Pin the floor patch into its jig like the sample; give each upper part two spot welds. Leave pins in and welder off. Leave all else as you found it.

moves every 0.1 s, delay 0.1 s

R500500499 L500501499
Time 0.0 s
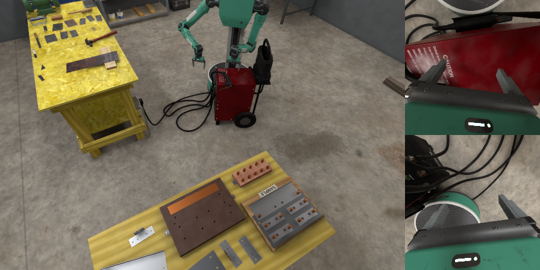C552 R491863760501600500404501529110e450795841 L578847731500600500596499471110e628827801

R500498499 L501498499
R501491499e499490502 L501491499e499491500
R501482499e499481501 L500483499e499482500
R501476499e499476501 L500477499e498477500
R501474500e498476502 L501474500e497478499
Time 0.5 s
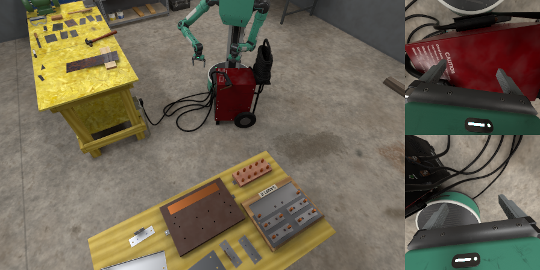C552 R491857760501600500404501529110e450791841 L578841730500600499596499471110e628824801

R500477499e498477502 L501477499e498479499
R500481499e499479501 L500481499e499480500
R500482499e500480501 L500483499e499480500
R501486499e501480502 L501486499e500480502
R501494500e501487502 Le501487502
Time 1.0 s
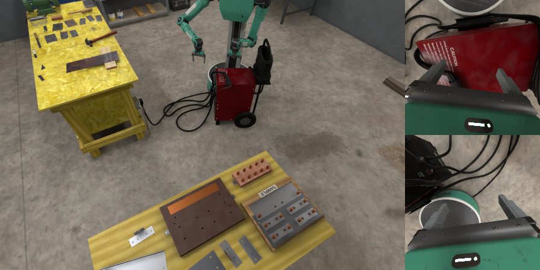C552 R491845760501600500404501529110e450778841 L578829731500600499596499471110e628810801

R501499500
R500500499 L500501499
hold
hold
hold
B494502500
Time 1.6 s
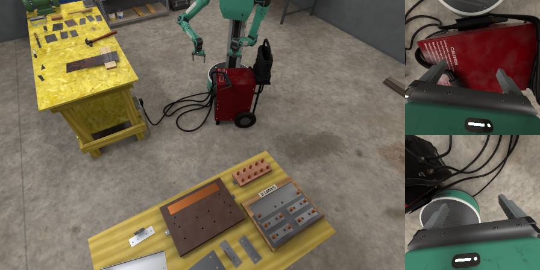C552 R491845760501600500404501529110e450777841 L578829731501600499596499471110e629809801

B484505500
B472508500
B461510500
B451513501
B444515501
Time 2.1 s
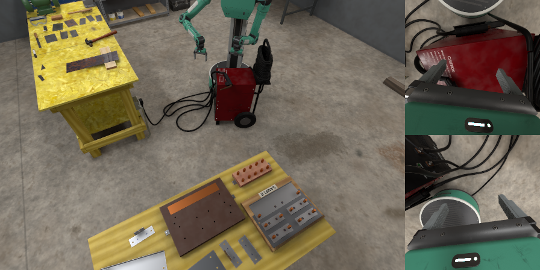C552 R497844769501600500404501530110e456777850 L584829740501600499596499471110e635809810

B437518504
B429518513
B413514538
B394510567
B376506591
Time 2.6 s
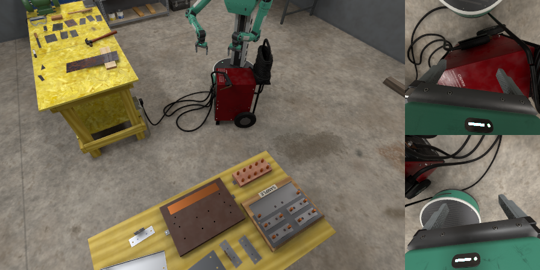C552 R498844798501600500410501544110e471779882 L580829756500600500590500456110e640809816

B358499622
R500501498 L500502499 B500501524
hold
hold
hold
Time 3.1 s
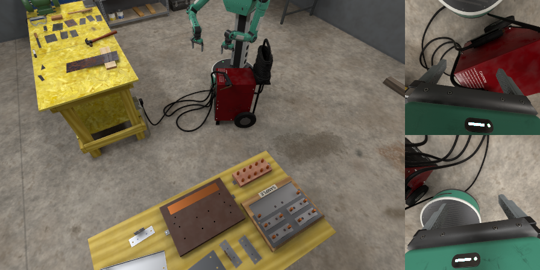C552 R486843807501600498416502554110e469779892 L562828756500600499584499446110e629809807

R509490514
hold
hold
hold
hold
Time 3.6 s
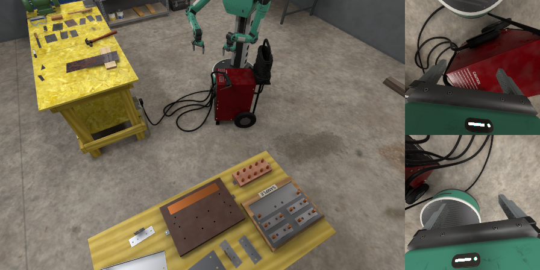C552 R492844805501600499414501551110e471778892 L570828757501600499586499450110e636809813

hold
R498506493 L498507492 B505497492
hold
hold
hold
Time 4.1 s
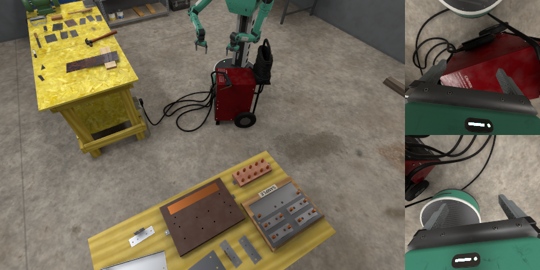C552 R495844805501600500413501550110e472778892 L573829757500600500587500450110e637809814

L503501499
hold
hold
hold
hold
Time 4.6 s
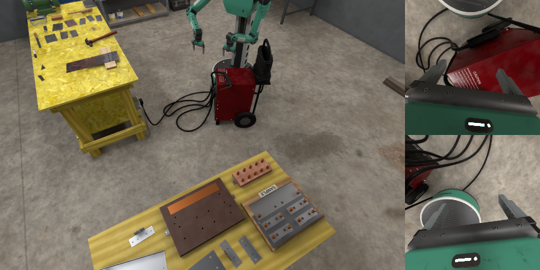C552 R491844805501600500415501552110e471778893 L568829755500600500585500448110e634809811

hold
hold
hold
hold
L499503497500495501500
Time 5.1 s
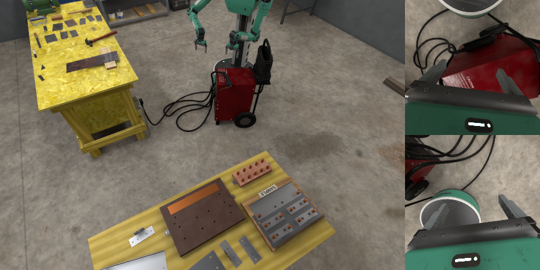C552 R496844806501600500413501549110e473779891 L575828759500600499587500451110e638809815

L500501500499489502500
L500501500498482504500e496498520
L499501499498477505500e501499517
L500500500497472506500e501499519
L500500500497470506500e502499517
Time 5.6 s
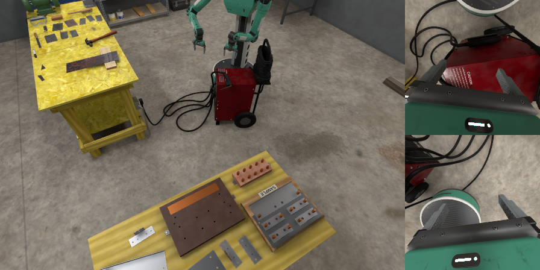C552 R493844806501600500414501551110e472778893 L570828756494600496597504477110e636809819

L499501499499469505500e503499512
L500502498501469504500e501498509
L500503496502468504500e499499508
L500503497503468503500e499500507
L500503498504469503500e502500502
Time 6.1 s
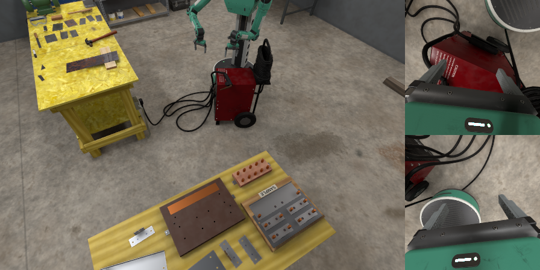C552 R495844806501600499413501549110e473778892 L573828758490599490594512531110e639809824

L500503498504469503500e501499503
R500502498 L500502498504468503500e499499506
L500501499504468503500e498499507
L500501500503469503500e497499508
L500501500503469503500e498499508
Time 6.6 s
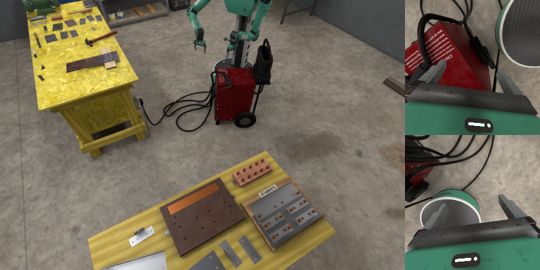C552 R494844805501600500414501550110e473778892 L572828757490599492560513579110e638809822

L500501500504468503500e498499507
L501502499504468503500e502500502
L501503498504469503500e501500503
L500502498503470502500e500499504
L500502499503472502500e498499507
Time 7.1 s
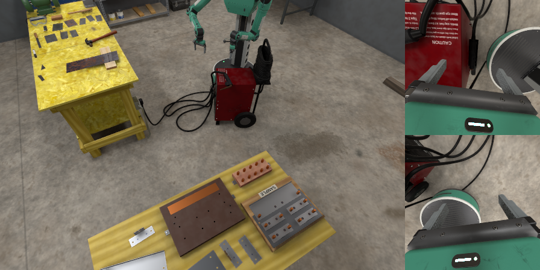C552 R495844806501600500413501550110e473778892 L572828757489599492499508600110e639809822

L500502499503476502500e495498510
L500502498502483502500e495498510
L500502498501490501500e498499507
L501502499501495500500
hold
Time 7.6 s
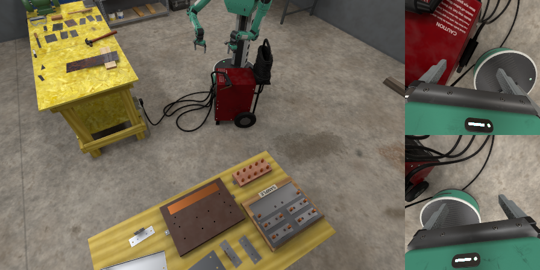C552 R494844806501600500413501550110e473778892 L572828757489599491467505594110e638808823

hold
hold
hold
hold
L501502498
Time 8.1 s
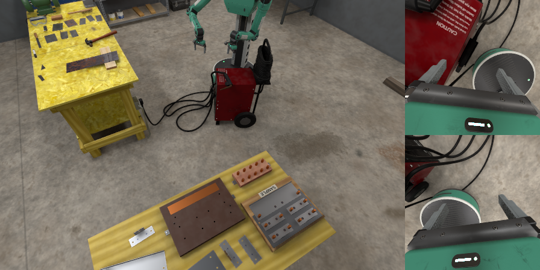C552 R494844806501600500414501550110e473778892 L572828757489599492466504594110e637808823

L503503498
L504503498
L505503498
L504503498
hold
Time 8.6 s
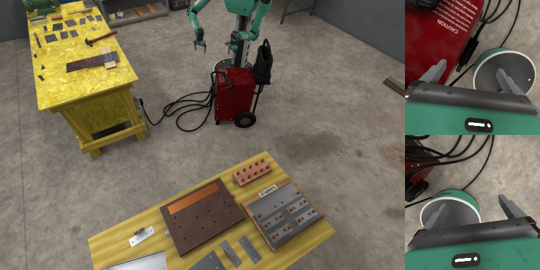C552 R494844806501600500413501550110e473778892 L573828757489599492466504594110e638809824

hold
hold
Le505500501
Le511502494
hold
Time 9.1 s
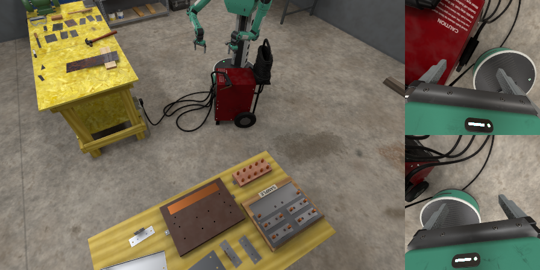C552 R494844806501600500414501550110e473778892 L574829757489599491466504594110e641809821

hold
hold
Le501500503
hold
hold
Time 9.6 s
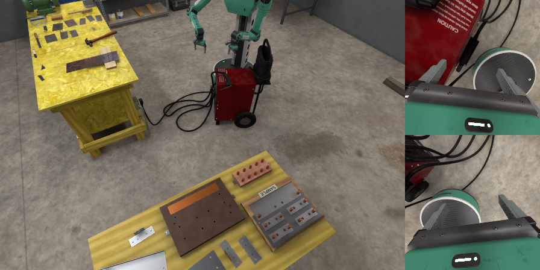C552 R494844806501600500413501550110e473778892 L574829757489599491465504594110e642809820

hold
B505499509
B517495515
B529493515
L498503497 B532492509
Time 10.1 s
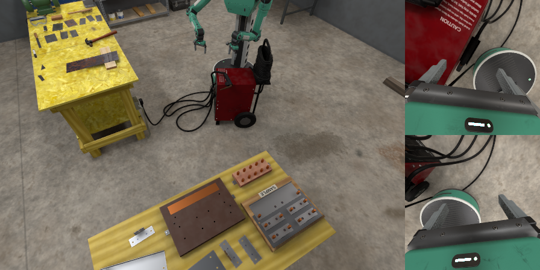C552 R495843800500600499412501547110e468778883 L576828754489599491462504592110e640809818

B524493503
hold
hold
hold
hold
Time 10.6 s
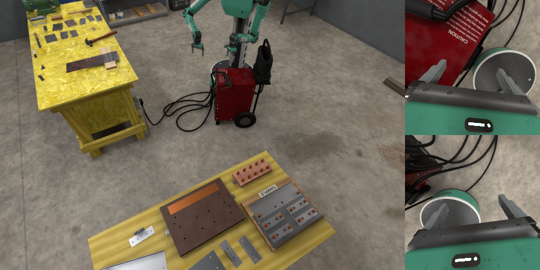C552 R489844794501600499411501546110e463777880 L571828749490599491461505592110e636809815

hold
hold
hold
hold
hold
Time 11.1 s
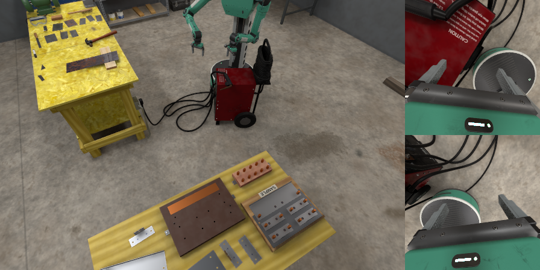C552 R489844793501600500411501546110e463777880 L570829748490599491461504592110e636809815

hold
B498503494
B494510480
B489518462
B485526447
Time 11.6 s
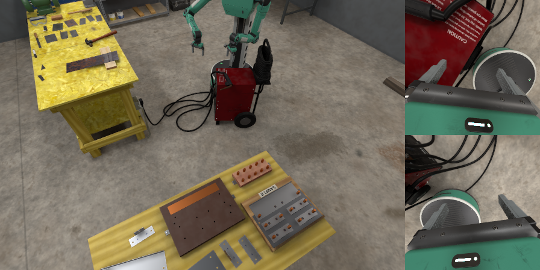C552 R490844797501600500413501550110e469777888 L569829749490599492465504594110e638809813

B482531438
B481532435
B482531438
B485527446
B489520459
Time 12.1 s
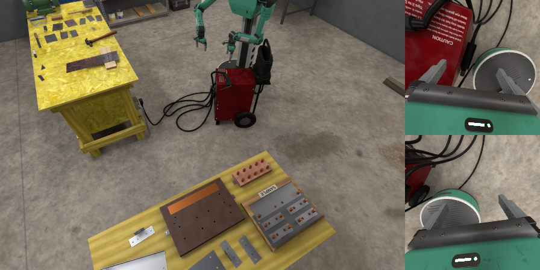C552 R500844823501600499427501568110e500777916 L567829758488599494487504599110e648809805

B493511476
B497505489
B496504486
B491509472
B485515457
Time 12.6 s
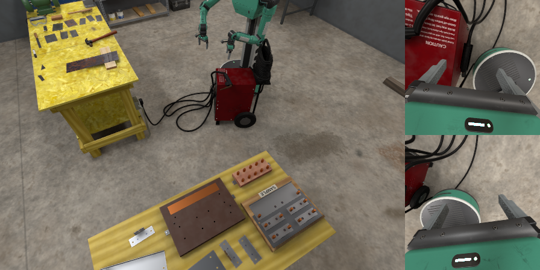C552 R503844831501600499432501573110e508777922 L565829761488599495495504600110e649809803

B481520445
B478523436
B477525431
B477526429
B478525431
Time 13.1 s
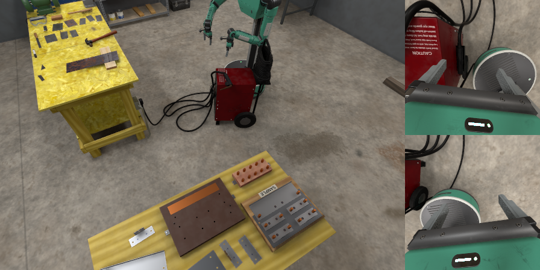C552 R517844855500600499449501586110e540777943 L563829774487599498515504599110e654809797

B479522437
L499501499 B482518447
B487513460
B492508474
hold
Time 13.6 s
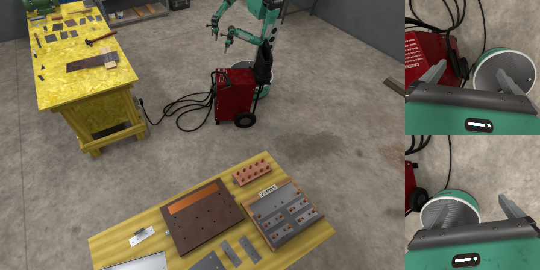C552 R537844876500600499468501595110e577777957 L564829787486599500536505593110e657809790

hold
hold
hold
hold
hold
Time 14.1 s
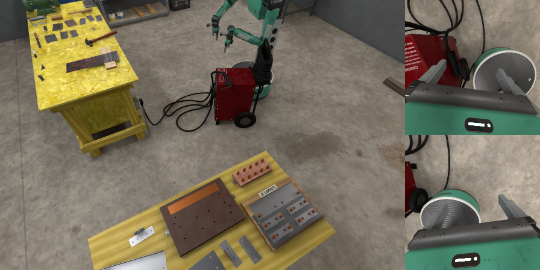C552 R537844878500600499470501595110e580777958 L563829788487599501538504592110e657809790

hold
hold
B499501498
B491505487
B478511470
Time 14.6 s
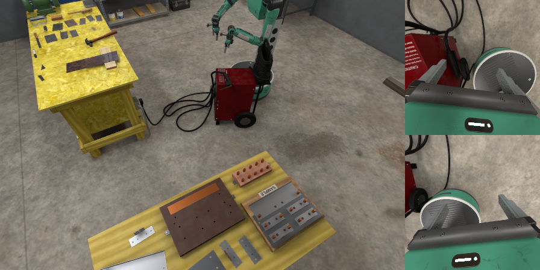C552 R538844878500600499470501595110e581777958 L564829788487599501538504592110e657809789

B467517456
B463520450
B467518454
B478512467
B491504481
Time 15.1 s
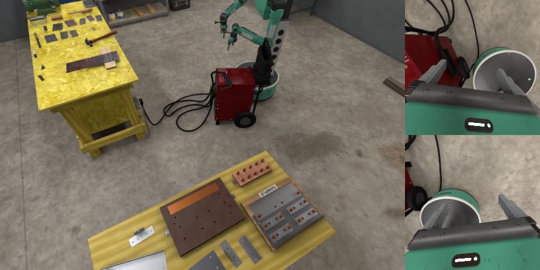C552 R565843891500600499485501599110e620778963 L577828798486599503552505585110e669809784

B492501479
B481504463
B467511451
B460515451
B463512462
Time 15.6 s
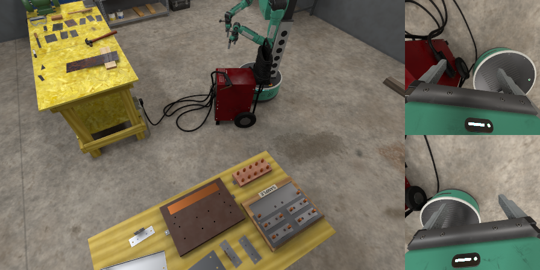C552 R583844903500600498498502600110e650778966 L582828811487599504562505578110e673809783

B474507483
hold
hold
hold
hold
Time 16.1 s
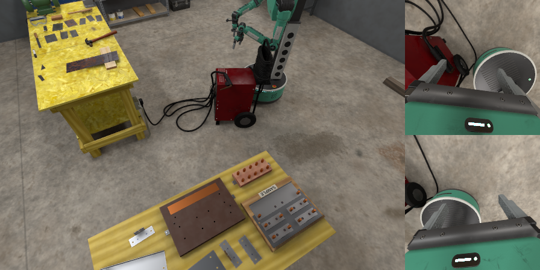C552 R593844898500600500501500600110e658778962 L590829805488599506564503576110e678809780

hold
hold
hold
hold
hold
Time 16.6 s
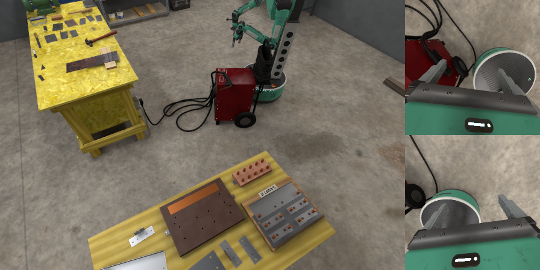C552 R594844904500600499502501600110e659778964 L590828811487599505566505575110e677809781

R500500499 B500500500
R500501501
L500501500
hold
hold
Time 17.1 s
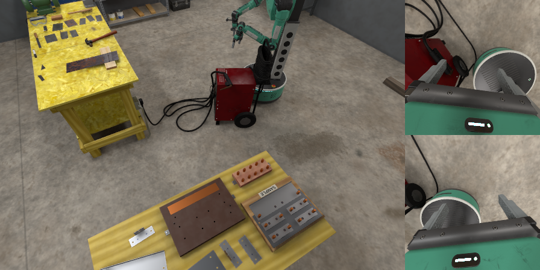C552 R594844902500600499502501600110e658778964 L590828809487599505565504576110e678809781

hold
R499501498
hold
B507496505
B519493522
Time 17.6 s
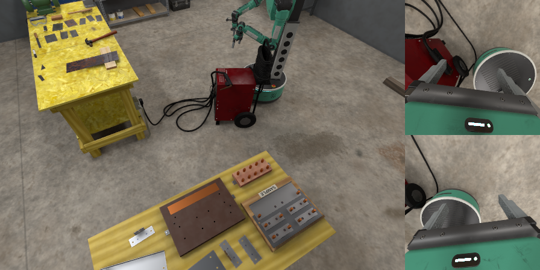C552 R593844902500600499501501600110e656778963 L590828809487599505565504576110e678809781

B533489538
B543485549
B548484555
B545485554
B536489548
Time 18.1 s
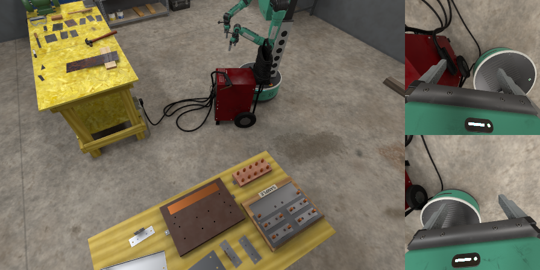C552 R566844890500600499486501599110e622778962 L577829797487599503553504585110e669809784

B522494536
B509499519
B506500515
B514497526
B526492543
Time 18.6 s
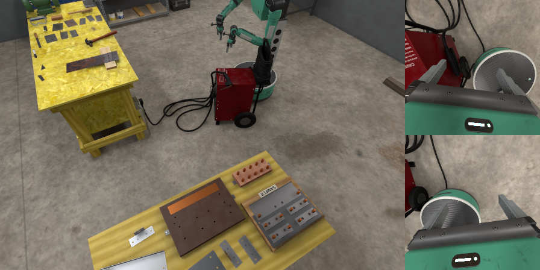C552 R549843879500600499474501597110e592777956 L571828789486599501542505591110e663809786

B535489555
B541487563
L500500499 B542487565
B539488561
B532490552
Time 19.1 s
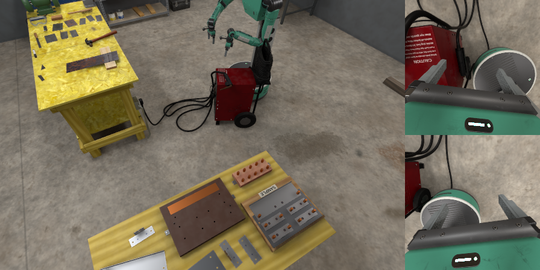C552 R520844853501600499454501589110e545777937 L561829769487599499522504598110e653809787

B523493538
B512496520
hold
hold
hold
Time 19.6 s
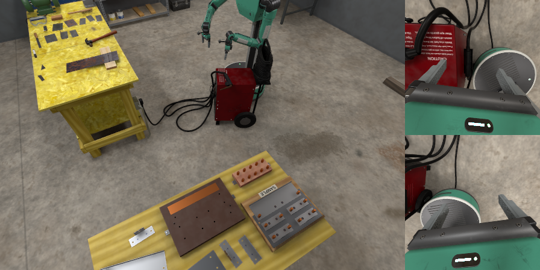C552 R511844840501600500446501584110e532777929 L560829760487599497512504599110e650809786

hold
R499501499500499500460 L499501501
R502505497500495500460 L500501513
R504510495500489500460 L501502527
R506515491500482500460 L501502539e507497518
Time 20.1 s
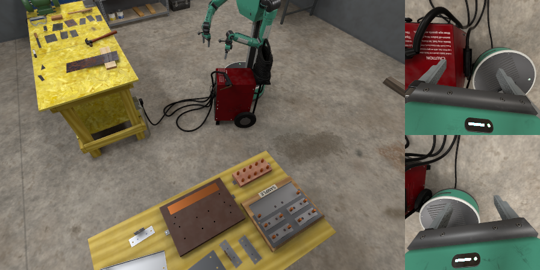C552 R512845840500600499444501583080e532777929 L560829763487599497512504599110e650809788

R508520489501476500466 L500502544e508498514
R510524487501472500500 L500502537e506498511
R511526487500470500500 L500502526e504499503
R510526487500469500500 L500502514e501500499
R511526486500469499500
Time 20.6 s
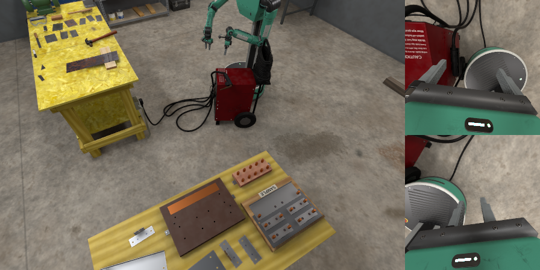C552 R517857834501600500410501544034e530781921 L560830783487599497513505599110e654808794

R510526486500469499500
R511526487500469500500 L500500498
R510526487500469500500
R511526486500469500500
R510526487500469500500
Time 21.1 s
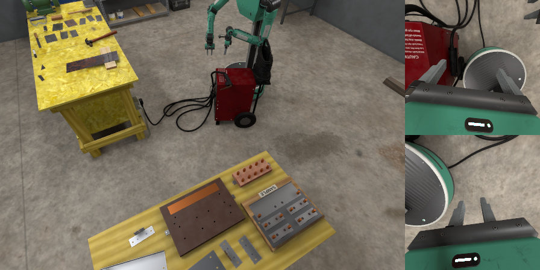C552 R522870827501600500400501493034e528783914 L560830784487599497512504599110e654808794

R511526487500469500500
R510525486500469500500
R511526486500469500500
R510526487500469500500
R511526487500470500500
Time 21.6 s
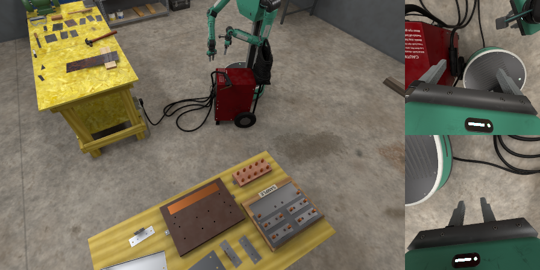C552 R529886820501600500425501434034e527788900 L560830783487599497512504599110e654808794

R510525487500470500500
R511526487500469500500
R511526487500469500500
R510526486500469500500
R510526486500469500500
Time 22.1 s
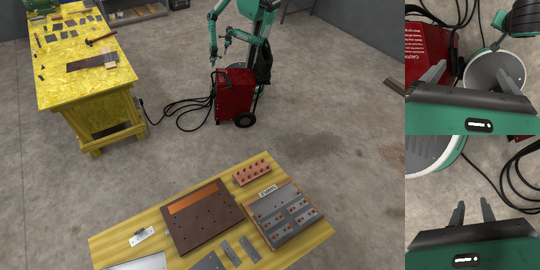C552 R534900813500600500473500404034e528791885 L560830783487599497512504599110e654808794

R511525487500470500500
R510522488500473500500
R508519490500476500500
R506514492500482500500
R503509495500489500500
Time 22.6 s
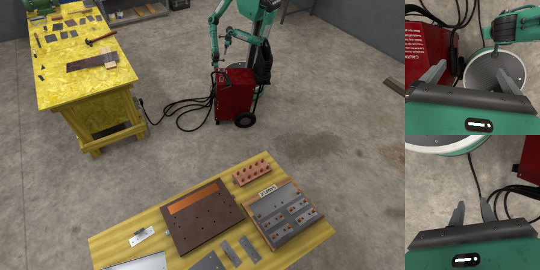C552 R539911807500600500520500402034e531793874 L560830783487599497512504599110e654808794

R501505497500495500500
hold
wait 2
R500500500
hold
L498500500
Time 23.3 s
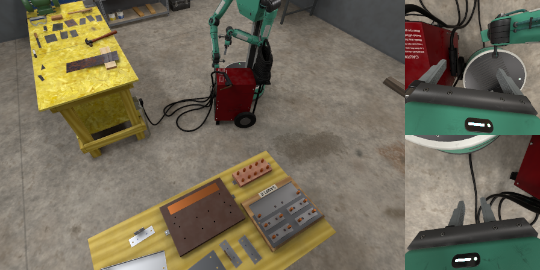C552 R540914806500600500530500405034e532794871 L560830783487599497512504599110e654808794

L497499501
L496499501
L496500501
hold
hold
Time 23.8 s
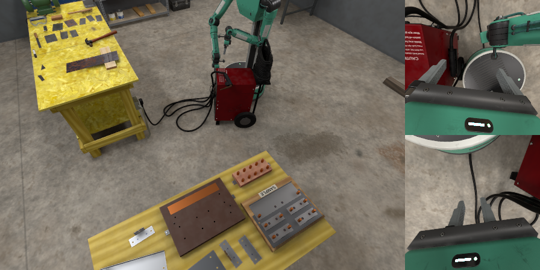C552 R540914806500600500530500404034e532794871 L558830784487599497512504599110e652808794

hold
R500501500 L500501499
R500504500e497501499 L500504499e500503499
R500507499e497505499 L500508499e499508499
R500511499e498511501 L500511499e499512500
R500515499e499515502 L500514499e499515501
R500519500e499519502 L500518499e499519501
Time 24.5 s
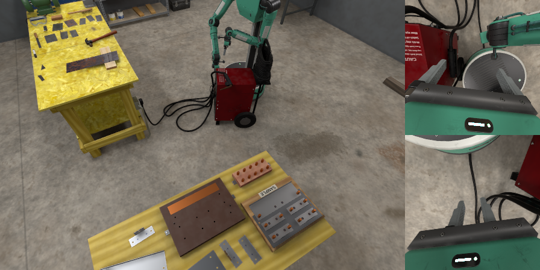C552 R540917806500600500530500404034e532796870 L558833784487599497512504599110e652811794

R500522499e500521501 L500523499e499521501
R500525499e502523499 L500526499e500521501
R500527499e503523498 L500527499e501521501
R500525500e502522499 L500525499e500521500
R499522500e500521501 L500522499e500521500
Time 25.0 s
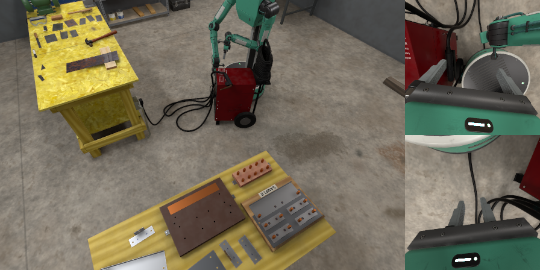C552 R540931806500600500530500404034e533810869 L558847784487599497512504599110e653824794

R499521500e499521501 L500521500e499521500
R500521500e499521501 L500521500e499521501
R500521499e500521501 L500521499e499521501
R500520499e499521502 L499520499e498521501
R500521500e499521501 L499521499e499521500
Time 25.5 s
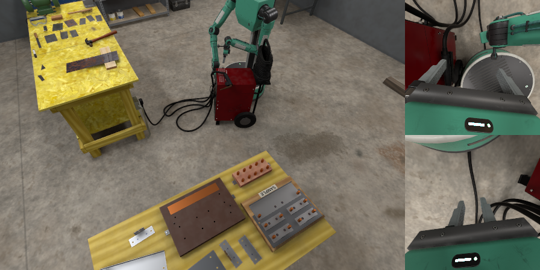C552 R540941806500600500530500404034e533819869 L558857784487599497512504599110e653833794

R500521500e499520501 L500521499e499521500
R500522500e500521501 L500522499e500521500
R500521499e500521501 L500521499e499521501
R500522500e500521501 L500522499e499521501
R500521500e499521501 L500521499e499521500
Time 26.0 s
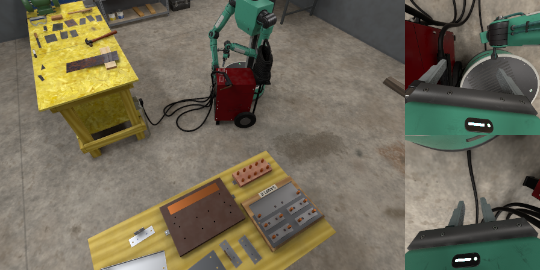C552 R540954806500600500530500404034e533833869 L558870784487599497512504599110e653847794

R500521500e500521501 L500522499e499521500
R500520499e500521501 L500520500e499521500
R500521500e500521501 L500521500e499521501
R500521500e499520501 L500520499e499521501
R500521500e499520501 L500521499e499521501
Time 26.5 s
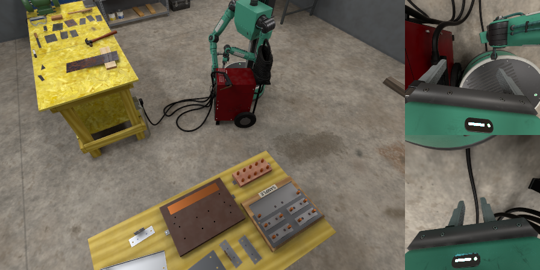C552 R540964806500600500530500404034e533842870 L558880784487599497512504599110e653857794

R500521499e500521501 L500521499e499521500
R500522500e501521501 L500523499e500521500
R500521500e500521501 L500522500e499521500
R500521500e499521501 L500521500e499521500
R499521500e499521501 L500520499e499521500
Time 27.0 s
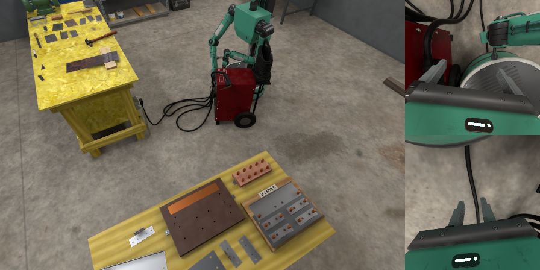C552 R540976806500600500530500404034e533854870 L558892784487599497512504599110e653868794

R500521500e500521501 L500521499e499521501
R500521500e500521501 L500522499e499521501
R500521500e500521500 L500521500e499521500
R500519500e499520501 L500519500e499521500
R500516499e497519503 L500516499e497520500
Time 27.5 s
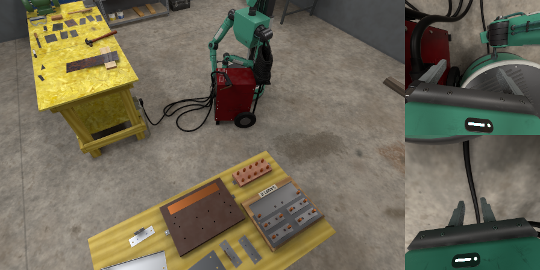C552 R540987806500600500530500404034e533865870 L558903784487599497512504599110e653879794

R500512499e496515503 L500512499e497517500
R500508500e498509502 L500508500e498510500
R500504500 L499504500
hold
hold
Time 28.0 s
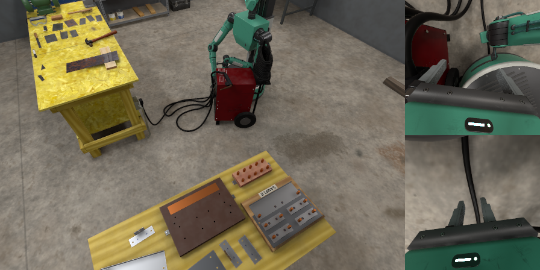C552 R540993806500600500530500404034e532872871 L558908784487599497512504599110e652887794

hold
R503510501
R506520503
R508524503
R508524503
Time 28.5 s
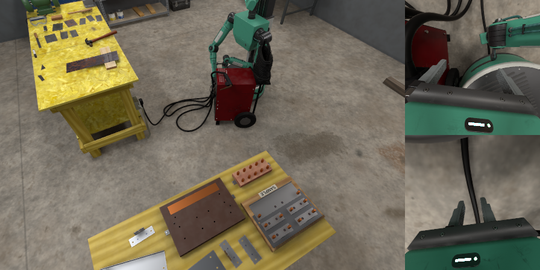C552 R541997806500600500530500404034e535873869 L558908784487599497512504599110e652887794

R507522503
R506518503
R503510501
hold
hold
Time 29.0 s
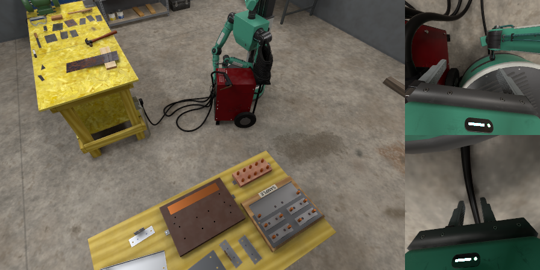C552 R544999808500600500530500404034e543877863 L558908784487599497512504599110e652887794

hold
R500502500
R501503500
R501504500
R500505500
R500505500
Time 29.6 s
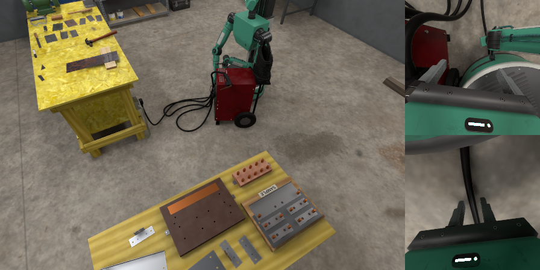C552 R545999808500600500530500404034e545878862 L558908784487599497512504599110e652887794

R500504500
R500504500
R500505500
R500500500
hold
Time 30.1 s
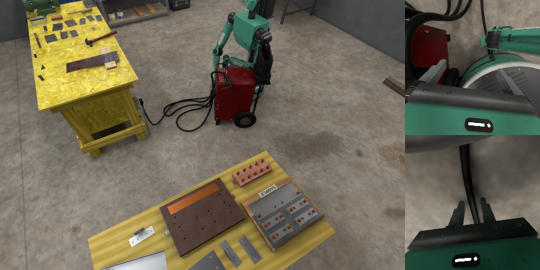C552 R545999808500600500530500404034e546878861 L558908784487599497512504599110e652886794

hold
hold
hold
hold
R500499500
R500498500500499500466
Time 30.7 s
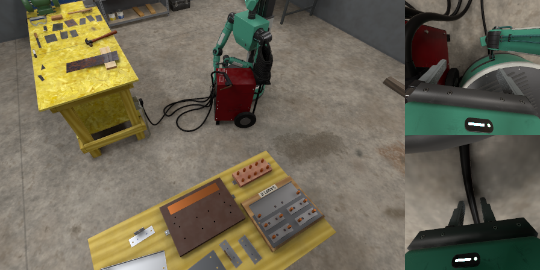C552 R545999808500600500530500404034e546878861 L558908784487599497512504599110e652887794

hold
hold
hold
hold
R500496499
R500493500
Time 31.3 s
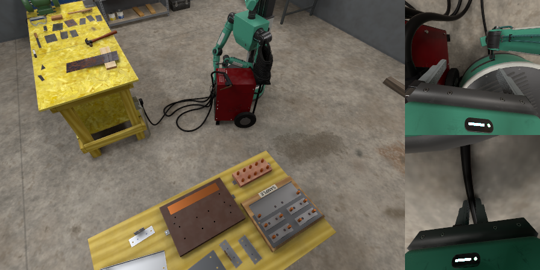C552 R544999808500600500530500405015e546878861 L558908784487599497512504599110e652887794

R500495500
hold
hold
R495500493496504501500
R490499486493507503500
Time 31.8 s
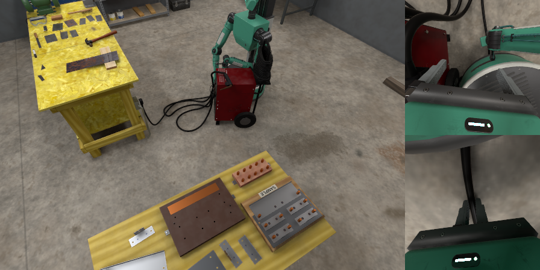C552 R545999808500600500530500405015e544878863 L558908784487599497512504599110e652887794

R485499481491509504500
R483499478489510505500
R482499477488511505500
R482499477488511505500
R482498477489511506500
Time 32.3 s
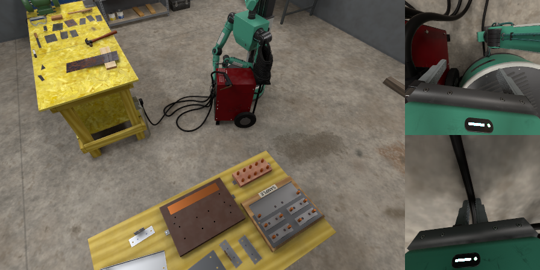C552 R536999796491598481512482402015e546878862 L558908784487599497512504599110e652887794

R483498478489511506500
R486499482491509504500
R490500488494506503500
R494500493497503502500
hold
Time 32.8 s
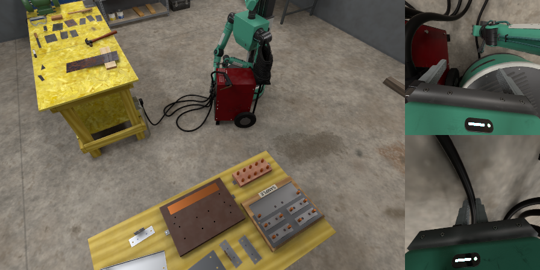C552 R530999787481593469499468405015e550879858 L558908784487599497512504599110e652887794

R499500499
hold
hold
R497499499499501501500
R495498498
R494498497499501501500
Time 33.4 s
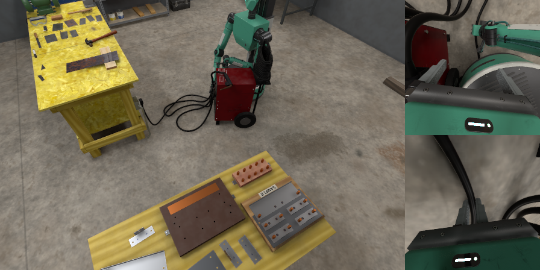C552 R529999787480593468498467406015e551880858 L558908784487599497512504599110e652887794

R494499496499501502500
R494499497498501502500
R494498497
R494498497499501501500
R494498497499501502500
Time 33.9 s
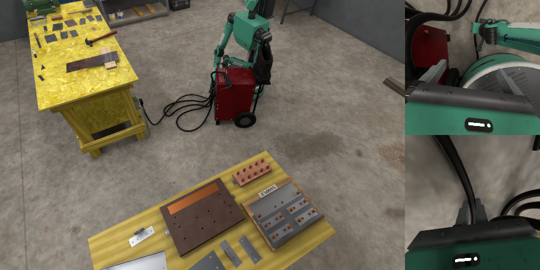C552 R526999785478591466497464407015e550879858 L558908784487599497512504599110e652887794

R494499498499501502500
R494499497499501502500
R493498497498501501500
R494498497498501501500
R493498497499501502500
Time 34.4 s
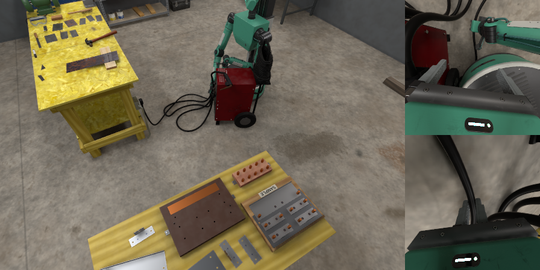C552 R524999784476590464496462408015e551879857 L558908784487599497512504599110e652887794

R494498496499501502500
R493498497499501502500
R493498498499501502500
R492498498
R492498499
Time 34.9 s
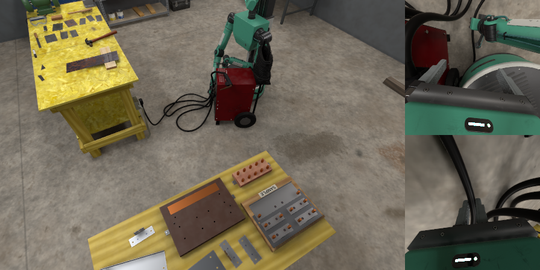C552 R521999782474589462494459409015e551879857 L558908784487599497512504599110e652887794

R492497499500501502500
R492497499499501502500
R492497499
R492497499500500502500
R492497500
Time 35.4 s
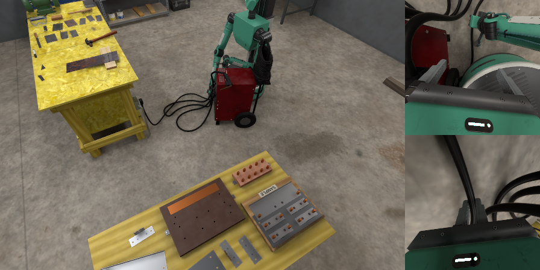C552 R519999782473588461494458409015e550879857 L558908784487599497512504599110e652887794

R491497500
R491497500
R491497500500500502500
R490497501
R489497501
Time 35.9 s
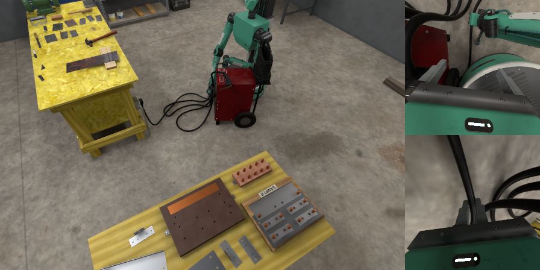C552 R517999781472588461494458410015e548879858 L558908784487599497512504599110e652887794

R488497502501501503500
R487497502
R486497502
R485497502501500503500
R484496503
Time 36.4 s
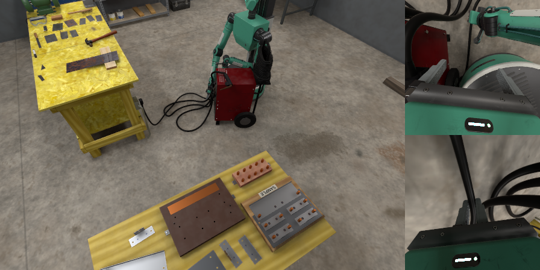C552 R515998780472588460494457410015e547878858 L558908784487599497512504599110e652887794

R483496503501501504500
R481496503
R480496503501502505500
R501501500500500500500
hold
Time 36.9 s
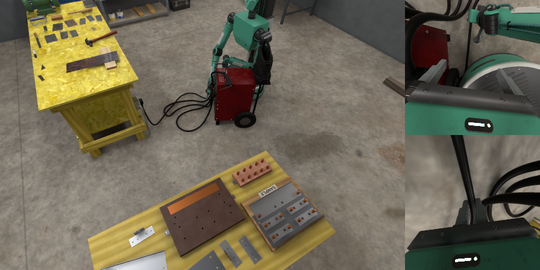C552 R515997780473587460495457410015e546878859 L558908784487599497512504599110e652887794

hold
hold
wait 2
R493499501
R492499501
R491499501
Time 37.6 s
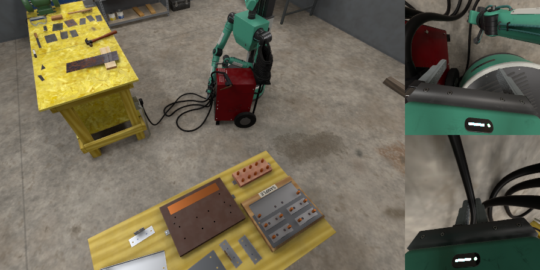C552 R516998780474588459495457410015e546878858 L558908784487599497512504599110e652887794

R491499501
R490498501
R490498501
R489499501
R488499502
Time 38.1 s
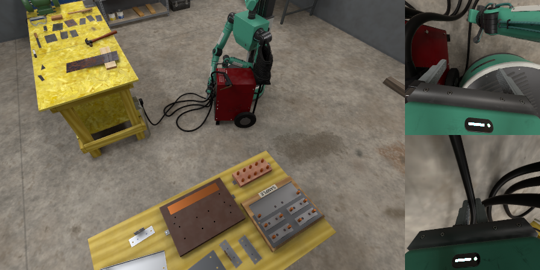C552 R515997779475588459495457410015e545877858 L558908784487599497512504599110e652887794

R487498502
R487498502
R487499502
hold
hold
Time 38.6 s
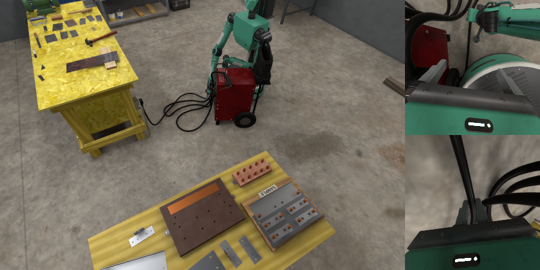C552 R515997779475588459494457410015e545877857 L558908784487599497512504599110e652887794

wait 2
R486499503
R485499503
R484498502
R483498503
R482499503
R481499503
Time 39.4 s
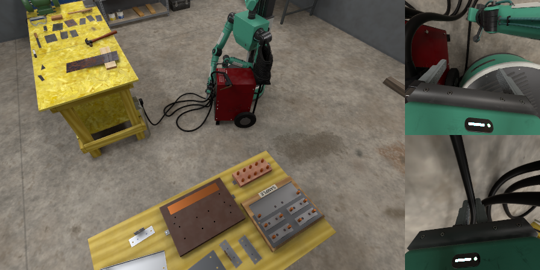C552 R514997779476588459495456410015e544877857 L558908784487599497512504599110e652887794

R480498503
R479498504
R478499505
R477499505
hold
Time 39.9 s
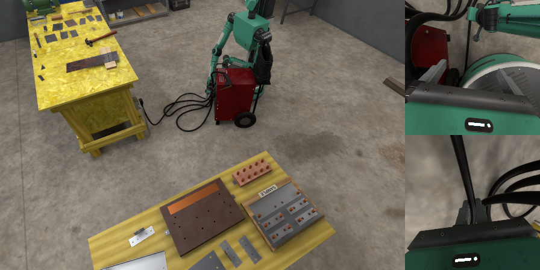C552 R514997778477588459495456410015e544876856 L558908784487599497512504599110e652887794

hold
R477498505
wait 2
R476498505
R474498506
R473498506
R471498506
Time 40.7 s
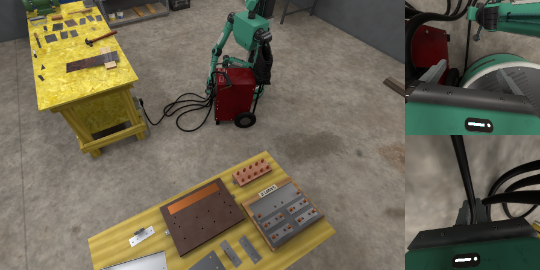C552 R514997778478588458494456410015e543876856 L558908784487599497512504599110e652887794

R470498507
R469498507
R467498507
R466498507
R467498507
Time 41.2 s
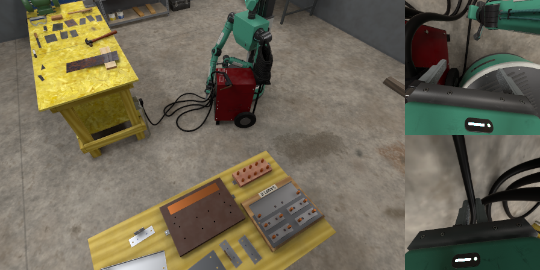C552 R513997779479588458494456410015e542875855 L558909784487599497512504599110e652887794

R466497507
R465497507
hold
hold
hold
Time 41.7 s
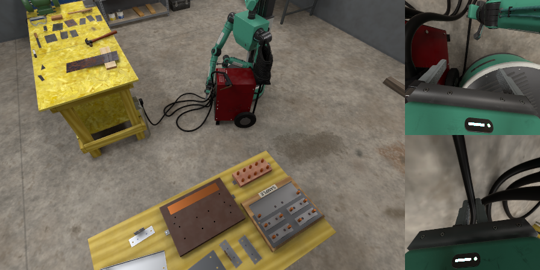C552 R513997779480588458495456410015e542875855 L558909784487599497512504599110e652887794

hold
R465494506
R465490505
R464488504
R464488504
R463488504
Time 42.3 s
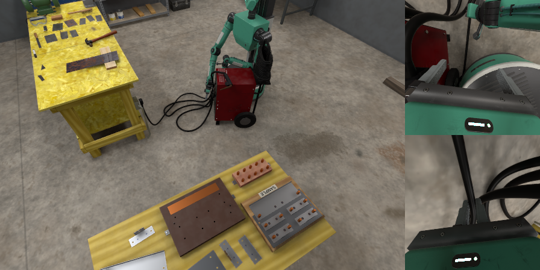C552 R513994777480589458495456410015e539874858 L558909784487599497512504599110e652887794

R463487504
R462487504
R462487504
R462487504
R461487504
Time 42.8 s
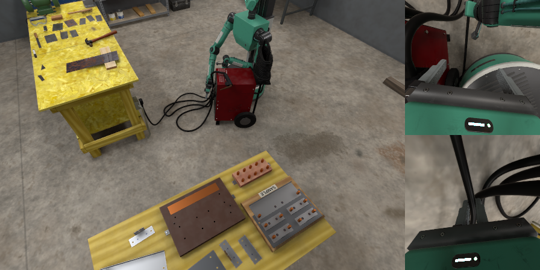C552 R513990776480589458495456410015e536873861 L558909784487599497512504599110e652887794

hold
hold
hold
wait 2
R467494508
R473494508
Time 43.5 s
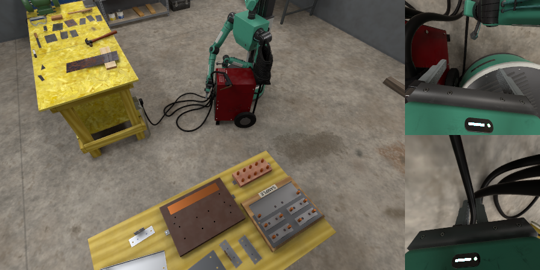C552 R513989775481589458495456410015e536873861 L558909784487599497512504599110e652887794

R478495507
R482496506
R482496505
hold
R482497503
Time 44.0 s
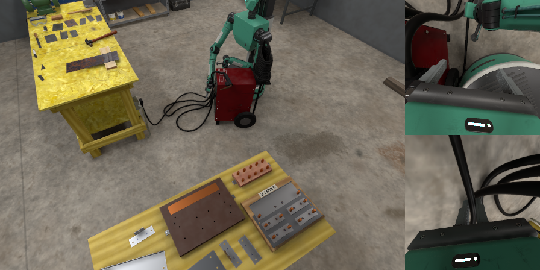C552 R513988776477588459495457410015e537874864 L558909784487599497512504599110e652886794

hold
hold
Le499502490
Le499503483
hold
hold
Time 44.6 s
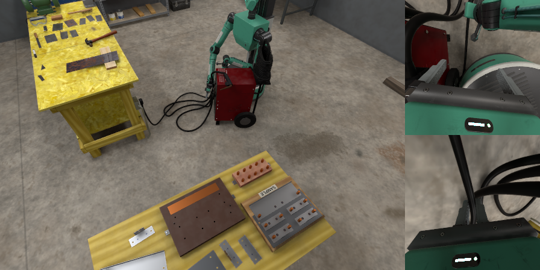C552 R513988776477588459495457410015e537874864 L558909784487599497512505599110e652887790

hold
R482497502
R481497498 B497499498
R480497493501501504500 B494498495
R479496490501500505500 B490497492
R477496487501499505500 B488497490
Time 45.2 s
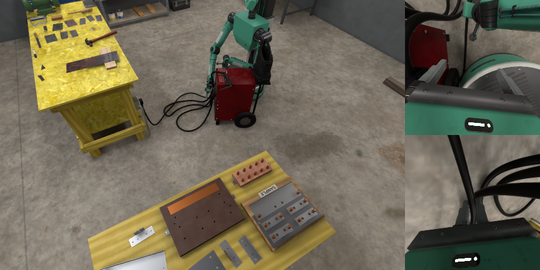C552 R513988776477588459494457410015e539874862 L558909786487599497513504599110e653887791

R476497485 B487497489
R475497484501500505500 B488496490
R474497486501500505500 B489496491
R473496489 B490497492
R473496493 B492498493
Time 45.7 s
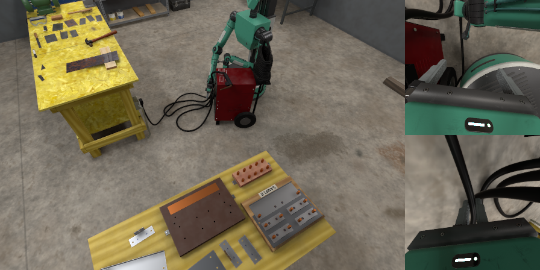C552 R515988776478588459495457410015e546872858 L561908794487599498517505598110e656887795

R472497498501502506500
hold
hold
hold
R499500500500500500500
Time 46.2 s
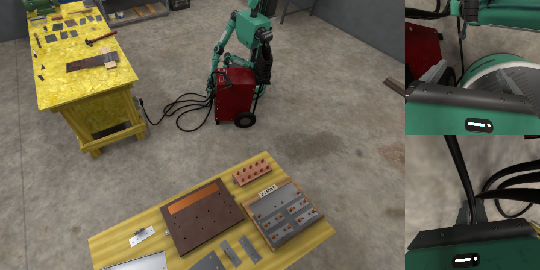C552 R516988776478589460495458410015e549871857 L562908796487599498518504598110e656887796

R497499499
R491499497
R487498497
R486497497
R485497498
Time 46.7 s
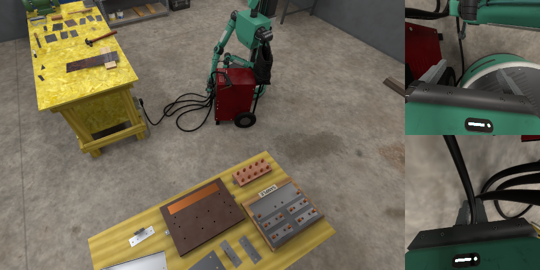C552 R516988775480589459495458410015e549870856 L562908796487599498518504598110e656887796

R484497499
hold
R484498501
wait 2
L500501499
Re493502505 L500504499e499504500
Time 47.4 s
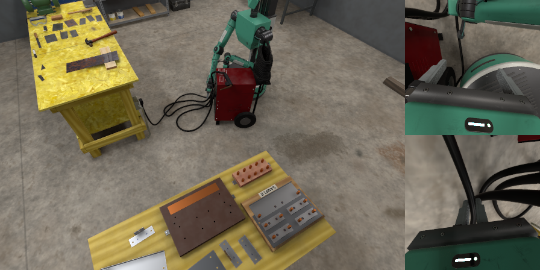C552 R516987774481589459495458410015e548870855 L562908796487599498518504598110e656887796

R484497501e488506512 L500509500e499508501
Re485509516 L500513500e499512501
Re484511518 L500515500e499515501
Re483513519 L500517499e499518500
Re484514519 L500519499e499519500
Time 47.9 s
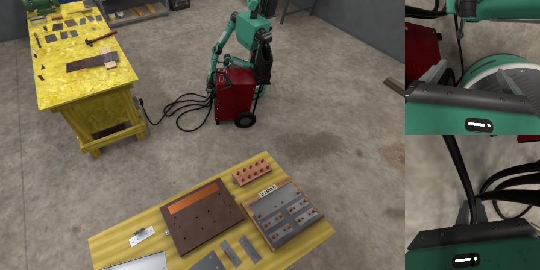C552 R516987774481589459495458410015e544874861 L562914796487599498518504598110e657892796

Re485514518 L500519499e499519500
Re486514516 L500519500e499519501
R484497501e488512514 L500517500e499518501
Re490510512 L500515500e499515501
Re492507509 L500512499e499512500
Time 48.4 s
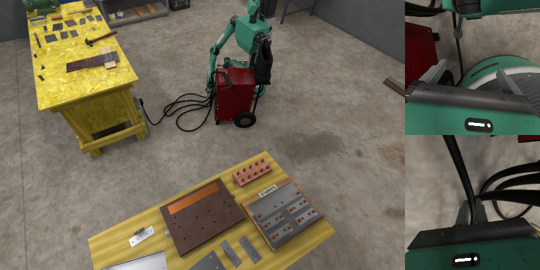C552 R516987774482589459495458409015e537882869 L562924796487599498518504598110e656902796

R484498502 L500509499e499508500
hold
hold
hold
hold
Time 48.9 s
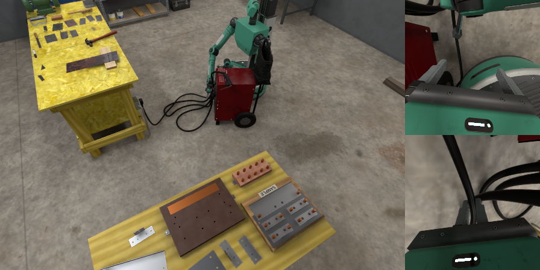C552 R516987774482589459495458410015e535885872 L562927796487599498518504598110e656906796

R484497501
R484497499500501504500 B499501498
R484498496 B498503494
R483498494500500504500 B496504490
R483497492500499504500 B495505487
R483497490500498504500 B494506485
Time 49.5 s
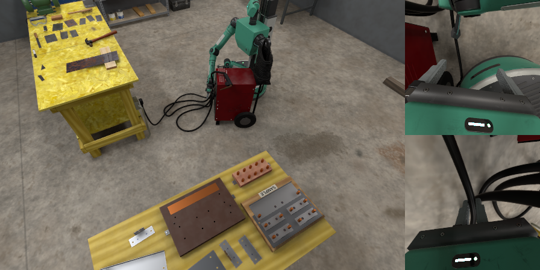C552 R516988774482589459495458410015e537885871 L563927796487599498519504598110e657906795

R482497488500498504500 B493507483
R482497486500498504500 B492507480
R482497486500498504500 B492508479
R481497485500498504500 B492509478
R480497485500498504500 B491509478
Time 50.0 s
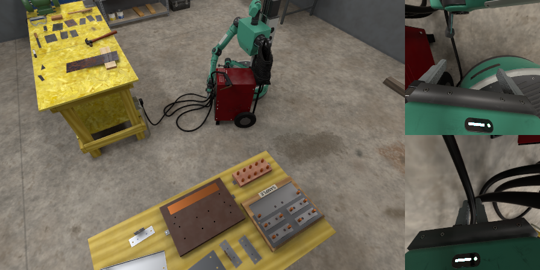C552 R517988774482589459496457410015e545883868 L565927801487599499526505596110e659906793

R480496485500498504500 B491508478
R479496486500498505500 B492508479
R479496487500498505500 B493508480
R478496489500499505500 B493507482
R478496490500499505500 B494506484
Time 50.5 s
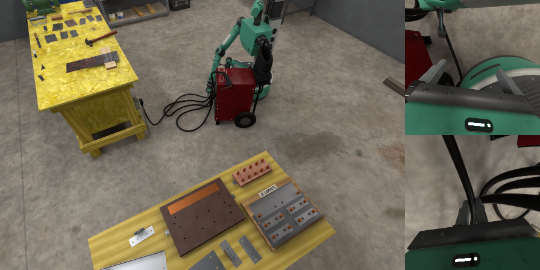C552 R518988774483590459495458409015e557881862 L568927805487599500534504594110e661906789

R477496493 B495505487
R477496495500501505500 B496503491
R477496498 B498502494
R477495500
R477496502499502506500
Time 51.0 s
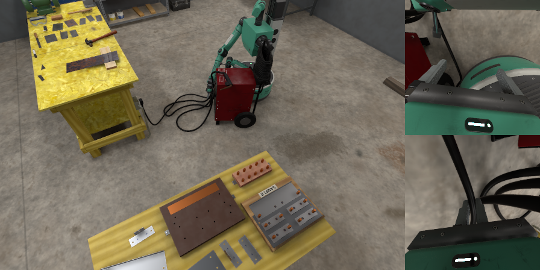C552 R518988774483590460495458409015e562881859 L570927807487599501538505593110e662906788

R477495502
hold
hold
hold
R496499500500500500500
R492497500
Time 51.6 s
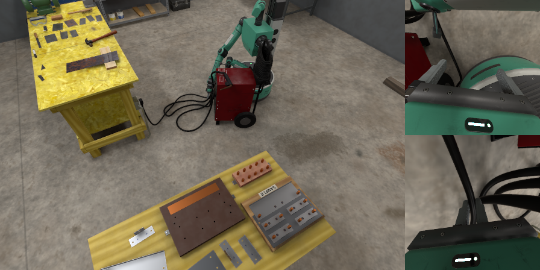C552 R518988774483590459495458409015e562881859 L570927807487599501538504592110e662906788

R485496499
R481495500
R478494501
R476492502
R474492501
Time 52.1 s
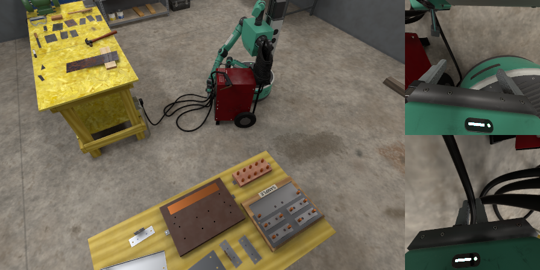C552 R518987773487590459495459409015e562880858 L570927807487599501538504592110e662906788

R472492502
hold
R471493503
hold
hold
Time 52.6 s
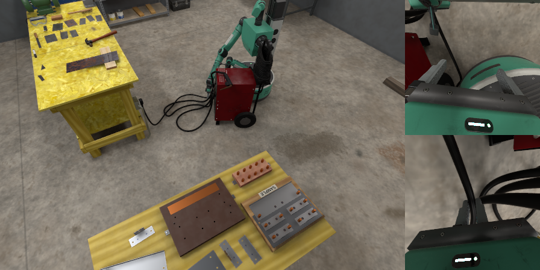C552 R518987773490591459496459409015e562880857 L570927807487599501538504592110e662906788

R462483503
R454475503
R452477503
R499503500500501501500
hold
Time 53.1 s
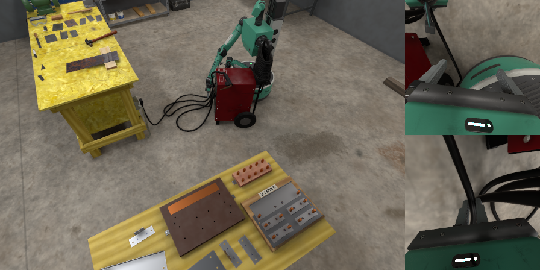C552 R518984772494591460496460409015e560879858 L570927807487599501538504592110e662906788

R496503500
hold
hold
hold
hold
R498507507500501504500
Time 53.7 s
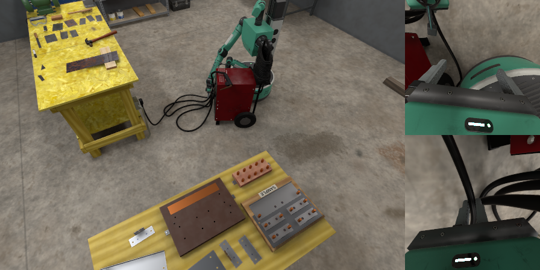C552 R519986772493591460495460409015e561880858 L570927807487599501538504592110e662906788

R501514513501501506500
R505519517502502506500
R507519517502502506500
R508520518502501507500
R510521517502501506500
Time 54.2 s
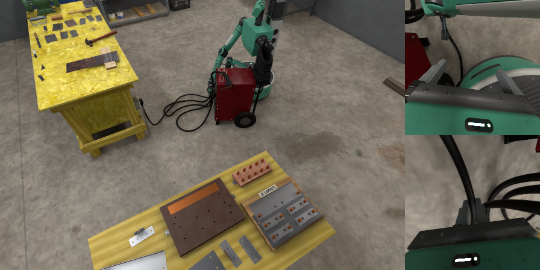C552 R521993780482591463496461408015e563883863 L570927807487599501538504592110e662906788

R513522517502501505500
R513521517503501505500
R511520516503502505500
R510517513502502505516
R508511507
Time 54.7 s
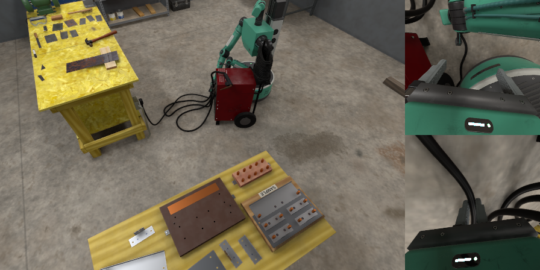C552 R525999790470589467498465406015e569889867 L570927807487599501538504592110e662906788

hold
hold
R502499500
R504493503e490498517
R506485506500500499540
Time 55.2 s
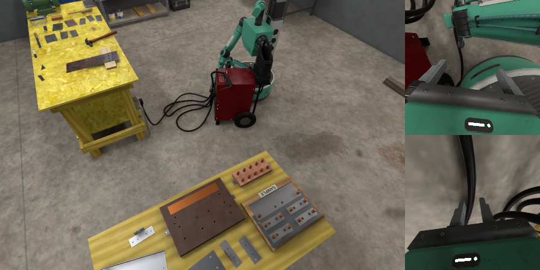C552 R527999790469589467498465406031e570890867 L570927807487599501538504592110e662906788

R508483508500501497500
R512485507500501494500
R519493506501502488500
R525500505501503481500
R530503505502505476500
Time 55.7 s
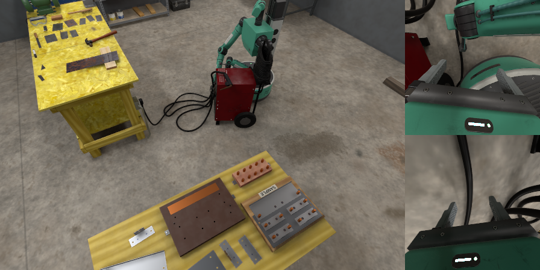C552 R534997794481593469491467406071e563888880 L570927807487599501538504592110e662906788

R533502505502506473500
R536501505501506471500
R538500505501505470500
R537499505502505471500
R537499504502506472500
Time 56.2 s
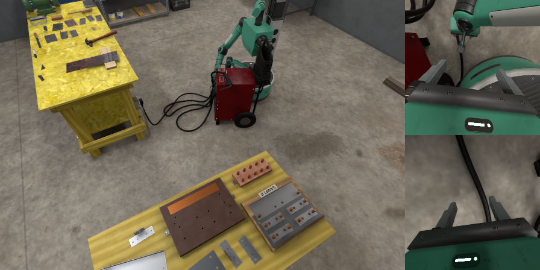C552 R553997797526592471467480408071e563888880 L570927807487599501538504592110e662906788

R532499504501505474500
R527498504501504478500
R519499503501503484500
R512500502501502490500
R506500501501501495500
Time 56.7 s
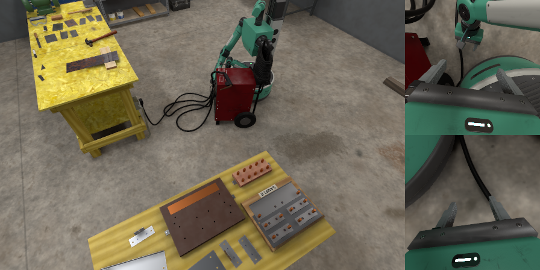C552 R567996799558575470455498411071e570891873 L570927807487599501538504592110e662906788

hold
hold
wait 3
R499502499
hold
R500501500
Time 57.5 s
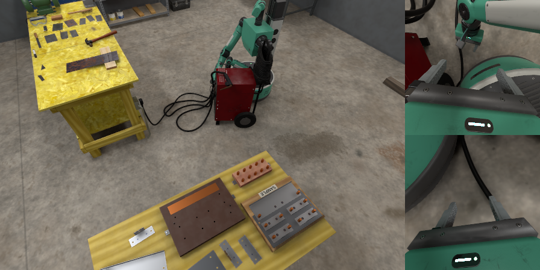C552 R568997799559575470455499411071e571891872 L570927807487599501538504592110e662906788

hold
hold
R494501499500499505466
R487502498500498511500
R480503497500497518500
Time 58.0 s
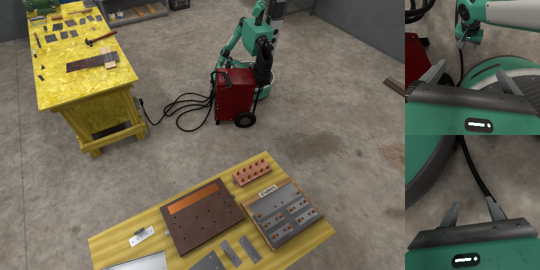C552 R566997799555578470456497410049e570891873 L570927807487599501538504592110e662906788

R475504496500496523500
R470504496500495527500e484491515
R466503495500495530500
R466502494500495530500
R467501494499495530500
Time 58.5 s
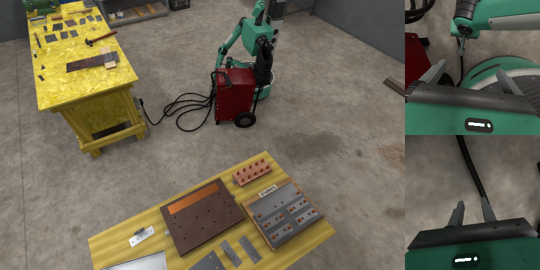C552 R551998797516595473470479407037e563888880 L570927807487599501538504592110e662906788

R470500495499495527500
R474500496500496523500
R481500496500497517500
R488500497500498511500
R493500499500499506500
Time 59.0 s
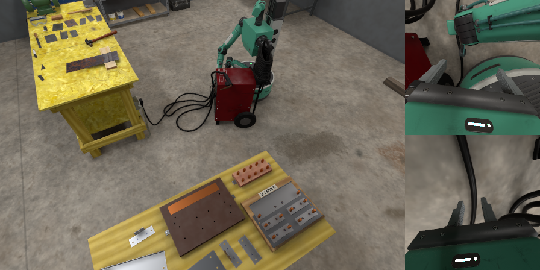C552 R537998794477593471488468406037e563887879 L570927807487599501538504592110e662906788

hold
hold
hold
R499506498504504500492
R497511496509507501500
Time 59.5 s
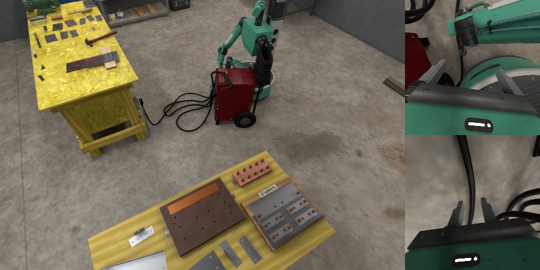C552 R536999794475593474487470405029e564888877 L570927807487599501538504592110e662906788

R497515494512509502500
R496516495513510502500
R498513495511509502500
R499509497509506502500
R499505499505503501500
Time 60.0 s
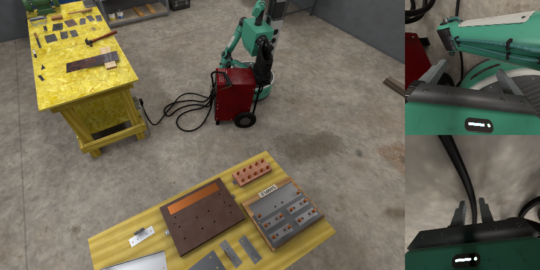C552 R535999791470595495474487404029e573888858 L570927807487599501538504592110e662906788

hold
hold
hold
R500502499498500500496
R499503499495500501500
R499504499492500502500
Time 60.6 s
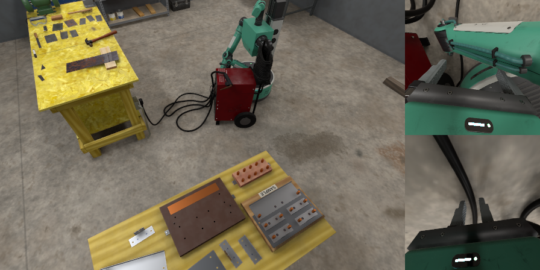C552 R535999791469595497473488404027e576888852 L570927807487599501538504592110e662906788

R499505499491500503500
R499505499492500502500
R499505500495500501500
R500501500500500500500
R500501500501500500500
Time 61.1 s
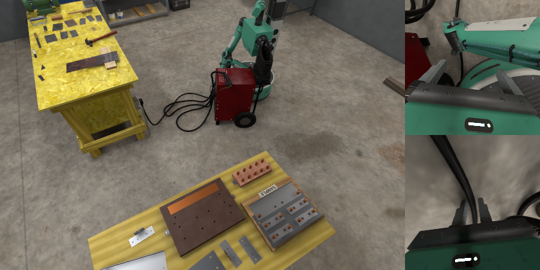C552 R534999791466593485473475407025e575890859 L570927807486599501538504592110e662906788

hold
hold
hold
hold
R499501499498499501476
R499501499497499501500
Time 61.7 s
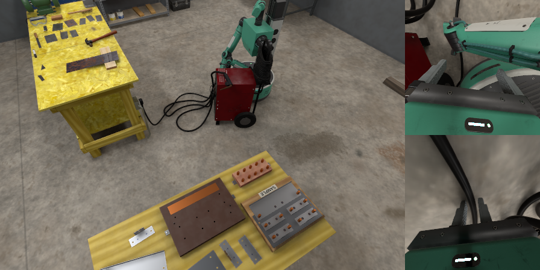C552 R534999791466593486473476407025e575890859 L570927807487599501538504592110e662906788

hold
R500501499
hold
R500500499
R500494499
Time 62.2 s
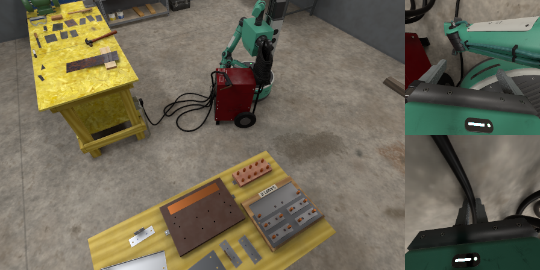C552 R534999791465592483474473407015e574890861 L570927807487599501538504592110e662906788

R501488499499499501500
R503487495497495502500
R507488491495492503500
R510488488493489504500
R514487486491487504500
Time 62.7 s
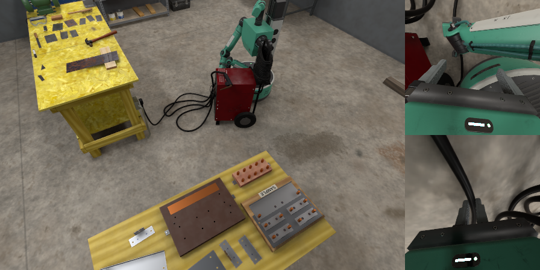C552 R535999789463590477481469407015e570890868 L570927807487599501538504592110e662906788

R516487484491486504500
R516487484491486504500
R516487485491486504500
R516487486491487504500
R516487486491487504500
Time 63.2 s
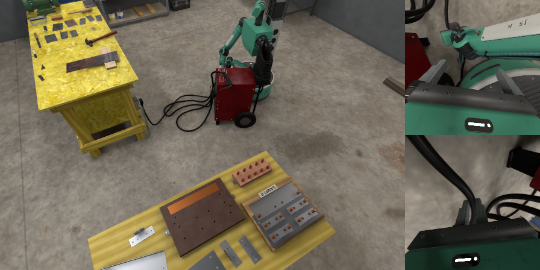C552 R541994782463581455506453412015e567890878 L570927807487599501538504592110e662906788

R516488486491487504500
R513491489493489504500
R508493492495492503500
R505496495
R502499499499499500500
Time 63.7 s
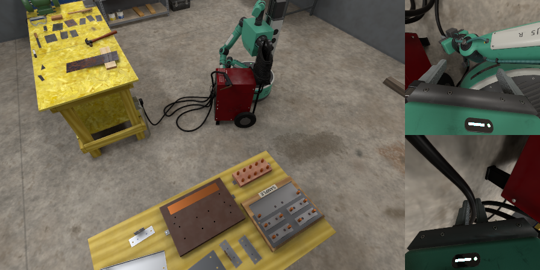C552 R547987776469571437527443423015e568891883 L570927807487599501538504592110e662906788

hold
R500501500
hold
hold
R500497500e501496501 L500496500e500496501
R500490500e501489501 L500489500e500489501
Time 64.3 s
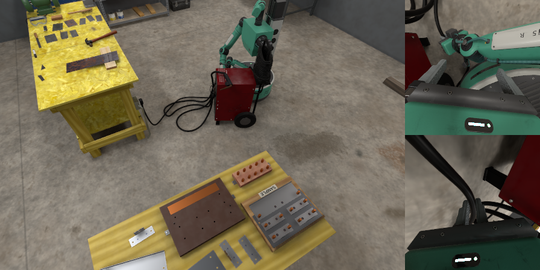C552 R547987776469571436528443423015e568891884 L570927807487599501538504592110e662906788

R500482500e500482501 L500482499e500482500
R500477500e498478503 L500477499e499479501
R500474499e497477504 L499474499e498479502
R501477499e498479503 L499477500e498479502
R500480500e500480501 L500481500e500480501
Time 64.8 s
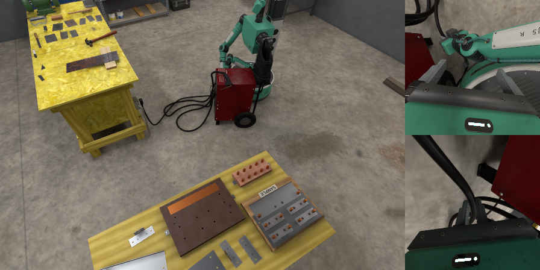C552 R547975776469571436527443423015e567880884 L569915807486599501538504592110e661895788

R500480500e501480501 L500481500e500480500
R500480499e501480501 L500480499e500479500
R500481499e501480501 L500481499e500479500
R499480500e500480501 L500481499e500479501
R499482500e502480501 L500483500e501479500
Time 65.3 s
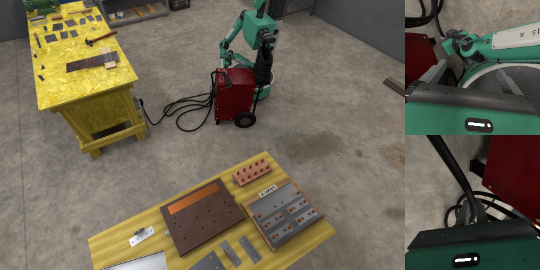C552 R548964776469571436527443423015e567868884 L570904807487599501538504592110e661884788

R499488500e505484499 L500489500e502481499
Re504493499 L500496499
hold
hold
hold
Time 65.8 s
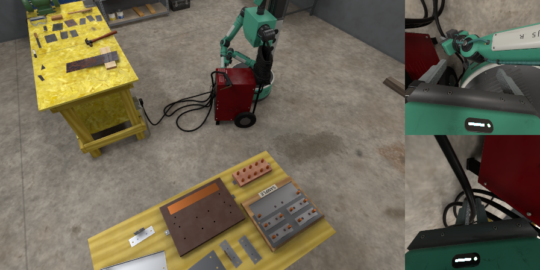C552 R548961776470571436527443423015e568865883 L570900807487599501538504592110e662879788

hold
hold
R501493497497497504500 L485497499500503503500e490499506
R504488493493493508500 L469492499499507506500
R507484491491491510500 L457488498498510508500
R509482490490490511500 L450487498498512509500e461499489
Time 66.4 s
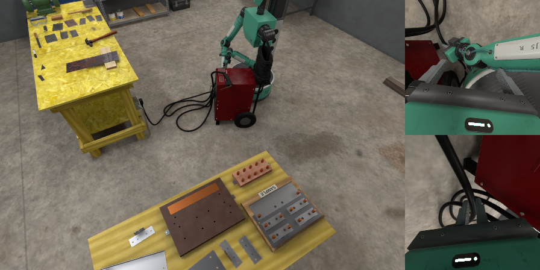C552 R549958774469566432534441427015e571867886 L563898807482598501542507590110e657879789

R510480489489490512500 L447486498498512510500e459498487
R511480490489490512500 L446485498498512511500e460496487
R513478491490491512500 L447485498498512511500e462494487
R514478494493492512500 L450486498498512510500e465492488
R515479497495495512500 L460489498499509508500e472493491
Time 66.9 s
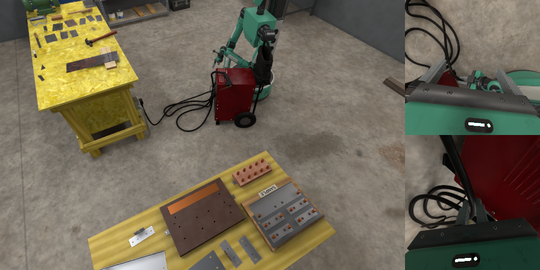C552 R557949769472546416559439447015e599878892 L533890806464593503560521577110e632876781

R516478498496497511500 L472493499499506506500
R516478498497498510500 L486496499500504503500
R517478497498498510500
R519478496498498510500
R520475497498498510500
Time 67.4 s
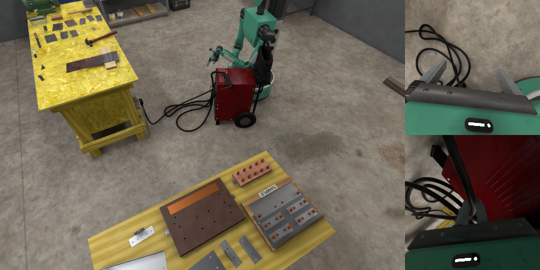C552 R565941770468538413571449452015e616880895 L522887806458591505565526571110e627875779

R520475497498498510500
R519477497497498510500
R520477496497498510500
R520478497498498511500
R518479497497498510500 L499501500
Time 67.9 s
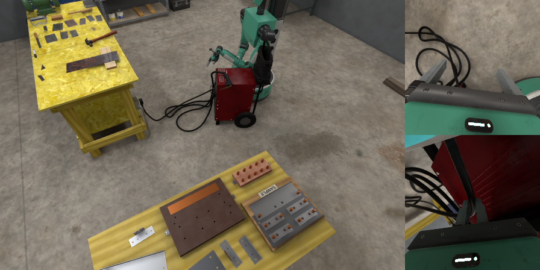C552 R575934770466532412579459454015e633880894 L523887806458591505565526571110e627875779

R516480496497498508500
R509484496497499506500
R502487496
hold
hold
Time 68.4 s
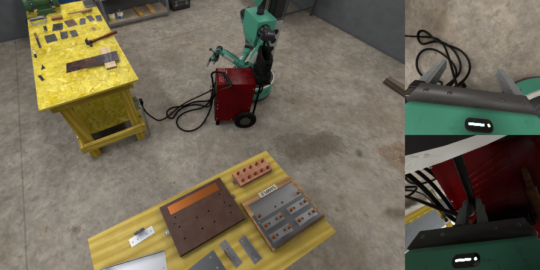C552 R582930770464528411583467456015e646878891 L522887806458591505565526571110e627875779

R499489495
hold
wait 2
R499487495
R498485494
R497484494
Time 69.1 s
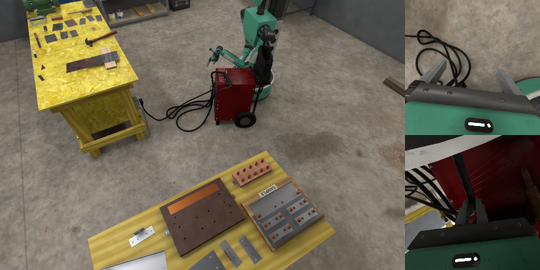C552 R582930770464528411583467455015e645878892 L522887806458591505565526571110e627875779

R497482493
R496481493
R495479492
R495477492
R494476492
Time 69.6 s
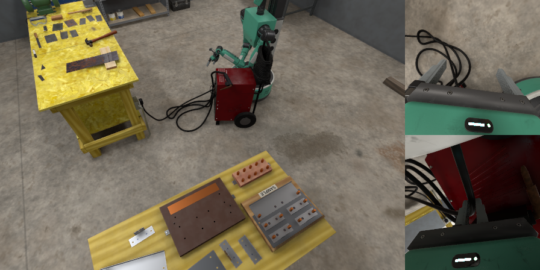C552 R582929770464530411583467455015e641879895 L522887806458591505565526571110e627875779

R494474491e508498492
R494472490e508498492
R493470490e504500495
R492468490
R491466490e494501501
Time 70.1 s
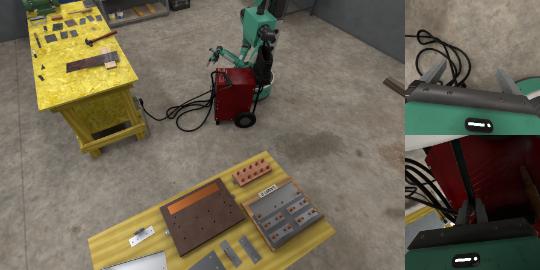C552 R582929770466531411584467456015e643878894 L522887806458591505565526571110e627875779

R489465489e477503510
R489465489e472505513
R500496501500500500500e499500502 L500500500
Re499500501
Re490502507
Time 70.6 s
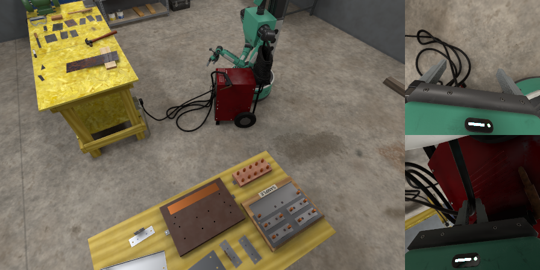C552 R583929771467535413582466455015e646877893 L522886806458591505565526571110e627875779

Re491503506
Re492503506
Re492503506
Re492503506
Re491503507
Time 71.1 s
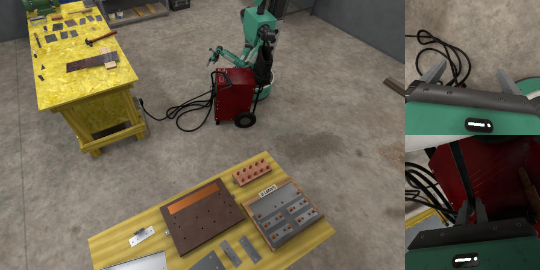C552 R583929771467535412583466455015e646877893 L522887806458591505565526571110e627875779

Re491503507
Re491502507 L501500499500499497500
Re490502507 L502501499500498492500e487495500
Re490502507 L503502500501497487500e478492495
Re491503507 L503502499501496484500e473490492
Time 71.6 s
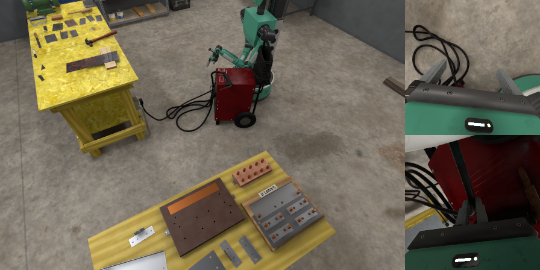C552 R583929771467535412583466455015e646877893 L523887806465594505565521573110e625874779

Re491502507 L504501499501495483500e472489492
Re490502507 L504501499501495483500e474488498
Re490502507 L504501499500496483500e476488500
Re490502507 L504500500500496484500e476487498
Re491502507 L503499501501497486500e476487485
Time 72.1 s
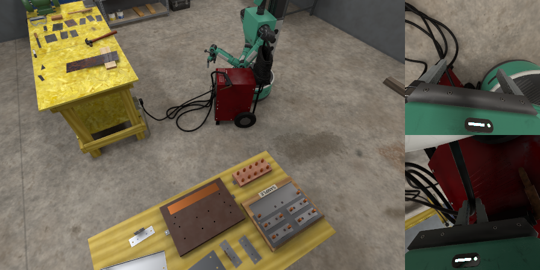C552 R583929771467535412583466455015e646877893 L525887806498600504561498579110e609867776

Re490502507 L503500501501497489500e477486472
Re490503507 L502501498500498494500e484490475
Re490503507
Re490502507 L501500500501500499500
Re490502507
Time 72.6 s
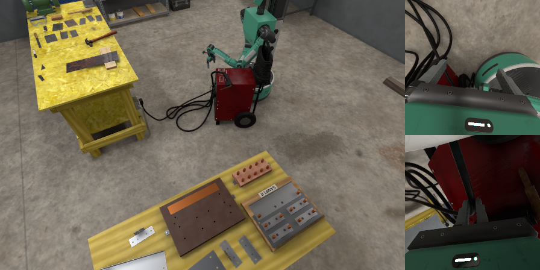C552 R583929771467535412583466455015e646877893 L526887806508600505559491581110e602863767

Re490503507
Re491503507
Re491502507 L499500499
R500494494e488503504 L498500500500501504500
R501496489e485504501 L498500502500502509500
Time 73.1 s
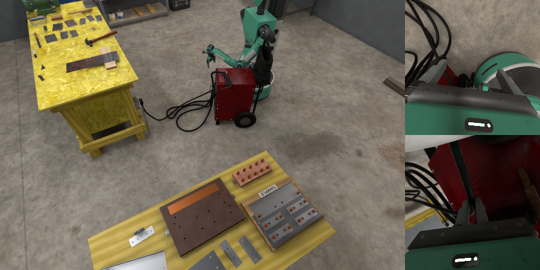C552 R583929770467535412583466455015e646877892 L526887806508600505559491580110e602863767

R502498486e484504498 L497501504499503513500
R502499486e482504498 L496501505499504515500
R503500486e481504498 L495500505500505516500e519512502
R503502486e481504498 L495500505500505517500e524515510
R503502486e480504498 L496500505499504517500e525515511
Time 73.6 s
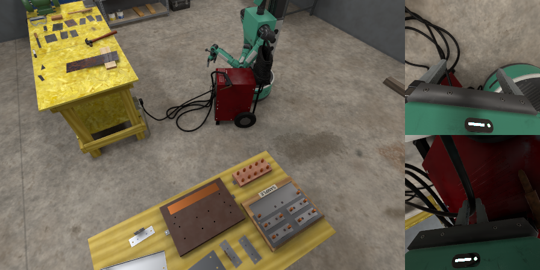C552 R584931763466534412583466455015e642878889 L524887808482598504564508576110e609867765

R503502487e480504499 L496499505499504517500e525513510
R503501491e484503501 L497499505500504514500e522511509
Re490503503 L501502503500503510500e519509507
Re493502504 L502501499500501506500
Re493502504 L498498498
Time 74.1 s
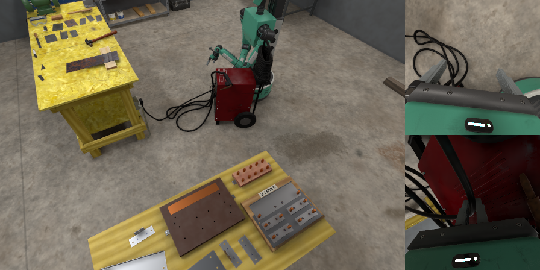C552 R584932759466534412583466455015e637879886 L523887811459591505565526571110e622873770

R501499499e492502505
Re492502505
Re492502505
Re492502505
Re492501505
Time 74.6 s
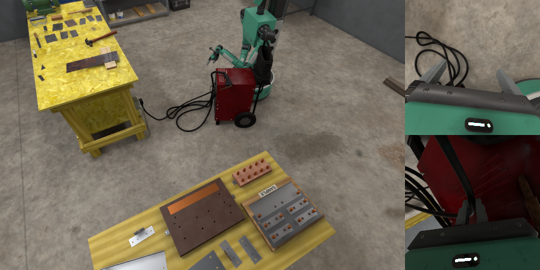C552 R584932759466534412583466455015e637879886 L522887811458590505565527571110e622873770

Re493501505
Re493502505
hold
hold
hold
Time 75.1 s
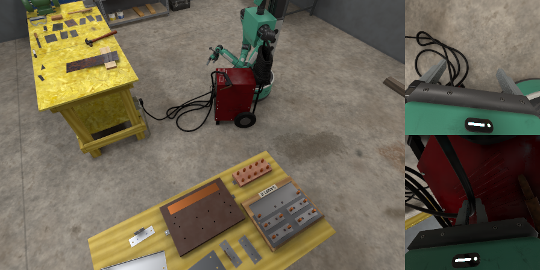C552 R584932759466534412583466455015e637879886 L522887811458590505565527571110e622873770

R501499501 L500500501 B501500501
R500499503499500501500 L501500504500501500500 B502500504
R500499504499501501500 L502501508500502500500 B503499509
R499499506500502501500 L503501511501503500500 B504499512
R499499508500502501500 L504500515501503500500 B506498515
R499499509499503501500 L504500517500504500500 B507498518
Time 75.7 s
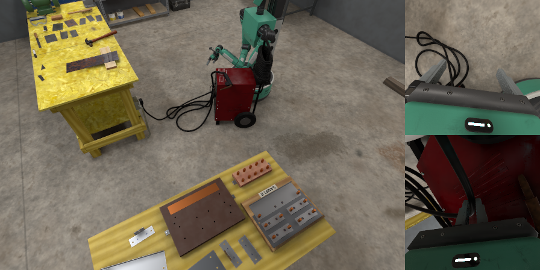C552 R584932759466534412583466455015e636879886 L522887811458590505565527571110e623873770

R498499511499504501500 L504500519500504500500 B507498520
R499499512500503501500 L505499520500504500500 B508498521
R499499512500503501500 L505499521500504500500e497499506 B508498521
R498499512499503501500 L504500520500504500500 B508498521
R499500512500503501500 L504500518501504500500 B507499520
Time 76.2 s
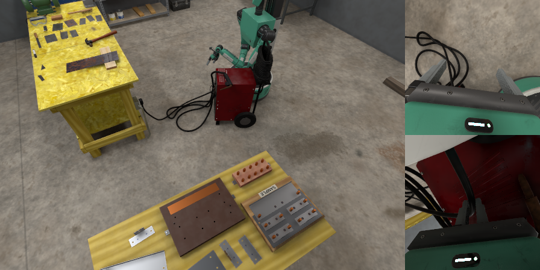C552 R584932759466533412583466455015e632878888 L522887811458590504565527571110e623873771

R500500510500503501500 L504500516501504500500 B507499518
R500500508500502501500 L503499514500503500500 B506499515
R500500508500501501500 L502499511500502500500 B504499512
R501500506500501501500 L502499507500502500500 B503499508
hold
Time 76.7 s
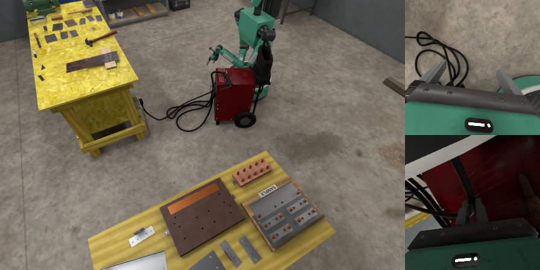C552 R584932759466533412583466455015e631877888 L522887811458590505565526572110e623873772

L500500500
hold
hold
R490504501500501496500 L492487498e486494493
R480511501500501492500 L483474496e471487487
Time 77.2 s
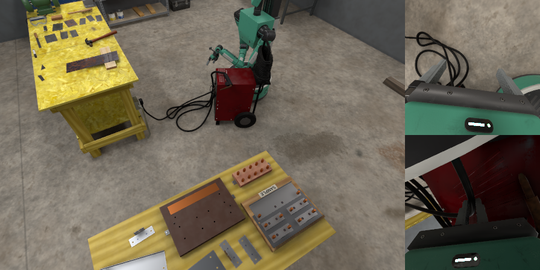C552 R583932758466534412581464454015e631877887 L521885810457590505565527571110e621872771

R475516501501501491500 L476463495e463482491
R473518501501501490500 L471457494e459478496
R473519500501502489500 L470454494e458473497
R473519501501502490500 L470454494e459471499
R476516501500502491500 L470453493500500499500e459468496
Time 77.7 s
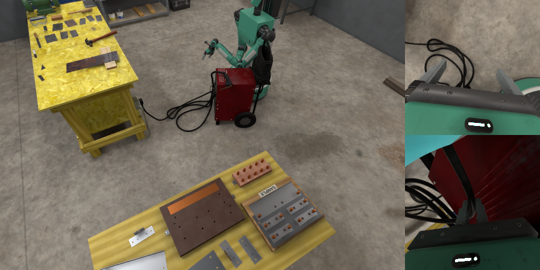C552 R570940758470541414572450452015e624878882 L507865808458590505565526571110e604863768

R480513501500501493500 L471453491500500498500e460465496
R489508501501501496500 L475453487500501495500e462462498
L480455481499502492500e464460498
L487458476498502488500e464455489
L494462471497502484500e465447472
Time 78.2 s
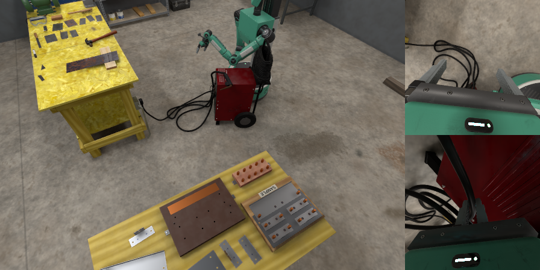C552 R563945759472544415566444450015e618879878 L494840801467594505569520570110e583844766

L498466469497503482500e469435453
L501471469497503482500e475429448
L500499499500500500500
hold
L500498499500500500500
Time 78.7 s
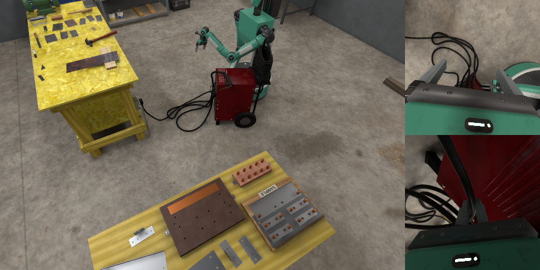C552 R563945759472544415566444450015e619880878 L493834796477597504571514569110e575832760

hold
hold
R500500500500500500500 L501501502 B500500501
L500500499 B500500500
hold
L501499498
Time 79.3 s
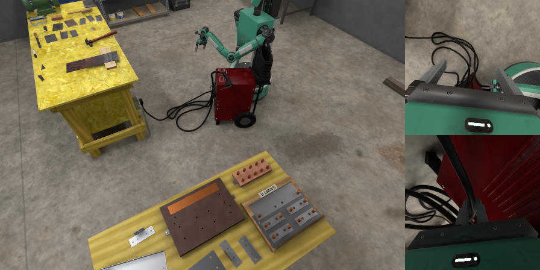C552 R563945759472544415566444450015e619880878 L493833796478597503571514569110e575832760

hold
hold
hold
hold
hold
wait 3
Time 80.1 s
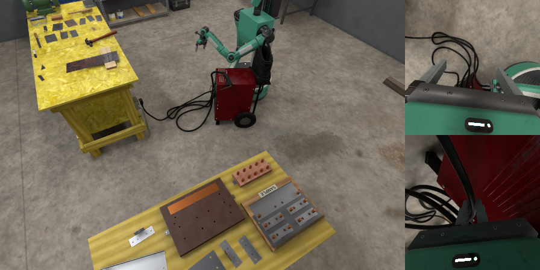C552 R563945759472544415566444450015e619880878 L493833796477597503571514569110e575832760

hold
hold
hold
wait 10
L502501508e498497500
L503502518e497495500
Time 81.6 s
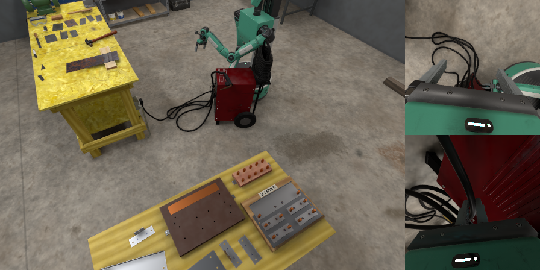C552 R563945759472544415566444450015e619880878 L493833796477597503571514569110e575832760

L503502522e497496506
L503503522e498499512
L503503523e499500515
L504503524e498499514
L504502522e497497508
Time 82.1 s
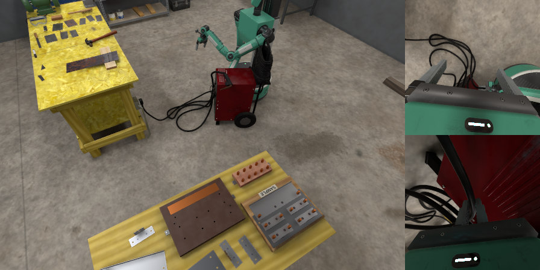C552 R563945759472544415566444450015e618879878 L494834808477597503571514569110e574830765

L503502517e496494501
L502501509e497495499
L501500503
hold
hold
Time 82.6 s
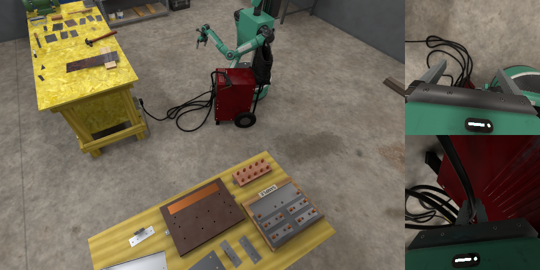C552 R563945759472544415566444450015e619880878 L495835814477597503571514569110e573829765

hold
hold
hold
L501498500
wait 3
Re495500503
Re489501507
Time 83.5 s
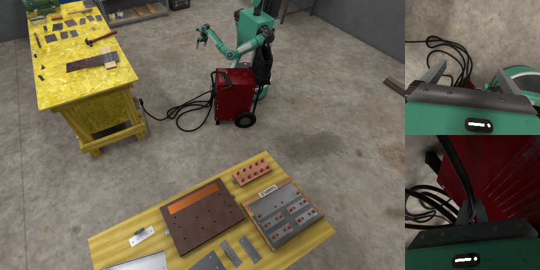C552 R563945759472544415566444450015e618880878 L495835815477597503571514569110e573829765

Re485502510
Re485502509
R497502499501501499500e490501502
R490511500503503495500e500500488
R483519500506504492500e507498474
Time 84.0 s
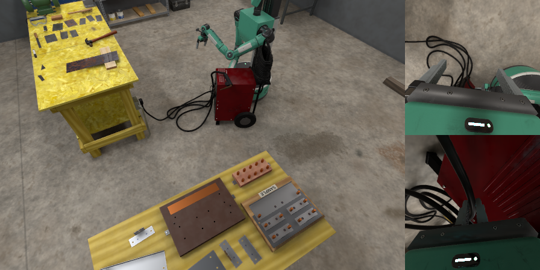C552 R562947759472546416564444448015e614880879 L495835815477597503571514569110e573829765

R480525500508505490500e504497468
R480528500508505489500e494497469
R480530499507505488500e480498475
R481530499506504488500
R483530498505502488500
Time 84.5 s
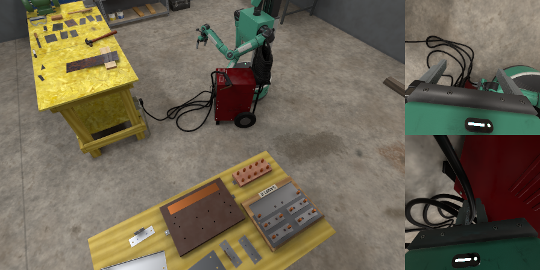C552 R552959758475559424549440437015e611879867 L495835814477597503571514569110e573829765

R485529498504500488500
R487525498504500490500
R490518499503500492500e468493486
R495509500
hold
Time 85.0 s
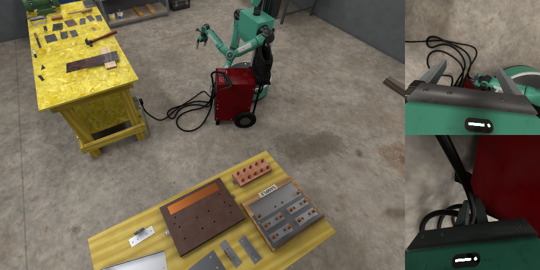C552 R545973757486568428535436432015e592876857 L495835814477597503571514569110e573829765

hold
hold
hold
R498499499
R496498499
R495498499
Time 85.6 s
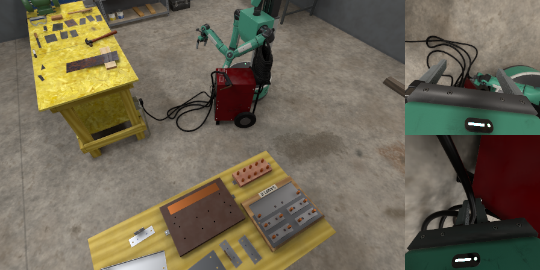C552 R544974758486569428535436432015e590876856 L495835814477597503571514569110e573829765

R494498499
R494497498
R494497499
R494497499
R493497499
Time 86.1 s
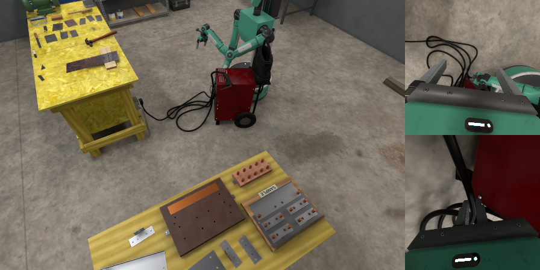C552 R542973757487569429535436432015e588876856 L495835814477597503571514569110e573829765

R492496498
R491496498
R490495498
R489494498
R487493498
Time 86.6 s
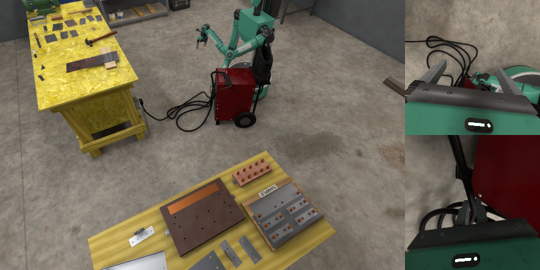C552 R541973757488569429535436432015e587875855 L495835814477597503571514569110e573829765

R486493497
R484492497
R483491496
R481490496
R479489495499502504500
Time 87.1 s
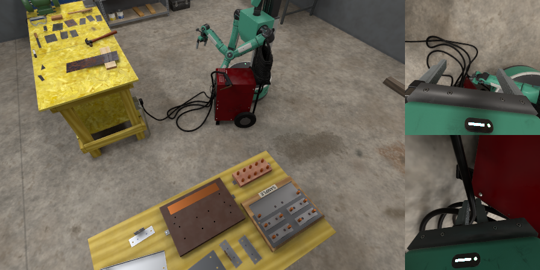C552 R540973757490570429534436431015e585875854 L495835814477597503571514569110e573829765

hold
R479488495
hold
hold
R484489499497504505500
R489490502496506506500
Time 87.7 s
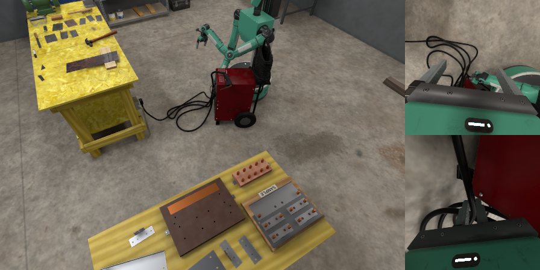C552 R540973757490571430534436431015e586875855 L495835814477597503571514569110e573829765

R493491504495506507500
R496494504496505506500
hold
R494496500
hold
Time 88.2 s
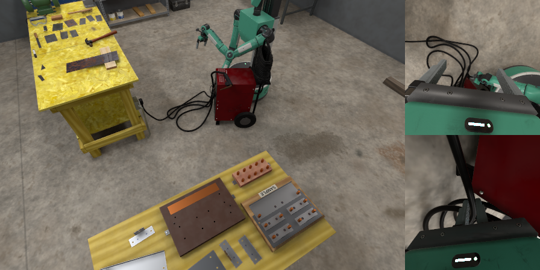C552 R541972759481566428533435432015e591877859 L495835814477597503571514569110e573829765

hold
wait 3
L499499501500501502500
L497500504500502504500
L495501506500503506500
L493501508501504507500e501501497
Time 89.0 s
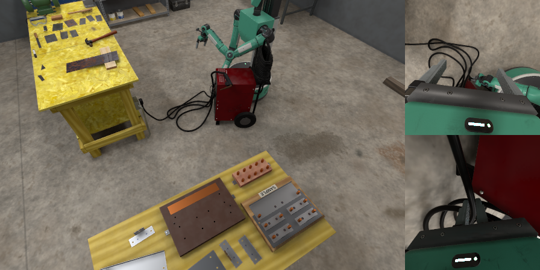C552 R541972759481566428533435432015e591877859 L494836816473596504572518567110e573829765

L491501510501505509500e501501495
L490501512500506511500e501501495
L489500514500507513500e502503495
L488498516500509515500e503503494
L487498517499510518500e503504493
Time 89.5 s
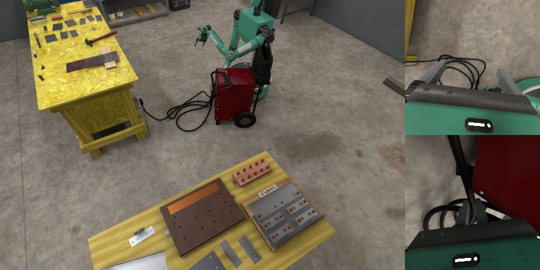C552 R541972759481566428533435432015e591877859 L488836822456589508574532559110e574830763

L487496518498512520500e503504491
L486493517496513522500e503504490
R500499500501500500500 L501499498500500500500
hold
hold
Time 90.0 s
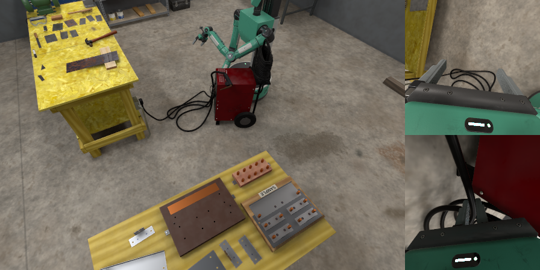C552 R541972760482567428533435431015e591877859 L484836827442581511574546550110e575831760

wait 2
L501499499
Le502504506
Le505510514
Le507514519
hold
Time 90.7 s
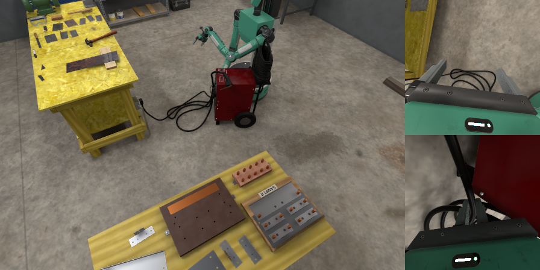C552 R541972759482567428533435431015e591877859 L484836827442581511574545550110e576833763

hold
hold
hold
R498498498 B499500499
R498498495500499501500 B498500495
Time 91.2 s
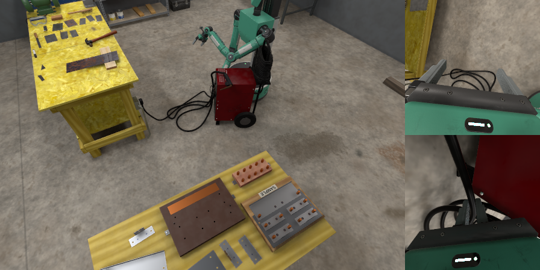C552 R541972759482567428533435431015e591877859 L484836827442581511574545550110e577835766

R499498492500498501500 B497500491
R499498492500498501500 B497500490
R499498493500498501500 B497501492
hold
hold
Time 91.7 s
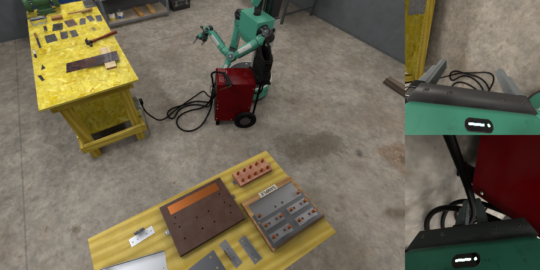C552 R541972760482567428533435431015e591876858 L486836832443581513575545548110e576835768

hold
hold
hold
R500499500501500500500 B499500497
B495500486
B490501470
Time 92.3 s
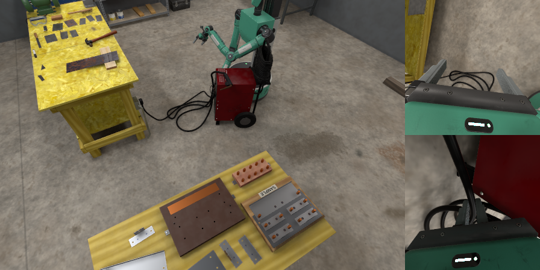C552 R541972760482567429533436431015e592876858 L486836832443581513575545548110e576835768

B487502459
B487501460
B491500474
hold
hold
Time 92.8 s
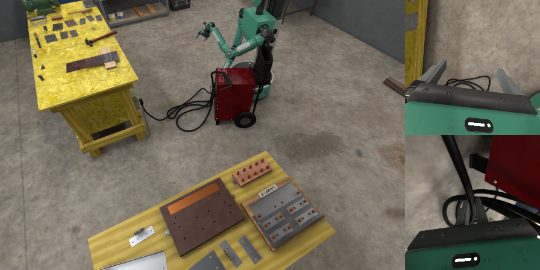C552 R539972775473567431525436428015e600876866 L493835854444581519580546539110e574835779

hold
hold
hold
hold
hold
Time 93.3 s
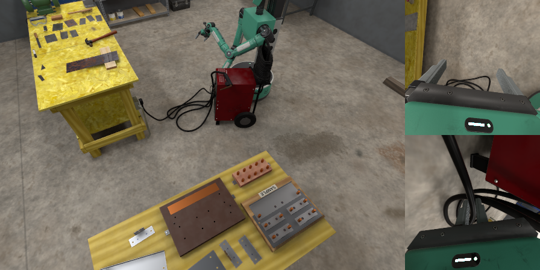C552 R539972775473568431524436427015e600876866 L492835854445581520580546539110e574835779

R500500500
hold
hold
hold
L506506495502501500500
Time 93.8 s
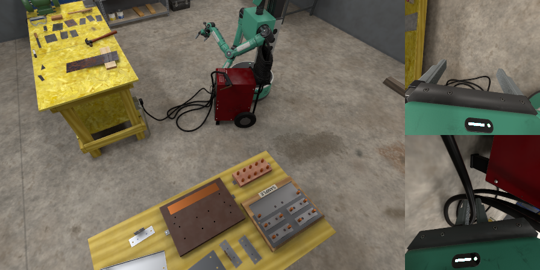C552 R539972775473568431524436427015e601876867 L492835854445581520580546539110e574835779

L512511492504502500500
L517515490506502500500
L520516491506502500500
L518515493505502500500
L513511496503502500500
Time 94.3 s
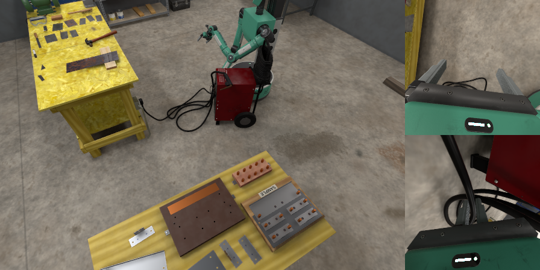C552 R539972775473568431524436427015e601876867 L500842850445579528581543540110e583847772

L506506498
hold
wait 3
L499501499
L498501498
hold
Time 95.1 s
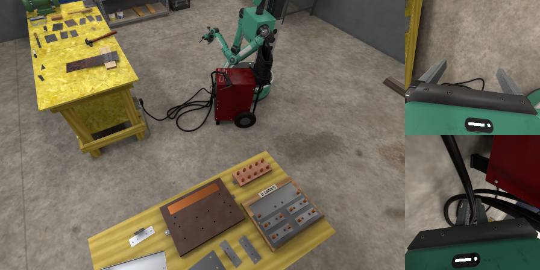C552 R539972775473568431524436427015e601876867 L503844850445578530582542539110e584848771

hold
hold
hold
Le506507513
Le512512523
hold
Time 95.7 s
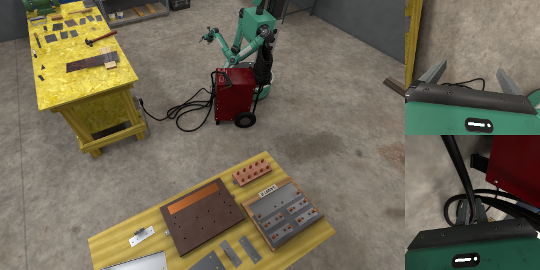C552 R539972775473568431524436427015e601876867 L502844849445578530582542539110e587851775

hold
L499501499e501501505
hold
hold
hold
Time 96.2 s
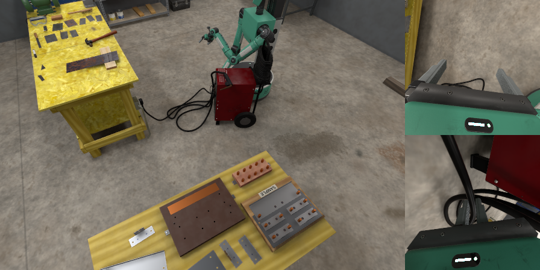C552 R539972775473568431524436427015e601876867 L502844849445578530582542539110e588852777

L509507492503500500500
L518513485505500501500
L521515484505500501500
L519512490504500500500
L511507495
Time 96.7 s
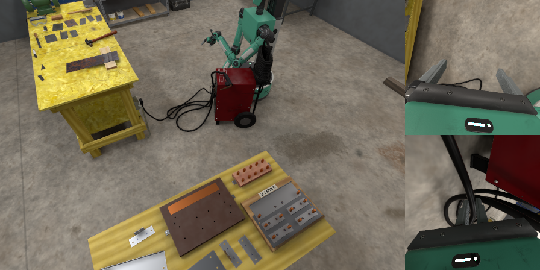C552 R539972775473568431524436427015e601876867 L511849844445575535581540542110e597860771

L503503498501500500500
hold
hold
hold
Le502501507
Le505504513
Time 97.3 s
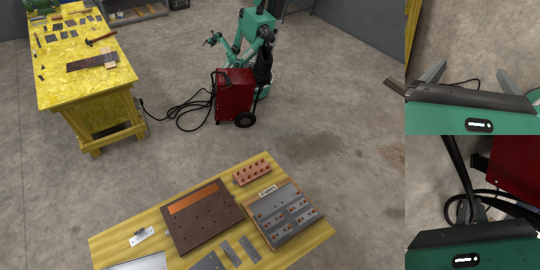C552 R539972775473568431524436427015e601876867 L512850844444575536581540542110e598861771

hold
hold
hold
L508504492502500500500
L515508485503500501500
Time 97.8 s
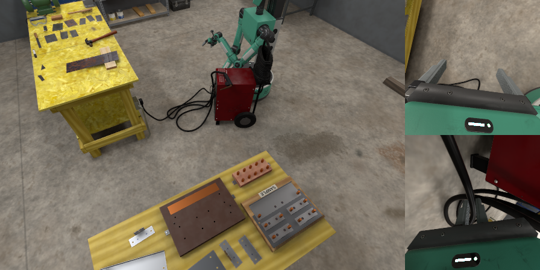C552 R539972775473568431524436427015e601876867 L512850844444575536581540542110e601863773

L518510485503499501500
L516508490503499501500
L509505495
hold
L500501499
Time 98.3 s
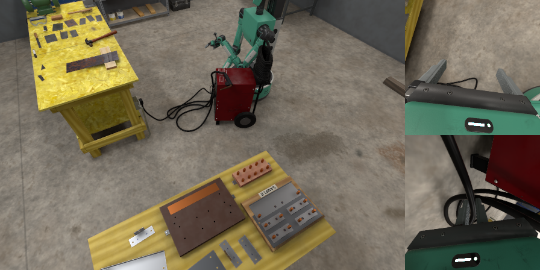C552 R539972775473568431524436427015e601876867 L519853838443572539580539545110e609868769

L500501499
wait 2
Le501500506
Le505502514
Le505503515
hold
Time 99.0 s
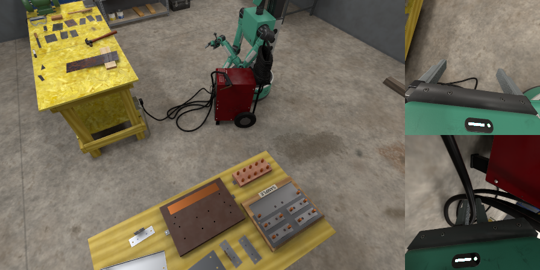C552 R539972775473568431524436427015e601876867 L519853838443573539580539545110e611869773

hold
hold
L506504493501500500500
L512507486502499500500
L515508486502499500500
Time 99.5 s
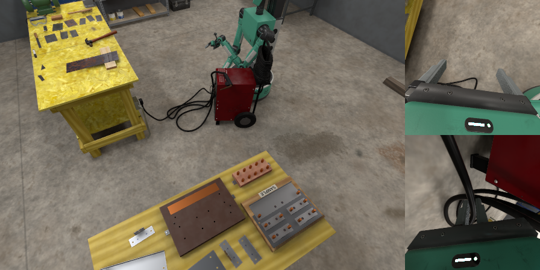C552 R539972775473567431524436427015e601876867 L520854837443572539580539545110e612870772

L514506491502499501500
L508504495
hold
L501502497
hold
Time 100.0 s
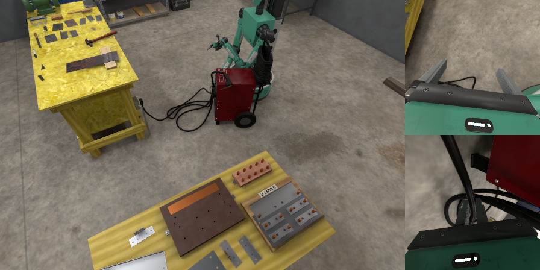C552 R539972776473567431524436427015e601876867 L525856834442571540579539547110e619873770

hold
hold
L501501497
L502501496
hold
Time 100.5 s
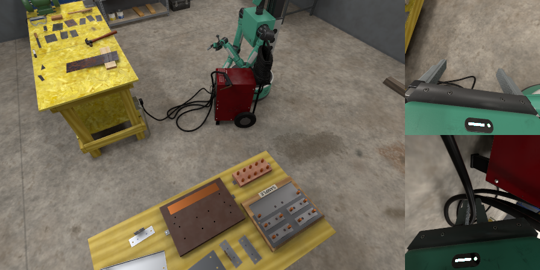C552 R539972775473567431524436427015e601876867 L526856834442571540579539547110e620873769

L500501497
hold
hold
hold
L500500498e503501512
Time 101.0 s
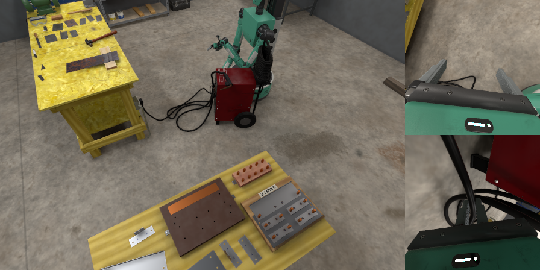C552 R539972775473567431524436427015e601876867 L526856833442571540579539547110e620873769

Le506502517
hold
hold
hold
hold
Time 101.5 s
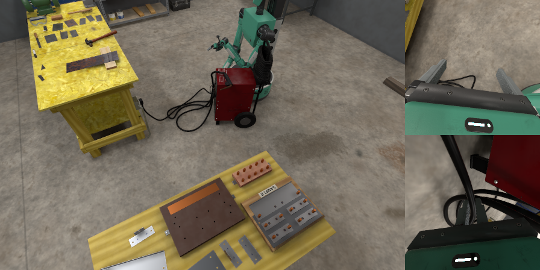C552 R539972775473568431524436427015e601876866 L526857833442571540579539547110e622874773

hold
L500500498
L505502493501500500500
L510504488502499500500
L512505489
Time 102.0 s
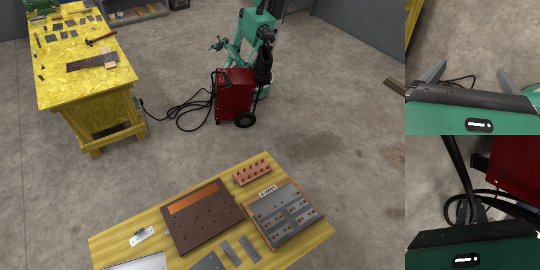C552 R539972775473568431524436427015e601876867 L528857831442571540579538547110e623874772

L511504493501499501500
L506503497
L502502499
hold
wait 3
L499500501
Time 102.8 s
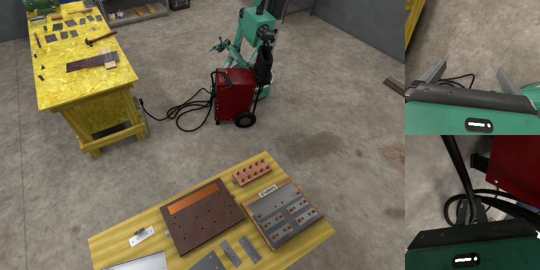C552 R539972775473568431524436427015e601876867 L532858829441570540578539549110e629876770

L498500501
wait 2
L500501499
hold
Le503501510
Le508502523
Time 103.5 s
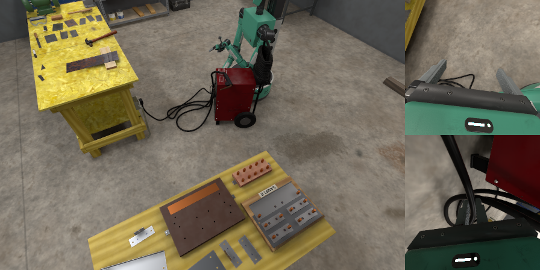C552 R539972775473568431524436427015e601876867 L531858829441570540578539549110e629876770

Le510502530
hold
hold
hold
hold
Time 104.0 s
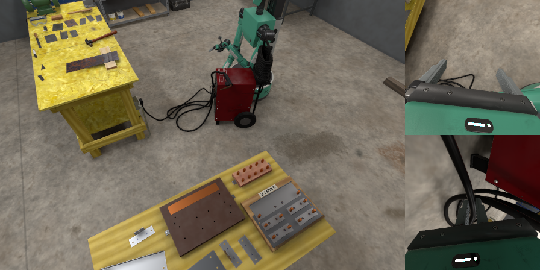C552 R539972775473568431524436427015e601876867 L531858829441570540578539549110e632877779

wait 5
R498509510500503497500
R498517520499507494500
R498522526499509492500
R499524528499509491500
R499525529499509491500
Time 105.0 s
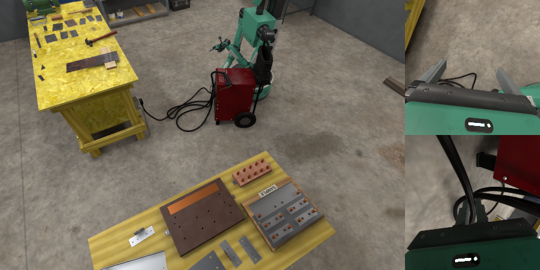C552 R538979784472569433511433427015e599876868 L531858829441570540578539549110e632877779

R500525529499508492500
R500522525499507493500
R500518519500506494500
R500511510500504496500
hold
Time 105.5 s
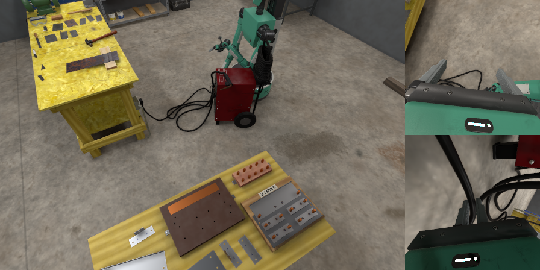C552 R538990797472571436491431428015e593874866 L531858829441570540578539549110e632877779

hold
hold
hold
hold
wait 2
Re494499503
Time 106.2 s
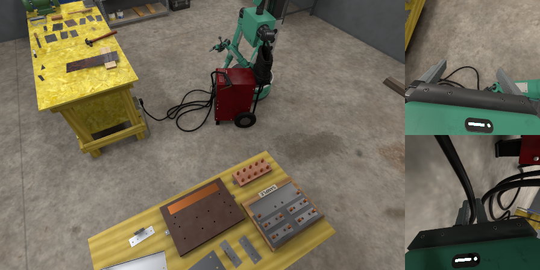C552 R538990797472571436491431428015e593874866 L531858829441570540578539549110e632877779

hold
Re495500505
hold
hold
hold
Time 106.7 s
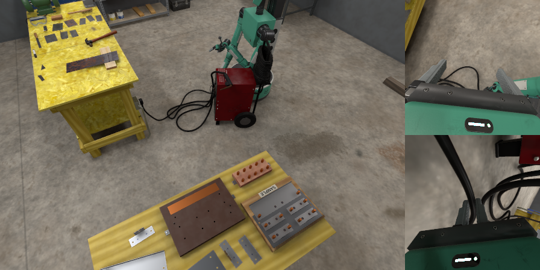C552 R538990797472571436490431428015e591874867 L531858829441570540578539549110e632877779

B501500502
B504499511
B509498526
B514496543
B519496556
B522495564
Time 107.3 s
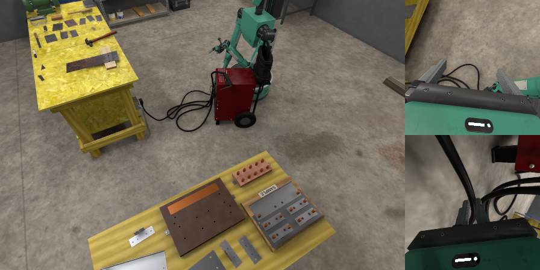C552 R538990788477571434496431428015e585874862 L529858820438570536574539554110e633877777

B522495566
B521496562
B518497552
B513498539
B507499522
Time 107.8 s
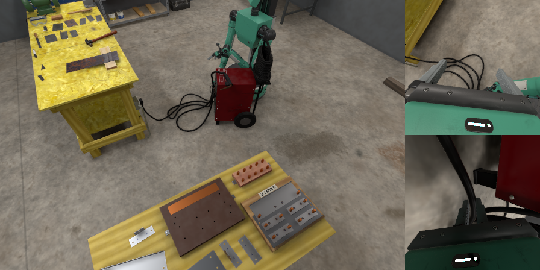C552 R540990762492571430512431428015e570874844 L524859790431570521560538570110e635877772

hold
hold
hold
hold
hold
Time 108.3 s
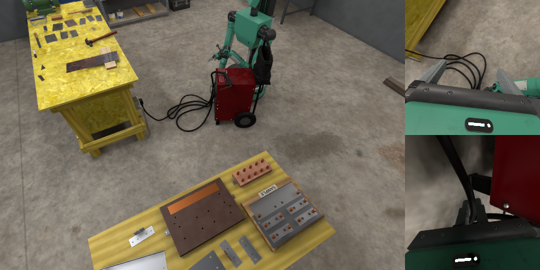C552 R542990757495571430514431429015e568874841 L524858785431570518558538572110e636877772

R500499500500500500500 B500500500
hold
Re494499502
hold
Re492499502
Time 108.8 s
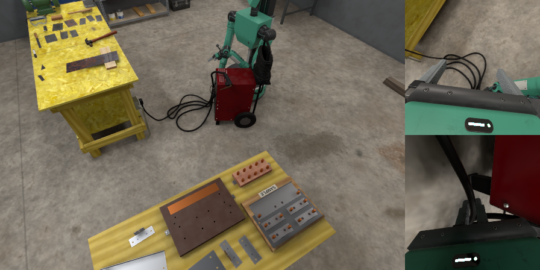C552 R542990757494571430514431429015e567874842 L524858785431570518558538572110e636877772

hold
Re493499500
hold
R498499500501499501500e492499503
R496494498504500502500e484501516
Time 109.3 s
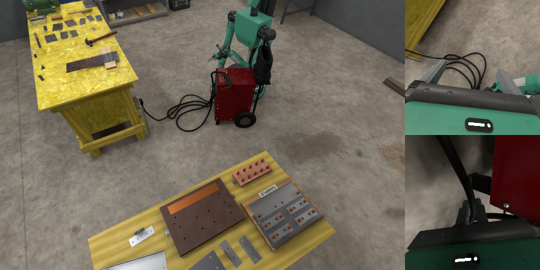C552 R542990758494571430514431429015e564873843 L524858785431570518558538572110e636877772

R496489498506500504500e472499523
R498487498507500504500e465493515
R500490500507500503500e465488504
R499494502505500502500
R499498502
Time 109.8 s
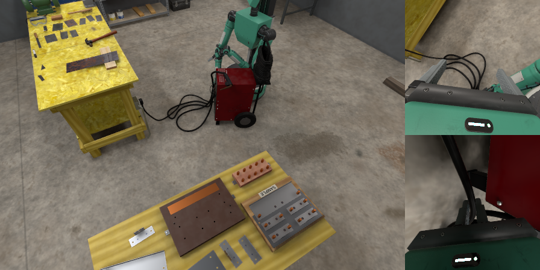C552 R541986757489578439516441421015e549870849 L524859785431570518558538572110e636877772

R499499500500499501500
hold
hold
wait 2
R497498499
R494498499
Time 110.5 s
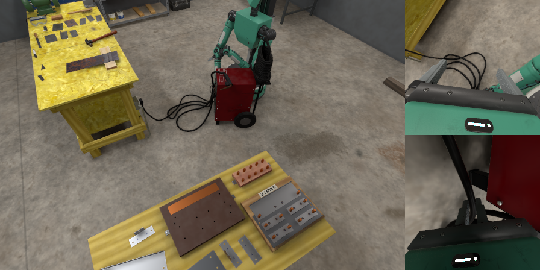C552 R541986758489579440517442421015e549870849 L524859785431570518558538572110e636877772

R493498499
R492497498
R491497498
R490497499
R489497499
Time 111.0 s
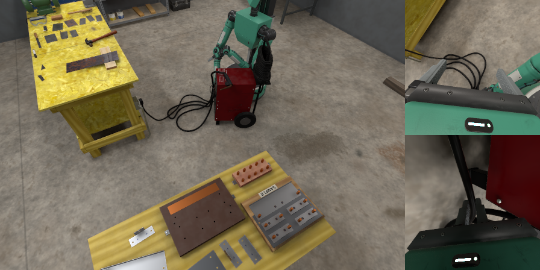C552 R540986757490579440517441421015e547869848 L524859785431570518558538572110e636877772

R487496499
R485496499
R483495499
R481495499
R479495499
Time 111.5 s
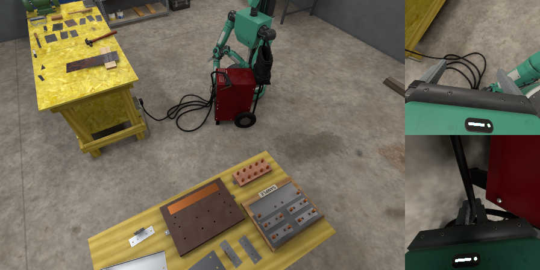C552 R539985757492579440517441421015e546868847 L524859785431570518558538572110e636877772

R477494499
R475494499
R472494499
R500499500500500500500
hold
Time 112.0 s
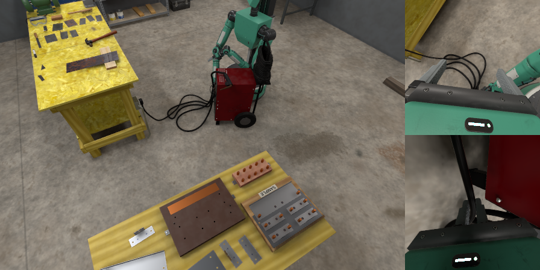C552 R539985757494579439517441421015e545868846 L524859785431570518558538572110e636877772

hold
hold
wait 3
R494498499
R491497498
R489496498
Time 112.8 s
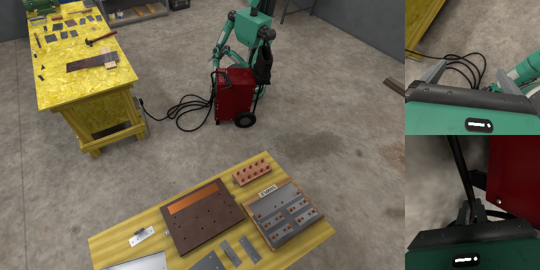C552 R540986757495580440516441421015e545868847 L524859785431570518558538572110e636877772

R487496499
R484496499
R482496498
R480495498
R478494499
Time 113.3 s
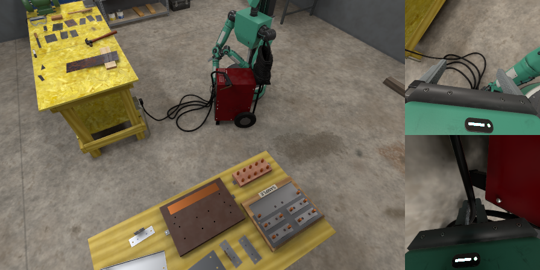C552 R539985757497580440516441421015e544867845 L524859785431570518558538572110e636877772

hold
hold
R476494499
R473494499
R471494499
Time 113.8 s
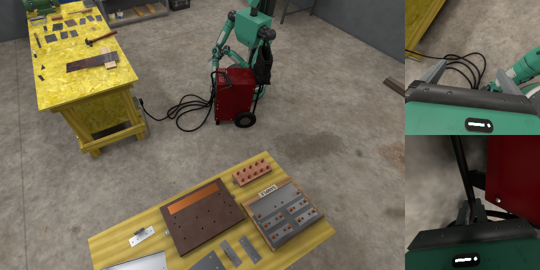C552 R539985757498580440516441421015e543866845 L524859785431570518558538572110e636877772

R469493499
R467492499
R465492499
hold
hold
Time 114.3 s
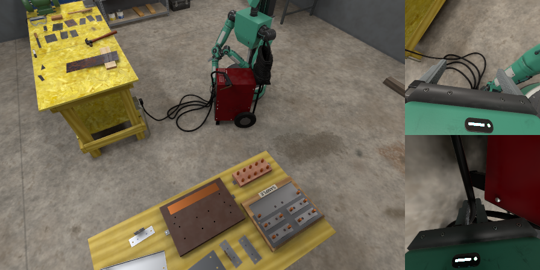C552 R535984756497580440516441421015e541865844 L524859785431570518558538572110e636877772

hold
hold
hold
R493496500
R493493501
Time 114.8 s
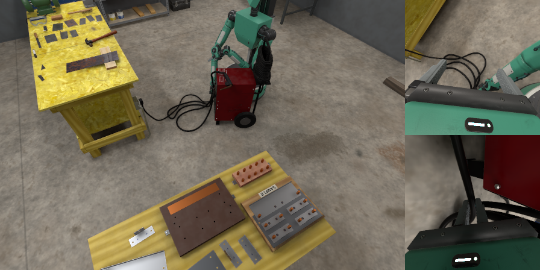C552 R532984756495580440516441421015e541865844 L524859785431570518558538572110e636877772

R493492501
R493492501
R493492500
R494491500
R493492501
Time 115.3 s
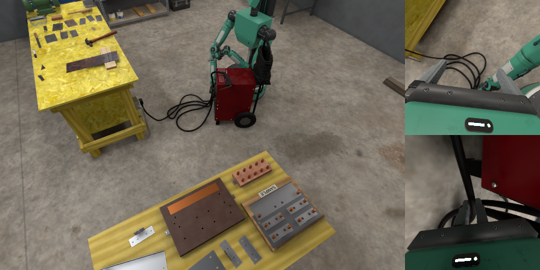C552 R532981757495580440516441421015e537863846 L524859785431570518558538572110e636877772

R493492501
R494491500
R493491500
R493492501
R494492501
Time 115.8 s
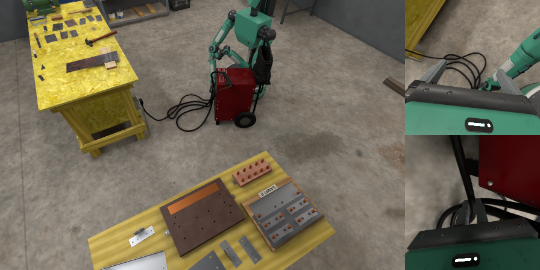C552 R532978757495580440516441421015e533861849 L524859785431570518558538572110e636877772

R494491500
R493491500
R493492500
R493491500
R493491500
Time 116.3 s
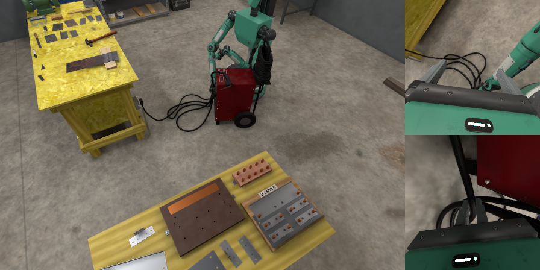C552 R532975758495580440516441421015e529859850 L524859785431570518558538572110e636877772

R494491500
R494491500
R493491500
R492491500
R493491499
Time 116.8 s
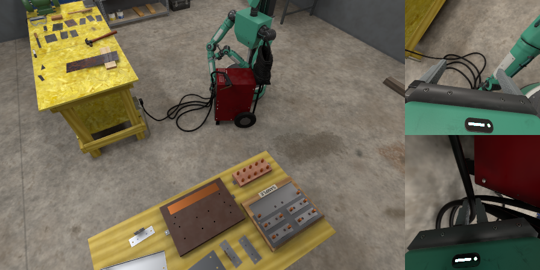C552 R532972759495580440516441421015e526857852 L524859785431570518558538572110e636877772

R493491500
R493491500
R493491500
R493491500
R493490500
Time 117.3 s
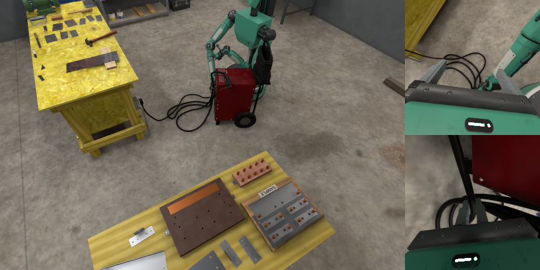C552 R532969760495580440516441421015e523856853 L524859785431570518558538572110e636877772

R493490500
R493491500
R493491500
R493491500
R493491499
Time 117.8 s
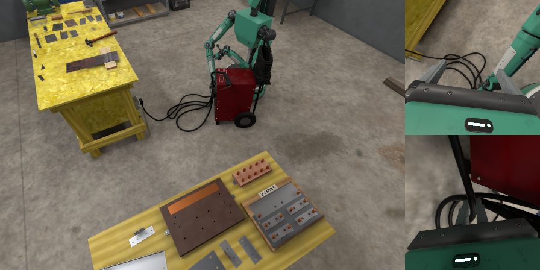C552 R532966760495580440516441421015e521854855 L524859785431570518558538572110e636877772

R492490499
R493490499
R492490500
R492490500
R492490499
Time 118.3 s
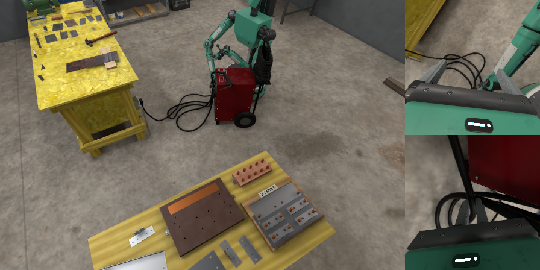C552 R532963761495580440516441421015e518851856 L524859785431570518558538572110e636877772

R493491499
R493492499
hold
R492495499
hold
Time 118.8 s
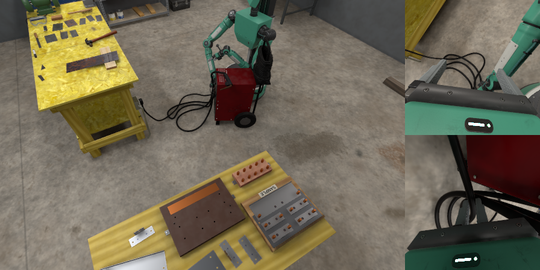C552 R532961761495580440516441421015e517850857 L524859785431570518558538572110e636877772

hold
B496500496
R492496498 B485501485
B470502470
B455504457
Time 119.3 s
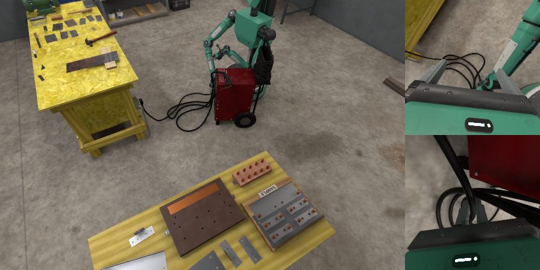C552 R531961766493580440514442420015e522850866 L526859791432570521560538570110e638877775

B446505448
B443505444
B446505445
B453504452
B464503464
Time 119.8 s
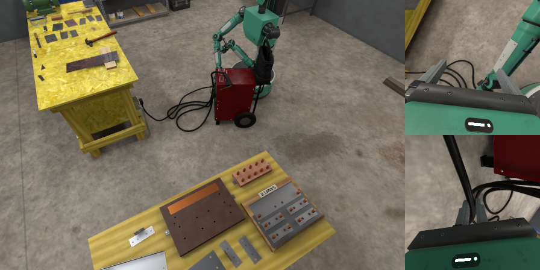C552 R544960799481579442500441419015e549850896 L543858825436570532571539558110e649877788

B479502479
hold
hold
hold
hold
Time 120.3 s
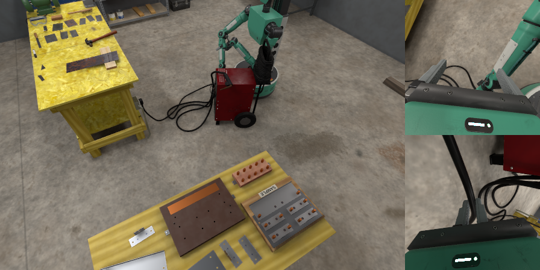C552 R550960811478580444494441419015e563850908 L550859836439570537575538553110e654877792

hold
hold
hold
hold
hold
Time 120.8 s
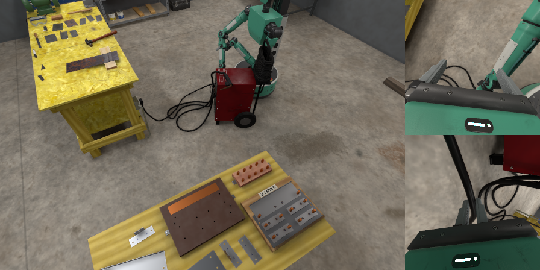C552 R550960811478580444494441419015e563850908 L551859836439570537575538553110e654877792

hold
hold
hold
hold
hold
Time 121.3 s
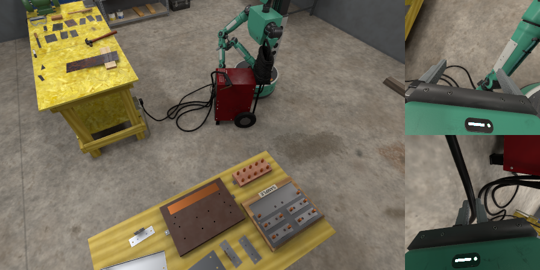C552 R550960811478580444494441419015e563850908 L551859836439570537575538553110e654877792

hold
hold
hold
hold
hold
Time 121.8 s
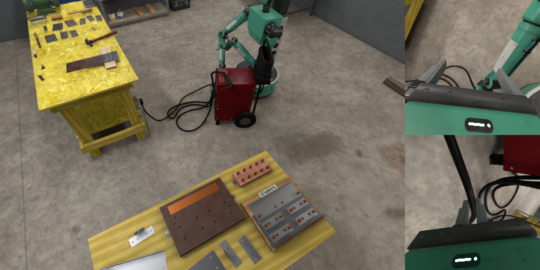C552 R550960811478580444494441419015e563850908 L551859836439570537575538553110e654877792

hold
hold
R500501500 L501502500
R500507500e500509499 L501508500e500508500
R501515500e499517500 L501515500e499517500
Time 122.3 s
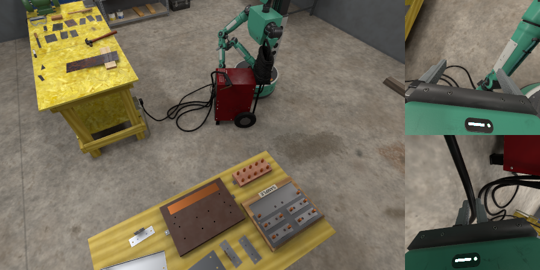C552 R550960811478580444494441419015e563850908 L551859836438570537575538553110e655877792

R501522500e500522499 L500521500e499522500
R500525500e503525497 L500525500e502522499
R500523500e502523498 L501524499e502521499
R501520499e501522499 L501521499e501521500
R500519500e500520500 L501518500e499520500
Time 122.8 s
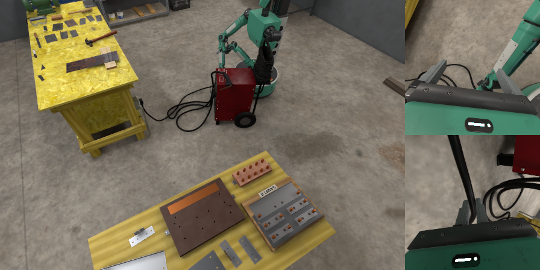C552 R550972811478580444494441419015e564862907 L551871836439570537576538553110e656888792

R500519500e500520499 L501519500e499520500
R499519500e499520499 L500519500e499520500
R499518500e499520500 L500519500e499520500
R500518500e499520500 L501518500e498520500
R500514500e497517501 L501514500e496520500
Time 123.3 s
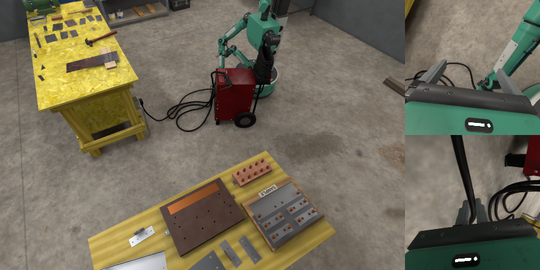C552 R550984811478580444494441419015e564875907 L551883836439570537575538553110e655901792

R500508500e496511501 L500507500e496514501
hold
L501499500
hold
hold
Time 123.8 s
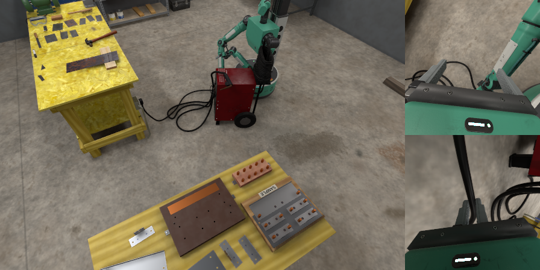C552 R550987811478580444494441419015e563877908 L551886837438570537575538553110e654905793

hold
Re504504503
Re511510508
Re515514511
Re518515512
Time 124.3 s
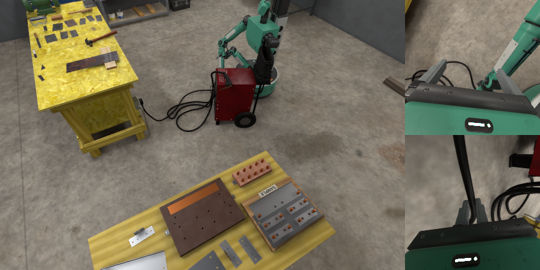C552 R550987811478580444494441419015e566881911 L551886837438570537575538553110e654904793

Re519516511
Re520516509
Re521516508
Re522515507
R500501501501500500500e520514503
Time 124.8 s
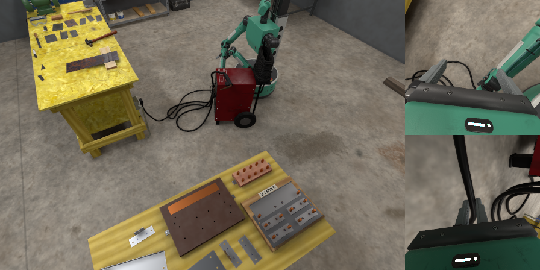C552 R550987811478580444494441419015e575887915 L551886837439570537575538553110e654905793

R500508501505501498500e508507492
R501516501509502495500e495499480
R502522501512502492500e488495469
R502525502514502491500
R502525503515503491500
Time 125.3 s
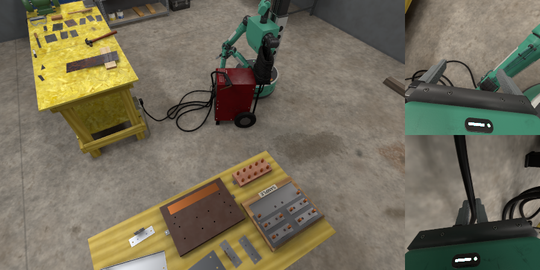C552 R551997812485590458485456411015e577889905 L551886837439570537575538553110e654904793

R501523503514503492500
R500517502510502494500
R501513501506501496500
R500510501
R499508501502500500528
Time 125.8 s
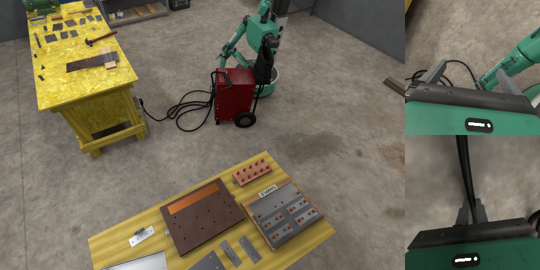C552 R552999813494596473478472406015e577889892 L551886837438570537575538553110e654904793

R499504501501500500500
hold
hold
R501501501
hold
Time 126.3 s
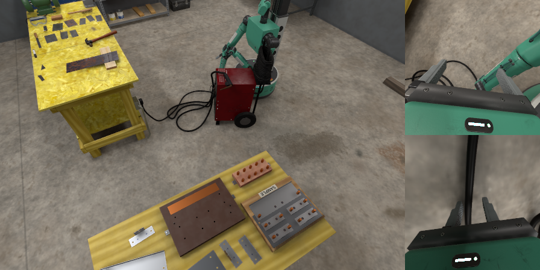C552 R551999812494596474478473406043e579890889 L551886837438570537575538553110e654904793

hold
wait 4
R501499501 L501497500
R501496501e500495499 L501494500e499495499
R501491500e500491498 L500490500e500491499
R500486499e501487498 L500487500e500487499
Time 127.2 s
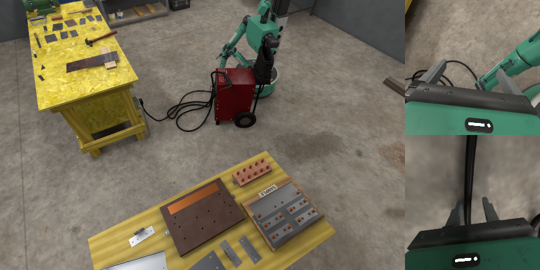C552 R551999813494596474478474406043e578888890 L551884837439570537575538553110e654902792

R500484500e501485499 L501485500e501485500
R500481500e501482499 L501482500e501482500
R500478500e500480500 L501479500e500480500
R500475500e498478502 L500475500e498479500
R500474500e497478503 L500474500e497478501
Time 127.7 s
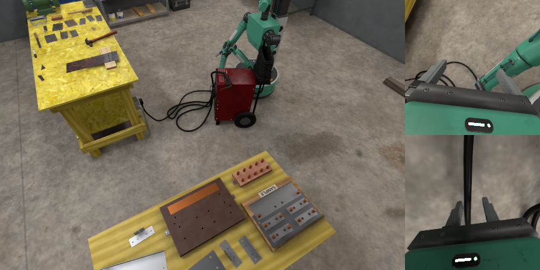C552 R551998813494596474478473406043e578880890 L551876836438570537575538553110e654895793

R500475500e499479502 L501476500e498479501
R500477500e500480501 L501477500e499479500
R501479500e500480499 L501478500e499479500
R501479500e500480499 L500479500e500480500
R500480500e501480498 L500481500e501480500
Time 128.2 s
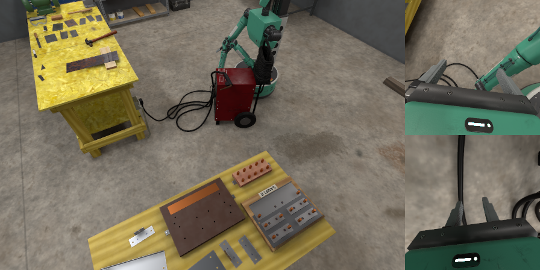C552 R551985813494596474478473406043e577869891 L551863836439570537575538553110e653884793

R500479501e501480499 L501480500e500480500
R501478500e500480500 L501478500e500479500
R500479500e501480499 L501479500e500479499
R500480500e501480497 L501480500e500480499
R501479500e500480499 L501479500e499480500
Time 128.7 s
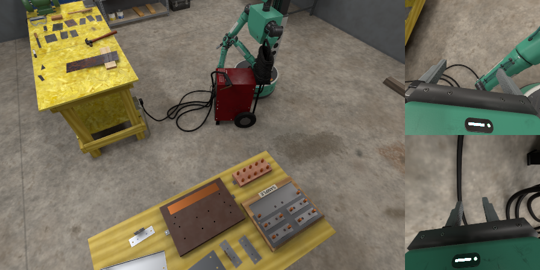C552 R551974813494596474478473406043e577858891 L551852836438570537575538553110e653873793

R500478500e500480500 L500478500e499480500
R500479500e501480499 L500479500e499480500
R501480500e501480498 L501480500e500480500
R501480500e501480499 L501480500e500480500
R500479500e501480499 L501479500e500480500
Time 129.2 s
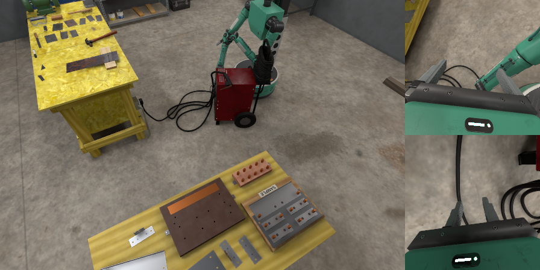C552 R552962813494596474478473406043e577845891 L551841836439570537575538553110e653859793

R500479500e501480499 L501479500e500480499
R500479501e501480499 L501479500e500480499
R500479500e501480498 L501480500e500479499
R500478500e500479499 L501478500e499479500
R501478500e500479499 L501478500e499479500
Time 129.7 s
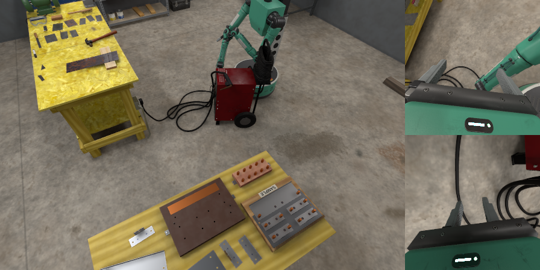C552 R551952813494596474478473406043e578836891 L551831836438570537575538553110e653851793

R501479501e501479498 L500479500e500479500
R501478500e501479498 L500479500e500479500
R500477500e500479499 L501478500e499479500
R500479500e500479498 L501479500e500479500
R500479500e501479498 L501479500e500479500
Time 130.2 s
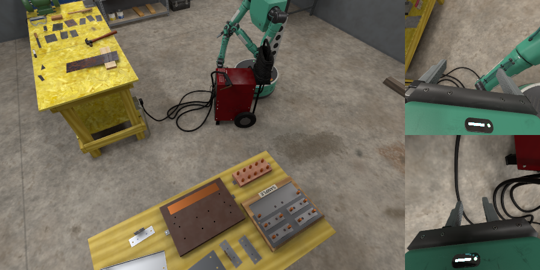C552 R551940813494596474478473406043e577822891 L551818837439570537575538553110e653837793

R501478500e501479499 L501478500e500479499
R501477500e500479500 L501477500e499479500
R501478500e500479499 L501478500e499479500
R500478500e500479499 L501478500e499479500
R500478500e501479499 L501479500e499479499
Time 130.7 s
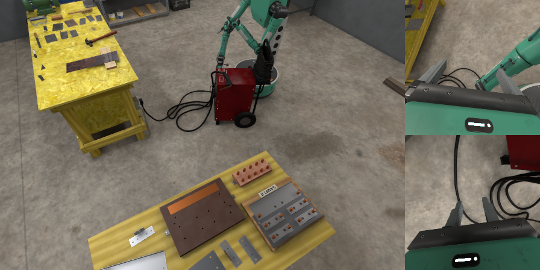C552 R551930813494596474478473406043e577813891 L551808837438570537575538553110e653828793

R500479500e501480498 L501479500e500479499
R501479500e500479499 L501478500e499479500
R501479500e500480499 L501479500e499480500
R500480501e501480499 L501480500e500480500
R501481501e502481497 L501481500e501480499
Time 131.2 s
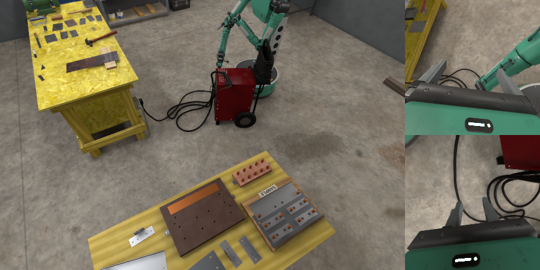C552 R551917813494596474478473406043e578800891 L551796837438570537575538553110e653815793

R501482500e503481494 L501483500e502480499
R501485500e504483493 L501486499e503482498
R501489499e502488495 L501490499e501488499
R501493499e501494498 L501493500e499493499
Re500498500 Le498497500
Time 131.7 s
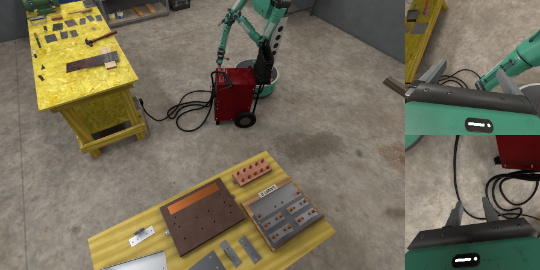C552 R551910813494596474478473406043e579792889 L551789836439570537575538553110e655807792

hold
R500498500
hold
hold
hold
B496501500
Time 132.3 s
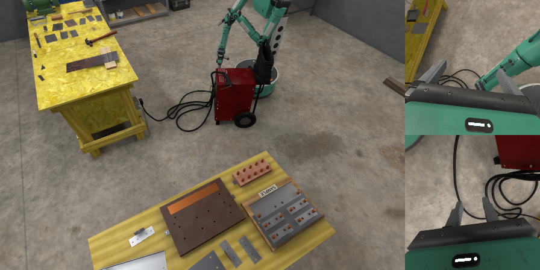C552 R551910813494596474478473406043e579792889 L551788836438570537575538553110e655807792

B488503501
B478506503
B468509504
B459512504
B451514505
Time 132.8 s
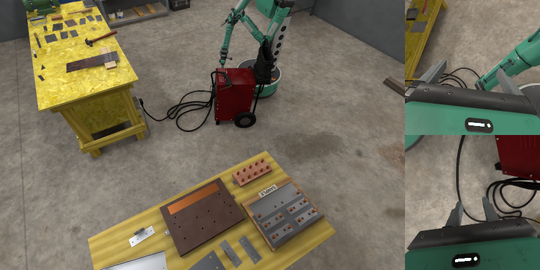C552 R563910813494596474479473406043e587792890 L562788837438570536575538554110e664807793

B445515506
B441516507
B437517507
B435518507
B435518507
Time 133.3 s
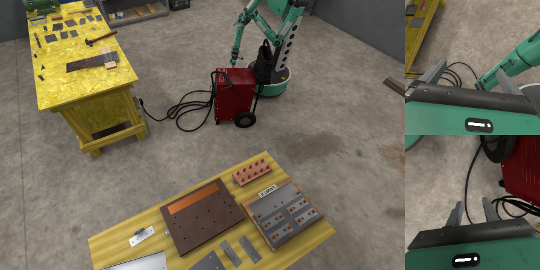C552 R596910814495596474481473405043e617792891 L595788838437570535574538556110e696807797

B436518508
B439517507
B443516506
B450514506
B457512505
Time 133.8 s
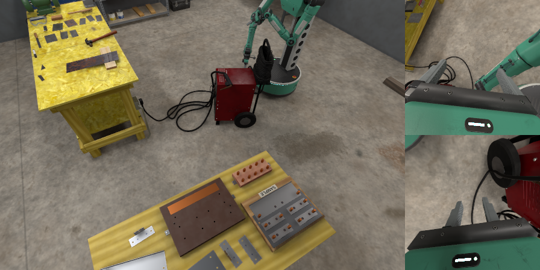C552 R631910816495596474484473405043e651792894 L629788839436570533572538558110e732807801

B465510504
B474507503
B485504502
hold
L499500500
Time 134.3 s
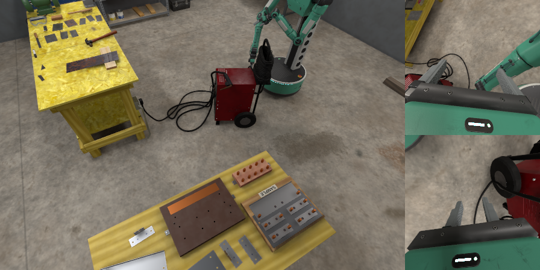C552 R647910817495596474485473405043e668792895 L645788840436570532571539558110e751807804

hold
hold
hold
hold
hold
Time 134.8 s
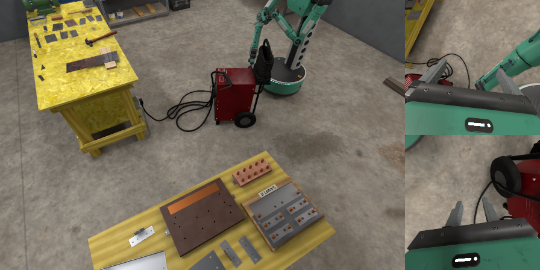C552 R646910816495596474485473405043e668792895 L644788840436570532571538558110e751807804

hold
hold
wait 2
L501498500499501501500
L501496500498503501500
L500494499497504502500e493498488
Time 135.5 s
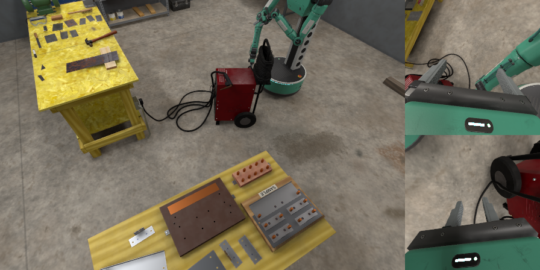C552 R646910816495596474485473405043e668792895 L644788840436570533572540556110e750807803

L500492499496506503500e491497482
L500490498494508504500e488496478
L501489498493509504500e486495475
L501488497492510505500e485493470
L502487496491512505500e483490466
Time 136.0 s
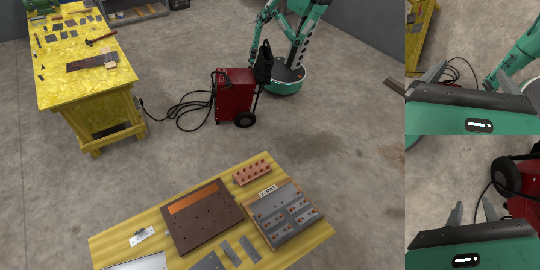C552 R646910816496596474485473405043e668792895 L644783839436569534576551540110e744804790

L503487494489514505500e482487463
L504487492487515505500e481484459
L504487490486515505500e480480456
L505488487486516505500e480476454
L507489484484517504500e481472452
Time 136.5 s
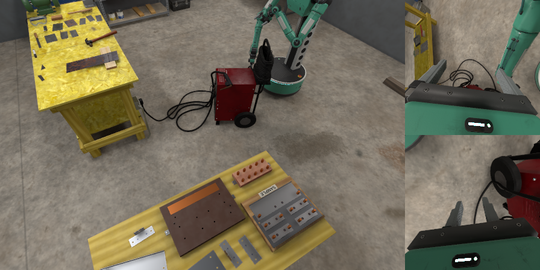C552 R646910816496596474485473405043e668792895 L645776834439572534577563504110e734795768

L509489481483517503500e482466451
L509489477482516502500e484461450
L510489472482516501500e487457450
L512489468481516500500e491453450
L514488464481515499500e495449451
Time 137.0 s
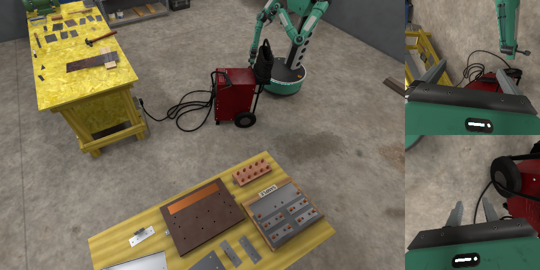C552 R646910816495596474485473405043e668792895 L650770820446580525570560460110e726773741

L515487460481514498500e500447453
L516486457481513497500e504445457
L518484455482512496500e509443461
L520482454483510495500e514442464
L523480453484509494500e519443468
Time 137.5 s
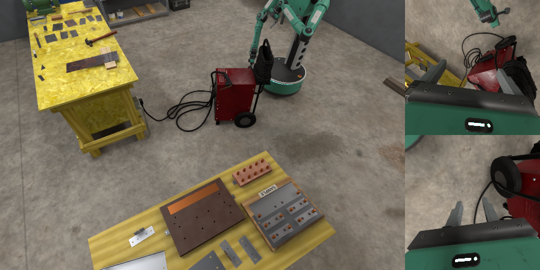C552 R646910816495596474485473405043e668792895 L658764799454588510560539430110e728749722

L525479453485508493500e524444471
L527477454486506493500e528446475
L529476457488505493500e532450479
L531476460490504492500e534456483
Re501500498 L532476463492503492500e537460486
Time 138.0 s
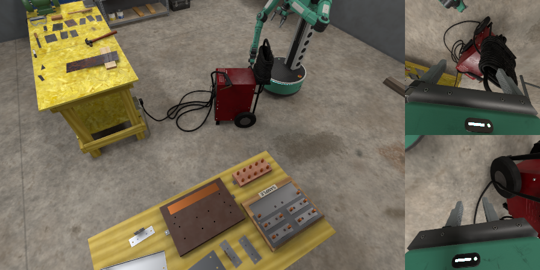C552 R646910816495596474485473405043e668792896 L674751772467594490553510416110e747715705

L533476468494503492500e538465490
L534477472496503493500e540469493
L534480476497502493500e539475495
L532481480498501494500e537479497
L531482485500502495500e536484499
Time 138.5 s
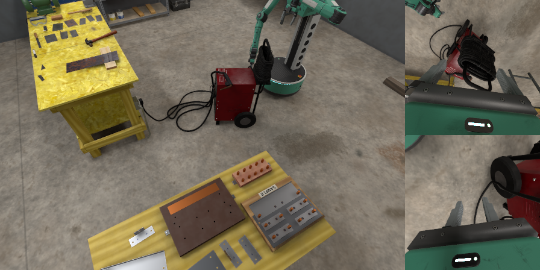C552 R646910816495596474485474405043e668792895 L692740757478596485549497413110e769699701

L530484488501502496500e534489501
L528486491501502496500e532491501
L525488494502501496500e528495501
L522490496502501497500e525499501
L520492497502502498500e523500502
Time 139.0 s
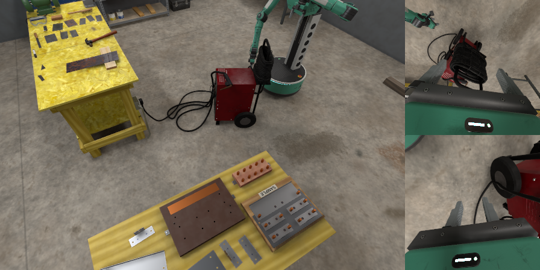C552 R646910816495596474485473405043e668792895 L706733752484598488547497412110e784696701

L518493499502502498500e519500502
L515493501502501499500e515501502
L511495501502501499500e512500502
L508496501502501499500
L505497501
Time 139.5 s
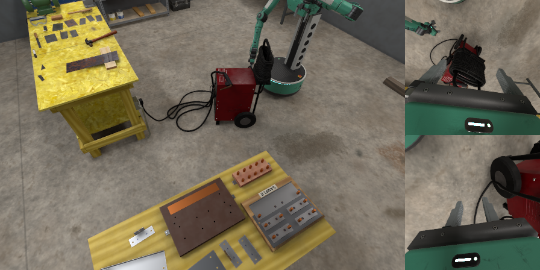C552 R646910816495596474485474405043e668792895 L714730751486599493544500410110e794696703

L503498501
hold
L501499502
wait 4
L501498503
L501498504
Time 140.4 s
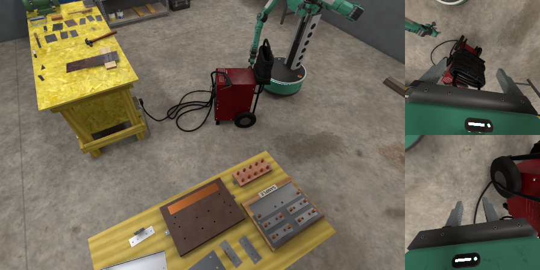C552 R646910816495596474485473405043e668792895 L715730752486599493544500410110e796696703

L501498503
hold
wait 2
R500498500
R497495499500502499500
R493490498499505499500
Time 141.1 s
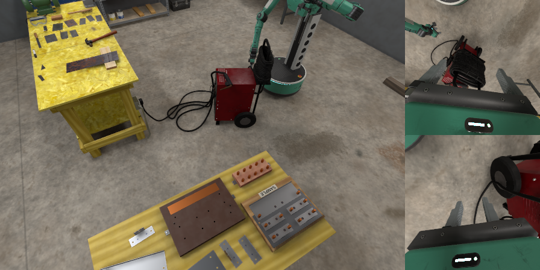C552 R646909816496596474484474405043e668792895 L715730752486599493543500410110e796696703

R488484496499508498500
R484478494498510497500e485491502
R481472491498513496500e481487503
R478465490498516495500e480485505
R476458489497518493500e478482507
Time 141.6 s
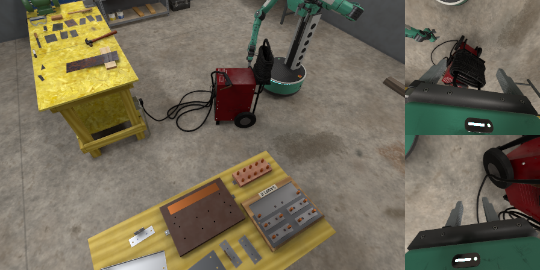C552 R637896812496596472462473412043e660786898 L715730752486599493543500410110e796696703

R474451489497520493500e475478508
R474444489497522492500e473476510 L501499502
R474437490497523491500e472473511
R475431492497524490500e472469513
R478425493497525489500e472466514
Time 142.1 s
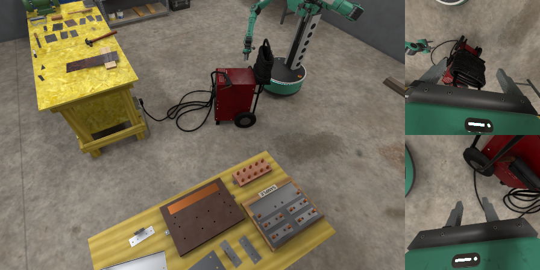C552 R623865806498595468426478437043e645772905 L715730752486599493543500410110e796696703

R482420496498526489500e473463516
R487416500498526489500e475461518
R492413504499525489500e477459520
R497411509500525489500e479457521
R504410513500526488500e482457521
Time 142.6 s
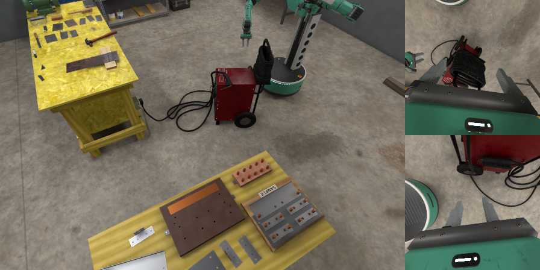C552 R616825806501594466404492475043e634755913 L715730752486599493543500410110e796696703

R511411515501526488500e486457521
R517414519502525488500e488456520
R522418523502524489500e491457520
R526424528503523490500e495461522
R529429532505523491500e497461521
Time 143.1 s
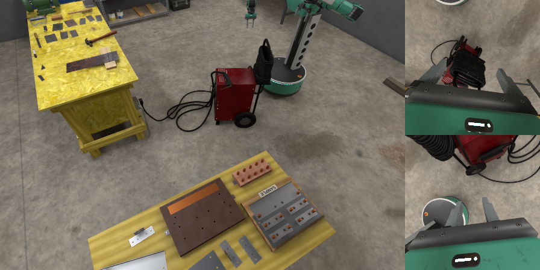C552 R624779816504595468403512522043e626731926 L715730752486599493543500410110e796696703

R531436535506522493500e499462522
R533443538506521495500e502466521
R533450540506521497500e504469522
R532457541506520498500e506471521
R530464541506518499500e507474520
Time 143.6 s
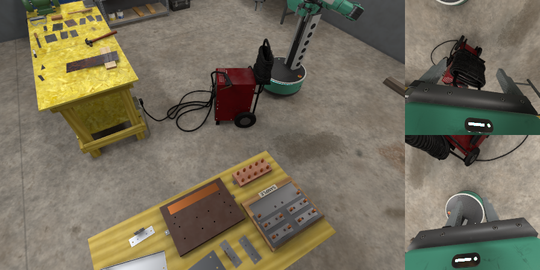C552 R642746838500597477424515563043e627708942 L715730752486599493543500410110e796696703

R527470539506517500500
R525475537506517501500
R523481535505515502500
R519485532504513503500
R516488528504512503500
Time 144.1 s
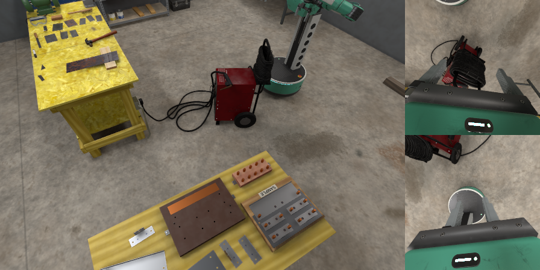C552 R654734856492599487443507582043e631700950 L715730752486599493543500410110e796697703

R513491522503510502500
R510493517502507502500
R507495513502505502500
R505497509501503501500
R503499504501502500500
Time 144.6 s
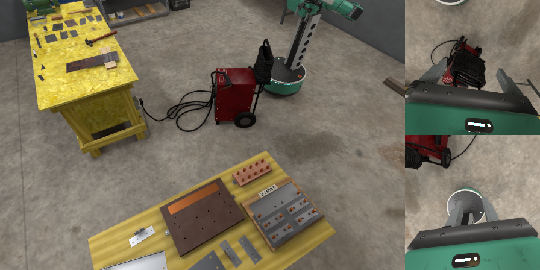C552 R659730867486599493456500590043e634695955 L715730752486599493543500410110e796697703

R501499502
hold
hold
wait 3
R502499501
R502498502
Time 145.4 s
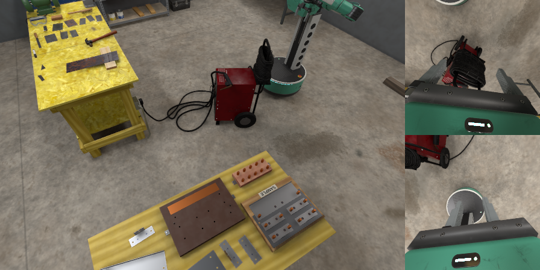C552 R659730867486599494457500590043e634695955 L715730752486599493543500410110e796697703

hold
hold
R501500501500500500483 L501499501500500500460
L501499501500500500460
L501499501500500500460
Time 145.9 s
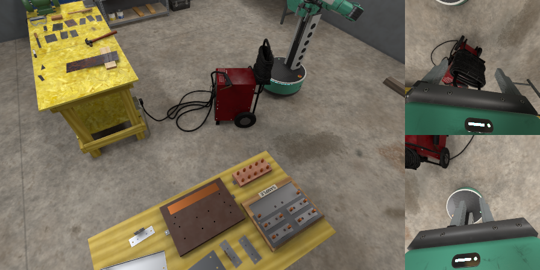C552 R660730867486599494457500590026e634694955 L715730752486599493543500410093e796697703

L501499501500500500460
L501499501500500500462
hold
hold
hold
B500501500
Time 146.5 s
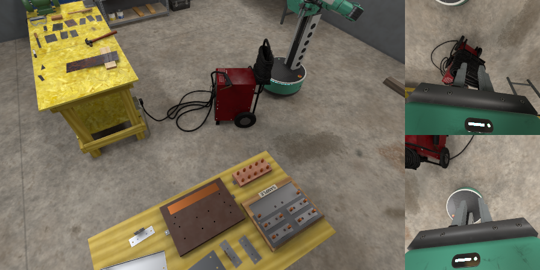C552 R660730867486599494457500590026e634694955 L715730752486599493543500410025e796697703

B503506502
B507514506
B512524510
B517533513
B521542515
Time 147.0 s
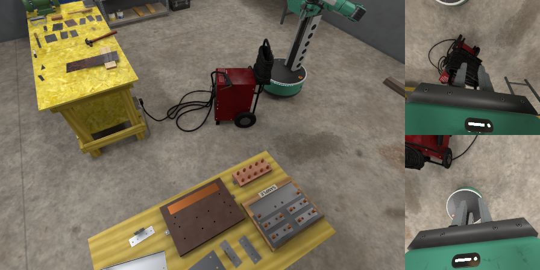C552 R659730858486599493455500589026e632694947 L717729744486599493545500411025e798696697

B523548518
B525554521
B528557523
B529560523
R501499499 B529561523
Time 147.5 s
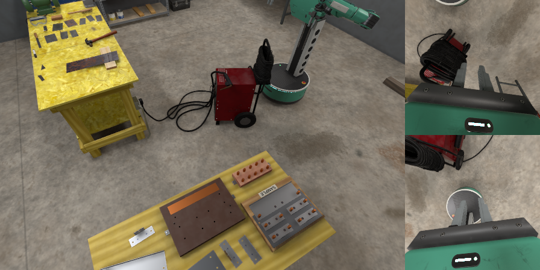C552 R661730813487599492448500585026e626694898 L728730705487599492553500415025e814696664

B528560523
B527557522
B526552521
B523547519
B519540516
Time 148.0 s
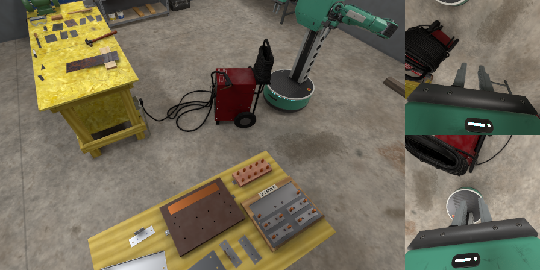C552 R667730771487599491441500581026e625694853 L742730668487599491559500420025e830697635

B515532512
B511522509
B507513505
hold
B505504502
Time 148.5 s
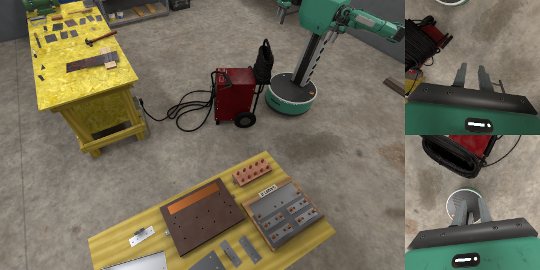C552 R669730756488599491439500579026e625694838 L748730656488599491562500421025e836696626

B510508505
B517515508
B522521511
B528526513
B533530515
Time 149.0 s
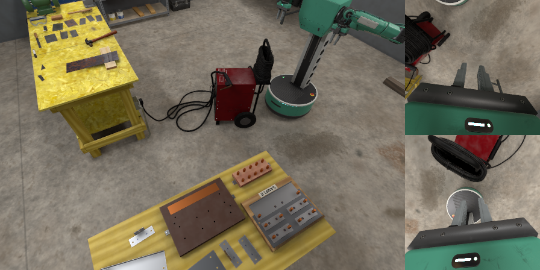C552 R667730740488599490436500577026e621694819 L749730643488599490564500423025e839697615

L501499501 B537534518
B541538520
B545541522
B548544523
B549546524
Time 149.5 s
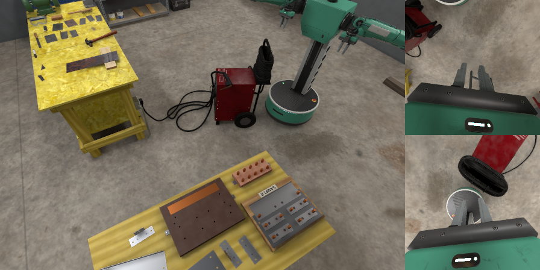C552 R666730707489599489431500572026e615694787 L754730615489599489569500428025e845696595

B551548525
B552549526
B552549526
B551548525
B550546525
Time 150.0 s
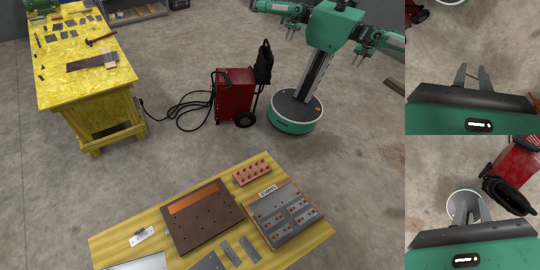C552 R669730654490599489424500565026e609694724 L766730571490599488576500436025e860697559

B548545524
B546542522
B543539520
B538536519
B534532517
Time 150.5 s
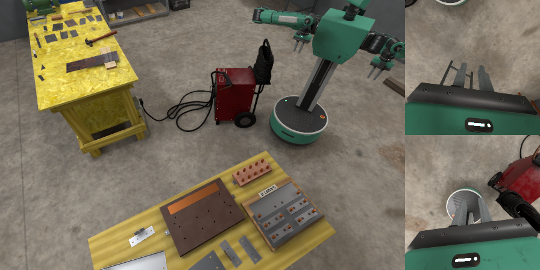C552 R674730616491599488419500559026e609694686 L777730542491599488581500441025e870697539

B529527514
B524521512
B518516509
B512511506
B506506503
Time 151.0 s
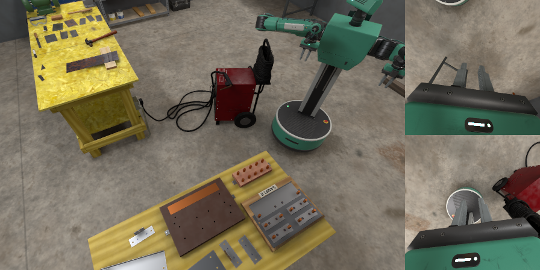C552 R678730594491599488417500555026e610694658 L785730524491599487584500445025e879696524

B504500502
B508496503
B515492506
B523488509
B530484512
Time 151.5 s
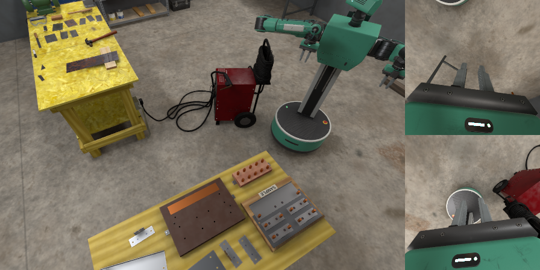C552 R675729590491599487416500554026e607694652 L783729522492599487585500447025e878696522

B537480515
B543477517
B548475519
B553473521
B557471523
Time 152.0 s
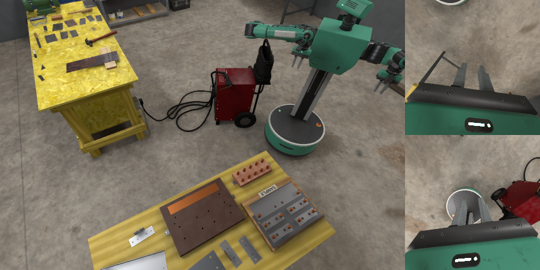C552 R657730571492599487412500548026e587694630 L768730510493599486588500452025e864696517

B560469524
B561468525
B562468525
B562468525
B562468525
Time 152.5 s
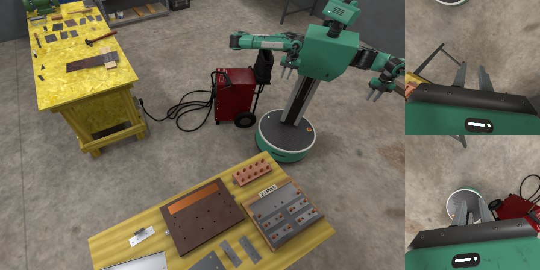C552 R630730539494599486408500539026e552694587 L747730489494599486592500461025e840696505

B560469525
B557471523
B553472521
B548475519
B543478518
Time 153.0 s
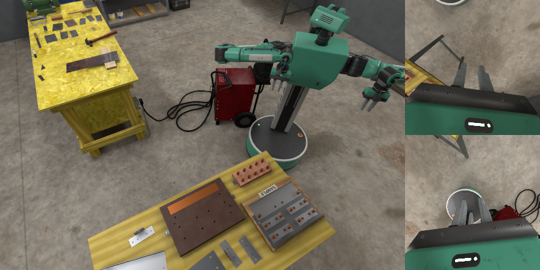C552 R612730512495599486405500532026e532694558 L732730472495599485595500468025e826696496

B537481515
B530484512
B523488509
B515491507
B508495504
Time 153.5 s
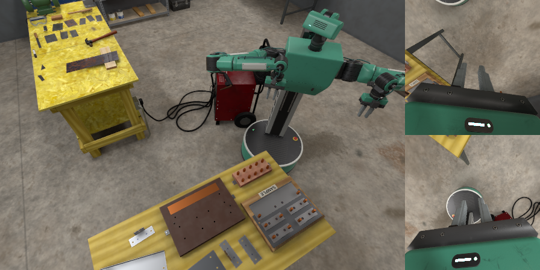C552 R601730494496599485404500527026e518694533 L724730460496599485596500473025e815697488

B502497501
B501494502
B502488504
B504481507
B504475509
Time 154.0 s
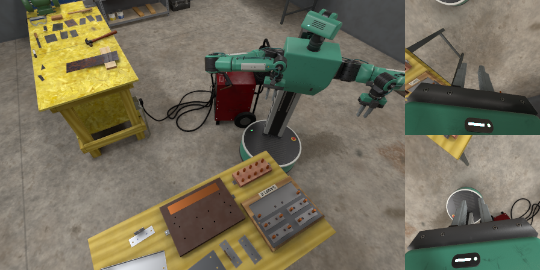C552 R599729494495599485403499526026e515694532 L722730461496599485597500474025e812697489

B506469511
B507464513
B508458515
B508453516
B510449518
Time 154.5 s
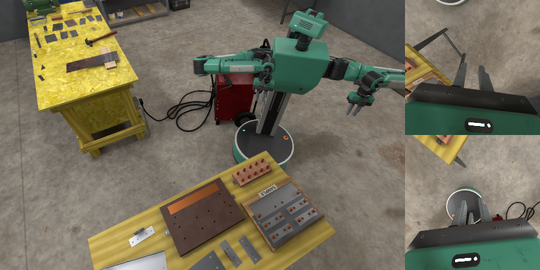C552 R583730492496599485402500521026e499694526 L707730465497599485598500479025e798696497

B511445520
B512441521
B512437522
B513434524
B513432525
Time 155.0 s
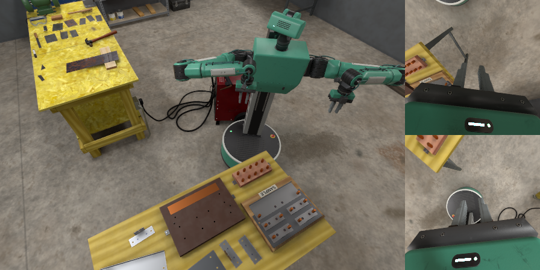C552 R557730487498599485401500514026e472694515 L683730470498599485599500487025e772696508

B514430525
B514429525
B515428525
B514428526
B514428526
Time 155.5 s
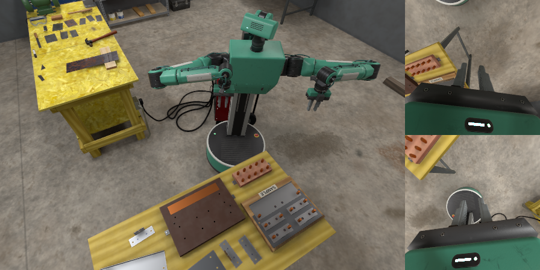C552 R527730478499599485400500504026e440694499 L654730473499599485600500496025e739697520

B514429525
B514430524
B514432524
B513435524
B512438522
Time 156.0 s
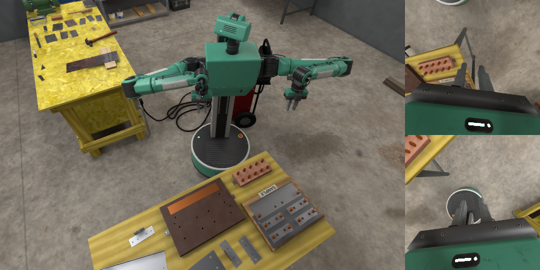C552 R497730467501599485400500495026e409694479 L624730474501599485600500506025e704696529

B511442521
B511445520
B510450518
B509454516
B508459514
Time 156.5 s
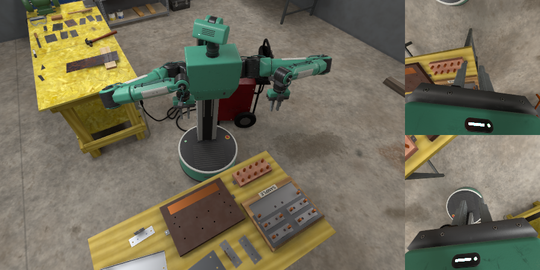C552 R475730456502599485401500487026e385694460 L601730472502599485599500513025e676696533

B507465513
B505471511
B504476508
B503482506
B502489504
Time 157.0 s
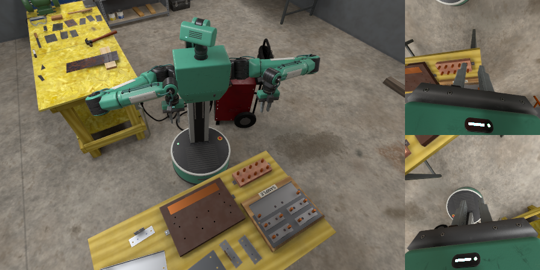C552 R462730449503599485401500483026e371694448 L588730471503599485599500517025e658696535

B501495502
B502496502
B506493503
B512487506
B517481509
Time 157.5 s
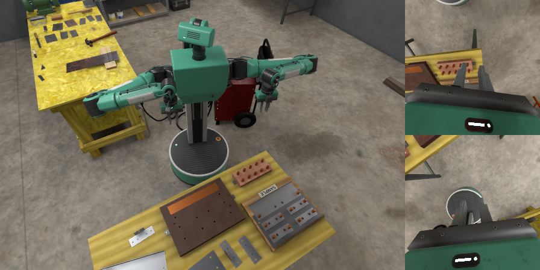C552 R461729446502599485402499482026e369694443 L586730469503599485598500519025e654697533

B522475512
B527470513
B532466516
B535461518
B538457520
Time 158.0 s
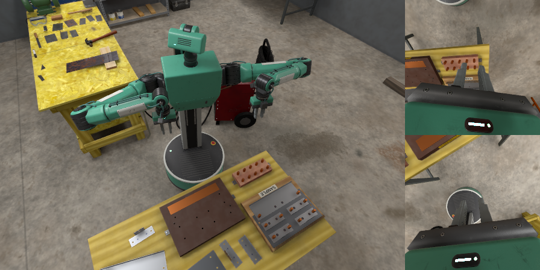C552 R454730428503599485403500477026e363694425 L578730457503599485597500523025e645696526

B542454521
B545452523
B546450524
B547448524
B548447524
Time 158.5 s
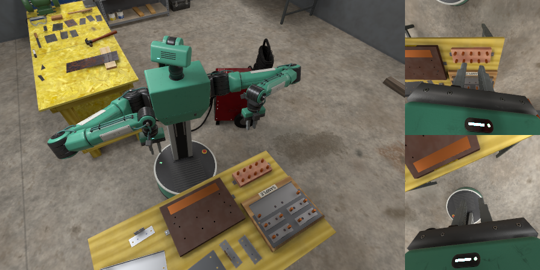C552 R442730393505599485405500468026e352694379 L563730434505599485595500532025e622696508

B549447525
B548448525
B547450524
B545452523
B542454521
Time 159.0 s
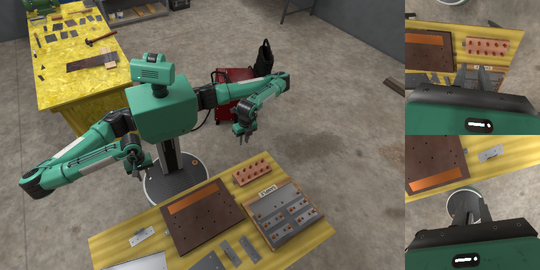C552 R434730359506599486409500460026e346694336 L551730410506599486591500541025e603696490

B539457520
B535460518
B531465516
B527470514
B523475512
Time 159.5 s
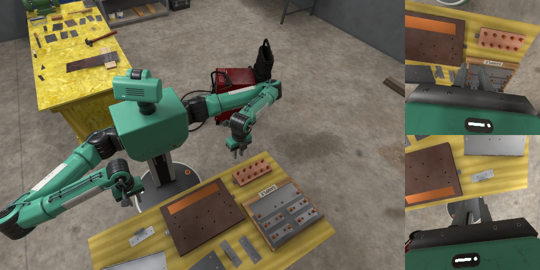C552 R430730335507599486411500454026e343694309 L543730394507599486589500546025e592697477

B518480509
B513486506
B507492504
hold
hold
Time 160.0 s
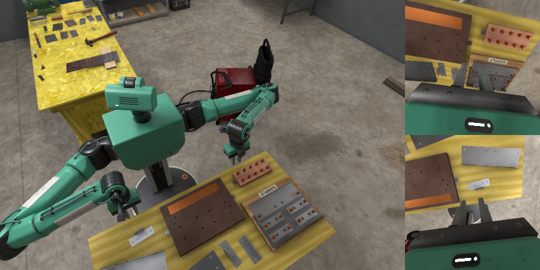C552 R429730325507599487412500452026e343694294 L541730386508599487587500549025e586697470

hold
hold
hold
hold
hold
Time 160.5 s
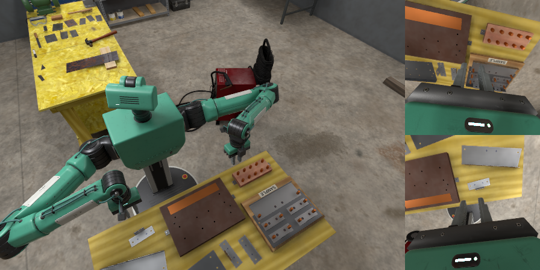C552 R430730325507599487412500452026e343694294 L541730387507599487587500548025e586697470

hold
B502500500
B507501500
B512503500
B511503500
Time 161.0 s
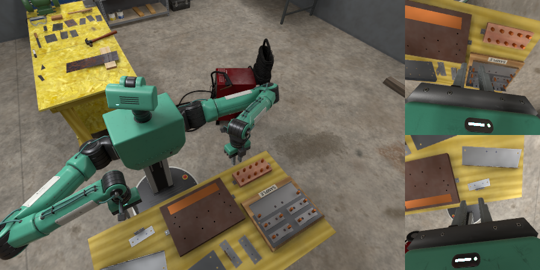C552 R431729324507599486412500452026e344694293 L542729386508599486587500548025e587696469

hold
hold
hold
hold
hold
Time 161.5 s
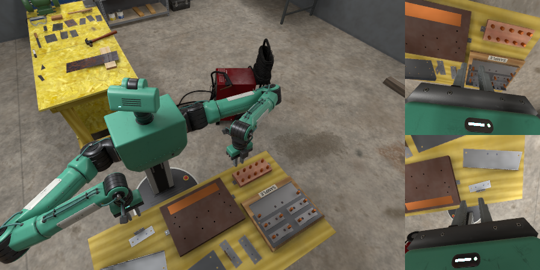C552 R432729323507599486412500452026e346694291 L543729384508599486587500548025e589697467

hold
hold
hold
hold
R507505492500495500500
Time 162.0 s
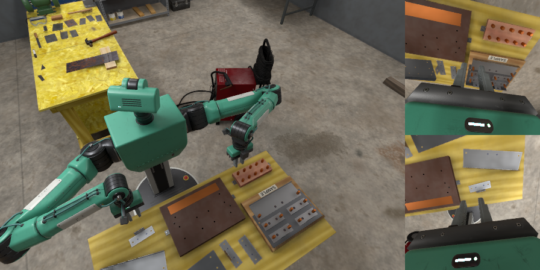C552 R432730322507599486412500452026e346694291 L544730384507599487587500548025e589696467

R517513482500488501500
R527520472500482502500
R533523465499478502500
R536526462499476502500
R537526462499475502500e524517491
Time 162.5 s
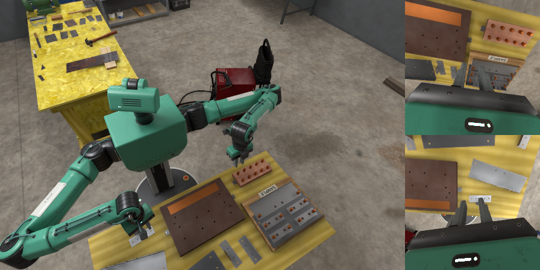C552 R445739309508599489430498429026e353701288 L544730384507599487587500548025e589696467

R537527462499475502500e527514492
R537527461499475502500e528514493
R537527461499474502500e532512494
R537526461499474502500
R537525461499475502500
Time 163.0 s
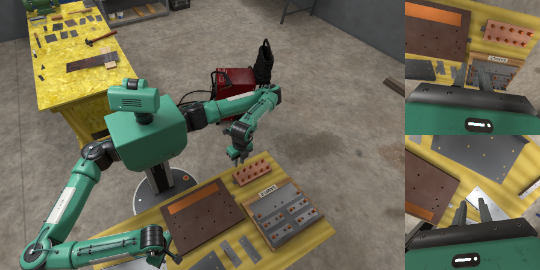C552 R466754288508599493471495405026e368709284 L544730384507599487587500548025e589697467

R537527461500475502500
R537526461500475503500
R537526461500475503500
R537526461500475503500
R536526462501475503500e554507507
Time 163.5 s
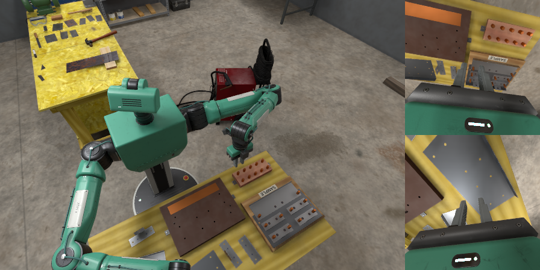C552 R489770265504600498522497402026e395717284 L544730384507599487587500549025e589696467

R535525463501476503500e556507512
R533523464500477502500e558508516
R525523473500482501500
R515524483499489501500
R507524491499494500500
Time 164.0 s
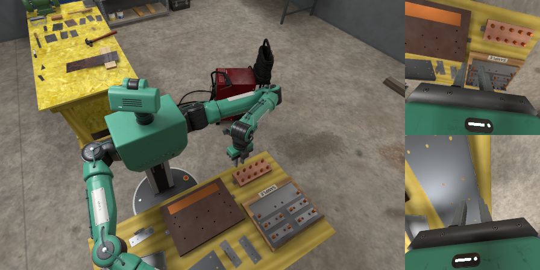C552 R504784249499600501554501416026e421722291 L544730384507599487587500548025e589697467

R502523496
R500522499
R500519500
R499511501
hold
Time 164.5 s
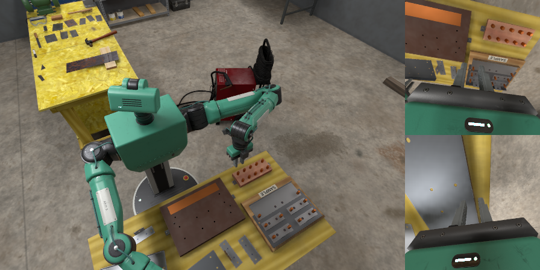C552 R505795248499600500556501417026e424727293 L544730384507599486587500548025e589696467

hold
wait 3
R499498500
hold
hold
R498499501
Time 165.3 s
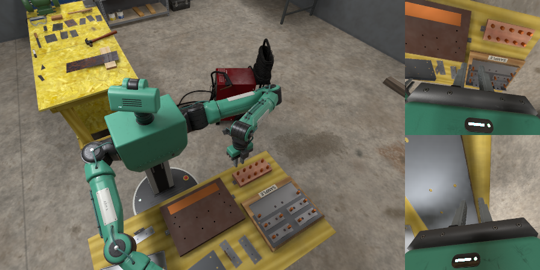C552 R505795248500600500556500417026e424727293 L544730384507599487587500548025e589696467

hold
R498501501
R500509500
R501517499500499500500
R500518500
R499514500
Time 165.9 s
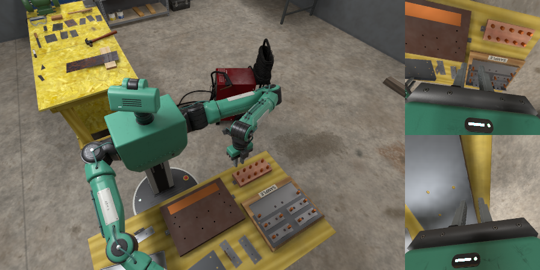C552 R506800247499600500557500418026e427731295 L544730384507599486587500548025e589696467

R499508500499500500500
R498504501499500500475
R498501501
hold
hold
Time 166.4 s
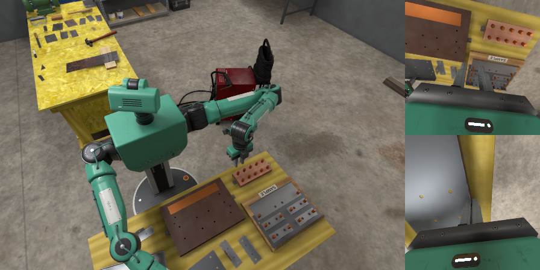C552 R506804247499600499557500418001e427732296 L544730384507599486587500548025e589696467

R498497500
R498484500
R499469503e497483494
R500459514500501500500e491478491
R501459529e488482490
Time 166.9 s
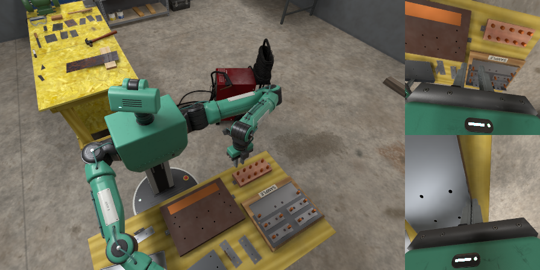C552 R506794249500600498556499417001e423726293 L544730384507599487587500548025e589696467

R503473545501501500500e486491492
R505489558501502500500e489499495
R505497564502502501500e494502498
R506498565502502501500e500504501
R506497565502502501500e503503502
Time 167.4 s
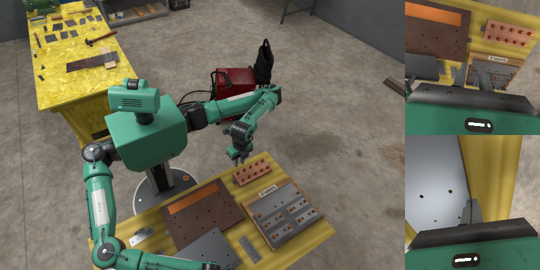C552 R508788275500600498553499415001e416724289 L544730384507599487587500549025e589697467

R505497566502502501500e507502503
R505497565502502501500e512504505
R506497564501502500500e516506507
R506498564e518506508
R505498559502501501500e520505509
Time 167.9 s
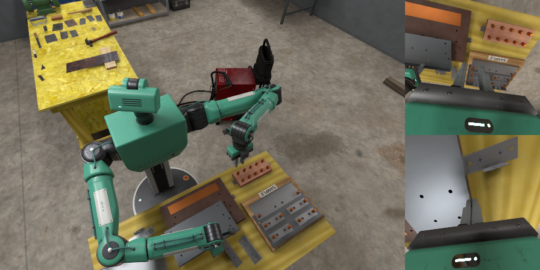C552 R512788309500600498549498413001e419726291 L544730384507599487587500548025e589696467

R503501543e516505508
R501504526502501501500e510506506
R499503512e506505504
Re503503502
hold
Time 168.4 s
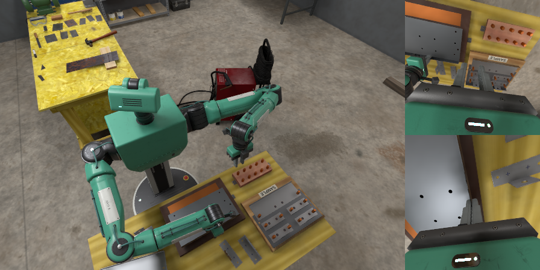C552 R513790325500600498547498412001e426728294 L544730384507599487587500548025e589696467

R499497501502499501500
hold
R498498501502500501500
hold
R499502501503500501500
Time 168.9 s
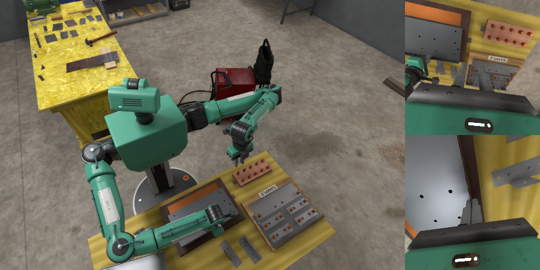C552 R513790325499600499548500412001e426729294 L544730384507599487587500548025e589696467

R501506501
R500508501503500501500
R499507501502500501500
R499505501
R499504501
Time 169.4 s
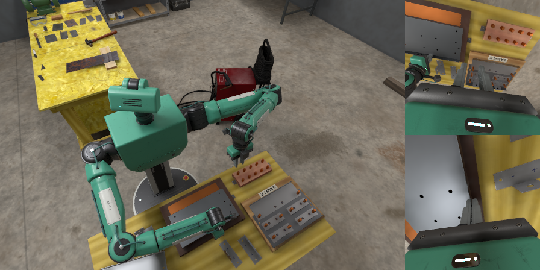C552 R514795325499600501548502412001e426732295 L544730384507599487587500548025e589696467

R498502501
R498502501500500500517
hold
hold
R499500500
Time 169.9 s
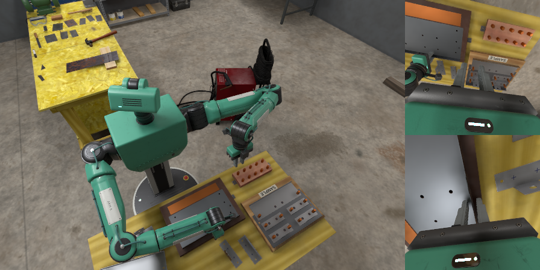C552 R514796325499600501548501412018e426732295 L544730384507599486587500548025e589696467

R499498500
R499485500e501490498
R495470500500500500506
R481464495500501500500
R464469490500503500500
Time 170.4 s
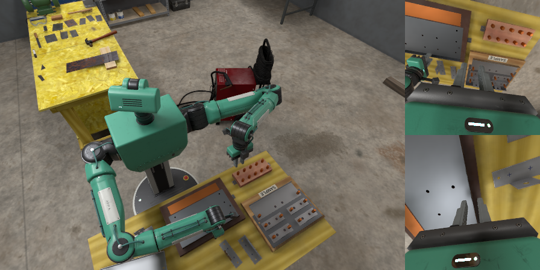C552 R512789325499600501548502412024e426729294 L544730384507599486587500548025e589697467

R449481484500504500500
R441493482500504500500e443495482
R438499481500504500500e441497486
R438500482500504500500e438498490
R438500482500504501500e437498494
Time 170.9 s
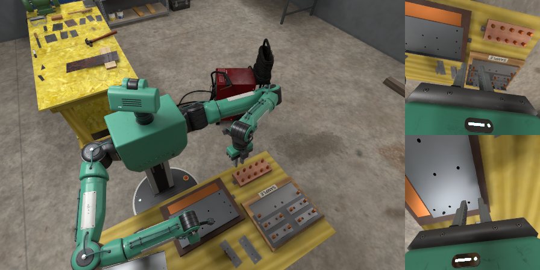C552 R481782315499600501541501409024e393724284 L544730384507599486587500548025e589696467

R437500481500504501500e434497498
R437500481500505500500e433496503
R438500482500505500500
R438499482500504501500
R438499482500504501500
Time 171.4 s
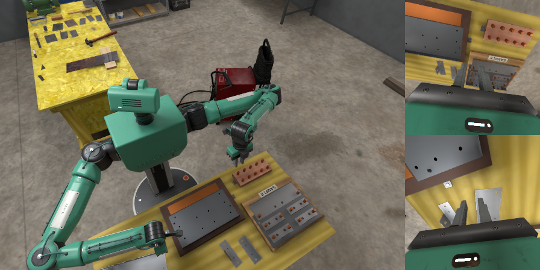C552 R451782306500600501534501406024e364722285 L544730384507599486587500548025e589697467

R439499481500504500500
R441501482500504500500
R450504486500503501500e454493524
R462509489500503501500
R478516493
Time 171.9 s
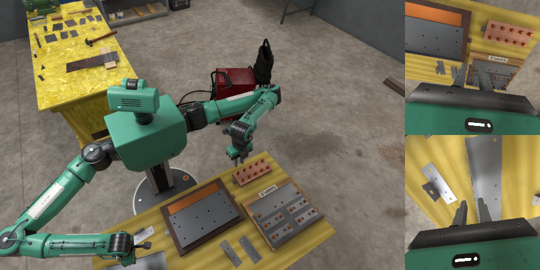C552 R422783296499600501528501404024e331719298 L544729384507599486587500548025e589697467

R490522497
R497523500
R499520501
R499512501
hold
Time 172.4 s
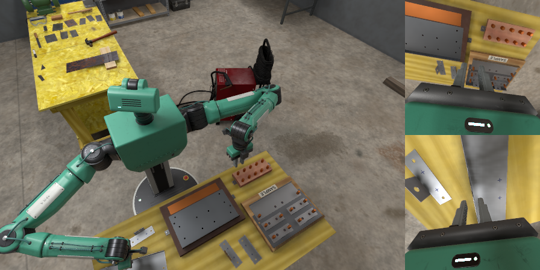C552 R417794295499600501526502404024e326722301 L544730384507599487587500548025e589697467

hold
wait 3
R500500501
R501500501
hold
hold
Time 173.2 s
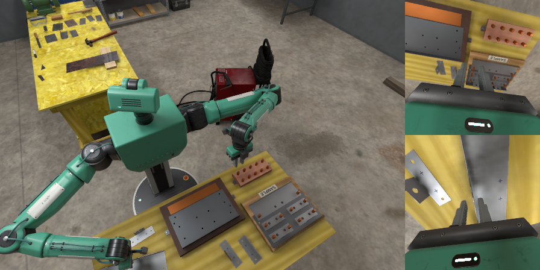C552 R418795295499600501526501404024e327723301 L544730384507599487587500548025e589697467

hold
R500509500499500499500
R501519500
R501519500499501500500
R501514500
R500509501
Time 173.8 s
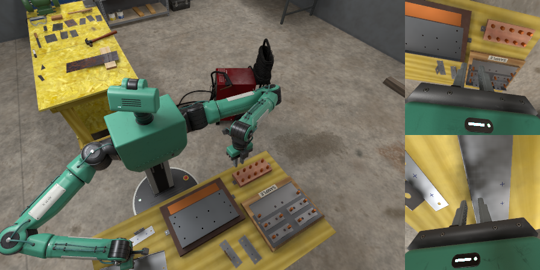C552 R418802294499600500526500403024e328726300 L544730384507599487587500548025e589697467

R499505501500500500476
hold
hold
R500499501
R500497501
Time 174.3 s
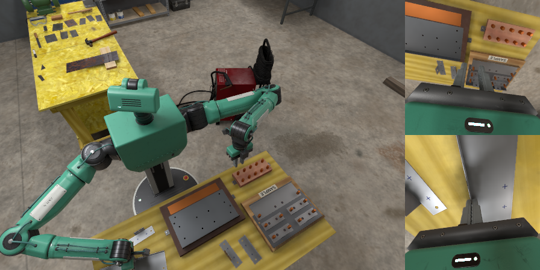C552 R418804294499600500526500403000e328726300 L544730384507599487587500548025e589697467

R500485501
R501472502e498487499
R506462508
R513460516499499500500
R524474529500497500500
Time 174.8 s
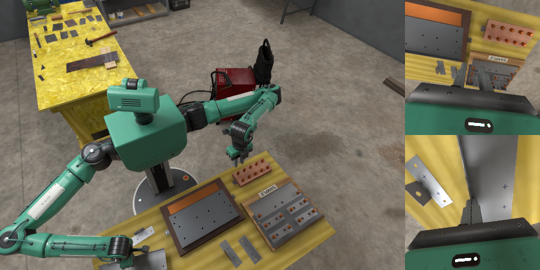C552 R420792297499600500526500403000e328722300 L544730384508599487587500548025e589696467

R534490539500496500500
R539499545500496500500
R539499546500496499500e552510479
R538499546500496499500e556509481
R538499546500496499500e560511484
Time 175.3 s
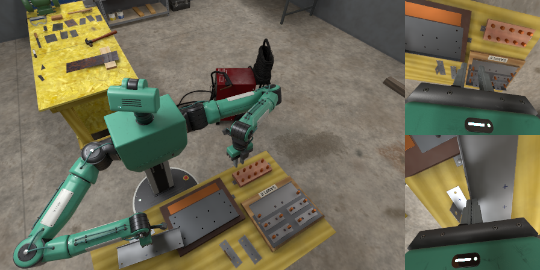C552 R441788321499600500533500406000e354726288 L544730384507599487587500548025e589696467

R538499546500496500500e565513488
R538498546500496500500e568513493
R538498546500496499500e568511498
R538499546500496499500e569510503
R537499545500496499500
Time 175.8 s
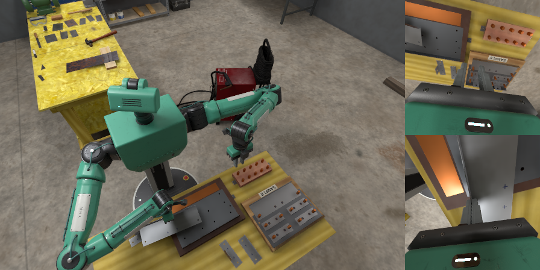C552 R460788343499600500539500408000e383732285 L544730384507599487587500548025e589696467

R537498545500496499500
R537498545500496499500
R536499545500496500500
R533499540500496500500
R527501534500497499500
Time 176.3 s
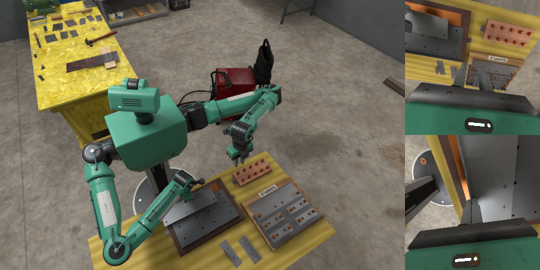C552 R482788369499600500546501411000e425737296 L544730384507599487587500549025e589696467

R516507520
R505512508
R500508501
R499502500
hold
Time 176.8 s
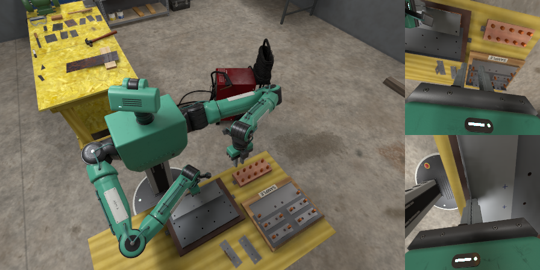C552 R486792375499600500547500412000e431740300 L544730384507599487587500548025e589696467

hold
hold
R498498500
R497498500
R497498500
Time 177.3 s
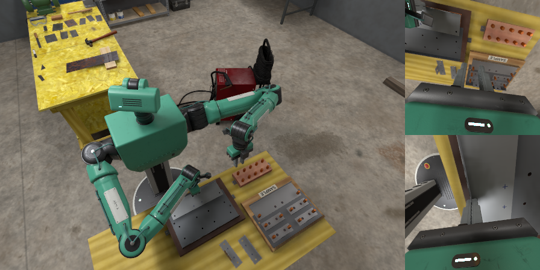C552 R486792375499600500547500412000e431740300 L544730384507599487587500548025e589696467

hold
hold
R499503500499499500500
R500507500
R500507500499499500500
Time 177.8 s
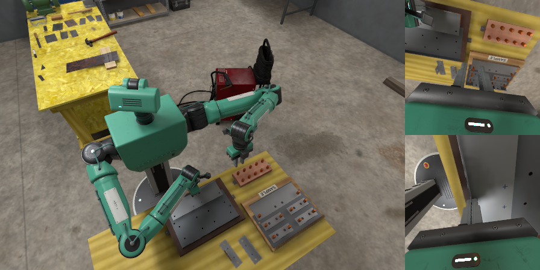C552 R486793375499600500548500412000e431740300 L544730384507599487587500548025e589696467

R499504500
R499502500
R499502500500500500518
hold
hold
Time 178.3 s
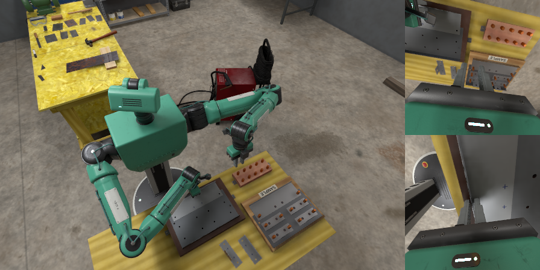C552 R486796374499600499549500413018e431742301 L544730384507599486587500548025e589696467

hold
R499497500
R498484500
R497471498500499499506
R492466484500495499500
R485470466500491500500
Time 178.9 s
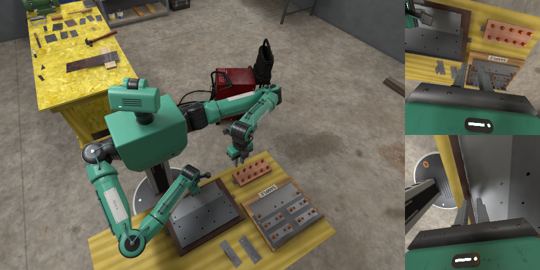C552 R486788373500600499550499413025e429736298 L544730384507599486587500548025e589696467

R479482451500488500500
R476494444500485500500
R474499443500484501500
R475499443499484501500
R475499442499484500500
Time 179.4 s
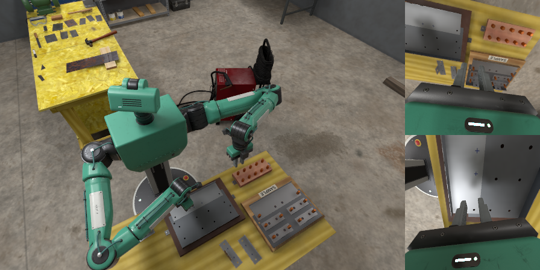C552 R476782349500600500568500427025e406729287 L544730384507599487587500548025e589696467

R475499442500484500500
R474499442500484500500e445486496
R474499442500484500500
R475499442499484500500
R475499442499484500500
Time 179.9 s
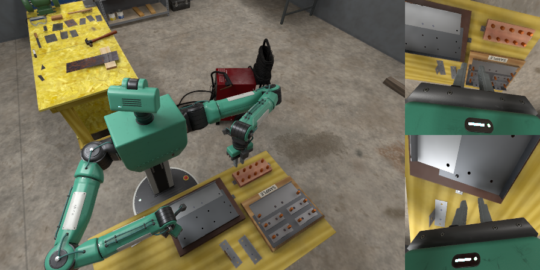C552 R461782314500600500588500453025e371722284 L544730384507599486587500548025e589697467

R475499442500484500500
R475499442500484500500
R475499443499484500500
R475500443499484500500
R475500443499484500500e485494504
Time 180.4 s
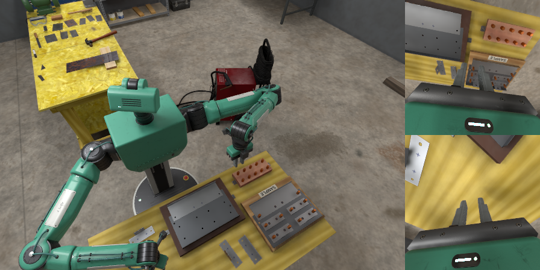C552 R450781285500600500597500478025e357720287 L544730384507599486587500548025e589697467

R475499442500484500500e489494503
R475498442500484500500e493496502
R475499443499484500500
R476499443499484500500
R477500445499485500500
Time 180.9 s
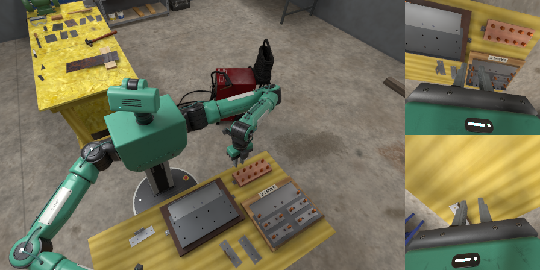C552 R437782253500600500600499507025e350718288 L544730384507599486587500548025e589697467

R481504455499487500500
R486509466499490500500
R492516480499494500500
R496522492499497501500
R499524499e508507498
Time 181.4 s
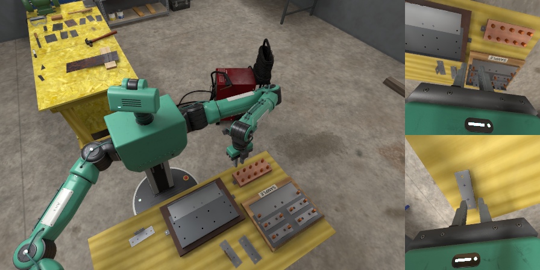C552 R428787231501600500596499528025e354721288 L544730384507599487587500548025e589697467

R500520501
R500511502
hold
R500499501
hold
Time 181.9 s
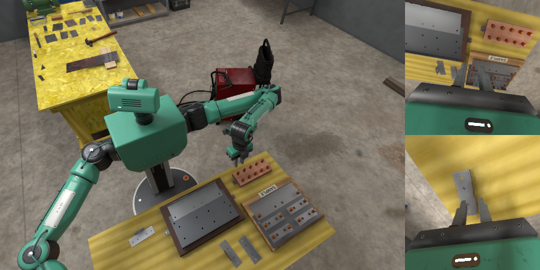C552 R428794231500600499596500528025e355723287 L544730384507599487587500548025e589697467

hold
hold
R500499501
R501499501
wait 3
R501510502501500499500
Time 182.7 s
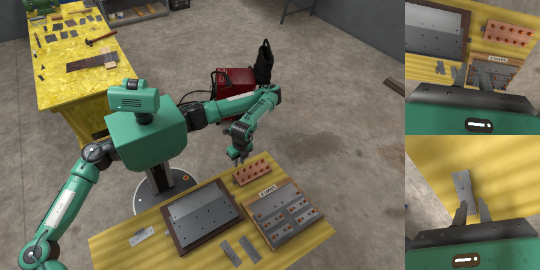C552 R428794231500600499596500528025e355723287 L544730384507599487587500548025e589697467

R502519503
R502520503
R501515502
R500509501
R500504501500500500476
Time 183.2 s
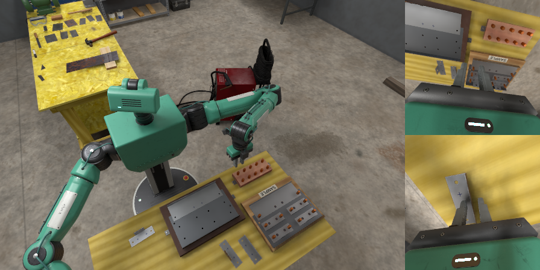C552 R429803231501600500596499528025e357727288 L544730384507599487587500548025e589697467

hold
hold
hold
R499497501
R499485501
R500470502500501500500
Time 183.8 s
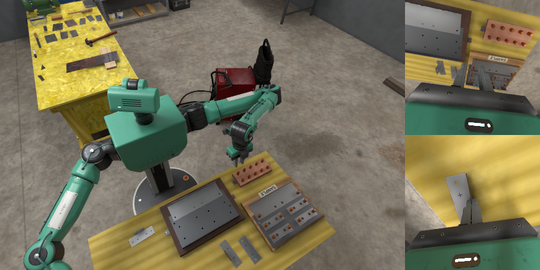C552 R429803232501600501596499528000e357727287 L544730384507599487587500548025e589697467

R503457507500503500500e497481498
R508453515500505500500
R517468532500511500500
R526487546500518500500
R530498553500521500500
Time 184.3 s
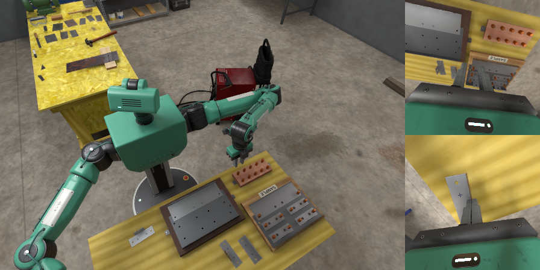C552 R433785239501600500598499519000e354719288 L544730384507599487587500548025e589697467

R530500554500521500500e510500497
R530500555501520500500
R530499555501521500500
R530500555501521500500
R530500554500521500500
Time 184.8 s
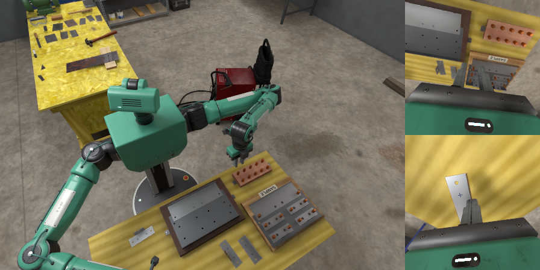C552 R449784267500600500598500480000e358720286 L544730384507599487587500548025e589697467

R530499554500521499500e527504495
R529499554501521499500e529502495
R529499553501521500500
R529499553501521500500
R529499554500521500500
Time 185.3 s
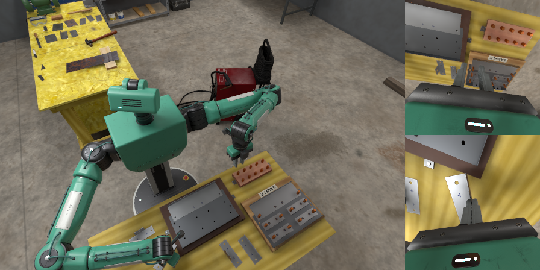C552 R465785296500600500583500445000e373723284 L544730384507599487587500548025e589697467

R529499554500521500500
R529499553501520500500
R527500550501519499500
R521504540500516499500
R514509528500511500500
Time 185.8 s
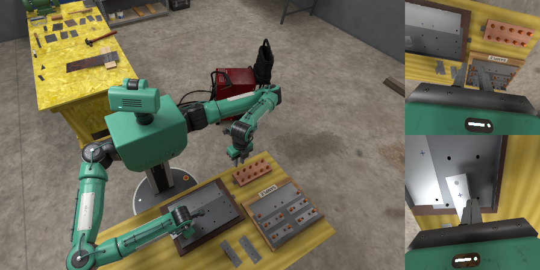C552 R483785327501600500554500416000e400729286 L544730384507599487587500548025e589697467

R506515515501506500500e514508505
R501517505
R499511500
hold
hold
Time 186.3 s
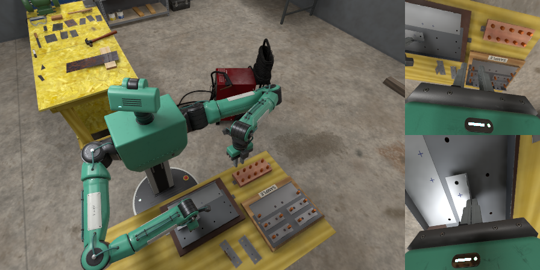C552 R485792333500600501548501412000e404732287 L544730384507599487587500548025e589696467

hold
R498503501499500500500
R498508501499499500500
R499508501
R499505500
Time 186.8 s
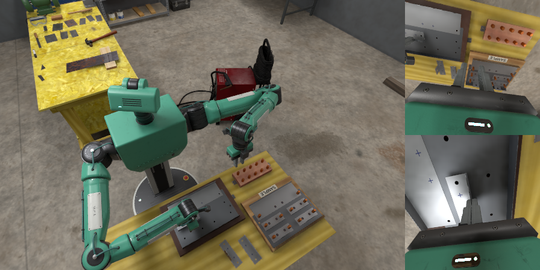C552 R485794333500600500548500412000e404733288 L544730384507599487587500549025e589696467

R499503500
R499502500500500500518
hold
hold
hold
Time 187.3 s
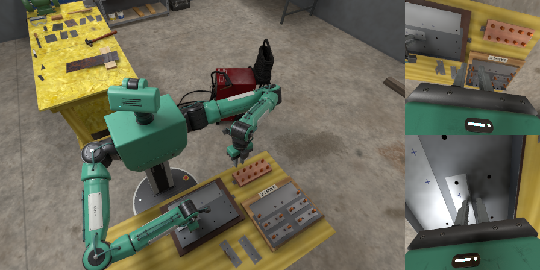C552 R486796333500600500549500413018e404734288 L544730384507599486587500548025e589696467

R499497501
R499485500
R497472500500502500506
R492467500500509500500
R487470500500517500500
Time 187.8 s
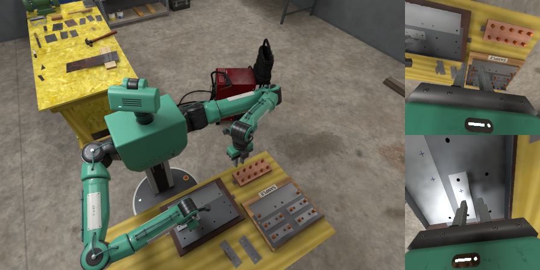C552 R484786333500600500543500410024e403730287 L544730384507599486587500548025e589696467

R481481498500524500500
R477493498500529500500
R475499498500531500500e477503497
R476500498500531500500e477501497
R476500498500531500500
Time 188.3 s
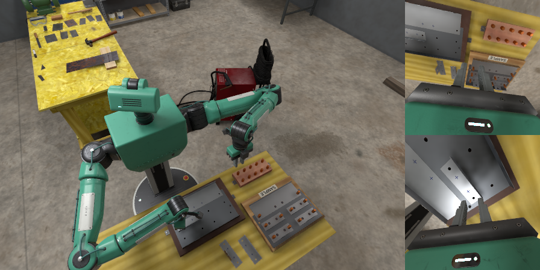C552 R474782331500600500498500400024e395729285 L544730384507599487587500548025e589696467

R476500499500532500500
R476499498500532500500
R476499498500531500500
R476500498500531500500
R476500498500532500500
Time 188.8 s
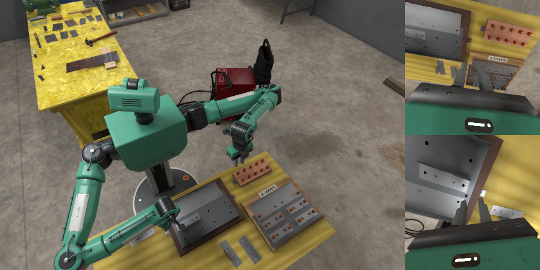C552 R462782330500600500443500418024e382732285 L544730384507599486587500548025e589697467

R475499498500532499500
R475499499500531499500
R476500499500531500500e475500503
R476500498500532500500
R476499498500532500500
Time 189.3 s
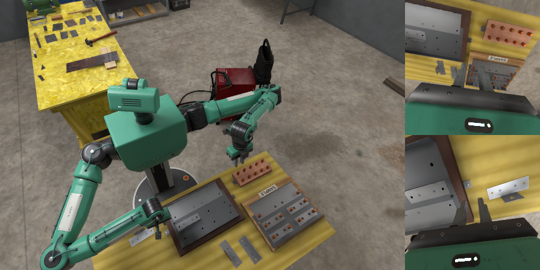C552 R448782329500600499405500470024e365734287 L544730384507599486587500548025e589697467

R476499498501531500500
R476500498501531500500
R476500498500532500500
R476499498500532500500
R476499499500531500500
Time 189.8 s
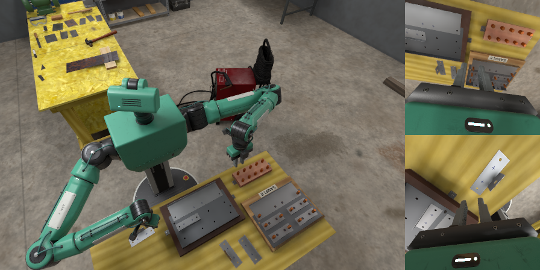C552 R435782327500600500404500529024e350735291 L544730384507599487587500548025e589697467

R476499499500531500500e472495510
R476500498500531500500
R477500498500530500500
R480500499500526500500
R488499500500516500500
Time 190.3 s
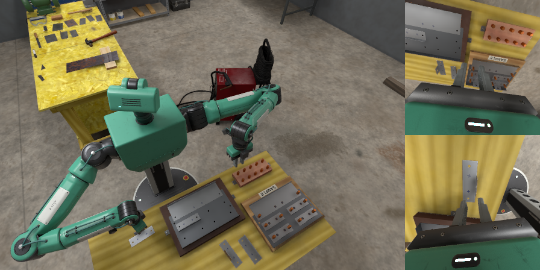C552 R424782326500600500434500575024e335732298 L544730384507599487587500548025e589696467

hold
hold
hold
R495504500500505500500
R492509500500509500500
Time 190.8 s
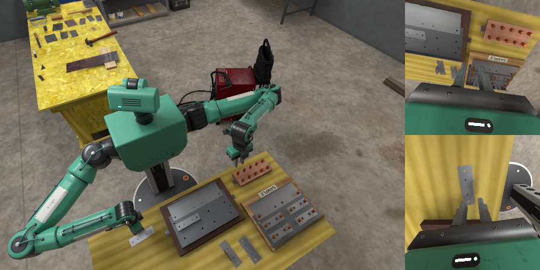C552 R423782326500600500438500579024e334732298 L544730384507599487587500548025e589696467

R493514500500507500500
R497516501
R499511500
hold
hold
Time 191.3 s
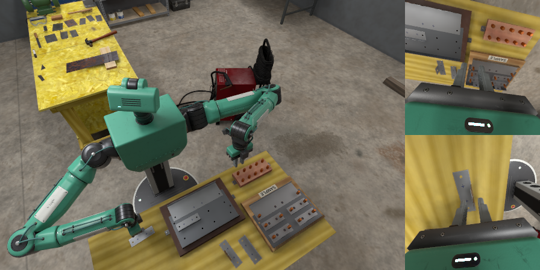C552 R421788326500600500445500584024e331735301 L544730384507599487587500548025e589696467

hold
R500510503499501500500
R500520504
R500521503500501499500
R499515501
R499510501500500500500
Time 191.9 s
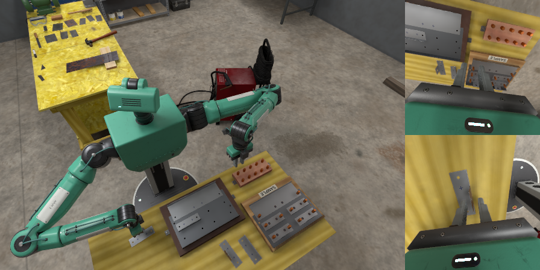C552 R421795327500600500446500584024e331738302 L544730384507599487587500548025e589696467

R499505501500500500476
hold
hold
hold
R499497500
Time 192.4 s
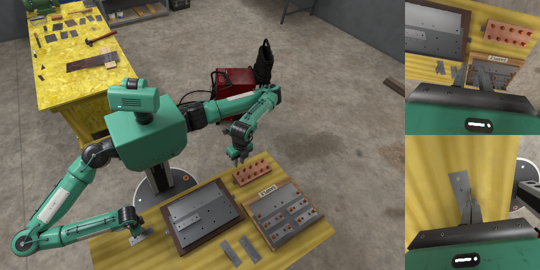C552 R421798327500600500446500584000e331739302 L544730384507599487587500548025e589696467

R499484501e502491496
R500469501500499500500e503485493
R503457500500496500500e507483491
R508454500500491500500e514484488
R515469499500481500500e523491486
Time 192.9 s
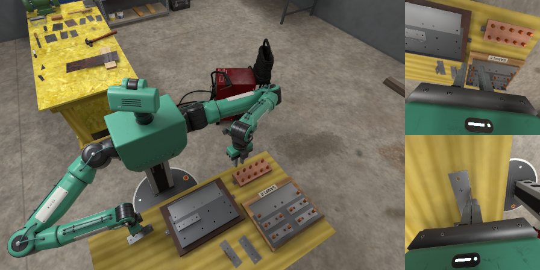C552 R422784327501600500443500582000e333732298 L544730384507599487587500548025e589696467

R522488498500473500500e528499485
R526498497500469500500e530502485
R526500498499468500500
R526500498499467500500
R526499498500467500500
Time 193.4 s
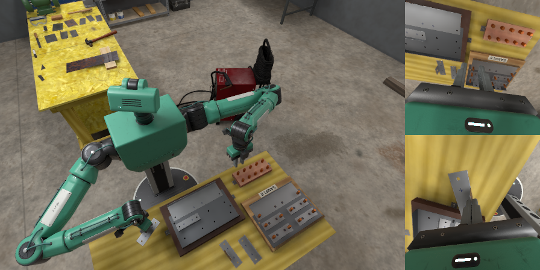C552 R433779325500600500412500548000e346732292 L544730384507599487587500548025e589697467

R526499498500468500500
R525499497500468500500
R525499497500468500500
R526499498499468500500
R526499498499467500500
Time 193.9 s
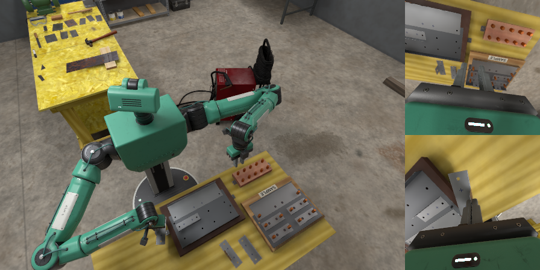C552 R449779324500600500402500483000e365733287 L544730384507599487587500548025e589697467

R526499498500467500500e525494494
R525499498500468500500
R525499497500468500500
R525499498500468500500
R525499498500467499500
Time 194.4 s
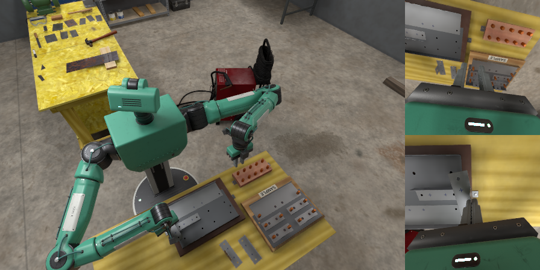C552 R463779322500600500429500429000e380730285 L544730384507599487587500548025e589696467

R526499498500467499500
R525499497499468500500
R525498497499468500500
R525499498500467500500
R525499498500467500500
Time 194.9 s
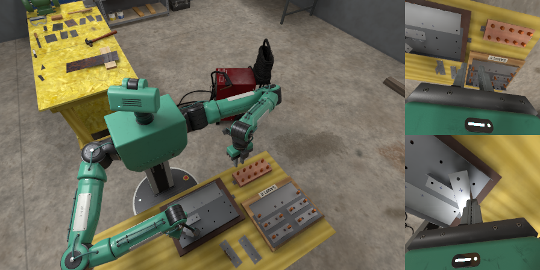C552 R478778321500600500483500401000e393729285 L544730384507599487587500548025e589696467

R525499497500468499500e524492502
R524498497500470499500
R521498498499473500500
R512499499499483500500
hold
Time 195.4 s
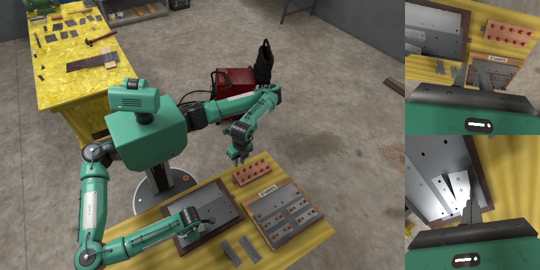C552 R490778319500600500534500406000e403726286 L544730384507599487587500548025e589697467

hold
hold
hold
R499499501
R501501501500497500500
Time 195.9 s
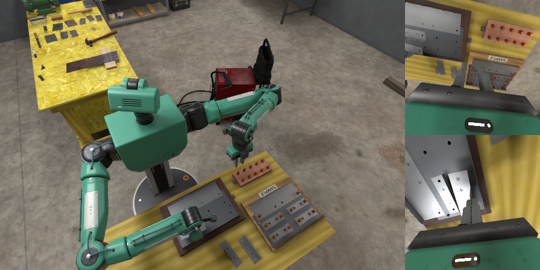C552 R491778319500600499538499408000e404726286 L544730384507599486587500548025e589696467

R505506500500492500500
R506512499500491500500
R503516500
R500514500
hold
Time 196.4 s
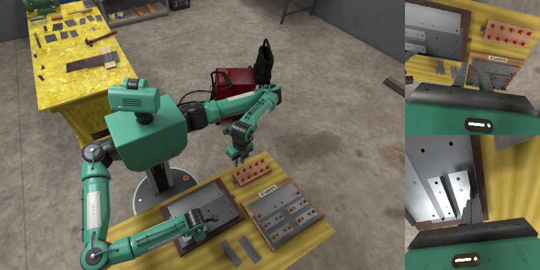C552 R493785319500600499547500412000e406729287 L544730384507599487587500549025e589697467

hold
R499499501
hold
R498502500
R497507499501499499500
R497510499
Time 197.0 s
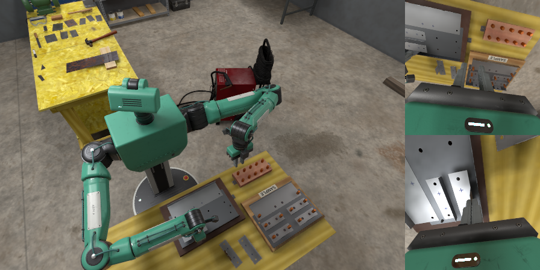C552 R493786319500600500547500412000e405730287 L544730384507599486587500548025e589697467

R497508500
R498505501
R499503501
R499502500500500500518
hold
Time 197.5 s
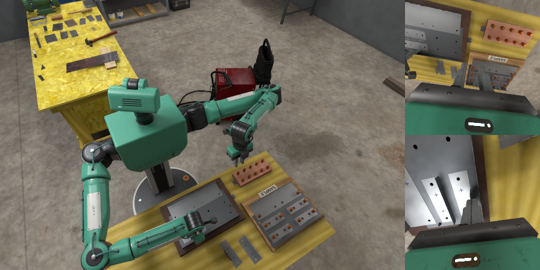C552 R493790319501600500548500412002e404732287 L544730384507599486587500548025e589696467

hold
hold
R500492499
R500479499
R505473496500506500506
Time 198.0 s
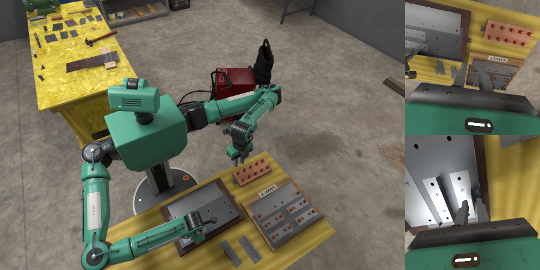C552 R492790319500600501548500412019e404732287 L544730384507599487587500548025e589697467

R513482493500516500500
R522492489500525500500e519496504
R527498487500529500500e523498506
R528499486500530500500
R527499486500531499500
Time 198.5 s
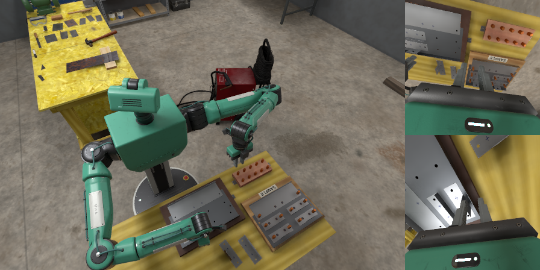C552 R503782314500600501512501401025e414728289 L544730384507599487587500549025e589696467

R527499486500531499500
R528499486500531500500
R528499486500531500500
R528499486500531500500e526497512
R527499487499530499500
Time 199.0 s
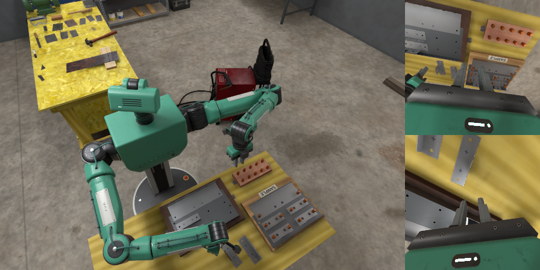C552 R519782306500600501454501411025e428729295 L544730384507599487587500548025e589696467

R525499488499528499500
R521501490500523500500
R515505492500518500500
R508510495499511499500
R502515498
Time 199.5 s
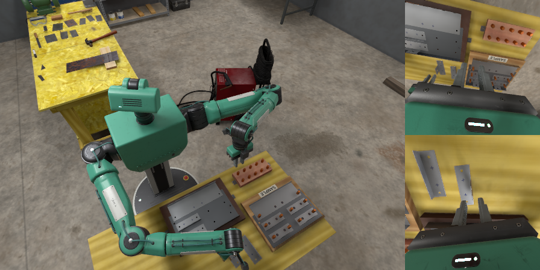C552 R531783300500600501422501437025e437729300 L544730384507599487587500548025e589696467

R500514500
R499506500500500500500
R499500501
hold
hold
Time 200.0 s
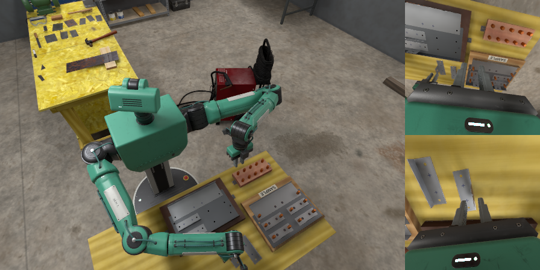C552 R532788300500600501420500440025e438731302 L544730384507599486587500548025e589696467

R498499500
hold
R497499500
R497499500
hold
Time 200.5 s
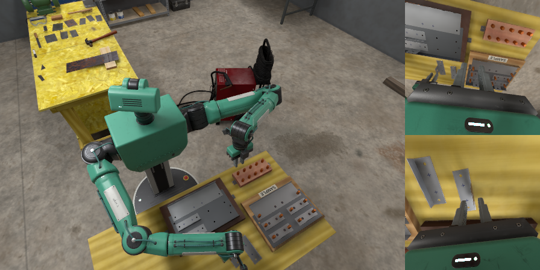C552 R531788299500600501420500440025e437731302 L544730384507599486587500548025e589696467

hold
R499509501
R499519501
R499520501
R499514500
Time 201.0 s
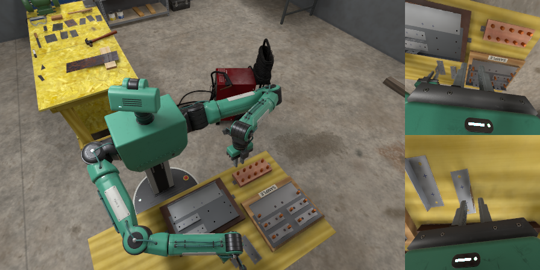C552 R531795300500600501420501440025e438735303 L544730384507599487587500548025e589696467

R499508500
R499504500499500500476
R499501500
Re501498501
hold
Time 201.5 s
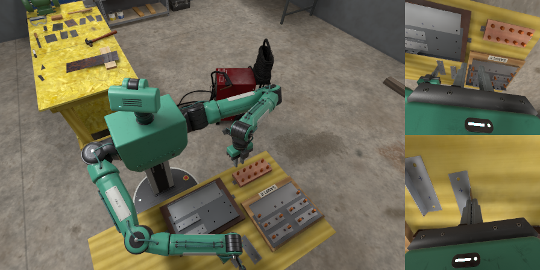C552 R532798299500600500420500440001e438736303 L544730384507599486587500548025e589696467

R498496500
R498484500
R499468501
R499452503500498500500e501476495
R499446507500494500500e501471495
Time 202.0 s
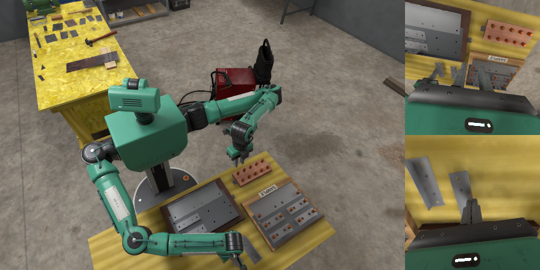C552 R531789300500600500420500440000e438733302 L544730384507599487587500548025e589696467

R498460516500484500500
R498480526500474500500
R498494531501469500500
R499498531500468500500
R499499532500468500500
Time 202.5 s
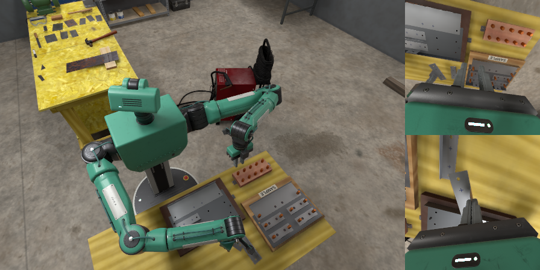C552 R531775312500600500456500410000e438725300 L544730384507599487587500548025e589696467

R498499532500468500500e507498504
R498499532500468500500e506498504
R498498531500468500500e508498505
R498499531500468500500e507499505
R498499530500469500500
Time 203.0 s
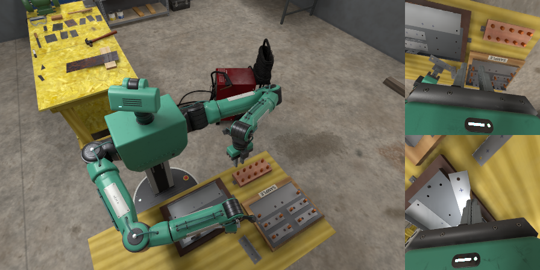C552 R531775329500600500515500401000e441724302 L544730384507599487587500548025e589696467

R498500526500474500500
R499502521501479500500
R499511514501486500500
R498520507500493500500
R498522503
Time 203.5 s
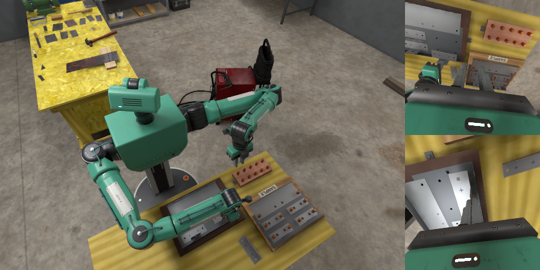C552 R530778339500600500547500412000e443725304 L544730384507599486587500548025e589696467

R499519501
R499511500
hold
hold
hold
hold
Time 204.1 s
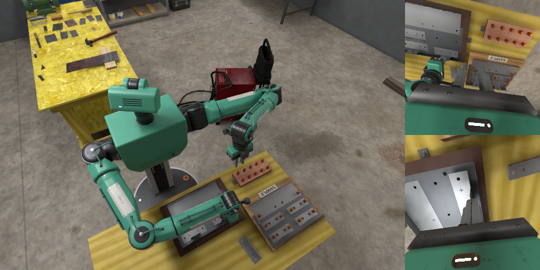C552 R530785339500600500547500412000e443730305 L544730384507599487587500548025e589696467

hold
hold
R499499501
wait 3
R498504499500499500500
R497508499
R497509499500499499500
R498506500
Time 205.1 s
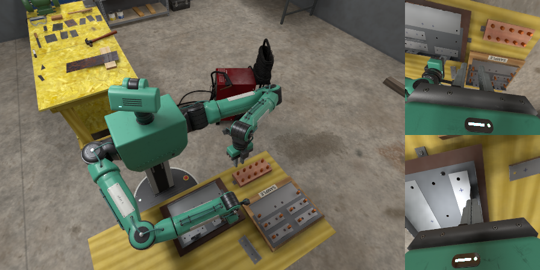C552 R530789339501600500548500412000e442731305 L544730384507599487587500548025e589696467

R498503501
R499502501500500500518
hold
hold
hold
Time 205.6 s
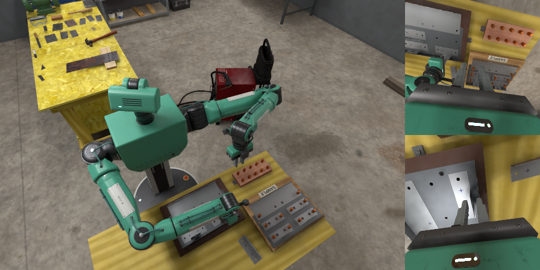C552 R530790339501600500548500413019e442732305 L544730384507599486587500548025e589696467

R498496500
R498484500e503490499
R497469500500501500500e500482496
R485457499500506500500e493478490
R471454498500513500500
R456459495500520500500
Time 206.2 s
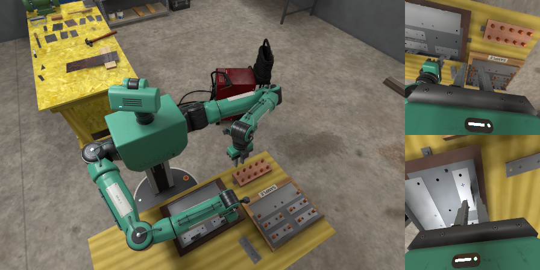C552 R528779339501600500545500411019e441726303 L544730384507599486587500548025e589696467

R445467494501525500500
R440471494501527500500
R440472494501527501500e455490479 L499501498
R441471494500527501500e454481481 L502507489
R441471494500527500508e450469483 L505515477501499501500
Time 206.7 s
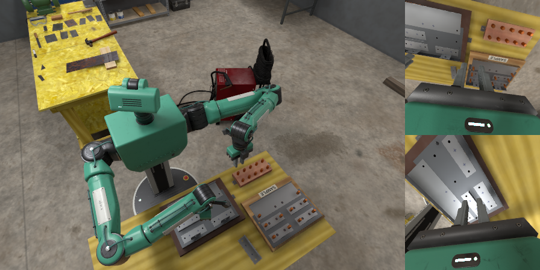C552 R500760335501600500503500400019e419720290 L544730383507599486587500548025e589696467

R441471494500527499500e447471486 L508525464502498501500
R440472493500527499500 L510531455502498501500
R441472493499527498500 L511533452502498501500
R441471494497527497500 L511533451502498501500
R441471494497527496500 L511533451502499501500e501502454
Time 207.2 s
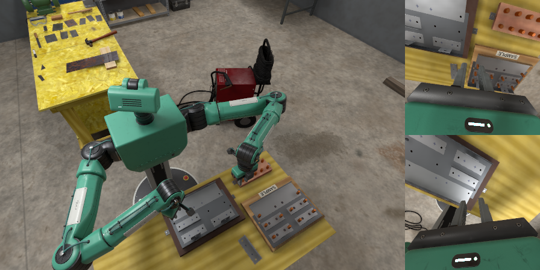C552 R470745331504600498455500411027e391707283 L549744364505599490586500551025e591696450

R441472494497527496500 L511534451502499501500e498502452
R442473494497526497500 L511533451502498500500
R447474494498524497500 L512533451502498500500
R459480495498519498500 L512534450501498501500
R473487497499513499500 L512534450501498501500
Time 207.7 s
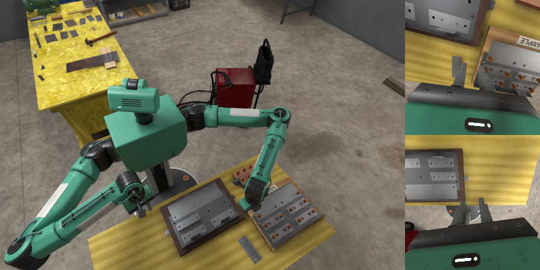C552 R440731328508599489419500442027e359698287 L556762337504600496585499553025e590699425

R487493499500507500500 L513533451502498501500e486514451
R496497500500502500500 L512532454502498501500e484515454
R499499501 L509529464e486515465
L505527476500499500500e489514476
L503524488
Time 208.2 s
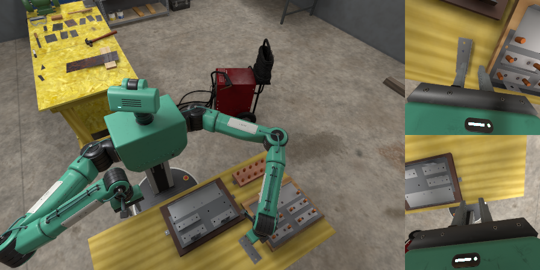C552 R433727326508599487412501452027e350697289 L562780312501600500583499556025e583707401

L501524496
L500523500
L500519500
L499511501
L499503501
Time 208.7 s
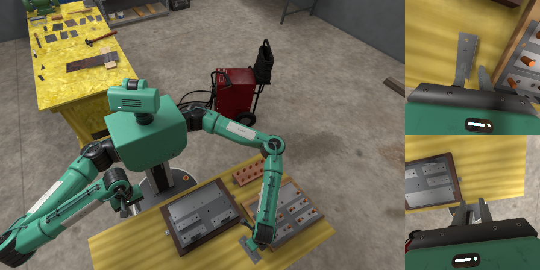C552 R433727327508599487412501452027e350696289 L563793309501600500582499557025e581714397

hold
hold
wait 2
R500500501 L501499501
hold
hold
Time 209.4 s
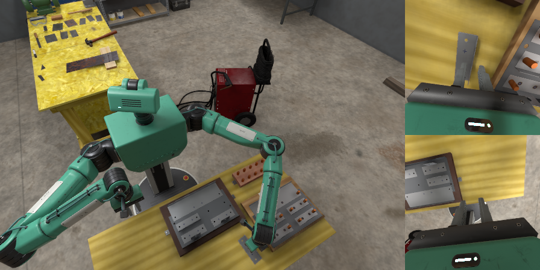C552 R433727327508599487412501452027e351697289 L563794309501600500582499557025e581714397

R500499502
hold
R500499501 L500500501
L500509500
L500517499
L499518500
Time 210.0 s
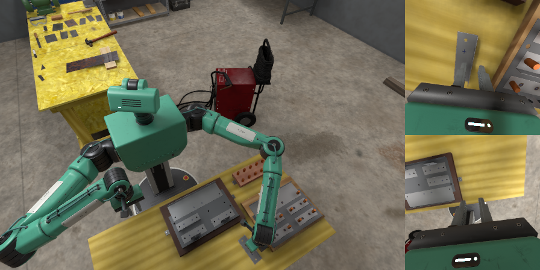C552 R433727327508599487412501452027e351696289 L564797308501600500582499557025e581715396

L499513500e497505496
L499508501
L500503501500500500474
L500501501
L500500501
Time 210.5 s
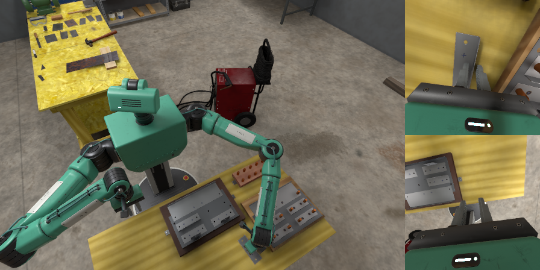C552 R433727327508599487412501452027e351697289 L564803308501600500582499557001e580718395

hold
L500497501
L500485501
L499469501500501500500
L497453503499503500500e504478505
L494446507500506500500e504474507
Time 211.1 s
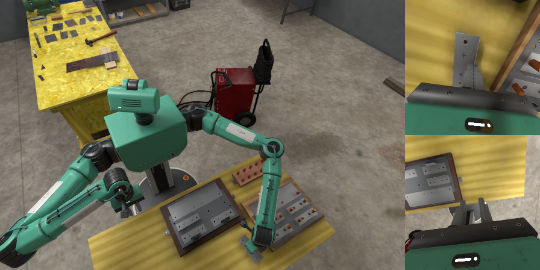C552 R433727327508599487412501452027e351696289 L563794308501600500583499556000e581712397

L486460516500516500500e505480510
L478481524500526500500
L474494529500531500500
L473498530501532500500
L472500531501532500500
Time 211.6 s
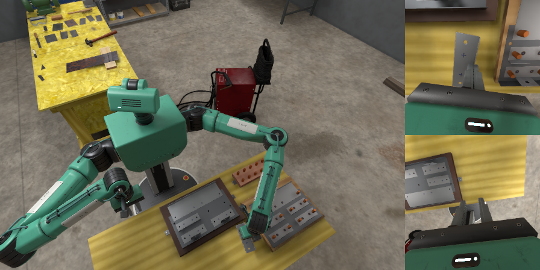C552 R433727327508599487412501452027e351696289 L555780317501600499597499524000e585706404

L472499530501532501500e504497511
Re498497501 L473499530501532501500
L472498530500532500500
L472499531500532500500
L472500531501532500500
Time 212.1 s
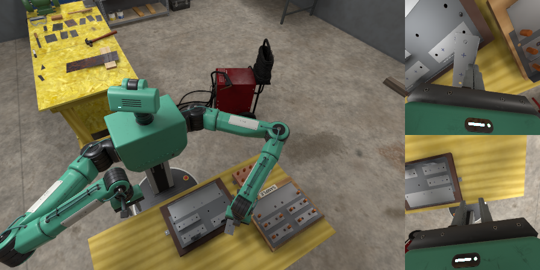C552 R433727327508599487412501452027e350695290 L539780335502600499591498459000e587705412

L473499530501531501500
L474499528501530501500
L478500525500526500500
L482502520500521500500
L488511513500514500500e500503498
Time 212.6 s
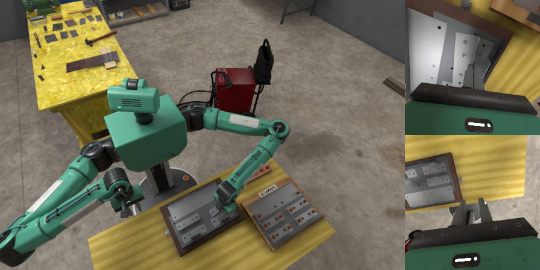C552 R433727327508599487412501452027e350695290 L526780348501600499560499420000e588706414

L493520507501507500500
L497522503
L499520502
L500511501
L500503501
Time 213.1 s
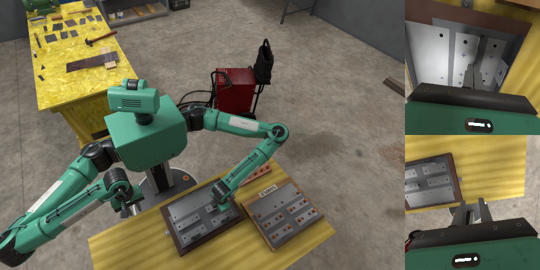C552 R433727327508599487412501452027e350696290 L523790352501600500548499412000e588710412

hold
hold
L500503500499501500500
L500508500
L499508500
L499506500
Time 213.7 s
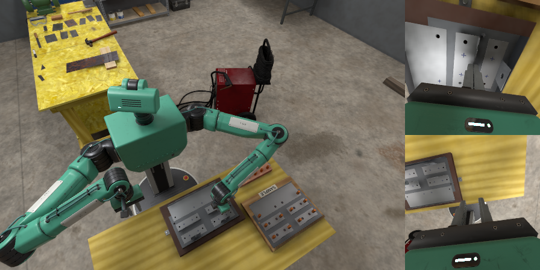C552 R433727327508599487412501452027e350696290 L523793351501600499548499412000e588712412

hold
L500502501500500500518
hold
hold
hold
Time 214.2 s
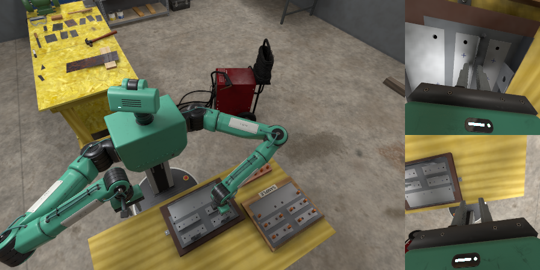C552 R433727327508599487412501452027e350696290 L523795351501600499548499412018e588713412

L499497501
L499485501
L501473502500498500510
L508475511500489500500e506486518
L517483520500479500500e509490531
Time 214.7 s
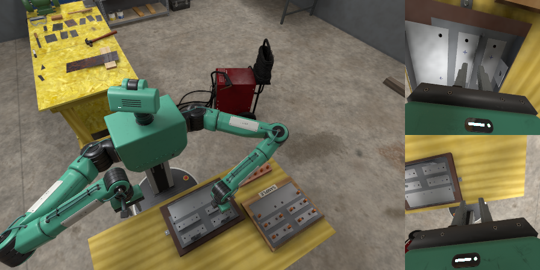C552 R433727327508599487412501452027e350695290 L524787353501600499554499416028e589709416

L522492527500473500500e510498540
L525497529500470500500e508503543
L525499530500469500500e506503545
L525499530500468500500e504503547
L525499530500468500500e502504549
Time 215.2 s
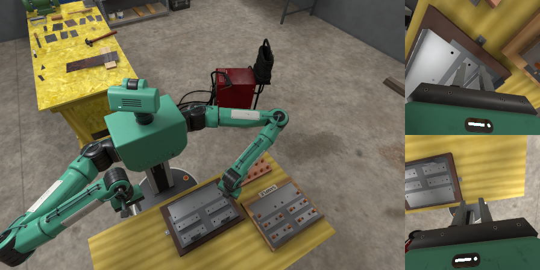C552 R433727327508599487412501452027e350696290 L536785367501600499587499451028e592709435

L525499530500469500500e499503548
L524500530500469500500e497502548
L524500530500469500500e494502547
L524499530500469500500
L524499529500470500500
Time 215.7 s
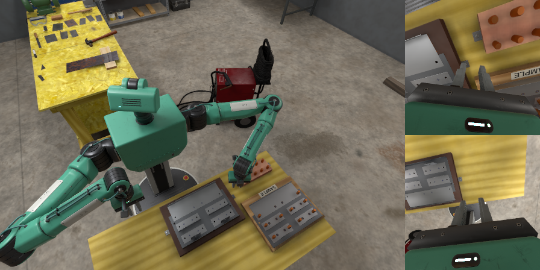C552 R433727327508599487412501452027e350695290 L551785384501600499599500515028e590711467

L521499526500473500500
L517500521501478500500
L511505513501486499500
L506510506500493499500
L502508503
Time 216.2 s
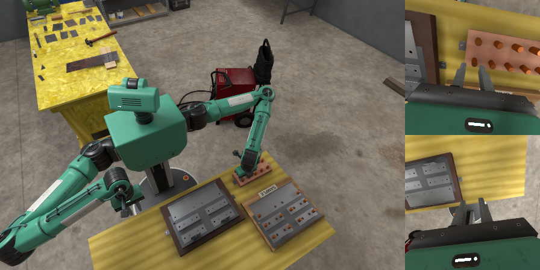C552 R433727327508599487412501452027e350695290 L560787394501600499588499547028e585712481

L499502502500499500500
L498499501
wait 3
L499499500
hold
L499499500
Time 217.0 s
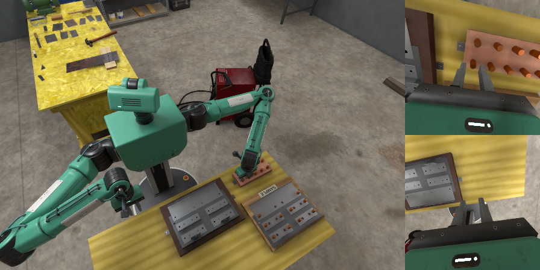C552 R433727327508599487412501452027e350695290 L559788394501600499588500548028e585712481

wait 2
L499508501
L499515501
L500514501
L500510501
L500506501
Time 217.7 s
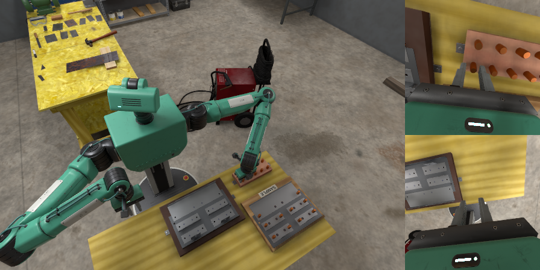C552 R433727327508599487412501452027e350695290 L560793394501600499588500548028e586713479

L499503501500500500472
hold
hold
L499499500
L499497500
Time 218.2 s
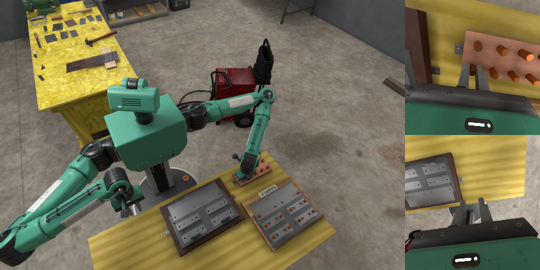C552 R433727327508599487412501452027e350695290 L560795394501600499588500548013e586713479

L499484500
L497470499
L486462493
L472463485
Re501501500 L458477476e515491451
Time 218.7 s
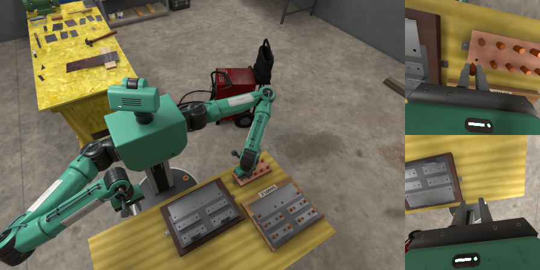C552 R433727327508599487412501452027e350695290 L556783392501600499588500548013e586712479

L449492471e516490432
L446498469
L448501472
L458506479
L472511486
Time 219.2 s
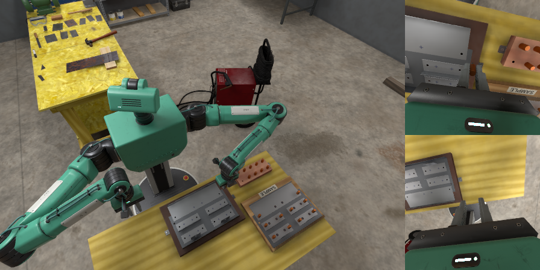C552 R433727327508599487412501452027e350695289 L528780375501600500588499548013e593709440

L486516493
L495518499e499506489
L499512501500500500500
hold
hold
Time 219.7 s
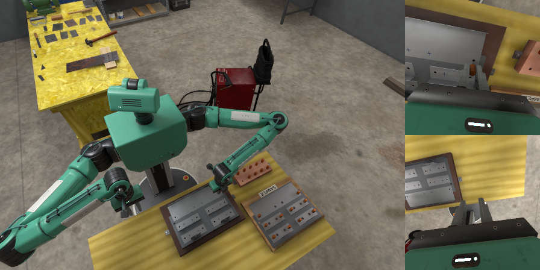C552 R433727327508599487412501452027e350696290 L524787373501600500588499548013e592711433

hold
L501501502
L501504504
L500506504
L500507502
L500508501
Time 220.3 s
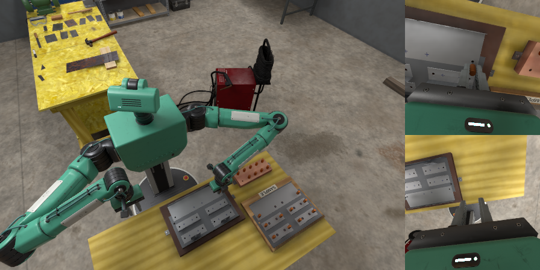C552 R433727327508599487412501452027e350696290 L525789374501600500588499548013e592712434

L499508501
L499508501
L499508501
L499506501
L499503501500500500513
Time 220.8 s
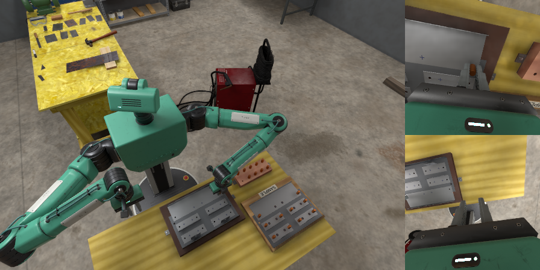C552 R433727327508599487412501452027e350696290 L525794374501600499588499548013e592715433

L499501501
hold
hold
L500497500
L500488500
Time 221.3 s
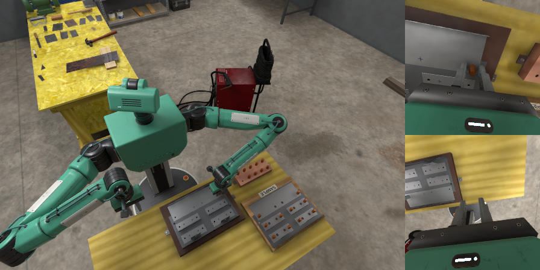C552 R433727327508599487412501452027e350696290 L525794374501600500588499548026e592715433

L502478503
L513476512500500500503
L525482522
L535490530
L540496533
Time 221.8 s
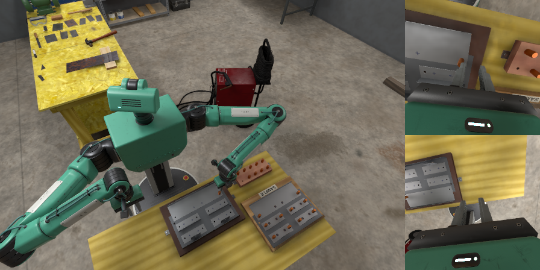C552 R433727327508599487412501452027e350696290 L535785382501600499588499548029e592711453

L540499536
L537500538
L529500538
L521500536
L512505524
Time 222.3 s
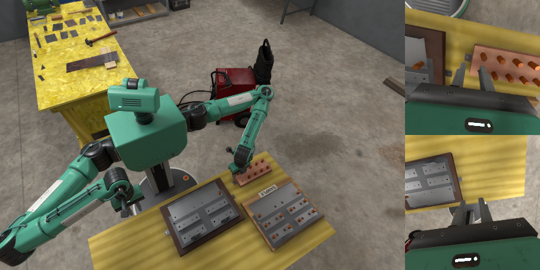C552 R433727327508599487412501452027e350696290 L552785400501600499588500548029e584712483

L504510512
L501508504
L500502501
hold
hold
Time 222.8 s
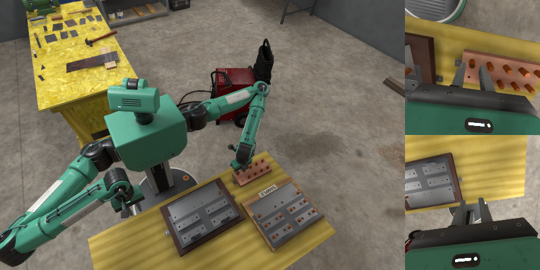C552 R433727327508599487412501452027e350696289 L554788405501600500588499548029e580713492

hold
L499508500
L499516500
L499515500
L499510500
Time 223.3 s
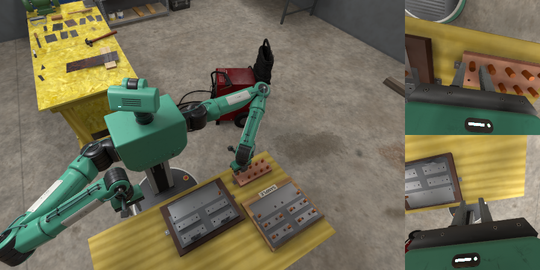C552 R433727327508599487412501452027e350696290 L554793405501600500588499548029e581713491

L499505501
L499503501499501500471
hold
L499500500500500500500
L499499500
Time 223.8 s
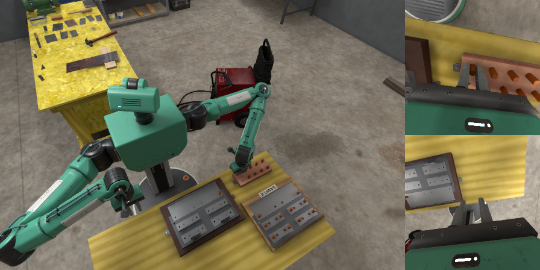C552 R433727327508599487412501452027e350696290 L554795405501600499588500548013e581713490

L499497500
L499484500
L497470498
L489462488
L479463476
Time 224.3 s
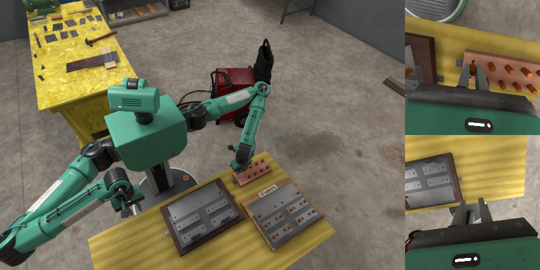C552 R433727327508599487412501452027e350696290 L553787404501600499588500548013e580712491

Re501501500 L469477463e526492439
L462492454
L458498452
L454500455
L450499461e502495411
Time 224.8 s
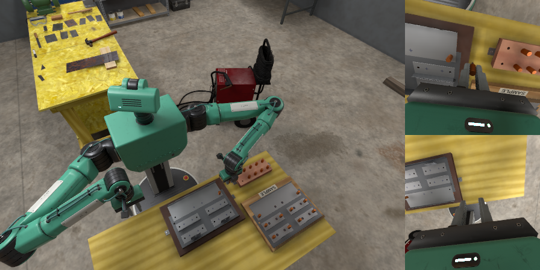C552 R433727327508599487412501452027e350696289 L535779382501600500588499548013e592709458

L446499466e494495413
L444499468e485499414
L444500469500500500500e479500417
L444500470
L443499471
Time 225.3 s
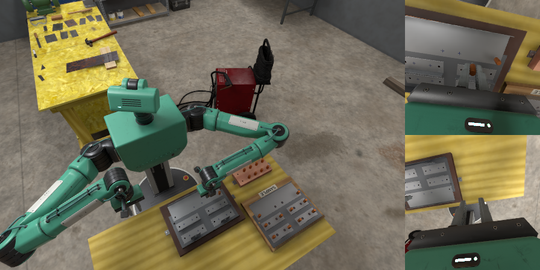C552 R433727327508599487412501452027e350695289 L503779361502600500588498548013e584707402

L443500471
L444499470e457502439
L445499470
L448500472
L459506479
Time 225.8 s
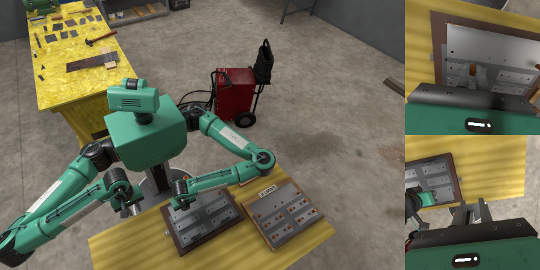C552 R433727327508599487412501452027e350695289 L476779346502600500588498548013e565708374

L472511486
L487516493
L497518499
L501512501
hold
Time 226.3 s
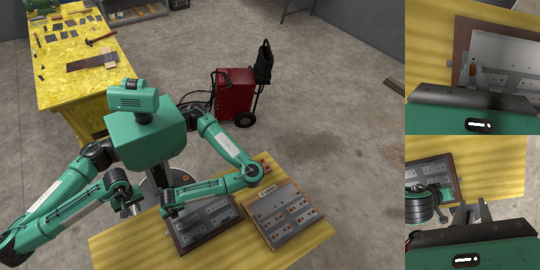C552 R433727327508599487412501452027e350695289 L465786341501600500588499548013e553714363

hold
hold
hold
hold
L502499502
L502499502
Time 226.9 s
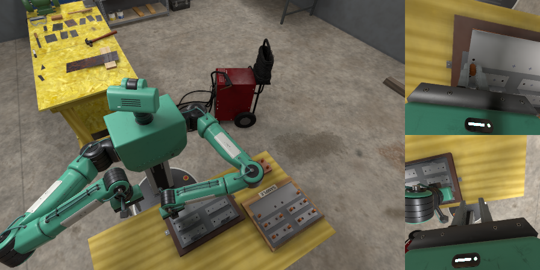C552 R433727327508599487412501452027e350695289 L465787341501600500588499548013e553715363

L502499502
hold
hold
hold
L500502502
L499505503
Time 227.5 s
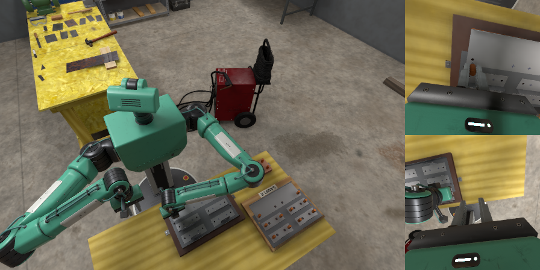C552 R433727327508599487412501452027e350695289 L466787341501600500588499548013e553715364

L499507503e499501499
L500507503
L500507502
L500508502
L500509501
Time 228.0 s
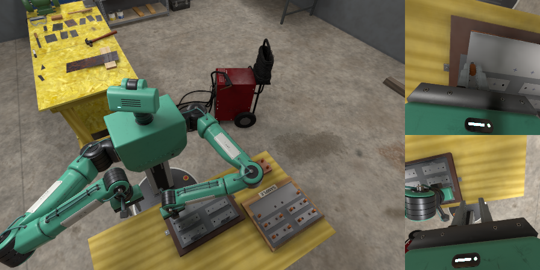C552 R433727327508599487412501452027e350696289 L466791342501600500588499548013e553716363

L500509501
L500507502
L500503502500499500513
L501501501
hold
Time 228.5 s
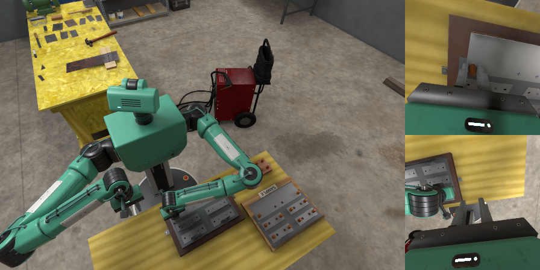C552 R433727327508599487412501452027e350696290 L466795342501600500587499548026e552719363

hold
L500496501
L500484501
L504473503
L521476513500500500503
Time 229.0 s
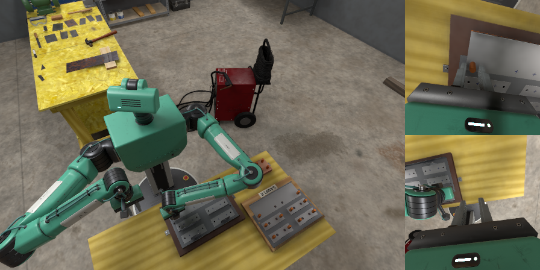C552 R433727327508599487412501452027e350696289 L466790342501600500587499548026e553718363

L540485523
L551493529e545489543
L554498531e545492550
L553499531e543495555
L553500531500500500500e540495562
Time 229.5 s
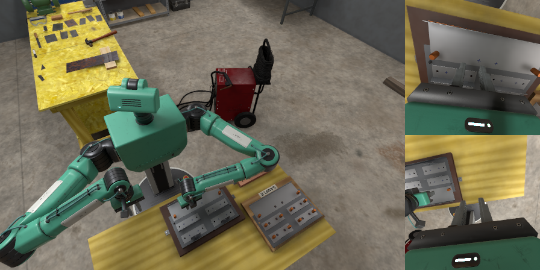C552 R433727327508599487412501452027e350695289 L489785354501600499587499548029e571711381

L554499530e535494567
L554499531e532495573
L553499531e525498576
L553500530e519496578
L554500529
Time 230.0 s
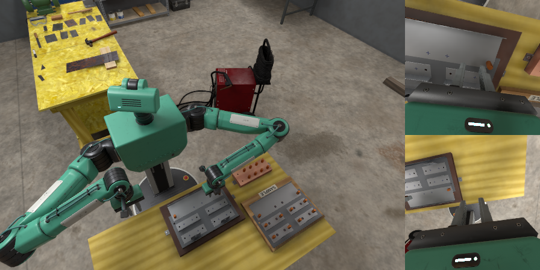C552 R433727327508599487412501452027e350696290 L518785371501600499588500548029e590709420

L554499530
L553499531
L553499530
L553499529
L553500529
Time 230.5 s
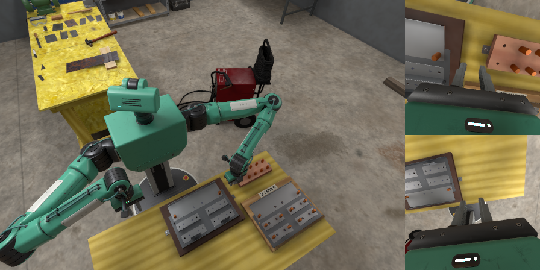C552 R433727327508599487412501452027e350696290 L547785387501600499588500548029e591710464

L550500528
L544500525
L530505517
L515510509
L504508503
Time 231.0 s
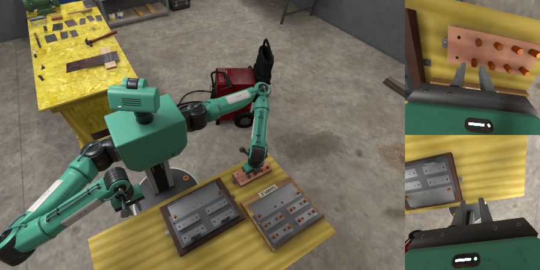C552 R433727327508599487412501452027e350696289 L570788400501600500587500548029e581713490

hold
hold
L499498500
hold
hold
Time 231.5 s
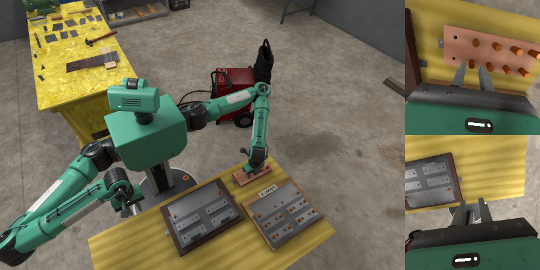C552 R433727327508599487412501452027e350696289 L570788400501600500587499548029e581713490

L498499500
L497499499
hold
hold
hold
L499507501
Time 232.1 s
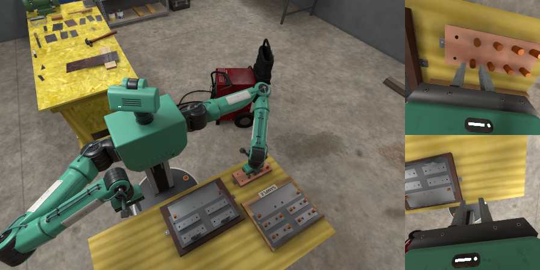C552 R433727327508599487412501452027e350696289 L570788399501600500587499548029e581712489

L499515501499500500500
L499515501
L499510501
L499505501
L499503501500500500471
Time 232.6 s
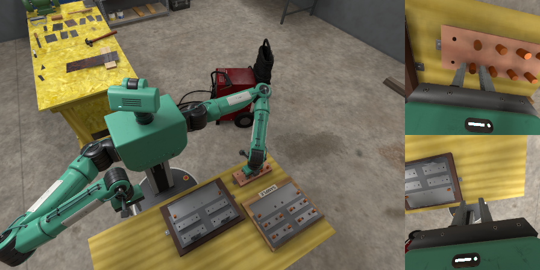C552 R433727327508599487412501452027e350696289 L570794399501600499588500548029e582713488

hold
hold
hold
L499497500
L499485500
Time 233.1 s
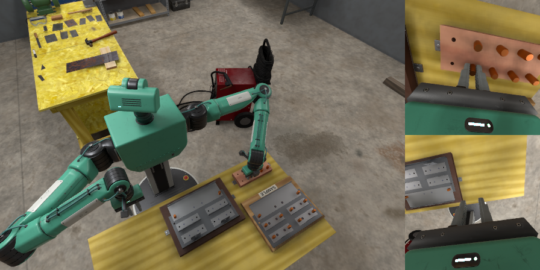C552 R433727327508599487412501452027e350696289 L570795399501600499588500548013e582713488

L497470499
L488462490
L477463478
Re501501500 L466477466e520491453
L458491459e523489437
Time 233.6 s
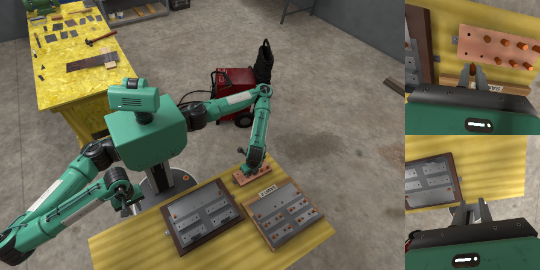C552 R433727327508599487412500452027e350696289 L561779391501600499588500548013e586711479

L455498457e519487426
L453500458
L454499458
L456500460
L466506469e498498442
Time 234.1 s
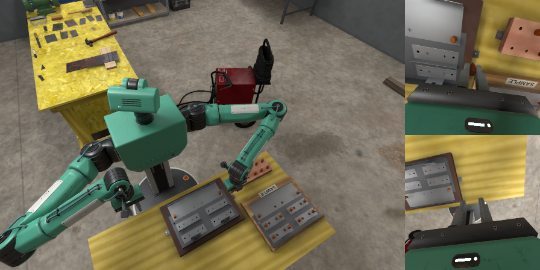C552 R433727327508599487412500452027e351696289 L539779370501600499588499548013e592706447

L478512480
L489516491
L496517498
L500511501
hold
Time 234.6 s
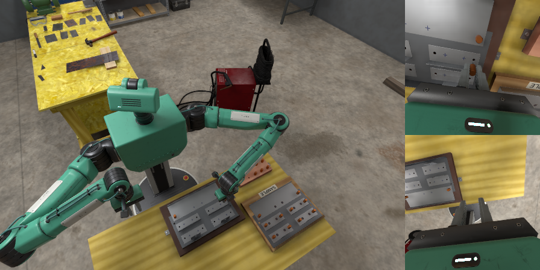C552 R433727327508599487412501452027e350696289 L531787362501600499588500548013e591708428

hold
hold
L500502502501501500500
L500505503
L500506502
L500506501500500499500
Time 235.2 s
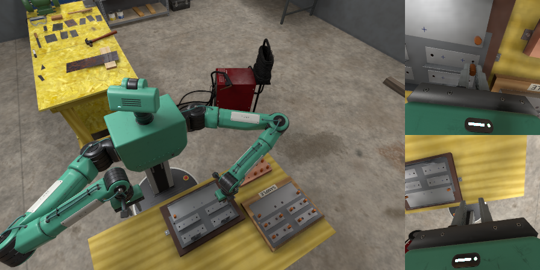C552 R433727327508599487412501452027e350696289 L531789362501600500588499548013e591709428

L500508501
L499509501
L499509501
L500508501
L500505501
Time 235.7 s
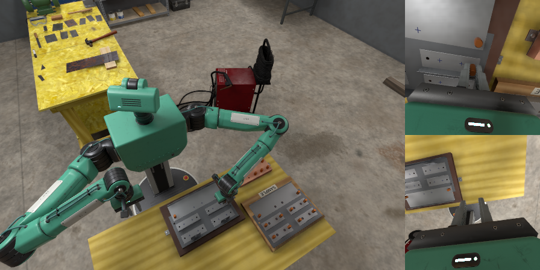C552 R433727327508599487412501452027e350696289 L531793362502600500588499548013e591711427

L499503501500500500513
hold
hold
hold
L500497501
L500487501e501492501
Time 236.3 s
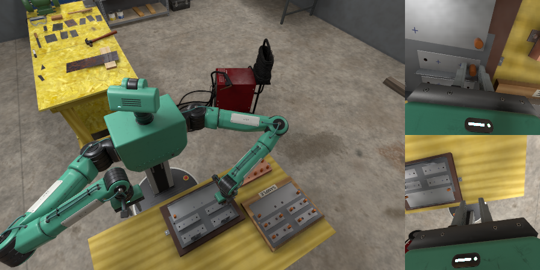C552 R433727327508599487412501452027e350696289 L531795362502600500588499548026e591712427

L501476503e501486506
L510476516500500500503
L520483531
L527491542
L530496547
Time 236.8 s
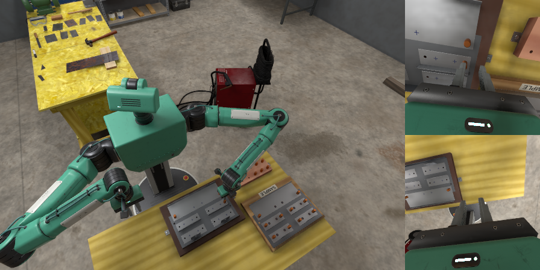C552 R433727327508599487412501452027e350695289 L536786369501600500588499548029e592708438

L531499547
L531499546
L530499547
L530499547
L528499543e470509562
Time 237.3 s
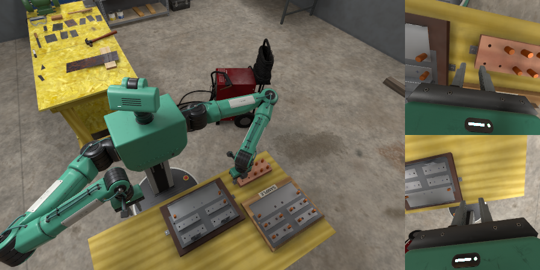C552 R433727327508599487412501452027e350696289 L553785394501600500588499548029e586711478

L524500537e472510550
L516505525
L507510512
L502508504
hold
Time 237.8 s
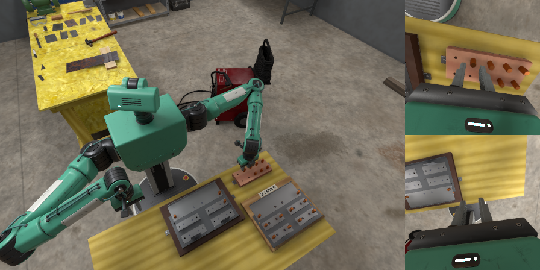C552 R433727327508599487412501452027e350696289 L564787410501600500588499548029e574714501

hold
hold
hold
L499508500499499500500
L499516500
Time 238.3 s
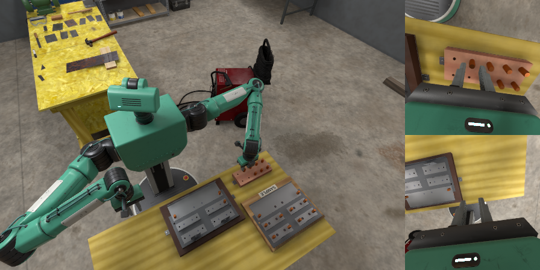C552 R433727327508599487412501452027e350696289 L564789411501600500588499548029e574714501

L499515500
L499509500
L499505500
L499503501500500500471
hold
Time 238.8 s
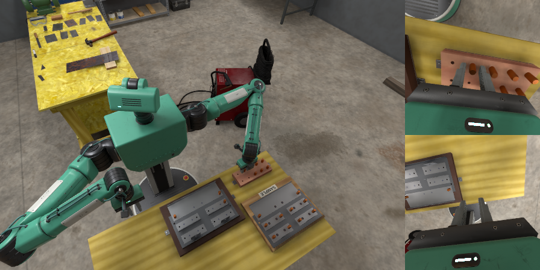C552 R433727327508599487412501452027e350696289 L564795410501600500588499548025e576714499

hold
hold
L499497500
L499485500
L497471498
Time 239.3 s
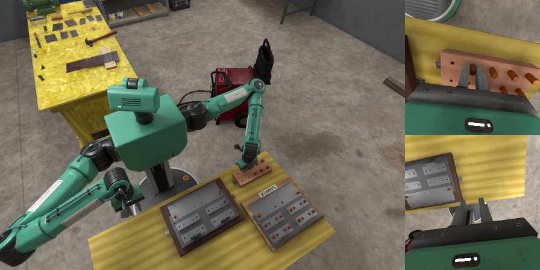C552 R433727327508599487412501452027e350696289 L564794410501600500588499548013e576714499

L488462489
L478463477
L468477465500500500500
L461492457
L457499453e531487420
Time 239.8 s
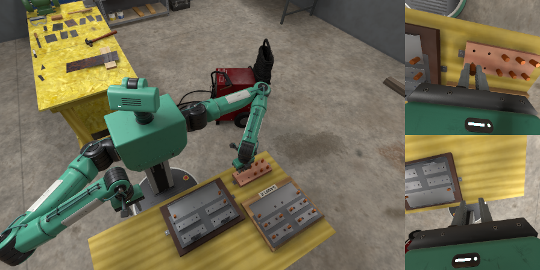C552 R433727327508599487412501452027e350696289 L551779396502600500588499548013e585711481

L456499453e524487414
L457499454e515487412
L457499455
L457499454
L457499454
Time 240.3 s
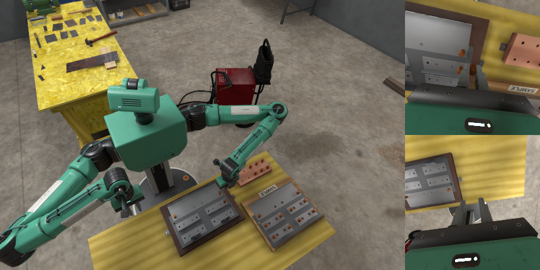C552 R433727327508599487412500452027e351696289 L528779370502600500587499548013e592705434

L457499454e485495422
L460500457e480495430
L469506466
L479512478
L490516490
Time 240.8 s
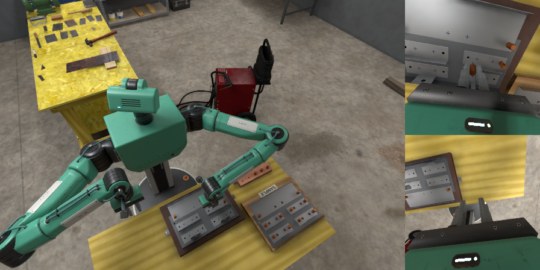C552 R433728327508599487412501452027e350696289 L511781351501600500588499548013e585704405

L498518498
L501512501
hold
hold
hold
hold
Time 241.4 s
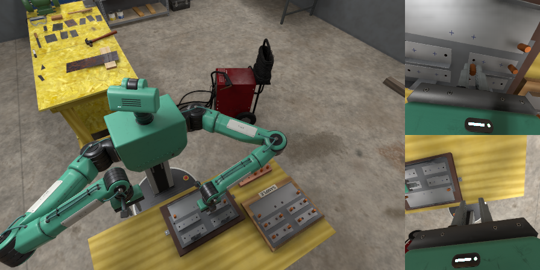C552 R433727327508599487412501452027e350696289 L509787349501600499588500548013e583709400

hold
L501499502
hold
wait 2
L500502502
L500505503
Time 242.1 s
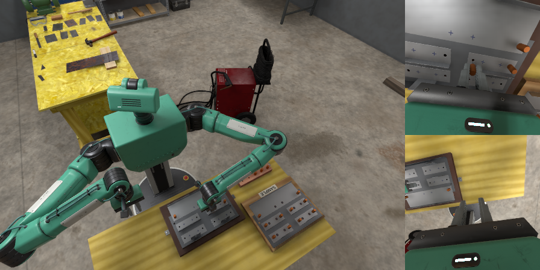C552 R433727327508599487412501452027e350696289 L510787350501600499588500548013e583709401

L500507503501500500500
L500507502
L499507501
L499508501
L500509501
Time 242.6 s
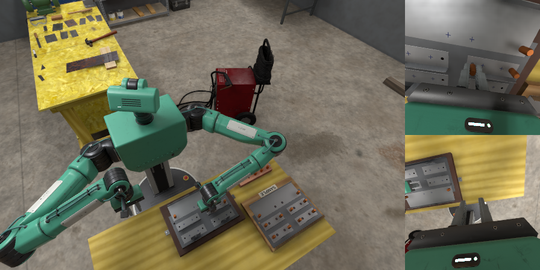C552 R433727327508599487412501452027e350696289 L509792350501600500588499548013e583712400

L500508501
L500505501
L500503501499500499513
hold
L500501501500500500500
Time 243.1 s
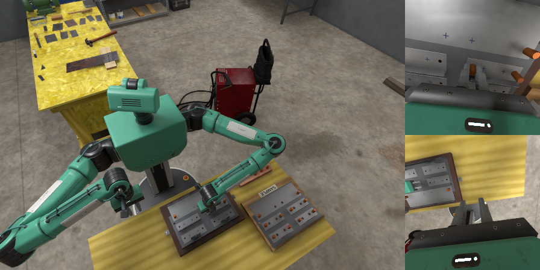C552 R433727327508599487412501452027e350696289 L509794350502600499588499548013e583713400

hold
hold
hold
hold
hold
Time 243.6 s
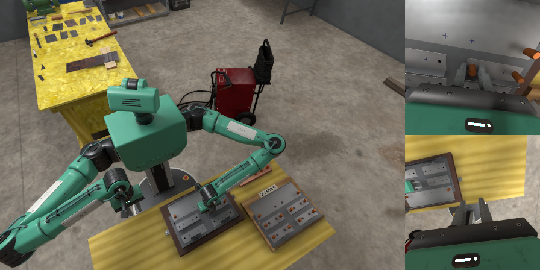C552 R433727327508599487412501452027e350696289 L510795350501600500588499548026e583714400

L499497501
L499485501
Re500501500 L503474503500500500503e503483505
L518476514e511482525
L533484527
L543492535
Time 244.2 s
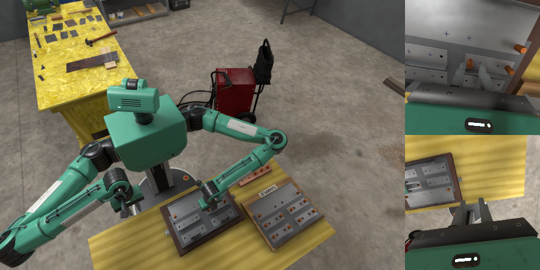C552 R433727326508599487412501452027e350695289 L514786354501600500588499548029e587707411

L547498538
L547499537
L546499537
L546499537
L546500537
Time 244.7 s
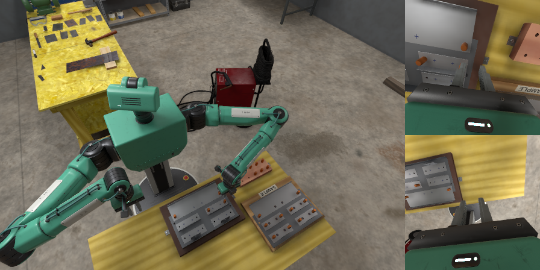C552 R433727327508599487412501452027e350695289 L537785372501600499588499548029e593708443

L547500537
L547499537
L546499536
L545499536e479509553
L543499534e479510546
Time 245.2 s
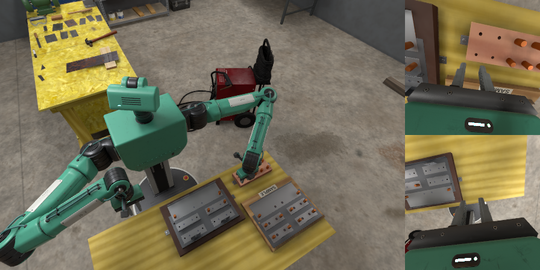C552 R433727327508599487412501452027e350695289 L565785394501600500588499548029e583711486

L538500530e480508536
L525505520e488503520
L512510510e496502506
L504507503
hold
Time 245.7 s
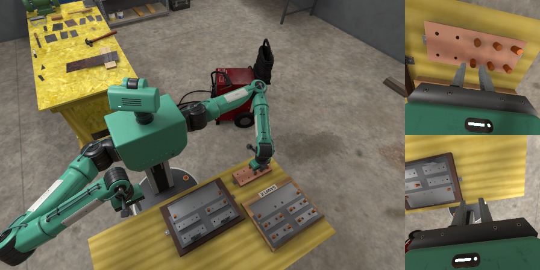C552 R433727327508599487412501452027e350696289 L580788405501600500588499548029e577714496

hold
hold
hold
hold
L498499499
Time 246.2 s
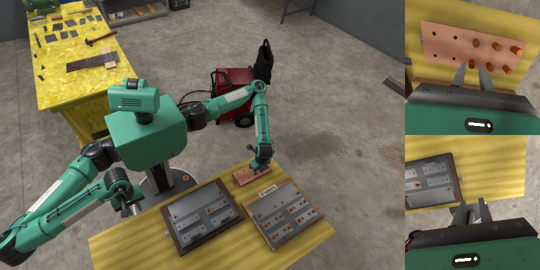C552 R433727327508599487412501452027e350696289 L580788405501600500588499548029e577714496

hold
L498499500
hold
hold
L499508501
L499515501
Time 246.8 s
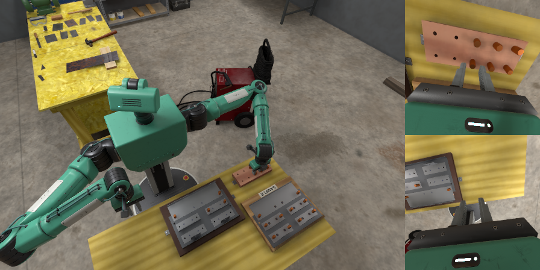C552 R433727327508599487412501452027e350696289 L579789405501600500588499548029e578714496

L499514501
L499509500499500500500
L499505500
L499503501500500500471
hold
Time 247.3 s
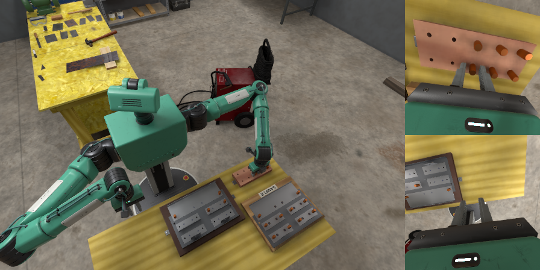C552 R433727327508599487412501452027e350696289 L579795405501600499588499548029e578714495

hold
hold
L499497500
L499484500
L497470498
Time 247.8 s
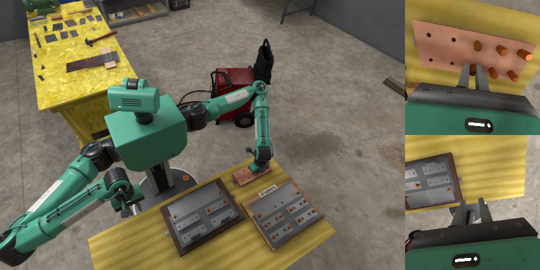C552 R433727327508599487412501452027e350696289 L580794405501600500588499548013e578714494

L489462487
L479463473
L470477459
L465492451e525488440
L462499449e524487433
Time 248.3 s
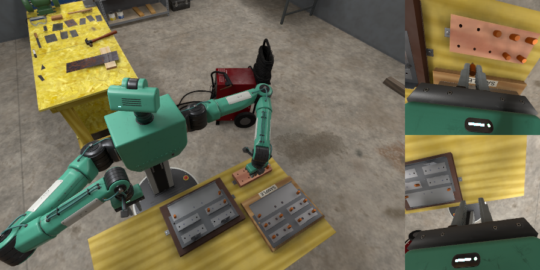C552 R433727327508599487412500452027e350696289 L570779391501600500588499548013e583712486

L461499449e519486428
L461499449e513489425
L461499449e507489424
L462499449
L464500452
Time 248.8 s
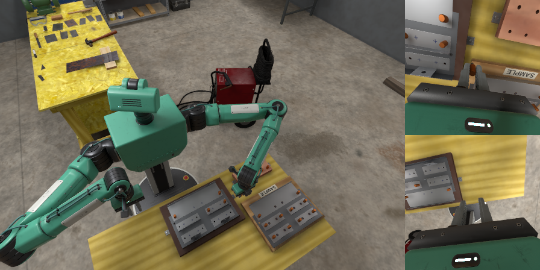C552 R433727327508599487412500452027e350696289 L550779363501600500588499548013e592705447

L471506462
L480511474
L490515488
L497517498
L500512502
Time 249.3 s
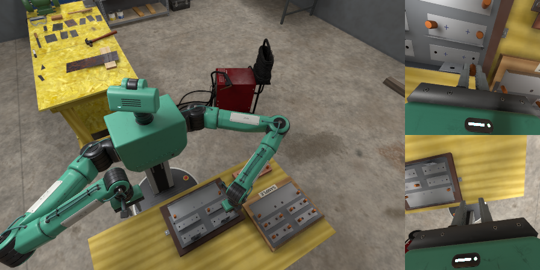C552 R433727327508599487412501452027e350695289 L538786348501600500588499548013e590707421

hold
hold
hold
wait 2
L501499501
hold
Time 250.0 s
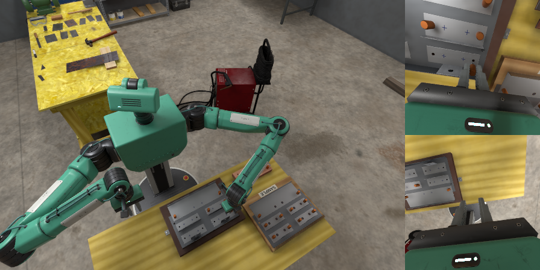C552 R433727327508599487412501452027e350695290 L539787348501600499588499548013e590708421

hold
hold
L499502502e499497497
L499504503e499498497
L499506503e500501499
L499507502e499504497
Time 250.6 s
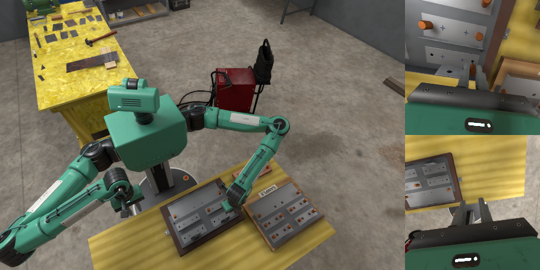C552 R433727327508599487412501452027e350695289 L539788348501600500588499548013e590707421

L499508501e500506498
L500507500
L500508501
L500508501
L499506501
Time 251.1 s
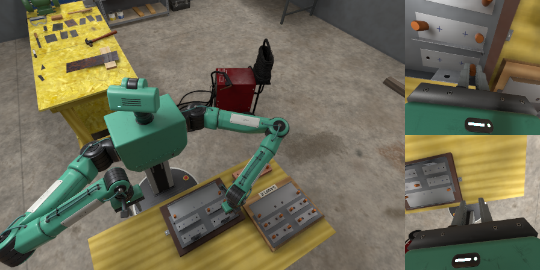C552 R433727327508599487412501452027e350695289 L539793349501600499588499548013e590709421

L499503501500500500513
hold
hold
hold
L500497500
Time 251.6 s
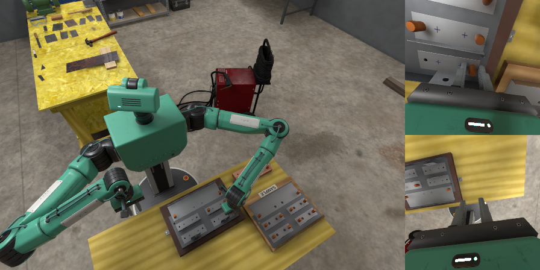C552 R433727327508599487412501452027e350695289 L539795349501600500588499548026e590710420

L500486500
L501475504
L509476520500500500503
L519483538
L525492550e505497558
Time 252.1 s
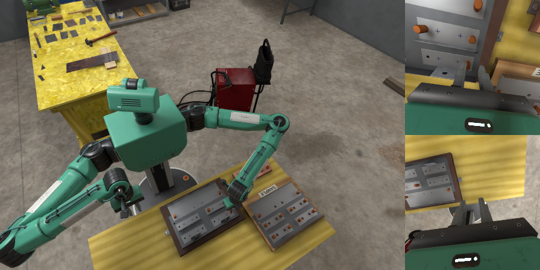C552 R433727327508599487412501452027e350695289 L542786354501600499588499548026e591707426

L527497553
L527499553500500500503
L527499553501500500503
L526499553
L526499553
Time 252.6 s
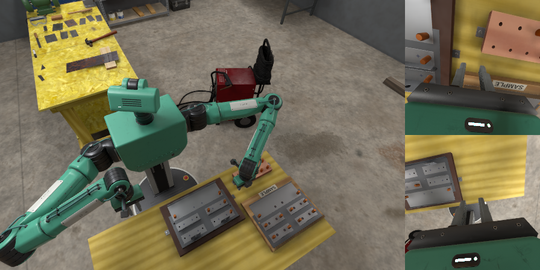C552 R433727327508599487412501452027e350696290 L558785385501600500588500548029e589710470

L526499553500500499500
L526499553
L525500549
L522501543e468511547
L515505529e479508528
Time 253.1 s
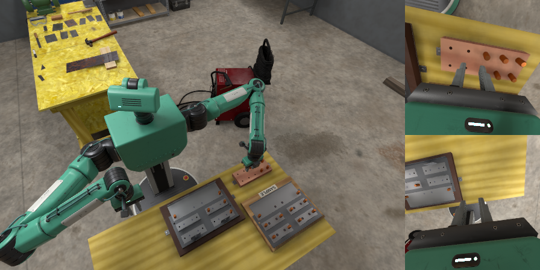C552 R433727327508599487412501452027e350696289 L572785412501600499588499548029e572715504

L507509515
L502507506
L500502501
hold
hold
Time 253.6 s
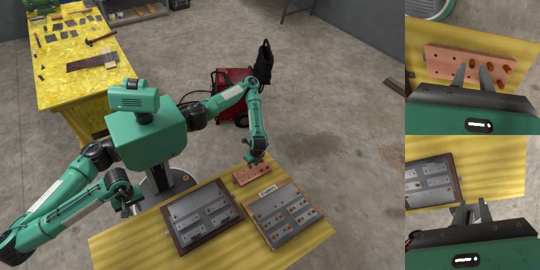C552 R433727327508599487412501452027e350696289 L574788416501600500588499548029e569716507

hold
hold
L498499500
hold
L498499500
hold
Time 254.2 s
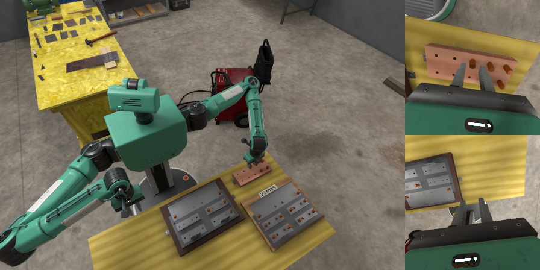C552 R433727327508599487412501452027e350696289 L573788416501600500588499548029e569716507

hold
hold
L500508501
L500515501
L499514501
L499509500
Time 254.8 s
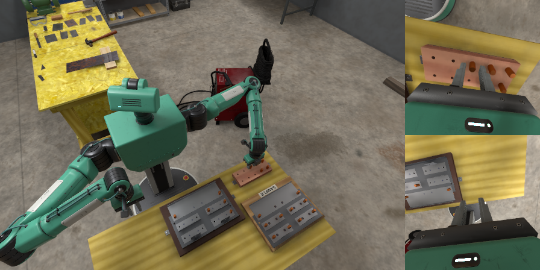C552 R433727327508599487412501452027e350696289 L574793416501600500588499548029e570715506

L499506500
L499503500499500500471
hold
L499499501500500500500
hold
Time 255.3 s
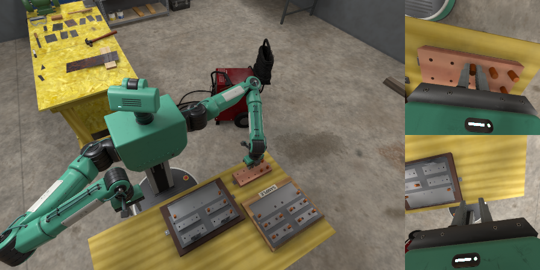C552 R433727327508599487412501452027e350696289 L574795416501600499588499548013e570715506

L499497500
L499484500
L498469498
L489462487
L479464473
L471477459
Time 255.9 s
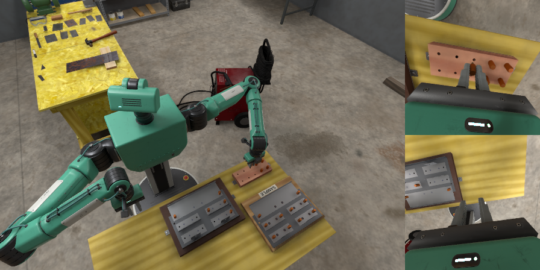C552 R433727327508599487412501452027e350696290 L571783412501600499588499548013e573714502

L465492451
L462499449
Re500500500 L461499449e530485423
L461499449e523482418
L462499449
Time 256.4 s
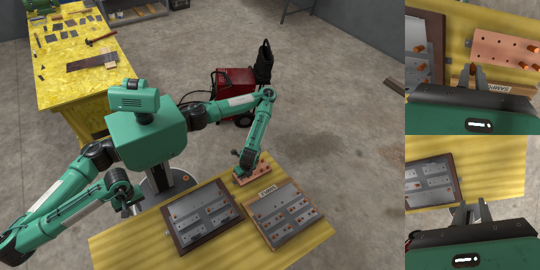C552 R433727327508599487412500452027e350696289 L552779385502600500588499548013e590707464

L461500449
L461499448
L462499448e494494422
L462499448e488494425
L463499449e483496430
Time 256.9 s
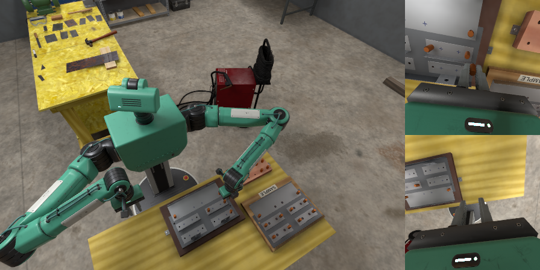C552 R433727327508599487412500452027e350696289 L534779360501600500588499548013e591704429

L464500451
L472505462
L481510474
L491516488
L498518497
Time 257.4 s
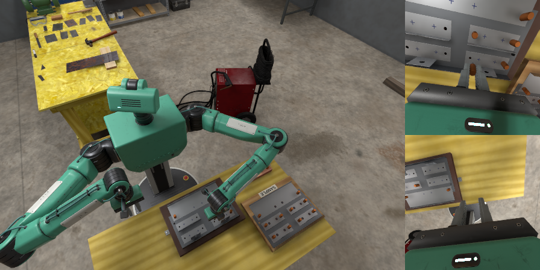C552 R433727327508599487412501452027e350696289 L517782336501600500588499548013e582706398

L501512501
hold
hold
hold
hold
hold
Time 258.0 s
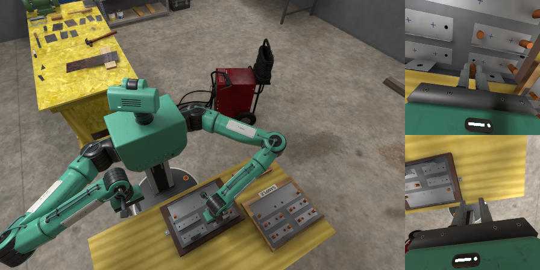C552 R433727327508599487412501452027e350696290 L517787336501600499588499548013e582708397

L501499502
hold
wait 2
L500502501
L500505502501500500500
L500506503
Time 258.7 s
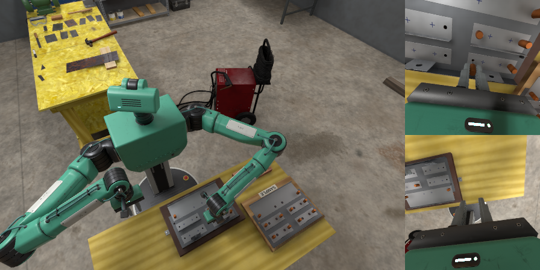C552 R433727327508599487412501452027e350696289 L517788336501600499588499548013e582709397

L500506502
L500508501e500502499
L500509501
L500508501
L499507501
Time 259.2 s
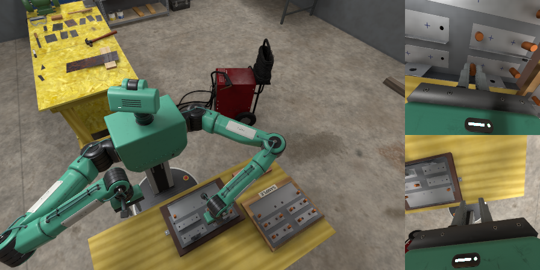C552 R433727327508599487412501452027e350696290 L517792336501600500588499548013e581710397

L499506501
L500503501500500500513
L500501501
hold
hold
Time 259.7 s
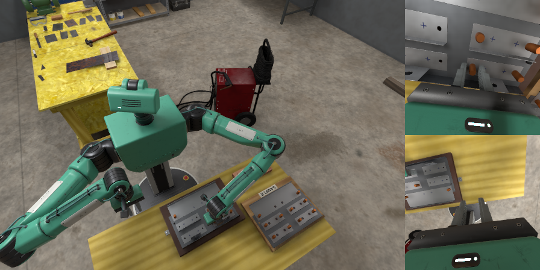C552 R433727327508599487412501452027e350696290 L517794336501600500588499548026e581712397

L500497501
L500485501
L503474503
L516475517499500500503
L530485533e518489543
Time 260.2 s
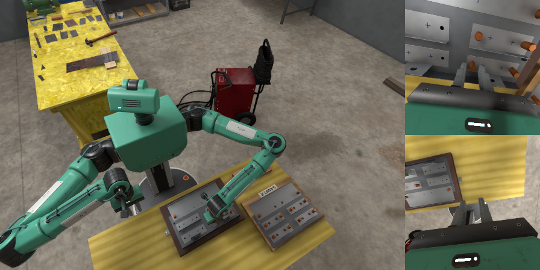C552 R433727327508599487412501452027e350696290 L518788337501600500588499548027e584708402

L539493541500500500500
L542497543
L543499544
L542500544e510501567
L541500544e504501565
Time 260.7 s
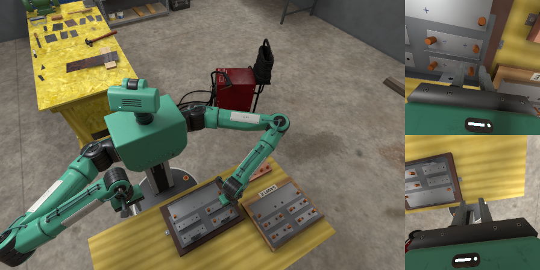C552 R433727327508599487412501452027e350696290 L540785359501600500588499548029e592707436

L541499543e500503567
L542499543
L542499543
L542499543
L542499543
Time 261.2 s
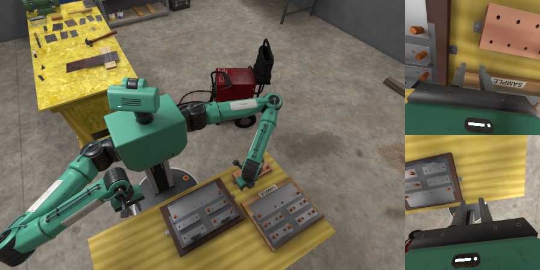C552 R433727327508599487412501452027e350696289 L561785380501600500588499548029e590709466

L541499543
L541499543
L539499540e477508542
L534500536e480509533
L523505524
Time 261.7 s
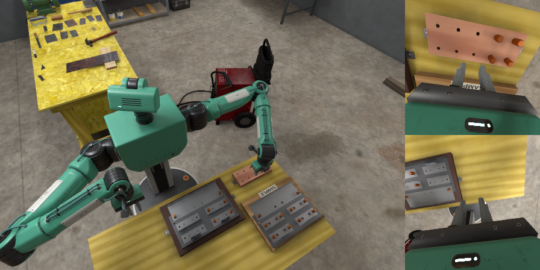C552 R433727327508599487412501452027e350696290 L585785405501600500588500548029e576714499

L511510512
L503508504
hold
hold
hold
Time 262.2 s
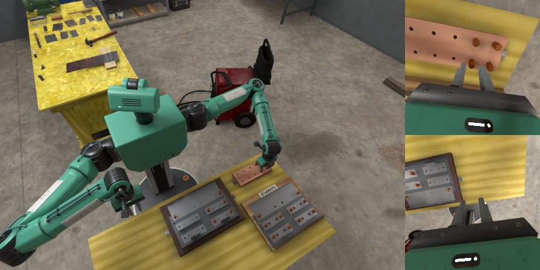C552 R433727327508599487412501452027e350696289 L590788410501600500588499548029e575715500

hold
hold
hold
L498499499
hold
hold
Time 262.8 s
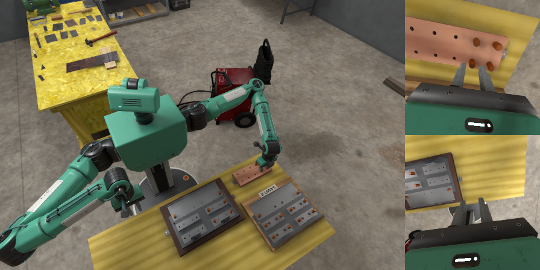C552 R433727327508599487412501452027e350696289 L590788410501600500588499548029e575715500

hold
L498507501
L498514502499500500500
L498514501
L499509501
L499505501
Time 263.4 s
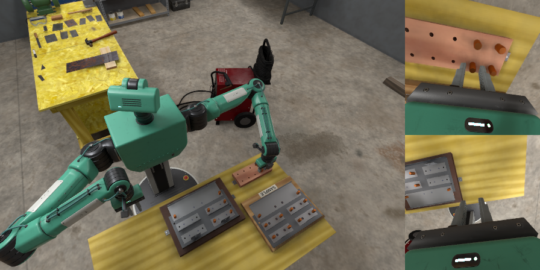C552 R433727327508599487412501452027e350696289 L589793410501600500588499548029e575714500

L499503501500500500471
hold
hold
hold
L499497500
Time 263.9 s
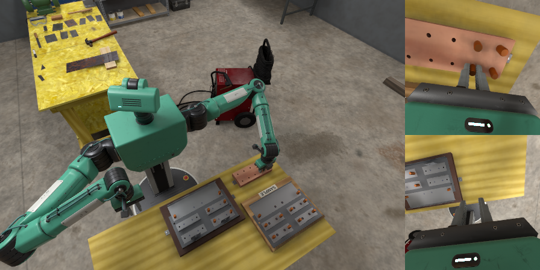C552 R433727327508599487412501452027e350696289 L589795410501600500588499548013e575714499

L499485500
L497471499
L487462492
L475462483
L463476474
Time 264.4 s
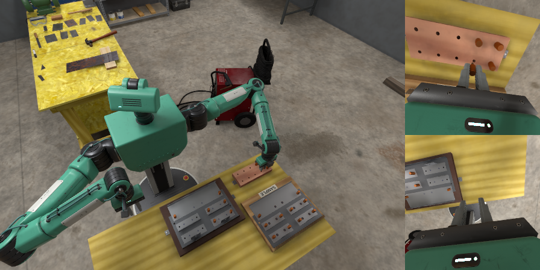C552 R433727327508599487412500452027e350696289 L586783408501600499588499548013e576714499

L454491468
L450498465
L449499465e524491449
Re500500500 L448499465e522488443
L448500465e520488436
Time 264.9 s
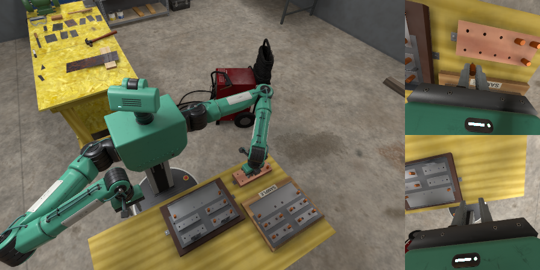C552 R433727327508599487412500452027e350696289 L564779392502600500588499548013e585711481

L450499465e515489430
L449499465e511490427
L450499466e505491426
L450499466
L450499465
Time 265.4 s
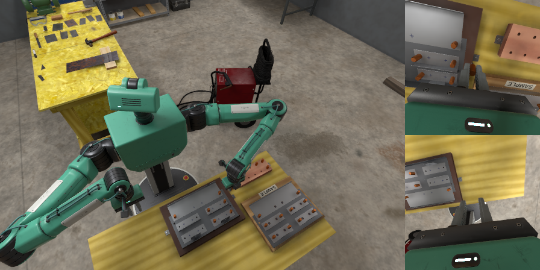C552 R433727327508599487412500452027e350695289 L537779372501600500588499548013e592705444

L450499464
L450499465e479498426
L450499465e476497431
L451499466e470499435
L454500468
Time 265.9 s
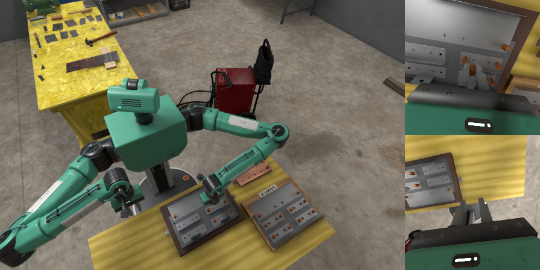C552 R433727327508599487412501452027e350695289 L510779353501600500588499548013e584703404

L464506476
L477511485
L490516494
L498517499
L500511501500500500500
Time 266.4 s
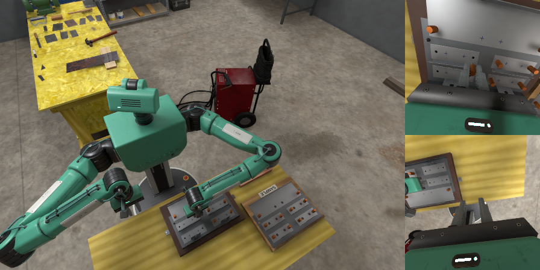C552 R433727327508599487412501452027e350696289 L493785341501600499588499548013e573708383

hold
hold
hold
hold
hold
L501500502
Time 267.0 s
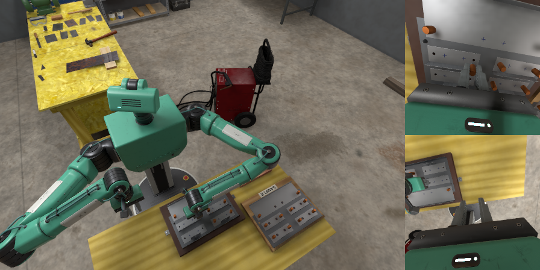C552 R433727327508599487412501452027e350696290 L493787341501600500588499548013e572709383

L502500502
hold
hold
hold
L500502503
L500504504
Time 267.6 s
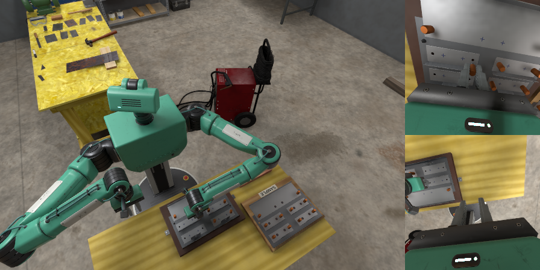C552 R433727327508599487412501452027e350696290 L494787341501600499588499548013e573709383

L500506504
L500507502
L500508501
L499508501
L499508501e497504497
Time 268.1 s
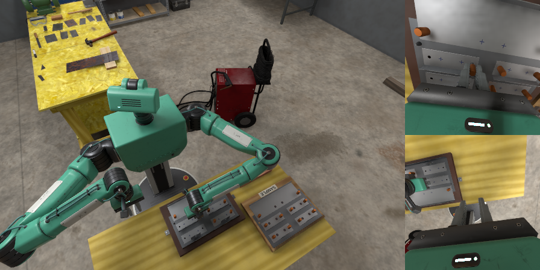C552 R433727327508599487412501452027e350696290 L494791342501600499588499548013e573711383

L500508501e497502497
L500506501
L500504501500500500513
hold
hold
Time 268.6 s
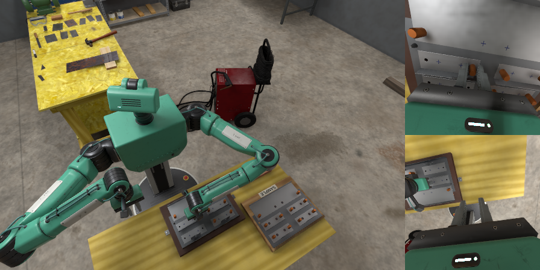C552 R433727327508599487412501452027e350695289 L494795342501600500588499548026e572713382

hold
L500497501
L500485502
L503473504
L518475516500500500503
L534485531
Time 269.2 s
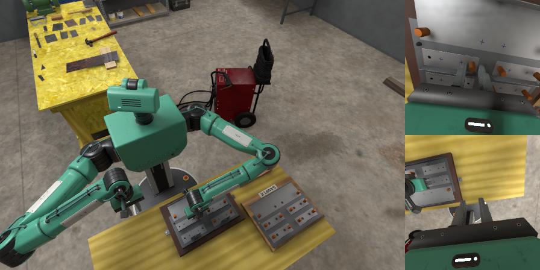C552 R433727327508599487412501452027e350695290 L495787343501600500588499548027e576708387

L544493540e531492556
L547497541e529495563
L546499541e526497568
L545500541e522499573
L545499541e516501577
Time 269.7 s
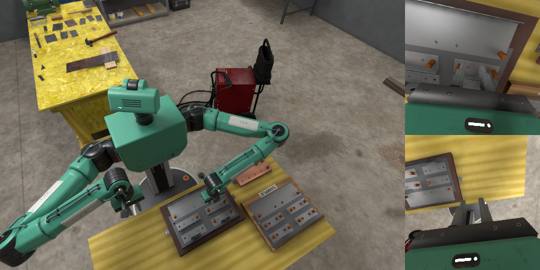C552 R433727327508599487412501452027e350696290 L516785362501600499588499548029e588706415

L546500542e509503580
L546499541500500499500
L545499541
L546500541
L546499541
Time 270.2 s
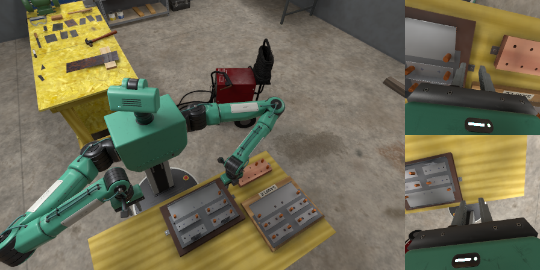C552 R433727327508599487412501452027e350696290 L541785384501600499588499548029e591708459

L545499541
L545499541
L546499540
L546499540e468511548
L543499538e470511541
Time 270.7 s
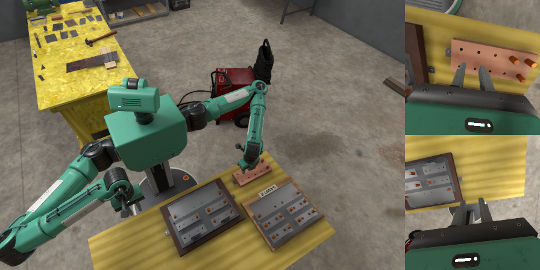C552 R433727327508599487412501452027e350696290 L566785406501600499588499548029e576714498

L538500534e475509530
L526505524
L513510512
L504507504
hold
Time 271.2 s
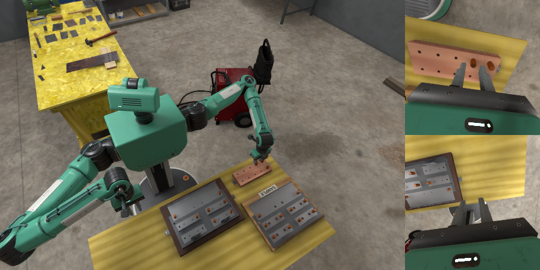C552 R433727327508599487412501452027e350696289 L583788422501600500588499548029e565717512

hold
hold
hold
hold
L498499499
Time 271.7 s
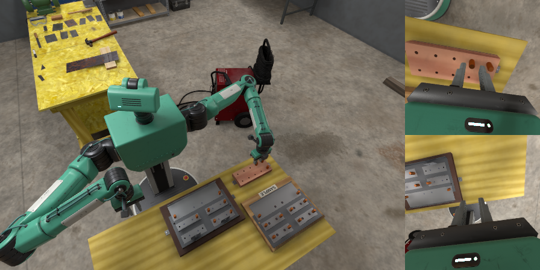C552 R433727327508599487412501452027e350696289 L584788422502600500588499548029e565717512

hold
hold
hold
L499508501499500500500
L499516501
L499515500
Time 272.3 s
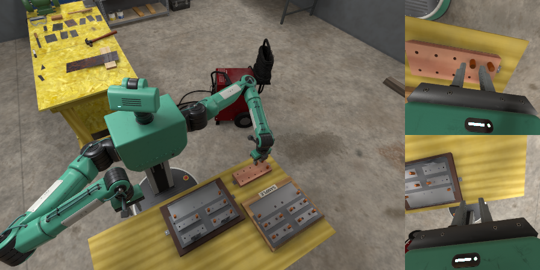C552 R433727327508599487412501452027e350696289 L583790421502600499588499548029e565717512

L499510500
L499505500500500500500
L499502501500500500471
L499501501
hold
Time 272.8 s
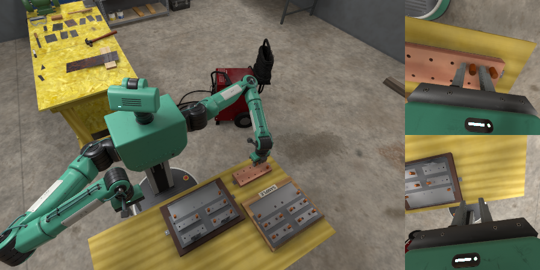C552 R433727327508599487412501452027e350696289 L583795421501600499588499548016e566716510

hold
L498497500
L498484500e497504503
L497470498e496506504
L489462488
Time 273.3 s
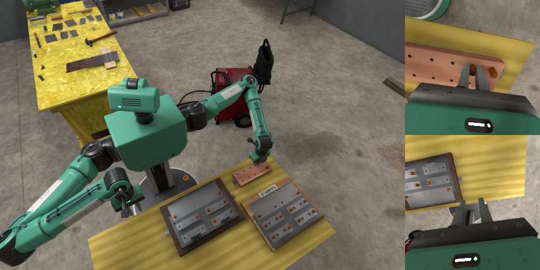C552 R433727327508599487412501452027e350696289 L583793421501600499588499548013e566717511

L478463476
L467476463
L460491456
L457499453
L457500453
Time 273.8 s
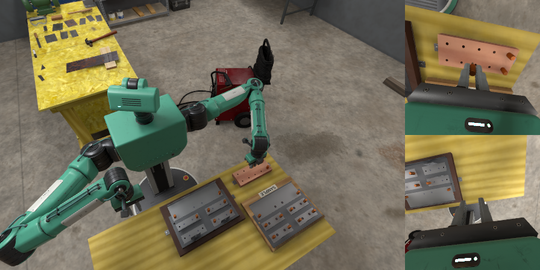C552 R433727327508599487412501452027e350696289 L571779406502600499588499548013e576714499

L456499453e530486430
L456499453e526484425
L457499453e520483421
L457499452
L457499452
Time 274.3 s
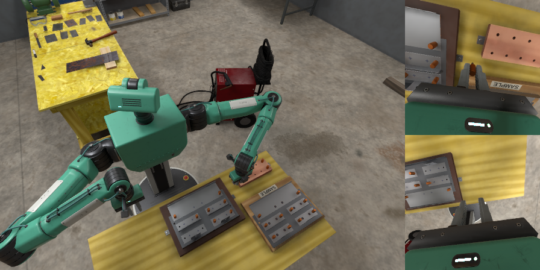C552 R433727327508599487412500452027e350696289 L548779381502600499588499548013e591706461

L457499453
L457499453e491495422
L458499453e484494424
L458499452e479496428
L458499452e475499433
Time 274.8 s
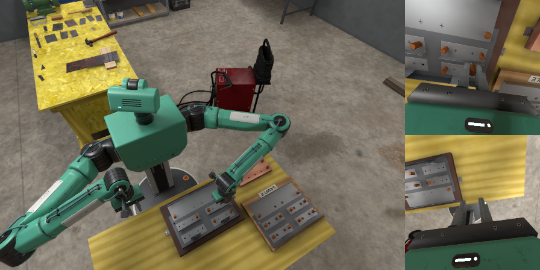C552 R433727327508599487412501452027e350696289 L523779352502600500588499548013e586702410

L458499454e472501438
L460500456e469503444
L469505465e473506457
L479511477
L491515489
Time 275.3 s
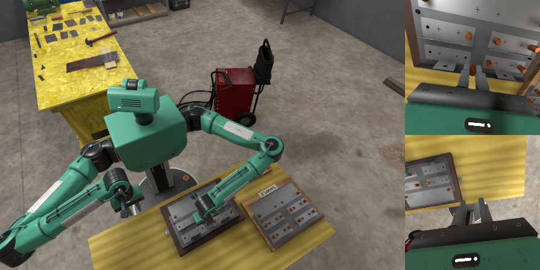C552 R433727327508599487412501452027e350695289 L503781329502600500588499548013e573704383

L498518498
L501512501
hold
hold
hold
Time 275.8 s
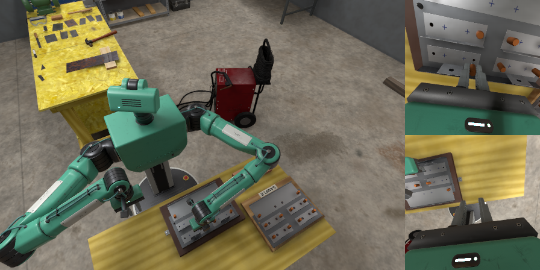C552 R433727327508599487412501452027e350696290 L501787327501600499588499548013e572707382

hold
L501499502
L502499502
hold
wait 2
L500502503501500500500
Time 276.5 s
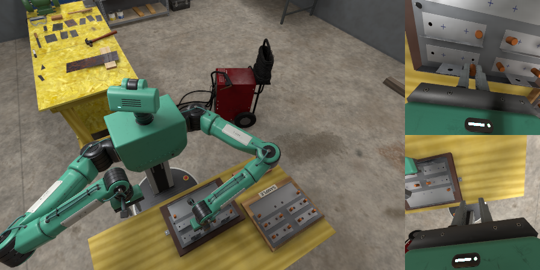C552 R433727327508599487412501452027e350696290 L502787327501600499588499548013e572707382

L499504504
L499506503
L499507502
L500508502
L500508502
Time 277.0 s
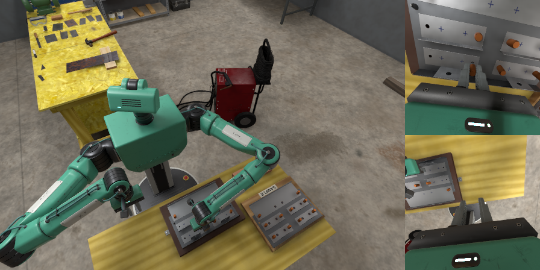C552 R433727327508599487412501452027e350696290 L501790328501600500588499548013e572710382

L500509501
L500509501
L500506501
L500503501500500500513
hold
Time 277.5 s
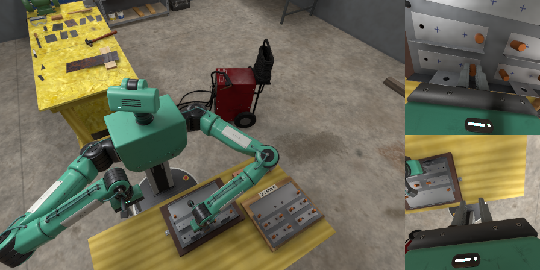C552 R433727327508599487412501452027e350696290 L501794328501600500588499548022e572712382

hold
hold
L500497502e500495499
L500485502
L503474503
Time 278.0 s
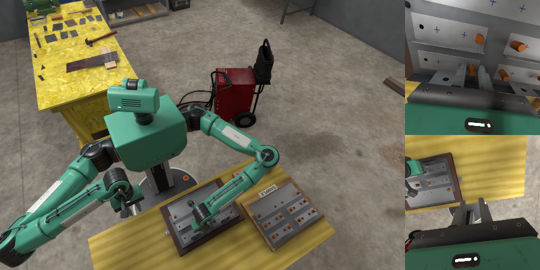C552 R433727327508599487412501452027e350696290 L501794329501600500588499548026e571711382

L518476516500500500503
L533485531
L543492539e530494551
L546497541e529495557
L546499541e526498561
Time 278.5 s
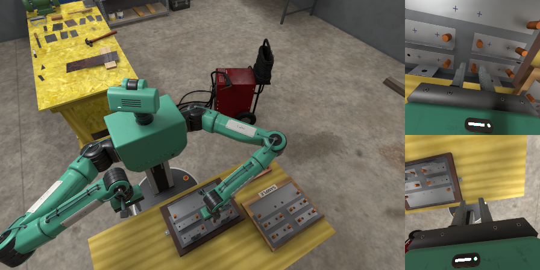C552 R433727327508599487412501452027e350696290 L516785341501600500588499548029e581706397

L545499541e521500562
L544500542e518501566
L545499541e513501568
L545500541e507503567
L545499540e502503567
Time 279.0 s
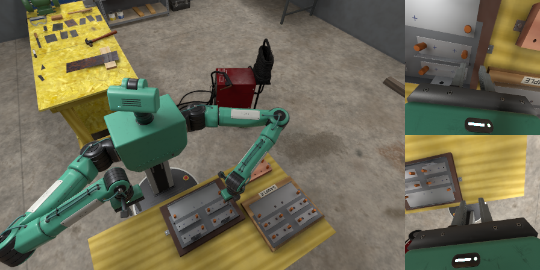C552 R433727327508599487412501452027e350696290 L541785363501600499588499548029e592705433

L545499541
L545499541
L545499541
L545499540
L544499540
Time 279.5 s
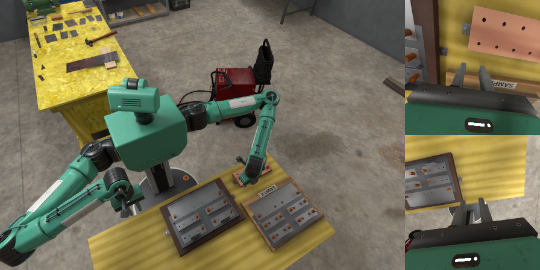C552 R433727327508599487412501452027e350696290 L566785386501600500588499548029e589709470

L544500540
L545500541
L545499540
L542498538e480509530
L537499533e484508524
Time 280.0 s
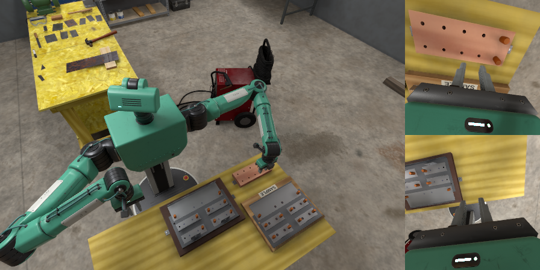C552 R433727327508599487412501452027e350696289 L592785410501600500588499548029e575715500

L524505522e491505512
L512510512
L504507504
L500502501
hold
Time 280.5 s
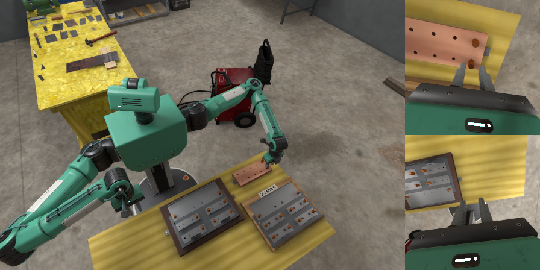C552 R433727327508599487412501452027e350696289 L600788416501600500588499548029e572716503

hold
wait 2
L497499499
hold
hold
L498498500
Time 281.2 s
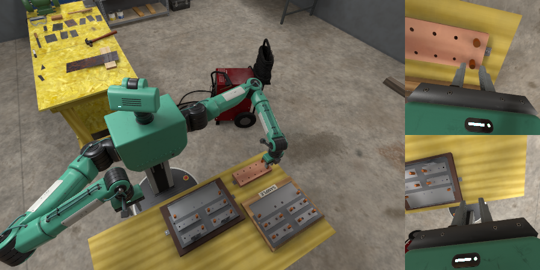C552 R433727327508599487412501452027e350696289 L599788416501600500588499548029e572716503

hold
L499499500
L499506500499500500500
L499514500
L499514501
L499509501
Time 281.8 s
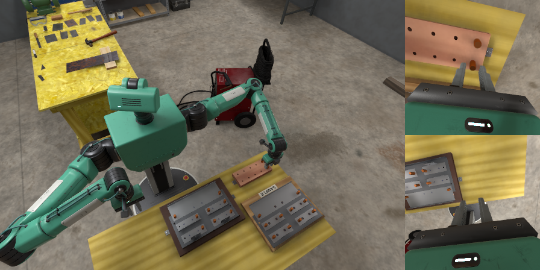C552 R433727327508599487412501452027e350696289 L599792416501600500588499548029e573715502

L499505500
L498503500499499500471
hold
L499499501500500500500
hold
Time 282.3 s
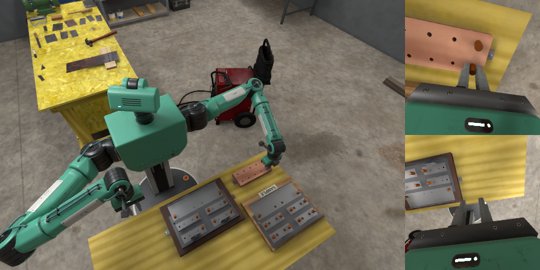C552 R433727327508599487412501452027e350696289 L599795415501600499587500549013e573715502

L499498501
L499485501
L497470499
L486462491
L472463482
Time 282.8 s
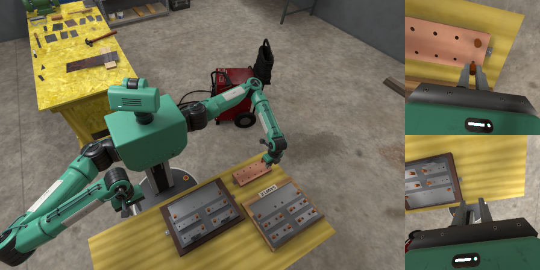C552 R433727327508599487412501452027e350696289 L598787415501600499587500549013e572716504

L459475473
L450490467
L446498465
L445500464
L445500465
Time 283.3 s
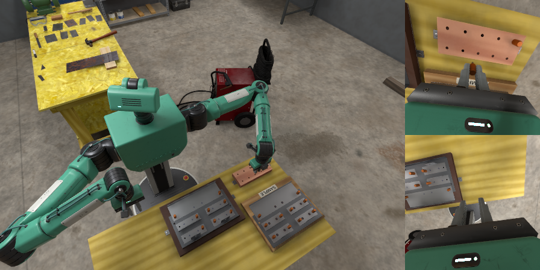C552 R433727327508599487412501452027e350696289 L575779399502600499587499548013e579713493

Re500501500 L445499465e523488443
L446499465
L447498464
L445500465
L445499464e506489419
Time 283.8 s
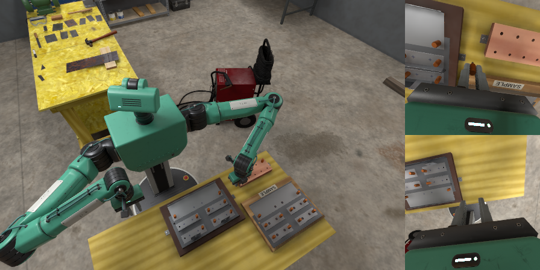C552 R433727327508599487412500452027e350696289 L543779377502600499587499548013e592706454

L445499464e499490417
L446499465e492494419
L446500465e485496420
L446499464
L446499464
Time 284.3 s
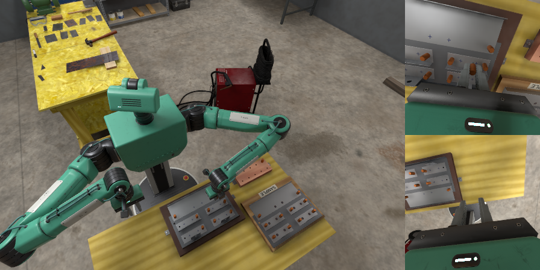C552 R433727327508599487412501452027e350695289 L517779360501600499587499548013e589702418

L446500464e466502430
L446499464e462501435
L446498464e461502442
L447499465e458504447
L450500467e458505454
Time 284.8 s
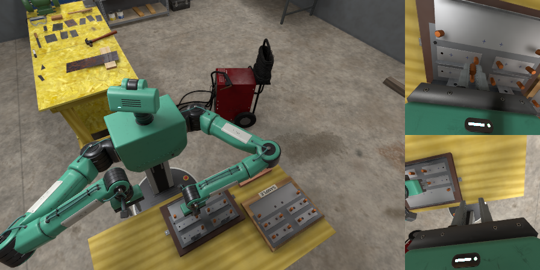C552 R433727327508599487412501452027e350696289 L488779340501600499587499548013e571703381

L460505473e464507465
L472510481
L486515490
L496518498
L501513501500500500500
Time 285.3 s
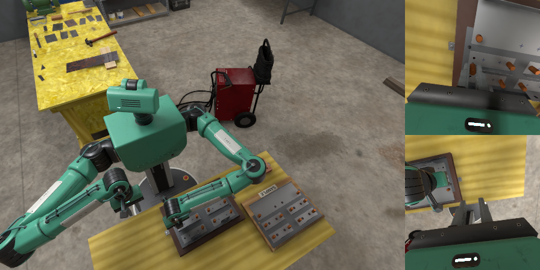C552 R432727327508599487412501452027e351696289 L471784329501600499588500548013e554707364

hold
hold
hold
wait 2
L501499502
L502500502
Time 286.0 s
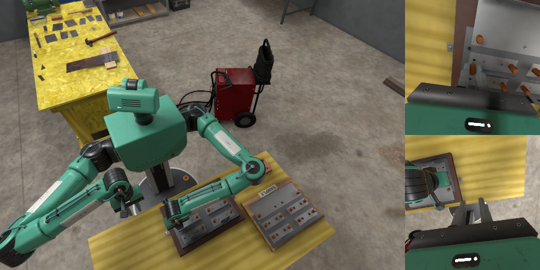C552 R433727327508599487412501452027e350696290 L472787329501600499588499548013e554709364

L502500502
hold
hold
hold
L500501503
L501504504
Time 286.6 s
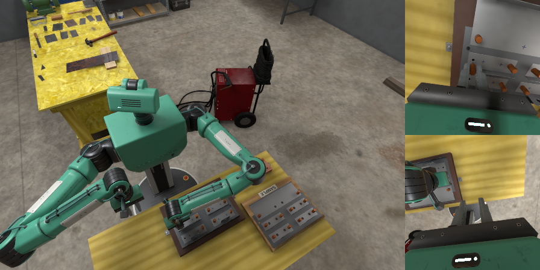C552 R433727327508599487412501452027e350696290 L472787329501600499588499548013e554709364

L501506503
L501507502
L500508501
L500508501
L500508502
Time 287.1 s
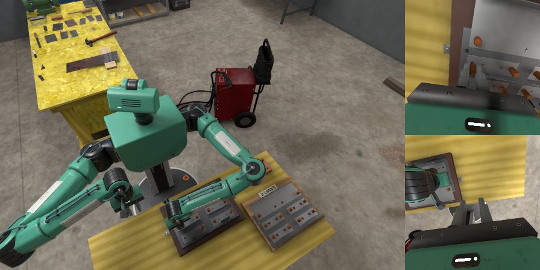C552 R433727327508599487412501452027e350696290 L472791330501600499588499548013e554711364

L501508502
L501506501
L501503501500500500513
hold
hold
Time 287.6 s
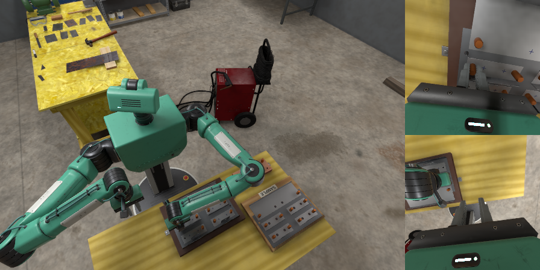C552 R433727327508599487412501452027e350696290 L472794330501600499588499548025e554714364

hold
L500497501
L500485501
L503474503e505483504
L518476515500500500503e518481515
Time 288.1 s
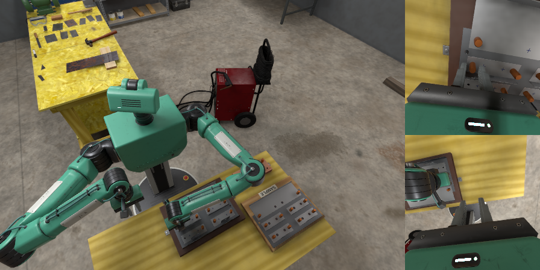C552 R433727327508599487412501452027e350696290 L472791330501600499588499548026e554713364

L533484528
L544492536
L547497538
L547499539e539496550
L547500538e536495554
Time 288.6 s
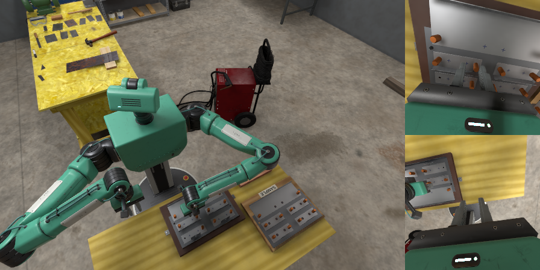C552 R433727327508599487412501452027e350695289 L492785346501600499588500548029e571706381

L547500538e535496560
L547499538e530499564
L547499539e526500569
L546499538e522500573
L546499538e515500575
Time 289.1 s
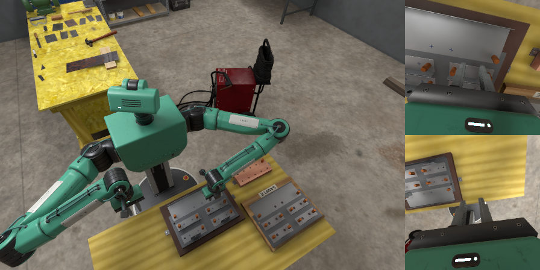C552 R433727327508599487412501452027e350696290 L520785368501600499588500548029e590705423

L546500538e509503578
L547499538e501507580
L547499537e495508581
L546500537e488510577
L546499537
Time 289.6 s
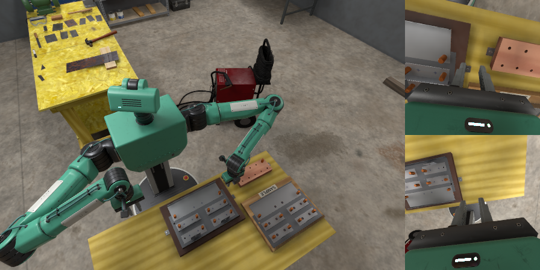C552 R433727327508599487412501452027e350696290 L546785388501600499588500548029e590708468

L547499538
L547499537
L547500537
L547499537e470514547
L546499537e471515541
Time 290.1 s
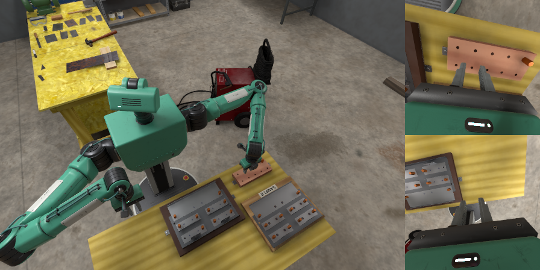C552 R433727327508599487412501452027e350696289 L571785409501600500588500548029e574716501

L545499536
L544499535
L539500531
L526505521e490503511
L513509510e497503503
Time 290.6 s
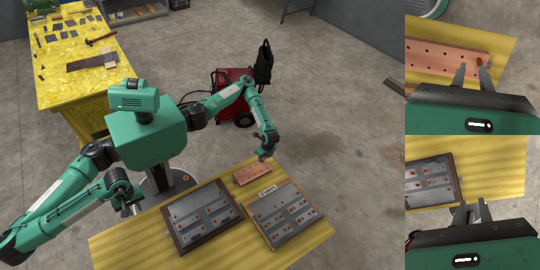C552 R433727327508599487412501452027e350696289 L591786425500600500588500548029e564719513

L504506503
L500502501
hold
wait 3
L498498500
L497498499
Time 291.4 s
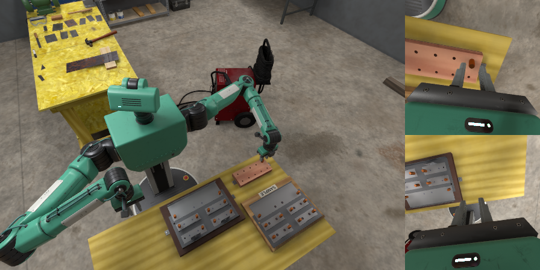C552 R433727327508599487412501452027e350696289 L594788427501600500588499548029e563720514

hold
L498499500
hold
hold
L499508501499500500500
L499516501
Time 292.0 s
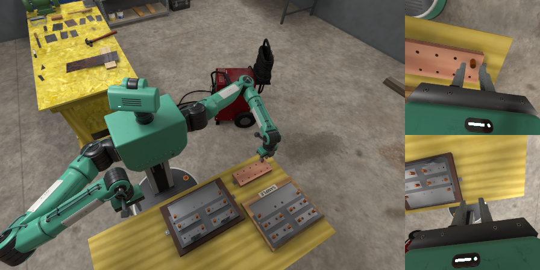C552 R433727327508599487412501452027e350696289 L593788426501600500588499548029e563720514

L499515501
L500509500
L499505501
L499503501500500500471
L499501501
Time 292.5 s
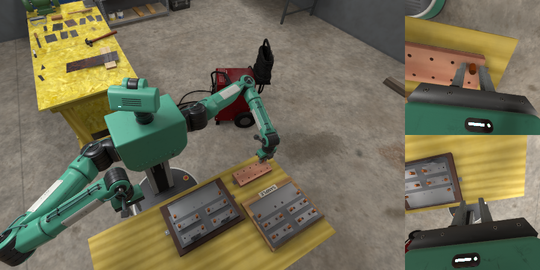C552 R433727327508599487412501452027e350696289 L593795427501600499588500548029e564719513

L499500500
hold
L499497500
L499485500
L497471499e496506503
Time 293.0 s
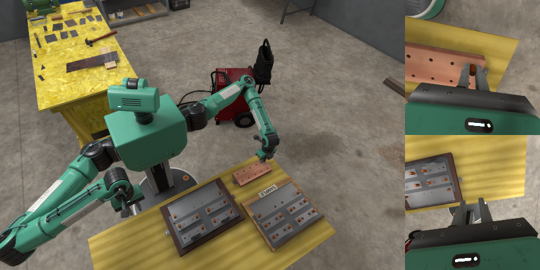C552 R433727327508599487412501452027e350696289 L593794427501600499588500548013e563719513

L488462491
L478461480
L467475468
L459491460
L455499457
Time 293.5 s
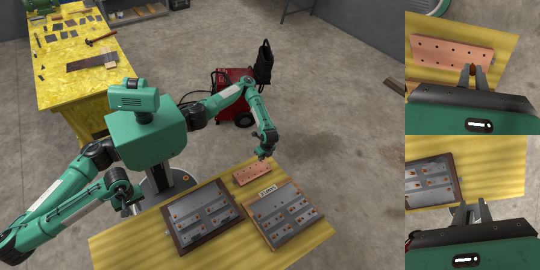C552 R433727327508599487412501452027e350696289 L585779419501600499588499548013e567718510

L454499458
L454499458
L454499458
Re500501500 L454499458e529484434
L455499457
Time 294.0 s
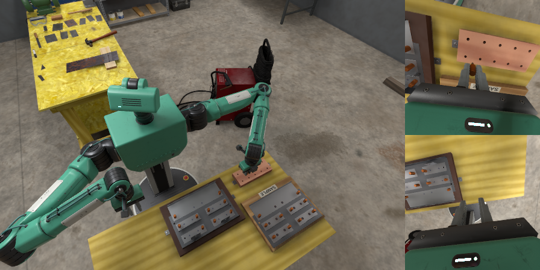C552 R433727327508599487412500452027e350696289 L559779393501600499588499548013e587710477

L455499457
L454500458
L455499458e505486420
L455499458
L455499457
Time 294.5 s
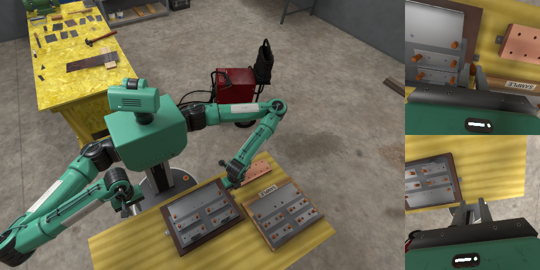C552 R433727327508599487412500452027e350696289 L537779372501600499588499548013e592703443

L455499457500500500500
L456499457e480496428
L456499458e475497433
L455499458e471500437
L455499458e468502441
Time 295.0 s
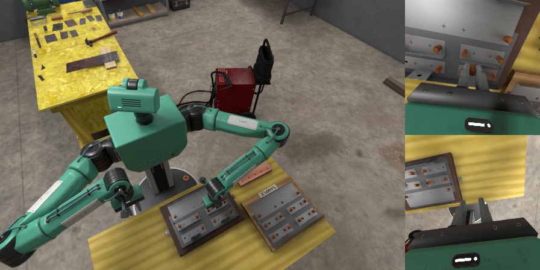C552 R433727327508599487412501452027e351696289 L513779348502600500588499548013e584701403

L456499458e464502445
L456499458e464504451
L457499459e462506455
L460500461e463505461
L469506470e470508471
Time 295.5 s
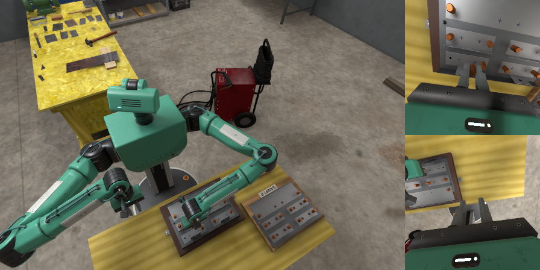C552 R433727327508599487412501452027e350696289 L489779325501600500588499548013e564702374

L480512481e479512481
L492516491e490512491
L499517498e496511496
L501511501
hold
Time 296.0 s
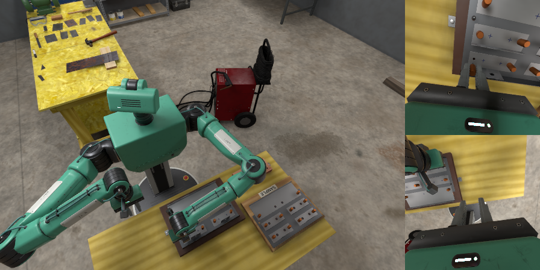C552 R433727327508599487412501452027e351695289 L479786315501600500588499548013e554707364

hold
L501499502
hold
L502501503
L502504505
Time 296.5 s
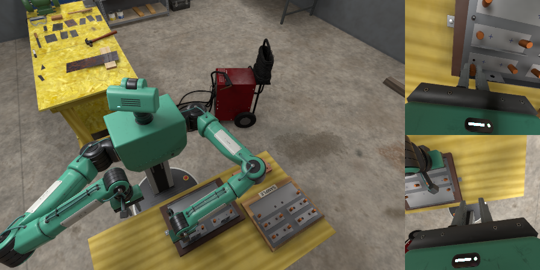C552 R433727327508599487412501452027e350695289 L479787315501600499588499548013e554707364

L501506504
L501506503
L500507502
L500508502
L501509501
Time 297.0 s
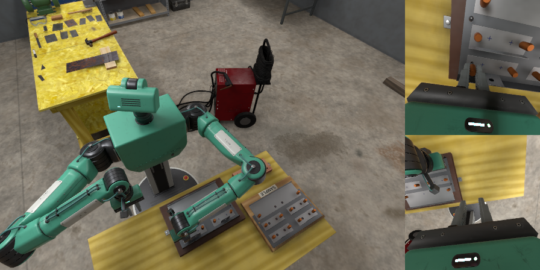C552 R433727327508599487412501452027e350695289 L480791316501600499588500548013e554710364

L501509502
L501507502
L501504502500500499513
hold
hold
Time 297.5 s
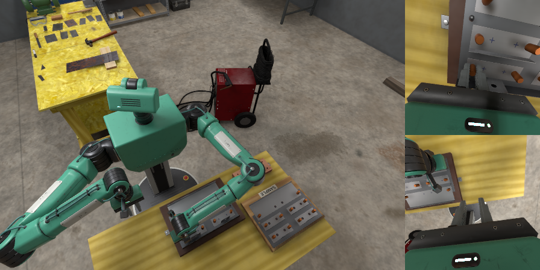C552 R433727327508599487412501452027e350695289 L480794316501600499588499548025e554712364

hold
L501497501500500500508
L501488501
L500477501
L500467501e503480503
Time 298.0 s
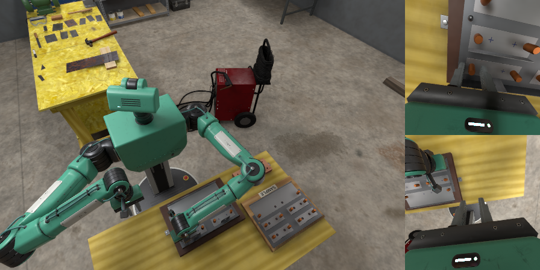C552 R433727327508599487412501452027e350695289 L480793317502600499588499548034e554711364

L500462501e502476503
L500467501
L500477501
L500489502
hold
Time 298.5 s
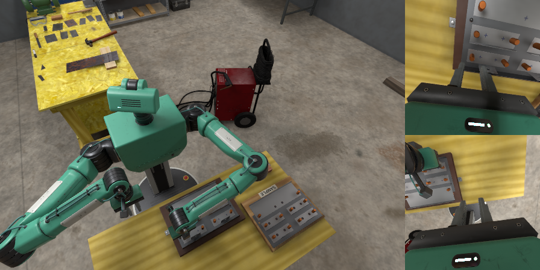C552 R433727327508599487412501452027e350696289 L480776317502600499588499548034e555701366

hold
L501500501
hold
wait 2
L502500502
hold
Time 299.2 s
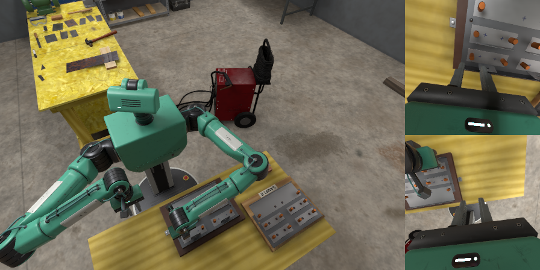C552 R433727327508599487412501452027e350696289 L480776317502600499588499548034e556701366

hold
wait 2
L501499500499501501500
L503500497497501501500
L505501494495501502500
L508502492494502503500
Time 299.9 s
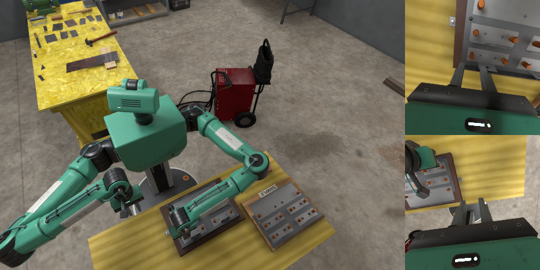C552 R433727327508599487412501452027e350696289 L481776315500600496588501547034e557702367

L510502489491503504500
L512502486489504505500
L514502483487505506500
L517500482485505506500
L520499481482506505500
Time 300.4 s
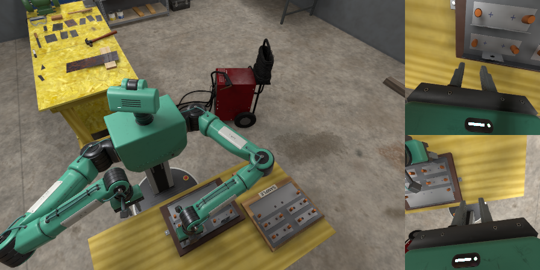C552 R433727327508599487412501452027e350696290 L486778308492598480590515540034e564705373

L523497481480508504500
L525494482478509503500
L527491485477510502500
L529487488475511501500
L530485492474512499500
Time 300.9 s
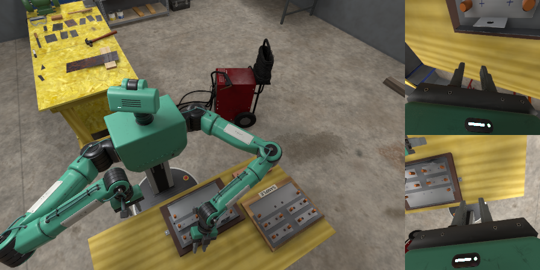C552 R433727327508599487412501452027e350696290 L499775298480583448593532517034e577712389

L531483498473513496500
L531481506472515494500
L531479513472515491500e518510552
L531478520472515489500e515506554
L532479526473515486500e512502555
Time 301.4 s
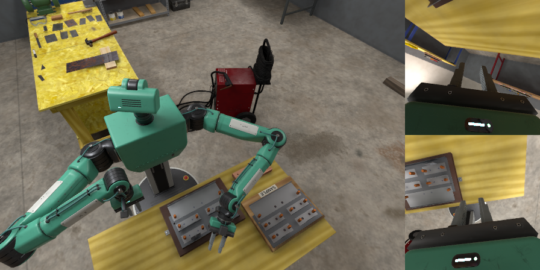C552 R433727327508599487412501452027e350696289 L518765299468548419595518473034e590719421

L535480531475514483500e509500557
L538481536477513481500
L541482539479512480500
L543484542481510478500
L544485544483508478500
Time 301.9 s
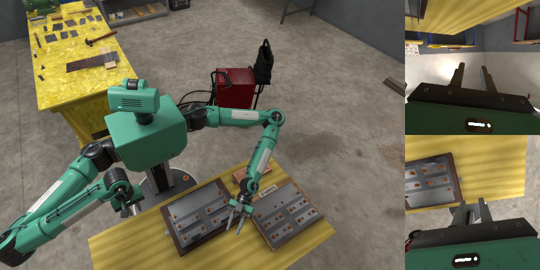C552 R433727327508599487412501452027e350696290 L536756316459526412585475453034e592717447

L543487547484507478500
L540490551486507478500
L537492553487507478500
L532495555489507479500
L526499557490507480500
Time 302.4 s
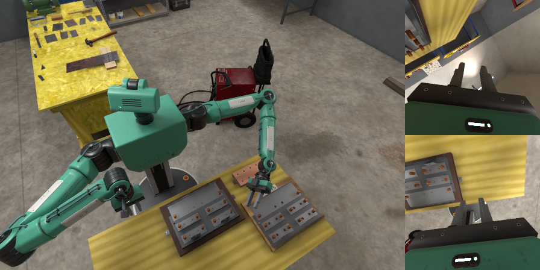C552 R433727327508599487412501452027e350696289 L559750342456519412557431456034e586713480

Re500501499 L521501557491507481500e474500547
L517504557492507482500e472504544
L512506556493507484500e471506540
L508509555495506485500e470506536
L504509552495506486500e469508534
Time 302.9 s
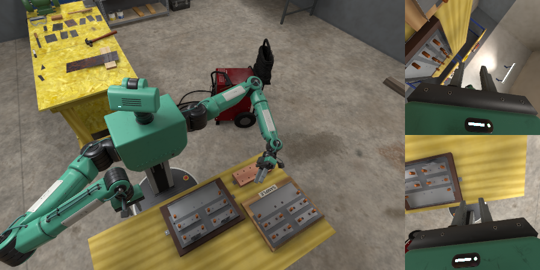C552 R433727327508599487412501452027e350696289 L570753377452522415521409464034e567715510

L501510550496506488500e469508531
L498511547497506489500e471510525
L496511543497506490500e472508523
L494511539497505491500e474508519
L493511535498505493500e476509516
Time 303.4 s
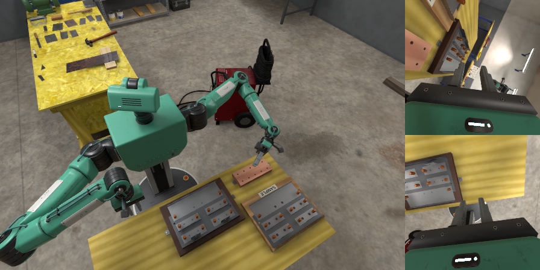C552 R433727327508599487412501452027e351696289 L570759403449528419496405470034e550719525

L492510531498505494500e478508514
L493509527498504495500e481507511
L493508523499503496500e483507509
L493506519499503497500e486506507
L494504514499503498500e490505505
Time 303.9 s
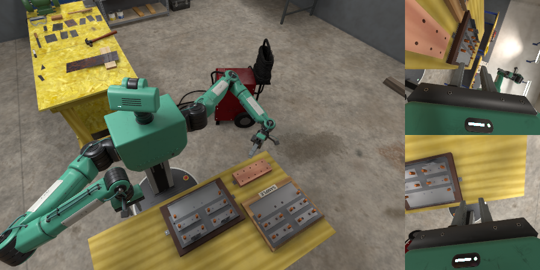C552 R433727327508599487412501452027e351696289 L567765417446530421486405473034e541723530

L495503510499502498500
L497502506
hold
hold
hold
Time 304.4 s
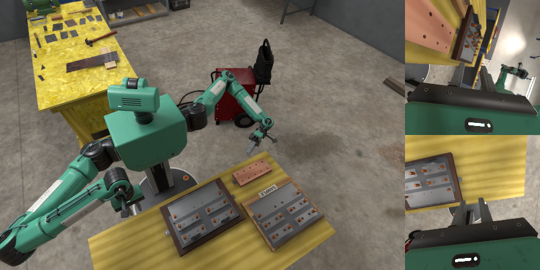C552 R433727327508599487412501452027e351696289 L565767421445531422482405475034e537724532

hold
hold
L497498500
L497498499
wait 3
B498502501
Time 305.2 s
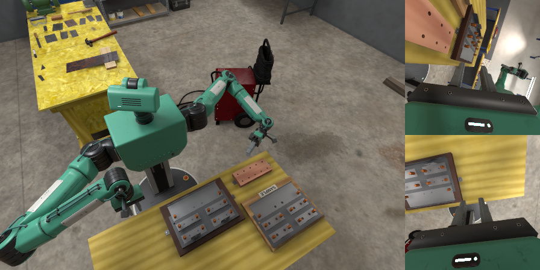C552 R433727327508599487412501452027e351696289 L565766421445531422482405475034e537724532

B492507503
B482514507
B472522511
B464529515
B458534518
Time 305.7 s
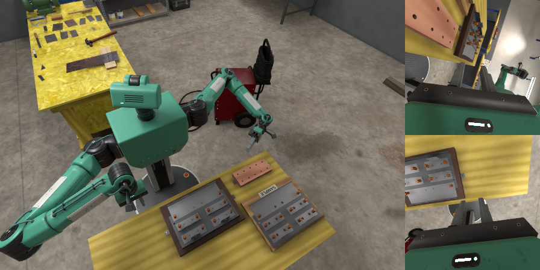C552 R436728335508599487413501450027e355696297 L566766432447531421483405474034e536724543

B453538520
B450539520
B450539520
B453538520
B457535519
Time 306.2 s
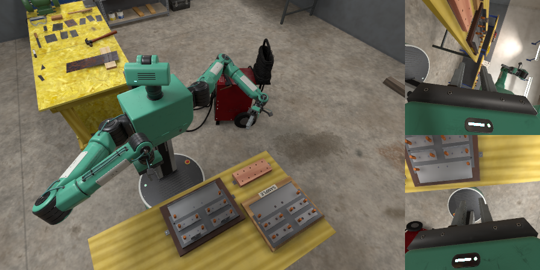C552 R448727369509599487417500444027e369696323 L571766474452530417485405474034e533724582

B463530516
B470524512
B479517508
B489508505
B496503503
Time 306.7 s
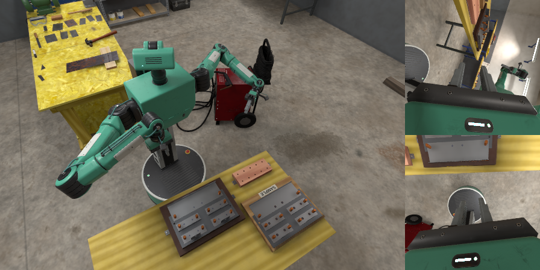C552 R455727395510599488420500440027e379696345 L572766507457530415486405473034e528724612

B496505504
B492512508
B486518513
B480524517
B476530520
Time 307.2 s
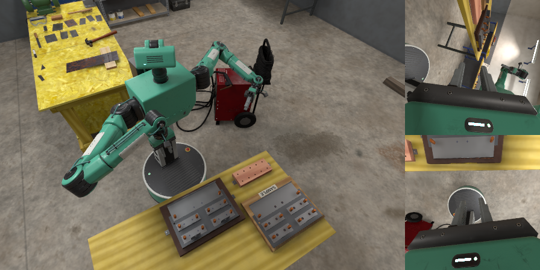C552 R459728399510599489422501438027e384696349 L573766514459531414487405472034e526724619

B472534524
B469538528
B465542531
B462546533
B459549535
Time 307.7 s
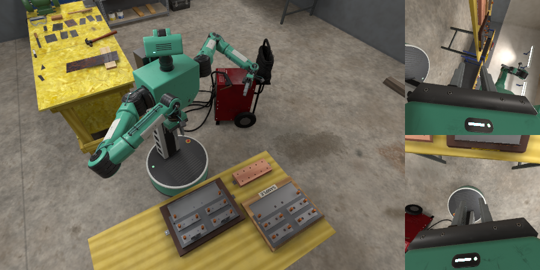C552 R473727426511599490428501430027e404696369 L576766552468531411490405471034e519724652

B457551537
B455553539
B454554540
B454555540
B454555540
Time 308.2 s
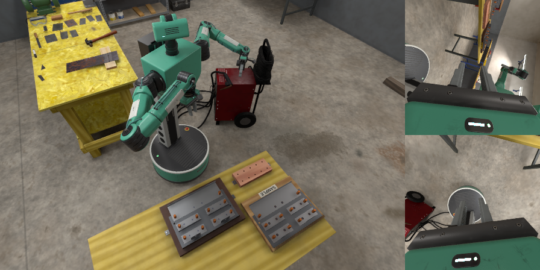C552 R490727473513599491440501420027e433696408 L572766613482531407494405470034e498724707

B454555540
B455553539
B456551538
B459549536
B462546534
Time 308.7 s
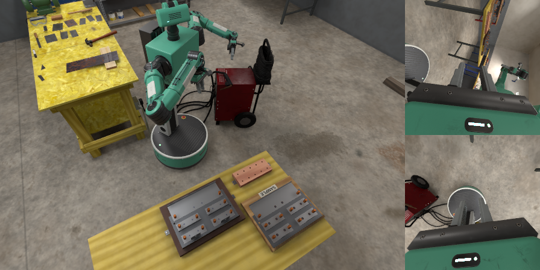C552 R500727518514599493452500412027e452696445 L560766669496530405499405470034e473724750

B465542531
B468538528
B472534524
B477529521
B481524517
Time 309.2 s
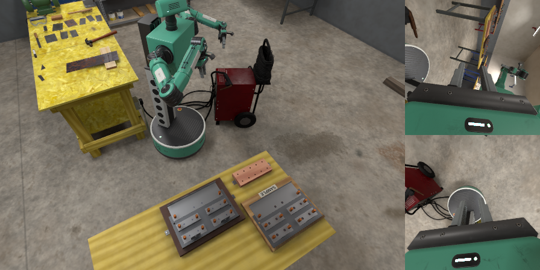C552 R502727549514599494461500408027e460696468 L547766705505530405502405470034e456724774

B485518513
B490512508
B496506504
B499506504
B499513508
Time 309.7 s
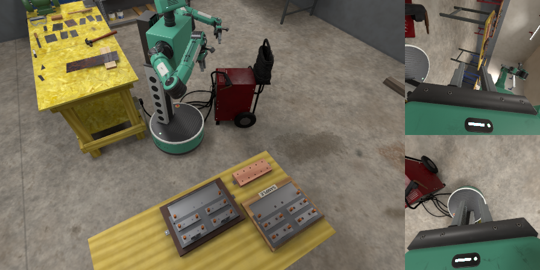C552 R502727563515599495465500406027e464696480 L540766720510530405503405470034e447724785

B498527515
B497540522
B496550529
B494557533
B494562535
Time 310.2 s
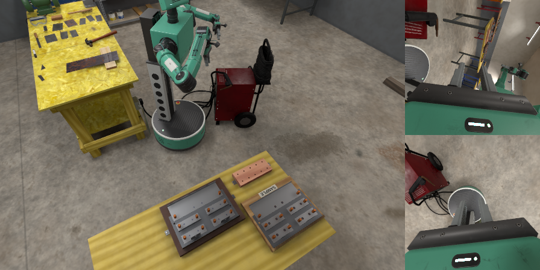C552 R511727583515599496472501404027e479696498 L539766742516531406505405470034e441724802

B494562535
B495560535
B495554532
B496546527
B497535520
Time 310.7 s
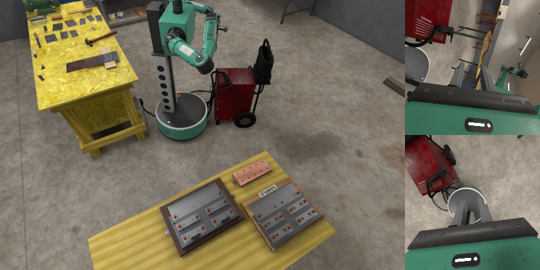C552 R525727626515599498484500401027e504696537 L532767788528530409509405471034e427724833

B498523513
hold
hold
L499498497
hold
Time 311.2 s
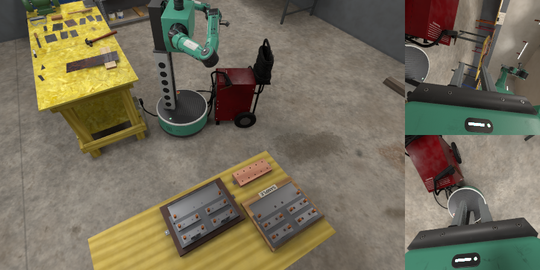C552 R528727639515599499488500401027e510696549 L528766801531531410510405471034e421724843

hold
hold
hold
hold
hold
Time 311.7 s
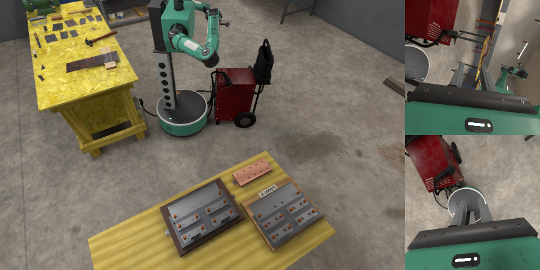C552 R528727639515599499488500401027e511696550 L528766801531531410510405471034e421724842

R499501499 L499501499
R499504500e500505500 L499504500e501505500
R499508500e500509500 L499507500e500509500
R499511499e500512500 L499510500e500512500
R499513499e500515500 L499513499e501515500
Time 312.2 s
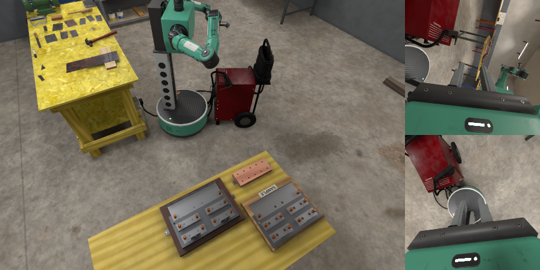C552 R528729639515599499488501401027e511698550 L528768801531531410510405471034e421726842

R498517499e500518500 L499517499e501518500
R498520500e500520500 L499520499e501519501
R499523500e500522500 L499522500e501520501
R499525499e500525500 L499525500e502522501
R499523499e500524500 L499523499e501522500
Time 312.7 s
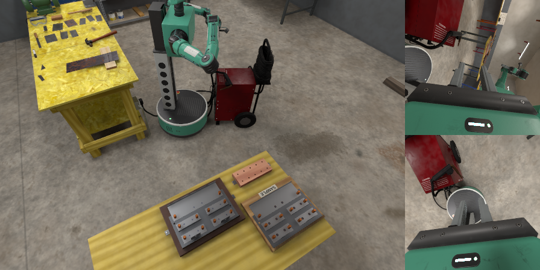C552 R528740639515599499488501401027e511708550 L528779801531531410510405471034e422736843

R499522499e500522500 L499521499e501521500
R499519499e500519500 L499518500e500519500
R499516499e500517500 L499516500e501518500
R499514500e500516500 L499514499e500516500
R499517500e500518500 L499517499e500518501
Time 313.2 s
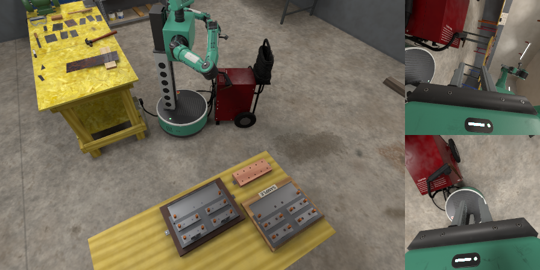C552 R528751639515599499488501401027e511719550 L528790801531531410510405471034e422747843

R499522499e500522500 L499521499e501521501
R499521499e500522500 L499521500e501522500
R499519499e500520500 L499518500e500520500
R499518500e500519500 L499518500e500519500
R499520500e500521500 L499520499e501520501
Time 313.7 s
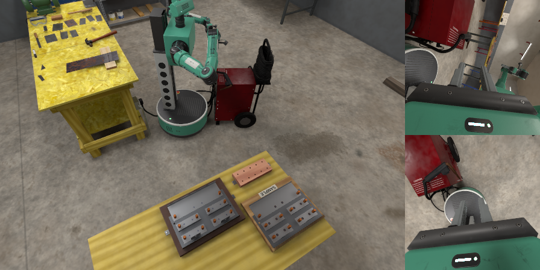C552 R528762639515599499488501401027e510730550 L528801801531531410510405471034e422757843

R499522499e500523500 L499522499e501522501
R499523499e500524500 L499522499e501523500
R499521499e500522500 L499520500e500522500
R499519500e500520500 L499519500e500521500
R499520500e500522500 L499520499e501522500
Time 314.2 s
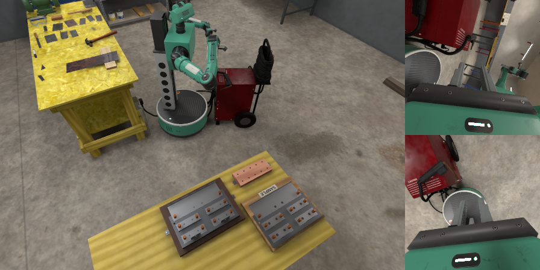C552 R528775639515599499488501401027e510744550 L528814801531531410510405471034e422771843

R499522499e500524500 L500522499e501523500
R499522499e500522500 L500521500e501522500
R499518499e500519500 L499518500e500519500
R498517500e500518500 L499517499e500518500
R498518500e500519500 L499517499e500519500
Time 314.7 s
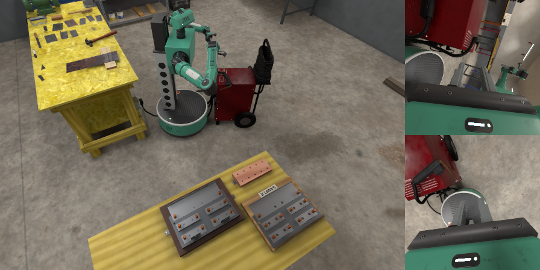C552 R528785639515599499488501401027e511753550 L528824801531531410510405471034e422781843

R499520499e500521500 L499520500e501520501
R500521499e500522500 L499521500e501521500
R499520499e500521500 L499519499e501520500
R499518500e500519500 L499518499e500519500
R499520500e500521500 L499520500e501520501
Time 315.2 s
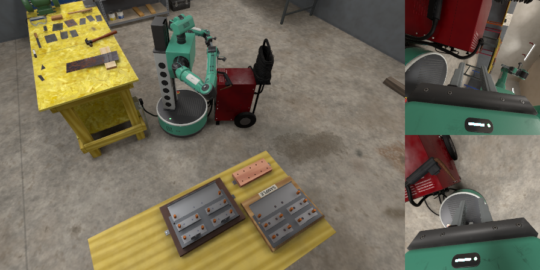C552 R528796639515599499488501401027e511764550 L528835801531531410510405471034e422791843

R499521500e500522500 L500520500e501522500
R499522499e500522500 L500521500e501522500
R499519499e500519500 L499518499e500519500
R499517499e500518500 L499517499e500518500
R499516500e500518500 L499516500e500517500
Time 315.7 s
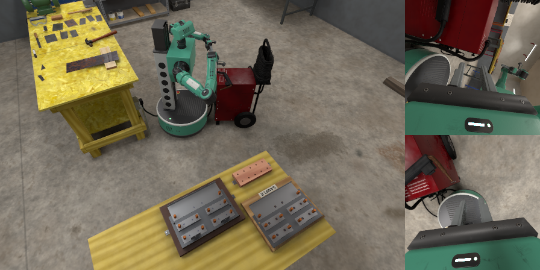C552 R528807639515599499488501401027e511775550 L528846801531531410510405471034e422802843

R499519500e500520500 L499518500e500519500
R499520499e500520500 L499519499e500520500
R499517499e500518500 L500517499e501518500
R499515499e500516500 L500515500e501516501
R499516500e500517500 L499516500e500517501
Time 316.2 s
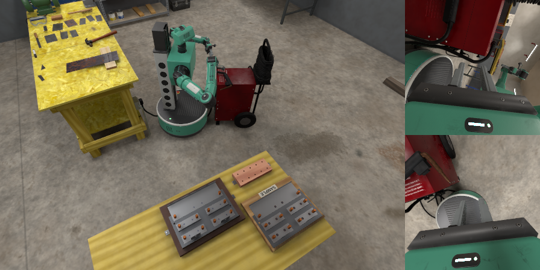C552 R528817639515599499488501401027e511785550 L528856801531531410510405471034e422812843

R500515500e500518501 L499515500e499519500
R500513500e500516501 L499512499e499519499
R499509499e500512500 L499509499e499513500
R498506499 L499506499e500507500
R499504499
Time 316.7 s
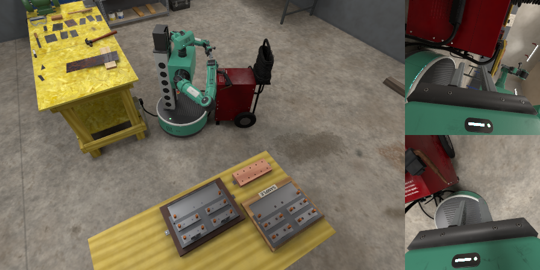C552 R528825639515599499488501401027e511794550 L528864801531531410510405471034e421822842

hold
L500500500
R499500500
hold
hold
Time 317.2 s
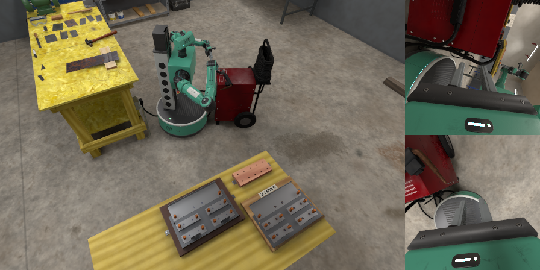C552 R528825639515599499488501401027e511794550 L528864801531531410510405471034e421822843

Le503491503
Le506478506
Le508473507
Le510472507
Re500500500 Le512472506
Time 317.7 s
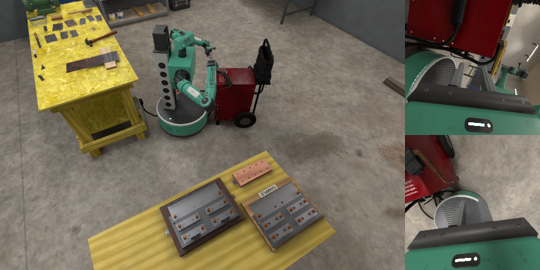C552 R528825639515599499488501401027e511794550 L528864801531531410510405471034e424815844

Le514471506
L499499500e514473505
Le514476504
Le513478503
Le516477503
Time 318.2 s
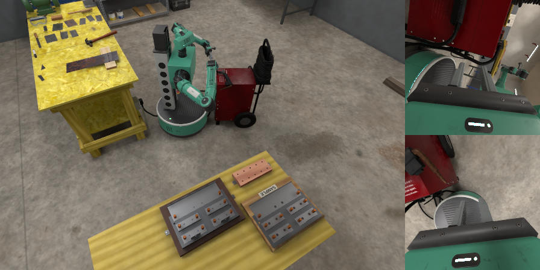C552 R528825639515599499488501401027e511794550 L528864801531531410510405471034e432798848

Le515479502
Le516479502
Le516480501
Le517480501
Le518480500
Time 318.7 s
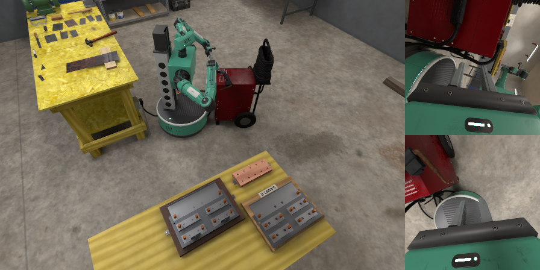C552 R528825639515599499488501401027e511794550 L528864801531531410510405471034e439788848

Le518482500
Le518484500
Le518483499
Le519485499
Le519485498
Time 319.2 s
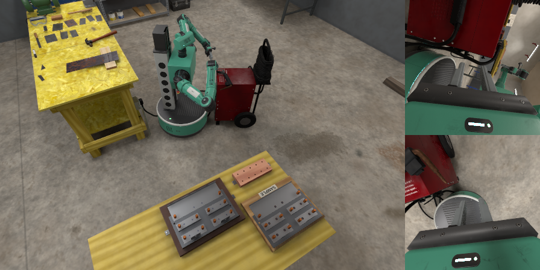C552 R528825639515599499488501401027e511794550 L528864801531531410510405471034e450777848

Le520485498
Le520486497
Le520486497
L499499500500499500500e521487496
Le521488496
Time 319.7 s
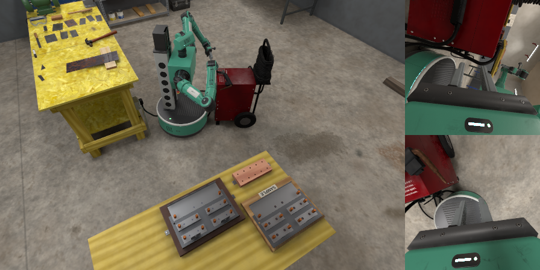C552 R528825639515599499488501401027e511794550 L528864801531531410510405471034e459771847

Le521490496
Le524489495
Le525489494
Le525490494
Le525491493
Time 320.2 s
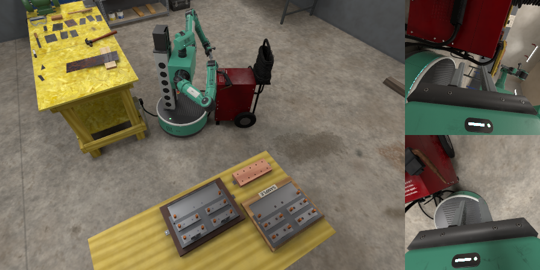C552 R528825639515599499488501401027e511794550 L528864801531531410510405471034e473763843

R499499499500500500540 L500499500500500500506e525492493
R499499499500500500540 L498505491500497500500e517498496
R499499500500500500540 L495512478500493499500e505505502
R499500500500500500532 L492519466500490499500
L491523458500487500500
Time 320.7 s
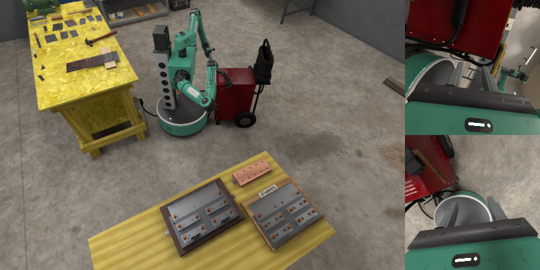C552 R528825639515599499488500401071e511794550 L527867797536530412511405472040e480762842

L490526454501486501500
L489526454501486500500
L489526455500486500500
L490526455500485500500
L490526455501486500500
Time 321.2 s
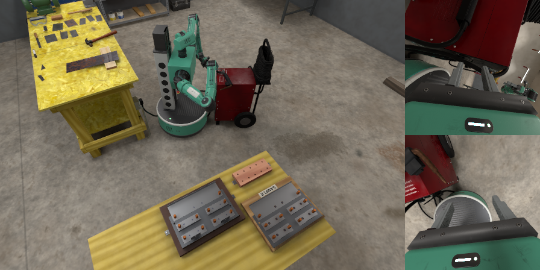C552 R528825639515599499488500401085e511794550 L522881773557530424518405476040e476780850

L489526455501486500500
L490523463501488501500
L493517473501491501500
L496509485501495500500
L498503494
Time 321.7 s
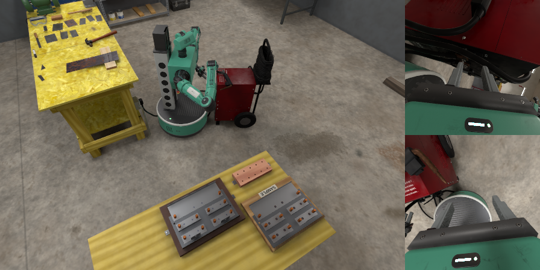C552 R528825639515599499488500401085e511794550 L517894752573531439524405481040e480815854

L499500499
hold
hold
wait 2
L500499501
hold
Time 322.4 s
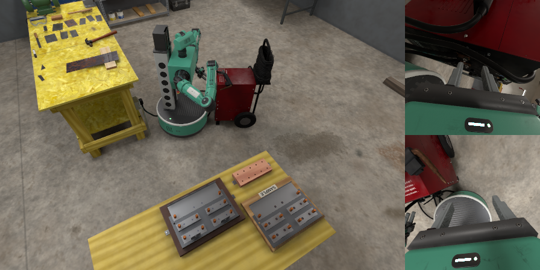C552 R528825639515599499488500401085e511794550 L517895750574531440524405481040e480818854

hold
L503505493500499500460
L506510487
L507511485500499499500
L506511486
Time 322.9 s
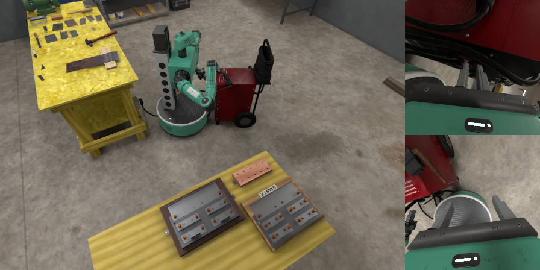C552 R528825639515599499488500401085e511794550 L519898746575531441524405481000e482826853

L506512485500499500500
L506512485500498500500
L507511486
L508510487501499500500
L510508488
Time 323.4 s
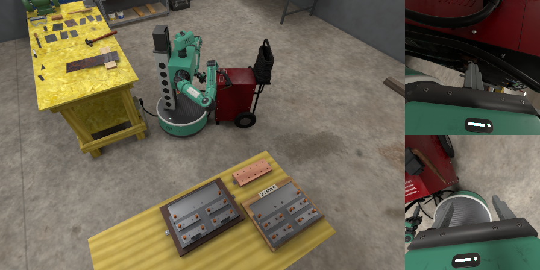C552 R528825639515599499488500401085e511794550 L523904739576530443524405482000e484837850

L511506490
L512504492
L512503494
L510502498
L508500502
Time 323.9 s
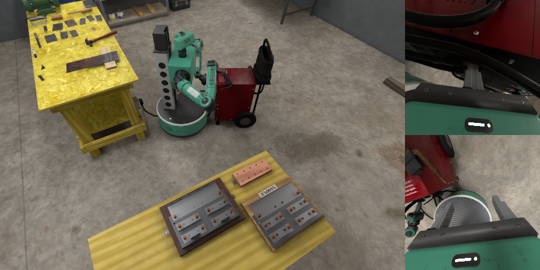C552 R528825639515599499488500401085e511794550 L529907735576531443524405481000e486844847

L505497505
L504494504
L502492502
L500490501
L500488501
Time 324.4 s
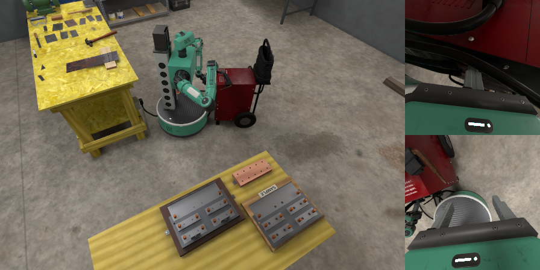C552 R528826639515599499488500401085e511794550 L532905736576531443525405481000e487842848

L501486501
L502487501
L502489500
L497497498
L493504496
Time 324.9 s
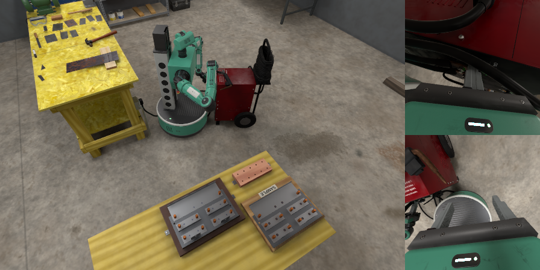C552 R528826639515599499488500401085e511794550 L532900736576531443525405481000e486838849

L487504500
L483501506500500500540
L479496511
L479492515500501500500
L479489520500505500500
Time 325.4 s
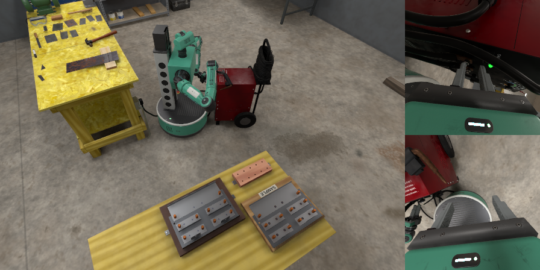C552 R528825639515599499488500401085e511794550 L522900740576531443524405481040e483834850

L481487523500507500500
L483487522500507500500
L487489519499506500500
L492494511499504500500
hold
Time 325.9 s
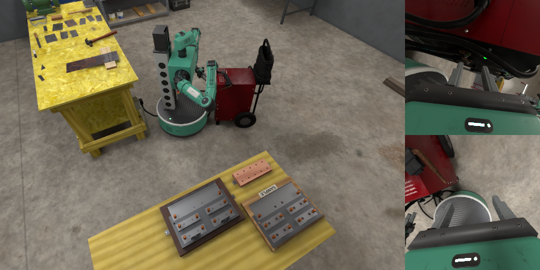C552 R528825639515599499488500401085e511794550 L515894750569531435523405479040e480814854

hold
hold
L507500507500505499534
L514501514500511499500
L519501519500515500500
L522502522500517500500
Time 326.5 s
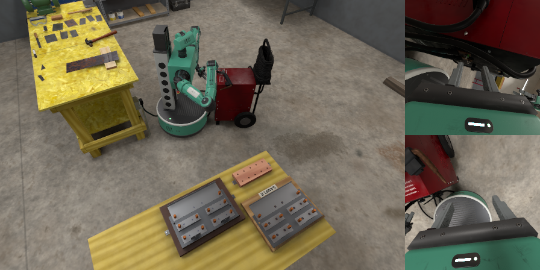C552 R528825639515599499488500401085e511794550 L518895753564530429520405477040e479809854

L527503523500517499500
L532504520499517500500
L539504515498516500500
L544504510497515499500
L546504507496513499500
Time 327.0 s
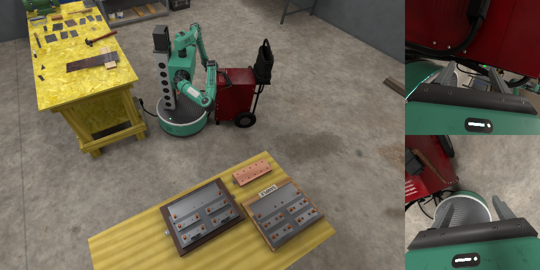C552 R528825639515599499488500401085e511794550 L537897765537528412510404473074e481808854

L547505505496511499500
L547506503495509499500
L548506502495508499500
L548505502494507499500
L549505502494507499500e529540483
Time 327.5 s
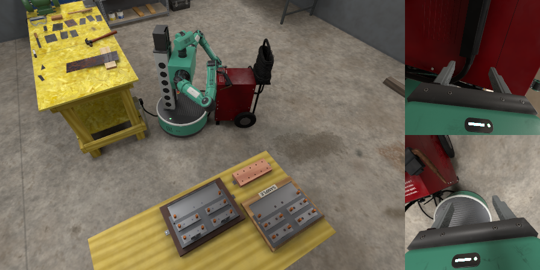C552 R528825639515599499488500401085e511794550 L560900767521521404504402480074e488826851

L548506502494507499500
L549505502494507499500
L548506502494507499500
L546505502495506499500
L536503502496505499500
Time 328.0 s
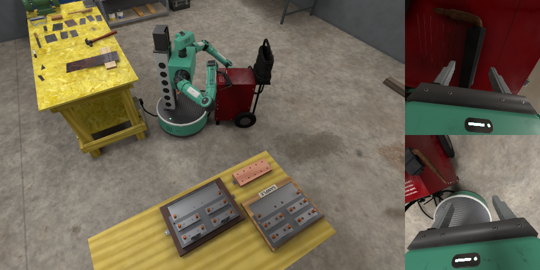C552 R528825639515599499488500401085e511794550 L587903769507509401501400491074e506847839

L524502501497503499500
L512500500
hold
L500499501500500500500
hold
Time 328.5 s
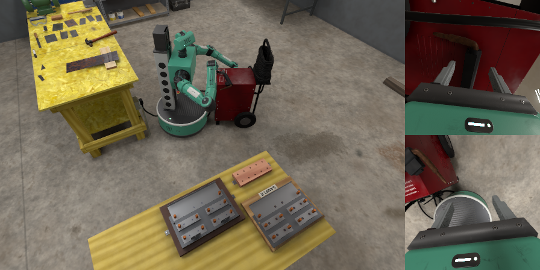C552 R528825639515599499488500401085e511794550 L598904769502504400500400496074e517855829

hold
L501498488499500499496
L502498476498499499500
L502499471497499500500
L501499474
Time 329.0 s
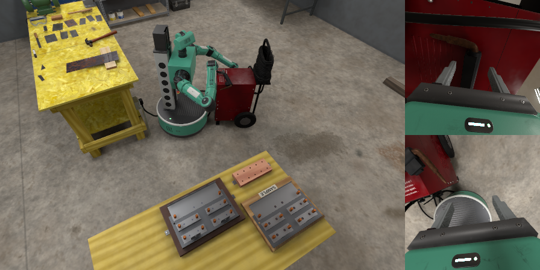C552 R528825639515599499488500401085e511794550 L599904763502502400499400498070e518857827

L500498477e505501496
L501498479
L504499483
L508500487
L513499493
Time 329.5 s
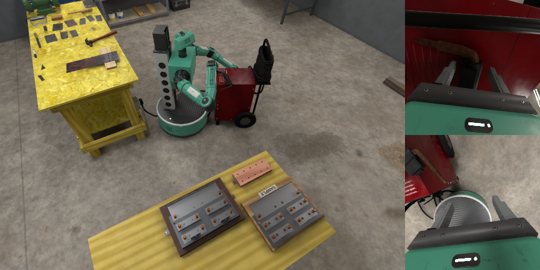C552 R528825639515599499488500401085e511794550 L600904753503500400500400500070e520858825

L517498498
L519499500
L521499501
L521498500
L521498500
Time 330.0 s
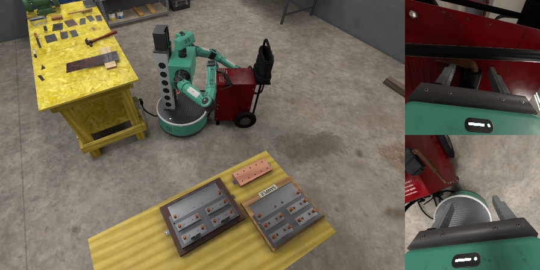C552 R528825639515599499488500401085e511794550 L609904751502500400500400500070e527860817

L520498500
L520499500
L519499500
L517498500
L514498501
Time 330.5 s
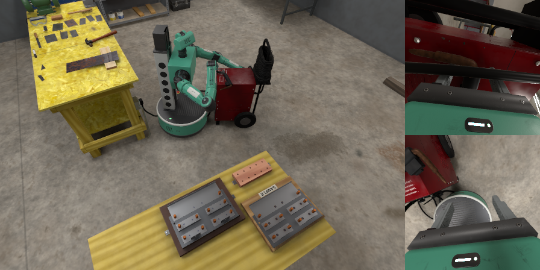C552 R528825639515599499488500401085e511794550 L620904751502500400501400500070e538861804

L511498502
L505497509
L499497518500499498530
L496497526
R499499500 L494499528500499497500
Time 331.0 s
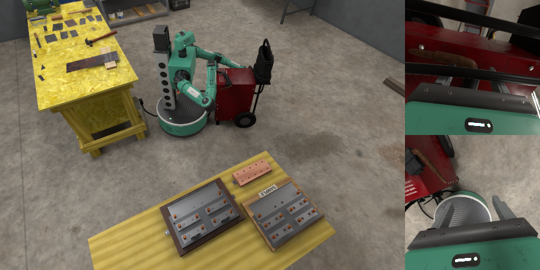C552 R528825639515599499488500401085e511794550 L623904755502500400501400500074e540860802

L494500520500499491500
L495499510500499483500
L497499504500500476500
L497499503501500471500
L497499502501500468500
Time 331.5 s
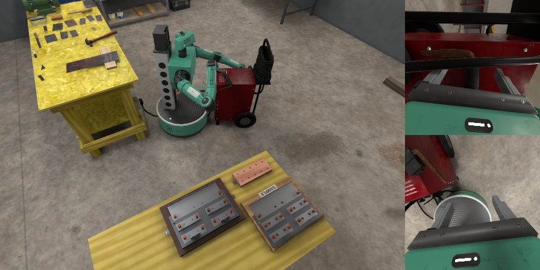C552 R528825639515599499488500401085e511794550 L621904763503500400473404499100e538860804

L497498503501500467500
L497498502500500467500
L497498503500500467500
L497499502501500466500
L497498501501500466500
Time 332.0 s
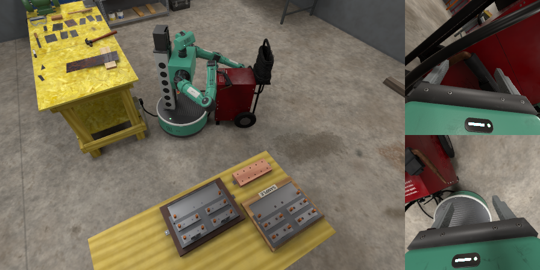C552 R528825639515599499488500401085e511794550 L619905765503500400422437498100e536862806

L496498501501500466500e499500503
L496498500501500466500
L495498500501500466500
L494498499500500467500
L495498499500500467500
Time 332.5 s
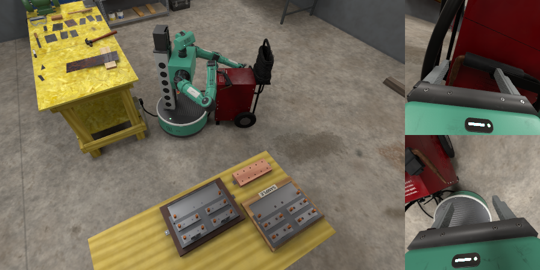C552 R528825639515599499488500401085e511794550 L618905765503500400401488497100e534862808

L495499498501500466500
L494499498501500466500
L494498499501500467500
L495498499501500470500
L496498499500500475500
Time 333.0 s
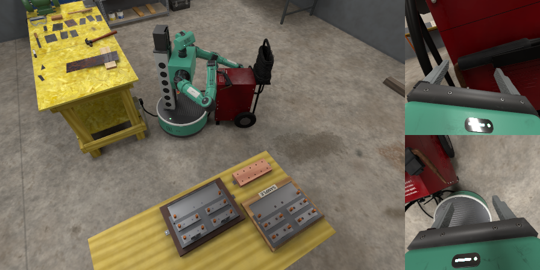C552 R528825639515599499488500401085e511794550 L615905765503500400415553498100e529865811

L497499499500500482500
L498499499500500488500
L499498500500500494500
hold
hold
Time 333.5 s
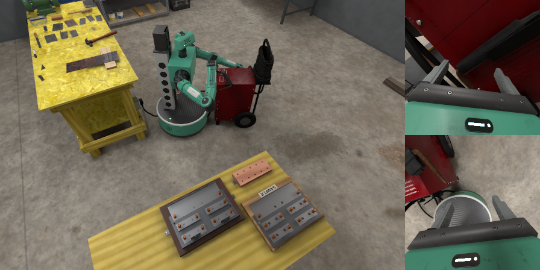C552 R528825639515599499488500401085e511794550 L614905765503500400431572498100e528866811

hold
hold
hold
L498498492503499501500
L496497483505497502500e488496516
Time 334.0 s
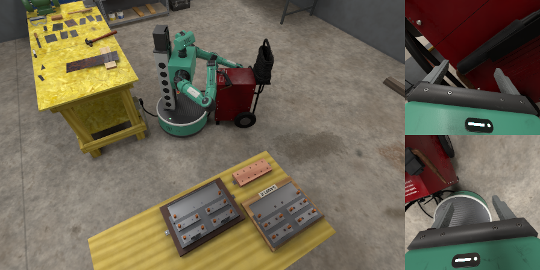C552 R528825639515599499488500401085e511794550 L614905765503500400431572498100e528866811

L496497479
L499498479501499501500
L501500480
L501500483500500500468
L500499487
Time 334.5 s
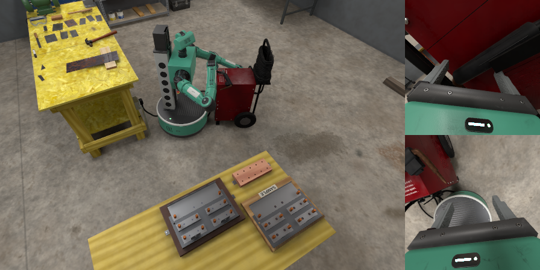C552 R528825639515599499488500401085e511794550 L613904755506504400429570499100e524865815

L500498491
hold
L500495497
hold
hold
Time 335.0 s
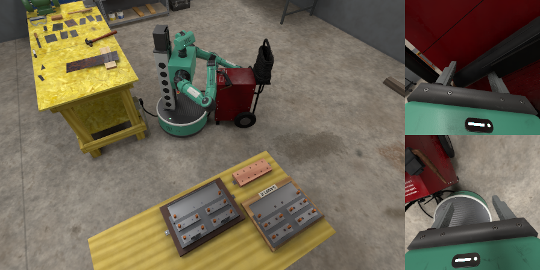C552 R528825639515599499488500401085e511794550 L613904751505504400430572499069e525866814

hold
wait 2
L501495498
L503494498
L505494499
L506493500
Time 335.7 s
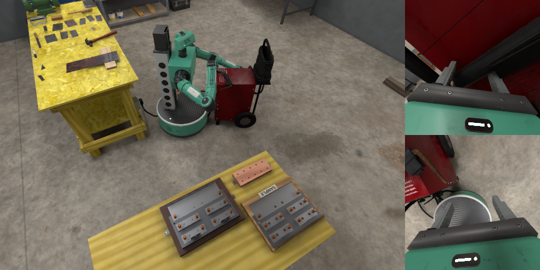C552 R528825639515599499488500401085e511794550 L614904751505504400430572500069e525866813

L507493501
L508493501
L508494500
L508494500
hold
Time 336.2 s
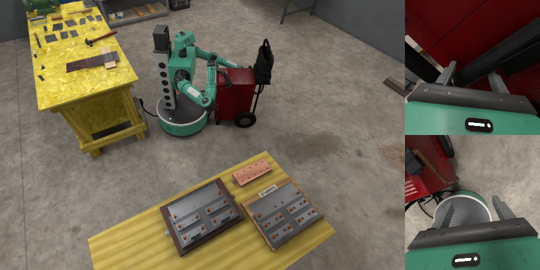C552 R528825639515599499488500401085e511794550 L617904751505504400430571500069e528866811

hold
hold
hold
L504496500
L506498500
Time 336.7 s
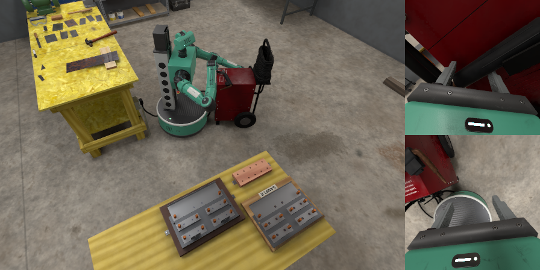C552 R528825639515599499488500401085e511794550 L617904751505504400429571499069e528866810

hold
L503496501500499501518
L501497501
L499497500
L495499500
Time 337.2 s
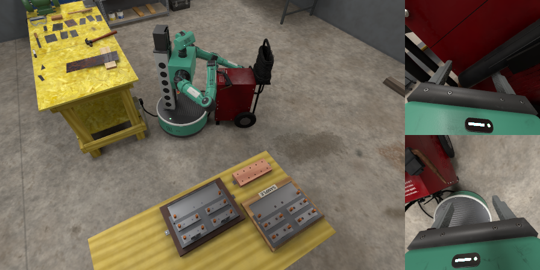C552 R528825639515599499488500401085e511794550 L619904751506504400429571499086e530866809

L491499500
L489499500
L489498500
L493498499
hold
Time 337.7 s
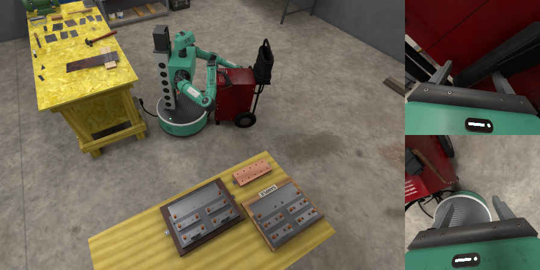C552 R528825639515599499488500401085e511794550 L615904751506504400429570499086e525866813

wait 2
L498499499
L497500498
L497499497
L498497498500500500483
L499496499
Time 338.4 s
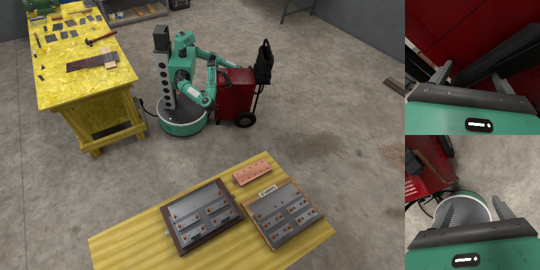C552 R528825639515599499488500401085e511794550 L614904750506504400429570499086e525866813

L504489500500500500492
L502491499
hold
L502491500
L502491500
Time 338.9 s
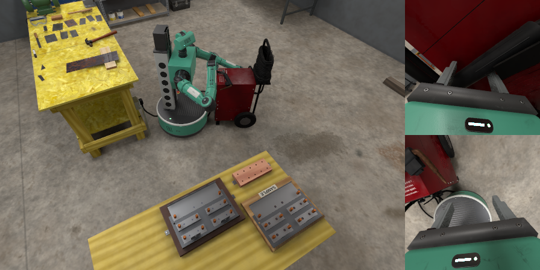C552 R528825639515599499488500401085e511794550 L614904750505505400430572500066e525866814

L503490500
hold
hold
hold
L500494499
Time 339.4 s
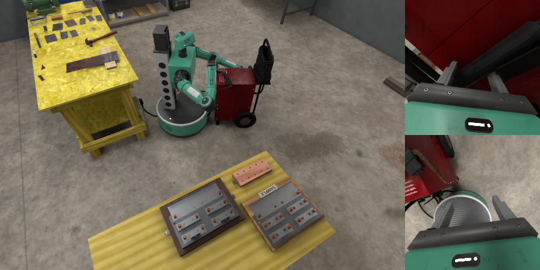C552 R528825639515599499488500401085e511794550 L615902750506505400431572500066e525866814

hold
hold
L500496500
hold
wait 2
L502490500497501504500
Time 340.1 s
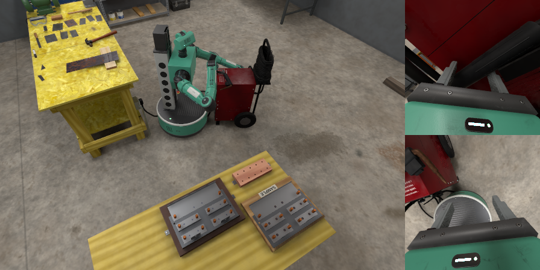C552 R528825639515599499488500401085e511794550 L615902750506505400431572500066e525866814

L505483501495503505500
L504476501496502505500
L500473502
L493473503499500504500
L487475503e489489520
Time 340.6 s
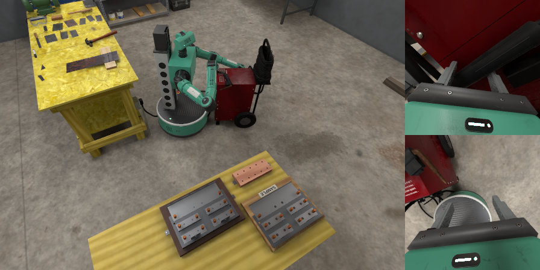C552 R528825639515599499488500401085e511794550 L616894751503500400429571498066e526864814

L478478503e482489525
L472479504500500503500e477489527
L469480507e475488527
L470478510500500502500e476485526
L471471516e477480527
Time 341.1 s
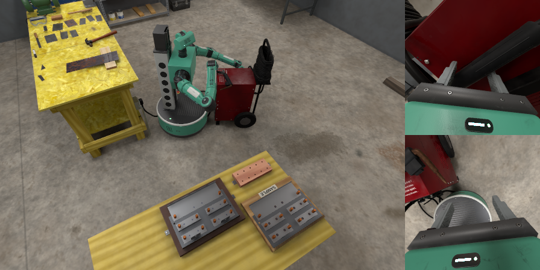C552 R528825639515599499488500401085e511794550 L605884753503500400429571498066e515858828

L473464523e476473528
L475458526e477469527
L477456525500501503500e479466524
L480453523e481465521
L482451521499500503500e482464519
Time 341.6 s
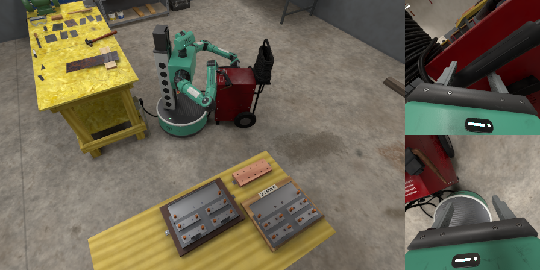C552 R528825639515599499488500401085e511794550 L590864765503500400431572498066e499840844

L483449520
L482448518500501504500
L480447516500504505500
L477448513499508506500
L473449510499512507500
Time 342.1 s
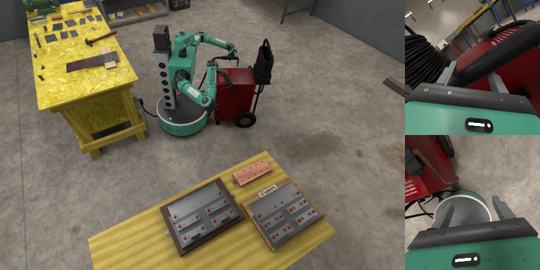C552 R528825639515599498488500401085e511794550 L580839775499500400433574501068e490822852

L470450507500515507500
L468453504500517509500
L470456502501518512505
L475463502502516515500
L482471503503513514500
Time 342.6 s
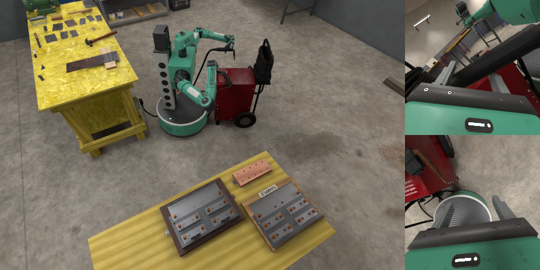C552 R528825639515599498488500401085e511794550 L565820776476500403440578515071e488816853

L490481503
L496487503503506514500
L498490503502505514490
hold
hold
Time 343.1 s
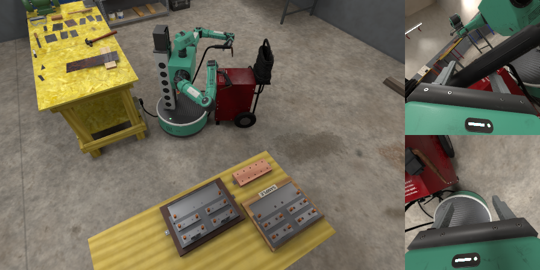C552 R528825639515599498488500401085e511794550 L560815776468501405442579520072e488815853

hold
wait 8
L498492503
L489497505503502516500
L479503509503501518500
L472507511503501519500
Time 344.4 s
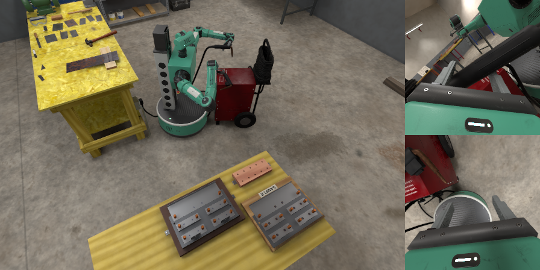C552 R528825639515599498488500401085e511794550 L559815777468500405441578520071e486812853

L469509511503500518500
L468512511503500518500
L467514511503499517495
L467515511503499516500
L467515511502499513500
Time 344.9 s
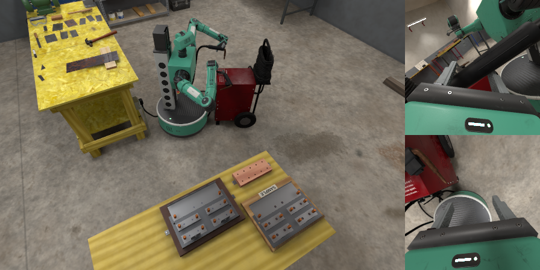C552 R528825639515599498488500401085e511794550 L543823782472496404430569518068e474790853

L468515510502499512500
L469515510501498512500
L472512509501498511500
L477509507501499510500e493494498
L486504504
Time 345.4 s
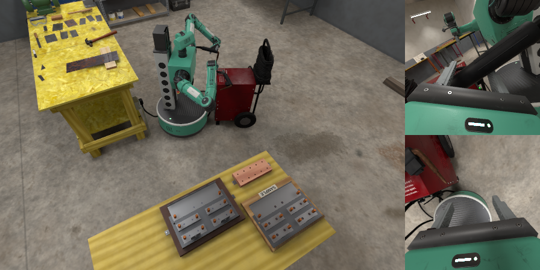C552 R528825639515599498488500401085e511794550 L527833787477494403422561515068e468778850

hold
hold
hold
L498497500501501507500
L498497500501501508500
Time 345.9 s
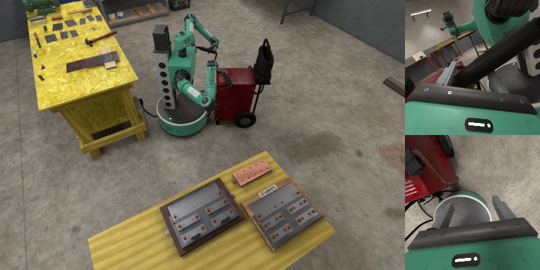C552 R528825639515599499488500401085e511794550 L524835789477494403420559515067e466778850

L499496499501501508500
L499496499
L499496499501500507500
hold
hold
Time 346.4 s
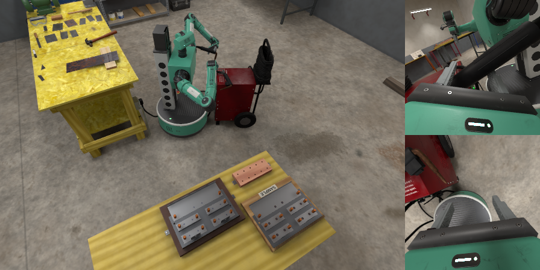C552 R528825639515599498488500401085e511794550 L524835789477493403418556515067e467778850

hold
hold
hold
B500499502
B500497503
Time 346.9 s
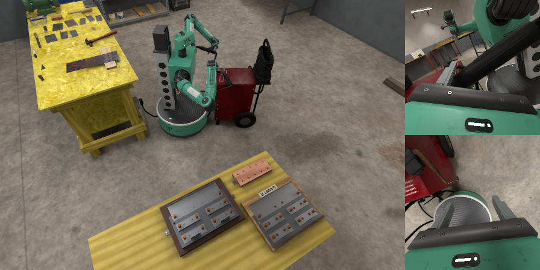C552 R528825639515599498488500401085e511794550 L524835789478493403418555515067e466777850

B500495504
B500494506
B500493507
B500492508
B500491509
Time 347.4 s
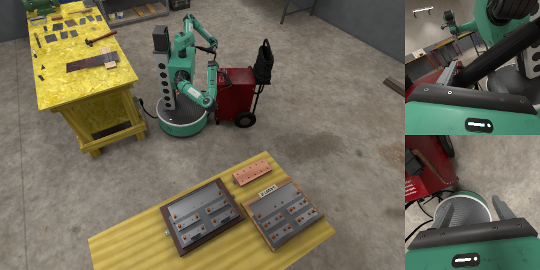C552 R528825638515599499490500400085e513794549 L522835788479493402418555513067e463777848

B500489511
B501488512
B501487513
L499497499 B500487513
B500486514
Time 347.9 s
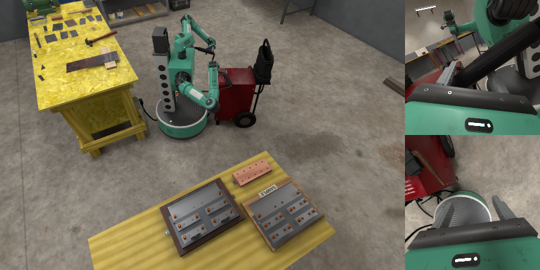C552 R530825636515599499494500400085e518794546 L518835785483493402417555510067e457777843

B500485515
B501484516
B501484516
B500484516
B500483517
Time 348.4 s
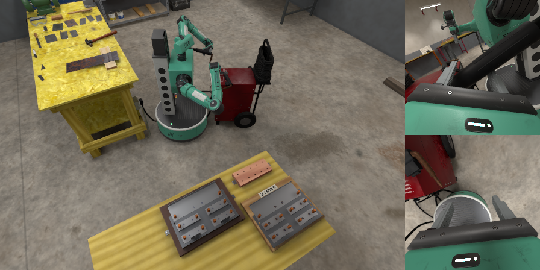C552 R533825633515599500500500400085e526794542 L512835781489493401417555506067e448777835

B500483517
B501483517
B501483517
B501483517
B500484516
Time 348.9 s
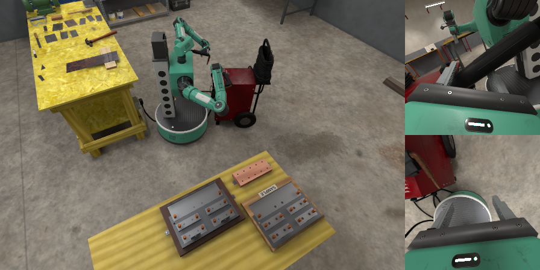C552 R536825629515599501506500400085e535794539 L505835776495493400416555500067e438778826

B500484516
B500485516
B501485515
B501486514
B500487513
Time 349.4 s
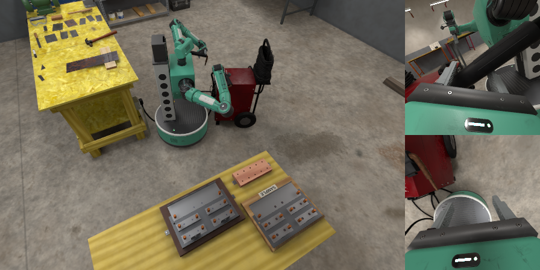C552 R539825627515599502512500401085e544794536 L500835771501493400416555495067e429778817

B500488512
B500488512
B500489511
B500491509
B500492508
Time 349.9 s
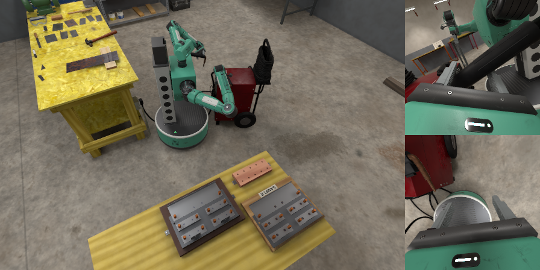C552 R542825624515599503517500401085e551794534 L495835767506493400417555491067e422778808

B500493507
B500494505
B500496504
B500498503
B500499502
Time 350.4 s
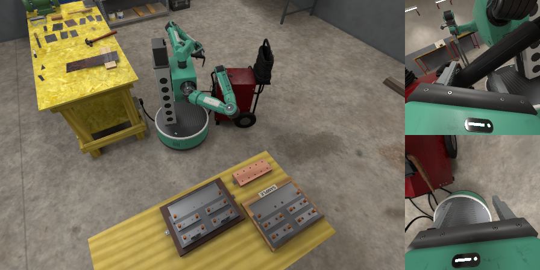C552 R543825623515599503519500402085e554794534 L493835765508493401417555490067e420778805

hold
hold
hold
R499498499 L499495499
R499495499e500495501 L499492499e500495500
R499490499e500490500 L499487499e500490500
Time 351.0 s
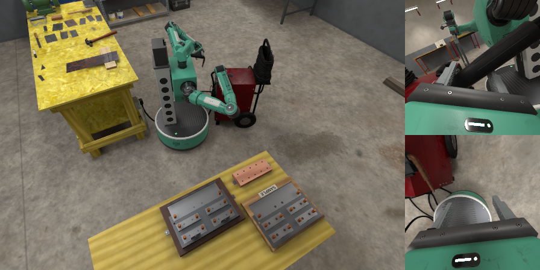C552 R543825624515599503520500402085e554793534 L493834765508493401417555489067e419777805

R500485499e500486500 L499482498e501484500
R500481499e501483501 L500478498e501480500
R499476499e501479501 L500474499e500477499
R499475499e500478501 L499473499e500477499
R499477498e500479501 L499474499e500477499
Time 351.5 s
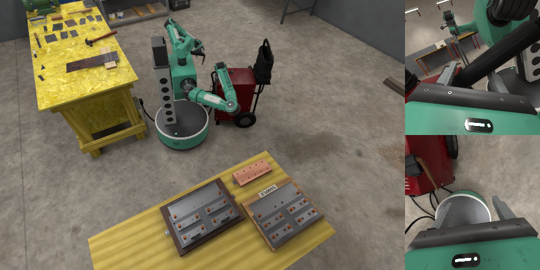C552 R543816624515599503520500402085e554785534 L493826765508493401417555489067e419769805

R499479498e500480500 L499475498e501477500
R499478499e500479500 L499475498e501477500
R500479499e501480501 L499476499e501478500
R500479499e501480501 L499476499e502478500
R499479499e500479500 L499476499e502477500
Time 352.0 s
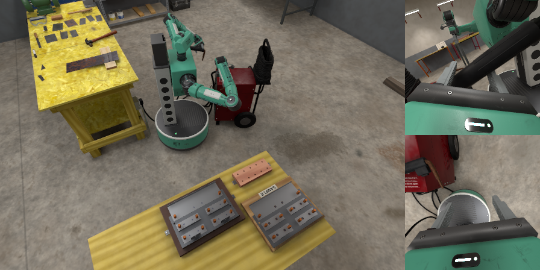C552 R543804624515599503519500402085e554774534 L493814765508493401417555489067e419758805

R499479498e500480500 L499476498499500506500e501478500
R499479498e500480500 L499476498e501478500
R499479499e500480500 L499476498e502478500
R499480499e501481501 L500477499e502479500
R499480499e501481501 L500477499e501479500
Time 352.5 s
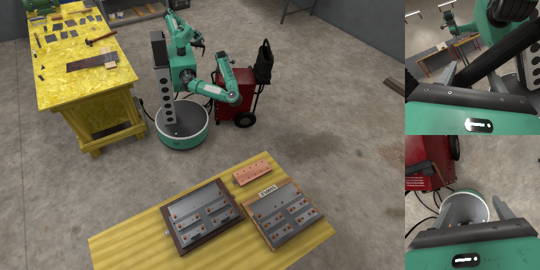C552 R543793624515599503520500402085e554762534 L493802765508493401417555489067e419746805

R499480498e500481500 L499477499e501479500
R499479498e500480500 L499476498e501478500
R499479498e501480500 L499476498e502477500
R500478499e501479501 L499475498e502477500
R500478499e501479501 L499475499e501477500
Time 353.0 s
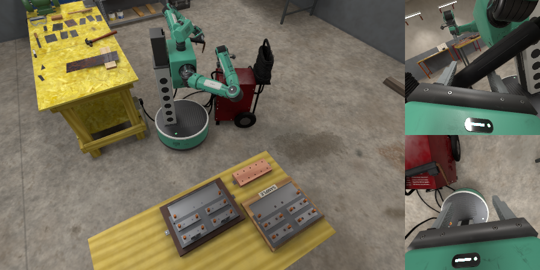C552 R543782623515599503520500402085e554752534 L493792765508493401417555489067e419735805

R499478499e500478501 L499474499e501476500
R499479498e500479500 L499475498e502477500
R499479498e500480500 L499476498e502478500
R499481498e501481501 L499478498e502479500
R499484499e501482500 L499481499e503481501
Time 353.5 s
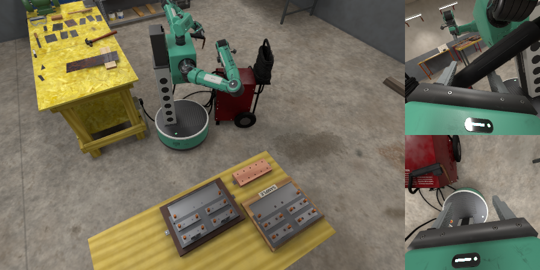C552 R543771624515599503520500402085e554740534 L493780765508493401417555489067e419724805

R499488499e501486500 L499485499e504485502
R499493499e501492500 L499490498e503491501
Le503497501
R500499498 L499496498498500507500
hold
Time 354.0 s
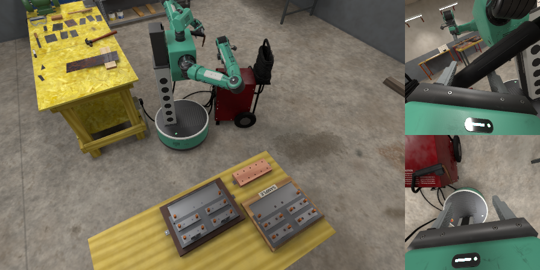C552 R543766624515599503520500402085e554734533 L493775765508493401417555489067e419718805

hold
hold
hold
hold
hold
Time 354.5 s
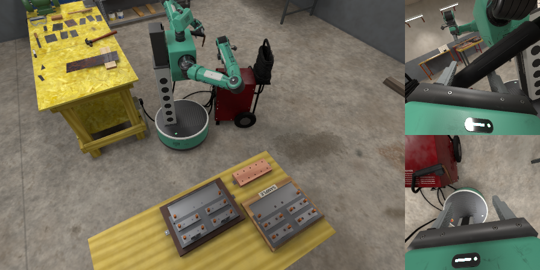C552 R543766624515599503520500402085e554734533 L493775765508493401417555489067e419718805

hold
B500497503
B500488511
B501476522
B501464533
L500494495 B502454542
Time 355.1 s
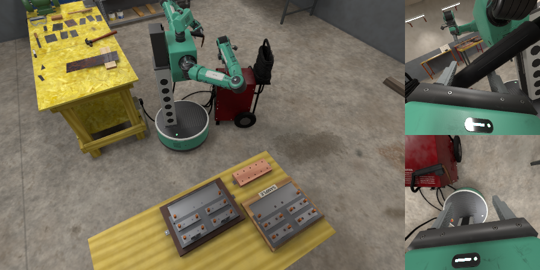C552 R545765623515599503523500403085e559734532 L490775762512492401418555486067e415718799

L500495497499500507500 B502446550
B503440556
L500497499499500506500 B503436559
B504435561
B504436560
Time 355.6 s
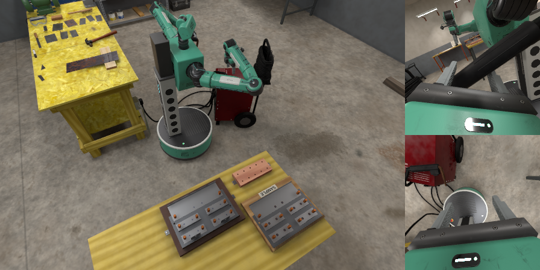C552 R557765613514599506541500409085e588734527 L477775740530493405421554471067e396718763

B504438557
B503444552
B502452545
B501461536
L498497499497499504500 B501472526
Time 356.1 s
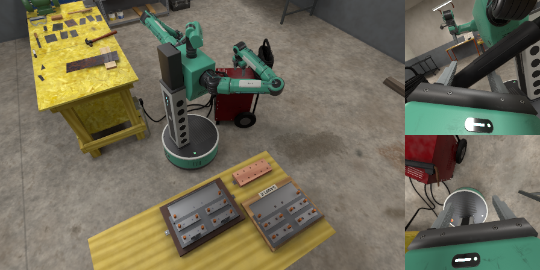C552 R572766606512599509559501419085e619734529 L468775714548494413428554456067e384718720

L499497499 B500484516
hold
hold
hold
hold
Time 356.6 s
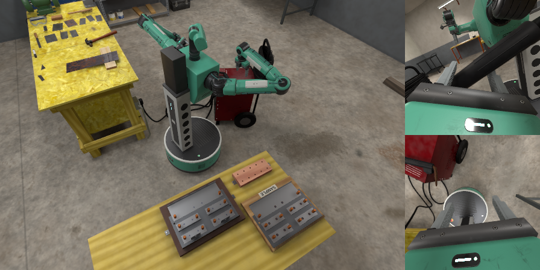C552 R576765605512599510563500422085e627734531 L466775707553494416431555452067e382718709

hold
hold
hold
hold
hold
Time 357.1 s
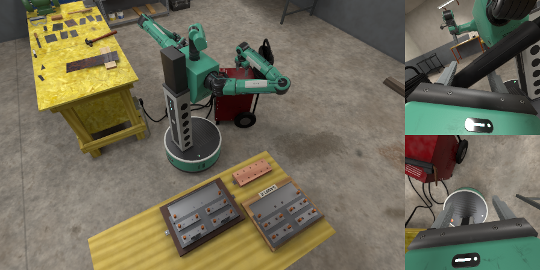C552 R576765605512599510563500422085e627734530 L466775707553494416431555453067e382718709

hold
hold
hold
hold
hold
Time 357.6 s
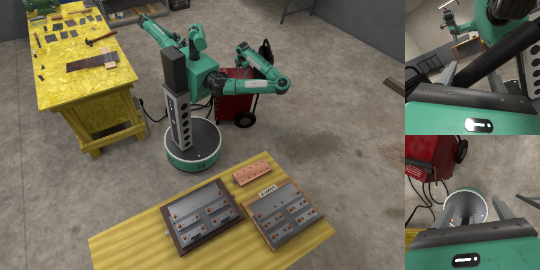C552 R576765605512599510563500422085e627734530 L466775707553494416431555452067e382718709

hold
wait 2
R500500500500499500500
R501501505498498501500
R502502511497496502500
R503503517496494502500
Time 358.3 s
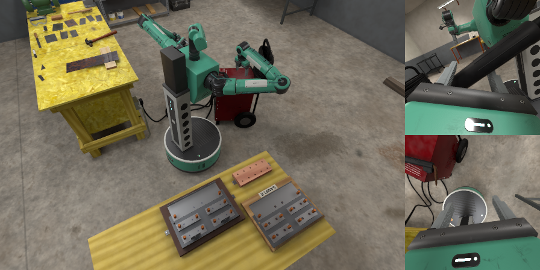C552 R576766608510599508565499424085e628734534 L466775707553494416431555452067e382718709

R504505522494492502500e503501528
R504509527493491503500e502501533
R503512532492489504500e501503539
R503516536490488504500e499505547
R502521539489487503500e497507551
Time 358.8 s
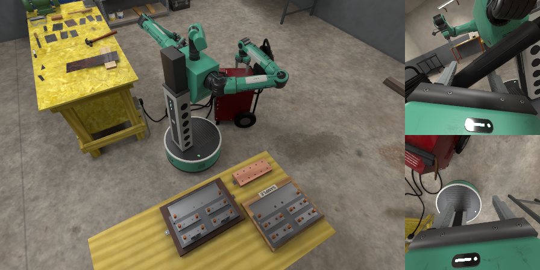C552 R578771623504600496577494436085e628735548 L466775707553494416431555452067e382718709

R500526541489486503500e494509553
R499531542488485503500e490511556
R497535542488484503500e486512557
R495538540488484503500e482514557
R493539538488484502500e478513556
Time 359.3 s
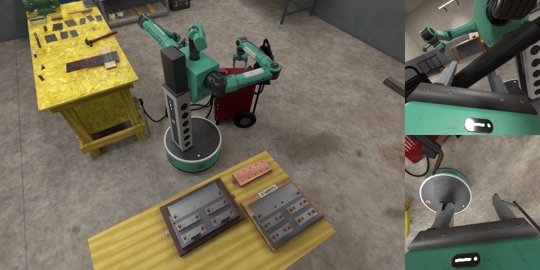C552 R577787646502596473592487462085e624740577 L466775707553494416431555452067e382718709

R491540536488484502500e473514557
R490540534488484501500e470515554
R489539530488484501500e468515550
R488537526489485500500e466516546 Le502496502
R488533524491486500500e465515542
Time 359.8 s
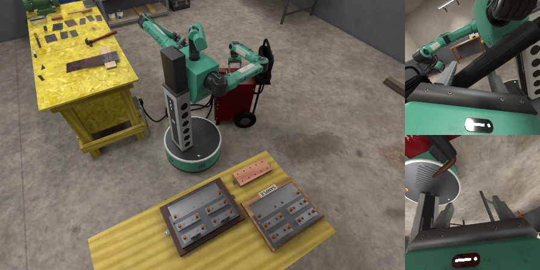C552 R571811666511586451599485497085e606750610 L466775707553494416431555452067e382717709

R488529521492487500500e466514536
R488524518492488500500e466511532
R489520515493489499500e468510527
R490516512495491499500e472509522
R492512510496492499500e476508517
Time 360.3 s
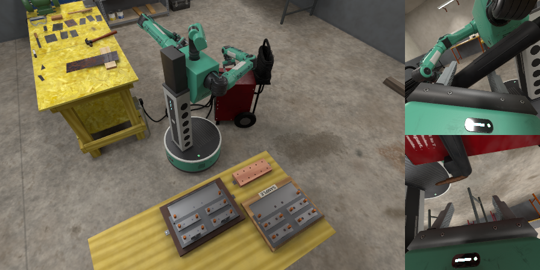C552 R565823676522579442597486518085e592755624 L466775707553494416431555452067e382717709

R493508507497494500500e480505514
R495505505498496500500
R498502502
R499500500500499500500
hold
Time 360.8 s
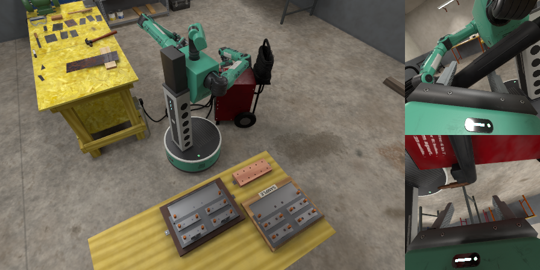C552 R563827679527576441595486527085e583757630 L466775707553494416431555452067e382717709

hold
R500499498
hold
R500499497
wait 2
R501498498
hold
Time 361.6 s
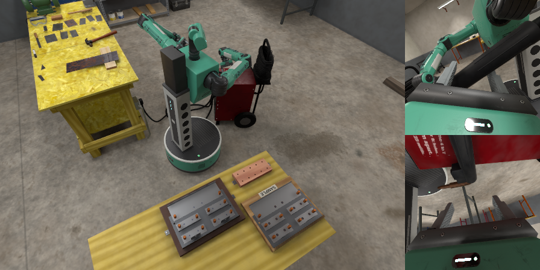C552 R563827679527576441595486527085e584757629 L466775707553494416431555452067e382717709

R500499498
R500505498
R500515496e494501504
R501525495500499499500e492503504
R502530495e493513502
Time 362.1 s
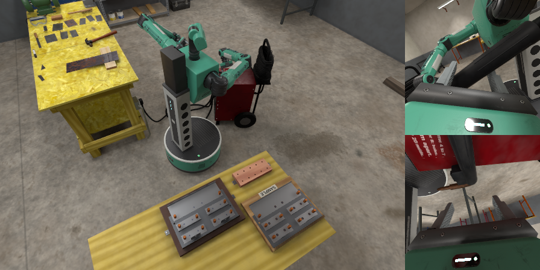C552 R563832678528576441595486527085e583758630 L466775707553494416431555452067e382717709

R502533494e493519502
R502534493501500500500
R503530492
R504524491
R505519489
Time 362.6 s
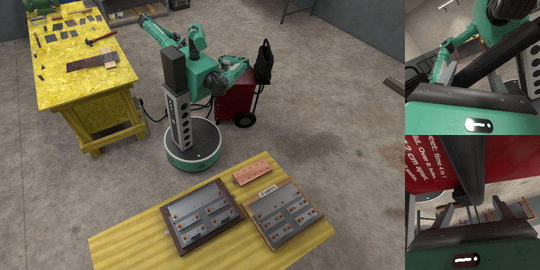C552 R565849675529576441595485527085e582767629 L466775707553494416431555452067e382717709

R505515489
R504511490
R503506493
R501503495
R501502496500500500460
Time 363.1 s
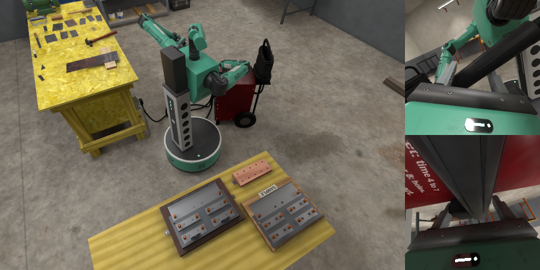C552 R566855672529576442595485527085e584770627 L466775707553494416431555452067e382717709

R501501496499500500460
R501501496499500500460
R500501497499500500490
R500501497498500500490
R500501497498500500490
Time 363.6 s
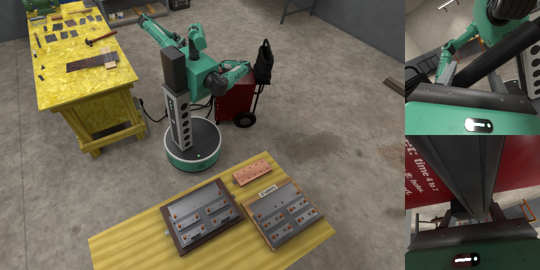C552 R567856671529577443595485528061e585770627 L466775707553494416431555452067e382718709

hold
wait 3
R505494497498498495500
R509488499497495489500
R514482501497492485500
R516480502499491483500
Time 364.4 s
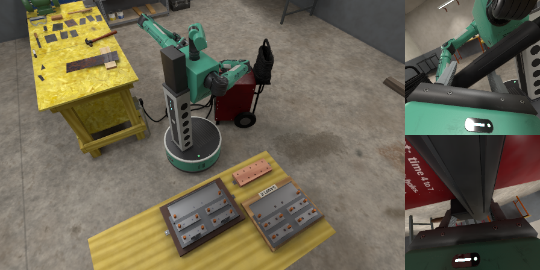C552 R570853672541572444591474533061e582767629 L466775708553493416431555452067e382717709

R518480503501489481500
R518482504503489481500
R518482506503488482500
R518482507503488482500
R518482509504487483500e496495503
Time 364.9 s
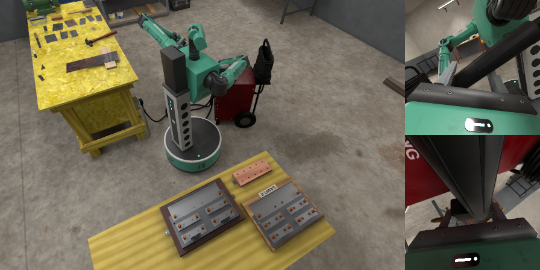C552 R578846676569560458573449546061e580761631 L466775707553493416431555452067e382717709

R519483510505486484500e500496500
R519483510505485485500e501495500
R518481511505485485500e502496499
R515480513504484485500e502498499
R513480516504483486500e504502498
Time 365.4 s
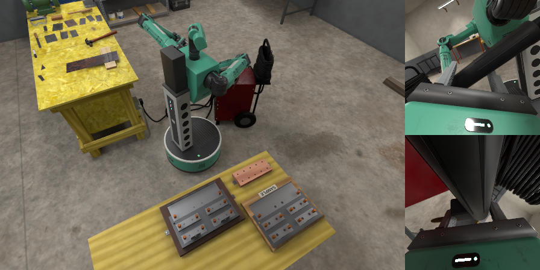C552 R586838683589543485544428554061e581758631 L466775708553493416431555452067e382717709

R510479517503483487500e506503496
R509478518503482487500e505499497
R507478519503481487500e505498497
R505478519502482487500e507501495
R498473518501483486500e503502498
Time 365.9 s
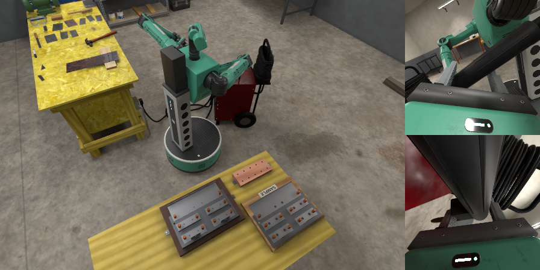C552 R590828695596521518507418556061e585758629 L466775707553493416431555452067e382717709

R489468518499484484500e500501500
R479464518497485482500e497502502
R472462518496487481500e493504504
R469458516496488481500e495501503
R467453513497489483500
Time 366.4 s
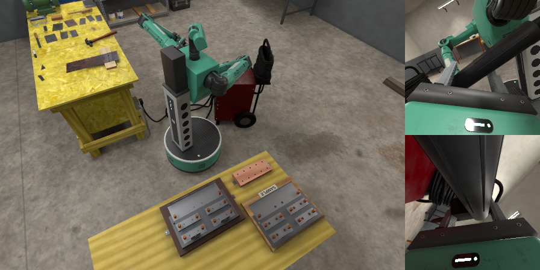C552 R578812705591492541468425557061e583760630 L466775708553494416431555452067e382717709

R467451506498491487500e475451519
R474455500498494491500e467439520
R487473497498497496500e480463510
R498490497e495489502
Re500498500
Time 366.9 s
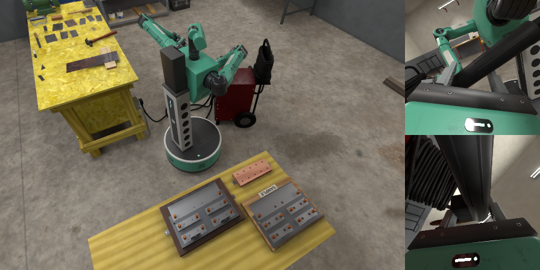C552 R568797706585480549452433557061e573743636 L466775708553493416431555452067e382717709

R501496498
hold
hold
hold
L500496495
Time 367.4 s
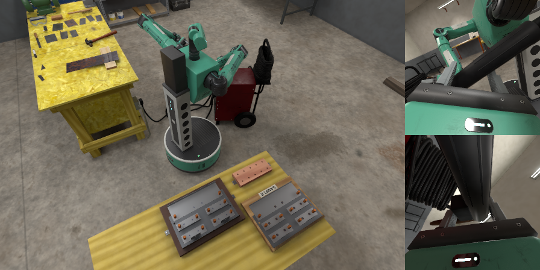C552 R568797706585480549452433557061e573742636 L466775708553493416431555452067e382717709

hold
L499495496
hold
hold
hold
R502484496501495499500e513495493 L509496496497502504500
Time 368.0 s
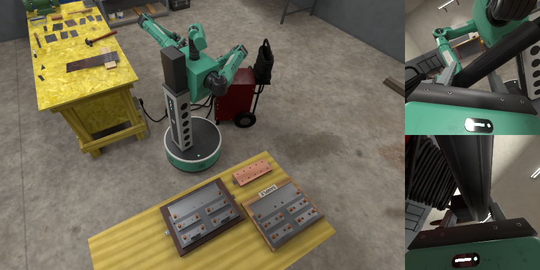C552 R568797706585480549452433557061e573742636 L466775707553493416431555452067e382717708

R503471493501490498500e528489484 L519494494498504503500
R505460490501487498500e535483478 L529493491498506502500
R506455487502485496500e537477473 L534492490499507501500
R506453482502485495500e539478468 L537492490499507501500
R507453476502487496500e535473466 L538492490499507501500
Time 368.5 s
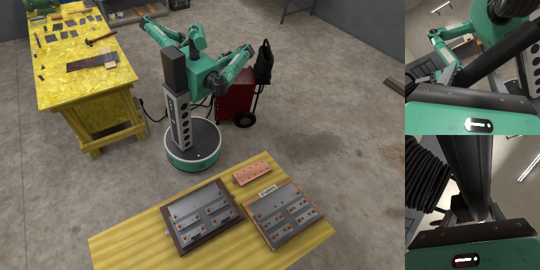C552 R569781702572475565438436544061e590733624 L479773704543494410429559462067e385731717

R508457468502491497500e527468468 L538492490499507502500
R508462462502495497500e518466472 L537492490499507502500
R509468459 L536492491499507502500
R510473460501501498500e526495469 L535492491499507502500
R514475459501503498500e545528456 L536492491500507502500
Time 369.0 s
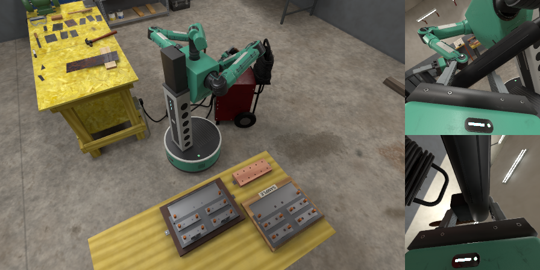C552 R572765687563470571430438536061e599721612 L497772701530495405428564474067e394754725

R521477457501504498500e549541447 L537492490500507502500
R530478457502505498500e541537445 L539492490500507502500e550539515
R534479461503507497500e533532445 L538492491500508502500e553531513
R538481466503508496500e527531445 L536492491500507502500
R541485469502509496500e522531445 L533493491500506503500
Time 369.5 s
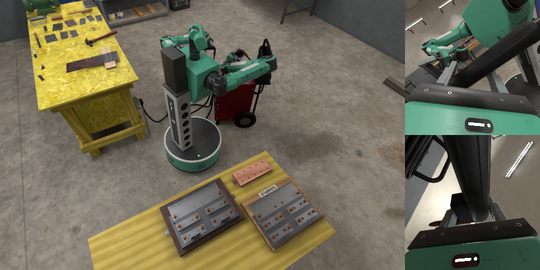C552 R586755665569468566433439541061e623740580 L519769697512497401429570490067e424781734

R536487473502508496500e515529453 L527493492500505503500e525508504
R527488479501507496500e509522465 L519493494500504504500e531507504
R516489487e504511479 L510494496
L504496497
hold
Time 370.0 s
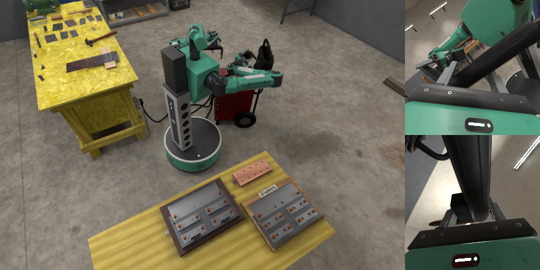C552 R599753656574467559436439546061e628750565 L530768695504498400431573496067e437785736

R503494497501502496500
hold
hold
hold
hold
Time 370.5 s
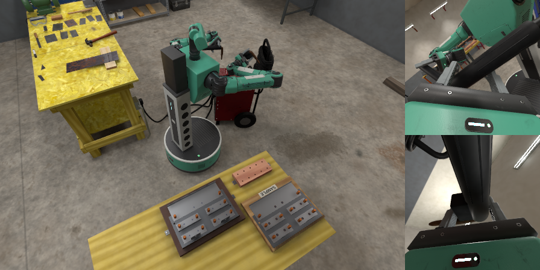C552 R599753656574467558436439546061e627750565 L530768695504498400431573496067e437785736

hold
hold
hold
hold
hold
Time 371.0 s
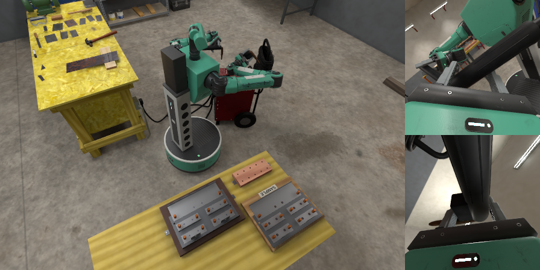C552 R599753656574467558436439546061e628750565 L530768695504498400431573496067e437785736

hold
R503489497502500499500e501507494 Le501498501
R504485497504499503500e501513491
R505482497506498505500e501510491
R505480497507497507500e501505491
R505479497508497508500e501501493
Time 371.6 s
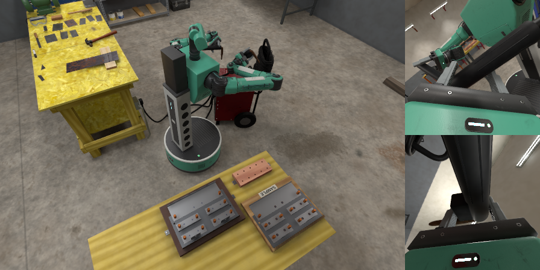C552 R599750656575470559439432542061e628755563 L530768695504498400431573496067e437785736

R505480497508497508500e501498494
R504482498507498507500e501497497
R504484497506499506500
hold
R503491496504500502500
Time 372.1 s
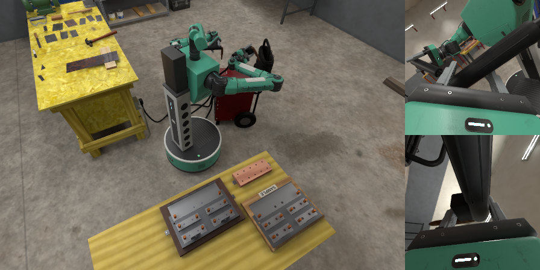C552 R600744657575475561448421532061e628754561 L530768695504498400431573496067e437785736

R502493497
hold
hold
L500495498
R503490496e500497499 L500492498e504495501
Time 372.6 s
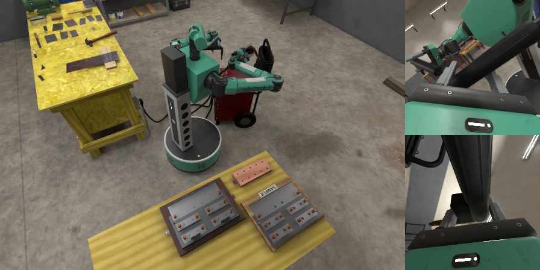C552 R600744657575475561448420531061e628754561 L530768695504498400431573496067e437785736

R503483496e500490499 L500486497e503488501
R502475496e500484499 L499479497e503482501
R502470496e500481499 L499473497e503479501
R502468496e500480499 L499471497e504477501
R502469497e500479500 L500472497e503476501
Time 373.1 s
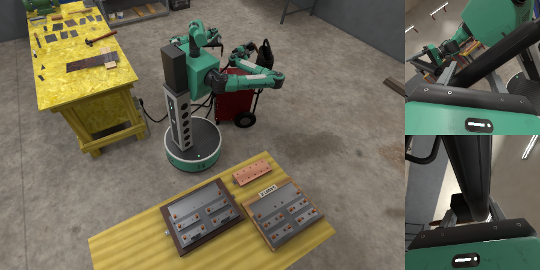C552 R600734657575475561448421531061e628745561 L530758695504499400431573496067e437777736

R502472497e500480500 L500474497e503476501
R502474497e500481499 L500476498e503477501
R502472496e500480499 L499475498e503477501
R502472496e500480499 L499475497e503477501
R502472496e500481499 L499475497e503477501
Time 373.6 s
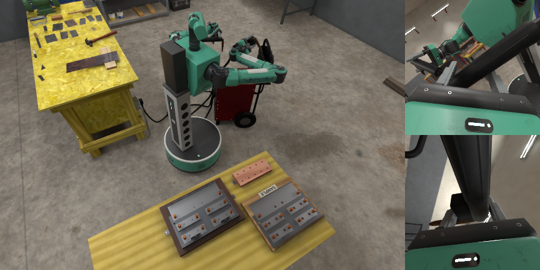C552 R600723657575475561448421532061e628736561 L530748695504499400432573496067e437767736

R502473496e500481499 L500476497e503477501
R502472497e500481500 L500475497e504477501
R502473497e500481500 L500475497e503477501
R502476496e500483499 L499479497e503478501
R502483496e500490499 L499487497e503484501
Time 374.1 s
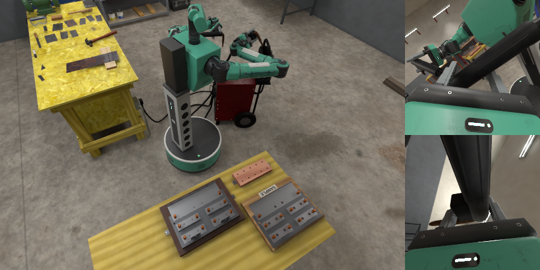C552 R600712657575475561447421532061e628722561 L530736695505499400432573496067e437753736

Le504495500
hold
L499495498
hold
hold
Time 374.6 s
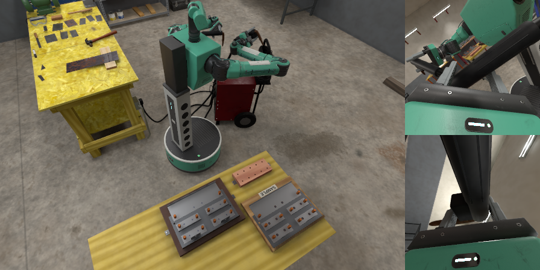C552 R600711657575475561448421532061e628721561 L530735695504499400432573496067e437753735

hold
hold
hold
hold
hold
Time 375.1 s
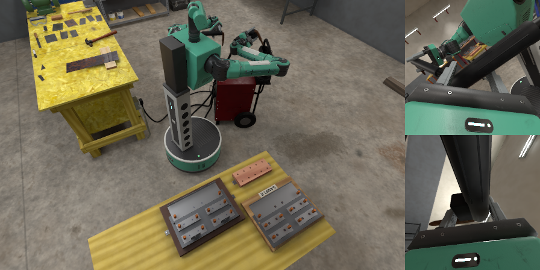C552 R600711657575475561448421532061e628721561 L530735695505499400432573496067e436753735

hold
hold
hold
hold
hold
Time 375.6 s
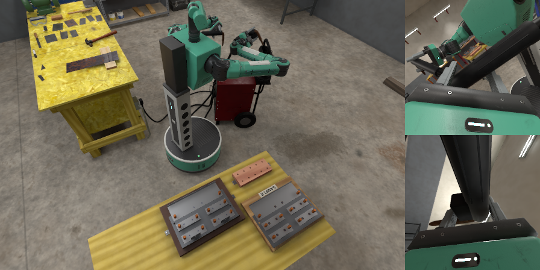C552 R600711657575475561448421532061e628721561 L530735695505499400432573496067e436753735

hold
hold
hold
hold
hold
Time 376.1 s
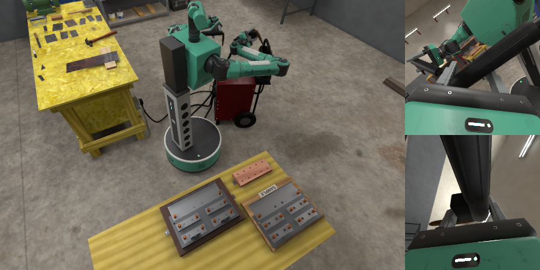C552 R600711657575475561448421532061e628721561 L530735695505499400432573496067e436753735

hold
hold
hold
hold
hold
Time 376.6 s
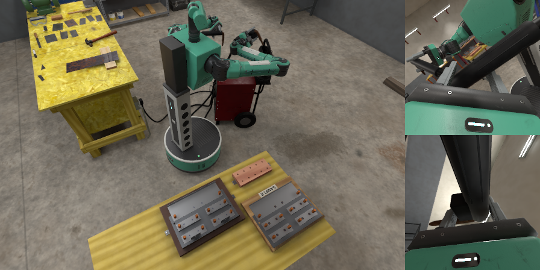C552 R600711657575475561448421532061e628721561 L530735695505499400432573496067e436753735

hold
hold
hold
B499499497
B496497488
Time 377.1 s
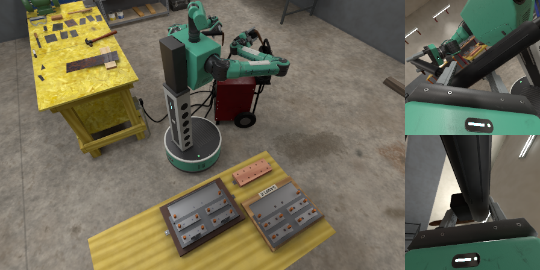C552 R600711657575475561448421532061e628721561 L530735695505499400432573496067e436753735

B491494476
B487491464
B483488453
B480486444
B477484436
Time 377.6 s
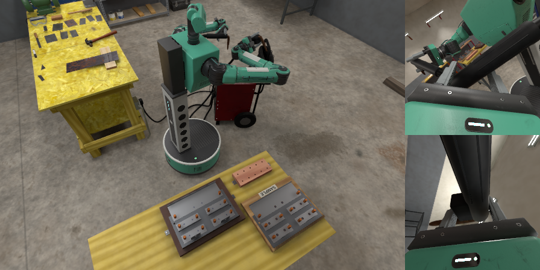C552 R607711629583475549453421539061e620721529 L543735677490499401432573506067e457753731

L499495497499500506500 B475483430
B473482425
B472482423
L498496498 B472481422
L498496499500500506500 B473482424
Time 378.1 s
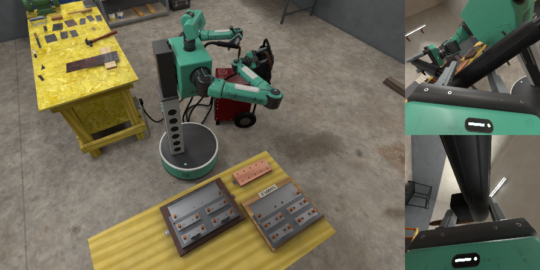C552 R608711575594475525466420550061e593721476 L560735639463498407437573524067e492753714

B474483428
B476484434
L498496499502500506500 B479485441
B482488450
B486490460
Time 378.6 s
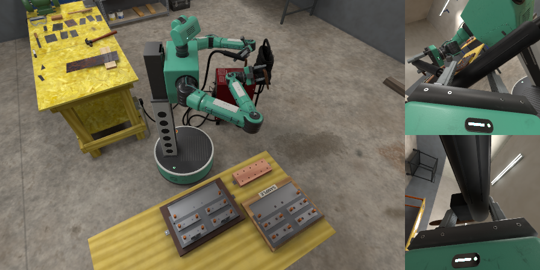C552 R598710532597475504477421557061e565721442 L565735606443497418444574536067e513753697

L498496500502500505500 B490493471
B494496484
R499496500504500500500 B497497492
B498493489
B497485476
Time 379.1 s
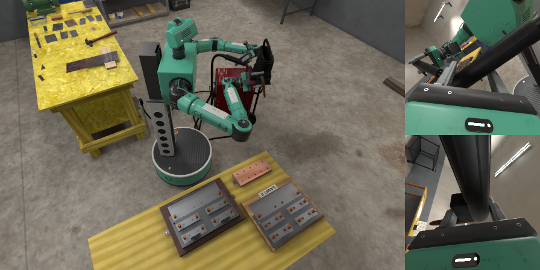C552 R593710518596474495482422560061e549721428 L566735594437497422447575540067e522754686

B494475461
B491467448
B489461438
B488457431
L498496500503500505500 B487455428
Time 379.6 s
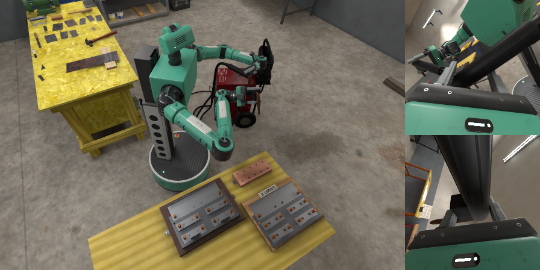C552 R576710471594474476494422562061e514721391 L566735551422497438457575550067e543753650

B487455428
L497495501504500504500 B487457431
B488462437
B491468447
L499496501505500504500 B494475459
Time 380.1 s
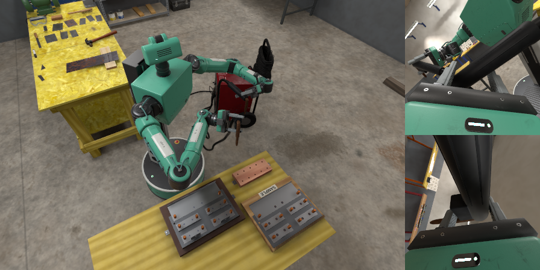C552 R547710425586474456508421561061e474721365 L555735506410497457470576558067e555754612

B496483473
L500497502 B498492487
B502495491
B507491482
B512482467
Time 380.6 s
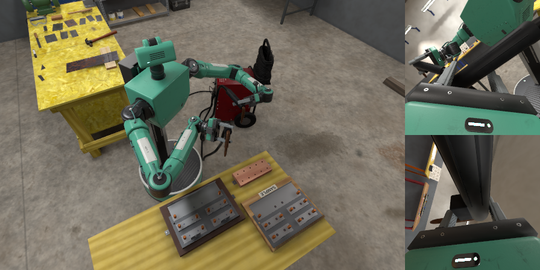C552 R536710411582474449513422561061e452721353 L551735490406497465475577559067e560754589

B517474453
B521468442
L495494496506500502500 B523464434
L497495501505500502500 B523461429
B524460428
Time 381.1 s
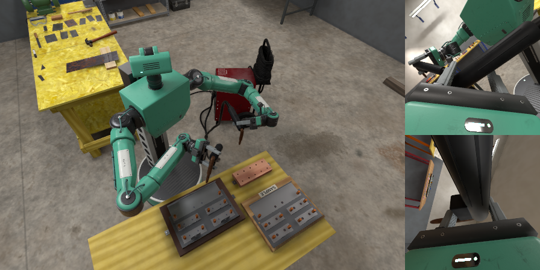C552 R511710367568474431526421556061e416721331 L543735441401498486490577563067e574754537

L496495501506500502500 B523462430
L497495500506500501500 B522465434
B519469442
B516475454
B511483468
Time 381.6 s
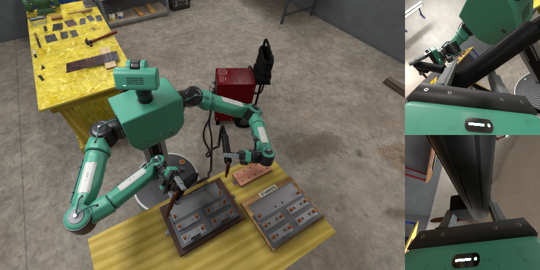C552 R478710333552475419537421549061e381721319 L525735398400498508503578563067e576754490

L499495504506501500500 B506491483
hold
hold
hold
hold
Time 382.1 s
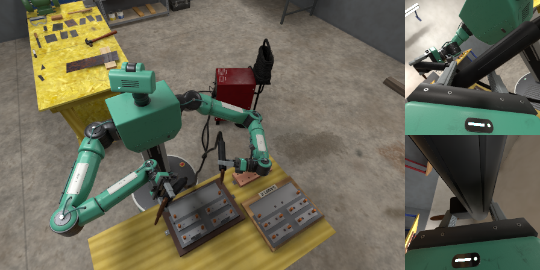C552 R470710328549473417539421548061e370721316 L520735391401499512506578562067e575754476

hold
hold
hold
hold
hold
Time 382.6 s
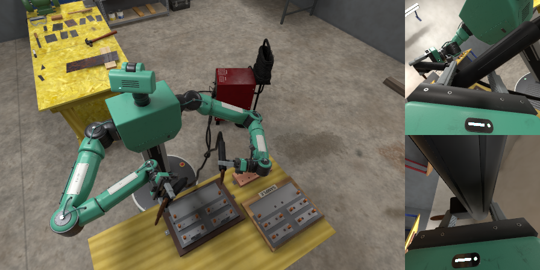C552 R470710328549474417539421547061e370721316 L520735391401499512506578562067e575754476

L498496500
R497497500500500500500 L497496501496499504500
L497496501
hold
hold
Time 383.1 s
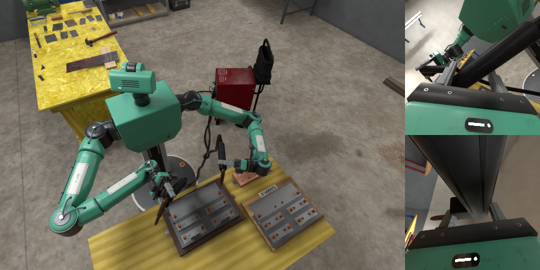C552 R470710328550473418540423549061e369721316 L520735391401496511503584554067e574756476

hold
hold
hold
hold
hold
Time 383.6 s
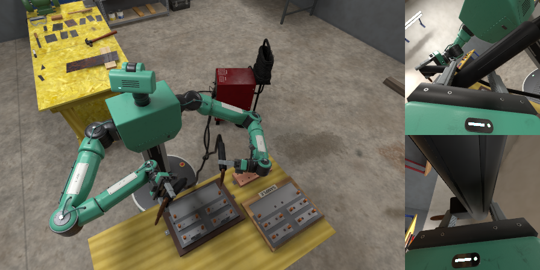C552 R470710328550473418540423549061e369721316 L520735391401496511503584555067e574756476

hold
hold
hold
hold
hold
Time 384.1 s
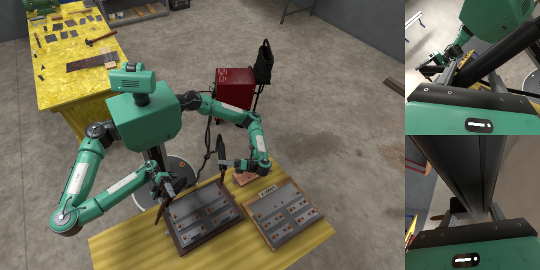C552 R470710328550473418540423549061e369721316 L520735391401496511503584555067e574756476

hold
hold
hold
hold
hold
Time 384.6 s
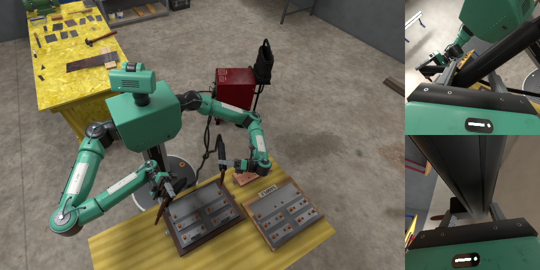C552 R470710328550473418540423549061e369721316 L520735391401496511503584555067e574756476

hold
hold
hold
hold
R499497499503500498500
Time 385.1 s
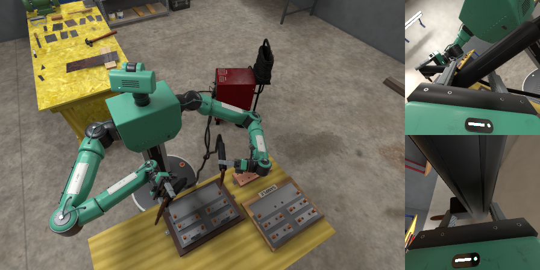C552 R470710328550473418540423549061e369721316 L520735391401496511503584555067e574756476

R505501500505496497500 L499496497508501501500
R512506501507492495500 L500496493509501501500
R517510501509489495500 L502496490510500501500
R520512502510486495500 L502496488510499501500
R521513503511485495500e495509501 L503496485511499502500
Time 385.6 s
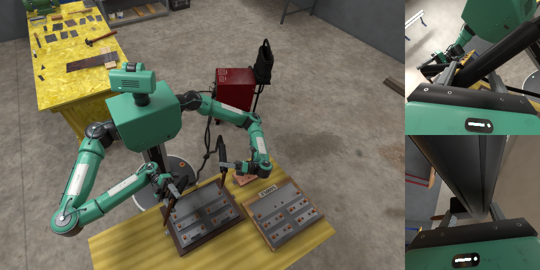C552 R477715329560477424530418548061e369724316 L522736387401495510501582557067e574756474

R522513504512485495500e497509501 L504497483512500502500
R522513504512485495500e497510501 L505497481513500502500
R522513504512484495500e497510502 L505497481513499503500
R521514504512484496500e496510502 L505497481513499503500
R521514505513484496500e498510502 L504498482512499502500
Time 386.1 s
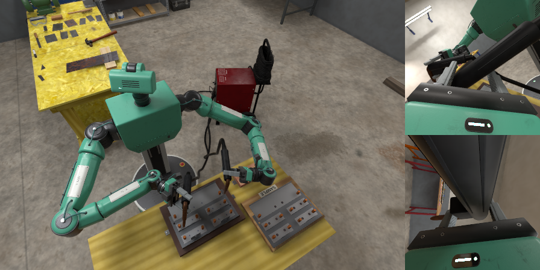C552 R490723331579482441510409541061e366730317 L525737378401490507497576565067e573758467

R521514506514485496500e500510501 L504499482512499502500
R522515506515485497500 L504500482513499502500
R522517505517487498500 L503501484513500502500
R521519504519489499500 L502502486512500501500
R519519504520491500500 L502503487512500501500
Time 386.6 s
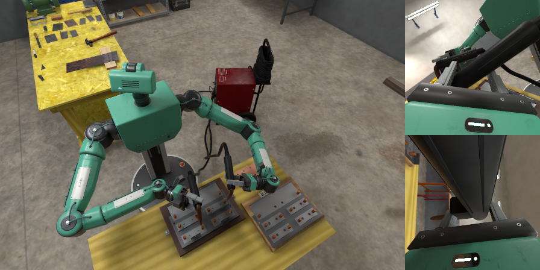C552 R503733334591486460495403525061e367737318 L529739368401487504494570571067e571759459

R517519504520493501500 L502504487512500501500
R516519503521496503500e516504501 L502505488511500501500
R515520502522497504500e516500500 L502505488511500501500
R514520503522498504500e516499500 L502505489512501501500
R513520503523499505500 L501505490512501501500
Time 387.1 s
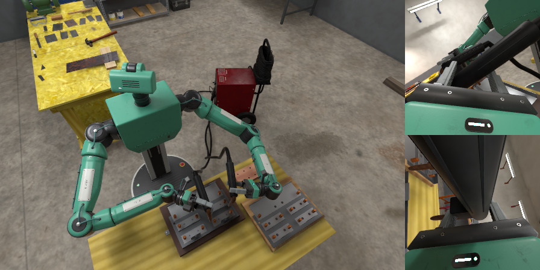C552 R514746336594498466496400496061e375745320 L532745361401486502493563577067e569760451

R513520503523499505500 L500503491
R512519503523499505500 L500502493510501501500
R510516503521499504500 L499500495
R507511503518499504500 L498498496509500501500
R503505503514499503500
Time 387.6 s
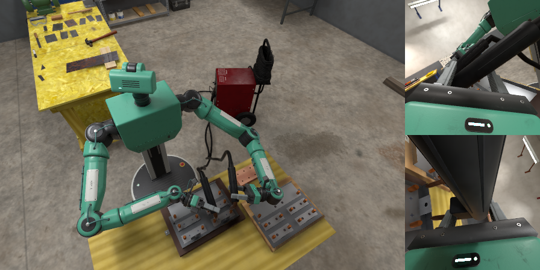C552 R521756337594510467501404473061e382748322 L533748357401486502493560579067e567760447

R499500502
L497495501508501501500
hold
hold
hold
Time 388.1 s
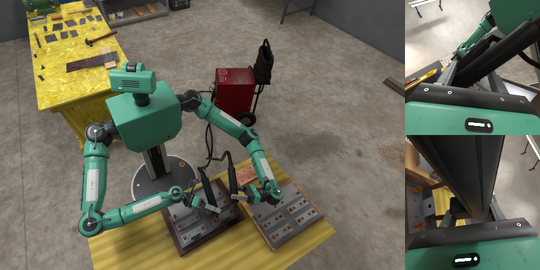C552 R521757337594511467501404472061e382749322 L533748357401486502493560580067e567760447

hold
hold
R503501502512501504500 L491502497510500498500
R508505503515502507500 L485509494512500495500
R510509505515501508500 L484513495511500494500
R507511504514501507500 L487513497510500496500
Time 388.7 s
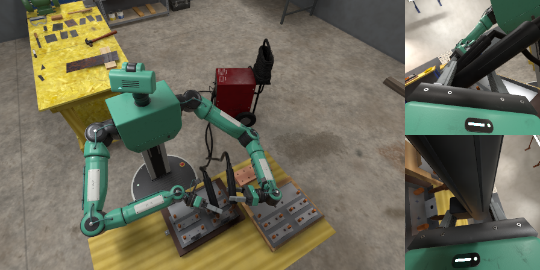C552 R524758337593516466504405468061e386747322 L531751355401490501495557582067e567760447

R502513503e508496500 L492512499509501498500e502493495
R498512502e502500500 L495510500e501494495
R497508501 L498504501e499498496
Le499499496
Le500498496
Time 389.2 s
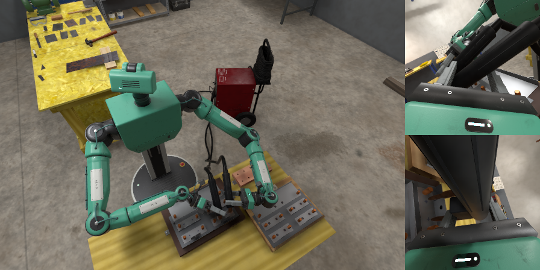C552 R526766337591522465508407464061e389749323 L528759354400495500497556583067e567760446

Le499499496
Le499498496
Le499498496
Le500498496
R497497502 Le500498496
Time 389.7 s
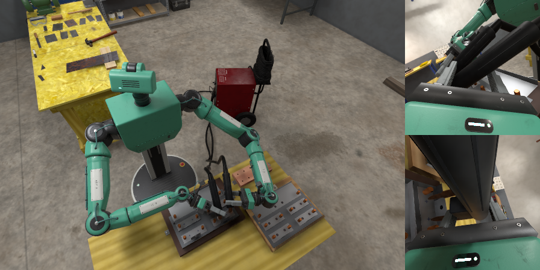C552 R526766337591522465508407464061e389749323 L528759354400495500498556583067e567760446

Le499499496
Le499498496
Le499498496
Le500498496
Le500498496
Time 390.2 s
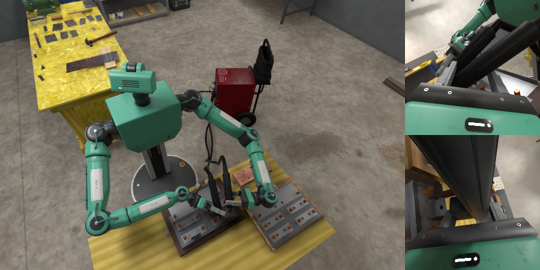C552 R526766337591522465508407464061e389749323 L528759354400495500497556583067e567760446

Le499499496
Le499498496
Le499499496
Le500498496
Le500498496
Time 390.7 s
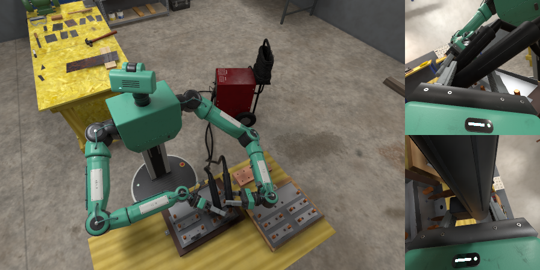C552 R526766337591522465508407464061e389749323 L528759354400495500497556583067e567760446

R497498502 L497496501e499498496
R496504502510499500500 L497500500508500501500e498500496
R495508502511499499500 L496503500e498502496
R496508501 L496503500e498502496
R497505501 L497501501e498501496
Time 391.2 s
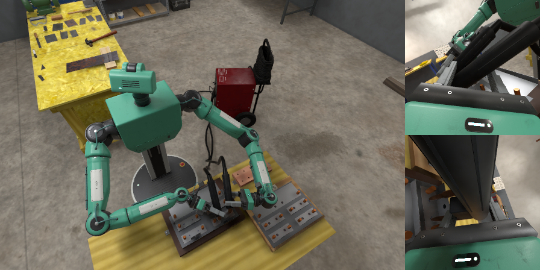C552 R526769337592521466507408462061e388751323 L528762354400495500497555583067e567760446

R498506501 L498501501e498500496
R497509501 L498502501e498500496
R497514499 L499505501e498501496
R498520498 L500508500e497503496
R499525496 L501511499e497503497
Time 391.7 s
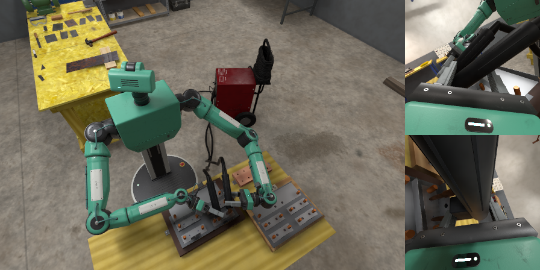C552 R525770337592518466504407463061e387755325 L528763355400495500497558582067e566761446

R500528496 L501512498e498503498
R500529496 L501513498e499502499
Le500501500
Le500501500
Le500502500
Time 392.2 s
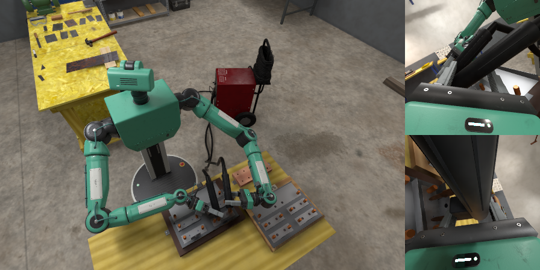C552 R525770337593517466503407463061e386756325 L528763355400494500497559581067e566761445

Le500501500
Le500501500
Le500501500
Le500501500
Le500500500
Le500500500
Le500501500
Le500501500
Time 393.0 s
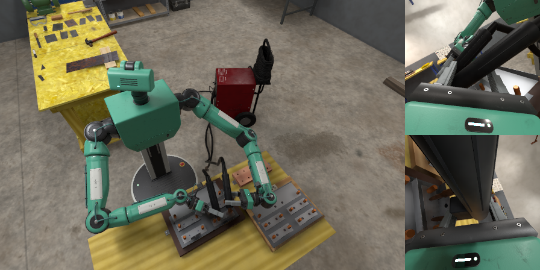C552 R525770337593517466503407462061e386756325 L528763355400494500497559581067e566762445

Le500500500
R501530496 L501513497e499501500
R502531496 L501515497e499502501
R502533496 L502517498e499502501
R503534496 L502519498e499502501
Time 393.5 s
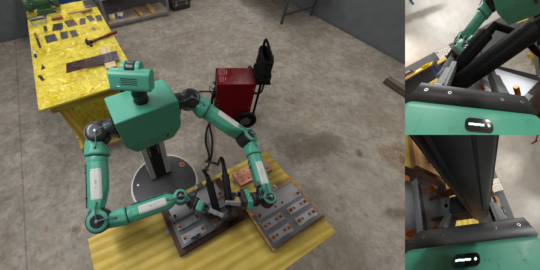C552 R525770337593517466504407462061e387756325 L528763355400494500497559581067e566762445

R503535496 L502520497e499502501
Le499502501
Le499502501
Le499502501
Le500501501
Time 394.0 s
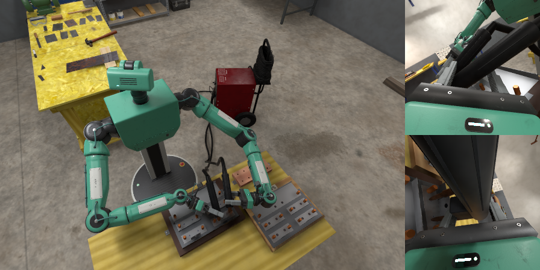C552 R525770337593517466504407463062e387756325 L528763356400494500496560580067e565762445

Le500501501
Le499502501
Le499502502
Le499502502
Le499502502
R503535496509500505507 Le500501501
Le500501501
Le500501501
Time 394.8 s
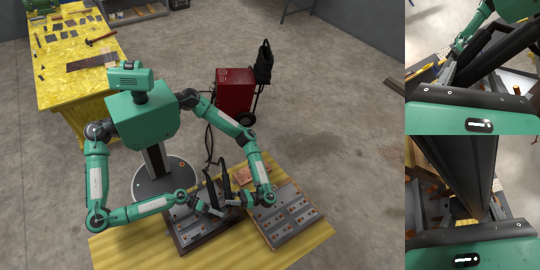C552 R525770338593517466504407463062e387756325 L528763356400494500496560580067e565762445

Le499502502
Le499502502
R503534495510500505507 Le500500501
Le500500501
R502533494509500506507 Le499502501
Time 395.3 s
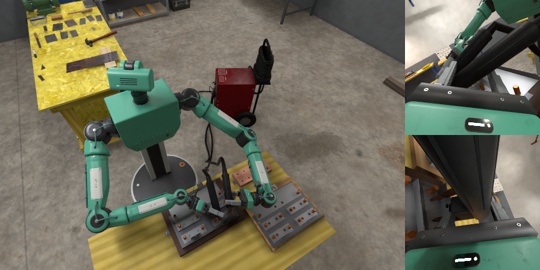C552 R525771338593517467504408462067e387757326 L528763356400494500496560580067e566762445

Le499503501
R502533494508501505507 Le499502501
Le500500501
R501529494507500505507 Le499501501
Le499502501
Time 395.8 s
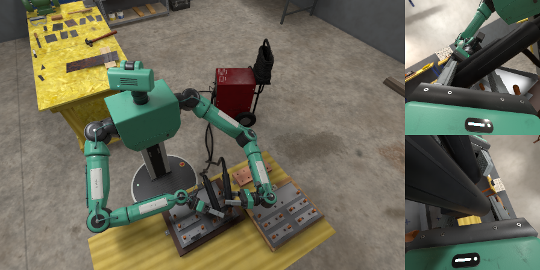C552 R525778337592523468507410457067e387758326 L528763355400493501496560580068e566762445

R503504497502500501507 Le498502500
Le499501501
R500500496499501500507 Le499501500
R499500496499500500507 Le498502501
R499500496499500500507 L498519499514500499500e499502501
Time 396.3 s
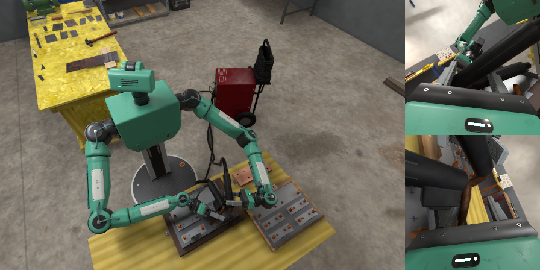C552 R526779337592525468508411454062e387758326 L529763355400493501496560580068e566762445

R499500496499500499507 Le499502501
R500500496499500499507 Le499502500
R500500496499500500507 L497519498e499501499
R500500496499500500507 Le499502499
R500499496498500500507 Le499502499
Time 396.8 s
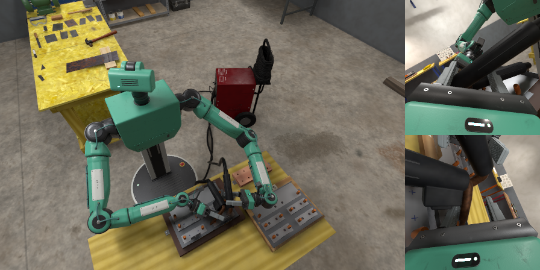C552 R526780337592525469508412454056e387758326 L529763355400493500496560580068e566762445

R500499495498500500507 Le499502500
R500499495499501500507 Le499502499
R500499495499501500490 Le499502499
R500499495499500500460 Le499502500
R500499494498500499460 Le499501500
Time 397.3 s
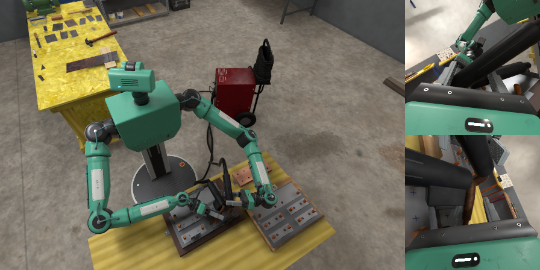C552 R526780338592525469509412454026e387758326 L529763355400492500496561579068e566762445

R500499493498500499490 Le499501500
R499503496498499501491 Le499502500
R499501497498499501491 Le499502500
R499500499500500500491 L499498499496499505500
hold
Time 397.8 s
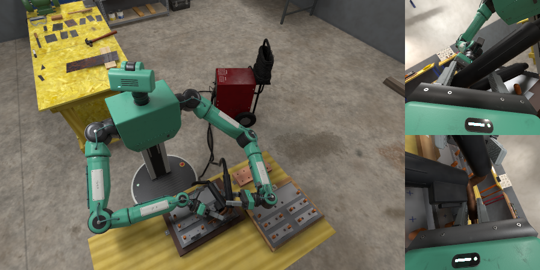C552 R526779337592523469506412453018e387759327 L529764355400490500494565576068e565763446

R499500499
hold
L497496502508501500500
hold
hold
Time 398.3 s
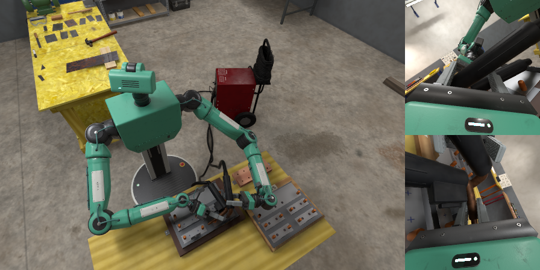C552 R526779336592523468506412453018e386759327 L529764354401489501493567574068e565764446

hold
hold
hold
hold
hold
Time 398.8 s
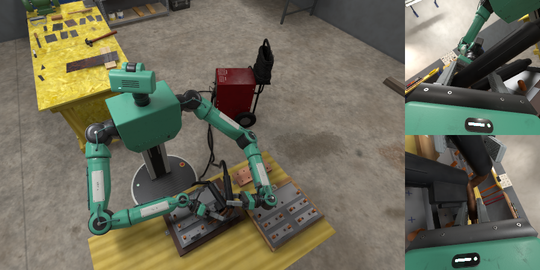C552 R526779336592523468506412453018e387759327 L529764354401489501493567574068e565764446

L498496501
hold
hold
hold
hold
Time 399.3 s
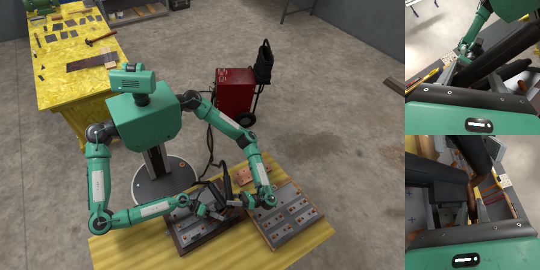C552 R526780336592524468506412453018e387759327 L529764354401489501493567574068e565764446

hold
hold
hold
hold
hold
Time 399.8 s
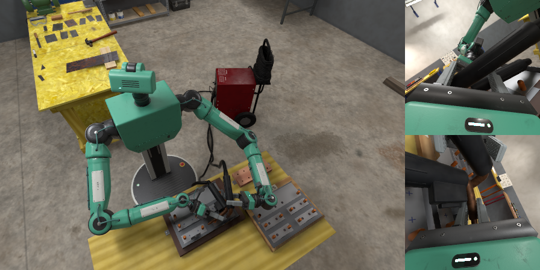C552 R526780337592524468506412452018e387759327 L529764355401489501493567574068e565764446

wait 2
L498488501
L499481502
L500477502
L500477502
L502477503
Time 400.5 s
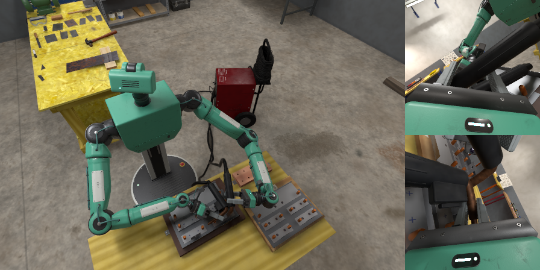C552 R526780337592524468506412452018e387759327 L530758355401490500493567574068e566762447

L504477505508500501500
L509477509510500499500
L514476513512499498500e515477511
L517475516512499498500e515477513
L518476517513499498500e513480511
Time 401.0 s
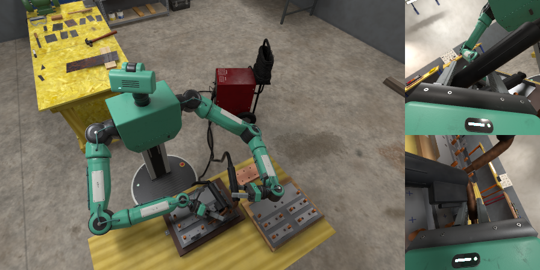C552 R526780337592524468506412453018e386759327 L537747360400493498494563577068e572754453

L516479515512500499500e509485509
L512483511511500500500e506488506
L506488507510500500500e503493502
Le502495498
Le501497496
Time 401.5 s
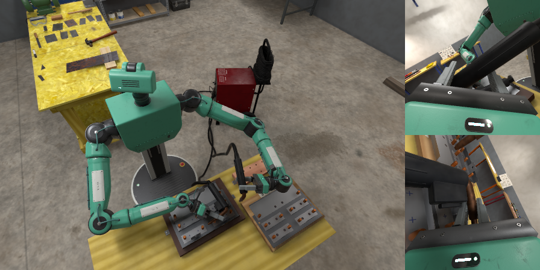C552 R526780337592524468506412452018e386759327 L543742365400496497495559581068e575750457

Le500499496
Le500499496
Le500498496
Le500498496
Le499500496
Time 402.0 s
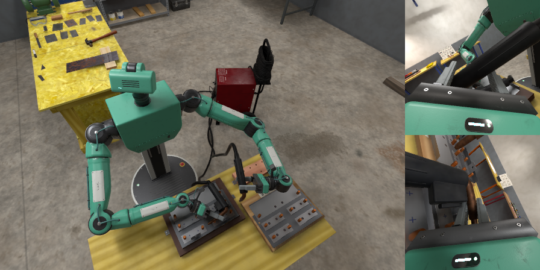C552 R526780337592524468506412452018e386759327 L543742365400496497495559580068e575749458

hold
R498497500
R497494499496502503500
R496490498493503505500
R496488496491504507500
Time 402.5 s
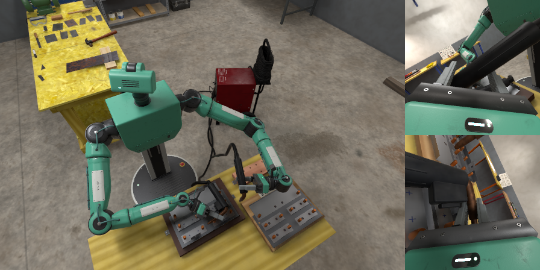C552 R526778337591525466508411456018e387757326 L543742365400496497495559580068e575750458

R496487495491504507500
R495487494491505507500
R495487494491505507500
R494487493491505507500
R493487492492505507500
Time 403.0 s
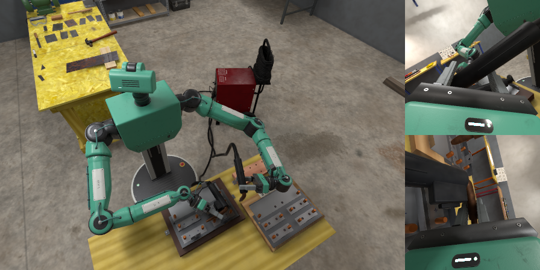C552 R524773336585529456514407466018e391751324 L543742365400496497495559580068e575750458

R489489491493506507500e507482495
R486491491494507506500e505484496
R484490489494507506500
R483491487494507506500
R483492487495507506500
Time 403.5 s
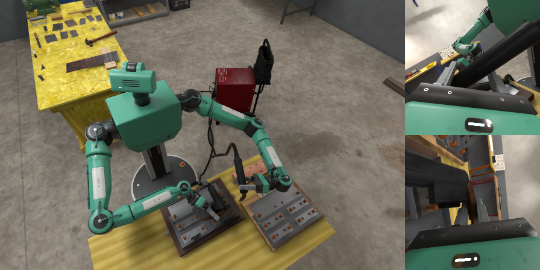C552 R518769331574533441520406473018e393744322 L543742365400496497495559580068e575750458

R483492488495506506500
R484492488495506506500
R484492489495505506500
R485492487495504506500
R485493485496503505500
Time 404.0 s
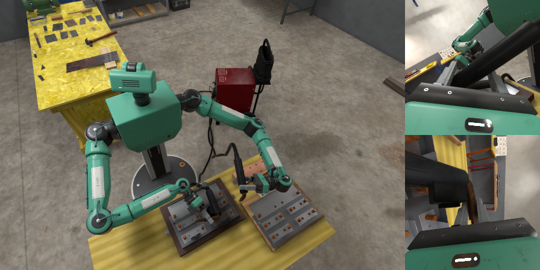C552 R510767326563536431526407475018e393740321 L543742365400496497495559580068e575750458

R486494484496502505500e494488496
R487495484496501505500e491488495
R487495484497500504500e491488496
R488494483497500504500e489490496
R488494484497500504500
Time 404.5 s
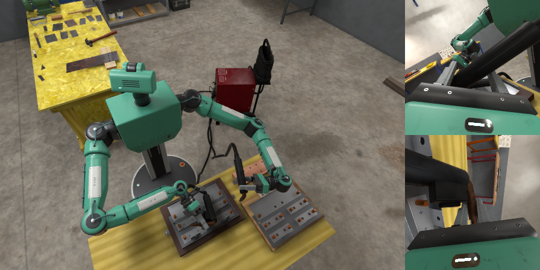C552 R505766319557538427531408477018e389736319 L543742365400496497495559580068e575750457

R489495486498500504500
R493496490
hold
R497495497
hold
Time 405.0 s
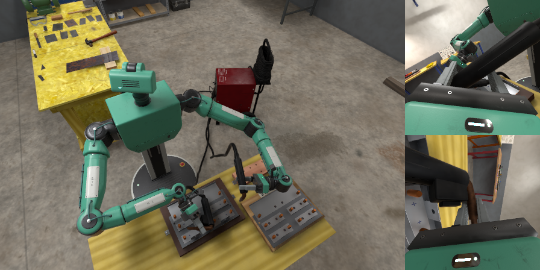C552 R502767316555539426534409477018e387735319 L543742365400496497495559581068e575750458

hold
hold
hold
hold
hold
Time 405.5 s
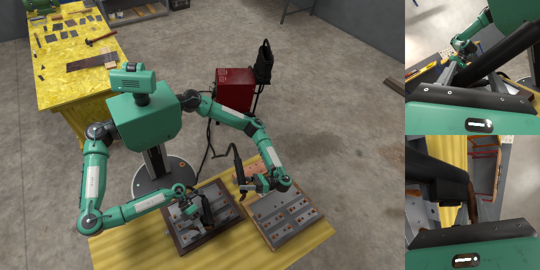C552 R502766316555539426533409477018e387735319 L543742365400496497495559581068e575750458

hold
hold
hold
hold
hold
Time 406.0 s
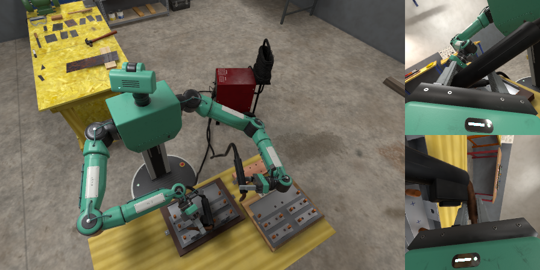C552 R502766316555539426533409477018e387735319 L543742365400496497495559581068e575750458

R498496499
hold
hold
hold
hold
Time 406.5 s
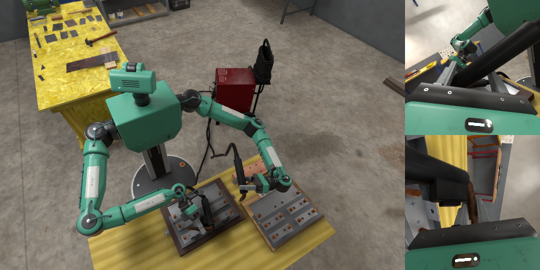C552 R502766316555539426534409477018e387735319 L543742365400496497495559581068e575750458

hold
hold
hold
hold
hold
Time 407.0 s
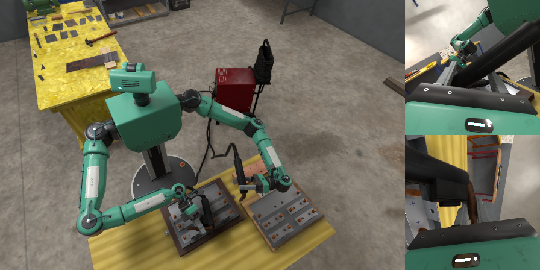C552 R502766316555539426534409477018e387735319 L543742365400496497495559581068e575750458

hold
R499497494499496502500
R500497489499494503500
R500497485499493503500
R499497484500493503500
R500497484500493504500
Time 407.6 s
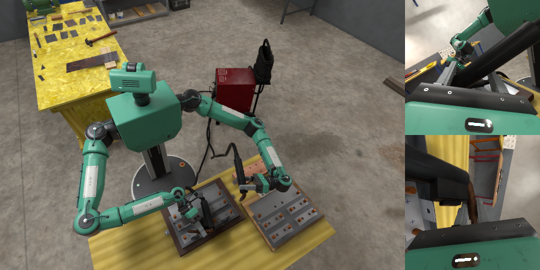C552 R503767312558541430538410479018e384734318 L543742365400496497495559581068e575750458

R501497485500493504500
R503498487500493503500
R504498489500493503500
R505499490501493504500
R507499492501494504500
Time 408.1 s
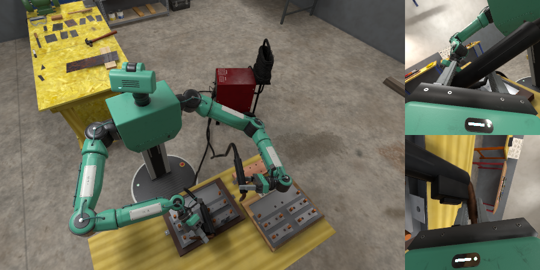C552 R505769307562546436545413481018e382731317 L543742365400496497495559581068e575750458

R508500493501494503500
R508500492501494503500
R507500491501494504500e505488499
R507499491501495504500
R507500492501495503500
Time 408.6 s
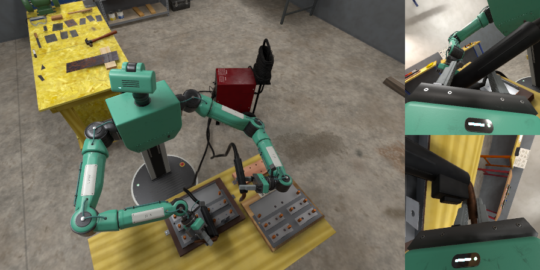C552 R510772305563553443553417482018e385728317 L543742365400496497495559581068e575750458

R506501493501495503500
R504501494502496502500
R503501495502497502500
R502502495502497502500
R502503496502497502500
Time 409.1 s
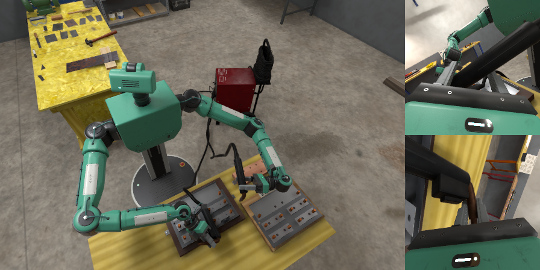C552 R513775304562559448558421480018e388726317 L542742365400496497495559581068e575750458

R501504497502498502500
R502504498501498502500
R503504498501497502500
R502505498501498502500
R501502498
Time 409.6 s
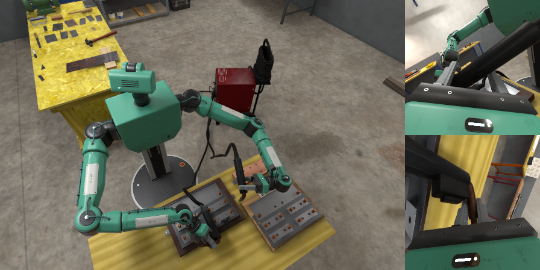C552 R514779304562564454561424477018e389726318 L542742365400496497495559581068e575750457

hold
hold
R500500500
R499500502
R498500503
R497499504
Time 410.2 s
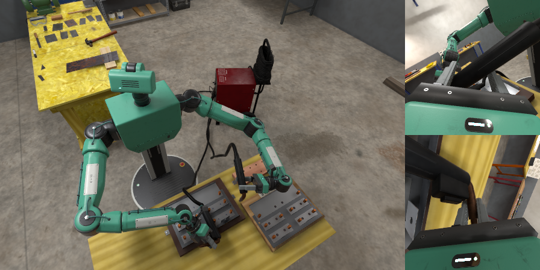C552 R514779305562564454562424478018e389726318 L542742365400496497495559581068e575750458

R497499504
R498499504
hold
hold
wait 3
R500498501499499501508
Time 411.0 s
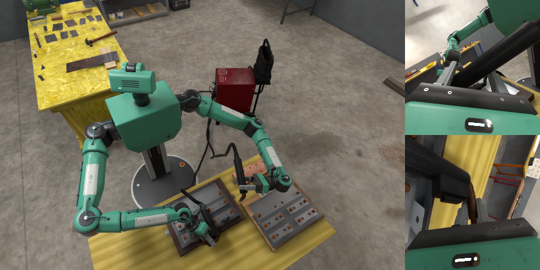C552 R513779306562563453561424478018e388726318 L542742365400496497495559581068e575750458

hold
hold
R500499500500500501500
R500499500502501501500
R500499501503502502500
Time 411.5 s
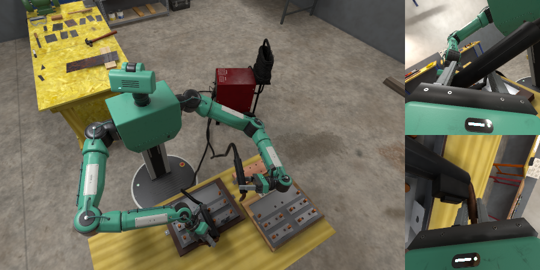C552 R513779306561564453562425477019e388726318 L542742365400496497495559581068e575750458

R499499501505503503500
R499499501507505503500
R499499500509506503500
R499500500509506504500
R499500500509506504500e514494502
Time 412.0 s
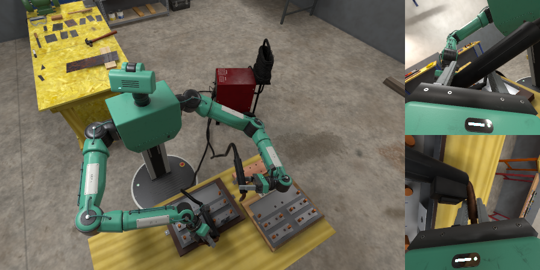C552 R512780306555572457563431464019e390725318 L542742365400496497495559581068e575750458

R499500500509507504500
R499499500509507504500
R499499500509506504500
R499499500509506504500
R499499500508506504500
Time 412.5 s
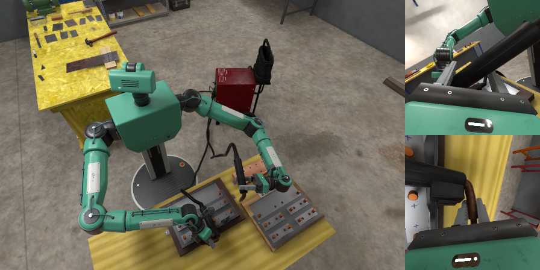C552 R512781306545582464562443446019e394723318 L542742365400496497495559581068e575750458

R499499500506504503500
R499498500504503502500
hold
hold
R499498500502501501500
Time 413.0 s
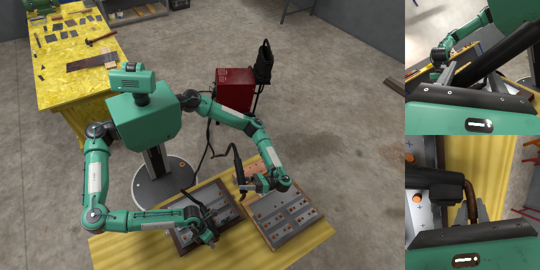C552 R512781306540586468560449438019e396723319 L542742365400496497495559581068e575750458

R499498500504502502500
R499498501506504503500
R499498501508505504500
R499499501509506504500
R498499501509506504500
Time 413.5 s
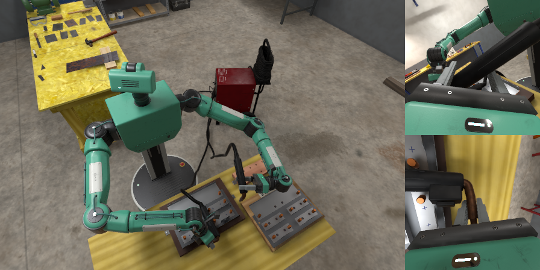C552 R511782307534591476557460428019e399723320 L542742365400496497495559581068e575750458

R498498502509506504500
R498498502510506504500
R498498502510506504500
R498498502510506505500
R498498502509506505500e514497504
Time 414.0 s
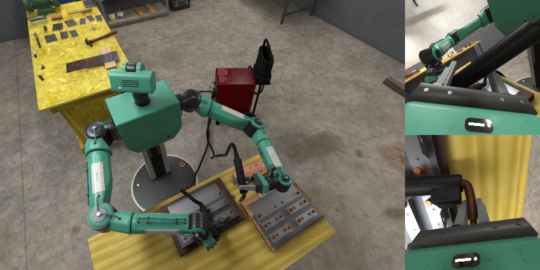C552 R511782308525596488550476416019e403724321 L542742365400496497495559581068e575750458

R498498502509505504500
R499497501507503503500
R499496501506502502500
R499495501
hold
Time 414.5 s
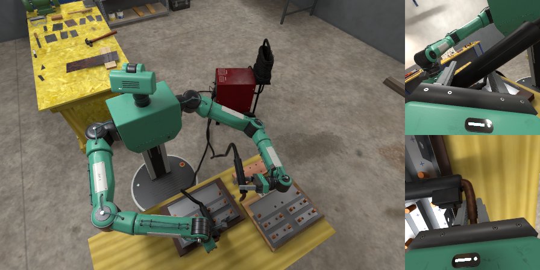C552 R510783308521598495545486412019e405724321 L542742365400496497495559581068e575751458

R499495500502500501500
hold
R499495500502500501490
R499494500503500501500
R499494501
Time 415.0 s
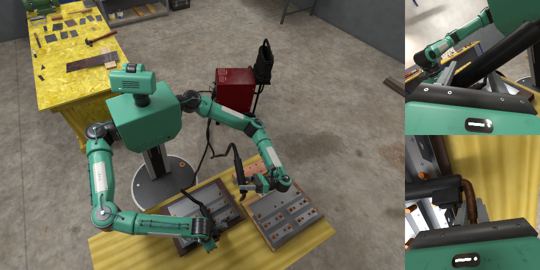C552 R510783308521598495545486412018e405724321 L543742365400496497495559581068e575751458

R498494501
R498494500
hold
hold
R498495499506499498500
R499495498510498495500
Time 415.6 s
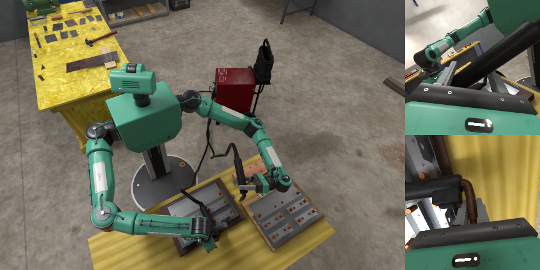C552 R511783308522598495544486412018e404725321 L543742365400496497495559581068e575751458

R498496496512497494500
R497495496512497494500
R497494495512497494500
R497495495512496494500
R498496496511496493500
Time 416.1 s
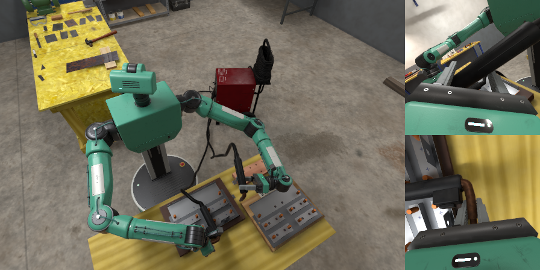C552 R511784308534594508545491411018e400730320 L543742365400496497495559581068e575751458

R498497497510496493500
R497497496510496492500
R497497496510496492500
R497497496510496492500
R498497496509496492500
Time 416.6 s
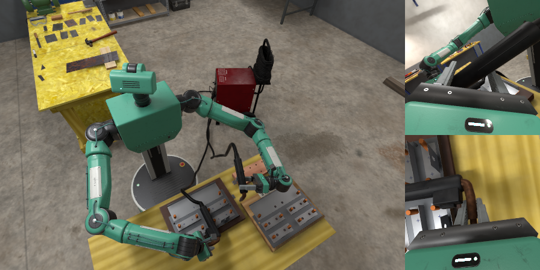C552 R512786307548585520545495411018e394739321 L543742365400496497495559581068e575751458

R498497496509496491500
R497497496509496491500e501511503
R497497496508496492500e502509503
R497496496507496494500e505510504
R497495497505496496500e507506503
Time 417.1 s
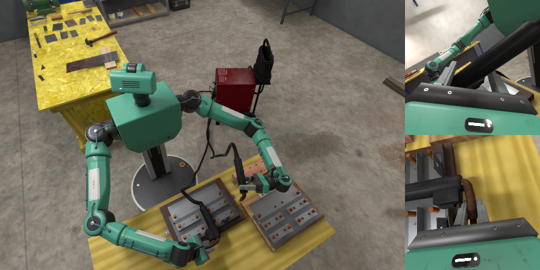C552 R512788307561574529546498411018e390746322 L543742365400496497495559581068e575751458

Re508501502
hold
hold
hold
R501494498503496500500
R507494500504495500500
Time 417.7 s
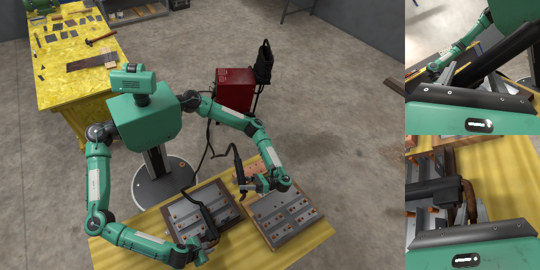C552 R513788307564571531546498411018e389748322 L543742365400496497495559581068e575751458

R510494501505496500500
R511494500505497500500
R511495498506498499500
R512496497506499499500
R511496496506499499500
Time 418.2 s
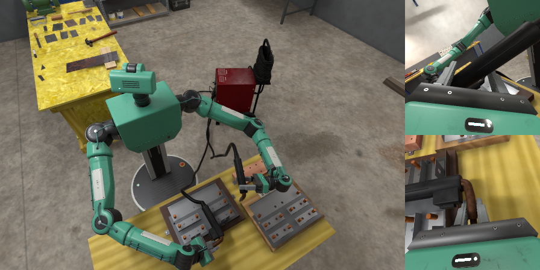C552 R519789309562569538551501414018e399750325 L542742365400496497495559581068e575751458

R510495496505499498500
R505495496504500499500
hold
hold
hold
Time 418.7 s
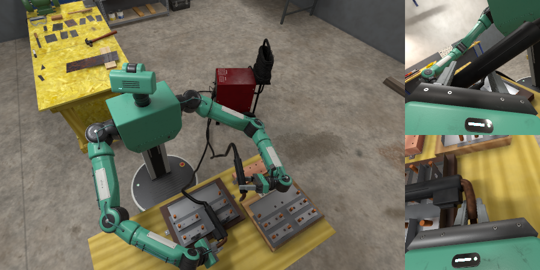C552 R522790309562567540552503415018e403750326 L542742365400496497495559581068e575751458

hold
R500494498504501499500
R500496498
R500498498504502499500
R500498499504502499500
R501498499504502499500
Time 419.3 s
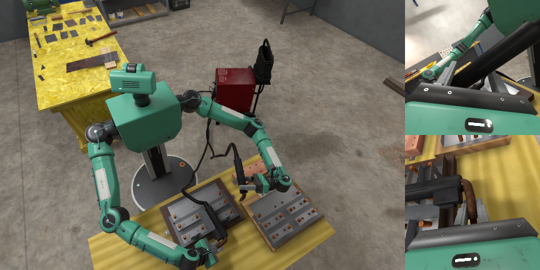C552 R523791309563566541551505414018e403752327 L543742365400496497495559581068e575751458

R501497499
R500497498
hold
hold
hold
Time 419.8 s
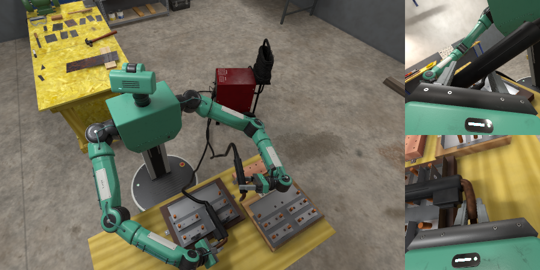C552 R523792309564564543551506414018e404752327 L542742365400496497495559581068e575751458

R499496497501501500507
hold
R500497497
R500498498
R500500498501501500500
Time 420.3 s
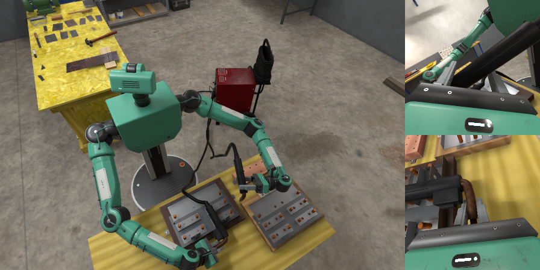C552 R523792309564564543551507414018e404753328 L542742365400496497495559581068e575751458

R500502498
R500504498
R500505499
R501507499
R501509500
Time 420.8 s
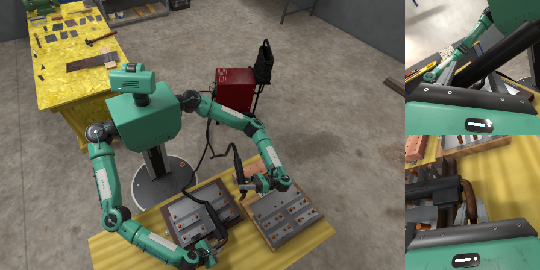C552 R524793309565562544551508414019e405754328 L542742365400496497495559581068e575751457

R501509500
R501506499
R501502499
R501501499
hold
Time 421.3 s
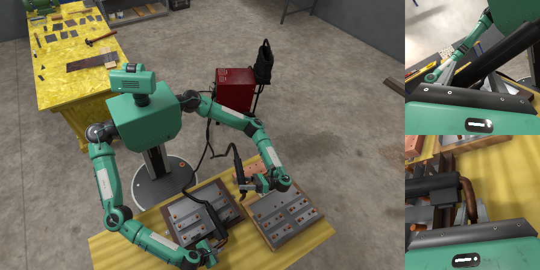C552 R524797310564563543551507414019e406755329 L542742365400496497495559581068e575751457

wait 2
R500500498500501500509
hold
R500501499
R500501499
R500501500
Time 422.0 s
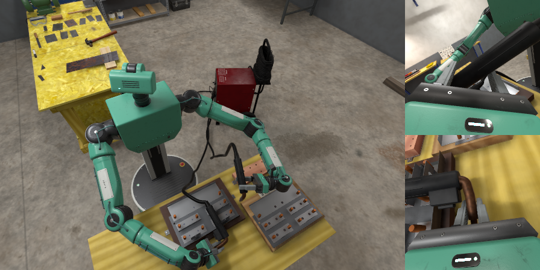C552 R524797310564563543551508414019e406755329 L543742365400496497495559581068e575751458

R500501501
R499500502
R498499502
R498498502
R497498502
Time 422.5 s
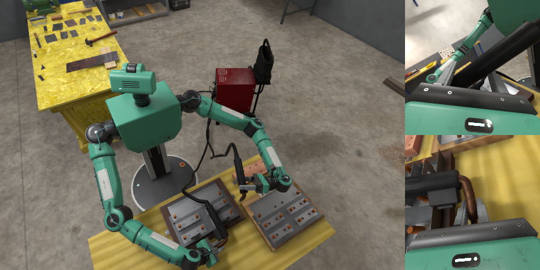C552 R525798311564563543550508414019e405756329 L543742365400496497495559581068e575751458

R497498502
R497498503
hold
hold
hold
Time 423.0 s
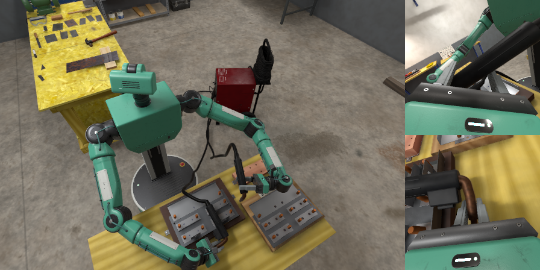C552 R524798311565563543550508414019e404756329 L543742365400496497495559581068e575751458

hold
R498498502500500500510
R498498502500500500508
R498499501
hold
hold
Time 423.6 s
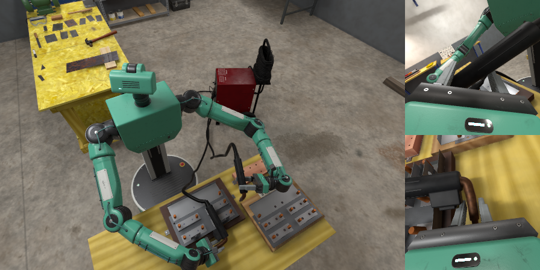C552 R524798311564564543550508413026e404756329 L543742365400496497495559581068e575751458

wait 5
R499497501
hold
hold
R496494499e501494498
R493490497500500500504
R490487496
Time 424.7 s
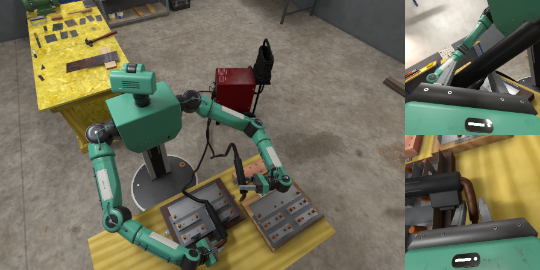C552 R524797310564564542550508413030e403754328 L543742365400496497495559581068e575751458

R488486496
R485483494500499499500
R483479494498499499540
R485478497495497499540
R487480505491494499525
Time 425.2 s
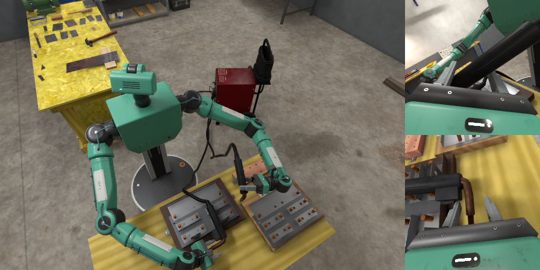C552 R518789304565565539549503413068e397751325 L543742364400496497495559581068e575751458

R489482517488490500500
R487481523486489500500
R490483513485490499500
R494489504485491500500
R497491503485491500500e500484495
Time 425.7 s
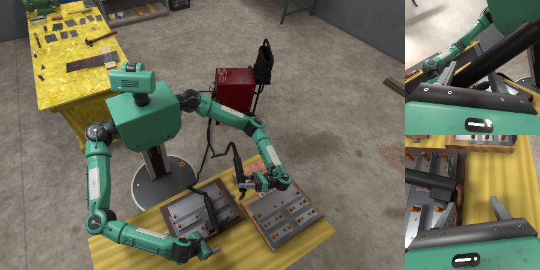C552 R514781311561573531561482423076e392746322 L542741366400496497495560580068e575751458

R496489506484491499500e496485495 L499496498
R494488508484492499500
R495490509484492499500
R498493507484492499500
R499497506484492499500
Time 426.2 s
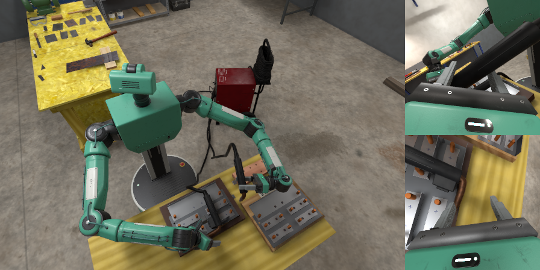C552 R513777315558580516572459444076e388738319 L542742365400496497495559580068e575751458

R500499505484492499500
R501499505484492499500
R501500506484492499500
R501501506484492499500
R501500505484492499500
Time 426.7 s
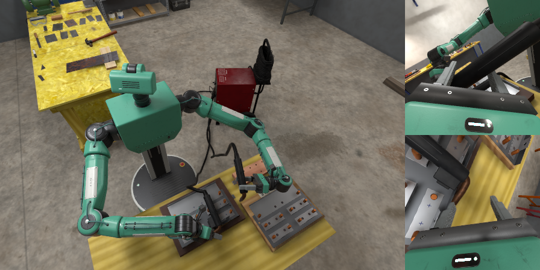C552 R514778317558582502578446467076e388736319 L543742365400496497495559581068e575751458

R501499505484492499500
R501499505484492499500e503492499
R501500505484492499500
R501500505484492499500
R501499505484492499500
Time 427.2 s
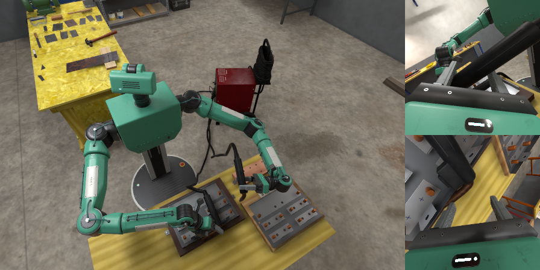C552 R516778319560579486579439497076e389733318 L543742365400496497495559580068e575751458

R502499506484492499500
R502499506484492499500
R501499505484492499500
R501499505485493499500
R501499505488494499500
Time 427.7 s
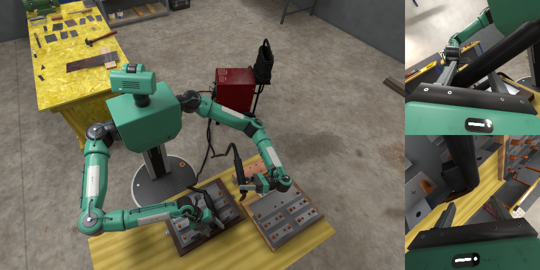C552 R518779322565571472576442530076e390732318 L543742365400496497495559580068e575751458

R500499504491495500500
R499499502495498500500
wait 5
R498499500
hold
hold
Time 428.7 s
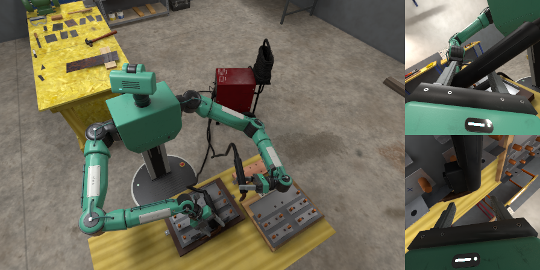C552 R518779323566568468575445538076e391732319 L543742365400496497495559580068e575751458

hold
R496501509498502501497
R493503517496505502500
R493503521496507503500
R493504521496508504500
R493505519497507503500
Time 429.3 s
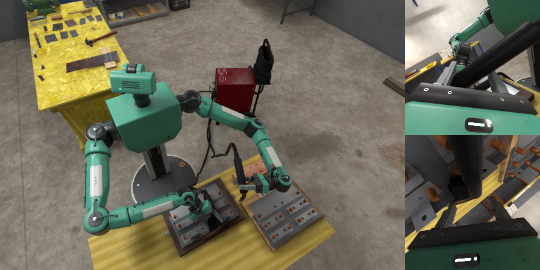C552 R516781331560569459580450534073e396733320 L543742365400496497495559580068e575751458

R495506516497506503500
R499507508498504502500
R502508500
R504508496
R504507496
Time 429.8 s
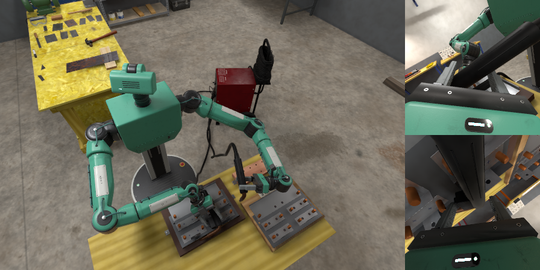C552 R516785334555569453584454530073e401735321 L543742365400496497495559580068e575751457

R501503498
R499500499
hold
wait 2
R499500499
R501501498
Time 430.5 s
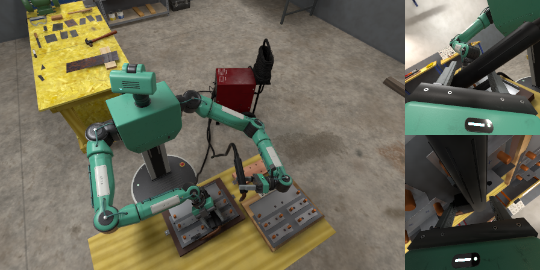C552 R517787333555569453583454530073e402736322 L543742365400496497495559580068e575751458

R502502498500501500500
R501502498
R501502498
R501501498
R501501499
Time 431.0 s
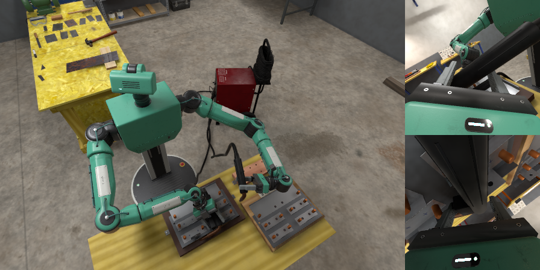C552 R519788331554569453584454529073e403737322 L543742365400496497495559580068e575751458

R500501499
R500501499
hold
hold
R498498500500500500460
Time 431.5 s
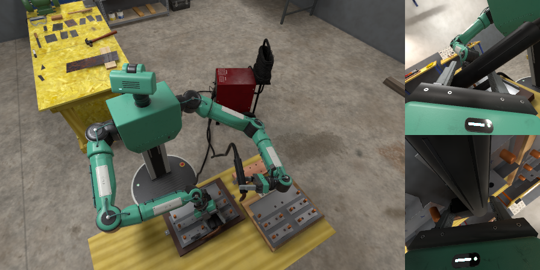C552 R520789331555569453584454529073e403738323 L543742365400496497495559580068e575751458

R498498500500500500460
R498498500500500500460
R497498501500500499490
R497498501500501499490
R497498501500502500490
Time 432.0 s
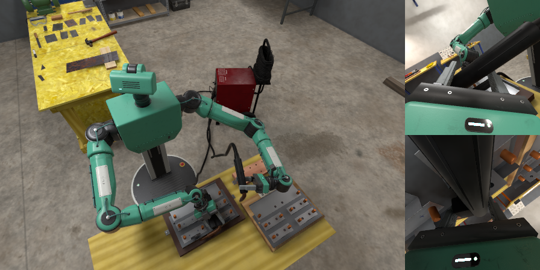C552 R520789330555569453583454531062e403738323 L543742365400496497495559580068e575751458

hold
hold
R497490499500501497500
R497482497499501494500
R498476494498502490500
R500476492498503488500
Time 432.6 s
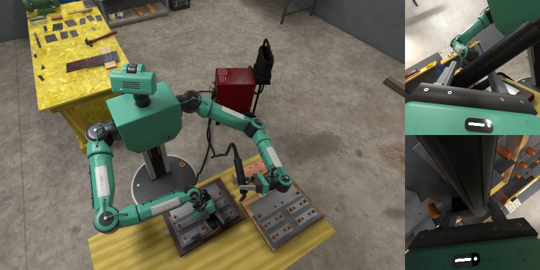C552 R520786330559565452580450532061e401738322 L542742365400496497495559580068e575751458

R501478491500503486500
R501479491502502484500
R499479492503502484500e484509499
R498479493503502484500
R499478494504502484500
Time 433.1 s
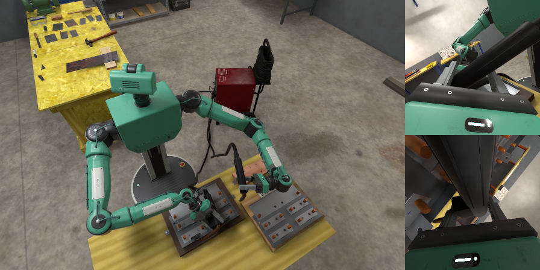C552 R520778328573548452565431530061e393743321 L543742365400496497495559580068e575751458

R499479494505502484500
R500478495506502484500
R499479496507503485500
R499478498509503485500
R499478499510503485500
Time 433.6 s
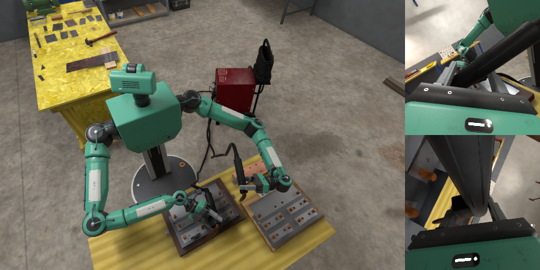C552 R519770327584530454544414524061e385751323 L543742365400496497495559580068e575751457

R499478500511503486500
R499479500511503486500
R499479500512503486500
R498479500513502486500
R498480501512502488500
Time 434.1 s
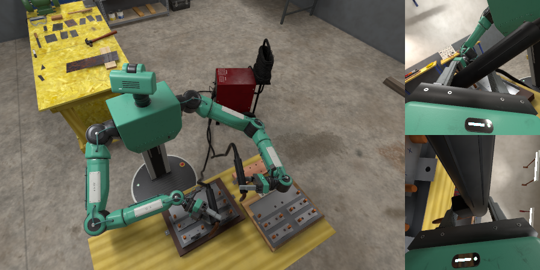C552 R520763328588515456522403511061e381762327 L543742365400496497495559581068e575751458

R498484501510502491500
R498487500508501494500
R498488499
hold
hold
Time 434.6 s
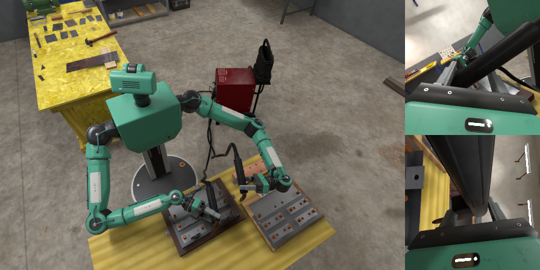C552 R519759329589508456512401506061e380768330 L543742365400496497495559581068e575751458

hold
hold
hold
hold
R500493502511502499500 L493499498
R502493505516503499500 L489503495509501502500
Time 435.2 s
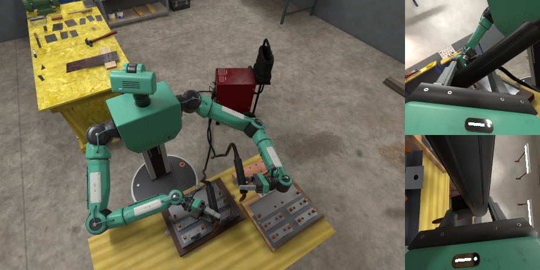C552 R519759329589508456512401506061e380767330 L543742365400496497495559581068e575751458

R504493507518502499500e513497500 L487505494
R504494507519502498500e513497500 L488505494509501502500
R503494507519503498500e513499501 L487506494509502502500
R503494508519502498500e513500502 L486507493
R503493508520502498500e513500502 L485506492509501502500
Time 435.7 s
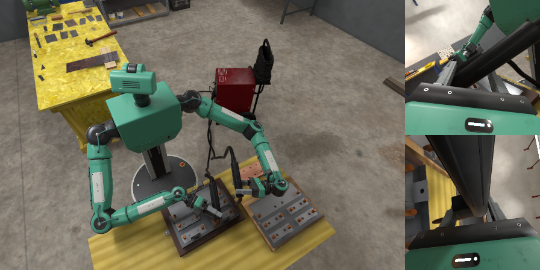C552 R522760332587516454510402484061e387769332 L537747361400495499496557582068e572754453

R503494508521502498500e514501503 L486506493510501502500
R503494509520503498500e514502504 L487505494
R503493508520503498500e513502504 L489504495509502501500
R503493508519502498500e512501503 L490503496
R502493506517502498500e510500502 L490502496
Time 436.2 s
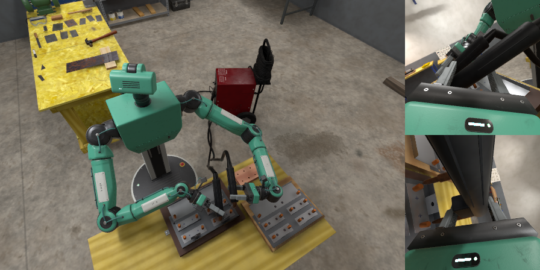C552 R525760336586525455507408463061e392771334 L532753358400494500497555583068e570757450

R500493504513501498500e507499501 L492499497
Re504498500
hold
R498492500509501499500
hold
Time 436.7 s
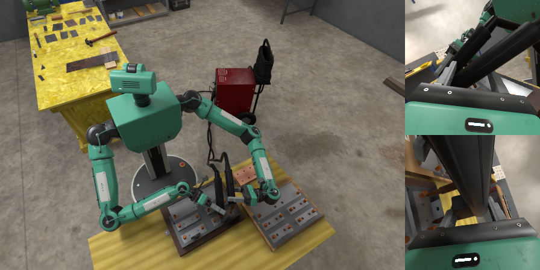C552 R526760338586526456506410458061e393772335 L530754357400494500497555583068e570757449

hold
hold
hold
R497493501
hold
R498494500509500499500 L497496500
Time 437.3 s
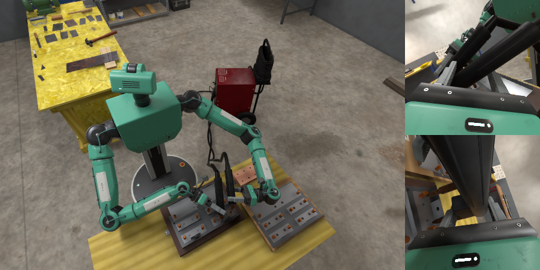C552 R526760338586527456506410457061e393772335 L530754357400494500497555583068e570757449

R498498500509499497500 L494500497509502501500
R499504500510498496500 L491504495510502501500
R499508500510498497500 L491506495509502501500
R499506500509498498500 L493507497
R499505500 L495507499508501501500
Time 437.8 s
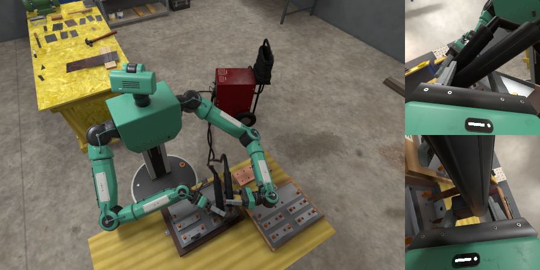C552 R526765337588525459505410456061e391775336 L528758354400494502499554584068e568758446

R499504500 L497507500
R498500501508501499500
R498495501 L497498500
hold
hold
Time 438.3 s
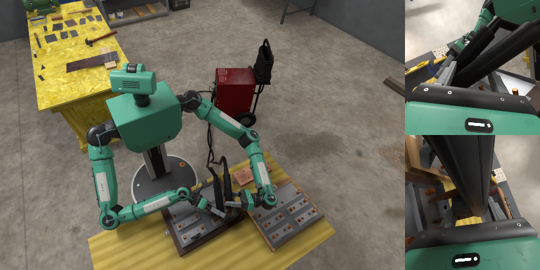C552 R527769337588524459504410456061e390777338 L528762354400494502499554584068e567760445

hold
hold
hold
hold
R498494501 L497497501
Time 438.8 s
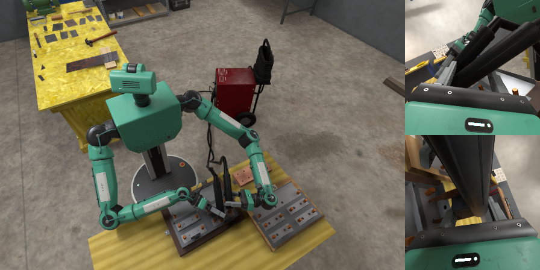C552 R527769337588524459504410456061e390777338 L528762354400494502499553584068e567760445

R498497501 L496499500
R498501500 L497501500
R497503499 L498502501
R497507498509500500500 L499505501
R498512497 L499508501
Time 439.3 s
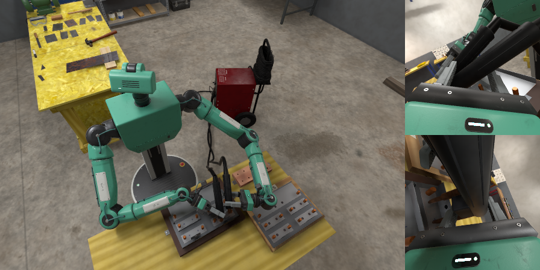C552 R526770337589522459503410457061e389778339 L528763354400493502498555584068e566761445

R498517496 L500511500
R498521495 L501514500
R499526495 L501516499
R499529494 L501518498
R500530494
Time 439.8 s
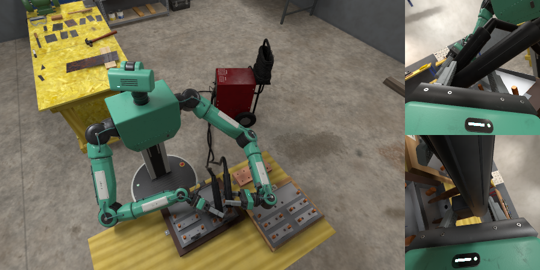C552 R525769338590519460500409458061e388780340 L528763356400492503498558581068e565762444

hold
hold
hold
hold
R500532492511502506500 L501518496
R500533491512503506500 L501519496
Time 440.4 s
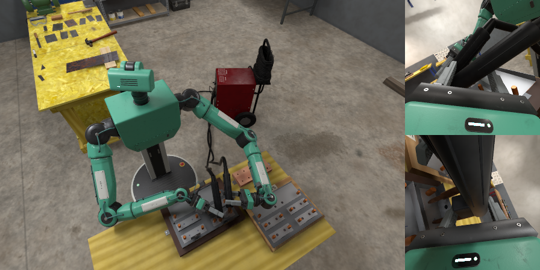C552 R525769338590519460500409457061e388781340 L528763356400492503498559581068e565762444

R500535490512503506500 L501520497
R500536490512503506500 L502520497
R501537491
hold
hold
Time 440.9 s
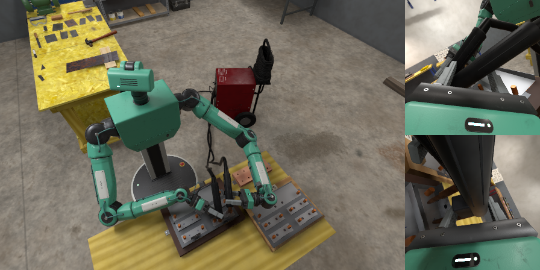C552 R525770337589519458498411455061e388782341 L529763356400492503498560580068e565762444

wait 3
L501521495517501498500
L501521494518501499500
R501537492 L501522494518501499500
L501523494518501498500
L501523495
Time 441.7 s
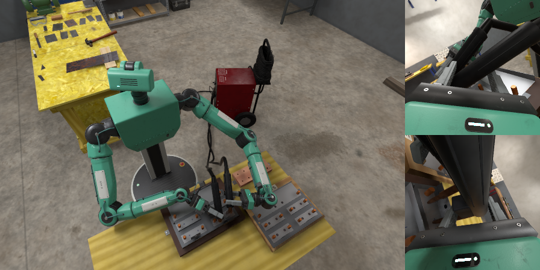C552 R525770337589519458498411455061e388782341 L529763356400491503497558581068e565762443

R501537493
hold
hold
R501537492509501507504
hold
R501536492510502507504
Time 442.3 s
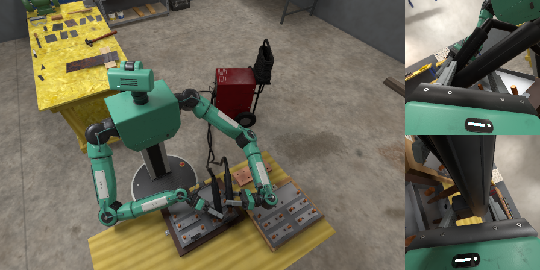C552 R525770337589519459498411455063e388782341 L529763356400492503497558581068e565762443

hold
R501536492509501507504
L500523496517501498500
R501536492509502507504
R501536492509502507500
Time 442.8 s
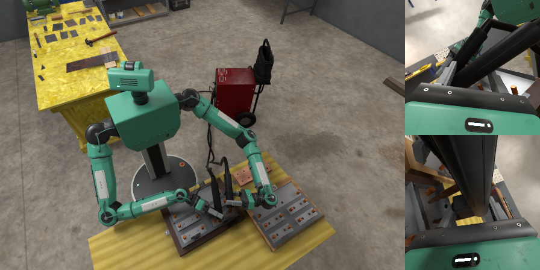C552 R525770337589519459498411455065e388782341 L529763356400492503497558582068e565762443

hold
R501536492509501507506
hold
R501535492
hold
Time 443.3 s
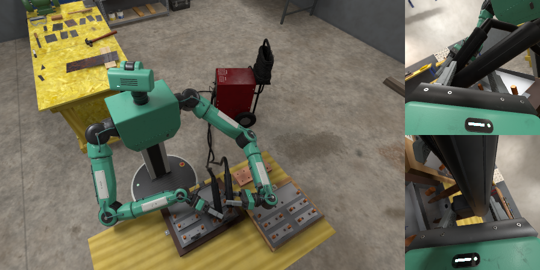C552 R525770337589519459498411454066e388782341 L529763356400491503497558582068e565762443

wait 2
R501535492509502507490
hold
R501536493509501507490
R501536493509501507490
R501537492509502507490
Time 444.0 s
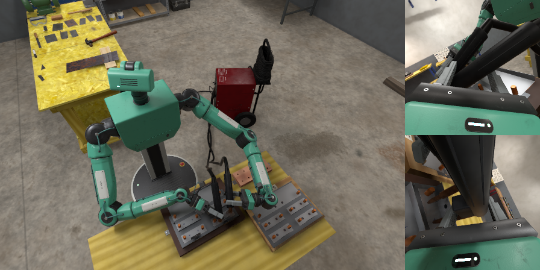C552 R525770337589519459498411455062e388782341 L529763356400492503497558581068e565762443

R501537492510502507490
R501537492510501507490
hold
hold
hold
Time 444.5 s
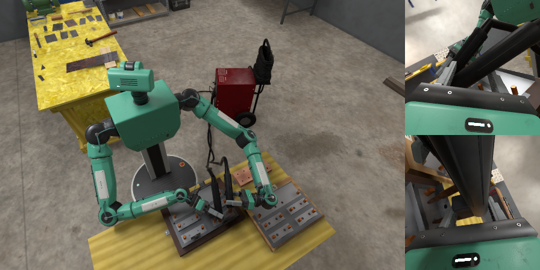C552 R525770337589519459498411455061e388781341 L529763356400492503497558582068e565762443

hold
hold
R501532494 L499519495
R502526495 L498515494
R502517496e504494495 L498510494
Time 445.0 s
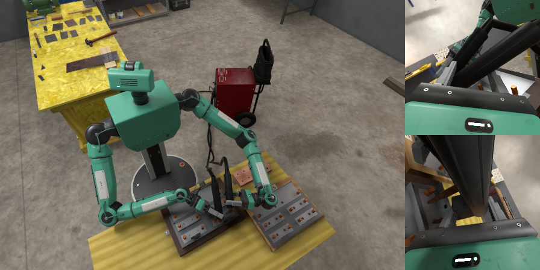C552 R525770337589520458499411455061e388781341 L529763355400492503498557582068e565762443

R502508498e505492494 L497505495
R501500499e506491495 L496500496
R500491501e506491496 L495494497
R499482502e506490495 L495486499
R497472503e507487493 L495477501
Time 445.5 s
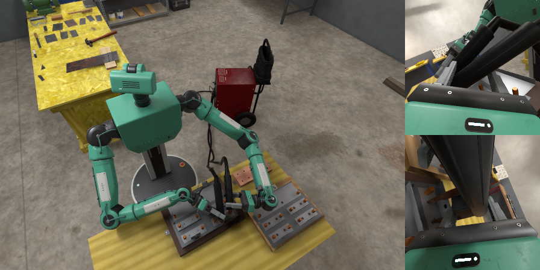C552 R527769336587526458504412454061e390778338 L529762353400493503499551586068e566761443

R495469507e506486493 L493472506
R492472511e505489495 L490475511
R488482520e503498500 L485484520e511489517
R484491528e500506504 L482493528e512493525
R485498528e499510506 L482500528e508499525
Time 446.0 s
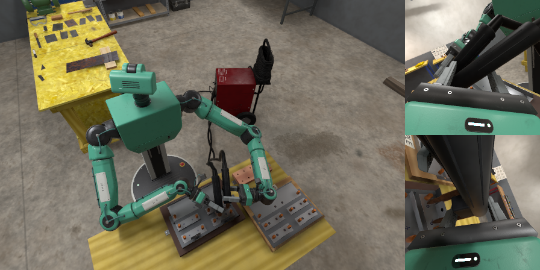C552 R522759344587526458504411454061e391775337 L523752360400494502499551586068e571756453

R487502522e498510507 L485504523e503503518
R492507512e497509507 L491509513e500504509
R496510504e497507505 L496512505e498504501
R498506500e499504503 L498508501e498502497
Re502501501 Le499500497
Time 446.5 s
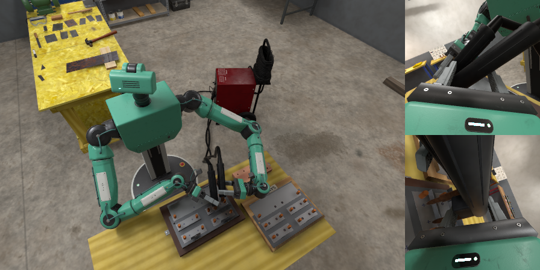C552 R519765349587525458504411454061e389779339 L520757366400494503499551586068e572758459

Le500499497
Le500499497
Le500498497
Le500499497
Le500499497
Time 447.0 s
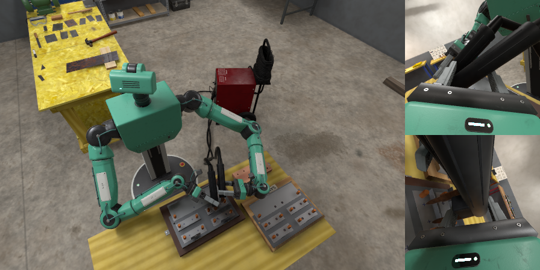C552 R520765349587526458504411454061e389780340 L520758366400494503499551586068e572758459

Le500499497
Le500498497
Le500499497
Le500499497
Le500499497
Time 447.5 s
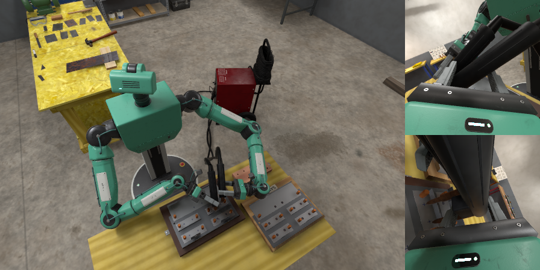C552 R520765349587526458504411454061e389780340 L520758366400494503499551586068e572758459

Le500498497
Le500498497
R498494501 Le500499497
Le500499497
Le500499497
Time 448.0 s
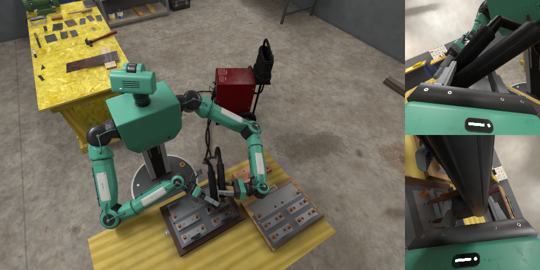C552 R520765349587526458504411454061e389780340 L520758366400494503499551586068e572758459

Le500498497
Le500498497
Le500499497
Le500499497
Le500499497
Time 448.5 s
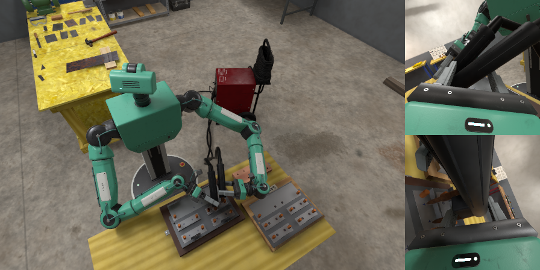C552 R520765349587526458504411454061e389780340 L520758366400494503499551586068e572758459

Le500498497
Le500499497
Le501497497
Le501497497
R498493501 L498496501e500499497
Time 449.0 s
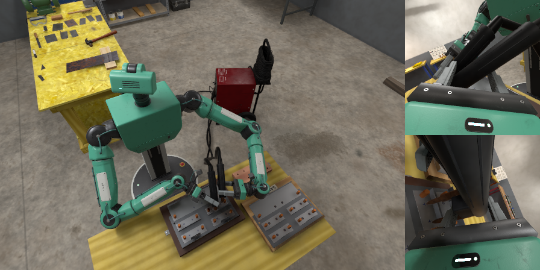C552 R520765349587526458504411454061e389780340 L520758366400494503499551586068e572758459

R500497502 L498500501e499500497
R501502503508501498500 L499504501508500500500e500499497
R502505503507501499500 L500505501508500499500e500500497
R501504503 L499504501e499501497
R500502502 L498502501e499501496
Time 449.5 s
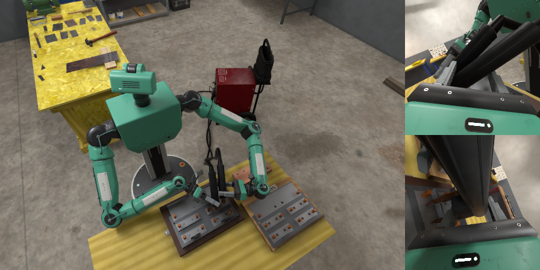C552 R521768350587525457503411455061e389782341 L521761366400495502499551586068e572759459

R499501501508500499500 L497501501e499501496
R498501500 L497500501e499501496
R498503499 L498501501e499500497
R498508498 L499504502e499501498
R497514497 L501508502e499502498
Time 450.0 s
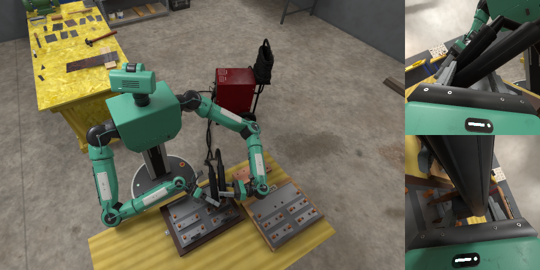C552 R521770350588523458502410455061e389783343 L521763367400495502499553585068e571760459

R497520496 L502512502e499503499
R498526495 L502516501e499503499
R499531494 L502518500e500502499
R500535493 L503521499e500502500
R500537493 L503522498e500503501
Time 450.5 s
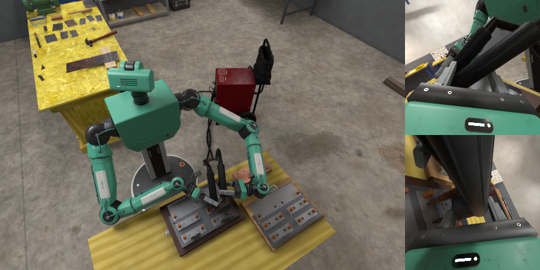C552 R520769351589518458497410456061e387785344 L522763369400494502498557582068e571760459

R501538492 L502522497e500502501
L502522496e500501500
Le500501500
Le501501501
Le501500501
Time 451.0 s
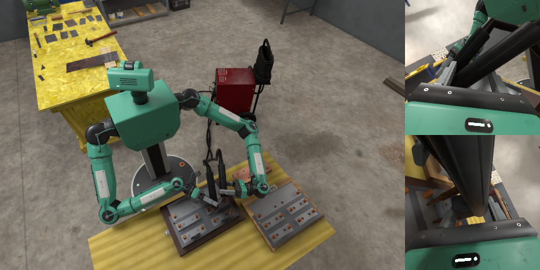C552 R519769351589517458496410456062e386786344 L522763369400493503498558582068e570761459

Le501500501
Le501499501
Le501500501
Le500500501
Le500500501
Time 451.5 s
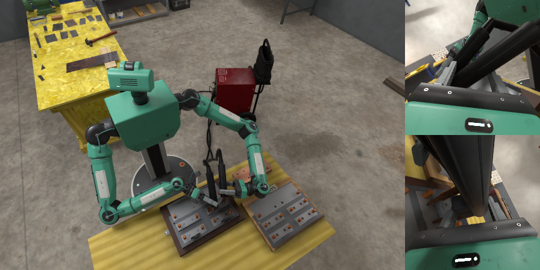C552 R519769351589517458496410456062e386786344 L522763369400493502498558582068e570761458

R502538492509501508505 Le501499501
Le501500501
R502537492509501508505 Le500501501
hold
R501536492509502508505
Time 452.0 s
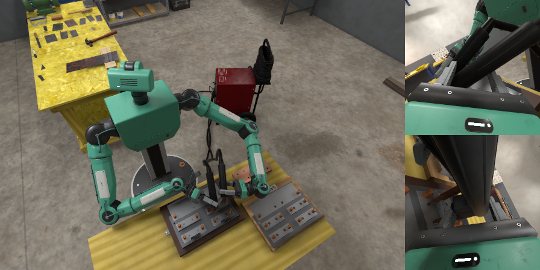C552 R519770350589518459497410456065e386786344 L522763369400493502498557582068e570761458

hold
hold
R502536493509501508490
hold
R501537493509501508490
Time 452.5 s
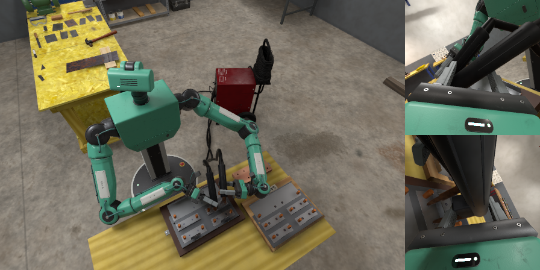C552 R519770350589518458497410456063e386786344 L522763369400493502498557582068e570761459

R501537493509501508490 L500523497516501498500
R501537493510501508490
R501537492510501508490
R501538493509501508490 L501522496
hold
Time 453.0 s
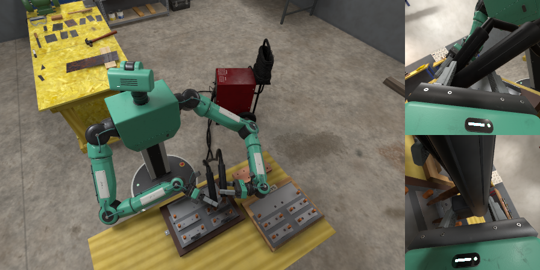C552 R519769350589517459496410456062e386786344 L522763369400493503498558582068e570761459

hold
R502538492510502509500
hold
hold
R501537493509501508500
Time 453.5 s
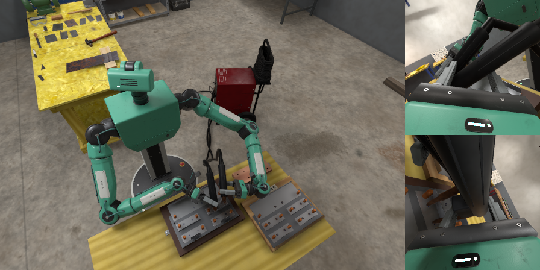C552 R519769350589518458497410456061e386786344 L522763369400493503498558582068e570761459

hold
hold
R502533494 L500519496
R503527495 L499515495
R503519496 L498510495
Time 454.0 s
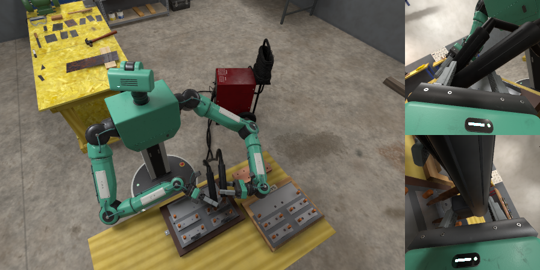C552 R520769350589519458498410456061e387785344 L522763369400493503498557582068e570761459

R503511497e507493495 L497505495
R503503499e507493496 L497501496
R502495501e508493497 L496495497
R500485502e507492496 L496487499
R497475502e507490495 L495477501
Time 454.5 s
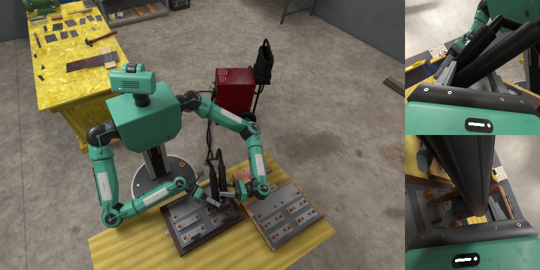C552 R522769350587525457503411455061e390782341 L522761366400495502499551586068e571760459

R490471503e503489493 L489473503
R483475503e497491493 L481477503
R473485503e485495494 L471487502
R465492502e474499496 L462494502
R460497503509500500500e468501497 L457498503
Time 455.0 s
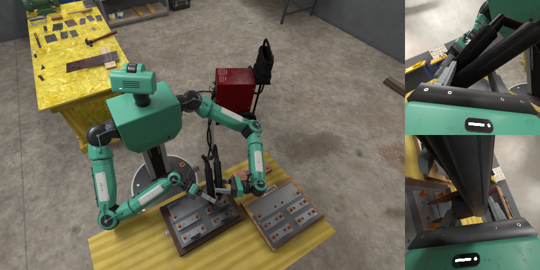C552 R514760351587524458503411455061e388778338 L514753367400495502499551586068e573757459

R460497503e468500497 L457499503
R465501503e471500499 L462502503
R473504502 L469505503e496504493
R485509502 L481510503e497504495
R495512501 L492513502e497504496
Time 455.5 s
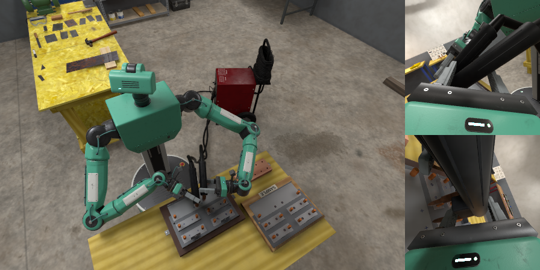C552 R496762352587524458503411455061e370779337 L496755368400495502499552586068e571761458

R499508500 L497509501e498503497
R499501500 L498502501e499500496
Le500499496
Le500498496
Le500498497
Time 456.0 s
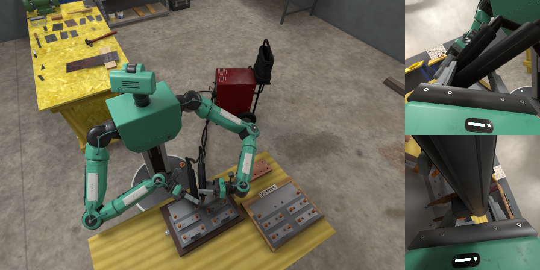C552 R496766352587524458503411455061e367781339 L496759368400495502499552586068e570762458

R498496500508500501500 Le500498497
Le500499497
Le500499497
Le500499497
Le500498497
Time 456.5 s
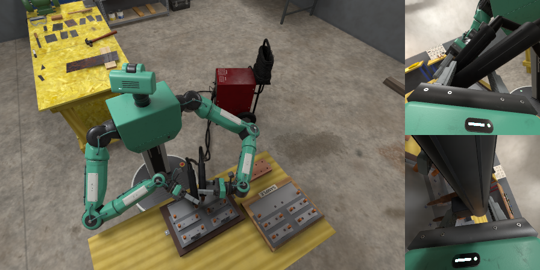C552 R496766352587525458504411455061e367781339 L496759368400495502500552586068e570762458

Le500498497
Le500499497
Le500499497
Le500498497
Le500498497
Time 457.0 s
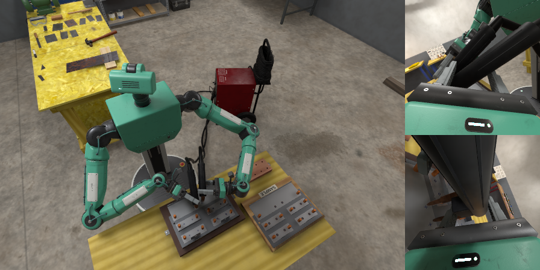C552 R496766352587525458504411455061e367781339 L496759368400495502499552586068e570762458

Le500499497
Le500499496
Le500498496
Le500498497
Le500498497
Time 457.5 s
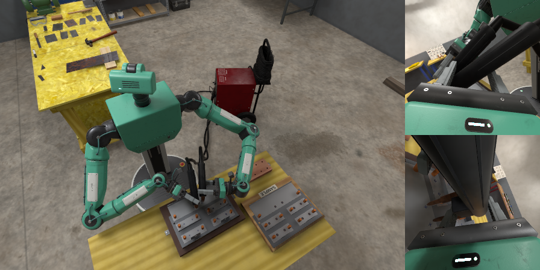C552 R496766352587525458504411455061e367781339 L496759368400495502500552586068e570762458

Le500499497
Le500499497
Le501498497
Le501497497
Le500498497
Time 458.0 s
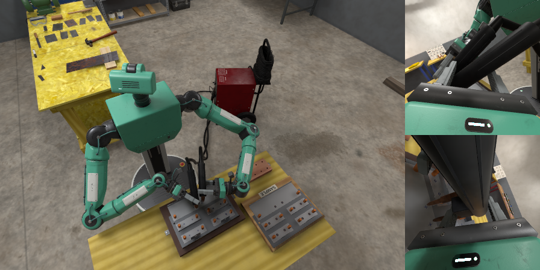C552 R496766352587525458504411455061e367781339 L496759368400495502500552586068e570762458

Le500498497
Le500498497
Le500498497
Le500498497
Le500499496
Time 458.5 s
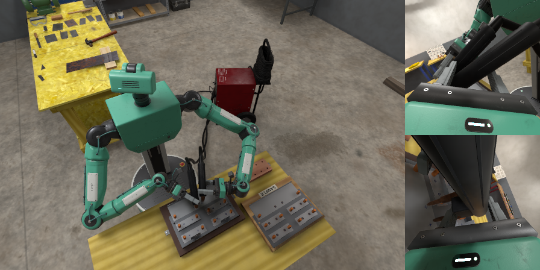C552 R496766352587525458504411455061e367781339 L496759368400495502499552586068e570762458

Le500499496
Le500499497
Le500498497
Le501497497
Le501498497
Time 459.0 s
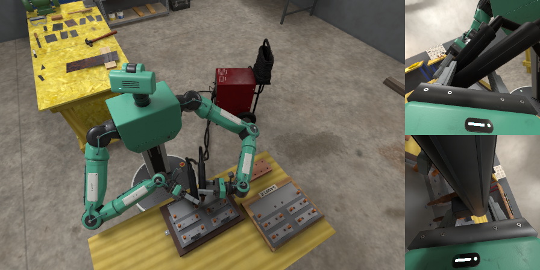C552 R496766352587525458504411455061e367781339 L496759368400495502500552586068e570762458

Le500498497
Le500498497
Le500498497
Le500499497
Le500498497
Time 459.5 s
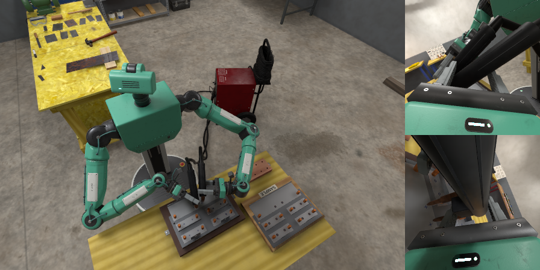C552 R496766352587525458504411455061e367781339 L496759368400495502499552586068e570762458

Le500498497
R498496501 L497497501e500499497
R497500500 L497500500e500499496
R496503499508500501500 L497502500e500499496
R495504499 L497502500e499500497
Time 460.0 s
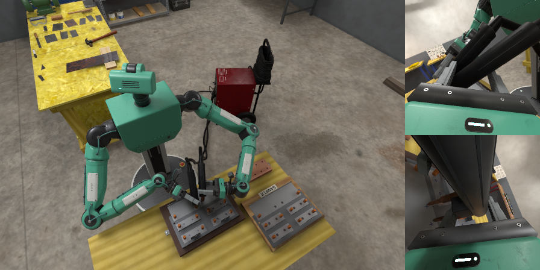C552 R496767352587525458504411455061e367781339 L496760368400495502500551586068e570763458

R495503500 L498501500e499501498
R497502501 L499500501e499501498
R498502501 L499500501e500499498
R498501500 L499499501e500499498
R497504500 L500501501e500499498
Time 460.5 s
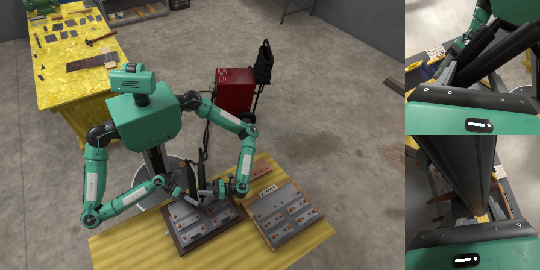C552 R495770351587525458504411456061e364782340 L495763368400495503500552585068e569764458

R497509499 L501504501e500500499
R497514498509499502500 L502508501e500501500
R498519497 L502511501e500502501
R498524495 L503515500e500501501
R498528494 L503517499e500501502
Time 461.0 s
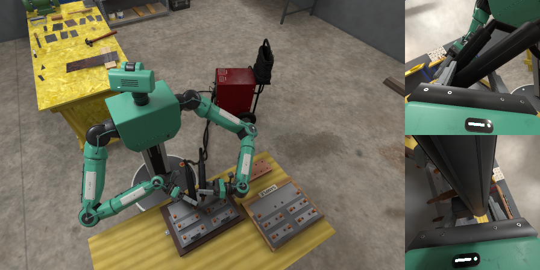C552 R494770351589521459501410456062e362783342 L496763370400494503499556583068e568765459

R499532494 L503519499e501501502
R500534494 L503520498e502501502
R501535493 L503521497e502500502
Le501499501
Le501499501
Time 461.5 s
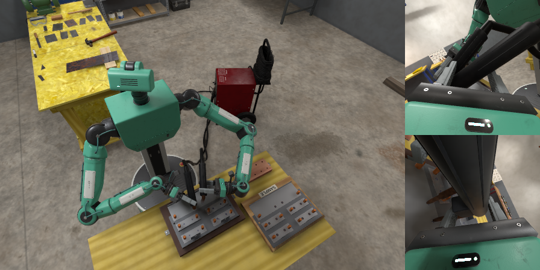C552 R493769351589519459499410456062e360784343 L497763371400493503498558581068e568765459

Le502499501
Le502499501
Le501498501
Le501498501
Le502498501
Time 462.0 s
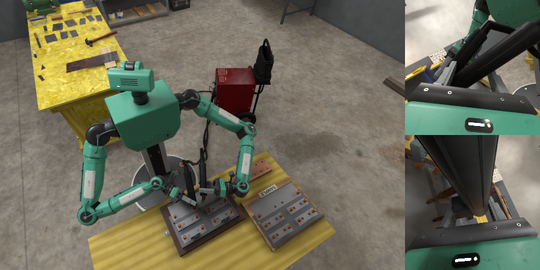C552 R493769351589519459499410456062e360784342 L497763371400493503498558581068e568766459

Le502498501
R502535494510501509505 Le501498501
R502535493 Le501498501
R502533493510500509505 Le501499501
Le501499501
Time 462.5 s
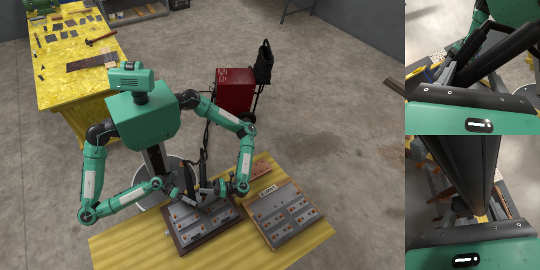C552 R494770351589520459500411455065e360783342 L497763371400493503498558582068e568765459

R501533493509501509505 Le501498501
Le501498501
Le501499501
R502532494 Le502498501
Le502498501
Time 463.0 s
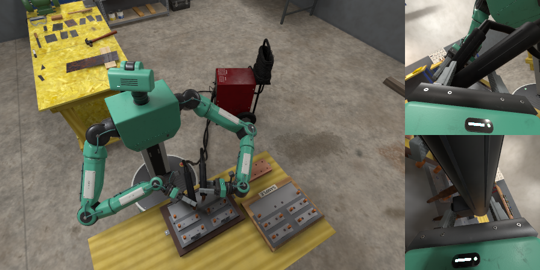C552 R493770351589521459500411455066e361783342 L497763371400493503498558582068e568765459

Le501499501
Le501499501
Le501498501
Le501498501
R501532494509500508490 Le501499501
Le501499501
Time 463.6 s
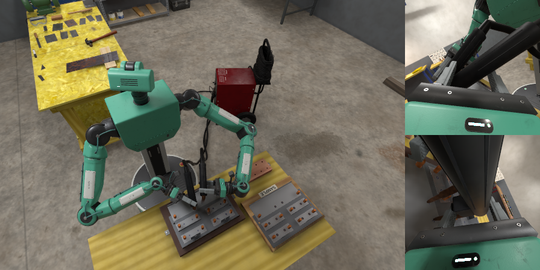C552 R494770351589521459501411455066e361783342 L497763371400493503498558582068e568765459

Le501499501
Le501499501
R502532494 Le501499501
R502533494509501508490 Le501498501
R502533494509501508490 Le501498501
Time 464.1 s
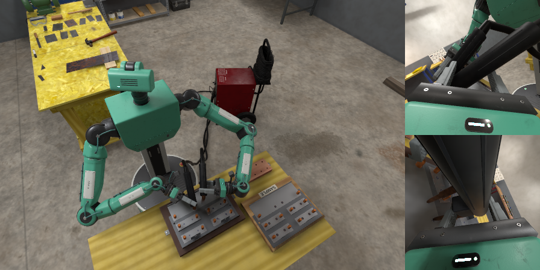C552 R493770351589521460501410455063e361783342 L497763371400493503498558582068e568765459

R502534494510501508490 Le501499501
R502534494510501508490 Le501499501
R502534494509500508490 Le501499501
R502534495509500508500 Le501499501
Le501499501
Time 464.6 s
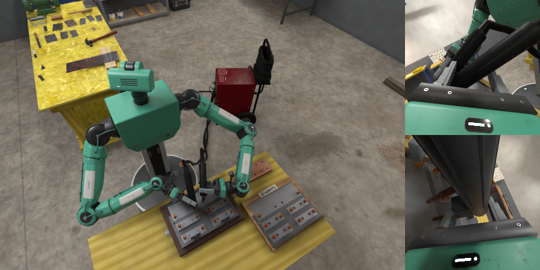C552 R493770351589521459500411455062e361783342 L497763371400493503498558582068e568765459

Le501499501
Le501499501
Le501499501
Le501499501
Le501499501
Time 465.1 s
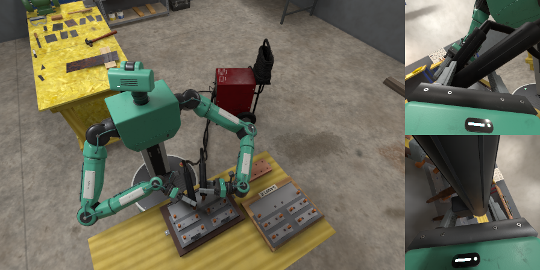C552 R493770351589520459500410456062e361783342 L497763371400493503498558582068e568765459

Le501498501
R502533494 Le501498501
R502530495 L501518495e501498500
R503525496 L500514495e502497499
R503518497 L499510494e502496499
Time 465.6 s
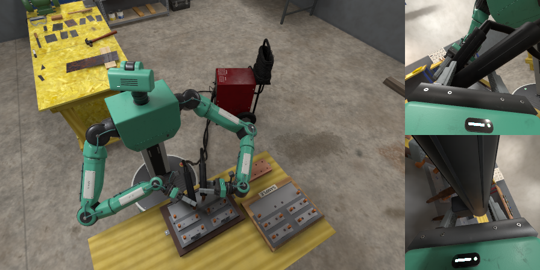C552 R493770351589521459501411455061e361783342 L497763371400493503499557582068e568765459

R503510498 L498505495e502495498
R502503499 L497501496e502495498
R501496500 L496496497e502494498
R499486501 L496488499e503491497
R497476501 L496478499e504489496
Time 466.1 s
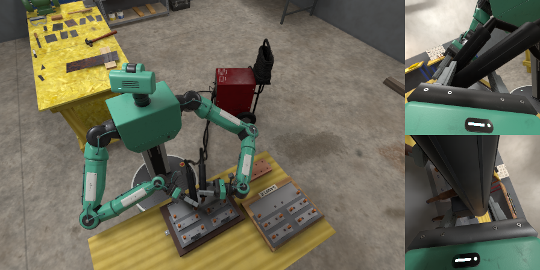C552 R495770350587528459507412454061e365780338 L496762368400495503500551586068e569763458

R494473499508500500500 L494474497e502490491
R490477492 L491478491e499493485
R485485480508500501500 L487486479508501501500e494497474
R480494471508501502500 L483494469509501502500e488502465
R477497466508501503500 L480498465e485503462
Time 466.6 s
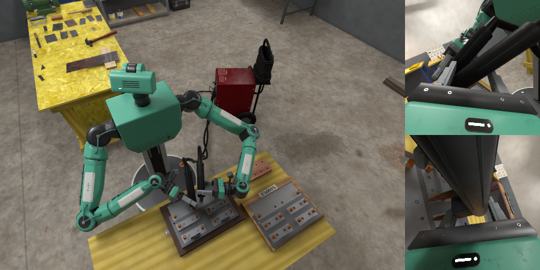C552 R492760344586528458507411455061e360772333 L492753362400495504500551586068e567762448

R477498467508501503500 L480499467e484502463
R480500472508501502500 L483501473508501501500e485501468
R484504478 L486504479e486502475
R491509488508500501500 L492509489e490504486
R496511496 L497511497e495504495
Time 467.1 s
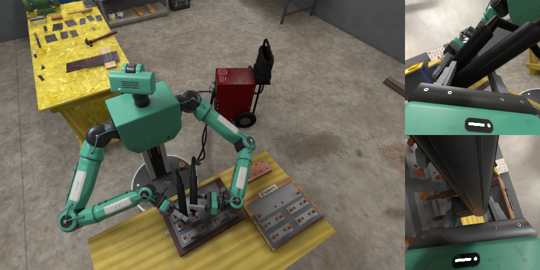C552 R483762330585531457509411455061e348766332 L485755347400494505501551586068e561763435

R498507501 L500508501e498502498
Le499499498
R498497502 Le500498498
R498497501509500500500 Le500498498
Le500498498
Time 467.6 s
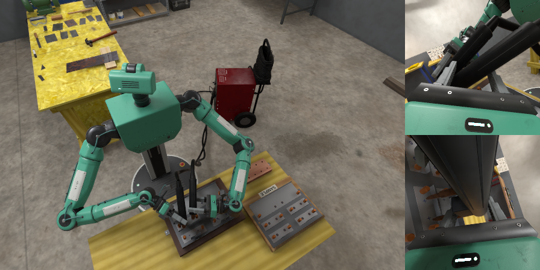C552 R482766328584532456510411455061e346767334 L484759346400494505501551586068e560765435

Le500498498
R498497502 Le500499498
Le500499498
Le500498498
Le500498498
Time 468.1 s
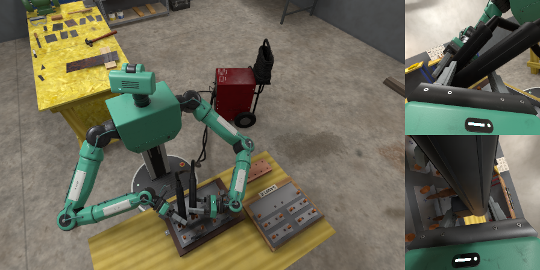C552 R482766328584532456510411455061e346768334 L484760346400494505501551586068e560765435

Le500498498
Le500498498
Le500498498
Le500498498
Le500498498
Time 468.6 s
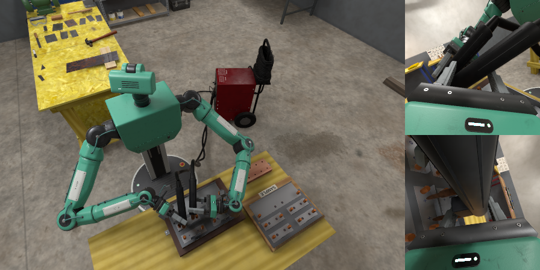C552 R482766328584532456510411455061e346767334 L484760346400494505501551586068e560765435

Le500498498
Le500498498
Le500498498
R499497502 Le500498497
R499501502509503500500 L499498501508502501500e498499495
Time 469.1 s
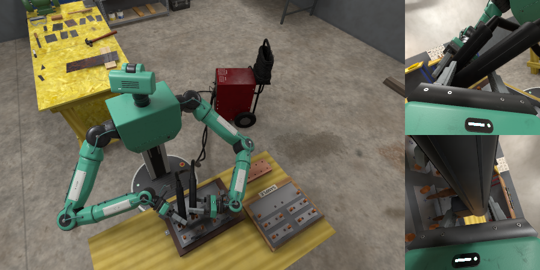C552 R482766328584531456510411455061e346768334 L484760346400494505501551586068e560765435

R500504503509505499500 L499500502509504501500e497498493
R500505503508505499500 L499500502e497499493
R499504503508504499500 L500500501509502501500e498499494
R498503502 L499500501e498499495
R498502502 L499500501e498499496
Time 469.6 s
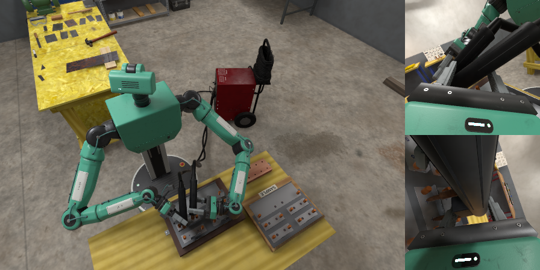C552 R483770329581531451506412454061e349772336 L485762346401493509504550587068e558765433

R498502501 L499500502e499500498
R498505500 L500501502e499501498
R498510499 L501505502e500500498
R498515498 L502508502e500500499
R498520497 L502512501e500502500
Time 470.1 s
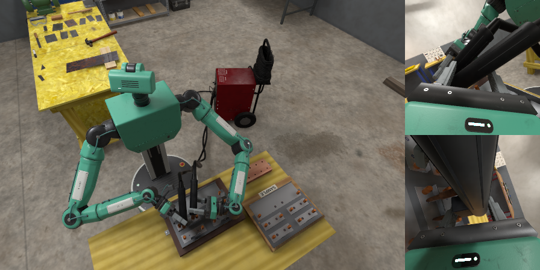C552 R482770329582529451504411454061e348773337 L485762347401492509504551586068e558766433

R498525495 L503516501e500502501
R498529494 L503519500e501502502
R498532494 L503521499e501502502
R498533494 L502522498e501502501
R498535493 L501522497e502501501
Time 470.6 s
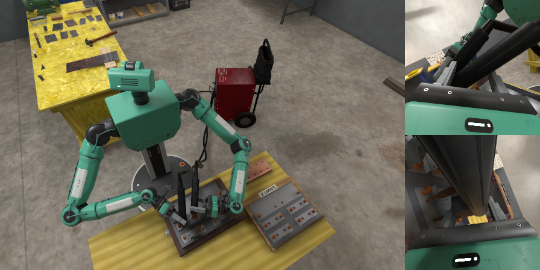C552 R482770329583525451501411455061e347775339 L487763349401490509502556583068e557767434

R499535493 L500522496517501496500e502500501
Le502499501
Le502499501
Le502499501
Le502499501
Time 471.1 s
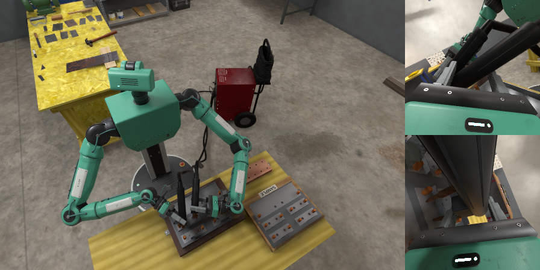C552 R482770329584525451500411455062e346775339 L487763349401490510502557582068e557768434

Le502499502
Le502499502
Le502499502
Le502499501
Le502499501
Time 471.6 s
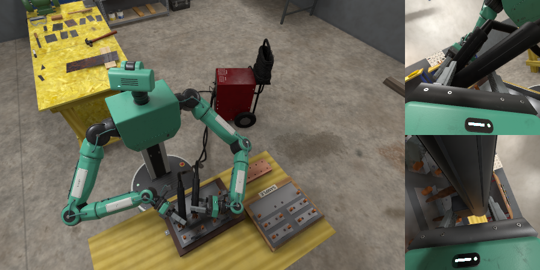C552 R482770329583525451500411455062e346775339 L487763349401490510502557582068e557768434

Le502499502
R499535493510501507505 Le502499502
R498535493510502506500 Le502499502
R497534493510502505505 Le502499501
R498534493510502506500 Le502499501
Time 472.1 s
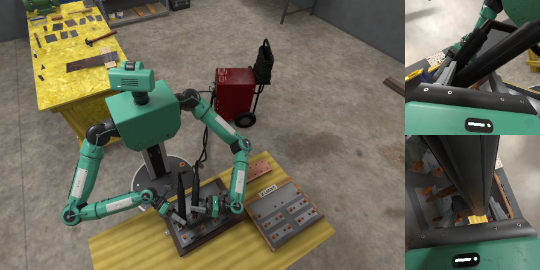C552 R482770329583525450499411455065e346776340 L487763349401490510502556583068e557768434

R499534493510501507505 Le502499502
Le501499502
Le501499501
Le502499501
Le502499501
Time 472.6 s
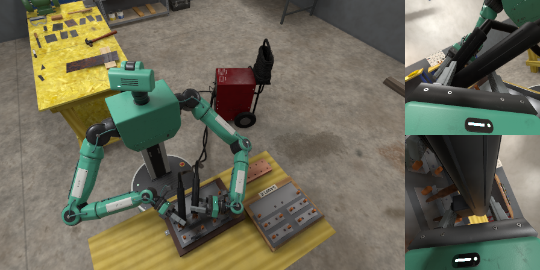C552 R481770329583525450499411454065e346776340 L487763349401490510502556583068e557768434

Le502499501
Le501499501
R499534494509501506490 Le501500501
Le502499502
R499535494510501507490 Le502499501
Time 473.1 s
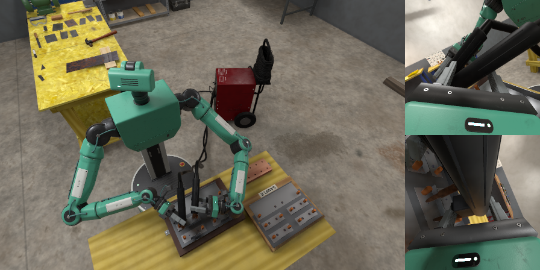C552 R481770329583524450499411455063e346776340 L487763349401490509502556583068e557768434

R499535494510501507490 Le501500501
R499535494510501507490 Le501500501
R499535494510501507490 Le502499501
R499535494510501507490 Le502499501
Le501499501
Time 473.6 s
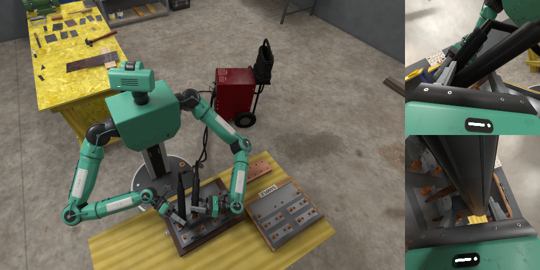C552 R481770329583524450499411455062e347776340 L487763349401490510502556583068e557768434

Le501499501
Le501500501
Le502500501
Le502499501
Le501499501
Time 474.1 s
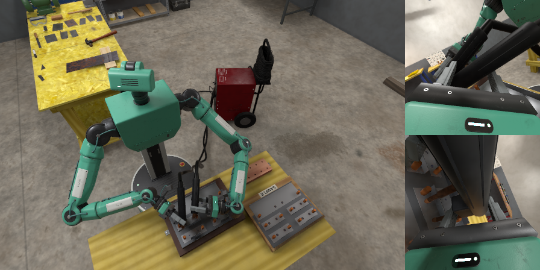C552 R481770329583524449499411455062e347776340 L487763349401490509502556583068e557768434

Le501499501
Le502499501
Le502499501
Le501500501
Le501500501
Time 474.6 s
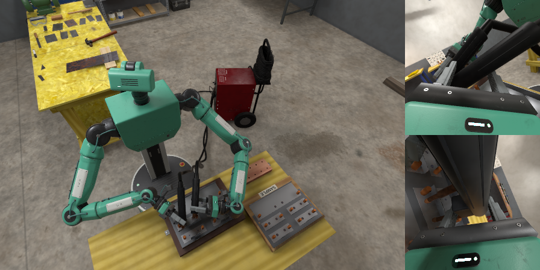C552 R481770329583524449499411455061e347776340 L487763349401490509502556583068e557768434

Le501500501
Le502499501
Le502499501
Le501499501
Le501499501
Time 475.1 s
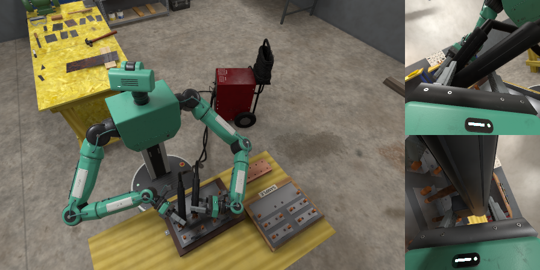C552 R481770329583524449499411455061e347776340 L487763349401490509502556583068e557768434

Le501500501
Le502500501
Le502499501
Le501499501
R499534494 L499521496e501499501
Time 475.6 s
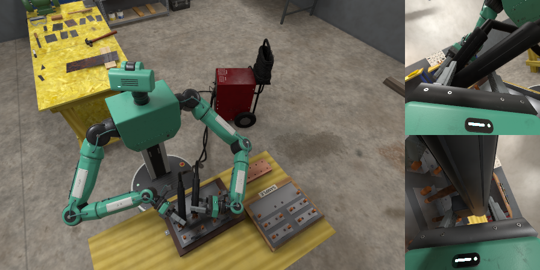C552 R481770329583524449499411455061e347776339 L487763349401490509502556583068e557768434

R499530495 L498518496e502498501
R500525496 L498514495e502497500
R501518497 L497509495e503495499
R501511499 L496504495e503494498
R501503500 L496499497e502495498
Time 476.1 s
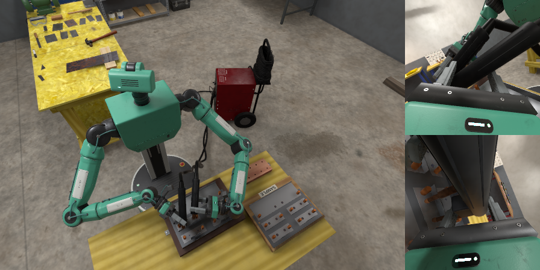C552 R482770329582528449501411454061e349775338 L486763348401491509503553585068e558767433

R500495502 L496494498e502493498
R499485502 L496484499e504489497
R499474501 L498474499e505486496
R501473496 L502472494e501486489
R504479486 L507478484e496486482
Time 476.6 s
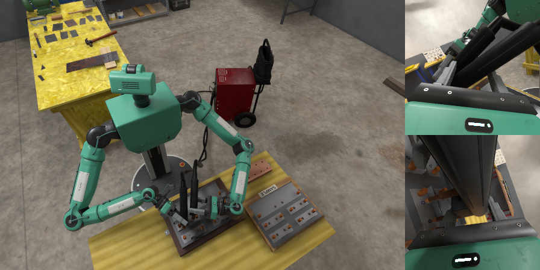C552 R483766328580531449504412454061e351772335 L486758346401493509505550587068e559764432

R509489473 L512487473e490487474
R511497468 L515494469e487488471
R507505477 L511503477e488494478
R502509490 L505507489e491500487
R499506499508500499500 L500505498e495501493
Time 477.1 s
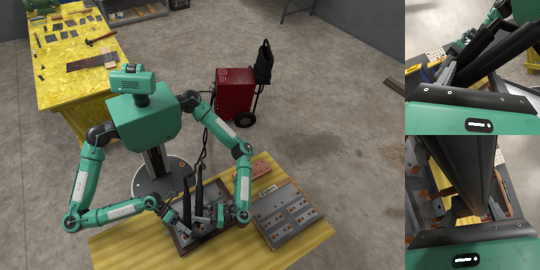C552 R489763315581531449504412453061e354767332 L492755333401493509505549587068e554759421

Le498498496
Le499497497
Le499498496
Le499498496
Le499498497
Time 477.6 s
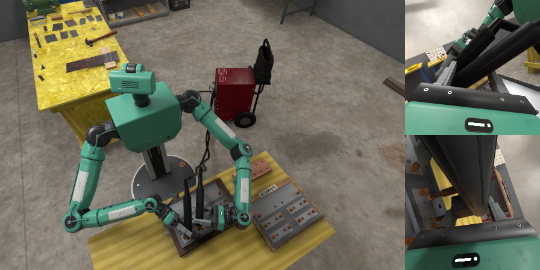C552 R489764316581530449504411454061e354768332 L493756333401493509505550586068e554759421

Le498499497
Le498499497
Le499498496
Le499497496
L499495501e498499496
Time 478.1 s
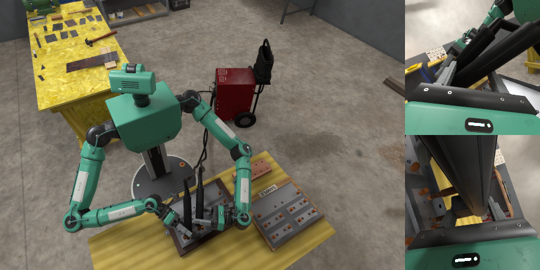C552 R489765316581530450504411454061e354768332 L492756333401493509504550587068e554759421

Le498498496
Le499498496
Le499497496
Le499498497
Le499498497
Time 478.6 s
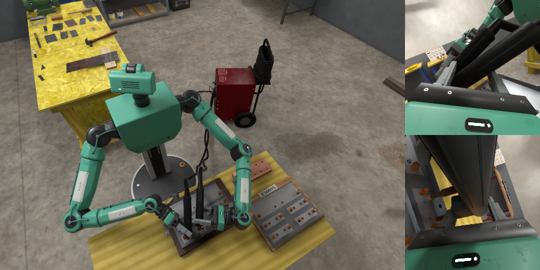C552 R489765315581530449504411454061e354768332 L493756333401493509505550587068e554759421

Le499498496
Le499498496
Le499498496
Le498499496
Le499497497
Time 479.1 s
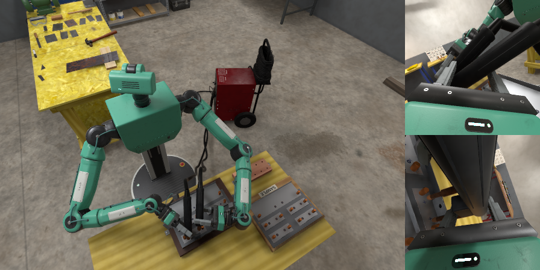C552 R489765316581530449504411454061e354768332 L493756333401493509505550586068e554759421

Le499497496
Le499497496
Le498499496
Le499498497
Le499497496
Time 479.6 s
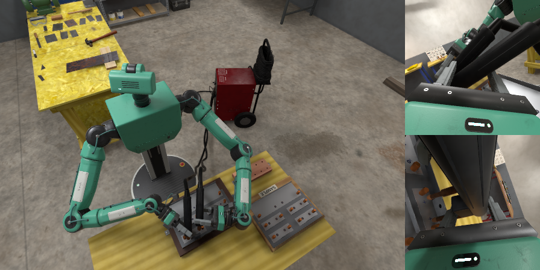C552 R489765316581530449504411454061e354768332 L493756333401493509505550586068e554759421

Le499497496
Le499498497
Le499498496
R498499500509500498500 L498499501e498499496
R498504501509499497500 L498504501e497501497
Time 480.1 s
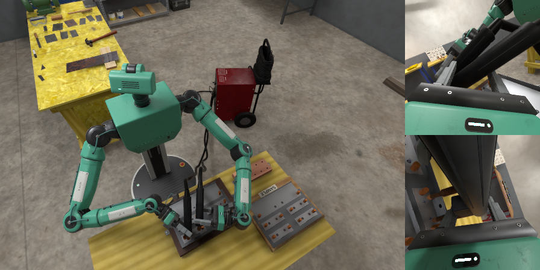C552 R489765316581530449504411454061e354768332 L493756333401493509505550587068e554759421

R497507501509499497500 L498507501508501500500e496502496
R497506500508499497500 L498506501e496501496
R498503500 L498504501e496501496
R498502501 L499502501508500500500e497500497
R498501500 L500500502e498500497
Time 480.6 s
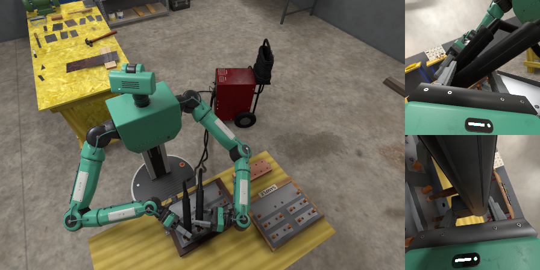C552 R488769315583527451502411454061e351771335 L492761333401493510505550587068e553761421

R498502500 L500500502e499499497
R498506499 L501503502e499500498
R497511498 L502507502e499501498
R497516496 L503511501e498502499
R497522495 L503515501e498503499
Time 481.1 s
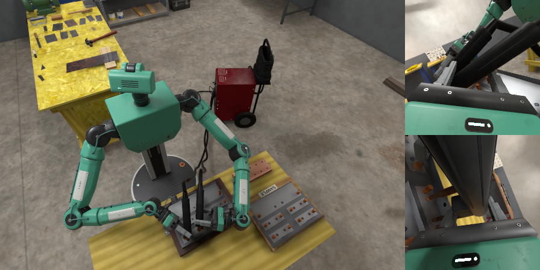C552 R488770316583525451500411455061e351773336 L493762334401493510504552585068e552762421

R498526494 L503518500e499504500
R498530494 L503521499e500504501
R499532493 L503522498e500503501
R499533493510501505500 L502523497e501502502
R500534493 Le501502501
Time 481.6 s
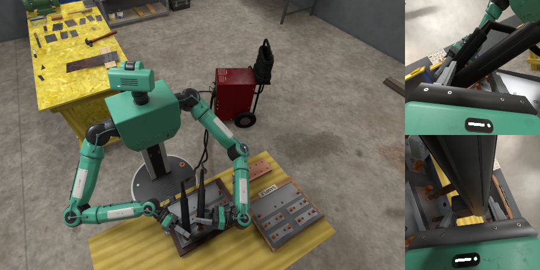C552 R487770316585522451497411455061e349774338 L494763335401491510503556583068e551763421

Le501502501
Le501501501
Le501501501
Le501501501
Le501501501
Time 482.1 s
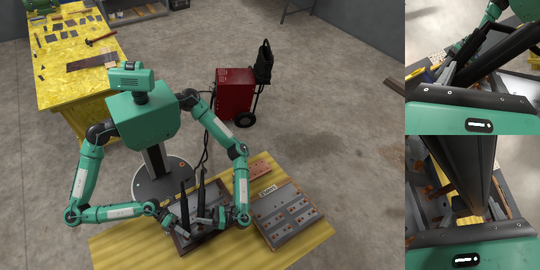C552 R487770316585522451497411455061e349774338 L494763336401491510503557582068e551763421

Le501501501
Le501501501
R500534493510501506505 Le501501501
R499535493 Le501500501
R499535492510501506505 Le501500502
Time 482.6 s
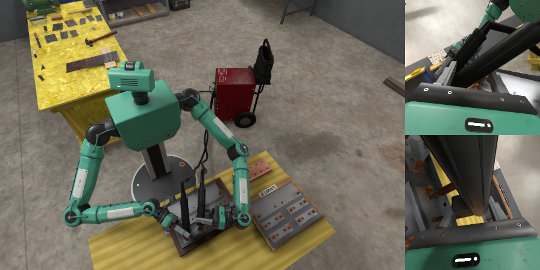C552 R487770316585522451497411455064e349774338 L494763335401491510503556583068e551763421

Le501501502
R499534492510501506505 Le501501501
Le501501501
Le501501501
Le501501501
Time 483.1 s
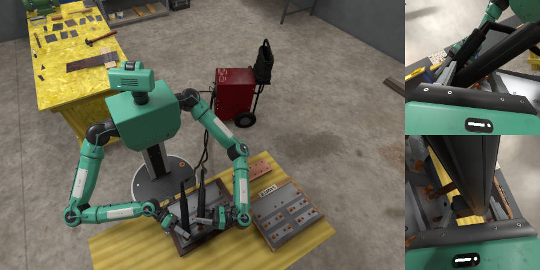C552 R487770316585521452496411454065e349775338 L494763335401491510503556583068e552763421

Le500501501
Le500501501
Le501501501
Le501501501
R500534493509501507490 Le501501501
Le501501501
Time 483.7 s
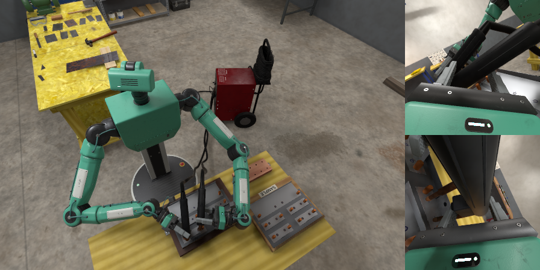C552 R487770316585521452496411454065e349775338 L494763335401491510503556583068e552763421

R499535493510501507490 Le501501501
R499535493510501506490 Le500501501
R499536493510501506490 Le500501501
R500536493510501507490 Le501501501
R500536493510501507490 Le501501501
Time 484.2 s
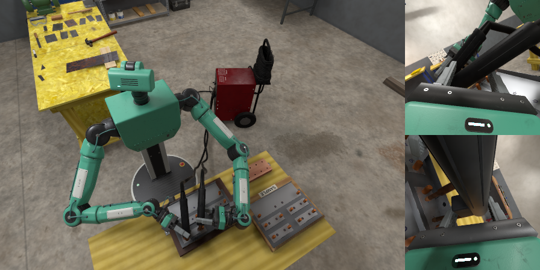C552 R487770316585521451496411455061e349775338 L494763335401491510503556583068e551763421

Le500501501
Le500501501
Le501501501
Le501501501
Le501501501
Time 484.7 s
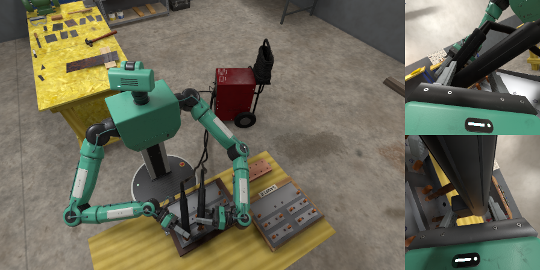C552 R487770316585521451496411455061e349775338 L494763335401491510503556583068e552763421

Le500501501
Le500501501
Le501501501
Le501501501
Le500502501
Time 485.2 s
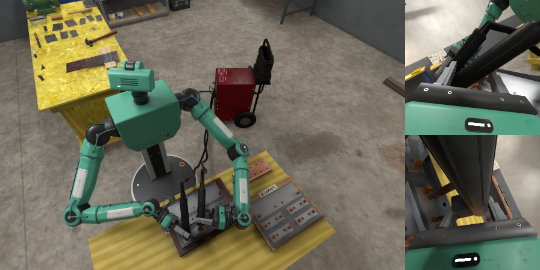C552 R487770316585521451496411455061e349775338 L494763335401491510503556583068e552763421

Le500501501
R500532494 L500520496e501500501
R501527494 L499516495e502498500
R502520496 L498511495e503497500
R502512497 L497506495e502496499
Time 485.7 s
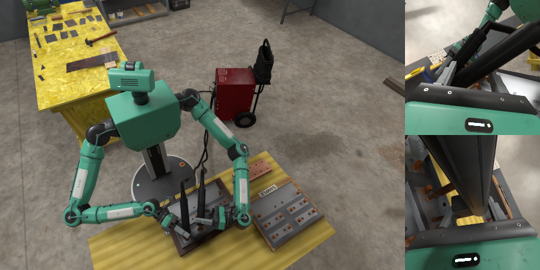C552 R487770315584523451498411454061e350774337 L494763335401491510503555584068e552763421

R502505499 L497501496e502495498
R501497500 L497496497e502494498
R499487501 L497487499e503492499
R497476501 L497477501e505488499
R495468503 L497468504e506486498
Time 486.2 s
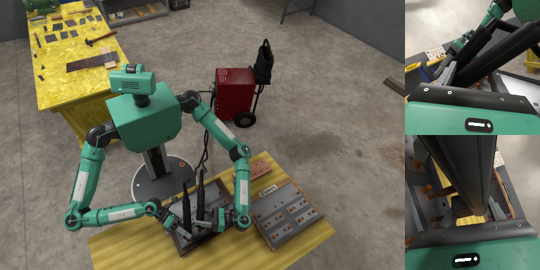C552 R489769314583527451502412453061e352771334 L493762333401493509505549587068e553761421

R494468504 L497467505e505488498
R494472502 L498471505e505489498
R494477500 L499475504e504491498
R495485500 L499484503e502494498
Le500496497
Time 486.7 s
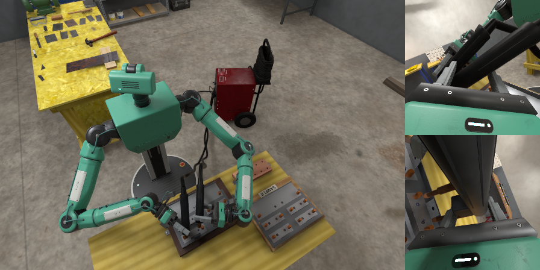C552 R486755315583527451501411454061e351763330 L493747334401494510505550586068e557756422

L498496501e499497495
Le499498497
Le499498497
L499496501e498499496
Le498499496
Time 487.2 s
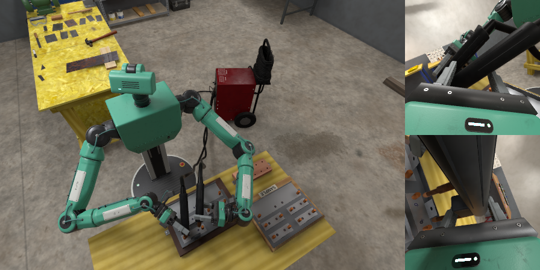C552 R486754315583527451501411454061e351763330 L493747334401494509505550586068e557756422

Le499497496
Le499497496
Le499497496
Le499498496
Le499498496
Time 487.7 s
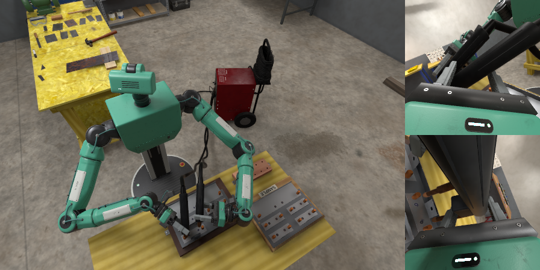C552 R486754315583527451501411454061e351763330 L493747334401494510505550586068e557756422

Le499498496
Le499497496
Le499497496
Le499498496
Le499498496
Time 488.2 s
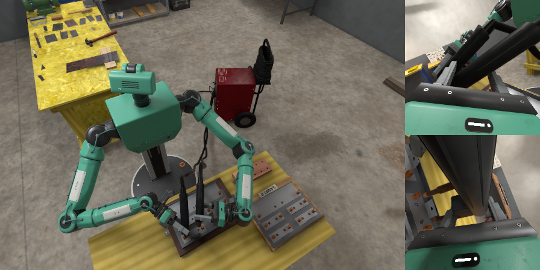C552 R486754315583527451501411454061e351763330 L493747334401494510505550586068e557756422

R497495501508500500500 L500494504e501498499
R493489501505501500500 L505490514508500500500e508497509
R490483502501502501500 L510486526507500500500e516497521
R489479503499502501500 L515483537505499500500e521498531
R489480504498502501500 L518483542505499500500e523496536
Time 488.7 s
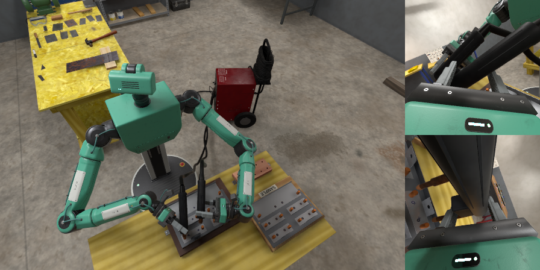C552 R484752315582525448502409459061e350762330 L495745340401494509505551586068e560756428

R488484502497502501500 L519484544505499500500e522494539
R488488502497502501500 L519487544505500500500e519495540
R488491501497503501500 L519490545504500500500e517494541
R489493501497503500500 L519492545504499500500e516492542
R489494501496503500500 L519494545504499500500e514491543
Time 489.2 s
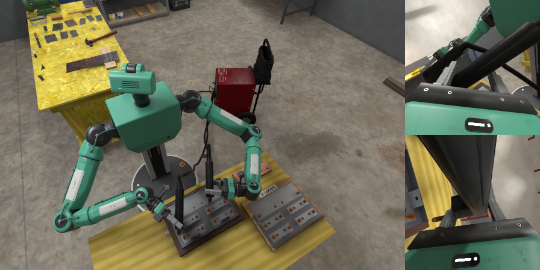C552 R479745316579516441503403478061e348760330 L505740362400496507504556583068e571754451

R489494501496503501500 L518495545504499500500e511491544
R489494501496502501500 L518495545504499500500e509489544
R488494501496502501500 L519495546504499500500e508485545
R488494501496503500500 L519496546504500500500e506484544
R488493501496503500500 L518496546504500500500e503483544
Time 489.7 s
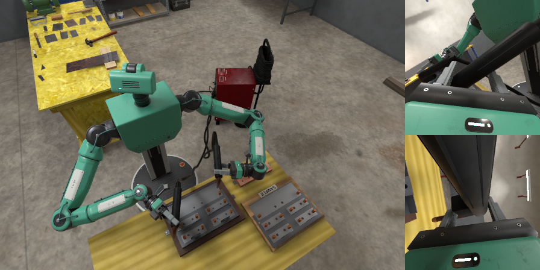C552 R475744318577506436506400498061e344761331 L516740386400498504502562578068e577749477

R489494501496503500500 L518496545504499500500e501479544
R488494500496503500500 L518495545504499500500e500474542
R488494500496503501500 L518496545504499500500e498472541
R488493500495503501500 L517496543504500500500e496472539
R490493500496503500500 L513495536504500500500e495476530
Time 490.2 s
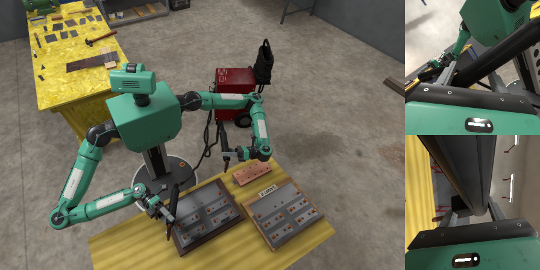C552 R470743319574495433509402517061e340762333 L527740409400500501501567574068e577737502

R492494500498502499500 L509495526505500501500e496482520
L504496514e498491509
R496496498504501499500 Le500498501
R497495497
hold
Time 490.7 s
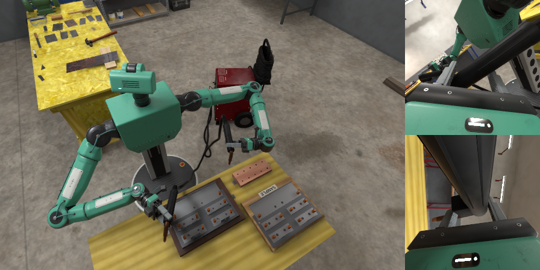C552 R467742319573489432510404527061e338763334 L531740420400500500500569572068e575729512

hold
hold
hold
hold
hold
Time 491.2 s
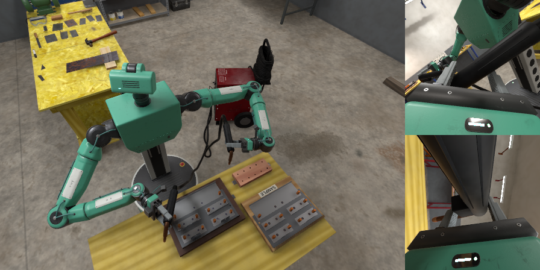C552 R467742319573489432510404527061e338763334 L531740420400500500500569572068e575729512

hold
hold
B498502503
B491509513
B479519528
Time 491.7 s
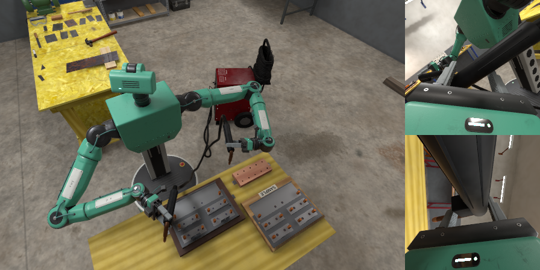C552 R469742320573489433510404527061e340762335 L532740421400500499500569572068e575729517

B468528542
B461534551
B459536554
L498497500511501501500 B461534552
L497496497 B468528544
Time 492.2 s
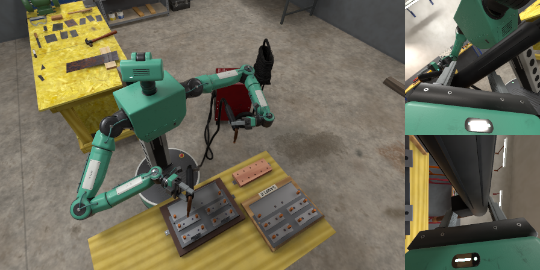C552 R493741352582488445506404529061e363762345 L541740462401500484489570571068e569728559

B478519530
B490509514
B497506510
B497511521
B493521537
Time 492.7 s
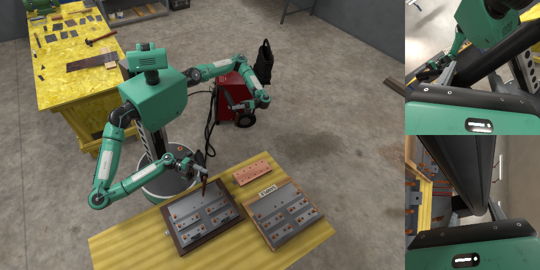C552 R508742372588489454503404528061e381762354 L543739487403501474482567572068e561729590

B489529550
L500497510507500503500 B486536561
B485539567
L497496500 B485540569
L497495498509501504500 B485538568
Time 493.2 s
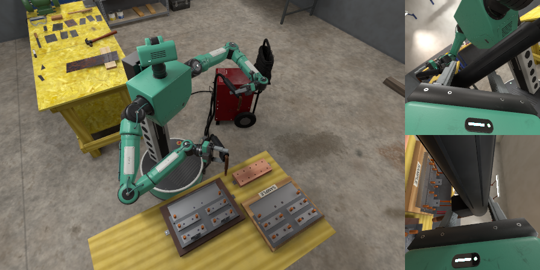C552 R540741412596489473497404529061e423762367 L550740531411501454466566566068e544728638

B486534563
L496495499508501504500 B489529553
B492522539
B495514524
hold
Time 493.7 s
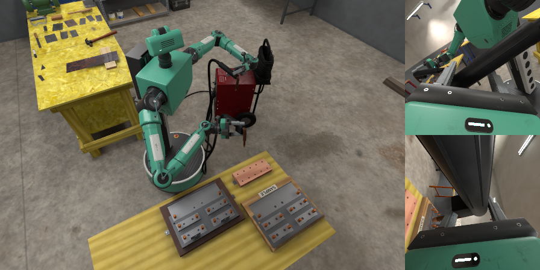C552 R561741452599489492492404528061e451762382 L548740571421502438454564561068e524729670

L497495497506501505500
hold
L498496501506501505500
L498497504
R498496502
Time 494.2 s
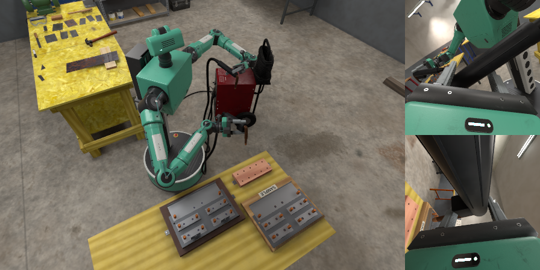C552 R562742452599489493491404528061e452762382 L547740571422503438454564561068e524729671

hold
L497495499506500506500
L497495499507500506500
L497496500
R498496500500500500500 L498496500504501504500
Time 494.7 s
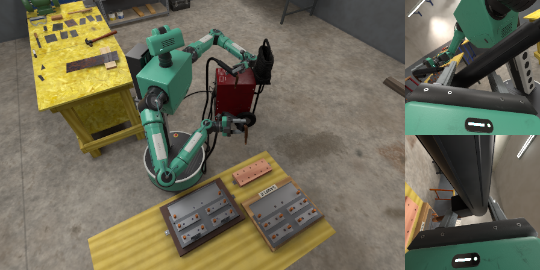C552 R562741452599489493491404528061e452762382 L547740572422503437453563562068e523728671

hold
hold
hold
L497496500506500506500
hold
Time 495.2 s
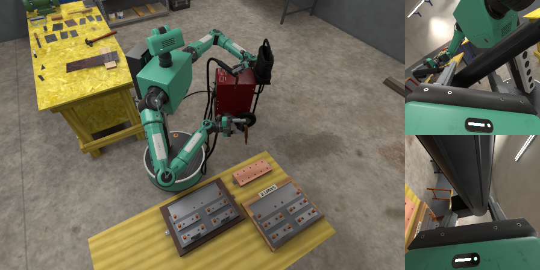C552 R562741453599488494490406531061e451762382 L548740572422503438454564561068e524729671

hold
hold
hold
hold
hold
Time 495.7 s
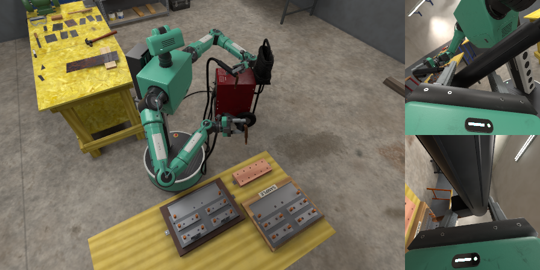C552 R562741453599488494490406531061e451762382 L547740572422503437453563561068e523728671

hold
hold
hold
hold
hold
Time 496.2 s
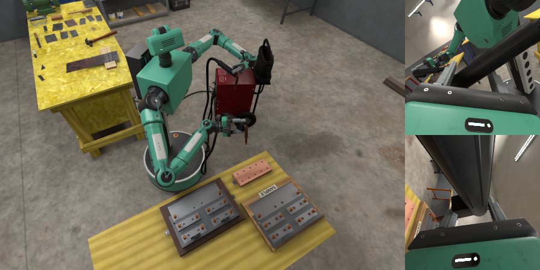C552 R562741453599488494490406531061e451762382 L547740572422503437453563561068e523728671

hold
hold
hold
B499502500
B496509500
B492519501
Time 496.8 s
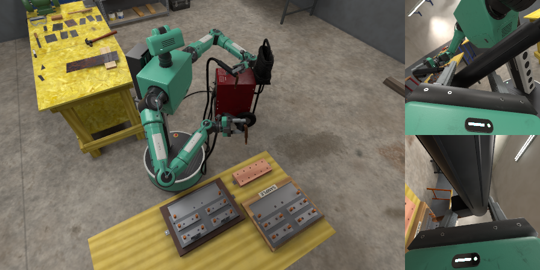C552 R562741453599488494490405531061e451762384 L547740572422503437453563562068e523728672

B488530501
B485539501
B482546502
B479552502
B477557502
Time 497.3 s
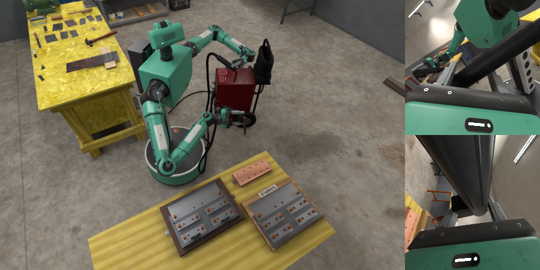C552 R562741471599488495490406531061e452762401 L547740590422503437453563561068e523728690

B476561502
B475562502
L498496501 B475562502
B476560502
B477556502
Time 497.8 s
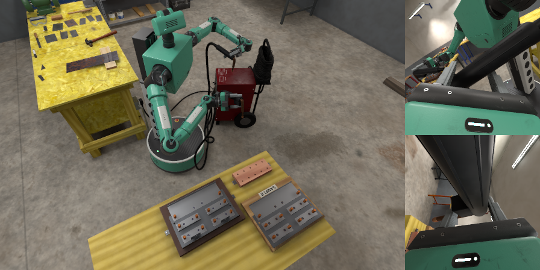C552 R562741508599488495490406531061e453762436 L547740627423503436452563561068e521728726

B479551501
B482544501
B486536501
B489527501
B493518501
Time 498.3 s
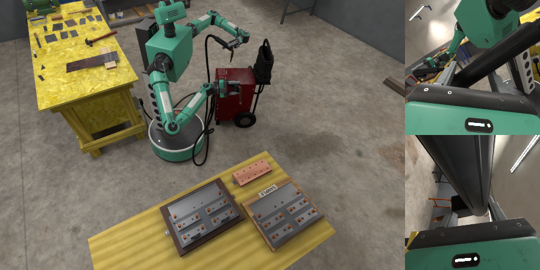C552 R562741537599488496490406531061e453762464 L546740656423503436452563561068e520728754

B497509501
B498507502
B496514504
B492526507
B489538511
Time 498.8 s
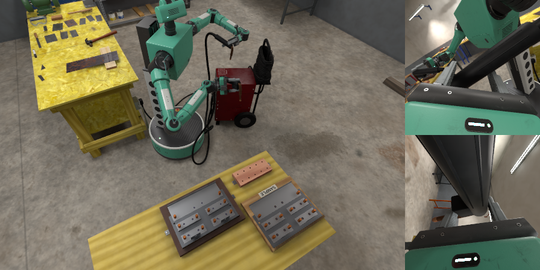C552 R563742545599488497489405530061e455762475 L546739664424503435451563561068e519728766

B486548514
B484555515
B483559517
B482562518
B482562518
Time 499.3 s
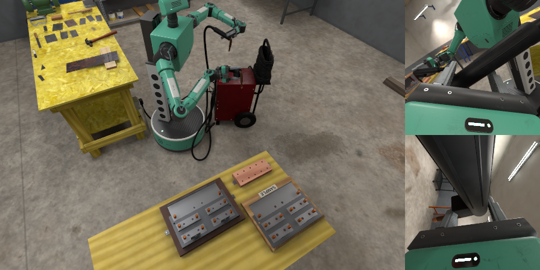C552 R569741584599488502488405530061e466762508 L545739701428503431447563557068e511728802

B482560517
B483556516
B485550515
L497495498505501504500 B488542512
B491532509
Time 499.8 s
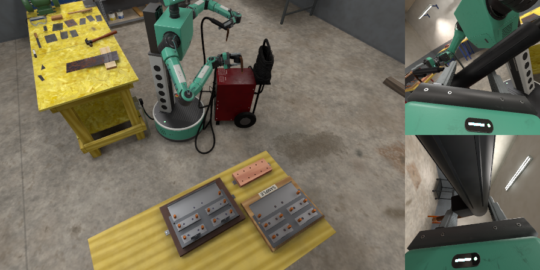C552 R572741624599487509485406530061e473762540 L541740740432503427444563554068e503728836

L498496497 B494521506
hold
hold
hold
hold
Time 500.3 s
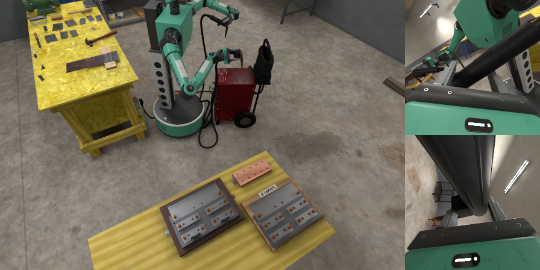C552 R573741633599487509485406530061e475762546 L540740748433504426444563554068e501728842

hold
hold
hold
hold
hold
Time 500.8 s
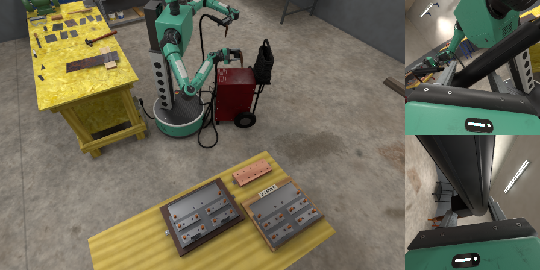C552 R573741633599487510485406530061e475762546 L540740748433504426444563554068e501728842

hold
R498496500500500500500 L498496500505501505500
hold
hold
hold
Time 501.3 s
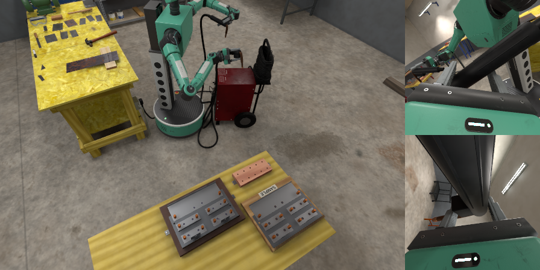C552 R573741633598485510483407533061e475762546 L541739748433505426444562555068e501728842

hold
hold
hold
hold
hold
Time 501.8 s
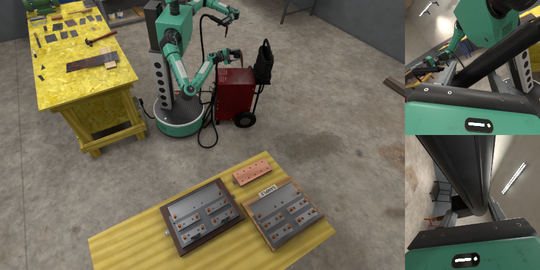C552 R573741633598486510483407533061e475762546 L541739748433505426444562554068e501728842

hold
hold
hold
hold
hold
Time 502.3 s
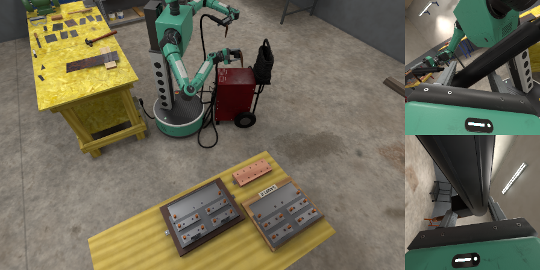C552 R573741633598486510483407533061e475762546 L541739748433505426444562555068e501728842

hold
hold
hold
hold
hold
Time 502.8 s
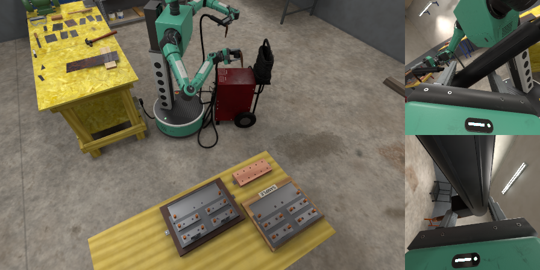C552 R573741633598486510483407533061e475762546 L541739748433505426444562554068e501728842

hold
hold
hold
hold
hold
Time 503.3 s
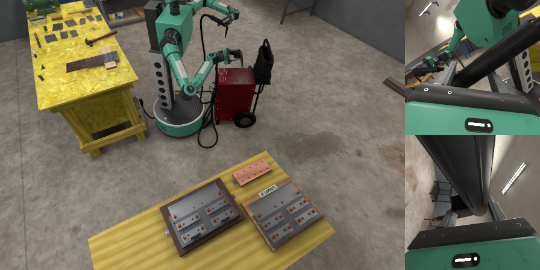C552 R573741633598486510483407533061e475762546 L541739748433505426444562555068e501728842

hold
hold
hold
R492505509503499501500
R485514520502498501500
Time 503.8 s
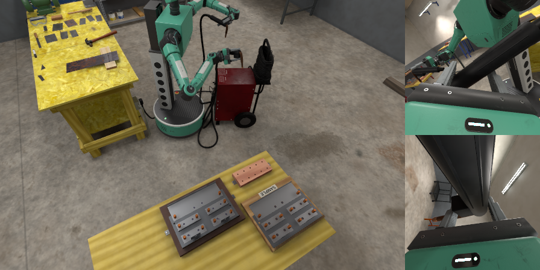C552 R573741633598485510483407533061e475763546 L541739748433505426444562554068e501728842

R480521529501498500500
R479523533501497500500
R479526535500497500500
R480527535500497500500e503526522
R484528535500496501500e504524523
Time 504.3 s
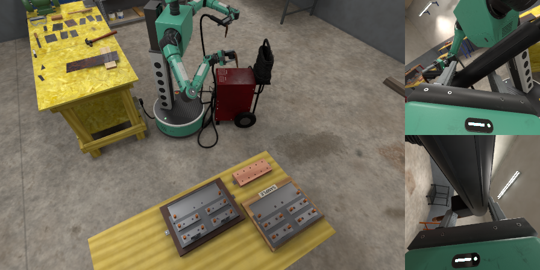C552 R564753648597482515478410537061e475774554 L540739748433505426444562555068e501728842

R489530535501496501500e505523524
R494531535501496501500e506522526
R498532535500496502500e507521527
R500532534500496502500e507519527
R500533534501497502500e507518527
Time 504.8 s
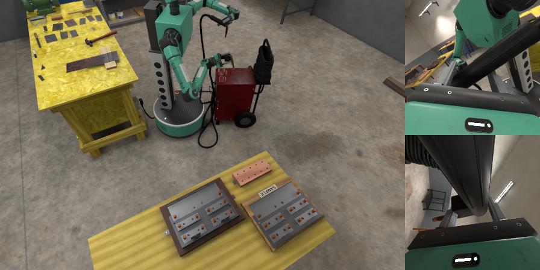C552 R559771668595481523472413541061e477787567 L540739748433505426444562555068e501728842

R501533534501497503500e508516528
R503533532500497503500e508515527
R508533527500497503500e508512525
R513532521501499503500e508509523
R518530514501500503500e509507521
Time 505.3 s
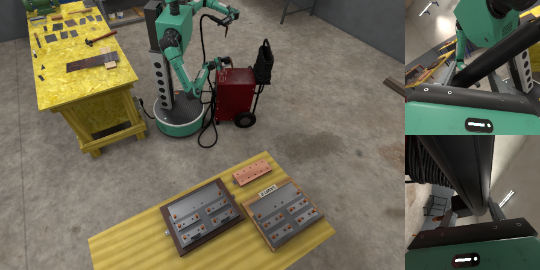C552 R562790686594484529472414543061e481795581 L540739748433505426444562555068e501728842

R522529510500500503500e510505519
R525528507500501503500e510503519
R525527505501502504500e510503520
R523526504500502504500e510502518
R521525503500502504500e510502517
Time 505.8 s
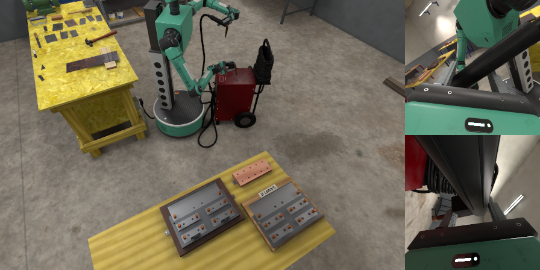C552 R576810692596494528482412544061e487798593 L540740748433505426444562555068e501728842

R519523500500502504500
R517522498499503505500
R517521497499503505500
R516521497499504506500
R514519497499504505500
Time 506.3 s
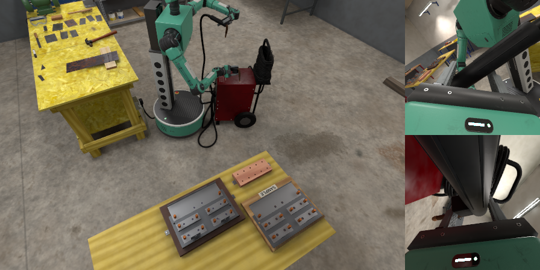C552 R585822693597505524493412547061e489798599 L540739748433505426444562555068e501728842

R511515498499503504500
R506507498
hold
hold
hold
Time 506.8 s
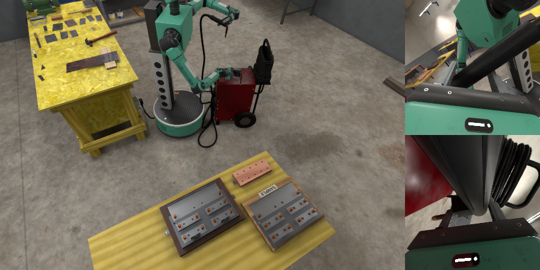C552 R590830692597515520504413549061e491799603 L540739748433505426444562554068e501728842

hold
R497498495499504499500
R494501492499508503500
R491502492498510505500
R489502492498511505500e496505512
R488503492499512506500e497505512
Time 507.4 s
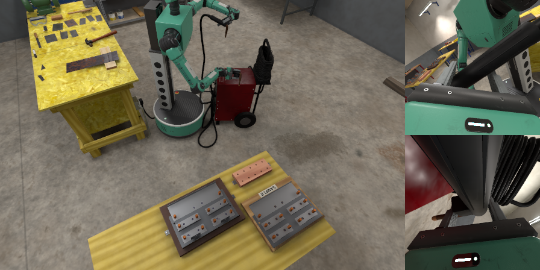C552 R589832690597522511514415551061e489800605 L541739748433505426444562555068e501728842

R488503492499512507500
R488503492499511508500
R489502493500511508500
R489503494499511508500
R489504494498511508500
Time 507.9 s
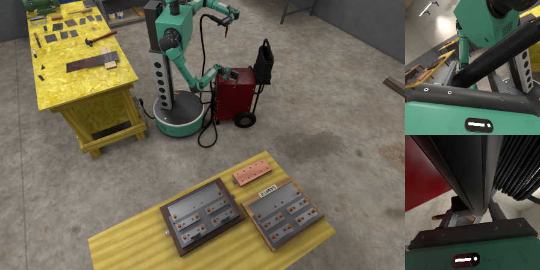C552 R583836685592537488538423550061e487803612 L540739748433505426444562555068e501728842

R488504494498510509500
R488504494498510509500
R489504494498510509500
R488504496498510509500
R488504496498510510500
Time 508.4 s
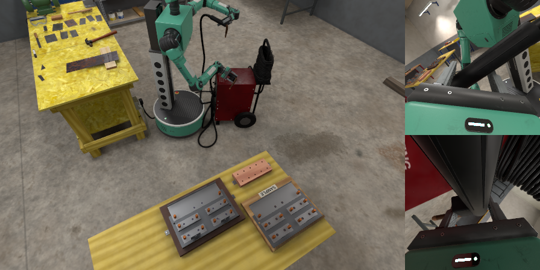C552 R578840682582549471557434549061e486805617 L540739748433505426444562555068e501728842

R488504496499509511500
R489503496499509511500
R489503496499509511500
R488504497499508512500
R488504498500508512500
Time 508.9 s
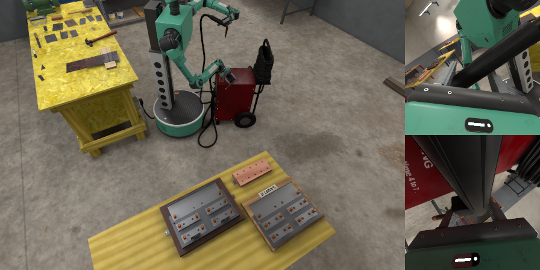C552 R573845679564562454577453543061e487805627 L540739748433505426444562555068e501728842

R490502498500507510500
R491501498500506508500
hold
hold
hold
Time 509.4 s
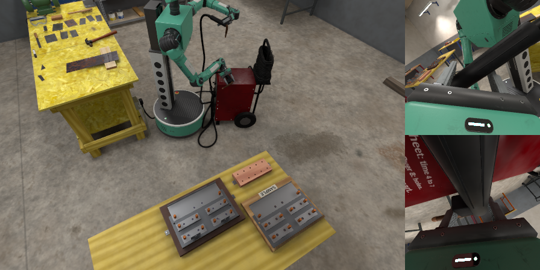C552 R569848678551568447586466539061e487804631 L540739748433505426444562554068e501728842

R497498501503503501500
R496501501503504504500
R496502501503504506500
R497502501503504506500
R497503501503504506500
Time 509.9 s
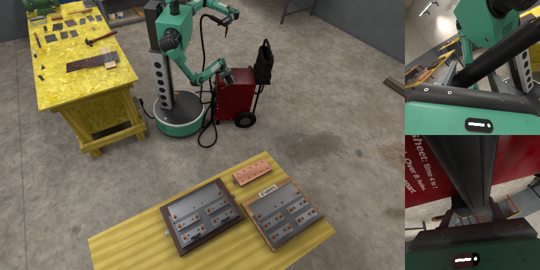C552 R569849678545571446589471536061e487804632 L540739748433505426444562554068e501728842

R496503501503504506500
R496502501503504506500
R497502501503504504500
R498502501
R498502501
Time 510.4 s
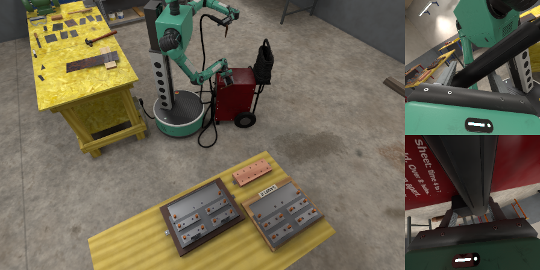C552 R568853678537576446592479533061e488803635 L540739748433505426444562554068e501728842

R498502500502503500500
R498504500
R498495501501501500500 L499496499505501505500
hold
R499495500501502499500
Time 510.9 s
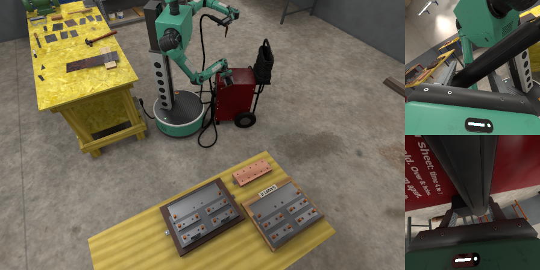C552 R568853678537576447592480534061e488803635 L541739748433506426444562555068e501729842

hold
R498496500 L496496500
hold
hold
R500497500502502500500
R501498499502501500500
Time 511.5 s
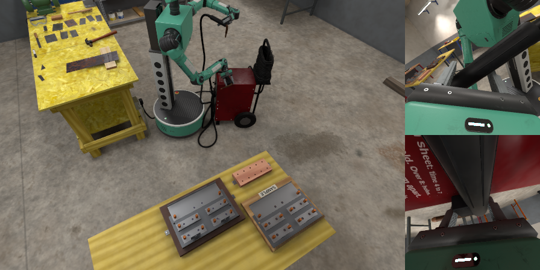C552 R568853678537576446592479534061e488804635 L541739748433506426444562555068e501728842

R502498499502500500500
R503498499502499500500
R503498499502498500500
R502499499501499500500
R500499499501500500500
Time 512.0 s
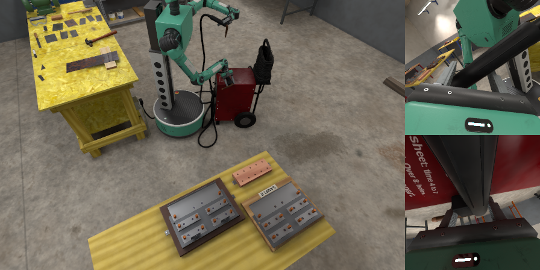C552 R570853678539577449590479537061e489803634 L541739748433506426444562555068e501728842

hold
hold
R498495501500500500500
hold
hold
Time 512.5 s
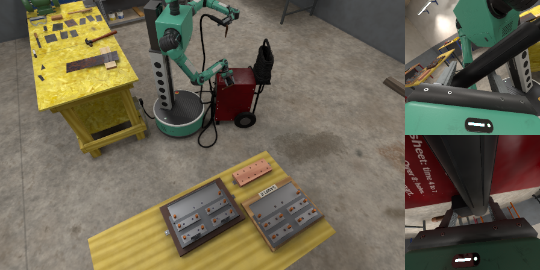C552 R570853678539576449590480539061e489803634 L541739748433506426444562555068e501728842

R499496500
R500500499501501500517
hold
R498500499
hold
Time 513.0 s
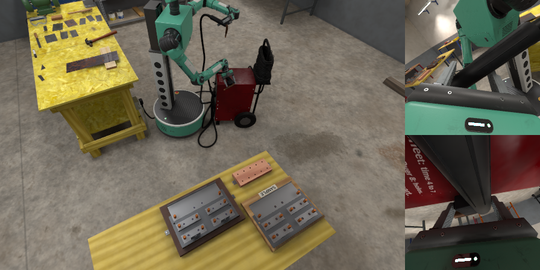C552 R570853678539576449590479538078e489803634 L540739748433506426444562555068e501728842

hold
hold
hold
hold
hold
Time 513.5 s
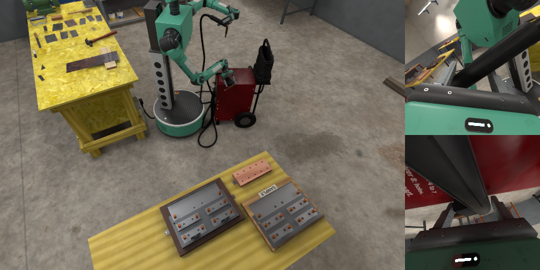C552 R570853678539577449590480538078e489803634 L540739748433506426444562555068e501728842

hold
hold
hold
hold
hold
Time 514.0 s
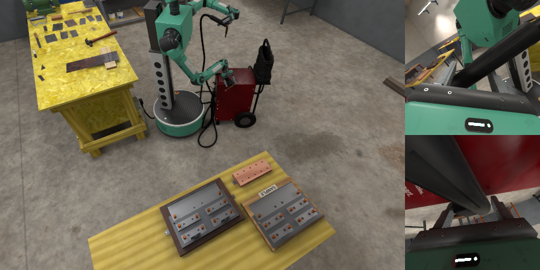C552 R570853678539577449590480538078e489803634 L540739748433506426444562555068e501728842

hold
hold
hold
R496501497
R494502495501501500500
R492503494
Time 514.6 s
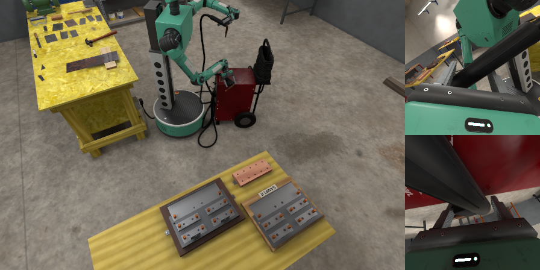C552 R570853677539577449590479538078e489803633 L540739748433506426444562555068e501728842

R492501494501500500500
R492500495
R492499495
R492499495
R492499495
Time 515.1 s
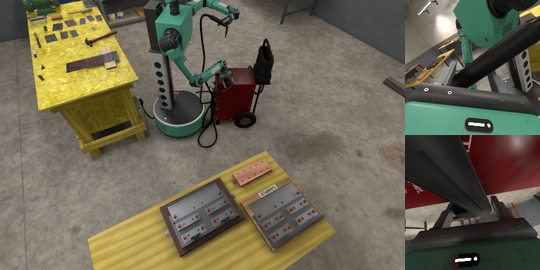C552 R566855675539577450590479537078e485805629 L541739748433506426444562555068e501728842

R492499495
R492499495
R492500495
R493500496
hold
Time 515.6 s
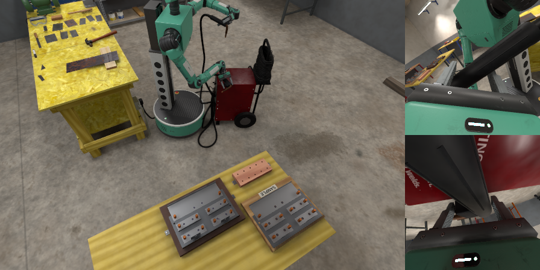C552 R563855673539577450590479537078e483807627 L541739748433506426444562555068e501728842

R498499498500500500500
hold
hold
hold
hold
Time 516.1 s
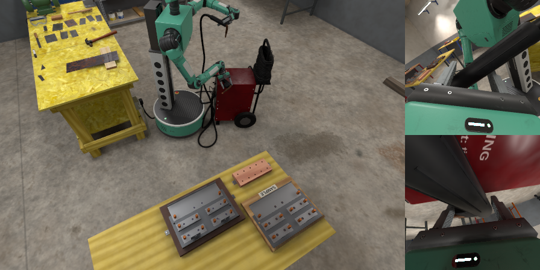C552 R562855672539577450590479538078e483807626 L540739748433506426444562555068e501728842

hold
hold
hold
hold
hold
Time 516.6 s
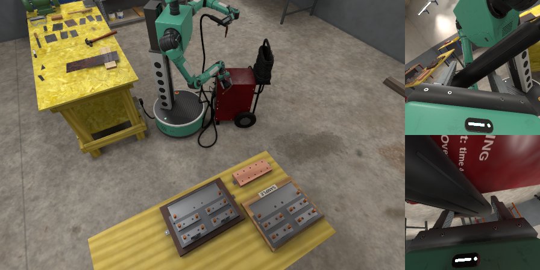C552 R562855672539577450590479538078e483807626 L540739748433506426444562555068e501728842

R498500499500500500500
hold
hold
hold
hold
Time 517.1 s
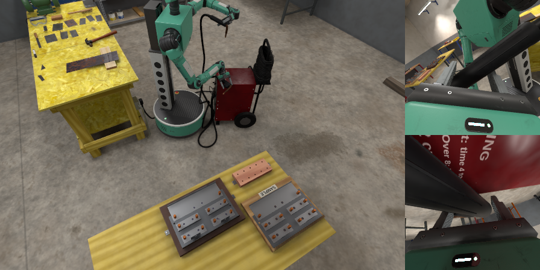C552 R562855672539577450590479538078e483807626 L540739748433506426444562555068e501728842

hold
hold
hold
hold
hold
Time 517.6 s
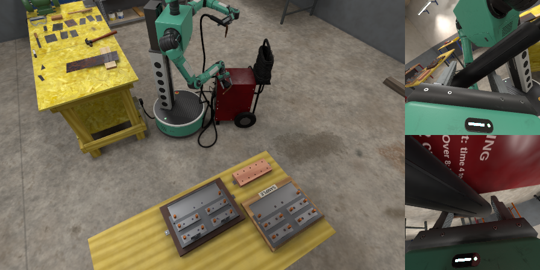C552 R562855672539577450590479538078e483807626 L540739748433506426444562555068e501728842

hold
R501499498499495498500
R504499497499489497494
R505499496498486496500
R505500495498486495460
R505499495498487495490
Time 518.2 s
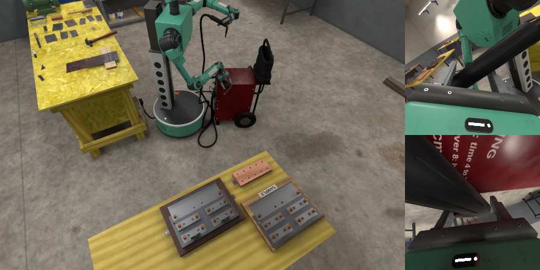C552 R563854672549575456582476552068e482807618 L540739748433506426444562555068e501728842

R505498497498490495460
R503497498499495497490
R500498499499498498490
R500498499499500498490
R500498499499501498490
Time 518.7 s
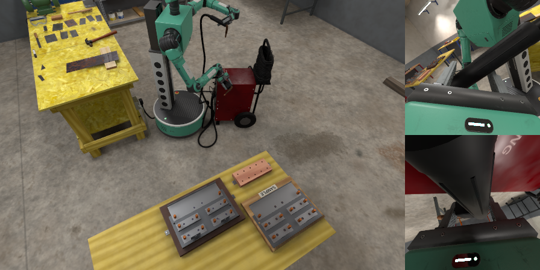C552 R565855671557573462574474562062e482806614 L540739748433506426444562555068e501728842

R500498499499501498490
hold
hold
hold
hold
hold
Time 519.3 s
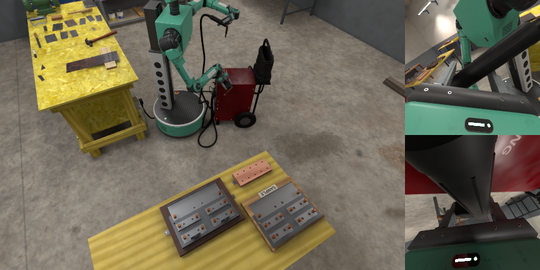C552 R565855671557573462574474562062e482806614 L540739748433506426444562555068e501728842

hold
hold
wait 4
R507495505498503498500
R515491512497506498500
R520489517497506497500
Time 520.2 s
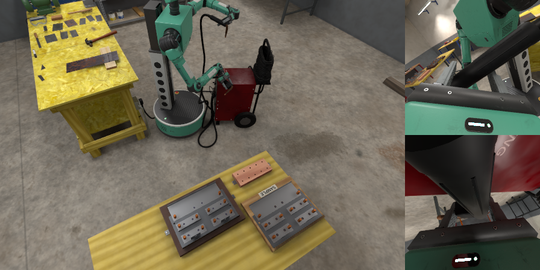C552 R567854672556572460576475561062e483806616 L540739748433506426444562555068e501728842

R520488519499505495500
R518484519502503492500
R516484519504501490500
R512486515506498488500
R509486511507495486500
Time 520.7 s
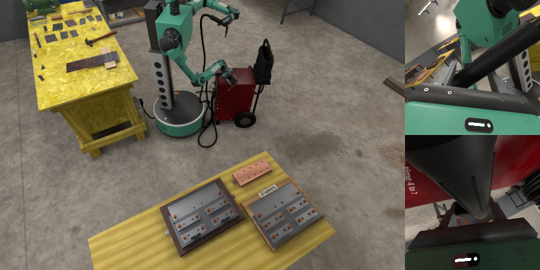C552 R578849682562565456576466556062e490803629 L541739748433506426444562555068e501728842

R507486508507494486500
R506486508507493486500
R506486508507493486500
R505485507506493487500
R505484507506493487500
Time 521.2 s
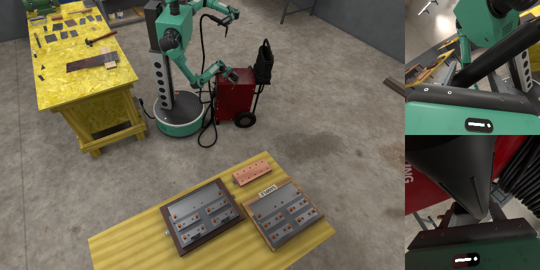C552 R582842688581552474556441558062e488804622 L541739748433506426444562555068e501728842

R505484507506493486500
R503484508506492486500
R501482509506491487500
R499481510505491487500
R498480510504490487500
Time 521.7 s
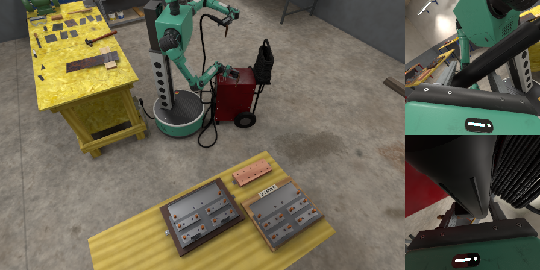C552 R584834693594534493532424557062e487803615 L541739748433506426444562555068e501728842

R497480511504490487500
R496478510504490487500e504495488
R491473510504491487500e503496487
R485467509503492487500e500497487 L499496501504500505500
R478460508503493486500e497498486 L506495508504497505500
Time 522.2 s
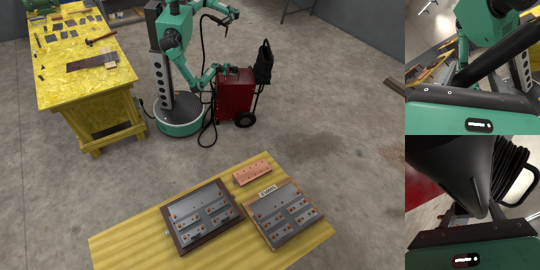C552 R581824698598516510508417555062e488802609 L541739748433506426444562555068e501728842

R473453507503493486500e497498486 L515494515503494505500
R472450507503494488500e498498487 L520494520503493505500
R474448506504495489500e500497489 L522493522503492505500
R478447504504496491500e502496492 L522493522502491504500
R482447502504497493500e504495494 L522493522502492504500
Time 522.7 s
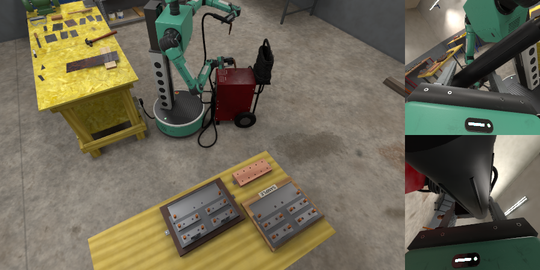C552 R567801702597495522484415551062e486801601 L551738758444505417437563546068e498725844

R485445500505498495500e507495496 L522493521502492505500
R486444500505499497500e509494499 L522493521502492505500
R487443499506499500500e510494502 L521493522502491505500
R488443499506499500500e512494505 L521493523501491505500
R491443498506500500500e515493508 L522493522501492505500
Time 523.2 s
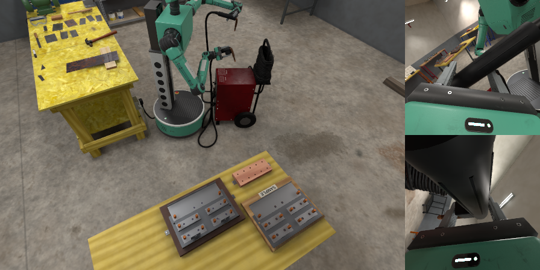C552 R559771702595485526474416547062e491797597 L566736771462504408431565532068e496723844

R494443497e517491511 L522493521501492505500
R495443496505501502500e519490514 L522493521501492505500
R496443495505502503500e522490517 L521492522501492505500
R496444494505502503500e523488520 L522492522500492505500
R496444495505502503500e524486522 L521492522500492505500
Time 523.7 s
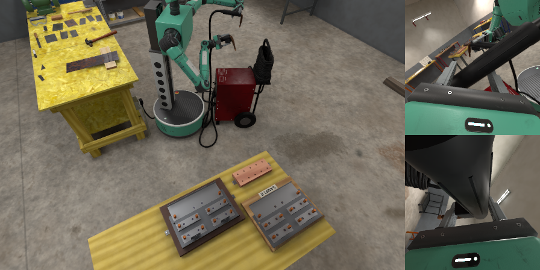C552 R558745701595484525473415545062e499792601 L578735783476504403428566520068e498724844

R497444495505502503500e525484525 L519493519500493505500
R496444494505502503500e526482527 L514493515500494506500
R496444494505503503500e528480529 L507495508
R496444494e527477531
R496445495506502503500e526475532
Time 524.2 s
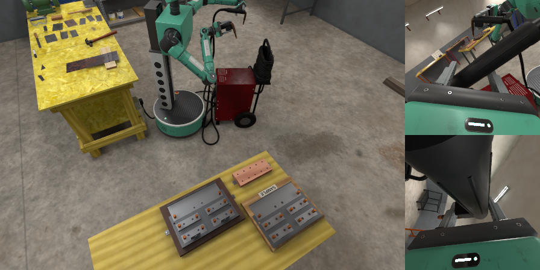C552 R556714698596483522475414545062e515779612 L587734791488503401426567511068e500726843

R496447495506502503500
R496456495505502503500 L496495499
R497467496
R498482497505501503500
R498492498
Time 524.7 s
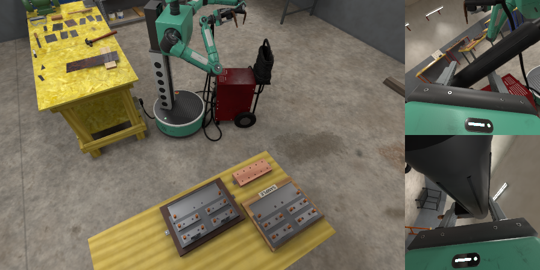C552 R555696697597483520476413544062e524768621 L587734791488503401426567511068e500726843

hold
hold
hold
hold
hold
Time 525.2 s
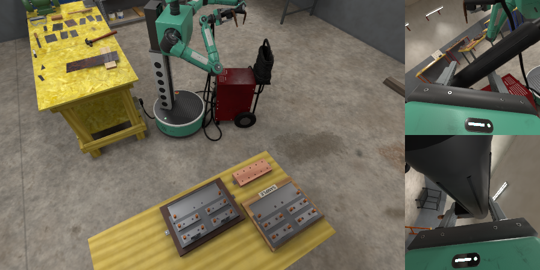C552 R555696697597483520476413543062e524768621 L587734791488503401426567511068e500726843

hold
hold
hold
hold
L497496499
R498499498 L497498499
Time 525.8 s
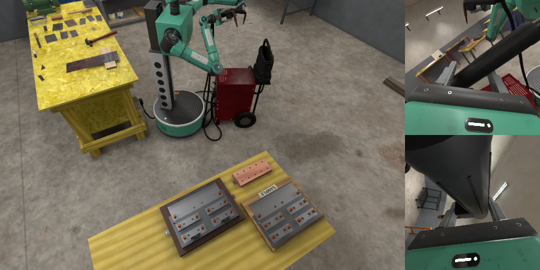C552 R555696697597483520476413543062e524768621 L587734791488503401426567511068e500726843

R498502498e500506509 L496502499e504511498
R498506498e501510509 L496505499e504516498
R498509499e501513510 L497508499e504518498
R498512499e501516509 L497510499e505520498
R498515499e500520509 L497514499e504523498
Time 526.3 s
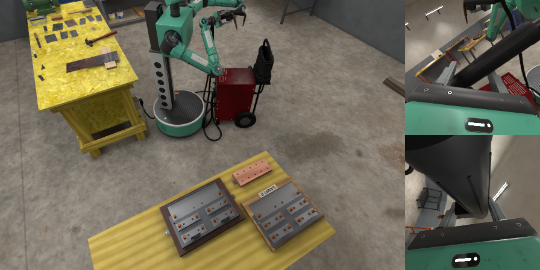C552 R555702697597483520476413543062e524774621 L587740791488503401426567511068e500732843

R498518498e499522508 L497517499e504525498
R498520498e499523506 L497519499e505525498
R498522499e498524505 L497521499e505526498
R498519499e499522506 L497517499e504525498
R498518499e500521507 L497516500e504524498
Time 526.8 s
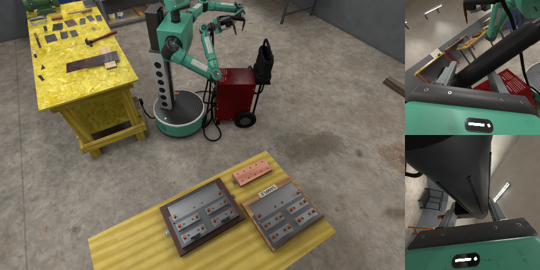C552 R555714697597483519476413543062e523786621 L587752791487503401426567511068e500743843

R498516498e501521508 L497515500e504524498
R498518498e500523507 L497517499e504526498
R498518498e500522507 L497517499e504526498
R498519499e500522506 L497518499e504526498
R498518499e500522506 L497517499e504525498
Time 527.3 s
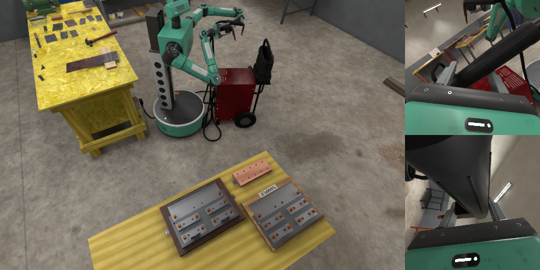C552 R555725697597484519477413543062e523795621 L587763791487503401426566511067e500753843

R498517499e500521507 L497516499e503524498
R498516499e501520507 L498514499e503523498
R498517498e500521506 L498516499e503524498
R499517498e500521506 L497516499e503524498
R499517499e500521506 L497516499e503524499
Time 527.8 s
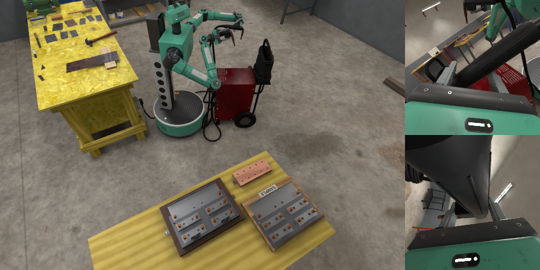C552 R555737697597484519477412543062e523809621 L587775791487503401426566511067e500766843

R498516499e501520506 L498515499e503523499
R498518499e500521506 L498517499e503524498
R498518498e500522506 L498517499e503524499
R498519499e500523506 L497518499e503525499
R498518499e500522506 L497516499e502525499
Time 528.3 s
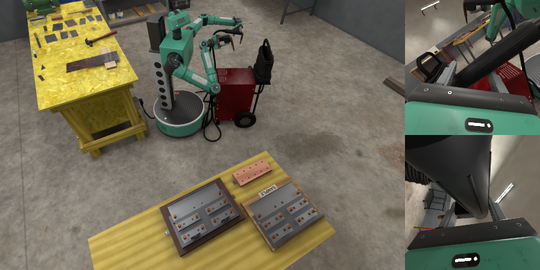C552 R555748697597484519477413543062e523820621 L587786791487503401426566512067e500778843

R498517499e500521506 L497516499e502524499
R498518498e500521505 L498517499e503523499
R498517498e501521506 L498517499e503524499
R499518499e500522506 L498517499e503525499
R499517499e500521506 L498516499e502524499
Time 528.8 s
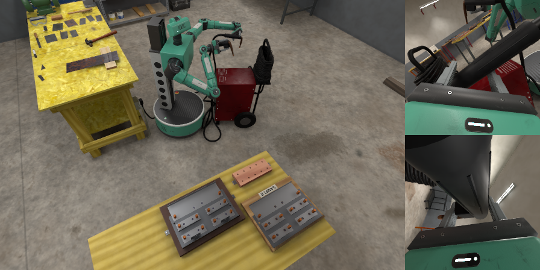C552 R555759696597484519477413542062e523830621 L587797791487503401426566512067e501787843

R498518499e500521506 L498516499500500504500e502523499
R498518499e500521506 L498517499e502524499
R498518499e500522505 L497517499e503524499
R499518499e500521505 L498517499e503524499
R499517499e500521506 L498516499e503523499
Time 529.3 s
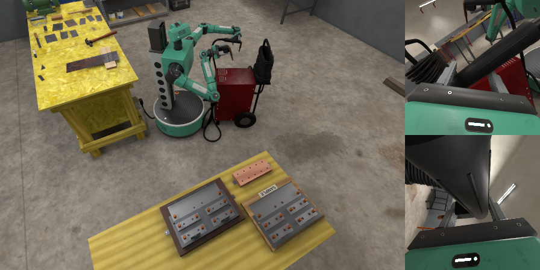C552 R555771697597484519477412542062e523843621 L587809791487503401426566511067e500801843

R498517499e500521505 L498517499e503523499
R498517499e500521505 L497516500e502522499
R498517499e500521505 L498515500e503523499
R499516499e500520505 L498515499e503522499
R499515499e501519505 L498515499e503522499
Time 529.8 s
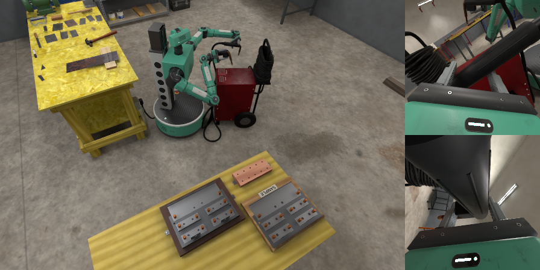C552 R555781697597484519477412542062e523852622 L587819791487503401426566511067e500810843

R499517498e500521505 L498516499e502522499
R498518499e500522505 L498517499e502523499
R498516499e501520505 L498515499e502523499
R498513499e502517507 L498512499e502522499
R499510499e502515507 L498509499e502520499
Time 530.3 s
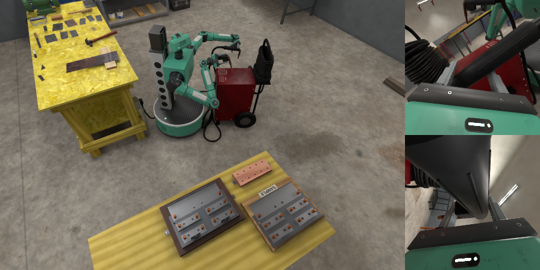C552 R555792697597484519477412542062e524863622 L587830791487503401425566511067e500821843

R499507499e501511506 L498505499e502514499
R498503499e500508505 L498502499
hold
hold
hold
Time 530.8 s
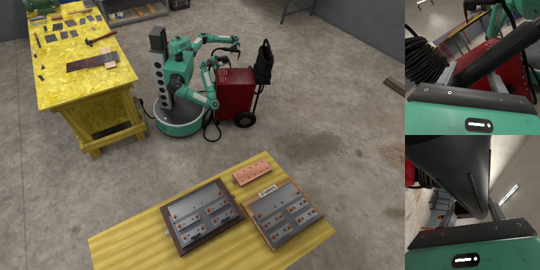C552 R555795697597484519477412542062e524868623 L587833791487503401425566511067e500826843

hold
L499507491499500503500
L500519482499499501500
L501528476498499501500
L501529475498499500500
L502531473498499500500
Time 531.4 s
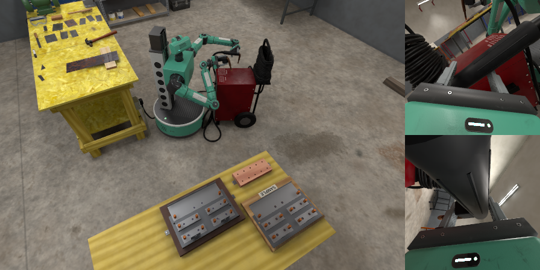C552 R555795697597484519477412542062e524868623 L588842785488501401427568509066e501829842

L503530473499498501500e511520493
L504529473499498502500e511521492
L505527473499498502500e512520491
L507526472e516521488
L509526473500499503500e516520487
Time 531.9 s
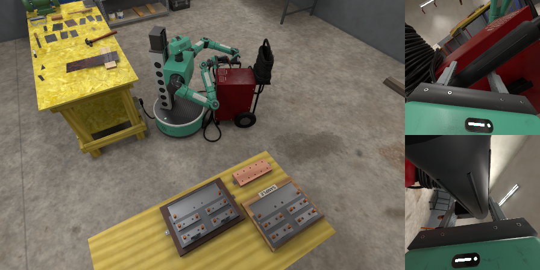C552 R555795697597484519477412542062e524868623 L591860770492499400431572505066e505838839

L511524475501499503500e517522485
R499497499 L513521478500499503500e519524483
L515519479e520522481
L516519480e522522479
L518516483e523519478
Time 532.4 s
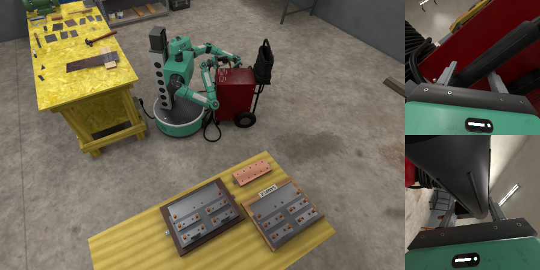C552 R555795697597484519477412542062e524868623 L599876757493499400432573504066e516852829

L519514486e522518477
L521510490e522514477
L521509493501499503496e523513476
L522507496500499503508e524511474
L522506497e525510472
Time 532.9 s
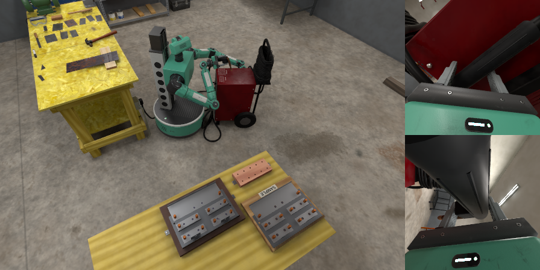C552 R555795697597484519477412542062e524868623 L611884751493500400432573505064e526859816

L520509497495499497500e524507472
L517504496495499497490
L510500497
L504495499500499504505
L499499500500500504509
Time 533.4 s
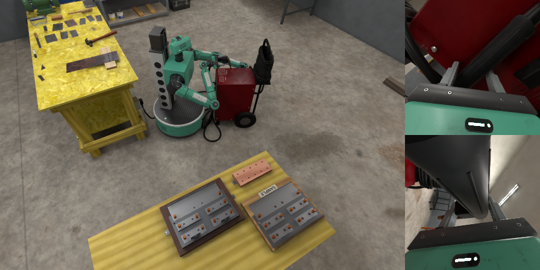C552 R555795697597484519477412542062e524868623 L619888750493495400436577501060e534861807

R499497499500500500500 L499497499500500499500
R499497499
hold
hold
hold
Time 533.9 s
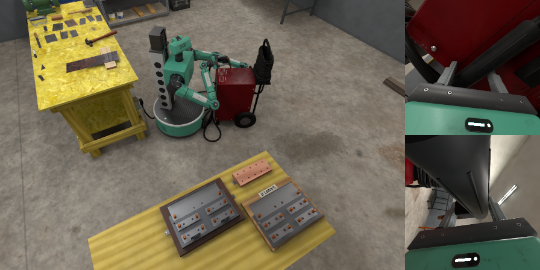C552 R555795697597483519476413544062e524868622 L619889750494496400437578501066e534861807

L499493500
hold
hold
L500494498
hold
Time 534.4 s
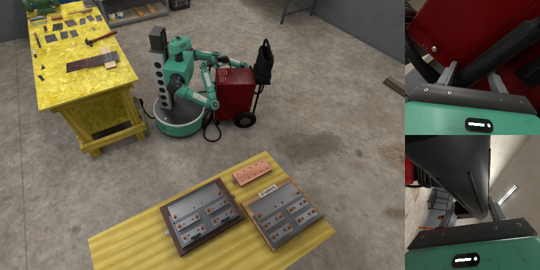C552 R555795697597483519476413544062e524868622 L619888750494496400437578501066e534861808

L499500499500500503500
L497506500501500505500
L496511500502499506500
L496514500502499505500
L496513500501500504500
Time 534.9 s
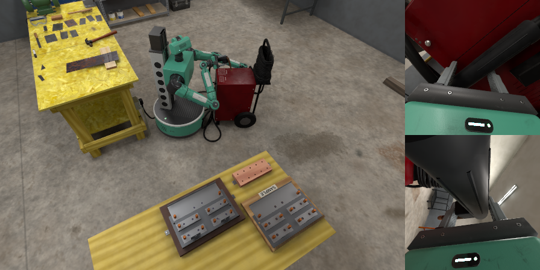C552 R555795697597483519476413544062e524868622 L618893750495498400434575502066e534862807

L496512500
L496511500
L496513499500500502500
L496510499
L495506499
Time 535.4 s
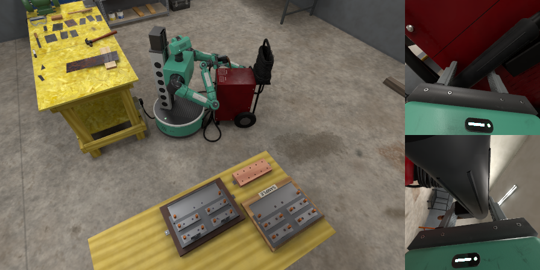C552 R555795697597483519476413544062e524868622 L617901750495498400433574503065e534865805

L495502500
L495501500500500500500
L496500499
hold
hold
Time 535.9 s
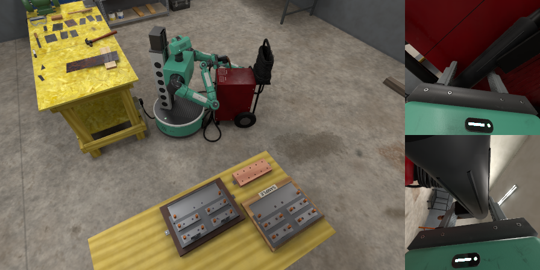C552 R555795697597483519476413544062e524868622 L615904750495499400433574503065e532867805

L499496500
hold
L497497500
L495497499500500500500
L494498499
L495498500499500500500
L495498500
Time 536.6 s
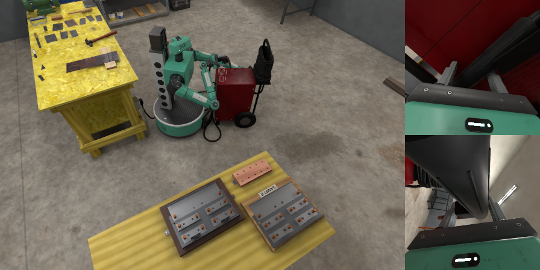C552 R555795697597483519476413544062e524868622 L613904750495498400434575502065e531867807

L494498499
L494498499
L495499499
hold
hold
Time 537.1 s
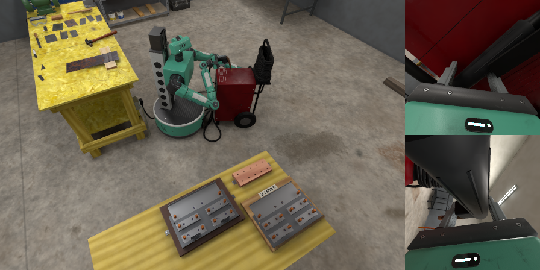C552 R555795697597483519476413544062e524868622 L612904750495498400434575502065e529867808

R499498499500500500500 L499498500500500500500
hold
hold
hold
hold
L499498499500500500540
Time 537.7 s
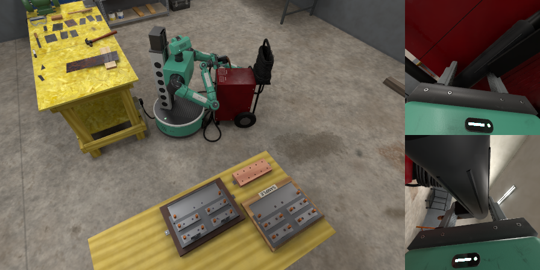C552 R555796697596482519475414545062e524867621 L612904750495498400434575502065e529867808

L499498499500500500540
L499498500500500500540
L495502499501501500519
hold
L504498500501500501500
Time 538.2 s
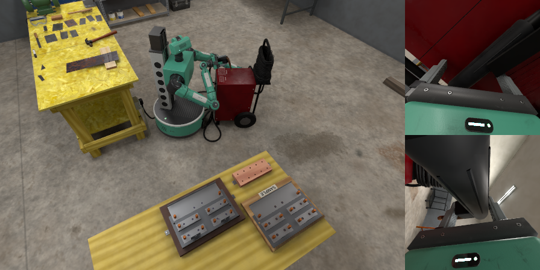C552 R555796697596482519475414545062e524867621 L611904750495498400434575502107e529867809

L512500501501499504500
L518501501502498506500
L521502501502498508500
R499497500 L519503502501498512500
L513506501501498515500
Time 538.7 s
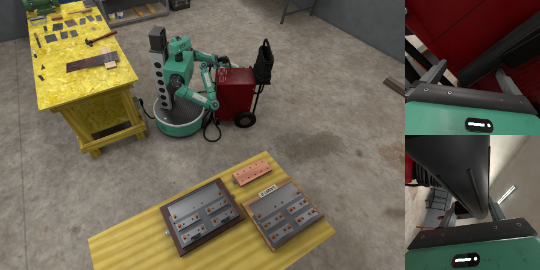C552 R555796697596482519475414545062e524867621 L620905751498500400427568502107e535867802

L506508500501499518500
L500509500500500519500
L497511500500500519500
L496510500500500519500
L494507499500500515500
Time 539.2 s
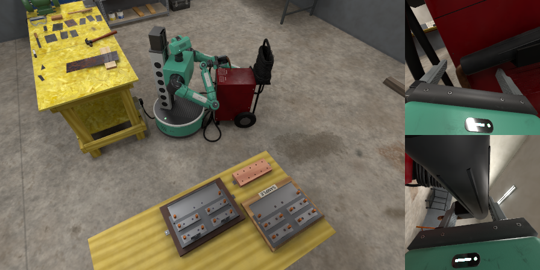C552 R555796697596482519475414545062e524867621 L622911751499500400410543501107e540867792

L490504499500500510500
L487503500
L485501500500499503500
L484500500
L481499500500500501500
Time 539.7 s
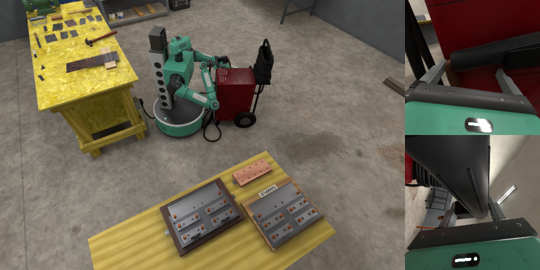C552 R555796697596482519475415545062e524867621 L616912751500500400405532500108e533869801

L479500499
L479500499
L479500499
L479499499
L481499500e489496514
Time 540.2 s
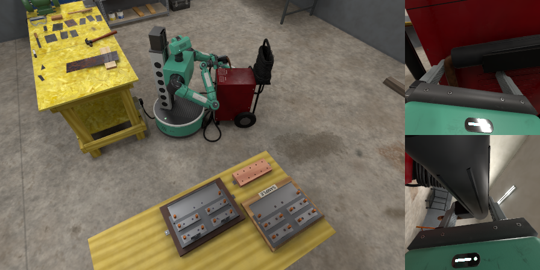C552 R555796697596482519475415545062e524867621 L607913751500500400405531501108e526869810

L484499500
L486498499
L487498499
L490498499
L494499499
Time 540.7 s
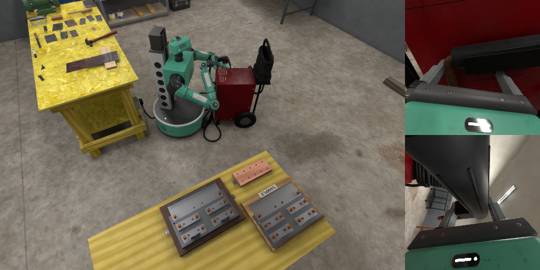C552 R555796697596482519475414545062e524867621 L600913751499500400405531501108e520867817

hold
hold
L500498507
L502498515
L501496524
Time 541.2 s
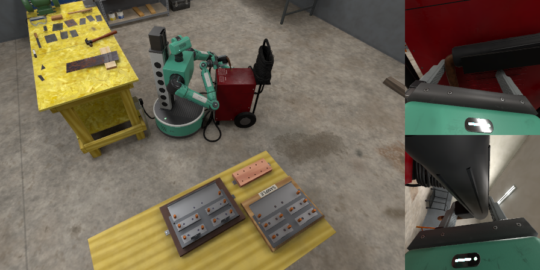C552 R555796697596482519475414545062e524867621 L600913754499500400405531501107e520867817

L498495529500500501460
L494491530500499504460
L489488526499498507460
L484484517499496512460
L482481509499495516460
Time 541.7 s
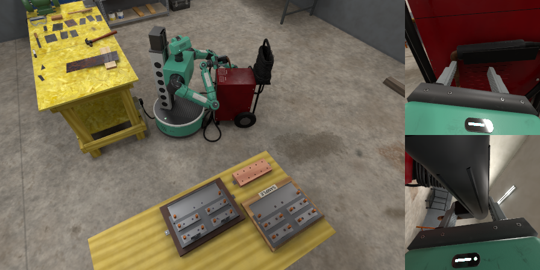C552 R555796697596482519475414545062e524867621 L596908767503499400402520497046e514862825

L481480506498494518460
L480480505498494518472
L480480505498494518500
L480480505498494518500
L480481506498495517500
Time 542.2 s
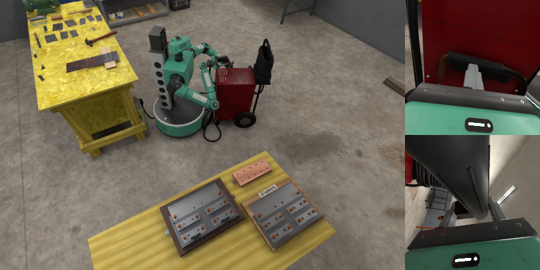C552 R555796697596482519475415545062e524867621 L586898770514498401402486486000e501847838

L481481506498495517500
L481481505498495518500
L480481505498494518500
L479482504499494518500
L478484503499495518500
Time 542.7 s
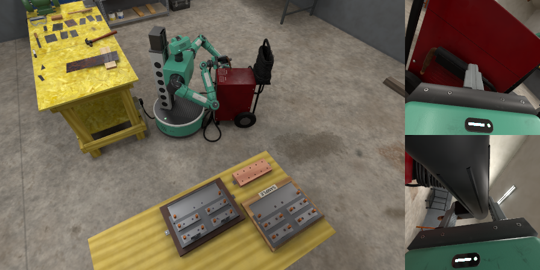C552 R555796697596482519475415545062e524867621 L576889773525502403414454477000e493828845

L476485500498495517500
L474487498498494517500
L472490495498494518500
L471492493498495518500
L469494491498495517500e490474500
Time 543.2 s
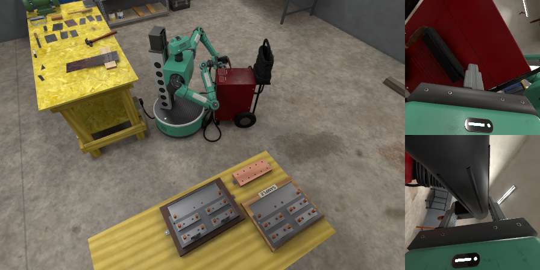C552 R555796697596482519475414545062e524867621 L563884772533507406435430472000e488811847

L468495489498495517500
L468495488498495518500
L467496489499495518500
L467496489499495517500
L467496488498495517500
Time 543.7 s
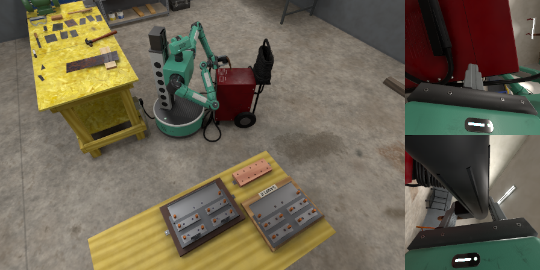C552 R555796697596482519475414545062e524867621 L546882766539516409465412469000e484796846

L467496488498494518500
L467496489499494518500
L467496489498495518500
L468496489498495517500
L473497491499496514500
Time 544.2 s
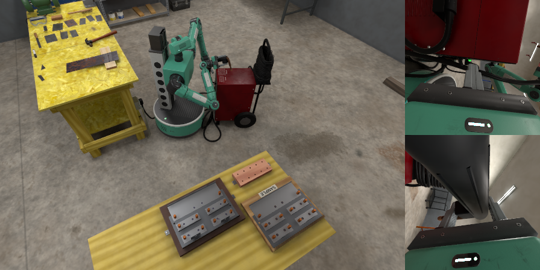C552 R555796697596482519475414545062e524867621 L527881760541528413503404471000e481782842

L480497493499497510500
L489498496499499506500
hold
hold
hold
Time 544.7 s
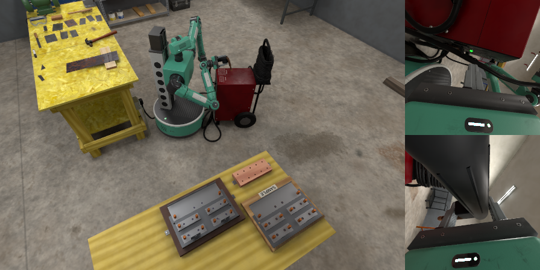C552 R555796697596482519475414545062e524867621 L522880758541531414514405472000e481779841

hold
hold
L501500500
hold
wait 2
L503503489
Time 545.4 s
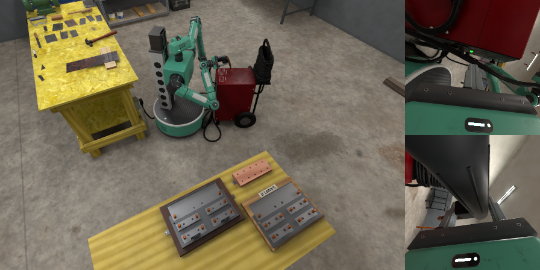C552 R555796697596482519475414545062e524867621 L522880758540531414513405472000e481780841

L506507479
L508509475
L508510475
L508510475
L508510476501499499500
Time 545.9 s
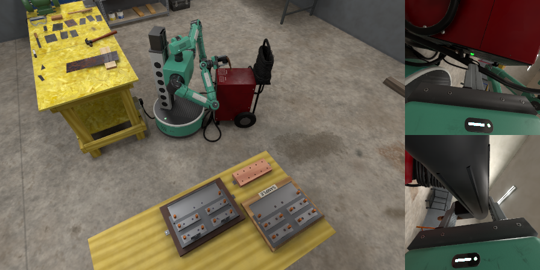C552 R555796697596482519475414545062e524867621 L526885747540531414513405472000e483795846

L506510482
L503511488500500500500
L501511494
L500511497
L500510499
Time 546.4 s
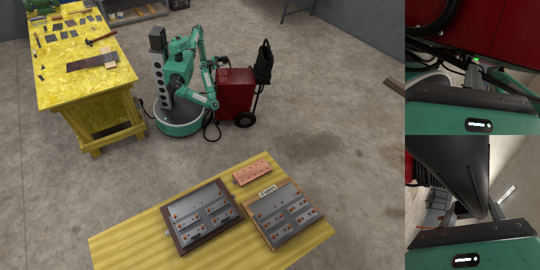C552 R555796697596482519475414545062e524867621 L529891740541531414513405472000e486807847

L499509499
L500510500
L500507500
L499498502
L496489506
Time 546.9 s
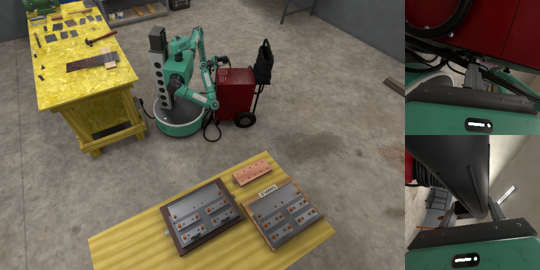C552 R555796697596482519475415545062e524867621 L528896740541531414513405472000e486810847

L491484515
L487483523
L485482528
L484482529
L485485525
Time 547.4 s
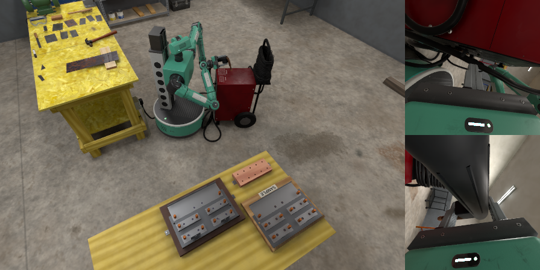C552 R555796697596482519475415545062e524867621 L523888751541531414513405472000e482790844

L489488519
L494493511
hold
L499498500
hold
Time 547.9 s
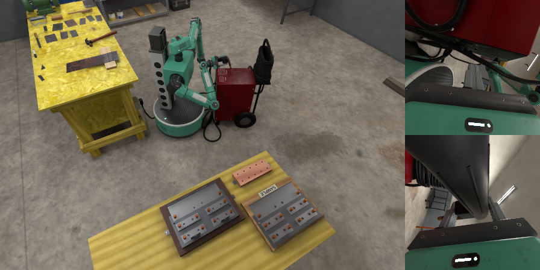C552 R555796697596482519475415545062e524867621 L519884758541531414513405472000e481783842

L499499499
Re509484491
Re516467479
Re517458476
R499496499e515456478
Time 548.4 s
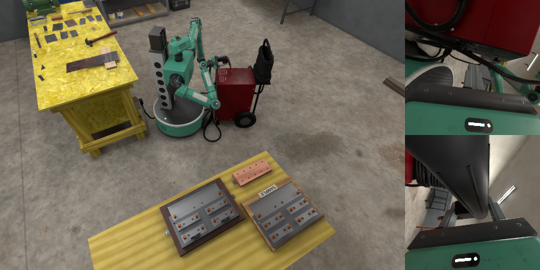C552 R555796697596482519475414545062e527860616 L519884758541531414513405472000e481783842

Re513454480
Re510454483
Re508454484
R499496499e505453486 Le504499499
Re503452489
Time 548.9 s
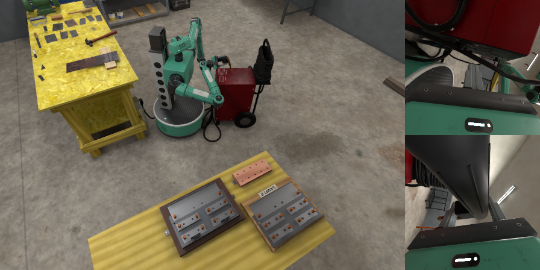C552 R555796697596482519475415545062e534830602 L519884758541531414513405472000e482783842

Re501450490
Re499452491
Re497455494
R500496499e494452497
R499496500e492451500
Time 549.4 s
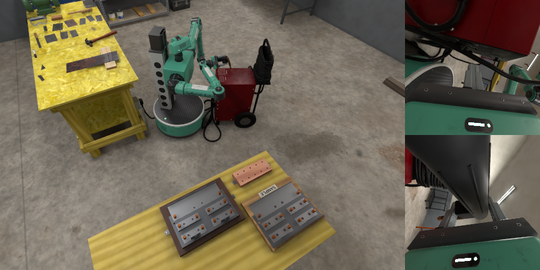C552 R555796697596482519475415546062e533803598 L519884758541531414513405472000e482783842

R499496500503499501500e490454500
Re488455502
R499497499502500502500e486454506
Re485455508
R503499500502500503500e487467506
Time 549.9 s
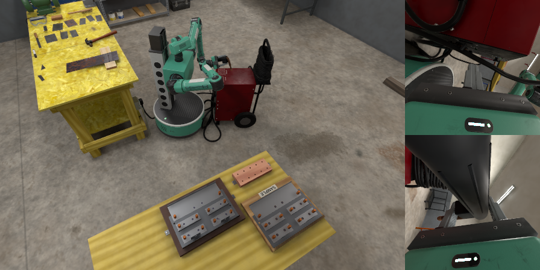C552 R555796697596481520474415545062e527782600 L519884758541531414513405472000e482783842

R513506500501500506500e494489500
R521512501501500508500e501506495
R523514501500499508500
R523514502500499508500
R523514502500500509500
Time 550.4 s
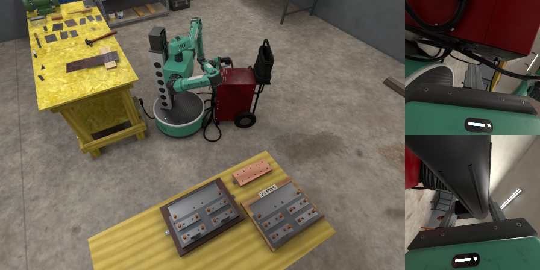C552 R563801698597490520481414547062e525775600 L519884758541531414513405472000e482783842

R522516501500501509500
R520518499500501509500
R519520498500502509500e505511500
R518520497500503509500e504508502
R517521497500503509500
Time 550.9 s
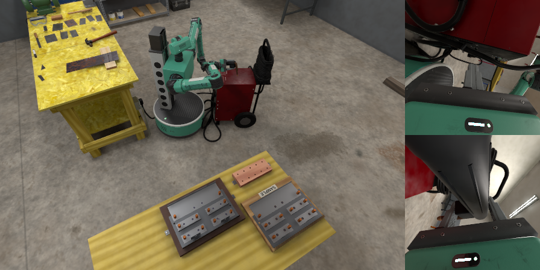C552 R576813698598506518496414550062e527782600 L519884758541531414513405472000e482783842

R517521497500503510500
R516520496499504510500
R512519495499506510500
R508518492499507510500
R503514490499509510500
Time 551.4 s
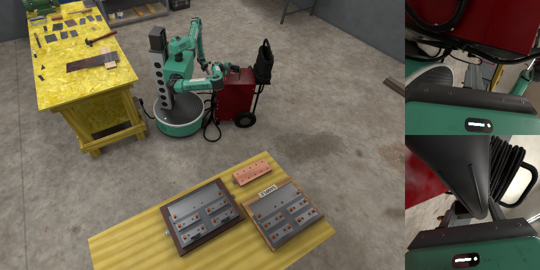C552 R584824697597521511512416553062e529786601 L519884758541531414513405472000e482783842

R500512489498511509500
R498511490498511509500e503500513
R499511490498511509500
R498510490498512509500e503499513
R497509490498512509500e502495515
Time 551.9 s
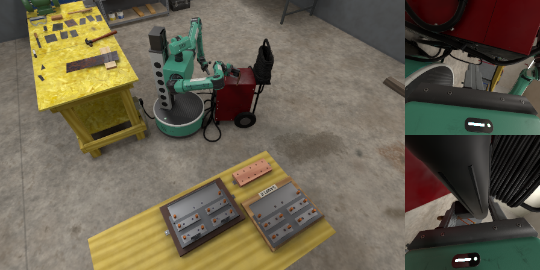C552 R585833691592539494536424554062e531787605 L519884758541531414513405472000e482783842

R495507491498512509500e502496514
R493506491498512509500e502499513
R492505491498512509500
R491504492497512509500
R491504492497512510500
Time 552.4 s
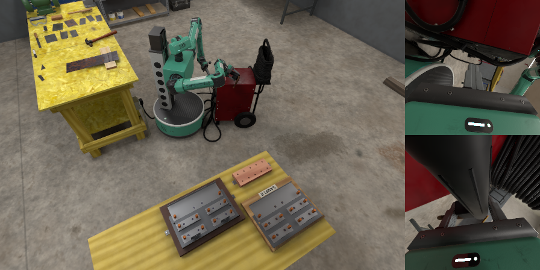C552 R582839686579555474560438550062e532785611 L519884758541531414513405472000e482783842

R490504493497511510500e502500513
R490504493497511510500e500493514
R489503494498511510500e497486515
R489503494498510511500e496485516
R489502495498510512500e496486515
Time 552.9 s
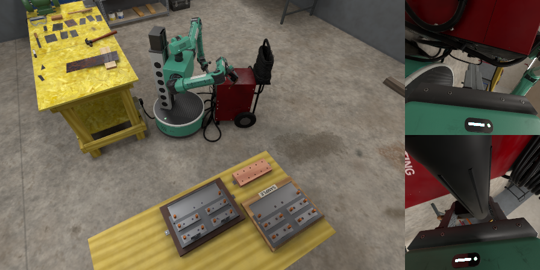C552 R578843683564564458576453544062e531783617 L519884758541531414513405472000e482783842

R489502495498509512500e496486515
R489502496498510511500e497490514
R488502495498510512500e499496512
R488502496499510512500e498495511
R488504497501509511500e498496510
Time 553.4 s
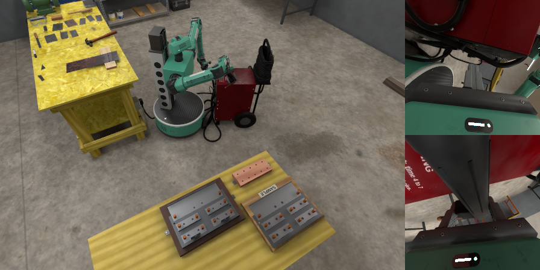C552 R573846680542573446590474535062e530777624 L519884758541531414513405472000e482783842

R489505498501508510500e500500507
R490504498501508510500e501502504
R492502499501506507500e501502504
R495499500501504503500e500500503
R498497500501503501500e500500501
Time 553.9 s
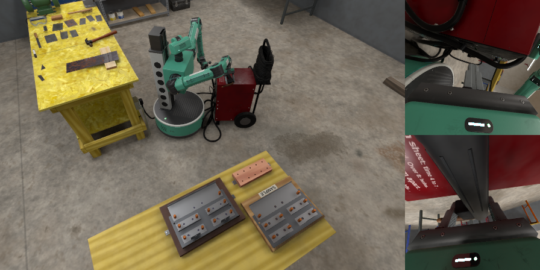C552 R568850679523578442596491526062e529776626 L519884758541531414513405472000e482783842

Re501501501
hold
R499497500
hold
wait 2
R499499499
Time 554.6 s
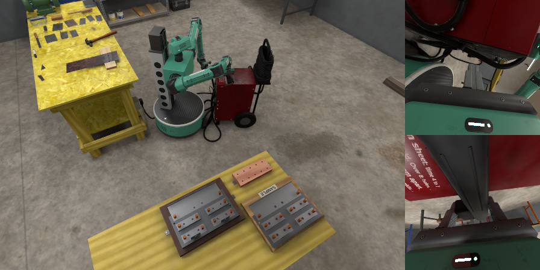C552 R568850679522578442596492525062e529776627 L519884758541531414513405472000e482783842

R499501499500502499500
R498502499
R498502499
R498502499499501499500
R498502499498501498500
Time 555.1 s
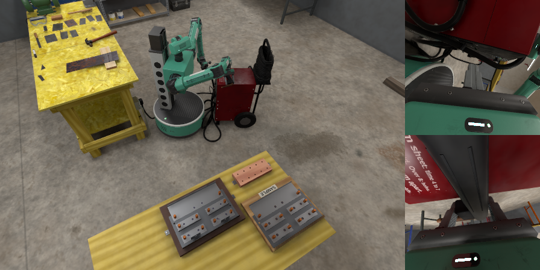C552 R568852678522579442596491525062e530777626 L519884758541531414513405472000e482783842

R499501500
R499499500
hold
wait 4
R500497500
R502497501499500499500
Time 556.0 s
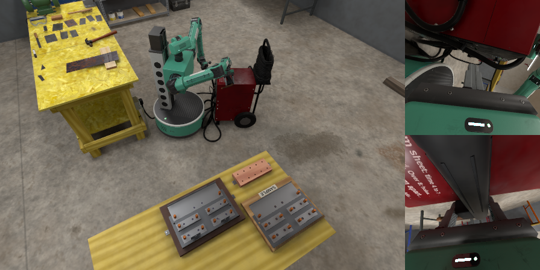C552 R567853678523578442596490525062e530777626 L519884758541531414513405472000e482783842

R504497501499499499500
R505496501499499499500
R505496501499499499500
R505496501499499499500
R504497500499500499500
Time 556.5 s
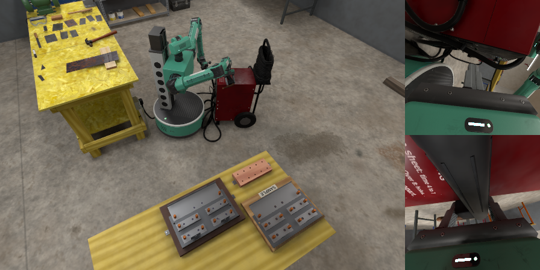C552 R570853679526578443595490531062e530777627 L519884758541531414513405472000e482783842

R503498500499501499500
R502499500499501499500
R501499499
R500499499
R500500499
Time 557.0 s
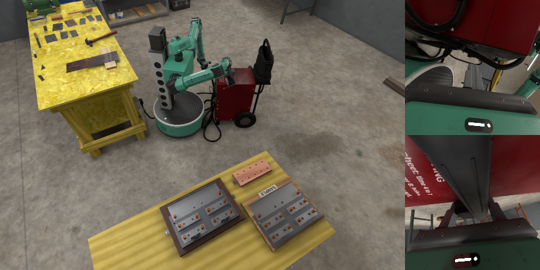C552 R571853680528577443594491533062e530778627 L519884758541531414513405472000e482783842

R500501499
R500501500
R500497500501501499500
hold
hold
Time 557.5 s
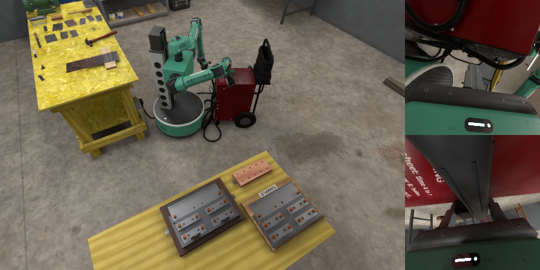C552 R571854680528577443594491534062e530778627 L519884758541531414513405472000e483783842

hold
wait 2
R500498500499503499500
hold
hold
R500500499500502499516
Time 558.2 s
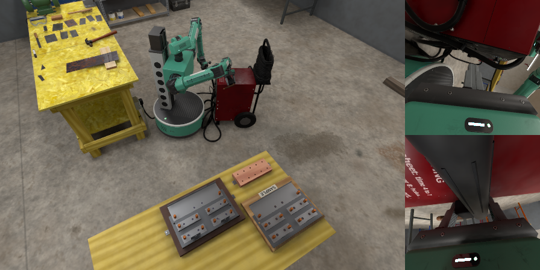C552 R571854680528577442594491534062e530778628 L519884758541531414513405472000e482783842

hold
hold
hold
hold
hold
hold
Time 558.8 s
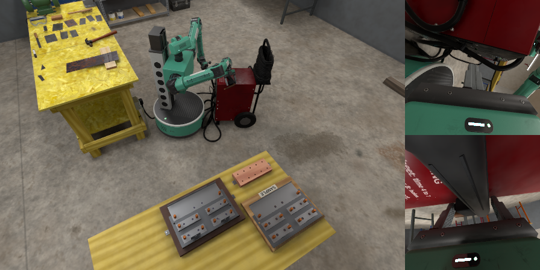C552 R571854679528576442594490532078e530778628 L519884758541531414513405472000e483783842

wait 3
R500498500500500500514
hold
R501498500
R501498500
hold
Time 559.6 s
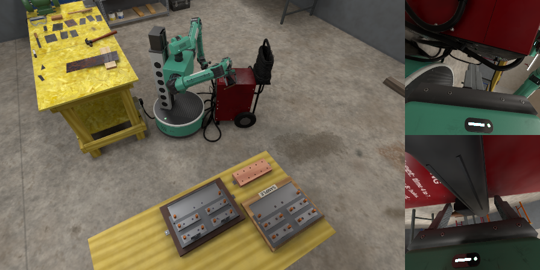C552 R572854680528576442594490532092e530778628 L519884758541531414513405472000e482783842

R499498500
R498496501
R498494502
R498493503
R498493502
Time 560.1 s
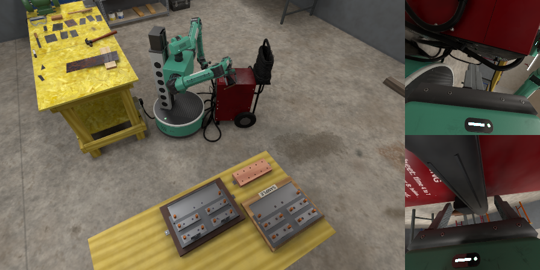C552 R572852680528576442594490532092e530778629 L519884758541531414513405472000e482783842

R498495501
hold
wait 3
R500500500
hold
hold
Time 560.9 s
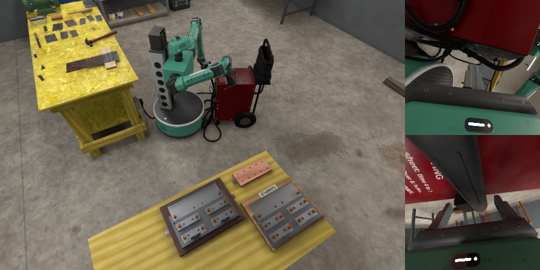C552 R571851681528576442594490532092e530777629 L519884758541531414513405472000e482783842

hold
R499498500 L499498500
R499495500e500496501 L499495500e500497500
R499491499e500491501 L499491499e501493501
R499486499e500488501 L500487499e501489501
R499483499e500485501 L500483500e500485500
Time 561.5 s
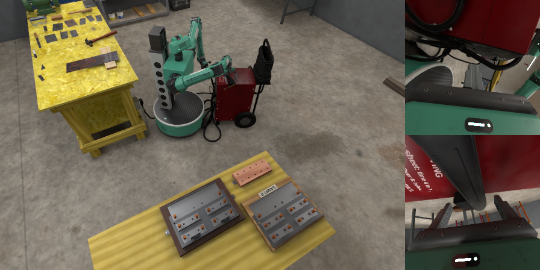C552 R571849681528576442594490532092e530775629 L519882758541531414513405472000e482781842

R500479500e500482501 L499479500e500481500
R499476500e500479501 L499476499e500477500
R499474500e500478500 L499474499e499476499
R499475499e500479500 L499475499e500477499
R499476499e500479500 L499476500e500478499
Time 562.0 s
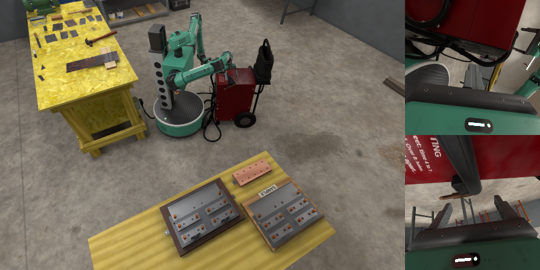C552 R571837681528576442594490532092e530764629 L519870758541531414513405472000e482769841

R499478499e500480501 L500478500e500479500
R499480500e501481501 L500480500e501482501
R499478500e501480501 L499478499e501480501
R500477500e500478501 L499476499e500478500
R499478499e500479501 L499478499e500480500
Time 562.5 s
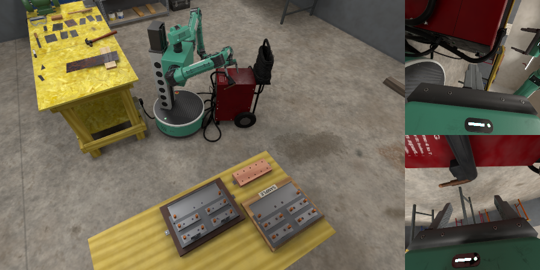C552 R572824681528576442594490532092e529750629 L519857758541531414513405472000e482755841

R499480499e500481501 L499480500e501482501
R499479499e501481501 L499479500e501481500
R499479499e501480501 L499479500e500480501
R499478499e500480501 L499478499e500480500
R499478500e500481501 L499478499e500480500
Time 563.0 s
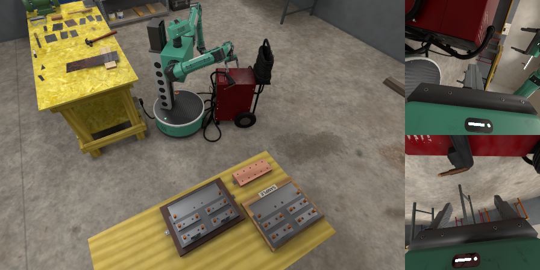C552 R572813681528576442594490532092e529739629 L519846758541531414513405472000e482743841

R499479500e501481501 L499479499e501481500
R499479499e501480501 L500479500e501481501
R499478499e501479501 L500478500e500480501
R499476500e500478501 L499476499e500478500
R499476500e500479501 L499477499e500478500
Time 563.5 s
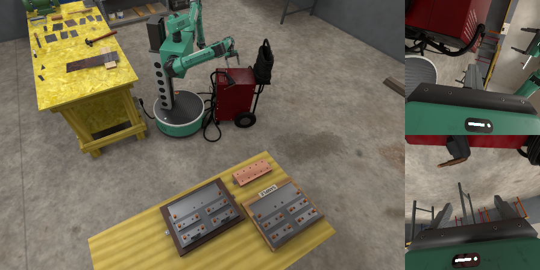C552 R572803681528576442594490532092e530730629 L519836758541531414513405472000e482734841

R499478499e500480501 L499478500e500480500
R499480499e501481501 L499479500e501481501
R499478499e501480501 L499478499e501480500
R499478499e500480501 L499479499e501480500
R499480499e500481501 L499480499e500482500
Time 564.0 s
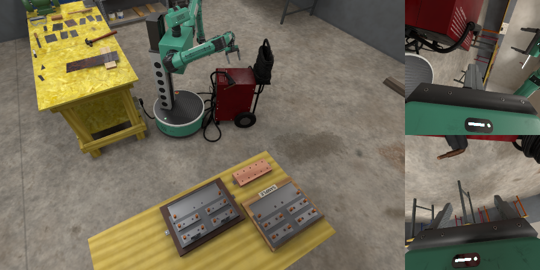C552 R572790681528576442594490532092e529716629 L519823758541531414513405472000e482721841

R499480500e501482501 L499480500e500482500
R499479500e501481501 L499479500e500481501
R499481499e501481502 L499481499e501484502
R499486499e502484502 L499486499e502488503
R499491500e501490502 L499490499e502492502
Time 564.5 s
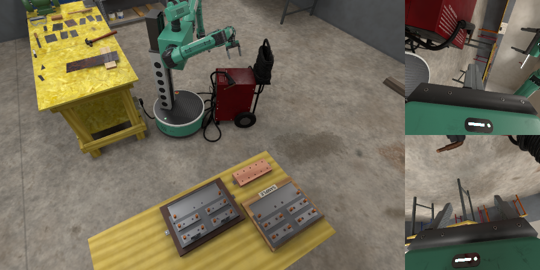C552 R572781681528576442594490532092e530707629 L519814758541531414513405472000e482712842

R499494499 L499494500
hold
hold
hold
hold
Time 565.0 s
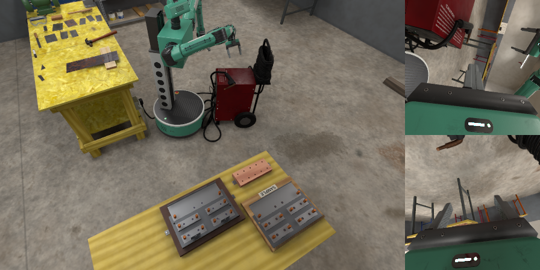C552 R572778681528576442594490532092e530705629 L519811758541531414513405472000e483710842

R499499500 B500499500
B500490500
B501475500
B502463501
B502461501
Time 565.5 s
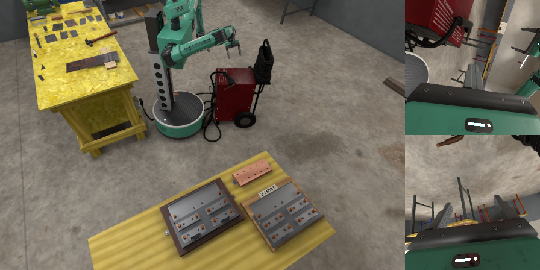C552 R570778673528576442594490532092e528704620 L517811750541531414513405472000e481710833

B501470500
B501485500
R499499506 B502491500
B505483500
B508469500
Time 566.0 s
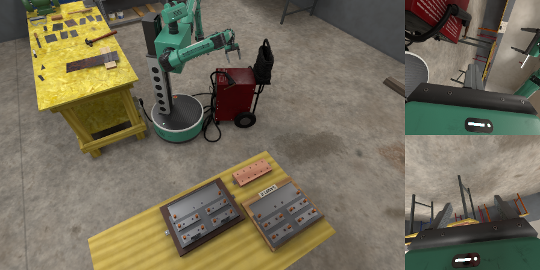C552 R569778663528576441594491532092e527705610 L516812740541530414513405473000e479710822

B511456499
B513447499
B515441500
B515440500
B514442500
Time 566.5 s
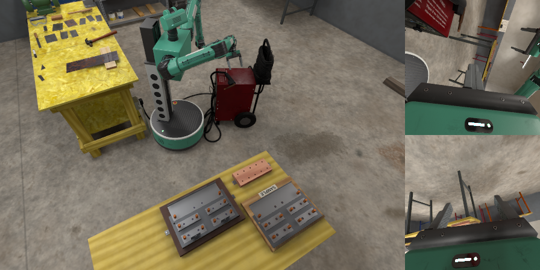C552 R570778632528577442594490532092e528705580 L517811709541531414513405472000e480710792

B513447500
B512454500
B509465499
B506478499
B502491500
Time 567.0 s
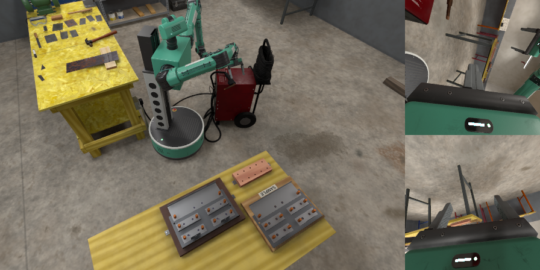C552 R570778608527577442594490532092e528705557 L518811685541531414513405472000e481710770

hold
hold
L499499499
hold
hold
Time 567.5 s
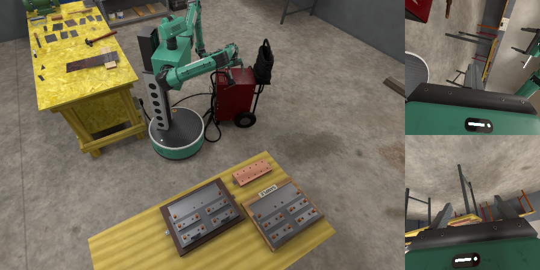C552 R570778609527576442594490532092e528705557 L518811686541531414513405472000e481710769

hold
hold
B500499500
B502490500
B505476500
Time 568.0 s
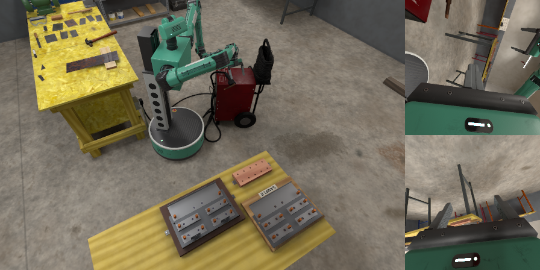C552 R570778608527576441594491532092e528705555 L517812685541531414513405472000e481710768

B508464500
B508462500
B506471500
B503486500
B501491500
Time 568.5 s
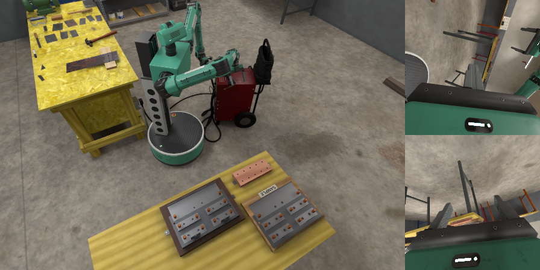C552 R570778590527577442594490532092e528704540 L517811667541531414513405471000e481710753

B501482500
R499499497 B503466500
B505453500
B505444499
B506440499
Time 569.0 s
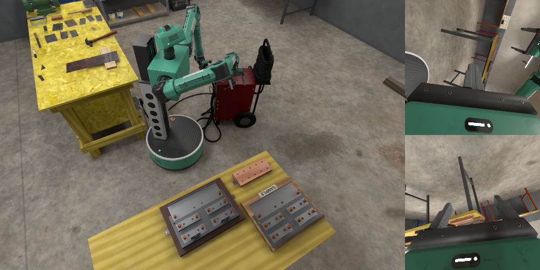C552 R568778575527577442594490532092e526704526 L515811652541531414513405472000e479710739

B506441500
B505445500
B504452499
B504462499
B503475500
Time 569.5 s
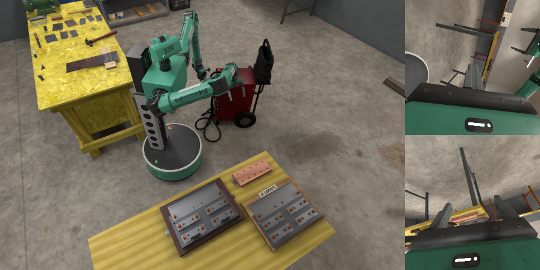C552 R564778545527577442594490532092e522705496 L512811623541531414513405472000e476710709

hold
hold
hold
hold
hold
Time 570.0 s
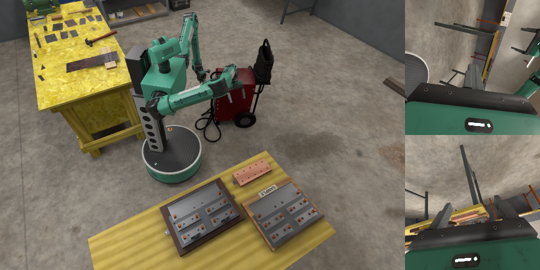C552 R564778543527576441594491532092e522705490 L511811620541531414513405472000e475710703

hold
hold
hold
L497497514502497503540
L495494528504495506540
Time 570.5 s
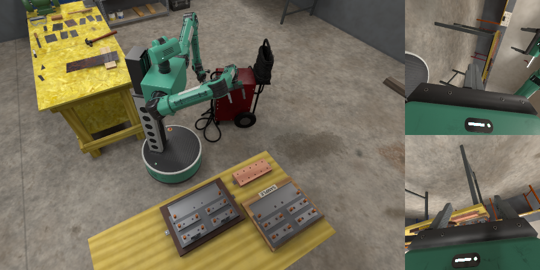C552 R564778542527576442594491532092e522705490 L511811621542532415515405471006e475708702

L493492540505493508540
L492491548505491510540
R499499499 L491491552506490510540
L491491552506490510523e504466478
L491490552506490511500e508471478
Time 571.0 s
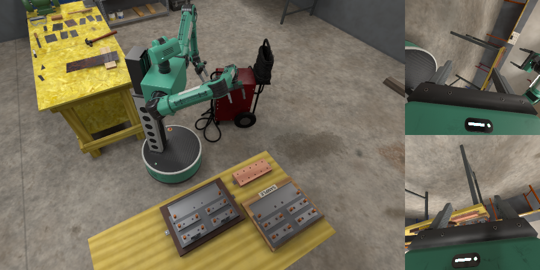C552 R564778542527576442594490532092e522705490 L507807644547547425534412467090e473691693

L491490552506490511500e509475479
L491491552506490510500e509481482
L491491552506490510500
L491490553507491511500
L490490552507491511500
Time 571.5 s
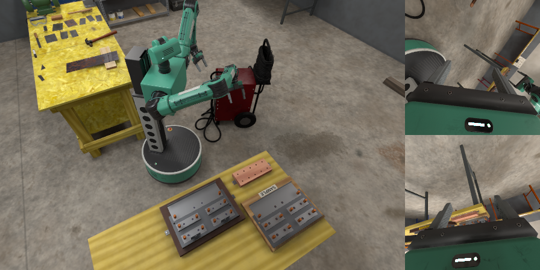C552 R564778542527576442594490532092e522704490 L502802676548566442560427466090e479677681

L490490552506490510500e515495490
L490491553506490510500e517499493
L490491552506490511500e516501495
L489490552507490511500e515503497
L489489552507490510500e516506499
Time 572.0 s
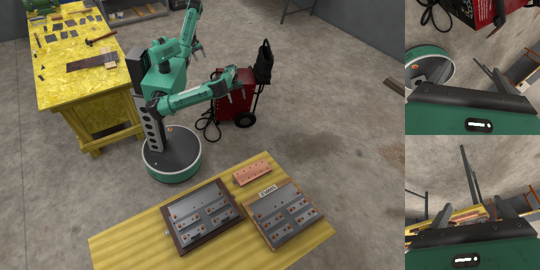C552 R564778542527576442594490532092e522704490 L498798702543579457577443471090e485675677

L489490552506490510500
L489490552506490511500
L489490553507490511500
L489489553507490511500e515516507
L489489552506490510500e516519509
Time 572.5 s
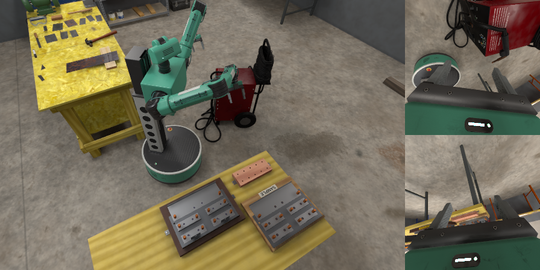C552 R564778542527576442594490532092e522704490 L492792734531592475592465483090e494681679

L488489551506491510500e513521511
L488490549506491510500
L491492539506493508500
L493494526504495506500
L496496512502497503500
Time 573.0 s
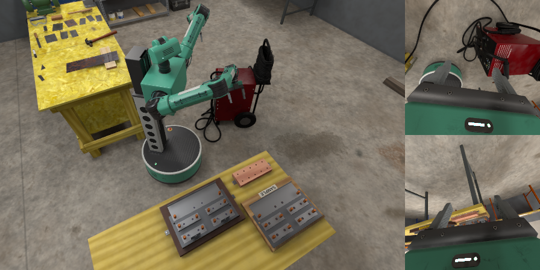C552 R564778542527576442594490532092e522704490 L487788756518597487598481493090e498689683

hold
L499498500
hold
hold
hold
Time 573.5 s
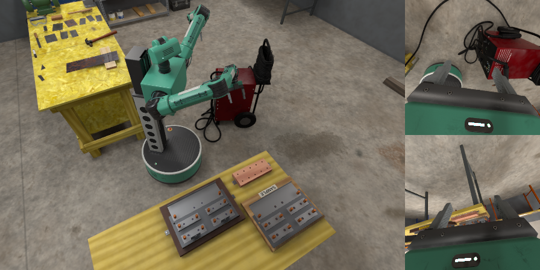C552 R564778542527576442594490532092e522704490 L487787758517598488598482495090e498691684

hold
hold
L499499499
hold
hold
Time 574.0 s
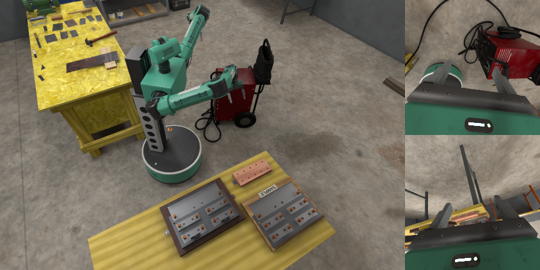C552 R564778542527576442594490532092e522704490 L487787758517598488598482495090e498691684

hold
hold
hold
hold
hold
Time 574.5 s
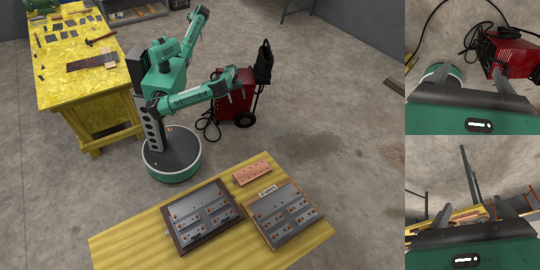C552 R564778542527576442594490532092e522704490 L487787758517598488598482495090e498691684

done
